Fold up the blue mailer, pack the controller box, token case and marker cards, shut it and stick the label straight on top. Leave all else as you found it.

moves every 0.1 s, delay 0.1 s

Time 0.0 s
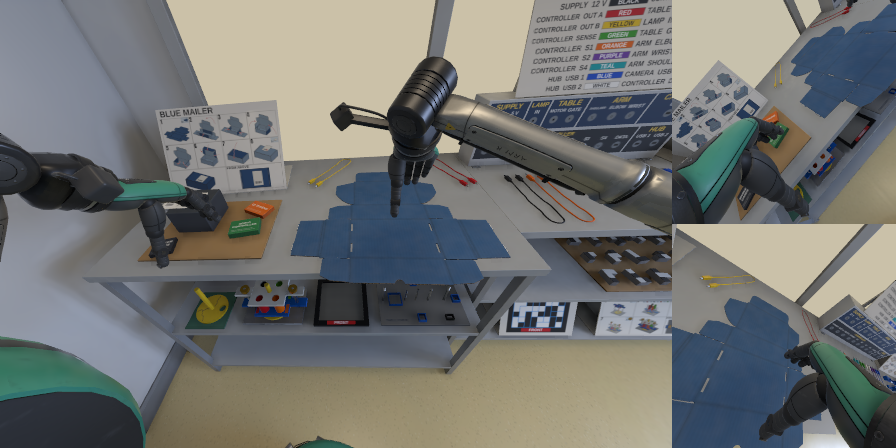C541 R527564347500600500533500594096t515488623i521606624m504606625r487607622l472604602e583538271 L429566321500600500467499405096t515512623i521394624m504394625r487393622l472396602e388578253 E519530

hold
R500496499e501492499 L500496500
R500488499e502476496 L500489499e502493501
R500478499501500500500e501460492 L499480498501500500500e503485500
R500471498e499454491 L499473498e502478500
R500470498e497455491 L500470498e500474503
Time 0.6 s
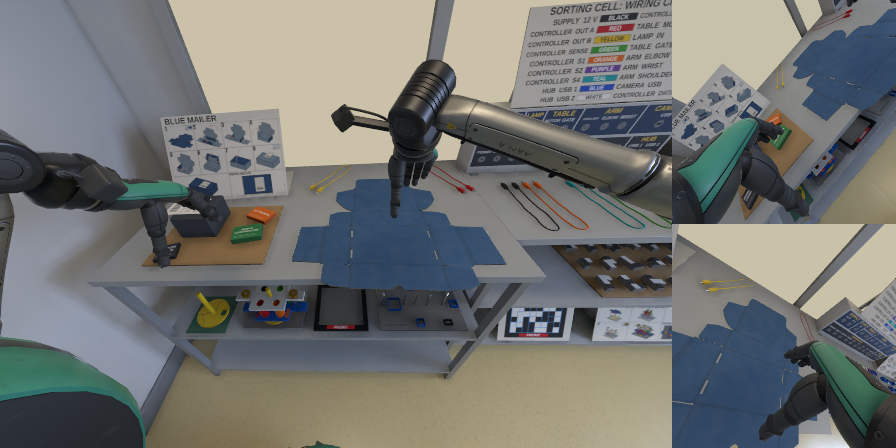C540 R527564349500600500533500594096t515488623i521606624m504606625r487607622l472604602e584535271 L430566323500600500467500406096t515512623i521394624m504394625r487393622l472396602e389580255 E519530

R500474500e496461492 L500473500e500475502
R500479501e496466493 L500478501e500477499
R500481501e496470494 L500480501e501479498
R500481500e496470494 L500480500e501479498
R500485500e496472494 L500484500e502481496
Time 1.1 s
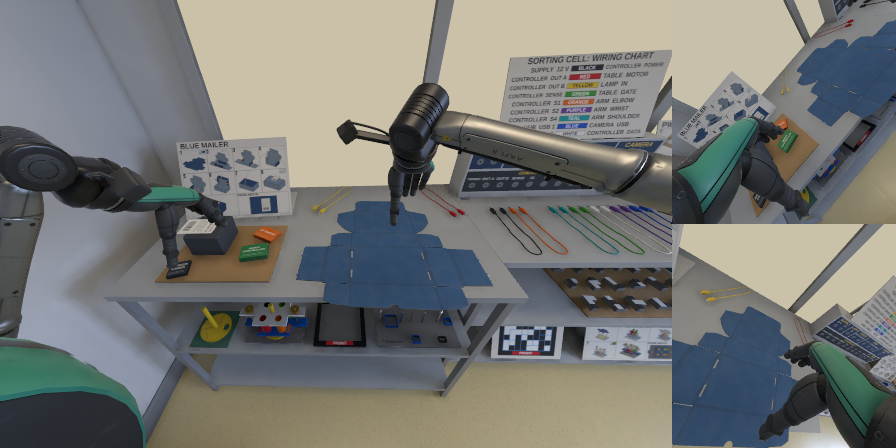C537 R530565354500600500533500594096t515488623i521606624m504606625r487607622l472604602e584530273 L432567329500600500467500406096t515512623i521394624m504394625r487393622l472396602e391582262 E519530

R501493500499500500500e497479496 L501492501499500500500e503487494
Re498490498 Le503495497
hold
L500501500
hold
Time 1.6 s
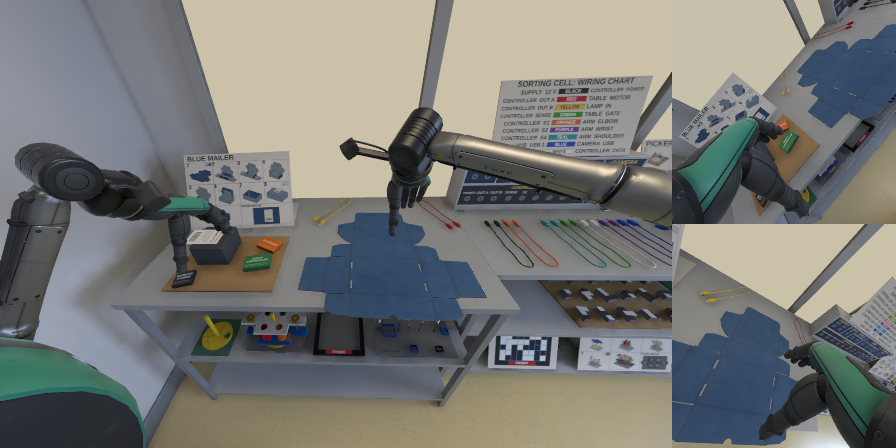C536 R531570357500600499533501594096t515488623i521606624m504606625r487607622l472604602e584528274 L433571332500600499467499406096t515512623i521394624m504394625r487393622l472396602e393583263 E519530

R500498500
hold
R497501499500500502500
R491504497499500507500
R484508495497501513500e504508499
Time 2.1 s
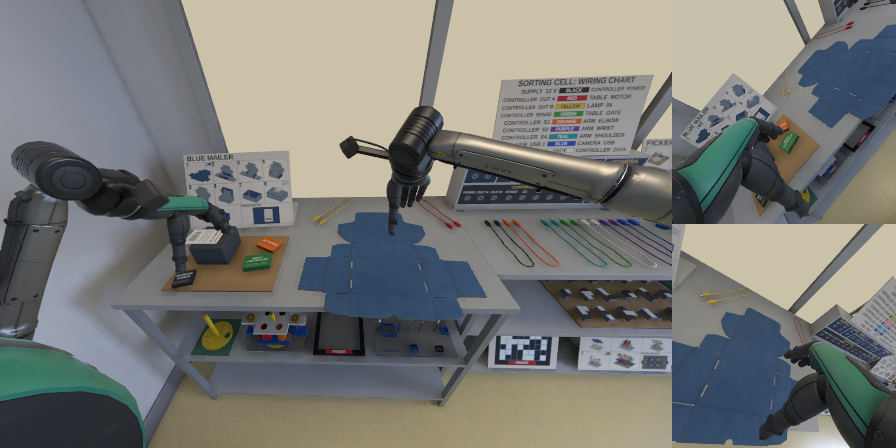C536 R530570357498600499533501594096t515488623i521606624m504606625r487607622l472604602e584528274 L433570332500600499467499406096t515512623i521394624m504394625r487393622l472396602e393583263 E519530

R476511492496501519500e504508499
R467512489494502525500e506513498
R460509486492504532500e507518497
R455507483489506538500e509524496
R452497482487508544500e510525494
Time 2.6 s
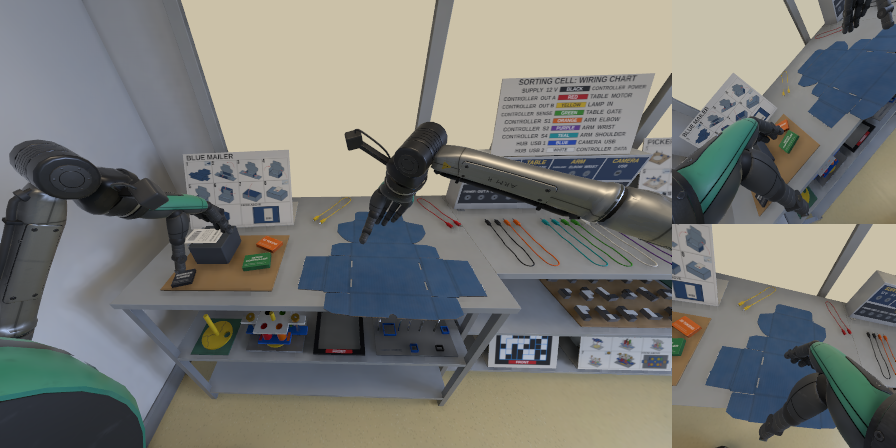C536 R513574351457590490532525592096t515488623i521606624m504606625r487607622l472604602e586534273 L433570332500600499467499406096t515512623i521394624m504394625r487393622l472396602e393583263 E519530

R452488481483511549500e511529492
R457476482479515554500e511531490
R465466486474518557500e511534488
R478456493469520560500e511536485
R496450502464521563500e511538482
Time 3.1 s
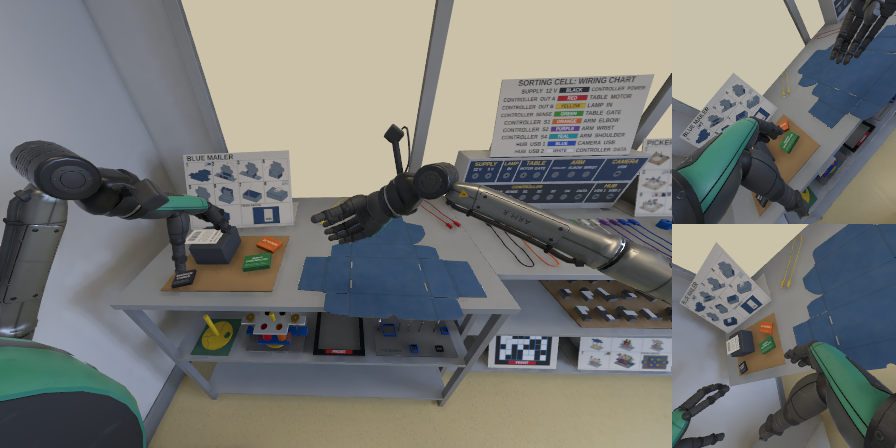C536 R488559343401507492500577563096t515488623i521606624m504606625r487607622l472604602e592551268 L433570332500600499467499406096t515512623i521394624m504394625r487393622l472396602e393583263 E519530

R517449513460523565500e511538479
R537457522455524566500e510539475
R557470528451524567500e509539472
R573489532449523568500e508537469
R585512532448523568500
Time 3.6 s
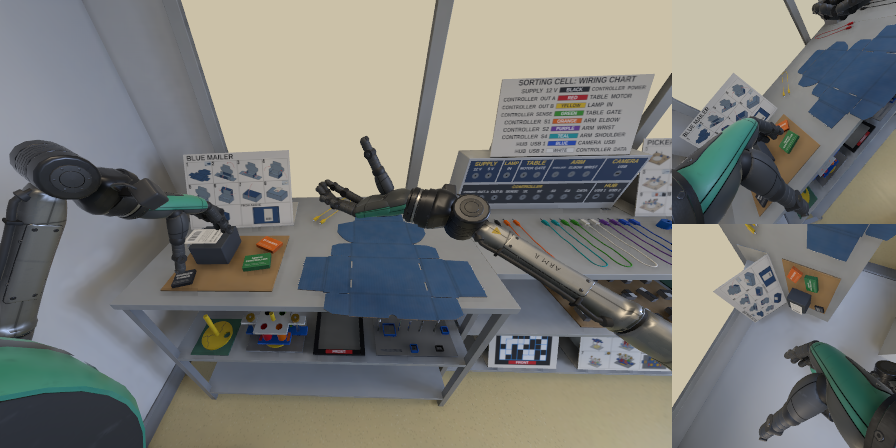C536 R506538355446434551431570518096t515488623i521606624m504606625r487607622l472604602e597566259 L433570332500600499467499406096t515512623i521394624m504394625r487393622l472396602e393583263 E519530

R590536527447523568500
R590556517447523568500
R586571504449524567500
R578574490452526563500
R568566479457527558500
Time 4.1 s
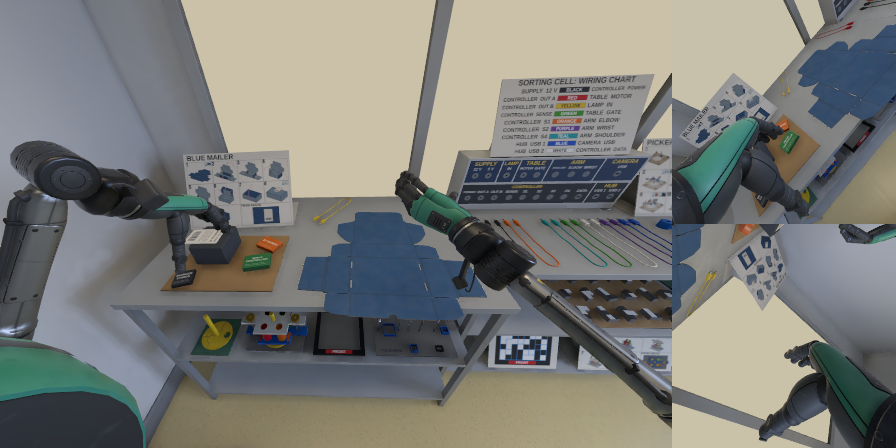C536 R553565365531500595407480530096t515488623i521606624m504606625r487607622l472604602e600580241 L433570332500600499467499406096t515512623i521394624m504394625r487393622l472396602e393583263 E519530

R558549471464527551500
R549535467470527544500
R541524464474526537500e507501481
R533518462477525533500e508498484
R526514461479523529500e508497485
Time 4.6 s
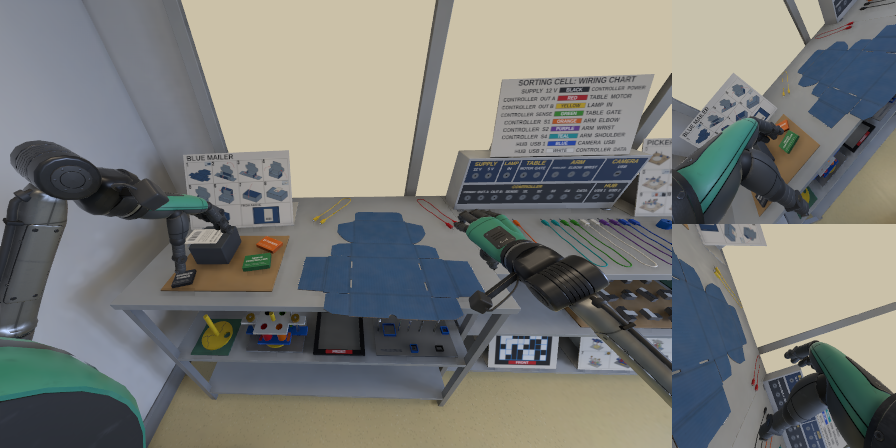C536 R579588349534575556463456582096t515488623i521606624m504606625r487607622l472604602e604585227 L433570332500600499467499406096t515512623i521394624m504394625r487393622l472396602e393583263 E519530

R520511461481521525500e506498487
R515508463483519521500e505497489
R511506466485517518500
R508504469486515515500
R506503473488512511500
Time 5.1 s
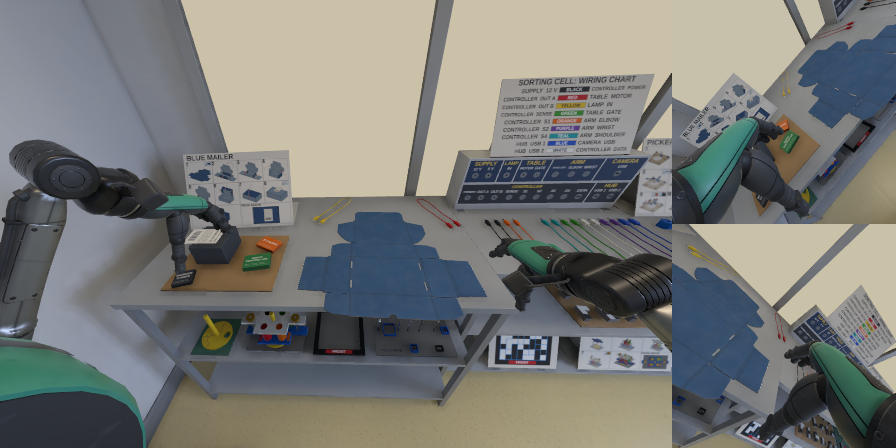C536 R587595327510598520511479597096t515488623i521606624m504606625r487607622l472604602e607583219 L433570332500600499467499406096t515512623i521394624m504394625r487393622l472396602e393583263 E519530

R504501479491509508500
R503500484493507506500
R502500489495505504500
R501500495
hold
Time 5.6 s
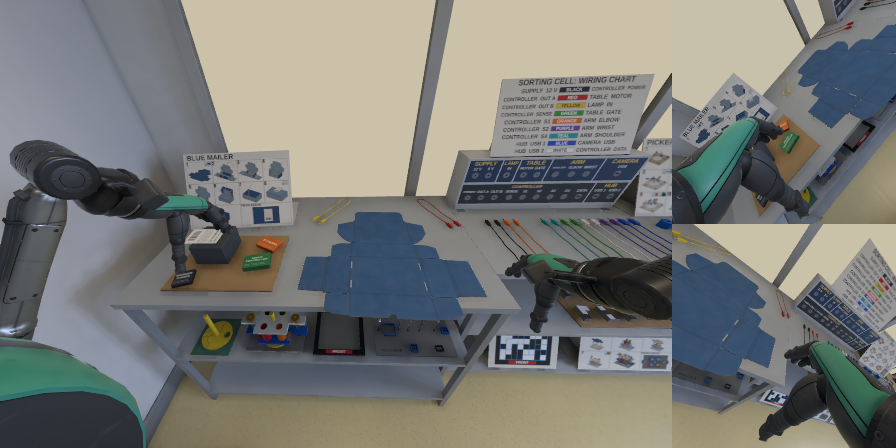C536 R588595319502600509523491597096t515488623i521606624m504606625r487607622l472604602e608583218 L433570332500600499467499406096t515512623i521394624m504394625r487393622l472396602e393583263 E519530

hold
hold
B501500501
B505497506
B513493515
B522489526
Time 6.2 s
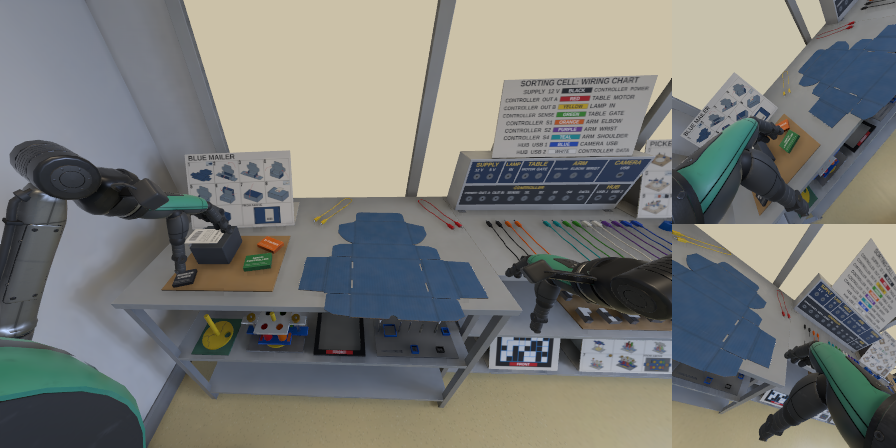C536 R588595320503600509523491597096t515488623i521606624m504606625r487607622l472604602e609583219 L433570332500600500467500406096t515512623i521394624m504394625r487393622l472396602e394583264 E519530

B530485536
B536482543
B541480548
B543480550
B542480550
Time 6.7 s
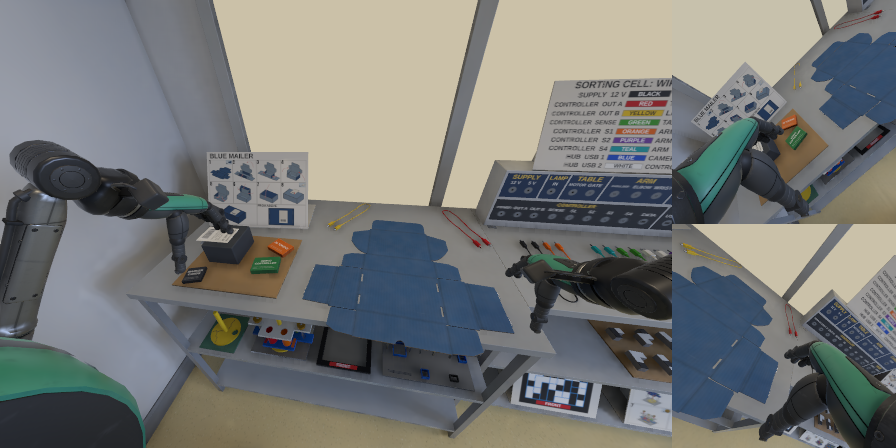C536 R588595320502600509523491597096t515488623i521606624m504606625r487607622l472604602e608583218 L433570332500600499467499406096t515512623i521394624m504394625r487393622l472396602e393583263 E519530

B539482546
B534484540
B527487532
B518490522
B509495511
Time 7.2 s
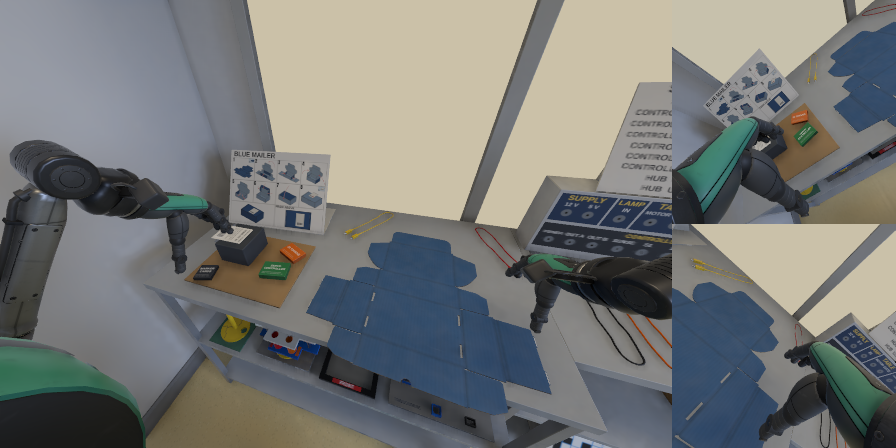C536 R588595319502600508523492597096t515488623i521606624m504606625r487607622l472604602e607582217 L433570331500600499467499406096t515512623i521394624m504394625r487393622l472396602e392583262 E519530

hold
hold
hold
hold
hold
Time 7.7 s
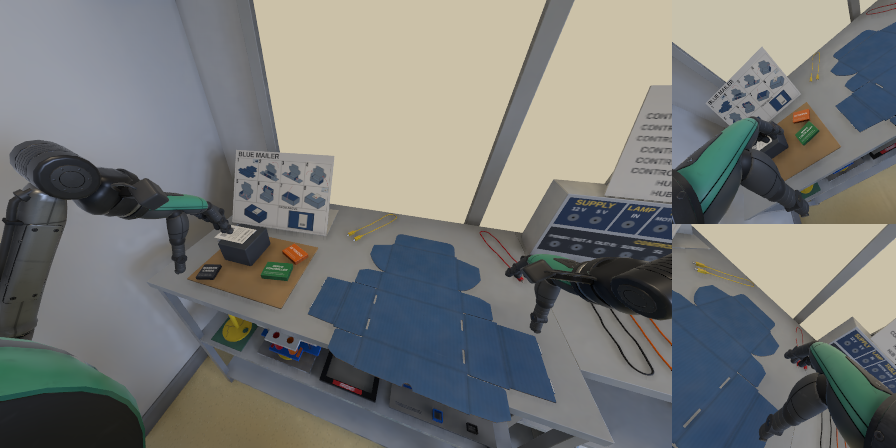C536 R588595320502600509523491597096t515488623i521606624m504606625r487607622l472604602e608583218 L433570332500600499467499406096t515512623i521394624m504394625r487393622l472396602e393583263 E519530

hold
hold
hold
hold
hold
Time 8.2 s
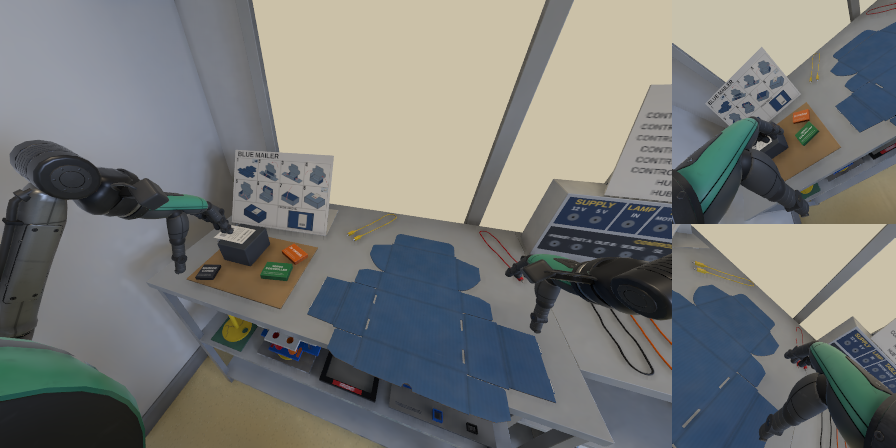C536 R588595320502600508523491597096t515488623i521606624m504606625r487607622l472604602e608583218 L433570332500600499467499406096t515512623i521394624m504394625r487393622l472396602e393583263 E519530

E495504
E474518
E442540
E412560
E397571
E405565
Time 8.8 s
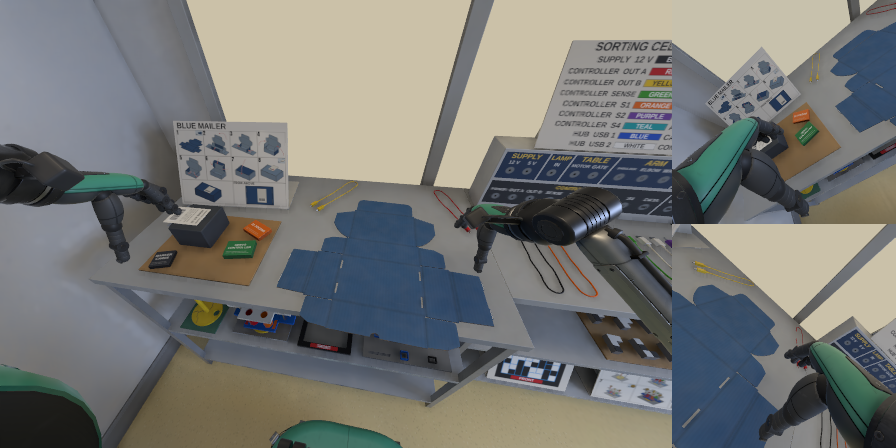C545 R565592339500600509501491600096t515488623i521606624m504606625r487607622l472604602e607579244 L411567316500600499489499401096t515512623i521394624m504394625r487393622l472396602e387580240 E506539

E433546
hold
hold
hold
hold
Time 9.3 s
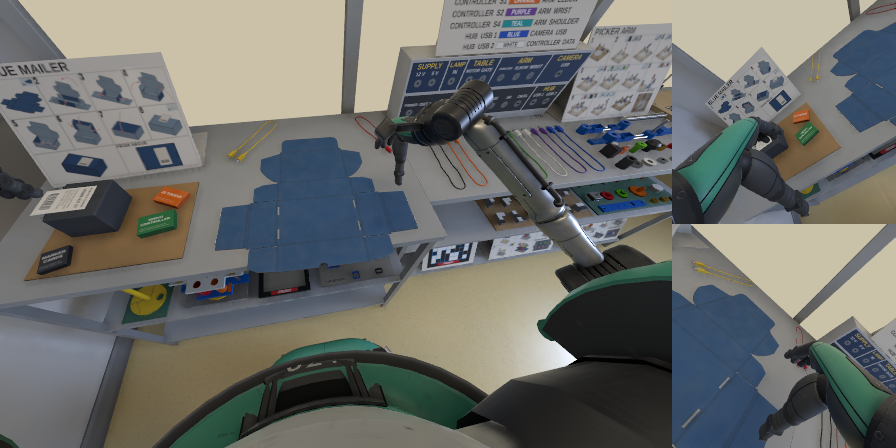C557 R531588356498600509473491596096t515488623i521606624m504606625r487607622l472604602e598576277 L390563290500600499517499402096t515512623i521394624m504394625r487393622l472396602e389576211 E490551

hold
hold
R502503499498501500500 L513510513499500500500e492488494
R505507498496502499500 L525521526498500500500e486480497
R506509498495502499500 L532527533497500500500
R506509499495502499500 L532527534497500499500
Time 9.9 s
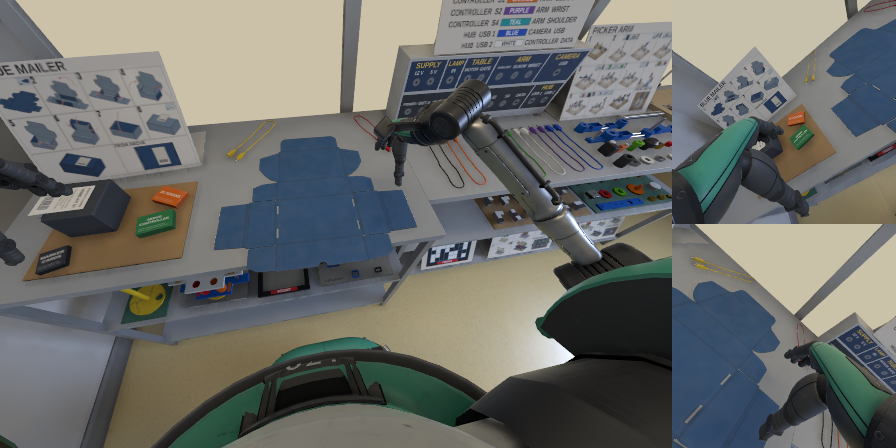C557 R532590355499600505474495596096t515488623i521606624m504606625r487607622l472604602e598576277 L396568296500600497517497402096t515512623i521394624m504394625r487393622l472396602e386572210 E490551

R506509499495503499500 L532527534497500499500
R506509498495503499500 L532527534498500499500e491486528
R506509498495502499500 L532527533498500500500e498498534
R506508498495502499500 L532526534498500499500
R506509498495502499500 L532527534498500499500
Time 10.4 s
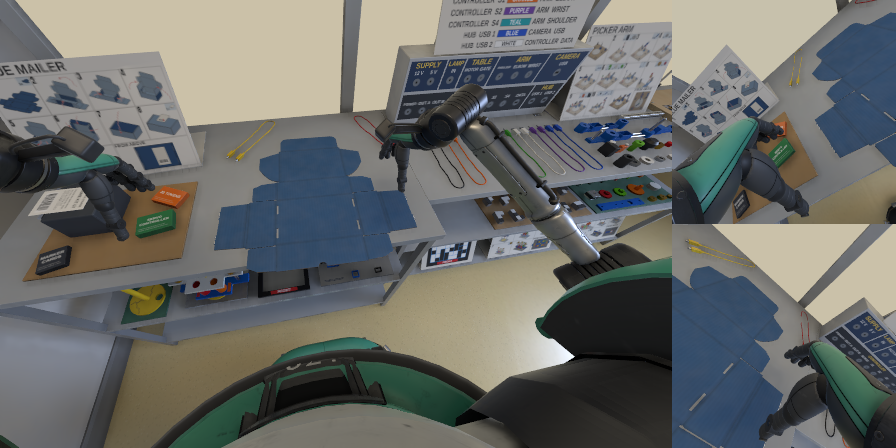C557 R536595354500600495478505598096t515488623i521606624m504606625r487607622l472604602e598576277 L414583315501599490517490402096t515512623i521394624m504394625r487393622l472396602e381566226 E490551

R506508498496502499500 L533527535498500499500
R506509498496503499500 L533527534
R506509498495503499500 L533526534498500500500
R506509498495502499500 L533526534498500500500
R505510499495502499500 L531527533498500500500
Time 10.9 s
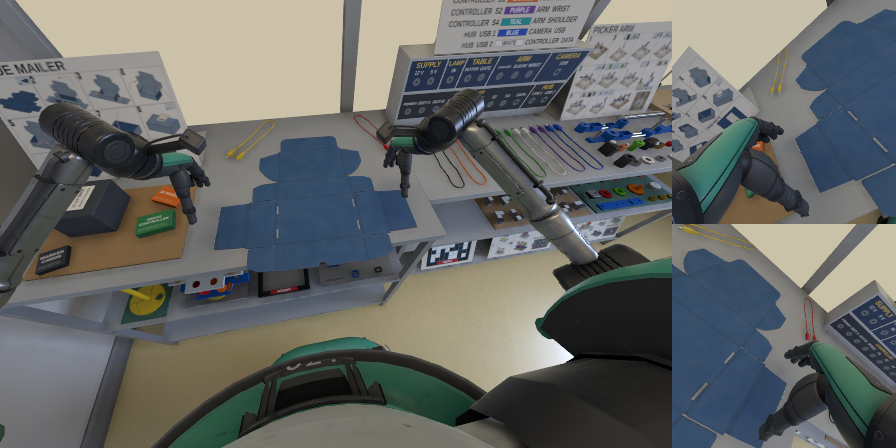C557 R539600353502599487483513598096t515488623i521606624m504606625r487607622l472604602e598576277 L431597332502599485516485402096t515512623i521394624m504394625r487393622l472396602e393575246 E490551

R503519504 L520531527
R500528509 L507533519e516513505
R498532510 L499533512e511512497
R498530508 L498531508
R499527504 L499527504
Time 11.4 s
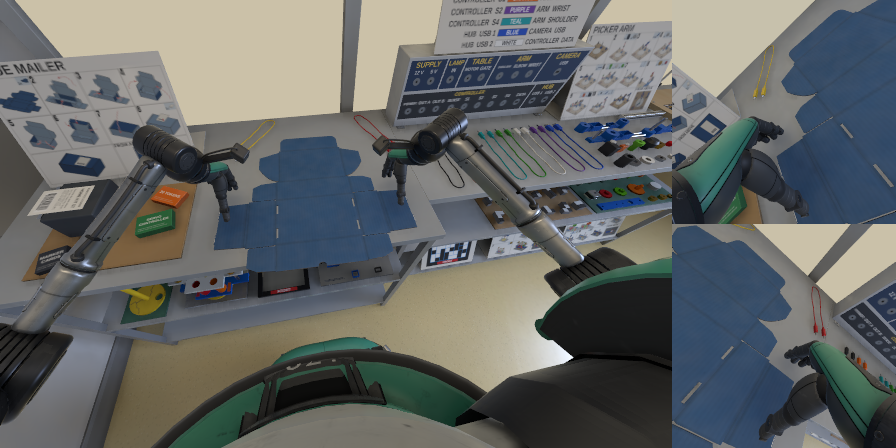C557 R539613356502599484484516597096t515488623i521606624m504606625r487607622l472604602e596579276 L435613341502599484516484403096t515512623i521394624m504394625r487393622l472396602e401581250 E490551

R500523501 L500523501
R500514500 L500513500
hold
L500501500
hold
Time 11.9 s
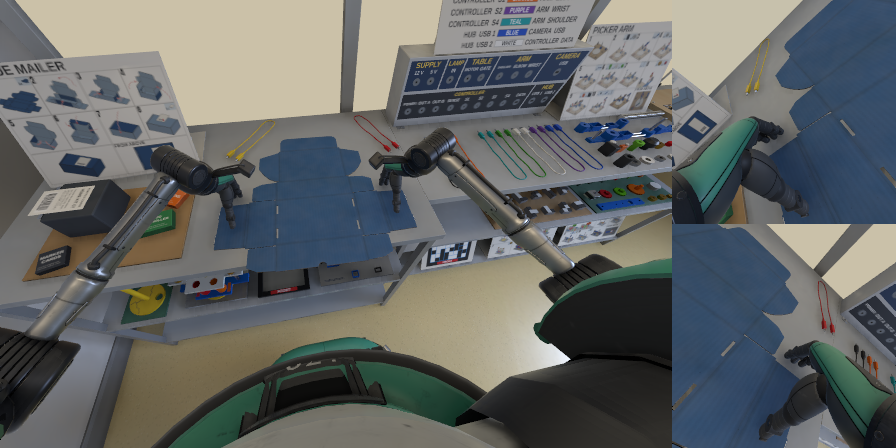C557 R539619356502599484484516597096t515488623i521606624m504606625r487607622l472604602e595580274 L435619341502599485516484403096t515512623i521394624m504394625r487393622l472396602e402582249 E490551

hold
R500500500
R500501500 L500500499
L500501499
R500502500 L500502500
L500502500
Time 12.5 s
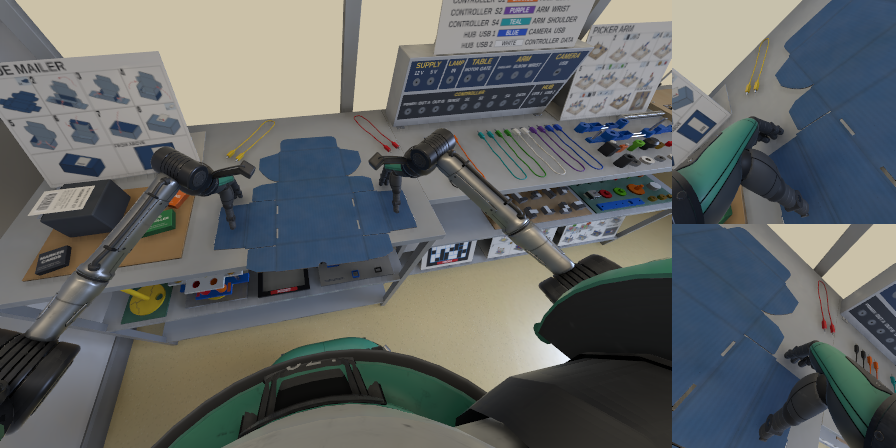C557 R539620357502599485484516597096t515488623i521606624m504606625r487607622l472604602e595580274 L435620341502599485516485403096t515512623i521394624m504394625r487393622l472396602e402582249 E490551

R500502499 L500502500
R500502499 L500502500
R500502500
L500501500
R500501500 L500501500
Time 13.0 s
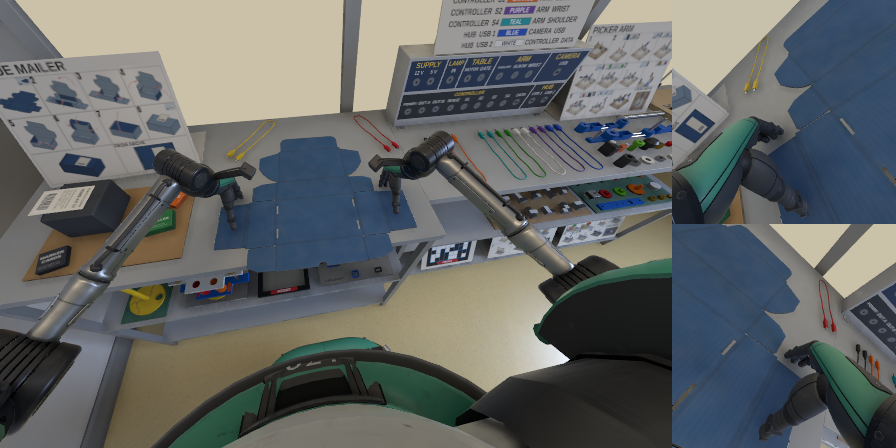C557 R539621356502599485484516597096t515488623i521606624m504606625r487607622l472604602e595581274 L435621341502599485516484403096t515512623i521394624m504394625r487393622l472396602e402582248 E490551

L500502500
R500501500
hold
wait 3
R500501500 L500500500
R500502500 L500501500
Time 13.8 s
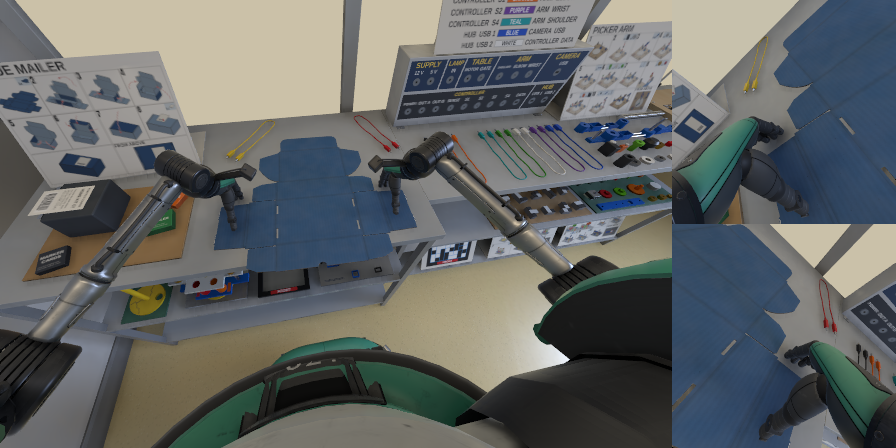C557 R539621357502599485484516597096t515488623i521606624m504606625r487607622l472604602e595581274 L435621341502599485516485403096t515512623i521394624m504394625r487393622l472396602e402583248 E490551

R500502499 L500502500
R500502499 L500502499
L500502499
R500502500
L500502500
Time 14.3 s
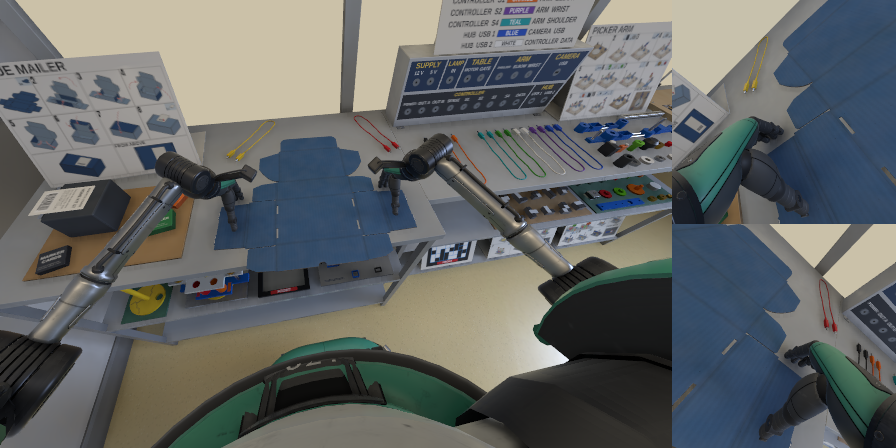C557 R539622357502599485484515598096t515488623i521606624m504606625r487607622l472604602e595581274 L435622341502599486516485402096t515512623i521394624m504394625r487393622l472396602e402583248 E490551

hold
L500502500
hold
R500502500
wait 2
R501502496 L501502496499501499500
R503501490498500499500 L503502490498501499500
R504501482 L505501481
R504501476m500497501 L505502472498499499500m501503501
R503501472498499500500 L504502466
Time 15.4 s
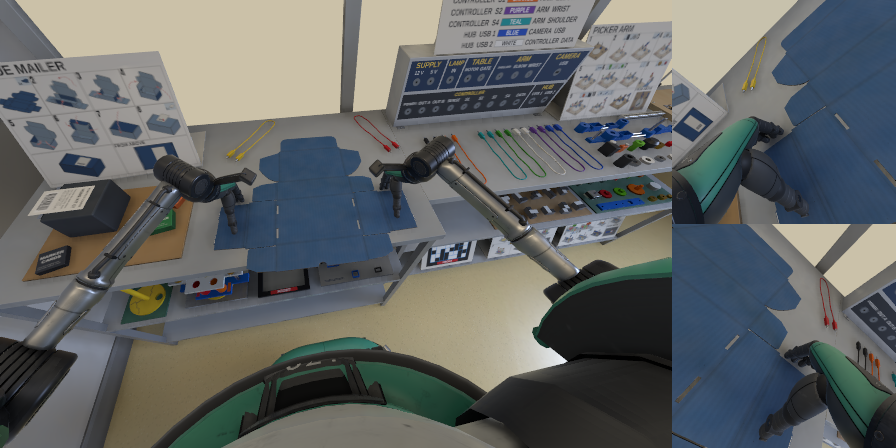C557 R540622353503599485484515598096t515488623i521606624m504608625r487607622l472604602e597581272 L436622338502599485515485402096t515512623i521394624m504391625r487393622l472396602e401583245 E490551

R503502470498498500500 L504502462498499500500
R503502472m500497501 L504501464498499500500m500504501
R502502476 L504502469
R502502483m501496501 L503502479m499504501
R501502491 L502502489
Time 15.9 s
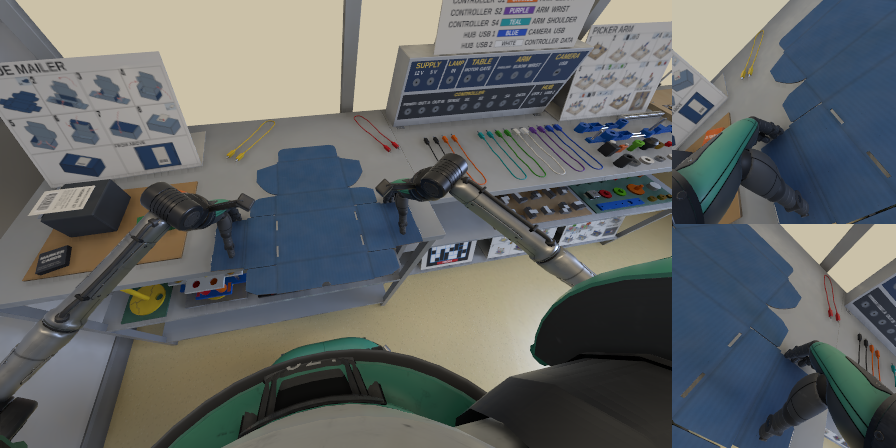C557 R541622340503599485482515597096t515488623i521606624m504607625r487607622l472604602e605578263 L438621320503599485517485403096t515512623i521394624m504393625r487393622l472396602e395583232 E490551

Lm500504501
hold
R500502499499499500500
Rm500497501
L500502499i500501500m500504501
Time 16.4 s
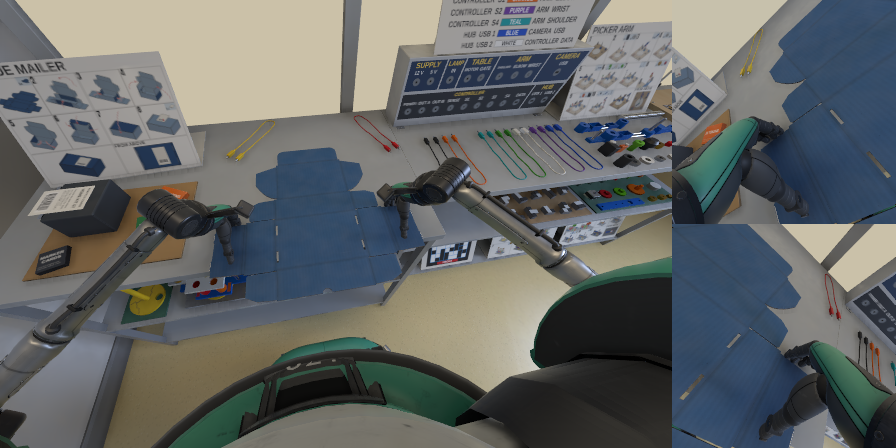C557 R541622338503599485482515597096t515488623i521606624m504606625r487607622l472604602e605578262 L439621319503599485517485403096t515512623i521394624m504393625r487393622l472396602e395583231 E490551

R500500499t500502501i500497501m500495501r500497500l500498501 L500500499
R500491499t500508501i500492501m500491500r500492500l500494503 L500491499m500505502
R500480503m500499500r500495500l500496502 L504481499
R502476521499498500500t500510503i500496502m500498500r500494500l500496502 L524481497502501500500i500499500m500499500
R505480540499495499500t500520503i500492502m500495500r500495500l500497502 L545490493504503501500m500497499
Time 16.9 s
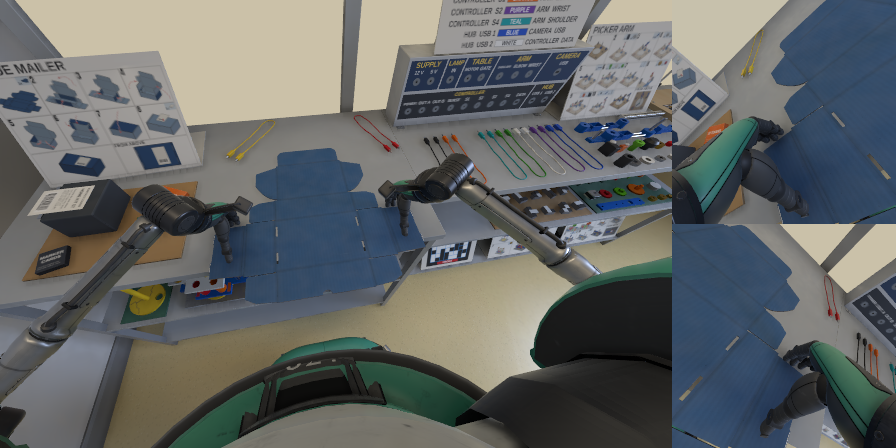C557 R542618338503599484482516597091t515493624i521598625m504600626r488601622l472600605e605577263 L439618318503599484517484403096t515512623i521395624m504397627r487393622l472396602e395582232 E490551

R507484552498494499500t500501500i500496500m500496500l500502499 L558495490505504501500
R508484555499494500500t500495498i500499499m500496500r500497500l501500500 L560495490505504501500m500498499
R507484554499494500500t500491498i500501499m500497500l500498501 L561496490505504501500
R505484553500494500500t500502500m500498500l500496502 L559498489505504501500e531513517
R494485552500494500500t500518501i500491501m500495500 L556505484505503501500e528512511
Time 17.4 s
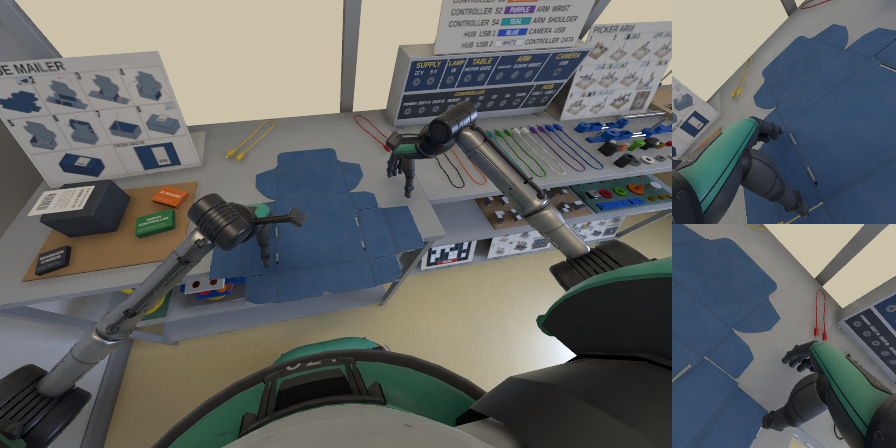C557 R544609362505598482473519594082t515498625i521595626m504596626r488595622l472599605e596575280 L465614314501600492512492401096t515512623i521394624m504394625r487393622l472396602e407590239 E490551

R482485551499495499500t500500499i500501500m500500499l500499500 L550513479504502500500
R474486548498495498500t500506500i500496500m500497499 L544518478504501500500
R472487542499495498500t500491499i500504499m500501500 L537517481503501500500
R475492528500496499500 L523513488
R479496514500498499500 L509509495
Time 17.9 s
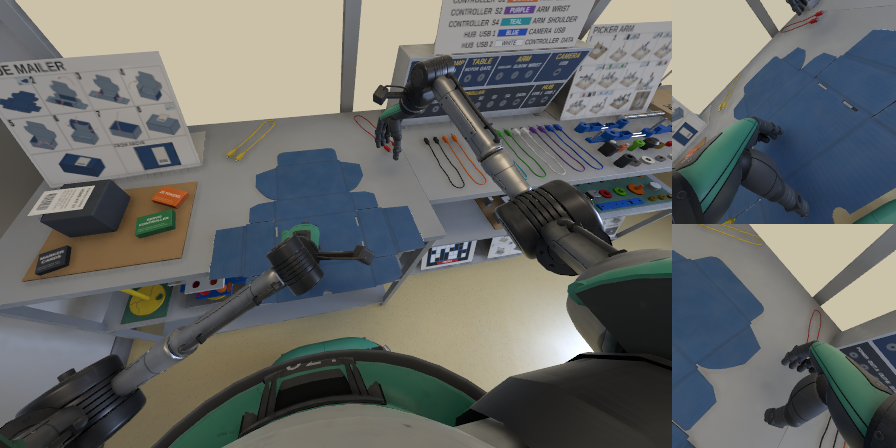C557 R535602388509597478463524590073t515504625i521592626m504593625r488595622l472596606e573565303 L491620305500600500509500400096t515512623i521394624m504394625r487393622l472396602e422597240 E490551

R482499507499499499500 L501508499
R481499505i500501500 L500508499501500500500
R480500505499499500500 L499507499502500500500
R480503504499499499500 L499508498504500501500
R479506503499499499500 L499508498506500501500
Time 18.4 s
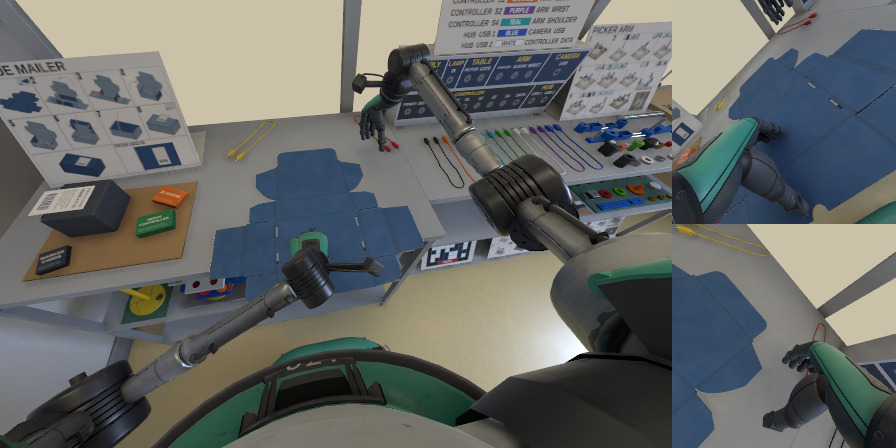C557 R525601392510597476461526588079t515500625i521594625m504594625r488595622l472596606e563561307 L492623305500600503509503400096t515512623i521394624m504394625r487393622l472396602e421597239 E490551

R477508502499499499500 L500509498508500502500
R478508501498500499500 L500509497510500502500
R482508500 L499509497511500502500m500500501
R490508498 L499509497513500503500e491498493
R497508496 L499510497513501503500
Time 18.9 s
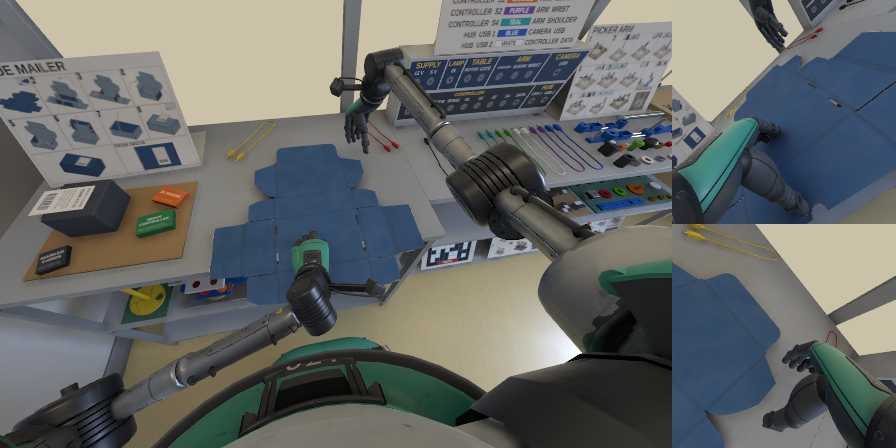C557 R515605392512596474461529587079t515500625i521594625m504594625r488595622l472596606e556560308 L493625304497598521509522403096t515512623i521394624m504393625r487393622l472396602e418597235 E490551

R502507492 L499509498510501503500
R502503490 L499507499505500501500m500501501
R502502492 L499506500502500500500
L499505501m501502501
Lm501503501
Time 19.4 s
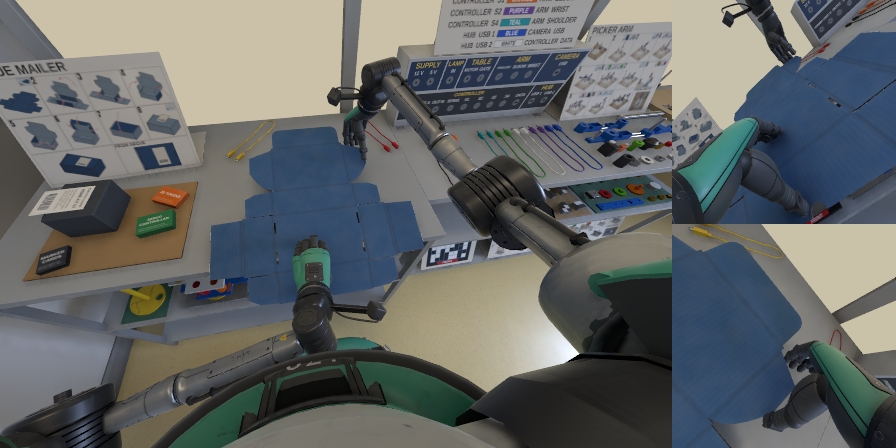C557 R515607388512596474461528588079t515500625i521594625m504594625r488595622l472596606e559563306 L492626304494593535508535407096t515512623i521394624m504392625r487393622l472396602e416596233 E490551

hold
hold
Lm501503501
L499504501497500500500
R500499500 L499503502493500500500
R500498499500500501500 L499502503488500499500m501504501
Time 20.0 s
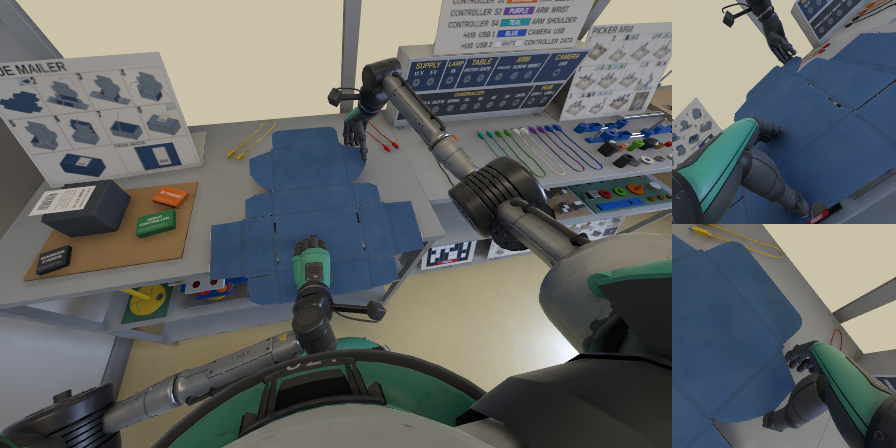C557 R515607388512596474461529588079t515500625i521594625m504594625r488595622l472596606e559564306 L493626304494594534508534406096t515512623i521394624m504392625r487393622l472396602e417596233 E490551

R501497499 L498501503486500498500t501501500
R501497499 L498501503485500497500
R500497499500499500500 L498501503484500497500
R500498498i500498500 L499501503484500498500
L499501503484500498500
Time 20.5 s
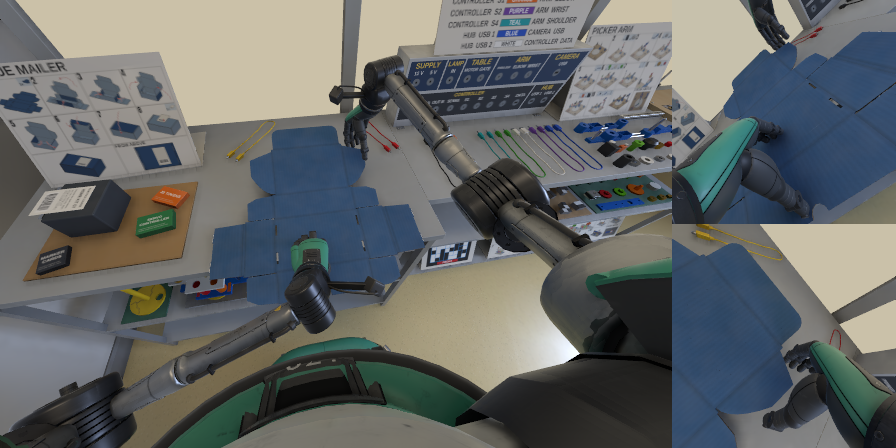C557 R516606387511596474461528587080t515500625i521596625m504594625r488595622l472596606e560564306 L492624305498599513509514401096t515513623i521394624m504393625r487393622l472396602e419597236 E490551

R500499499 L499502503485500498500t500499500
R500499499 L499503502489500498500
L499505500493500499500
Ri500501500
hold
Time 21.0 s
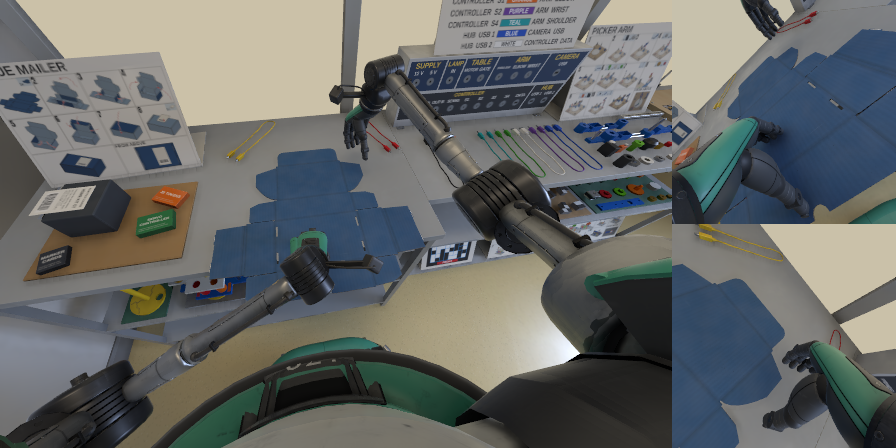C557 R516605387511596474460528587079t515500625i521594625m504594625r488595622l472596606e561564306 L492622305500600500509500400096t515512623i521394624m504394625r487393622l472396602e422597239 E490551

Lm500503502
hold
hold
R500500502 Lm500502502
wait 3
L499509500m501502502
L499511500
R500501501 L499512499
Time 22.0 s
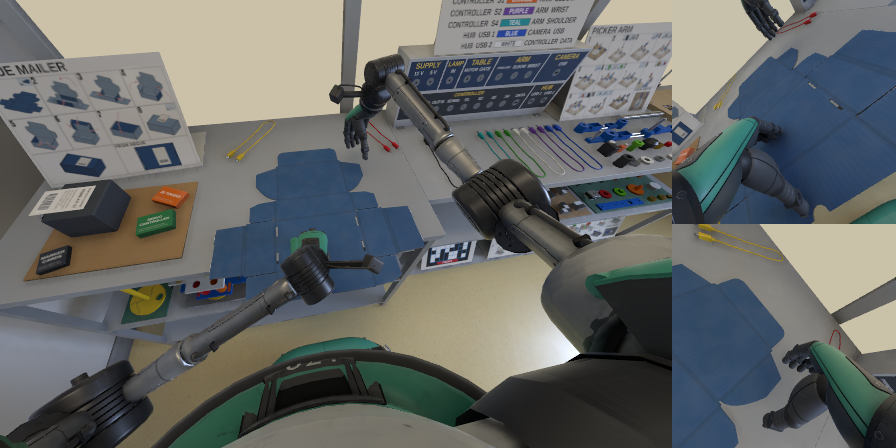C557 R516605387511596474460528587079t515500625i521594625m504594625r488595622l472596606e561564306 L492622305500600501509501400096t515512623i521394624m504394625r487393622l472396602e422597240 E490551

L499512499
hold
L499513500
hold
Lm501501501
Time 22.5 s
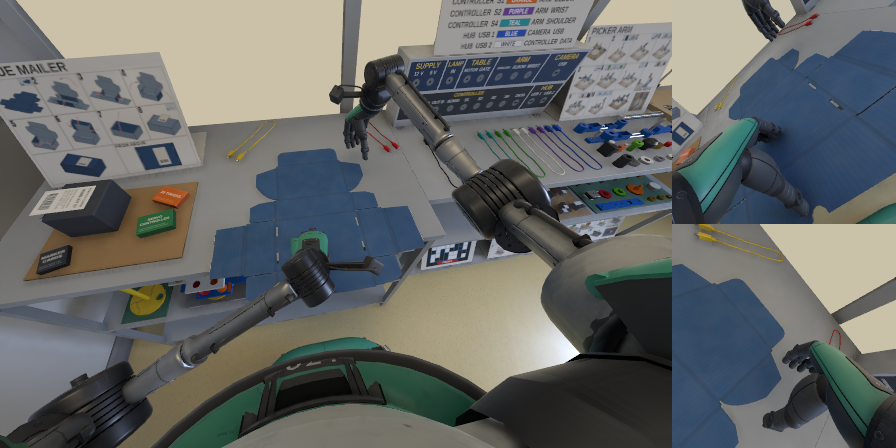C556 R516605387511596474460528587079t515500625i521594625m504594625r488595622l472596606e561564306 L493623306500600502510502400096t515512623i521394624m504395625r487393622l472396602e422597239 E490551

Lm501500502
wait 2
R499501504 L498511499
R499500507 L498509499m502500502
R499500508 L498508499m502500502
R499500508501501500500 L499506500
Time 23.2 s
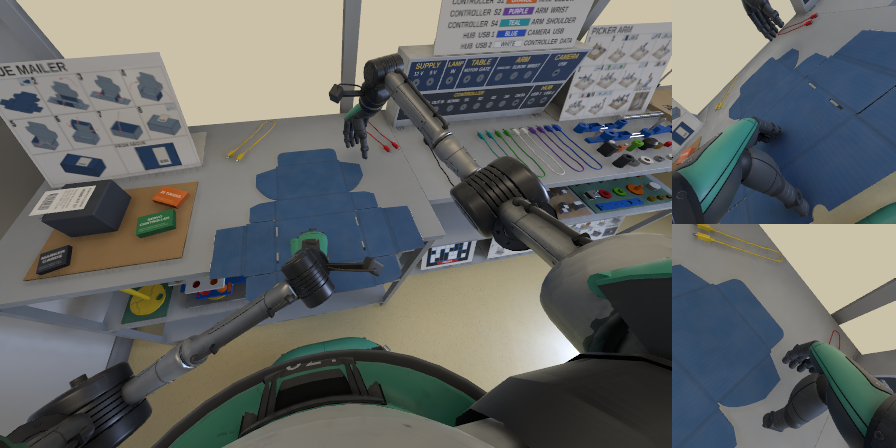C556 R515605388511596474460528587079t515500625i521594625m504594625r488595622l472596606e560563307 L492622305500600502510502400096t515512623i521394624m504394625r487393622l472396602e422597239 E490551

R499500507 L499505500
R499499507 L499504499
R499499507 L499503499
R498500506 L499502500m500501501
R499500504 L499502500
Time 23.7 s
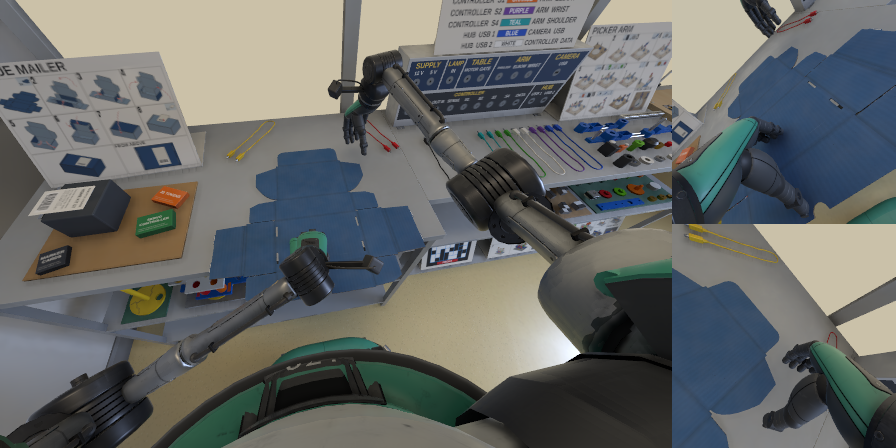C557 R515604391511596475461527588079t515500625i521594625m504594625r488595622l472596606e557560308 L492622305500600499509499400096t515512623i521394624m505393626r487393622l472396602e422597239 E490551

Lm500501500
Lm499501500
R500500500 Lm499502500
Lm499502500
hold
Lm499503500
L500503499501500500500
L501505499506501501500
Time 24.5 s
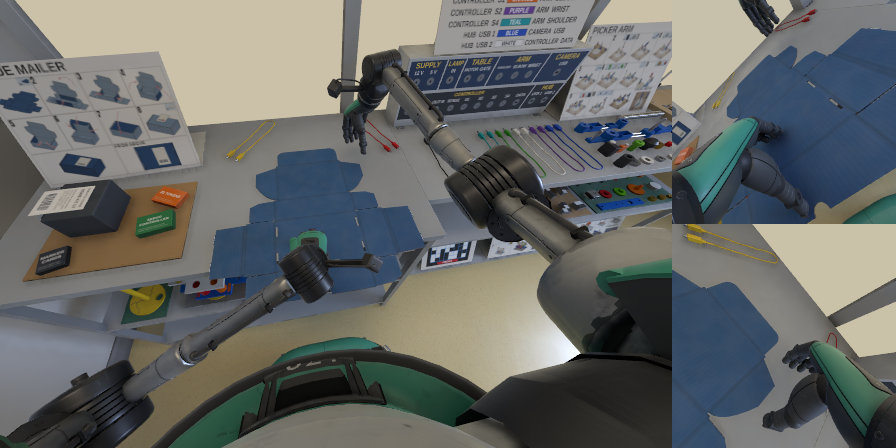C557 R515604392511596475461527588079t515500625i521594625m504594625r488595622l472596606e556560308 L492622304501600498509498400096t515512623i521394624m505392625r487393622l472396602e422597239 E490551

L501507498511501502500
L501507497513500503500
L501507497513500503500
L500507497513500503500
L500507497513500502500
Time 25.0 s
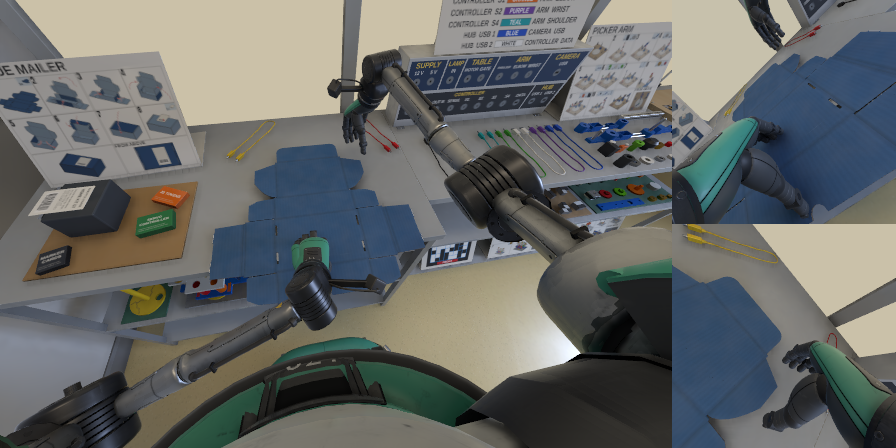C557 R515604392511596475461527588079t515500625i521594625m504594625r488595622l472596606e556560308 L493624305496598518508519402096t515513622i521394624m503394625r487393622l472396602e419597234 E490551

L500507497513501502500e493499495
L500506498510501502500e494498497
Lt500499500
Lt500499500
Lm501501501
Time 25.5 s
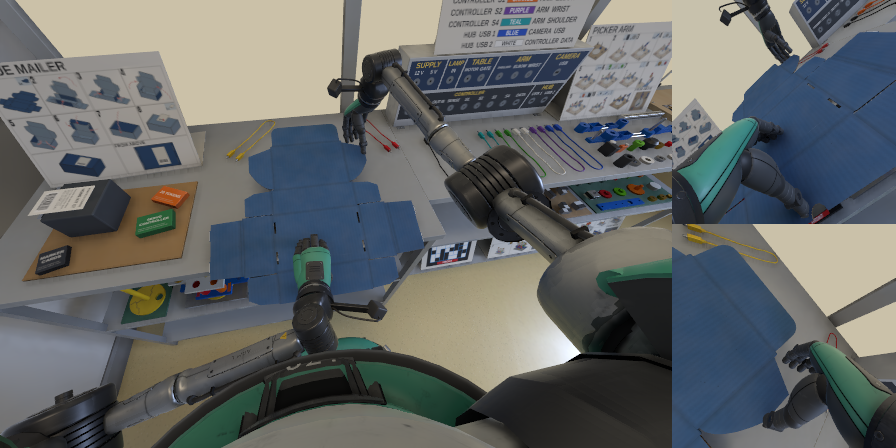C557 R515604392511596475461527588079t515500625i521594625m504594625r488595622l472596606e557560308 L493625304494594534507535407096t515512622i521394624m503394625r487393622l472396602e417597233 E490551

Lt500501499
R500501499 Lt500503499m502501501
R500504495 Lt500504498
R501506491
R501505489
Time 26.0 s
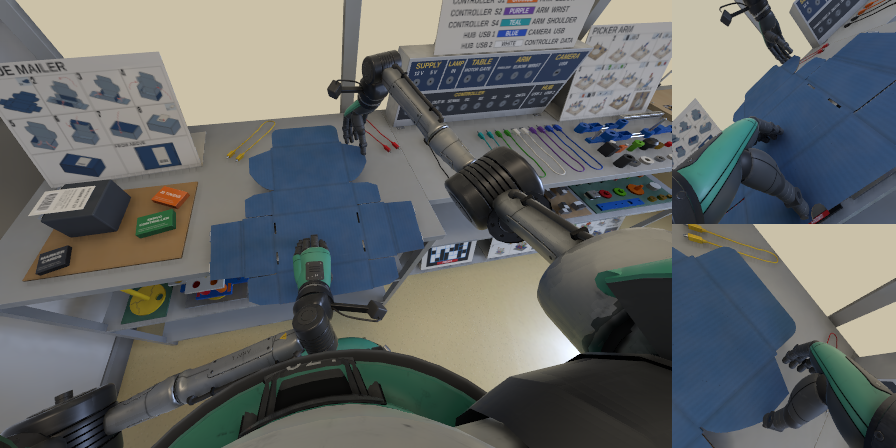C557 R515605391511596475461527588079t515500625i521594625m504594625r488595622l472596606e557561308 L493625304494594534508535407096t515514622i521394624m504394626r487393622l472396602e417597233 E490551

R501502490 Lm501501500
R501501494
hold
hold
R500499499 L499500501494500499500
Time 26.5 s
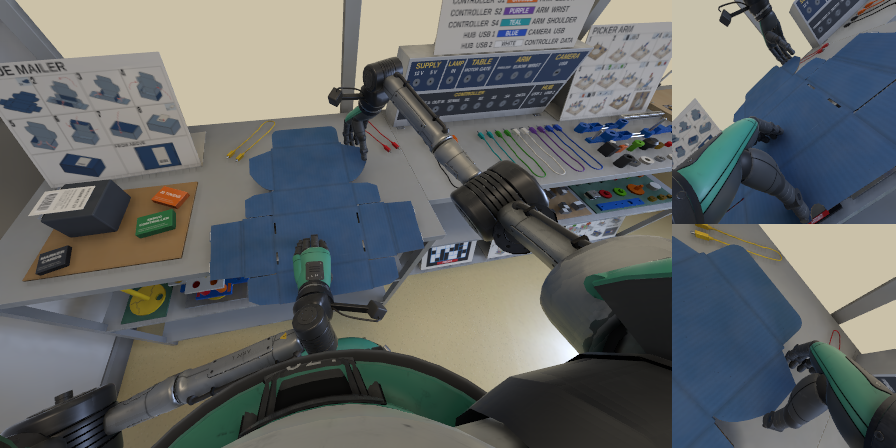C557 R515606387511596475461527588079t515500625i521595625m504594625r488595622l472596606e560565305 L493626304494594534508535406096t515516620i521394624m504394625r487393622l472396602e417597233 E490551

R500498498 L499498502489500498500
R500498497499500500500 L499498503486500498500
R500498497 L499498503486500498500
R500498497i501497501 L499498503486500498500
R500498498 L499498503485500497500
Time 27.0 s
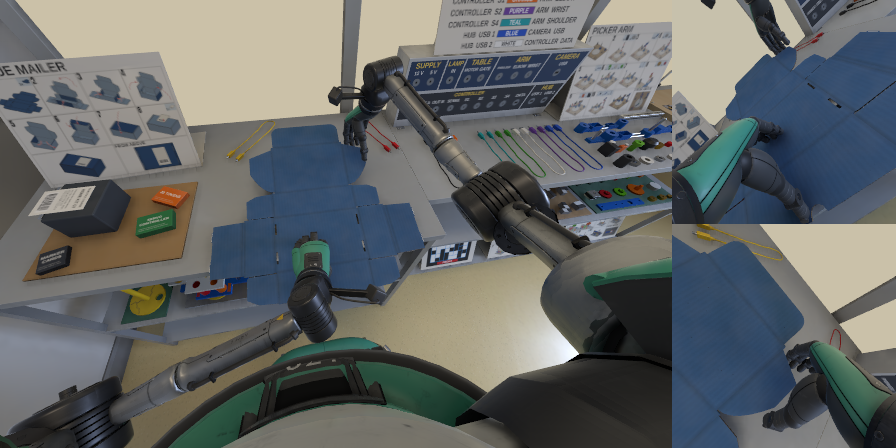C557 R515605386511596474461528588080t515500625i520597625m504594625r488595622l472596606e561565305 L493624304497598517508518402096t515516620i521394624m505394625r487393622l472396602e419597236 E490551

R500498498i501496501 L499498503485500497500t500498502
R500498498i501495501 L499499503485500497500t500497503m500501501
Lt500497502
L500503500494500500500
Ri501495500 L500504500497500500500
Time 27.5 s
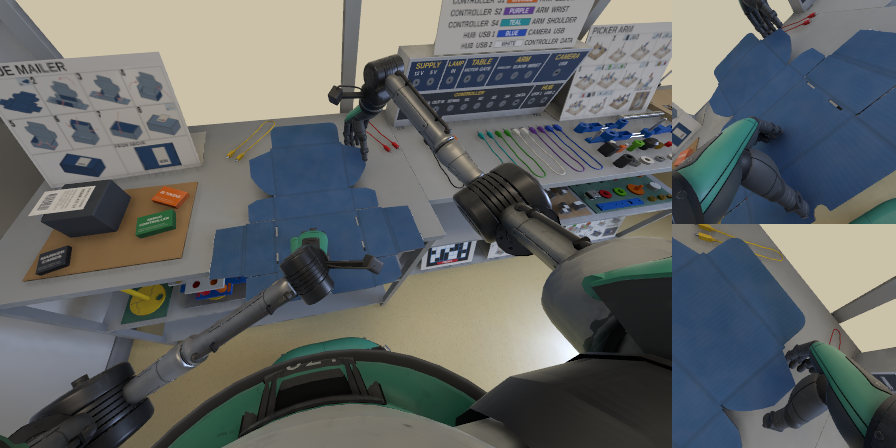C557 R515605385511596474461528588080t515500625i521596625m504594625r488595622l472596606e561565305 L493622305501600500508500400096t515513623i521394624m504394625r487393622l472396602e422597239 E490551

hold
hold
Lm500499501
L499505499
L499508499
L499510499
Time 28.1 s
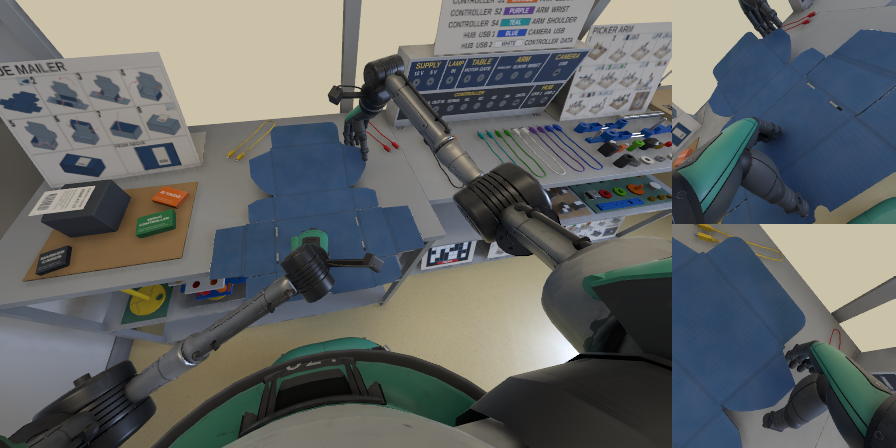C557 R515605385511596474461528588079t515500625i521594625m504594625r488595622l472596606e561565305 L493622305501600499509499400096t515512623i521394624m504395625r487393622l472396602e423597239 E490551

L499511499
L499511499m501499501
Ri500497501 L499512499m501498501
hold
hold
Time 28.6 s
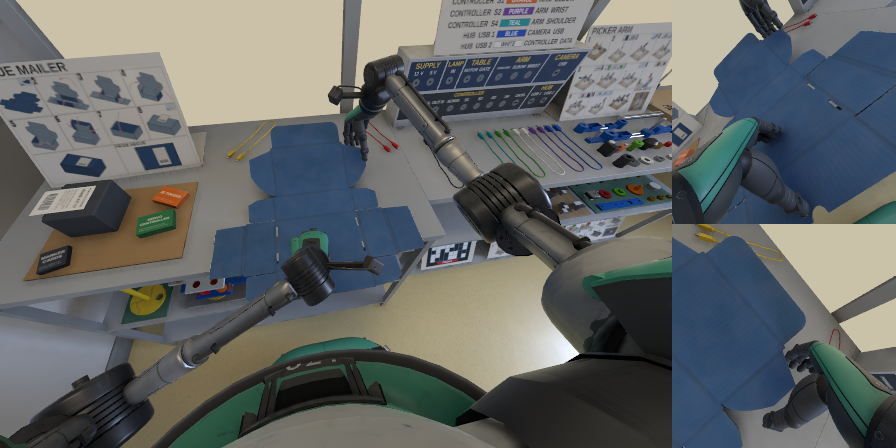C556 R515605386511596474461528588079t515500625i521594625m504594625r488595622l472596606e561565305 L493623306501600502509502400096t515513623i521394624m504394624r487393622l472396602e422597239 E490551

Lm501498502
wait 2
L498512500
R500498500
R501488494 L498513500m502498502
R502477487 Lm502497502
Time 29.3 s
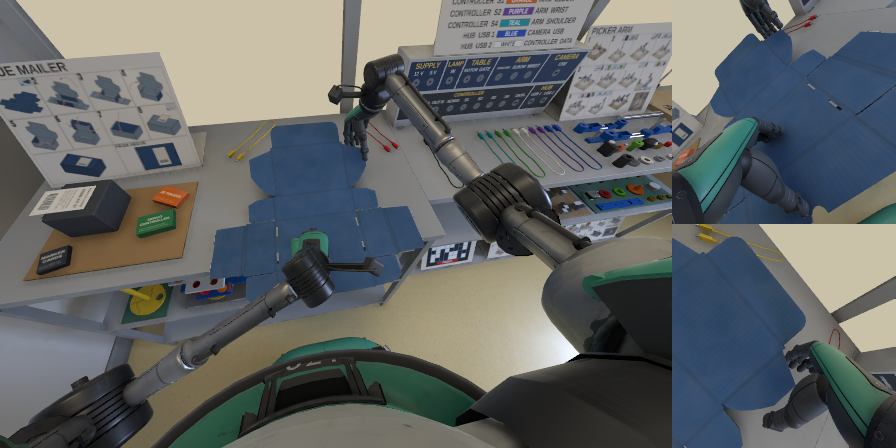C556 R515604385511596474461528588079t515500625i521595625m504594625r488595622l472596606e562565305 L493623306501600502509502400096t515513623i521394624m504394625r487393622l472396602e422598239 E490551

R504469479500498500500i501496501
R505468474499497500500e521501496
R506469469499496500500e522501495
R507470467499495500500 L499513500m501496502
R507472464500493500500
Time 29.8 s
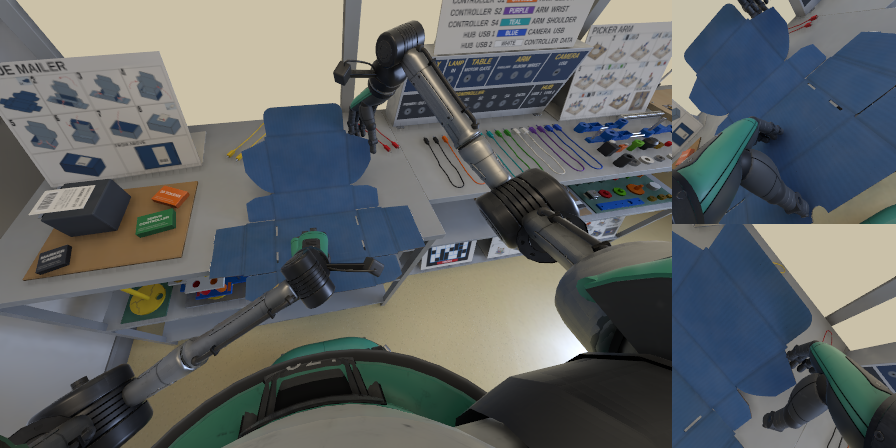C557 R518586371512596477457526587079t515500625i521595626m504594625r488595622l472596606e573566303 L493622306500600503509503400096t515513623i521394624m504395625r487393622l472396602e422597239 E490551

R508477461500491501500i501495500
R510483459501489501500
R511489460501488502500 Lm502496501
R507495474500492501500i501499500
R503499491 Lm502496501
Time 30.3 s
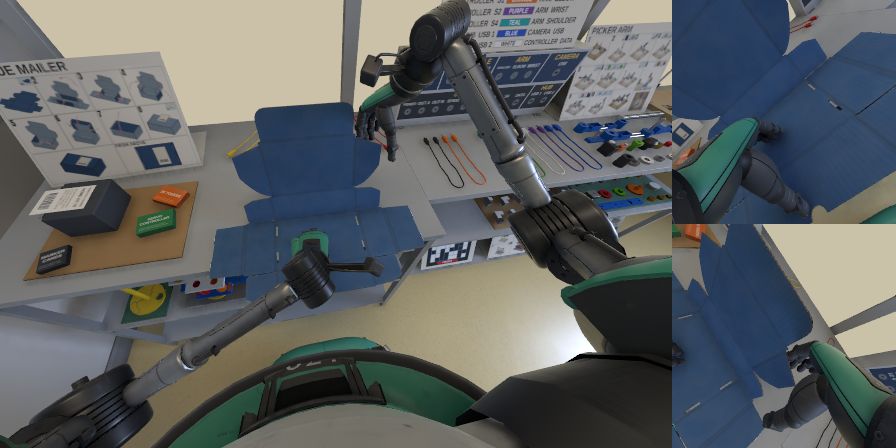C556 R523577353513598482444522580078t515500625i521592625m504594625r488595622l472596606e582569297 L493622306500600503509503400096t515513623i521394624m504394626r487393622l472396602e422598239 E490551

Ri501500500 Lm502496501
hold
hold
Ri500499500 Lm502495500
R502502498499497502500t500494500i500504501m500506500r500506500l500504498
R506503491499493505500t500488498i499509500m500512500r500508500l500508496
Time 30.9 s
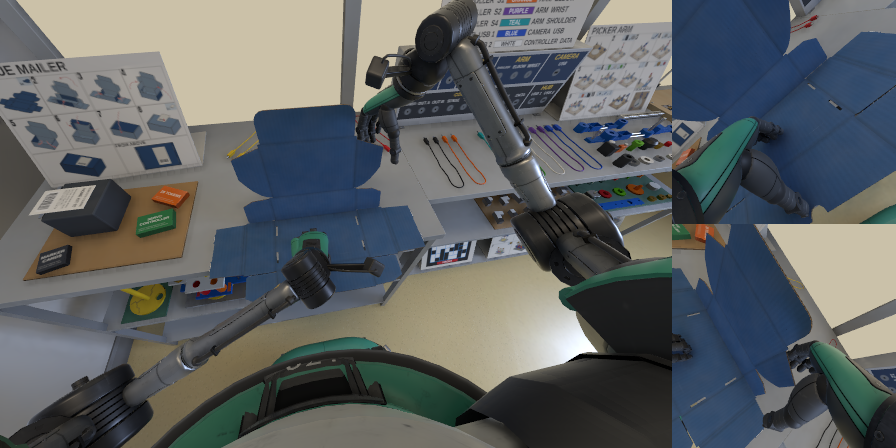C556 R523577352513597481443523579079t515500625i522593625m504594625r488595622l472596606e584570296 L493622306500600503509503400096t515513623i521394624m504394626r487393622l472396602e422598239 E490551

R509504484498489508500i499510499r500511500l500508496
R510505482497488509500i499507498r500506500
R510505482496488509500i500506498r500504500
R511505483496488508500i501504498
R509508487496487508500i501501499
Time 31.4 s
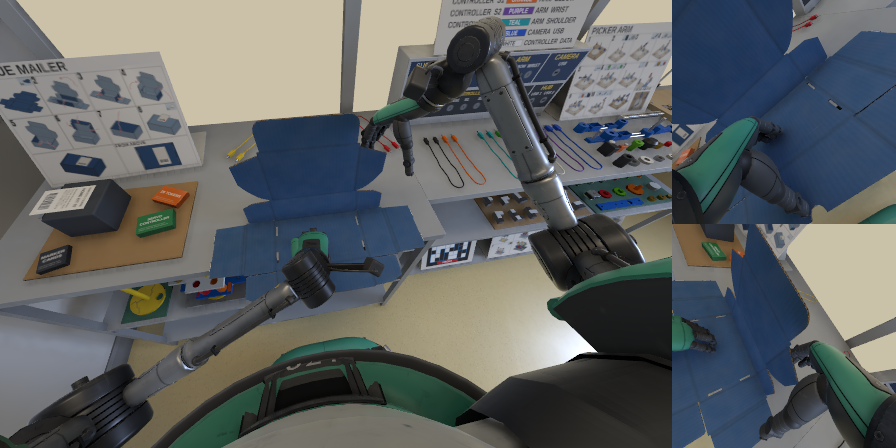C556 R527579343503598479427516566096t515488623i521609623m504606626r488607622l472605602e592574286 L493623306500600503509503400096t515513623i521394624m504393625r487393622l472396602e422598239 E490551

R507513495496486508500i501498500
R504517501496485509500i500495502
R503518504496484509500i500493503 Lm502496502
R502519505495484508500i500492503
R501520505495484507500i500490503
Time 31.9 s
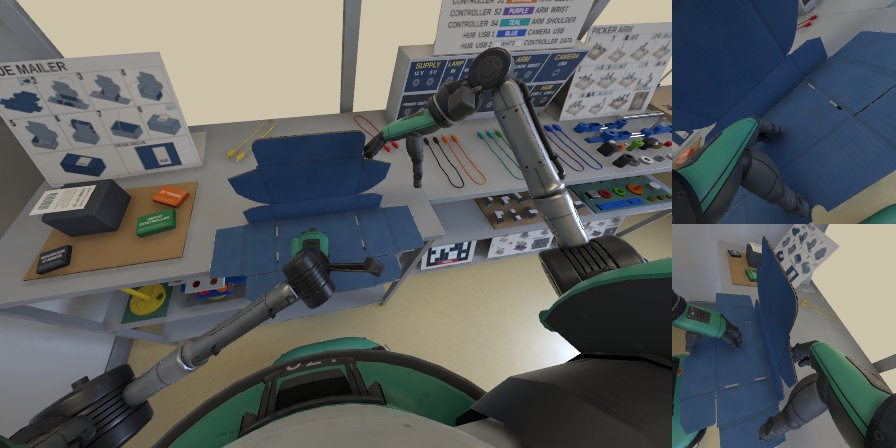C556 R529584340495597474412508547096t515488623i521607623m504606626r488607622l472605602e593577282 L493623306500600503509503400096t515513623i521394624m504393625r487393622l472396602e422598239 E490551

R498524506495484506500i501492502
R494527508495484505500i501492502
R491532511495484504500i501493502
R490536513496484502500
R491536511500487500500
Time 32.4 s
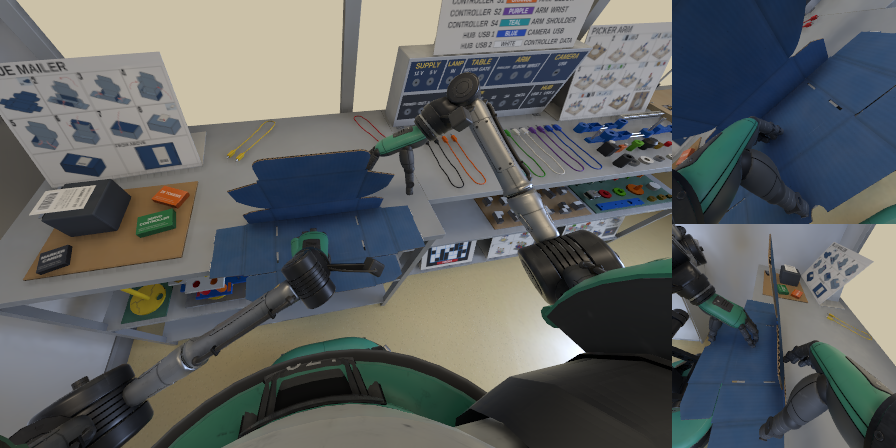C556 R528596342493593464402501520096t515488623i521596626m504606626r488607622l472605602e587578286 L493622306500600503509503400096t515513623i521394624m504394626r487393622l472396602e422598239 E490551

R495532507506493499500i501500500
R499525498510498499500i500502499
R502518487513500499500i500503499 Lm501494500
R502511482511501499500i500501500
R502509484507500499500i501501500
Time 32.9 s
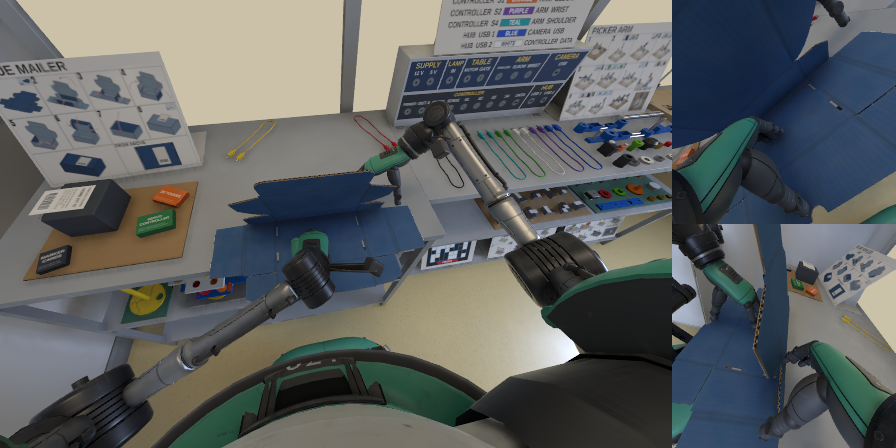C556 R526610343497596473400499508096t515488623i520597626m504606626r488607622l472605602e585581284 L493622306500600503509503400096t515513623i521394624m504394626r487393622l472396602e422598239 E490551

R501507490502500499500
Ri502500500
R500501502
R499499507498500500500i502499500 Lm502495501
R499496516495503500500i502499500
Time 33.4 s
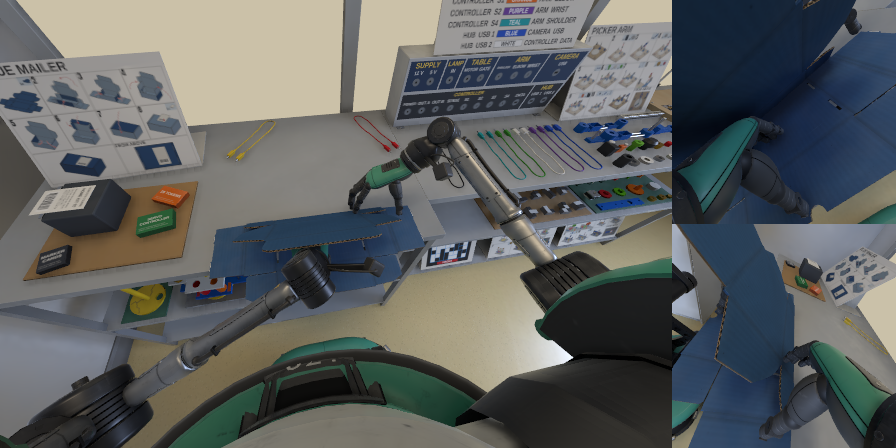C556 R526612338498598479400500509096t515488623i520598626m504606626r488607622l472605602e589583279 L493622306500600503509503400096t515513623i521394624m504393625r487393622l472396602e422598239 E490551

R499494527491506500500i502500500
R500495531488509501500
R502499527488511501500 Lm502496501
R506502518491514500500i500499500
R509503510495517498500i499498500
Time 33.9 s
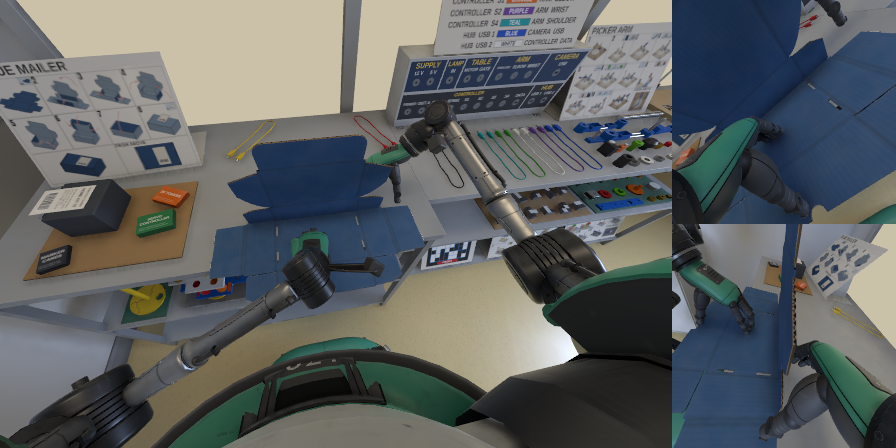C557 R526610349493593464403501522096t515488623i522599626m504606626r488607622l472605602e582579288 L493622305500600503509503400096t515513623i521394624m504394625r487393622l472396602e422598239 E490551

R512504505499519498500
R512504504501519498500i499498501
R514504504501519497500i500505499
R517503504502518496500i500508499
R521503504504518496500
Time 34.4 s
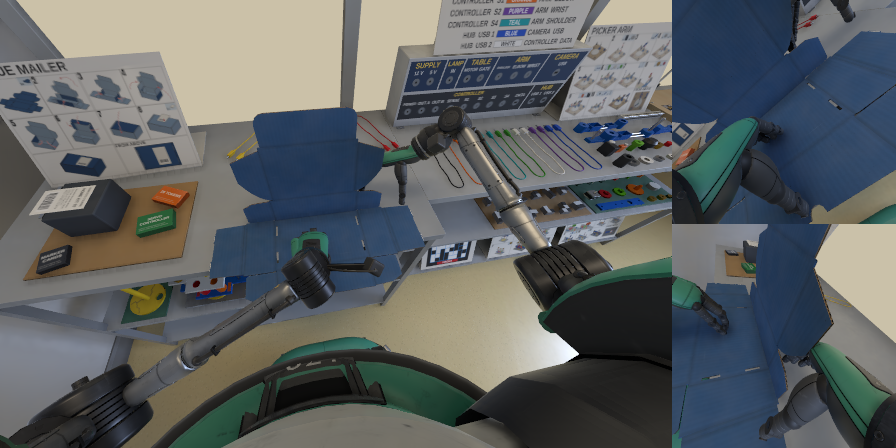C556 R531611351485593465413505550096t515488623i521598626m504606626r488607622l472605602e588581281 L493622306500600503509503400096t515513623i521394624m504393625r487393622l472396602e422598239 E490551

R522503505505517496500i500504499
R522503505505517495500
R522503505505518495500
R522500499506516495500
R519495488508511494500
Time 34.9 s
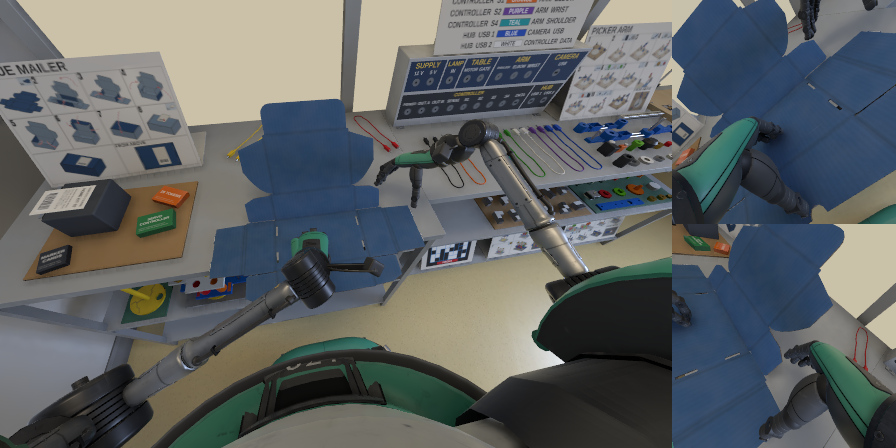C556 R542612353484596478434506574096t515488623i521606624m504606626r488607622l472605602e597582271 L493622306500600503509503400096t515513623i521394624m504393625r487393622l472396602e422598239 E490551

R517491480509508492500
R516490477510507492500
R512492483507505494500
R506496492503502496500
Lm502496502
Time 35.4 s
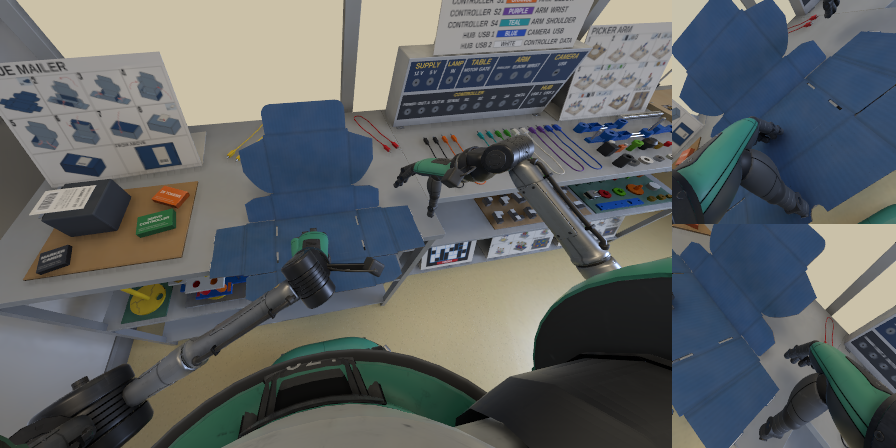C556 R551608344493600496447500585096t515488623i521606624m504606626r488607622l472605602e607579255 L493623306500600503509503400096t515513623i521394624m504393625r487393622l472396602e422598239 E490551

hold
hold
hold
hold
R500503503 L499514501
Lm502496500
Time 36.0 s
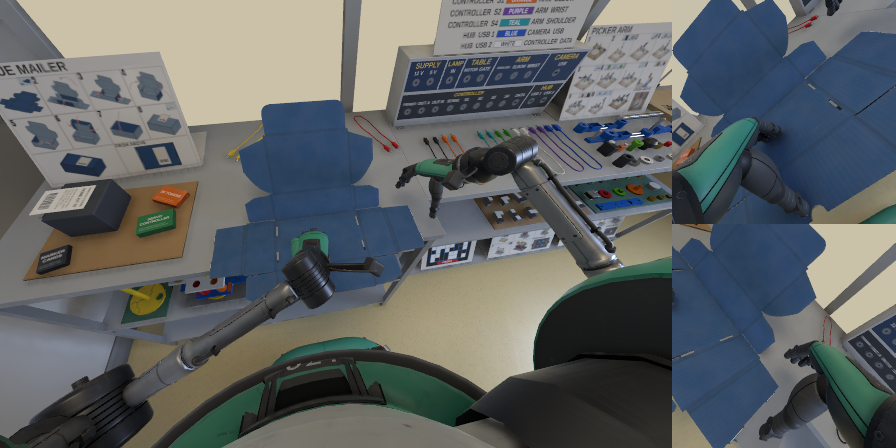C556 R552607344495600496447500585096t515488623i521606624m504606626r488607622l472605602e607578255 L493622306500600503509503400096t515513623i521394624m504394626r487393622l472396602e422598239 E490551

R500503503
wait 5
Lt500499500
hold
hold
hold
Lm502496502
hold
hold
hold
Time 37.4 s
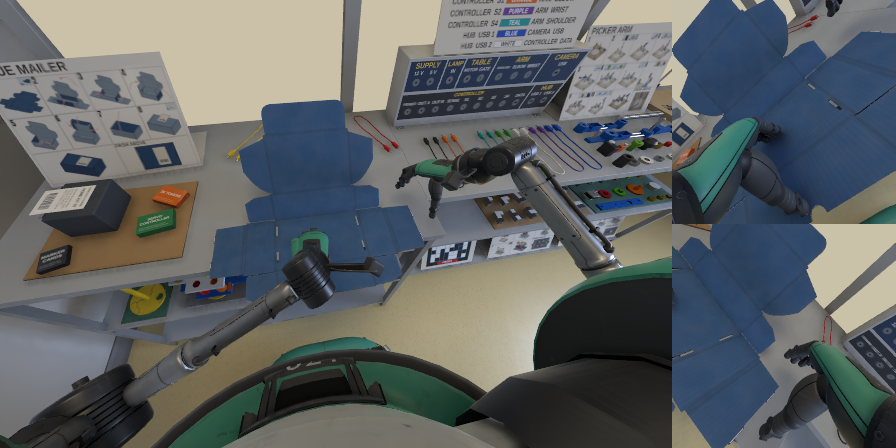C556 R552608344495600496447500585096t515488623i521606624m504606626r488607622l472605602e607579255 L493622306500600503509503400096t515513623i521394624m504394626r487393622l472396602e422598239 E490551

hold
hold
Lt500501500
hold
Lm502495501
hold
hold
hold
Lm502495500
hold
hold
hold
Lt500499500
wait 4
Rt500508502i500493501m500498500r500497500l500498501 L498511500m502496502
Rt500510502i500491501m500492500r500491500l500494503 L498508500
Rt500509501m500489500r500488500l500492505 L498506500
Rt500505500i500495500m500496500r500496500 L499504500
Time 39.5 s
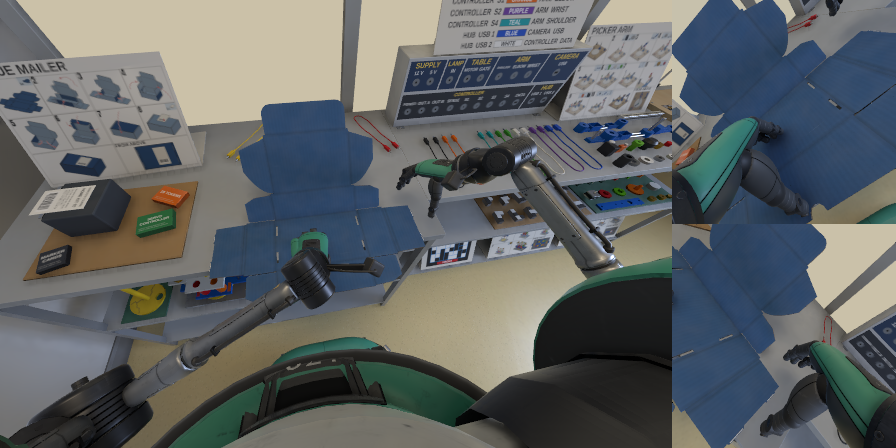C556 R552608344494600496447500585092t515494624i521599625m504603625r488603622l472602603e607579255 L493622305500600502509502400096t515512623i521394624m505392625r487393622l472396602e422598238 E490551

Rt500502500m500496500r500496500 L499503500
Rt500506501i500495501 L499499500m501498500
R500500499t500501500i500499500m500498500r500499500 L499488501496502500500m500499500
R499500497501501501500i500501500m500499500r500499500 L498477504497504500500
R497501491503501501500 L495476509499510499500m499502499
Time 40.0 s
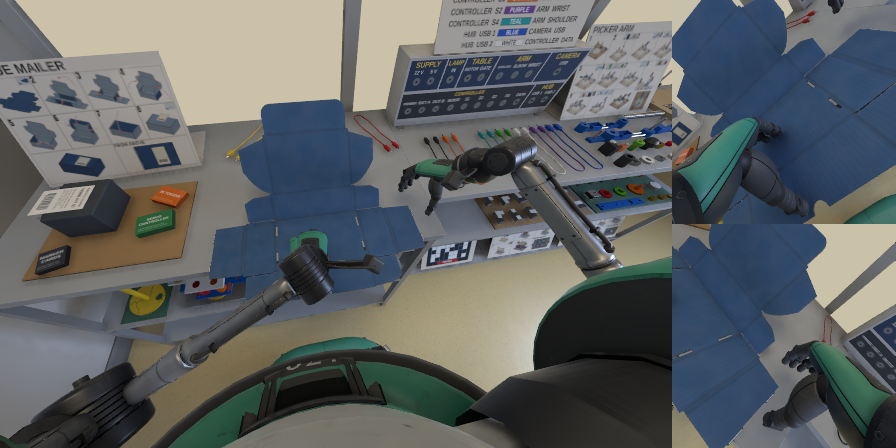C557 R552608344495600496447501585077t515502625i521592626m504595625r488595622l472596607e607578254 L492620304500600498508498400096t515512623i521394624m506390626r487393622l472396602e423597239 E490551

R496501485505502501500i500501500 L491484513500516499500m499503499
R495501482505502500500e497506475 L489490515501519500500
R494501482505502501500 L489490516501519500500
R494502483505502501500 L490491516501519499500
R495502483505502501500 L490491516501519499500
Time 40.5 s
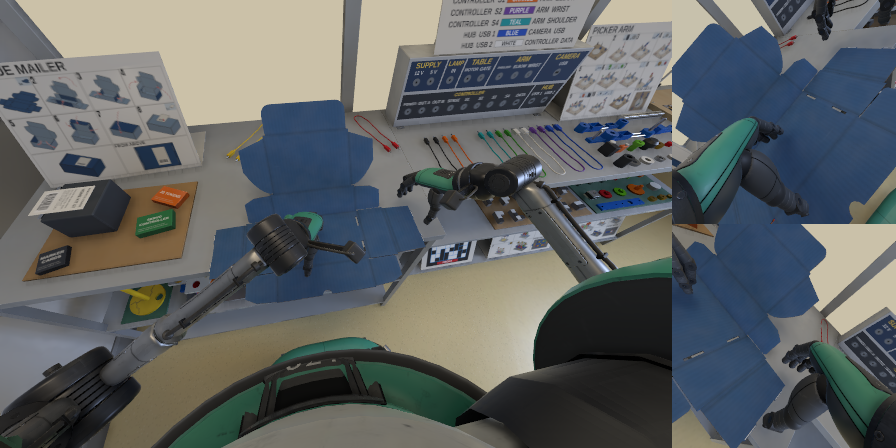C557 R550608337493600504449493586080t515500624i521594626m504595625r488595622l472596607e606581244 L488612311500600499482499402096t515512623i521394624m504394625r487393622l472396602e416593244 E490551

R495501483505502501500 L489491516501519499500
R495501482505502501500 L489490515501519499500
R494502482504502501500 L489490515501519499500e481484509
R495502484504502501500 L490491515502517499500
R497501490503502500500 L493494510501511499500
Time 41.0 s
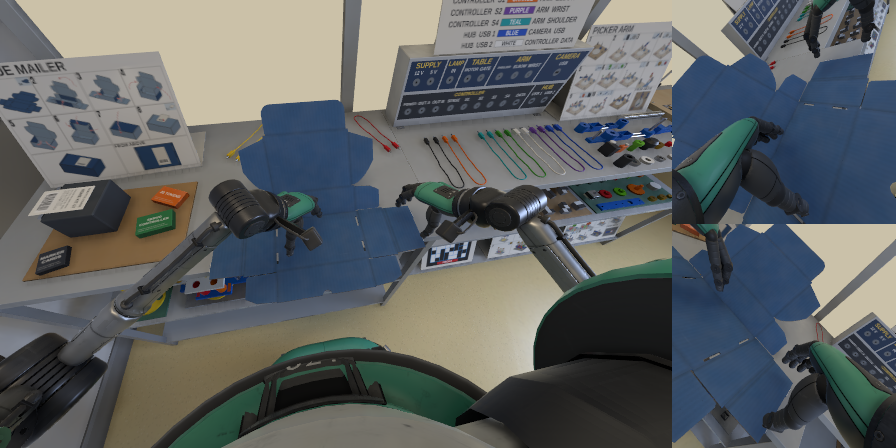C557 R547609329491599513453485587080t515500624i521594626m504595625r488595622l472596607e604582230 L483608318501600501450501413096t515512623i521394624m504394625r487393622l472396602e406586248 E490551

L497498504
R500500499500500500500
hold
R500500500
hold
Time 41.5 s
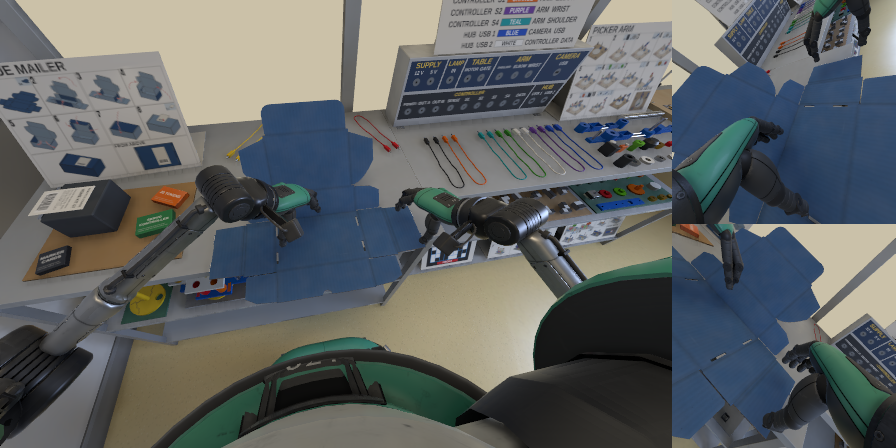C557 R547610326491598515454482587080t515500624i521594626m504595625r488595622l472596607e602582226 L482606321502600502442502419096t515512623i521394624m504394625r487393622l472396602e404584249 E490551

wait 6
R500500502 L501500502 B499500500
R501500504 L501500504 B497501500
R501500505 L501500505 B495502500
R501500506 L501499506 B494503500
R501500507 L502499508 B492503500
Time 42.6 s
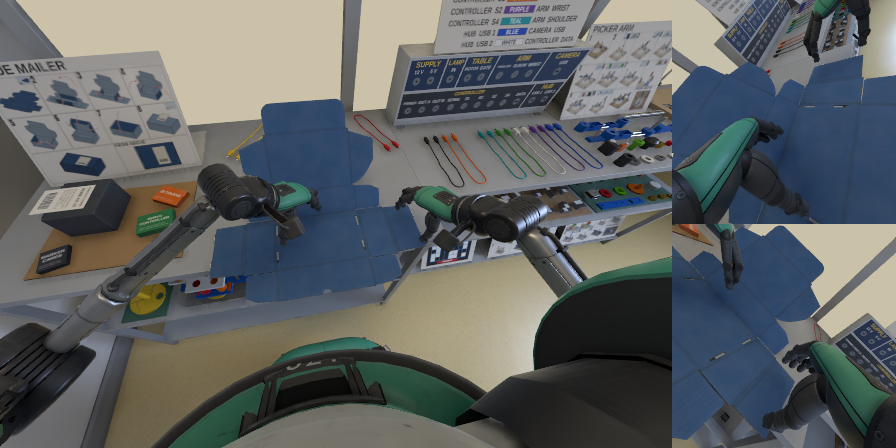C557 R547610327491598515454483587080t515500624i521594626m504595625r488595622l472596607e603582227 L482606322501600502442502419096t515512623i521394624m504394625r487393622l472396602e404584249 E490551

R502500510 L502500510 B490504500
R503499511 L502500511 B489504500
R503499512 L503499512 B488505500
R503500514 L503500514 B487505500
R503500515 L503500515 B486506500
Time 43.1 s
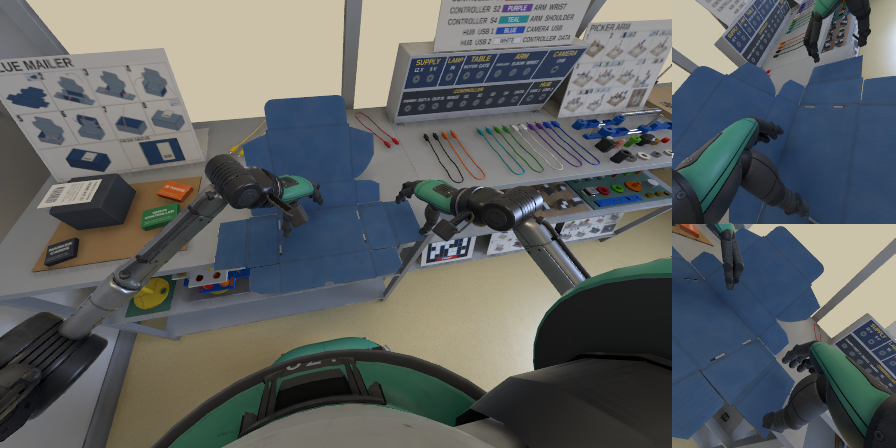C557 R548610333491598515454483587080t515500624i521594626m504595625r488595622l472596607e603583232 L483606327502600502442502419096t515512623i521394624m504394625r487393622l472396602e407584253 E490551

R503499515 L503499516 B485506500
R504499516 L503499517 B484507500
R504499516 L503499517501500500500 B484507500
R504500517 L503500516 B484507500
R503500517 L503499517 B484506500
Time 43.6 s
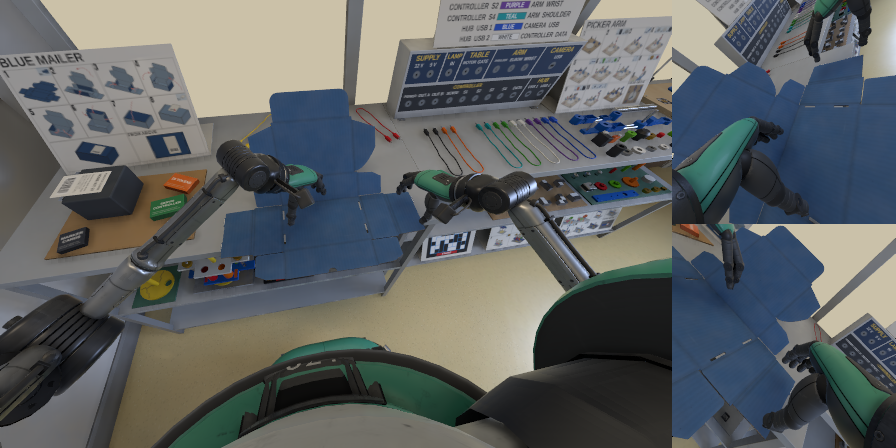C557 R550610341491598515454483587080t515500624i521594626m504595625r488595622l472596607e604583240 L485606336501600502442502419096t515512623i521394624m504394625r487393622l472396602e411583259 E490551

R504500517 L503499517 B484506500
R504500516 L504499517 B484506500
R504500516 L504500516 B484506500
R503499515 L503500515 B485506500
R503499514 L502499514 B486506500
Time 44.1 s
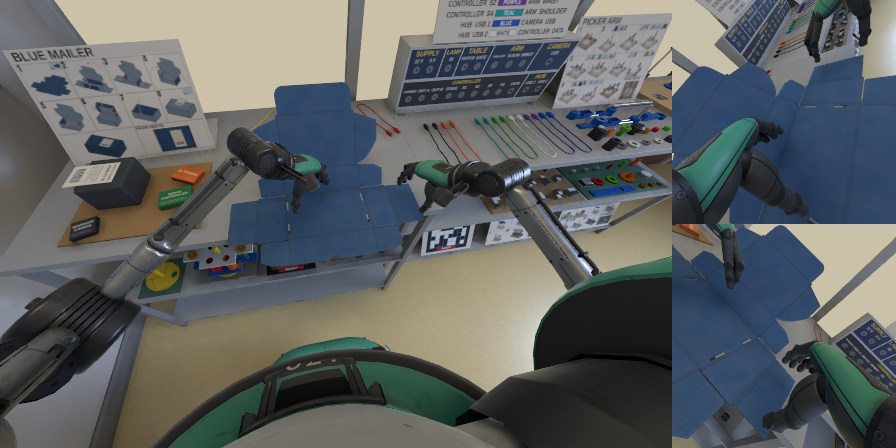C557 R551610349491598515454483587080t515500624i521594626m504595625r488595622l472596607e603583247 L487606344501600502441502419096t515512623i521394624m504394625r487393622l472396602e416581264 E490551

R503500513 L502499513 B487505500
R502500512 L502500513 B489505500
R503499511 L503500511 B490504500
R502500510 L502500509 B491504500
R501500508 L501500507 B492503500
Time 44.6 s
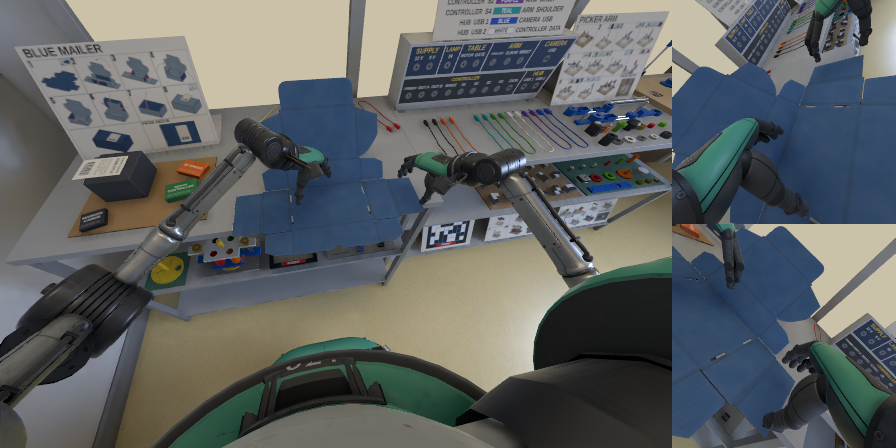C557 R553610356491598515454482587080t515500624i521594626m504595625r488595622l472596607e603583253 L488606351501600502441502419096t515512623i521394624m504394625r487393622l472396602e419579269 E490551

R501500505 L501499506 B495502500
R501500504 L501499504 B496501500
L501500503
hold
hold
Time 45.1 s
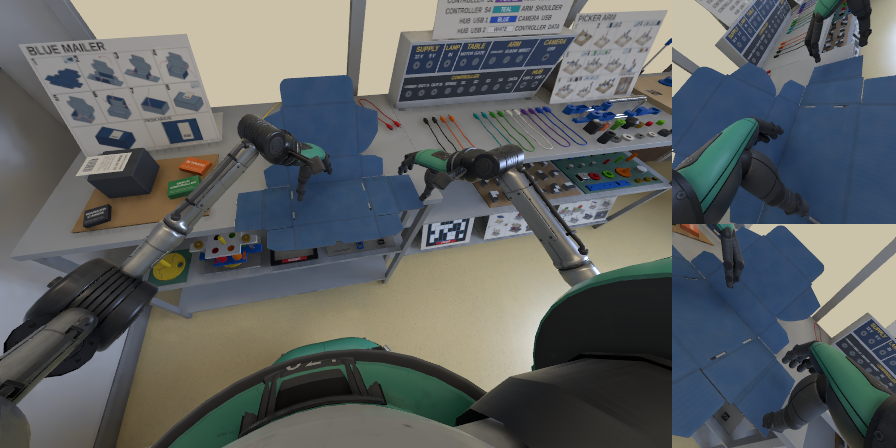C557 R553610358491598515454483587080t515500624i521594626m504595625r488595622l472596607e602583255 L489606353501600502441503419096t515512623i521394624m504394625r487393622l472396602e421579270 E490551

hold
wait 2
Lt510499501i501495498m500498500
Lt541468500i502488495m500487498r499495498l499499499
Lt559437485i504473484m500473492r498486495l496494496
Lt547412464i505466475m500463483r496472485l492487489
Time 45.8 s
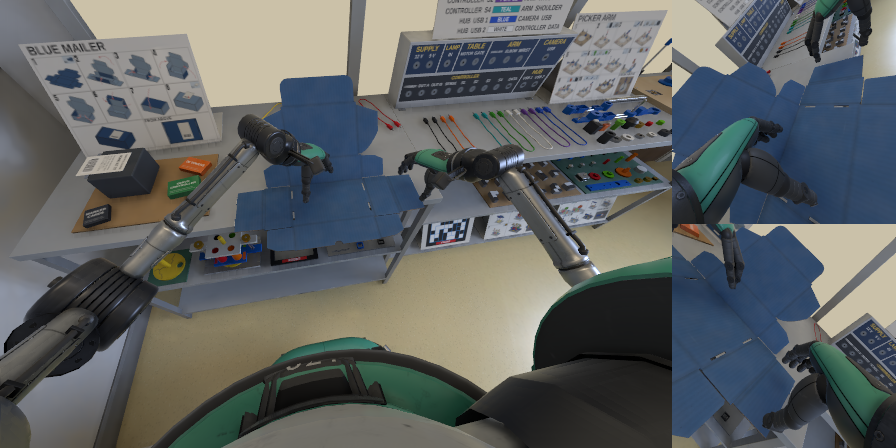C557 R553610358491598515454482587080t515500624i521594626m504595625r488595622l472596607e602583255 L489606353501600502441503419096t542498625i522387621m504386625r487390621l472396602e421579270 E490551

Lt504412452i503477481m500471483r496470480l491485487
Li502489489l492487487
Lt481473484m500491492r499493494
Lt489494498i498501501m500499499l497496495
Lt495509507i492527519m499526515r500515511l498499498
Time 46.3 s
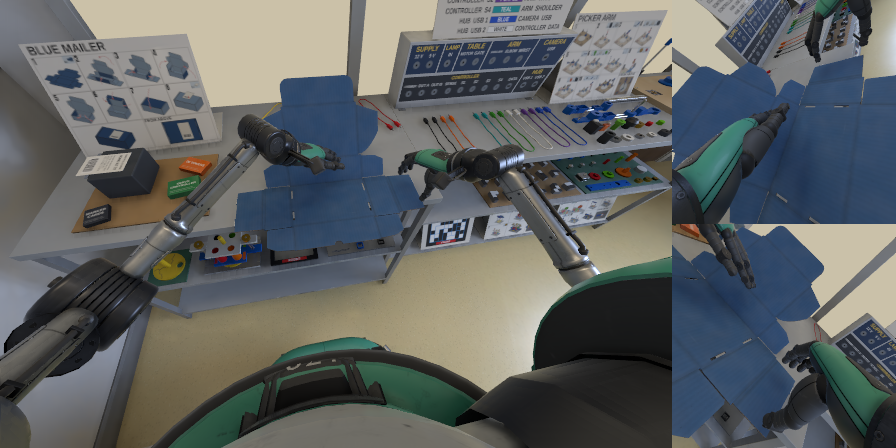C557 R553610358491598515454482587080t515500624i521594626m504595625r488595622l472596607e602583255 L489606353501600502442503419030t561399576i526361602m504349605r483359601l462381590e421579270 E490551

Lt491523512i491561526m500581515r503565517l503530514
Lt482537510i494576519m502600477r506595486l512568502
Lt470544499i498558504m503575456r507580453l516575473
Lt474534494r504537450l510548457
Lt483522496i500510498l506514467
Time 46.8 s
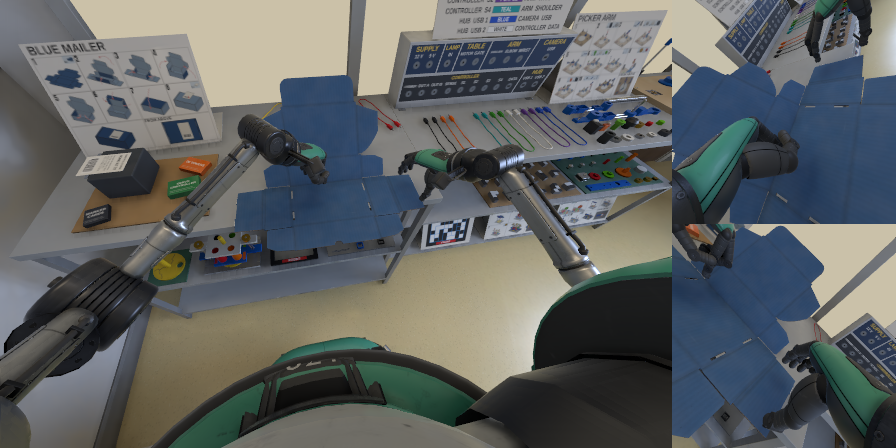C557 R553610358491598515454482587080t515500624i521594626m504595625r488595622l472596607e602583255 L489606353501600502442503419000t531446585i517448626m506456582r490460574l475461573e421579270 E490551

Lt492508497i500503499m500501494r500500492
R499500499 Lt495502497i500503499m500500495l501500495
R492503485504503501500 L502502503501505499500t497501497i500503499
R483506467508507503500 L505505507502511498500
R477508454511510504500 L506506508503515497500
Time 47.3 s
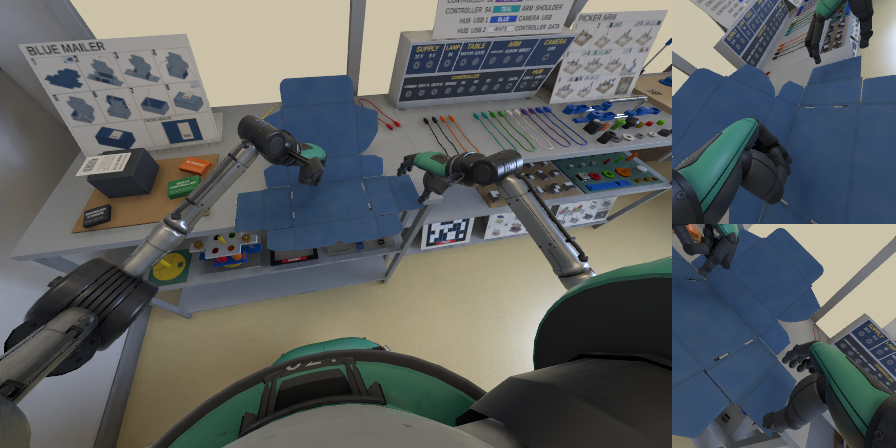C557 R551611355491598519457479588080t515500624i521594626m504595625r488595622l472596607e602584252 L489607354502600503438504422000t521455581i517452625m506457575r490460566l478462560e421578270 E490551

R476507452512511505500 L506506508503516496500
R476508453512511505500 L506506509504516496500
R477508455511511504500 L506507510504516496500
R474510466512508504500 L504510507502511498500
R469513479513504504500 L502512503
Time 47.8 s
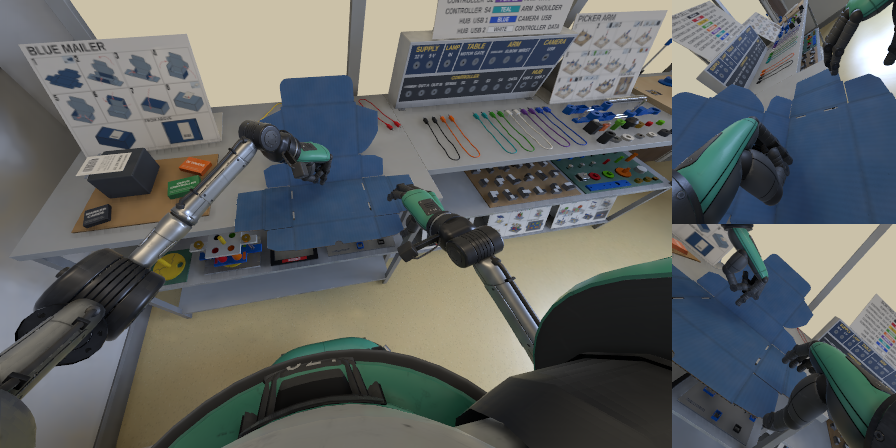C557 R540615332489591540476459588080t515500624i521594626m504595625r488595622l472596607e587591218 L493611359510599507419512442000t521455581i517452624m506457575r490460566l478462559e423577273 E490551

R465516488514502504500e460500470 L502513501
R465516490514501503500e458498476 L502513501
R465516490514500503500 L501513501
R466515491514501504500 L501513501
R474513497510500503500 L501512500
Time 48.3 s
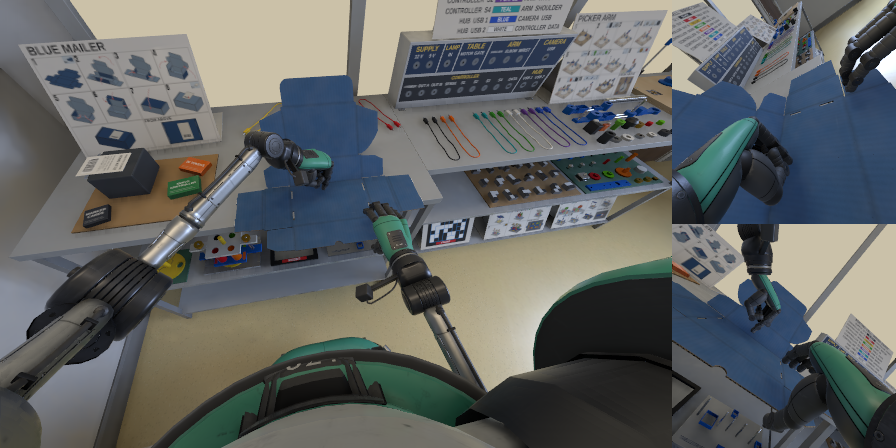C557 R522622327485578561481437575080t515500624i521594626m504595625r488595622l472596607e564590201 L494617360510599507418512443000t521455581i517452624m506457575r490460566l478462559e425578273 E490551

R485509506 L500510500
R494506513 L500509500
R498505514 L501509500
R499501514e502508513 L501506500
R498496513e505508513 L500502500
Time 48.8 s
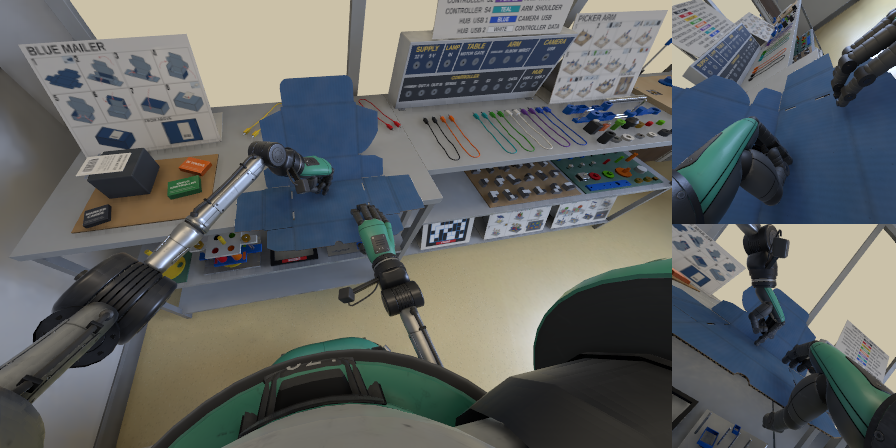C557 R516626331484573566482432571080t515500624i521594626m504595625r488595622l472596607e554592202 L494622360510599507419512443000t521455581i517452624m506457575r490460566l478462559e427579272 E490551

R498494509e505506509
Re502502504
Li500501500
Li500500501
hold
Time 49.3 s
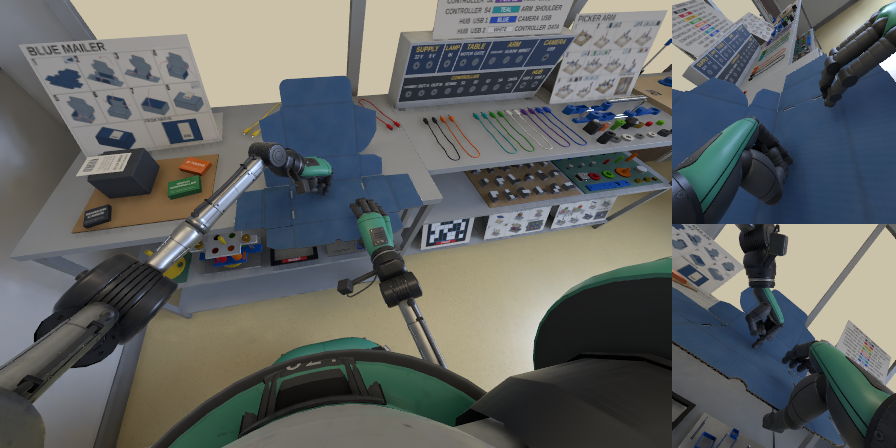C557 R515625334484574566482432571080t515499624i521594626m504595625r488595622l472596607e555594206 L494623360510599507419512443000t521455581i517452625m506457575r490460566l478462559e427579272 E490551

hold
Li500501500
R500498499 Li500502500
hold
R500498499 Li500499500
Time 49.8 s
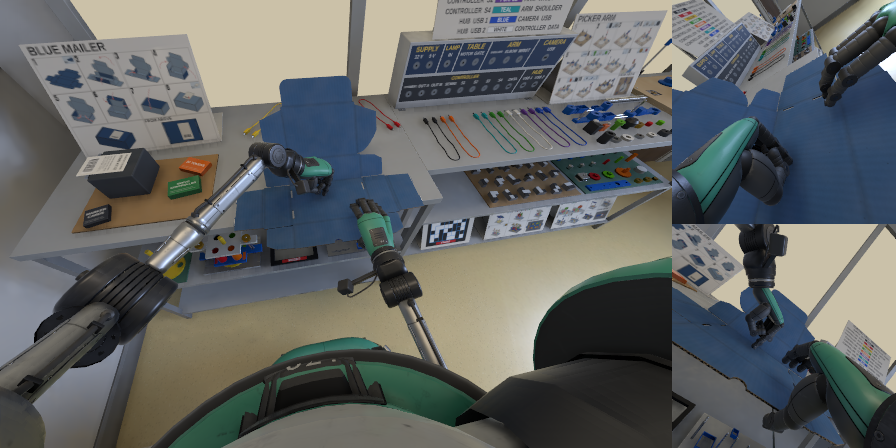C557 R515624334484574566482432571080t515499624i521594626m504595625r488595622l472596607e555594206 L494623360510599507419512443000t521456581i517453624m506457575r490460566l478462559e427579272 E490551

hold
hold
Li500501500
Li500501500
L500502500
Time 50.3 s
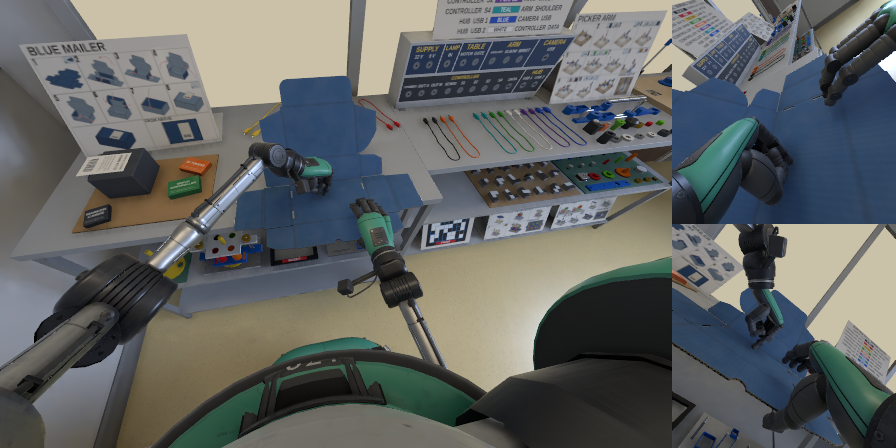C557 R516624334484574566482432571080t515499624i521594626m504595625r488595622l472596607e555594206 L494623360510599507419512443000t521456581i517453624m506457575r490460566l478462559e427579272 E490551

L500505500i500499500
L500507499
L499509499
R500500500 L499511499
L499512499i500499501
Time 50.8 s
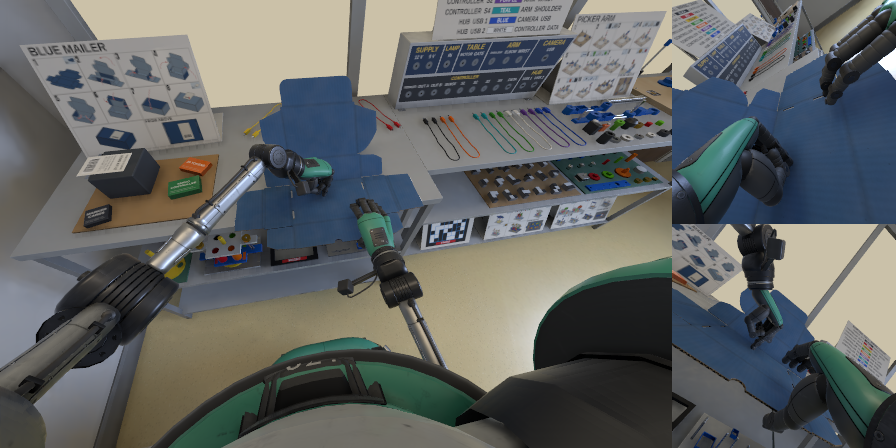C556 R516624334484573566482432571080t515499624i521594626m504595625r488595622l472596607e555594206 L494623361510599508419513443000t521456580i518455623m506457575r490460566l478462559e427579272 E490551

hold
L498513498499501501500i499497501
L498513498i499495502
Li499493502
Li499494502
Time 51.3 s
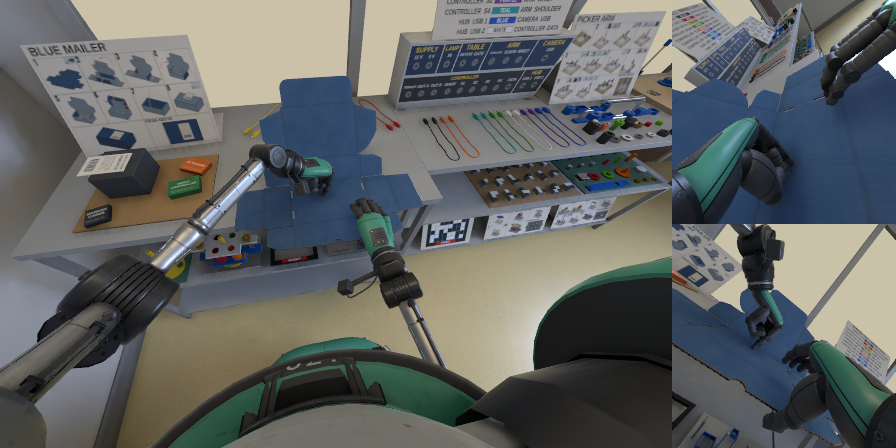C556 R516624334484573566482432571080t515499624i521594626m504595625r488595622l472596607e555594206 L494623361511599508418514444000t521456581i518456623m506457575r490460566l478462559e428579273 E490551

R500497501e502500499 L498514498i499494502
R501490501501501500500e506500499
R501480501e511500501 L498515498i499494502
R500471503499500500500e516502505 Li499492502
R498466509498499500500e521506516
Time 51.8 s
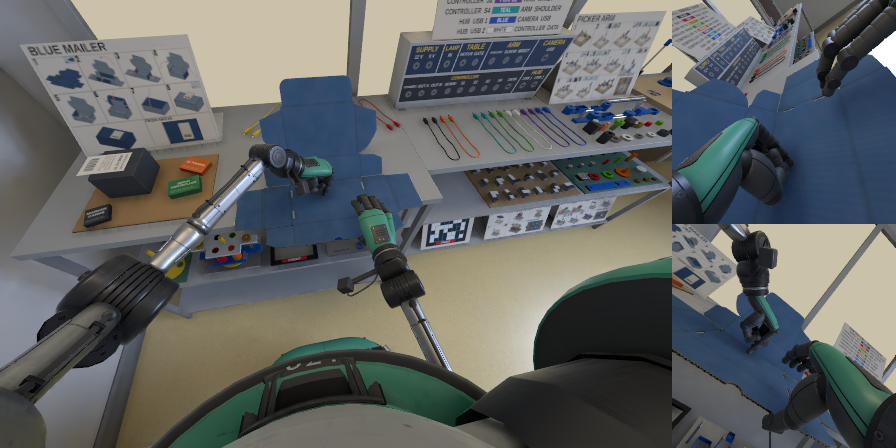C556 R516619333484573567483432571082t515497624i521594626m504595625r488595622l472596607e558594206 L494623361511599508418514444000t521456580i518456623m506457575r490460566l478462559e428579273 E490551

R496466517497497500500e532511533
R494470525497496500500t500506501e538512548
R494477532497495499500t500507501 Li498492503
R493486537497495499500t500508501 Li498488503
R492497540496495499500t500510502 Li498491503
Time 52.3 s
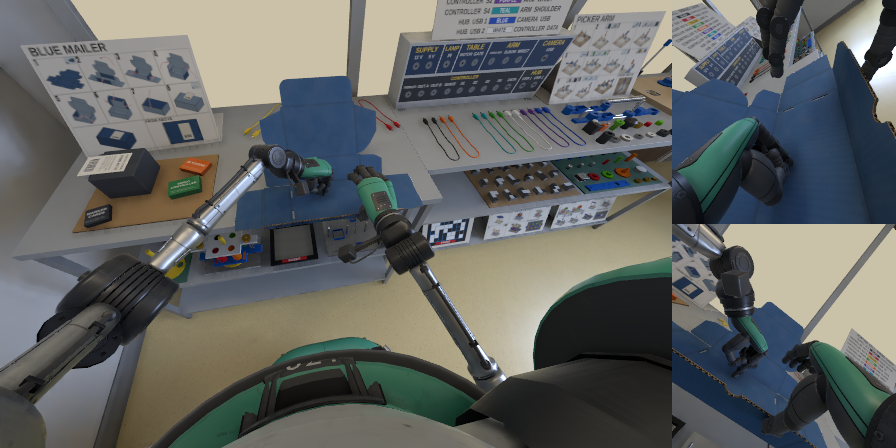C556 R513605344481576562478435573085t515494623i521594626m504595625r488595622l472596607e572599224 L494623361511599509418514444000t521456580i518455623m506457575r490460566l478462559e427579273 E490551

R493506537495495498500t500510502 L498516498
R495511529t501510502 Li498490503
R498512520498499499500t501509501 Li498492503
R498510513498500500500
R498507510t500506500 Li498490503
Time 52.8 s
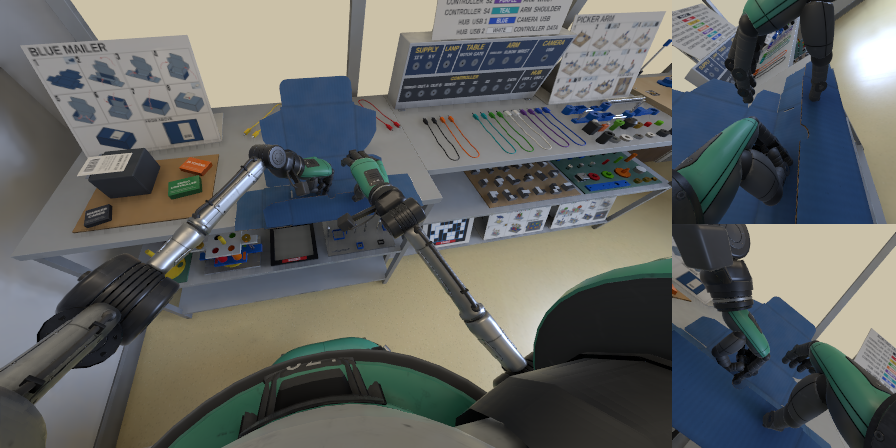C556 R511607357480580557473440575079t515501625i521594626m504595625r488595622l472596607e576600244 L494623361511599509418514444000t521456581i518454623m506457575r490460566l478462559e427579273 E490551

hold
Rt501505500 Li498490503
R500502503t501504500
R501499499501500500500 Li498489504
R503493489503500501500t501503500
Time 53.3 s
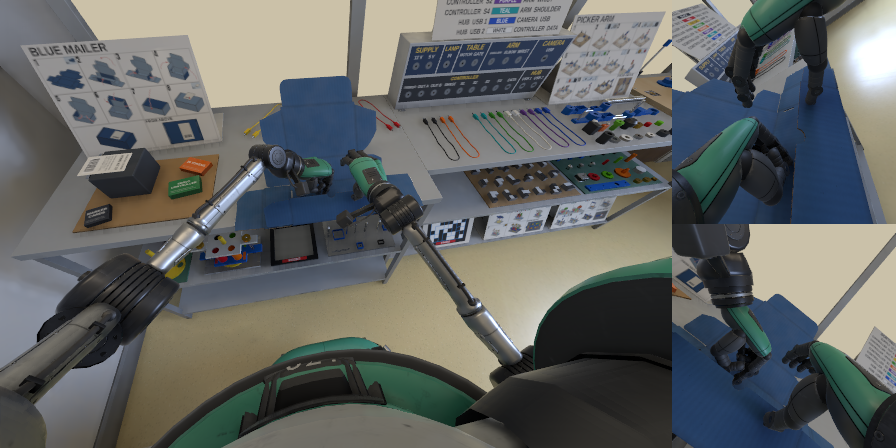C556 R510608359480580556473441576078t515501624i521594626m504595625r488595622l472596607e575600246 L494623361511599509418514444000t521456581i518454623m506457575r490460566l478462559e427579273 E490551

R505489479504501501500 Li498490503
R506490471504503502500t500502500 Li498488503
R507496468504505502500 L499516499i498487503
R507505467504505501500t500500501
R513508474501503500500
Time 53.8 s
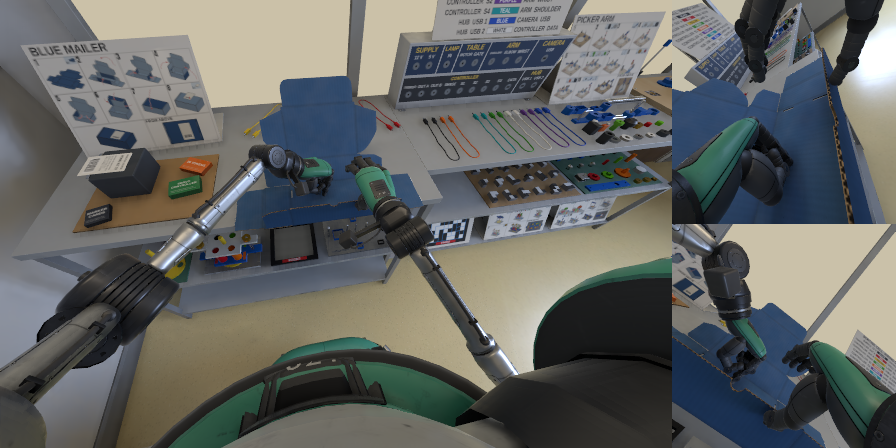C556 R513604346481576562478435573077t515503624i521594626m504595625r488595622l472596607e574600232 L494623361511599508418514444000t521456580i518455624m506457575r490460566l478462559e428579273 E490551

R524504487496500499500t500497500
R534498498493497498500 Li498486503
R538496503491495497500
R535496507492493497500
R530495515493489497500t500499500
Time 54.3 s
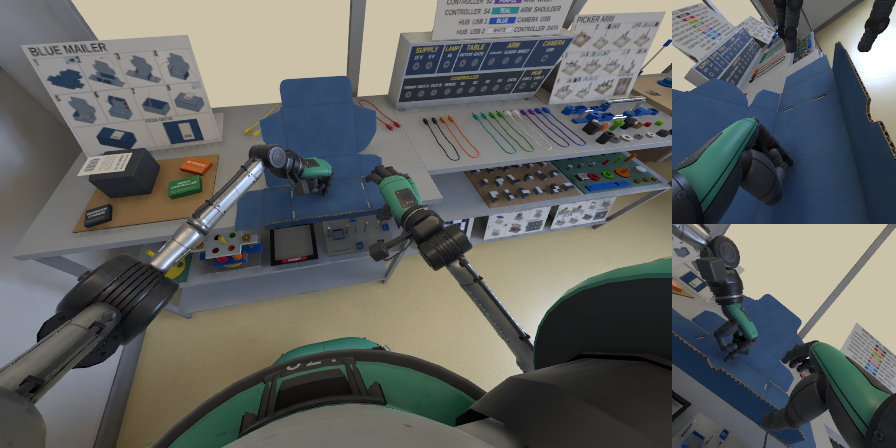C556 R527604340481581555473442577080t515500625i521594626m504595625r488595622l472596607e588593226 L494623361511599508418514444000t521456580i518455624m506457575r490460566l478462559e427579273 E490551

R528494523494486497500 Li497485504
R528494527495485497500e560436549
R528494526495485498500e551424548 Li497485504
R526494525494485498500 Li497484504
R523494522495489498500 Li497484504
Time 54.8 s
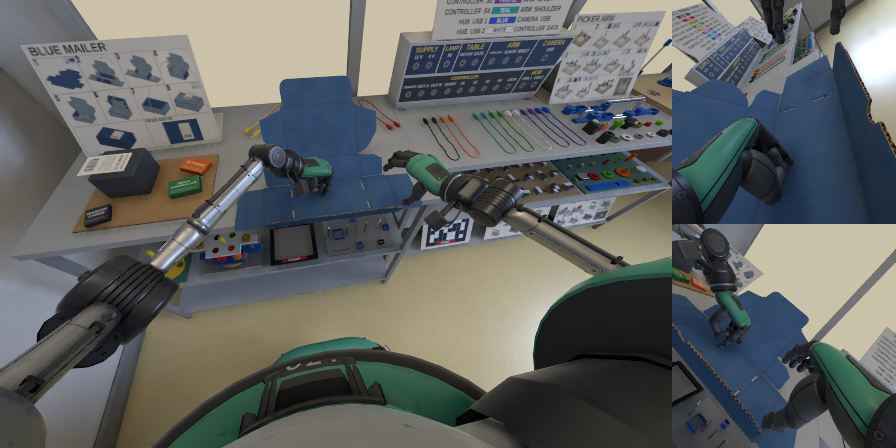C556 R541600350473587542453450572080t515499625i521594626m504595625r488595622l472596607e618565247 L494623361511599508418514444000t521456581i518455624m506457575r490460566l478462559e427579273 E490551

R514496515
R505500506499498500500 Li497483504
Li497481504
hold
hold
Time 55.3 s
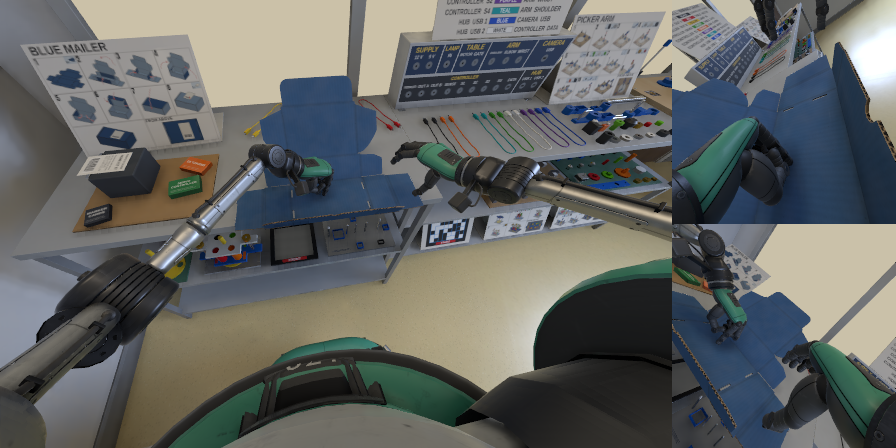C556 R545598355471588538446452570080t515499625i521594626m504595625r488595622l472596607e624543259 L494623361511599508418514444000t521456580i517454624m506457575r490460566l478462559e428579273 E490551

Li497481504
Rt503502500i500502499
Rt529519500i501510498m500508500r500503500
Rt552545489i503530488m500520499r499512498l498505498 Li497480504
Rt553570470i504540479m500543488r497531491l495511494
Rt522580455i504534477m500548478r496537484l491521484
Rt492564459i503520483m500531483r496530483l491522481 Li497479504
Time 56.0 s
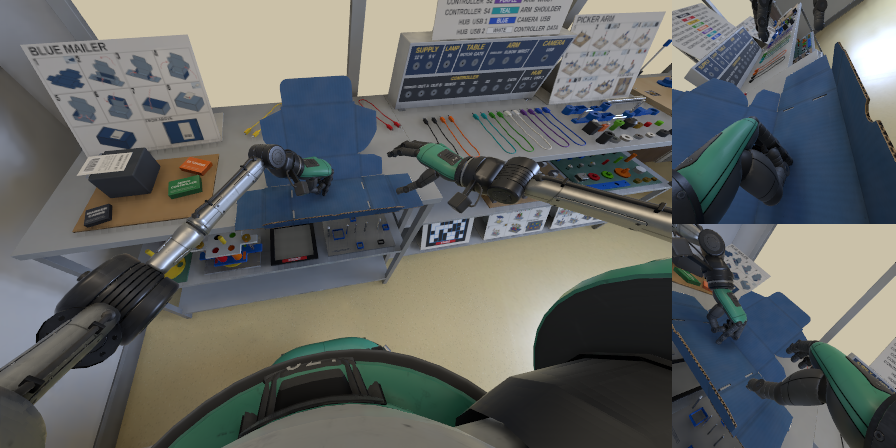C556 R545598355471588538446453570066t567539615i524622615m504617624r487609620l470601604e624543259 L494623361511599508418514444000t521456580i517454624m506457575r490460566l478462559e427579273 E490551

Rt480536477i502509491m500513490r498516489l493516485
Rt488512494i499500500m500504496r499508493l496508492
Rt494497504i494482516m499485511r500499501
Rt494482511i490450529m499437519r501464517l501484511 Li496478504
Rt484468511i492421524m501402491r505417505l509442514
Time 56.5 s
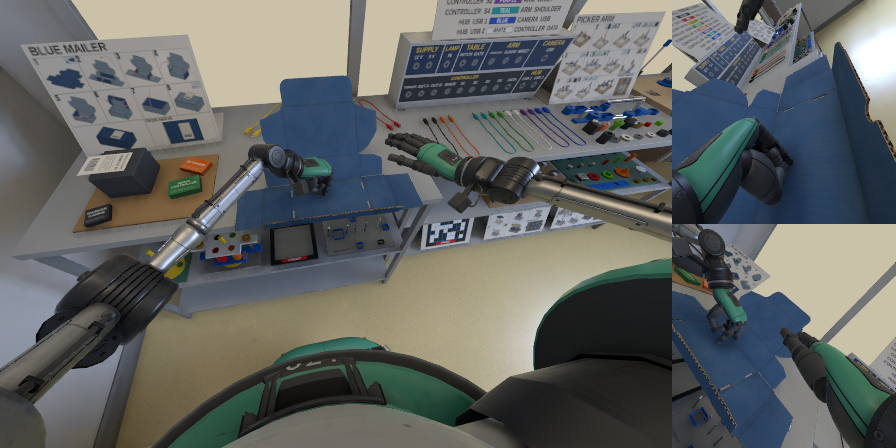C556 R545598355471588538446453570027t560600578i525637603m504647608r483640602l461621588e624543259 L494623361511599508418514444000t521456580i517454624m506457575r490460566l478462559e427579273 E490551

Rt470459503i496429511m503415456r507408465l516421487
Rt467459492i501452498m503457451r506440447l514439460 Li496477504
Rt472460492i501479496l511475459
Rt473460491i501488497
Rt473458490i500491498m500500498l501500494
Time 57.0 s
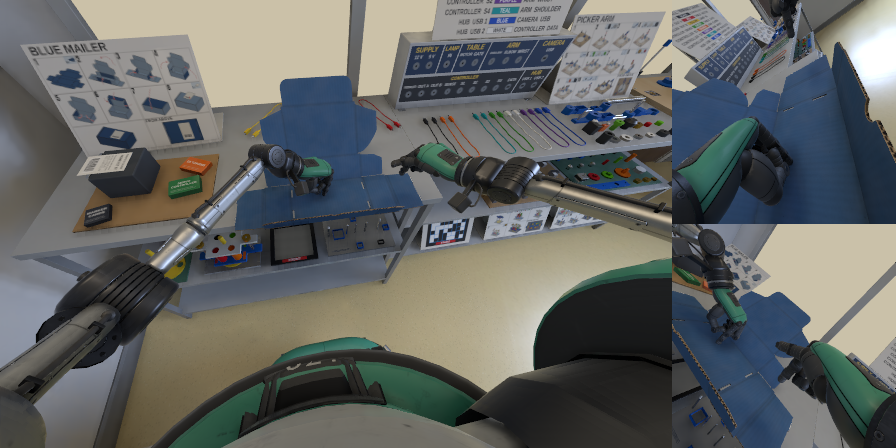C556 R545598355471588538446453570000t552587591i516558627m506544575r490540568l478539563e624543259 L494623361511599508418514444000t521456580i517453624m506457575r490460566l478462559e427579273 E490551

Rt473458490i499491498l500500498e499506498 Li496477504
Rt485457485i498494498e499512494 Li496476504
Rt488464494i498497499e498517492
Rt494487499i497503501e497519491
Rt493488500i496510503e495523490
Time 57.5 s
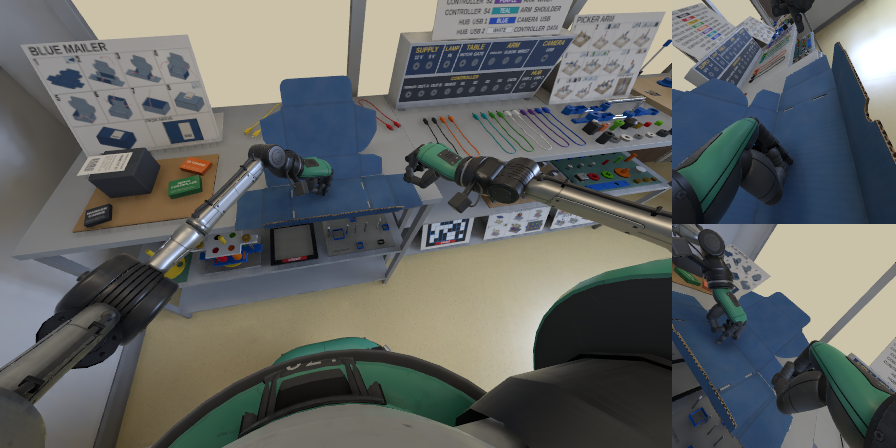C556 R545598355471588538446452570000t531555582i519540622m506544574r490540567l478539560e623547257 L494623361511599508418514444000t521456580i517453624m506457575r490460566l478462559e427579273 E490551

Rt494488501i495511503e493527489
Ri495512502e490531488 L500515500i496476504
R500501503500500500500t494488501i495513504e487534487
Rt495490502i495515502e484536487
Rt495489502e480538488
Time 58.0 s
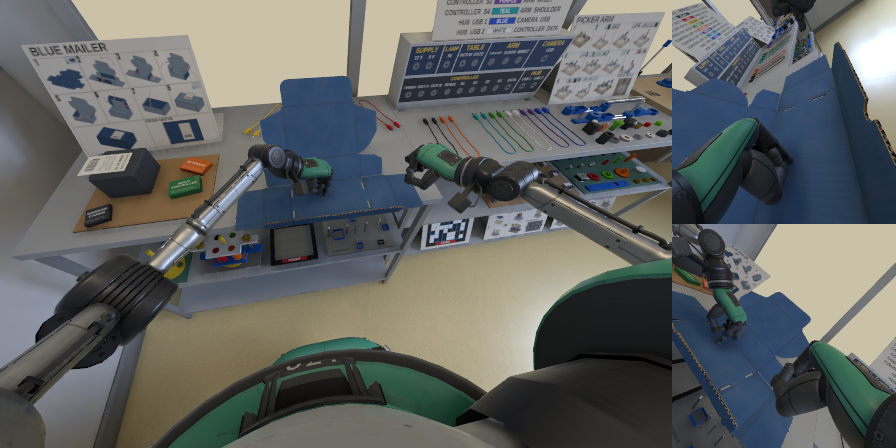C556 R545598355471588538446453570000t532553582i519537620m506544574r491540567l478539560e618565250 L494623361511599508418514444000t521456581i517450625m506457575r490460566l478462559e427580273 E490551

R501501505t494488503i494517502e478536491 Li497479503
R503507517501497501500t496494500i496509501e485521505 Li497480503
R507514532503494503500t497498499i497501499e490509521
R511519543504492504500t497500498e487509530 Li497481503
R512519546505492505500t498501498 Li497482503
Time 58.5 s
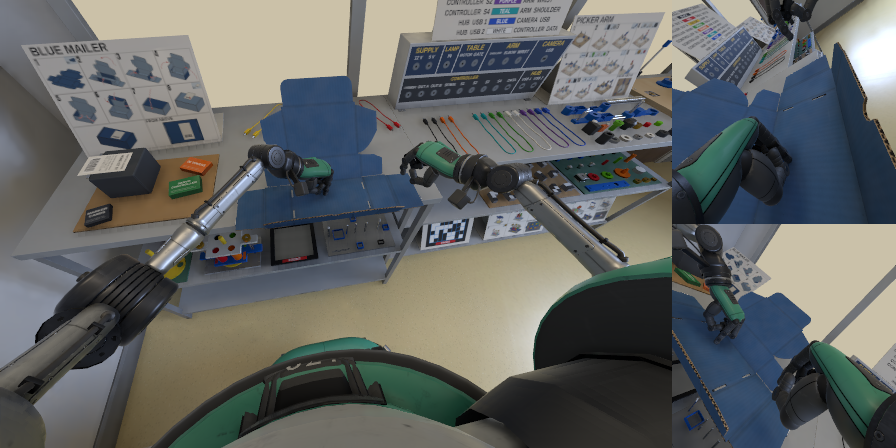C556 R546601360468587538444450567000t525542584i517553622m506544574r491540567l478539560e611575252 L494623361511599508418514444000t521456581i517449625m506457575r490460566l478462559e427580273 E490551

R511518545505492505500t498501498i497499500 Li497483503
R509518544505492504500
R503521542504494503500t499501499 Li497483503
R495525541504496503500 Li497484503
R490527539503498503500
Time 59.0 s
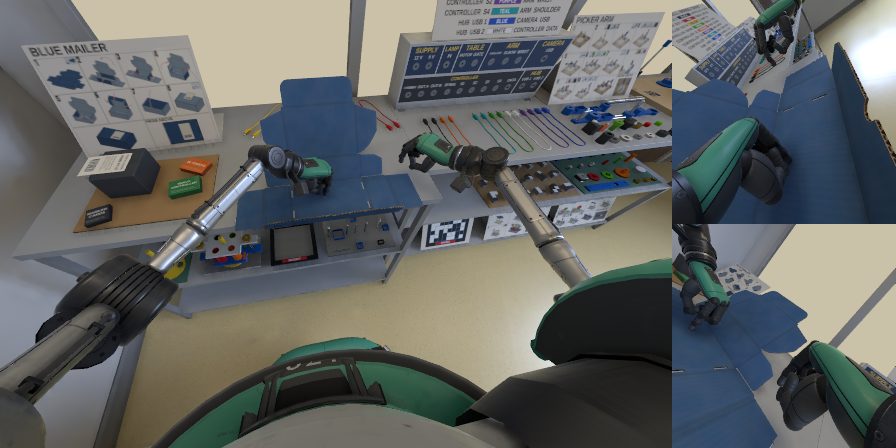C556 R550609381456581539440441554000t522543581i517552622m506544574r491540567l478539560e596583270 L494623361511599509418514444000t521456581i517450625m506457575r490460566l478462559e427580273 E490551

R488527538502498502500
R481524530501499501500t499501500 Li497485503
R474518519
R477505500501501499500
R485490484501502498500t500500499 Li497484503
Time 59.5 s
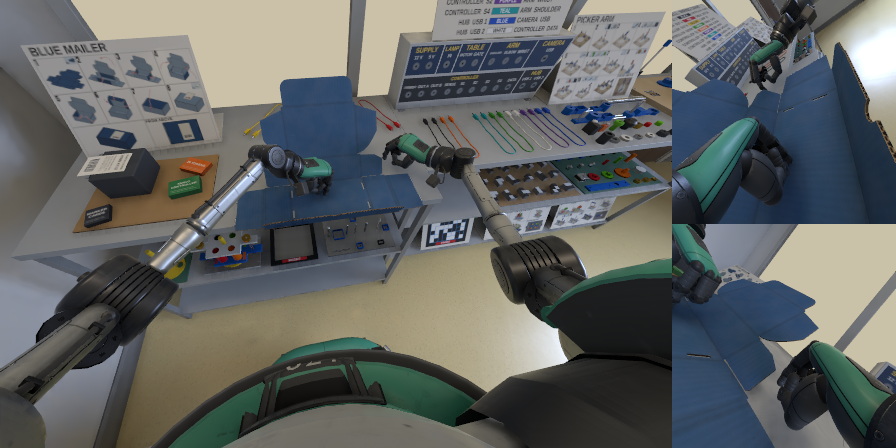C556 R540621396451577540441437550000t521544581i517552622m506544574r491540567l478539560e578583287 L494623361511599508418514444000t521456581i517451625m506457575r490460566l478462559e427580272 E490551

R490482473502503497500 L499516499
R488479470503504497500e530509462
R481482470504505497500e528504466 Li498486503
R475485473505505496500i498498499e523500473
R468490480504505497500e511500484 Li498486503
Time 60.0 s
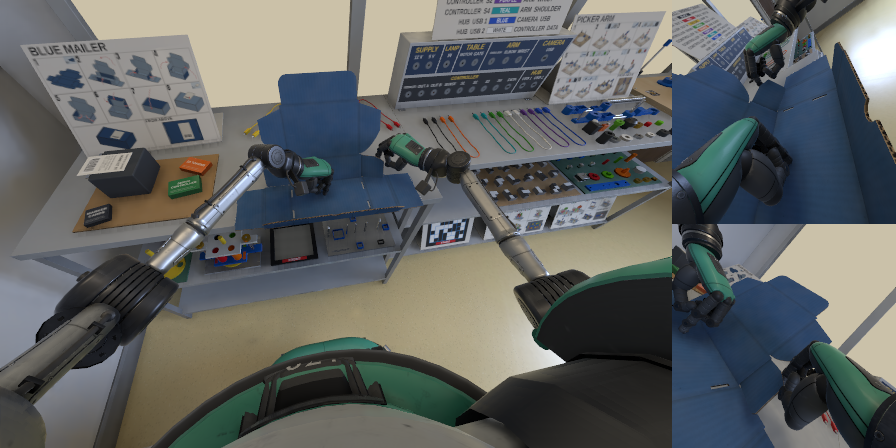C556 R532611383459578548441437550000t521544580i517552622m506544574r491540567l478539560e591587269 L494623361511599508418514444000t521456581i517451625m506457575r490460566l478462559e427579273 E490551

R463496488504504497500i498498498
R463502497i498496497 Li498487503
R467507504i498494497
R476510509i498493497
R483511510i500493497 Li498488503
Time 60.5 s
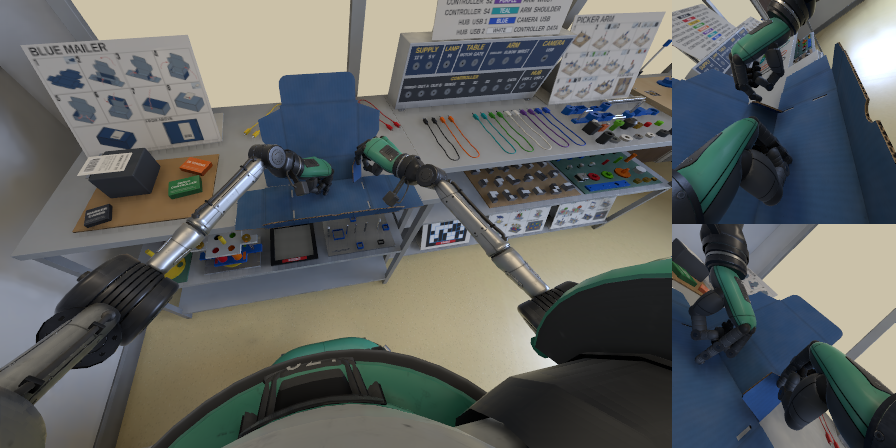C556 R517610379464577553440437550000t521544580i518547620m506544574r491540567l478539560e588589269 L494623361511599509418514444000t521456581i517451625m506457575r490460566l478462559e427579273 E490551

R489509509i499491497
R491508508i500495499 Li498487503
Ri499496500
R499503504i498502502
Ri499498501
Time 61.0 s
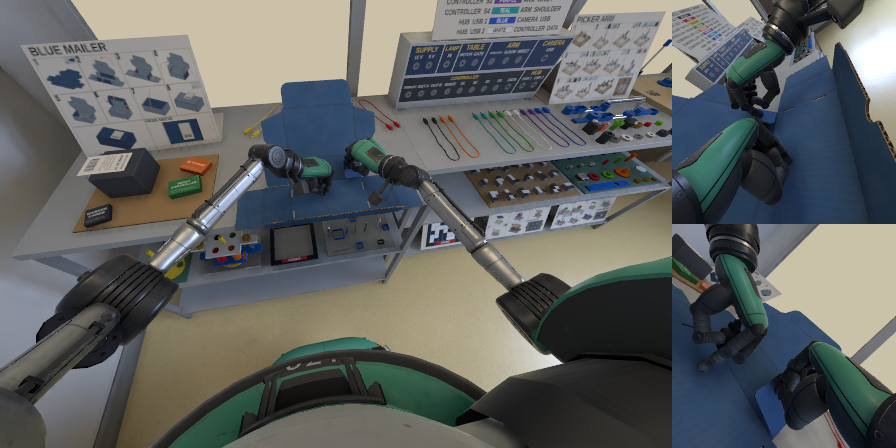C556 R510613382464577553440437550000t521544580i519536617m506544574r491540567l478539560e582591272 L494623361511599509418514444000t521456581i517451625m506457575r490460566l478462559e427579273 E490551

R502501502
R513494495i500496499
R526487488i500499500
R537487490499500501500i500500501
R538493497498498501500t500501500i499505503
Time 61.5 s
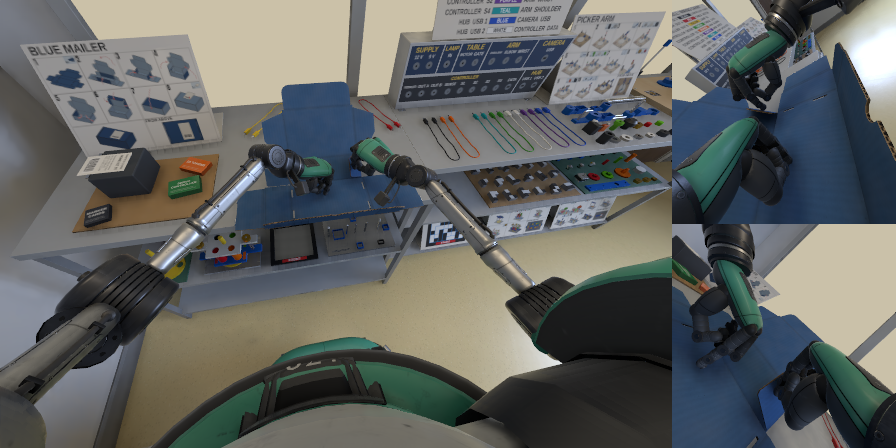C556 R516611379464577553440437550000t521544580i519534618m506544574r491540567l478539560e587589269 L494623361512599509418514444000t521456581i517451625m506457575r490460566l478462559e428579273 E490551

R532500497495494500500i498508504
R523503492492490498500i498508504 Li498488503
R517504487491488498500i499506503
R516504486491488498500i499504502
R515505485490487497500i499503501
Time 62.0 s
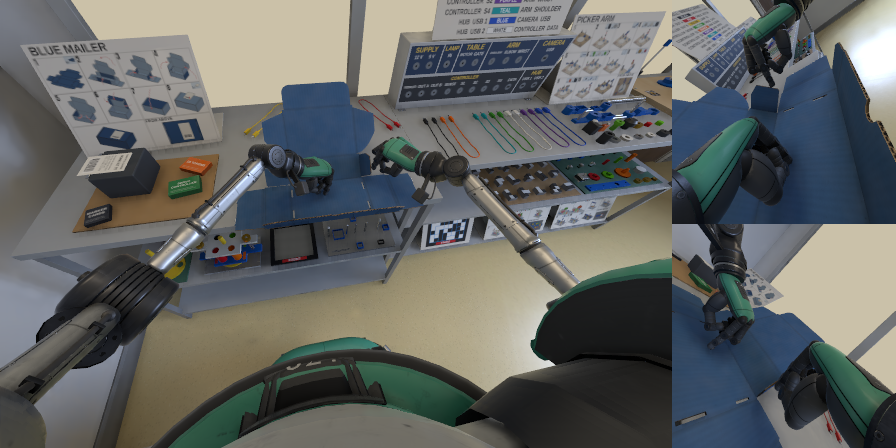C556 R530609374459581542434442548000t521544580i518545624m506544574r491540567l478539560e597583267 L494623361511599509418514444000t521456581i517451625m506457575r490460566l478462559e427579273 E490551

R515504487490488497500
R510503492493492498500
Li498488502
R501502501 Li498489502
Li498490502
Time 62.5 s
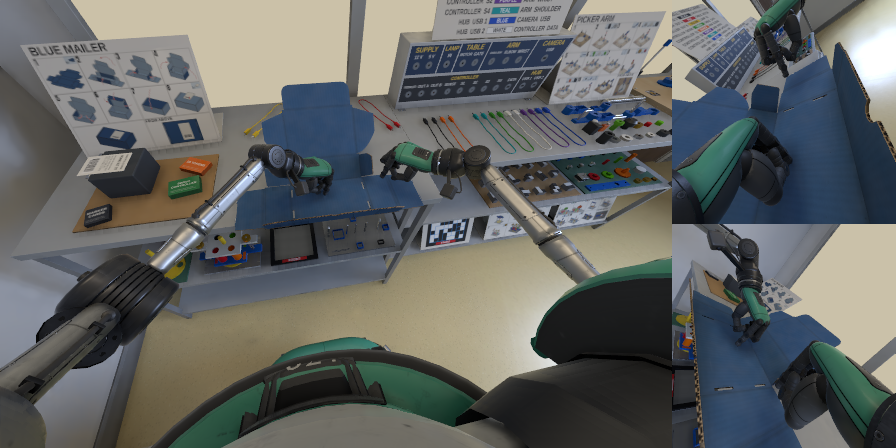C556 R535610367457587526425450544000t521544580i517548625m506544574r491540567l478539560e600580268 L494623361511599509418514444000t521456581i517451625m506457575r490460566l478462559e427579273 E490551

Li498491503
Li499493503
Li499494502
R500502503 Li499495501
Li499496501
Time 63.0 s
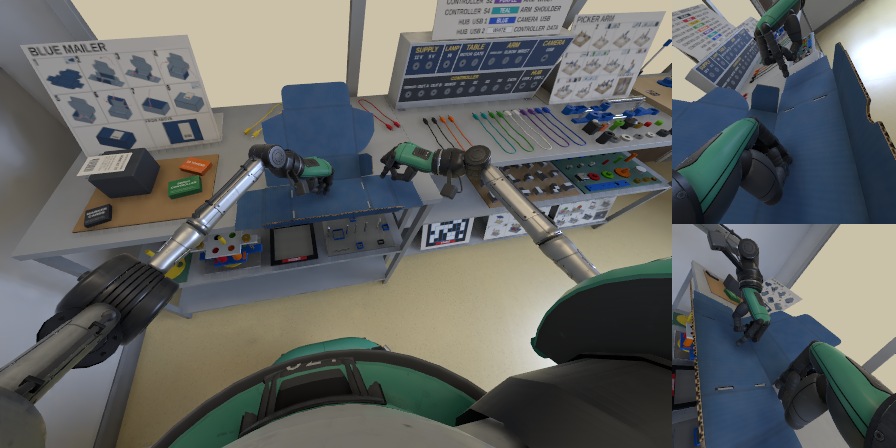C556 R535610367457587525425450544000t521544580i517548625m506544574r491540567l478539560e600580268 L494623361511599509418514444000t521456581i517451624m506457575r490460566l478462559e427579273 E490551

L498515498i499497501
R499501502 Li500498501
L498516497i500499501
Li500501500
R506501498499498499500 Li500501500
R520501489498493497500 L497516497i500499500
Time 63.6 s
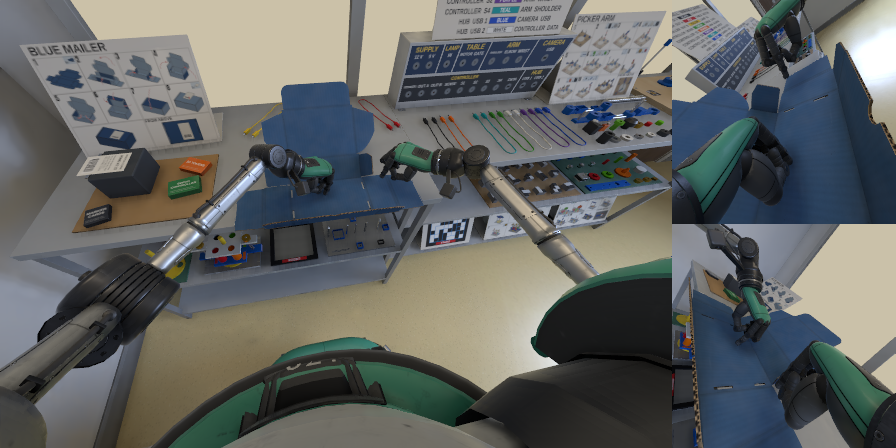C556 R536611367457587525425450543000t521544580i517548625m506544574r491540567l478539560e600580268 L495623361512599509418515444000t521456581i517453624m506457575r490460566l478462559e428579273 E490551

R534500482497489494500 Li500499500
R540500478497487493500 Li500501500
R535503474497489494500 Li501505499
R523510464497493496500 Li501506498
R512515456497497497500
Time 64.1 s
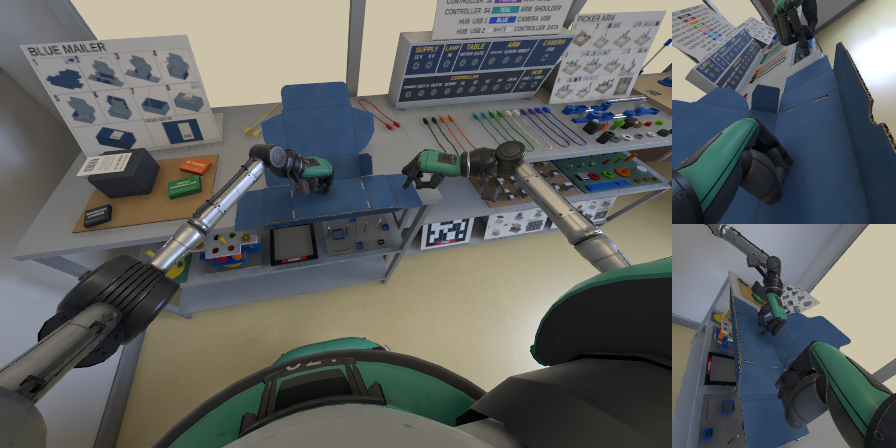C557 R551611356462591515415459532000t521544580i517548625m506544574r491540567l478539560e607574265 L495623361512599509418515444000t521456581i518454624m506457575r490460566l478462559e428579273 E490551

R507517452498499497500 Li501506497
R501514458
R490509474499500499500e507494480
R479503489e503497496
R475501495 L496517496
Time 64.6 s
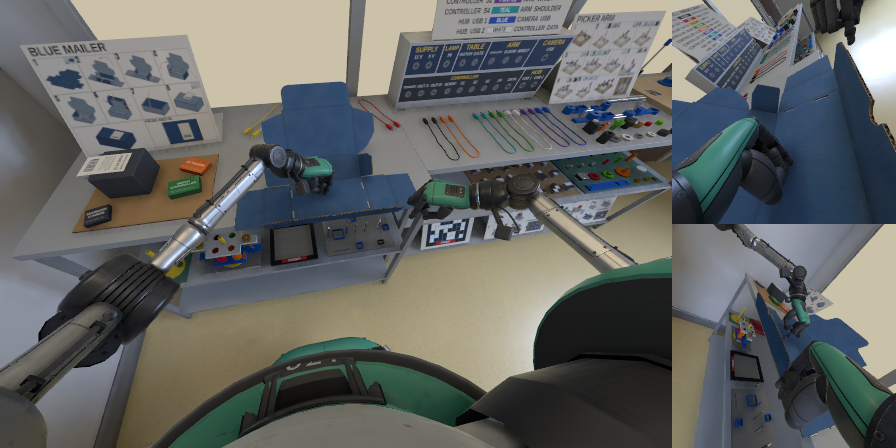C556 R551618337465593513413462532000t521544580i517548625m506544574r491540567l478539560e614571248 L495623362512599509418515444000t521456581i518454623m506457575r490460566l478462559e428579273 E490551

R477498501 Li501507497
R485492515 Li501507497
R491488528 Li501508497
R490486533 Li502509496
R484487530 Li502510495
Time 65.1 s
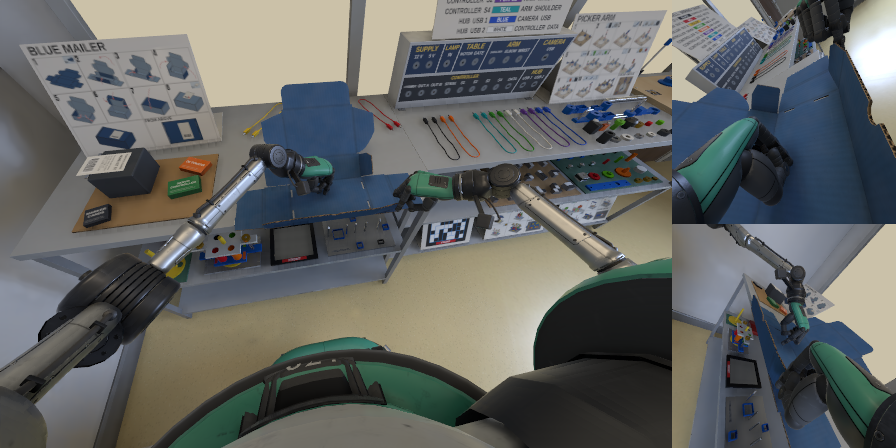C557 R542613345465593512413463532000t521544580i517547624m506544574r491540567l478539560e611572257 L495623361512599509418515444000t521456581i518455623m506457575r490460566l478462559e428579273 E490551

R477487525i500501500
R471490518 Li500508496
R466493509 Li500502499
R465497500 L496515497i500501500
R465501490i499503501 L496515497i501501500
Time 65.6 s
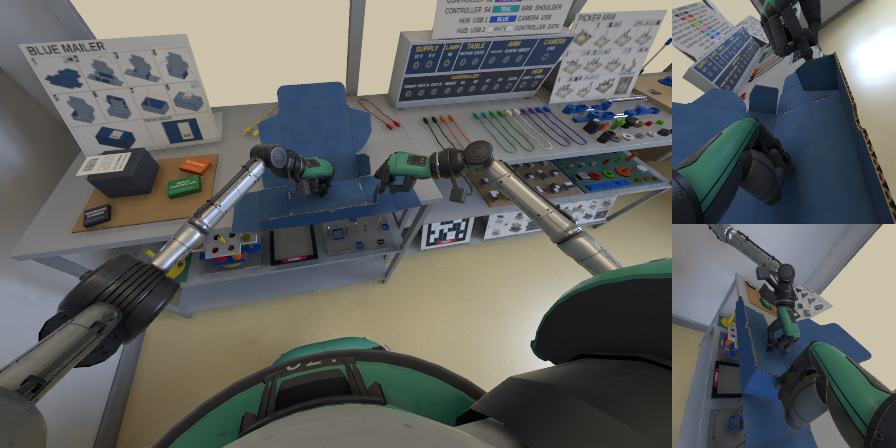C557 R529609352465593512413463532000t521544580i518545624m506544574r491540567l478539560e606575266 L495624361511599508418514444000t521456580i519465618m506457575r490460566l478462559e428579272 E490551

R470505485 Li501500500
R479507483i499503501
R487507486i499504501 L496516498i500499501
R492506488i499504501 Li500498501
R494505491 Li499497502
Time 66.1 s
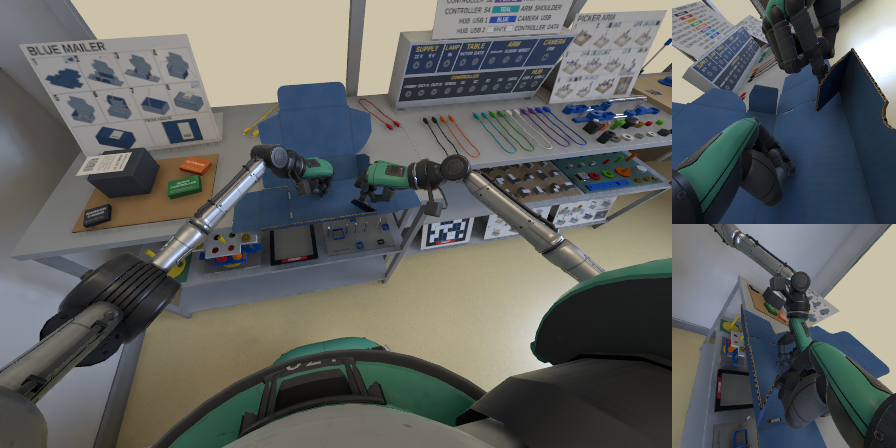C557 R518611344465593513413462532000t521544580i517547624m506544574r491540567l478539560e604577265 L495624361511599508418513444000t521457581i520467617m506457575r490460566l478462559e428579273 E490551

R496503496i499505501 Li499496503
R498502499 Li499495503
hold
R504499506i499506502
R514494520 Li498493504
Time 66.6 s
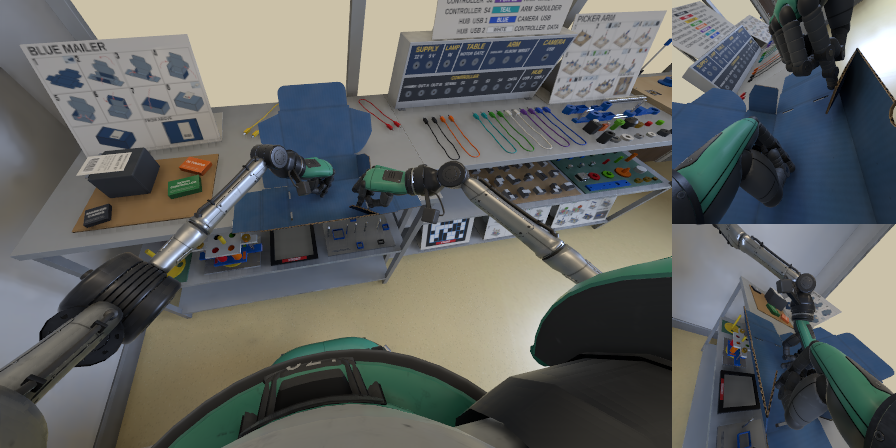C557 R517612343465593513413462531000t521544580i517548625m506544574r491540567l478539560e604577265 L495624361511599508418513444000t521457580i520466618m506457575r490460566l478462559e428579273 E490551

R524491529 Li498492504
R532492526i500499500 Li497491504
R538496519500501500500 Li497490504
R543498516500503500500i501496499e511488497 Li496488504
R538500515499503500500 L498516500i496487504
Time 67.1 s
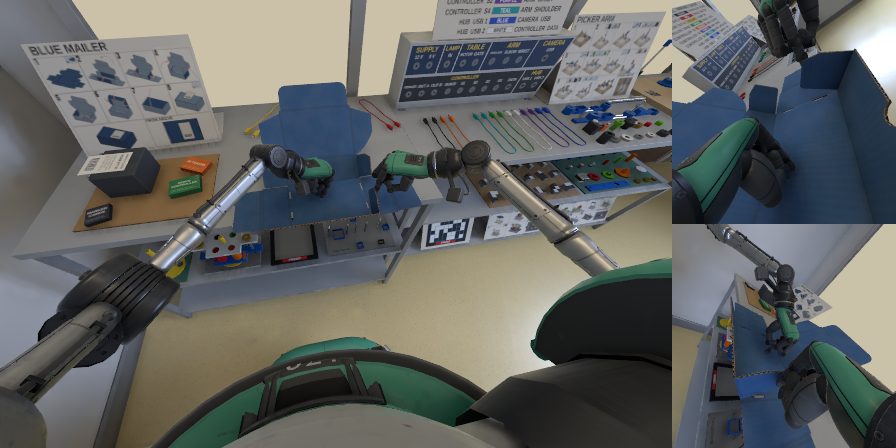C556 R534608354464592514414462533000t521545580i517550625m506544574r491540567l478539560e607574267 L494624361511599508418513444000t520458581i519463620m506457575r490460566l478462559e428579273 E490551

R522501510 Li496486504
R507502505 Lt500499500i495485505
Li495483505
L499516501i495482506
L499515501i494481506
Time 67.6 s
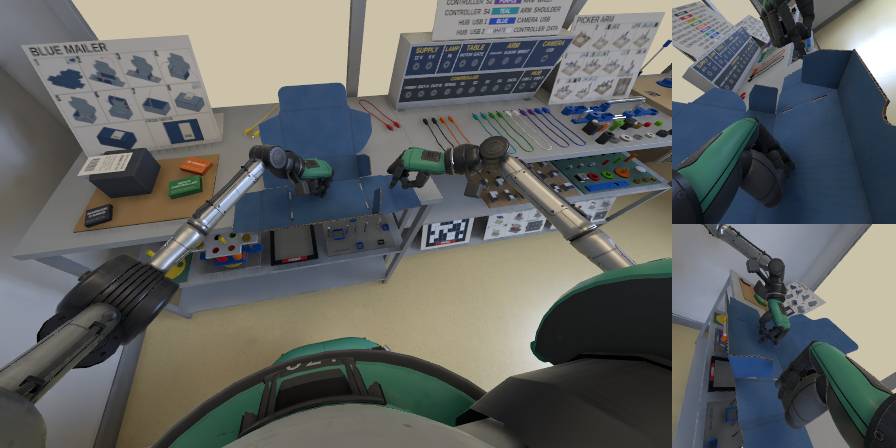C556 R540608356465593514414462534000t521545580i517548625m506544574r491540567l478539560e608573267 L494624361511599508418513444000t520458581i519463620m506457575r490460566l478462559e428580273 E490551

Li494480506
R500502503 Li494479506
R500502503 Li493478507
R501502503 Li493476507
R501502503 Li493475507
hold
Lt501498499
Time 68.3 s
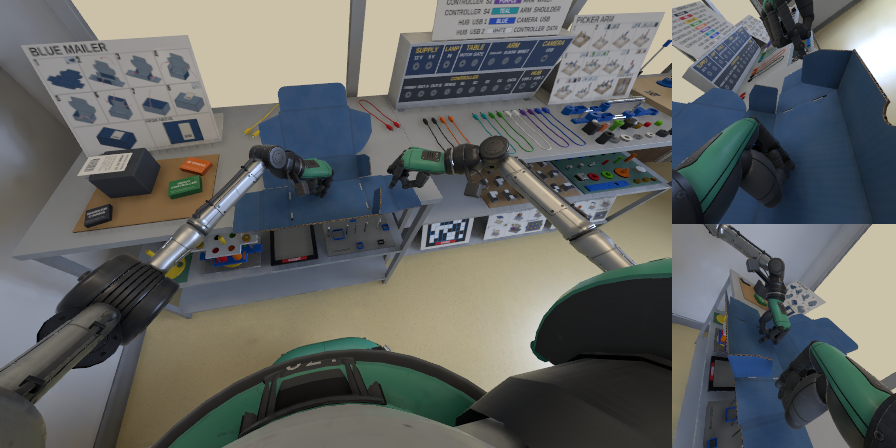C556 R540608356465593513414462534000t521545580i517548625m506544574r491540567l478539560e608573267 L494624361511599507418513444000t520458581i519462620m506457575r490460566l478462559e428579273 E490551

Li492474507
L499513501i492473507
L499511501i492472507
L499509500i492471506
L499507500
L499503499i493477503
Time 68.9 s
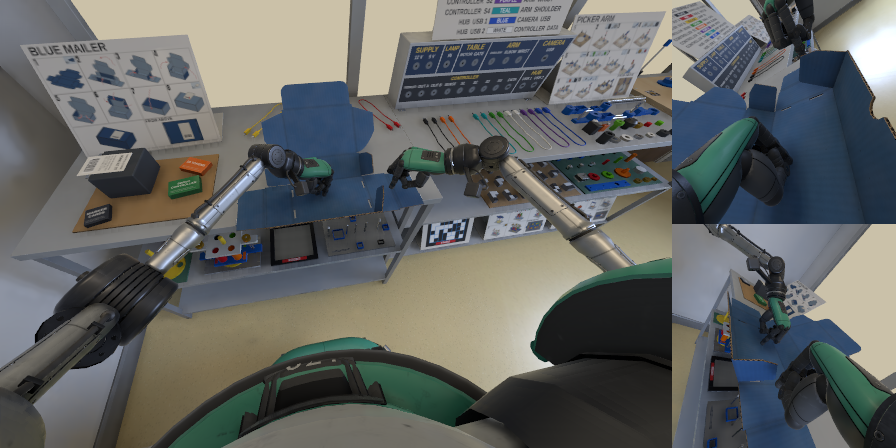C556 R540608356465593513414462534000t521545580i517548625m506544574r491540567l478539560e608573266 L494623360511599507418513444000t521456580i516447626m506457575r490460566l478462559e427579272 E490551

L500497499
R498498501500501499500 L498480499500499500500
R493494500499502498500 L493461497501498499500i497499499
R480484499498505494500 L478455491503494496500i502513498
R466472498496508490500 L463463484506490493500i502516497
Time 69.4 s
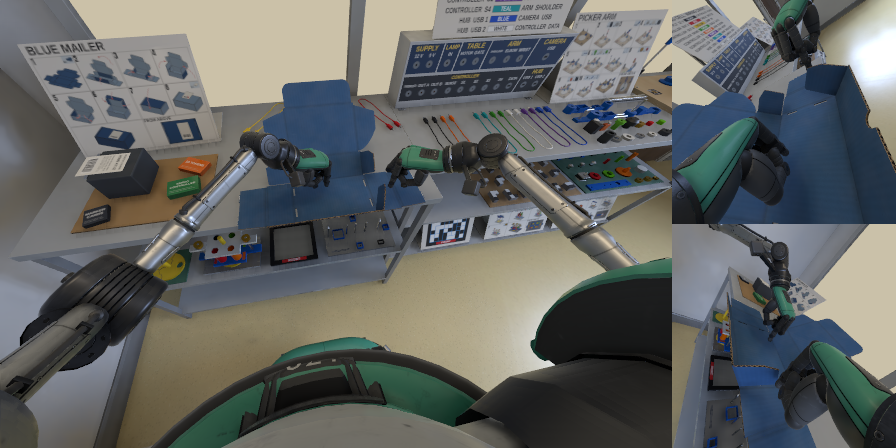C557 R536606356468594513414466538000t521545580i517548625m506544574r491540567l478539560e608571267 L490611358512599510421515441000t521456580i515440628m506457575r490460566l478462559e421579270 E490551

R456464498495510488500 L452471480507488491500i502512497
R455464499495511488500 L450473480507488491500i501506498
R461479502496505491500 L452483487507490491500
R469498506498496494500 L455496496507492492500
R473512509499490497500 L456506502507494493500
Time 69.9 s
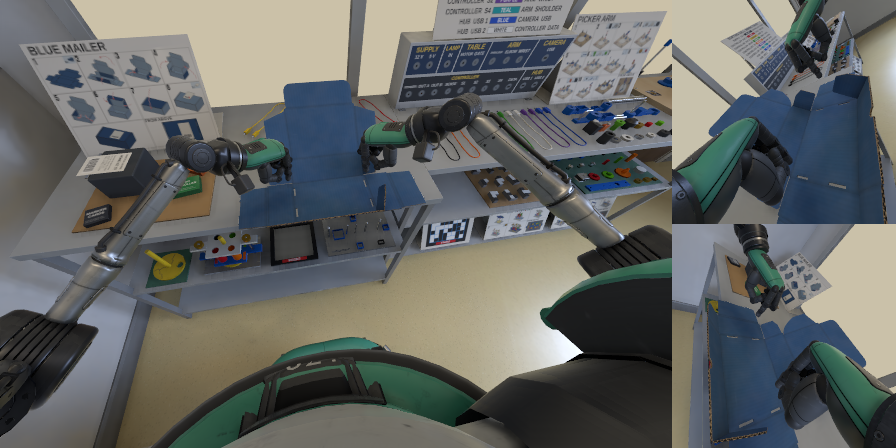C557 R519593356486599508414484549000t521545580i517548625m506544574r491540567l478539560e603568280 L469600352522594524435533431000t521456580i517452624m506457575r490460566l478462559e405582254 E490551

R473514510499488498500 L456508504507494494500
R472514510499488498500 L455508503507494494500
R473513509499489498500 L457507502507495494500
R481510505500493499500 L470505501506496496500
R492504502500497500500 L487503501503498498500
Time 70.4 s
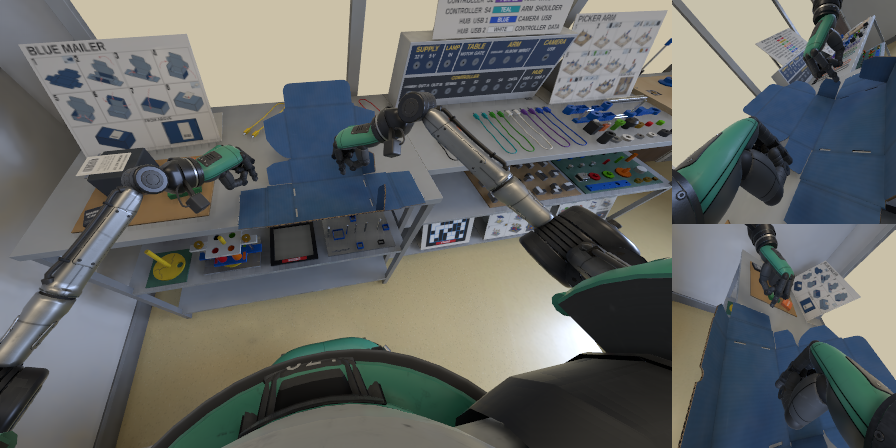C557 R505601360489599504406488531000t521545580i517548625m506544574r491540567l478539560e588572290 L447603354529588538447548430000t521456580i517452624m506457575r490460566l478462559e397582241 E490551

L499500500
hold
hold
hold
hold
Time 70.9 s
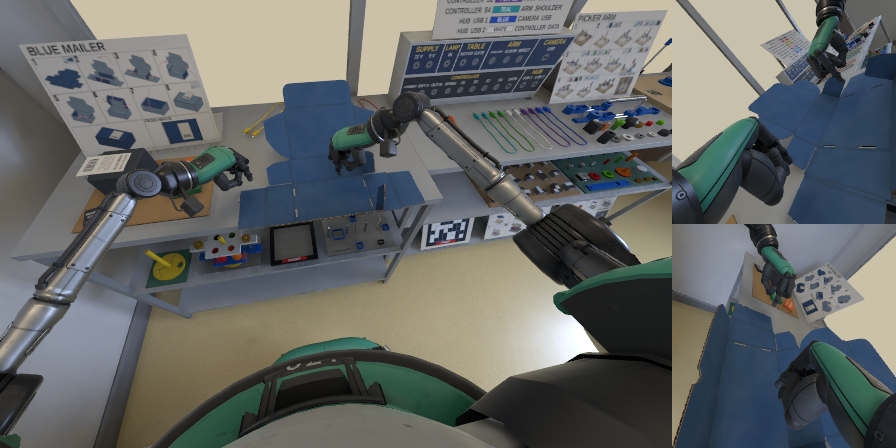C557 R504601360489599504405488530000t521545580i517548625m506544574r491540567l478539560e586572291 L446603354530587540448549430000t521456580i517452624m506457575r490460566l478462559e396582239 E490551

R500499499
R500498497
hold
hold
hold
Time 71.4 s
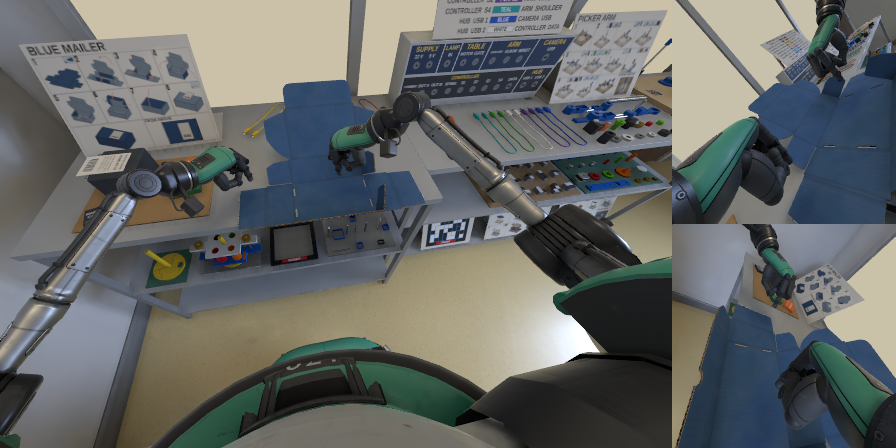C557 R504600360489599504405488530000t521545580i517548625m506544574r491540567l478539560e586572291 L446603354530587539448549430000t521456580i517452624m506457575r490460566l478462559e397582239 E490551

R500522504500497500500
R500543507500494500500
R498552506
R496543504
R497532501
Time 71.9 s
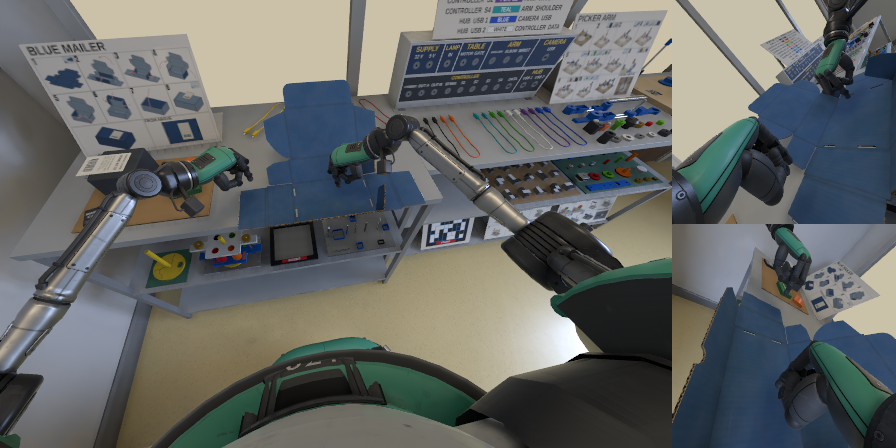C557 R503616362488599503404488525000t521545580i517548625m506544574r491540567l478539560e583575290 L446603354530587539448549430000t521456580i517452624m506457575r490460566l478462559e397582239 E490551

R499521499
R500509500
hold
R500500500
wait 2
R500502500 L500500500
R500505500i499500500
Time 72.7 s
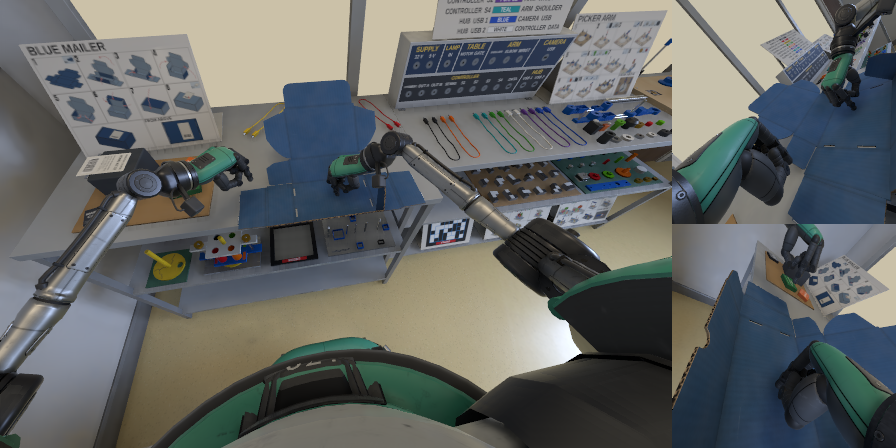C557 R503624362488599503404488525000t521545580i517548625m506544574r491540567l478539560e581578289 L446603354530587539448549430000t521456580i517452624m506457575r490460566l478462559e397582239 E490551

R500508500i499500500
R501510500
R502511500
R502512500
R502513500i499503501
hold
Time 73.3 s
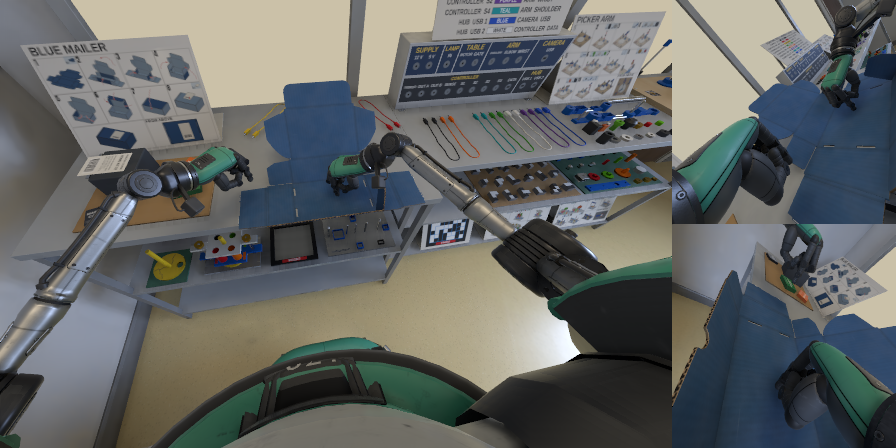C556 R502624363487599504404487525000t521544580i518545624m506544574r491540567l478539560e580579290 L446603354530587540448550430000t521456580i517452624m506457575r490460566l478462559e397582240 E490551

hold
Ri499504501 L498506510503495498500
R503514499i499505502 L495512518505490496500
L494517524506489496500
L494518527507490496500
R502515500i499506502 L495521532506495497500
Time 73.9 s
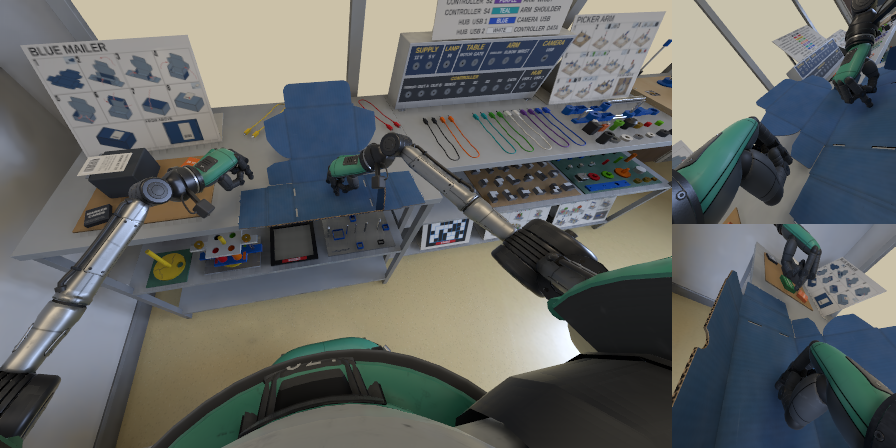C556 R502624363487599504404486525000t521544580i517546624m506544574r491540567l478539560e580579290 L444608361529583549459556428000t521456580i517452624m506457575r490460566l478462559e402586241 E490551

L496525536504499498500
L497526539503501499500
L500527537503501499500
Ri498507502 L510522531
Ri498508502 L521516523
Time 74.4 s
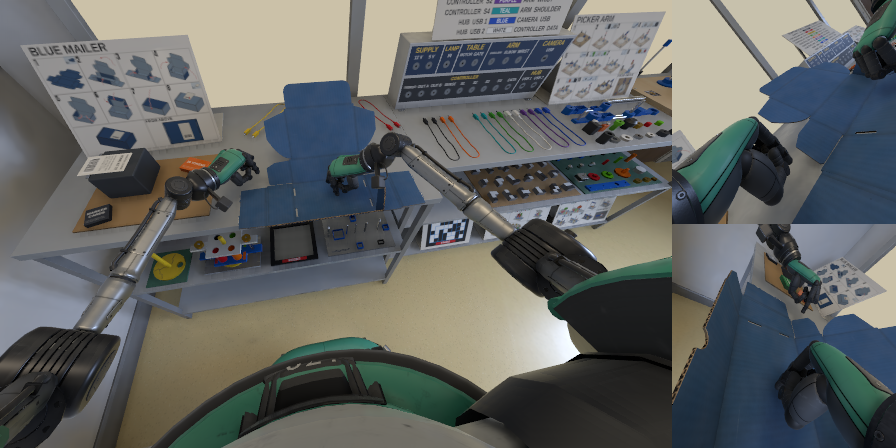C556 R502624363487599504404486525000t521545580i518545624m506544574r491540567l478539560e580579290 L443618377531578554462562432000t521456580i517452624m506457575r490460566l478462559e413588253 E490551

Ri498509503 L524501507
Ri498508502 L521487491500499502500
L519478481501497504500i500497501
Ri498509503 L524477479502497505500
L532478482504496505500
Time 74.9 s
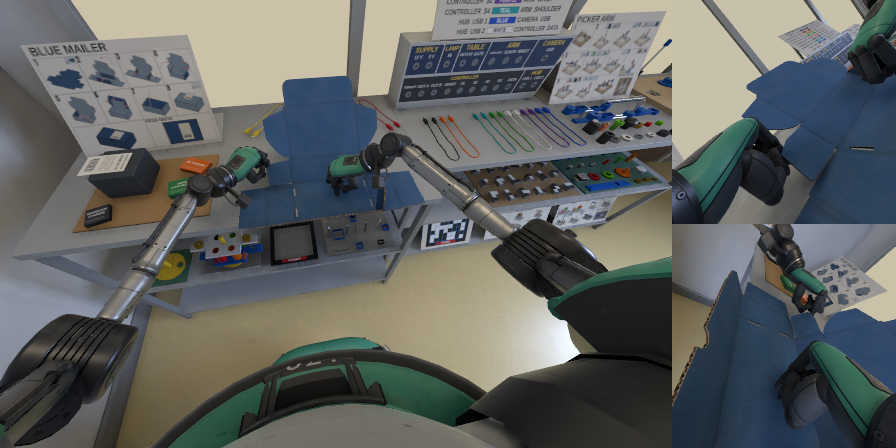C556 R502624363487599504404487525000t521544580i518545624m506544574r491540567l478539560e580579290 L453617378528578556461562432000t521456580i517451625m506457575r490460566l478462559e414588254 E490551

L537481486504496505500i499498501
L541488495503495504500
Ri498510503 L539496504502495504500i499500500
Ri498511503 L535505512i500504499e533506509
L529510516i501504499
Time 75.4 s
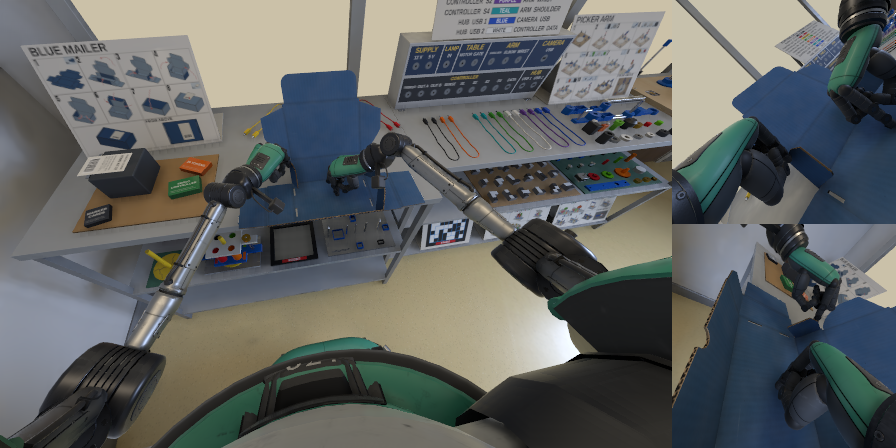C556 R502624363487599504404487525000t521544580i517546624m506544574r491540567l478539560e580579290 L471608373516576563462563433000t521456580i517450625m506457575r490460566l478462559e429596249 E490551

L519513517i501504499
Ri497511503 L513513514i500503499
Ri497512503 L508511512i500502499
L506508510
L503505507i500499500
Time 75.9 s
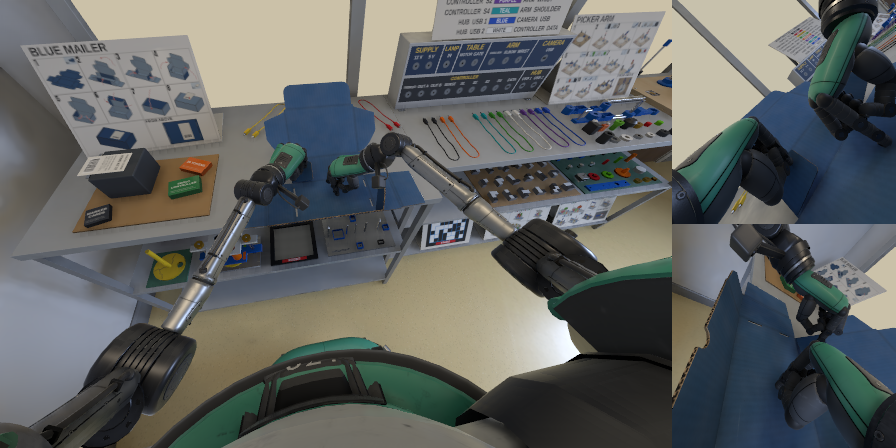C556 R502624363487599504404487525000t521544580i517546624m506544574r491540567l478539560e580579290 L479613378516576562462563432000t521456580i518455624m506457575r490460566l478462559e434595254 E490551

Ri497512503 Li500501500
hold
Ri497513503 L498501500i500501500
L489492491i499497501
L478484482
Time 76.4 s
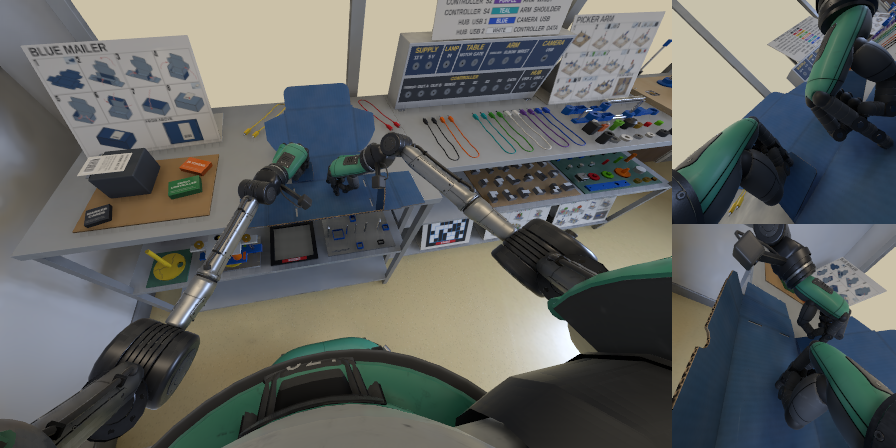C556 R502624363487599504404487525000t521544580i517547624m506544574r491540567l478539560e580579290 L479613379516576563462563433000t521456580i518456623m506457575r490460566l478462559e434595255 E490551

L468485481499501500500i499497501e466500482
Ri497513503 L465493486498502499500e458493488
Ri497514503 L472500486495506499500
L483503482492510499500
L489504479490512499500
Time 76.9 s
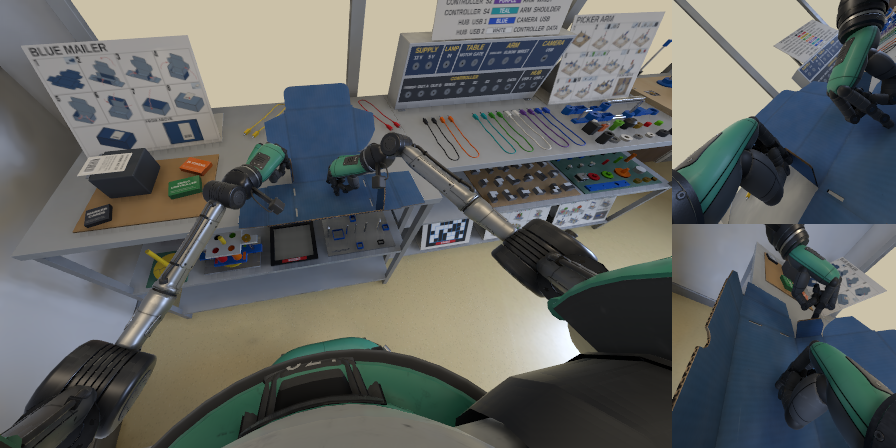C556 R502624363487599504404487525000t521544580i517547624m506544574r491540567l478539560e580579290 L466608370518578560460562432000t521456580i517452625m506457575r490460566l478462559e418593247 E490551

L490504478489512498500
Ri497515504 L491505478489512498500
L491505480490512499500
L495503488493508499500
R501515500i497513503 L498501496
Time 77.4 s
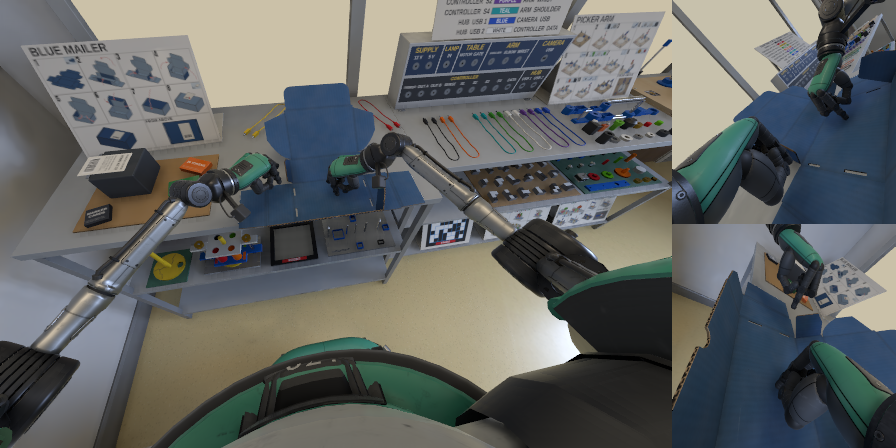C556 R502624363487599504404487525000t521545580i517547624m506544574r491540567l478539560e580579290 L462610358530586542447551433000t521456580i517452625m506457575r490460566l478462559e401583246 E490551

Ri497514503 L500501501499501500500
hold
hold
Ri497513504 L488502489497505502500
L477502476495510504500
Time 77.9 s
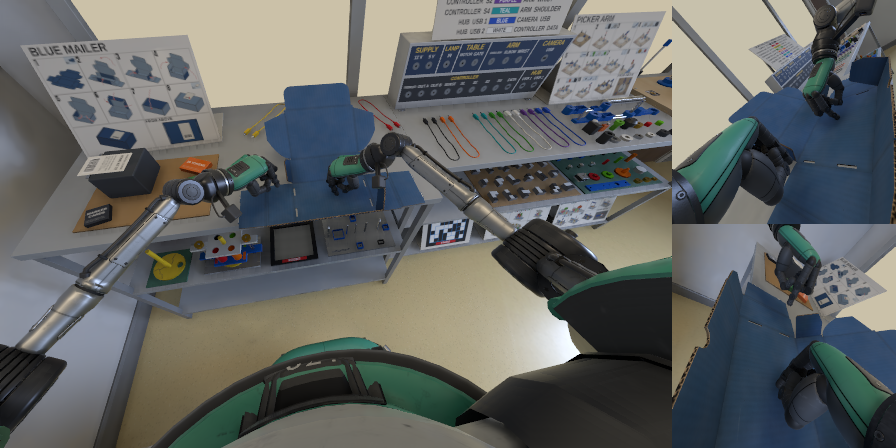C556 R502624363487599504404487525000t521545580i517548623m506544574r491540567l478539560e580579290 L462610356532587539445550433000t521456580i517452625m506457575r490460566l478462559e399582246 E490551

L470502469494512505500
Ri497513504 L473504468494512504500
Ri497512503 L486510462495508503500
Ri498511503 L501518456497504503500
Ri497513503 L510523451497501502500
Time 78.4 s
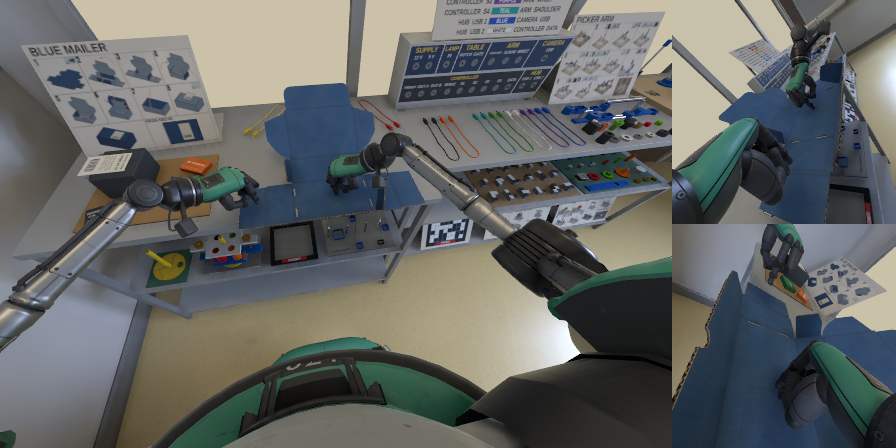C556 R502624363487599504404487525000t521545580i517547624m506544574r491540567l478539560e580579290 L451613337530592526431540440000t521456580i517452625m506457575r490460566l478462559e388575232 E490551

Ri497514503 L512521454498501502500
Ri497514503 L516514472498501501500
Ri497515503 L522507493
L526503505
Ri497515503 L524501508
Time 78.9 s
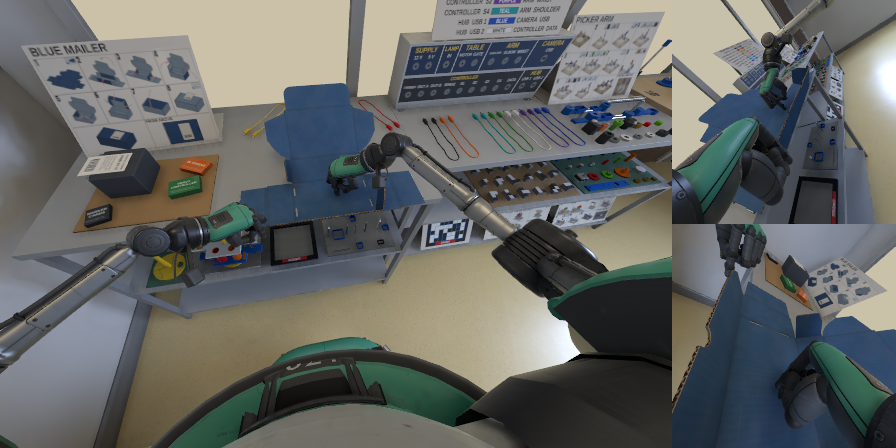C556 R502624363487599504404487525000t521544580i517547624m506544574r491540567l478539560e580579290 L459619322528593524429537440000t521456580i517452625m506457575r490460566l478462559e387575226 E490551

L512493516
Ri497516503 L501485526
L498481532
L503482533
L511484532
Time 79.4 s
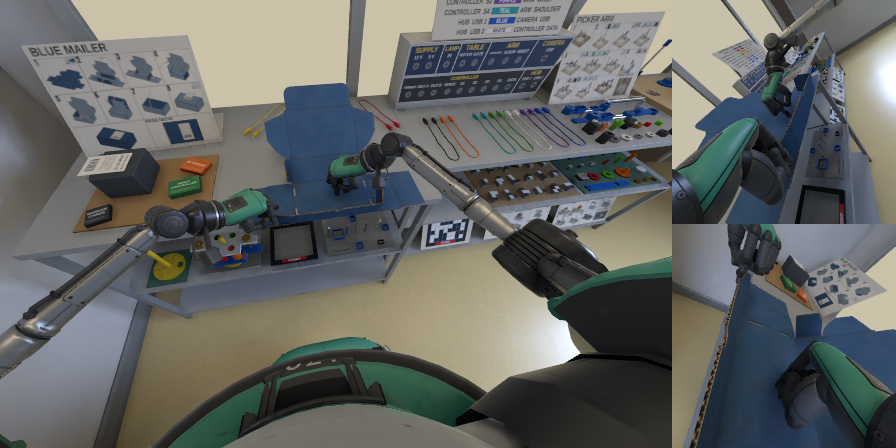C556 R502624363487599504404487525000t521544580i517547624m506544574r491540567l478539560e580579290 L463614330528593524429537440000t521456580i517452624m506457575r490460566l478462559e390578234 E490551

Ri497517504 L518487529i500499500
L526491523
L532496516
Ri497516503 L535502507i499497501
L535507500
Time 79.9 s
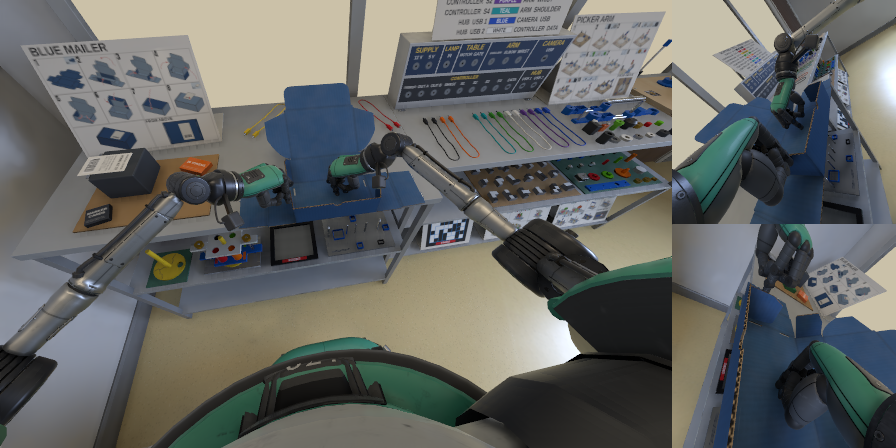C556 R502624363487599504404487525000t521545580i517548624m506544574r491540567l478539560e580579290 L475608342528593524429537440000t521456580i518455623m506457575r490460566l478462559e400582248 E490551

L528509495i499496501
L519510493i499496501
L512509493i499496501
L509508494i499495502
L505505498
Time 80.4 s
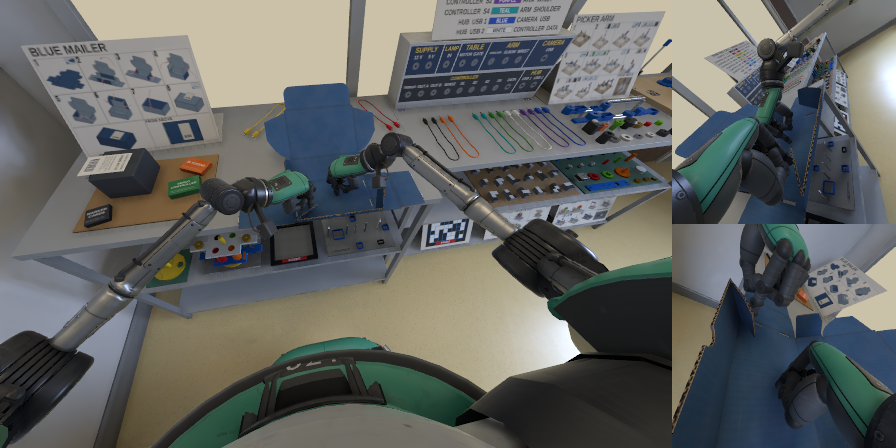C556 R502624363487599504404487525000t521545580i517548624m506544574r491540567l478539560e580579290 L486611339528593524429537440000t521456580i517454624m506457575r490460566l478462559e404585248 E490551

L502503500
hold
Ri497517504 L497501503i500498500
L485494511
L471487519i500501500
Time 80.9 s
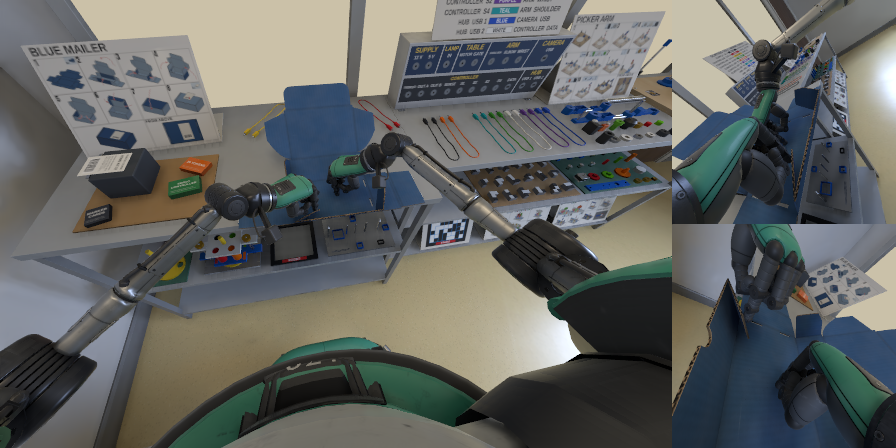C556 R502624363487599504404487525000t521545580i517548625m506544574r491540567l478539560e580579290 L487612338529593524429537440000t521456580i517449625m506457575r490460566l478462559e404585248 E490551

Ri497516503 L460488516500499500500
L455494508i500504499
L452498506500498499500
L452498511500496499500
L455494519502496497500
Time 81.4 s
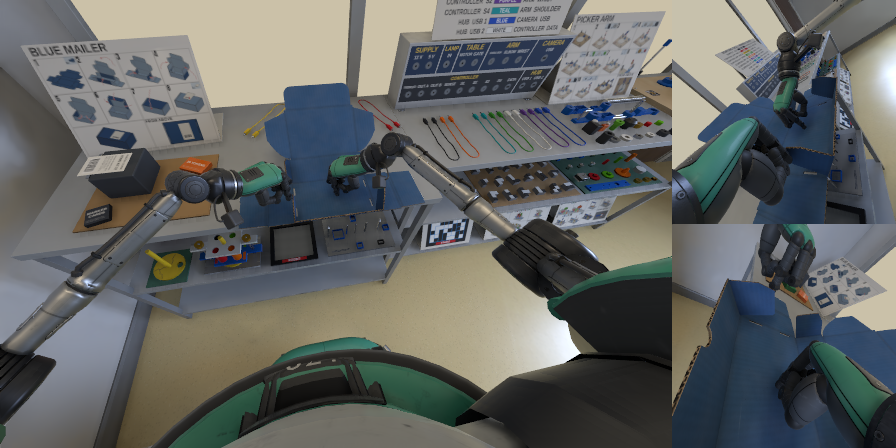C556 R503624363487599504404487525000t521545580i517548625m506544574r491540567l478539560e580579290 L468608343528593525430538439000t521456580i517452625m506457575r490460566l478462559e396580245 E490551

L458488525505496495500
L459485528506496493500
L462485526506496493500
L476491518
hold
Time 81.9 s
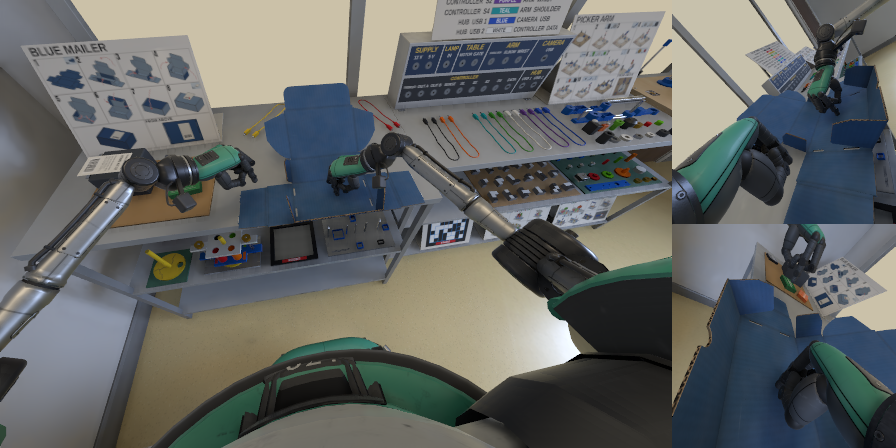C556 R502624363487599504404487525000t521545580i517548624m506544574r491540567l478539560e580579290 L447602354534588534438548438000t521456580i517452625m506457575r490460566l478462559e393577244 E490551

L499501503500500500500
hold
Ri497517504
R500511500
R500507500
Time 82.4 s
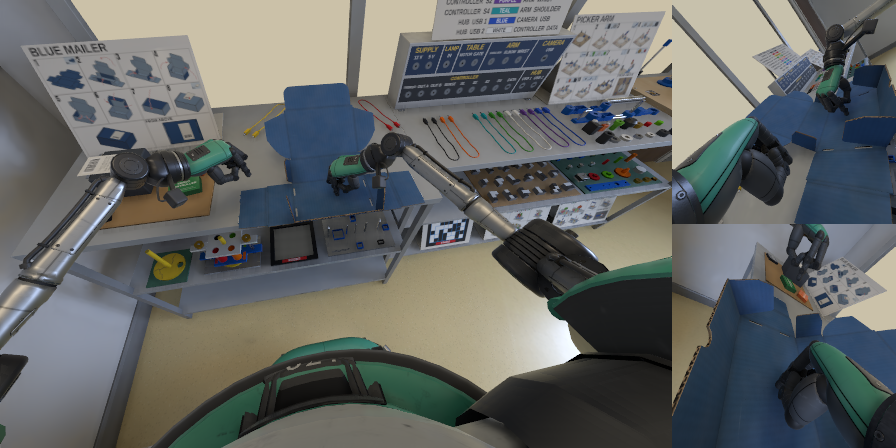C556 R502624363487599504404487525000t521545580i517548625m506544574r491540567l478539560e580579290 L445600355535587536439550438000t521456580i517452625m506457575r490460566l478462559e393577245 E490551

R500504500
R500501500i497515503
R500500499i498508501
R500499499i499503500
R501499497i500499500
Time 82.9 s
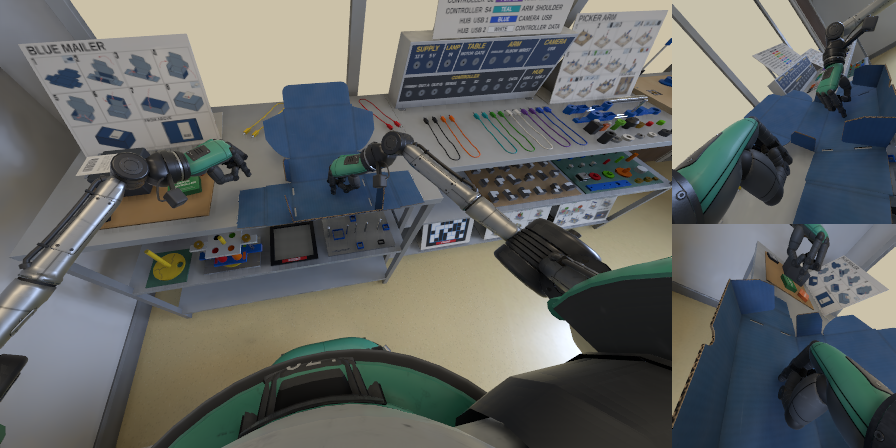C557 R503623361488599503404488525000t521545580i515561628m506544574r491540567l478539560e581578289 L445601355535587535439550438000t521456580i517452625m506457575r490460566l478462559e394577244 E490551

R502500494i501492498
R502502491i501491498
R502503489i501496499
R502504490i500498499
Ri501495499
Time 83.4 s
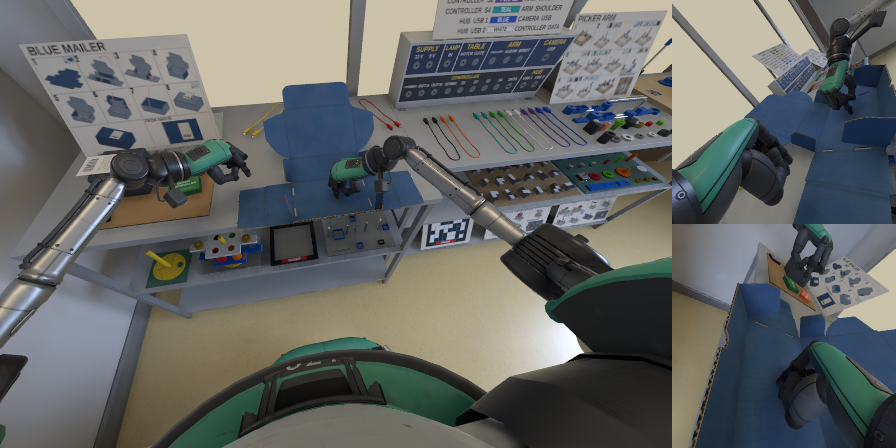C557 R504624358488599504404488525000t521545580i516552626m506544574r491540567l478539560e584579286 L445601355535587535439550438000t521456580i517452625m506457575r490460566l478462559e394577244 E490551

Ri501495498
Ri501495498
R501503499
R501501499i501495498
R501489499
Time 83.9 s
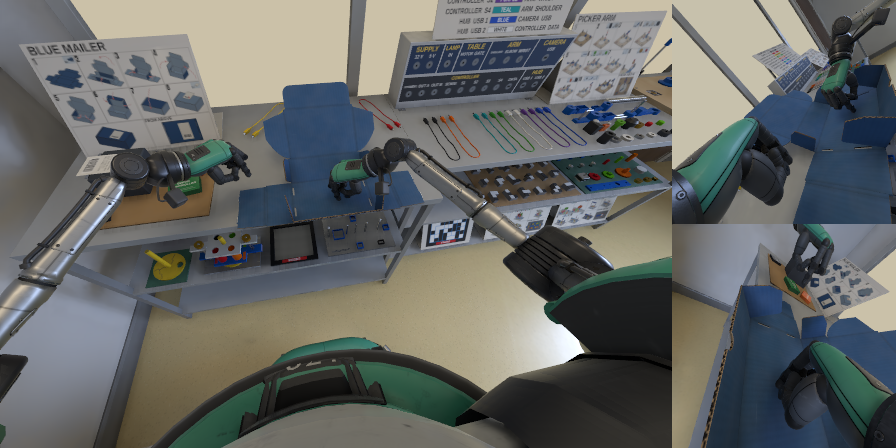C557 R504624357488599503404488525000t521545580i517548624m506544574r491540567l478539560e584579286 L445601355535587535439550438000t521456580i517452625m506457575r490460566l478462559e394577244 E490551

R501474499i500496499
R500463500i500499500
R502462501i500501501
R515463504501506503500i500503501
R529464508502512507500i500502501
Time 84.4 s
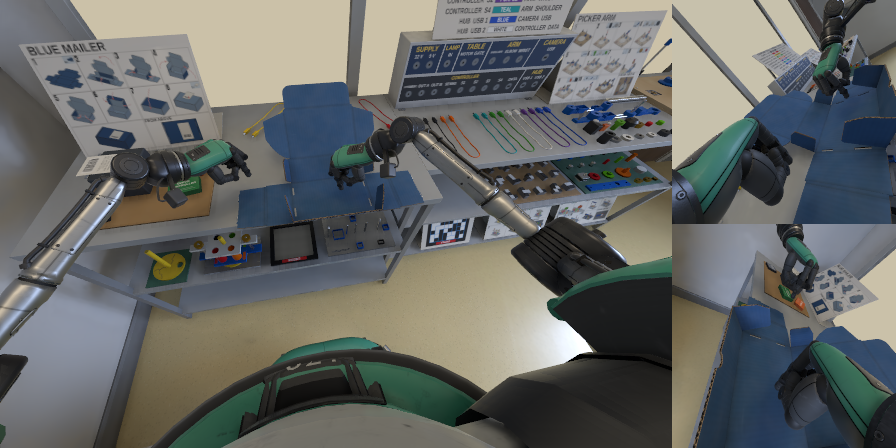C557 R505609357488599504404488525000t521544580i518545624m506544574r491540567l478539560e586576288 L445601355535587535439550438000t521456580i517452625m506457575r490460566l478462559e394577244 E490551

R539466510502516508500
R540469512502517508500i499502500 L500501501499498501500
R541485518503517507500 L498504507497492502500
R542502523503517505500 L496506513496486503500
R543512527503518504500i500498500 L496506516496483503500
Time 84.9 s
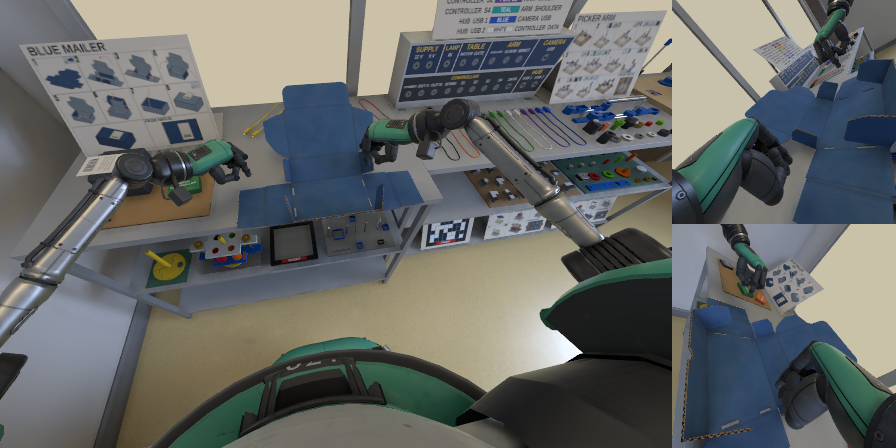C557 R526597366478596514419473552000t521545580i517548624m506544574r491540567l478539560e601571279 L444602358530589535445546431000t521456580i517452625m506457575r490460566l478462559e393576245 E490551

R543513528503518504500 L496507516495483504500
R542514527503518504500 L496507516495483504500
R540516528503518503500i500501500 L496508517495483504500
R529524531501515501500 L497515518495483503500
R516532534499513499500 L497523519495483503500
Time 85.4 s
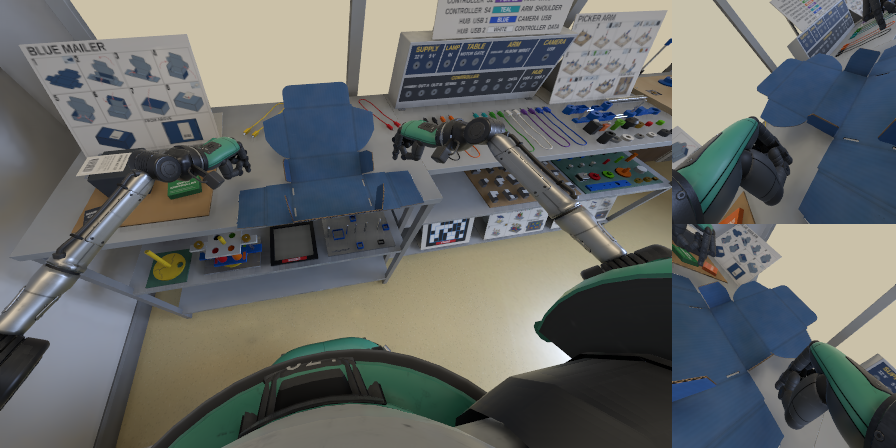C557 R545603379478594525438467571000t521545580i518546624m506544574r491540567l478539560e604572274 L442606365516593534463537415000t521456580i517452625m506457575r490460566l478462559e396577249 E490551

R507536533499510498500i500501501 L498528518496484502500
R505535527499509498500 L498528515497487502500
R503531516 L499528508498492501500
R501526506 L499525502
R499516500 L500516499
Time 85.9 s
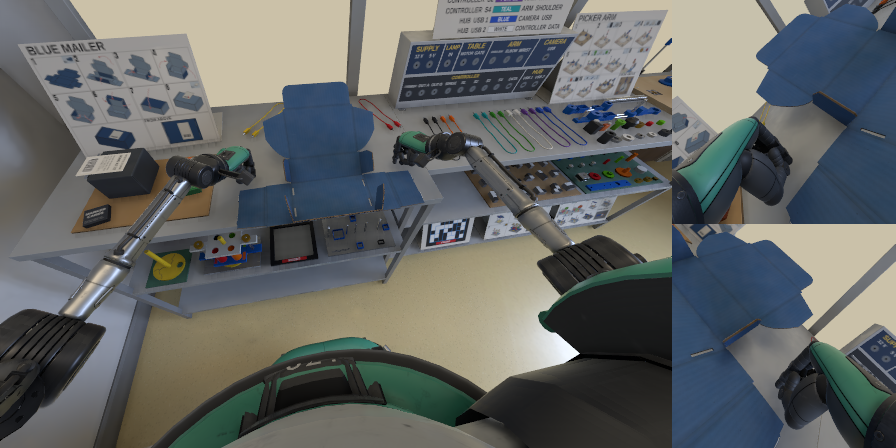C557 R549620392482595525449470580000t521545580i517548625m506544574r491540567l478539560e594577280 L441620372507595530481531407000t521456580i517452625m506457575r490460566l478462559e407583254 E490551

R499507499
L500501500
R499500500
hold
hold
hold
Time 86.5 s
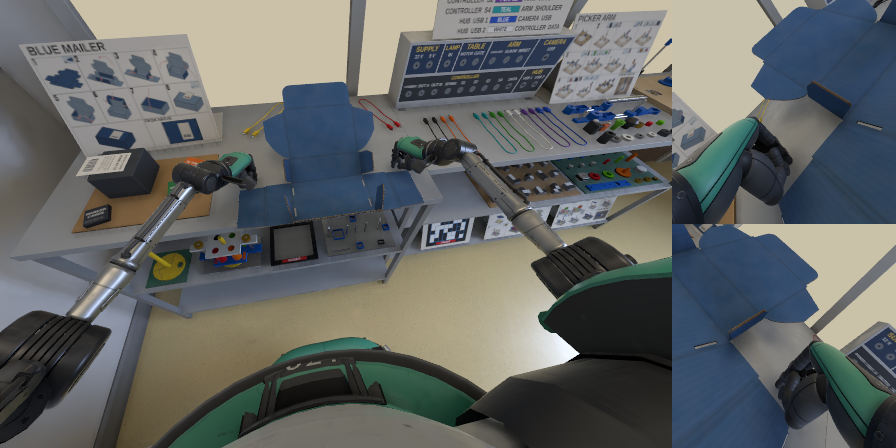C557 R549623392483595525448469580000t521545580i517548625m506544574r491540567l478539560e592578281 L441623372506595530481531407000t521456580i517452625m506457575r490460566l478462559e408584254 E490551

R500500500
R500501500 L500501500
hold
R500501499 L500502500
R500502499 L500502499
L500502499
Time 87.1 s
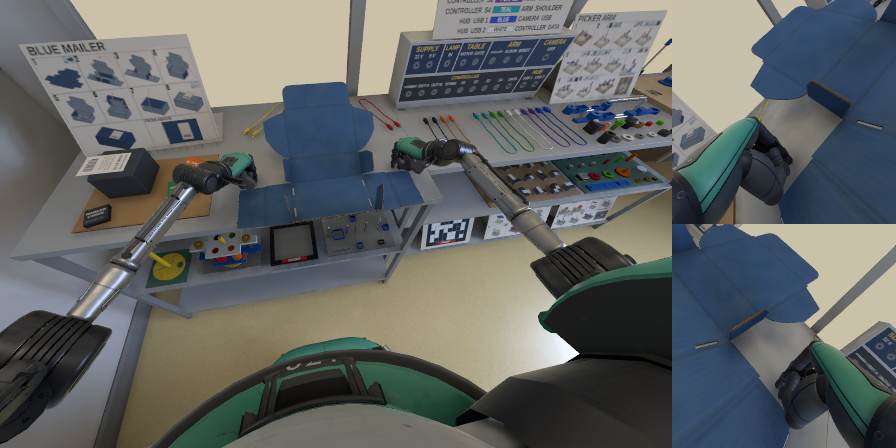C557 R549624392483595525448469580000t521545580i517548625m506544574r491540567l478539560e592578281 L441624372507595530481531407000t521456580i517452625m506457575r490460566l478462559e408584254 E490551

R500501500
R500501500 L500501500
R500502500 L500502500
L500502500
hold
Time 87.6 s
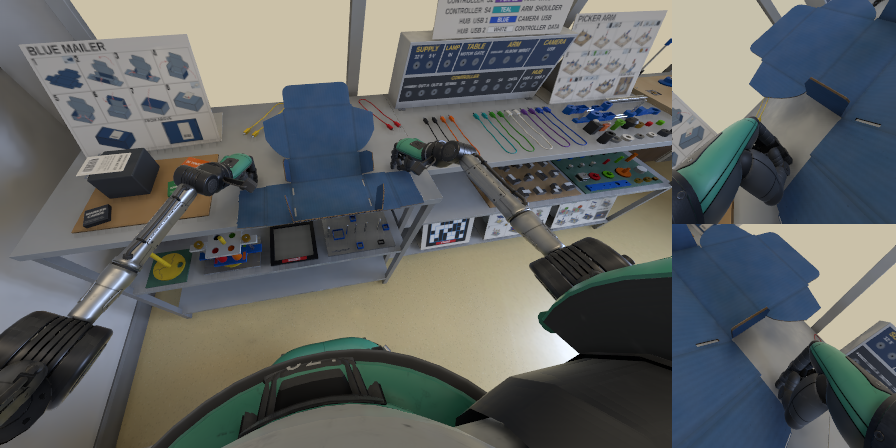C557 R549625392483595525448469580000t521545580i517548624m506544574r491540567l478539560e592578281 L441624372506595530481531407000t521456580i517452625m506457575r490460566l478462559e408584254 E490551

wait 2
L500500499
R500501499 L500501498
R500501498500501500500 L500501497
R500501498 L500501497
R500501497i500499499 L500502496
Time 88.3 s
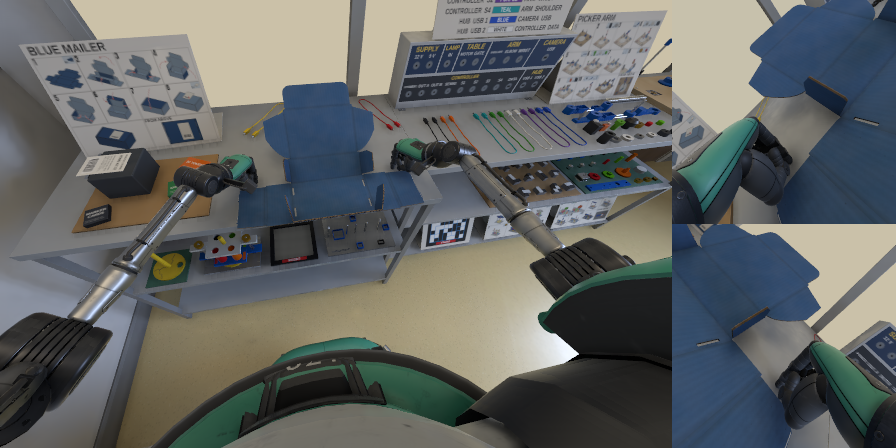C557 R549625391483595526449469580000t521545580i517549625m506544574r491540567l478539560e592578280 L441625372507595530481531407000t521456580i517451625m506457575r490460566l478462559e408584254 E490551

R500501495500500499500 L501502495i500501500
R501501493i500497499 L501501492i500501500
R502501491i500498500 L502501490i500502499
R502501489i500497499 L502501488i501504499
R502501488i500497499 L503502488
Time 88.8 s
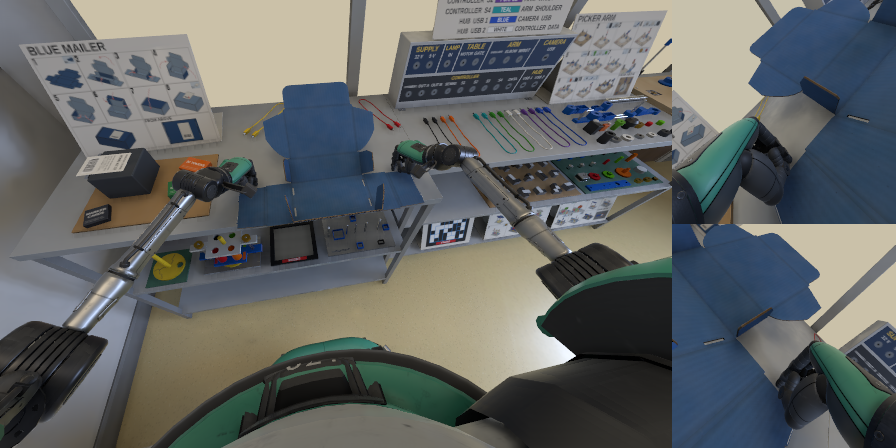C557 R549625389484595526449469580000t521545580i517549625m506544574r491540567l478539560e594579278 L441625368507595531481531407000t521456580i517450625m506457575r490460566l478462559e407585251 E490551

R501501491 L502502490i501506498
Li501505498
R500501499
Li500503499
Li500504499
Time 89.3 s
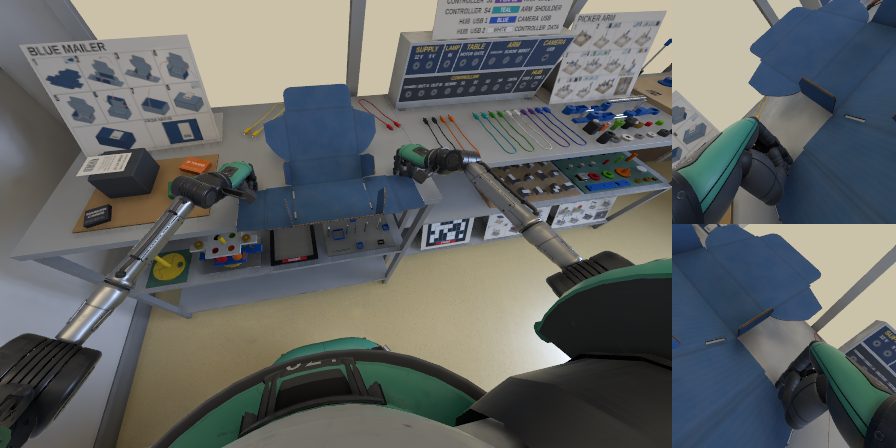C557 R550625386484595526449469580000t521544580i517547624m506544574r491540567l478539560e597579275 L442624365507595531481531407000t521456580i518453624m506457575r490460566l478462559e406586248 E490551

R500501499i499500500 L500502499i500504499
R500501498 L500502498i500502499
R500501497 L501502497
R499498501 L500498500
R499492504500499500500 L499493504500501501500
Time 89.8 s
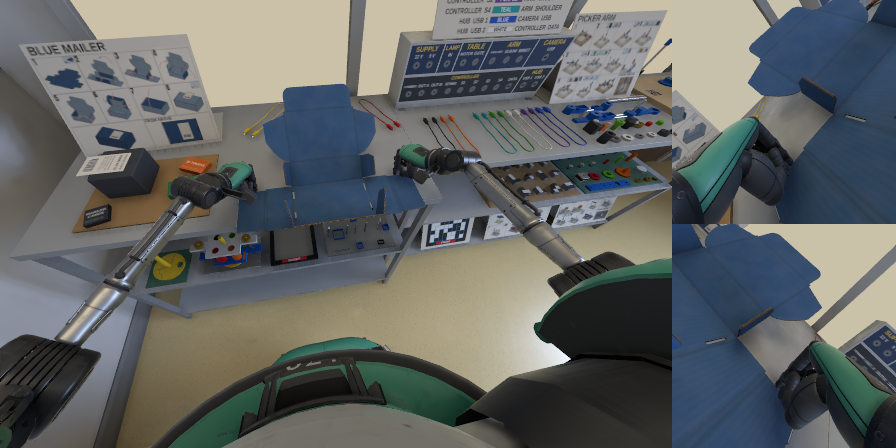C557 R550625385484595526449469580000t521544580i517548625m506544574r491540567l478539560e597578275 L442625364507595530481531407000t521456580i518455624m506457575r490460566l478462559e406586247 E490551

R497477500500495500500i500499500 L499481504502505500500
R496462492500490500500 L499470500503509499500i499496501
R496453486500488500500 L499463497504512499500
R494454483500487500500i500501500 L500464495504513499500
R484464481498486499500 L502472490505515498500i500498501
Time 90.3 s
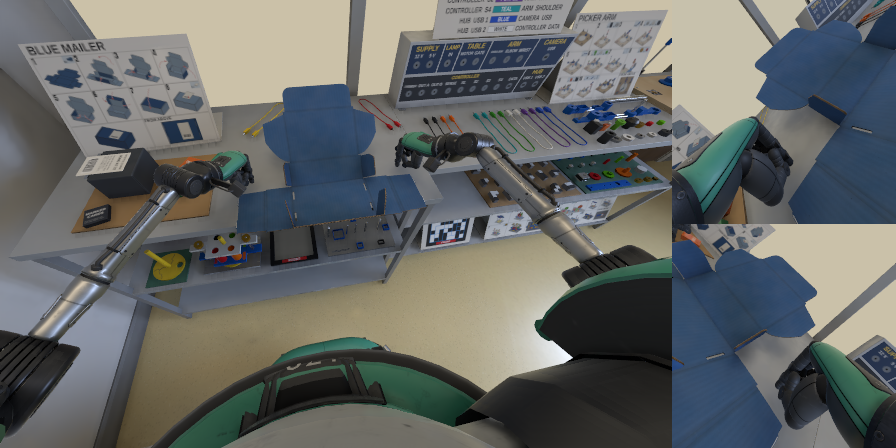C557 R548612383481595524440469574000t521545580i517547624m506544574r491540567l478539560e601574275 L441614365510594533472534410000t521456580i518455624m506457575r490460566l478462559e401581248 E490551

R473475478496486497500 L503482485505517497500
R466481476495486495500i500499500 L503488482505518496500
R465482475496485495500i500498500 L503489481505519496500
R466482475496485495500i500499500 L504489481505519496500
R465484476496485495500i500501500 L504489482504518496500
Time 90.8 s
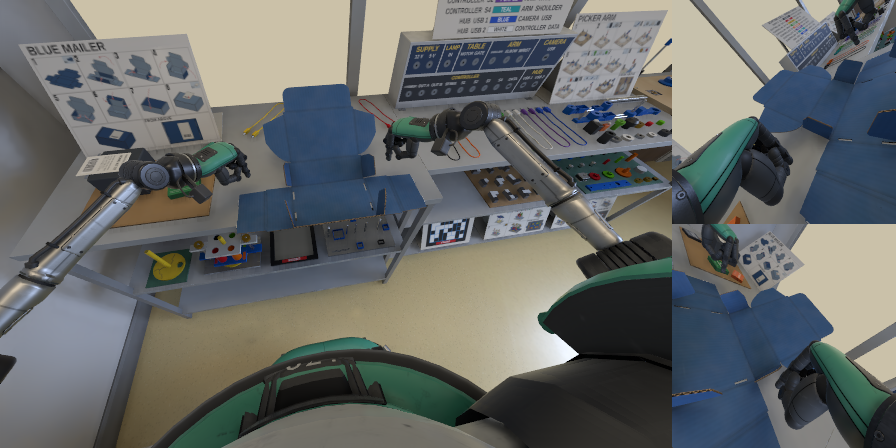C557 R535598371482597515423477559000t521545580i517547624m506544574r491540567l478539560e602570279 L444604358524590536449544426000t521456580i518453624m506457575r490460566l478462559e391574244 E490551

R459494481496485496500 L503492488503512497500
R453507487497485496500 L501496494502506498500
R449516492498485497500
R451517494498485497500i500502501
R468511496499490498500
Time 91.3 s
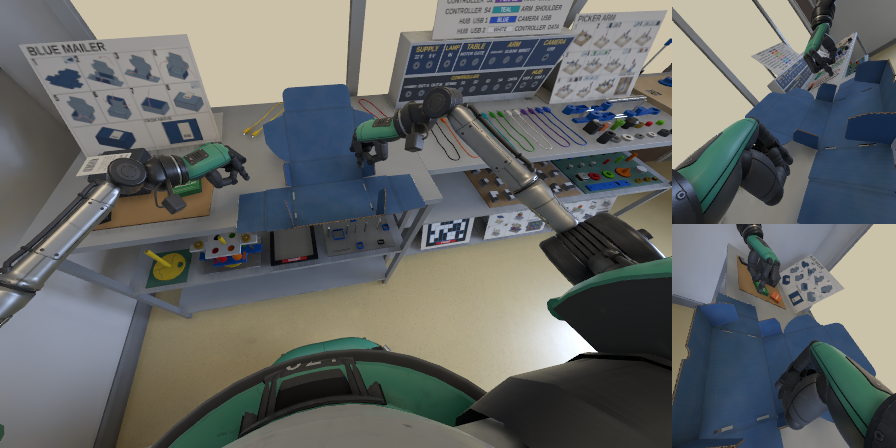C557 R514598362487599505408486538000t521544580i518546624m506544574r491540567l478539560e592572288 L445601352534587536439549438000t521456580i518453624m506457575r490460566l478462559e390573241 E490551

hold
hold
hold
hold
R495522494500498500500 L500500500
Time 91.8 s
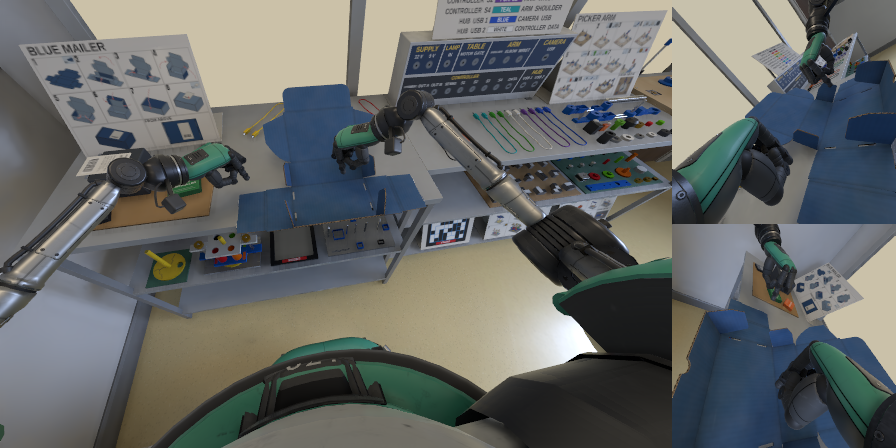C557 R506601361489599504405488529000t521544580i518548625m506544574r491540567l478539560e586573291 L445601353534587536439549438000t521456580i518453624m506457575r490460566l478462559e389573242 E490551

R490543489500496501500
R490552490
R494543497
R497532499
R499521500
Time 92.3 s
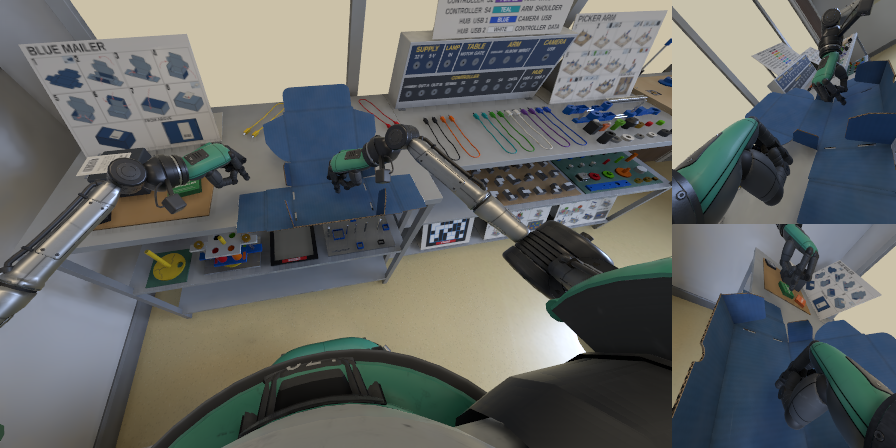C557 R503620358488599503404487526000t521544580i518548625m506544574r491540567l478539560e583579287 L445601352534587536439549438000t521456580i518453624m506457575r490460566l478462559e390573241 E490551

R500510500
R500503500
hold
Ri499500500
hold
R500503500i499501500
R501506500
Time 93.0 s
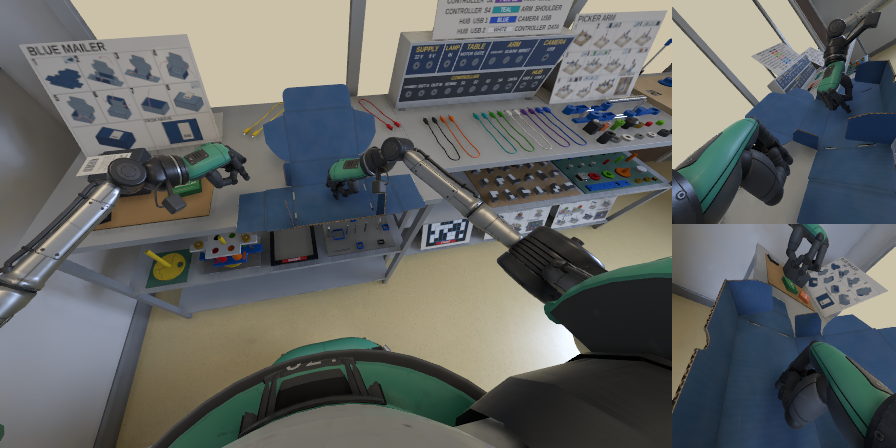C557 R502624358487599503404487526000t521544580i517547624m506544574r491540567l478539560e582580287 L445601353534587536439549438000t521456580i518453624m506457575r490460566l478462559e390573242 E490551

R501508500
R502510500
R502511500
R502512499
hold
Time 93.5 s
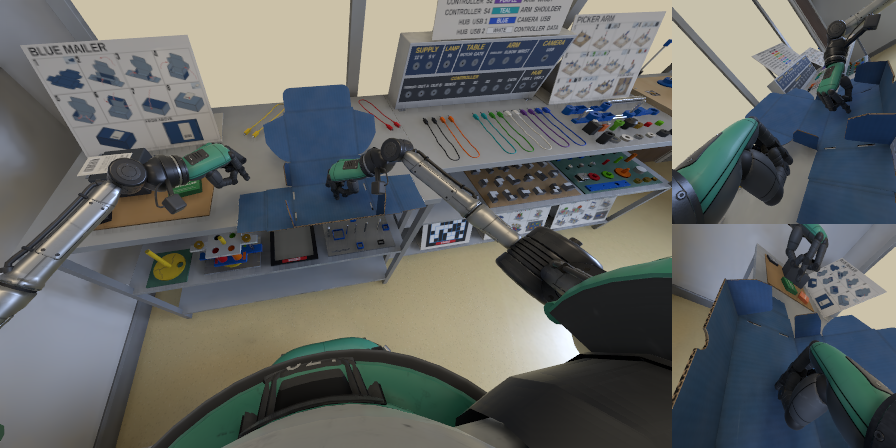C556 R502624359486599504404486526000t521544580i518545623m506544574r491540567l478539560e582580287 L445601353534587536439549438000t521456580i518453624m506457575r490460566l478462559e390574242 E490551

R502513499499499498500i499506502
Ri498507502
hold
Ri499505502
Li500499500
Ri499506502 Lt499500508i499491503m500500504r500500501
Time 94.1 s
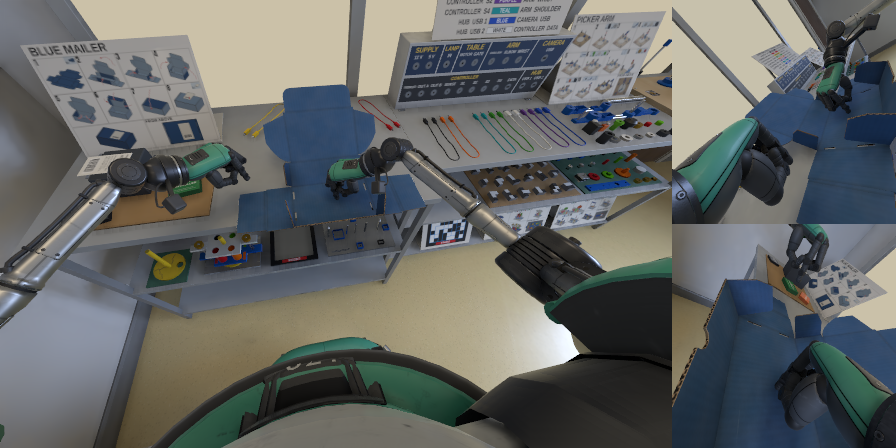C556 R502624359487599504404486525000t521544580i518545624m506544574r491540567l478539560e581580287 L445601353534587536439549438000t521456580i518453624m506457575r490460566l478462559e390574242 E490551

Ri498507502 Lt498507528i499476505m499497520r500502513l501501506
R503513499i498508502 Lt495530543i498458504m498477542r499489539l500499527
Ri498509503 Lt495553534i502455500m498445545r497453553l497475546
Ri498508502 Lt496549516i505463496m499447529r498436541l492441538
Lt499529501i502479496r499452518l494440517
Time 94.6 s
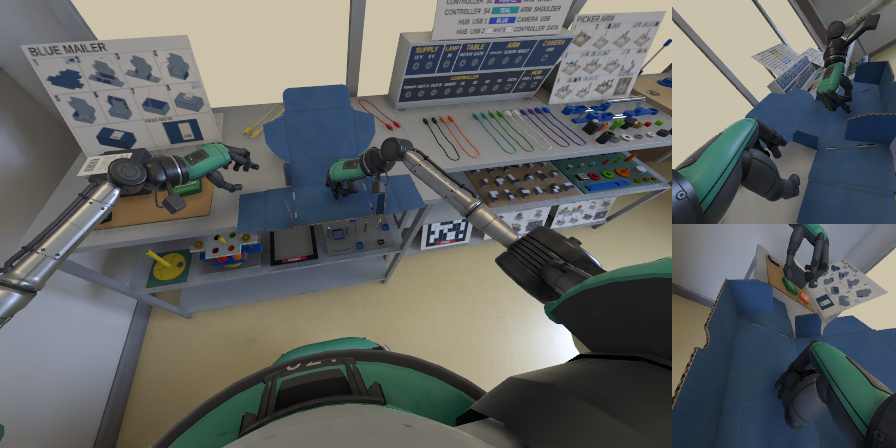C556 R502624359487599504404486525000t521544580i518546624m506544574r491540567l478539560e581580287 L445601353534587536439549438062t516493625i517410628m504422623r488436616l476452599e390574242 E490551

Ri498508502 Lt499511498i502490497m500482500r500472500l498458497
Ri498509503 Li501497499r500489498l501485495
R502513500 Ll501493496
R502514500 Ll500497498
Ri498510503 L500503505495499497500
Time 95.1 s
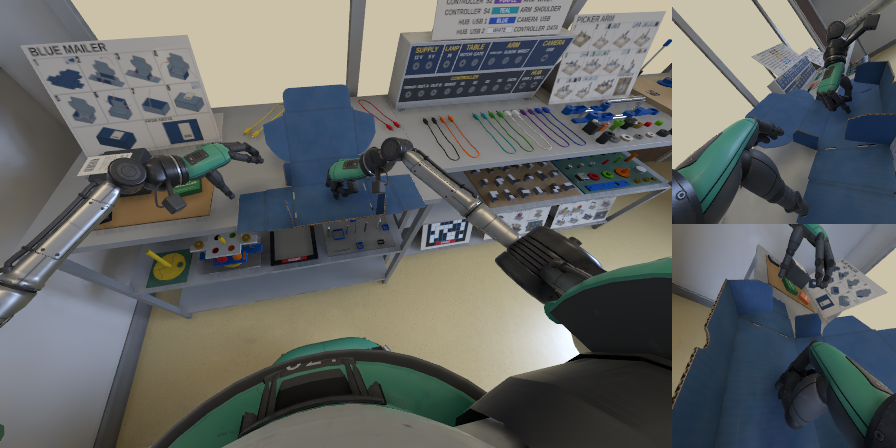C556 R502624359487599504404486525000t521544580i518546624m506544574r491540567l478539560e582580287 L445601353534587536439550438096t515512623i521396625m504394626r487394622l472397603e390574242 E490551

L499506510488497492500
Ri498511503 L499508513484496489500l500501501
L499509514483495489500
Ri498512503 L499509513483495489500l500500501
L499509513483495489500
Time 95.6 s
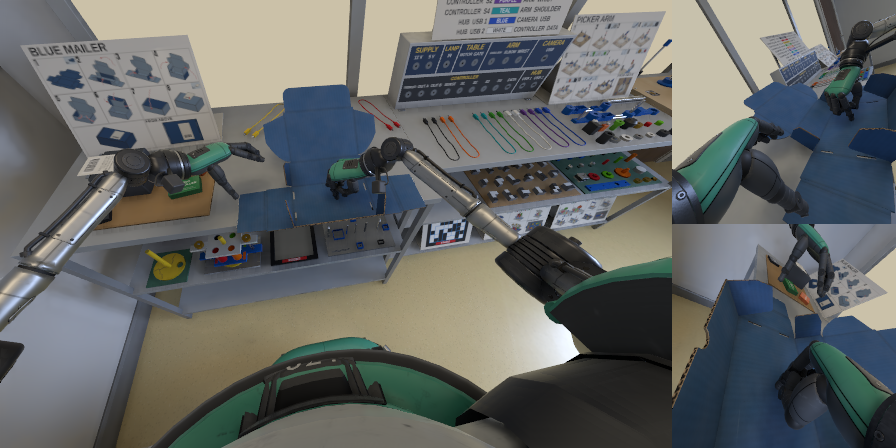C556 R502624359487599504404486525000t521544580i517546624m506544574r491540567l478539560e581580288 L445604356545587519450543425096t515512623i521396625m504394626r487394622l472396603e393574248 E490551

L499509513483495489500
Ri498512503 L499509514483495489500
Ri497513503 L499510513483495489500l500498499
L499510513483495489500
L499510513483495490500
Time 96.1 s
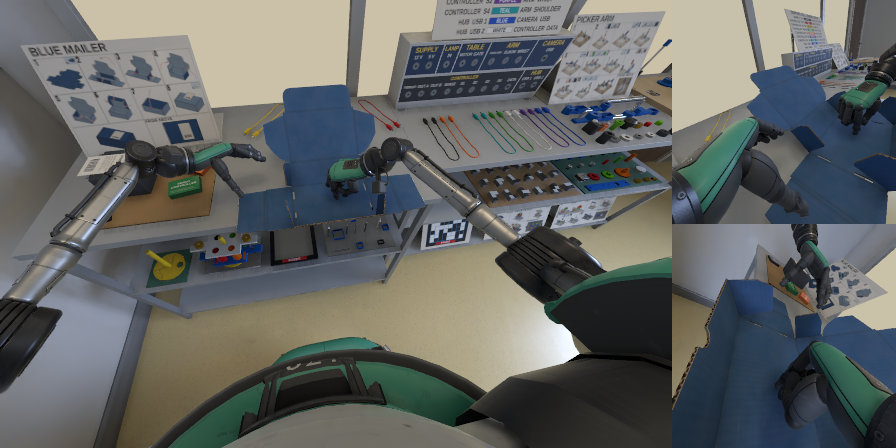C556 R502624359487599504404486525000t521544580i517546624m506544574r491540567l478539560e581580288 L446608361561579498463526411096t515512623i521396625m504394626r487394622l472397603e398574258 E490551

R501514500i497514503 L499510513484495490500
L498511513484495490500
L499511513484495489500
Ri497515503 L509515513487496492500
L523522511493497496500
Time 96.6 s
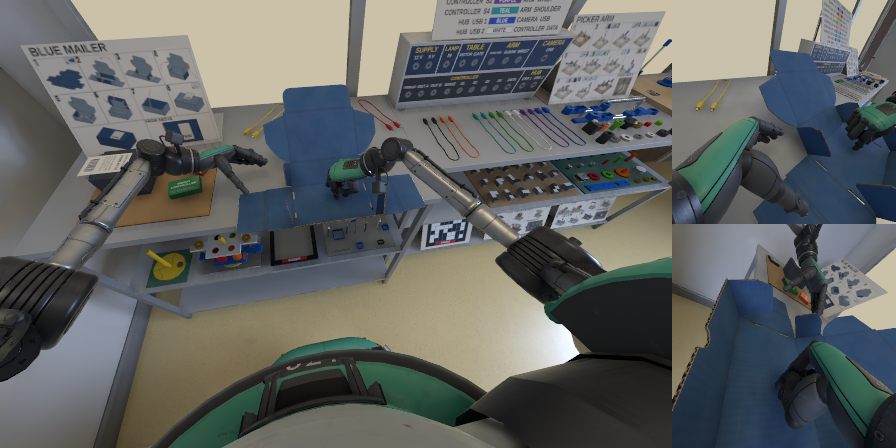C556 R502624359487599504404486525000t521544580i517546624m506544574r491540567l478539560e581580288 L446612366575563483473505404096t515512623i521396625m504394626r487394622l472395602e407571269 E490551

L531522509497499500500
Ri497516503 L530517508
L525510507e510501505
L523506505502500500500e506503501
Ri497517503 L516501499507500498500
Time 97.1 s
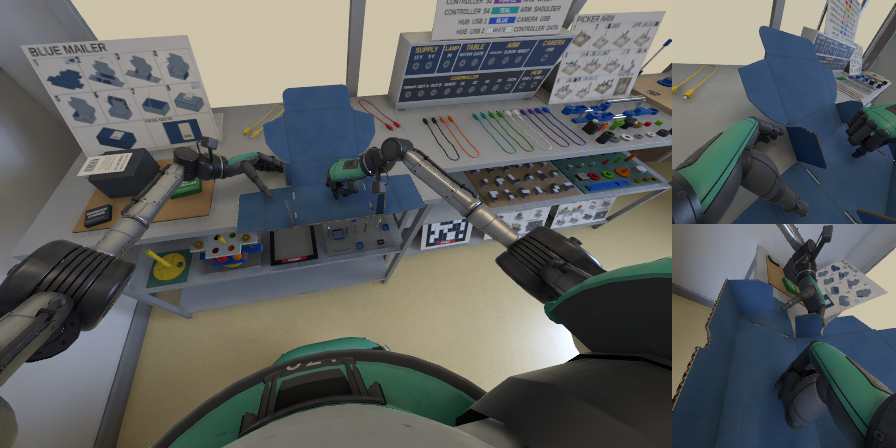C556 R502624359487599504404486525000t521544580i517547624m506544574r491540567l478539560e581580287 L461619369576562481474502403096t515512623i521396625m504394626r487394622l472395602e416572274 E490551

L510497490514502496500
L505497483518502496500i501498499
Ri497516503 L505498482520502496500
L505502485516501496500
L504506488512501496500i501497499
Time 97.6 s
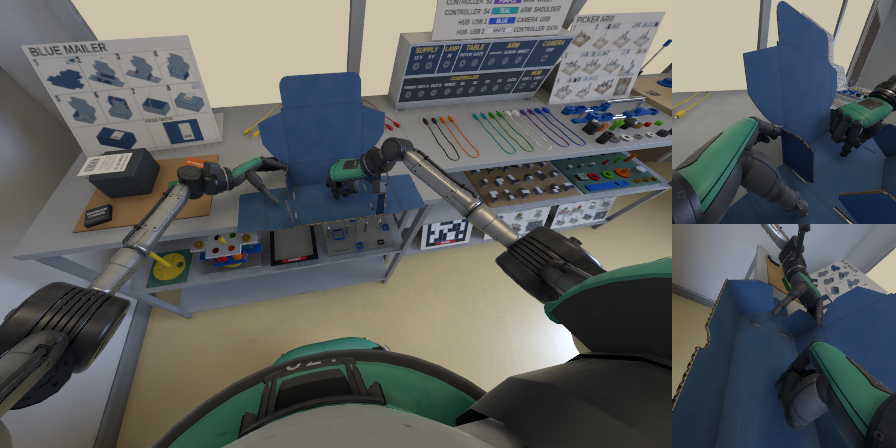C556 R502624359487599504404486525000t521544580i517547624m506544574r491540567l478539560e582580288 L465617363580560496474529408096t515512623i520397625m504394626r487394622l472395602e413581264 E490551

L502506493507501498500
Li501496499
hold
hold
hold
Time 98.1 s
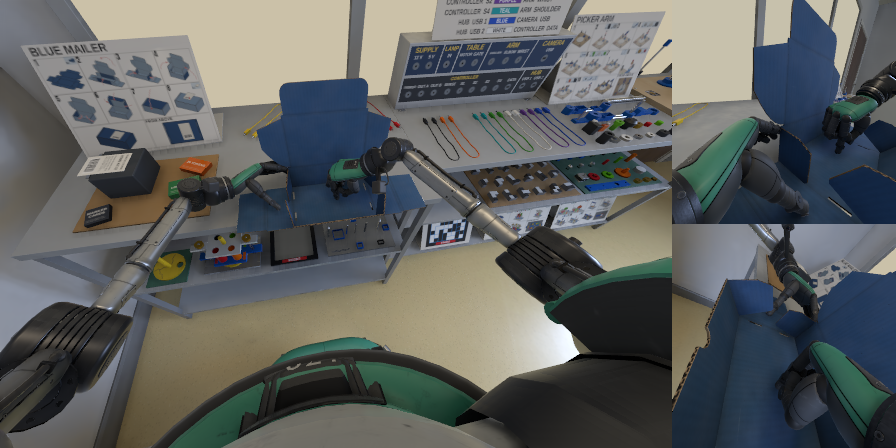C556 R502624359487599504404486525000t521544580i517547624m506544574r491540567l478539560e581580288 L465618360581558501474537411096t515512623i521393624m504394626r487394622l472395602e413585259 E490551

hold
L501505502
L501508502t500501500i501501501
L501510501
L501511501t497501499i501503501
L501511500t494502499
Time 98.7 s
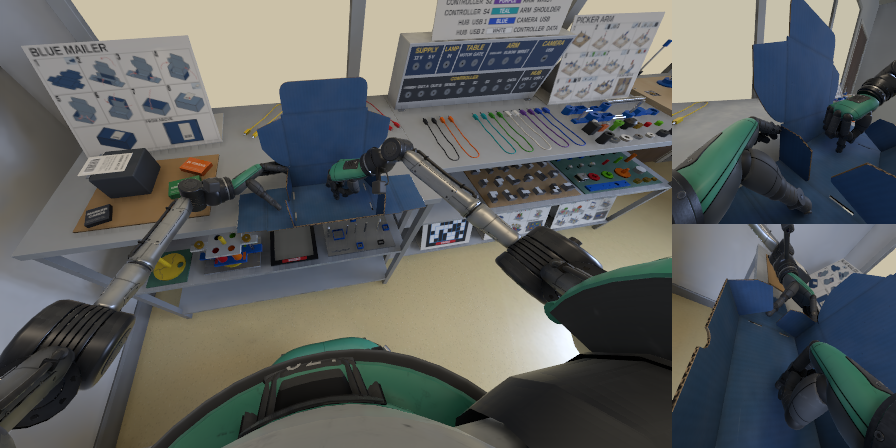C556 R502624359487599504404486525000t521544580i517547624m506544574r491540567l478539560e581580288 L465619361581558500474537411096t520511624i521393624m504394626r487394622l472395602e414585259 E490551

L502511500t492503499
Lt490503499
Lt488504498i500499500
L503510499t487504498i500498500
Lt485504497
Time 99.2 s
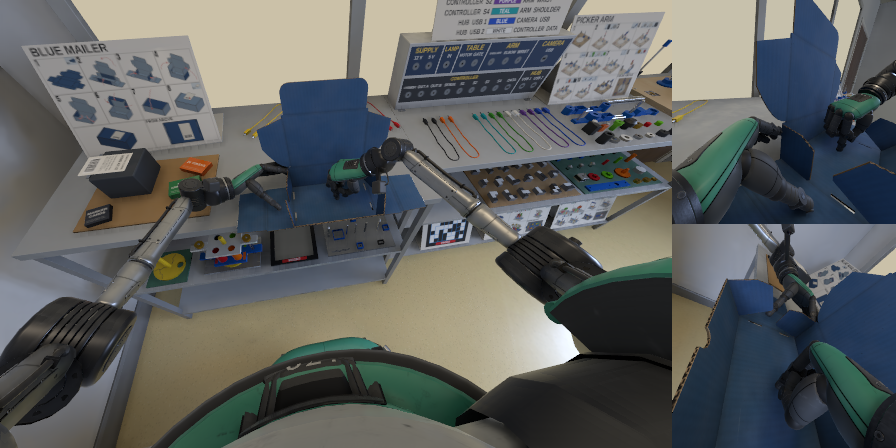C556 R502624359487599504404486525000t521544580i517547624m506544574r491540567l478539560e582580288 L465620361581558499474536410096t522511624i522395625m504394626r487394622l472395602e414584260 E490551

Lt484504497i500499499
R500503502499500500500 L502511500t483504497
R501507501499500499500i497516503 L502512500t482505497
R500508500 L502513499t481505496
R501506499 L502513498t479504497i500496499
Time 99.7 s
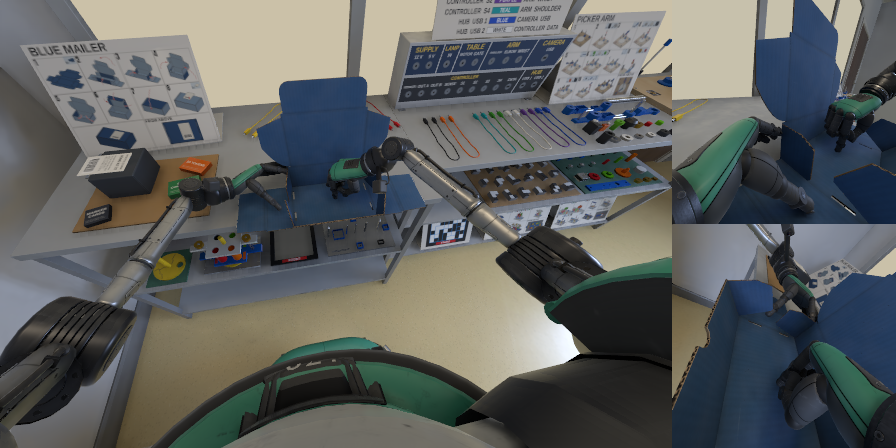C556 R502624359487599503404486525000t521545580i516552626m506544574r491540567l478539560e582580287 L465620361581558499474535410096t523512623i521397625m504394626r487394622l472395602e414584260 E490551

R501503499i498510501 Lt477503496
R500501499 Lt476503496i500496499
R500489500 Lt474503495i500498499
R500468500i499505500 L502513497t472503495
R503453500500503500500i501495499
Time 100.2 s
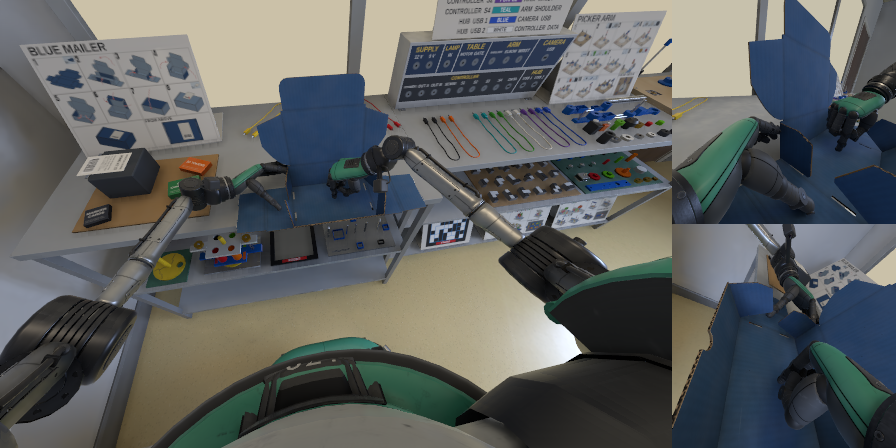C557 R503621358488599503404487525000t521545580i516558627m506544574r491540567l478539560e583580287 L465620361581558499474534410096t523513623i520393624m504394626r487394622l472395602e415584260 E490551

R509455497500508501500i501492498 Lt473503495i501499500
R516464495500513502500i501492498 Lt472502495
R521470492501516503500
R523472492501518504500 Lt471502495i501500500
R524475491501518504500 Lt471502494i501501500
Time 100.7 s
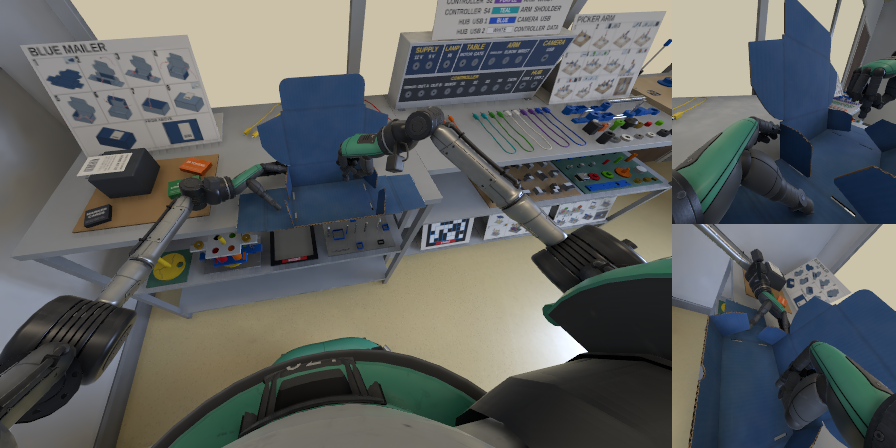C556 R510600355485599508411483543000t521545580i517548625m506544574r491540567l478539560e592575285 L465620361581558498474534409096t522513623i521392623m504394626r487394622l472395602e414584260 E490551

R529484492502518504500
R537499493503518504500 Lt470503494
R543511494504518504500 Li501501501
R545515494505518505500 Lt472503494
R544516494505518505500 Lt470502494i501502501
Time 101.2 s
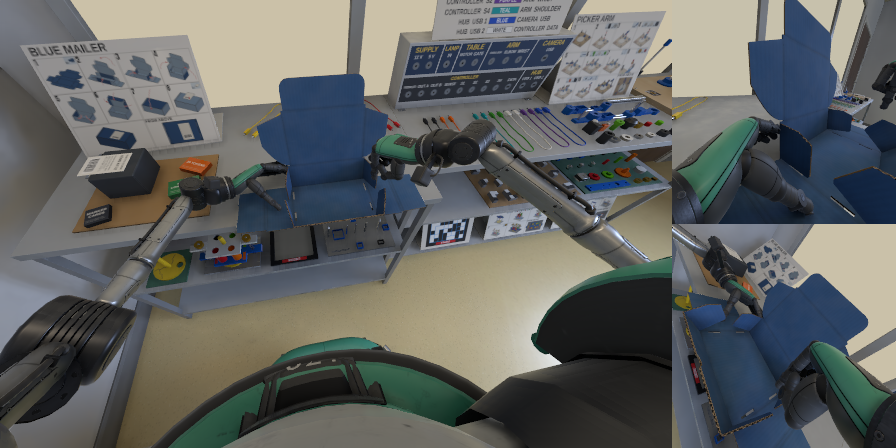C556 R527597352482597519431474567000t521545580i517548625m506544574r491540567l478539560e609569269 L465620361581558498474533409096t521513623i521393624m504394626r487394622l472395602e414584260 E490551

R543515494505518504500e520487456 L501513497
R543515494505518504500e509500454 Lt469502493
R544515495505518504500e499512450 Lt469502493
R538513496504515503500
R522508499 Li501502501
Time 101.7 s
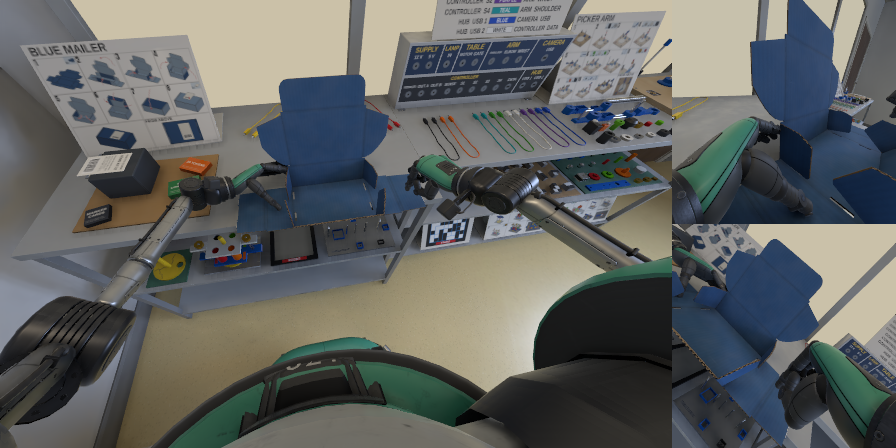C556 R551604348482592535459461582000t521545580i517548625m506544574r491540567l478539560e617567242 L465620361582558499475534409096t520513623i521394624m504394626r487394622l472395602e414584260 E490551

R507505502500503500500 L501513498t470502493
Lt471502493
R499502502 Lt472502493
Lt473502494
Rt500500506i499507502m500500503 Lt470501493
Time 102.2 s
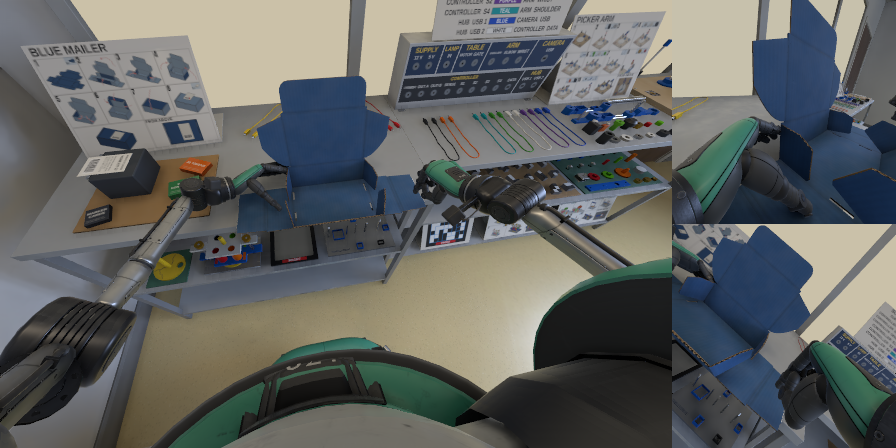C556 R553605348483592535461461583000t521545580i517548625m506544574r491540567l478539560e616568240 L465620361582558499475534409096t520513623i522395624m504394626r487394622l472395602e414584260 E490551

R500501502500500500500t498494525i499525504m499501518r499498511l500499504 Lt472502494
Rt496472541i500539503m498520540r498510538l500500524 Lt473502494i500501500
Rt494449536i503544499m498553546r497538553l497522545 Lt474502494
Rt496452519i505538496m499554531r498564541l492555541
Rt498468503i502523496r499557517l493559520 Lt474502495i500498500
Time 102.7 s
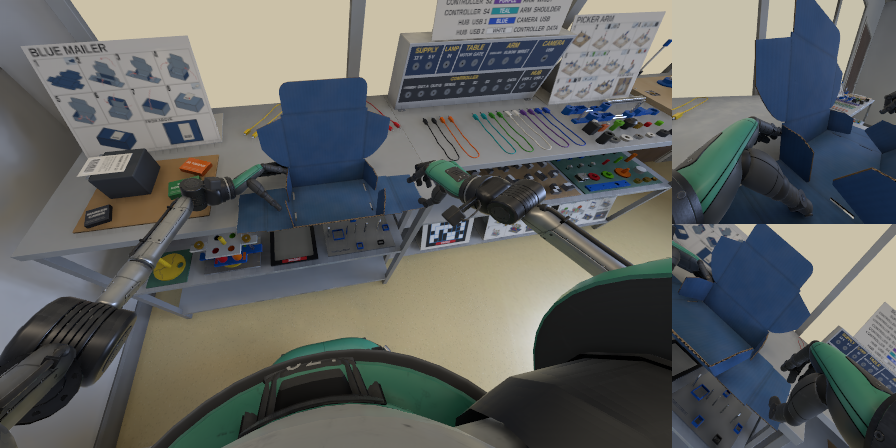C556 R553605348483592535461460583057t516509625i518588628m504576622r488560615l476546597e616568240 L465620361582558499475534409096t520513623i521398625m504394626r487394622l472395602e414584260 E490551

Rt500487498i502513497m500518500r500527503l497544498 Lt477502496i501496499
Rm500510500r500511498l501519493
Rr500505499 Lt479503496i501497499
Rl501503498 Lt477503496
hold
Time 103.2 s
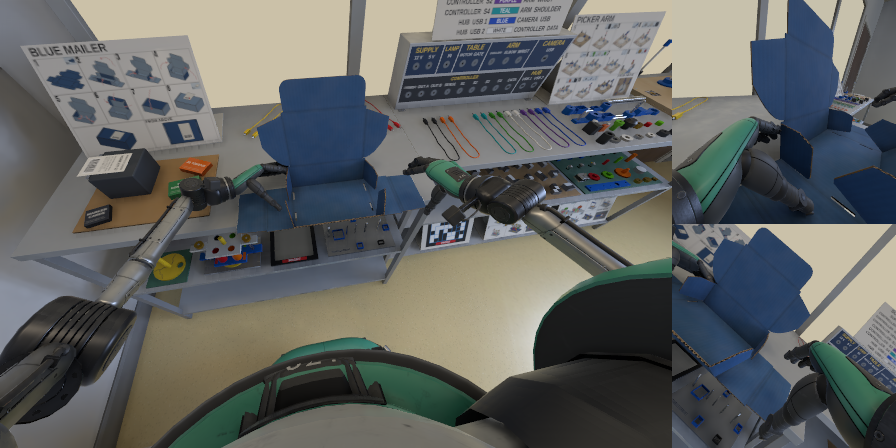C556 R553605348483592535461461583096t515488623i521604625m504606626r487606622l473601604e616568240 L465620361581558499474534409096t522513623i521393624m504394626r487394622l472395602e414584260 E490551

L502511497506501500500t476503495
L503509497509502501500t477504495i500501500
L503510497509502501500t475503495
Lt474503495
Lt473502495
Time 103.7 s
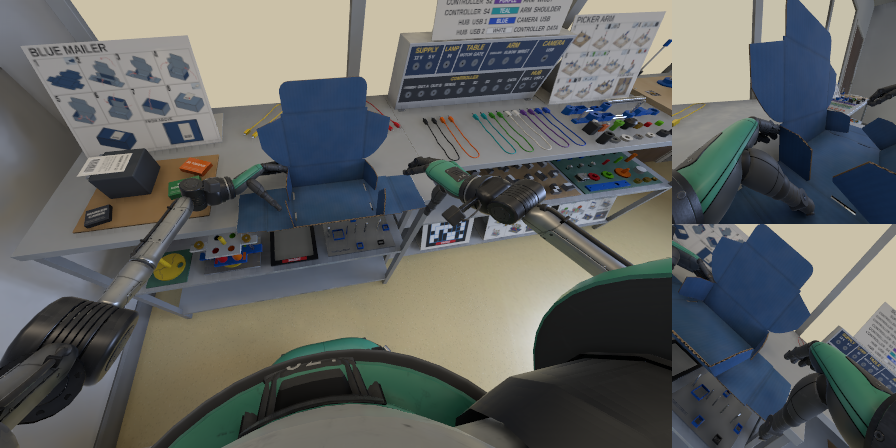C556 R553605348483592535461461583096t516488623i521604625m504606626r487607622l473602603e616568240 L465620361581559500472538412096t522513623i521394624m504394626r487394622l472395602e415585260 E490551

L501512498t474502496i501502501
Lt475502496
Lt476503496
Lt477503496i501502500
hold
Li500503501
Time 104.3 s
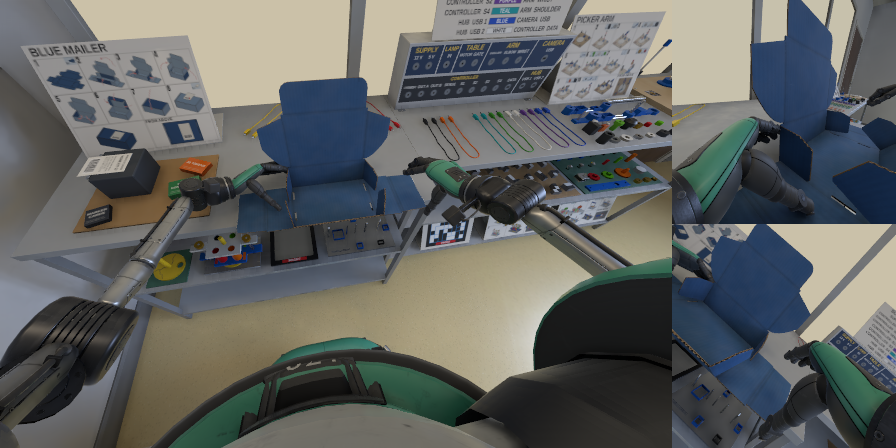C556 R553605348483592535461461583096t516488623i521604625m504606626r487607622l473602603e616568240 L465620361581559500472538412096t522513623i521395624m504394626r487394622l472395602e415585260 E490551

Lt474502496i500506502
L502513498i500507503
Li500507502
Lt473501496i500504501
Lt472501495
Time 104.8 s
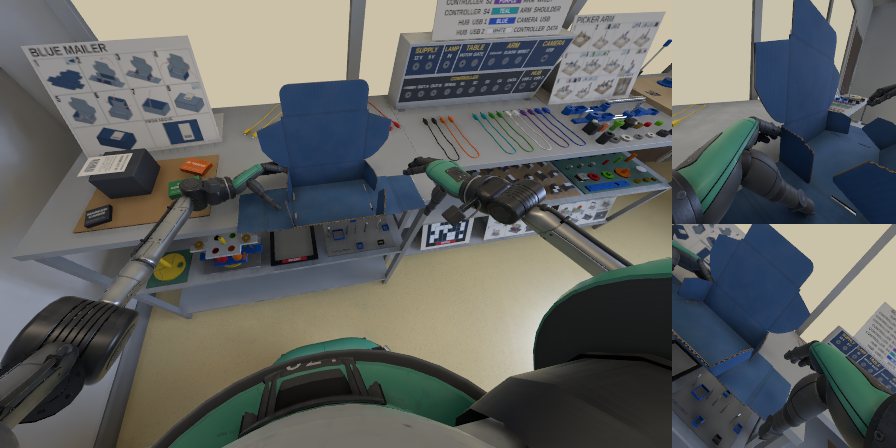C556 R553605348483592535461461583096t516488623i521604625m504606626r487607622l473602603e616568240 L465620361581559500472538412096t522513623i521400626m504394626r487394622l472395602e415585260 E490551

hold
Re506491504 Lt471500495
Re513478509 Lt472500495i500502500
Re516470513 Lt471500495
Re514469513 L501513498t472500495i501501500
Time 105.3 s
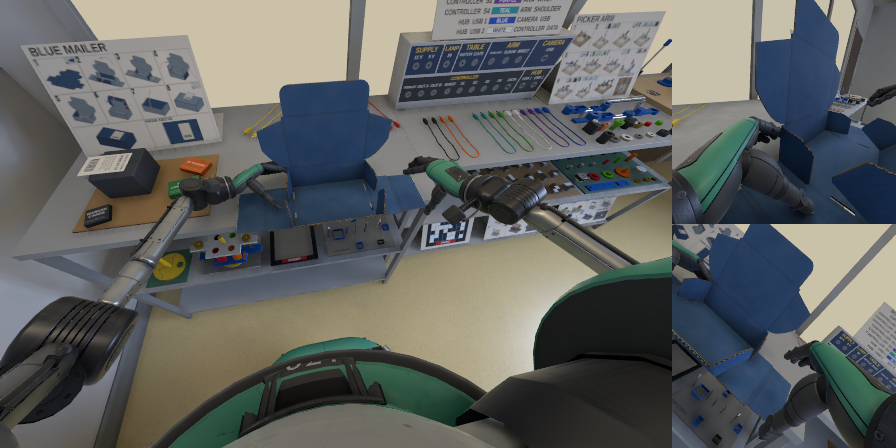C556 R553605348483592536461460583096t516488623i521604625m504606626r487607622l473602603e620561243 L465619361581559500472538412096t521513623i520401626m504394626r487394622l472395602e415585260 E490551

Re511471513
R500501501e509472513 Lt473500496i501502501
R502504501502502501500t499509502i500495501m500495500r500495500l500495503e503490502
R504507502508506503500i500490501m500489500r500489500e491526479 Lt474501496i501503501
R507512503513510505500t500508501m500489500r500489500l500495502e476556460 Lt474501496i500504501
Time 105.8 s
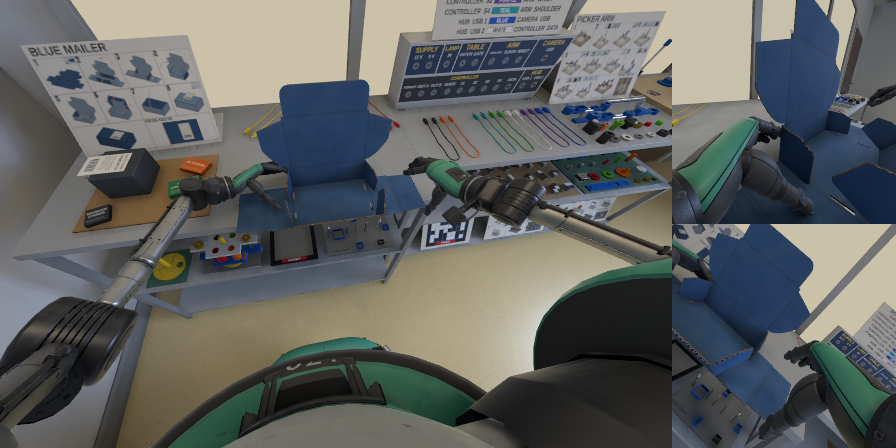C556 R554605348483591537462459583096t515490624i521602625m504605626r488606622l473601604e623552247 L465619361581559500472538412096t522513623i521401626m504394626r487394622l472395602e415585260 E490551

R509520503516511505500t500504500i501498499m500496500r500495500 Lt473501496i500504501
R512529506516511505500t500503500i501500499m500497500r500497500 Lt472500496i500504501
R515541510516511504500t500505501r500499500 Lt472500495
R512541513513509504500t500500499i500500499m500499500l499503499 L501513498t471500495
R503526517508505502500t500505500i500497500m500499499 Lt470500494i500502500
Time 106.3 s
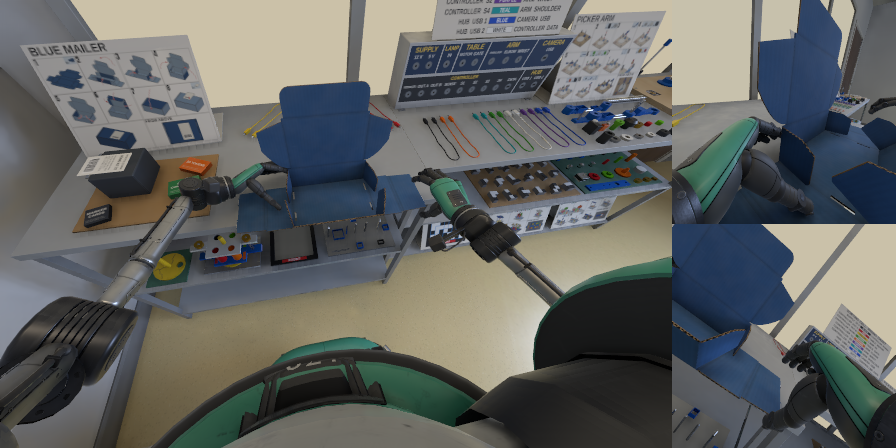C556 R559616351484577561480437575080t515499625i521594626m504595626r488595622l473593608e603582226 L465619361581559500472538412096t521513623i521403626m504394626r487394622l472395602e415585260 E490551

R497509521t500514501i499492501m500497500 Lt471500495i500501500
R496503523501500500500t500499500i500501500m500500499 Lt472501495
R497497520i500503500m500501500 Lt474501495i500502501
R497485512501501500500t500490498 Lt472500495
R496472505 L501512498t471500494i500502500
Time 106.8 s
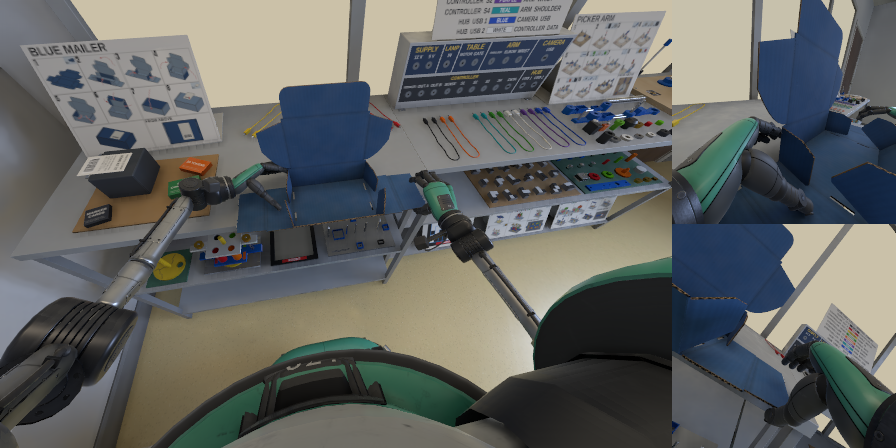C556 R559623360485572568484431570075t515503625i521593626m504594625r488595622l472596607e592591231 L465619361581559500472538412096t521513623i521402626m504394626r487394622l472395602e415585260 E490551

R494462500501502500500 Lt472500495i501500500
R489458499502503500500 Lt473501495i501498499
R483458497502505501500t500501501 Lt474501495i501500500
R477461497502507501500 Lt475501496i501500500
R471464496502511500500t501502501e461521498 Lt476501496i501502501
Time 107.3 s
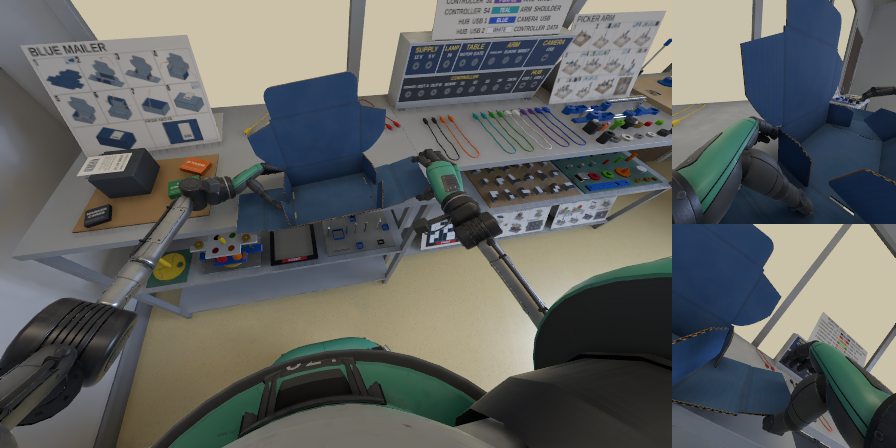C556 R555604360488570570488429569082t514497624i521594626m504594625r488595622l472596607e593591230 L465619361581559500472538412096t521513623i521401626m504394626r487394622l472395602e414585260 E490551

R466470494502515500500e443525498
R461476491501518500500t504504501e433524499 Lt472501495i502503500
R461485491500518502500t506505501e439517500 L502512497t471500495
R466494493499514504500e456510502 Lt473500496
R477505497498507506500t505502500e482504504 Lt475501495i501500500
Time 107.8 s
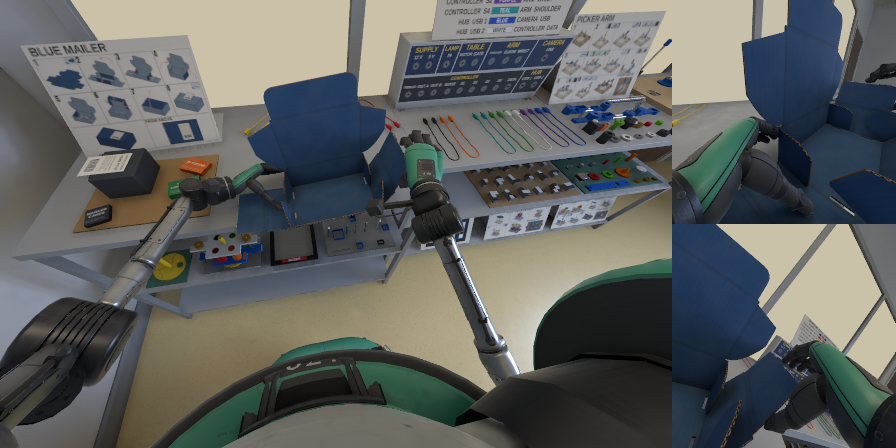C556 R539590356506569572506427568080t513499624i521594626m504594625r488595622l472596607e568601230 L465619361581558500473538412096t521513623i521401626m504394626r487394622l472395602e415585260 E490551

R491519502495500506500e507500505 L501514499t474501495i500501501
R500527505493495504500e522497505 L501513499t472501495i500503501
R502527505492492503500t502500500 Lt474502495i499504501
R500523504493489502500t501499500 Lt475502496i499505501
R499521504494487501500
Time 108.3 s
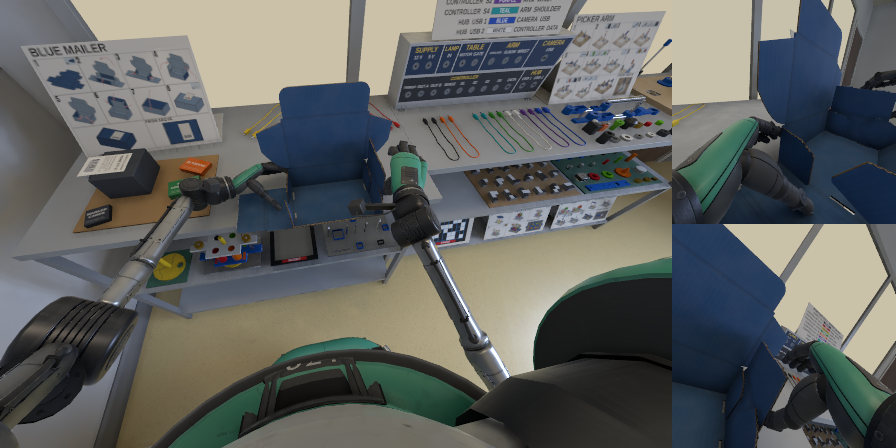C556 R534598355500575567511434574078t517502624i521594626m504594625r488595622l472596607e569601232 L465619361581559500472538412096t521513623i521401626m504394626r487394622l472395602e415585260 E490551

R498516503496489500500t501498500 Li500504501
R499509502498494500500 Lt474501496i500504501
Rt500498500 Lt472501495
Rt500498500 Lt471500495
Lt470500495
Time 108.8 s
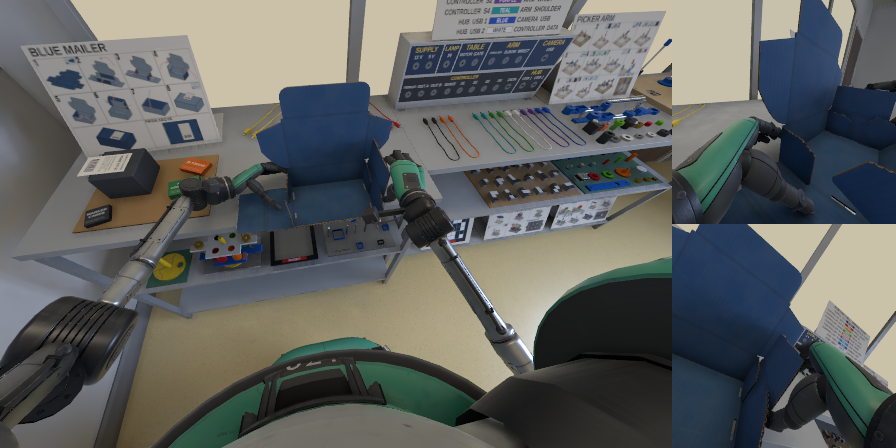C556 R534605355490578561501438579079t516500625i521594626m504594625r488595622l472596607e580598234 L465619361581559500472538412096t522513623i520403626m504394626r487394622l472395602e415585260 E490551

Lt473501495
hold
R499501502
R499501503 Lt474501496i501502501
Lt476501496
R499501503 Lt475501496i501502500
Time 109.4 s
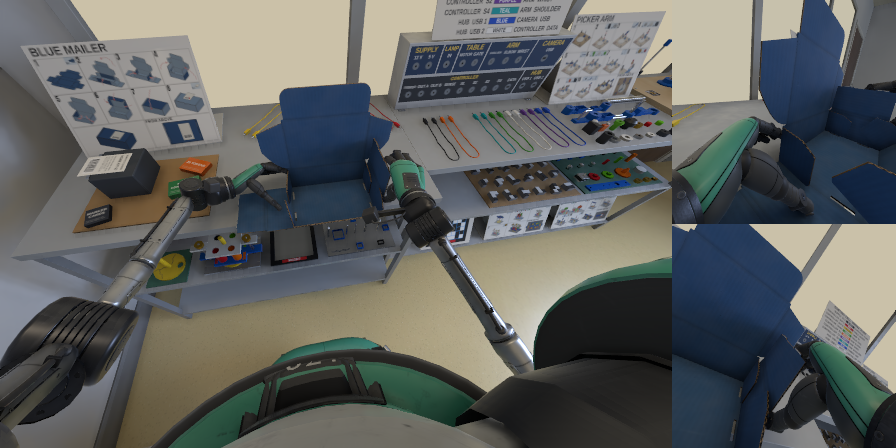C556 R534605356490578561501438579081t515498624i521594626m504594625r488595622l472596607e580598235 L465619361581559500472538412096t522513623i521403627m504394626r487394622l472395602e415585260 E490551

Lt472501495i500501500
Rt501501500
R499501501 Li500501501
R500502494500498500500 Li501501500
R502502484500495500500 Lt473501495i501499499
R503502477500494500500 Lt473501495
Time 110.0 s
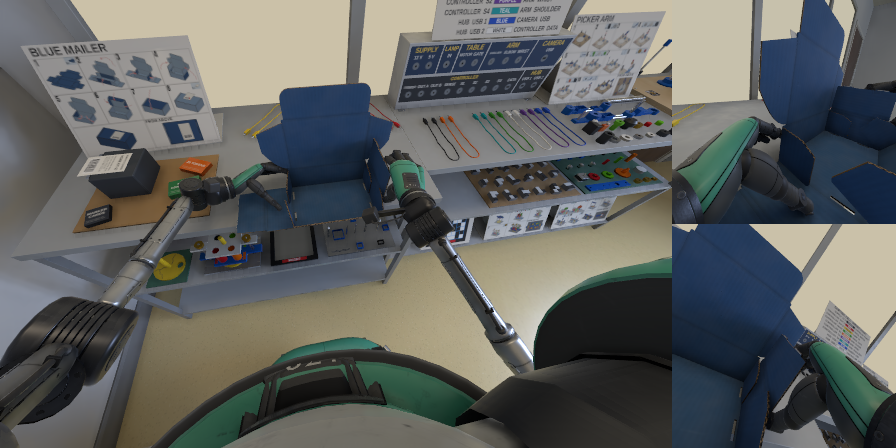C556 R534605354489578561499438579080t515499624i521594626m504594625r488595622l472596607e583596232 L465619361581559500472538412096t522513623i521403627m504394626r487394622l472395602e415585260 E490551

R503502476500493500500t500501500 Lt474501495i501500500
R502502476500493500500t499500500 Lt475501496i500502501
R502502477499493500500 Lt473501495i500503501
R497502483499499500500 Lt472501495
R492501491500506499500 Lt473501496
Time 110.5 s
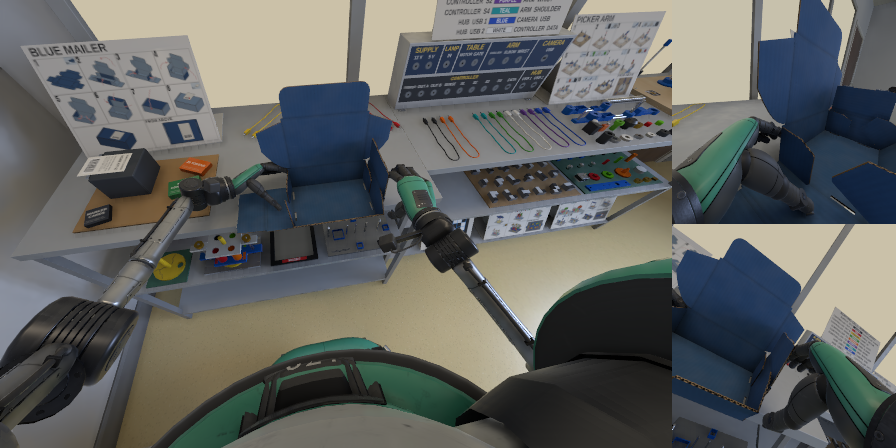C556 R535605342483578560491438578080t515499624i521594626m504594625r488595622l472596607e591590223 L465620361581559500472538412096t522513623i521402626m504394626r487394622l472395602e415585260 E490551

R487501497500511498500e459516487 Lt474501496
R486500499500512497500e456516490 Lt476501496i500503501
R488500506502508498500
R491499514504504498500i500500499 Lt474502496i500502501
R493498521504501498500 Li500501500
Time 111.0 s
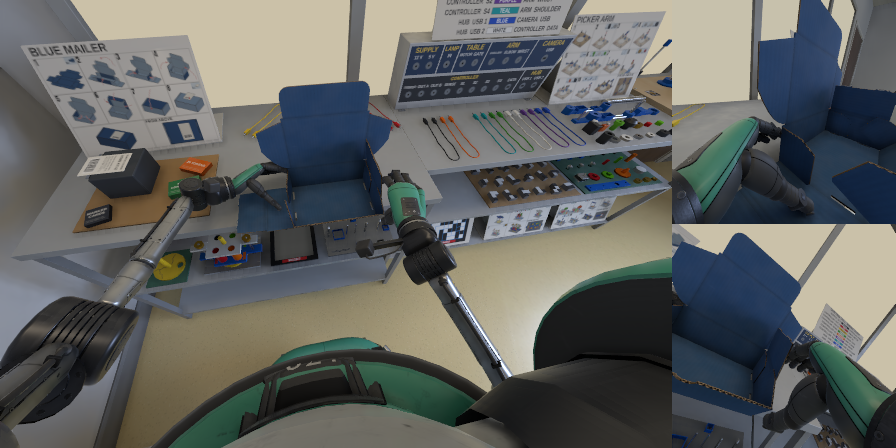C556 R531605339493578562500437578080t515499624i521594626m504594625r488595622l472596607e574596217 L465619361581559500472538412096t522513623i521402626m504394626r487394622l472395602e415585260 E490551

R493499522504499498500e498507520 Li501500500
R493499518503494498500i501500500e519501523
R494500512500488498500e537494525 Lt473501495i501499499
R494501508498483497500t501502500 Lt472502495i500499499
R494502508497482497500 Lt471501495
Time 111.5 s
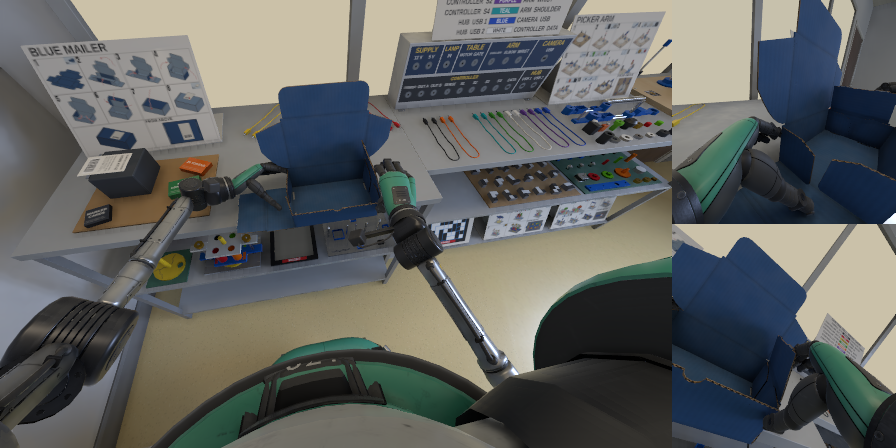C556 R527604348491575566493433574081t514498624i520594625m504594625r488595622l472596607e578597227 L465620361581559500472538412096t522513623i521401626m504394626r487394622l472395602e415585260 E490551

R495502506498487498500 Li500502501
Rt501502501i502501501 Li500504502
Rt501503501 Lt472501495i500505502
Ri502501501 Li501503501
hold
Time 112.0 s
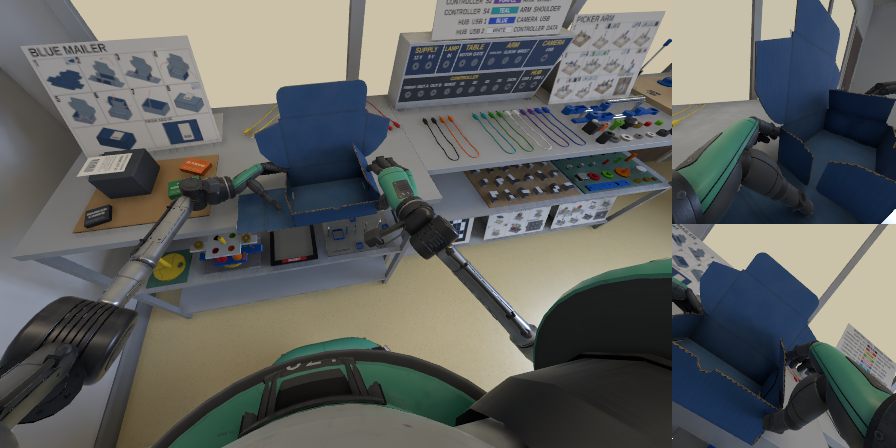C556 R525604349482576562479435573081t515498624i520594625m504594625r488595622l472596607e591592235 L465619361581559500472538412096t521513623i520399626m504394626r487394622l472395602e415585260 E490551

L501513498t471500495i501502500
R497502503498497499500t501502500i502502500r500499500l500499500 Li501501500
R495503505494491497500t501505501i501500500m500498500r500495500l500496502 Lt470500495
R493504506491486494500t500508501i500498500 Lt470500494
R492505507489483493500i500497500m500498500
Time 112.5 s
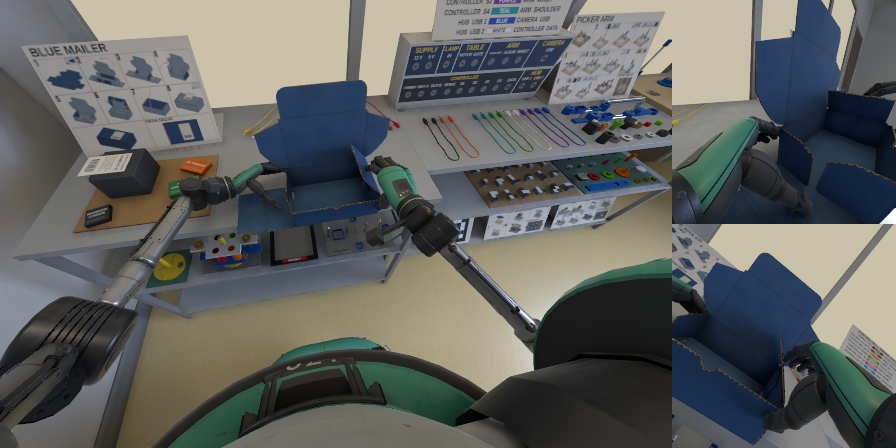C556 R525604350481578559474438574081t515499624i521595626m504594625r488594622l473594607e596590239 L465619361581559500472538412096t520513623i521400626m504394626r487394622l472395602e415585260 E490551

R493506507489485491500r500498500l500498501 Li500502501
R493507506490490488500i501498500m500499500 Lt469499494
R493508504491494484500m500499500 Lt471499494i500502500
R492508503492497481500t500503500i501500500r500499500 Li501503500
R493508504494499480500t500501500l500499500 L500513498t472499495i501501500
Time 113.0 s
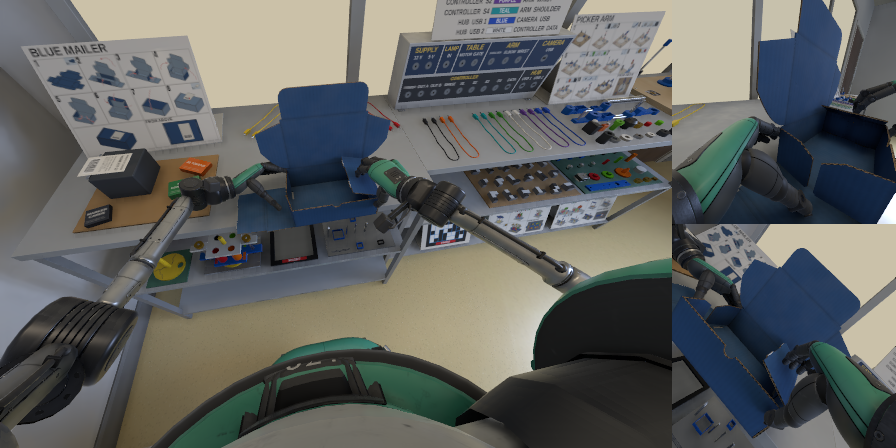C556 R522607351486590541450458575074t515503625i520592626m504592625r488589622l472591609e607576260 L465619361581559500472538412096t519513623i521399626m504394626r487394622l472395602e415585260 E490551

R493508504497502480500t500499500r500499500 Lt473499495
R494508503500504480500r500499500 Lt472498495i501498499
R495508502501505480500i500501500 Lt475499496
R496508503501505480500 Li501496499
R496508503501505480500t500500499 Lt476499496i501496498
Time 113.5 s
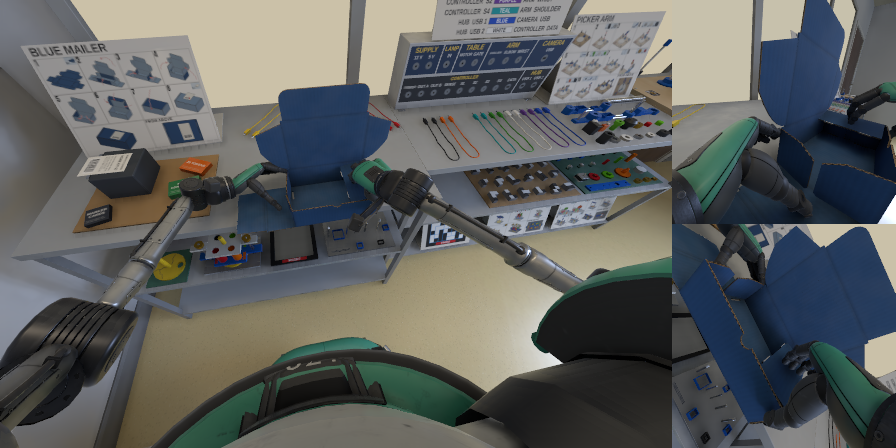C556 R520611351522590537442482579075t515502625i521593626m504592625r488588622l472590609e595582272 L466619361581559500473538412096t519514623i521399626m504394626r487394622l472395602e415585260 E490551

R497509504501506480500 Lt476499496i501496498
R497509503502506480500 Lt477500496i501496498
R498508503502505483500e479505514
R499506503501503490500i500499500m500499501r500498500l500498501 Lt478501496i501496498
Rt500499501i501500500m500503501r500507500l500506498 Lt480501497i501495498
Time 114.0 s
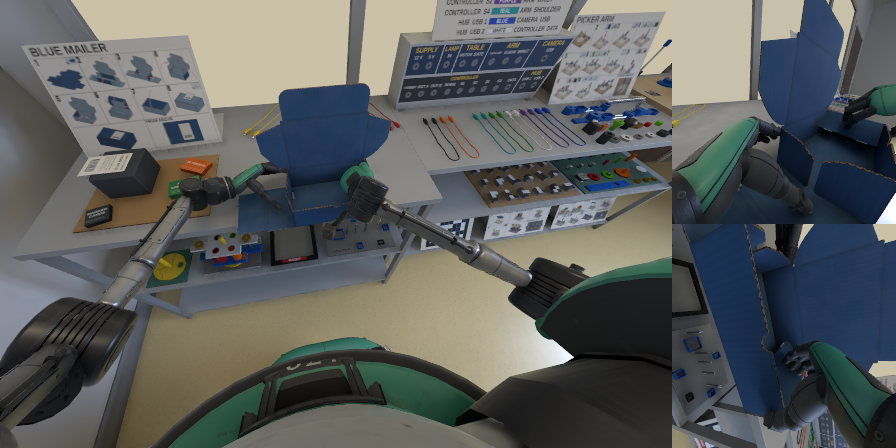C556 R520613352551578537446496584076t515502624i520594626m504591625r488588622l472590609e585586278 L466619361581559500472538412096t520512623i521397625m504394626r487394622l472395602e415585260 E490551

Rt500501501i500499500m500499501r500498500l500498500 Lt480502497i500495498
Rt500499500i500501500m500504500r500503500l501500500 Lt481502497
Rr500504500l500503499 Li500497499
R502502502497500502500t500497500i500503500m500505500r500508500 Lt478503497i500499500
R504501503495500503500t500493500i500506500m500508500r500509500l500508496 L502512499t479503497
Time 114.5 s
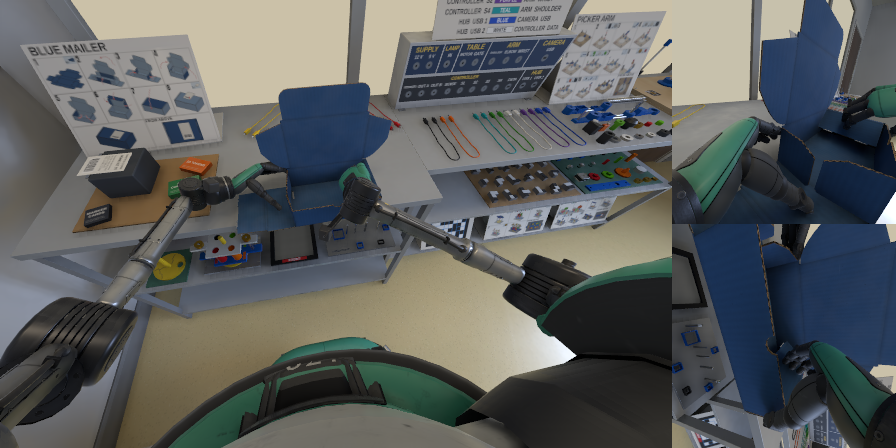C556 R520613352554576537446497584078t515500624i521594626m504593625r488591622l473592608e584586278 L465619361581559500472539412096t522512623i521395624m504394626r487394622l472395602e415585260 E490551

R506501503495496503500t500491499i500509499m500509500r500509500l500508496
R507502503497491503500t500492499m500509500r500508500 Lt478503496
R508503502497488504500i500504499m500507500l499506497 L502512498
R509503503497487504500i501503500 Lt475503496
R508502505496486505500i501501500m500503500 Lt477503496
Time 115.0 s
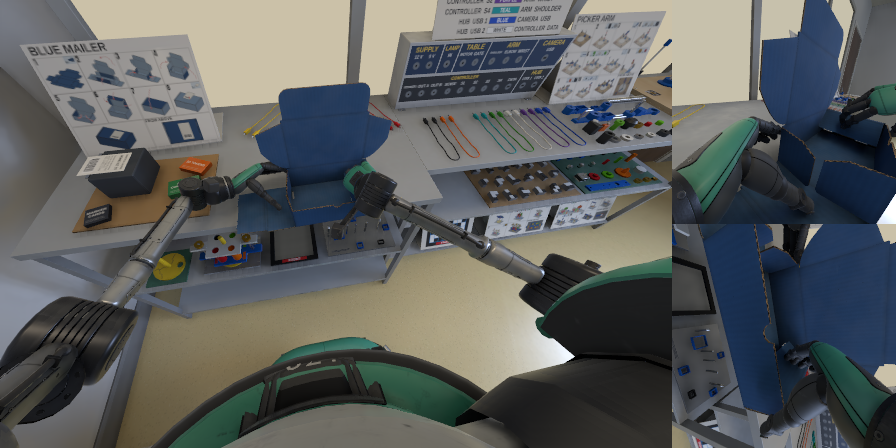C556 R522613352546581538438499578096t515490624i520603625m504604625r488604622l473600605e590583277 L465619361581559500472539412096t522512623i521394624m504394626r487394622l472395602e415585260 E490551

R507502507495484505500i501500500m500501501
R507503507495483506500m500500501 Lt476503496
R508503508495482506500m500499501 Lt475503495
R508503507494482506500m500498500
R507502508494483506500i500497501m501497500
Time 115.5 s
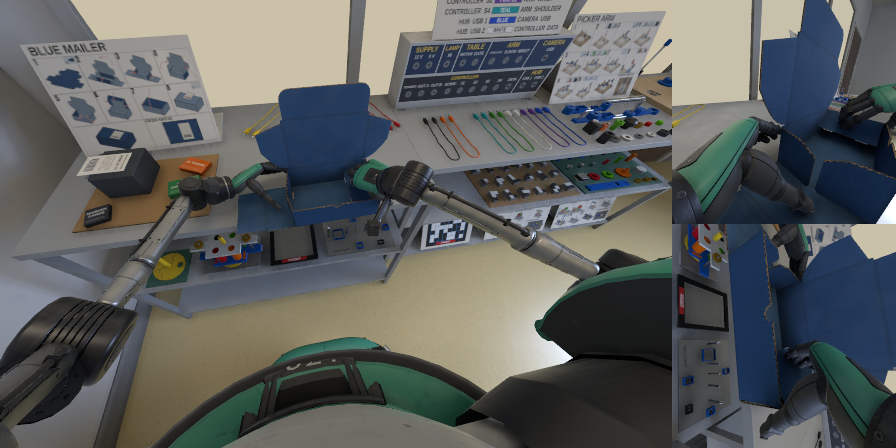C556 R525614355527586543419497558096t515489623i521606624m504607625r488605622l472602604e602574275 L465619361581559500472539412096t522512623i521394624m504394626r487394622l472395602e415585260 E490551

R505502507496488504500i500495501 Lt475503495
Ri500493502m501497500 Lt477503496
Ri500492502m500497500 Lt478503496
Ri500490503 Lt477503496
R501501501i500489503 Lt475503495
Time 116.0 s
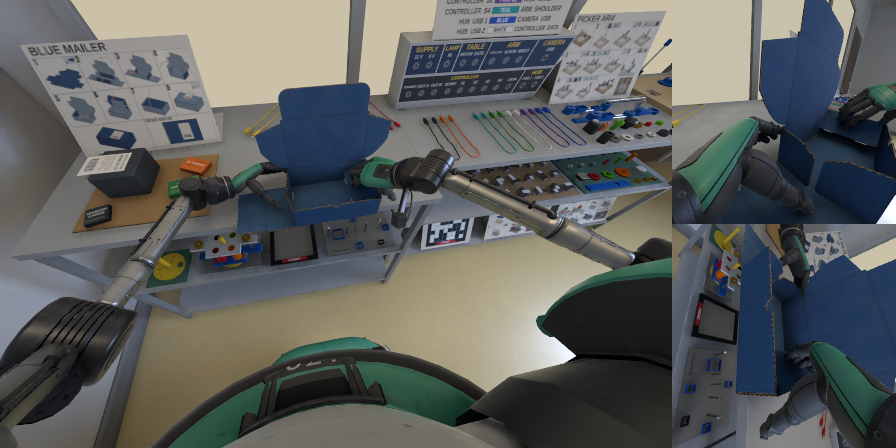C556 R527614357515589542410495544096t515489623i521603625m504605625r488605622l472602604e607567275 L465619361581559500472538412096t522512623i521394624m504394626r487394622l472395602e415585260 E490551

Ri499490503 Lt474503495
R501501502499499500500t500502500i500496501m500496500r500497500l500497502
R500502504496495501500t500508501i500501500m500491500r500492500l500493504
R499502507494490502500t500513500i500505498m500488500r500489500l500491504 Lt475503495
R499502509492488503500t500514500m500488500r500489500l500490504 Lt476504495
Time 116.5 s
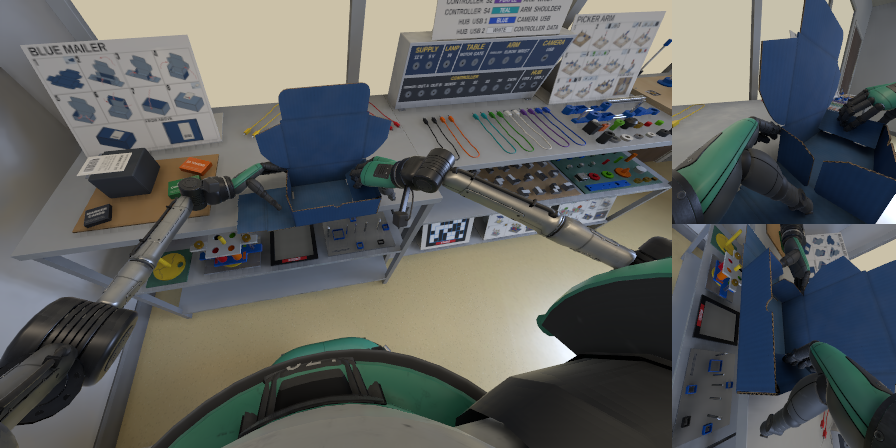C556 R526614357513591540408495540089t515494624i521598627m504598625r488599622l472597606e607566277 L465619361581559500472538412096t521512623i521394624m504394626r487394622l472395602e415585260 E490551

R499502509492487503500t500512500m500501500r500489500l500489502
R499502509492487503500t500512500r500489500l500495500
R498502509492487503500t500504501i500502500m500499501r500503500l500507498
R498502509492487503500t500505500i500499500m500494500r500503500l500509498
R498503510492487503500m500493500l500505499 Lt475504495
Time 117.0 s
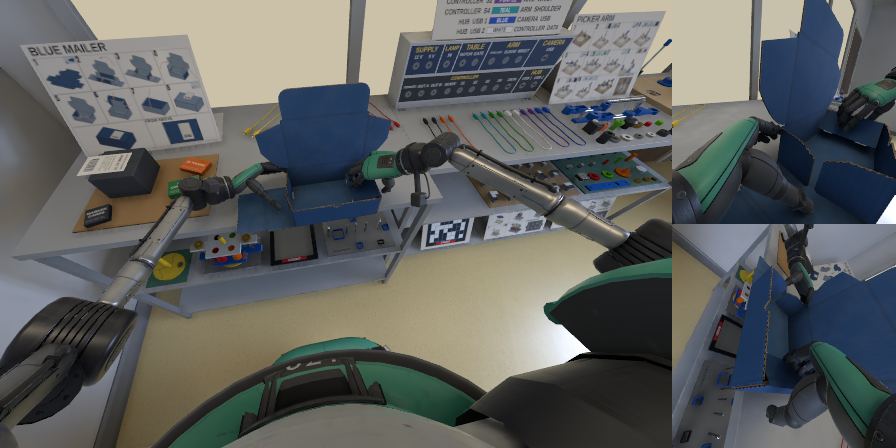C556 R525614360500595530402494519072t515511625i521600626m504595625r488590622l472591608e604565282 L465619361581559500472539412096t521512623i521394624m504394626r487394622l472395602e415585260 E490551

R498502510492487503500t500504500i500498501m500494500
R498501509492488503500i500498500r500499500
R498501508492489502500t500503500i500497500m500496500l500499500 Lt474504495
R497502507491490501500t500503500i500497500m500496500
R496502507491490500500i500498500m500496500l500499500 Lt475504495
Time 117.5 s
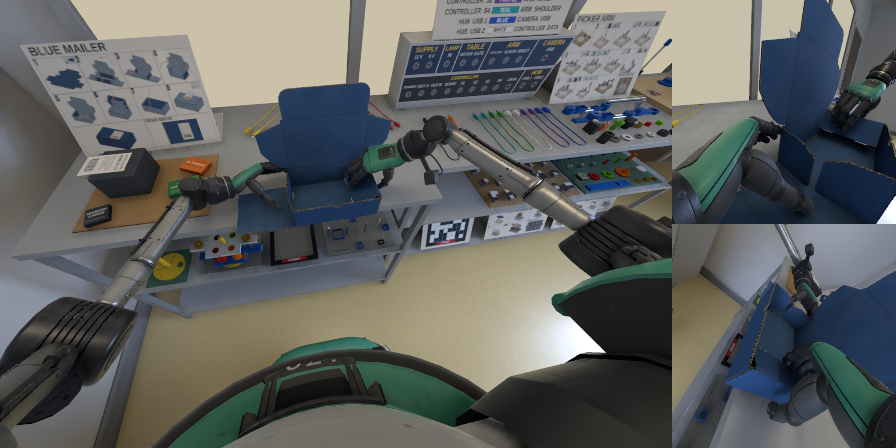C556 R524615363490598517400490500063t515515625i521596626m504589625r488591622l473590609e597567288 L465619361581559500472538412096t521512623i521394624m504394626r487394622l472395602e415585260 E490551

R496502507491490500500t500502499l499501500 Lt474503495
R497502507491490500500
R497501506492492500500t500501500i500499500m500498500 Lt472503494
R497501504495495499500 Lt471502494
R499501502498498499500
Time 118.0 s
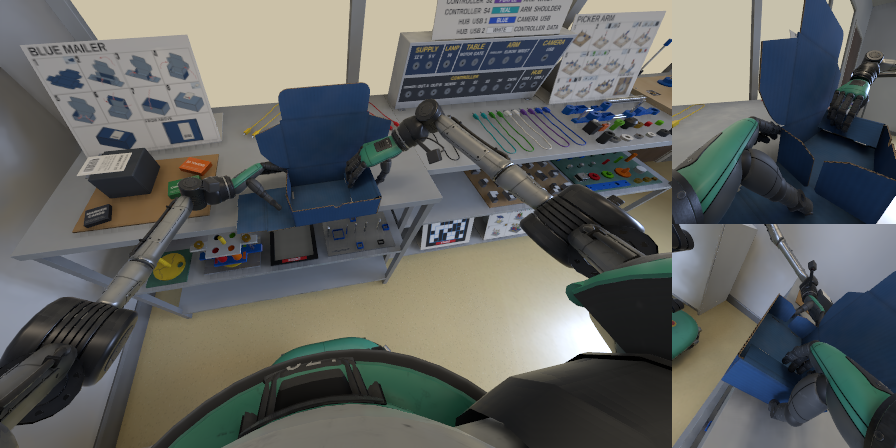C556 R522615364487599499402488484057t515518624i521594626m504586625r488591622l472589609e584566298 L465619361581559500472538412096t520513623i521394624m504394626r487394622l472395602e415585260 E490551

R500502501 Lt471502494
hold
L501513499
Lt471502494
hold
Lt471501494
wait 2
Lt471500494
R500502502500500499500
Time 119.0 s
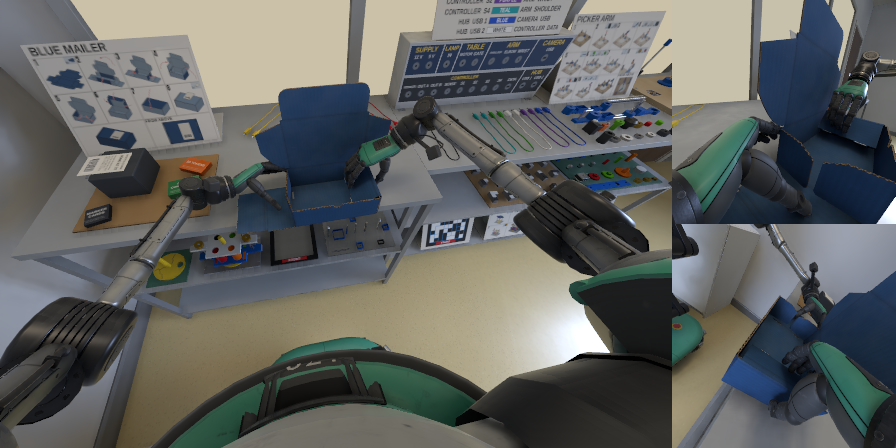C556 R522615364488599499402488483056t515518624i521593627m504586625r488591622l472589609e584566298 L466619361581559500472538412096t519513623i521394624m504394626r487394622l472395602e415585260 E490551

R500504502500500498500 L500513499
R500505502500500497500
R500505501499500496500 L499513499t472499494
R500505501500500495500
R500505502500500495500 Lt473499495
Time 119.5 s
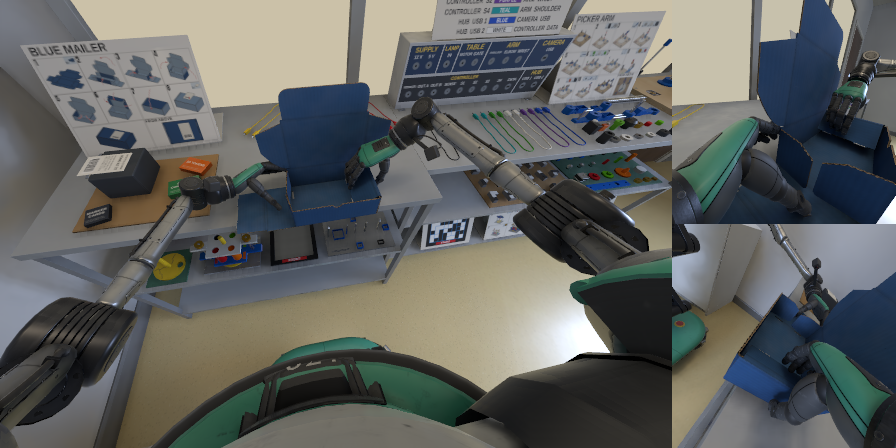C556 R522616364491600499402491483056t515518624i521593626m504586625r488591622l472589609e584566298 L466619361581559500472538412096t518513623i521394624m504394626r487394622l472395602e415585260 E490551

R501505503500500495500 Lt475500495
R502504503500500495500 Lt476500496
R503504502501500495500
R503503502501500496500t500503499i500497499m500496500l500497500
R503503502500500497500m500496500
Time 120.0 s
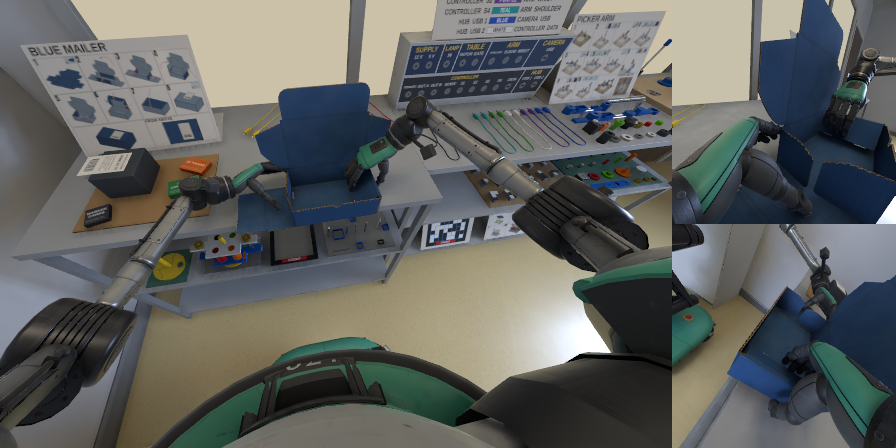C556 R524617364500600500401500483056t515518624i521593626m504586625r488591622l472589609e584565299 L465619361581559500472538412096t520513623i521394624m504394626r487394622l472395602e415585260 E490551

R503502502500500497500
R503502502t500502500i500498500m500495500l500498500 Lt473500495
R504501503t500502500m500494500l500498500
R504501503
Rt500502500i500499500l500499500
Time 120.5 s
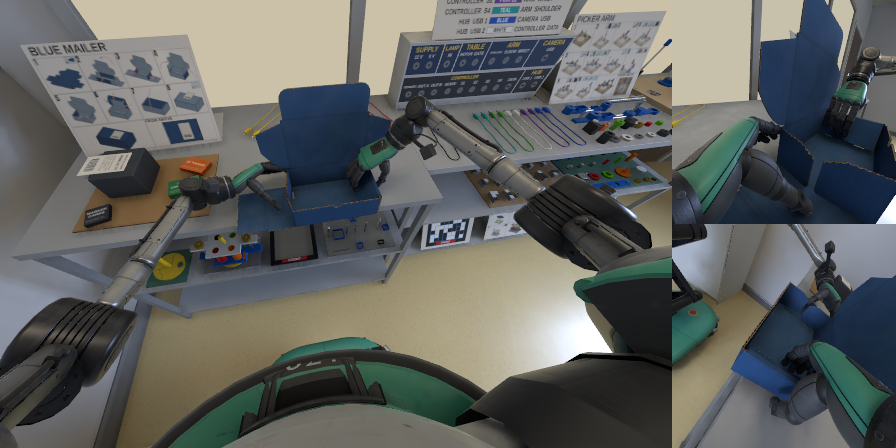C556 R525618365503600500402503483050t515522624i521589626m504585625r488591622l472584610e584564299 L466619361581559500472538412096t520513623i521394624m504394626r487394622l472395602e415585260 E490551

Ri500499500 Lt475500496
Ri500499500m500494500l500499500 Lt476500496
Rt500501500i500498500
Rt500501500l500499500 Lt475500496
Rt500502500m500494499l500499500
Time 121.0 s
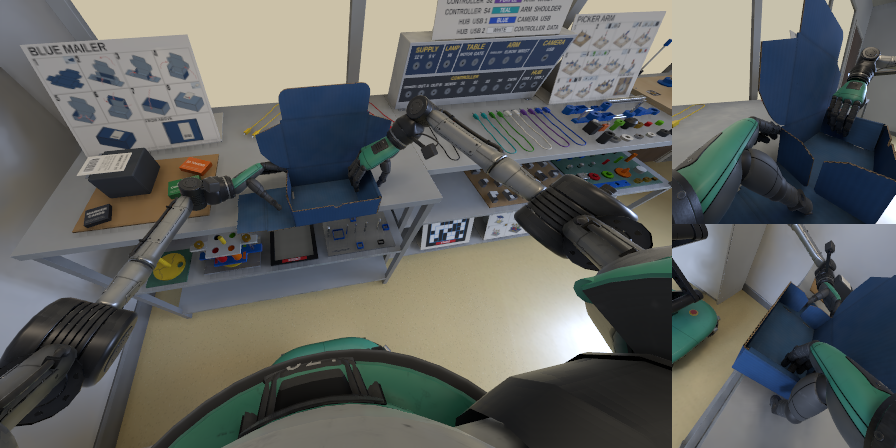C556 R525617365503600500402503483046t515524624i521587626m504583626r488591622l472583610e584564299 L466619361581559500472538412096t520512623i521394624m504394626r487394622l472395602e415585260 E490551

Ri500499500l500498500
Rt500502500i500499500 L501512499t474500496
Ri500498500m500494499
Rl500499500
R501501502t500501500
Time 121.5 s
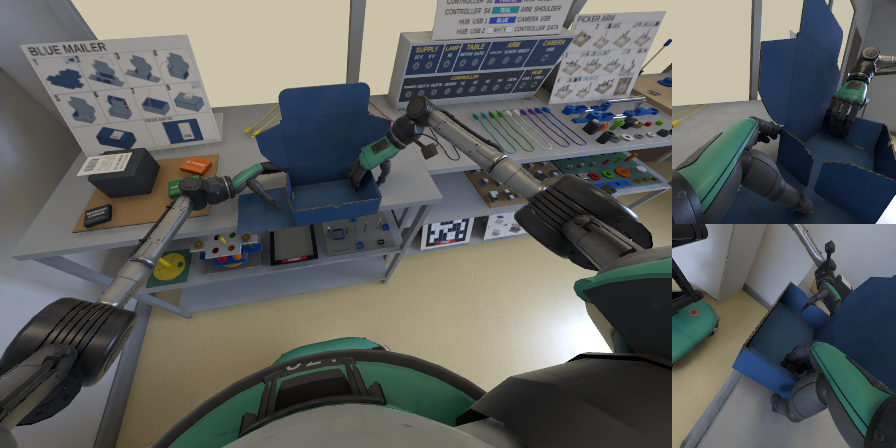C556 R526617365503600500402503483043t515526624i520585626m504582626r488591622l472581610e584564299 L466619361581559500472538412096t520512623i521394624m504394626r487394622l472395602e415585260 E490551

R503501502t500502500i500499500m500494500l500498500 Lt473500495
hold
Ri500499500m501494499 Lt472500495
Rt500501500i500498500m501493499l500499500 Lt471499495
Rt500501500l500499500 Lt473499495
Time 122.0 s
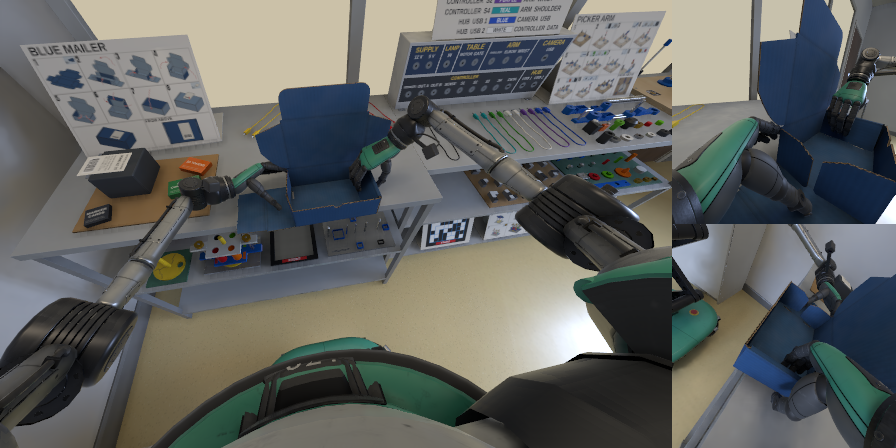C556 R526617365503600500402503483039t516528624i520584626m504580626r488591622l472579610e584564299 L466619361581559500472538412096t519513623i521394624m504394626r487394622l472395602e415585260 E490551

Rt500502500l500499500
Ri500498500m500494499l500498500
Rm500494499
Rt500502500m500494499l500498500 Lt474500495
Rt500502500i501498500m500493499 Lt475500496
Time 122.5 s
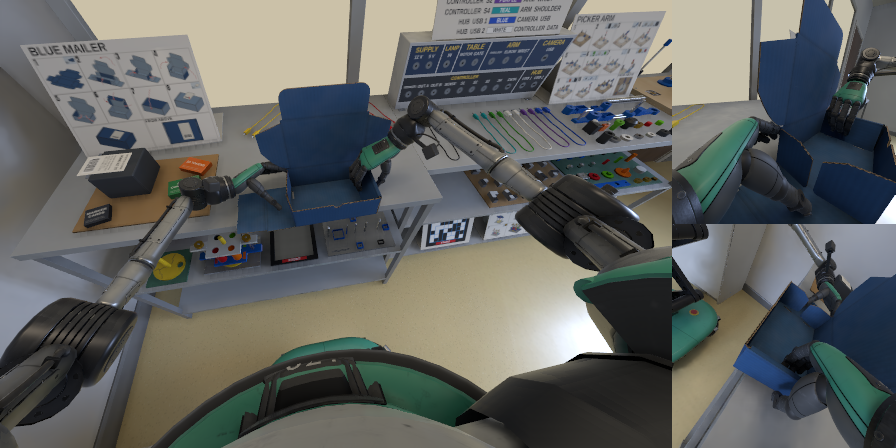C556 R526618365503600500402503483035t516530624i520581626m504578626r488591622l472577609e584564299 L466619361581559500472538412096t519513623i521394624m504394626r487394622l472395602e415585260 E490551

Rt500504499i500497500m500493499r500499500l500498500
Rt500505499i500496500m500492499
Rt500506498i500496499m500492498r500499500l500498500 Lt475500496
Rt500506498i500496499m500491498r500499500l500498500 Lt473500495
R503500503t500506498i500496499m500490498r500498500l500498500
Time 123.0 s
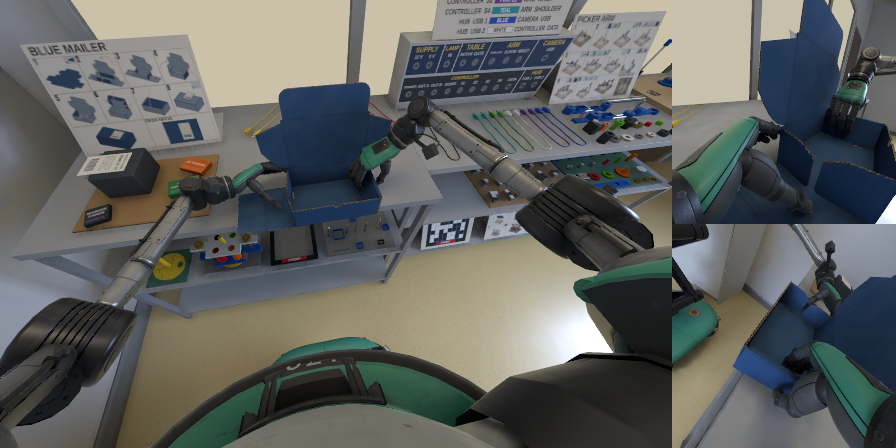C556 R526617365503600500402503483025t516536622i521576625m504576626r488590622l472574609e584564299 L466619361581559500472538412096t520512623i521394624m504394626r487394622l472395602e415585260 E490551

R504500503t500505499 Lt472500495
Rt500505499i500496500r500498500l500499500
R503501503500501499500m500489497r500498500 Lt474500495
Rt501505498i500494499m500488497r500498500l500499500 Lt473500495
Rt501507498i500493499m501487497r500498500l500498500
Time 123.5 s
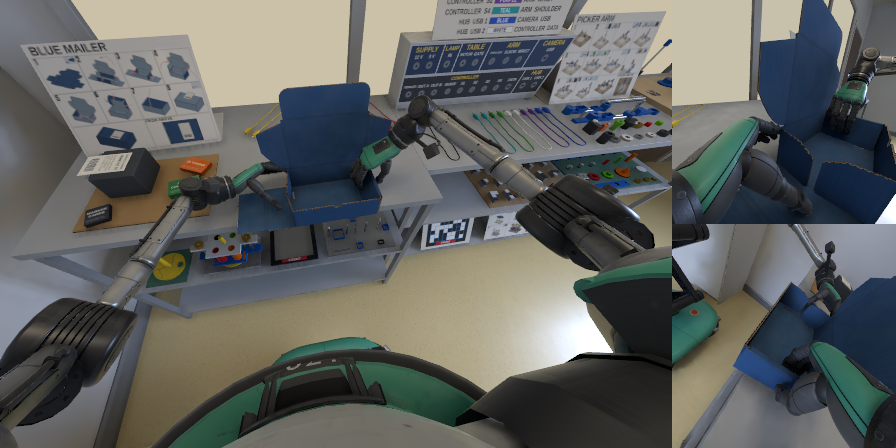C556 R526617365504600500402504483020t516540621i521575625m504575626r488587622l472572609e585564299 L466619361581559500472538412096t520512623i521394624m504394626r487394622l472395602e415585260 E490551

Rt501508497r500497500 Lt474501495
Ri500493499m501486496
Rt501509496i500492499m500486496r500497500 Lt475501495
Rt501511496i500491499m500485496r500497500
Rt501512495i500490498r500497500
Rt501513495r500497500 Lt477501496
Rt502514494i499489498m500484495r500496500 Lt477502496
Lt478502496
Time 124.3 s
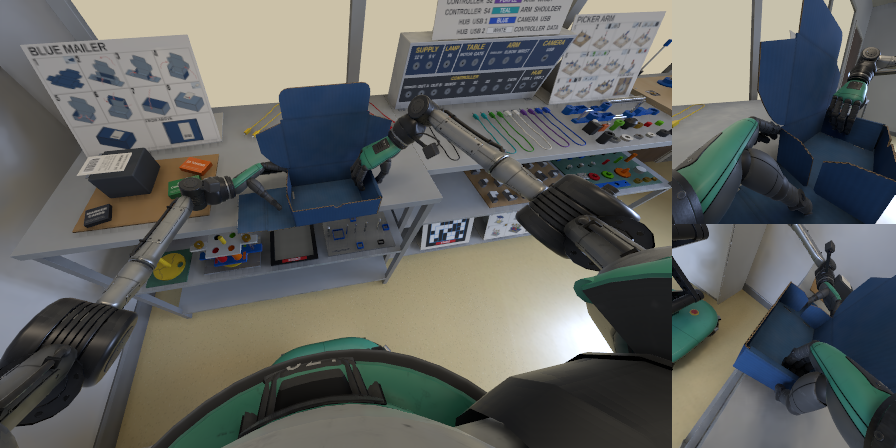C556 R526617365504600500402504483018t516541621i521574625m504575627r488581622l472571610e585564299 L466619361581559500472539412096t520512623i521394624m504394626r487394622l472395602e415585260 E490551

R503501503500500501500t502516493i499489498r500496499
R503501503499500504500i500488497m501484495r500496499 Lt476502496
R503501503498501506500t502517492m501483495r500496499
R503500503498501507500t502518492i500487497r500497500l500498500
R502500502498501507500m500483495r500497500
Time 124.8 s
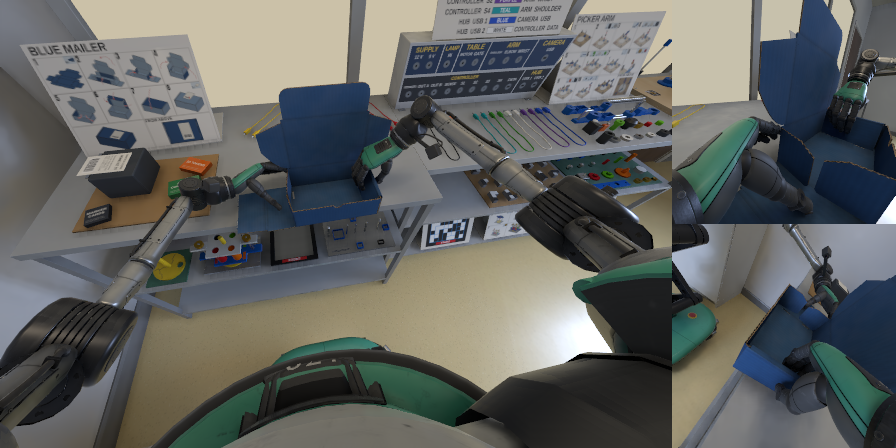C556 R526617365499600499402499482017t516542621i521573625m504574627r488575621l472571610e585565299 L466619361581559500472539412096t521512623i521394624m504394626r487394622l472395602e415585260 E490551

R502500502499501507500l501497499e503500498 Lt476502496
R501500502498501507500 Lt475502496
R500500502498500508500t502518492i499490498m501486495r500497500l501497500
R500500502499500506500 Lt474501495
Lt473501495
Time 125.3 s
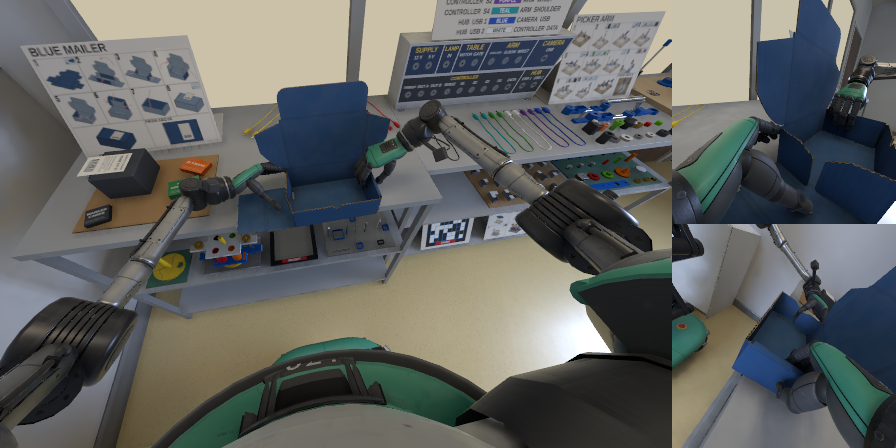C556 R527617365487599496402486483009t516544620i521568624m504568626r488572621l473569609e585565298 L465619361581559500472539412096t520513623i521394624m504394626r487394622l472395602e415585260 E490551

R498500501500501501500t502517492i500492498m500488496r500498500l500497499 Lt473501495
R498501501r500498500l500496499 Lt472500494
Rt502517492r500498500
Rr500498500 Lt473500495
Rt502518491i500494498r500498500
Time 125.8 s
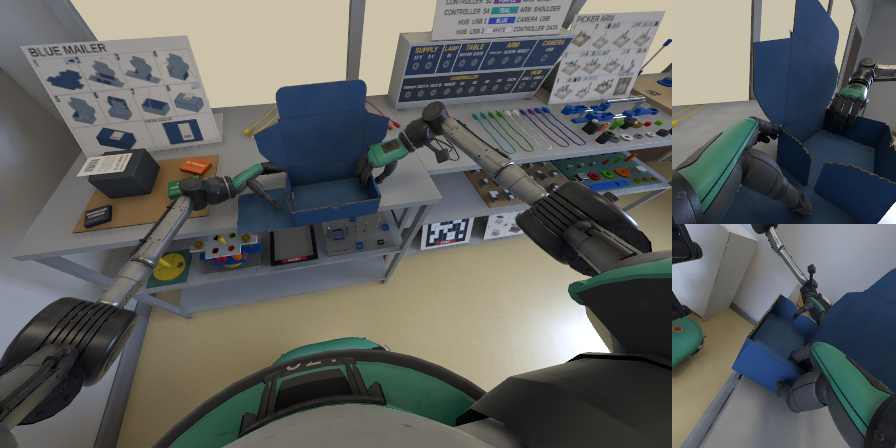C556 R527617365484599496403484483004t516545621i521564624m504564625r488568621l472568609e585566298 L466619361581559500472538412096t519513623i521394624m504394626r487394622l472395602e415585260 E490551

Rr500498500 Lt477500496i500501500
Rr500498500 Lt476500496
Rr500498500 Lt476500496
Lt477500496
Rr500497499
Li500501500
R499501502 Lt478501497
R500501502 Lt479501497i500502501
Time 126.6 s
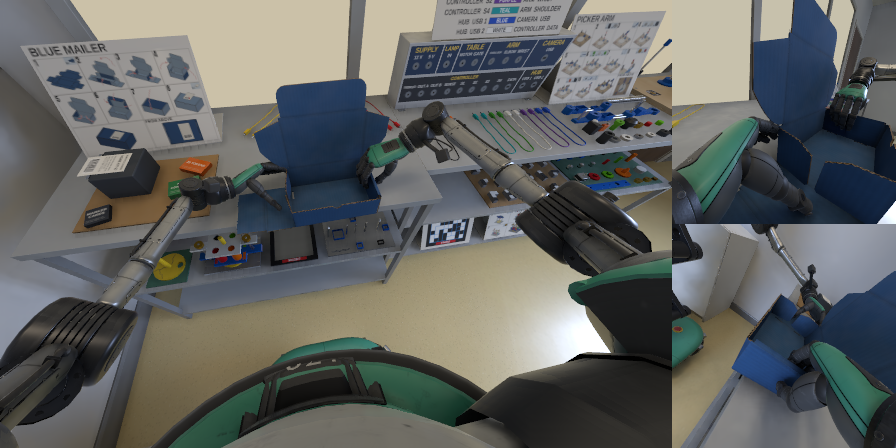C556 R527617365484599496403484483004t516545621i521564624m504564625r488566621l472568609e585566297 L465619361581559500472538412096t520513623i521395624m504394626r487394622l472395602e415585260 E490551

R501501502 Li500500501
R501501502500501499500t502518492 Lt477501496i500499500
R502501502500501498500 Lt475501496
R502500502500501496500m500490496 L501512498
R501500502501501494500 Lt476501496
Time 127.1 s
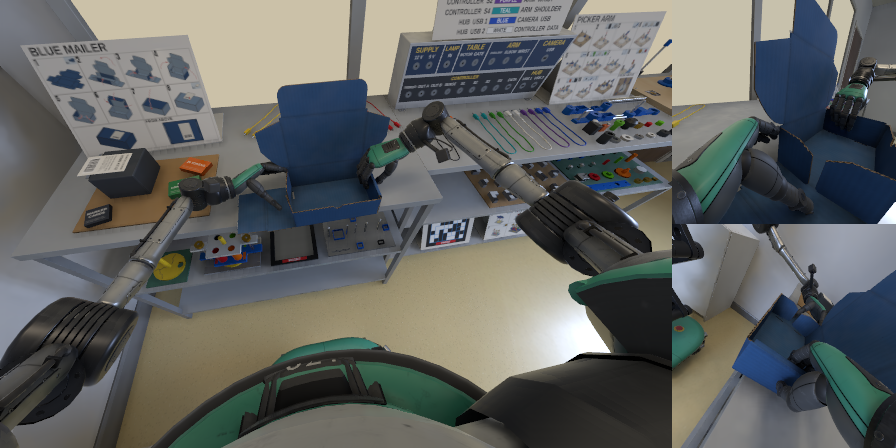C556 R527617365485599496403485483004t516546621i521565624m504565626r488566621l472568609e585566298 L465619361581559500472539412096t521513623i521394624m504394626r487394622l472395602e415585260 E490551

R500500502502501493500i500492498m500488496
R500501502502501492500
R500501502502501491500
R500501502502501491500 Lt477501496
R500501502502501492500 Li501500500
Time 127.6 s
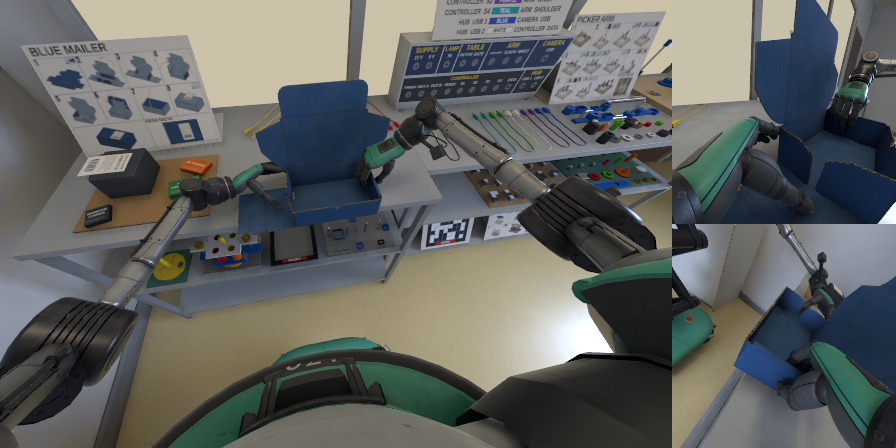C556 R527617365497600499402497482004t516546621i521565624m503565626r488567621l472567609e585564298 L465619361581559500472538412096t521512623i521394624m504394626r487394622l472395602e415585260 E490551

R501501503501501495500t502519490m501487495l500498500 Lt478502496
Lt479502497
hold
R502501502 Lt480503497
L502512498t477502496
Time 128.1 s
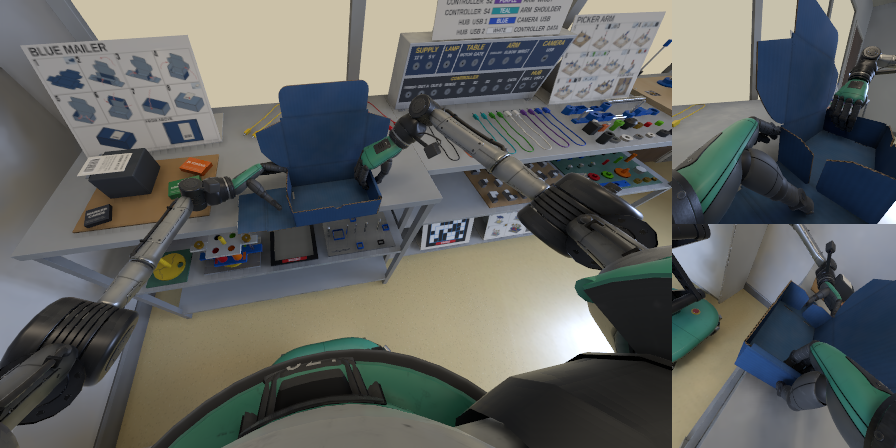C556 R527617365504600500402504482004t516546621i521565624m504565626r488566621l472566609e585563299 L465620361581559500472539412096t522512623i521395624m504394626r487394622l472395602e415585260 E490551

Lt475503496
hold
Rt501515493i500495499m501488496l499498500 Lt474503496i501499500
Rt501513494i500496499m501489496r500498500
R502502502t501511495i500497499 Lt473503495
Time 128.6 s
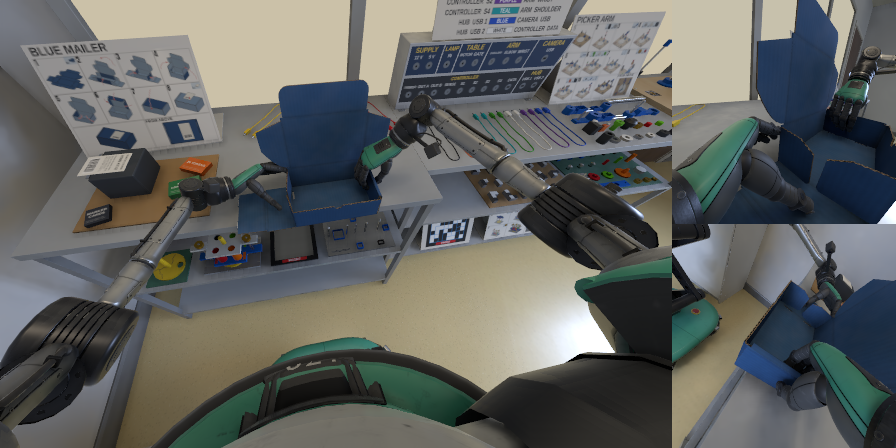C556 R527617365504600501402504482004t516546621i521565624m504565626r488566621l472566609e585563299 L465620361581559500472539412096t522512623i521395624m504394626r487394622l472395602e415585260 E490551

R502503502t500510496i500498500m500490497l500498500 Lt472503495
R502505502t500509496i500499500
R502506502t500508497m500491497 Lt472502494
R502507502 Li499500500
R502508502t500508497 Lt471502494
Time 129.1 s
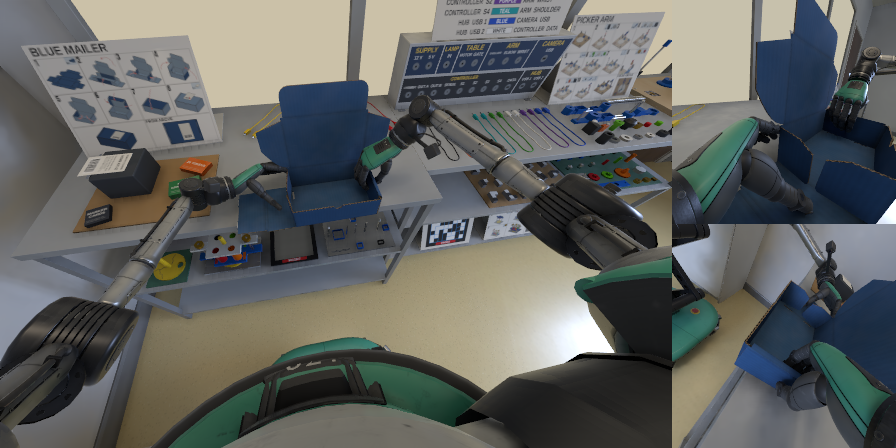C556 R527617365504600501402504482005t516545622i521566624m504565626r488566621l472565609e585564299 L465619361581559500472538412096t521512623i522393624m504394626r487394622l472395602e415585260 E490551

R502509502 Lt473503494i500501500
R502510502i500499500 Lt474503494
R503510502 Lt475503494
Lt475504494
Rl501498500
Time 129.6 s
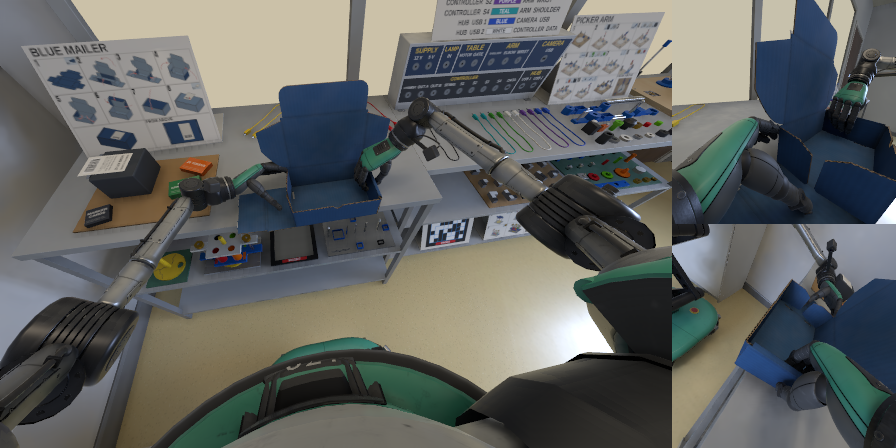C556 R527619365504600501402504483005t515544622i521566625m504565626r488566621l472565609e585564299 L466619361581559500472538412096t520512623i521394624m504394626r487394622l472395602e415585260 E490551

Lt475504495
Lt476504495
Rt501506498i499500500m500492498 Lt478505495
Rt501504498i500501500m500493498 Lt476505495
Rt501503499i500502501r500499500l500499500
R502507502t500502499i501500500m501494498
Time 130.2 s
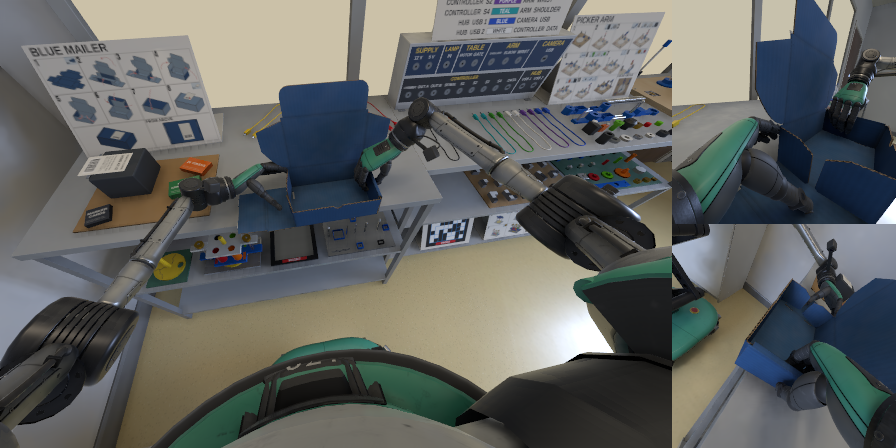C556 R527619365504600501402504483006t515544622i521566625m504565626r488566621l472565609e585564299 L465619361581559500472539412096t521512623i521394624m504394626r487394622l472395602e415585260 E490551

R502508502 Lt476505495
Rt500502500l499498500
Rt500502500i499501500m500495499 Lt475505494
Lt473505494
Lt472505493
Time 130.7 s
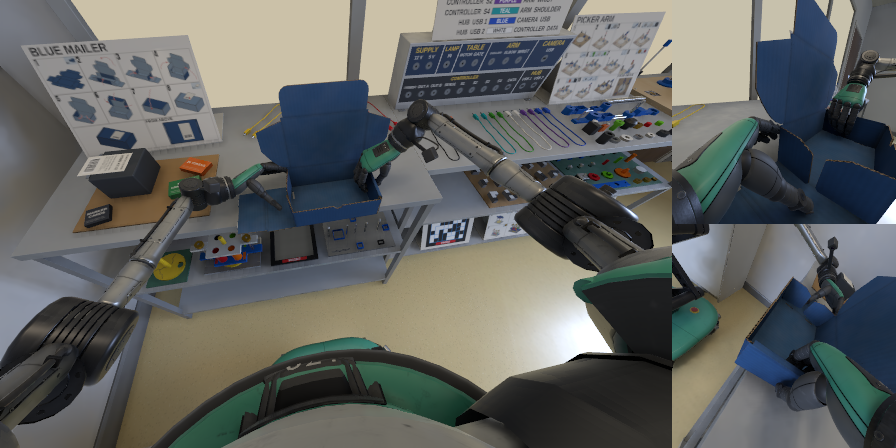C556 R527620365504600501402504483007t515543623i521566625m504564626r488566621l472564610e584564299 L465619361581559500472539412096t522512623i521394624m504394626r487394622l472395602e415585260 E490551

Lt474505494
R503504502t501506497i500498499m500494498
Rt502511495i500495499m500493498r500498499l501498500 Lt476505494
Rt502511495m500492498
R503506502
R503507501r500499500 Lt477506494
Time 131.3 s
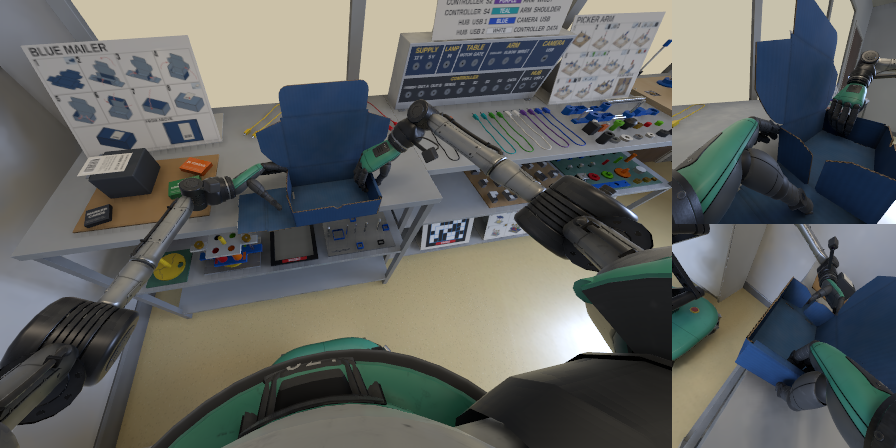C556 R527620365504600501402504483005t516544622i520565624m504565626r488566621l472565610e584564299 L466619361581559500472539412096t521512623i521394624m504394626r487394622l472395602e415585260 E490551

R503508501 Lt474505494
hold
Lt475506494
Lt479506495
Lt478506494
hold
Rt501508497i500498499m500494498l500498499 Lt478507494
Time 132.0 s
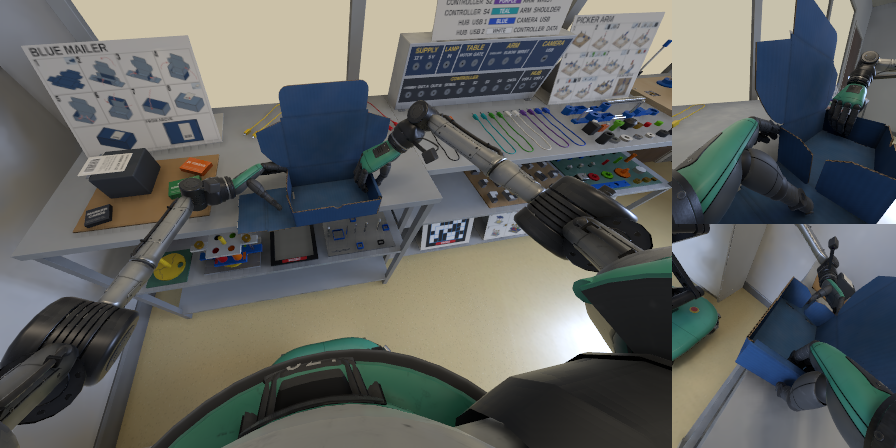C556 R527620365504600501402504483005t516545622i520565624m504565626r488566621l472565610e584565299 L465619361581559500472539412096t521512623i521394624m504394626r487394622l472395602e415585260 E490551

R502505502t500503499i500499500m500498499r500499500l500499500 Lt477507494
R502504502499501500500t500499500i500501500m500501500r500501500l500501500
R501502502499501501500t500499500i500501500m500501500r500502500l500502500
R500500502499500502500t500498500i500502500m500502500r500502500l500502500 Lt478507494
R500498502499500502500t500497500i500502500m500502500r500503500l500502500
R499495502t500497500i500503500m500503500r500503500l500503500 Lt479507495
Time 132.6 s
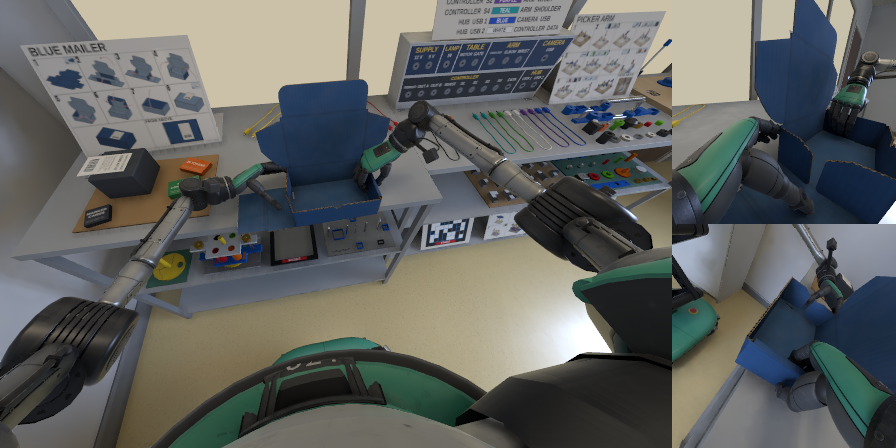C556 R527620365502600501402502483009t515543622i521567624m503567626r488568621l472567610e584565299 L465619361581559500472539412096t522513623i521394624m504394626r487394622l472395602e415585260 E490551

R499486501r500502500 Li500501501
R499477500t500497500i500501500m500500499r500499500l500502500 Lt480507495i500502501
R501470500500500501500t500491501m500498499r500497500 Lt481507495i500501501
R502468499t500490502i500499501m500497499r500496500l500500499e509488502 Lt479507495
R505471494t500491502i500498501r500498500e514488498 Lt480507495
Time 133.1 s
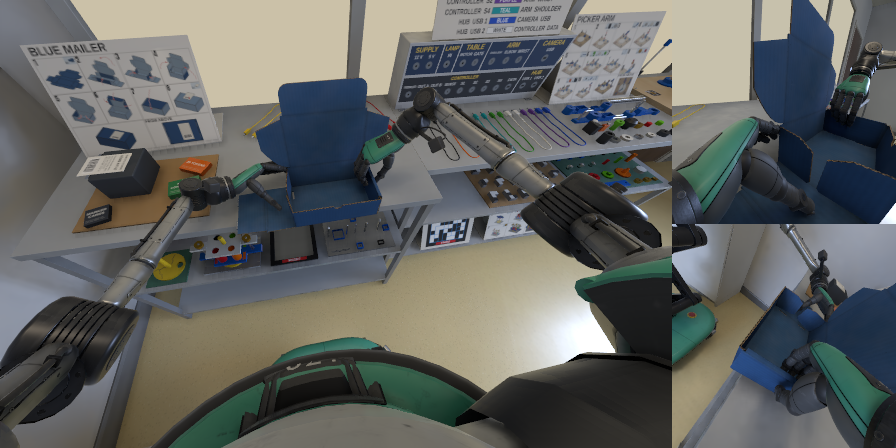C556 R527610365500600500401501483018t515535623i521569624m503568626r487568621l472570610e587561299 L465620361581559500472539412096t523513623i521393624m504394626r487394622l472395602e415585260 E490551

R508478489i500497501l500499500
R510489487t500497501 L501513496
R510499489t500498500l500499500
R507504493
R505506496 Lt480506495
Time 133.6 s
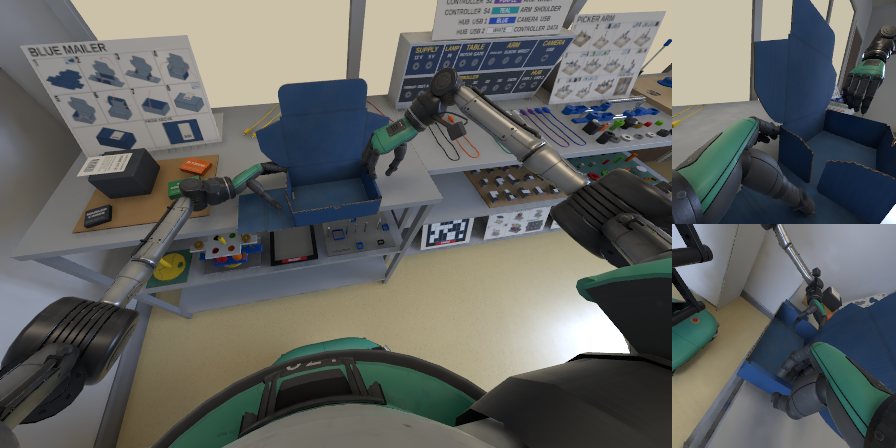C556 R531602360500600501401501483023t515528624i521566626m503567625r488567621l472569610e594559296 L465620361581559500472539412096t523513623i521394624m504394626r487394622l472395602e415585260 E490551

R502507499
R501507500
R500505501 Lt478507495
hold
R499501501
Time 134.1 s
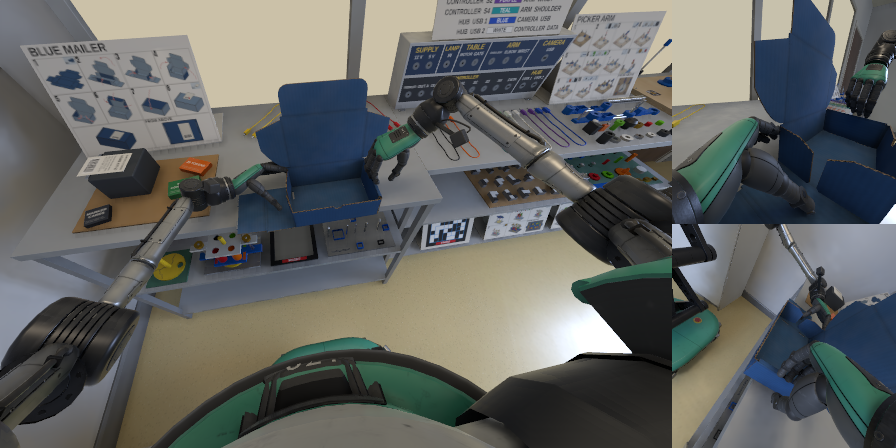C556 R532605359500600500401500483024t515528624i521566626m503567625r488567621l473569609e595560294 L465620361581559500472539412096t523513623i521394624m504394626r487394622l472395602e415585260 E490551

Lt481507495i501501500
hold
hold
Ri501501500 Lt478507495
Lt478508494i501498499
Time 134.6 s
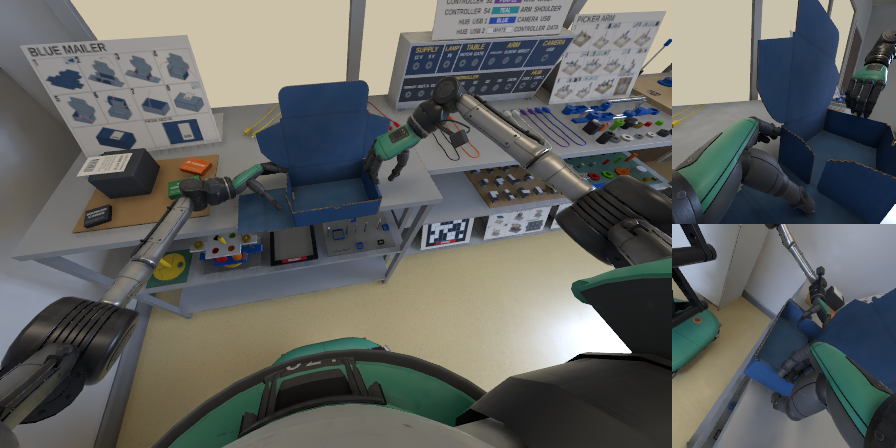C556 R532605359500600500401500483024t515528624i521566625m503567625r488567621l473569609e595560294 L465620361581559500472539412096t524513623i521397625m504394626r487394622l472395602e415585260 E490551

R500501500 L502513497i501497499
Li501496499
hold
L501513496i500496499
Li499499500
Lt479507495
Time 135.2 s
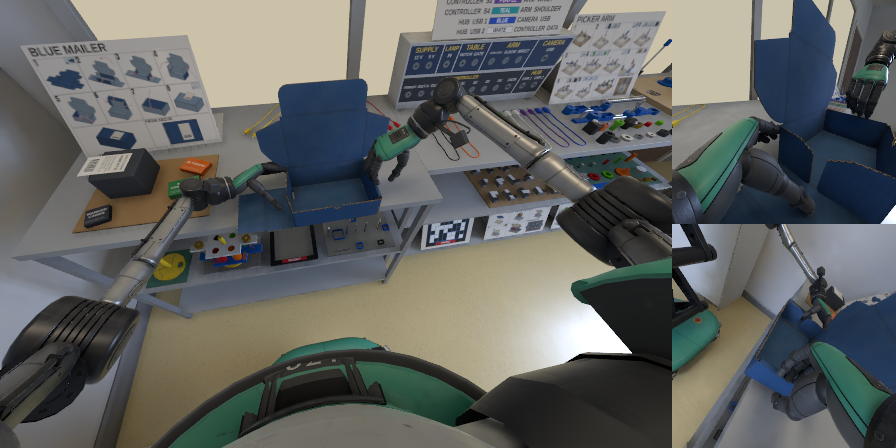C556 R532605359500600500401500483024t515528624i521566625m503567625r488567621l473569609e595560294 L465620361581559500472539412096t524513623i522393624m504394626r487394622l472395602e415585260 E490551

R500502501
R500505501 Li500501501
R500507501i499501500
R499508501m501500500
R500509501 Li500502501
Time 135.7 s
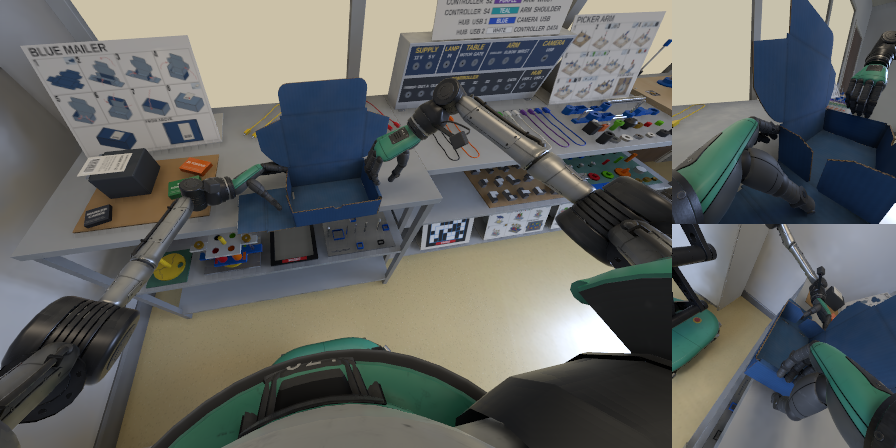C556 R532605359500600500401500483023t515528624i521565625m503566625r488567621l473569609e595560294 L465620361581559500472539412096t524512623i521393624m504394626r487394622l472395602e415585260 E490551

R500509502i500503501m501501501
R501510502i500504501 Li501501501
Rm500502501 Lt480508495
Ri500505501m500503501 Lt480508495
R501510502i499506502m500503502
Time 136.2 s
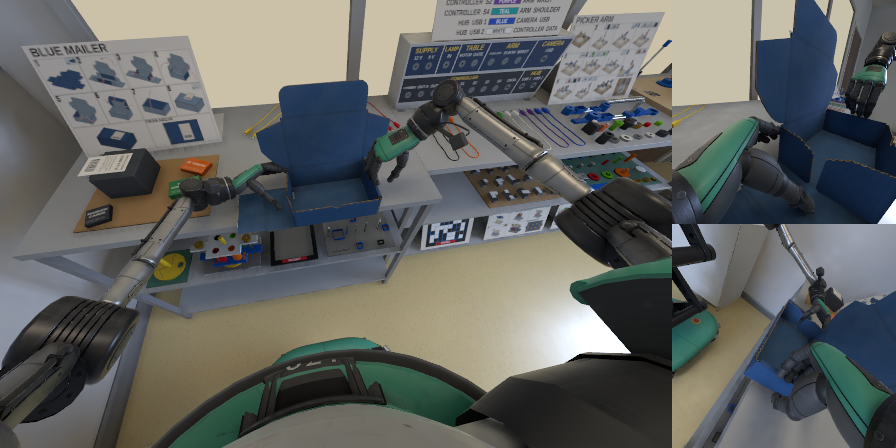C556 R532606359499600500401499483021t515528624i521564624m504564624r488567621l473569609e595561294 L465620361581559500472539412096t523512623i521395624m504394626r487394622l472395602e415585261 E490551

Rm500504502 Lt483508495
Ri499507502
Rm499504502
Ri500507502 Lt480508495i500499500
Li500498500
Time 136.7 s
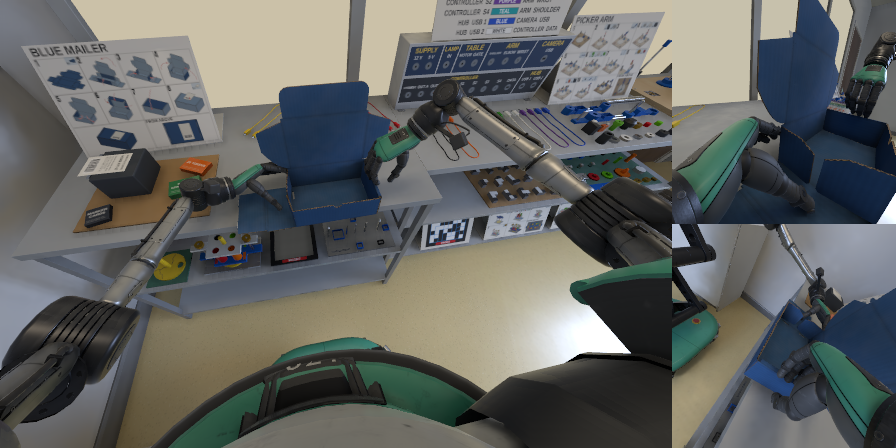C556 R532606359499600500401499483022t515528624i521565625m504565625r488567621l473569609e595561295 L465620361581559500472539412096t524511623i521396625m504394626r487394622l472395602e415585261 E490551

Ri500507502m500504502 L502514498
R500511502 Lt483508496
Ri500508502m500504502 Lt483508495
R500502503500500500500 Lt482508495
R500501502499500499500m500505502 Lt480508495
R498502503500500498500 L503513498503500500500t478508495
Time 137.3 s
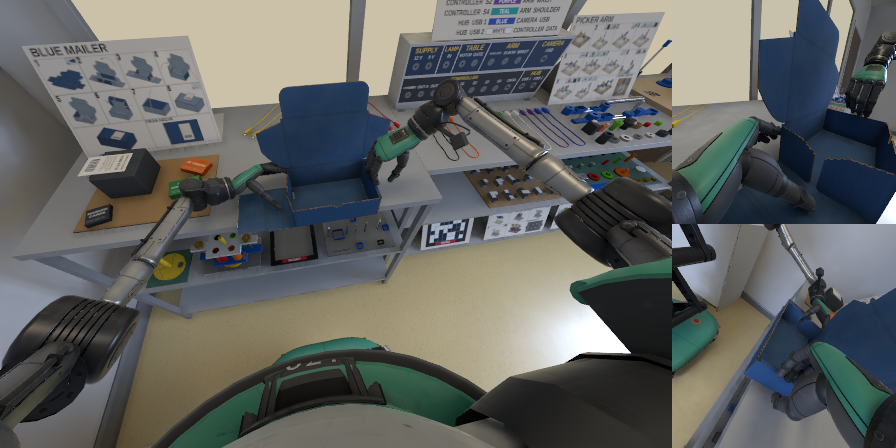C556 R533605359499600500401499483023t515528624i521566625m504566626r488567621l473569609e595560294 L465620361581559500472539412096t525511624i521395625m504394626r487394622l472395602e415585261 E490551

R493501507500500497500
R488500513
R485500517m499502500 Lt478506496
R486502517500500498500m499501500
R491510512i500497499m499500500 Lt480507496
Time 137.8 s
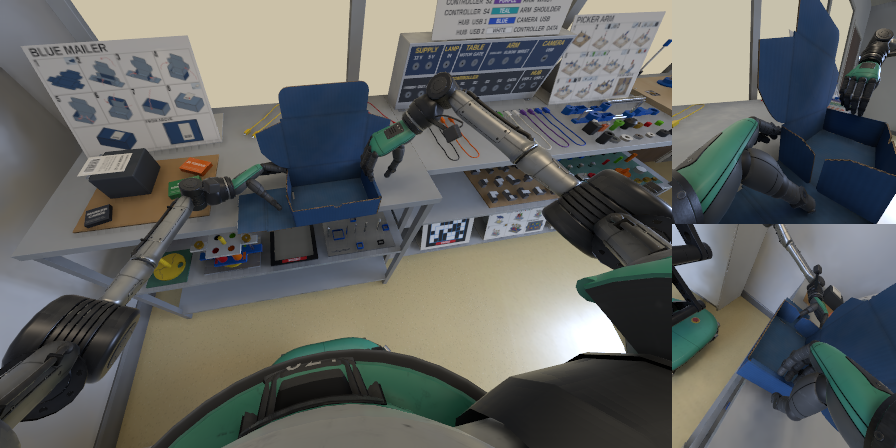C556 R529604363501600500401501483027t515528624i521572627m504568626r488567621l472569609e590560298 L465620361581559500471539412096t525512623i521395625m504394626r487394622l472395602e415584261 E490551

R496517506i500494498m500498499 Lt477506496
R499523502i500494499m501497499 Lt476506495
R499524501 Lt475507495
R499524501 Lt475507495
R499522502 Lt478507495
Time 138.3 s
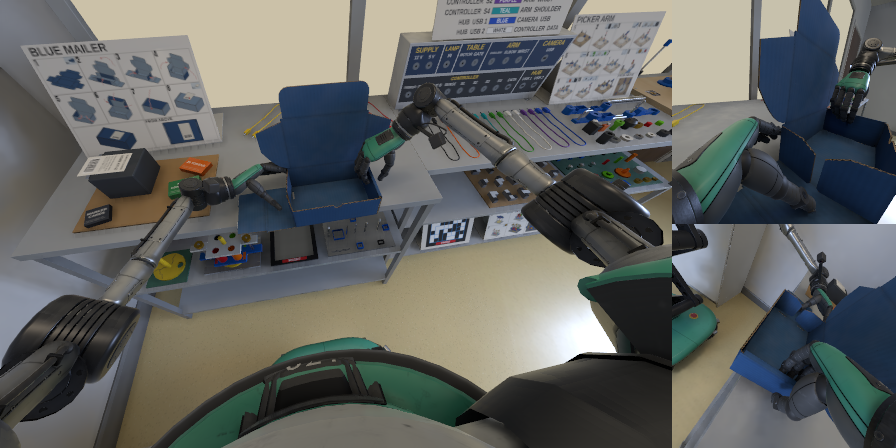C556 R527613365502600500402502483024t515528624i521567626m504567625r487567621l472569609e585562299 L465620361581559500471539412096t524512623i521395625m504394626r487394622l472395602e415584261 E490551

R499515502
Lt477507495
R500501501 Lt477507495
Lt477506495
R500501501
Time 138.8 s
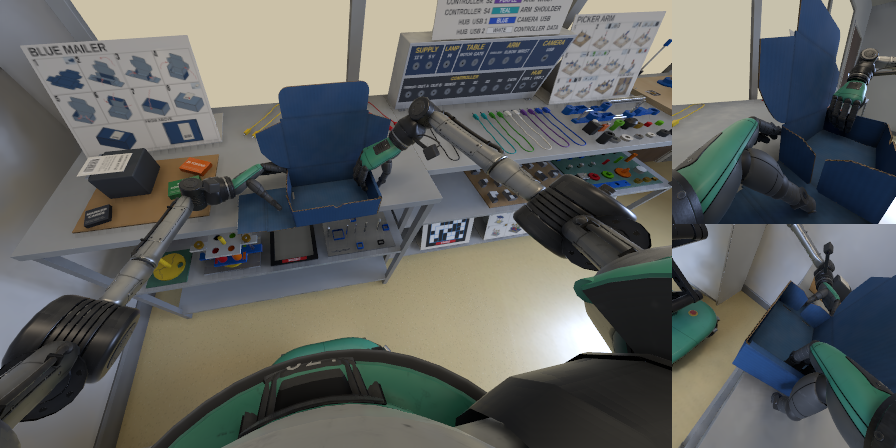C556 R527619365502600500402502483024t515528624i521566626m504567625r487567621l472569609e584564299 L465620361581559500472538412096t525512623i521395625m504394626r487394622l472395602e415584261 E490551

R499501501t500504500i500494500m500495500r500496500l500495500
R498501500
R497501499i500496500m500499500r500495500l500495500
R497502499t500503500i500500499r500495500l500495500
R498502499500499499500t500503500r500495500l500495500
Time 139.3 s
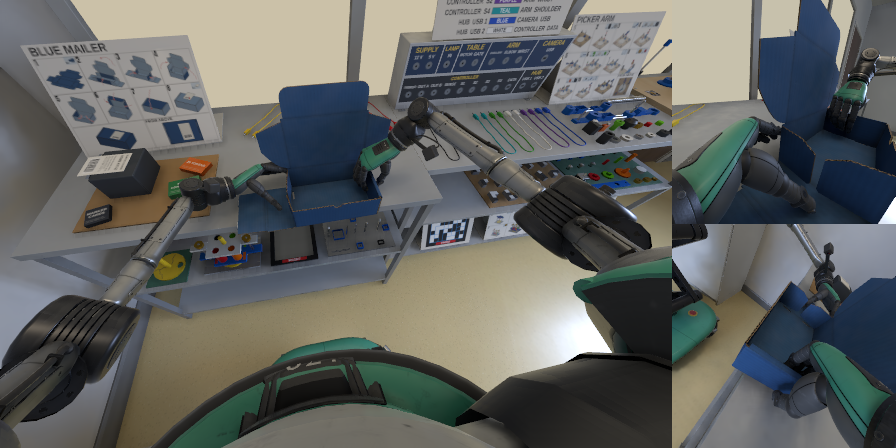C556 R526619365502600500402502483016t515532624i521562626m504564626r487562622l472563609e584565299 L465620361581559500472538412096t525512623i521395625m504394626r487394622l472395602e415584261 E490551

R498501500t500503501m500501500r500499500l500495500 Lt478506496
R499501501500500500500t500504500r500501500l500495500
Rt500504500l500495500 Lt479506496
Rt500506500l501500500 Lt476506496
Rt500503499m500499499r500499500l500503500 Lt474506495
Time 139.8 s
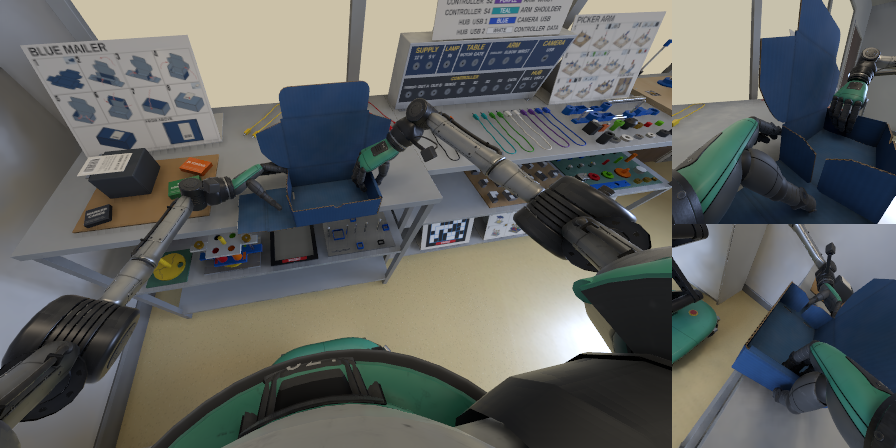C556 R525619365503600500402503482014t515535625i521563625m504565626r487562622l472557610e584565299 L465620361581559500471538412096t525512623i521395625m504394626r487394622l472395602e415584261 E490551

Rt501509497i500496499m500497499 Lt473506495
Rt501514494i500493498m500496498r500498499 Lt473506495
Rt502515494i500492498m500496499r500497499
Rt502515494m500497499l500499499 Lt472505495
Rt501513495 L502513497t472503495i500501500m500502500r500502500l500501501
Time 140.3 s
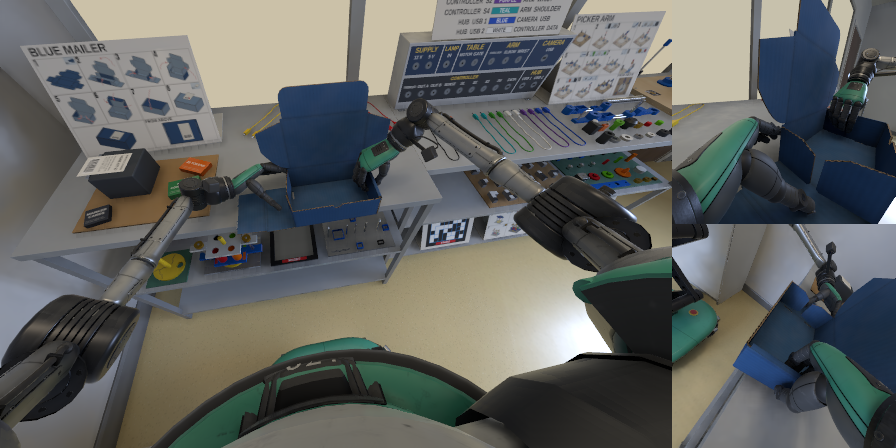C556 R526619365503600500402503482006t515540623i521560624m504561624r487561621l472561610e584565299 L465620361581559499471538412096t524513623i521395625m504394626r487394622l472395602e415584261 E490551

Rl500498499 L502511497t471503495
Rl500499500 L502508497t471502495
L501507498t471501495
Rt502514495l501499500 L500505498t472501495i501497499
L498503499t488497500i501499500r500504500l500502501
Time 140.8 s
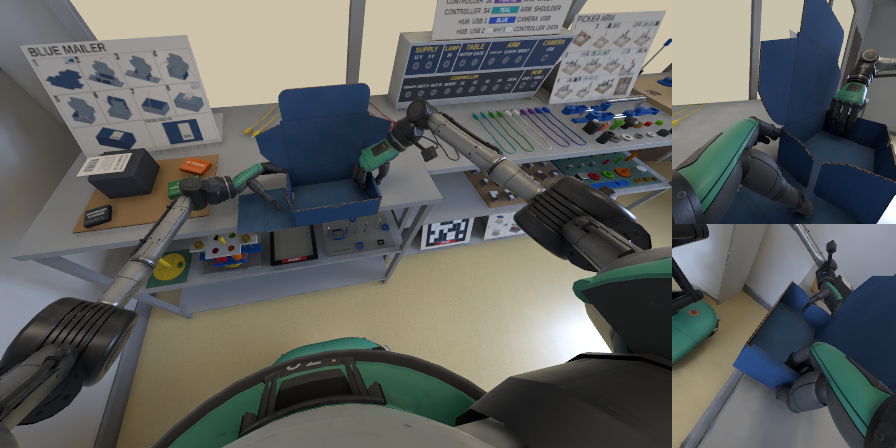C556 R525619365503600500402503482005t515540623i521559624m504561624r487560621l472560609e584565299 L466619360581559500472538412096t519513623i520399626m504396626r488396622l472397603e414585259 E490551

L494500500t495490502i501502500m500502500r500505500l500504502
Rl500499500 L486496502t497486503i501505501m500503500
L477491503
Rt501513495 L465487500t500495501i500500501r500495500l500497498
Ri499494498 L455487495t500509498i500494499m500498500l500497499
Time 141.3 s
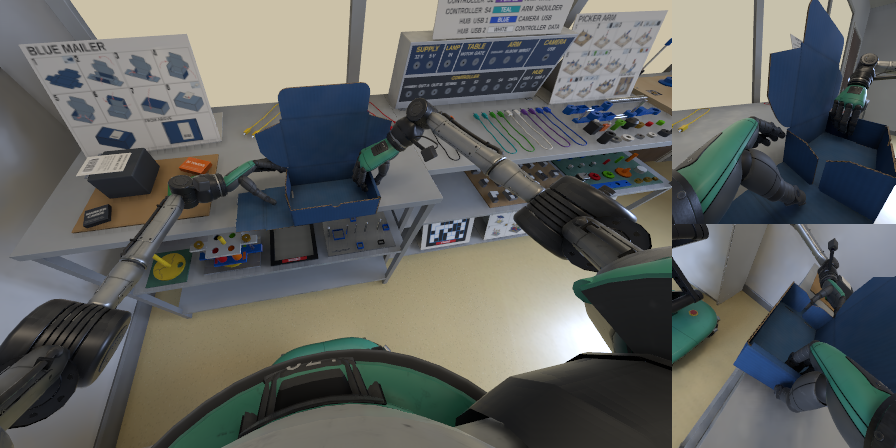C557 R525619364503600500402503482005t516540623i521560625m504561624r487560621l473560609e584565298 L460617361581559501472540413085t515501626i521402626m504398626r488400622l472400605e413584259 E490551

Rt501513495i499493498m500497500 L455488492501499501500l500498499
Rm500497499 L472493494501499501500
Ll500499500
L500500500
hold
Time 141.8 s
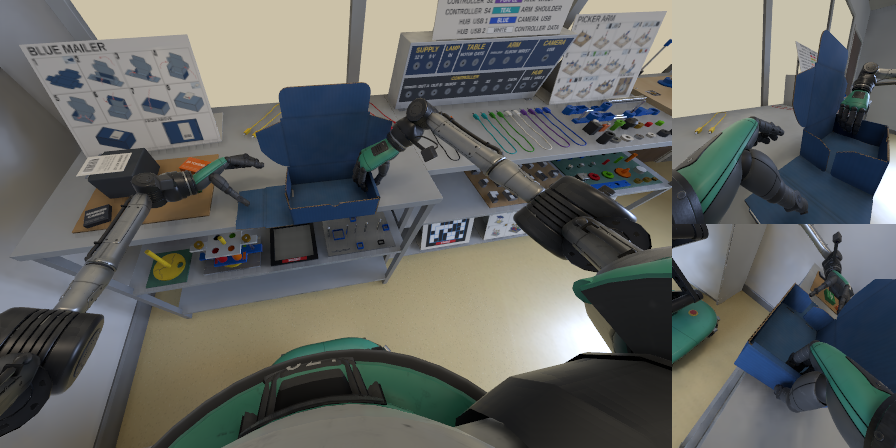C557 R525619364503600500402503482005t515540623i521560625m504561624r487560621l473560609e584565298 L445613359580560503472542413096t515510624i521396625m504396626r488395622l472397603e407582256 E490551

L498498497501499503500
L494496492501497506500
L491495489502495508500
L492495489502495509500
L495495487504494511500
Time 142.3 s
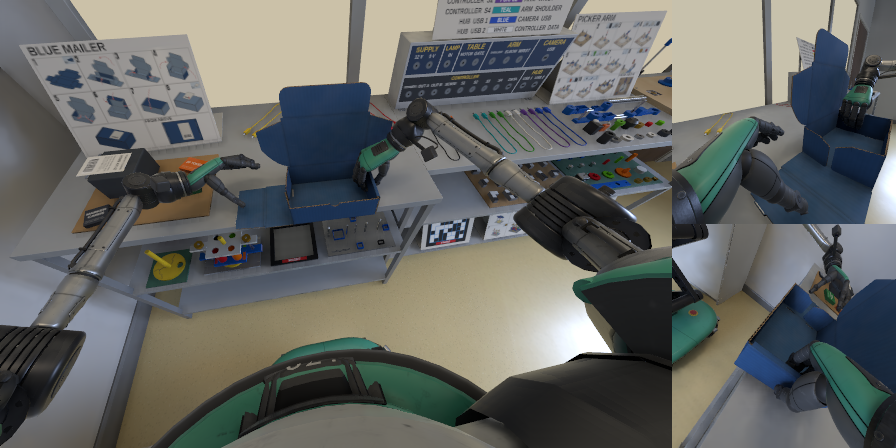C557 R526619364503600500402503482005t515540623i521560625m504560624r487560621l473560609e584565298 L442612356575566508473541413096t515510623i521396625m504396626r488395622l472398604e403582251 E490551

L500494483506493514500
L502494480508492516500
L504493479508492516500
L504494479508492516500
L504494479508492516500
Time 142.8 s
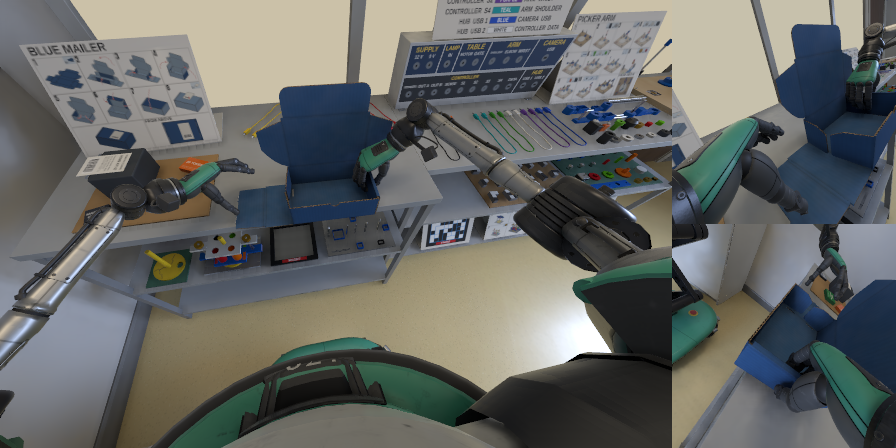C557 R526619364503600500402503482005t515540623i521560625m504560624r487560621l473560609e584565298 L442609347550582527474544414096t515510623i521396625m504396626r488395622l472398604e390578232 E490551

L505494479508492516500
L506495479508493516500
L506495480509493516500e512516472
L505495481509492516500e522525471
L503497486506493512500
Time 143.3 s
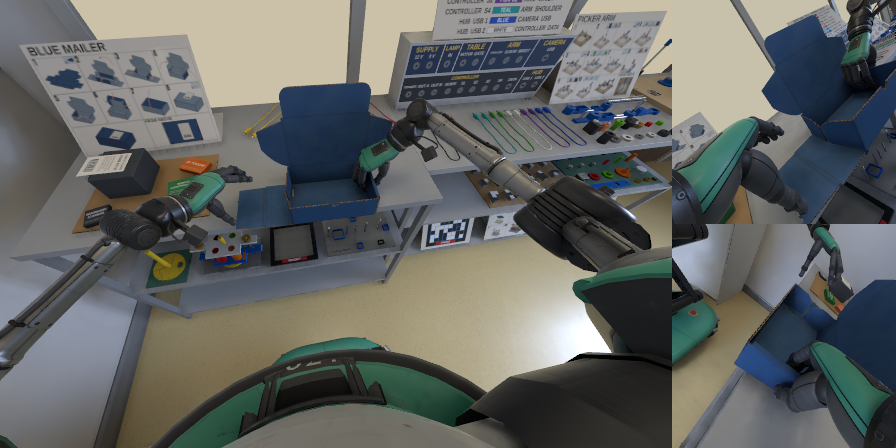C557 R525619364503600500402503482005t515540623i521560625m504560624r487560621l473560609e584565298 L443606338525587543473549417096t515510623i521396625m504396626r488395622l472398604e389577221 E490551

hold
hold
hold
hold
Rt500509497i500495498r500499500 L500500499500499500500t500493501i500505501m500503500r500503500l500503502
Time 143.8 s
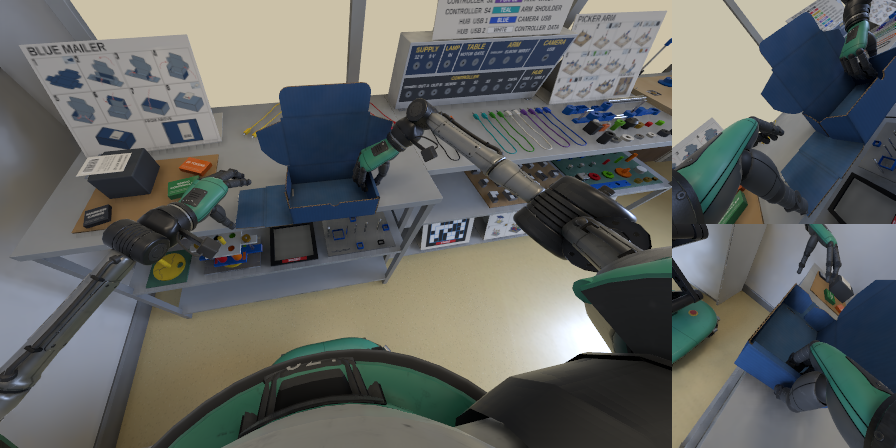C557 R525619364503600500402503482005t515540623i520560625m504560624r487560621l473560609e584565298 L443606335516587547473550418096t515510623i521396625m504396626r488395622l472398604e394582216 E490551

R500500500500500499500t500502500i500499500m500499500 L501500498501498500500t500492501i500506501m500509500r500508500l500504502
R499500500t500499500i500501500m500501500r500501500l500501500 L502500498501497500500i500506500m500504500r500509500l500504502
R499501500500501499500t500499500i500502500m500502500r500502500l500502500 L503501498500497500500t500496500i500503500m500504500r500504500
R499501500501501499500t500498500i500502500m500503500r500503500l500503500 L503501499500497500500i500503500m500503500r500503500l500501501
Rt500498500i500503500m500503500r500503500l500503500 L502501498501497500500t500493501m500503500l500502501
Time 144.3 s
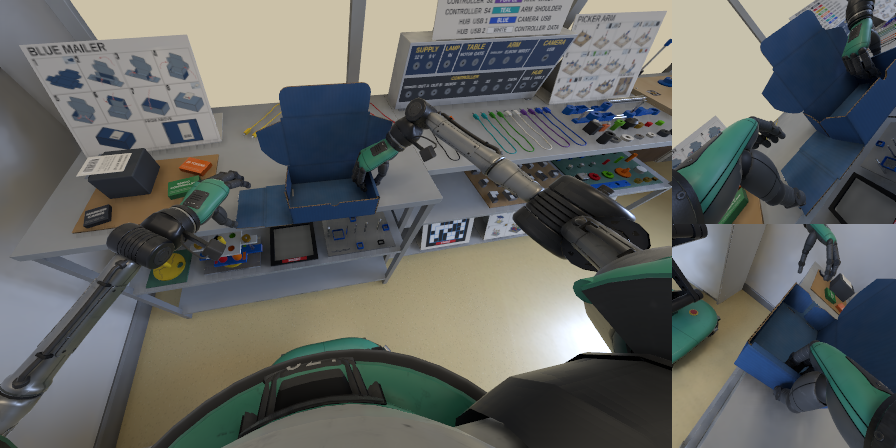C557 R525619364504600500401504483009t515538624i521562625m504562624r487561622l473561609e584564298 L443606335514586549477550417083t515501625i521404626m504403626r488403622l472402606e397585214 E490551

R500500500500500499500t500490499i500507500m500507500r500507500l500508500 L502501498501497500500t500499500i500501500m500501500r500501500l501500500
R499500499500500499500t500484500i500512500m500512501r500510500l499513500 L502500498501497500500t500494500i500502500m500501499l500501500
R499500499500501499500t500480500i500516500m500515501r500513500l499516500 L503500498t500487500i500506501m500503500
R499501500500501499500t500480501i500518501m500516501r500516500l500517500 L503501498500497500500t500503500i500500499m500501500
Ri500511500m500512500l501510500 L503501498500497500500l500501501
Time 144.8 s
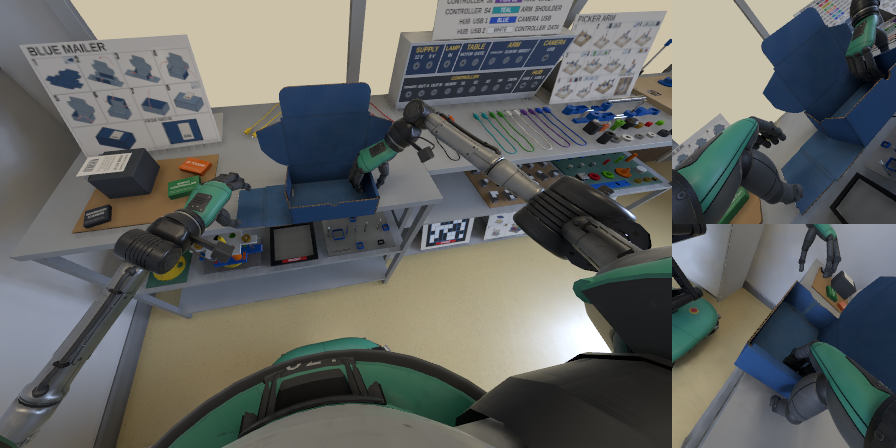C557 R525619364506600500401506484042t515520624i521577625m504577625r487574622l472577609e584565298 L444606334511586550481552417068t515491625i521409626m504407625r488405622l472404606e401588212 E490551

R499500500501500499500i500504500m500505500r500508500 L502501498501497500500t500510499i500497499l501502501
Rl500503500 L502500498501497500500l500501501
R499500499500500499500 L502501498501497500500l500499500
R500501500500501499500 L502500498501497500500
R499501500 L502501498501497500500
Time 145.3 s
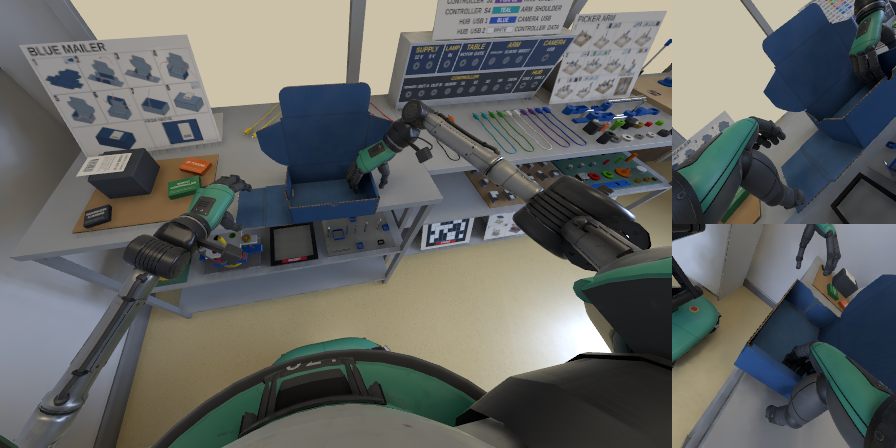C557 R525620364507600501402507484060t515510625i521584625m504584625r487585622l472587609e584565298 L445607333509585552485553416080t515501624i521406625m504406625r488405622l472405607e407592210 E490551

R499500500500501499500 L502501498500497500500
R499500500500500499500 L503501498500497500500
R500500500500500499500 L503500498501497500500
R500501499501500499500 L502500498501497500500
R499500499501501499500 L502501498
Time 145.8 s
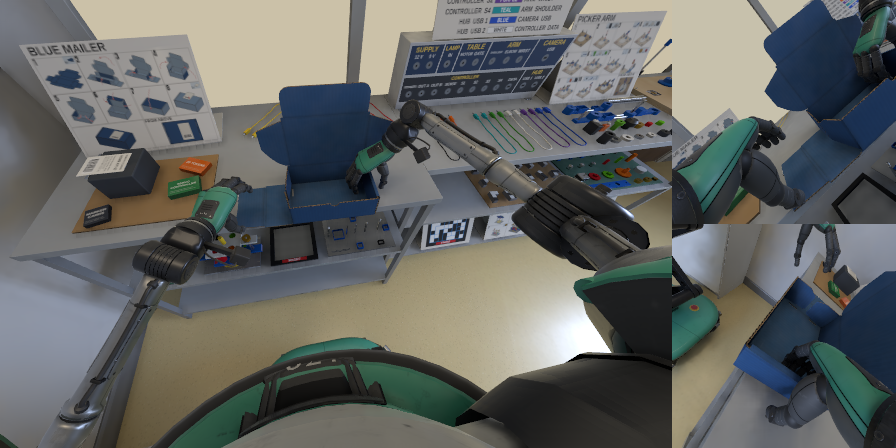C557 R525620364509600501402509485060t515509625i521584625m504584625r487585622l472587609e583564298 L446607332506584553490554416080t515501624i521406625m504406625r488405622l473405607e412594208 E490551

R499500500500501499500 L502501498500498500500
R499500500500500499500 L502501498501497500500
R499501500500500499500 L502500498501497500500
L503500498501497500500
R500500500500501499500 L503500498501497500500
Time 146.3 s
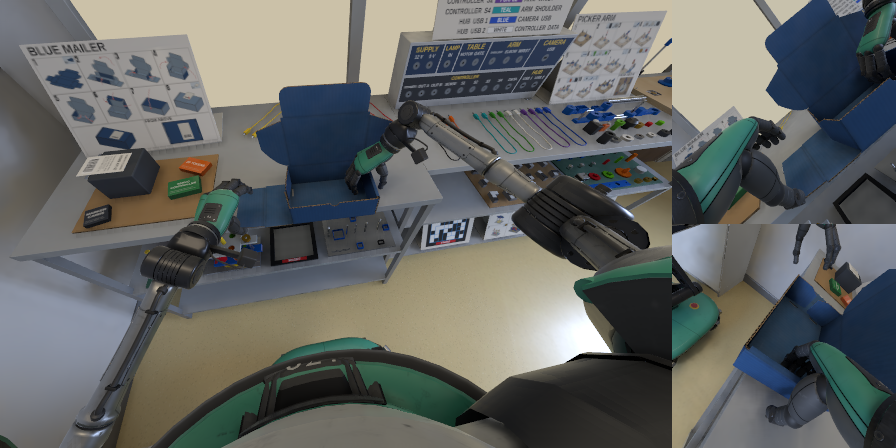C557 R524621364511599501402511486060t515509625i521584625m504584625r487585622l472587609e583564298 L446607331503584554494554416080t515501624i521406625m504406625r488405622l473405607e418596206 E490551

R500500500 L503501498500497500500
R499500500501500498500 L502500498500497500500
L502501498501497500500
R499500499500500499500 L502501498501497500500
R500500499500501499500 L502501498501497500500
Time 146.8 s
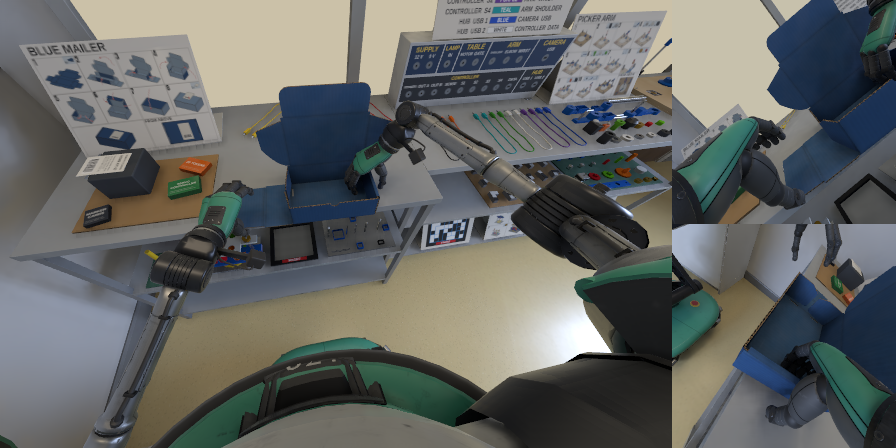C557 R524621364513599502402513487060t515509625i521584625m504584625r487585622l472587609e583564299 L447608330500583555499555417080t515501624i521406625m504406625r488405622l473405607e425598203 E490551

R499501500 L502500499
R499500500500501498500 L502500499500498500500
R498500499500500497500
R497500499501500496500
R497500498501500496500
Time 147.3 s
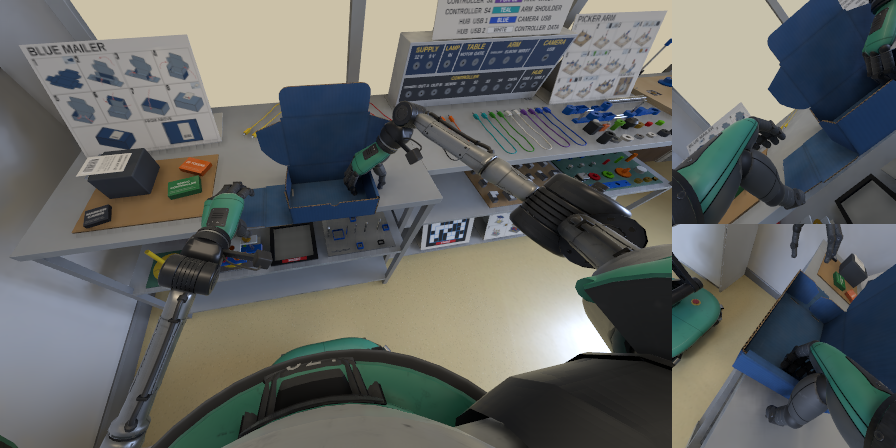C557 R523621364516599502402516487060t515509625i521584625m504584625r487585622l472587609e583564299 L448608330499583556502556417080t515501624i521406625m504406625r488405622l473405607e428599203 E490551

R497500499501500496500
R497500499500500497500
R497500499500500497500
R497500499500500496500
hold
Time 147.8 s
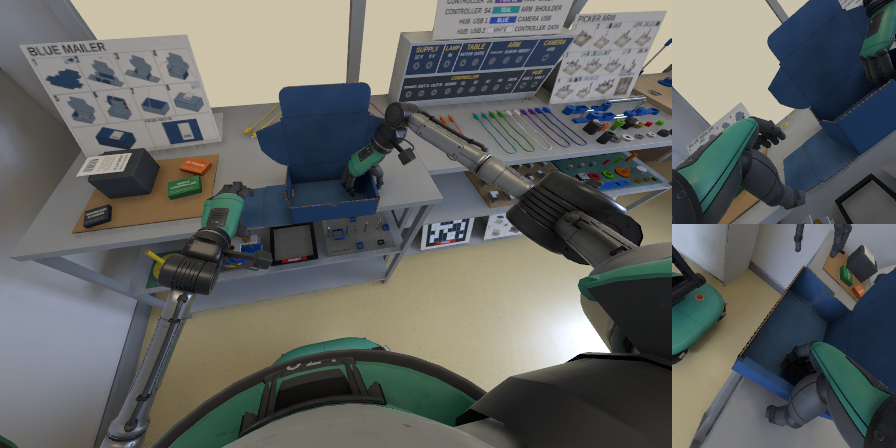C557 R522621364523597503404523488059t515509625i521583625m504584625r487585622l472587609e581564300 L448608330499583555502555417080t515501624i521406625m504406625r488405622l473405607e428599203 E490551

R499500499
Ri501502500
L500500500
Ri501502500
Ri500502500
hold
R500503500
R500506500i500502500
R500508500
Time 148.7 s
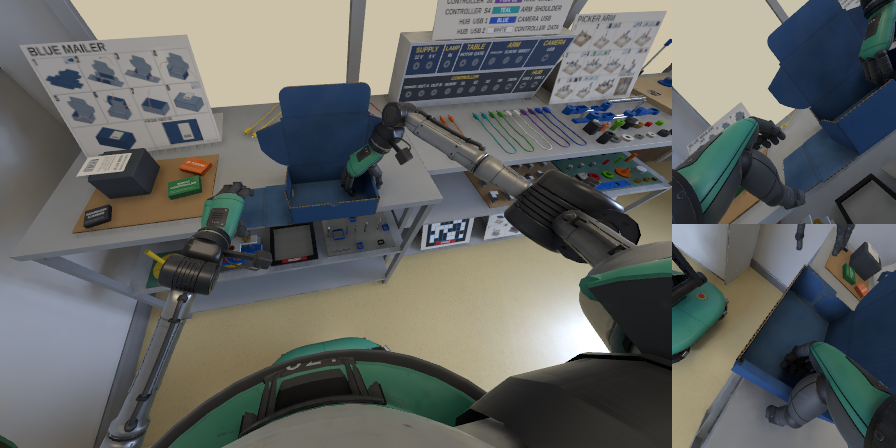C557 R522621363524597503404524488059t515509625i521583625m504584625r487585622l472587609e580564301 L448608330499583555501556417080t515501624i521406625m504406625r488405622l473405607e428599203 E490551

R501509500i500504501
R502510500
Ri500506501m500502501
Ri500507501m500503501
Ri500508501
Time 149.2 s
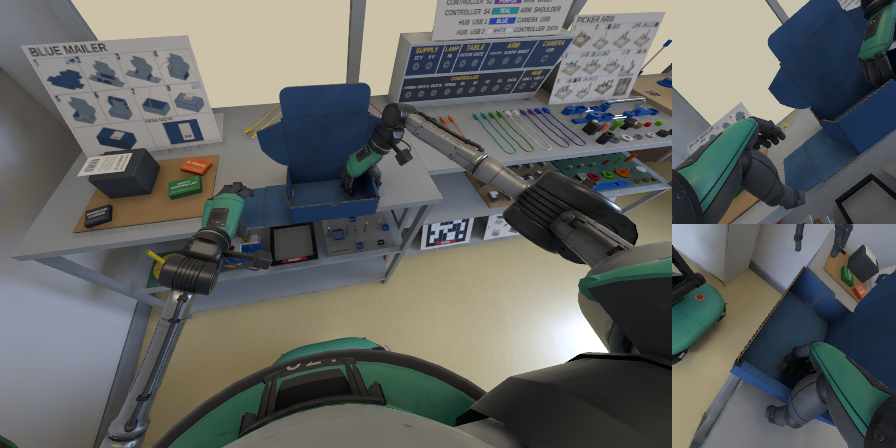C556 R521621364522597503403522488057t515509625i521580625m504583625r487585622l472587609e580564301 L448608330499583556502556417080t515501624i521406625m504406625r488405622l473405607e428599203 E490551

Ri500509500
Ri500510500m500503500
hold
R502511500i500511500 L498500507496500500500
R502512500 L494500518489500500500
Ri500511500m500503501 L491499527483500500500
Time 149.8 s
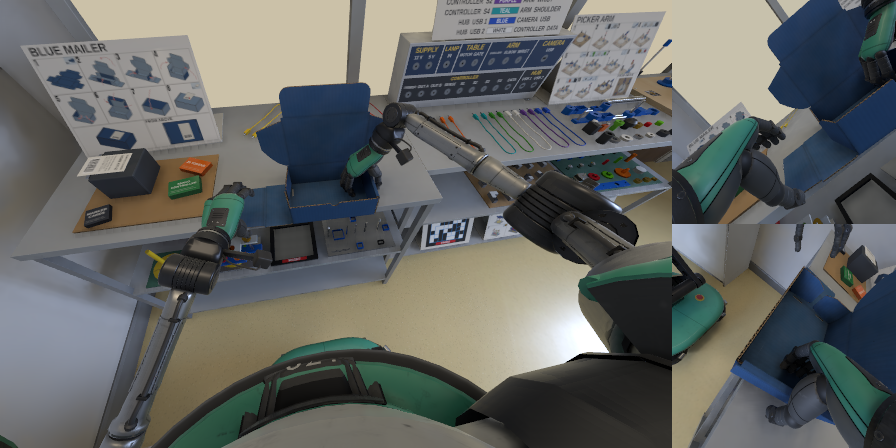C556 R521621364522598503403522488058t515509625i521581626m504584625r487585622l472587609e580564301 L448608331499584554502554416080t515501624i521406625m504406625r488405622l473405607e428599205 E490551

Ri500512500 L491499529481499500500
L491499529481499500500
Ri499513499 L491499529481500499500
Ri499514499 L491500529481500499500
Ri499514499 L492502530481499500500
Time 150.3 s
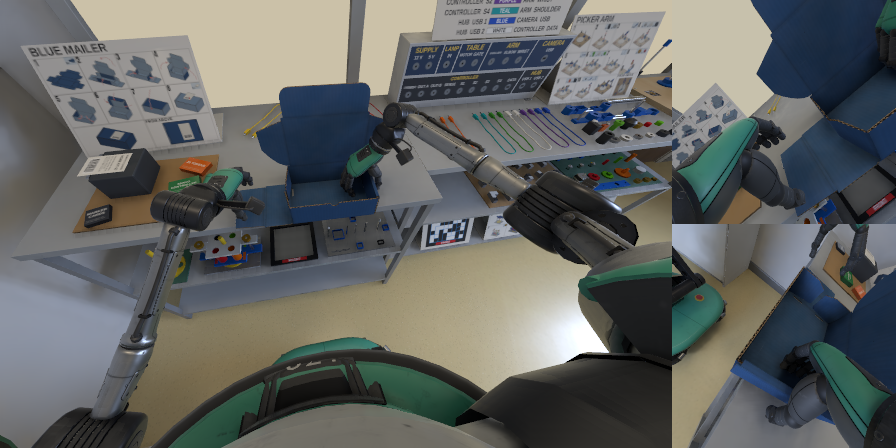C556 R521621364522598503403522488058t515509625i521582625m504584625r487585622l472587609e580564301 L444609343500597526502526403080t515501624i521406625m504406625r488405622l473405607e423599232 E490551

Ri499515499m499503501 L493506531481499500500
L494508533481499500500
Ri499516499 L495511530483500500500e503477546
L496514525486500500500e497477536
L496519517491500500500e495484521
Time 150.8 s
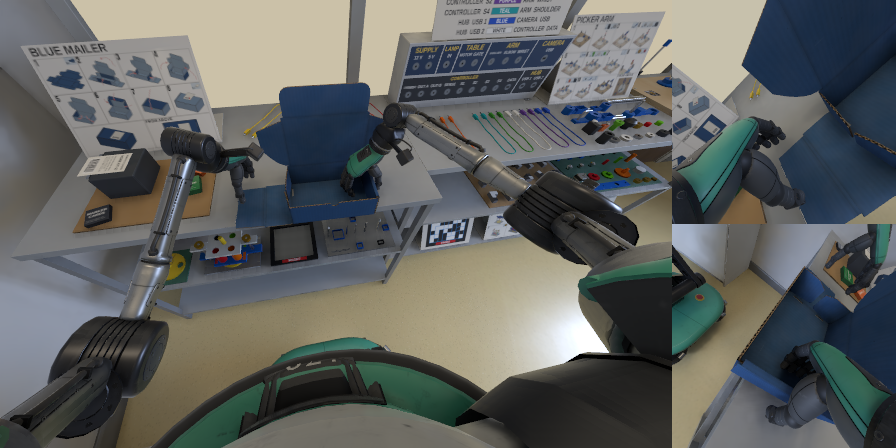C556 R521621364522598503403522487059t515509625i521582625m504585625r487585622l472587609e580564301 L441612356500600493502493400080t515501624i521406625m504406625r488405622l473405607e424590258 E490551

Ri500517499 L497523509496499500500e498495506
L499521503
L500513501
Ri500518499
Rm500502502
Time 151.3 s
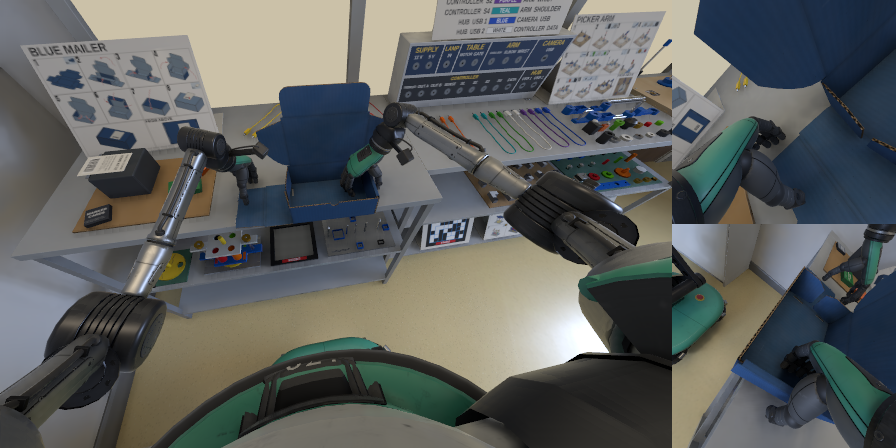C556 R521621364522598503403522487059t515509625i521582625m504585625r487585622l472587609e580564301 L441621360500599484502484401080t515501624i521406625m504406625r488405622l473405607e423586263 E490551

Ri500518499
Ri500518499m500501502
Ri500518498
R501512500m500501501 L499502502
L499502503
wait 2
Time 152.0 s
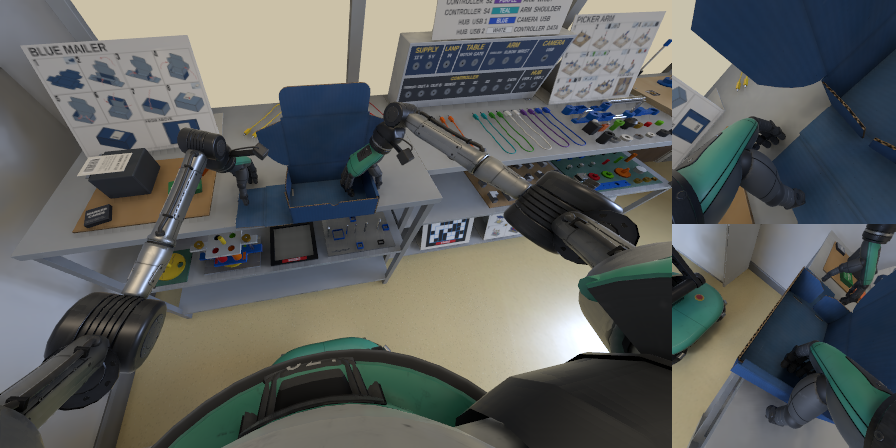C556 R521621364522598503403522487060t515509625i521585625m504585626r487585622l472587609e580564301 L440621360500599485502485401080t515501624i521406625m504406625r488405622l473405607e423586263 E490551

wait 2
Rm499500501 L500502502
Ri500515499 L500503502
L500503502
L500503502
Rm499500500 L500503501
L499503501
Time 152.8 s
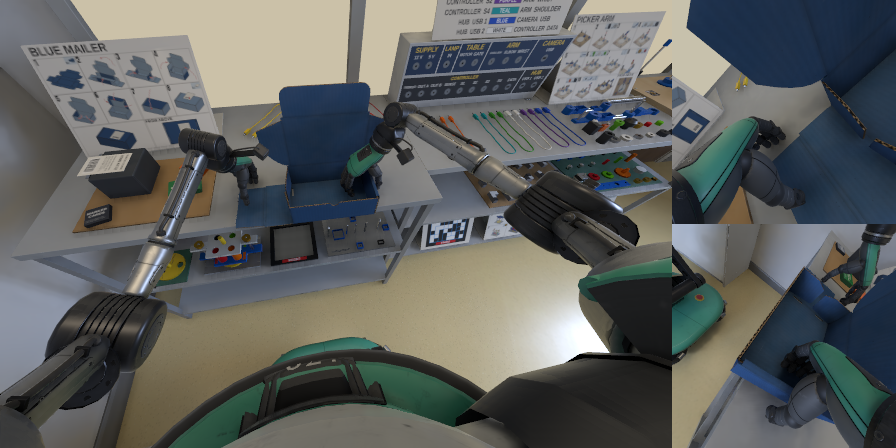C556 R521621364521598503403522487060t515509625i521585625m504585626r487585622l472587609e580564301 L440621361500599485502485401080t515501624i521406625m504406625r488405622l473405607e424586263 E490551

L499503502
L499503502
Ri500514499 L500503502
L500503501
hold
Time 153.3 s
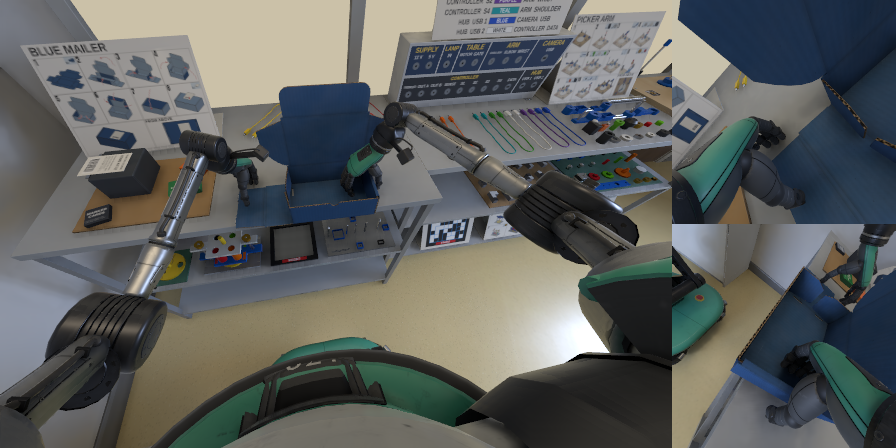C556 R521621364521598503403522488060t515509625i521585625m503585626r487585622l472587609e580564301 L440622361500599485502485401080t515501624i521406625m504406625r488405622l473405607e424587263 E490551

Lm500499500
Rm501500500
hold
Ri500513499 L500502501
L501502497
L501502493498500499500
L501502491
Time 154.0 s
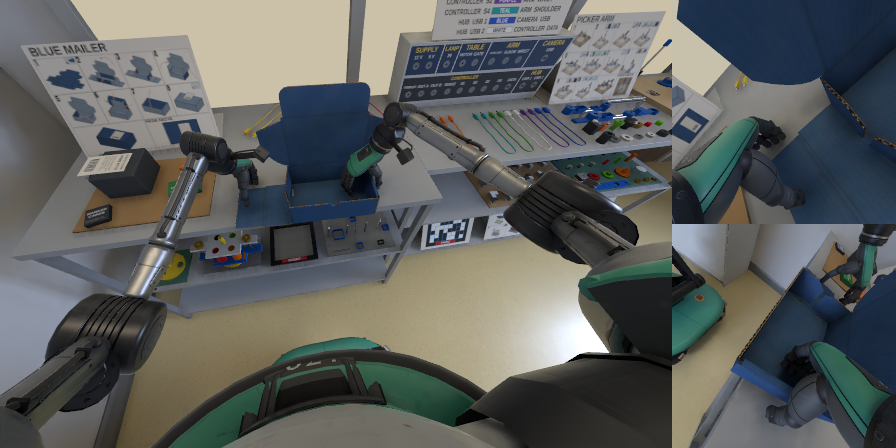C556 R521621364521598503403522488060t515509625i521585625m504584626r487585622l472587609e580564301 L440622360500599485502485401080t515501624i521406625m504405625r488405622l473405607e424587262 E490551

L501502490498498500500
L501502490499497500500
L501503490499497500500
Ri500512499 L501503490499497500500m500502500
L501503489499497500500m500504501
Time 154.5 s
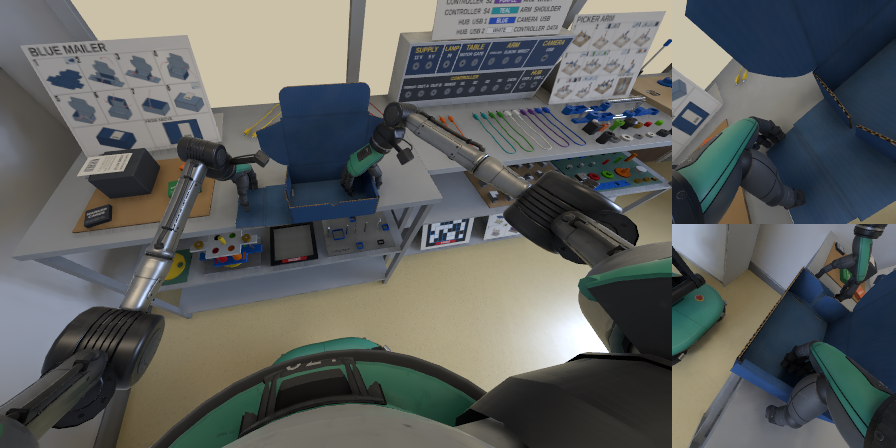C556 R521621364521598503403522488060t515509625i521585625m504584626r487585622l472587609e580564301 L441622354501599485506485401082t515501624i521404625m504403625r488405622l473405607e423590257 E490551

L501503493i501502501
L501503497498499500500i501503501m500505501
hold
hold
Ri499511500m499500500 Li501504500m500506500
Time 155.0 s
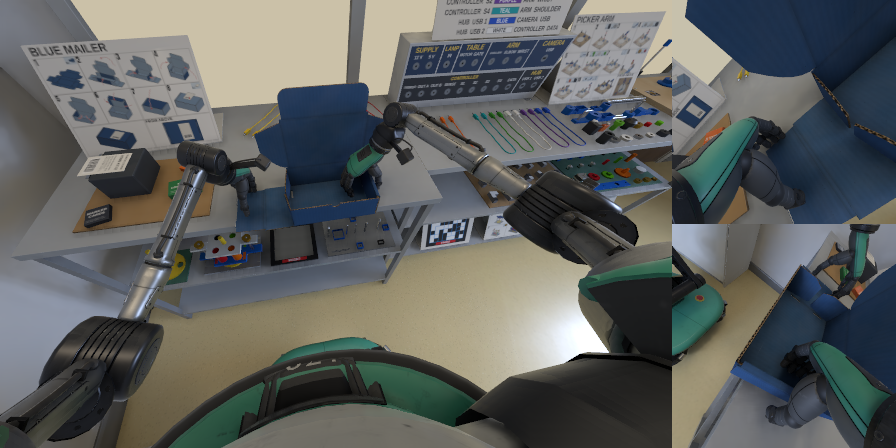C556 R521621364521598503403522487060t515509625i522585625m504584625r487585622l472587609e580564301 L441622352501599485509485402082t515501624i521404625m504403625r488405622l473405607e423591256 E490551

L501504499m500507500
Ri498511500 L501505497
hold
Ri498511499 L501503500
Ri498510499m501500500 L501500503
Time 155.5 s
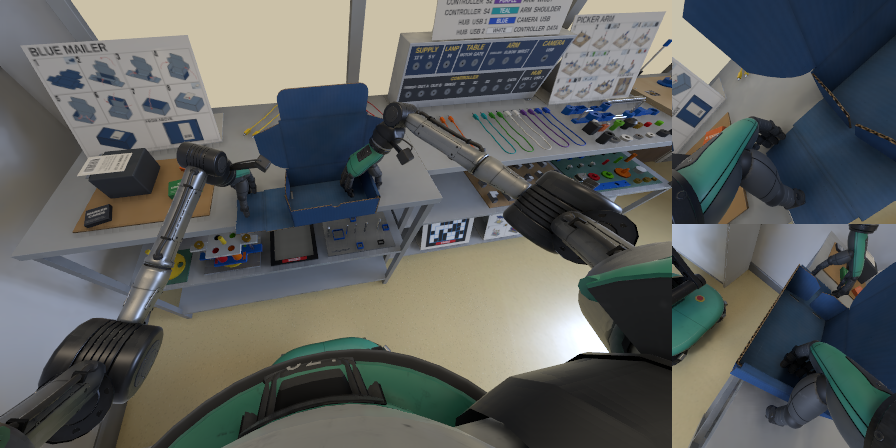C556 R521621364521598503403522487060t515509625i522585626m503584625r487585622l472587609e580564301 L441622351501599485509485402080t515501624i521406625m503405625r488405622l473405607e423591255 E490551

L500497507i500503501m501505501
L500487507
L501472502i500500501
L502469495503500500500i500498500m500498500
L503480488509501500500m500496499
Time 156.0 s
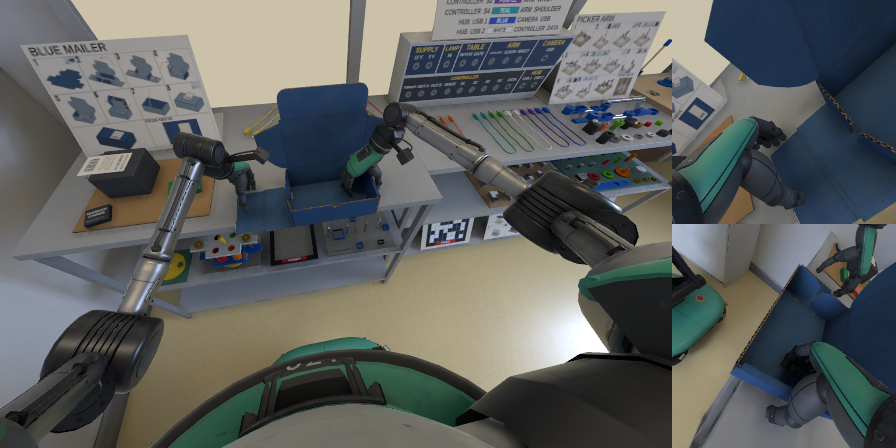C556 R521621364521598502403522487060t515509625i521585625m504584625r487585622l472587609e580564301 L442617352501599484508484402077t515501624i521408626m504410626r488405622l473405607e423589258 E490551

Ri497509500 L505493482514501501500i500498499
L506499479516501501500
L507500479517501501500
L507500480517502501500
L507500480517502501500
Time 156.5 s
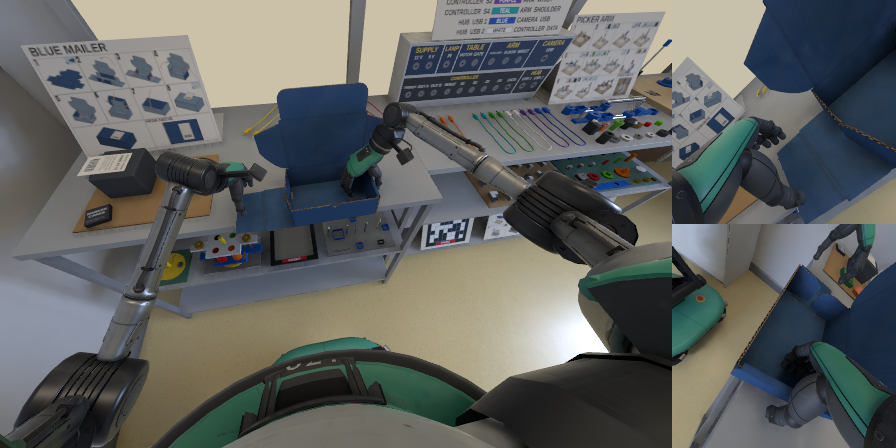C556 R521621364521598502403522487060t515509625i521585625m504584625r487585622l472587609e580564301 L444610344500600507508507401080t515501624i521406625m504406625r488405622l473405607e419595242 E490551

L507501480518501501500
L506501480518501501500
L507501480517501501500
Ri498509500 L507501480517502501500
L507501480518502501500
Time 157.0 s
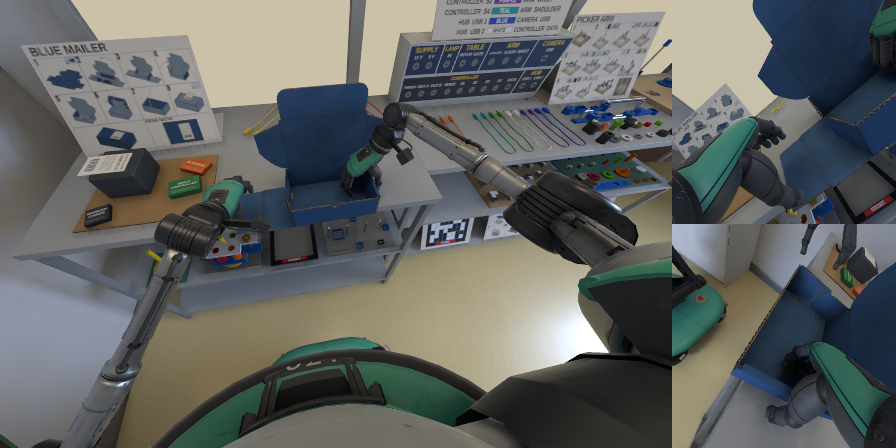C556 R521621364521598502403522487060t515509625i521585625m504584625r487585622l472587609e580564301 L447609333498591541506541409080t515501624i521405625m504406625r488405622l473405607e418598213 E490551

L505501485514501501500
L503502493
L501502501502500500500
L500502503
hold
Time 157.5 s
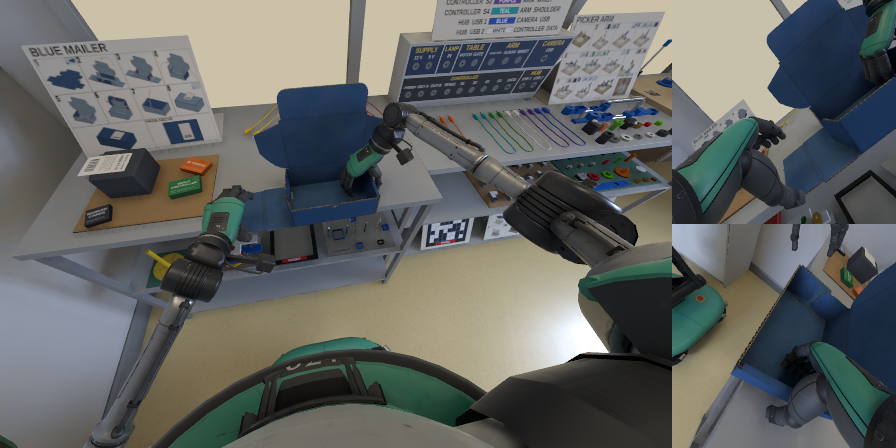C556 R521621364521598503403522487060t515509625i521585625m504584625r487585622l472587609e580564301 L448608328497584555504555417080t515501624i521405625m504406625r488405622l473405607e421597203 E490551

L498503502500499500500
Ri499509500 L494514502504496500500
L489527502509493500500
L487535502511492501500e551504478
L488534503511492501500e554503486
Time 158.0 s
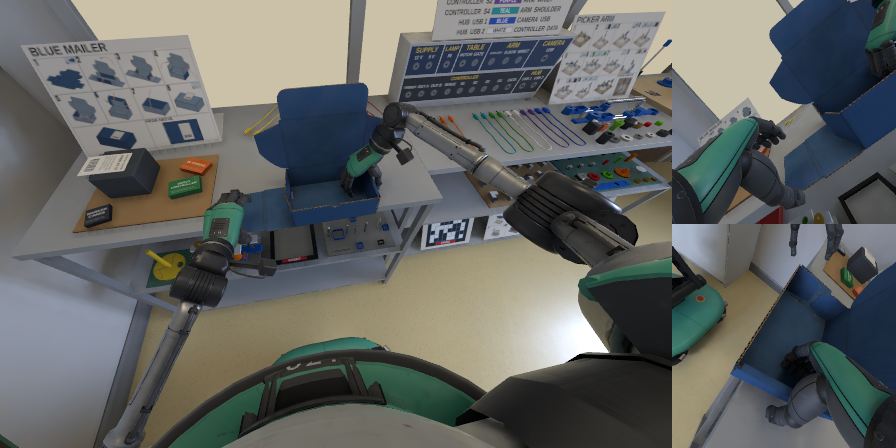C556 R521621364521598502403522487060t515509625i521584625m504584625r487585622l472587609e580564301 L445615328493579561509562422080t515501624i521405625m504406625r488405622l473405607e434598197 E490551

L491524510507495501500
L494512518503498501500
L494503524
L495500522501500500500
L497490515501500500500
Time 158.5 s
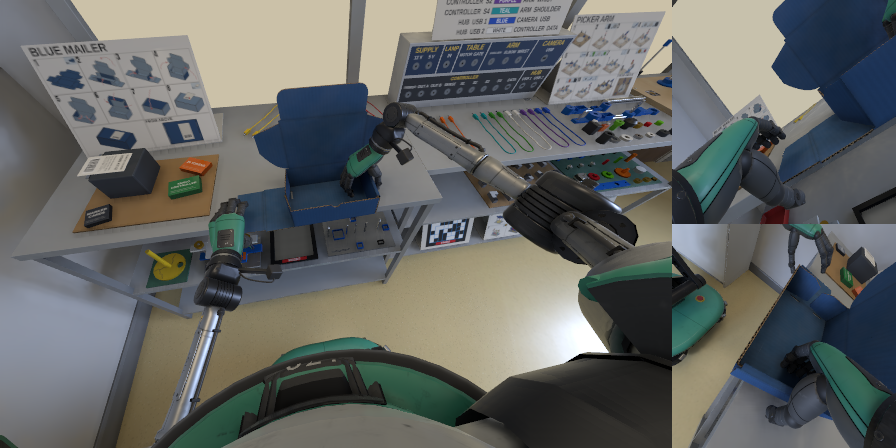C556 R521621364521598503403522487060t515509625i521584625m504584625r487585622l472587609e580564301 L441623334488573567513568428080t515501624i521405625m504406625r488405622l473405607e442600201 E490551

Ri498509500 L500478508501499500500e482500507
L504465503501498501500e477499505
L509459503501497501500e482499507
L515458504501496500500e489501512
L521459506502495500500t500498500e501503516
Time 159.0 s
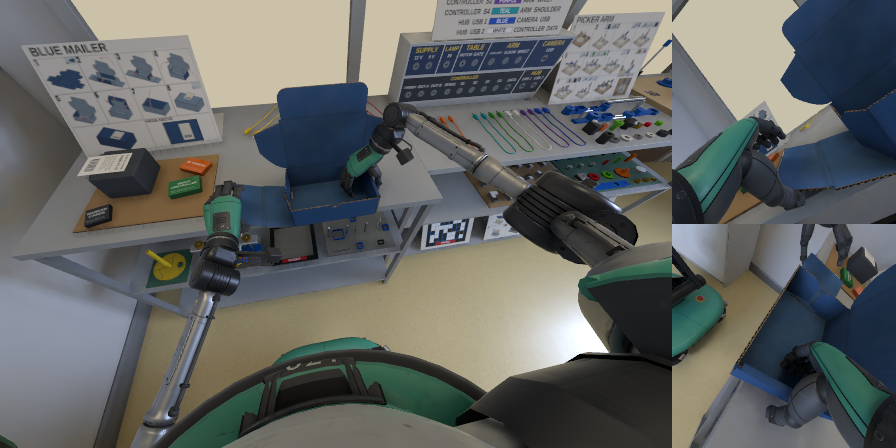C556 R521621364521598503403522487060t515509625i521584626m504584625r487585622l472587609e580564301 L443608338486571569515570430081t515502624i521405625m504406625r488405622l473405607e434601207 E490551

L527462506502491501500t500498501e511506523
L532466508502487501500t501497501e517506531
L538475508501483501500e524505538
L541482507501482500500e529503540
L537492506501485498500t502497500e525501535
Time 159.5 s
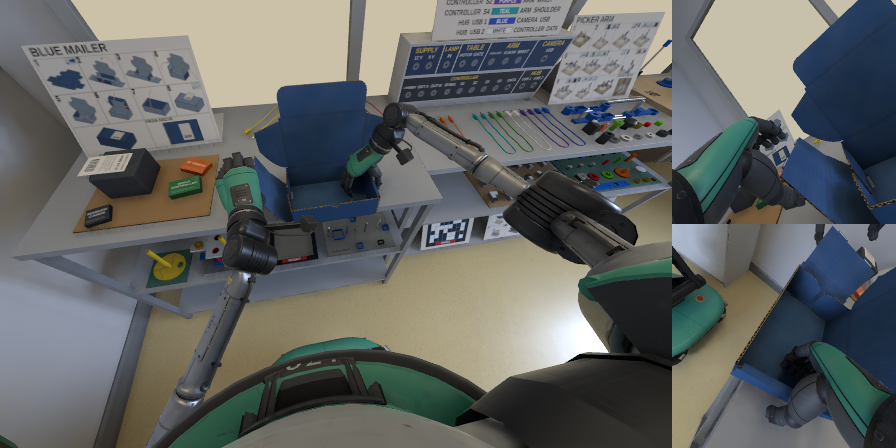C556 R521621364521598503403522487060t515509625i521584626m504584625r487585622l472587609e580564301 L455592340473569567526572436081t514501624i521405625m504406625r488405622l473405607e440603218 E490551

L528501506500490495500t502498500e514499527
L513514505497497493500e496499516
L500524504495503493500t502501500e480499506
L495528503494507494500e469499502
L496525504494510495500t502502500e467497501
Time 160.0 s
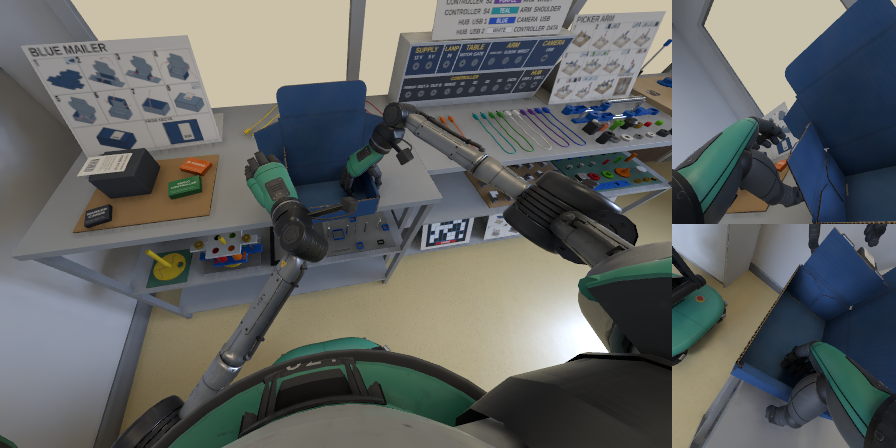C556 R521621364521598503403521487060t515509625i521584626m504584625r487585622l472587609e580564301 L466595341472573562540568438077t515498625i521405625m504406625r488405622l473405607e439603229 E490551

L498522504494512497500t501502500e470496499
L498518504495512498500t501503500
Ri499509499 L500511503497508498500
L500505502
hold
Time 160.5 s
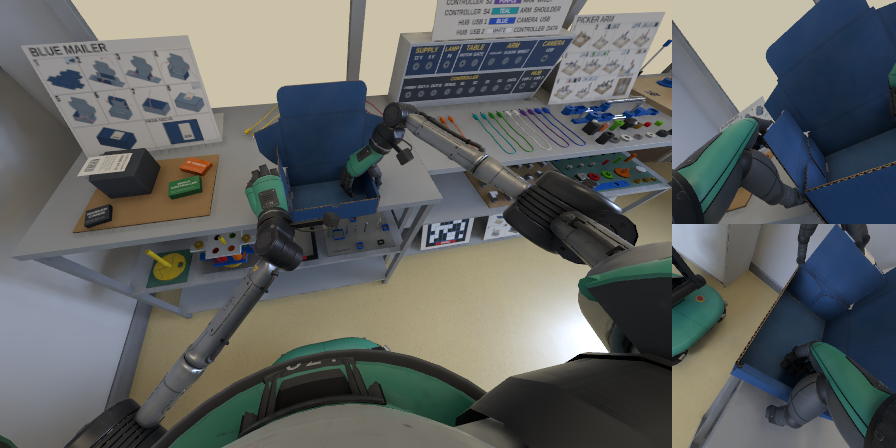C556 R521621364521598503403522487060t515509625i521584625m504584625r487585622l472587609e580564301 L466604342486579560531561427080t515501625i521405625m504406625r488405622l473405607e430601228 E490551

hold
hold
Rm499500500
hold
Rm499501500 L501502503
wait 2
Ri498508501
Rm500501501 Lt502500499
hold
L501501503501504501500
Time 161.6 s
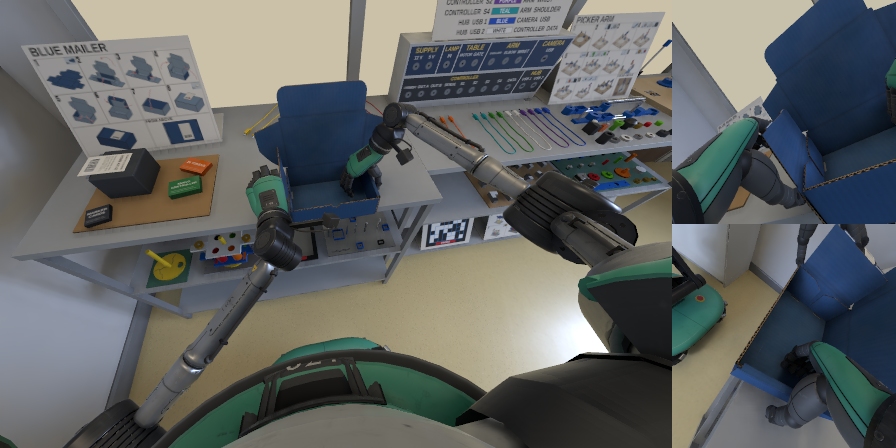C556 R521621364521598503403522487060t515509625i521584625m504585625r487585622l472587609e580564301 L466604342486579560531561427080t515501624i521405625m504406625r488405622l473405607e430601229 E490551

Rm501500500 L503500504502511502500
L504500504503517503500
L504500504503519503500
L504501504504519503500t500500501
L504501504504519503500
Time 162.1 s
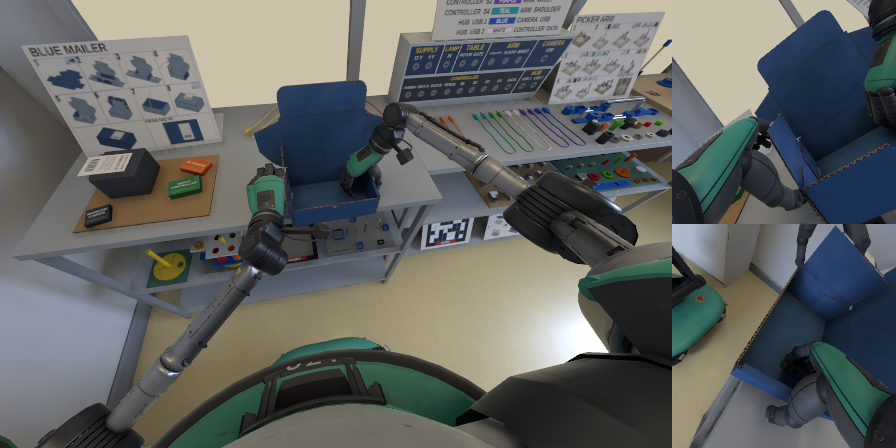C556 R521621364521598503403521487060t515509625i521584626m504585626r487585622l472587609e580564301 L468604343496576565514565425080t516501624i521405625m504406625r488405622l473405607e421599228 E490551

Ri499509499 L504502503503519503500t499500500e466484504
L504501504502519504500
L504502504500519504500t499500500
Rm499500500 L504503505497519505500
L504504505494518505500i502501500
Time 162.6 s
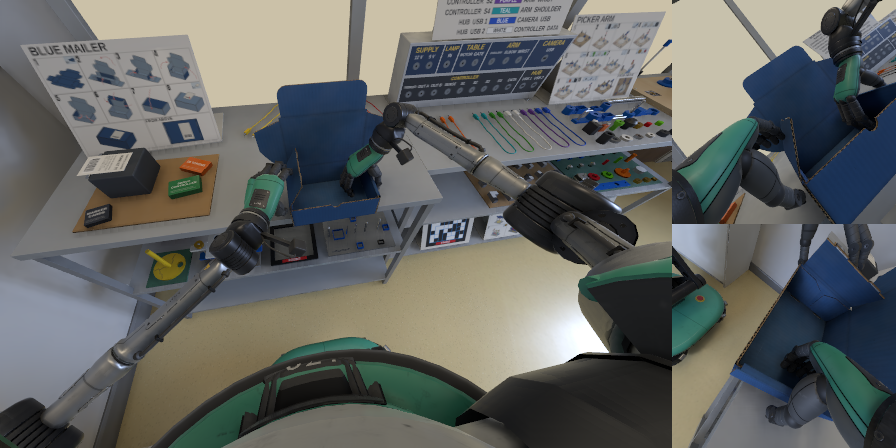C556 R521621364521598503403522487060t515509625i521584625m505584625r487585622l472587609e580564301 L471603344514573567482569429081t515501624i520405625m504406625r488405622l473405607e402588232 E490551

L503505506493518505500i502501501
Ri499509500 L503505506492515507500
L504506506491510511500i502502501
L505508505490505514500
L506509505489502516500e499479532
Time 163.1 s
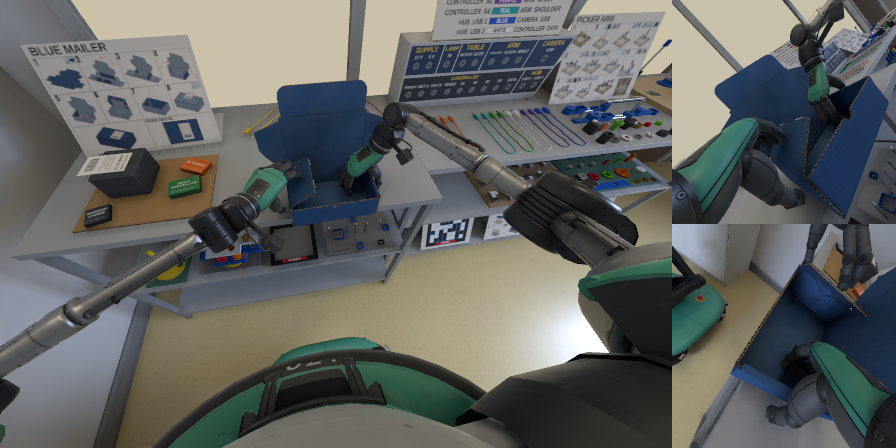C556 R521621364522598503403522487060t515509625i521584625m504584625r487585622l472587609e580564301 L474606345519583553456555429080t515501624i521405626m504406625r488405622l473405607e392574246 E490551

L506509504490499517500e506486530
L505509504492495518500i501502500e512495526
L504509502494493518500
L504508502495491518500
L503506502496493514500
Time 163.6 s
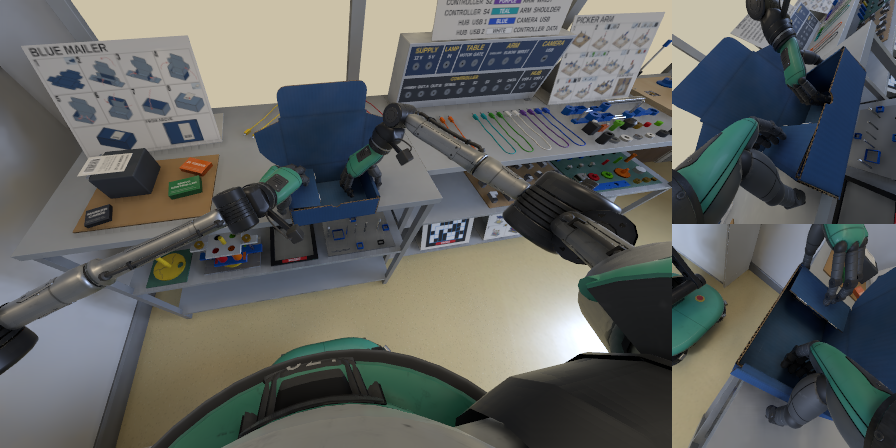C556 R521621364521598503403522487060t515509625i521584625m504584625r487585622l472587609e580564301 L475610346490590541448531420080t515501624i522407626m504406625r488405622l473405607e397571259 E490551

L502504502498496508500i499500500
hold
hold
Ri498509501m501500501 Li499499500
L499502503499501500500t500497500i499502500m500503500r500502500l500503501
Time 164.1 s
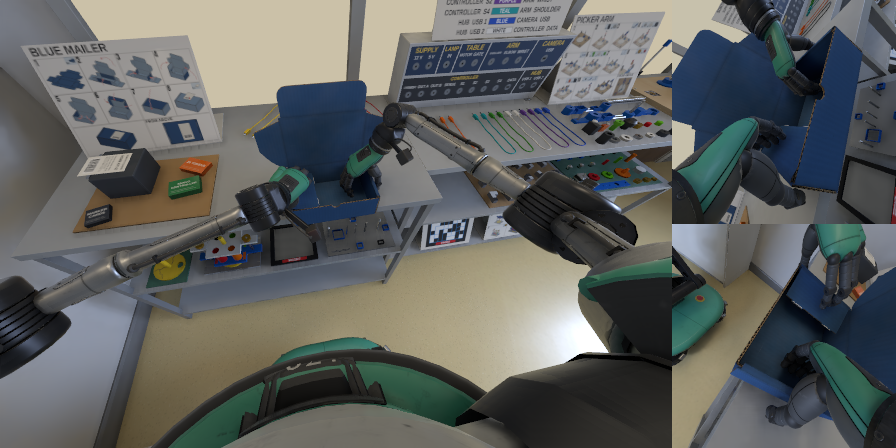C556 R521621364521598503403522487060t515509625i521585625m504584625r487585622l472587609e580564301 L476611345479590539449524417080t515501624i522406626m504406625r488405622l473405607e400572261 E490551

L497503505496507499500t500491500i499508500m500509500r500507500l500508502
L495503507493513498500t500488500i500511500m500512500r500511500l500512502
Ri499509499m499500499 L493502509491516498500t500488500i500512500m500512500r500511500l499504500
L492502508491517498500t500498500i500501500m500501500r500505500
L492503508491517498500t500495500i500501500m500502500r500503500l500498499
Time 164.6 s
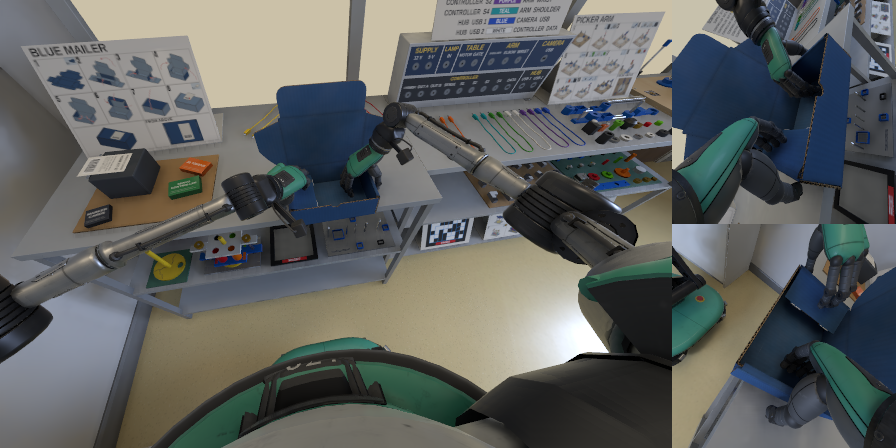C556 R521621364521598503403521487060t515509625i521584626m504584626r487585622l472587609e580564301 L475612347486593535438519424061t515490624i521415625m504413625r488415622l473417610e397568262 E490551

L493503508491516498500t500497500
L495503509492514497500m500502500
L496504509493512497500e499485510
L497505508493511498500
L498505508493511498500r500501500
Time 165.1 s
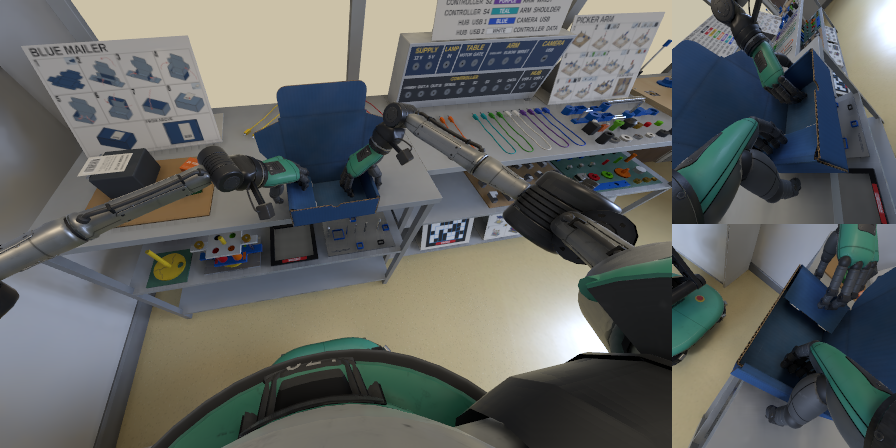C556 R521621364521598503403521487060t515509625i521584626m504584625r487585622l472587609e580564301 L473612350498597526420514442056t515486624i521416625m504414625r488418622l473415609e394558266 E490551

Ri499508500 L498505507493511498500
L498505507493511498500
L499505507493511498500
Ri499508499 L499505508493511497500
L499505507494511497500
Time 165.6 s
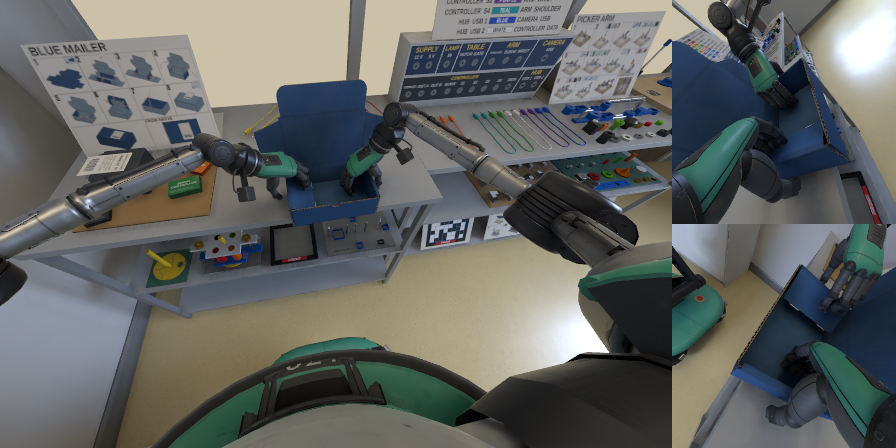C556 R521621364521598503403522487060t515509625i521584626m504584625r487585622l472587609e580564301 L473613352506599514409511459056t515486624i521416625m504414625r488418622l473415609e398557271 E490551

L499505507494511498500
Ri499508500 L500505507494511498500t500496500i500505500m500504501l500501500
L500505507494510498500t500495500m500505501l500505500
Rm501500501 L500504505495507499500i500505500m500505500l500505500
R502512501i499508501 Lt500496500i500505500m500505500r500501500l500506500
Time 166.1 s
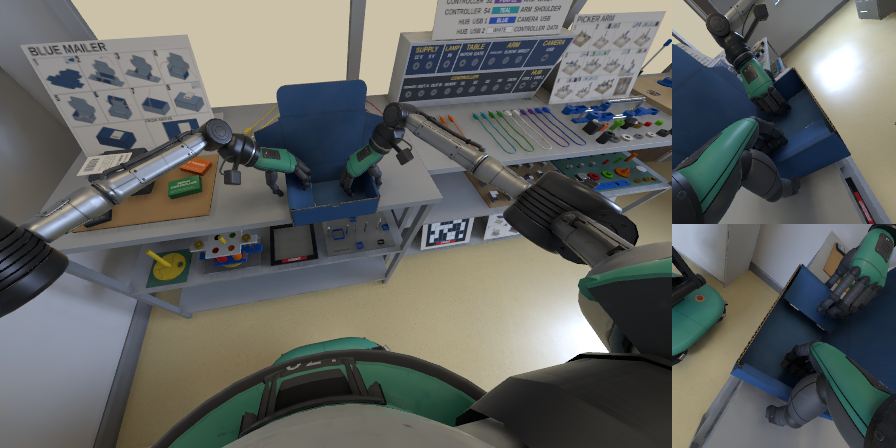C556 R521621364521598503403522487060t515509625i521585625m504584625r487585622l472587609e580564301 L473614354512599505404513474050t515483624i521418625m504417625r488418622l473417609e404558276 E490551

Lt500504500i500502500r500502500l500499500
Ri499508501 L499503501
Rm500501500 Li500501500
L500503501t500496500m500501500r500505500l500505500
L501503501t500495500i500501500l500505500
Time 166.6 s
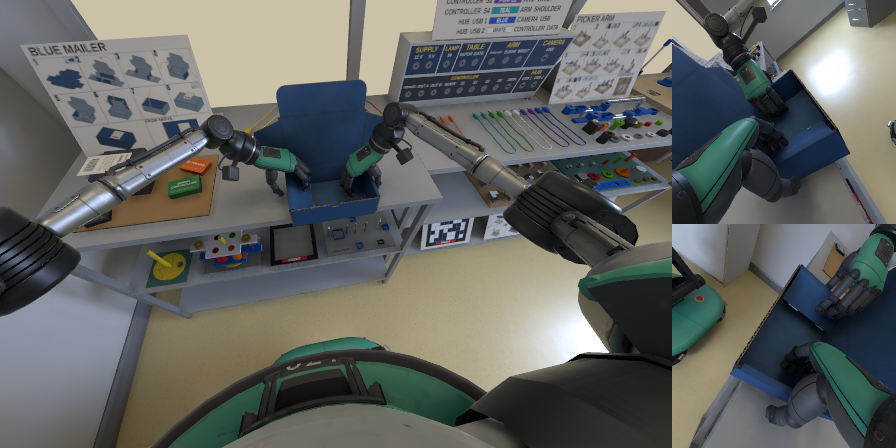C556 R521621364521598503403521487059t515509625i521584626m504584626r487585622l472587609e580564301 L473614354512599502404512477050t515485624i521420626m504419626r488420622l473419609e406558277 E490551

Ri498509500 L503503500500500501500m500500499r500505500l500505500
L503503500499500502500t500496500m500500499r500500499l500505500
L502503500t500496500m500499500l500505500
Lr500499500l500505500
L499503501500500501500t500496500l500505500
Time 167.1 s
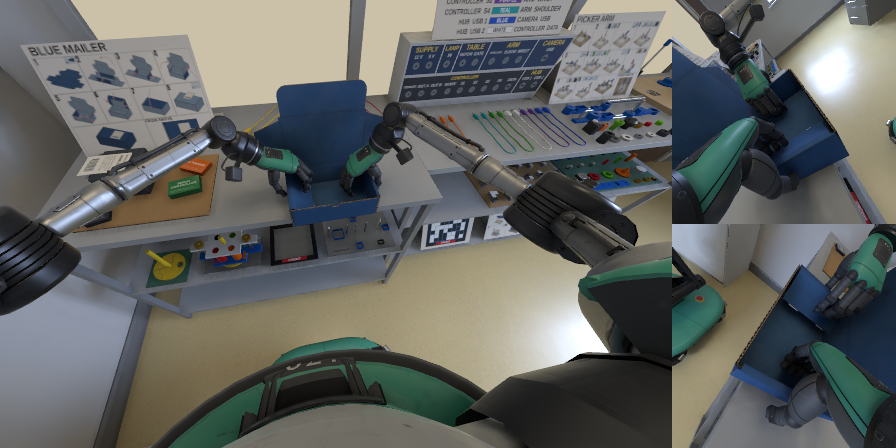C556 R521621364521598503403521487059t515509625i521584626m504584625r487585622l472587609e580564301 L474614354510599502403511476044t515478625i521420626m504419625r488422621l473427609e406558277 E490551

L497504501499500502500t500496500l500505500
L496504501499500502500l500505500
Ri499510499 L496503501499500502500t499496500l500505500
L496502501t499496500l500499500
L495502501499500502500t500496500l500499500
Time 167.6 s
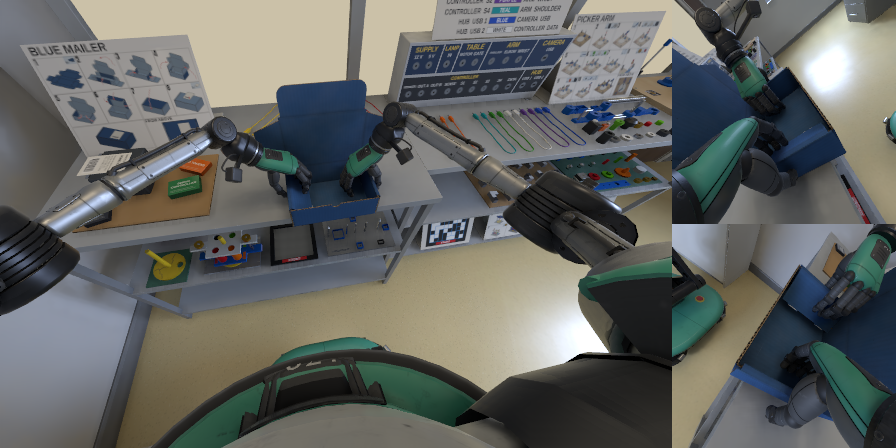C556 R521621364521598503403521487060t515509625i521584626m504585625r487585622l472587609e580564301 L473615353508600502403508477039t515473625i521420626m504418625r487421622l472433609e406558277 E490551

L495503501499500503500t500496500
R503512501 L496503501498499505500t500497500i500501500
L497502501498499505500t500497500i500501500
Rm499499500 Lt500496500i500500499l500501500
L498502502i500501500
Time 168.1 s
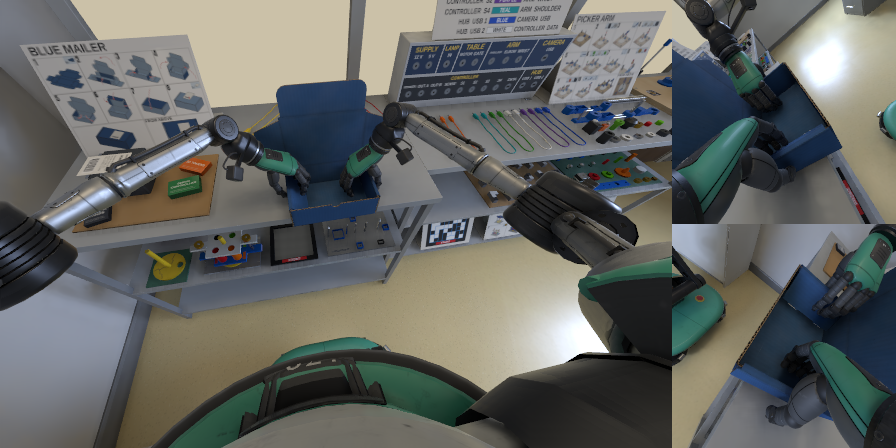C556 R521621364521598503403521487060t515509625i521584625m504585625r487585622l472587609e580564301 L471616353502600500403502476034t515468625i521420626m504418625r487421622l472430610e406557278 E490551

Lt500496500i500501500
L498502502t500496500
Lt500498500
Ri499509501m500500501 Lt500494498i500504500m500502500l500494500
hold
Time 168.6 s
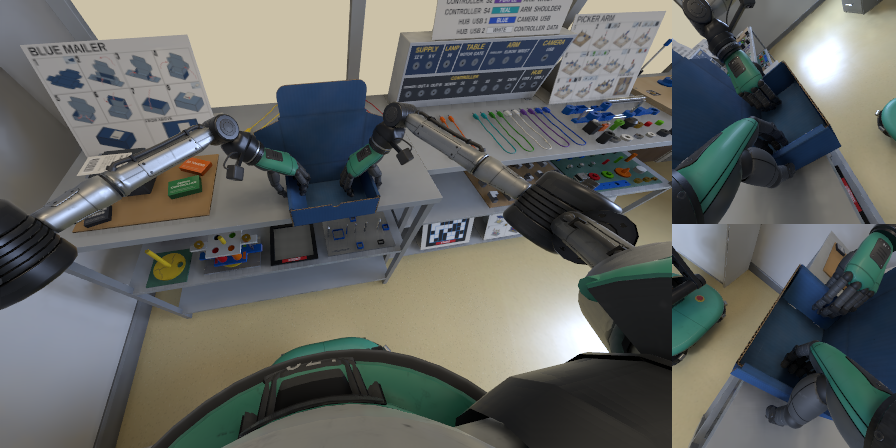C556 R521621364521598503403521487060t515509625i521585625m503584625r487585622l472587609e580564301 L471616353501600500403501476030t515464625i521420625m504418625r487421622l472429610e406557278 E490551

Lt500494498i500505500m500503500l500496500
Ri499509500 Lt501494498i500505500r500503499
Rm501501500 Li500506499m500503499l500499500
Lt501492497m500503499
Rm500501499 Lt501491497i500506499r500502500
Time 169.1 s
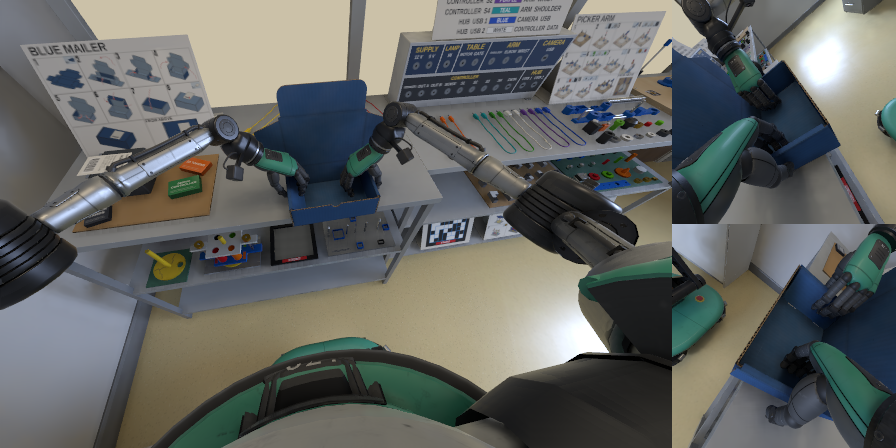C556 R521621364521598503403521487059t515509625i521584626m504584626r487585622l472587609e580564301 L471616353501600500403501476025t515461624i521422626m504420625r487422621l472424610e406557278 E490551

Rm500501499 Lt501490496m500502500r500502500
Ri498510499 Lt501490496i499506499m500502500
Lt501489496m500502500r500503500
Lt501488495i499506499
Lt501487495i500506499m500502499r500503500
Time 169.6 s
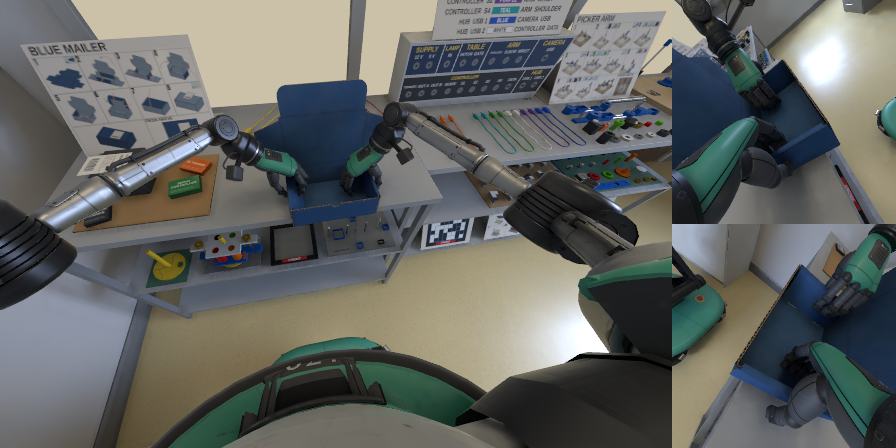C556 R521621364521598503403521487060t515509625i521584625m504585625r487585622l472587609e580564301 L471616353501600500403501476021t516460623i521425625m504422625r487423621l472423610e406557278 E490551

Lt501486494i500507499m500502499r500503500
Lt501485494m500503499r500503499
Lt501485494m500502500r500504499
Lt502484493i500507499m500502500
L502500502501500498500t502483493m500502500
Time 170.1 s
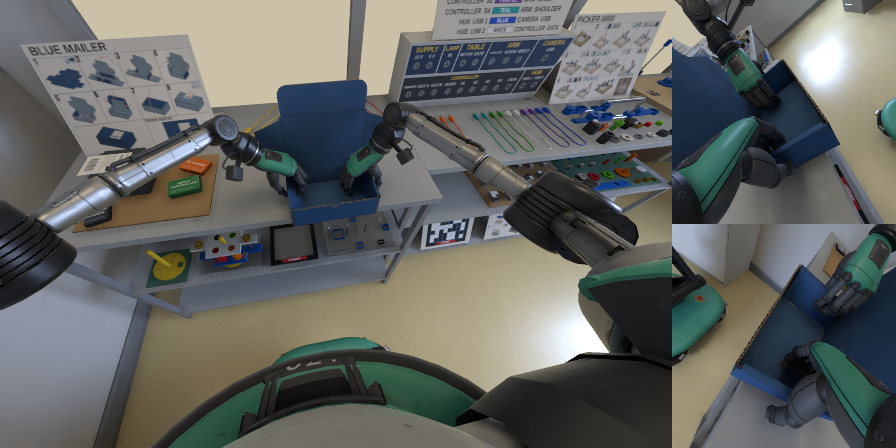C556 R521621364521598503403522487060t515509625i521584625m504585625r487585622l472587609e580564301 L471616353501600500403501476018t515459623i521427625m504425624r487425621l472423610e406557278 E490551

L501500502501500496500t502481493i500508499m500503500
Ri499510500 L500500502501500495500t502480492i500509499e496501496
L500499502501500494500t502479491i500510498m500504499r501504500
L500500501501500494500t502478490i500511498m500505499
L500500501501500494500t502477489i499512497m500506498
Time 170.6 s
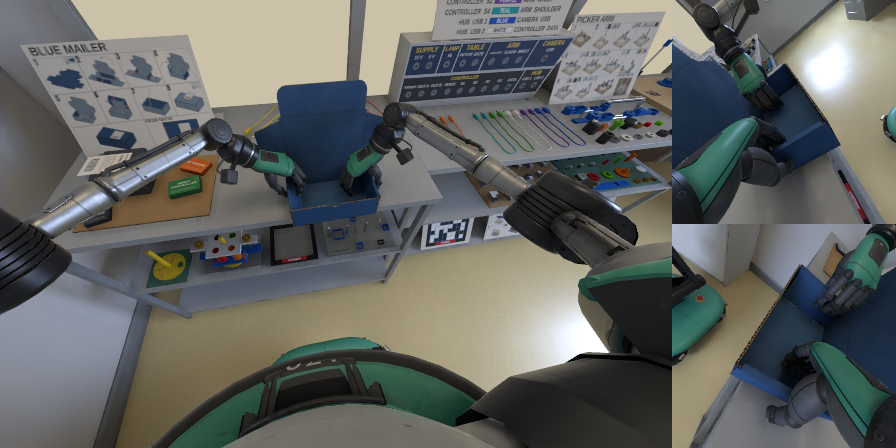C556 R521621364521598503403522487060t515509625i521584625m504585625r487585622l472587609e580564301 L470616353508600502403509476016t516458623i521427625m504425624r488426622l472423610e405558276 E490551

L500499501501500495500t502476489i499513497r500505499
L501499502t503476488r500506499
hold
Li500513497
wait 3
L500500502500500498500
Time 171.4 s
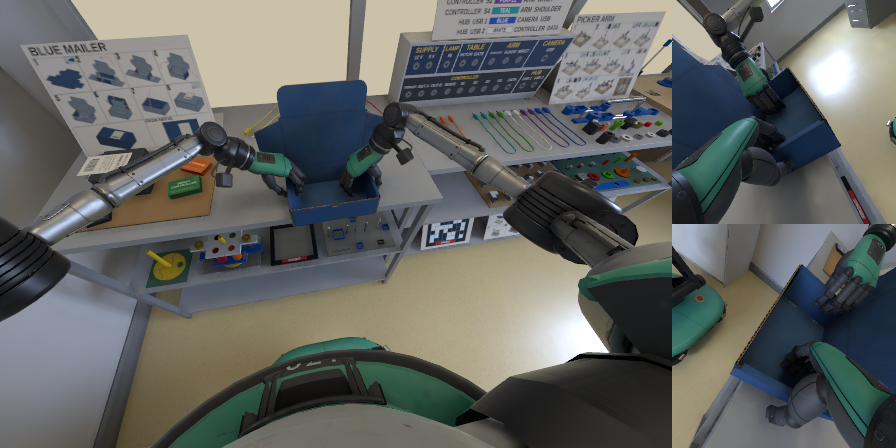C556 R521621364521598503403521487060t515509625i521584625m504585625r487585622l472587609e580564301 L470616352513599503404514476015t515457623i521428625m504426624r487426622l472423610e404559274 E490551

L499500501501500496500
L498500501501500494500
L498500501501500494500t503477489m500506499
L497500501501500494500
L497501501501500494500r500506498
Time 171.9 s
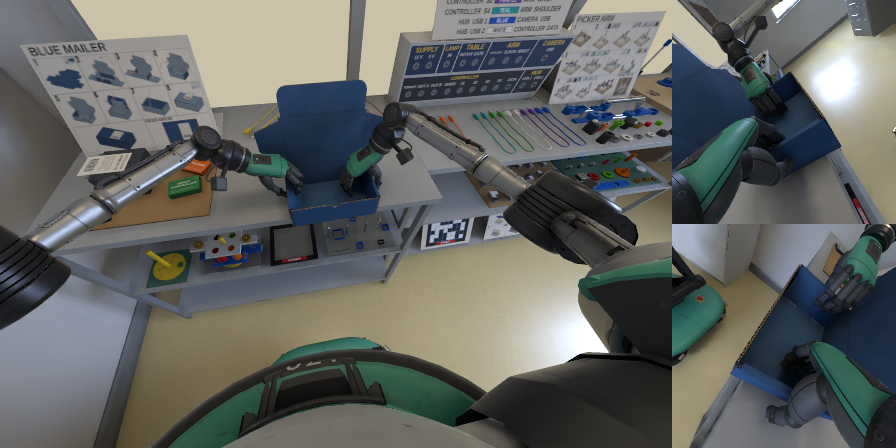C556 R521621364521598502403521487060t515509625i521584625m504585625r487585622l472587609e580564301 L470616352521598504405521477014t515456623i521428625m504426624r487426622l472423610e403561273 E490551

L496501501501499494500i500514497m500507498
L496501501501499495500
L496500501501499497500
Lt503479490i499515496
hold
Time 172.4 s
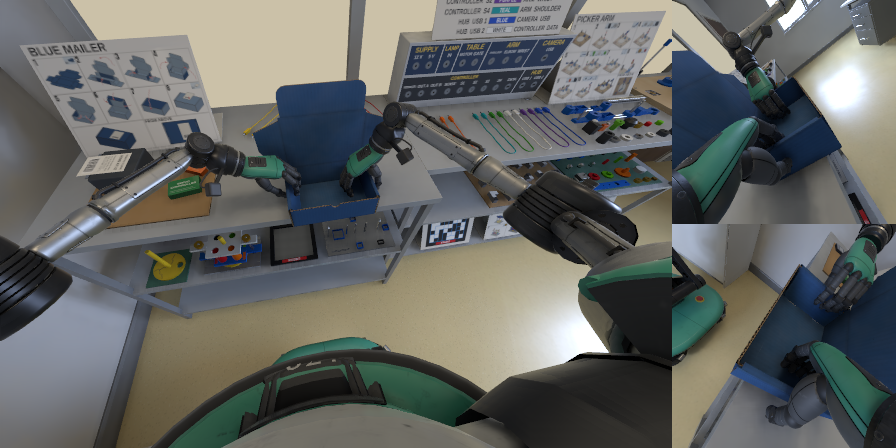C556 R521621364521598503403521487061t515509625i521586625m504585625r487585622l472587609e580564301 L469616352528596506407529477014t515455622i521427625m504426625r487425622l472423610e402564270 E490551

L498500502500500499500
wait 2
Ri499508500 Lt502485493i500512497m500506498r501505499
Lt501495498i500504499m500502499r500502500
Ri499507500 Lt500501500i500499500m500499500r500499500
Lt500501500i500499500m500499500r500499500l500498500
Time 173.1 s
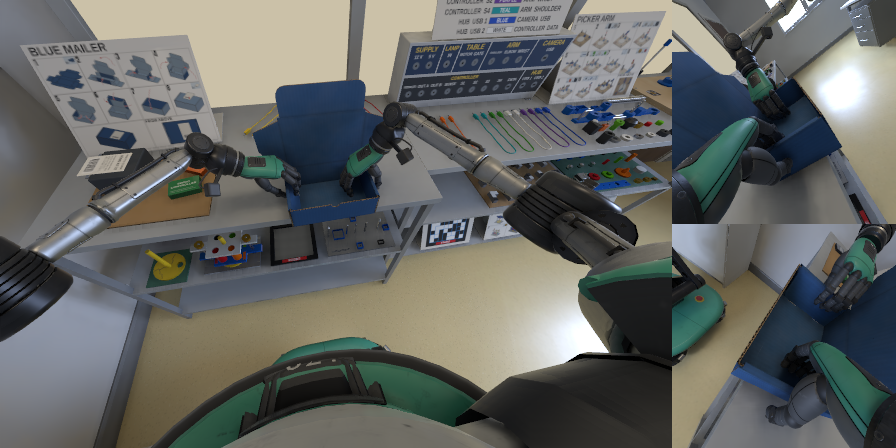C556 R521621364521598503403521487061t515509625i521586625m504585625r487585622l472587609e580564301 L469616352529596506407530478015t516456623i521426625m504425625r487425622l472423610e402564270 E490551

L499501502t500501500i500499500m500499500r500499500l500499500
Ri499507500 L502502502499499503500l500501500
L505502502499499505500l500503500
L507502503498500506500l500504500
Ri499506500 L508503503498500506500l500504500
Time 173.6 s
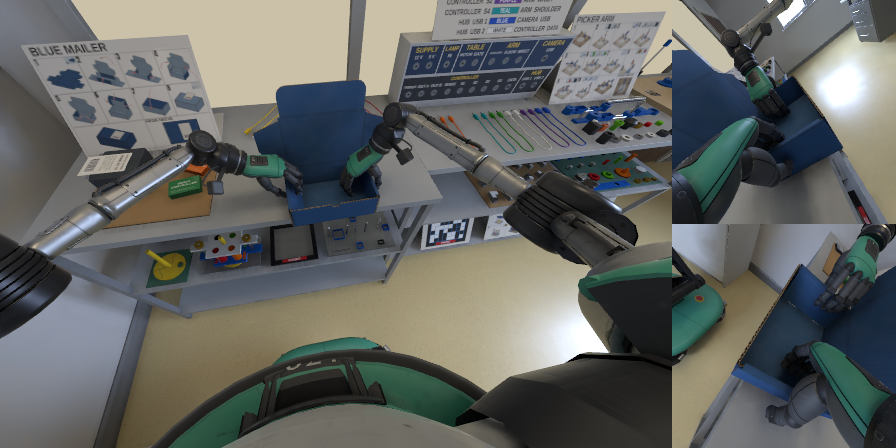C556 R521621364521598503403521487060t515509625i521585625m504585625r487585622l472587609e580564301 L470616352525597506406526477021t515459623i521424625m504423625r487423622l472424610e402563271 E490551

L509503503498500506500t500497499l500504500
L509504503499500506500t500495498l500504500
Ri500507500 L509506502498501507500i499502500
L508509502498500508500t501491497
L507511502497500509500t501488497r500501500
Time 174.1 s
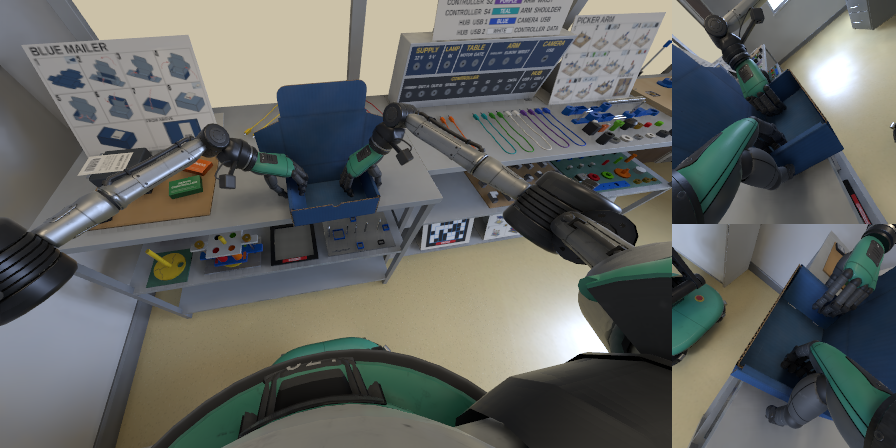C556 R521621364521598503403522488060t515509625i521584625m504585625r487585622l472587609e581564301 L472617353512599503404513476026t514465625i520425625m504423625r487423622l472429610e405560275 E490551

L506512502497500509500t502486496r500503500l500501500e509493510
Lt502484495r500504500
Lt502482494r500504500l500502500
Lt503481494m500501500
Lt503481493i501500500m500502500r500503499
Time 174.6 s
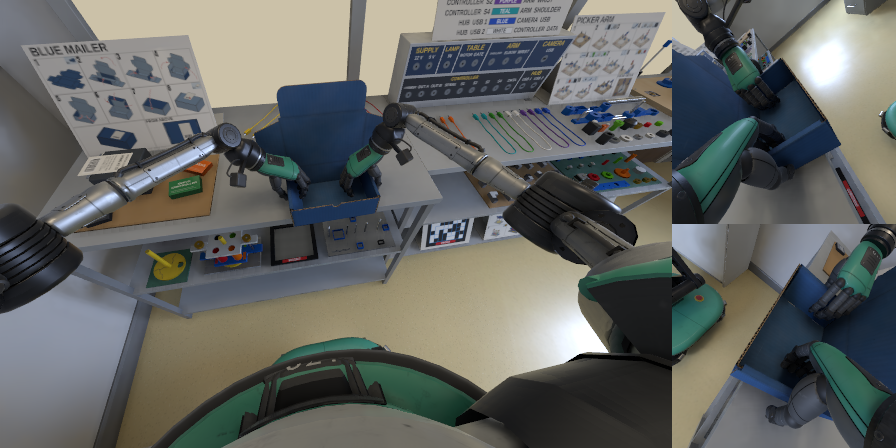C556 R521621364521598503403522488060t515509625i521584625m504585625r487585622l472587609e580564301 L472620353504600501403504476025t514464624i520426625m504424625r487426622l472430610e407558278 E490551

Lt503480493m500504500r500503499
Lt503479492i500499500m500504500r500504499
Lt501498499i500505500m500499500r500501500
Ri500508501 Lt501501500m500499500
Lt501501500i500506500
L502503501500500499500t502493498i500502499m500502500r500501500l500499500
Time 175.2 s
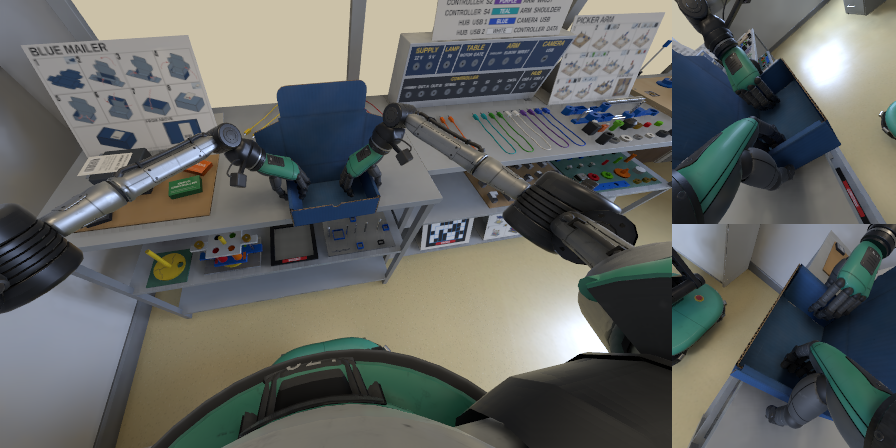C556 R521621364521598503403522488060t515509625i521584625m504585625r487585622l472587609e580564301 L473620353504600501403504476026t514468625i521428626m504425625r487427622l472431610e407558278 E490551

Ri500508500 Lt503479493i500506498m500505499r500503499
Lt504468486i500511497m500508498r501504499
L501502501500501499500t505467485i500514496m501507498r501504499l500501499
L502501501500501498500t504470486
L502501501t504471487i499513497
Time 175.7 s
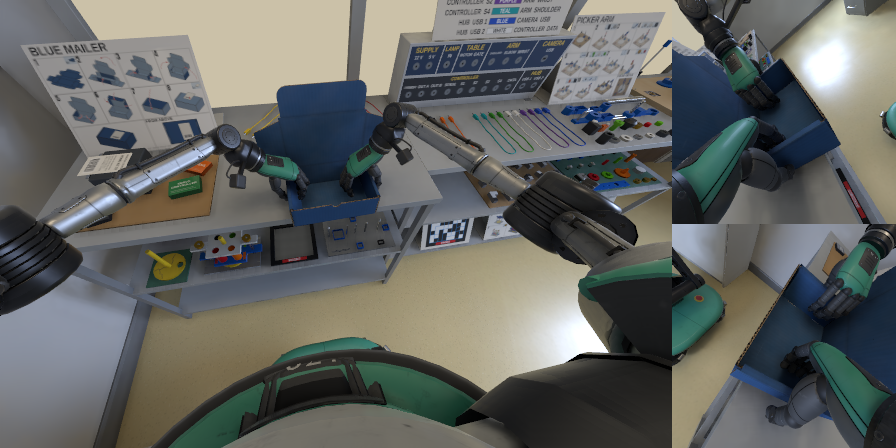C556 R521621364521598503403521488060t515509625i521584626m504585625r487585622l472587609e581564301 L472620353505600502403506477020t515464624i521430625m504429624r488429621l473431609e407559277 E490551

hold
L502500501500500499500
hold
L501500501500500498500
hold
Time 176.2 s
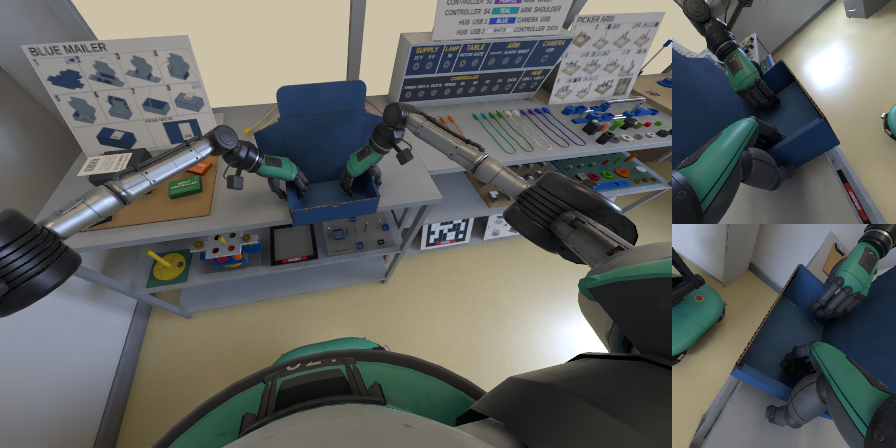C556 R521621364521598503403521488060t515509625i521584626m504585625r487585622l472587609e580564301 L472620353507600502403507477019t515463624i521430625m504429624r488429621l473431609e406559276 E490551

L501500501
Ri500509499
L501500501500500499500
hold
Ri499508500 L500500501500500499500
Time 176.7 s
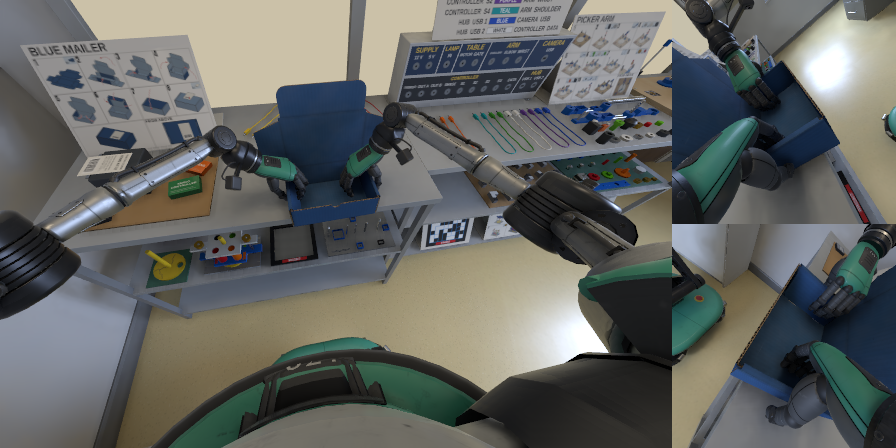C556 R521621364521598503403521488060t515509625i521585625m504585625r487585622l472587609e580564301 L471620353508600502403509477019t514463624i521430625m505429624r488428621l472430609e406559276 E490551

Rm500499501 L500500501500500499500
hold
L500499501500499499500t504475488i500514496m500506498r500504499l501501500
hold
L500499501500500499500
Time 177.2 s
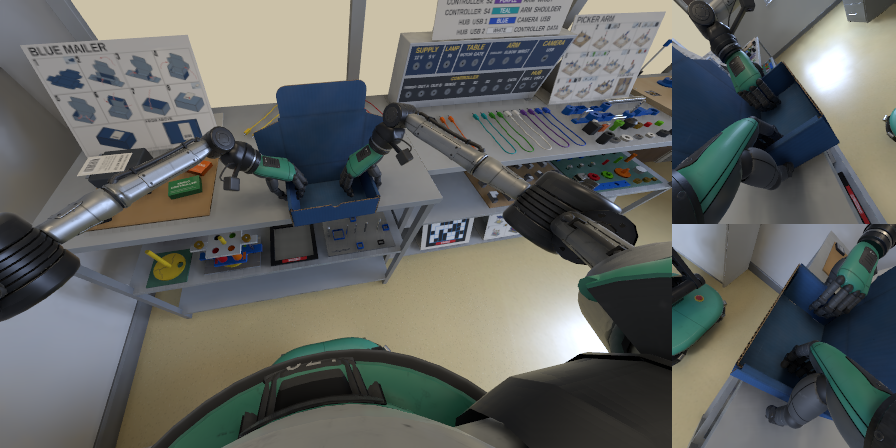C556 R521621364521598503403521487060t515509625i521584625m504584625r487585622l472587609e580564301 L471620353510600503403510477017t515461623i521430625m504429624r488429621l473430609e405560275 E490551

hold
Ri499509501 L501499501
hold
Rm500500501
hold
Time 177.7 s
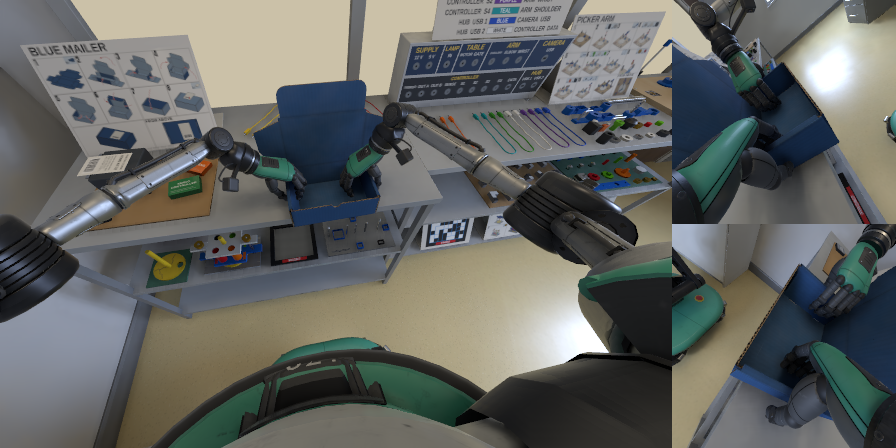C556 R521621364521598503403521487059t515509625i521584626m504584626r487585622l472587609e580564301 L471620352510599503403511477016t515461623i521431625m504429624r488429621l473430609e405560275 E490551

hold
hold
L500499501
R503512500m500501500 L498500501
L496500501
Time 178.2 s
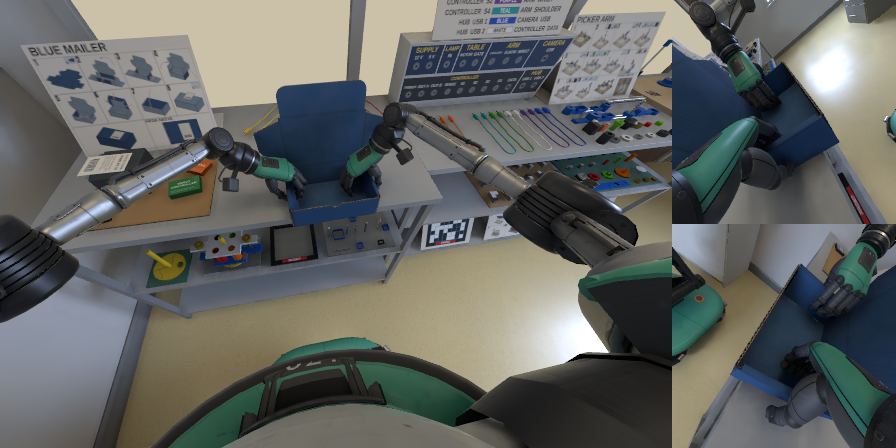C556 R521621364521598503403521487060t515509625i521584626m504584626r487585622l472587609e580564301 L471620352510599503403511477015t515460623i521431625m504430624r488429621l473431609e405560275 E490551

L495501501
Ri499509499m500500499 L495501501500500499500t503477490m500506499r500504499l500502500
R503512500 L494501501
Ri499508499 L494501501500500497500
L494501501501499494500t502479490i499515496m500507498l500503500
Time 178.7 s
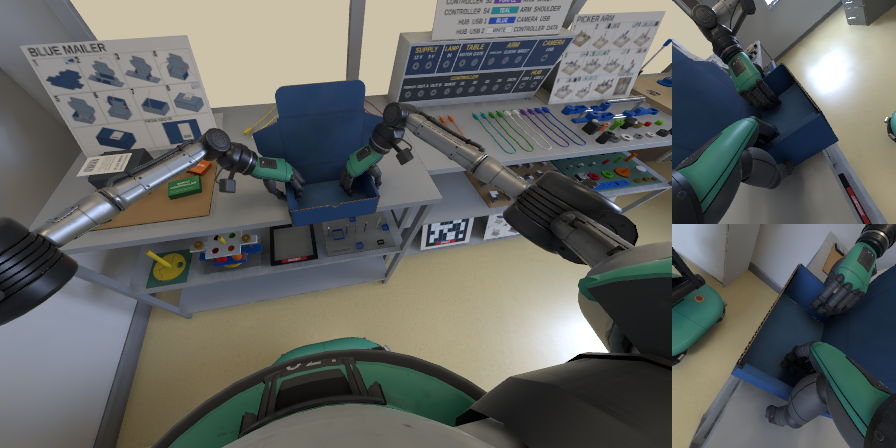C556 R521621364521598503403521487061t515509625i521586625m504585625r487585622l472587609e580564301 L470620352512599503403512478013t515458623i521431625m504430624r488429621l473430609e404560274 E490551

Ri499506500 L495501501501499492500
L495500501501499492500
Ri500505501 L496500501501500493500
L496500501501499493500r500504499l500504500
L496499501502499492500t502482492
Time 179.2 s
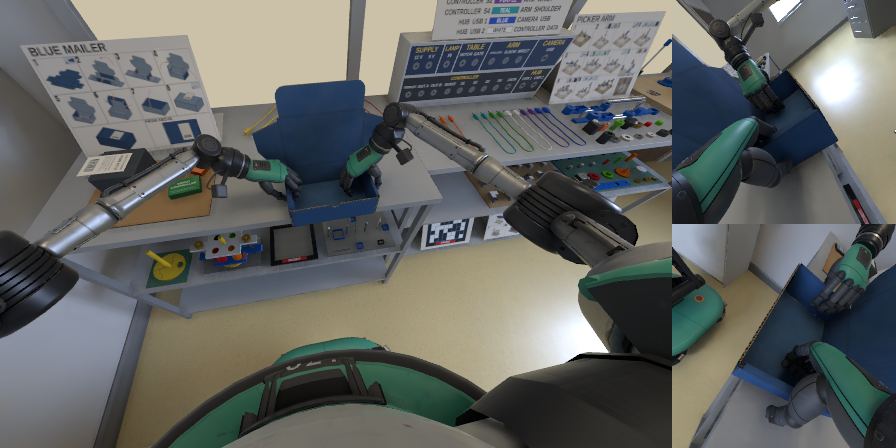C556 R521621364521598503403521487061t515509625i521586625m504585625r487585622l472587609e580564301 L469620352523597505405524478008t515456622i521434624m504432624r488431621l473430609e404564272 E490551

Ri500505500 L496499501502499492500t502482492
Li500511497m500504499r500503500l501505499
Ri500503500 Lt502481491
Lt502480491
Lt501480491r500503499l500504500
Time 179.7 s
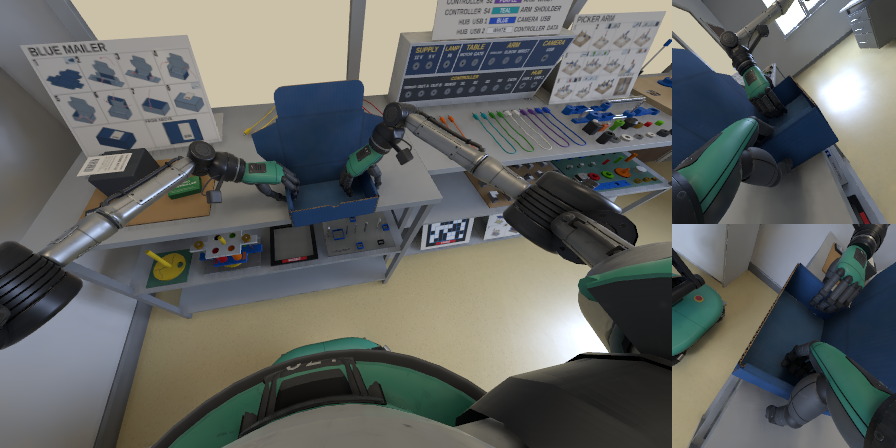C556 R521621364521598503403521488061t515509625i521587625m504585625r487585622l472587609e580564301 L469620352531595507408532479006t515456622i521436624m504434624r487433621l474431609e404566270 E490551

Ri500502501 Li499511497
Lt501480491m500503499r500502500
Ri500501501 Lm500504499
Ri500501500
Lr501503499
Ri500501500 L498499503500498500500t500483492i500509497m500502499
L499499503499499503500t500485494i500507498l499504500
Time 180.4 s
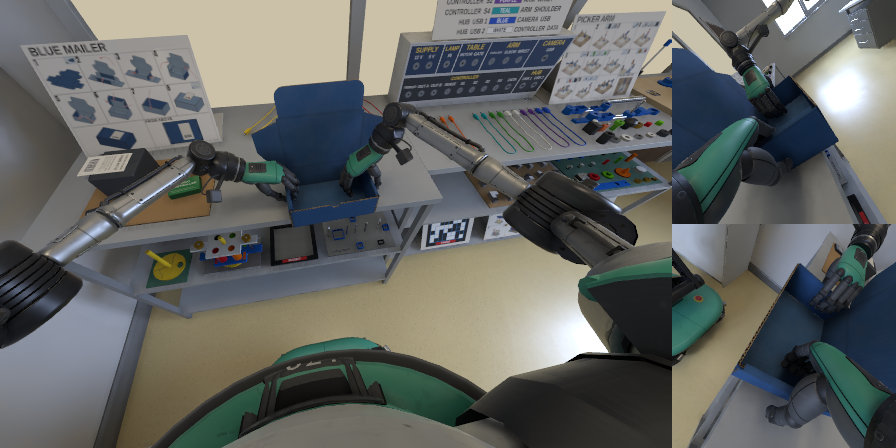C556 R521621364521598503403521488061t515509625i521586625m504585625r487585622l472587609e580564301 L469620352531595506407531479005t515456623i521437625m504435624r488434621l473431609e404566270 E490551

Ri500500501 L500500503499499505500t500487495i500506498m500501499r500502500
L500501502498499507500t499489496r500501500
R504512500 L501501502498499507500t499490496i500505499l500504500
Ri501500500 L501502502498499508500r500502499e500490507
R505513500 L501502502498499508500t499491497
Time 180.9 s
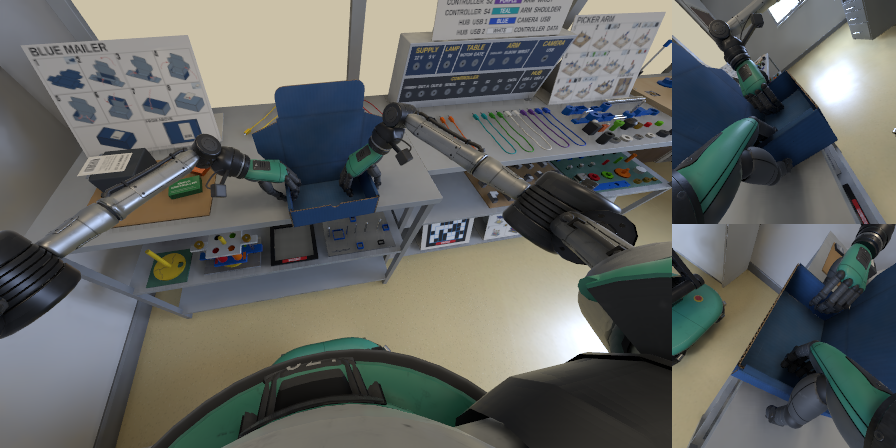C556 R521621364521598503403521488060t515509625i521585626m504585625r487585622l472587609e580564301 L469620352521598504405522479006t515456623i521436625m504435624r488434621l473432609e404563272 E490551

L501503502498499508500m500502500l500504499
L501504502498500508500
L502504502497500509500r500501500
Ri500500501 L502505503497500509500t499490496m500502499
L502505503497500509500
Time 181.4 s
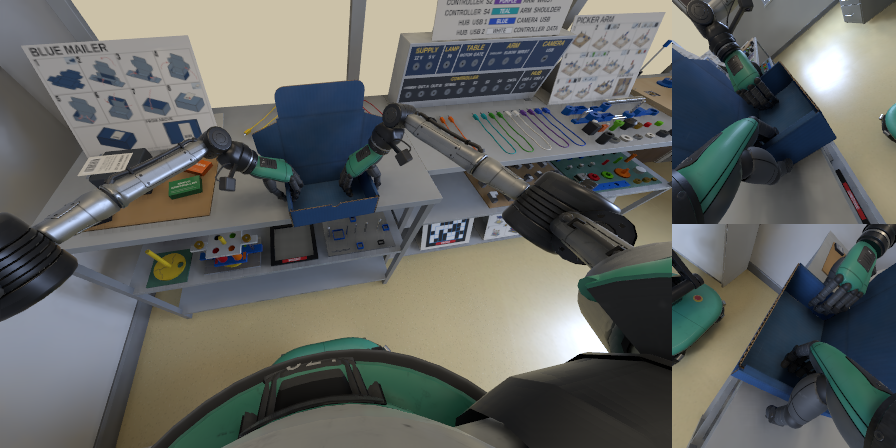C556 R521621364521598503403521488060t515509625i521585625m504585625r487585622l472587609e580564301 L469620352507600501403507478005t515456623i521436625m504435624r488435621l473435609e405559276 E490551

R505513500i501499501 L501505502498500507500
Lr500501500
hold
hold
R505511500t500494500i501506501m500506501r501506500l500504499 Ll499501500
R505508500t500490500i501512501m500510501r501510500l500508498 L500504502r500502500
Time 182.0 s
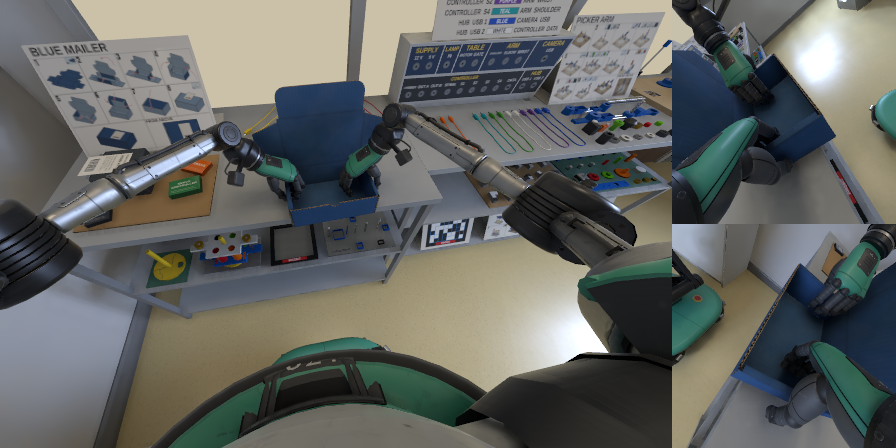C556 R521621364521598503403521488060t515509625i521584625m504585625r487585622l472587609e580564301 L469621352498600499402498478005t515456623i521436625m504435623r488435621l473436608e407557278 E490551

R505506500i501514500m500509500 L500503502
R503503500i501514499m500508500r500505500l500504498 L499502502
R501497500i501513498 L499502502500500499500l500501500
R499488500i502512498m500504500 Lr500502499
R499474501i501504499m500502500 L500502500
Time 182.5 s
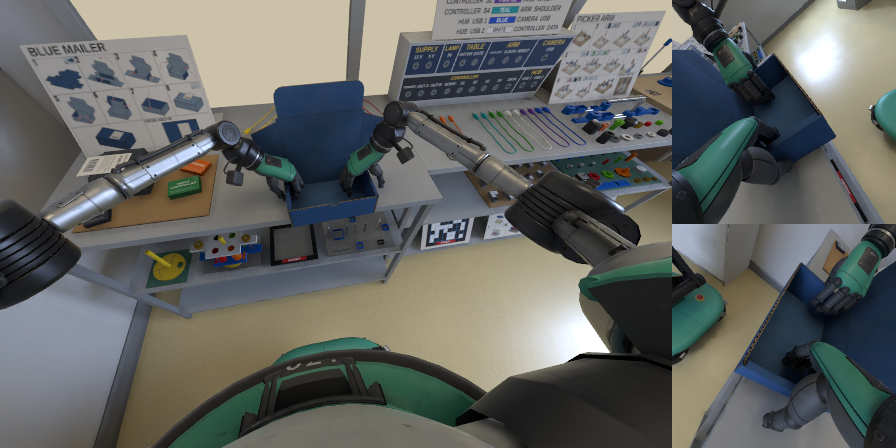C557 R522620363523597503403523488081t515500625i521597626m504595625r488595622l473593608e581564301 L469620352498600499402498478005t514457623i521437625m504436623r487436621l472436608e407557278 E490551

R500464500i499496500m500499500
R500460500i499493501m500498500
R501462500500501500500
R505471498501506504500 L498502499l501502500
R511482495501512508500m500499500 L495502499
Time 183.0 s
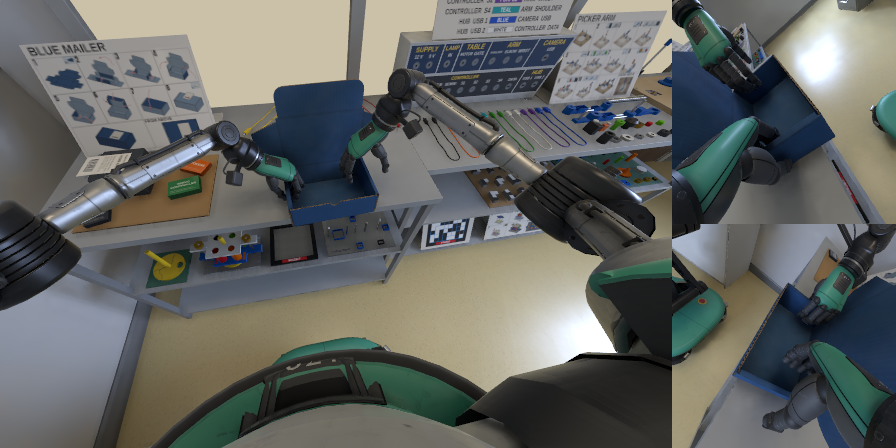C557 R522604364524597503404524488081t515499625i521595625m504595625r488595622l473592608e582559302 L469620352499600499402499478005t514456623i521436625m504435623r487436621l472436609e407557277 E490551

R516488493501516511500 L493502498
R516489493501517512500 L493502498
R516490493501517512500e532498476 L493502498
R515490493501517512500 L493502499
R515490493501517511500 L493502499500501500500
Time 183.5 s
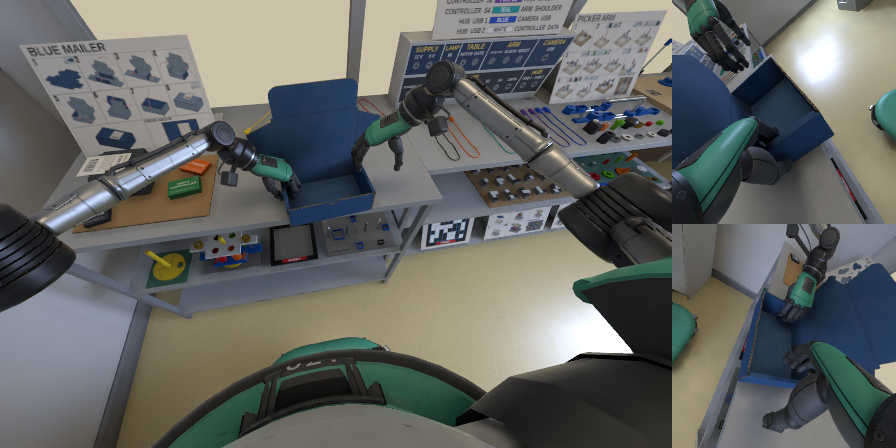C557 R529596360505600502402505517080t515499625i521594626m504594625r488595622l473592608e600558290 L466620352499600499402499478005t514456623i521436625m504435623r487436621l473437609e405557276 E490551

R514490492501517511500 L493502498
R512490493501518508500 L492502498
R509491494500519505500 L492502498
R506491495500520502500 L491502498
R504491495500520501500 L490502498500501501500
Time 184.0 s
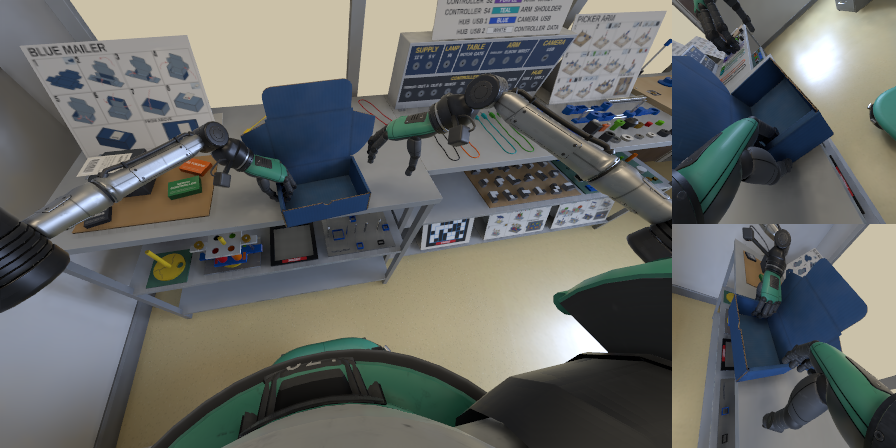C557 R534591357492600504412491547080t515499625i521594626m504594625r488595622l473592608e611554279 L463621351499600499402499479005t514456623i521436625m504435623r487436621l473437609e403557275 E490551

R503491495499521500500 L490501498
R504492495499521499500 L490501499i500507498m501503500
R504491496499521499500 L491502499
R503491495499520499500 L490502499
R503490495499521499500 L490501498499501500500
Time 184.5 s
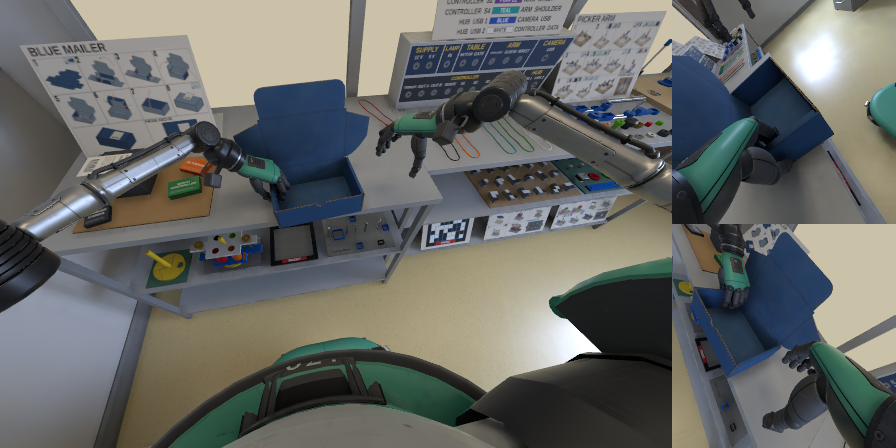C557 R536587355494600506432492573080t515499625i521594626m504594625r488595622l473592608e615550276 L459621351499600499402498480005t515456623i521436625m505436624r487436621l473437609e402557274 E490551

R503491496499520499500 L491501498
R502494498500513499500 L494502499
hold
hold
hold
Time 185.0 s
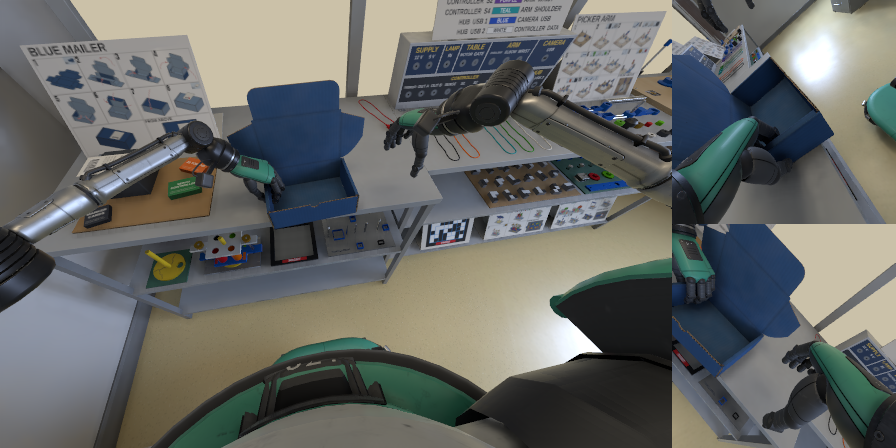C557 R538583353497600507453493588080t515499625i521594626m504594625r488595622l473592608e616549275 L456621350499600499402499480005t515456623i521436625m505436624r487436621l473437609e401557273 E490551

hold
hold
hold
R500500499
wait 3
B502501500
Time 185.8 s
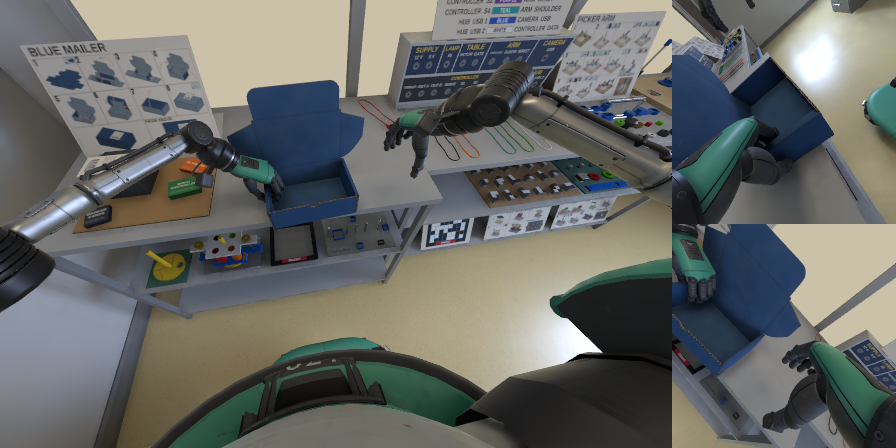C557 R538583353497600506453493588080t515499625i521594626m504594625r488595622l473592608e616548275 L455621350499600499402499480005t515456623i521436625m505436624r487436621l473437609e401557273 E490551

B509505500
B518510500
L498502502 B526514500
Le498496501 B531517500
B534519500
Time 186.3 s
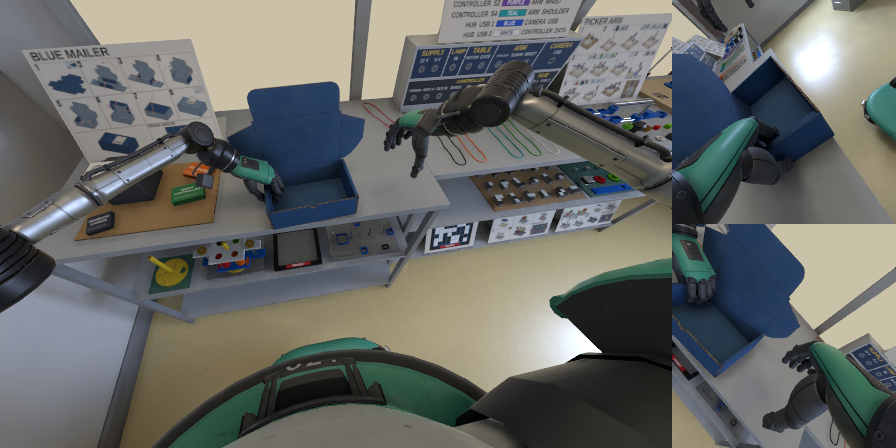C556 R538583353497600507453493588080t515499625i521594626m504594625r488595622l473592608e617548274 L455621350499600499402498481005t515456623i521436625m505436624r487436621l473437609e402557272 E490551

B533519500
L500501499500500500500 B529516500
R500499499 B522512500
B514507500
hold
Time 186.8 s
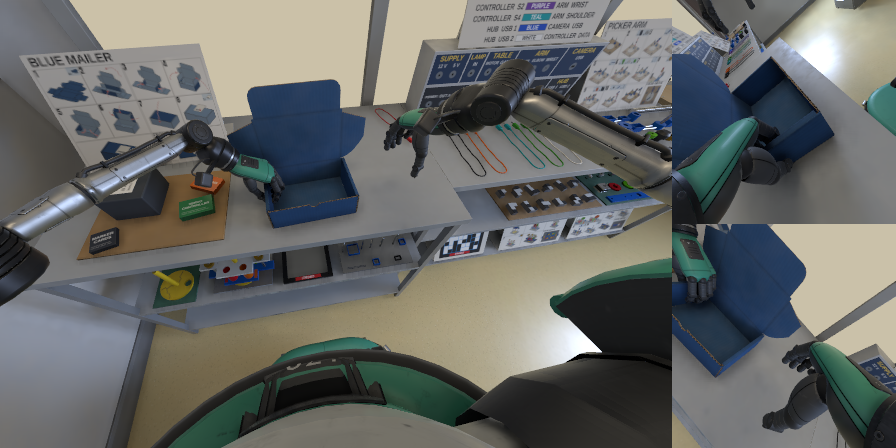C557 R538583353497600506453493588080t515499625i521594626m504594625r488595622l473592608e617548274 L456620350499600499402499481005t515456623i521436625m505436624r487436621l473437609e402556272 E490551

hold
hold
Lt500490496i499506499m500503498r501502499
hold
hold
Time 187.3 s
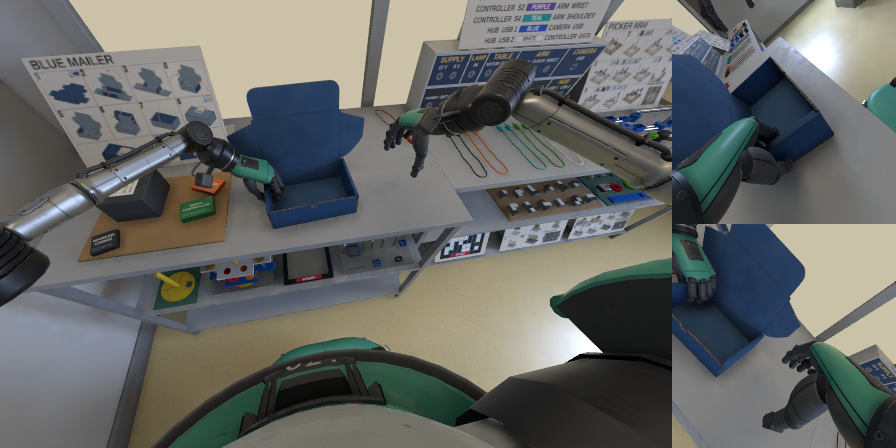C557 R537583353497600506453493588080t515499625i521594626m504594625r488595622l473592608e616548275 L456620350499600499402499481005t515456623i521436625m505436624r488437620l473437609e401556273 E490551

hold
hold
L501498500500497500500t500495498i500503499m500502499r500501500
L501496499501494499500t500499500i501500500m500501500r499500500
L501492499501493499500t500501500i500499500m500499500r500499500l500499500
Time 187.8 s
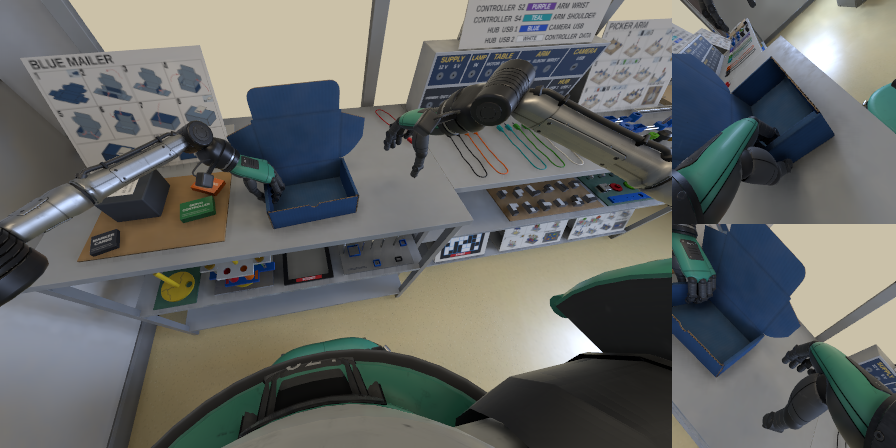C557 R538583353497600506453493588080t515499625i521594626m504594625r488595622l473592608e616548275 L456620350499600499402498478006t515457623i521436625m505436623r488436620l473437609e400556273 E490551

L500487499501494499500t500501500i500498500m500498500r500498500l500498500
L500479499t500502500i499497500m500497500r501497500l500497500
L500474499t500502500i500497500m500497500r500497500l500497500
L501470499t500510500i500496500m500495501r500495500l500495500
L500470498t500512500i500498500r499497501l500497500
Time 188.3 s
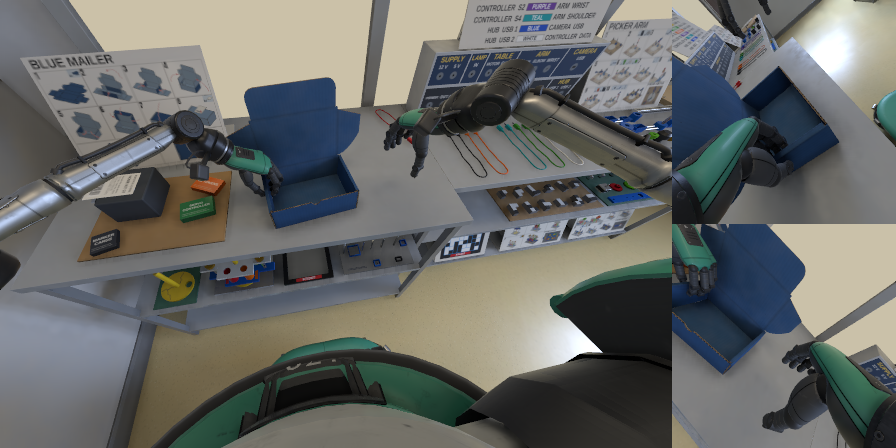C557 R538583353497600506453493588080t515499625i521594626m504594625r488595622l473592608e616548275 L456611350500600500404500472013t515460624i521432625m505433624r488433620l473434609e396553271 E490551

L497472496i500501500m499498501
L494476494t500506501i500503500m499501501r500502501
L492488493m499503501r500503500
L493500493m500504500e493496493
L495508495m500503500
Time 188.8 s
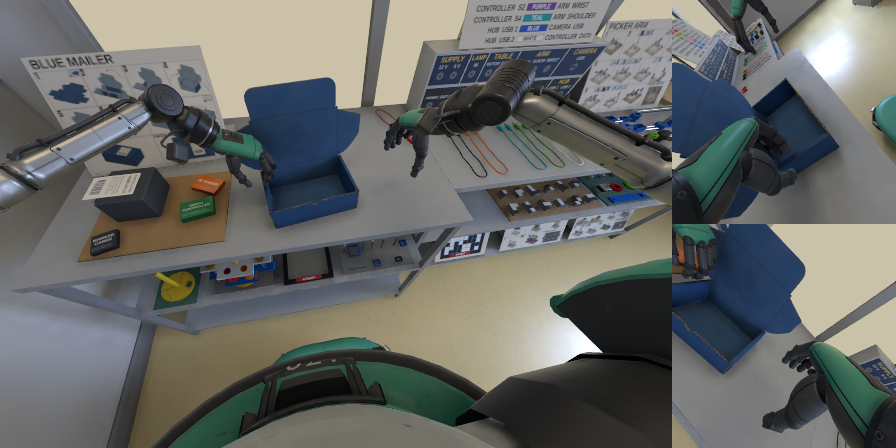C557 R538583353497600506453493588080t515499625i521594626m504594625r488595622l473592608e616548275 L453601347500600500404500472025t514472625i521434625m504431625r488433621l473431609e393549269 E490551

L498508499
hold
L500502500
hold
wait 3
L500499498
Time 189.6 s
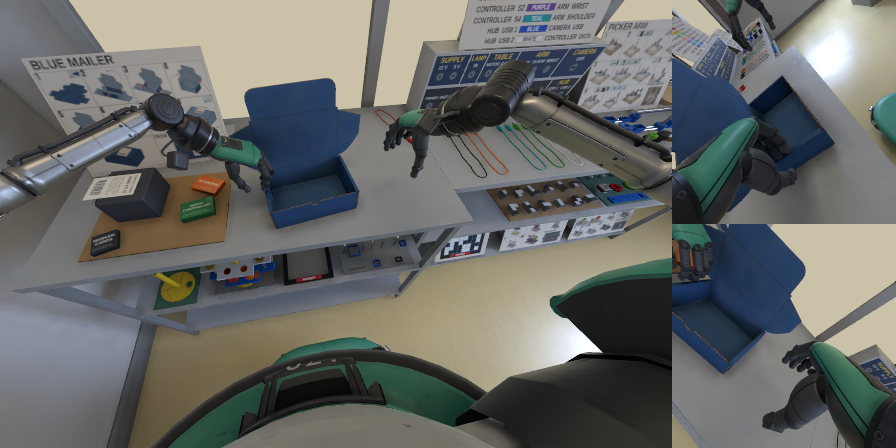C557 R537583353497600506453493588080t515499625i521594626m504594625r488595622l473592608e616548275 L453604346500600500404500472024t514472625i521434625m504434625r487433621l473431609e392549268 E490551

L500498498
hold
hold
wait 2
L500503500
L500506499
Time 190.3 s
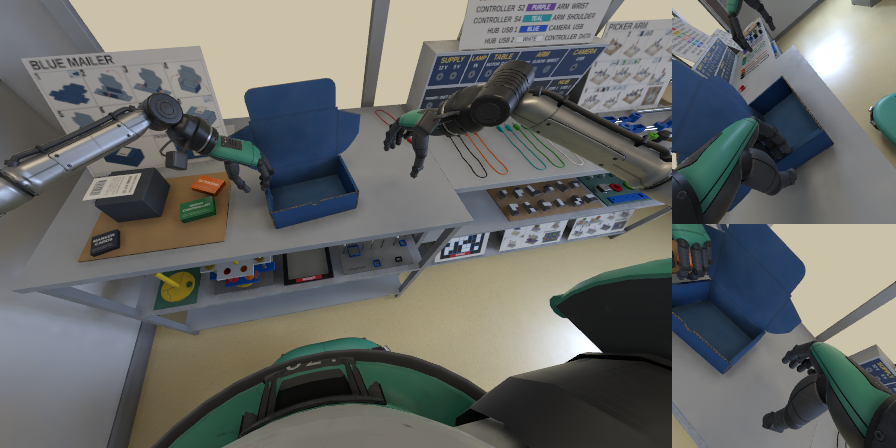C557 R538583353497600506453493588080t515499625i521594626m504594625r488595622l473592608e616548275 L453603346500600500404500472024t514472625i521434625m504434625r487433621l473431609e391549267 E490551

L500508499
L499507500
L499507500
L500507500
L500508500
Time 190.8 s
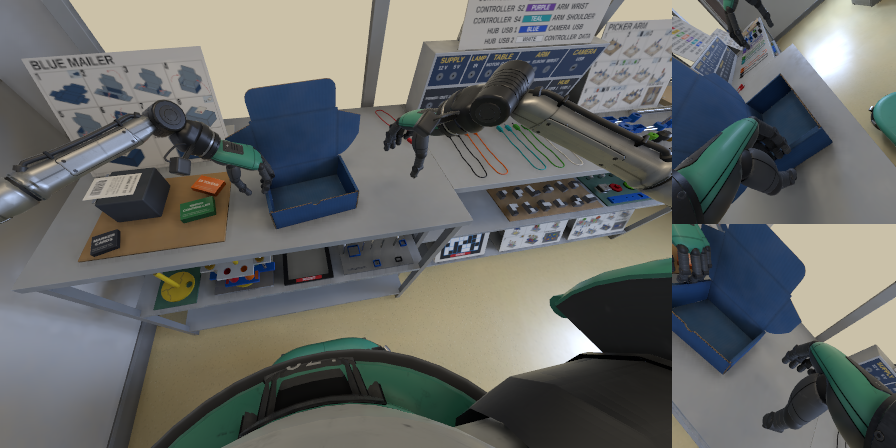C556 R537583353497600506453493588080t515499625i521594626m504594625r488595622l473592608e616548275 L453606346500600500404500472022t514472625i521435625m504435625r487433621l473431609e392550267 E490551

L499508500i500498501
Li501497501m500498501
L498509499i501496501m500497501
Lm500497502
Li500495502m500496502
Li500495502
Li500494502m500496502
Lm500496502
Lm500496502
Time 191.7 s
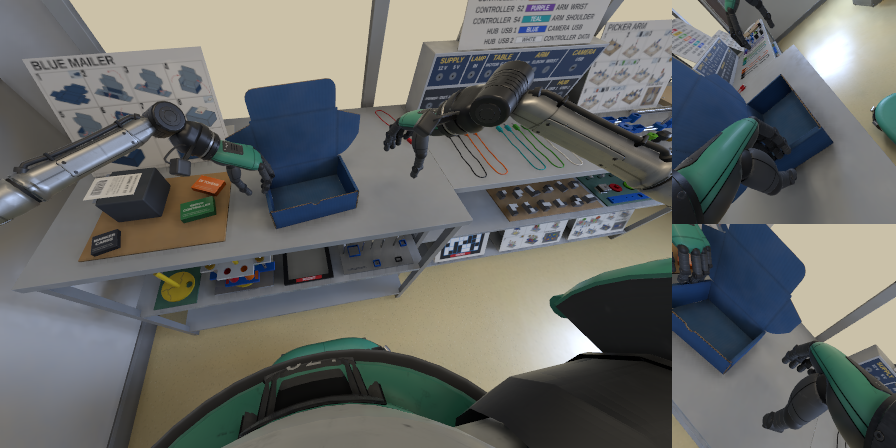C556 R537583353497600507453493588080t515499625i521594626m504594625r488595622l473592608e616548276 L453606346501600501404501472022t514472625i521436625m504435625r487433621l473431609e392551267 E490551

L500501501500500500500i501494501
L499498500499499501500i501493502m500496502
L499495498499496501500i501494501
L497491495500491501500i500498500m500499500
L496489493501485500500i499502499m500502499
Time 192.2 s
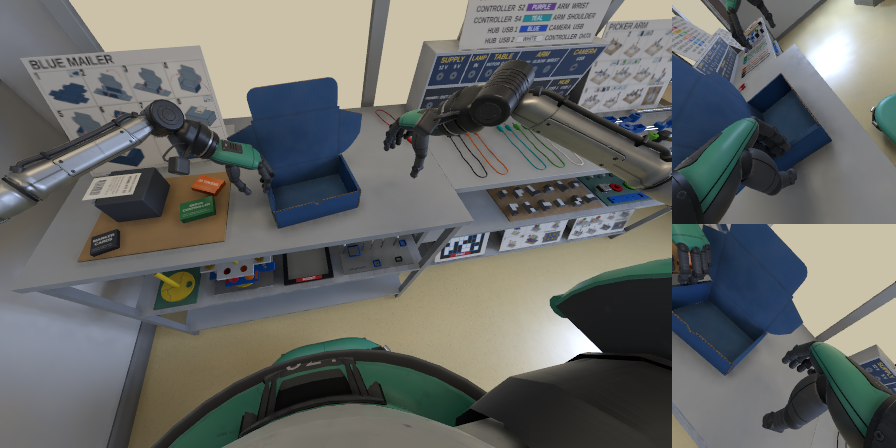C557 R538583353497600506453493588080t515499625i521594626m504594625r488595622l473592608e616548275 L452605346501600500405501470027t514472625i522430627m504431627r487433621l473431609e391550266 E490551

L495489491501481499500i499504499
L495489491501480498500m500502499
L494490491501480498500
L494490492500480499500i500501500
L495490491500480499500
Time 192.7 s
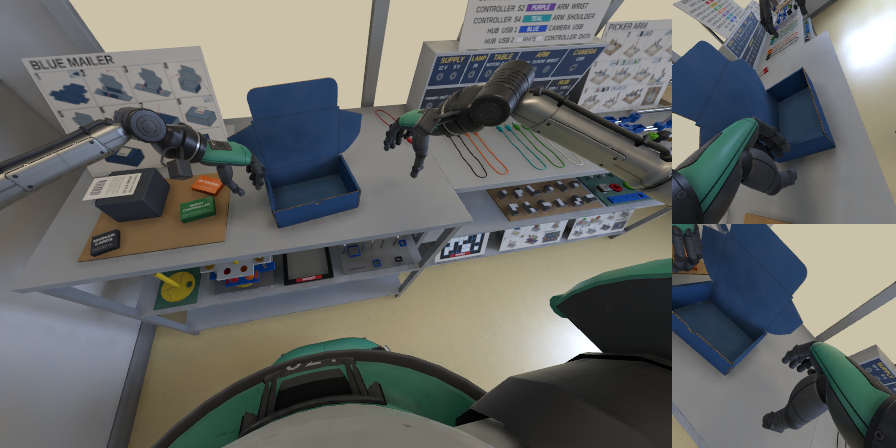C557 R538583353497600506453493588080t515499625i521594626m504594625r488595622l473592608e616548275 L450600342502600502419503442024t514472625i521433626m504433626r487433621l473431609e384547257 E490551

L495489491501480499500
L491491493501480499500
L484494497500479499500
L479498500499479499500e494493489
L475499502499480500500
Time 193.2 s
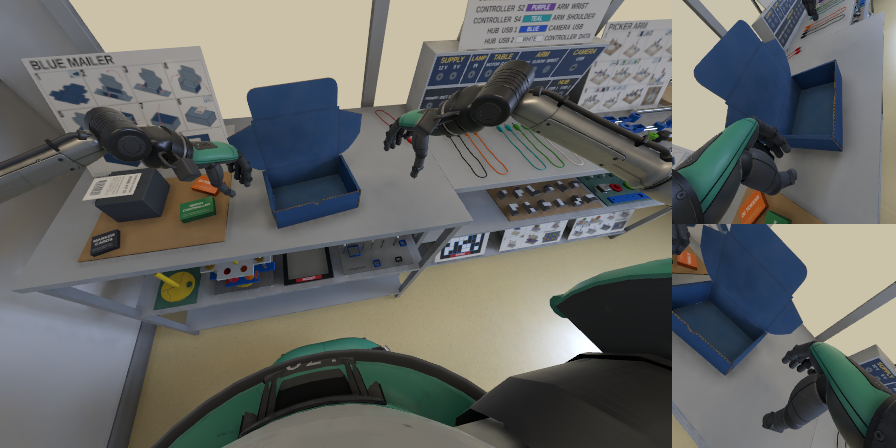C557 R538583353497600506453493588080t515499625i521594626m504594625r488595622l473592608e616548275 L445595339502600503444504417024t514472625i521433626m504433626r487433621l473431609e379544249 E490551

L473499503499480500500
L473500502499480500500
L474500502499480500500
L474500503499480501500
L473500503499479501500
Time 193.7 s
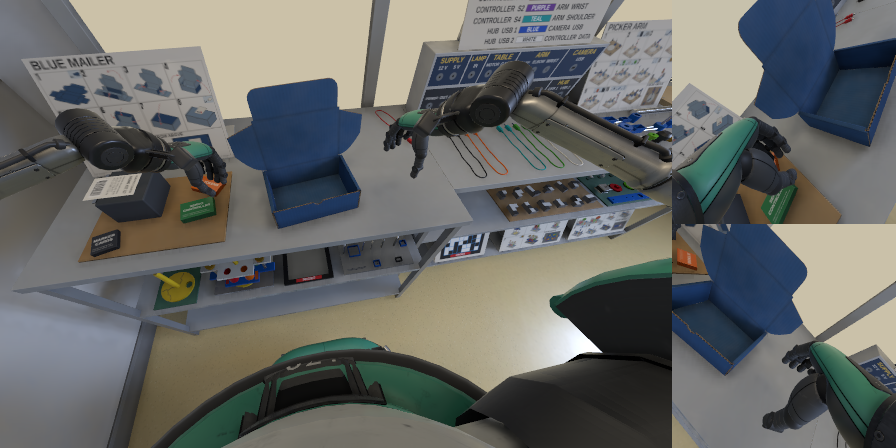C557 R537583353497600506453493588080t515499625i521594626m504594625r488595622l473592608e616548275 L432595340502600502477503403024t514472625i521433626m504433626r487433621l473431609e377542245 E490551

L473500503499479500500
L473499503499480500500
L473499503499480500500
L473499503499480501500
L473500503499480501500
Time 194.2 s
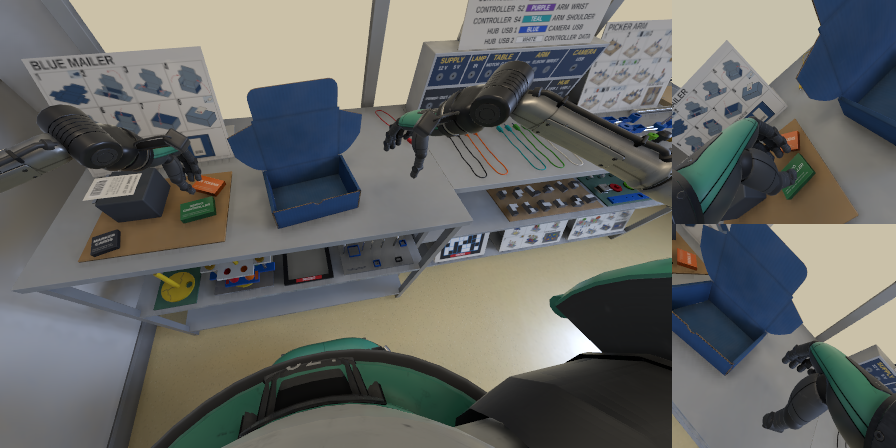C557 R537583353497600506453493588080t515499625i521594626m504594625r488595622l473592608e616548275 L419595342501600501513501401024t514472625i521433626m504433626r487433621l473431609e376542243 E490551

L477506503499482500500
L482516502499486500500
L489529501499492501500e502505504
L495539500
L499534500
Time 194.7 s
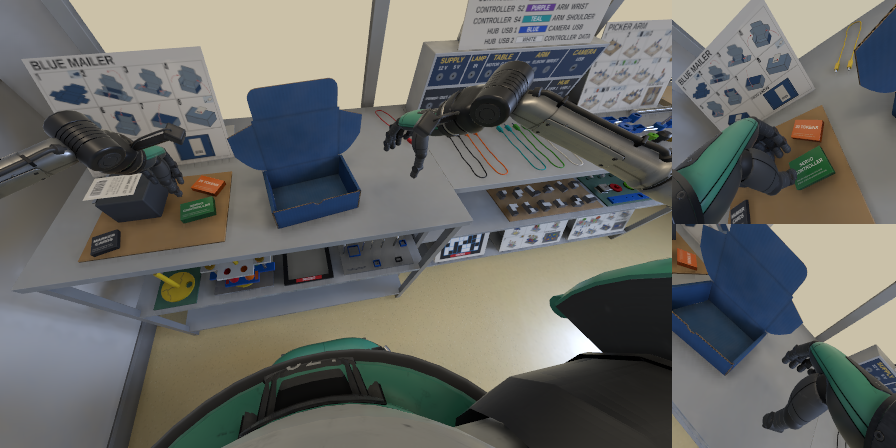C557 R537583353497600506453493588080t515499625i521594626m504594625r488595622l473592608e616548275 L408601343501600499539499408024t514472625i521433626m504433626r487433621l473431609e377544244 E490551

L500518499500500500500
hold
hold
hold
L500500500t501503500i500498500m500498500r500498500l500497500
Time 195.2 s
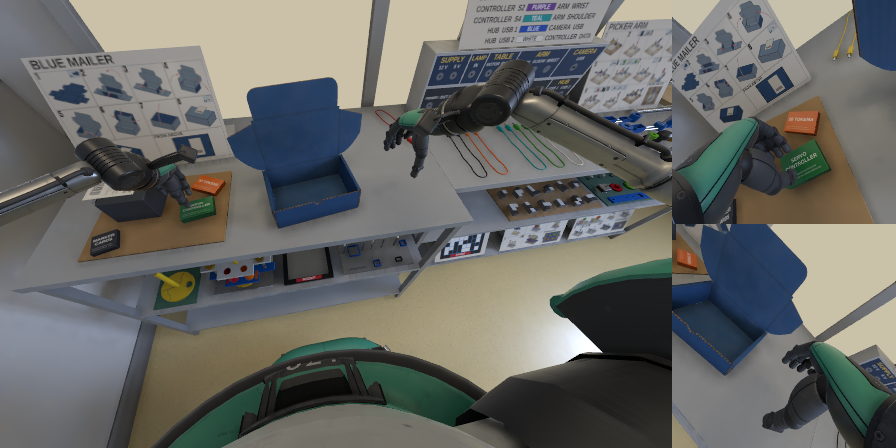C557 R538583353497600506453493588080t515499625i521594626m504594625r488595622l473592608e616548275 L408610343501600499539499408024t514472625i521433626m504433626r487433621l473431609e377546245 E490551

Lt501508500i500492500m500493500r500492500l500492500
Lt500514500i500487500m500487500r500489500l500486500
Lt500517500i500484500m500486500r500487501l500484500
Lt500518500i500483500m500484500r500485501l500486500
Lt500515500i500486500m500485500r500485500l500490499
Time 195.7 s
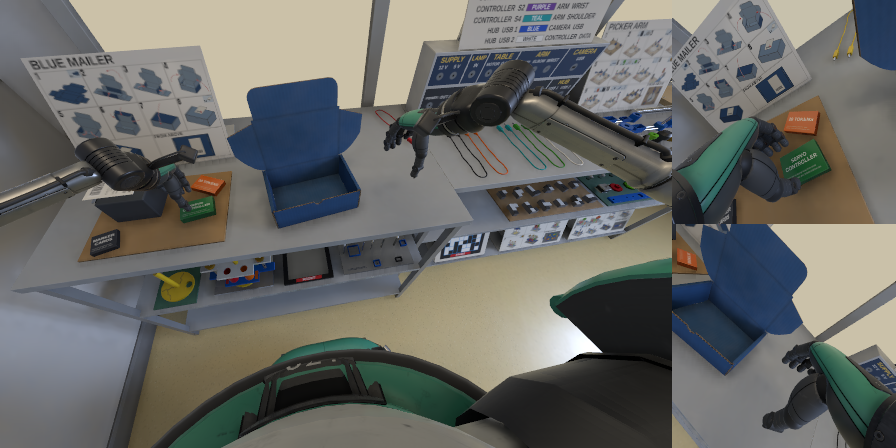C557 R538583353497600506453493588080t515499625i521594626m504594625r488595622l473592608e616548275 L408610343501600499539499408059t515491625i521415626m504417626r487418622l473412609e377546245 E490551

Lr500488499l500495499
Lt500504499l500496498
hold
hold
L500502501l499497499
L501512503501503500500
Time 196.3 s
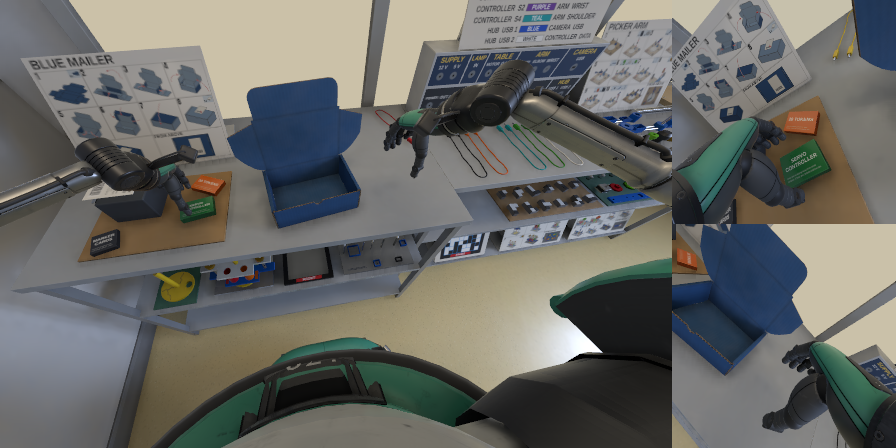C557 R538583353497600506453493588080t515499625i521594626m504594625r488595622l473592608e616548275 L408610343501600499539499408078t515499624i521407626m504407626r487406621l473409608e377546245 E490551

L501521504501506501500
L500526503
L500522502
L500513500
hold
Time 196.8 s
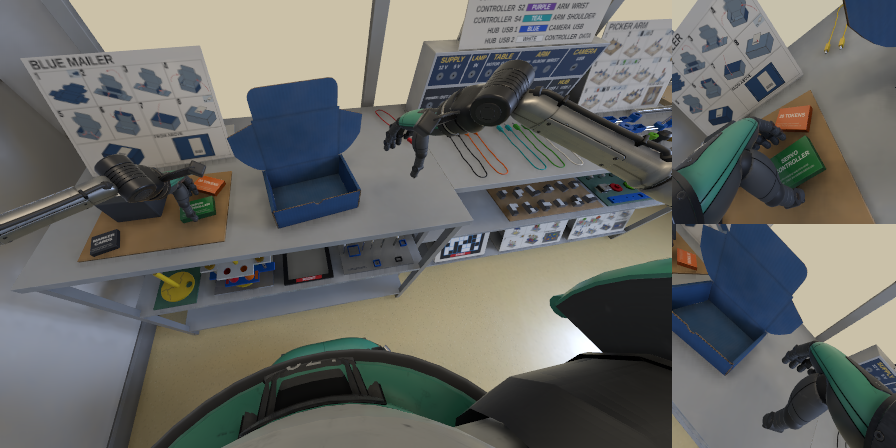C557 R538583353497600506453493588080t515499625i521594626m504594625r488595622l473592608e616548275 L408619344500600500534500406078t515499624i521407626m504406626r487406621l472405607e379549246 E490551

hold
hold
L500500500
L500501500
L500503500
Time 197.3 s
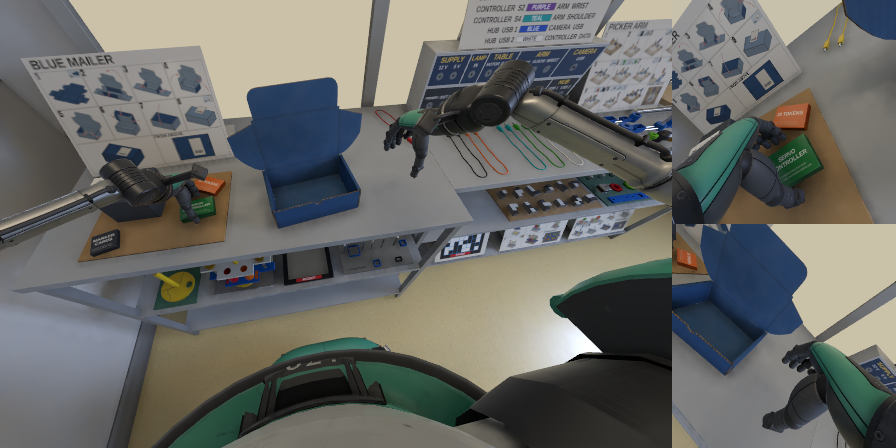C557 R538583353497600506453493588080t515499625i521594626m504594625r488595622l473592608e616548275 L408621344500600500535500406078t515499624i521407626m504406626r487406621l472405607e379550246 E490551

L500504500
L500505500
L500505500
L500505500
L500505500
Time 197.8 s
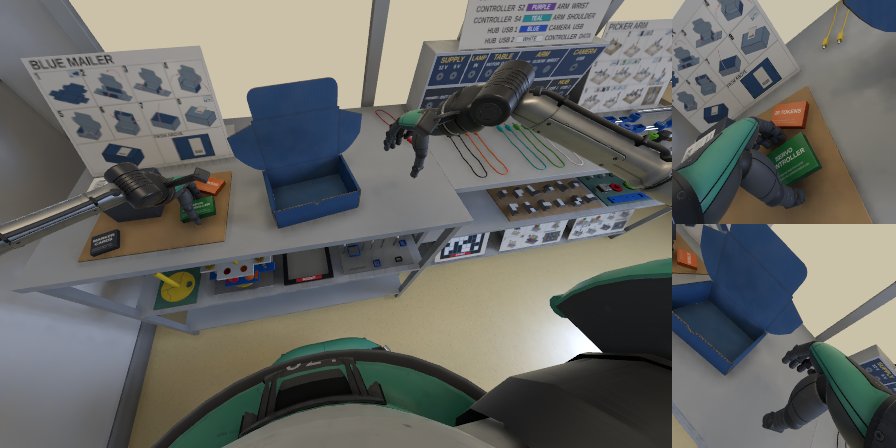C557 R538583353497600506453493588080t515499625i521594626m504594625r488595622l473592608e616548275 L408623344500600500534500406078t515499624i521407626m504406626r487406621l472405607e379550246 E490551

L500500500
L500499499
hold
hold
hold
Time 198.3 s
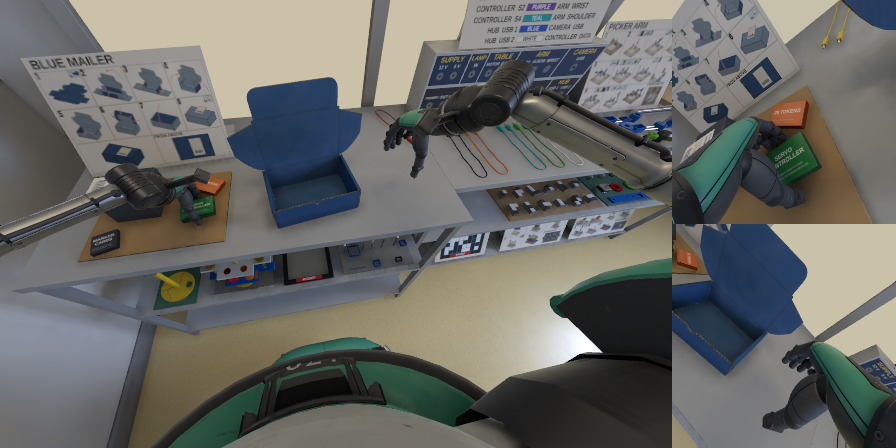C557 R538583353497600506453493588080t515499625i521594626m504594625r488595622l473592608e616548275 L408623344500600500535500406078t515499624i521407626m504406626r487406621l472405607e379551246 E490551

hold
Lt500498501i500499500r500501500l500501500
L500498500t500494501i500503500m500505500r500506500l500504502
L500497500t500494500l500503501
Lt500497500r500506500l500504502
Lt500498500i500503500m500504500
Lt500499500i500503500
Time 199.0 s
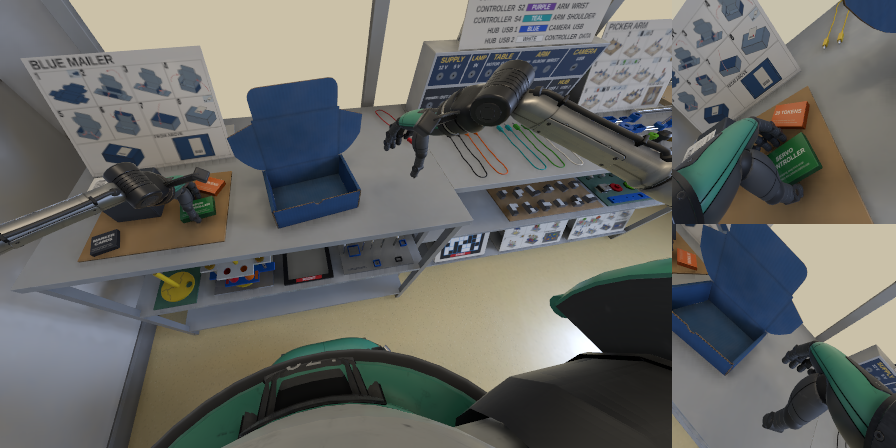C557 R538583353497600506453493588080t515499625i521594626m504594625r488595622l473592608e616548275 L408622344500600500535500406069t515494625i521410626m504411626r487412621l472410609e379550246 E490551

Li500503500
Lt500494500i500502500
Lt500498500i500503500m500505500r500505500l500504500
Lt500493500i500508500m500510500r500511500l500510500
Lt500491500i500511500m500507500r500505500l500510500
Lt500502500i500505500m500502500r500505500l500503500
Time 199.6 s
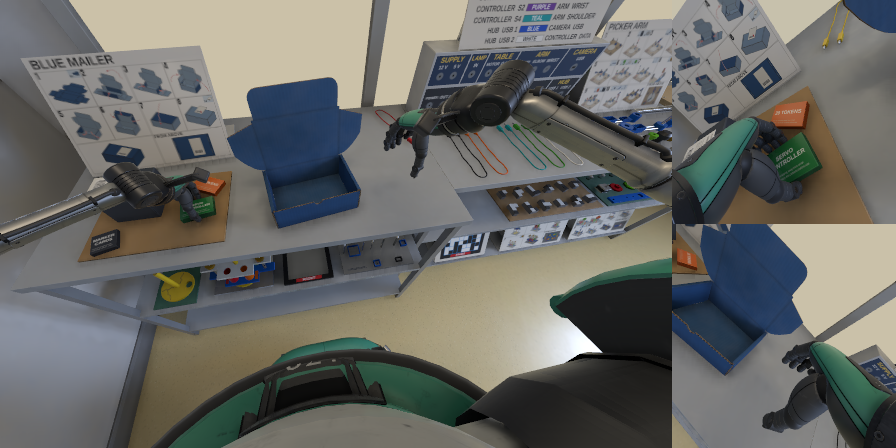C557 R538583353497600506453493588080t515499625i521594626m504594625r488595622l473592608e616548275 L408622344500600500535500406058t515490625i521416626m504418626r487418621l473416610e379550246 E490551

Lt500496499i500498499m500500499r500501500l500501500
Lt500490499i500500499m500502499
Lt500484499i500503500m500503499r500501500
Lt500487499i500505500m500504499
L500494499t499485498i500509499m500508499l500502500
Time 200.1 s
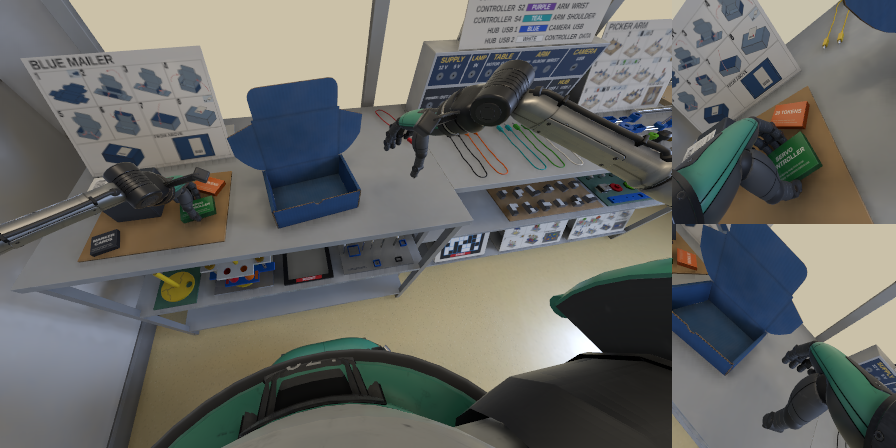C557 R538583353497600506453493588080t515499625i521594626m504594625r488595622l473592608e616548275 L408622344500600500535500406054t516488624i521418625m504419625r487420622l473421609e379550246 E490551

L500484499i500509499
L501468500l500502500
L501454500i500507500
L501444500m500506499
L500442500
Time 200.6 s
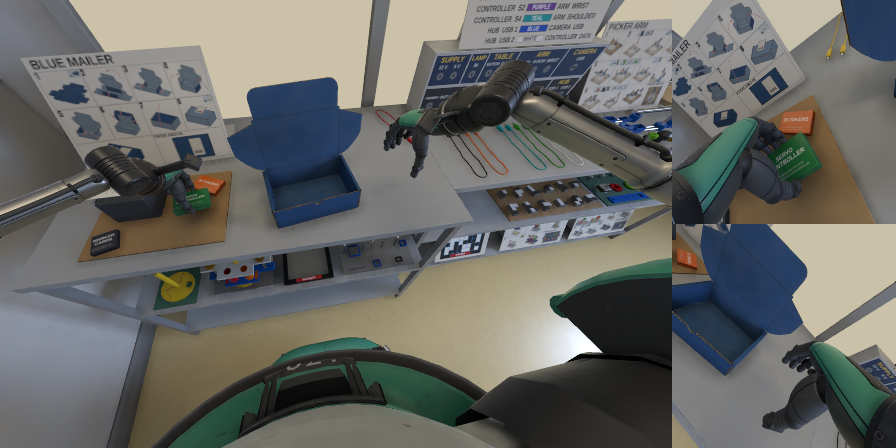C557 R538583353497600506453493588080t515499625i521594626m504594625r488595622l473592608e616548275 L408611344500600500535500406053t515488624i521420625m504420625r487420622l473423609e378547245 E490551

L512453498500501499500
L532474494e502493509
L549492492499501500500
L556499491499501501500
L557501492499502500500
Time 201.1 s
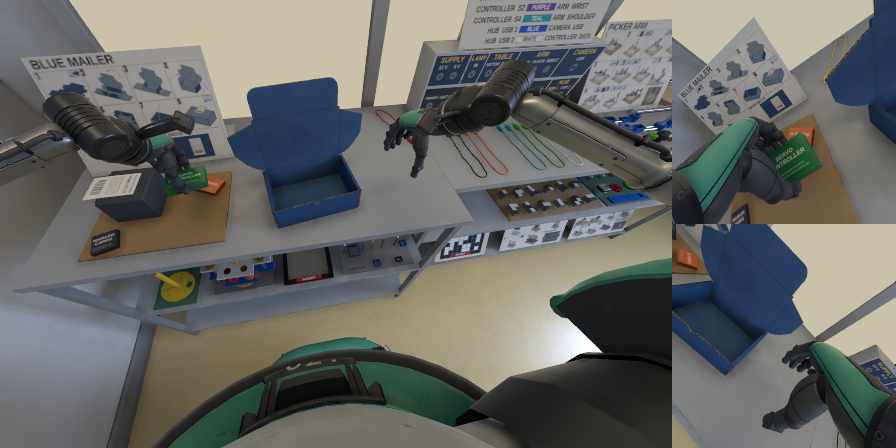C557 R538583353497600506453493588080t515499625i521594626m504594625r488595622l473592608e616548275 L419593342500600500534500406053t515488624i521420626m504420626r487420622l473423609e378542247 E490551

L557501494
L555501501500501500500e522508534
L555502512e529507540
L554502520e536507543
L554502523e539507541
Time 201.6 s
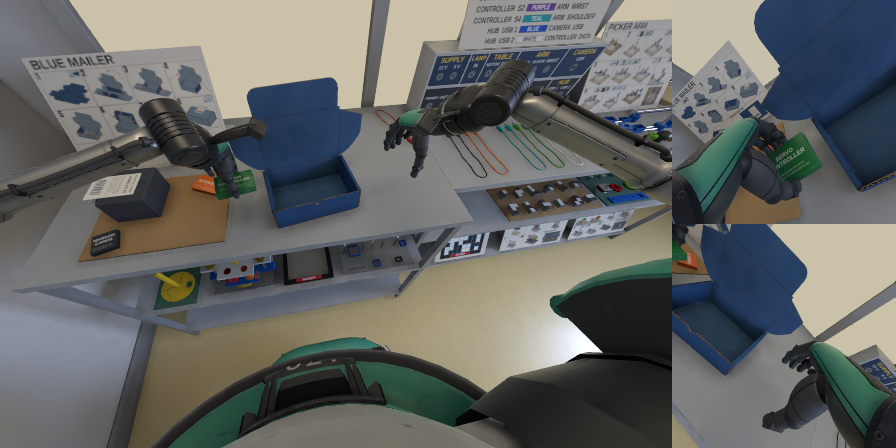C557 R538583353497600506453493588080t515499625i521594626m504594625r488595622l473592608e616548275 L447593341500600500532500405053t515488624i521420626m504420626r487420622l473423609e387547263 E490551

L553502523e542506537
L552501523e545504534
L552501522e547502531
L552502522e549501527
L553502523e551500523
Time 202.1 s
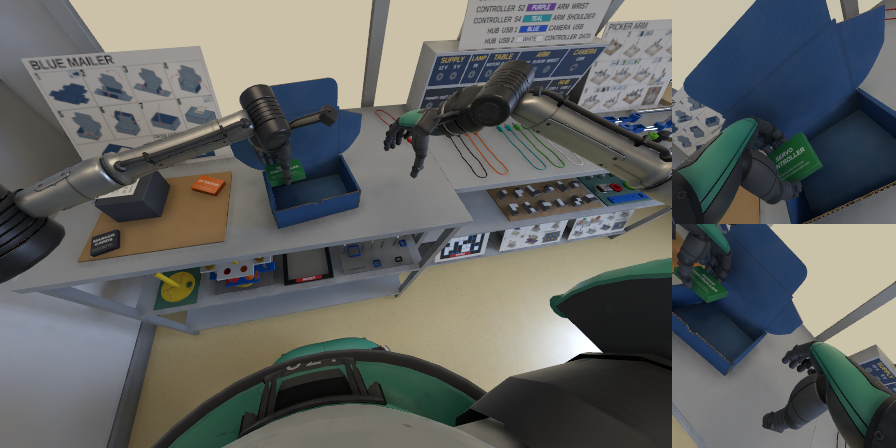C557 R538583353497600506453493588080t515499625i521594626m504594625r488595622l473592608e616548275 L474594353500600499532499405053t515488624i521420626m504420626r487420622l473423609e409549282 E490551

L553501523e554498520
L542501517501499500500e544498513
L521500509
L504499503
hold
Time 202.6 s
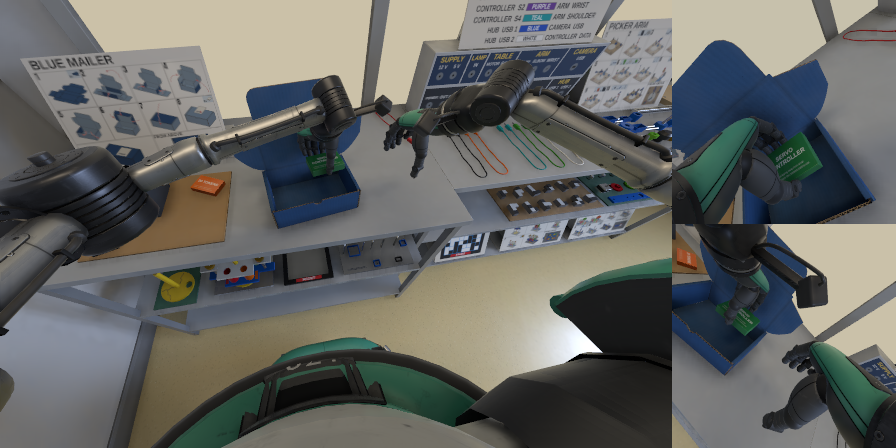C557 R537583353497600506453493588080t515499625i521594626m504594625r488595622l473592608e615548275 L496595362499600499533500406053t515488624i521420626m504420626r487420622l473423609e431549290 E490551

hold
L500517500
L500534499501501499500
L500543499
L499540500t498485498
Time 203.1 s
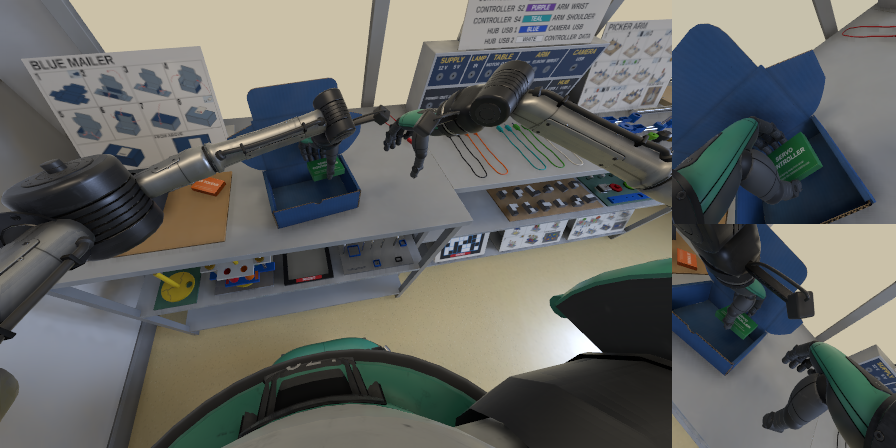C557 R537583353497600506453493588080t515499625i521594626m504594625r488595622l473592608e616548275 L496602362500600500532500405053t515488624i521420626m504420626r487420622l473423609e431552289 E490551

L499538500e505512496
L499535499e505510497
L500526499e505508498
L500517499e504508498
L499507500e502504499
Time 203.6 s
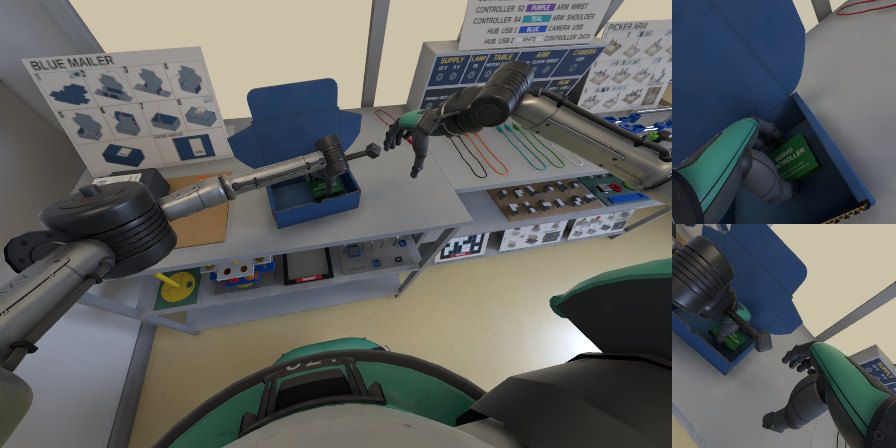C557 R538583353497600506453493588080t515499625i521594626m504594625r488595622l473592608e616548275 L496620362501600500532500405053t514488624i521420626m504420626r487420622l473423609e434559287 E490551

L499502500e501501501
hold
Lt501485499m501506499
hold
hold
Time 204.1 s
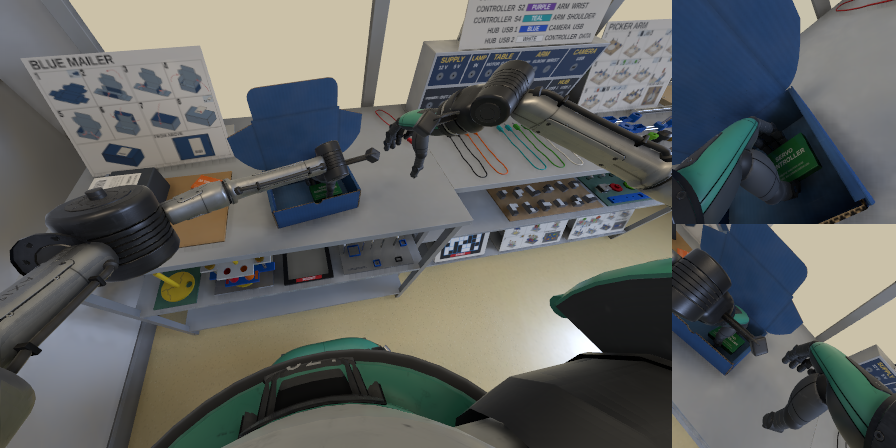C557 R537583353497600506453493588080t515499625i521594626m504594625r488595622l473592608e616548275 L496622361501600501532500405053t514488624i521420626m504420626r487420622l473423609e434559287 E490551

L500501500t500488499i499505499m500505499
Lt500496500i500502500m500502500r500501500
L500501500t500501500i500499500m500499500r500499500l500499500
L500499500t500501500i500499500m500498500r500498500l500498500
L500491500500500501500t500502500i500498500m500498500r500497500l500497500
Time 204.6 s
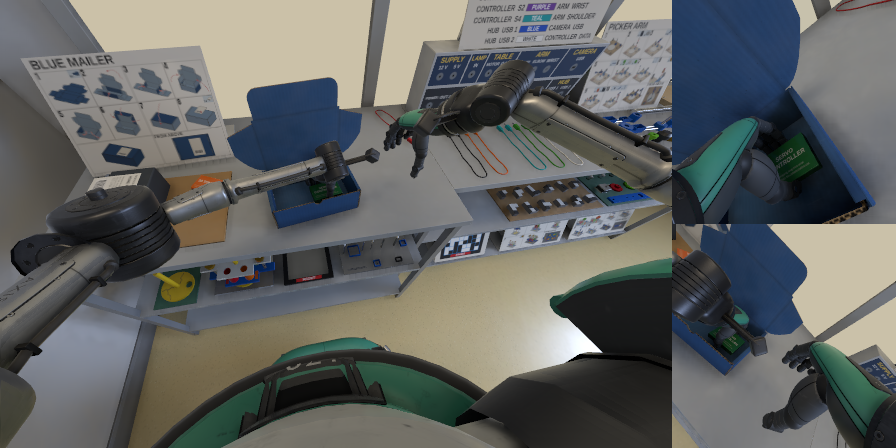C557 R538583353497600506453493588080t515499625i521594626m504594625r488595622l473592608e616548275 L496623362501600501532500405055t515490625i521419626m504419626r487420622l473423609e434560287 E490551

L500481500t500502500i500497500m500497500r500497500l500497500
L501467500t500505500i500494500m500494500r500494500l500493500
L500457500499499500500t500506500i500492500m500492500r500492500l500488499
L501449500
L497449498e492478506
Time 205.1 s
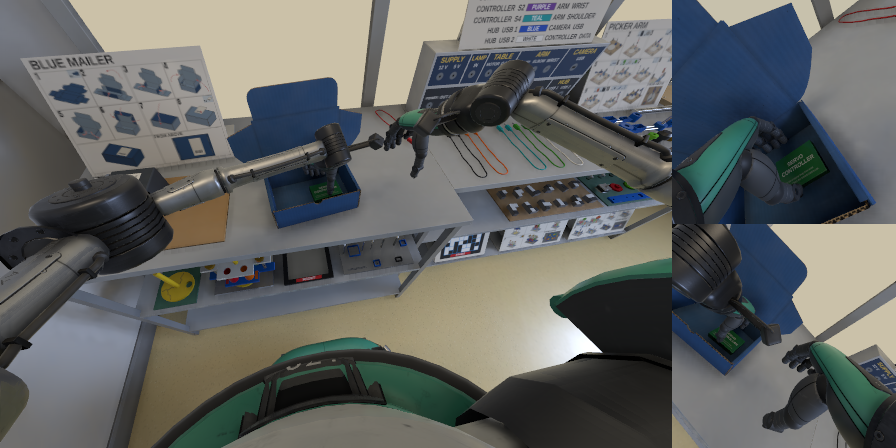C557 R538583353497600506453493588080t515499625i521594626m504594625r488595622l473592608e616548275 L496608362500600500533500405069t515495625i521411626m504411626r487411622l472411609e432554289 E490551

L480464490l500498499e474484499
L458483482e455494489
L445495477e446501481
L443497476e446500476
L444497476
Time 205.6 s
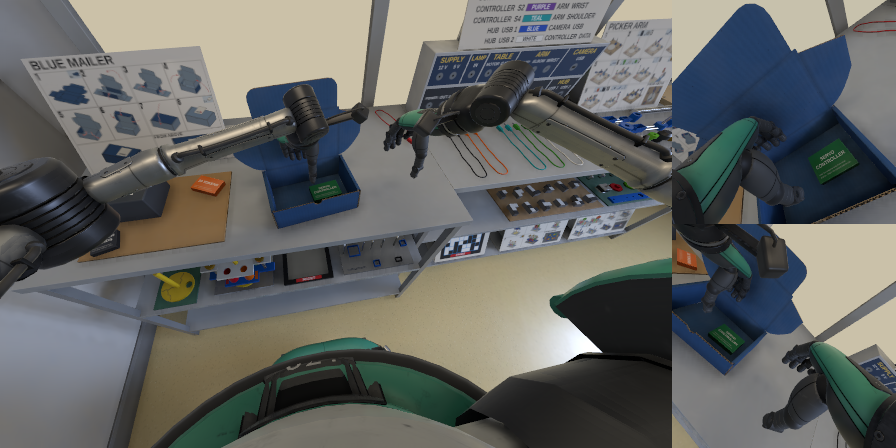C557 R537583353497600506453493588080t515499625i521594626m504594625r488595622l473592608e616548275 L482596356500600501533501405073t515497625i521410626m504410626r487409622l473411609e417550285 E490551

L444497476
L444497476
L444496476e456492461
L444496476e459489458
L445496480499501500500e464488457
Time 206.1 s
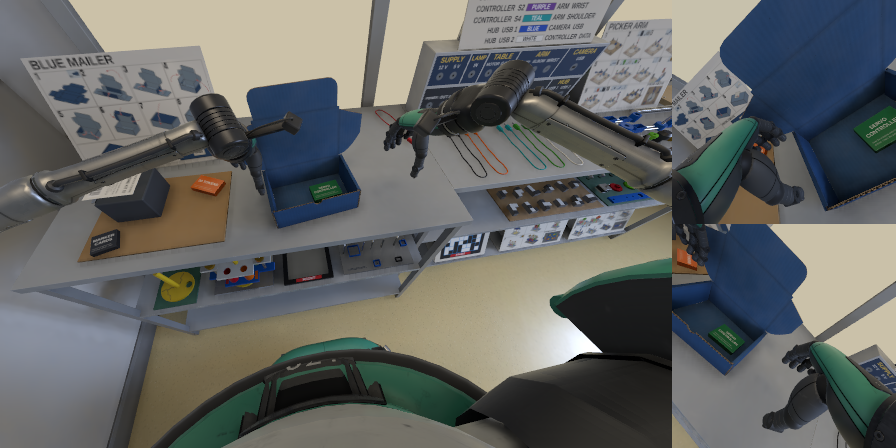C557 R537583353497600506453493588080t515499625i521594626m504594625r488595622l473592608e616548275 L454594344500600501533501405073t515497625i521410626m504410626r487409622l473411609e392548268 E490551

L454498496499507500500
L463499515499514500500
L468499526499518500500
L469499529500518500500
L469499528501518500500
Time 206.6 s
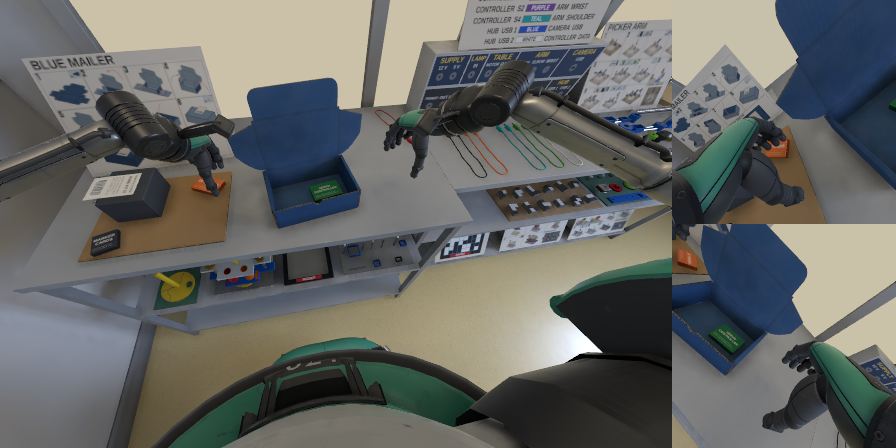C557 R538583353497600506453493588080t515499625i521594626m504594625r488595622l473592608e616548275 L432593345500600499517499401073t515497625i521410626m504410626r487409622l473411609e381544254 E490551

L469499528501518500500
L468499528501518500500
L469499528501518500500
L469499528501518500500
L471501526500517500500
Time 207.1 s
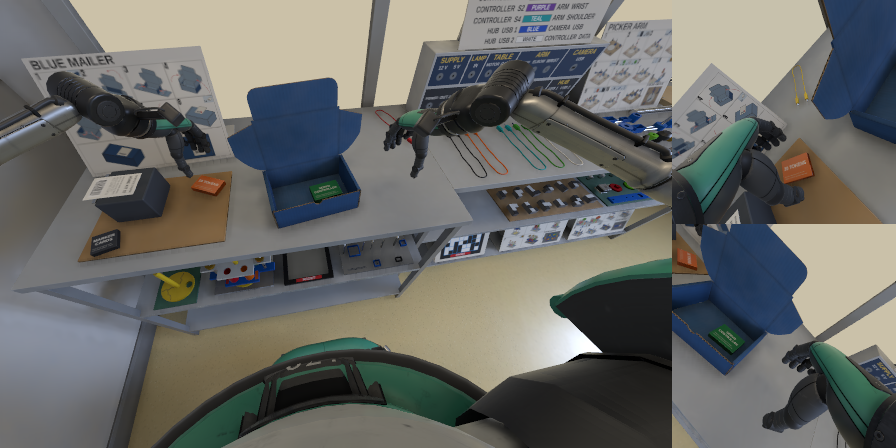C557 R538583353497600506453493588080t515499625i521594626m504594625r488595622l473592608e616548275 L416593360500600500485500401073t515497625i521410626m504410626r487409622l473411609e382543256 E490551

L481513517500511500500
L493528506e505507505
L499537500
L500535499501500501500
L500522499
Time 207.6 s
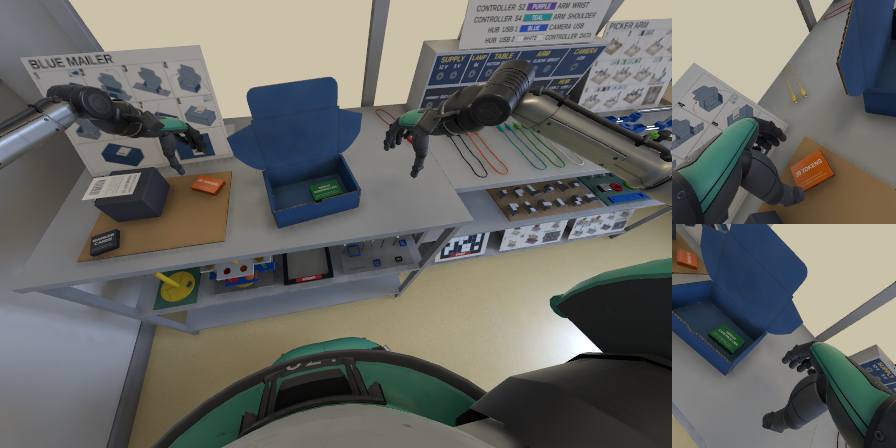C557 R538583353497600506453493588080t515499625i521594626m504594625r488595622l473592608e616548275 L408604367500600500469500405073t515497625i521410626m504410626r487409622l473411609e386547261 E490551

hold
L500500500
hold
hold
L501514500500499500500t500501500i500499500m500499500r500499500l499496499
L501527500500498500500
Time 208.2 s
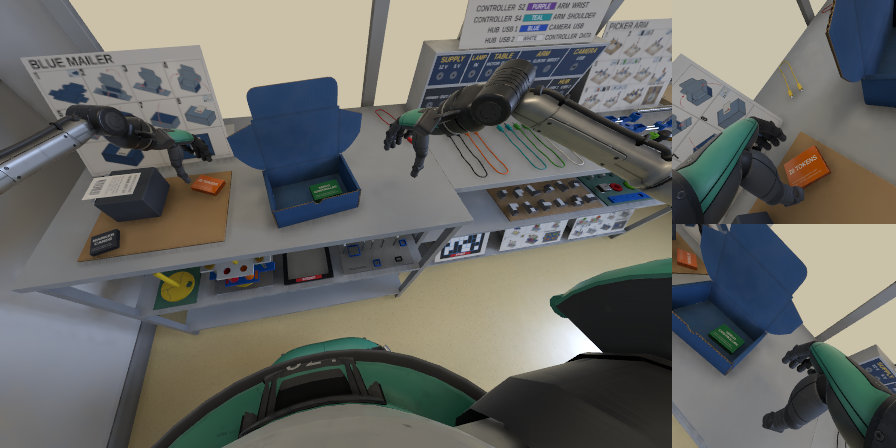C557 R538583353497600506453493588080t515499625i521594626m504594625r488595622l473592608e616548275 L408608367500600500469500405073t515497625i521410626m504410626r487409622l473411609e387548261 E490551

L500533500
L499527500
L500517499
hold
L500500500
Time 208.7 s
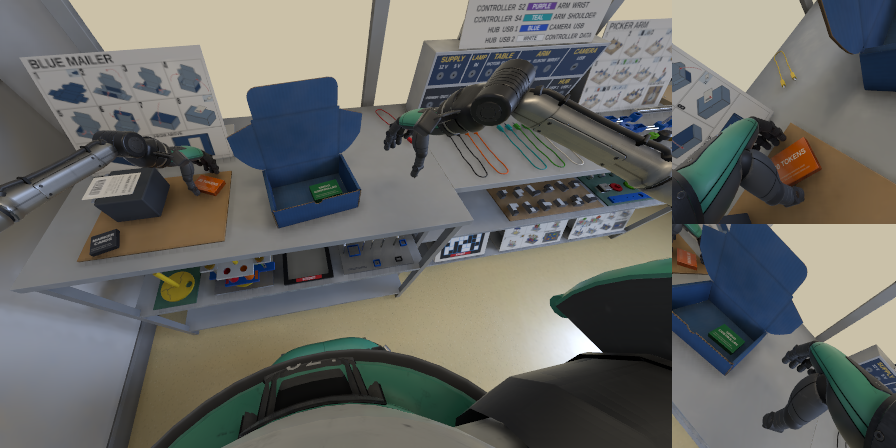C557 R538583353497600506453493588080t515499625i521594626m504594625r488595622l473592608e616548275 L409620367500600500471500404074t515498625i521409626m504409626r487408622l472408608e389553262 E490551

hold
hold
L500501500
L500503500
L501505500
L501506500
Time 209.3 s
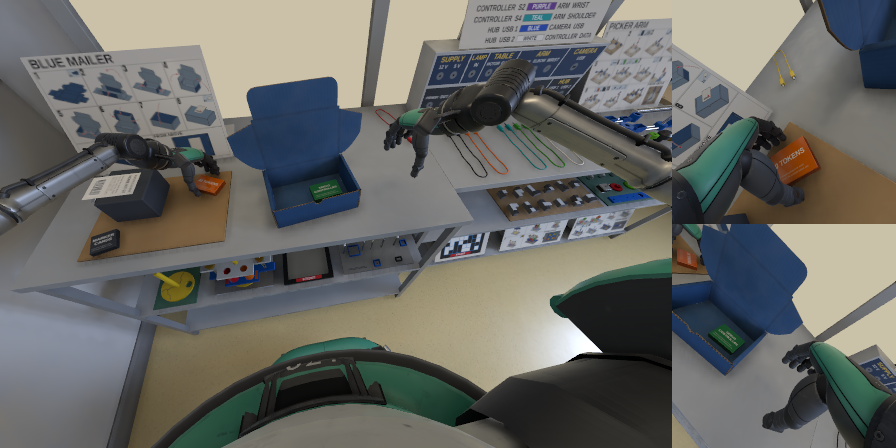C557 R538583353497600506453493588080t515499625i521594626m504594625r488595622l473592608e616548275 L409622367500600500471500404074t515498625i521409626m504409626r487408622l472408608e390554263 E490551

L500506500
L500505500
L500500500
Lm500499500
hold
hold
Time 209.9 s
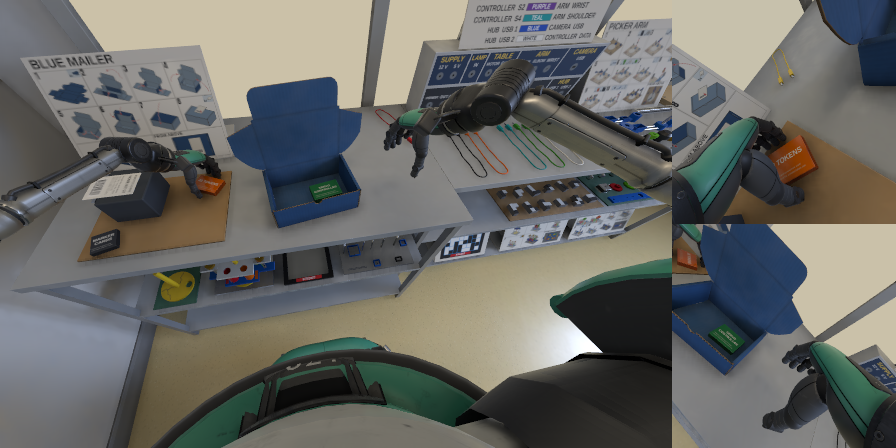C557 R538583353497600506453493588080t515499625i521594626m504594625r488595622l473592608e616548275 L409623367500600500471500404074t515498625i521409626m504409625r487408622l472408608e390555263 E490551

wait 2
L500499500l500501500
L500498500t500496500i500504500m500505500r500505500l500505501
L500497500l500505501
Lt500496500i500504500m500505500
Lt500496500i500504500m500503500r500503500l499498499
Lt500496500
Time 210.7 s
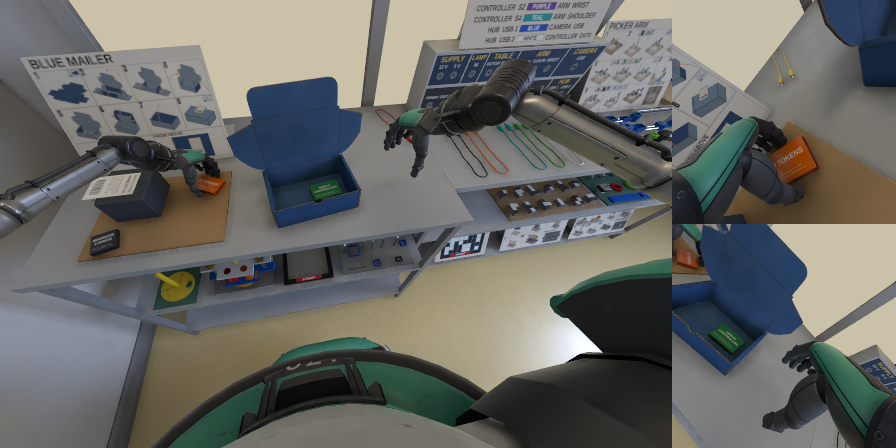C557 R538583353497600506453493588080t515499625i521594626m504594625r488595622l473592608e616548275 L409622367500600500471500404067t515495625i521412626m504413625r487413622l473416611e390554263 E490551

Li500501500
Lt500499500i500501500l499495498
Lt500495500i500506500m500506500r500506500l499500498
Lt500489500i500511500m500512500r500511500l499505498
Lt500498500i500503500m500504500r500506500l499504499
Lt500496500i500500499m500499500r500503500l500503499
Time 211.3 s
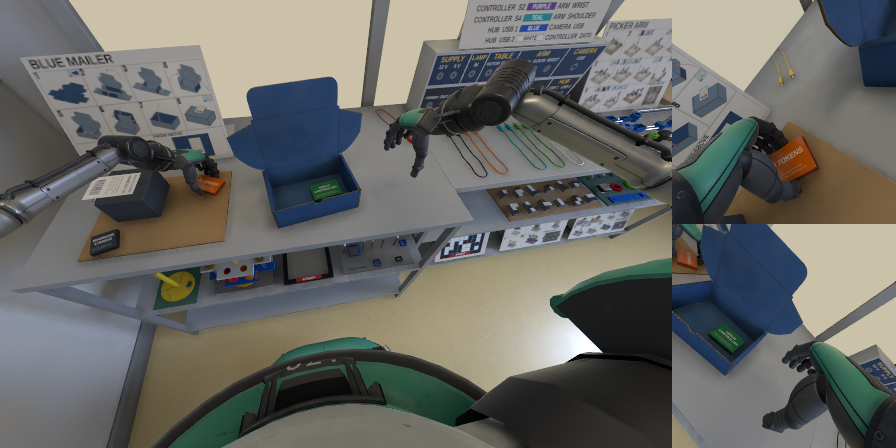C557 R538583353497600506453493588080t515499625i521594626m504594625r488595622l473592608e616548275 L409622367500600500471500404052t515488625i521420626m504420626r487420622l473418610e390554263 E490551

Lt500490498i500501499m500499499
Lt501485498i500505499m500502499r501502499
L500494500
L500485500t500486498i500509499m500506499r501503499l500503500
L500470500r500503500
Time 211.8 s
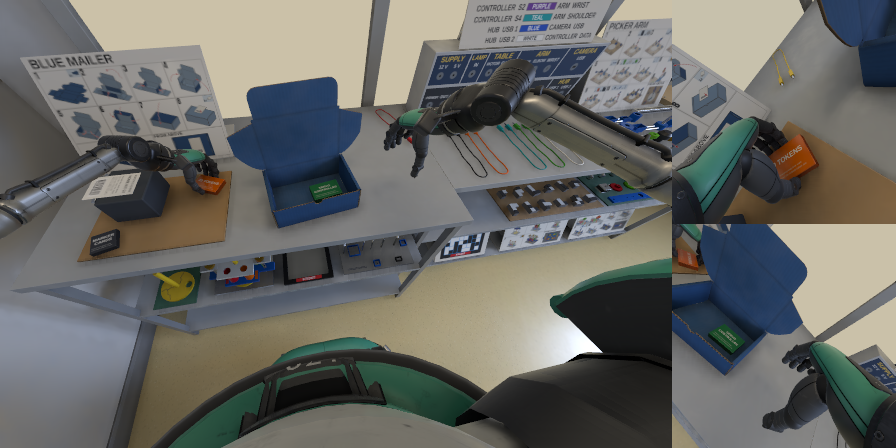C557 R538583353497600506453493588080t515499625i521594626m504594625r488595622l473592608e616548275 L409622367500600500471500404050t516485624i521420625m504420625r487421621l473421609e390554263 E490551

L501456499
L501446499
L501443499t499486498
L506453494499497499500
L517471486499491499500e490486489
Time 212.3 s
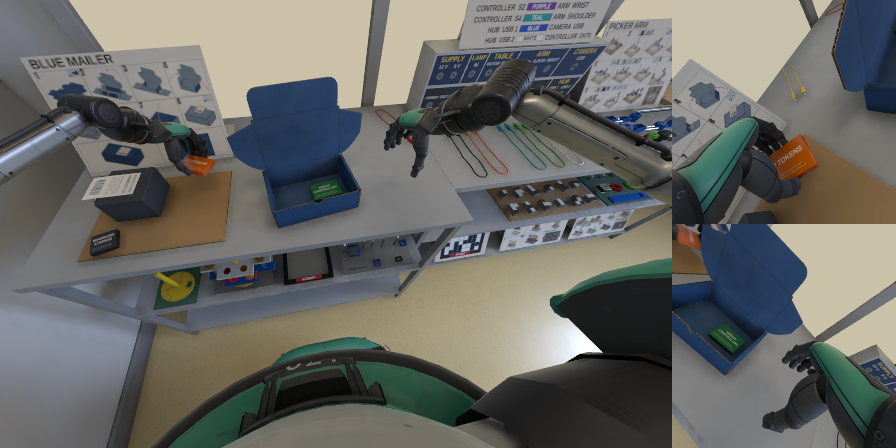C557 R538583353497600506453493588080t515499625i521594626m504594625r488595622l473592608e616548275 L409601367499600500471500404049t516485624i521421625m504421625r487421622l473424609e386547261 E490551

L527488477500485500500
L533496472500482500500
L535499470500481499500
L536501470499481499500
L536501470499481500500
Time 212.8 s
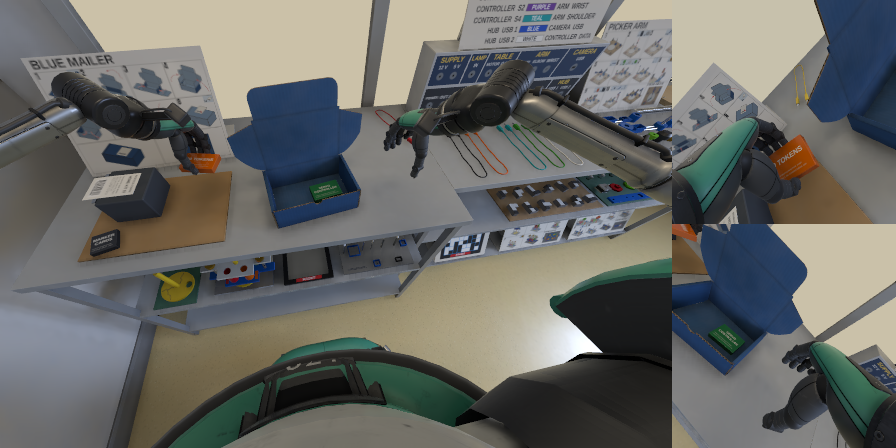C557 R538583353497600506453493588080t515499625i521594626m504594625r488595622l473592608e616548275 L422593356500600501495501400049t516485624i521421625m504421625r487421622l473424609e381543254 E490551

L536501470499481500500
L536501473499482500500
L537501478499483500500e511505518
L541502491499488500500e519506528
L547503508499494500500e528507537
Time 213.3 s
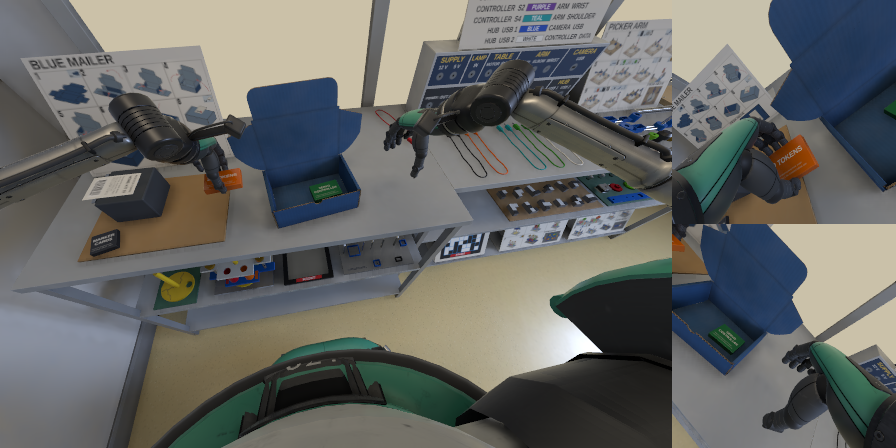C557 R538583353497600506453493588080t515499625i521594626m504594625r488595622l473592608e616548275 L439593342500600501527500404049t516485624i521421625m504421625r487421622l473424609e383546257 E490551

L551504521e536508541
L551504525e541507540
L551504525500500500500e543506536
L551504524e545504533
L540502519
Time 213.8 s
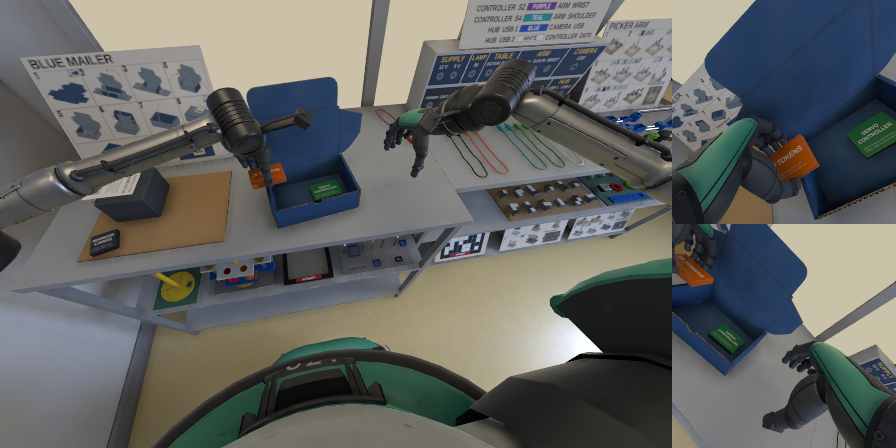C557 R538583353497600506453493588080t515499625i521594626m504594625r488595622l473592608e616548275 L464595350500600499533499405049t516485624i521421625m504421625r487421622l473424609e401549276 E490551

L521501509
L505500502
hold
hold
L499517500501500500500
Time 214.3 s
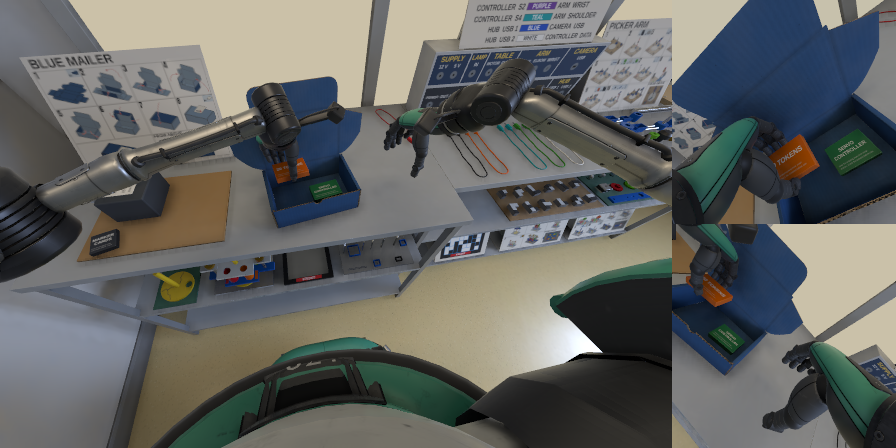C557 R538583353497600506453493588080t515499625i521594626m504594625r488595622l473592608e616548275 L475595354500600500533500405049t516485624i521421625m504421625r487421622l473424609e410550282 E490551

L499533500
L499543499500501500500
L499540500e503513496
L499538499
L500535500501500500500
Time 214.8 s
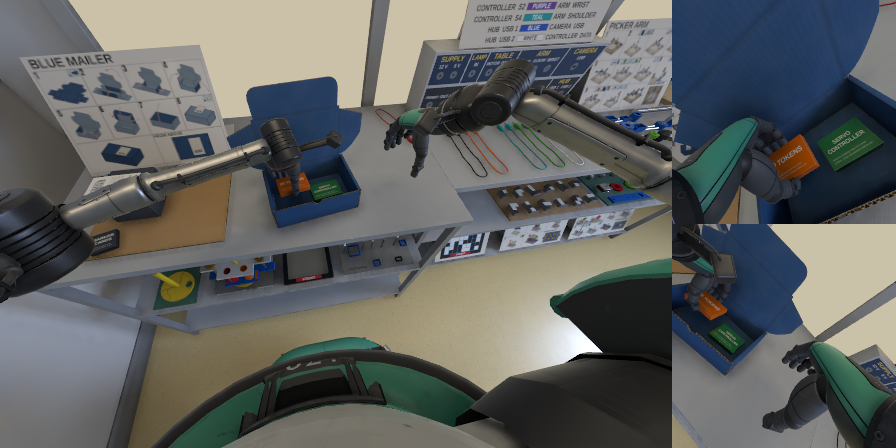C557 R538583353497600506453493588080t515499625i521594626m504594625r488595622l473592608e616548275 L474610354500600500532500405049t516485624i521421625m504421625r487421622l473424609e411556280 E490551

L500527499
L500517500
L499508500
hold
hold
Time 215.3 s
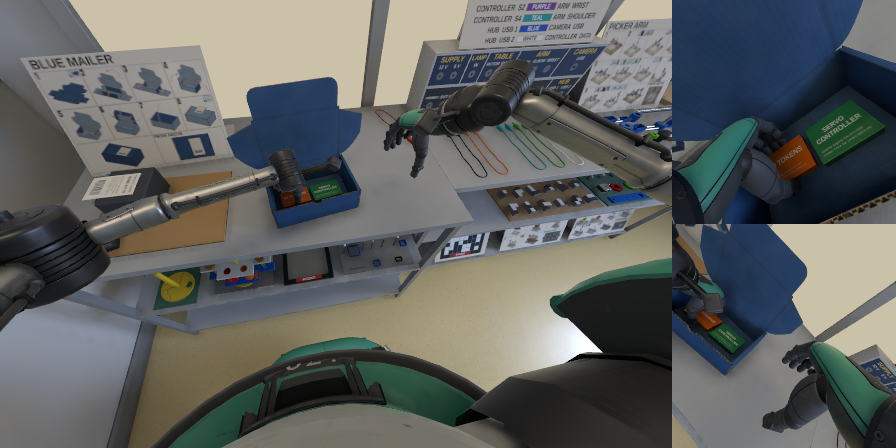C557 R538583353497600506453493588080t515499625i521594626m504594625r488595622l473592608e616548275 L474622354501600500532500405049t516485624i521421625m504421625r487421622l473424609e413561279 E490551

hold
L500500500t499489499i500506500m500503500
L500501500t500496500i500502500m500501500r500501500
Lt500501500i500499500m500499500r500499500l500499500
L500499499t500501500m500499500r500498500l500498500
L501491499t500502500i500498500m500498500r500498500l500497500
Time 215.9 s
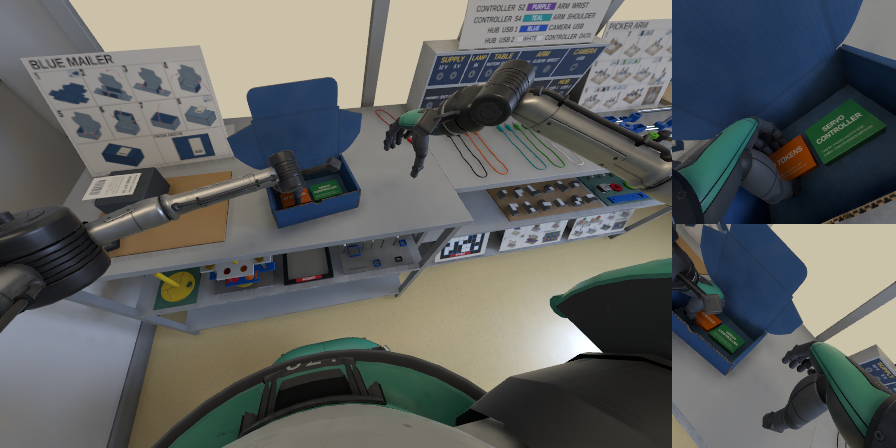C557 R538583353497600506453493588080t515499625i521594626m504594625r488595622l473592608e616548275 L474623354501600501532500405052t516487624i521420625m504420625r487421622l473424609e413561279 E490551

L501480500500500501500t500502500i500497500m500497500r500497500l500497500
L501466500t500506500i500494500m500494500r500494500l500493500e496485506
L501456500499500500500t500507500i500493500m500493500r500492500l500488500e494480506
L501449500e495479506
L497448498e493480504
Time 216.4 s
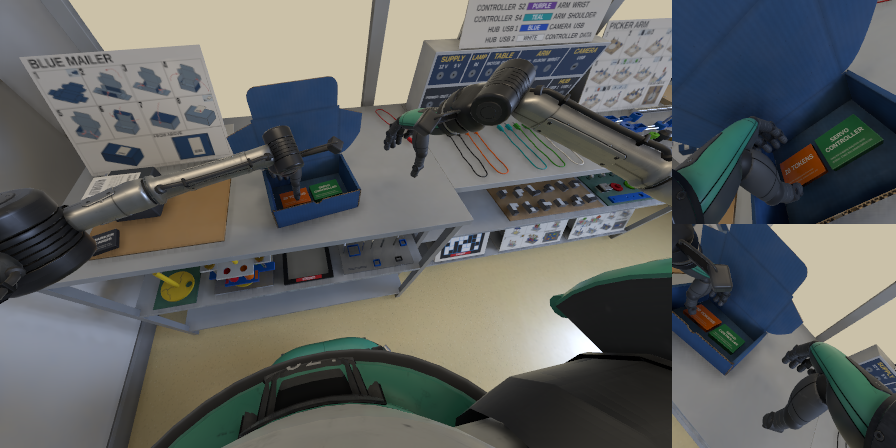C557 R538583353497600506453493588080t515499625i521594626m504594625r488595622l473592608e616548275 L474608354500600500532500405065t515493624i521413625m504413625r487413622l472412609e411556281 E490551

L480464489e478485492
L459481480
L447492475
L445494473
L445494474
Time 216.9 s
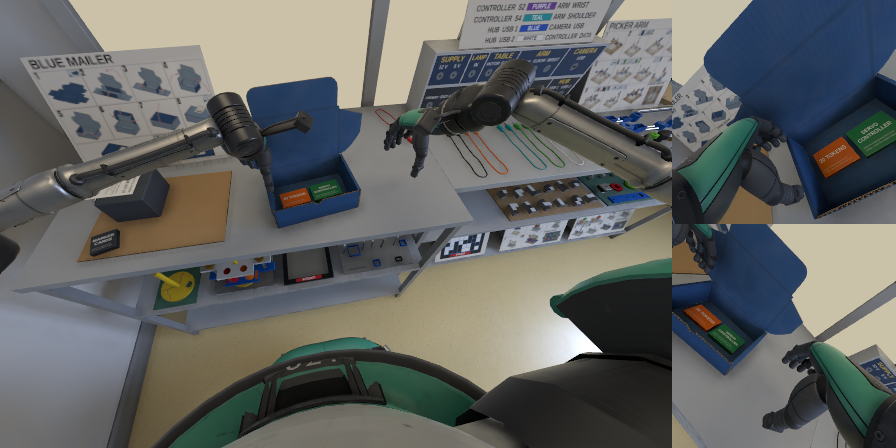C557 R538583353497600506453493588080t515499625i521594626m504594625r488595622l473592608e616548275 L459595347500600501532501405068t515495624i521412625m504412625r487411622l473409609e398549274 E490551

L445494474499499500500e462488457
L445496477499497500500e467486456
L443498481499495500500e473487457
L442499483500494500500e477488456
L441500484500494500500e481488457
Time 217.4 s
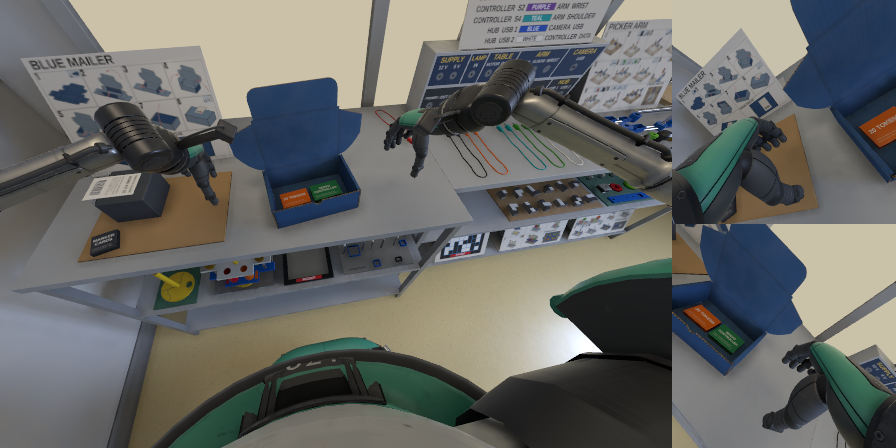C557 R538583353497600506453493588080t515499625i521594626m504594625r488595622l473592608e616548275 L430593336500600500536500407068t515495624i521412625m504412625r487411622l473409609e380544252 E490551

L442499484500494500500
L442499484499494500500
L442499483500494500500
L442500483500494500500
L442500483500494500500
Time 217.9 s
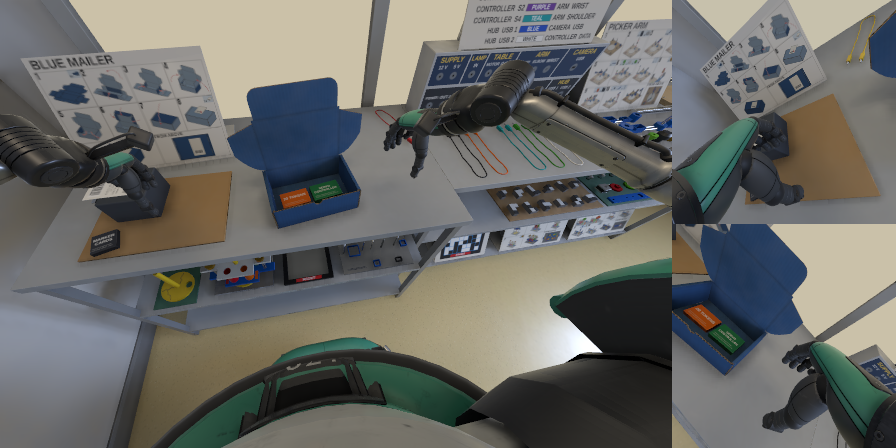C557 R538583353497600506453493588080t515499625i521594626m504594625r488595622l473592608e616548275 L401593328500600500545500411068t515495624i521412625m504412625r487411622l473409609e373538231 E490551

L442499484500494500500
L442499484500494501500
L442499484500494501500
L442499483500494500500
L446502484500495500500
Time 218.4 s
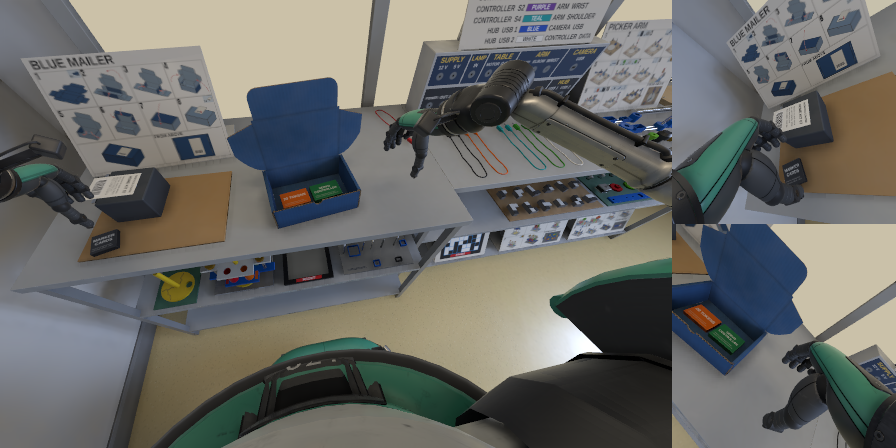C557 R538583353497600506453493588080t515499625i521594626m504594625r488595622l473592608e616548275 L371593320500600500554500416068t515495624i521412625m504412625r487411622l473409609e372532216 E490551

L465514490500497500500
L486528496
L499536500
L501535501
L501522500
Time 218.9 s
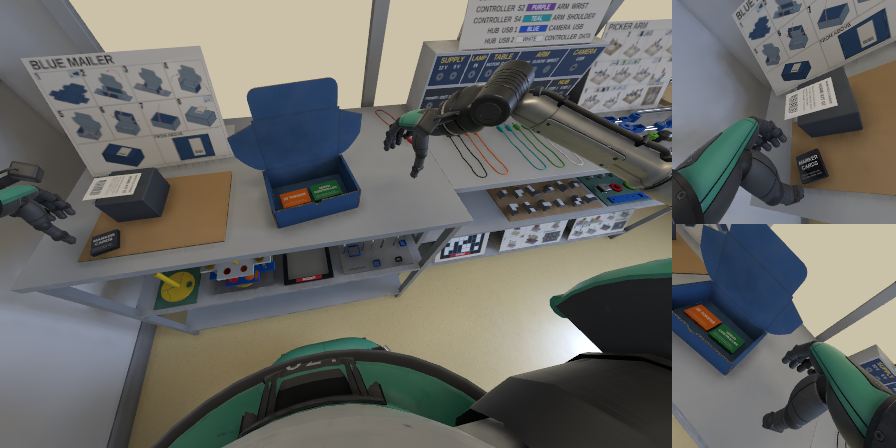C557 R538583353497600506453493588080t515499625i521594626m504594625r488595622l473592608e616548275 L359604317500600499557499418068t515495624i521412625m504412625r487411622l473409609e372531213 E490551

hold
L500500500
hold
hold
hold
L500512503501507501500t500502500i500497500m500497500r500497500l500498499
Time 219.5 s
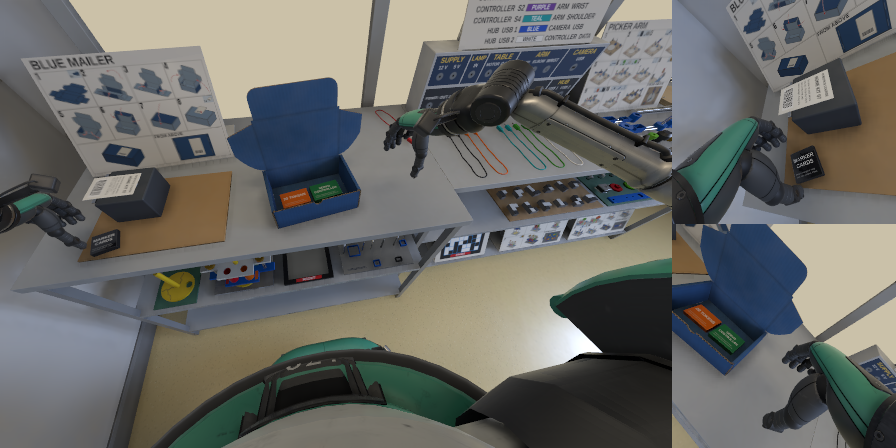C557 R537583353497600506453493588080t515499625i521594626m504594625r488595622l473592608e616548275 L360608317500600499557499418068t515495624i521412625m504412625r487411622l473409609e372532214 E490551

L500525506501513501500t500504500i500496500m500496500r500496500l500496499
L500532505500511500500
L499529502500505500500
L500518500
hold
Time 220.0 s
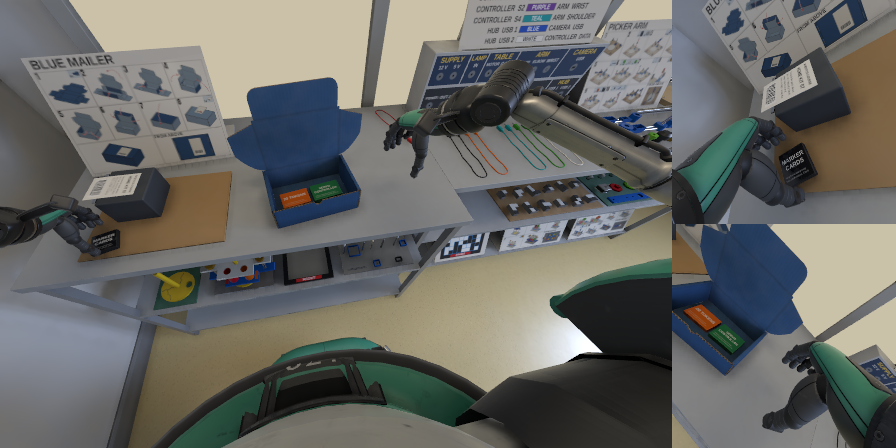C557 R538583353497600506453493588080t515499625i521594626m504594625r488595622l473592608e616548275 L360619318500600500546500411076t515499624i521408625m504408625r487407622l473406607e372536218 E490551

hold
hold
hold
L499500500
L499502500
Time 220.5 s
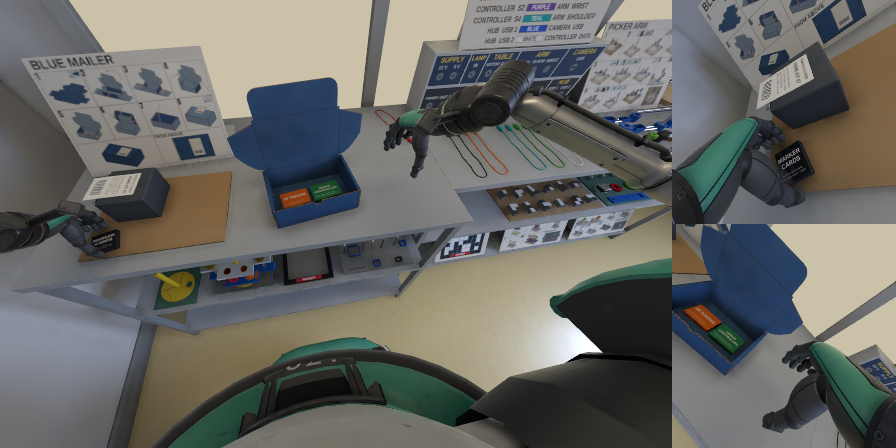C557 R538583353497600506453493588080t515499625i521594626m504594625r488595622l473592608e616548275 L360621318500600500546500411076t515499624i521408625m504408625r487407622l473406607e372536218 E490551

L500504500
L500505500
L500504500
L499504500
L500505500
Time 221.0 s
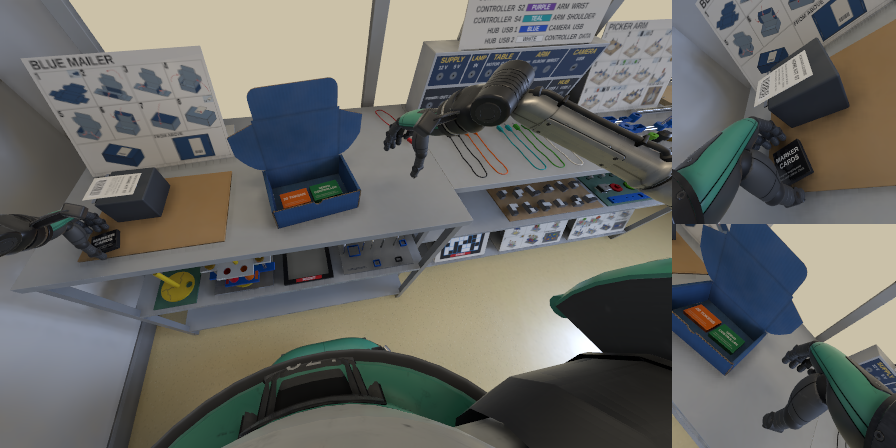C557 R538583353497600506453493588080t515499625i521594626m504594625r488595622l473592608e616548275 L359623318500600500546500411076t515499624i521408625m504408625r487407622l473406607e372537219 E490551

L500505500
L500505500
L500499500
hold
Lm500499500
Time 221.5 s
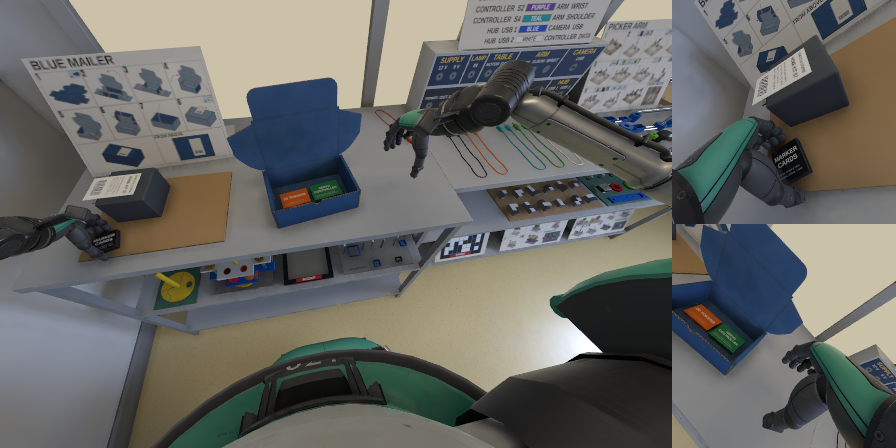C557 R537583353497600506453493588080t515499625i521594626m504594625r488595622l473592608e616548275 L359624318499600500546501411076t515499624i521408625m504408625r487407622l473406607e372537219 E490551

hold
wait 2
Lt500496500i500505500m500504500r500504500l500506502
L500498500t500495500i500506500m500505500r500505500
Lt500495500i500506500m500505500
Lt500495500m500504500r500504500
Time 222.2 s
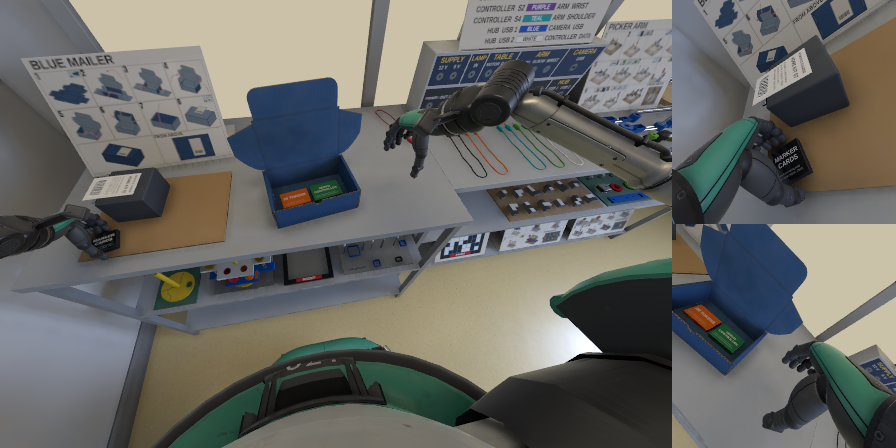C557 R538583353497600506453493588080t515499625i521594626m504594625r488595622l473592608e616548275 L359624318500600500546500411070t515496624i521412625m504410625r487410622l473410609e372537219 E490551

Lt500496500i500503500m500501500l500501500
Lt499499500i500501500m500502500
Lt499499500
Lt500495500i500505500m500506500r500505500l500505500
Lt500490500m500510500r500511500l500511500
Lt500490500i500505500m500510500l500506500
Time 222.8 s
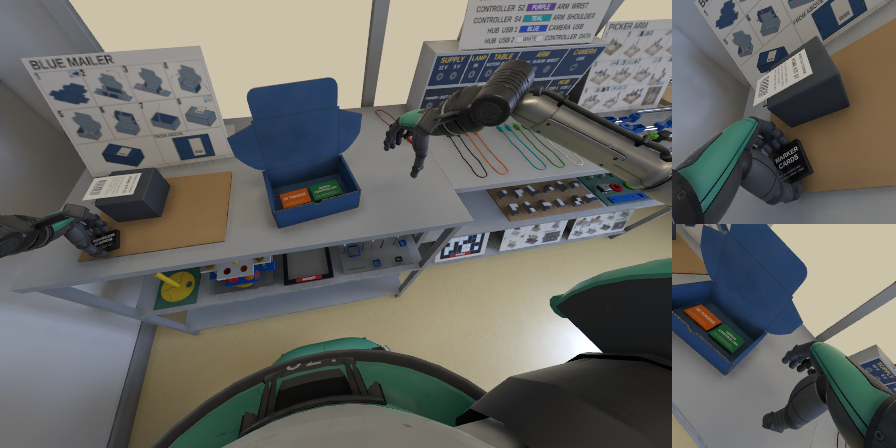C557 R538583353497600506453493588080t515499625i521594626m504594625r488595622l473592608e616548275 L359623318500600500546500411057t515490624i521418625m504417625r487417622l473415609e372537219 E490551

Lt500501500i500505500m500501500r500505500l500504500
Lt500495500i500502500r501500500l500502500
Lt500489499i500504500m500500499r501501500
Lt500482498i500505500m500503499
Lt500484498
L500494500t500484498i500508499m500505499l500501500
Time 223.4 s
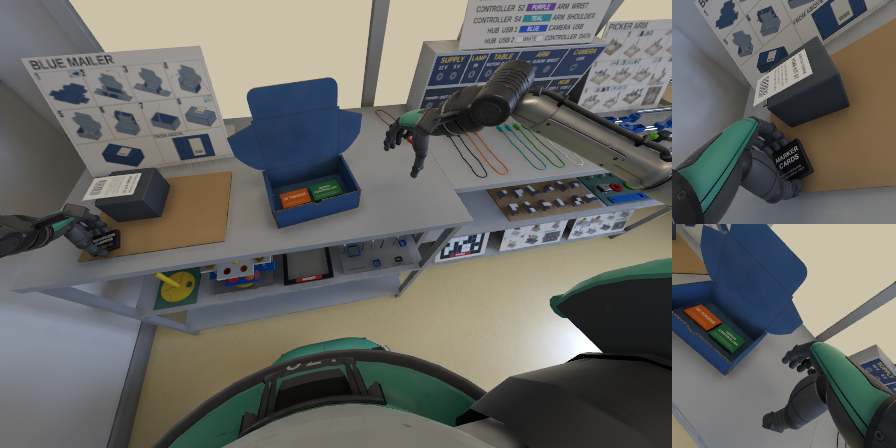C557 R538583353497600506453493588080t515499625i521594626m504594625r488595622l473592608e616548275 L359623318500600500546500411052t516487625i521420625m504420625r487421622l473423609e372537219 E490551

L500484500i500509499r500503499
L501468500l500501500
L501452499
L501442499
L500439500500500499500
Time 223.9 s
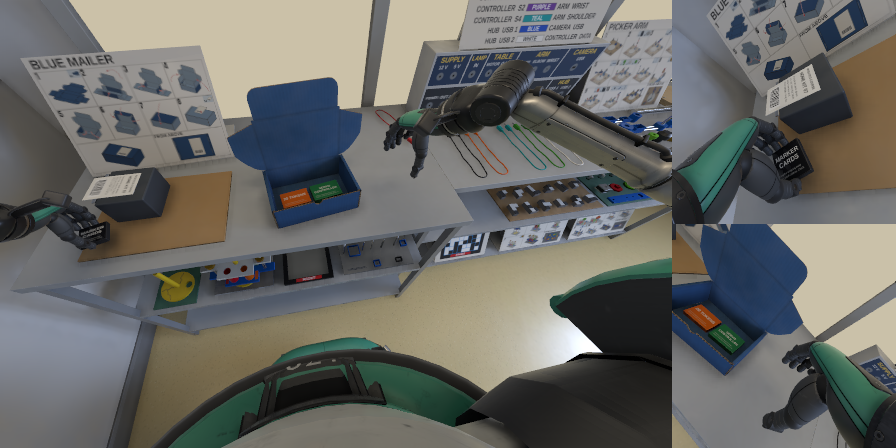C557 R538583353497600506453493588080t515499625i521594626m504594625r488595622l473592608e616548275 L360612318499600500546501411051t516487624i521421625m504420625r487421622l473424609e372533215 E490551

L512452503500501499500
L534475509500502499500
L552493514500503499500
L558500516499504499500
L558500516499504500500
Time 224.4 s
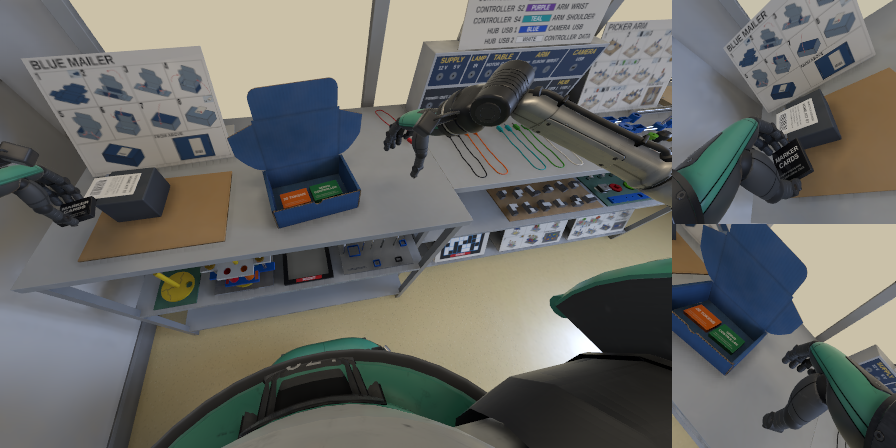C557 R538583353497600506453493588080t515499625i521594626m504594625r488595622l473592608e616548275 L371593321500600501544501410051t516487624i521421625m504420625r487421622l473424609e372531214 E490551

L558501515500503500500
L559500515500503500500
L559500515500503499500e504514534
L559500516500504500500t499485498m500505500r500502500
L558500516500504500500
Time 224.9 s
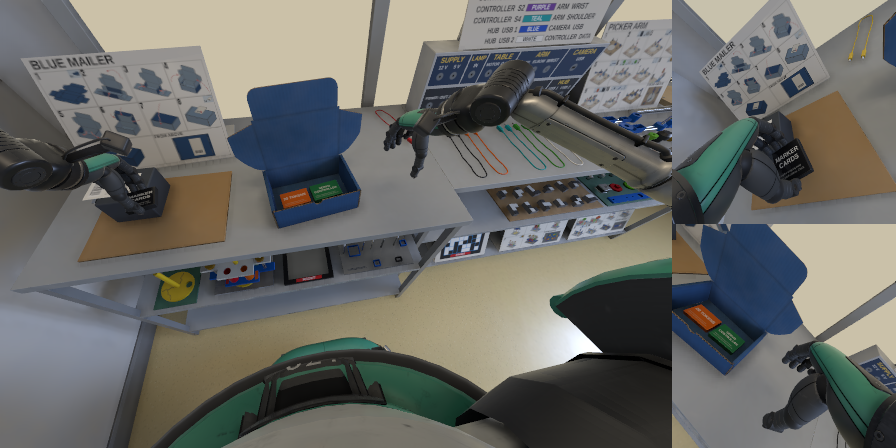C557 R538583353497600506453493588080t515499625i521594626m504594625r488595622l473592608e616548275 L400593329501600500539500408051t516487624i521421625m504420625r487421622l473424609e372538228 E490551

L559501515499504500500
L558500515500503500500
L558500515500503500500e520516544
L558500515500503500500e523512544
L558500517500503500500e528511545
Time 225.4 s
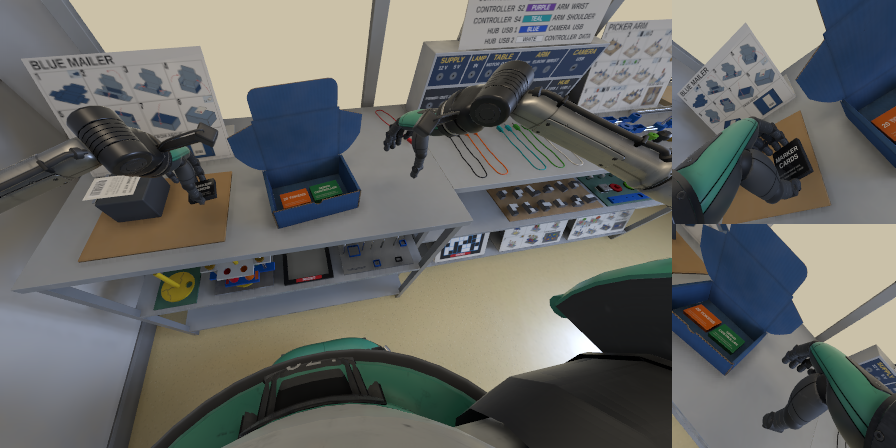C557 R538583353497600506453493588080t515499625i521594626m504594625r488595622l473592608e616548275 L430593336500600500534500406051t515487624i521421625m504420626r487421622l473424609e379547248 E490551

L557501520e533511545
L556503522e537511544
L555502523e541509541
L555502523e544506538
L555502523e547503534
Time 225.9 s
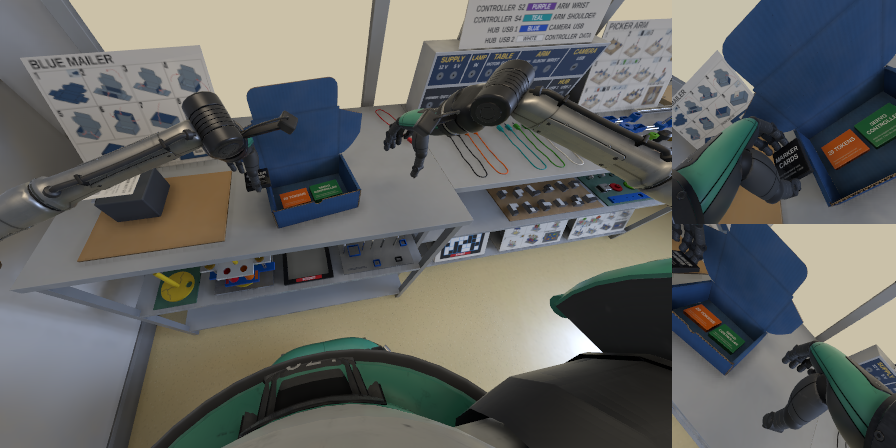C557 R537583353497600506453493588080t515499625i521594626m504594625r488595622l473592608e616548275 L458594346500600500531499405051t515487624i521421625m504420626r487421622l473424609e396552271 E490551

L555502523e549502531
L555502522e551500527
L555502522e553499524
L555502523e556496520
L543502518
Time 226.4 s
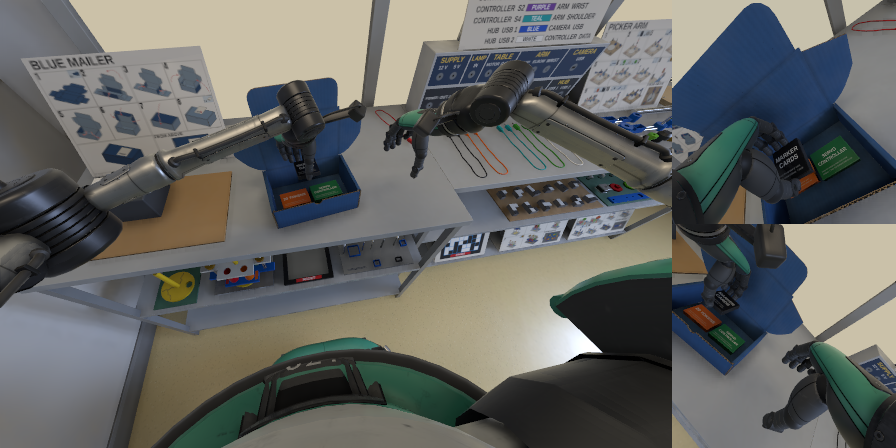C557 R537583353497600506453493588080t515499625i521594626m504594625r488595622l473592608e616548275 L487595357500600499531499405051t515487624i521421625m504420626r487421622l473424609e422553286 E490551

L523500509
hold
hold
hold
L499500501501500500500
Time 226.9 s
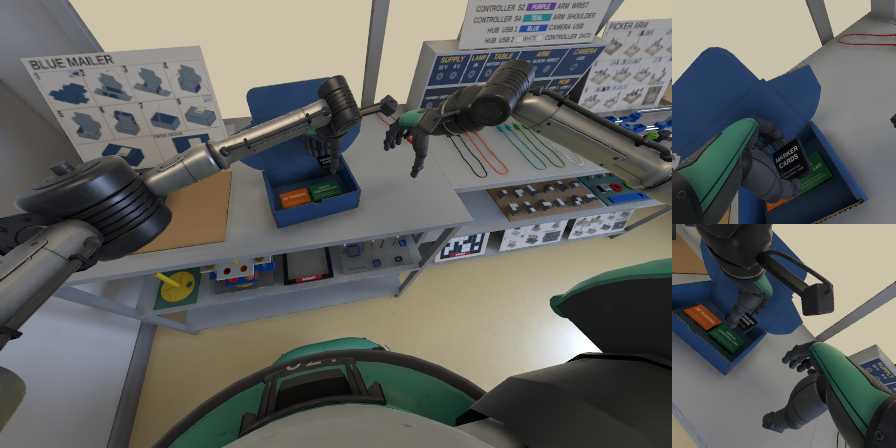C557 R538583353497600506453493588080t515499625i521594626m504594625r488595622l473592608e616548275 L498595362500600500531500405051t515487624i521421625m504420626r487421622l473424609e434552290 E490551

hold
L500508501
L499522501500499500500
L499533501
L499536501500499501500
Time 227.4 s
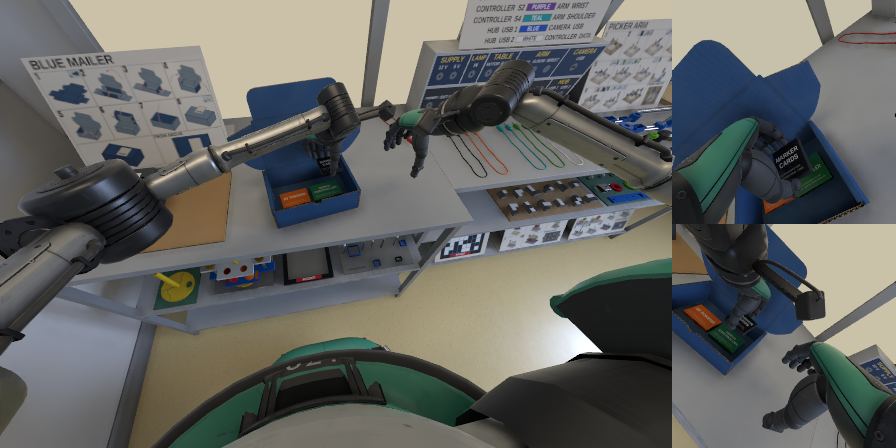C557 R537583353497600506453493588080t515499625i521594626m504594625r488595622l473592608e616548275 L498599363500600500532500405051t515487624i521421625m504420626r487421622l473424609e434553289 E490551

L500534501
L500531500e504509497
L500526499
L499518500
L500510500
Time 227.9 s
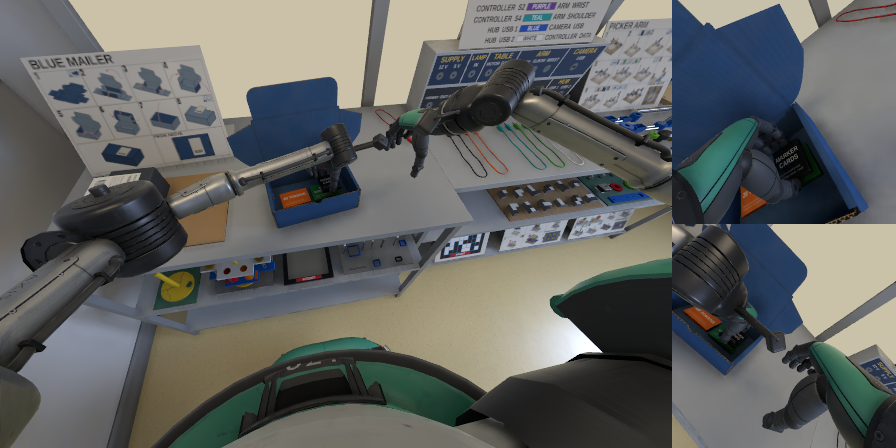C557 R538583353497600506453493588080t515499625i521594626m504594625r488595622l473592608e616548275 L498617363499600500532500405051t515487624i521421625m504420626r487421622l473424609e437560287 E490551

L500504500
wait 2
Lt500492499i499504499m500503499r501501500
Lt500501500i500501500m500501500r500501500
Li500499500m500499500r500499500l500499500
Lt500501500i500498500m500498500r500498500l500498500
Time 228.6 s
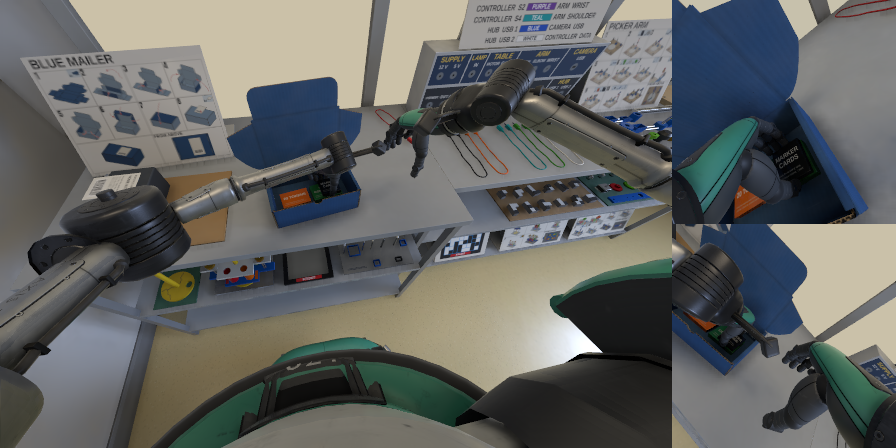C557 R538583353497600506453493588080t515499625i521594626m504594625r488595622l473592608e616548275 L498618363500600500532501405055t515489624i521419625m504419626r487420622l473423609e437560287 E490551

Lt500501500i500497500m500497500r500497500l500497500
Lt500502500i500497500m500497500r500497500l500496500
Lt500507500i500493500m500493500r500492500l500488500
Lt500506500m500495500l500491500
Lt500504500i500496500
Ll500498499
L500494500
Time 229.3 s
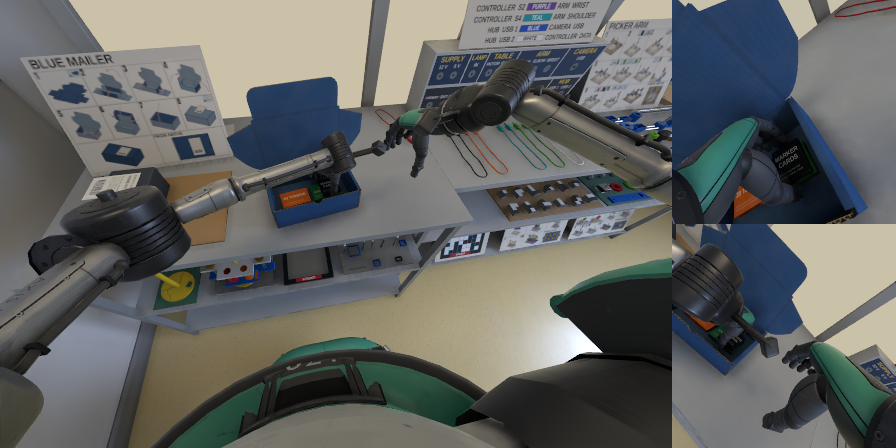C557 R538583353497600506453493588080t515499625i521594626m504594625r488595622l473592608e616548275 L498618363500600500532500405068t515495624i521412625m504412626r487411622l473413610e437560287 E490551

L500486500
L500478500
L500476500l499496499
L500481500
L500490500
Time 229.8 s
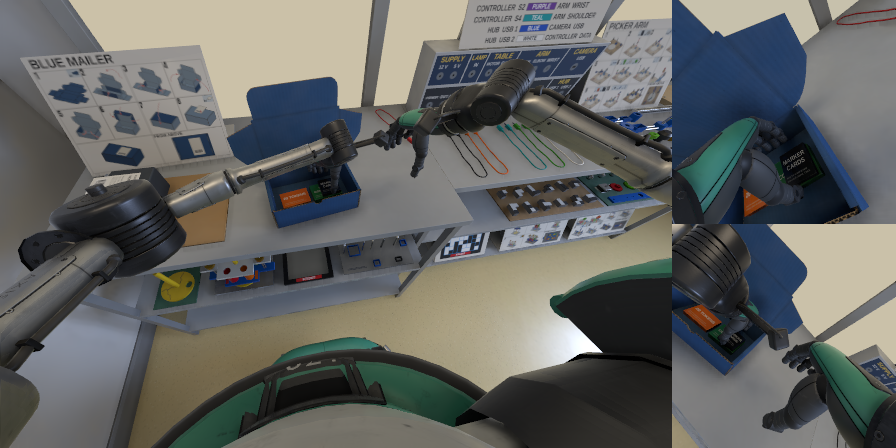C557 R538583353497600506453493588080t515499625i521594626m504594625r488595622l473592608e616548275 L498610363500600501532501405068t515495624i521412625m504412626r487411622l473412609e436557288 E490551

hold
hold
hold
R500499506499499499500 L494500497504506500500t500495500i500506500m500506500r501505500l500505500
R500499512497498498500 L487501493507512500500t500489500i500511500m500511500r501511500l500511500
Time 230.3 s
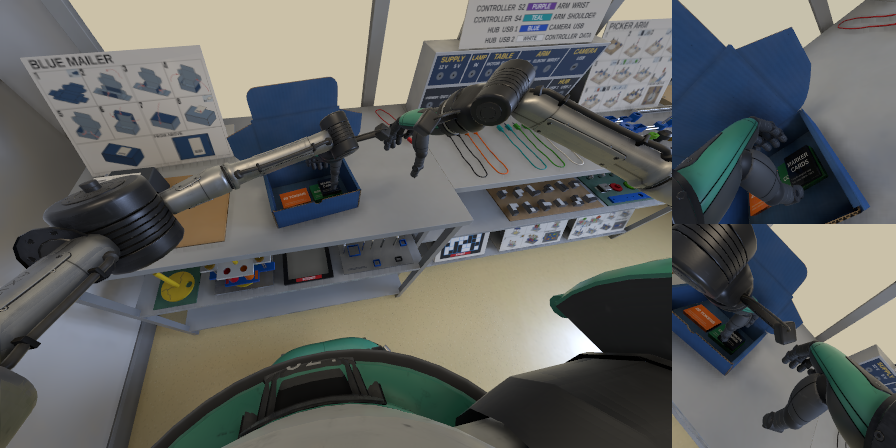C557 R538583353497600506453493588080t515499625i521594626m504594625r488595622l473592608e616548275 L498609363500600501532501405068t515495624i521412625m504412626r487411622l472409609e436557288 E490551

R499499515496498498500 L482502491509515501500t500488500i500512500m500512500r500512500l500512500e461502489
R499499515497498498500 L483502491509515501500t500489500i500512500m500512500r500512500l500512500e463500488
R500499515497498498500 L484501492509515500500t500490500i500512500m500513500r500512500l500513500e464500487
R501499515497498498500 L484502491509515500500t500491500i500512500m500513500r500512500l500512500e465501485
R501498515497498498500 L484501491509515500500t500490500i500505500m500506500r500505500l500505500
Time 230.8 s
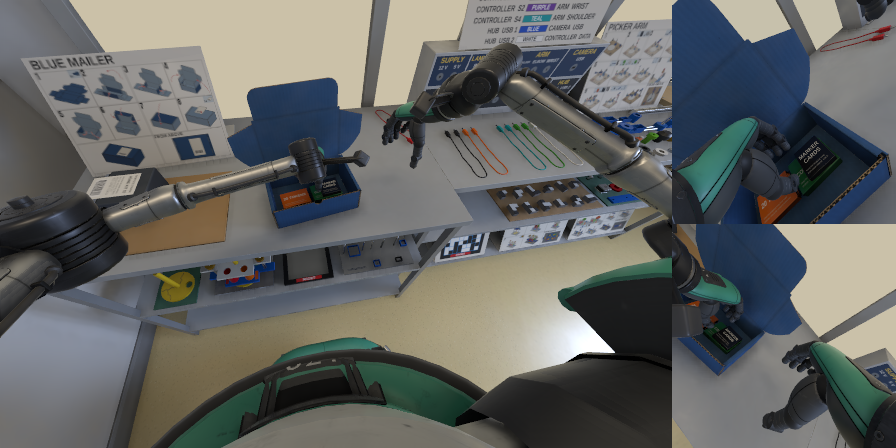C557 R538583360500600500449500586080t515499625i521594626m504594625r488595622l473592608e611552281 L490610359501599517507517402033t515479625i521430626m504431626r488429622l473430609e418558283 E490551

R500498515497497498500 L484501491509514501500t500491500i500505500m500504500r500506500l500504500
R500499515497497498500 L483501492509514501500t500494498i500505499m500503499l500502500
R500499515497498498500 L484502492508514500500t500499500i500503500m500502500r500502500
R498502517496498497500 L490504495505510500500t500496499i500502499m500502499r500501500
R494505519495498496500 L497506498t501487496i500506498m500504498
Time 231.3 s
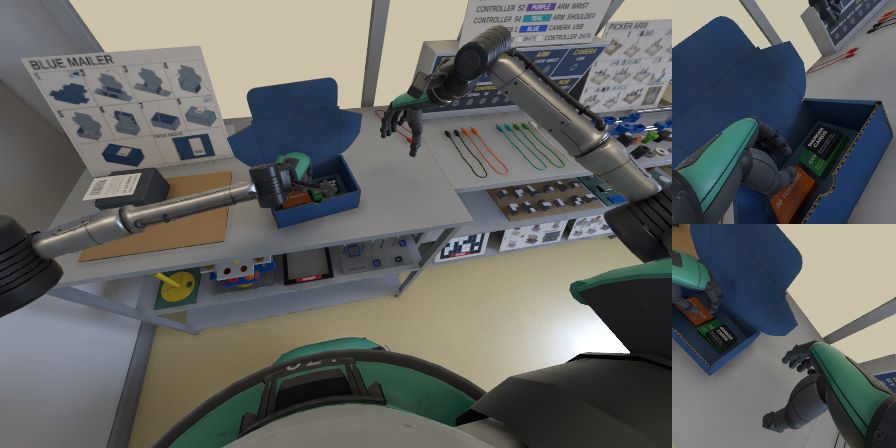C557 R538583368504600494446507584080t515499625i521594626m504594625r488595622l473592608e604554288 L482610356506595531483532407017t515470624i521438625m504438625r488437622l472435609e403558274 E490551

R492506520495498496500 L501508501t500501500i500499500m500500499
R493506520495499496500 L500509502t500496499i500502500m500501500
R493506520495498496500 L500508502t499507502i500496501m500497501
R492506520495498496500 L501507501t500499500i500501500m500500501
R492506520495498496500 L501508500t500504502i500498501m500498501
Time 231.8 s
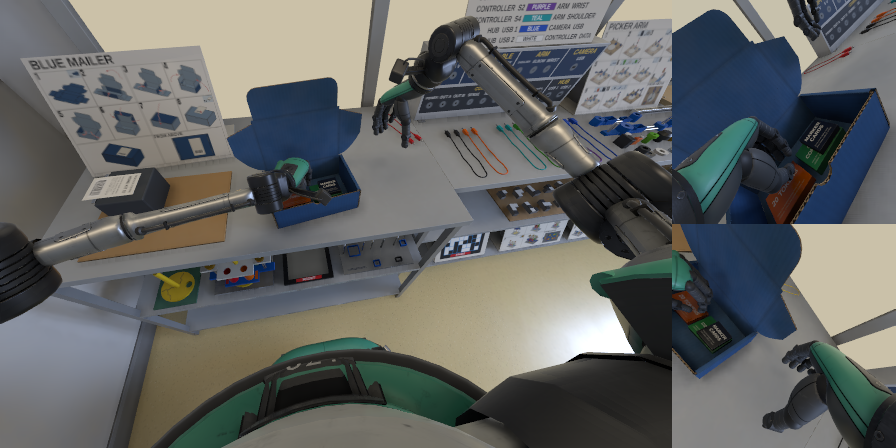C557 R534586378511598484444519580080t515499625i521594626m504594625r488595622l473592608e592555299 L482614356507595532481533407012t515466623i521439625m504439625r488437622l472435609e402560272 E490551

R493506520495498496500 L500508501
R493506520495498496500 L499508501m500499500
R491506519495498496500 L500507501t500501500
R484508516496499496500 L500505500
R479510512497500497500
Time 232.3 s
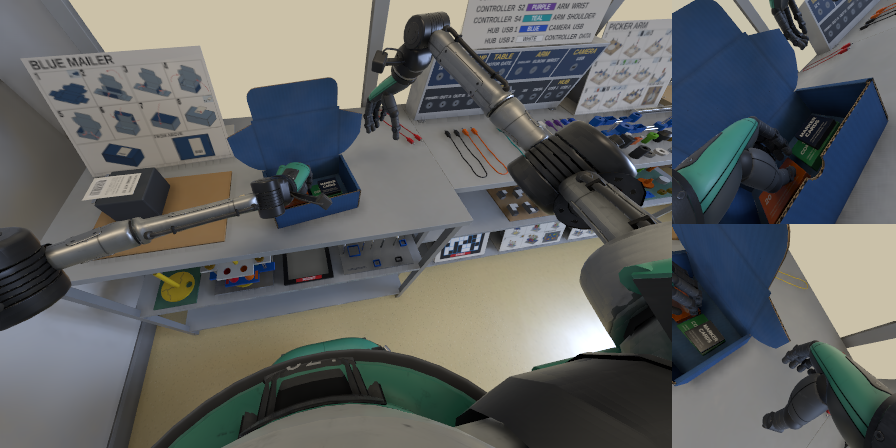C557 R529590388519595474443532575080t515499625i521594626m504594625r488595622l473592608e572550309 L482618357507595532482533407015t515468624i521438626m504438625r488437622l472435609e403562272 E490551

R483507507499500498500
R493503503500500499500
hold
hold
Lt500502500
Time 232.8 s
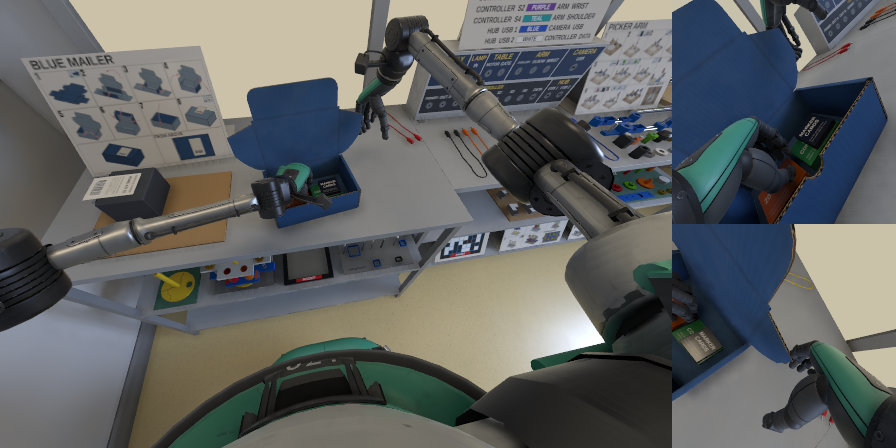C557 R525592389521594472443534575080t515499625i521594626m504594625r488595622l473592608e566548311 L482618357507595532482532407015t515468624i521438626m504438625r488437622l472435609e403562272 E490551

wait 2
R500499500 L500502500t500502501
L500504500
L500507500
L500508500
L500509501t500504501
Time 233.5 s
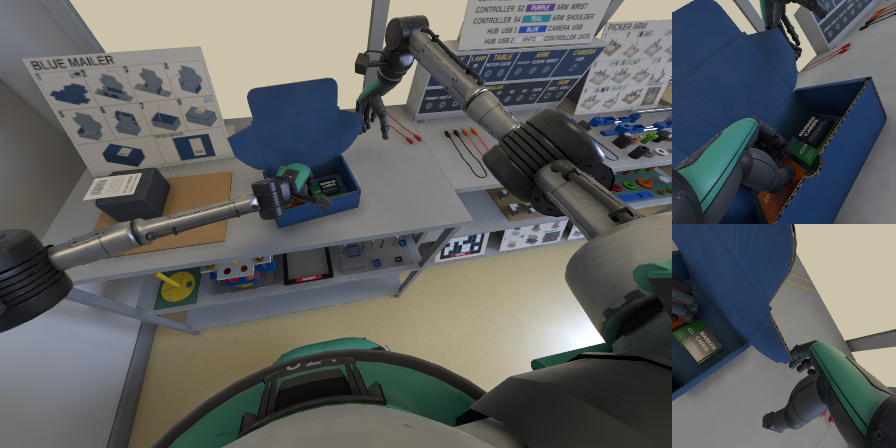C556 R525592390521594473443534575080t515499625i521594626m504594625r488595622l473592608e567549312 L482619357507594532481533407013t515466624i521438626m504438625r488437622l472435609e404562272 E490551

hold
Lt500506502
L499509502t500507502
Lt501507502
Lt501508502
hold
R498502501 Lt501509502
R485504497 L499510501
R475507492 Lt501510502
R483506486 Lt502510502
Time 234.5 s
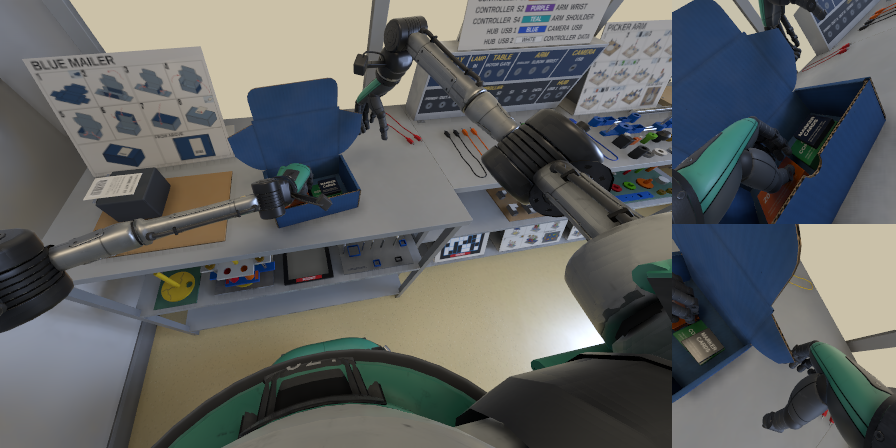C556 R521592388520594473443534575080t515499625i521594626m504594625r488595622l473592608e565550312 L482618357507594532481533407014t514466624i521438626m504438625r488437622l472435609e403562272 E490551

R501504482500501500500
R510503476502502501500 L500510501t501511503
R508502471504504503500e540514483 Lt501512503
R503501471506505505500
R498499474508506506500i500496500
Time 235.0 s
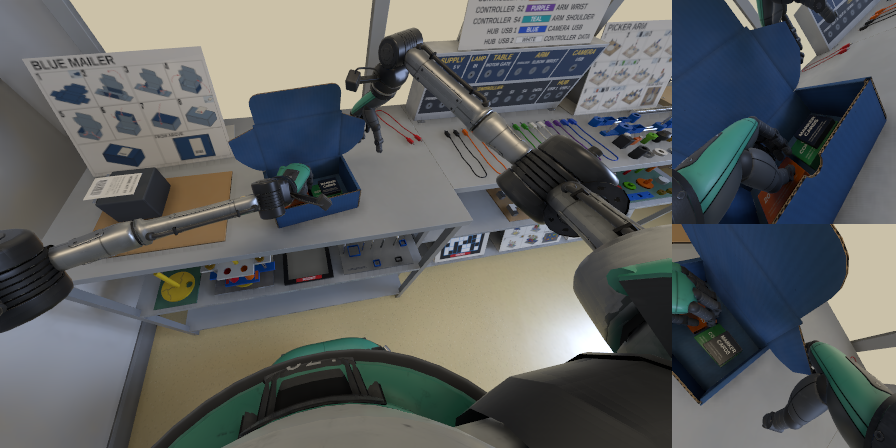C556 R521594377517596477446529579082t515499625i521599625m504594625r488595622l473592608e581556305 L482618357507594532481533407014t515467624i521438626m504438625r488437622l472435609e403562272 E490551

R495498476509507507500i500494501 Lt502512502
R493498478510507508500i501494501 Lt502513502
R491500481511506508500
R488501485513505508500i501496500 L500510500
R486503487514504507500i501498500 Lt502513503
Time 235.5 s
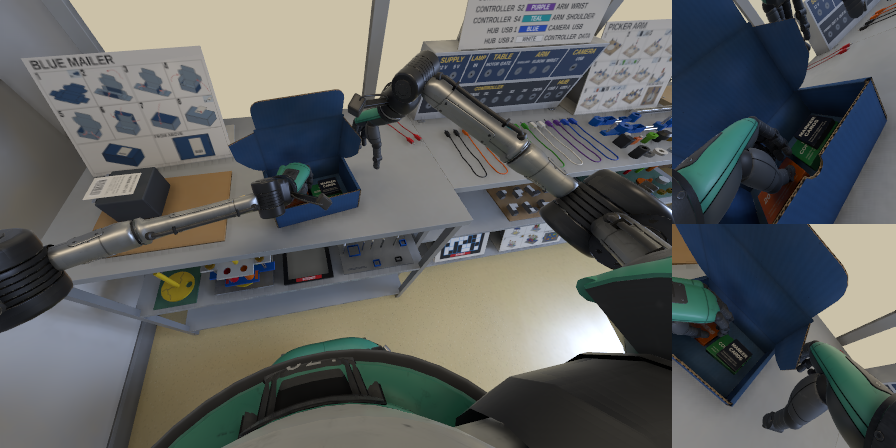C556 R518593366503600494454507588079t515499625i520593626m504594625r488595622l473592608e593562294 L482618357507594532481533407015t515468624i521438626m504438625r488437622l472435609e403562272 E490551

R486503488514504507500 L499510500
R484503492513503506500i501500500
R482503498511502505500i501501500 Lt502514502
R481503501510502505500
R481504503510502504500i501502500
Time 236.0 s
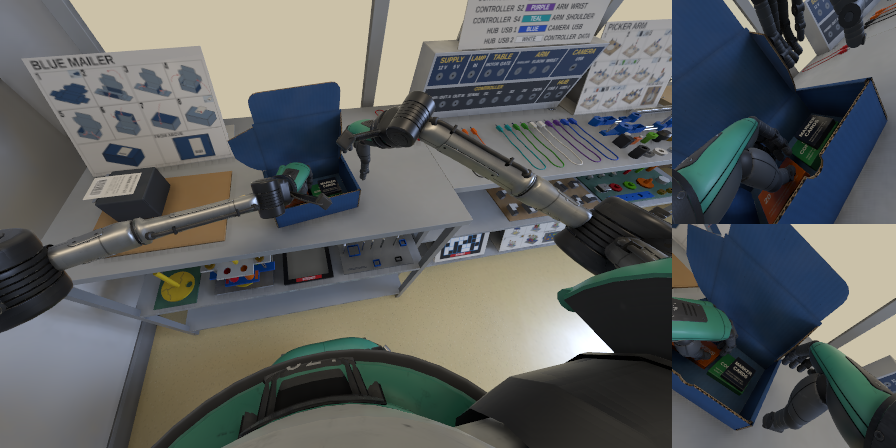C556 R510594363493598516460482590079t515499625i521592625m504594625r488595622l473592608e595567289 L482618357507594532481533407015t515467624i521438626m504438625r488437622l472435609e403562273 E490551

R480505507510501504500
R477505513510500504500i502502500 Lt502515503
R480506517508500503500i502502500
R484506517505500502500i502503500
R488506516503500501500 Lt501515502
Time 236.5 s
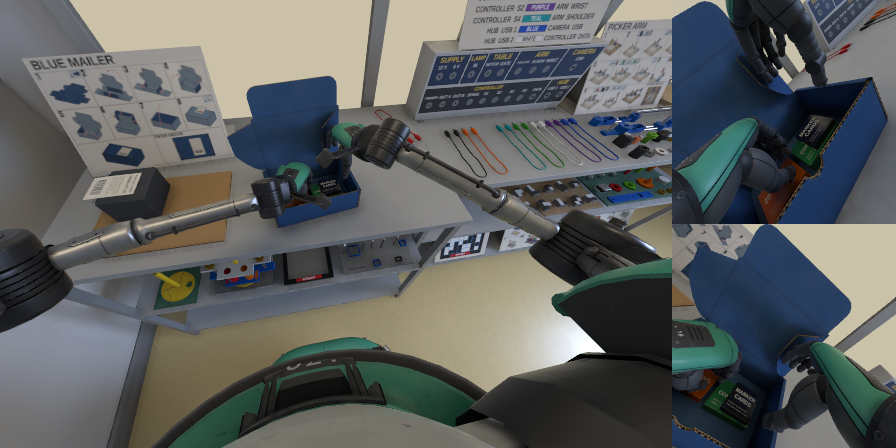C556 R501596367487594531464467587079t515499625i522593626m504594625r488595622l473592608e590572289 L482618357507594532481533407015t515468624i521438626m504438625r488437622l472435609e403562273 E490551

R490505514503500501500i500503500e491501505
R495503510 Lt501516502
R498501505i499501499
Rm500501500
R500501502
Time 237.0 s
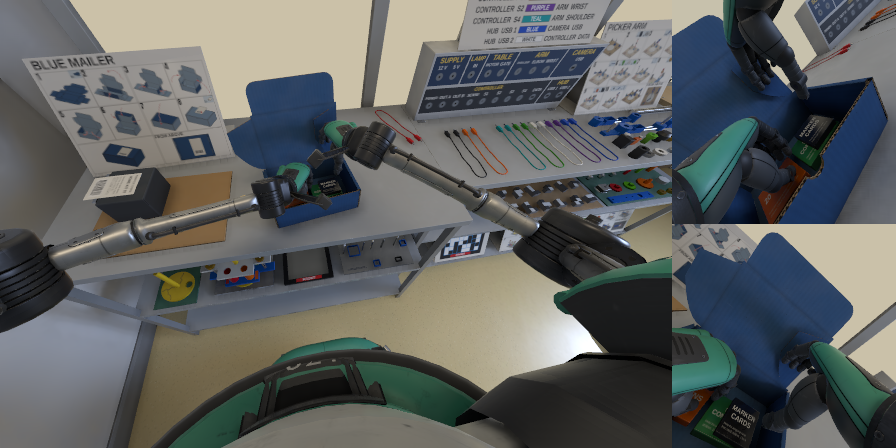C556 R497597372485593535464462586079t515499625i522594625m504594625r488595622l473592608e586573291 L482618358507594532482533407015t516468624i521438626m504438625r488437622l472435609e404562273 E490551

hold
Lt500516502
hold
R501500500m500502500
R509498490498500499500
R519494479496500498500
R527493476493500497500 Lt500516502
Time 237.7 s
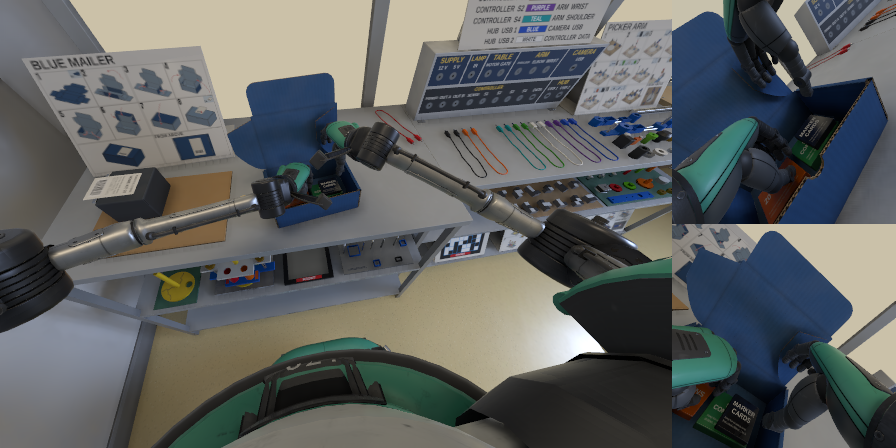C556 R499596369486593533464464586080t515499625i521594625m504595625r488595622l473593608e588573290 L482618357507594532482533407015t515468624i521438626m504438625r488437622l472435609e404562272 E490551

R531492482491500497500i499502501m500499500
R531489493490499496500i499501501
R530486502490499496500
R528484509491498496500i500498500
R528484509494496497500
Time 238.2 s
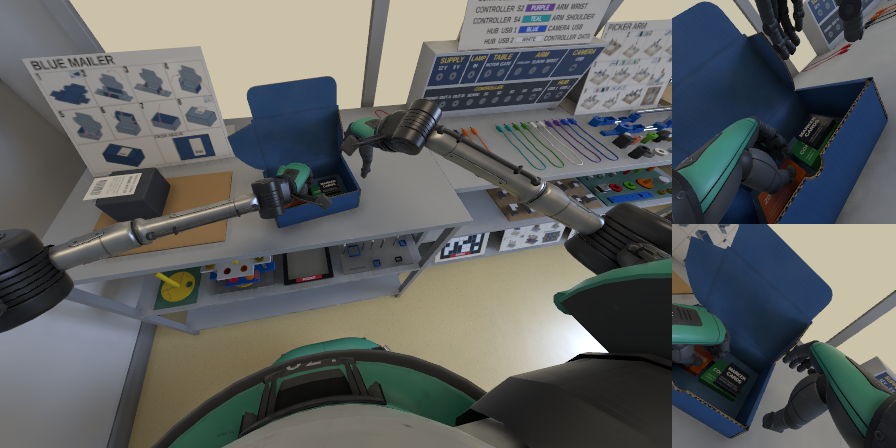C556 R514591363491598520462478590081t515499625i520596626m504594625r488595622l473593608e599565287 L482618358507594532482533407016t515468624i521438626m504438625r488437622l472435609e404562272 E490551

R531485496497495499500
R531487482499496500500
R521493483499497500500
R508498493 L500511499
Lt500515502
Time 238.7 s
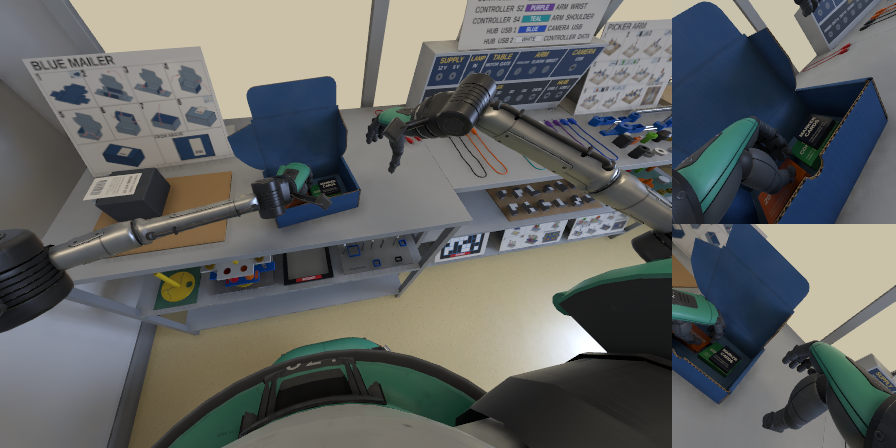C556 R527584359492598516455482588080t515499625i521594626m504594625r488595622l473593608e610555281 L482618358507594532482533407015t515468624i521438626m504438625r488437622l472435609e403562273 E490551

hold
hold
Lt500515503
hold
R501501503
Lt501515503
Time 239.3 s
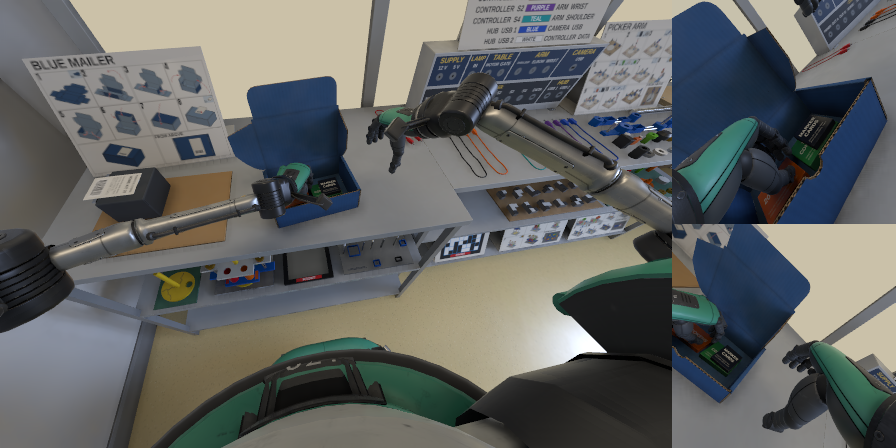C556 R527585359492598515455483588080t515499625i521594626m504594625r488595622l473593608e610555281 L482618357507594532481533407015t515468624i521438626m504438625r488437622l472435609e404563273 E490551

hold
hold
Rt500505500i500496500m500495500r500495500l500493501 L499508500t501522502i500494500m500494500r500494500l500494500
Rt500510500i500490500m500489500r500490500l500488501 L499506500t502530501i500488500m500488500r500488500l500489500
Rt500511500i501489500m500488500r500489500l499488501 L499503500t502538499i500483500m500484500l500487500
Rt500511500i501490500m500488500r500489500l499493499 L500499498t501545496i500482500m500483500r500486500l500483500
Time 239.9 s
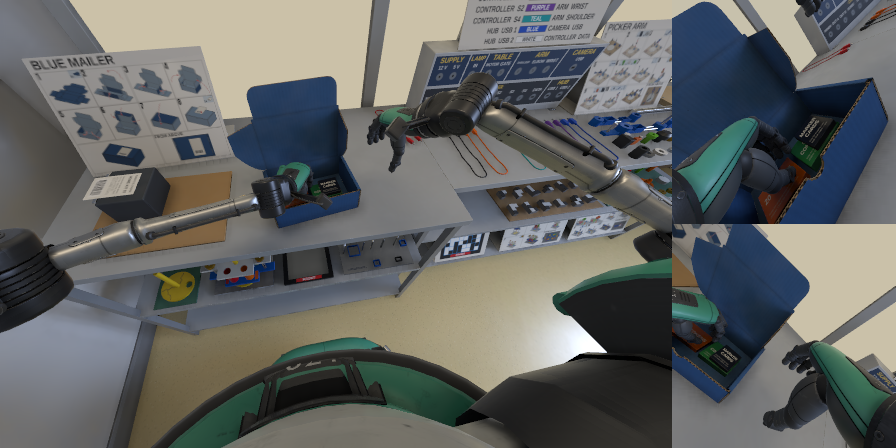C557 R528585359492599515455483588066t515506625i520588626m504587625r488588622l473582610e610555280 L482618358507594532482533407028t516473625i521430626m504429625r488429622l472427609e403562272 E490551

R501502499502496501500t500510500i500489500m500488500r500488500l499493499 L500486497t501548492i500482499m500484500r500483500l501485500
R500505499504493502500t500510500i500488500m500488500r500488500l500490500 L499472496499499500500t502542490i500485500m500484500r500482500l501487498
R496506499504491502500t500509500i500488500m500488500r500488500l500488500 L496461491499497500500t501505499i500490500r500487499e489482501
R490506499503490502500t500510500i500487500m500488500r500488500l500495500 L493464481496495501500t499485505l499494498e487481499
R486506499503490502500t500511500i500494500m500494500r500494500l500495500 L491467476495493501500t497481506e488483497
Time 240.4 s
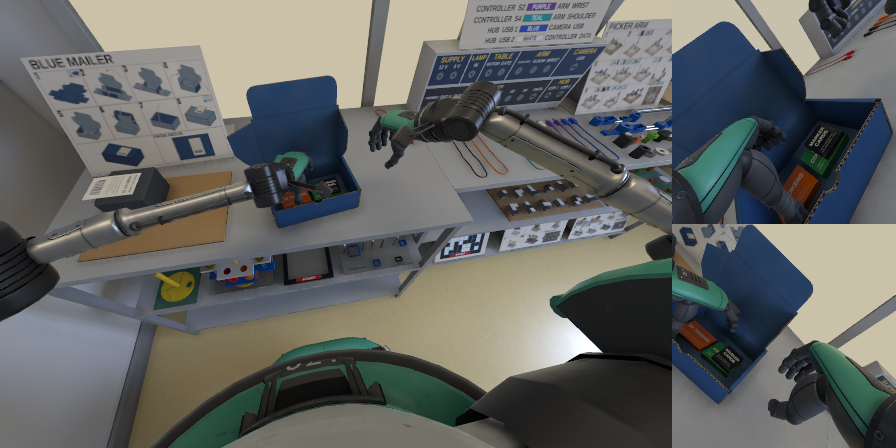C557 R527586359489598518449479583037t515519625i521572626m504570626r488572622l472570609e612554278 L481608355506595531483532407096t518524618i521407626m504407625r488408622l473408608e401558272 E490551

R484507498503490503500t500507500i500496500m500498500r500495500 L488468475495493501500t497485503r500499500e488485496
R477508496503491503500t500508498i500494498m500496499 L476472476495492501500e482485489
R470511494502492502500t500502500i500497500m500498500 L463478477495492500500e475486480
R465511494502493501500t500505499i500497499m500498499 L455480479495491500500e472484474
R464512493502494502500t501512496i500494498m500497498 L453482478495491500500
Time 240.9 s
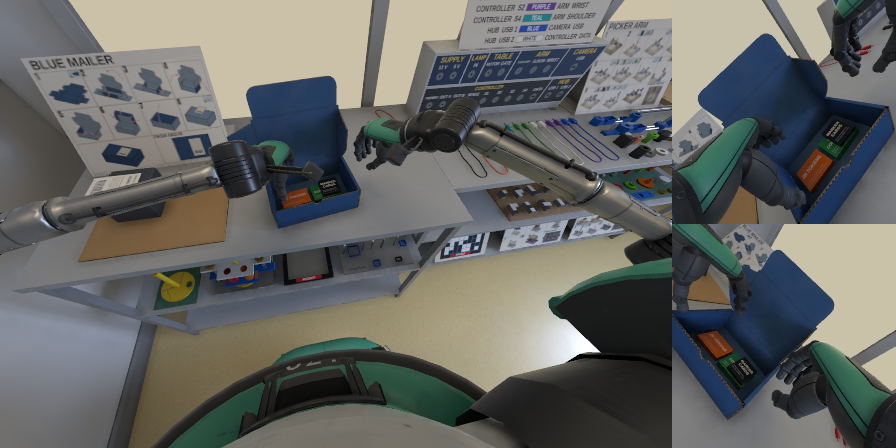C557 R516590358482596520437473573015t515532624i521561625m504562625r488563622l472565609e608558280 L471593343501597524495524403080t515501624i521406626m504405625r487405621l472404607e392550267 E490551

R464511493502494502500t499500500i500501500m500501500 L453480478495490500500
R466512493502494502500t499496501 L455482481494491500500
R473513498502495501500 L462490497490495500500
R481516503t500497501 L469499514485500500500
R485517506500499501500e488508506 L474503524483502499500
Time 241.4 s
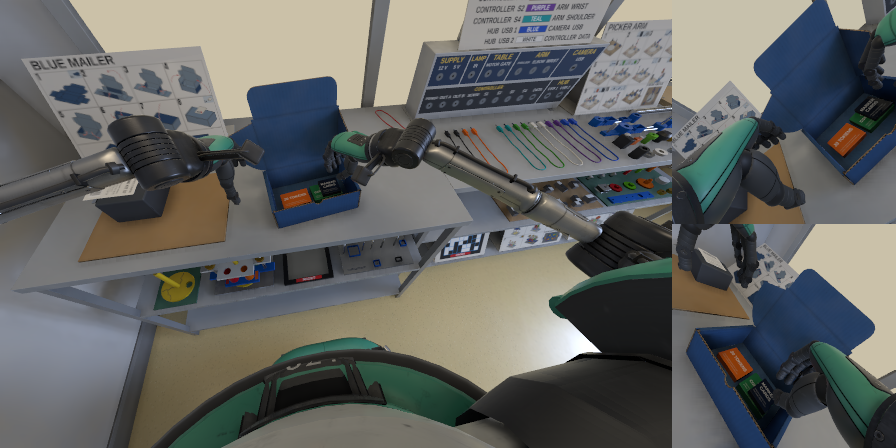C556 R499597355478595521430469565015t515532624i521562625m504562625r488563622l472565609e599567285 L449585335499599514508514401080t515501624i521406626m504405625r487405621l472404607e381543254 E490551

R486518507500499501500 L476504526483502499500
R486517506501499501500 L477504525483502499500e510493519
R485516505501499501500 L476504524483502499500
R485516505 L476504524483502499500
R486517505500499500500 L478506523484502499500
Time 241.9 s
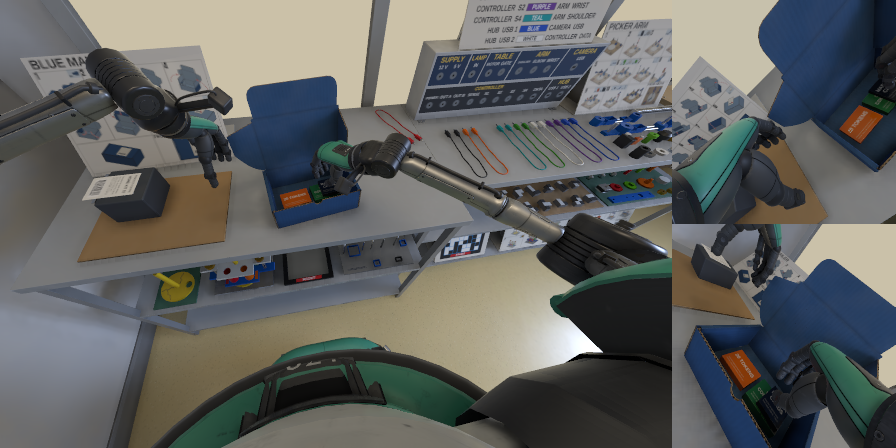C557 R491606358476595521429468563016t515531624i521562625m504563625r488563622l472565609e591573288 L435588347500598480504480402080t515501624i521406626m504405625r487405621l472404607e386540264 E490551

R490518504501499500500 L488506520489501499500
R495519503 L499506516495500500500
R497520501 L506505513498500500500
R498518501 L507505511499500500500
R498512500 L505504507499500500500
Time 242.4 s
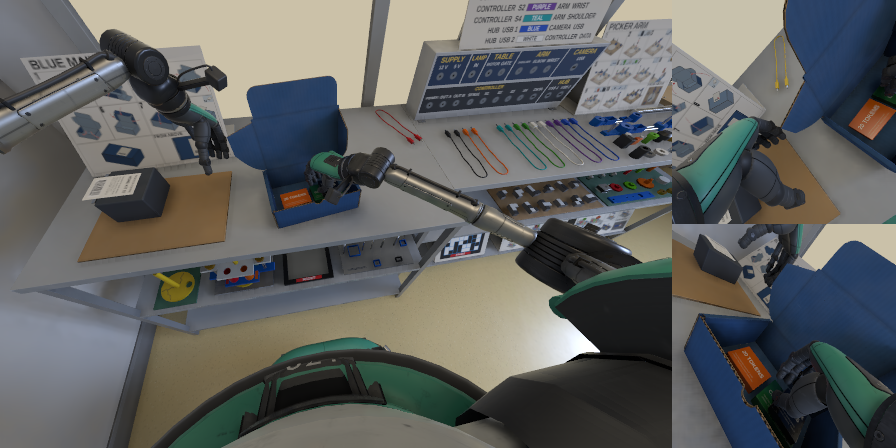C557 R487615360476595522429468562016t515531624i521562625m504563625r488563622l472565609e587576288 L432591355501594466502466406080t515501624i521406626m504405625r487405621l472404607e393540272 E490551

L502502503
R500501500 L500500501
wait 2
R500502500t500499500
R500505500
R500507500
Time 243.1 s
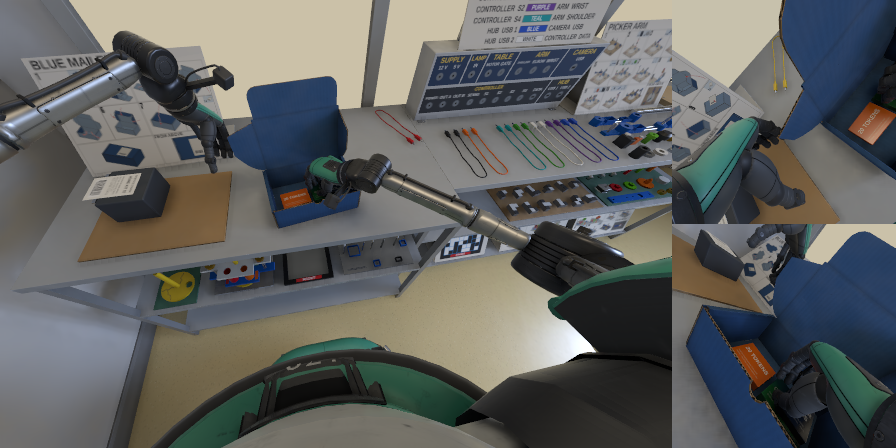C557 R487618360476595522429467562015t515532624i521562625m504563625r488563622l472565609e586577287 L433592357501594465502465406080t515501624i521406626m504405625r487405621l472404607e395540274 E490551

R500509499t500498501
R500509500499500500500t500497501
R500510500t500495502
Rt501493502
Rt500492502
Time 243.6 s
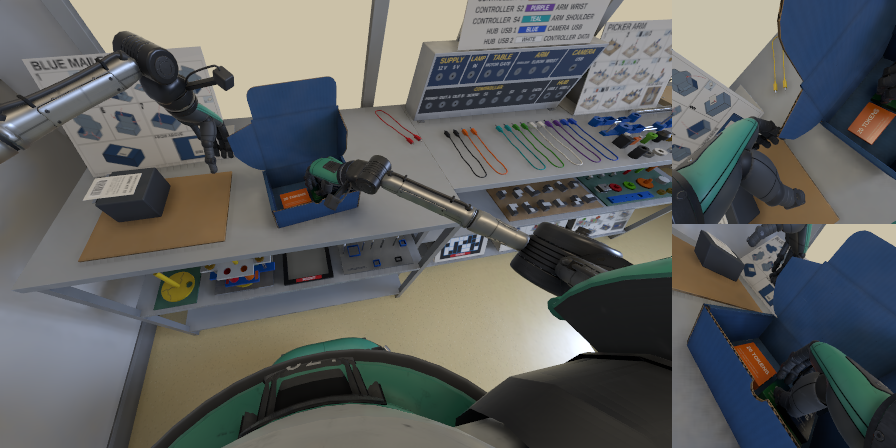C556 R486618360475594522429467562012t515536623i521562625m504563625r488563622l472565609e586577288 L433592357501594465502465406080t515501624i521406626m504405625r487405621l472404607e395541274 E490551

Rt500491502
Rt500490503
Rt500489503
R501510500t501488503r499500499 L502501502
R501511500 L514503507
Rt501487503 L526506509501501501500
Rt501486503r500500501 L525506495502500501500
R501512500t501485503 L517504478502499500500e486500488
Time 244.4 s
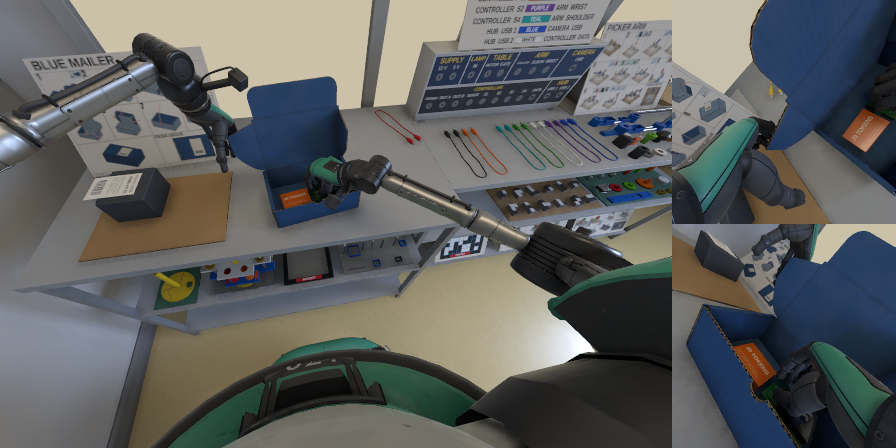C556 R486618361475594522429467562012t516535624i521562625m504563625r487563621l472565609e586577288 L441593358500594467502467406080t515501624i521406626m504405625r487405621l472404607e398542277 E490551

R500512499t500484503 L512501469505497500500
L515500471508495500500
Rt500483503 L519499477510493501500
Rt500483503 L522498483512492501500i500505500
Rt500482503 L522498488514493502500i501506501
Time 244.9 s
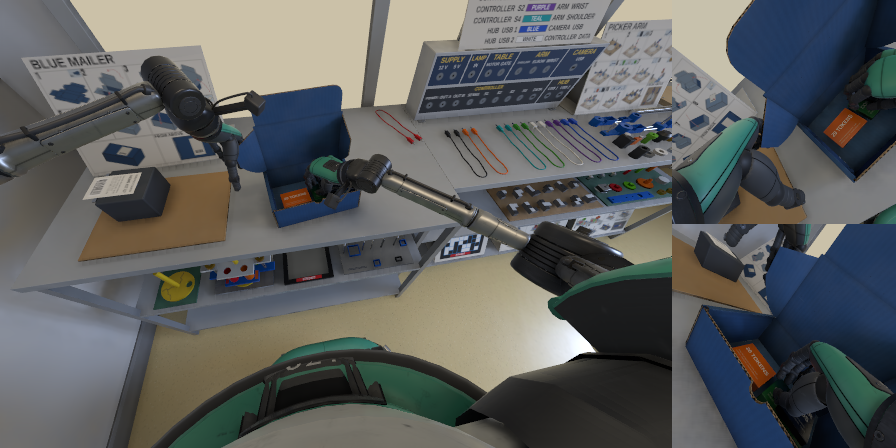C556 R487618361475594522429467562013t515534624i521562625m504563625r487563622l472565609e586577288 L448593346501598479510479403082t515501624i520402625m504405625r487405621l472404607e391542269 E490551

L521500491515493502500i501506501
Rt500481503 L521502493516494503500
L521503496516495504500
Rt501481502 L523502503515496504500i502502500
Rt501481502 L520501508513497504500i502501500
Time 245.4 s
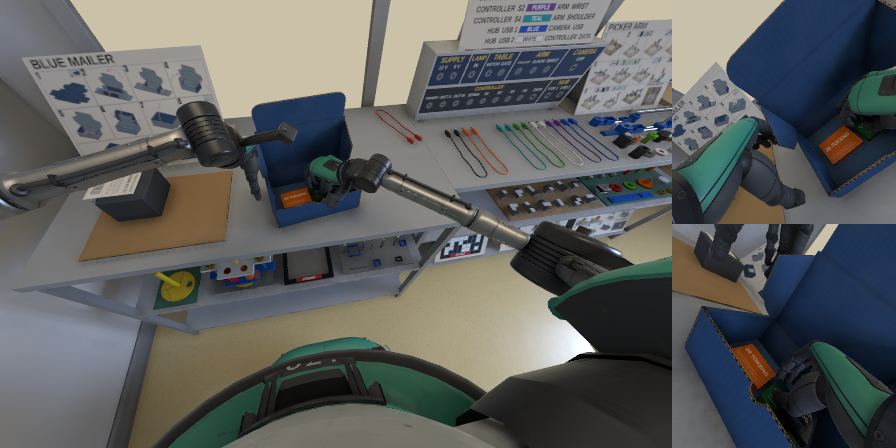C556 R486617361475594522429467562014t515533624i521562625m504563625r487563622l472565609e586577288 L458593342498600506523507403079t515501624i520408626m504405625r487405621l472404607e391545268 E490551

L495493505503500501500i502500500e496495497
Rt501480503 L466485500493503499500e478483480
L446477502489504497500i501498500
Rt500479503 L446476506490504497500i500498500
Rt500479503 L459473509i499498500
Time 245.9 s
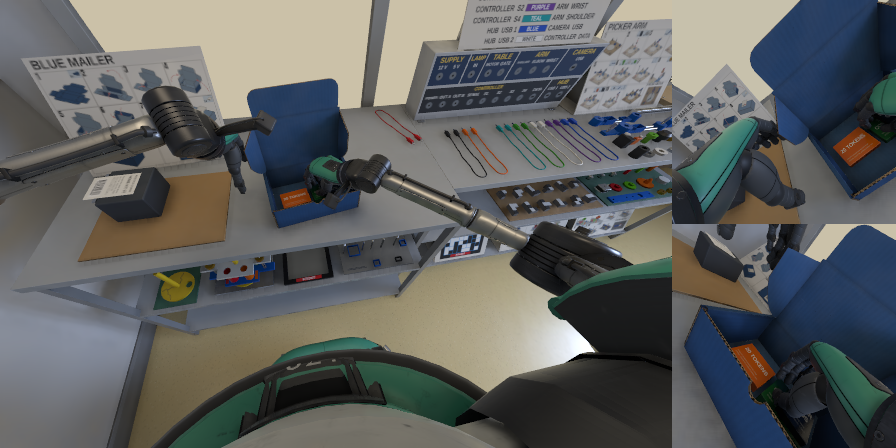C556 R486618361475594522429466562014t515533624i521562625m504563625r487563622l472565609e586577288 L447587344499600504521504402079t515501624i522407626m504405625r487405621l472404607e386542264 E490551

Rt500479503 L474471508499500500500
L482471507502498501500
L483473506502497501500
Rt500478502 L489483504
hold
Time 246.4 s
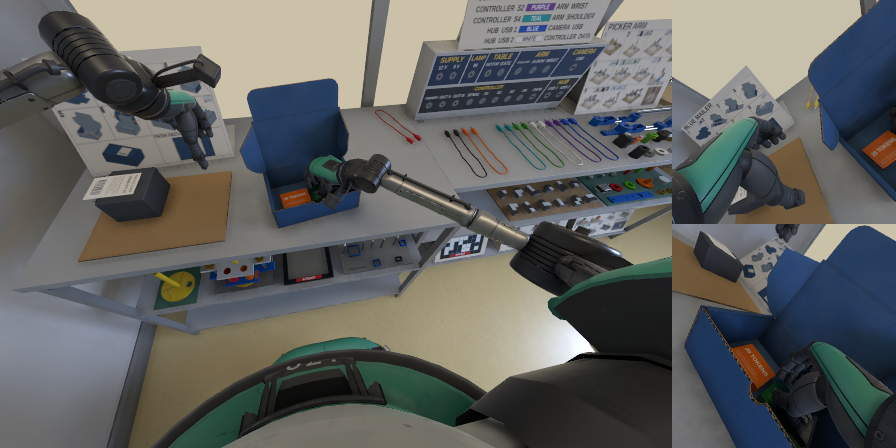C556 R486618361475594522429466562015t515533624i521562625m504563625r487563622l472565609e586577288 L434572347499600503522504403080t515501624i521406626m504405625r487405621l472404607e382536258 E490551

hold
hold
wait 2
L500501502
L500502503
hold
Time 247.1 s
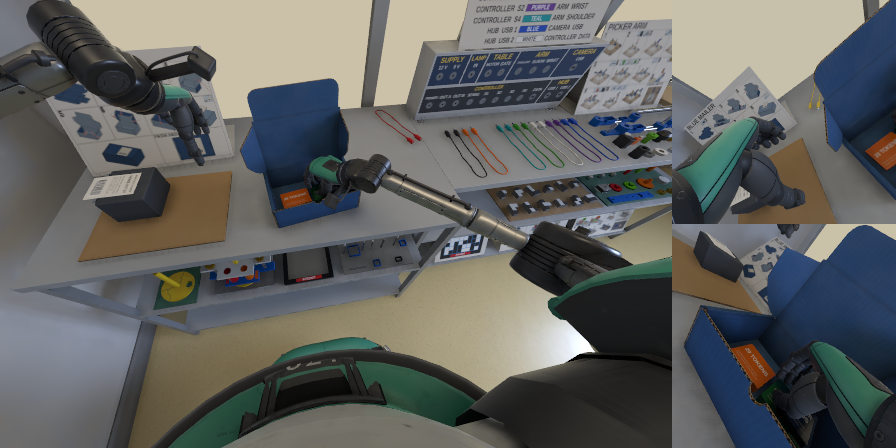C556 R486618361475594522429466562015t515532624i521562625m504563625r487563622l472565609e586577288 L434572347499600503522503403080t515501624i521406626m504405625r487405621l472404607e382536258 E490551

Rt501479503
hold
hold
L506493523499502500500e510496516
L511486544499504499500e522492533
L515482557498505499500e531491541
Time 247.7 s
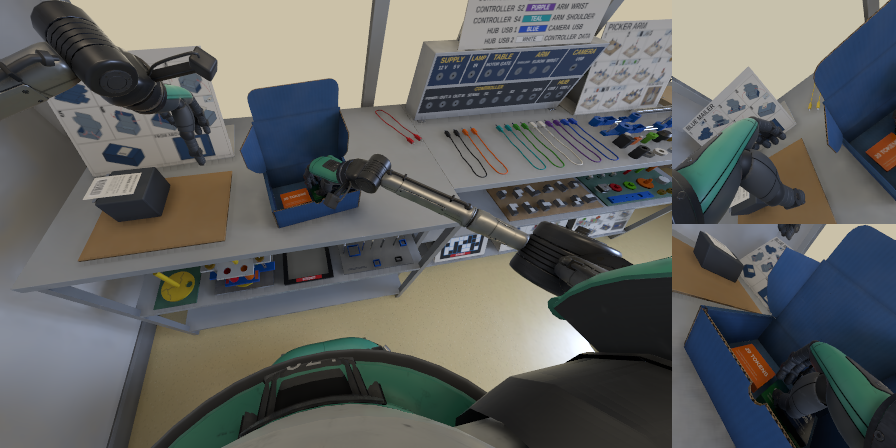C556 R486618361475594522429466562015t515532624i521562625m504563625r487563622l472565609e586577288 L434572350499600503522503402080t515501624i521406626m504405625r487405621l472404607e383535260 E490551

L515483555498504499500e534492539
L518476544e533488533
L520471531501501500500
Rt500479503 L522466523
L524469522
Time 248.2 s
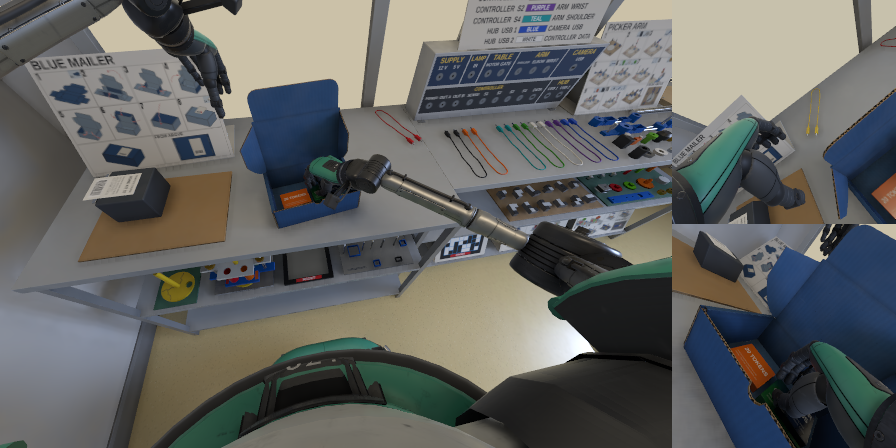C556 R486618361475594522429466562015t516532624i521562625m504563625r487563622l472565609e586577288 L443561372500600500516500401080t515501624i521406626m504405625r487405621l472404607e399530278 E490551

L529479524
L534491525
L537497526
L537500525
L536509521
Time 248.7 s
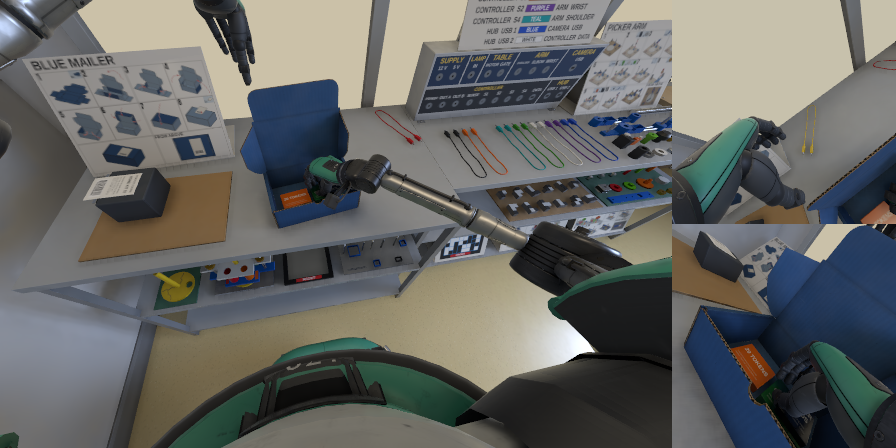C556 R486618361475594522429466562015t515532624i521562625m504563625r487563622l472565609e586577288 L458552384500600500516500401080t515501624i521406626m504405625r487405621l472404607e417524289 E490551

L534519514e531502509
L528519496e507505502
L522512478e486506497
L515508469e476506494
Rt499479502 L512509469
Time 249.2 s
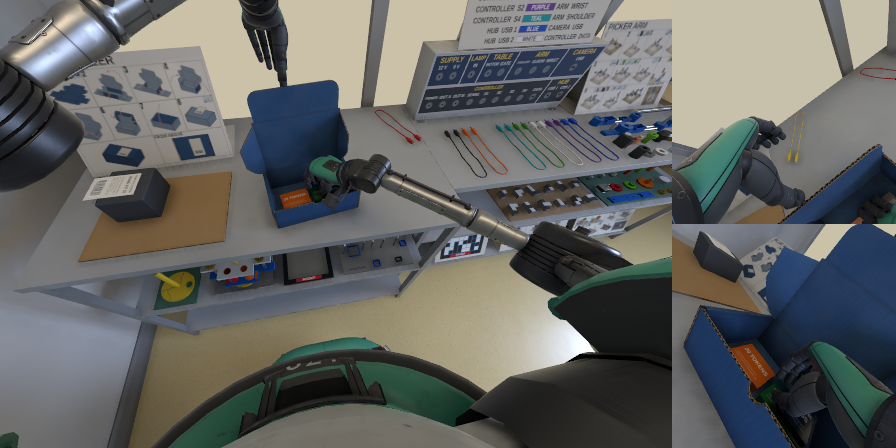C556 R486618361474594522429466562015t516532624i521562625m504563625r487563622l472565609e585577288 L474558385500600501516501401080t515501624i521406626m504405625r487405621l472404607e426525292 E490551

L511509471
L511509473
L510510474t501502500
L510512474
L509516476
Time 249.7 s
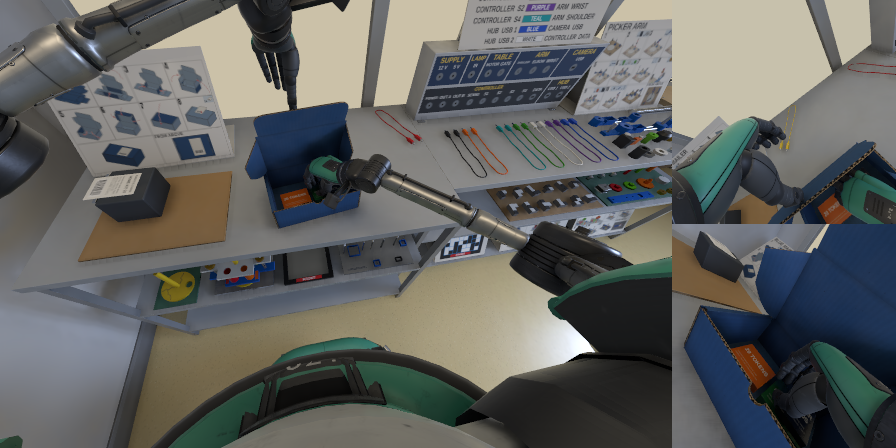C556 R486618361475594522429466562015t515532624i521562625m504563625r487563622l472565609e586577288 L479561370500600502516502401077t514498625i521406626m504405625r487405621l472404607e418528289 E490551

L508521480t502505500
L506527486t502508499e495509498
L504531493t503510499e498510499
L499528505t503510499
L496524514t503509499
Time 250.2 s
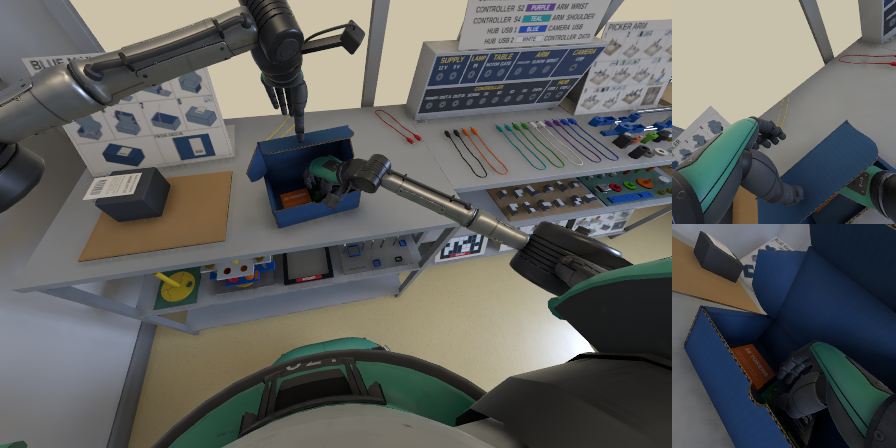C556 R486618361475594522429466562015t515532624i521562625m504563625r487563622l472565609e586577288 L482571361500600501516501401077t514498625i521406626m504405625r487405621l472404607e414532288 E490551

L494517519
L493511519t501500500
L493505518t500496501
L494500516t500494501
L498495507t499492501
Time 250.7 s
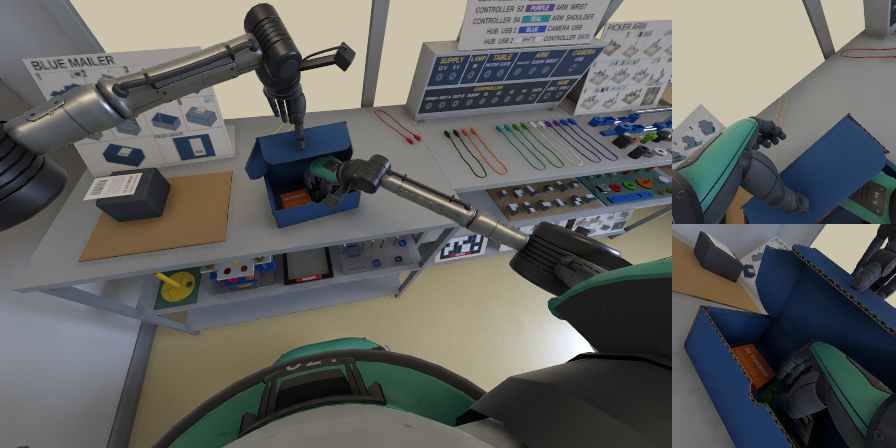C556 R486618361475594522429466562015t515532624i521562625m504563625r487563622l472565609e586577288 L480577368501600500516500401089t517509623i521406626m504405625r487405621l472404607e417535289 E490551

L501490498t499491501
L502482495t499491501
L501475497t499493501
L500470503t499494501e502483501
L499472506
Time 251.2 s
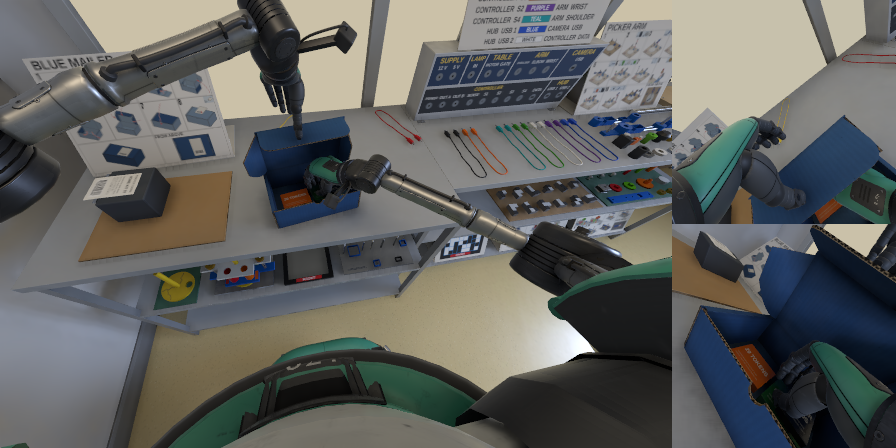C556 R486618361475594522429466562015t515532624i521562625m504563625r487563622l472565609e586577288 L480569366500600501516501401079t515499624i521406626m504405625r487405621l472404607e416531289 E490551

L499481506t500499500
L499493503t500503500
hold
L499501502t500503500
hold
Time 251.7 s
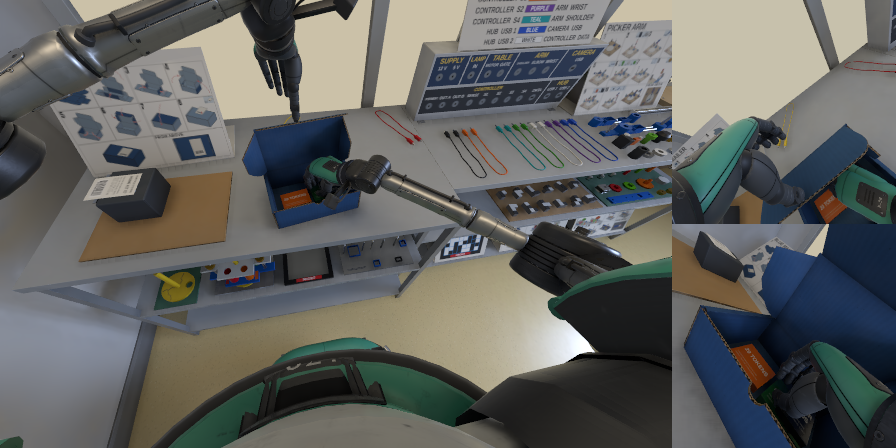C556 R486618361475594522429466562015t515532624i521562625m504563625r487563622l472565609e586577288 L480562368500600501516501401079t515499625i521406626m504405625r487405621l472404607e417528289 E490551

Rt500480503 Lt500502500
L497501500
L484497494499500500500
L468495487498500500500t500501499
L459497481t500500499
L457503479t500499500
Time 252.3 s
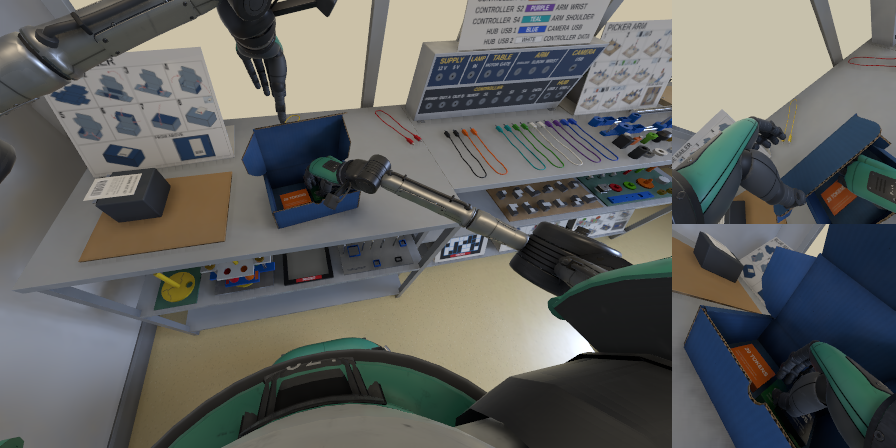C556 R486618361474594522429466562015t516532624i521562625m504563625r487563622l472565609e585577288 L471561364500600500516500401081t515501624i521406626m504405625r487405621l472404607e411529287 E490551

L458506478e461503473
Rt500480502 L459507478
L459506479
L460510479
L468524482497501500500
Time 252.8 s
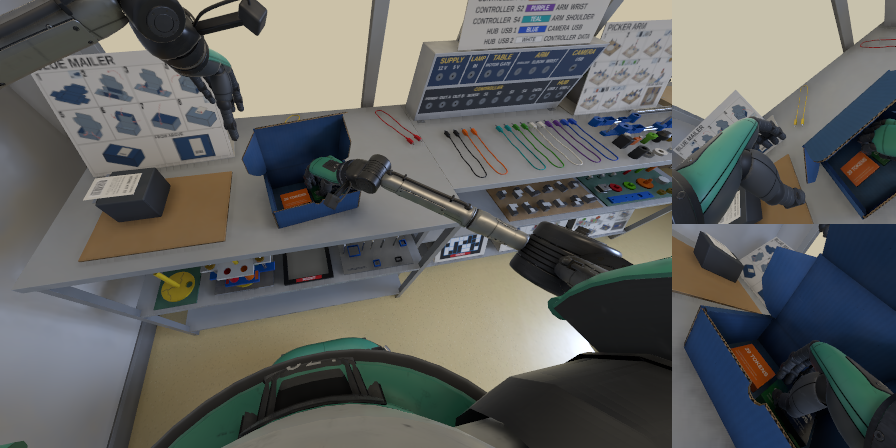C556 R486618361475594522429466562015t515532624i521562625m504563625r487563622l472565609e586577288 L450563353500600500516500401080t515501625i521406626m504405625r487405621l472404607e392531273 E490551

Rt499480502 L477541485495501500500
L482550487494500500500e487514481
L484549488495499499500e489512483
L495539492496500499500
L508529497497500499500
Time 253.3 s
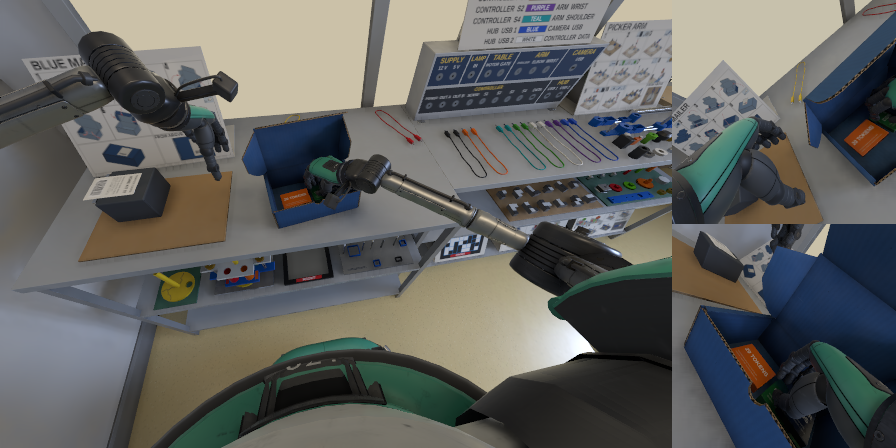C556 R486618361475594522429466562015t515532623i521562625m504563625r487563622l472565609e586577288 L440583344501600493516493401080t515500625i521406626m504405625r487405621l472404607e384537261 E490551

Rt500480503 L517520502497500500500
L519520501
L526517496501498501500
L532514491505497501500
L529506494509496501500
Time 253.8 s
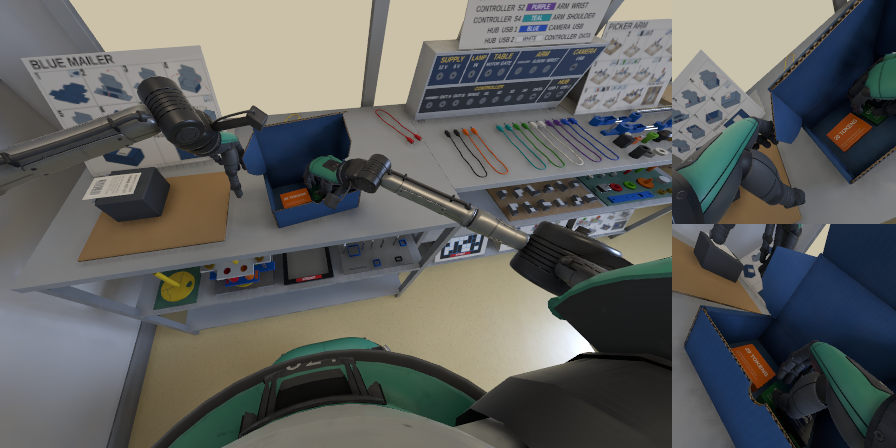C557 R486617361475594522429466562015t515532624i521562625m504563625r487563622l472565609e586577288 L450593342501600491517491402080t515500625i521406626m504405625r487405621l472404607e387541265 E490551

L522502499510497502500
L517500503510498503500
L516499504511498503500
Rt500481503 L515501507511498503500e509503509
L515502510511498503500e511503510
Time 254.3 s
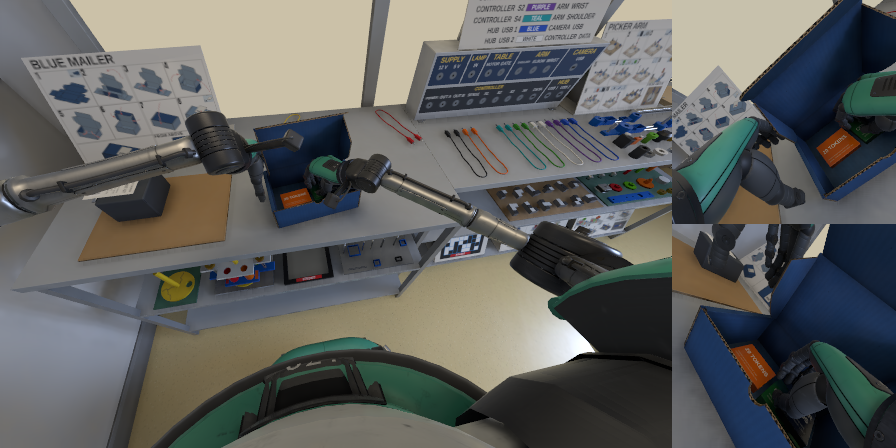C557 R486617361475594522429466562015t515532624i521562625m504563625r487563622l472565609e586577288 L459593342498600510522510403080t515500625i521406626m504405625r487405621l472404607e391545269 E490551

L515503512511498503500
L515504513511498503500
L513506518510499503500
L510505524509500503500
R502513499 L506505526508501503500i502498499
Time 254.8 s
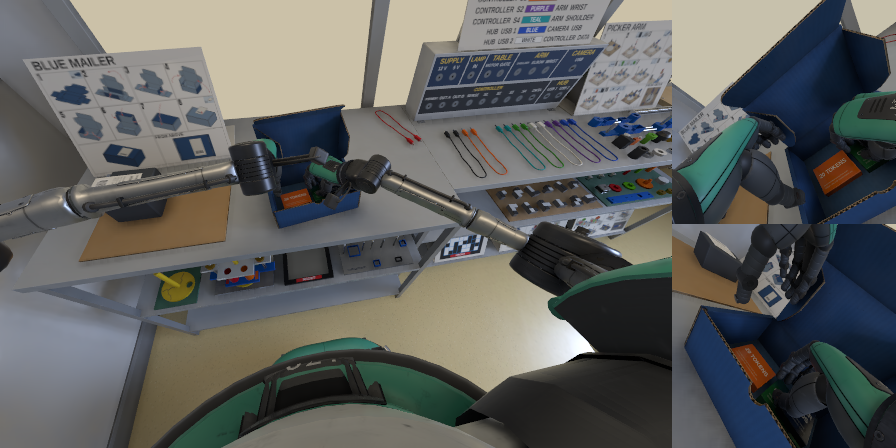C556 R486618361475594522429466562015t515532624i521562625m504563625r487563622l472565609e586577288 L466595351492595529525530408079t515500625i520407626m504405625r487405621l472404607e399549275 E490551

L502506524506500502500
L500506520504500501500e507500506
L499505517
L499502511
L499501506m501499500
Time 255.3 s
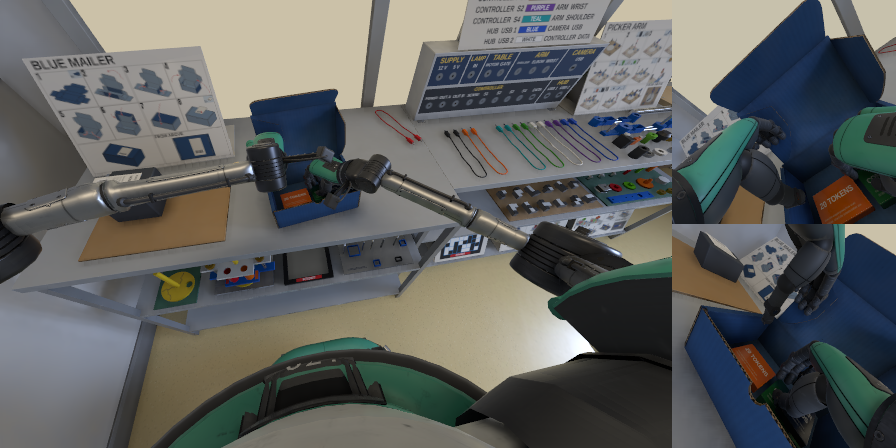C556 R486618361475594522429466562015t515532624i521562625m504563625r487563622l472565609e586577288 L467597360490593535524537410079t515500625i522406625m503406625r487405621l472404607e402550278 E490551

Li500498500
hold
L500501502
Li500497500
hold
L500501500
L500498486498500500500
L499495472496500499500i500497500
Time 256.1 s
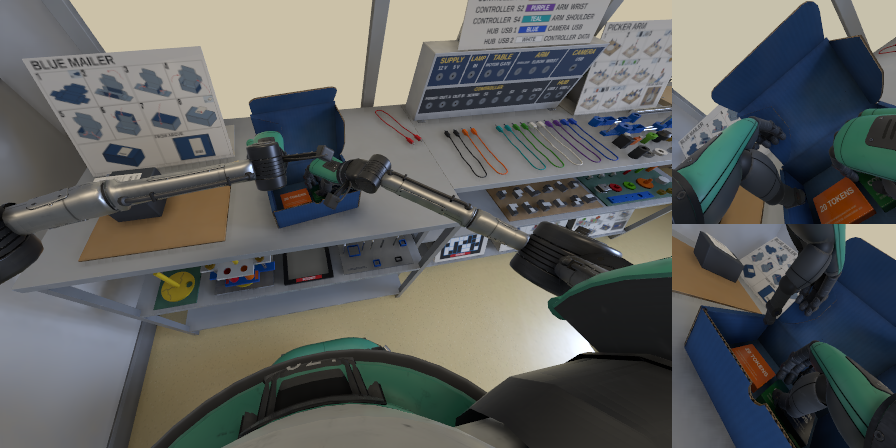C556 R486618361475594522429466562015t515532624i521562625m504563625r487563622l472565609e586577288 L467597359491593535524537410080t515500625i521406625m504406625r487405621l472404607e402550278 E490551

L494492465493500498500
L487492467491500498500
L480490475490500498500e478487483
Rt500481502 L476488481490500497500i500501500
L475488483491502497500i500502500
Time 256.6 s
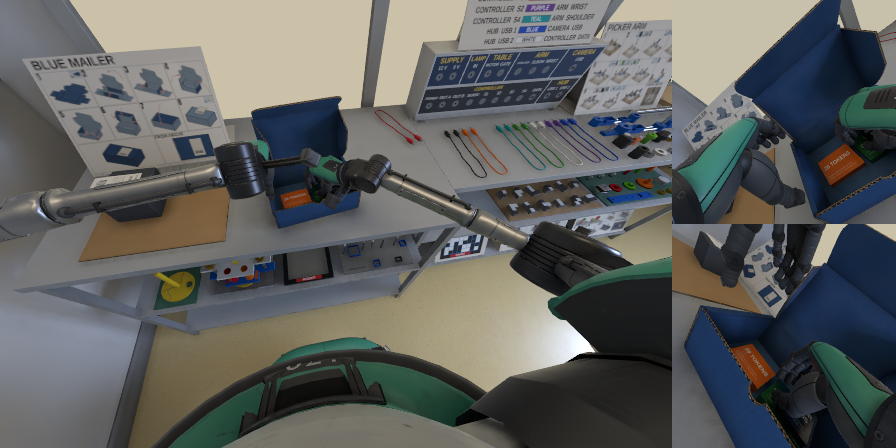C556 R486618361475594522429466562015t515532624i521562625m504563625r487563622l472565609e586577288 L461593344494597524525525406081t515500625i521404625m504405625r487405621l472404607e394548271 E490551

L477492482493503498500
L485495488
L494499496498501500500
hold
hold
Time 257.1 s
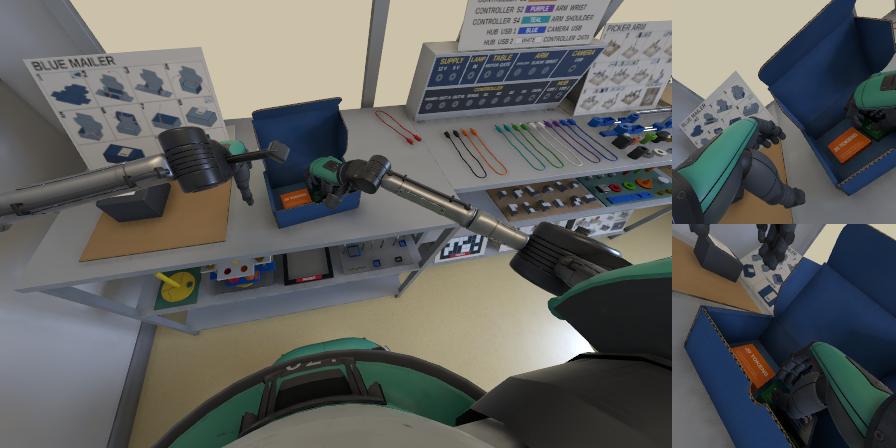C556 R486618361475594522429466562015t515532624i521562625m504563625r487563622l472565609e586577288 L454590337496599516522517404080t515500625i521406625m504405625r487405621l472404607e386543262 E490551

L500500501
L490498502498502500500
L472494504494506499500
Rt499481503 L466493505494507498500
L479495503
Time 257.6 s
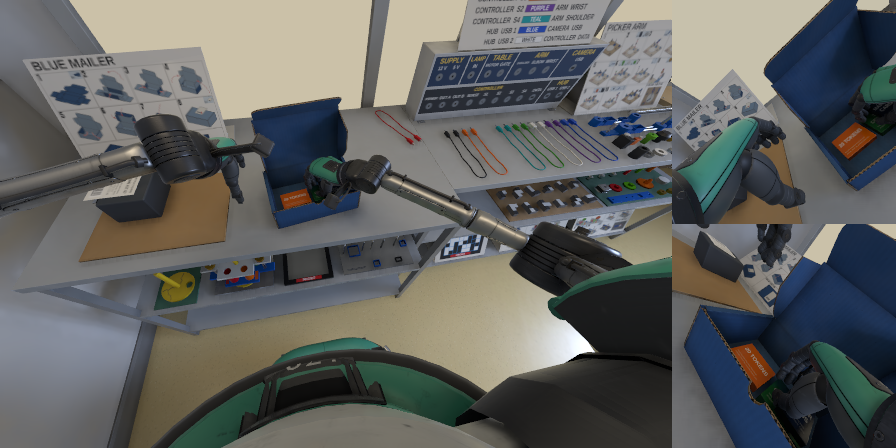C556 R486618361475594522429466562015t516532624i521562625m504563625r487563622l472565609e586577288 L446588338498599511516511402080t515500625i521406625m504405625r487405621l472404607e381541256 E490551

L494499502
hold
hold
R502511499t499477502i500504500m500504500r500504500l500504500 L500501501
R501509499t499469500i500510500m500510500r501509500l500509500 L500501501499500500500
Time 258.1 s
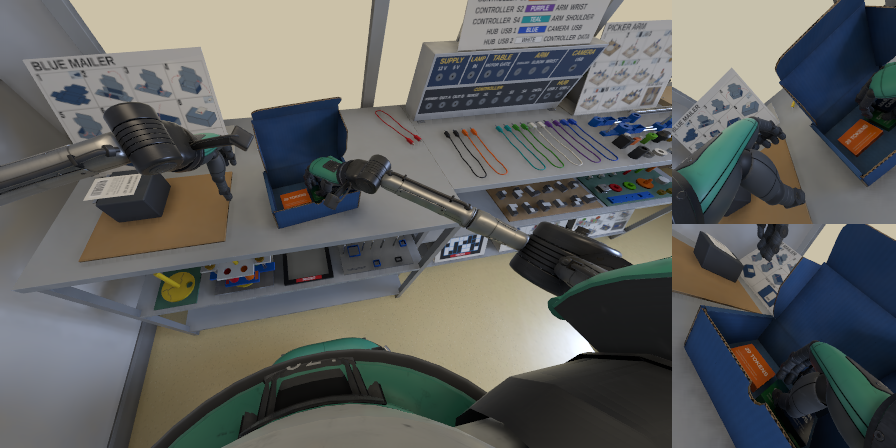C556 R486618361475594522429466562015t515532624i521562625m504563625r487563622l472565609e585577288 L444587338499599511515511402080t515500625i521406625m504405625r487405621l472404607e380540255 E490551

R501507499t499461499i500515500m500513500r500515500l500512500
R502505498t500454496i500517500m500514500r501511500l500514500
R503504498t500451493i500516500m500516500r500514500l500517499
R504502498t500458492i500511500m500512500r500512499
R504489499t502474494
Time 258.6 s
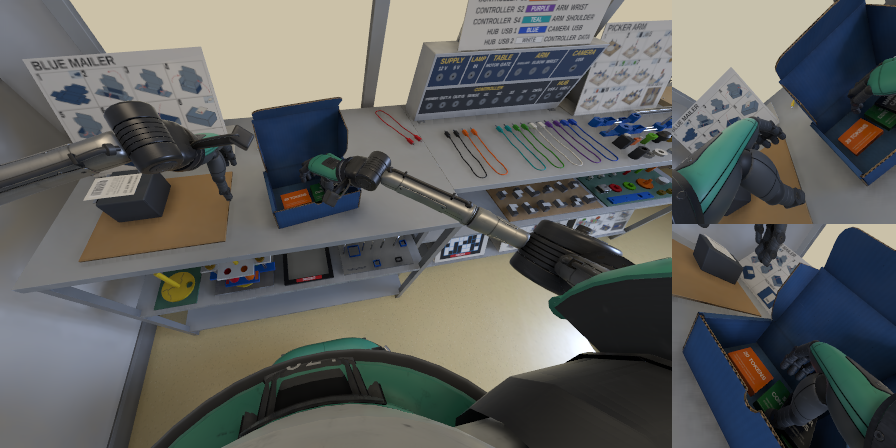C556 R487618360476595521429468562087t515483620i521586625m504585625r488584622l472588609e586577288 L444588338499600510515510402080t515500625i521406625m504405625r487405621l472404607e381540255 E490551

R501463500t502512504
R505458491500501500500t501522506
R510463482499502499500t499523505
R513468477499502498500t498514501 L500500499
R515469477498503498500
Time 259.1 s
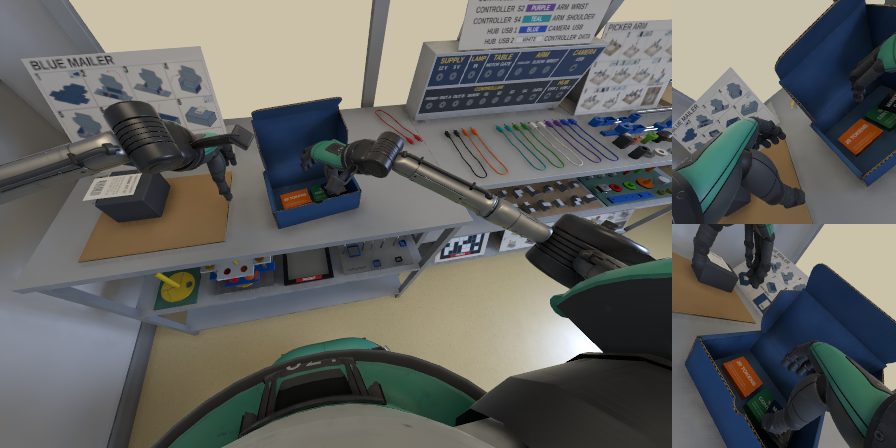C556 R489601356477595521430468564071t516501624i521588625m504587625r487588621l472590609e590573288 L444588338499600510515510402080t515500625i521406625m504405625r487405621l472404607e381540255 E490551

R524470480497505497500t499503500
R535470482495508495500
R541470483494510495500
R538468484494510495500 L500501500500499499500
R518462492493510494500 L502505503500496494500
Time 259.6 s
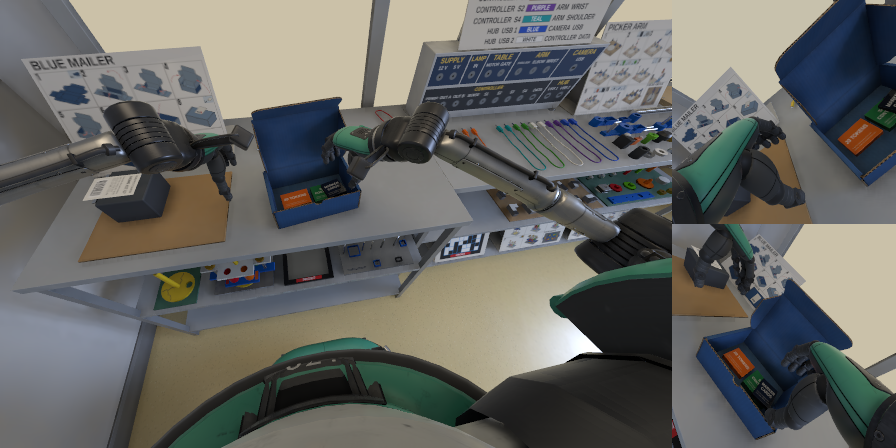C557 R505586346485597518437477574067t515506624i521588625m504587625r487588621l472590609e602565284 L444588338499600510515510402080t515500625i521406625m504405625r487405621l472404607e381540255 E490551

R496455500493510494500e478489531 L503511507499492487500
R482451506492510495500e462489543 L503514510499490483500
R479451507492510495500 L503515510499490482500e500507498
R480451506493510495500 L504514509499490483500e500507498
R481453505494509495500 L505514507499490483500e501507498
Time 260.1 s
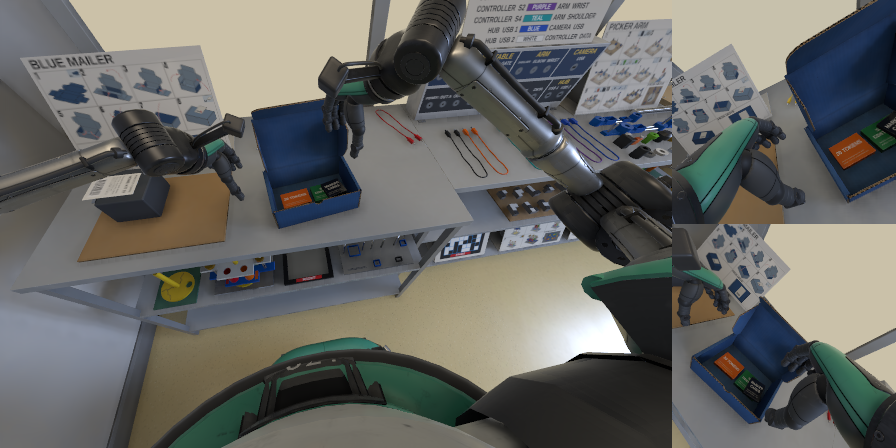C557 R501561346496600506451493587067t515506624i521588625m504588625r487588621l472590609e587555301 L447594342524597509532501405080t515500625i521406625m504405625r487405621l472404607e381544254 E490551

R478469510496506497500 L507512505501494484500
R474487516499504499500 L508511504504498484500
R472498521 L508511503506500485500
R472499522500502500500 L508510503506500485500
R471499524500502500500 L507508502504500488500
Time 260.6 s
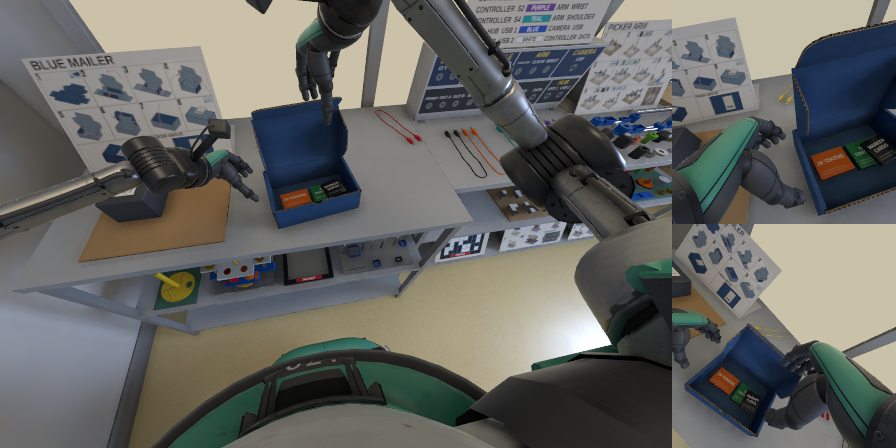C557 R490553353499600502457498590067t515506624i521588625m504588625r487588621l472590609e573549309 L452599344546587515537496407080t515500625i521406625m504405625r487405621l472404607e380547251 E490551

R468499528500503500500 L505506502503500491500
R465500533499503499500
R466501534498503499500
R477501523 L500500500
R491501510
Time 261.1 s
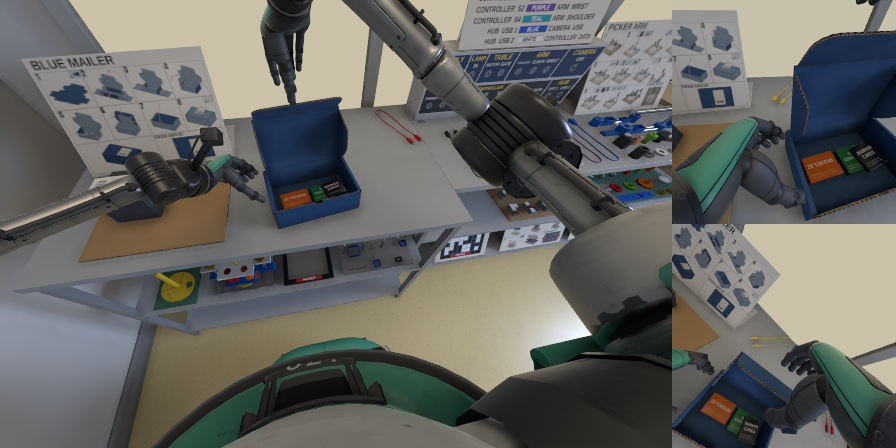C557 R473553367501600498461503592067t515506624i521588625m504588625r487588621l472590609e554543313 L454601345555581518536495407080t515500625i521406625m504405625r487405621l472404607e380550249 E490551

L501500499
hold
hold
hold
hold
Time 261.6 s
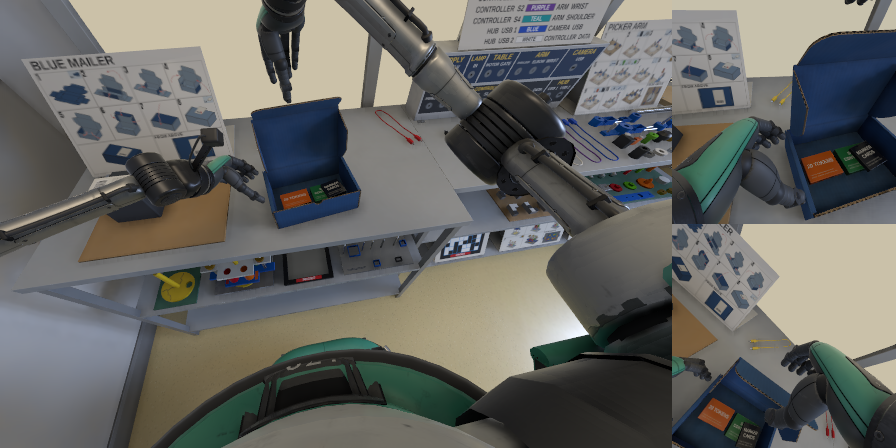C557 R472553368501600499461501592067t515506624i521588625m504588625r487588621l472590609e551542314 L454601345555581518536495407080t515500625i521406625m504405625r487405621l472404607e380550249 E490551

R499498499 L499499499
hold
hold
hold
hold
L506504502501499500500
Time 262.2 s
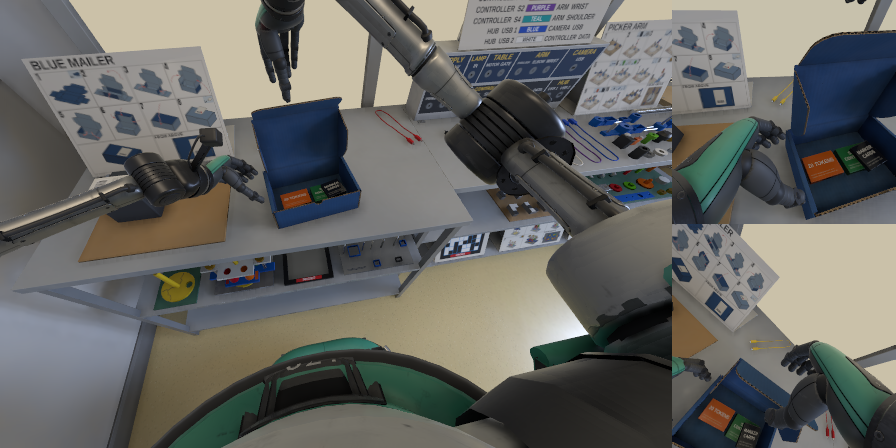C557 R472553368501600499461501592067t515506624i521588625m504588625r487588621l472590609e551542314 L454601345555581518536495407080t515500625i521406625m504405625r487405621l472404607e380550248 E490551

R500500500 L511508503
L510510502501500499500
L505509501
L501506500
hold
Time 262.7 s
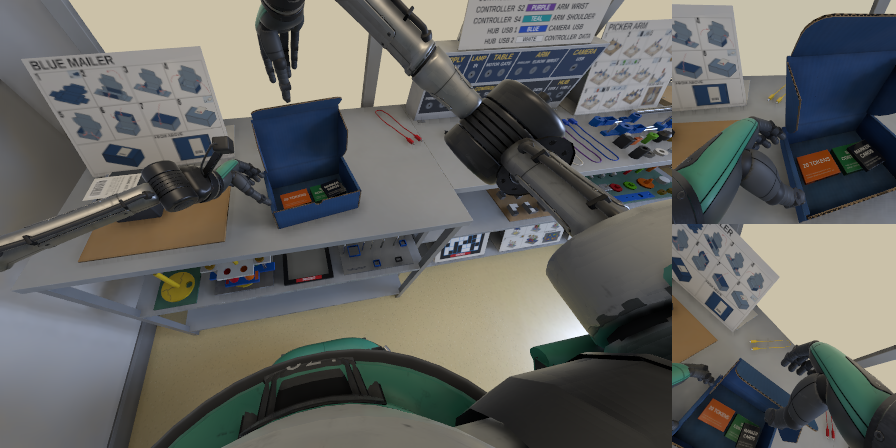C557 R472553368501600499461501592067t515506624i521588625m504588625r487588621l472590609e551542313 L457605346556581519537496407080t515500625i521406625m504405625r487405621l472404607e382553250 E490551

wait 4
L501499499
hold
hold
L500500500
hold
hold
L500501500
L500504500
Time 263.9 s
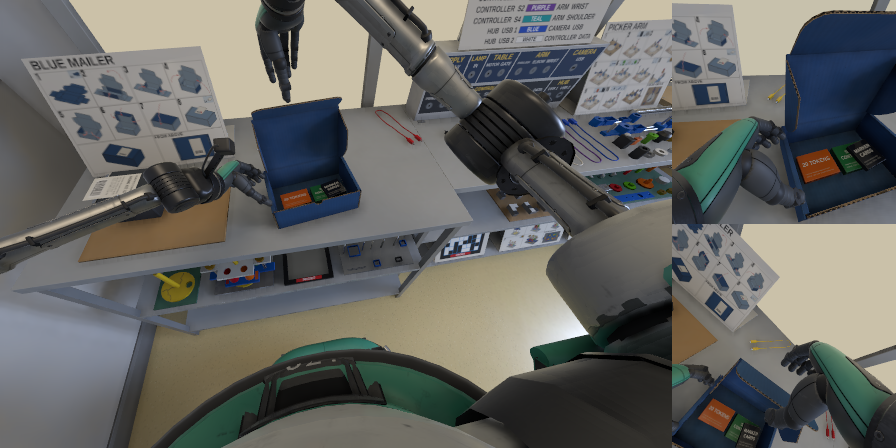C557 R472553368501600499461501592067t515506624i521588625m504588625r487588621l472590609e551542313 L457605346556581519537496407080t515500625i521406625m504405625r487405621l472404607e382553250 E490551

L500507500
L500508499
L500507499
L501508499
hold
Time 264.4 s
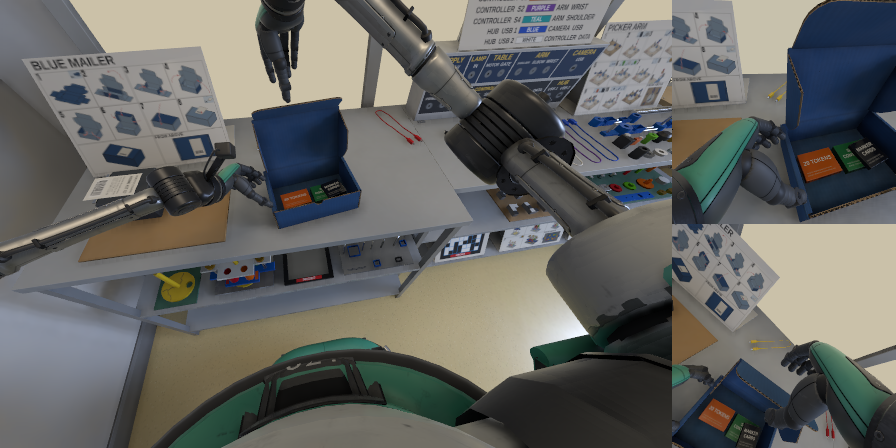C556 R472553368501600499461501592067t515506624i521588625m504588625r487588621l472590609e551542314 L457607346557580519537496407081t518501625i521406625m504405625r487405621l472404607e382554250 E490551

L502507499
Lt496499500
Lt495499500
Lt494499500
R499501502
R495507511499500500500 L502508500t493499499
R491514521498500499500 Lt492499499i499501500
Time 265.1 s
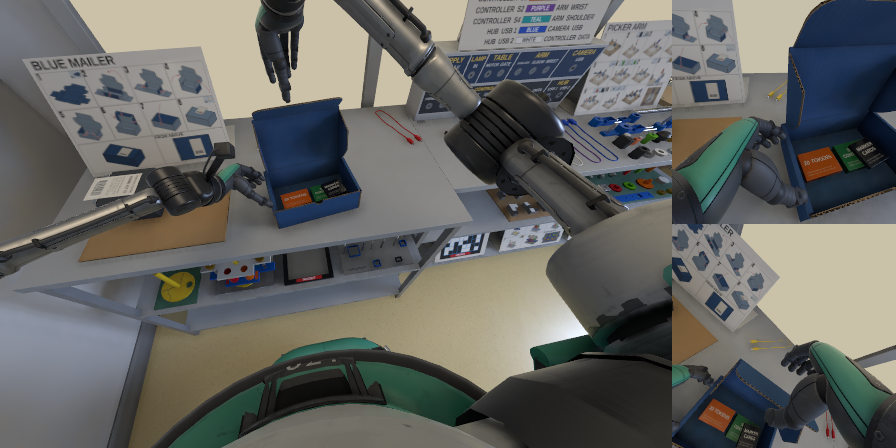C556 R471554370501600499461502592067t515506624i521588625m504588625r487588621l472590609e550542314 L457607346557580519537496407081t518501624i521405625m504405625r487405621l472404607e382554250 E490551

R488519527497500499500
R487520528498500499500
R487520528498500499500 Lt493498500
R489518524 L502508499t493497500
R496516505499500500500
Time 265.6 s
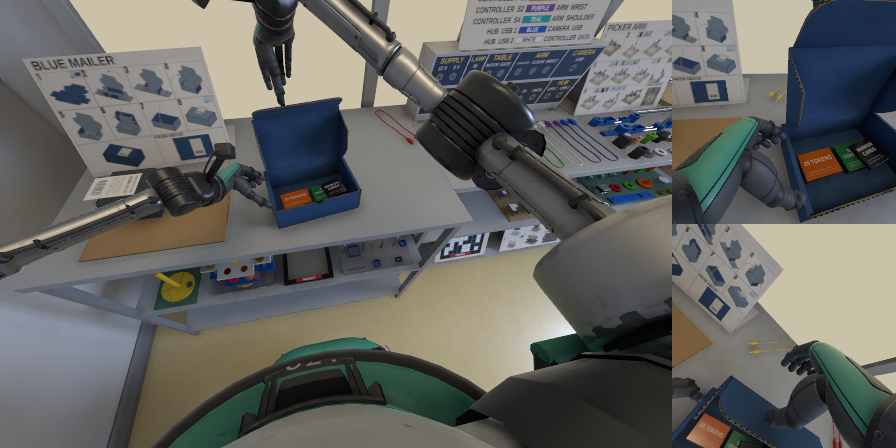C556 R465563382503600494461507592067t515506624i521588625m504588625r487588621l472590609e537539313 L457607346557580519537496407082t516502624i521406625m504405625r487405621l472404607e382554250 E490551

R505513484
R511511471e530521502 Lt494496500
R512510468
R512511468 Lt494496501
R511513468
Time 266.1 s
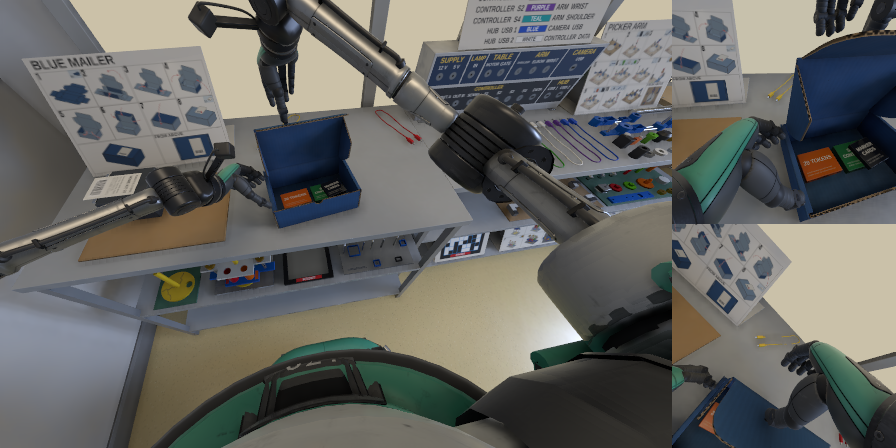C556 R469568371503600494461506592066t515506624i521588625m504588625r487588621l472590609e546545313 L457607346557580519537496407081t514501624i521405625m504405625r487405621l472404607e382554250 E490551

R511515469 Lt495496501
R511517470t500498500
R511518471 Lt497498500
R510520473 Lt500495501i500504501m500502500
R509521476t501498500 Lt500489501i500507501m500503500
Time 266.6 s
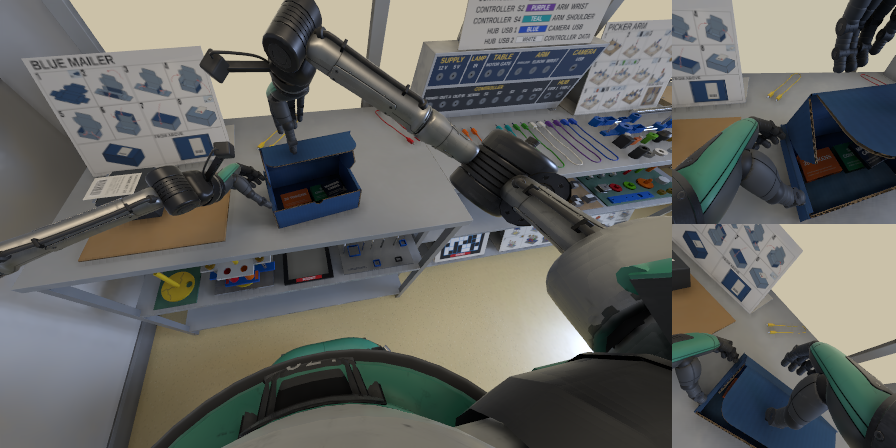C556 R474575356503600494461506592066t515507624i521588625m504588625r487588621l472590609e557555310 L457607346557580519536496407081t515501625i521405625m504405625r487405621l472404607e382554250 E490551

R507520479e515511494 Lt500486501i500508501m500504500
R504513487 Lt500485501i499508501
R502506496
Lt500509499i500494499m500497500
L500502500t501515498i500491499
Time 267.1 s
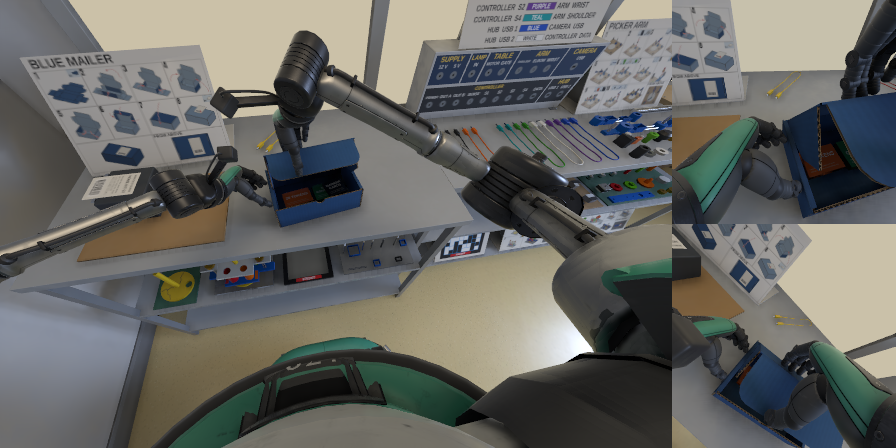C557 R477581348503600494461507592069t515504624i521588625m504588625r487588621l472590609e563559307 L457609346556581519537496407064t514489626i521412626m504409625r487405621l472404607e382555250 E490551

L500503499t501516498i500493499
Rt500501500i500499500 L500504500t501511498
L500504500t501502500
Rt500502500 L500505500t500497500
L500504500t500495501
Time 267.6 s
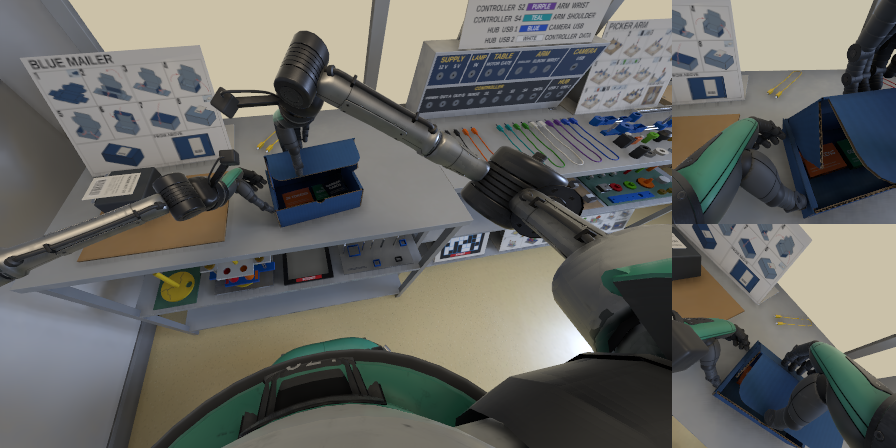C557 R477581348503600494461507592068t515504624i521588625m504588625r487588621l472590609e563559308 L457611346556581519537496407083t515504624i521405625m504406625r487405621l472404607e383556250 E490551

L500504500t500495500
L500503500
Rt500502500 Lt501499500
hold
Rt500503500 L499498499
Ri500498500 L497496499t500501500
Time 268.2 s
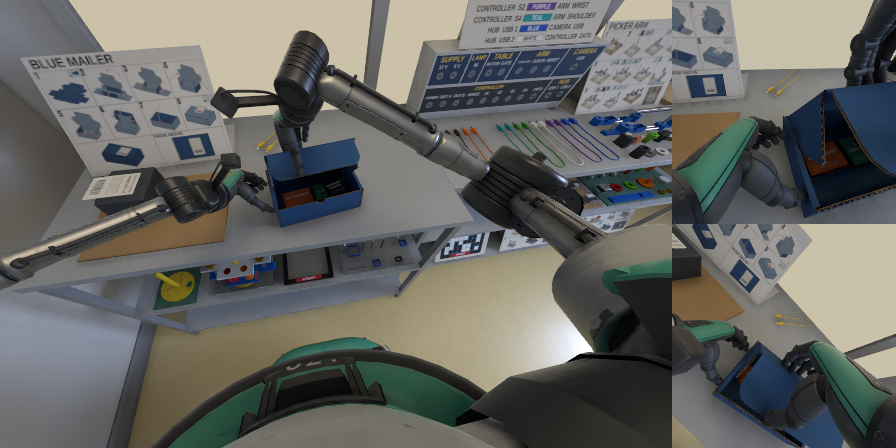C557 R477581348503600494461507592068t515505624i521588625m504588625r487588621l472590609e563559308 L457612346556581519537496407079t515500624i521405625m504406625r487405621l472404607e383556250 E490551

L496491499t500501500
Rt501503501 L498484500
L500478501500500501500
L501476501
L504482502
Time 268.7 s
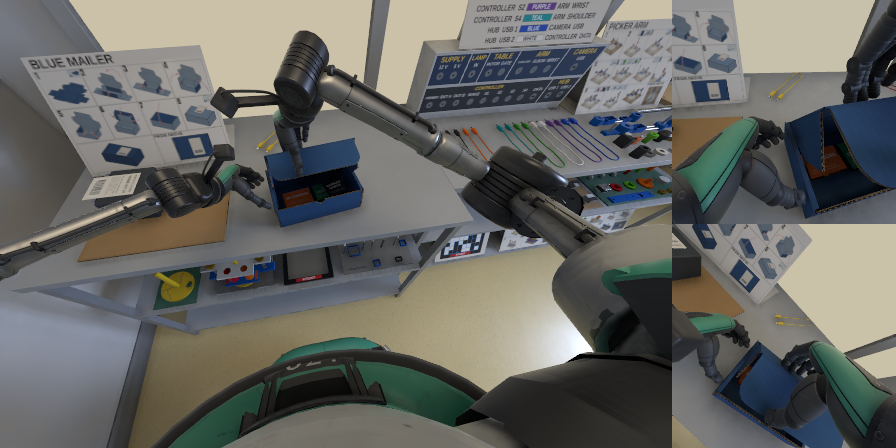C557 R477581348503600494461507592067t515506625i521588625m504588625r487588621l472590609e563559308 L456605346555581519537497407080t515501624i521405625m504406625r487405621l472404607e382553249 E490551

L509492503
Rt501500500r500499500l500499501 L510499503
Rt500504500i500496500m500498500r500494500l500494501 L506500502
Rt500506500i500495500 L501500501
hold
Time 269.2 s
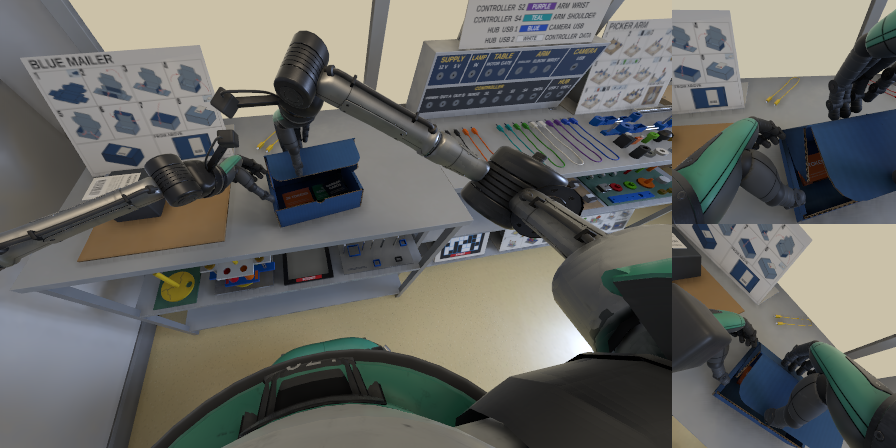C557 R477581348503600494461507592067t515506625i521588625m504587625r487587621l472588609e563559308 L459602347555581519537497407080t515501624i521405625m504406625r487405621l472404607e383554252 E490551

Rt500506500i500495500m500498500r500497500l500498499
Rm500497500r500497500l500498499 L500501500
Rt500502500l500498500 L500503500
Rr500497500l500498500 L500506500
L500508500500499499500
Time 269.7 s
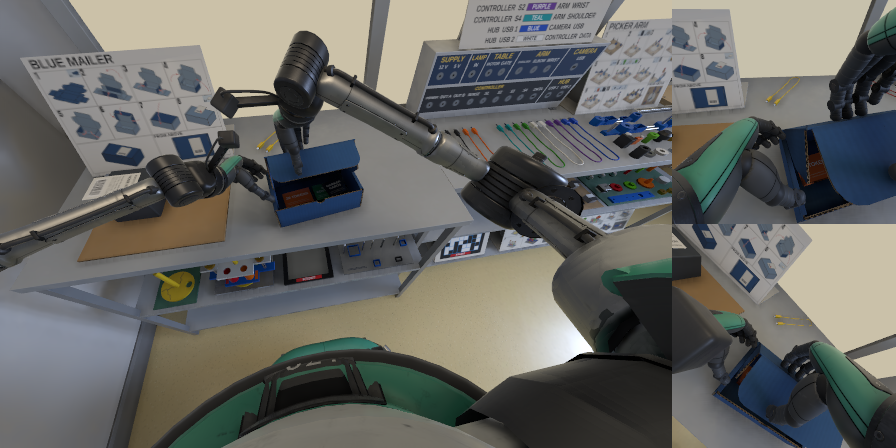C557 R477581348503600494461507592059t515510625i521584625m504584625r487580621l473582609e563559308 L459603347555581519537497407080t515501624i521405625m504406625r487405621l472404607e383554252 E490551

Rt500499500 L500508499
Ri500498500
L500501500
hold
Rt500499500i500499500
hold
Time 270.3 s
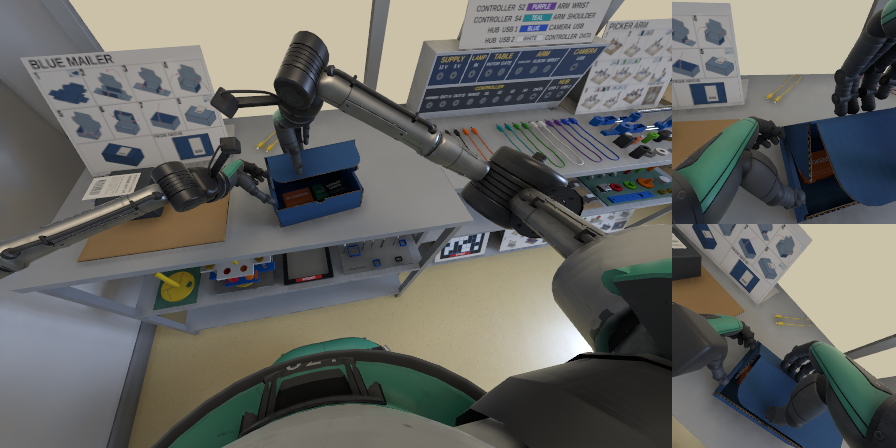C557 R477581348503600494461507592060t515508625i521584625m504584625r487578621l473580609e563559308 L459605347556581520538496407080t515501624i521405625m504406625r487405621l472404607e383555251 E490551

L500501499
L500504499
L500506500
L501508500
L501509500
L501508499t498498500
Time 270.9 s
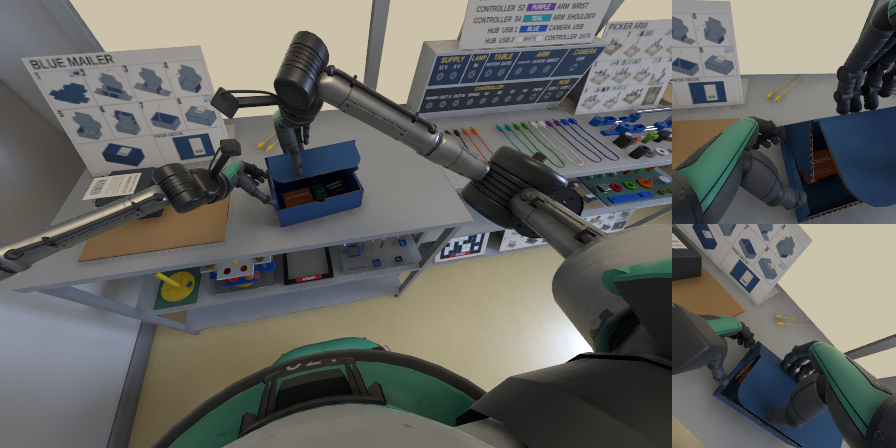C557 R477581348503600494461507592060t515508625i521584625m504584625r487578621l473580609e563560308 L459606347556580520537496407082t517502624i521405625m504406625r487405621l472404607e383556252 E490551

L502507499500500501500
Lt495497501i500501500
hold
Lt494497501
Lt494497500
R501501500 Lt493497500
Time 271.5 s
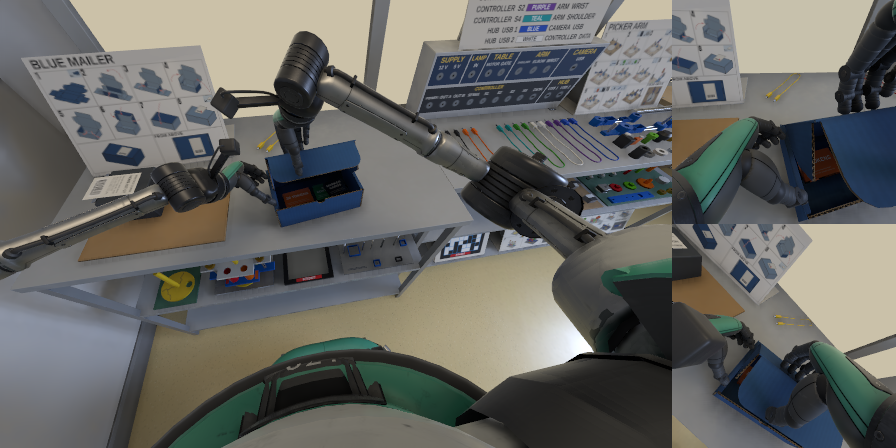C557 R477581348503600494461507592061t515508625i521584625m504584625r487578621l473580609e563560308 L459606347557580519537495407081t518502625i521405625m504406625r487405621l472404607e383555252 E490551

R503506500501500501500
R504512499502500501500 L502508500t492497500
R505516499502500501500 Lt492496499
R505518500503500501500
R503520505504500502500 Lt492496499
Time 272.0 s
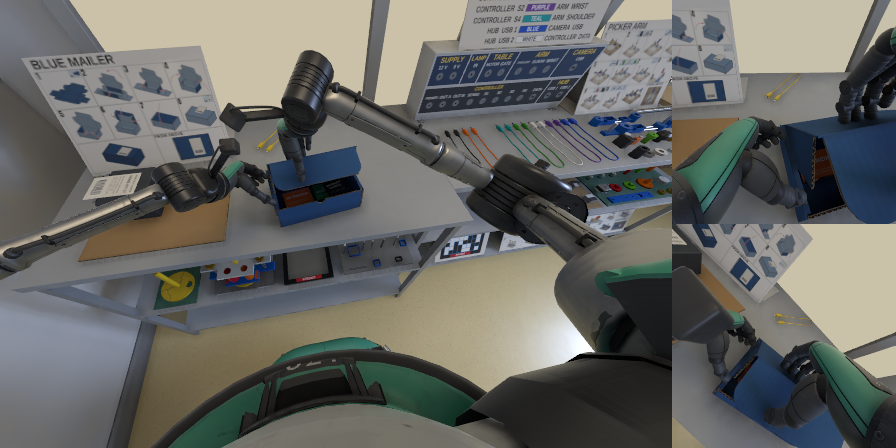C556 R478586348502600496461504592062t516506625i521583625m504584625r487578621l473580609e566562307 L459606347557580519537495407081t516502624i521405625m504406625r487405621l472404607e383555252 E490551

R500522510503500502500
R496522515499500500500 Lt492495500
R495521518496500498500
R496514514496500498500 Li501502501
L501508500
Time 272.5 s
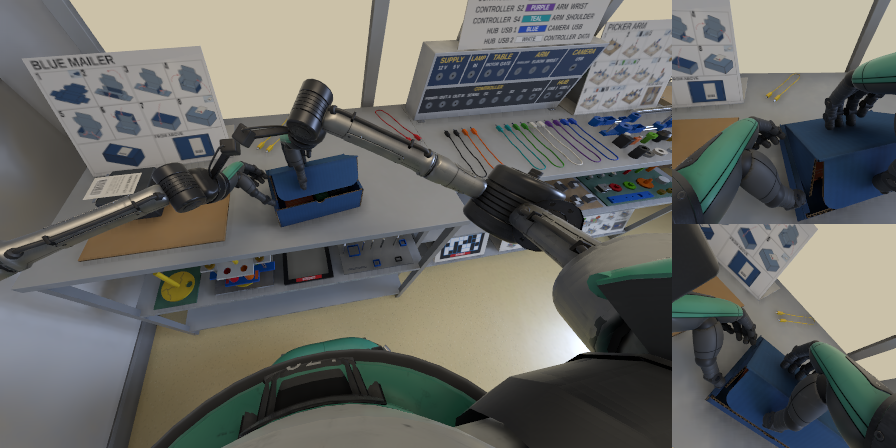C556 R477595353501600497461504592069t515499624i521583625m504584625r487578621l473580609e565565305 L459606347557580519537495407081t515501624i521405625m504406625r487405621l472404607e383556252 E490551

Rt500511500 Lt492495501
Ri500499500
Li500502500
hold
Rt500508500
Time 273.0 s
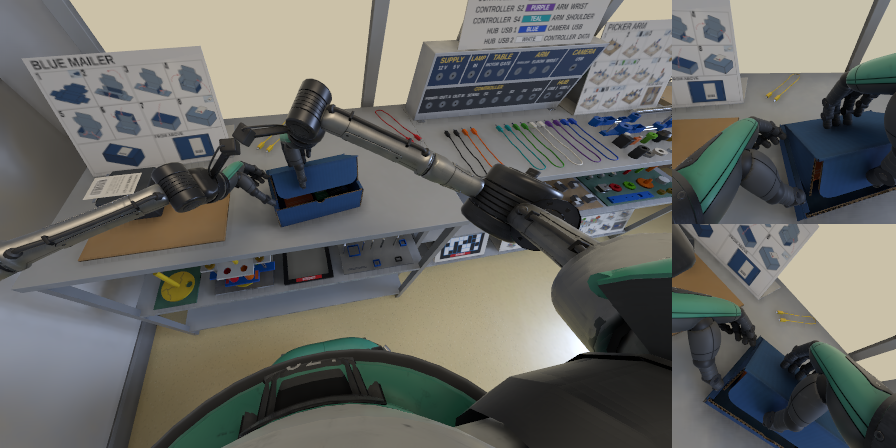C556 R476595353501600497461504592067t516501624i521583625m504584625r487578621l473580609e565565306 L459606347557580519537495407079t515500625i521406626m504406625r487405621l472404607e383556252 E490551

hold
hold
R501507503500500500500t499507500
R501509502502500501500 Lt493496499i500501499
R503513498506500503500
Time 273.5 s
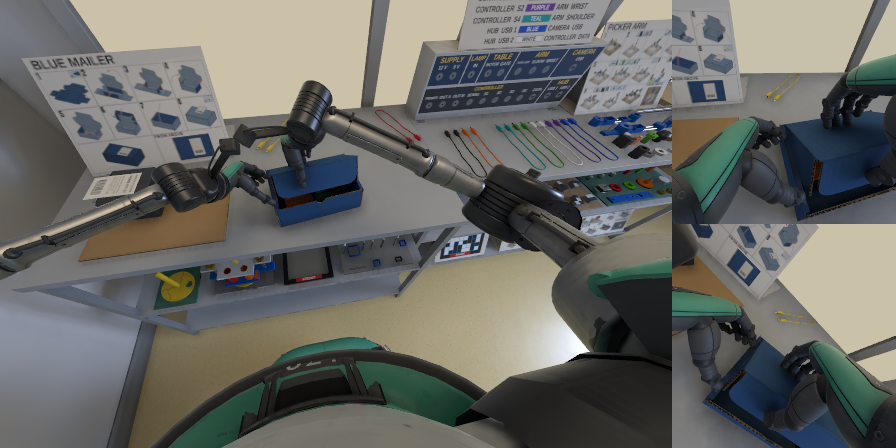C556 R477595354501600498461502592067t516502624i521583625m504584625r487578621l473580609e565565305 L459606347557580519537495407079t515500625i521406626m504406625r487405621l472404607e383556252 E490551

R504516494510500504500
R506517489511500505500 Lt492496499i499500500
R507516487510500505500t499506500
R510511489506500503500r500500501 Li499500501
R513505491r500500501e516500494 Lt493496500
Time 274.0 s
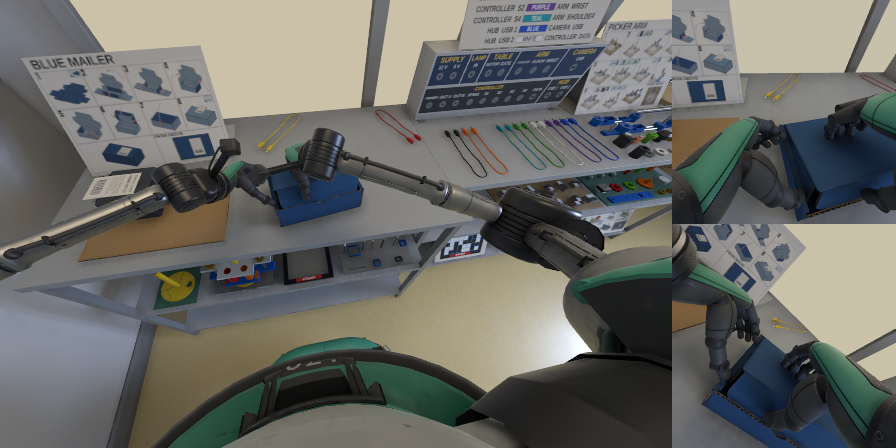C557 R479601349492598517461482590065t515505624i521584625m504587625r487579621l473580609e575571298 L459606347557580519537496407079t515501624i521407625m504406625r487405621l472404607e383556252 E490551

R515501494e515496497
R516501494498501499500t500499501i500503501m500500499r500507500l500509500
R513502490496501498500i500504501m500501500r500509499l500508500 Li500499500
R508502488495500498500t500498500i500505500m500501500 Lt493496501
R504503493496500498500 Li500498500
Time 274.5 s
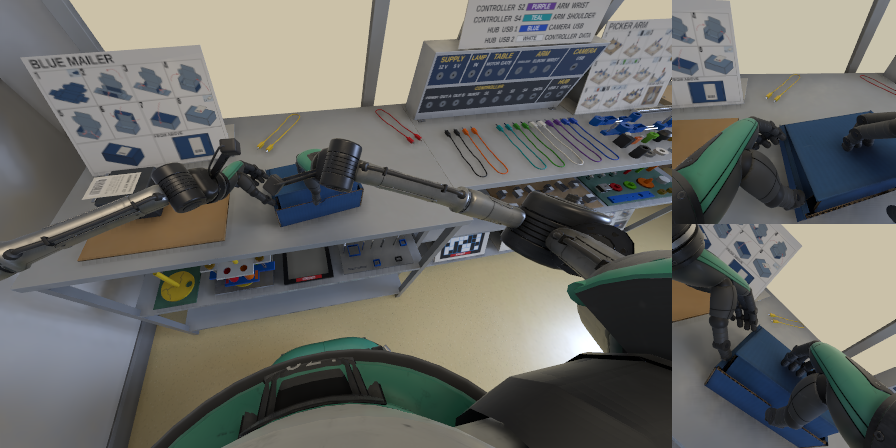C557 R485600344494599514461484591068t515506625i521589626m504590625r487587622l473588609e581570297 L459606347557580519537496407079t515501624i521407626m504406625r487405621l472404607e383556252 E490551

R501502498r500501500
Ri500499500m500497500
R500500501500500500500i500498500m500496500
R501501498499500500500
R503501494497500499500m500496500
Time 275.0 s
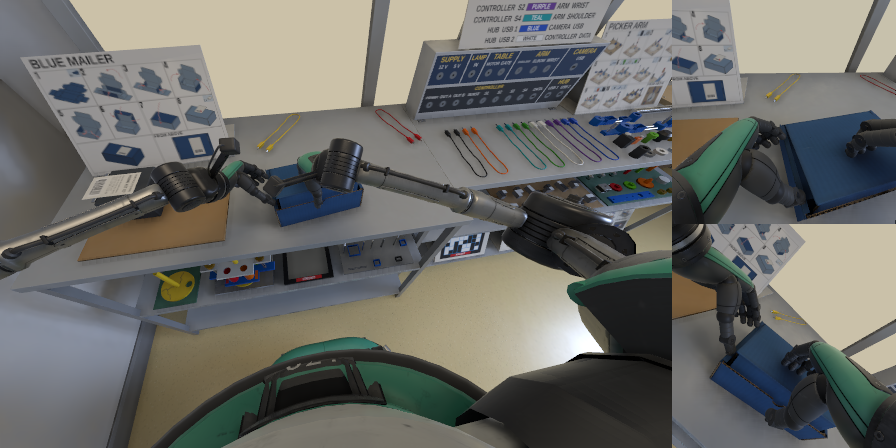C557 R486601343494599513461486591068t515506624i521589625m504589625r487589621l473588609e581570297 L459606347557580519537495407080t515501625i521406626m504406625r487405621l472404607e383555252 E490551

R504502490495500498500m500496500 Lt493496499i500499499
R504502489494500497500
R502502492m500496500
hold
R500501500499500500500
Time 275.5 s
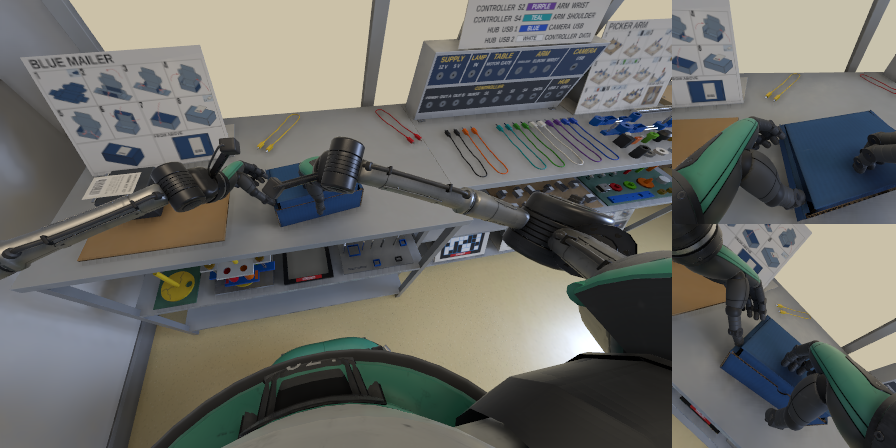C557 R487601338497600507461492592067t515506624i521588625m504588625r487589621l473588609e581570297 L459606347557580519537495407080t515501624i521405625m504406625r487405621l472404607e383555252 E490551

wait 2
L501506500t493495500i500500501
L500503500
L496498499501500502500
L492493499
R500501501 L490488498t500500501
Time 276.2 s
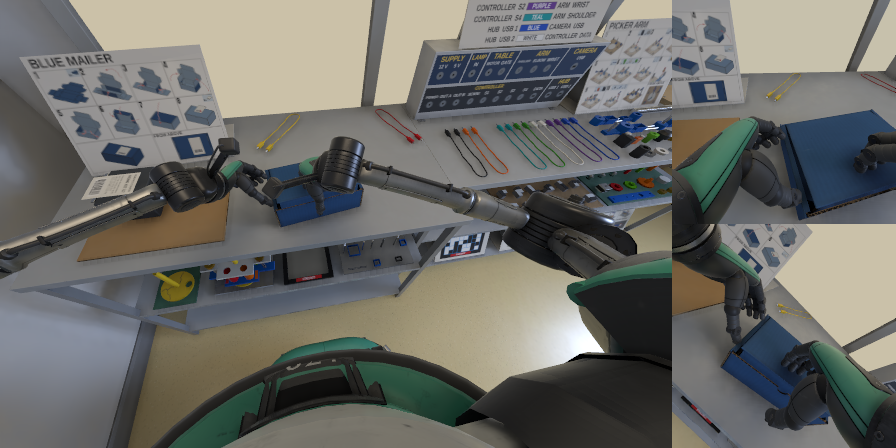C557 R487601338497600506461493592066t515506624i521588625m504586625r487589621l473588609e581570296 L458605346556581519537496407076t509497624i521405626m504406625r487405621l472404607e383555250 E490551

R500502500499500499500m500499500 L489487497501500501500t505503501
R500503500498500499500 L490490496t506504500
R500504499497500499500m500501500 L491493497
R500504500 L493494497
R500504500498501499500 L492494498
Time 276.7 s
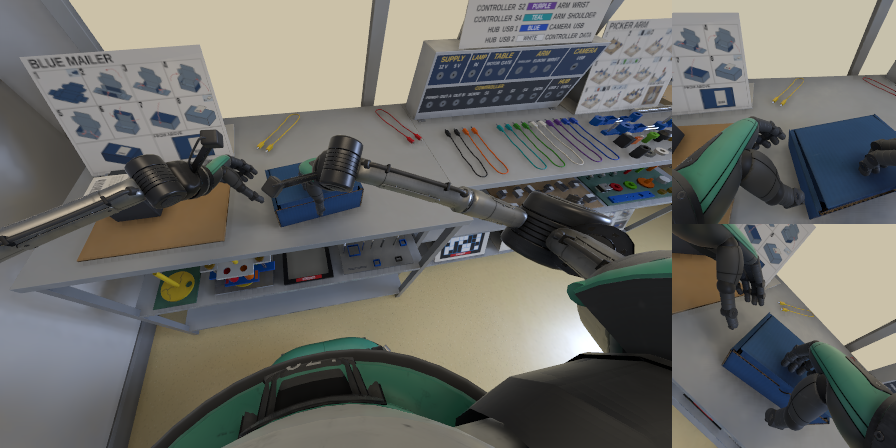C557 R487602338498600504461496592066t515506624i521588625m504587625r487589621l473588609e581570296 L453600345555581520537497407080t514500624i521405626m504406625r487405621l472404607e380552247 E490551

R500504500498501499500m500501501 L493494498
R500504499 L493494497
R500503500498500500500 L493493497500500502500
R500503500m500501500 L494493498499500504500
Rm500501500 L495493498498500505500
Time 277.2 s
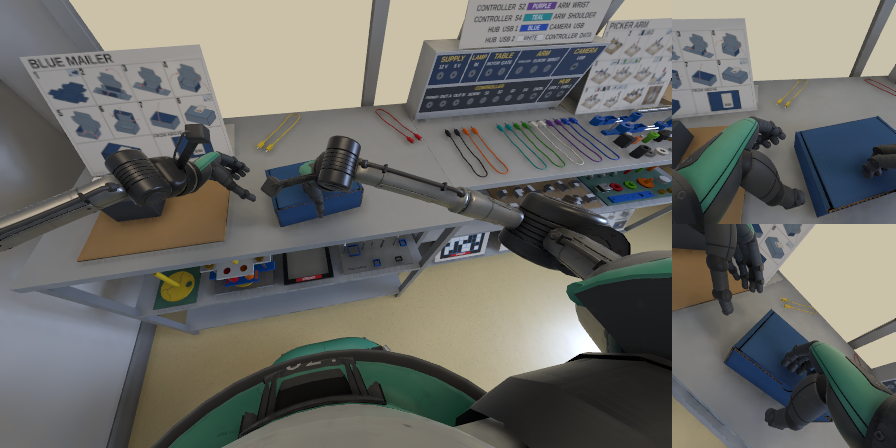C557 R487604338499600501462499592066t515506624i521588625m504587626r487589621l473588609e580570296 L449597344553582520537498407080t514501624i521405626m504406625r487405621l472404607e378549245 E490551

R500503500499500499500m500502500 L495493498498500506500
L494492498498500506500
R500502500 L494492499498501506500
R500502500 L495492499497500506500
R500503500499500500500m500502500 L495493498498500506500
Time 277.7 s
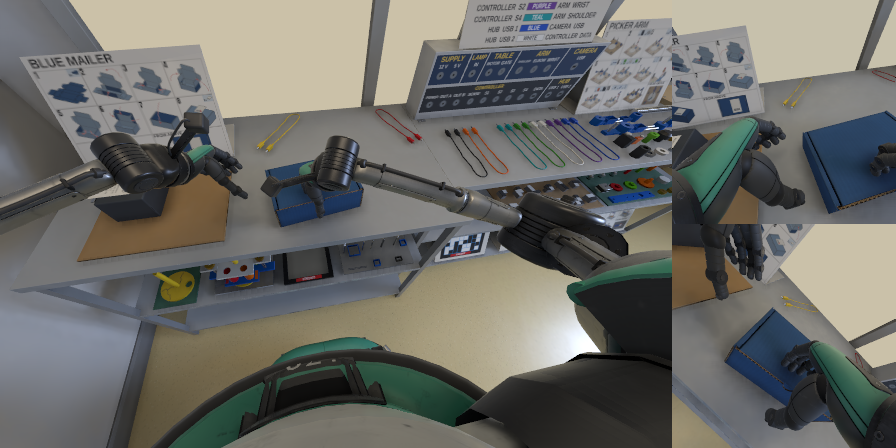C557 R487605338500600500462500592067t515506624i521588625m504587625r487589621l473588609e580570297 L446594343544589516537498407080t514501624i521405626m504406625r487405621l472404607e378547246 E490551

L497495499499500504500
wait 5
R501500500
hold
hold
hold
R502484502501499500500t500507500i500494500m500495500r500494500l500494500 L500499499500501502500t501494500i500504500m500505500r500506500l500505502
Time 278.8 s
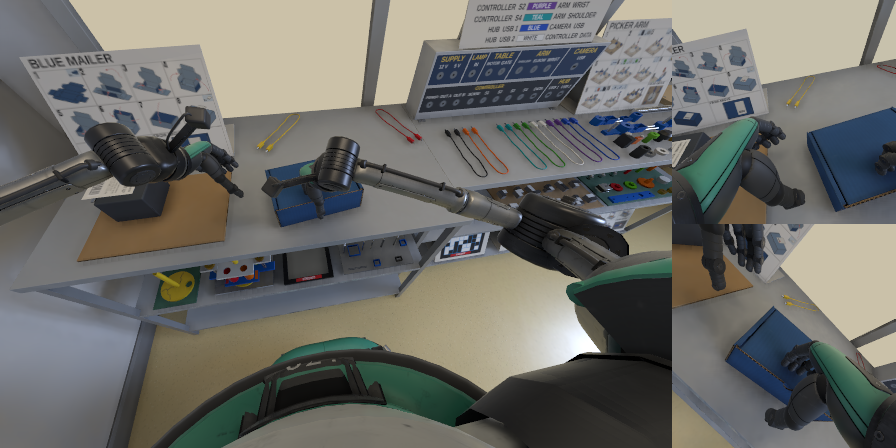C557 R487605338500600499462500592067t515506624i521588625m504588625r487589621l473588609e580570296 L445592342541590515537499407080t514501624i521405626m504406625r487405621l472404607e378546246 E490551

R506470505501498501500t500512500i500489500m500489500r500489500l500488500 L499498499500502505500t501488500i500510500m500511500r500512500l500510502
R511468511503496502500t500513500i500488500m500488500r500488500l500488500 L498496500501504510500t500488500i500510500m500512500r500512500l500511502
R517479516504494502500t500511500i500489500m500488500r500489500l500496500 L497495500501505514500t500488500i500510500m500512500r500512500l500511500e501494507
R519485519506493502500t500503500i500498500m500499500r500495500l500499500 L497494499502506516500t500489500i500510500m500512500r500512500l500512500
R520486519506493503500t501512498i500494499m500497499r500496500l500498500e524487493 L497494499502507517500t500490500i500511500m500507500r500510500l500505500
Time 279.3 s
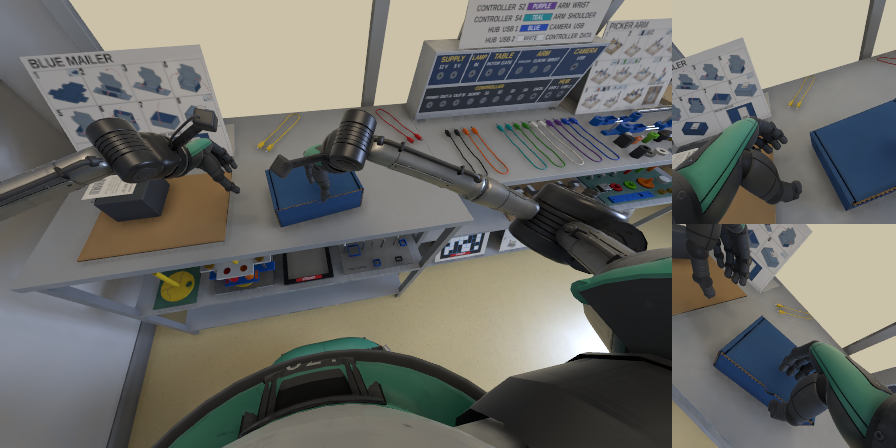C557 R492594343498600504456495590039t515520624i521574625m504575625r487574622l473577609e587565296 L443591342527595514531505405052t515486624i521418626m504420625r488420621l472419609e379544249 E490551

R519486518505493503500t500501500i500498500m500497500e524486492 L496495499502507517500t500497500i500505500m500505500r500505500l500505500
R520486519505494503500t500505500i500496500m500497500 L496494499502507517500t500498500i500506500m500503500r500502500
R521487520505493503500t501514497i500491498m500494499 L496493497502506515500t500501500i500502500m500501500r500501500
R525487520505492503500t500501500i500499500m500499500 L496491495502506513500t500492499i500507499m500502499
R533485522505491504500t500495501i500503501 L496486492504506508500t500499500i500501500m500501500
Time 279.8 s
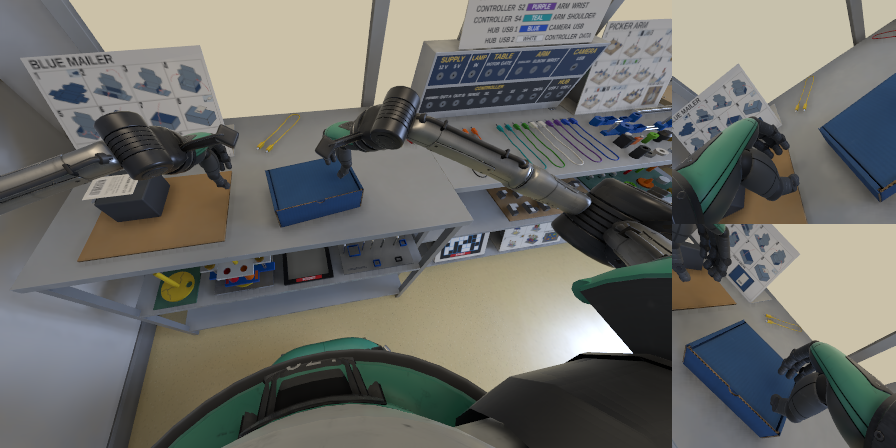C557 R501588352492599512447486583027t515528624i521569625m504572625r487572622l473574609e595560293 L441589342504599516518515403038t515480624i521427626m504428625r488428621l472425609e379543251 E490551

R540484524505490504500 L496481488505506504500t500495499i500504499m500502499
R544484525504489504500 L496478486506505501500t500501500i500498500m499500500
R541484523504490504500 L496479486505505500500i500499500
R527489516503494503500t500499500 L497487491m500499501
hold
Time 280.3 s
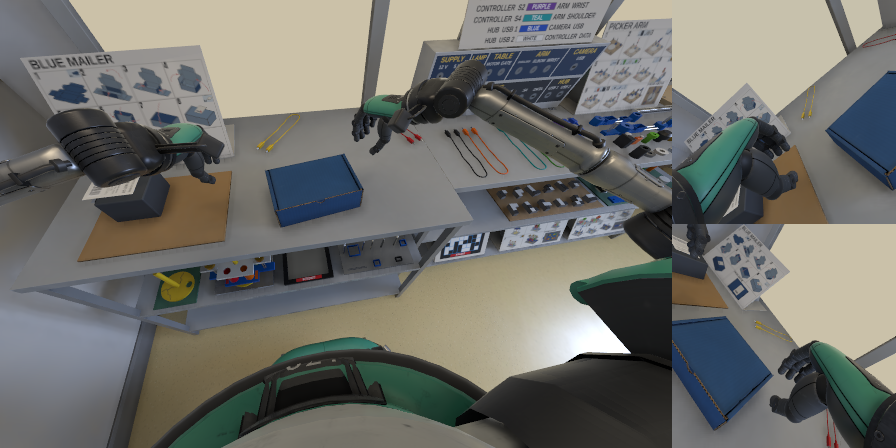C557 R520580364483597518435475571033t515523624i521572626m504571625r487572622l473574609e608551285 L438580337498597525507525403032t515476624i521429625m504429625r488428621l472426609e376539243 E490551

L500500500500500500500
hold
hold
hold
hold
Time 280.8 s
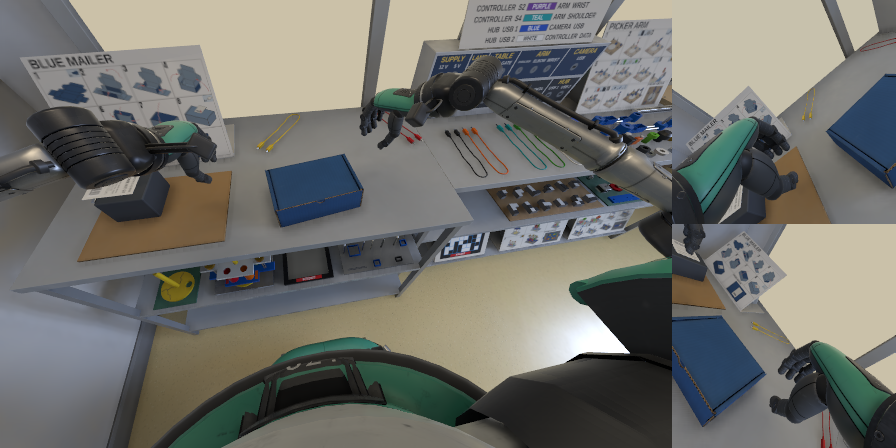C557 R523579366482596519433474570034t515523624i521572626m504571625r487572622l473574609e610551284 L438579336498597526506526404033t515477624i521429625m504428626r488428621l472426609e375539242 E490551

R500500499
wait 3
Lt500502501i500498501m500501499
Lt500509502i499490502m500509494r500505498l500502500
Lt500521502i497478501m501524477r501519487l503515496
Lt500526500i495472498m501525462r502530467l507532480
Lt500525497i495476496m501516462r502526453l507533462
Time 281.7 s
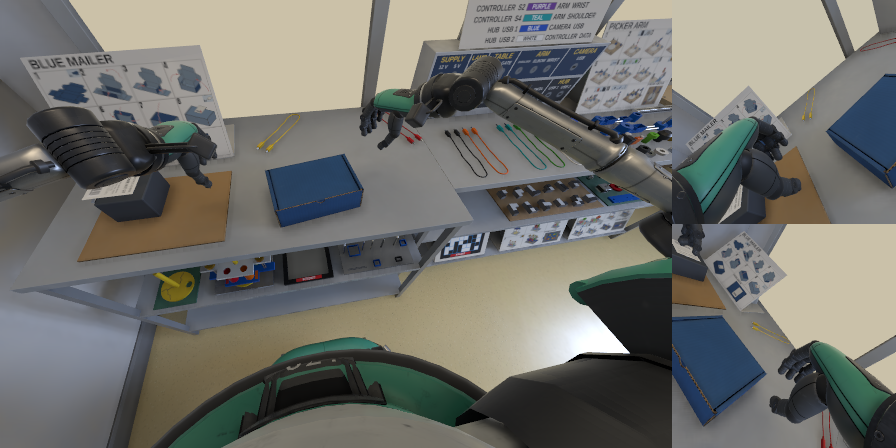C557 R523579366482596519434474570034t515523624i521572626m504571625r487572622l473574609e610551284 L438579336498597526506526404046t515491626i519413627m505446611r488441614l474435607e375539242 E490551

Lt500516497i497486497m500506476r502511460l505518460
L500500500m501502490r501502481l501504474
Lm501501494l500499487
Lm501500495r500500498l500500495
Lr500499497l500499497 B502503500
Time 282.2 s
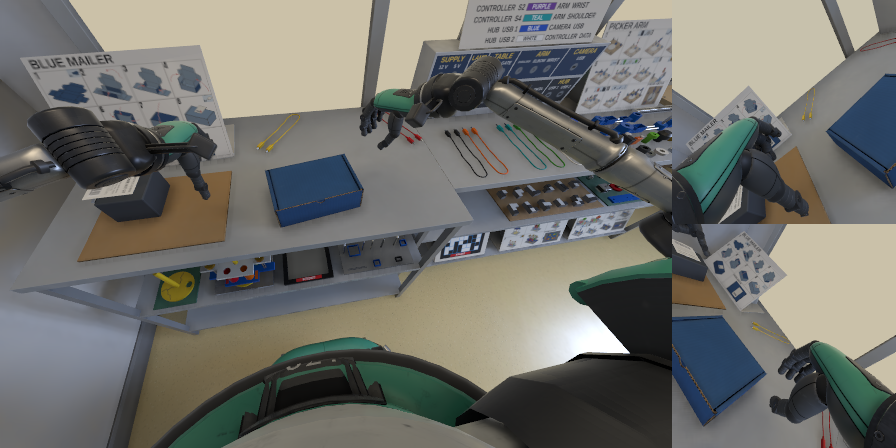C557 R523579366482596519434474570034t515523624i521572626m504571625r487572622l473574609e610551284 L438579336498597526507526404070t515512623i515396624m506457576r490460569l479461561e375539242 E490551

Ll500500498 B508512500
R499500500 B517525501
B525537501
B531545502
B534550502
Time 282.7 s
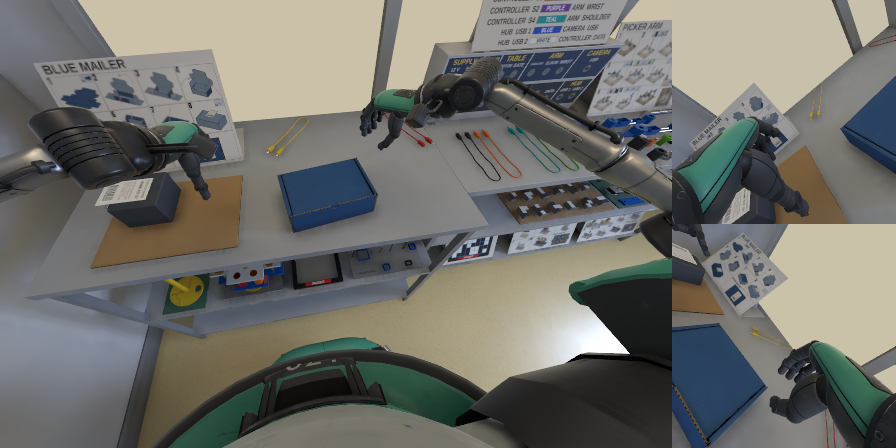C557 R522579366481596519434473570034t515523624i521572626m504571625r487572622l473574609e611551283 L438578336498597526506526404071t515512623i515396624m506457574r490459567l479461560e377539241 E490551

B534549502
B530544501
R502499499500500500500 B524535501
B516524500
hold
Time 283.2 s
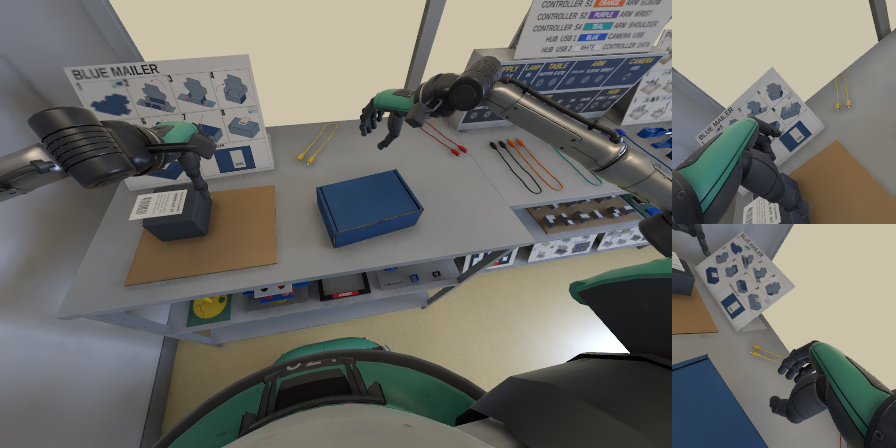C557 R523579366482597519433474570034t515523624i521572626m504571625r487572622l473574609e612551283 L438579336499597525507525404071t515512623i515396624m506457574r490459567l479461560e378539241 E490551

hold
hold
hold
hold
hold
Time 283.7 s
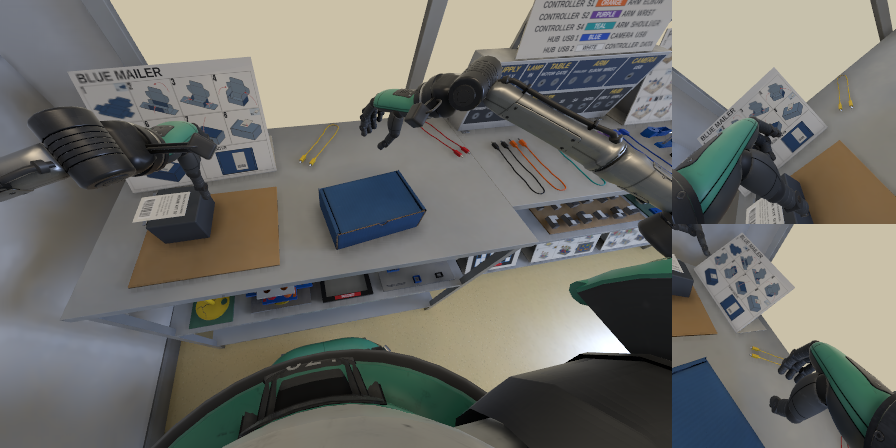C557 R522579366482597519434474570034t515523624i521572626m504571625r487572622l473574609e609551284 L438578336498597526506526404071t515512623i515396624m506457574r490459567l479461560e375539242 E490551

hold
hold
L501499501501500500500
L499500505502501498500
L497501510502502497500
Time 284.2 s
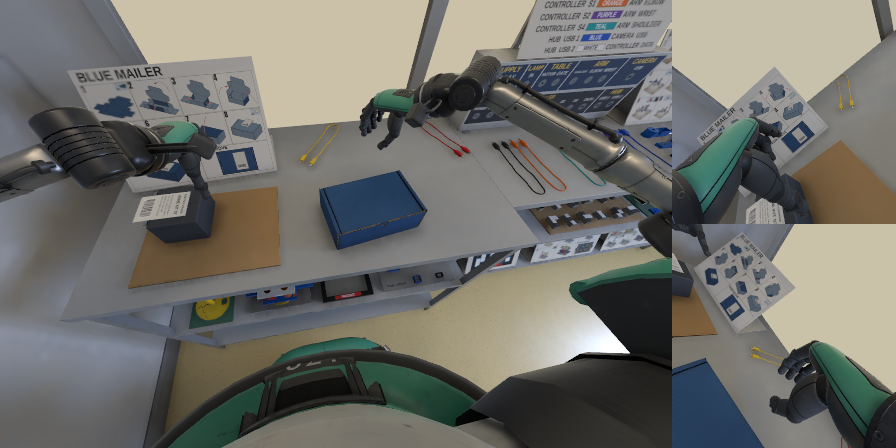C557 R522579366482597519433474570034t515523624i521572626m504571625r487572622l473574609e609551284 L438579336498596526506526404071t515512623i515396624m506457574r490459567l479461560e375539242 E490551

L495502514503503496500
L494502517505504495500
L492502519507504494500
L489501521508505493500
L486501522509506492500e498499493
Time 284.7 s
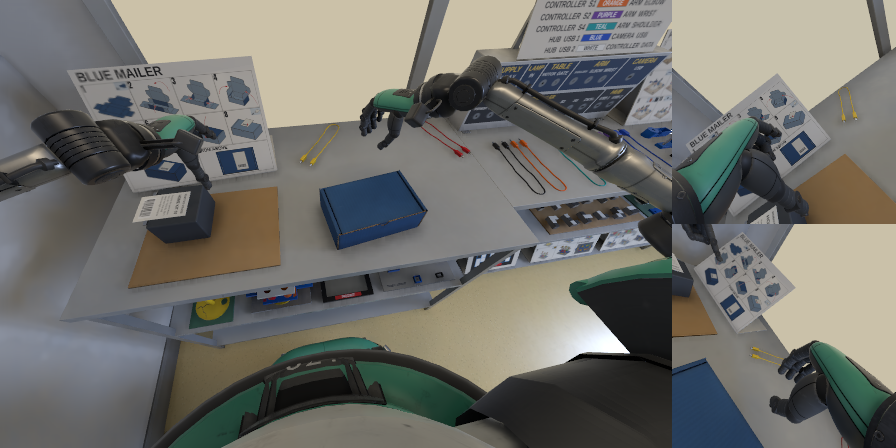C557 R522579366482597519433474570034t515523624i521572626m504571625r487572622l473574609e609551284 L435580346510593535503534406071t515512623i515396624m506457574r490459567l479461560e375540240 E490551

L483501523510507492500e498498493
L479500521511507493500e498499493
L476500519512508493500e498501492
L472500516513508494500e498502491
L469499512514509494500
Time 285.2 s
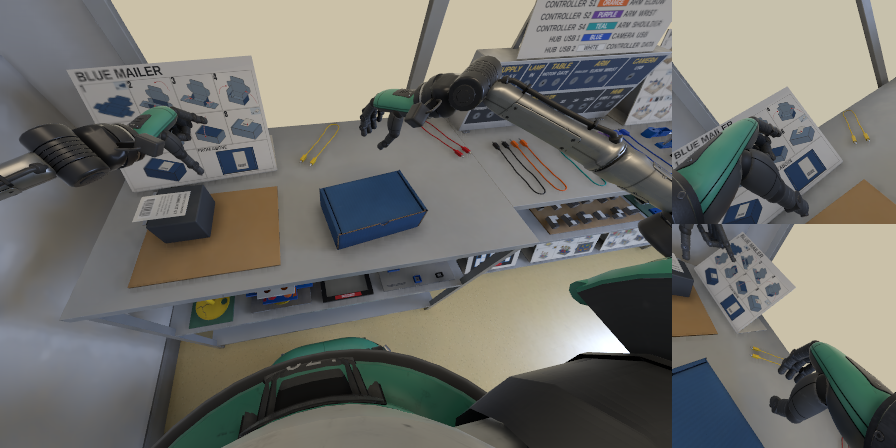C557 R522579366482597519433474570034t515523624i521572626m504571625r487572622l473574609e609551284 L427580356525585547497549413071t515512623i515396624m506457574r490459567l479461560e374540237 E490551

L466499506514510495500
L465498500514511496500
L464497495515511497500
L464498488514511497500
L464499482513512498500
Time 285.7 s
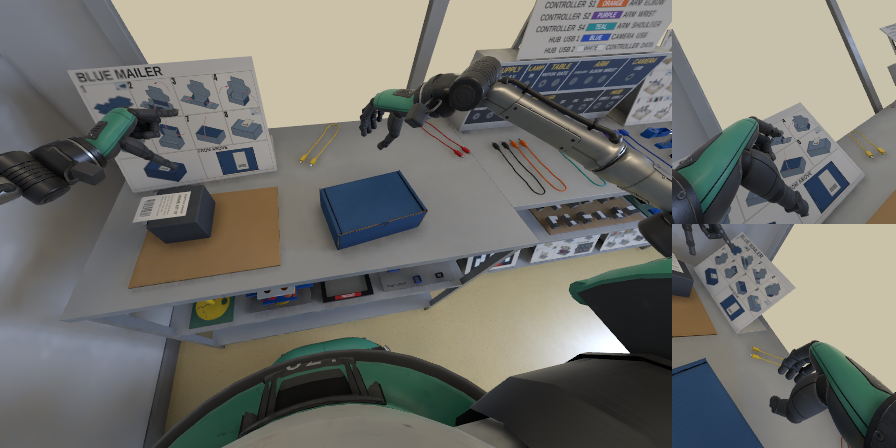C557 R522579366482597519433474570034t515523624i521572626m504571625r487572622l473574609e609551284 L410579358540569560487569429071t515512623i515396624m506457574r490459567l479461560e373539233 E490551

L464499476513512499500
L466500472512512499500
L469500468511512500500
L471499465510512501500
L474499464509512501500
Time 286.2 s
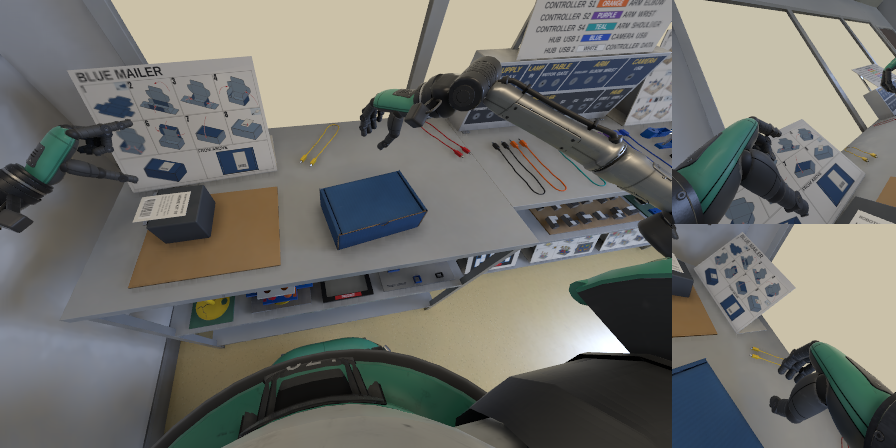C557 R522579366482597519433474570034t515523624i521572626m504571625r487572622l473574609e609551284 L391578343555554564474583451071t515512623i515396624m506457574r490459567l479461560e373540227 E490551

L476499464507512500500
L479499465506511501500
L482499467505510501500
L485499471504508501500
L488498475503507500500
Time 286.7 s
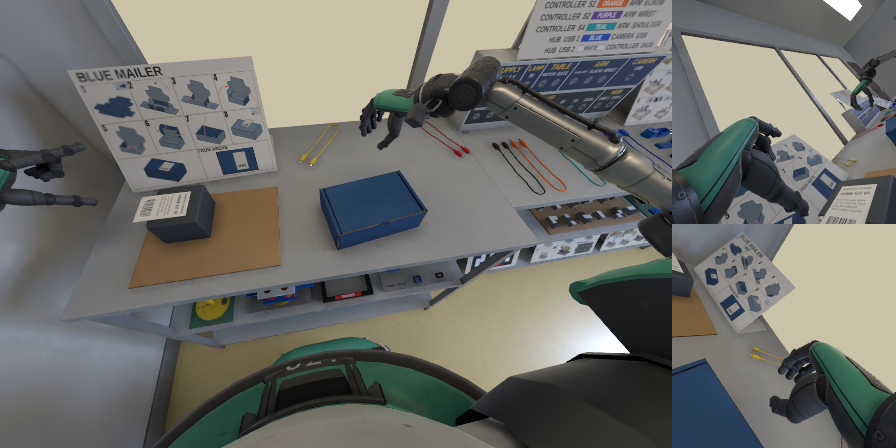C557 R522579366482597519433474570034t515523624i521572626m504571625r487572622l473574609e609551284 L382578327564549559466587465071t515512623i515396624m506457574r490459567l479461560e372539225 E490551

L491498481503506500500
L494499486502504500500
L497500492
L499499497500501500500
hold
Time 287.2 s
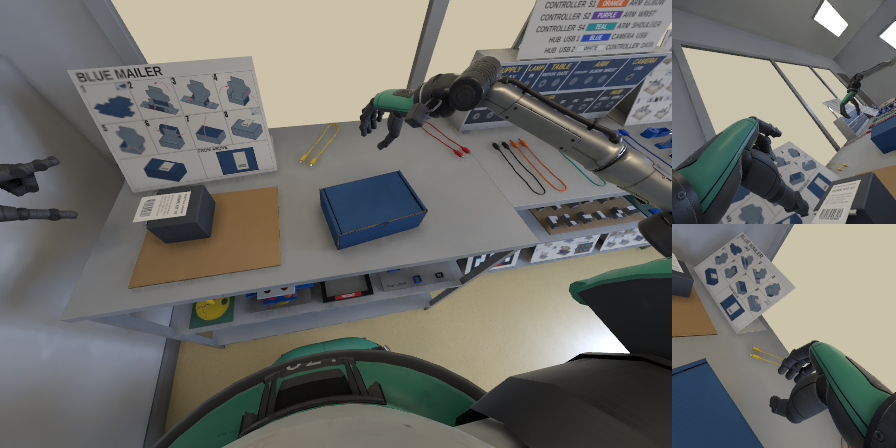C557 R522579366482597519433474570034t515523624i521572626m504571625r487572622l473574609e609551284 L378578319568547557464588470071t515512623i515396624m506457574r490459567l479461560e372539224 E490551

hold
L500500500
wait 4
L500508500t500491501i500506501
L500517500t500485501i500511501
L500522500t500485501i500512501
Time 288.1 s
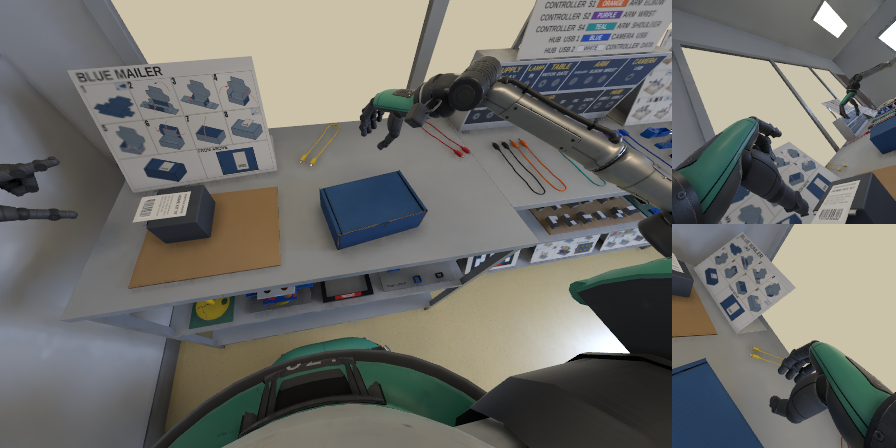C557 R522579366482597519433474570034t515523624i521572626m504571625r487572622l473574609e609551284 L378578319568547556464588470068t515510624i515398625m506457574r490459567l479461560e372540225 E490551

L500522500t500488500
L500521500t500488500i500508499
L501522500t500486500i500510500
L501521500t500488500i500510500
L500521500t500490500i500512500
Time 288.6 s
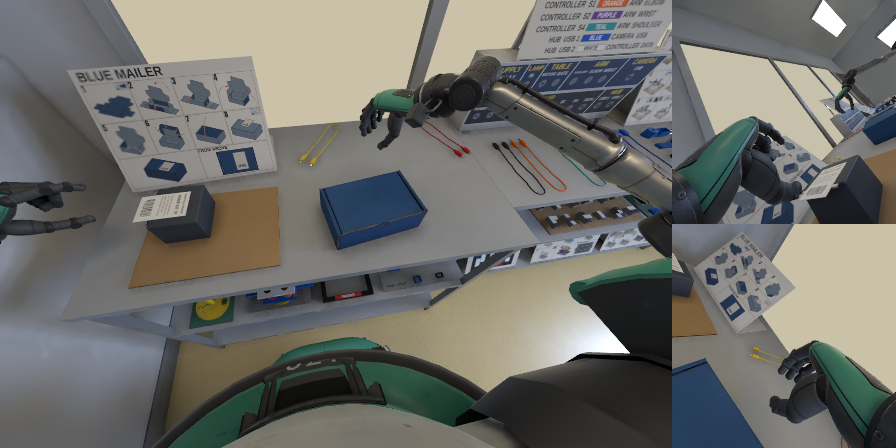C557 R522579366482597519433474570034t515523624i521572626m504571625r487572622l473574609e609551284 L378590319568547556464588470037t515488624i515415626m506457574r490459567l479461560e374545229 E490551

L500521500t500492500i500511500
L500520500t500499500i500503500r500500499
L500513500t501488497i501513497m500500498r500500497l500500498
Lt500499500i500504500m500499500r499500500l500500501
Lt501494499i501509499m500500499r499500500l500500499
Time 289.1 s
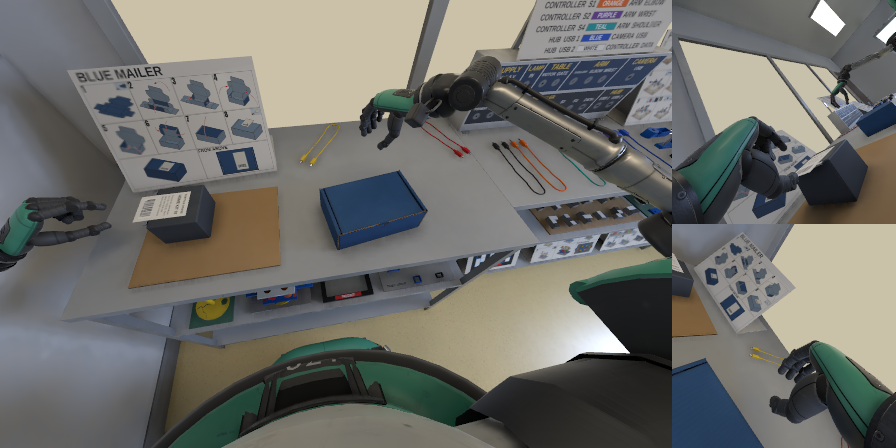C557 R522579366482597519433474570034t515523624i521572626m504571625r487572622l473574609e610551284 L378599319568547556464589470019t515477624i515428625m506457574r490459566l479461559e376551234 E490551

Lt501485496i502516496m500500498r500500498l500499498
Lt500502500i499498500m500500501r500500501l500500501
L503505505500501501500t499506501r500500501l500500501
L509514514t499511503
L514518519
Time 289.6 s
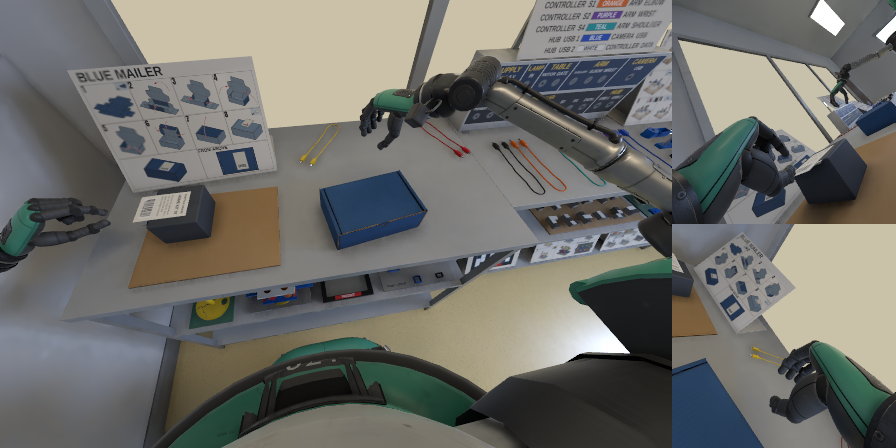C557 R522579366482597519433474570034t515523624i521572626m504571625r487572622l473574609e609551284 L379601320568547556463588470013t515473624i515433625m506456574r490460566l478461559e378554238 E490551

L517512519
L517505516
L517502515
L514501511
hold
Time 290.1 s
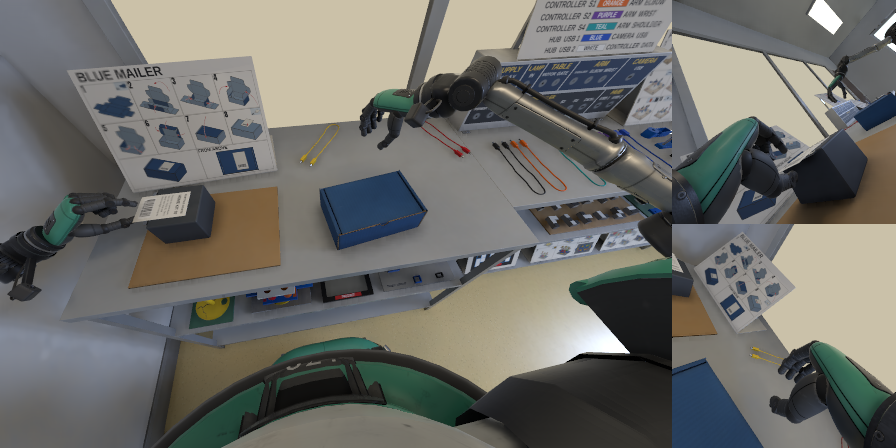C557 R522579366482597519433474570034t515523624i521572626m504571625r487572622l473574609e609551284 L386606328568547556463588470017t515476625i515431625m506456574r490460566l478461559e380557242 E490551

L501500501
L500500500
hold
Lt500495500i500502501
Lt500493500i500504501
Lt500493500i500505500
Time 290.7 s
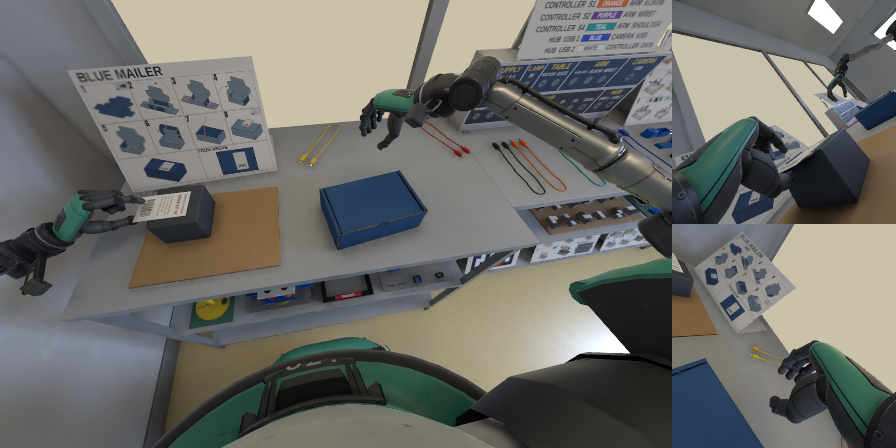C557 R522579366482597519433474570034t515523624i521572626m504571625r487572622l473574609e609551284 L388606330568547556463588470016t515475625i515431625m506456574r490460566l478461559e380557242 E490551

Lt500494500i500507500
Lt500495500i501507500
Lt500495500i501506500
Lt500495500i501507500
Lt500495500i501507500
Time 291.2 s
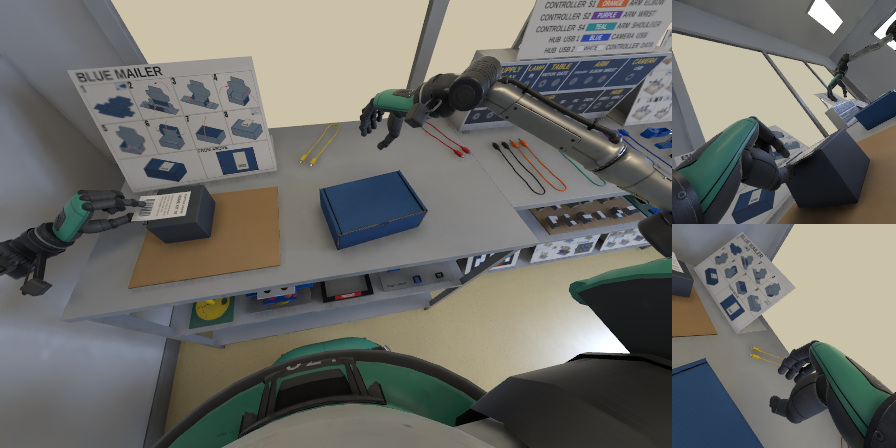C557 R522579366482597519433474570034t515523624i521572626m504571625r487572622l473574609e609551284 L388606330568547556463588470002t515466625i516440626m506456574r490460566l478461559e380557242 E490551

Lt500495500i501507500
Lt500494500i501506499
Lt500496498i500506498
Lt500492497i501510497m500500497r500500498l501500498
Lt501489495i502513495r500500497
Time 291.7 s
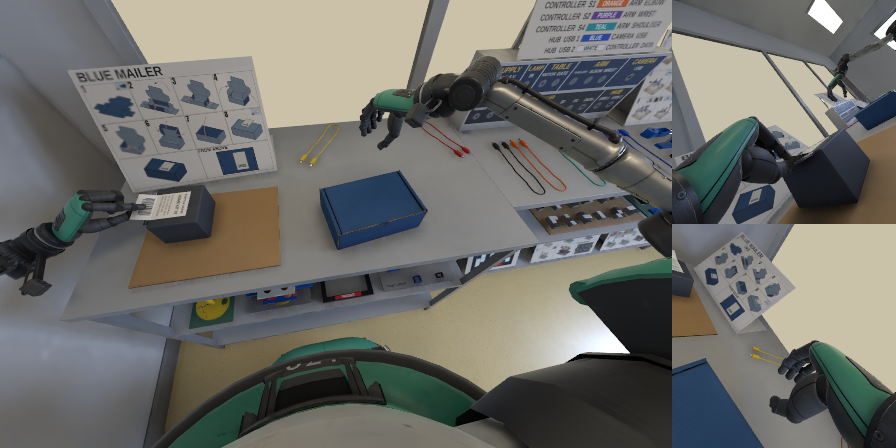C557 R522579366482597519433474570034t515523624i521572626m504571625r487572622l473574609e609551284 L388606330568547556463588470000t515460625i517447626m506456574r490460566l478461559e380557242 E490551

Lt501489496i502512496m500500497l501499497
Lm500500497r500500497
Lm500500497r500500497l501500498
Lm500500497l500500498
L499498499500500499500m500500497r500500497l500500498
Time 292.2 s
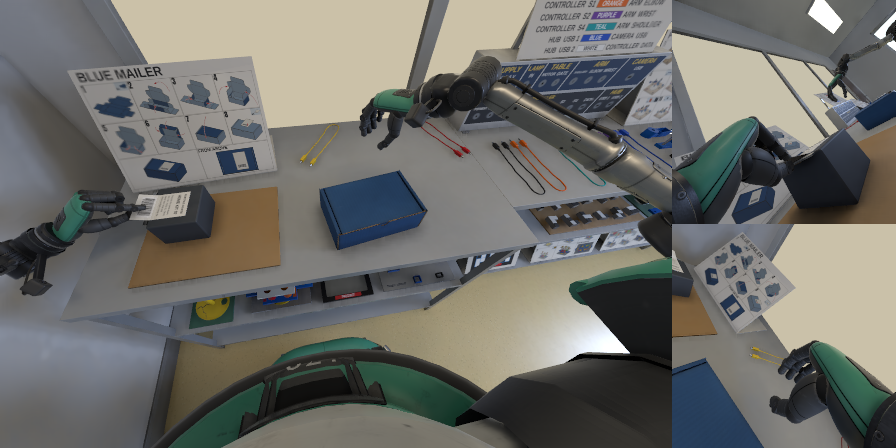C557 R522579366482597519433474570034t515523624i521572626m504571625r487572622l473574609e609551284 L388606330568547556463588470000t515460624i517449626m506456569r490460561l479460556e380557242 E490551

L499494498501499498500m500500497l500500498
L498488498503499497500m500500497r500499497l500499498
L498483498504500496500
L499478498505500494500t501492497i501508497m500500497r500499498l500499498
L500473499505500493500t501495499i501505499m500499498r500499499
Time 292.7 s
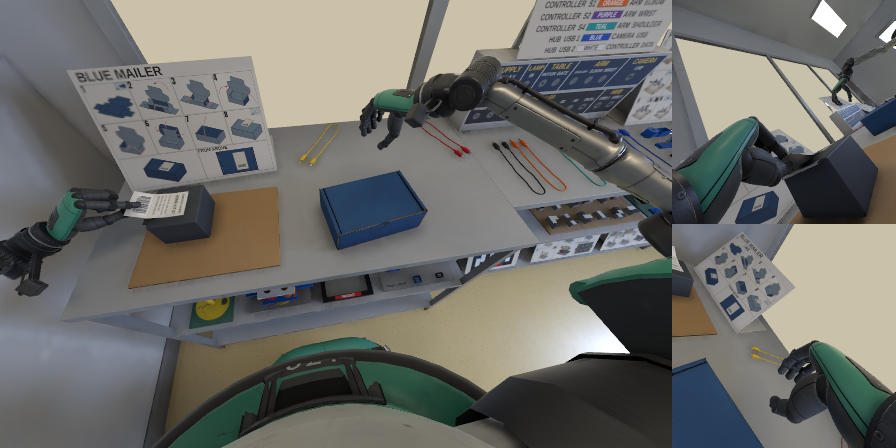C557 R522579366482597519433474570034t515523624i521572626m504571625r487572622l473574609e609551284 L388601329570542558468591474000t515460624i517449625m507456565r490459558l478459553e379555240 E490551

L499468499506500493500t501496499i501504499m500499501r500499500l501500500
L498464498506500493500t501494499m500500503r500499502l501500502
L498470498505500494500r500500502
L499484498m500501502l500501502
hold
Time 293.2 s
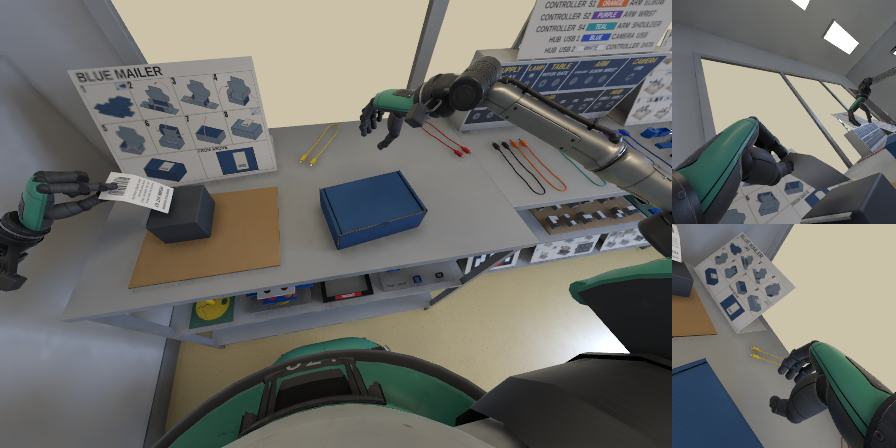C557 R522579366482597519433474570034t515523624i521572626m504571625r487572622l473574609e609551284 L387586329573529561478596481000t515460625i517449626m507456566r490458559l479459553e376551236 E490551

hold
hold
B499498502
B496491508
B492481518
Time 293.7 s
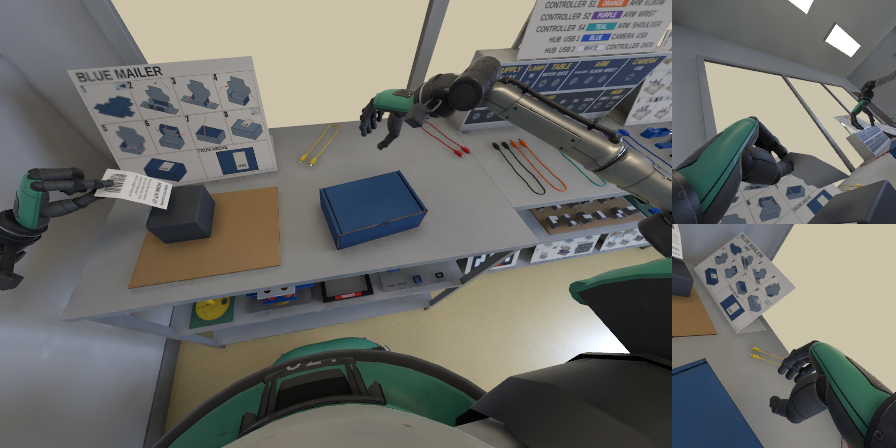C557 R523579366482597519433474570034t515523624i521572626m504571625r487572622l473574609e610551284 L387585328574528561479596482000t515460625i517448626m507456567r490458559l478460554e377551234 E490551

B488470527
L504496499 B485462534
B482456539
B481453543
B481452544
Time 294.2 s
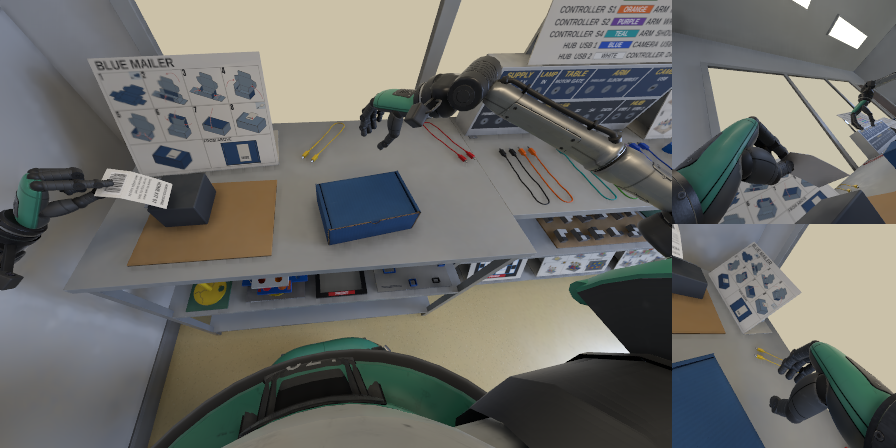C557 R522579366482597519433474570034t515523624i521572626m504571625r487572622l473574609e609551284 L387585329574528561478596482000t515460625i517448626m507456567r490458559l478460554e376551235 E490551

B482454543
B483459538
B485465532
B489474524
B493484515
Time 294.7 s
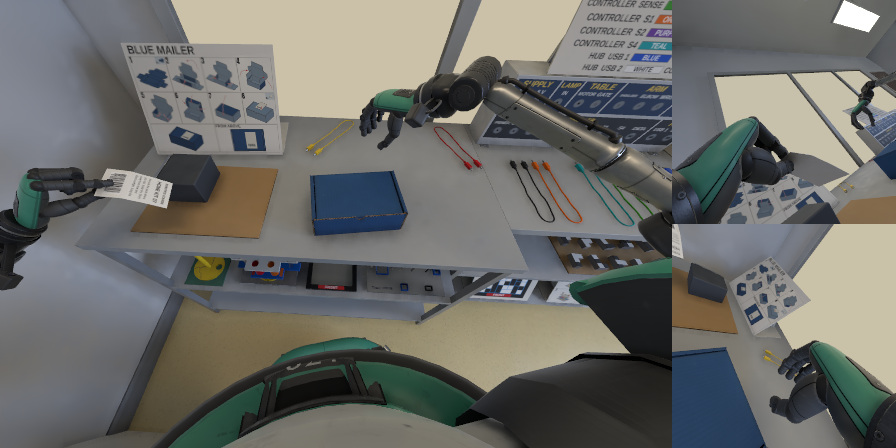C557 R522579366482597519433474570034t515523624i521572626m504571625r487572622l473574609e609551285 L387584329574528561478596482000t515460625i517448626m507456567r490458559l478460554e377551234 E490551

B497492507
B495492508
B490486515
B483476524
Lt502495498m500500501r500500501 B479468532
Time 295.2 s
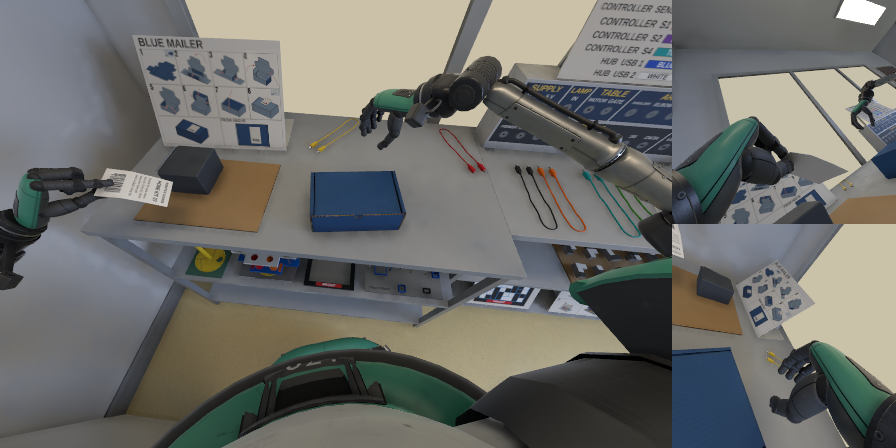C557 R523580366483597518433475570034t515523624i521572626m504571625r487572622l473574609e611550283 L388586328574528561479596482000t515460625i517448626m507456567r490458559l478460554e378551234 E490551

B475462538
B473459542
B472457543
B473459542
B475462538
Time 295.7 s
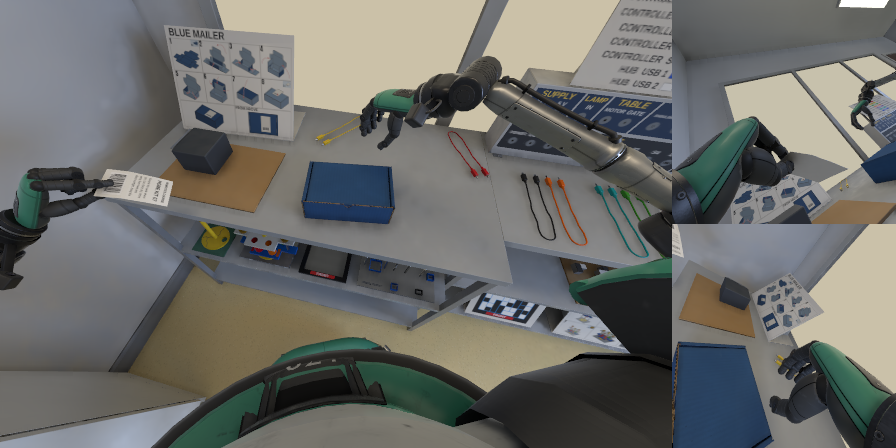C557 R522579366482597519433474570034t515523624i521572626m504571625r487572622l473574609e611551284 L387585329574528561478596482000t515460624i517449626m507456568r490458560l479460554e378551233 E490551

B479468532
B484476525
B490485516
hold
hold
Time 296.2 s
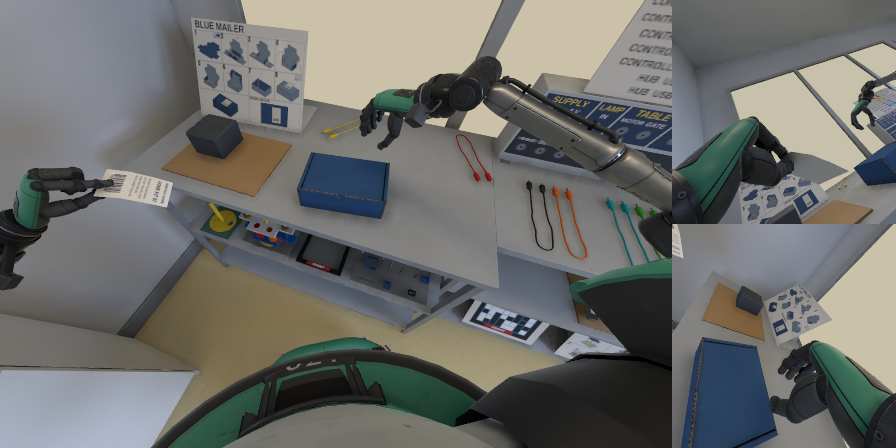C556 R522579366482596519434474570034t515523624i521572626m504571625r487572622l473574609e609551284 L387584329574528561478596482000t515460624i517449626m507456568r490458560l479460554e376551236 E490551

hold
hold
hold
hold
hold
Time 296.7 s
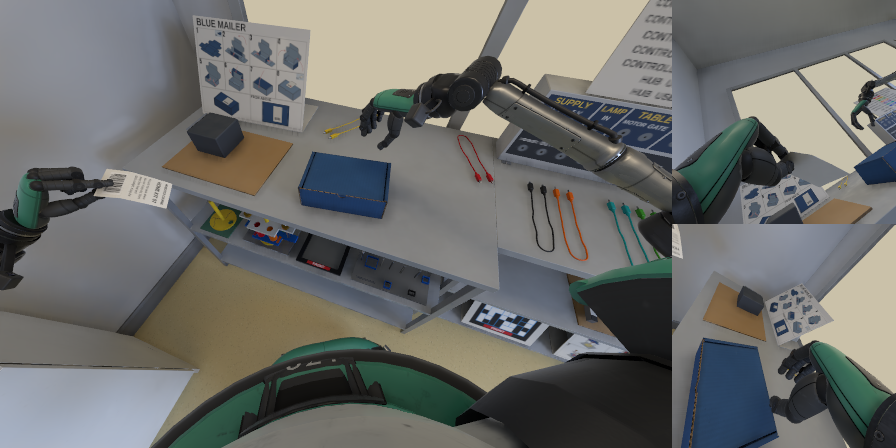C557 R522579366482597519433474570034t515523624i521572626m504571625r487572622l473574609e609551284 L387585329574528561478596482000t515460624i517449626m507456568r490458560l479460554e376551235 E490551

hold
R502502511499495498500t500504500i500494499m500497500r500496500l500496500
R504504522497490497500t500505500i500493499m500496500r500495500l500495500
R505505528497488496500t500505500i500494500m500495500r500495500
R504505526497488497500t500504500i500496500m500495500r500495500l500495500
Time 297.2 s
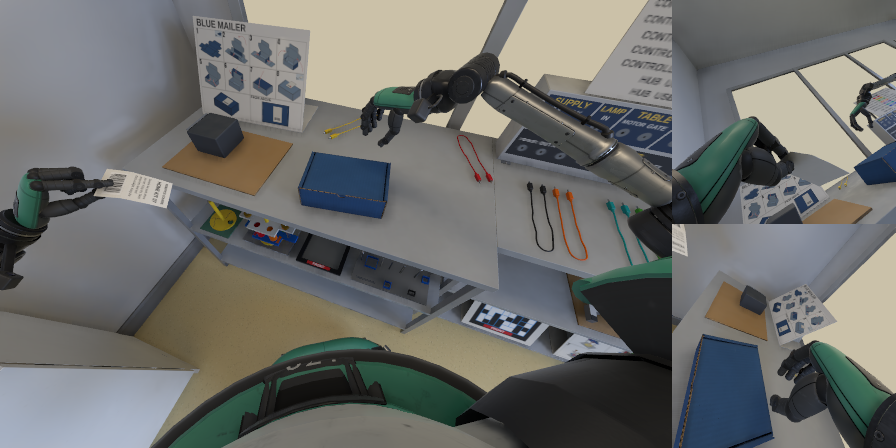C557 R523580370483597516428477566028t515525624i521567625m504569625r487569622l473571609e607551287 L387585329574528561478596482000t515460624i517449626m507456568r490458560l479460554e376551236 E490551

R503503516498492498500t500504500i500497500m500495500r500496500l500495500
R501500506m500499500r500497500
Rt501512497i500493498m500498499
Rt500502499i500499500m500499500
Rt501510497i500495499m500496499
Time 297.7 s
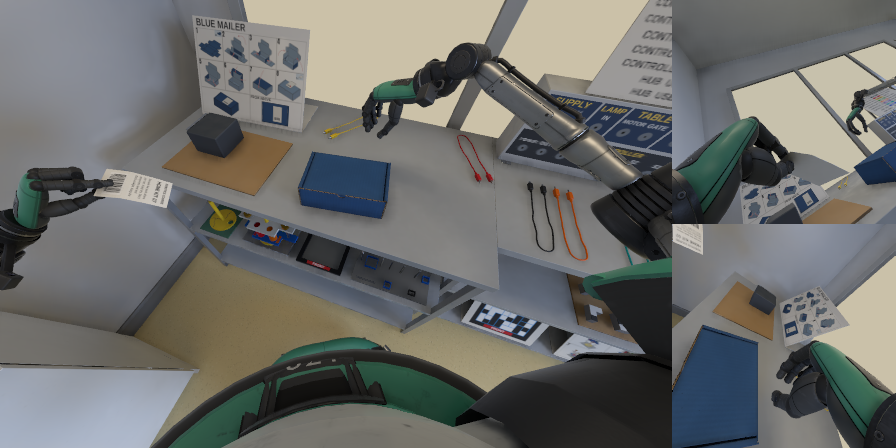C557 R524581377484598511421481558015t516532624i521561625m504564625r487563622l473565609e601553292 L387585329574528561478596482000t515460624i517449626m507456568r490458560l479460554e376551235 E490551

Rt499497501i500503501m500501501 L512500503500497500500
Rt500504499i500498499m500500499 L534500507500491500500
Rt499493502i500504501m500501501 L552499509500486500500
L559499509500485500500t502494498i500506498
Ri500503501 L560499509500484500500t502493498i500507498m500499499r500500499
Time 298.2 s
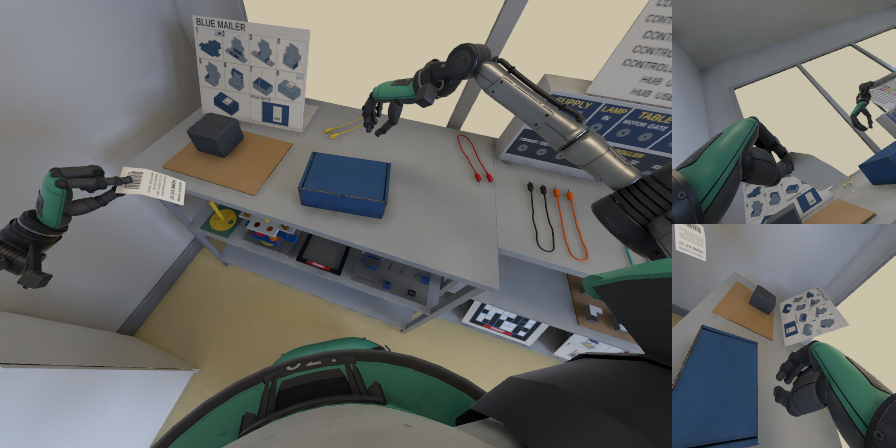C557 R524581377485598511421481558011t515535623i521561625m504563625r487563622l473565609e601553292 L401584332565528570481596479000t515460624i517449626m507456568r490458560l479460554e374547227 E490551

L560501510499484501500t502492497i501508497m500499498r500499498l500499499
L560501510499485501500t503491497m500500497l500499498
L560500510500485501500t503489496i502508497m500500497r499499498
L560500510500485500500t502487496r499499498l500499498e506518511
L560500510500484500500t502489496m500499498
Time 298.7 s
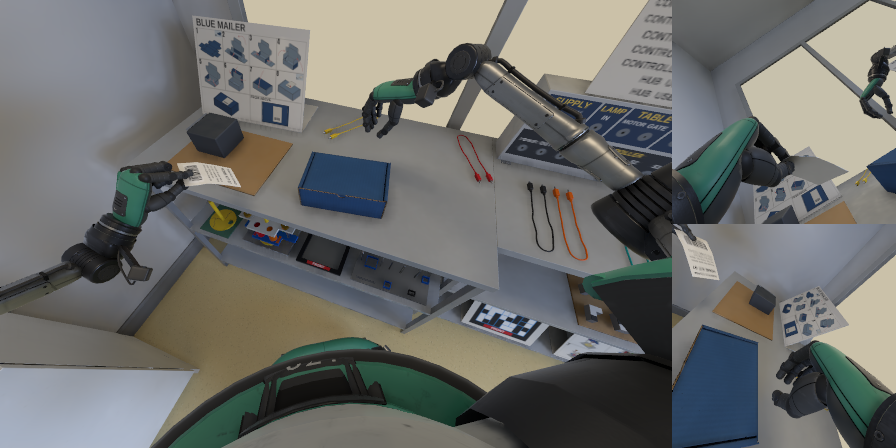C557 R524581377485598511421481558016t515531624i521562625m504563625r487563622l473565609e601553292 L430584337544529585486596474000t516461624i518451625m507456565r490457558l478459553e375552227 E490551

L560501511499485501500r500500498
L561501511499485501500
L560500511500485501500
L560500510500484501500e539548529
L560500510500484501500e548546531
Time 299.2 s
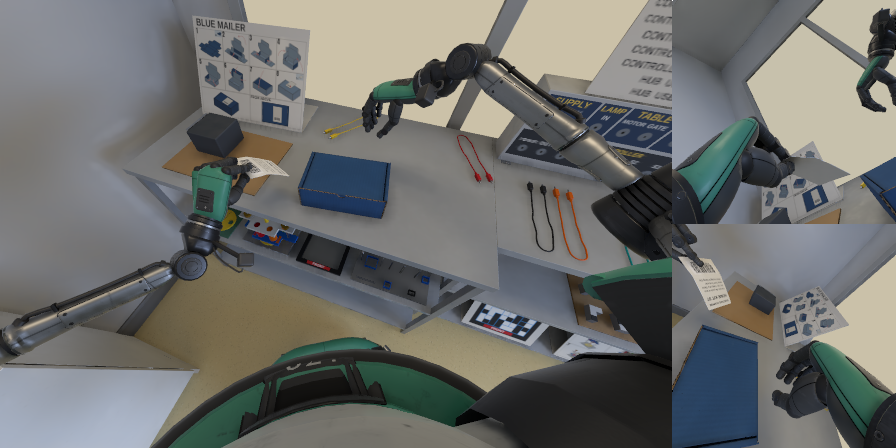C557 R524581377485598511421481558016t515531624i521562625m504563625r487563622l473565609e601553292 L457584342523530593493595471000t516461624i518451625m506455563r490457556l478458551e384568235 E490551

L561500511500484501500e556544531
L560499511500485501500e564539529
L560500511500485501500e570532528
L560499511500485501500e575524526
L560499511500485501500e579516524
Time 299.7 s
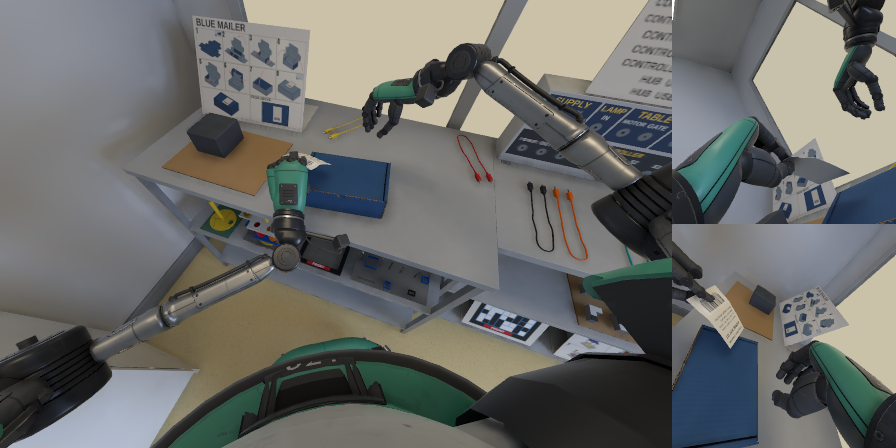C557 R524581377485598511421481558016t515531624i521562625m504563625r487563622l473565609e601553292 L485583348497530595501595470000t516461624i518451625m506455563r490457556l478458551e413589251 E490551

L560498511500485500500e582506521
L560499511500485500500e582493524
L548498508500488500500e564485523
L525497504
hold
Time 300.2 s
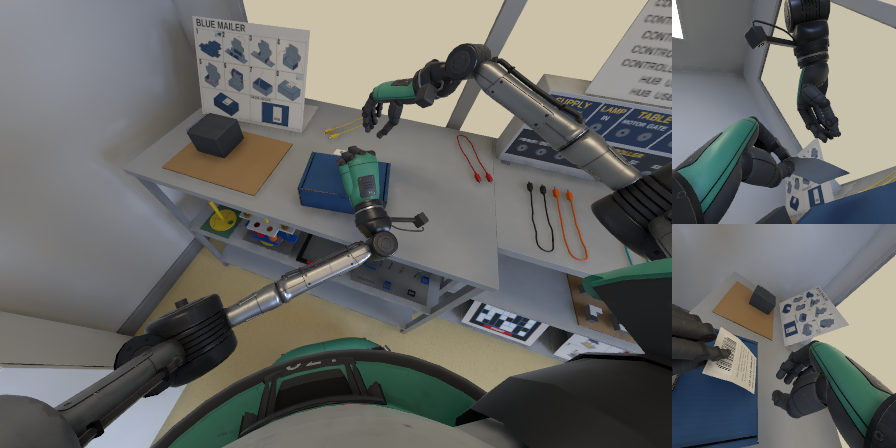C557 R524582377485598511421481558016t515531624i521562625m504563625r487563622l473565609e601553292 L513583354472530591508595471000t516461624i518451625m506455563r490457556l478458551e451590263 E490551

L498500500499500500500
hold
hold
hold
hold
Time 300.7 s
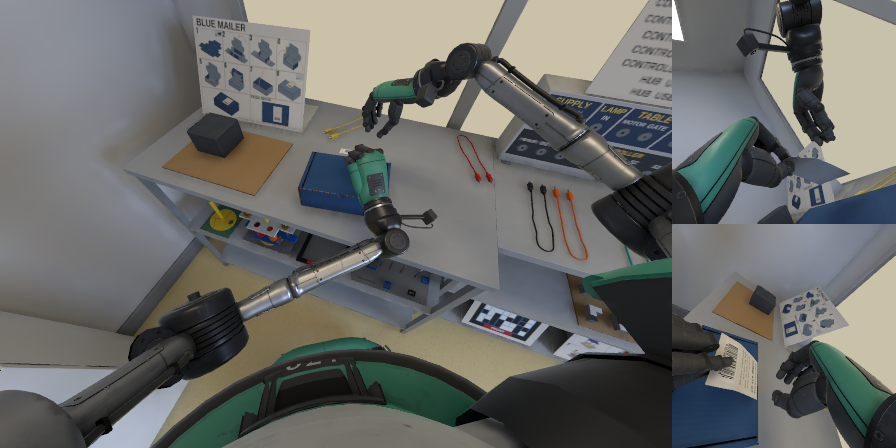C557 R524581377485598511421481558016t515531624i521562625m504563625r487563622l473565609e601553292 L515583354471531590508595470000t516461624i518451625m506455563r490457556l478458551e454589264 E490551

R491509504500495500500 L499506505499500497500t503488497i500506498e502496505
R484518508500491500500 L499512509498499496500e503492510
R481522509500493500500 L499515508498499497500e503491511
R486519507 L499515504e501493508
R492511503 L499509500e500496505
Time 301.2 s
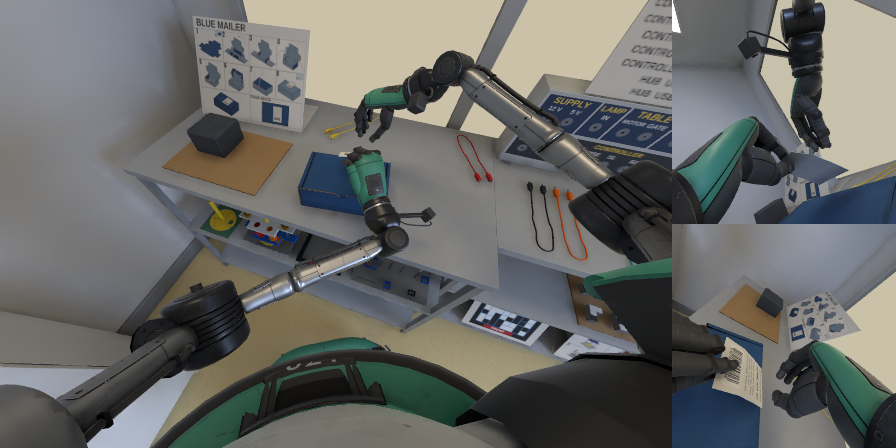C557 R520587379484598509416481552016t515531624i521562625m504563625r487563622l473565609e596555295 L515587356471534590512594468000t516460625i517449625m506455563r490457556l478458551e455586267 E490551

L500503499
hold
hold
hold
hold
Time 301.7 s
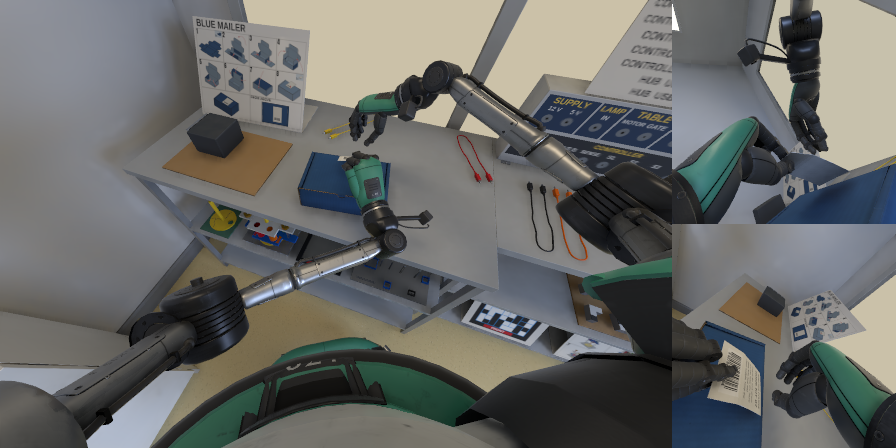C557 R517590380484598510416481551016t515531624i521562625m504563625r487563622l473565609e594557296 L515590357471534589512594468000t516460625i517449625m507455563r490457556l478458551e454585268 E490551

hold
R500499500
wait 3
R497502499500499500500 L499501499
R494504499 L499503499e497498503
R494505499 L499505498500501500500e496497505
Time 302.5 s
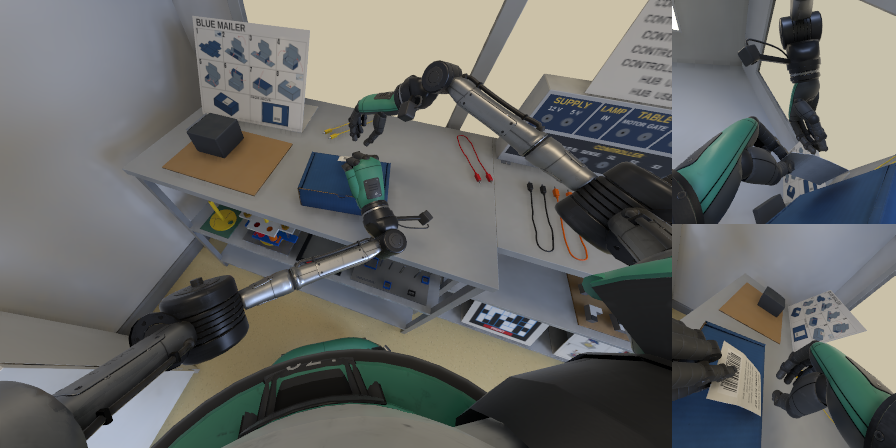C557 R517591380484598510416481551016t515531624i521562625m504563625r487563622l473565609e594557296 L515590356471535589512594468000t516460625i517449625m506455563r490457556l478458551e454585268 E490551

R495504500 L499505499e496497505
R496504500 L498505498e497499502
R497503500 L499506497
R498502501 L499506496
R498502501 L500505496
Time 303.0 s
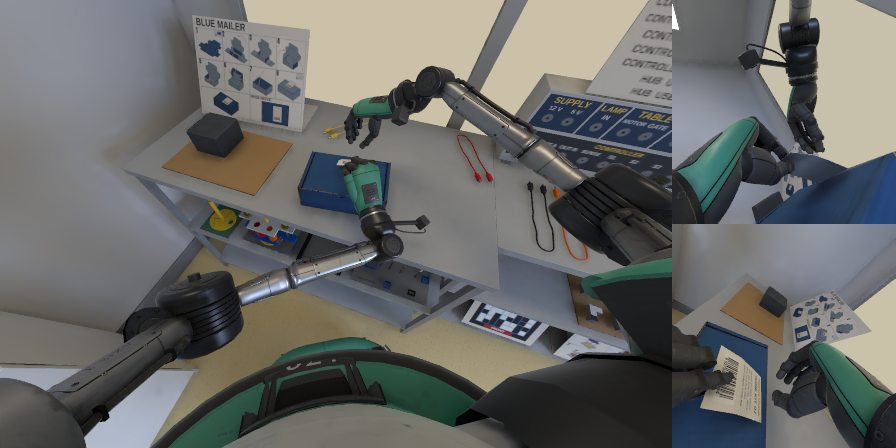C557 R515593380484598510416481551016t515531624i521562625m504563625r487563622l473565609e592558297 L514593355472534590512594468000t516460625i517449625m507455563r490457556l478458551e453584269 E490551

R498502500 L500503498
hold
hold
hold
R500504498 Lt502489496i501509497
R499508497
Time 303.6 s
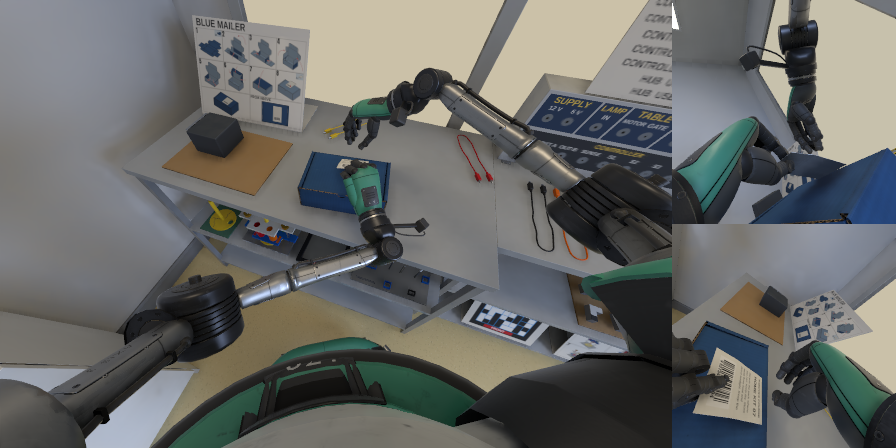C557 R514593380484598510416481551016t515531624i521562625m504563625r487563622l473565609e592558297 L514594355472535590512594467000t516460625i517449625m506455563r490457556l478458551e453585268 E490551

R499511496
R499511496 L500500500
R500511495 L499502500
R499511495 L499503499
R499510495 L500504499
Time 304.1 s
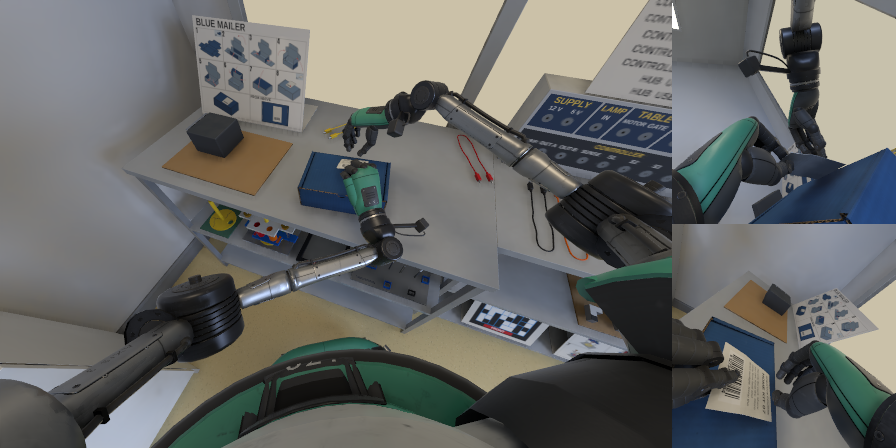C557 R514599378484598510416481551016t515531624i521562625m504563625r487563622l473565609e592560295 L514595355472535590512594467000t516460624i517449625m506455563r490457556l478458551e453585268 E490551

R499509495 L500505500
R500508496 L500505500
R500508497 L499504500
R499505498 L500502500
hold
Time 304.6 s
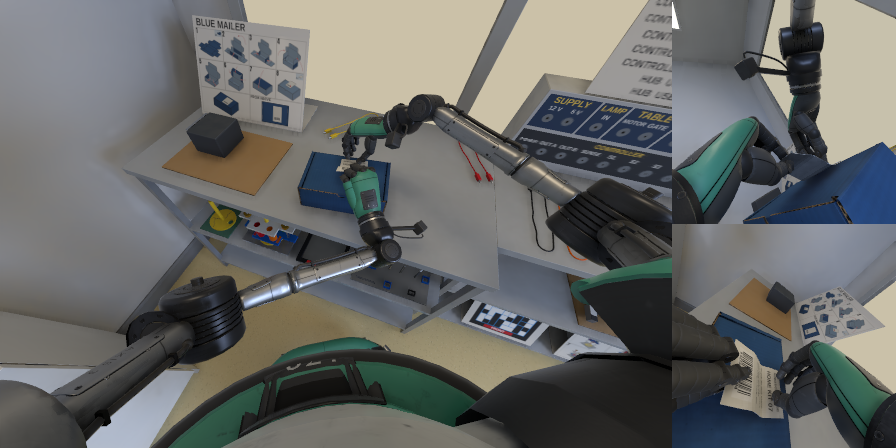C557 R513603376484598510416481551016t515531624i521562625m504563625r487563622l473565609e593562294 L514597355472535590512594467000t516460624i517449625m506455563r490457556l478458551e453585268 E490551

hold
hold
hold
R500502500
R500505500
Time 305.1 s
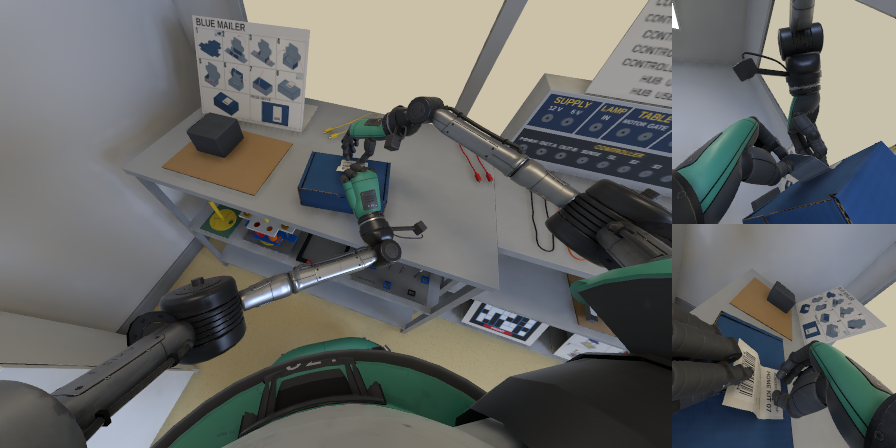C557 R513604376484598510416481551016t515531624i521562625m504563625r487563622l473565609e593562294 L514597355472535590512594467000t515460624i517449625m507455563r490457556l478458551e454585268 E490551

R500507500
R500507500
R500508500
hold
R500508500t499498501
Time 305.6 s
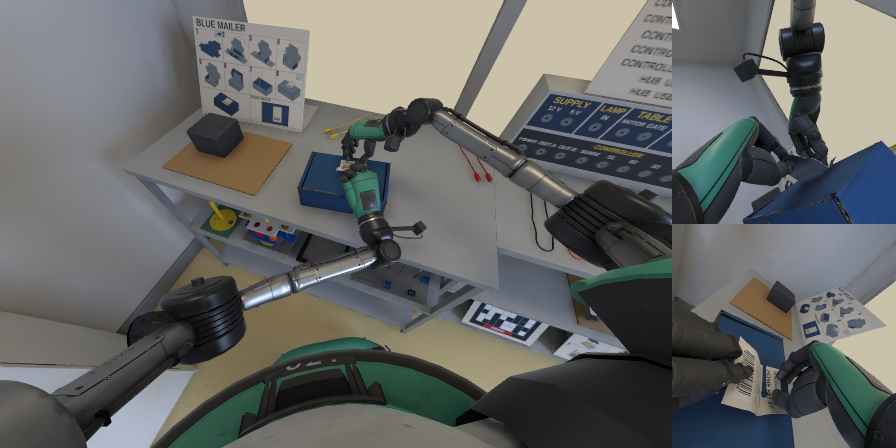C557 R513604376484598510416481551015t516533624i521562625m504563625r487563622l473565609e593562294 L514597355472535590512594467000t515460625i517449625m507455563r490457556l478458551e454586268 E490551

hold
Rt498497501
hold
hold
R499509500t498496501 Lt501494498i501504498
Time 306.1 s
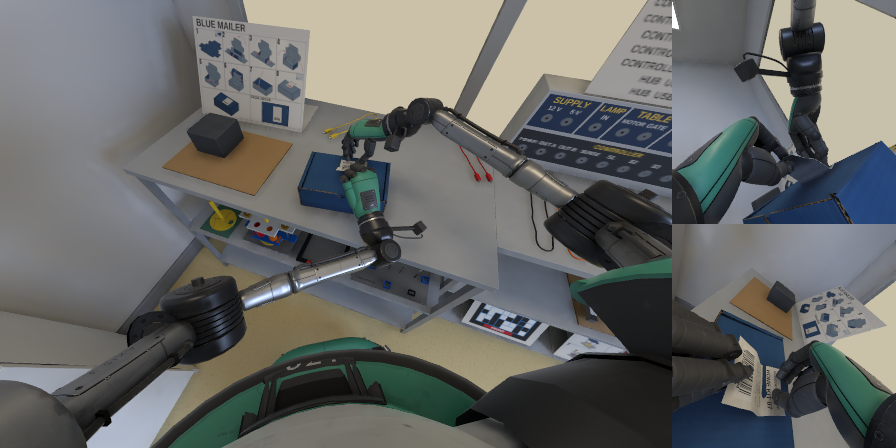C557 R513604376484598510416481551015t516533624i521562625m504563625r487563622l473565609e593562294 L514597355472535590512594467000t515460625i517449625m507455563r490457556l478458551e454586268 E490551

Rt497496502 Lt500499500i500499500
Lt500501500
R500510500t497496501 Lt500501500i499497501
Rt497495501 Lt500501499i499496501
Lt500501499i499495501
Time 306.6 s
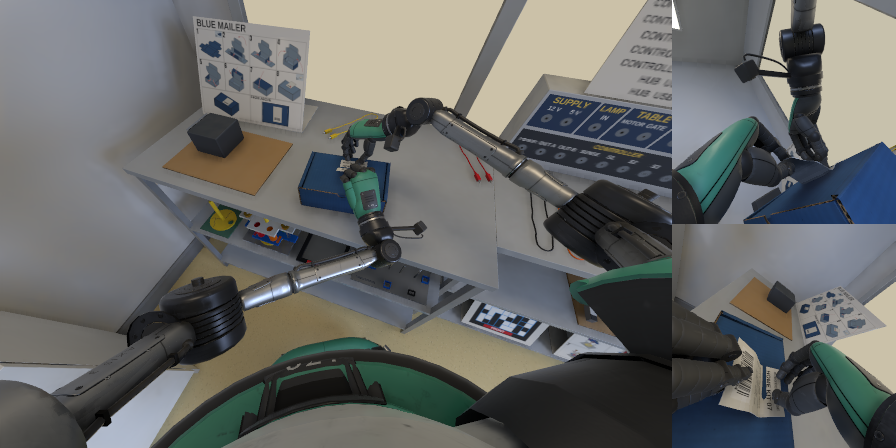C556 R513604377484598510416481551015t515533625i521562625m504563625r487563622l473565609e593562295 L514597355472534590512594468000t515463625i517450625m507455563r490457556l478458551e454586268 E490551

Lt501508499i499489500m500501504r500500503l501502502
Rt498494501 Lt501513499i498483501m500502507r500501504l500501503
L500501501t501513499m500502508r500502507l501502506
Lt501510499i499494499m500500505
Lm500499503r500499503l500500503
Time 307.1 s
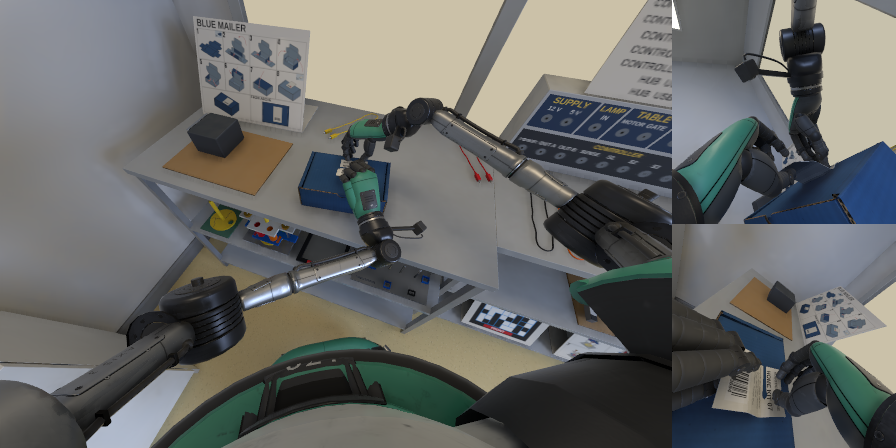C556 R513604377484598510416481551015t515532624i521562625m504563625r487563622l473565609e593562295 L514597355472534590512594468015t514476623i515434626m507457571r490459562l478460556e454586268 E490551

Rt498493501 Lt501503500m500500502r500500502l500500502
L500500500t502500501m500500502r500500502l500500502
L499500497t502499501
L498500494t502497501
Rt498493501 L498500493t501496501r500501501
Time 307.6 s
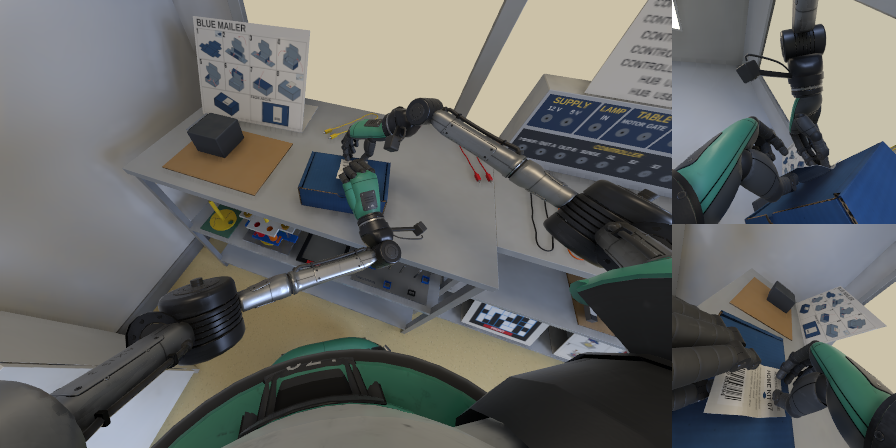C556 R513604377484598510416481551015t515532624i521562625m504563625r487563622l473565609e593562295 L514597354472534590512594468018t515479624i515435625m507457573r490459565l478461559e453586268 E490551

L499499493t499495500
Lt498494499
Rt497493502 Lt497493499
Lt496493499
Lt496493499
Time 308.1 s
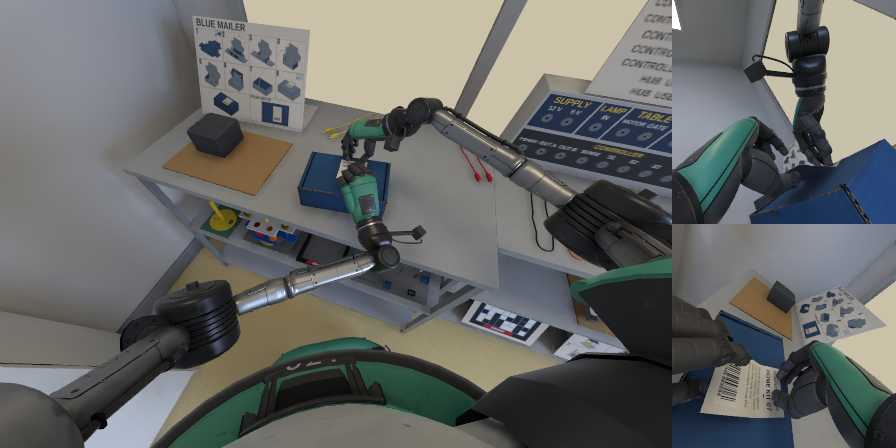C557 R513604376484598510416481551016t516532624i521562625m504563625r487563622l473565609e593562294 L513597352472534590512594468017t518477625i515435625m507457574r490460566l478461559e451587267 E490551

Lt495493498
Rt496493502
L498499500t495495498
Rt496492501 L496499500
hold
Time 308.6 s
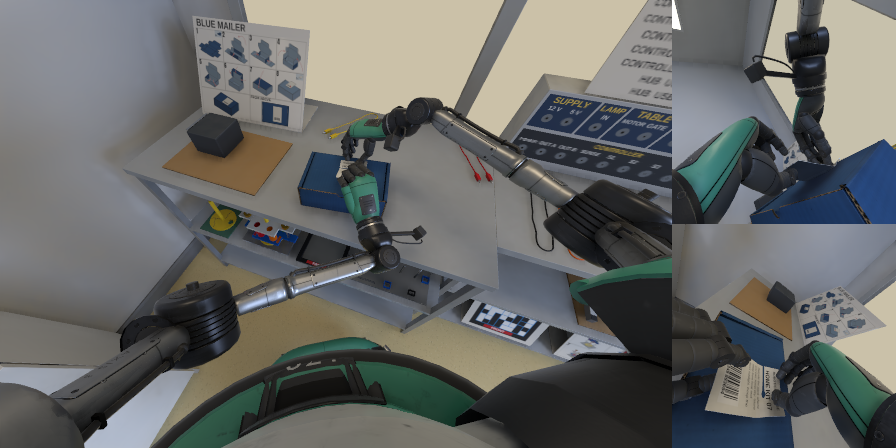C557 R513604376483598510416481551015t516532625i521562625m504563625r487563622l473565609e592562295 L513597352472534590512594468012t516473624i515435625m507457574r490460566l478461559e451587267 E490551

hold
Rt495491501 Lt495497499
L499499501
hold
L499500499t496498499
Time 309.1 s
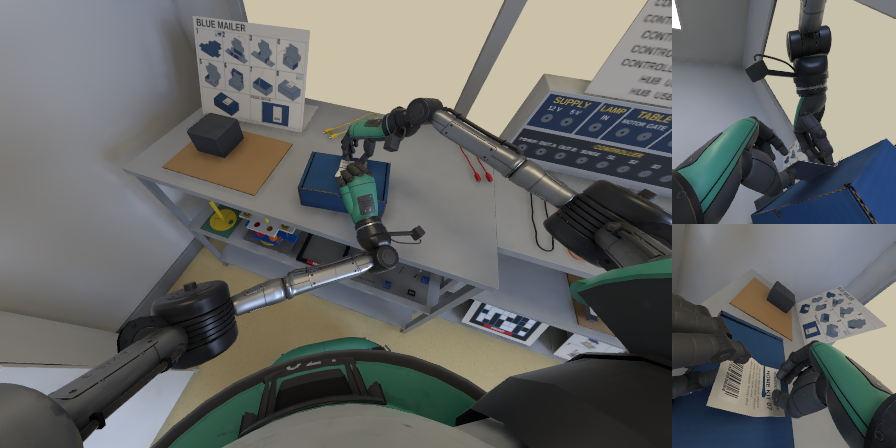C557 R513604376483598510416481551016t516532624i521562625m504563625r487563622l473565609e592562295 L512597352472534590512594468011t515472624i515435625m507457574r490460566l478461559e450587267 E490551

L498500496t497499499
L497500493t497499500
L497499491
Rt495492502 L498499489e493501499
L498499488
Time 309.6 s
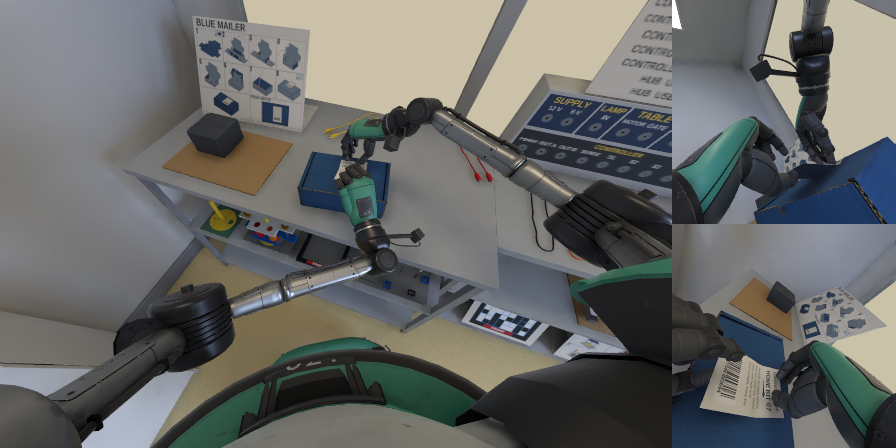C557 R513604376483598510416481551016t516531624i521562625m504563625r487563622l473565609e592562294 L512597350472534590512594468015t516476625i515435625m507457574r490460566l478461559e449588266 E490551

Rt495492502 L498499489
Rt496493501 L498500489t496495498
L499500492t499498499
Lt503500500
Lt503501501
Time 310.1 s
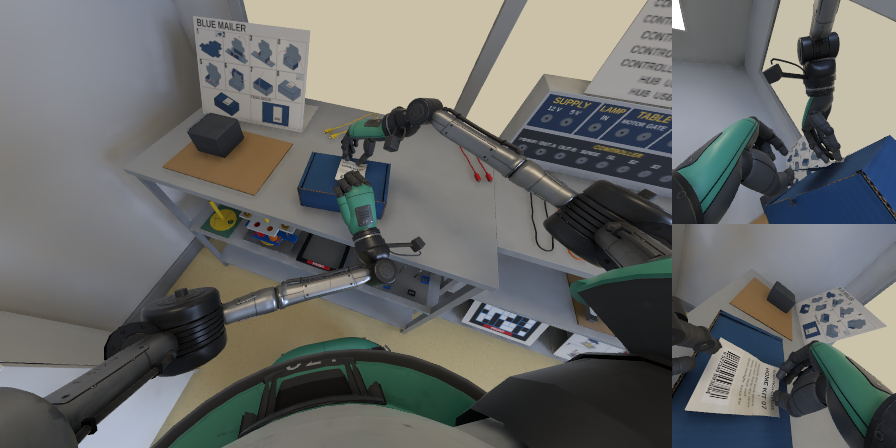C556 R513604377484598510416481551016t514532624i521562625m504563625r487563622l473565609e593562295 L511596344472534590512594468010t512471624i515435625m507457574r490460566l478461559e447589265 E490551

L500501502
R501511500500500499500t498492501
hold
Rt499492502
hold
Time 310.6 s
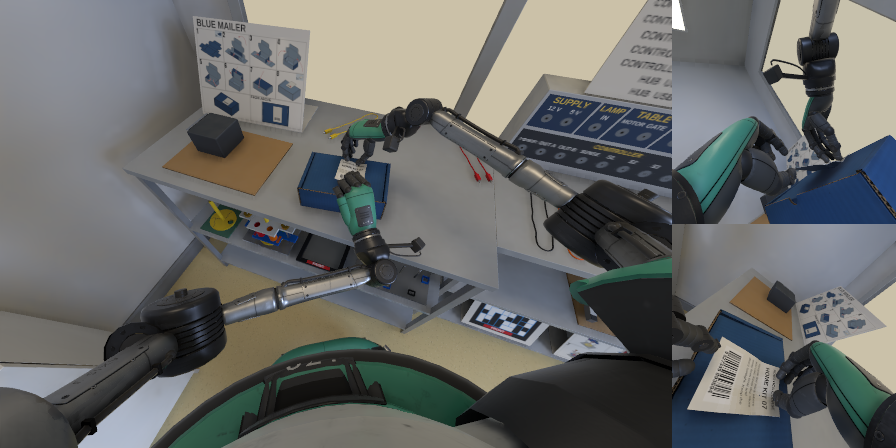C556 R513604376484598511416481551016t513532624i521562625m504563625r487563622l473565609e593562295 L511596344472534590512594468011t515472624i515435625m507457574r490460566l478461559e446589265 E490551

hold
Rt500491502 L500501503
L500502503
hold
hold
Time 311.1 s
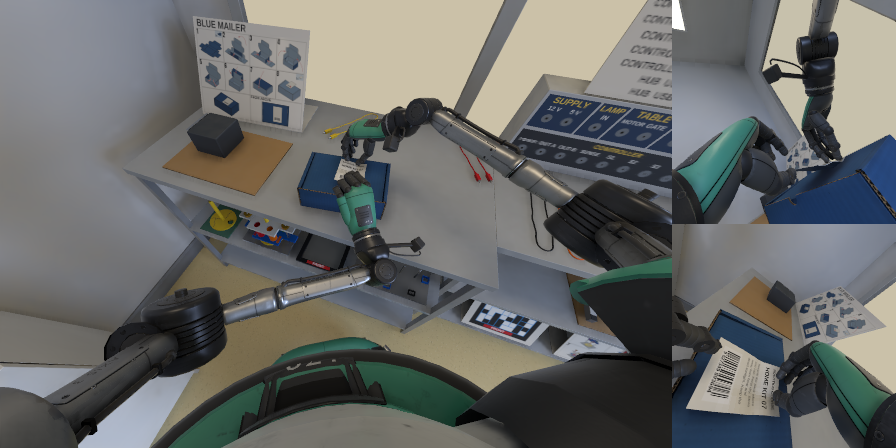C556 R513604377484598511416481551016t514532624i521562625m504563625r487563622l473565609e593562295 L511597345472534590512594468011t515472624i515435625m507457574r490460566l478461559e447589265 E490551

R501511500t500491501
hold
L499500501
Rt501491502 L494498499
L486496497499501500500
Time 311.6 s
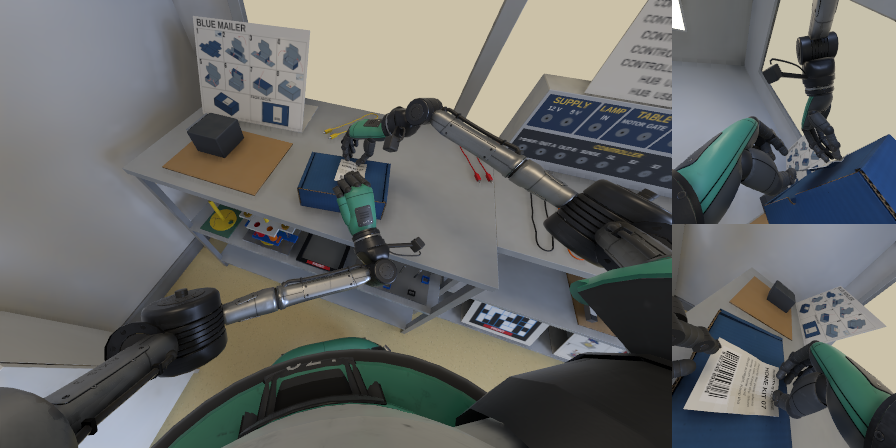C557 R513604377484598511416481551016t514532624i521562625m504563625r487563622l473565609e593562295 L511597345472534590512594468011t515472624i515435625m507457574r490460566l478461559e446589265 E490551

Rt501499501i500499500m500499500r500495500l500495500 L474499498493505499500
Rt501504499i500496499m500498499r500494500l500494500 L465501502488510498500e446496495
Rt501505499 L462503505484511497500e442491494
L465503507483510497500e448488493
Rt500496502i500503501m500501501r500505500l500505500 L471505507482508497500e459488493
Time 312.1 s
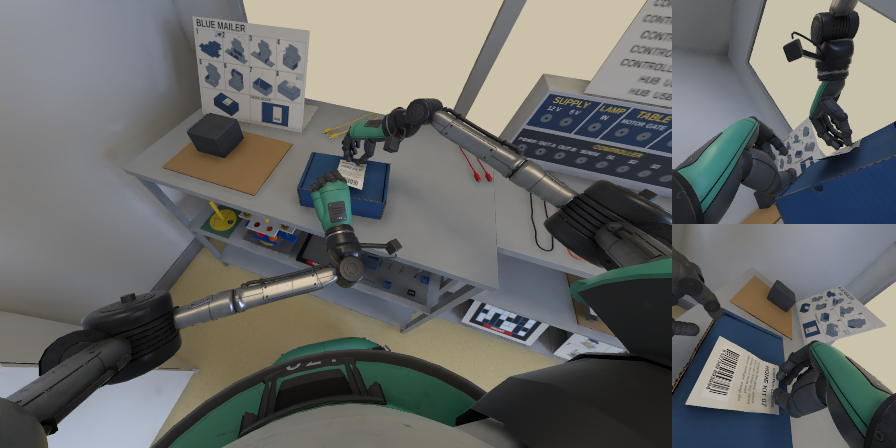C556 R514605377485598511416481551010t515535623i521559625m504561625r487558622l473560609e593562295 L498597344483547587509588454011t515472624i515435625m507457574r490460566l478461559e427588263 E490551

R499509500t500494502 L476506508481507498500
R499510500t500493502 L479506509480506498500
Rt500493502 L480507509481506498500
Rt500492502 L486509507488504498500
L494512505495501499500
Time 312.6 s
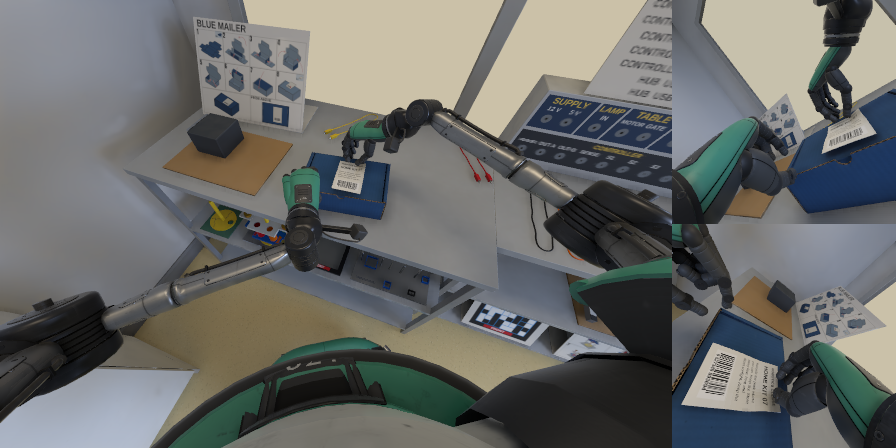C556 R513605377484598511416481551012t515535623i521562626m504562626r487563622l473565609e593562295 L486601347496573568505569427011t515472624i515435625m507457574r490460566l478461559e410582260 E490551

Rt500491502 L499514504
L500513503
Rt500490503 L499508502
hold
Rt500489503
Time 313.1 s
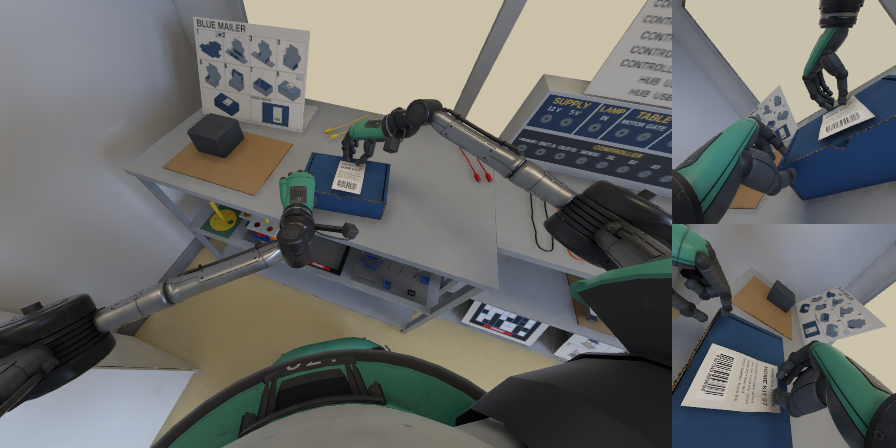C556 R513604377484598511416481551013t515534624i521562626m504562626r487563622l473565609e593562295 L485606348497576565504565424011t515472624i515435625m507457574r490460566l478461559e410582259 E490551

L500501502
Rt500488502
L500502502
L500505501
Rt500487502 L500507501
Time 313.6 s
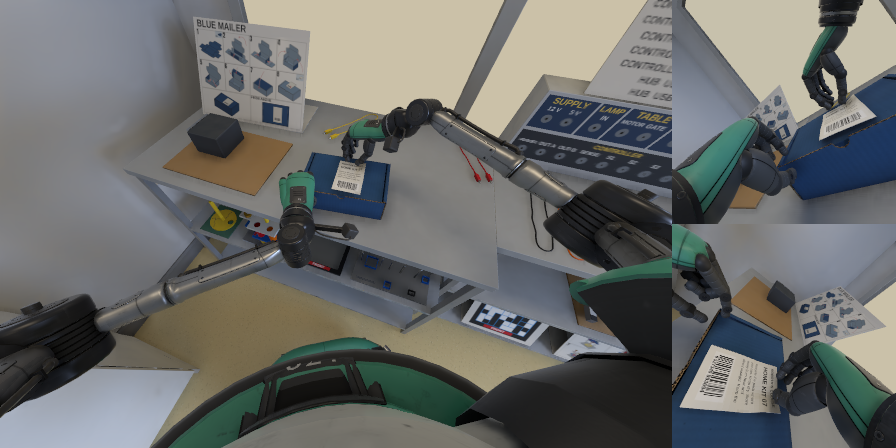C556 R513604377484598511416481551014t515533624i521562626m504562626r487563622l473565609e593562295 L485606348497576565504565424011t515472624i515435625m507457574r490460566l478461559e410582259 E490551

L501508501
Rt500487502 L501508501
Rt500486502 L500508501
L500506501
L500505501
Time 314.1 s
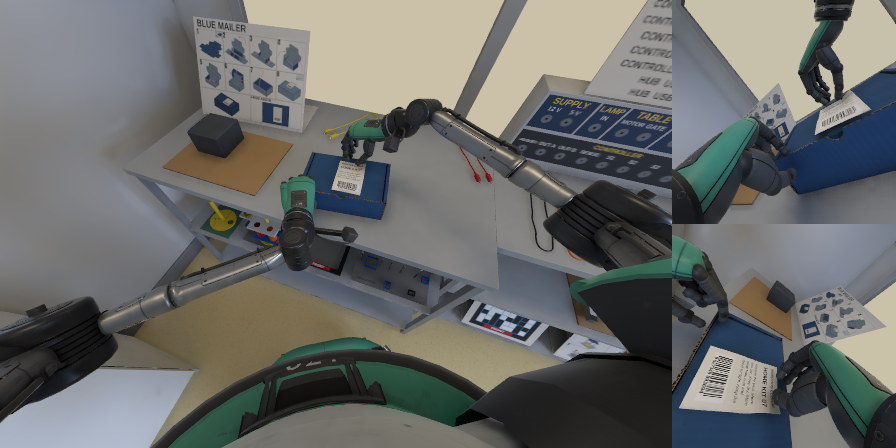C556 R513604377484598511416481551014t515533624i521562626m504562626r487563622l473565609e593562295 L485609348497576565505566425011t515472624i515434625m507457574r490460566l478461559e410583258 E490551

Rt500486502 Li500501500
Rt500485502
Li500502500
R501511498 Li501503500
R497510493t500484503 L500505502
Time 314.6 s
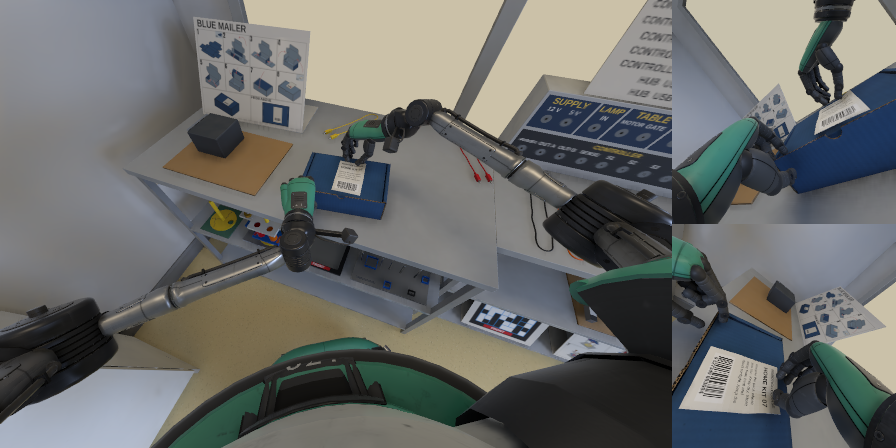C556 R513604377484598511416481551014t515533624i521562626m504562626r487563622l473565609e593562295 L485610348497575566505566425012t515472625i515433625m507456574r490460566l478461559e410583258 E490551

R494508486498500500500 L500507502
R492507481t503484503 Li500504500
R492507479t507485503
R493507479t508487502
R495507479t509489502 L499507503i501505499
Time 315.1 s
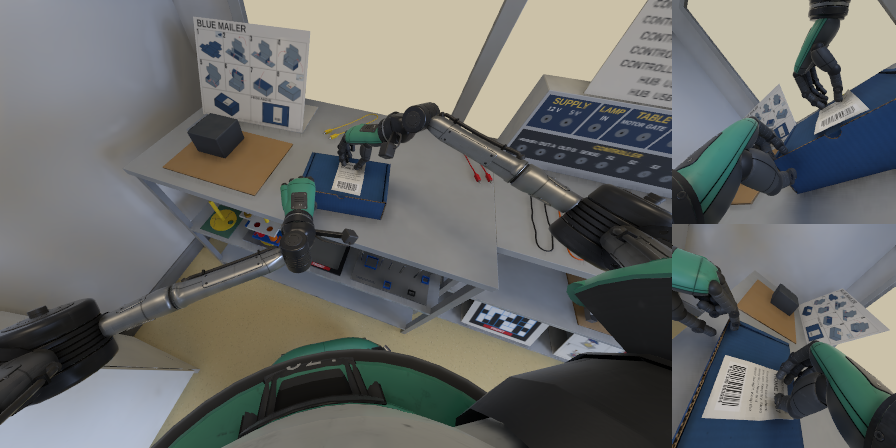C556 R510604371484598511416481551018t510529625i521562626m504562626r487563622l473565609e595563293 L485610348497575566505566425012t515472625i515433626m507456574r490460566l478461559e410583258 E490551

R496506480t507491501 L499508503i501506499
R496506479t508492501
R496506479t507495501 Li501507499
R496506479t505497501 Li501508499
R496505479t504499501 Li502509498
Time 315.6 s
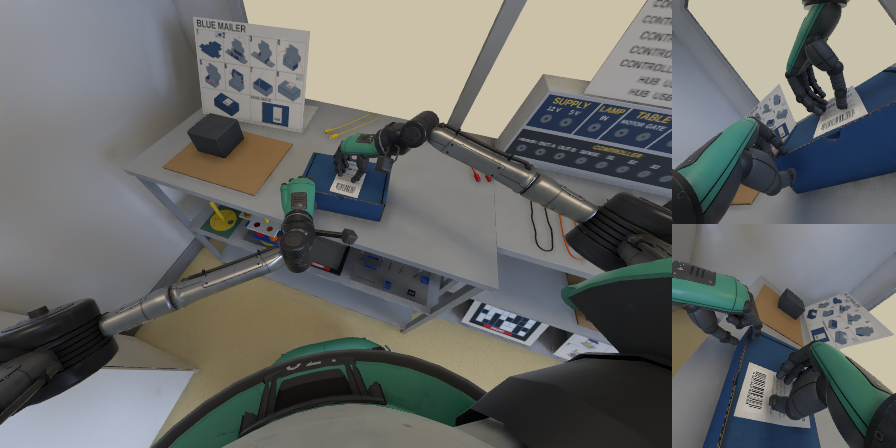C556 R508604361484598510416481551023t517524626i521562626m504562626r487563622l473565609e599563289 L485610348497575567505567426013t515472625i514432626m507456574r490460566l478461559e410583258 E490551

R496505481t502500500
R497505487t501500500 Li502509498
Rt500501500 L500508501i502510498
Rt500501500
Li501511498
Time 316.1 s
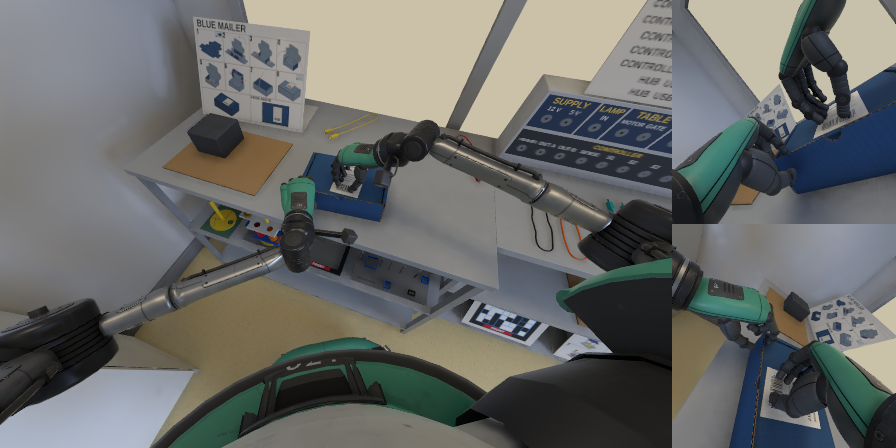C556 R506605353484598510416481551020t517527625i521562626m504562626r487563622l473565609e602562287 L485610348497574567505567426012t515472625i515432626m507456574r490460566l478461559e410583258 E490551

Rt500501499
R502504499t499502499 Li502512497
R508504496t499502499 Li502512497
R511503500t499502500
R510503509t499500500 Li502513497
R507503516
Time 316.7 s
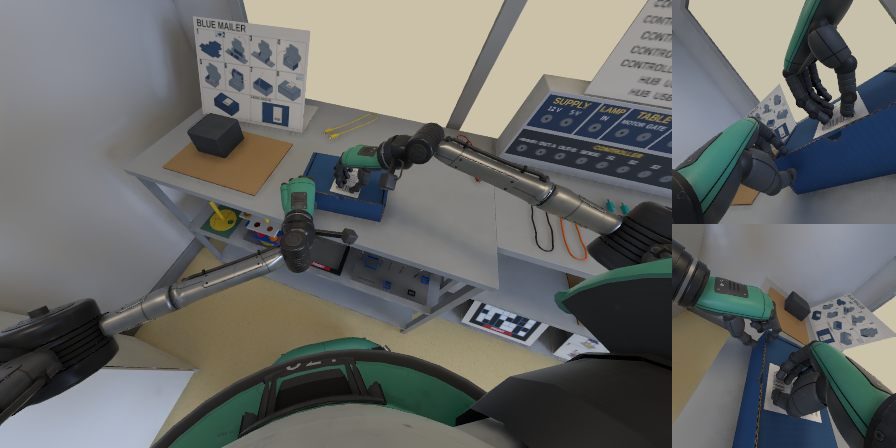C556 R509605352484598510416481551015t517532624i521562626m504562626r487563622l473565609e604562285 L485610348497574567505567426012t515472625i515433626m507456574r490460566l478461559e411583258 E490551

R506504520
R507504520t497497501 Li502514497
R507504521t496496501
R507504521500501500500t495495501 Li502514496
R507504521t494495501 Li503515496
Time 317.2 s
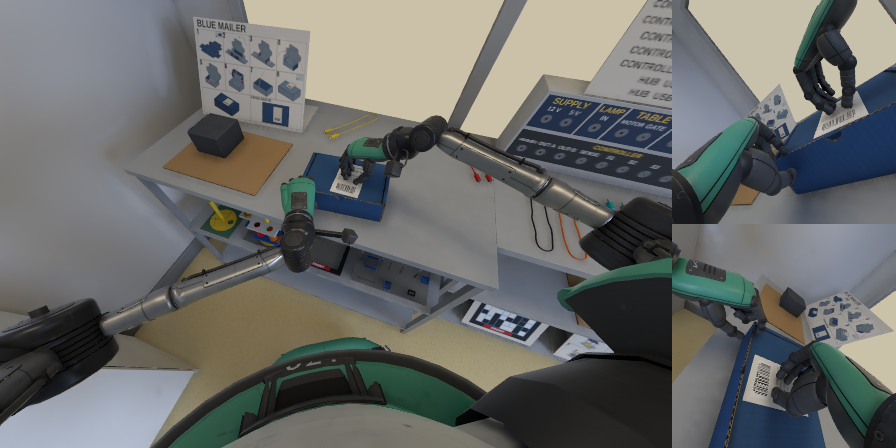C556 R512605361484598509416481551013t518534624i521562626m504562626r487563622l473565609e601562288 L485610348497574567505567426012t515472625i515433626m507456574r490460566l478461559e411583258 E490551

R507505520t494494501
R507505520 Li503515496
R507505520t494494502 Li502516496
R508505521t493494502
R506505517
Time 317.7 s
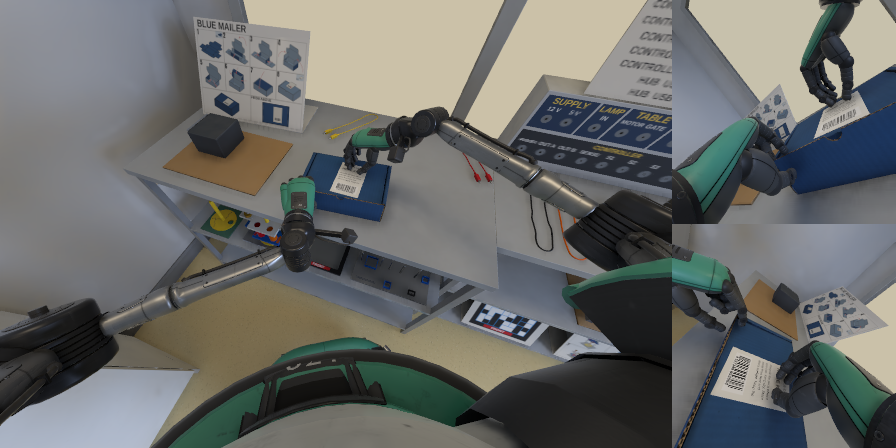C556 R515605370484598509417481552014t517533624i521562626m504562626r487563622l473565609e598562291 L485610348497574567505567426012t515472625i515433626m507456574r490460566l478461559e411583258 E490551

R504506511t493493501 L500509501i503517495
hold
R502507502t493493500
R502507502
R501507503t493494500 Li502517495
R495506505
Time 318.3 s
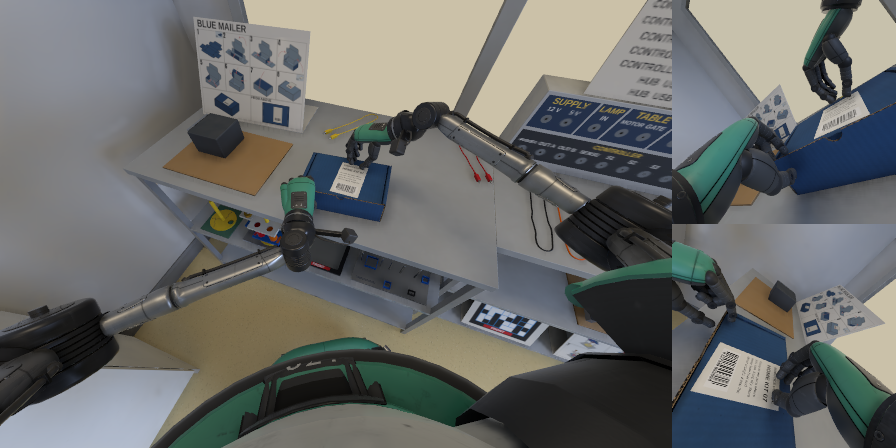C556 R516604374484598509417481552015t515532624i521562626m504562626r487563622l473565609e596562293 L485610349497574567505567426012t515472625i515434626m507456574r490460566l478461559e411583258 E490551

R489506506t493494501 Li503518495
R485506507
R483506508t496500500
R482507508t498503500
R483506506t501506499
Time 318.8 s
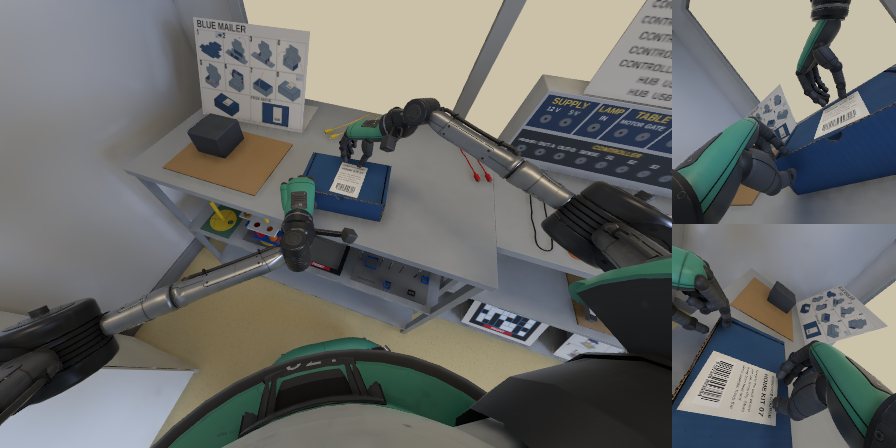C556 R511604376484598509417482552024t509523625i521562626m504562626r487563622l473565609e591563296 L485610349497574567505567426012t515472625i515434626m507456574r490460566l478461559e411583258 E490551

R487506497t503507499 Li503518494
R490505488t505508499
R493504482t506506500 L500509500i503518494
R494503481t506503500
R494503481t505501500 L500509499
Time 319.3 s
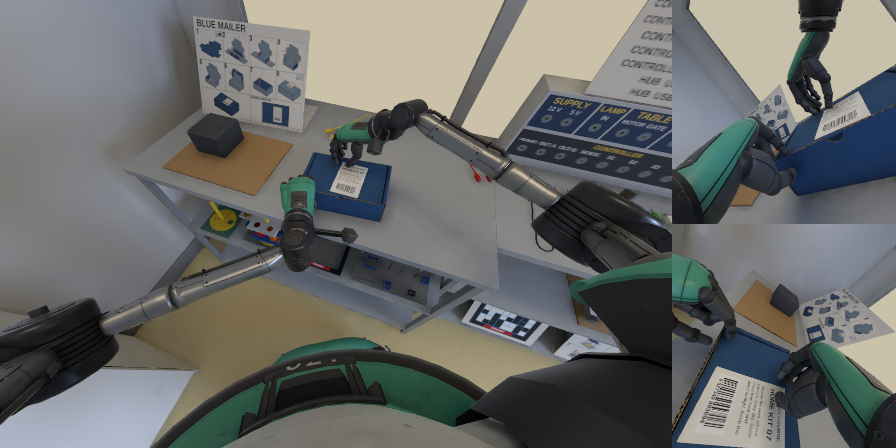C556 R505604372484598509416482552015t511532624i521562626m504562626r487563622l473565609e590564295 L485610348497574567505567426011t515472625i515435625m507456574r490460566l478461559e411583258 E490551

R494503481t504500500
R494503482t503498501 L500508499
R494503482 Li503517495
R494503482t502496501
R494504481
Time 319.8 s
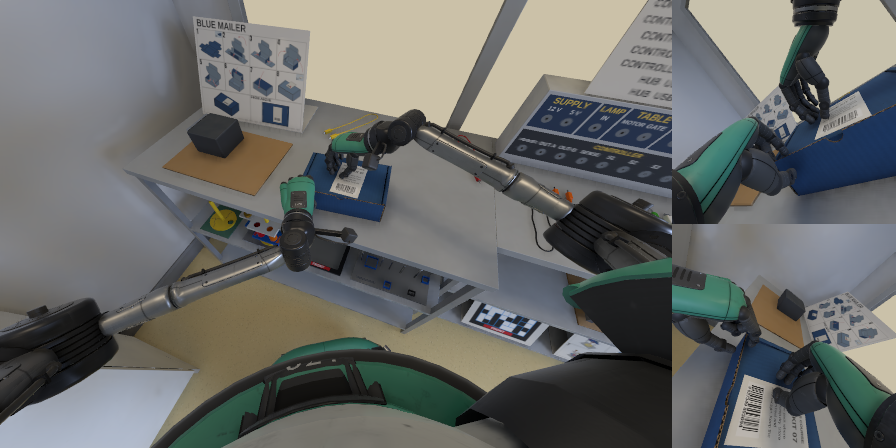C556 R502605363484598510417481552012t516535624i521562626m504562626r487563622l473565609e594565292 L485609348497574567505567426011t515472625i515435625m507456574r490460566l478461559e410583258 E490551

R495504481t501495501
R498504483t500495501
R506504487t500494501 Li502517496
R513504493t500493501
R514504504
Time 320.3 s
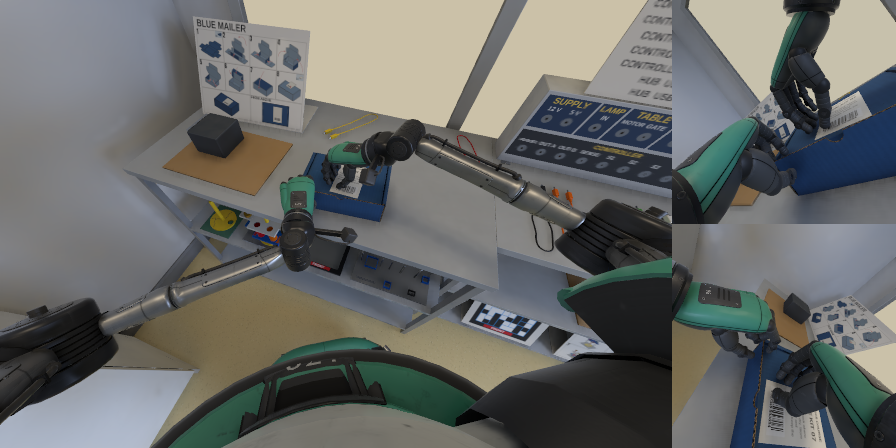C556 R501605354484598510416481552012t516535624i521562626m504562626r487563622l473565609e597565289 L485609348497574567505567426011t515472625i515435625m507456574r490460566l478461559e410583258 E490551

R510504514t499492502 Li502516495
R508504521t497492502 L500509500
R508504523t495492502
R508505524t493493502 Li503516495
R508505523t492494501 Li503515495
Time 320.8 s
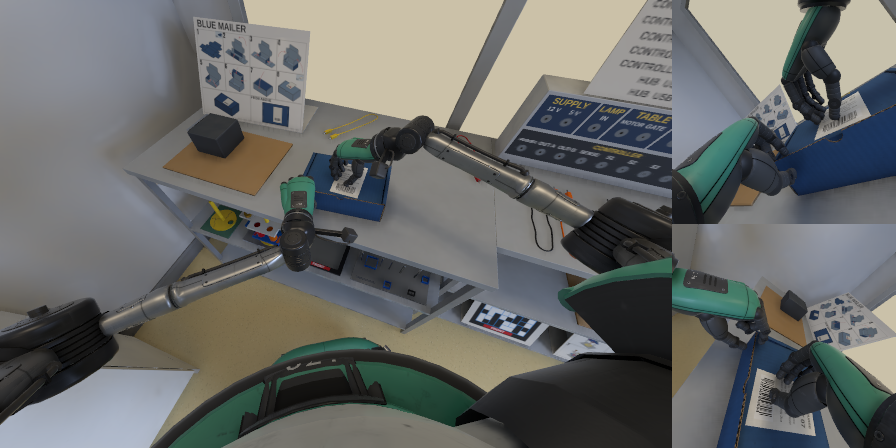C556 R505605360484598509417481552015t520532624i521562626m504562626r487563622l473565609e598564289 L485609349497574567505567426011t515472625i515436626m507456574r490460566l478461559e411583258 E490551

R509505523t491494501
R508505523t490494501
R508505523t491495500
R508506522t491495500 Li502515495
R506506515t492496500
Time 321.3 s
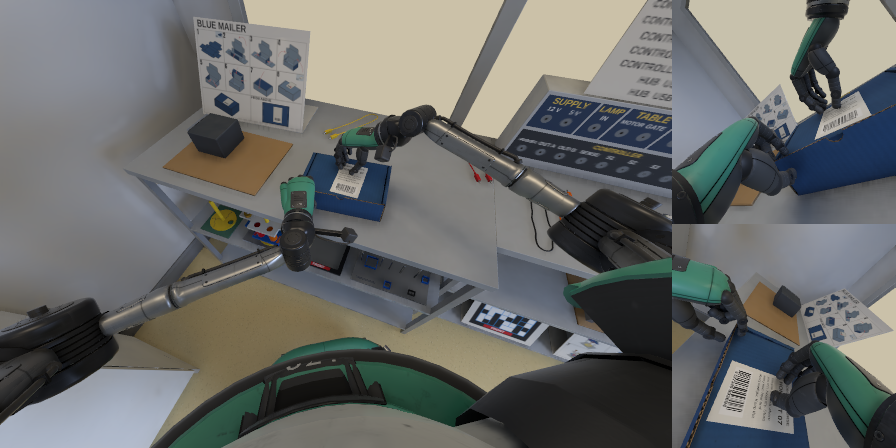C556 R509604370484598509417481552017t516530625i521562626m504562626r487563622l473565609e594564293 L485609349497574567505567426011t515472625i515435626m507456574r490460566l478461559e411583258 E490551

hold
R502506504t493496500 Li502515495
hold
Rt494496500
R502501503t494490500i500506500m500506500r500506500l500506500 L500504500t501505500i502510496
R502493503t495483500i500511500m500511500r500510500l500510500 L500496500t500511500i501503497
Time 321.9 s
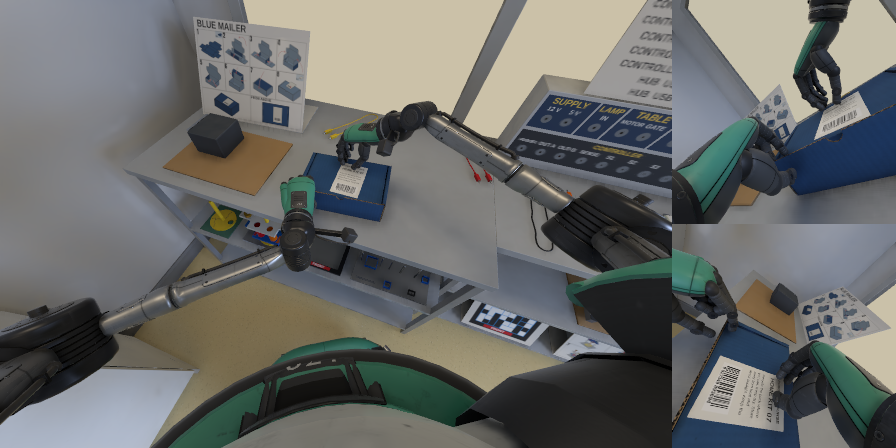C556 R510604373484598509417482552017t514530624i521562626m504562626r487563622l473565609e592564294 L485610348497574567505567426011t515472625i515435625m507456574r490460566l478461559e411583258 E490551

R501485503t497476500i500516500m500516500r500512500l500513500 L501487500t500513500i501497498
R500478501t502485500r500511500l500511500 L501480500i500491500
R509477497t505497500r500508500l500508500 L496476498i499486502
R525476494t505504500 L487475495i499488502
R538476493500501500500 L481474493
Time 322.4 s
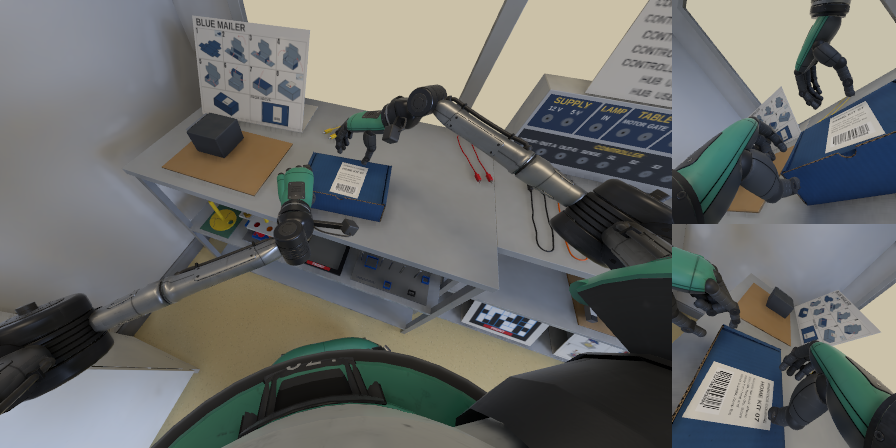C557 R512596372484598509417481552054t512510624i521579626m504579626r487579622l473581609e594561294 L484602347497576565504565424028t515485625i515427624m507456574r490460566l478461559e409582258 E490551

R543476493t502503500 L480473492i500496501
R543477492500501500500 L480474492
R543477492500501500500 L479474493e479484495
R543477492500501500500 L479474493
R543477492500501500500 L479473492
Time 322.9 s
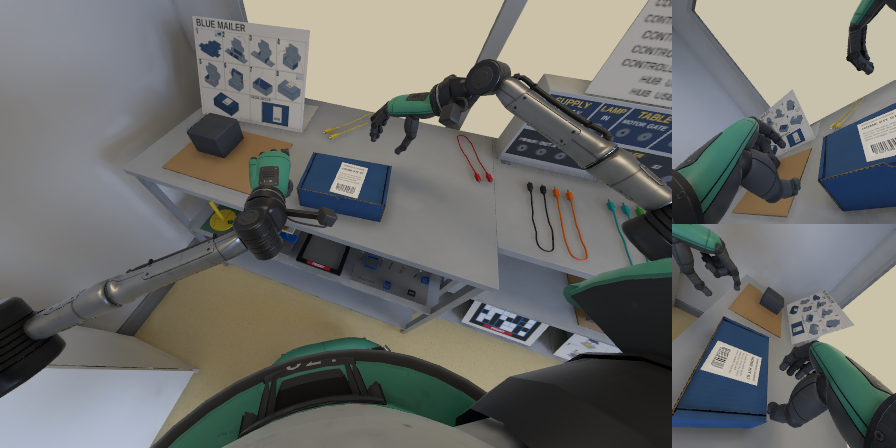C557 R534584369484598511418481553050t515514624i521579626m504579626r487580622l473582609e608554285 L473588344497576565504565424032t515486625i515421625m507456574r490460566l478461559e399575255 E490551

R533481493 L484480493
R518490496 L492489497
hold
L500500501
hold
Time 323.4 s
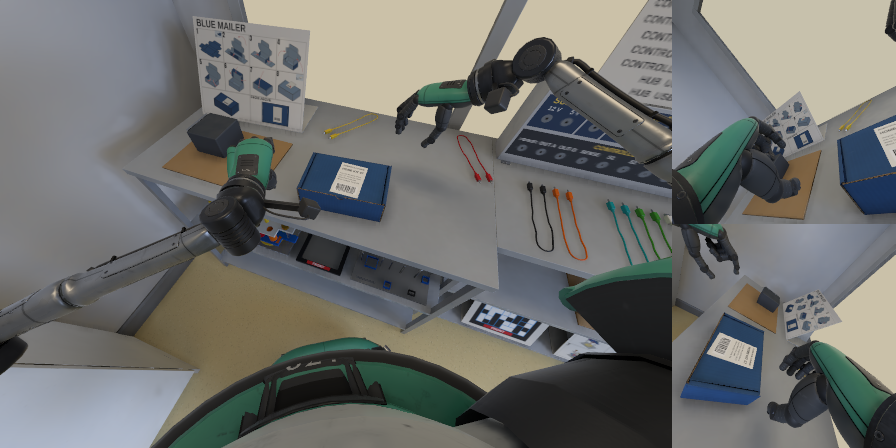C557 R545577366484598511418480554050t515514624i521579626m504579626r487580622l473582609e614548278 L468581342497576565504565424032t515486625i515421625m507456574r490460566l478461559e393571253 E490551

hold
hold
L500500499
L500500498
hold
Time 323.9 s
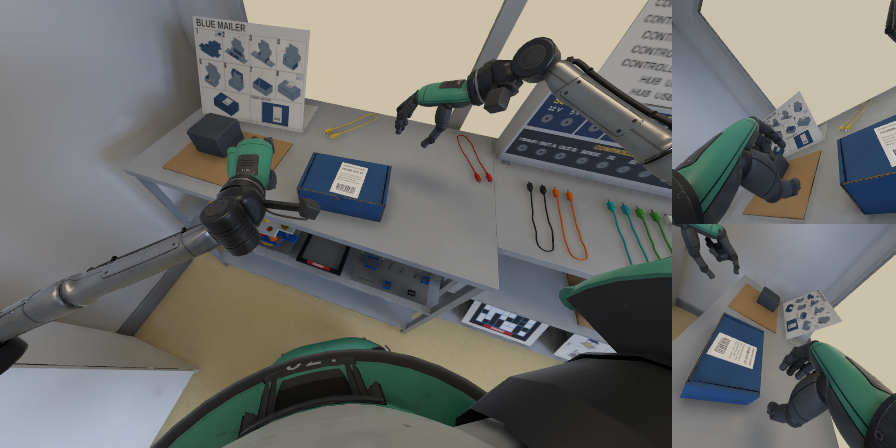C557 R545577367484598511418481554050t515514624i521579626m504579626r487580622l473582609e614548278 L468581341497576565504565424032t515486625i515421625m507456574r490460566l478461559e393571253 E490551

hold
hold
hold
hold
hold
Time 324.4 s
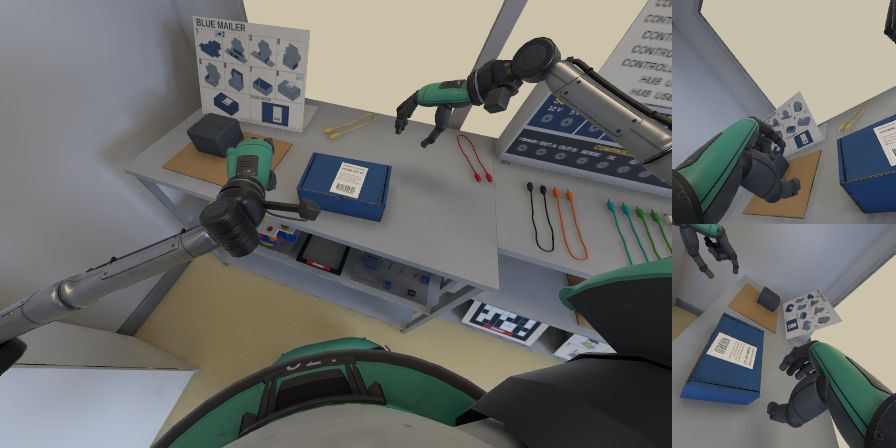C557 R545578366484598511418481554050t515514624i521579626m504579626r487580622l473582609e614548278 L468582341497576565504565424032t515486625i515421625m507456574r490460566l478461559e393571253 E490551

hold
hold
hold
hold
hold
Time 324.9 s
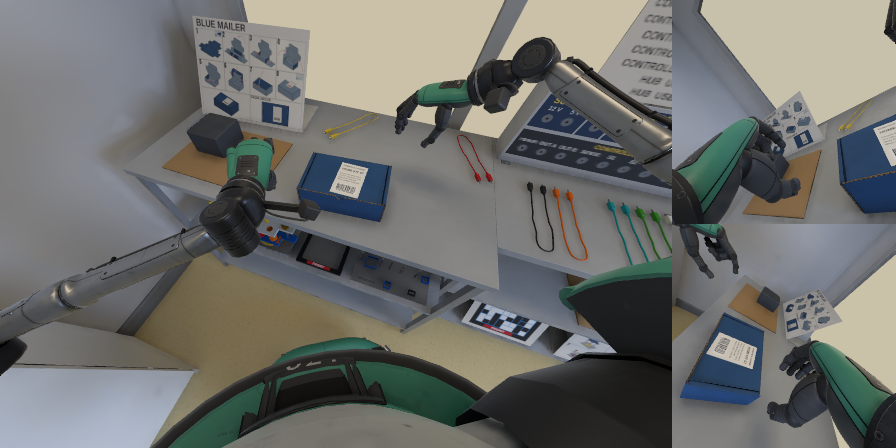C557 R545578366484598511418481554050t515514624i521579626m504579626r487580622l473582609e614548278 L468582341497576565504565424032t515486625i515421625m507456574r490460566l478461559e393571253 E490551

done
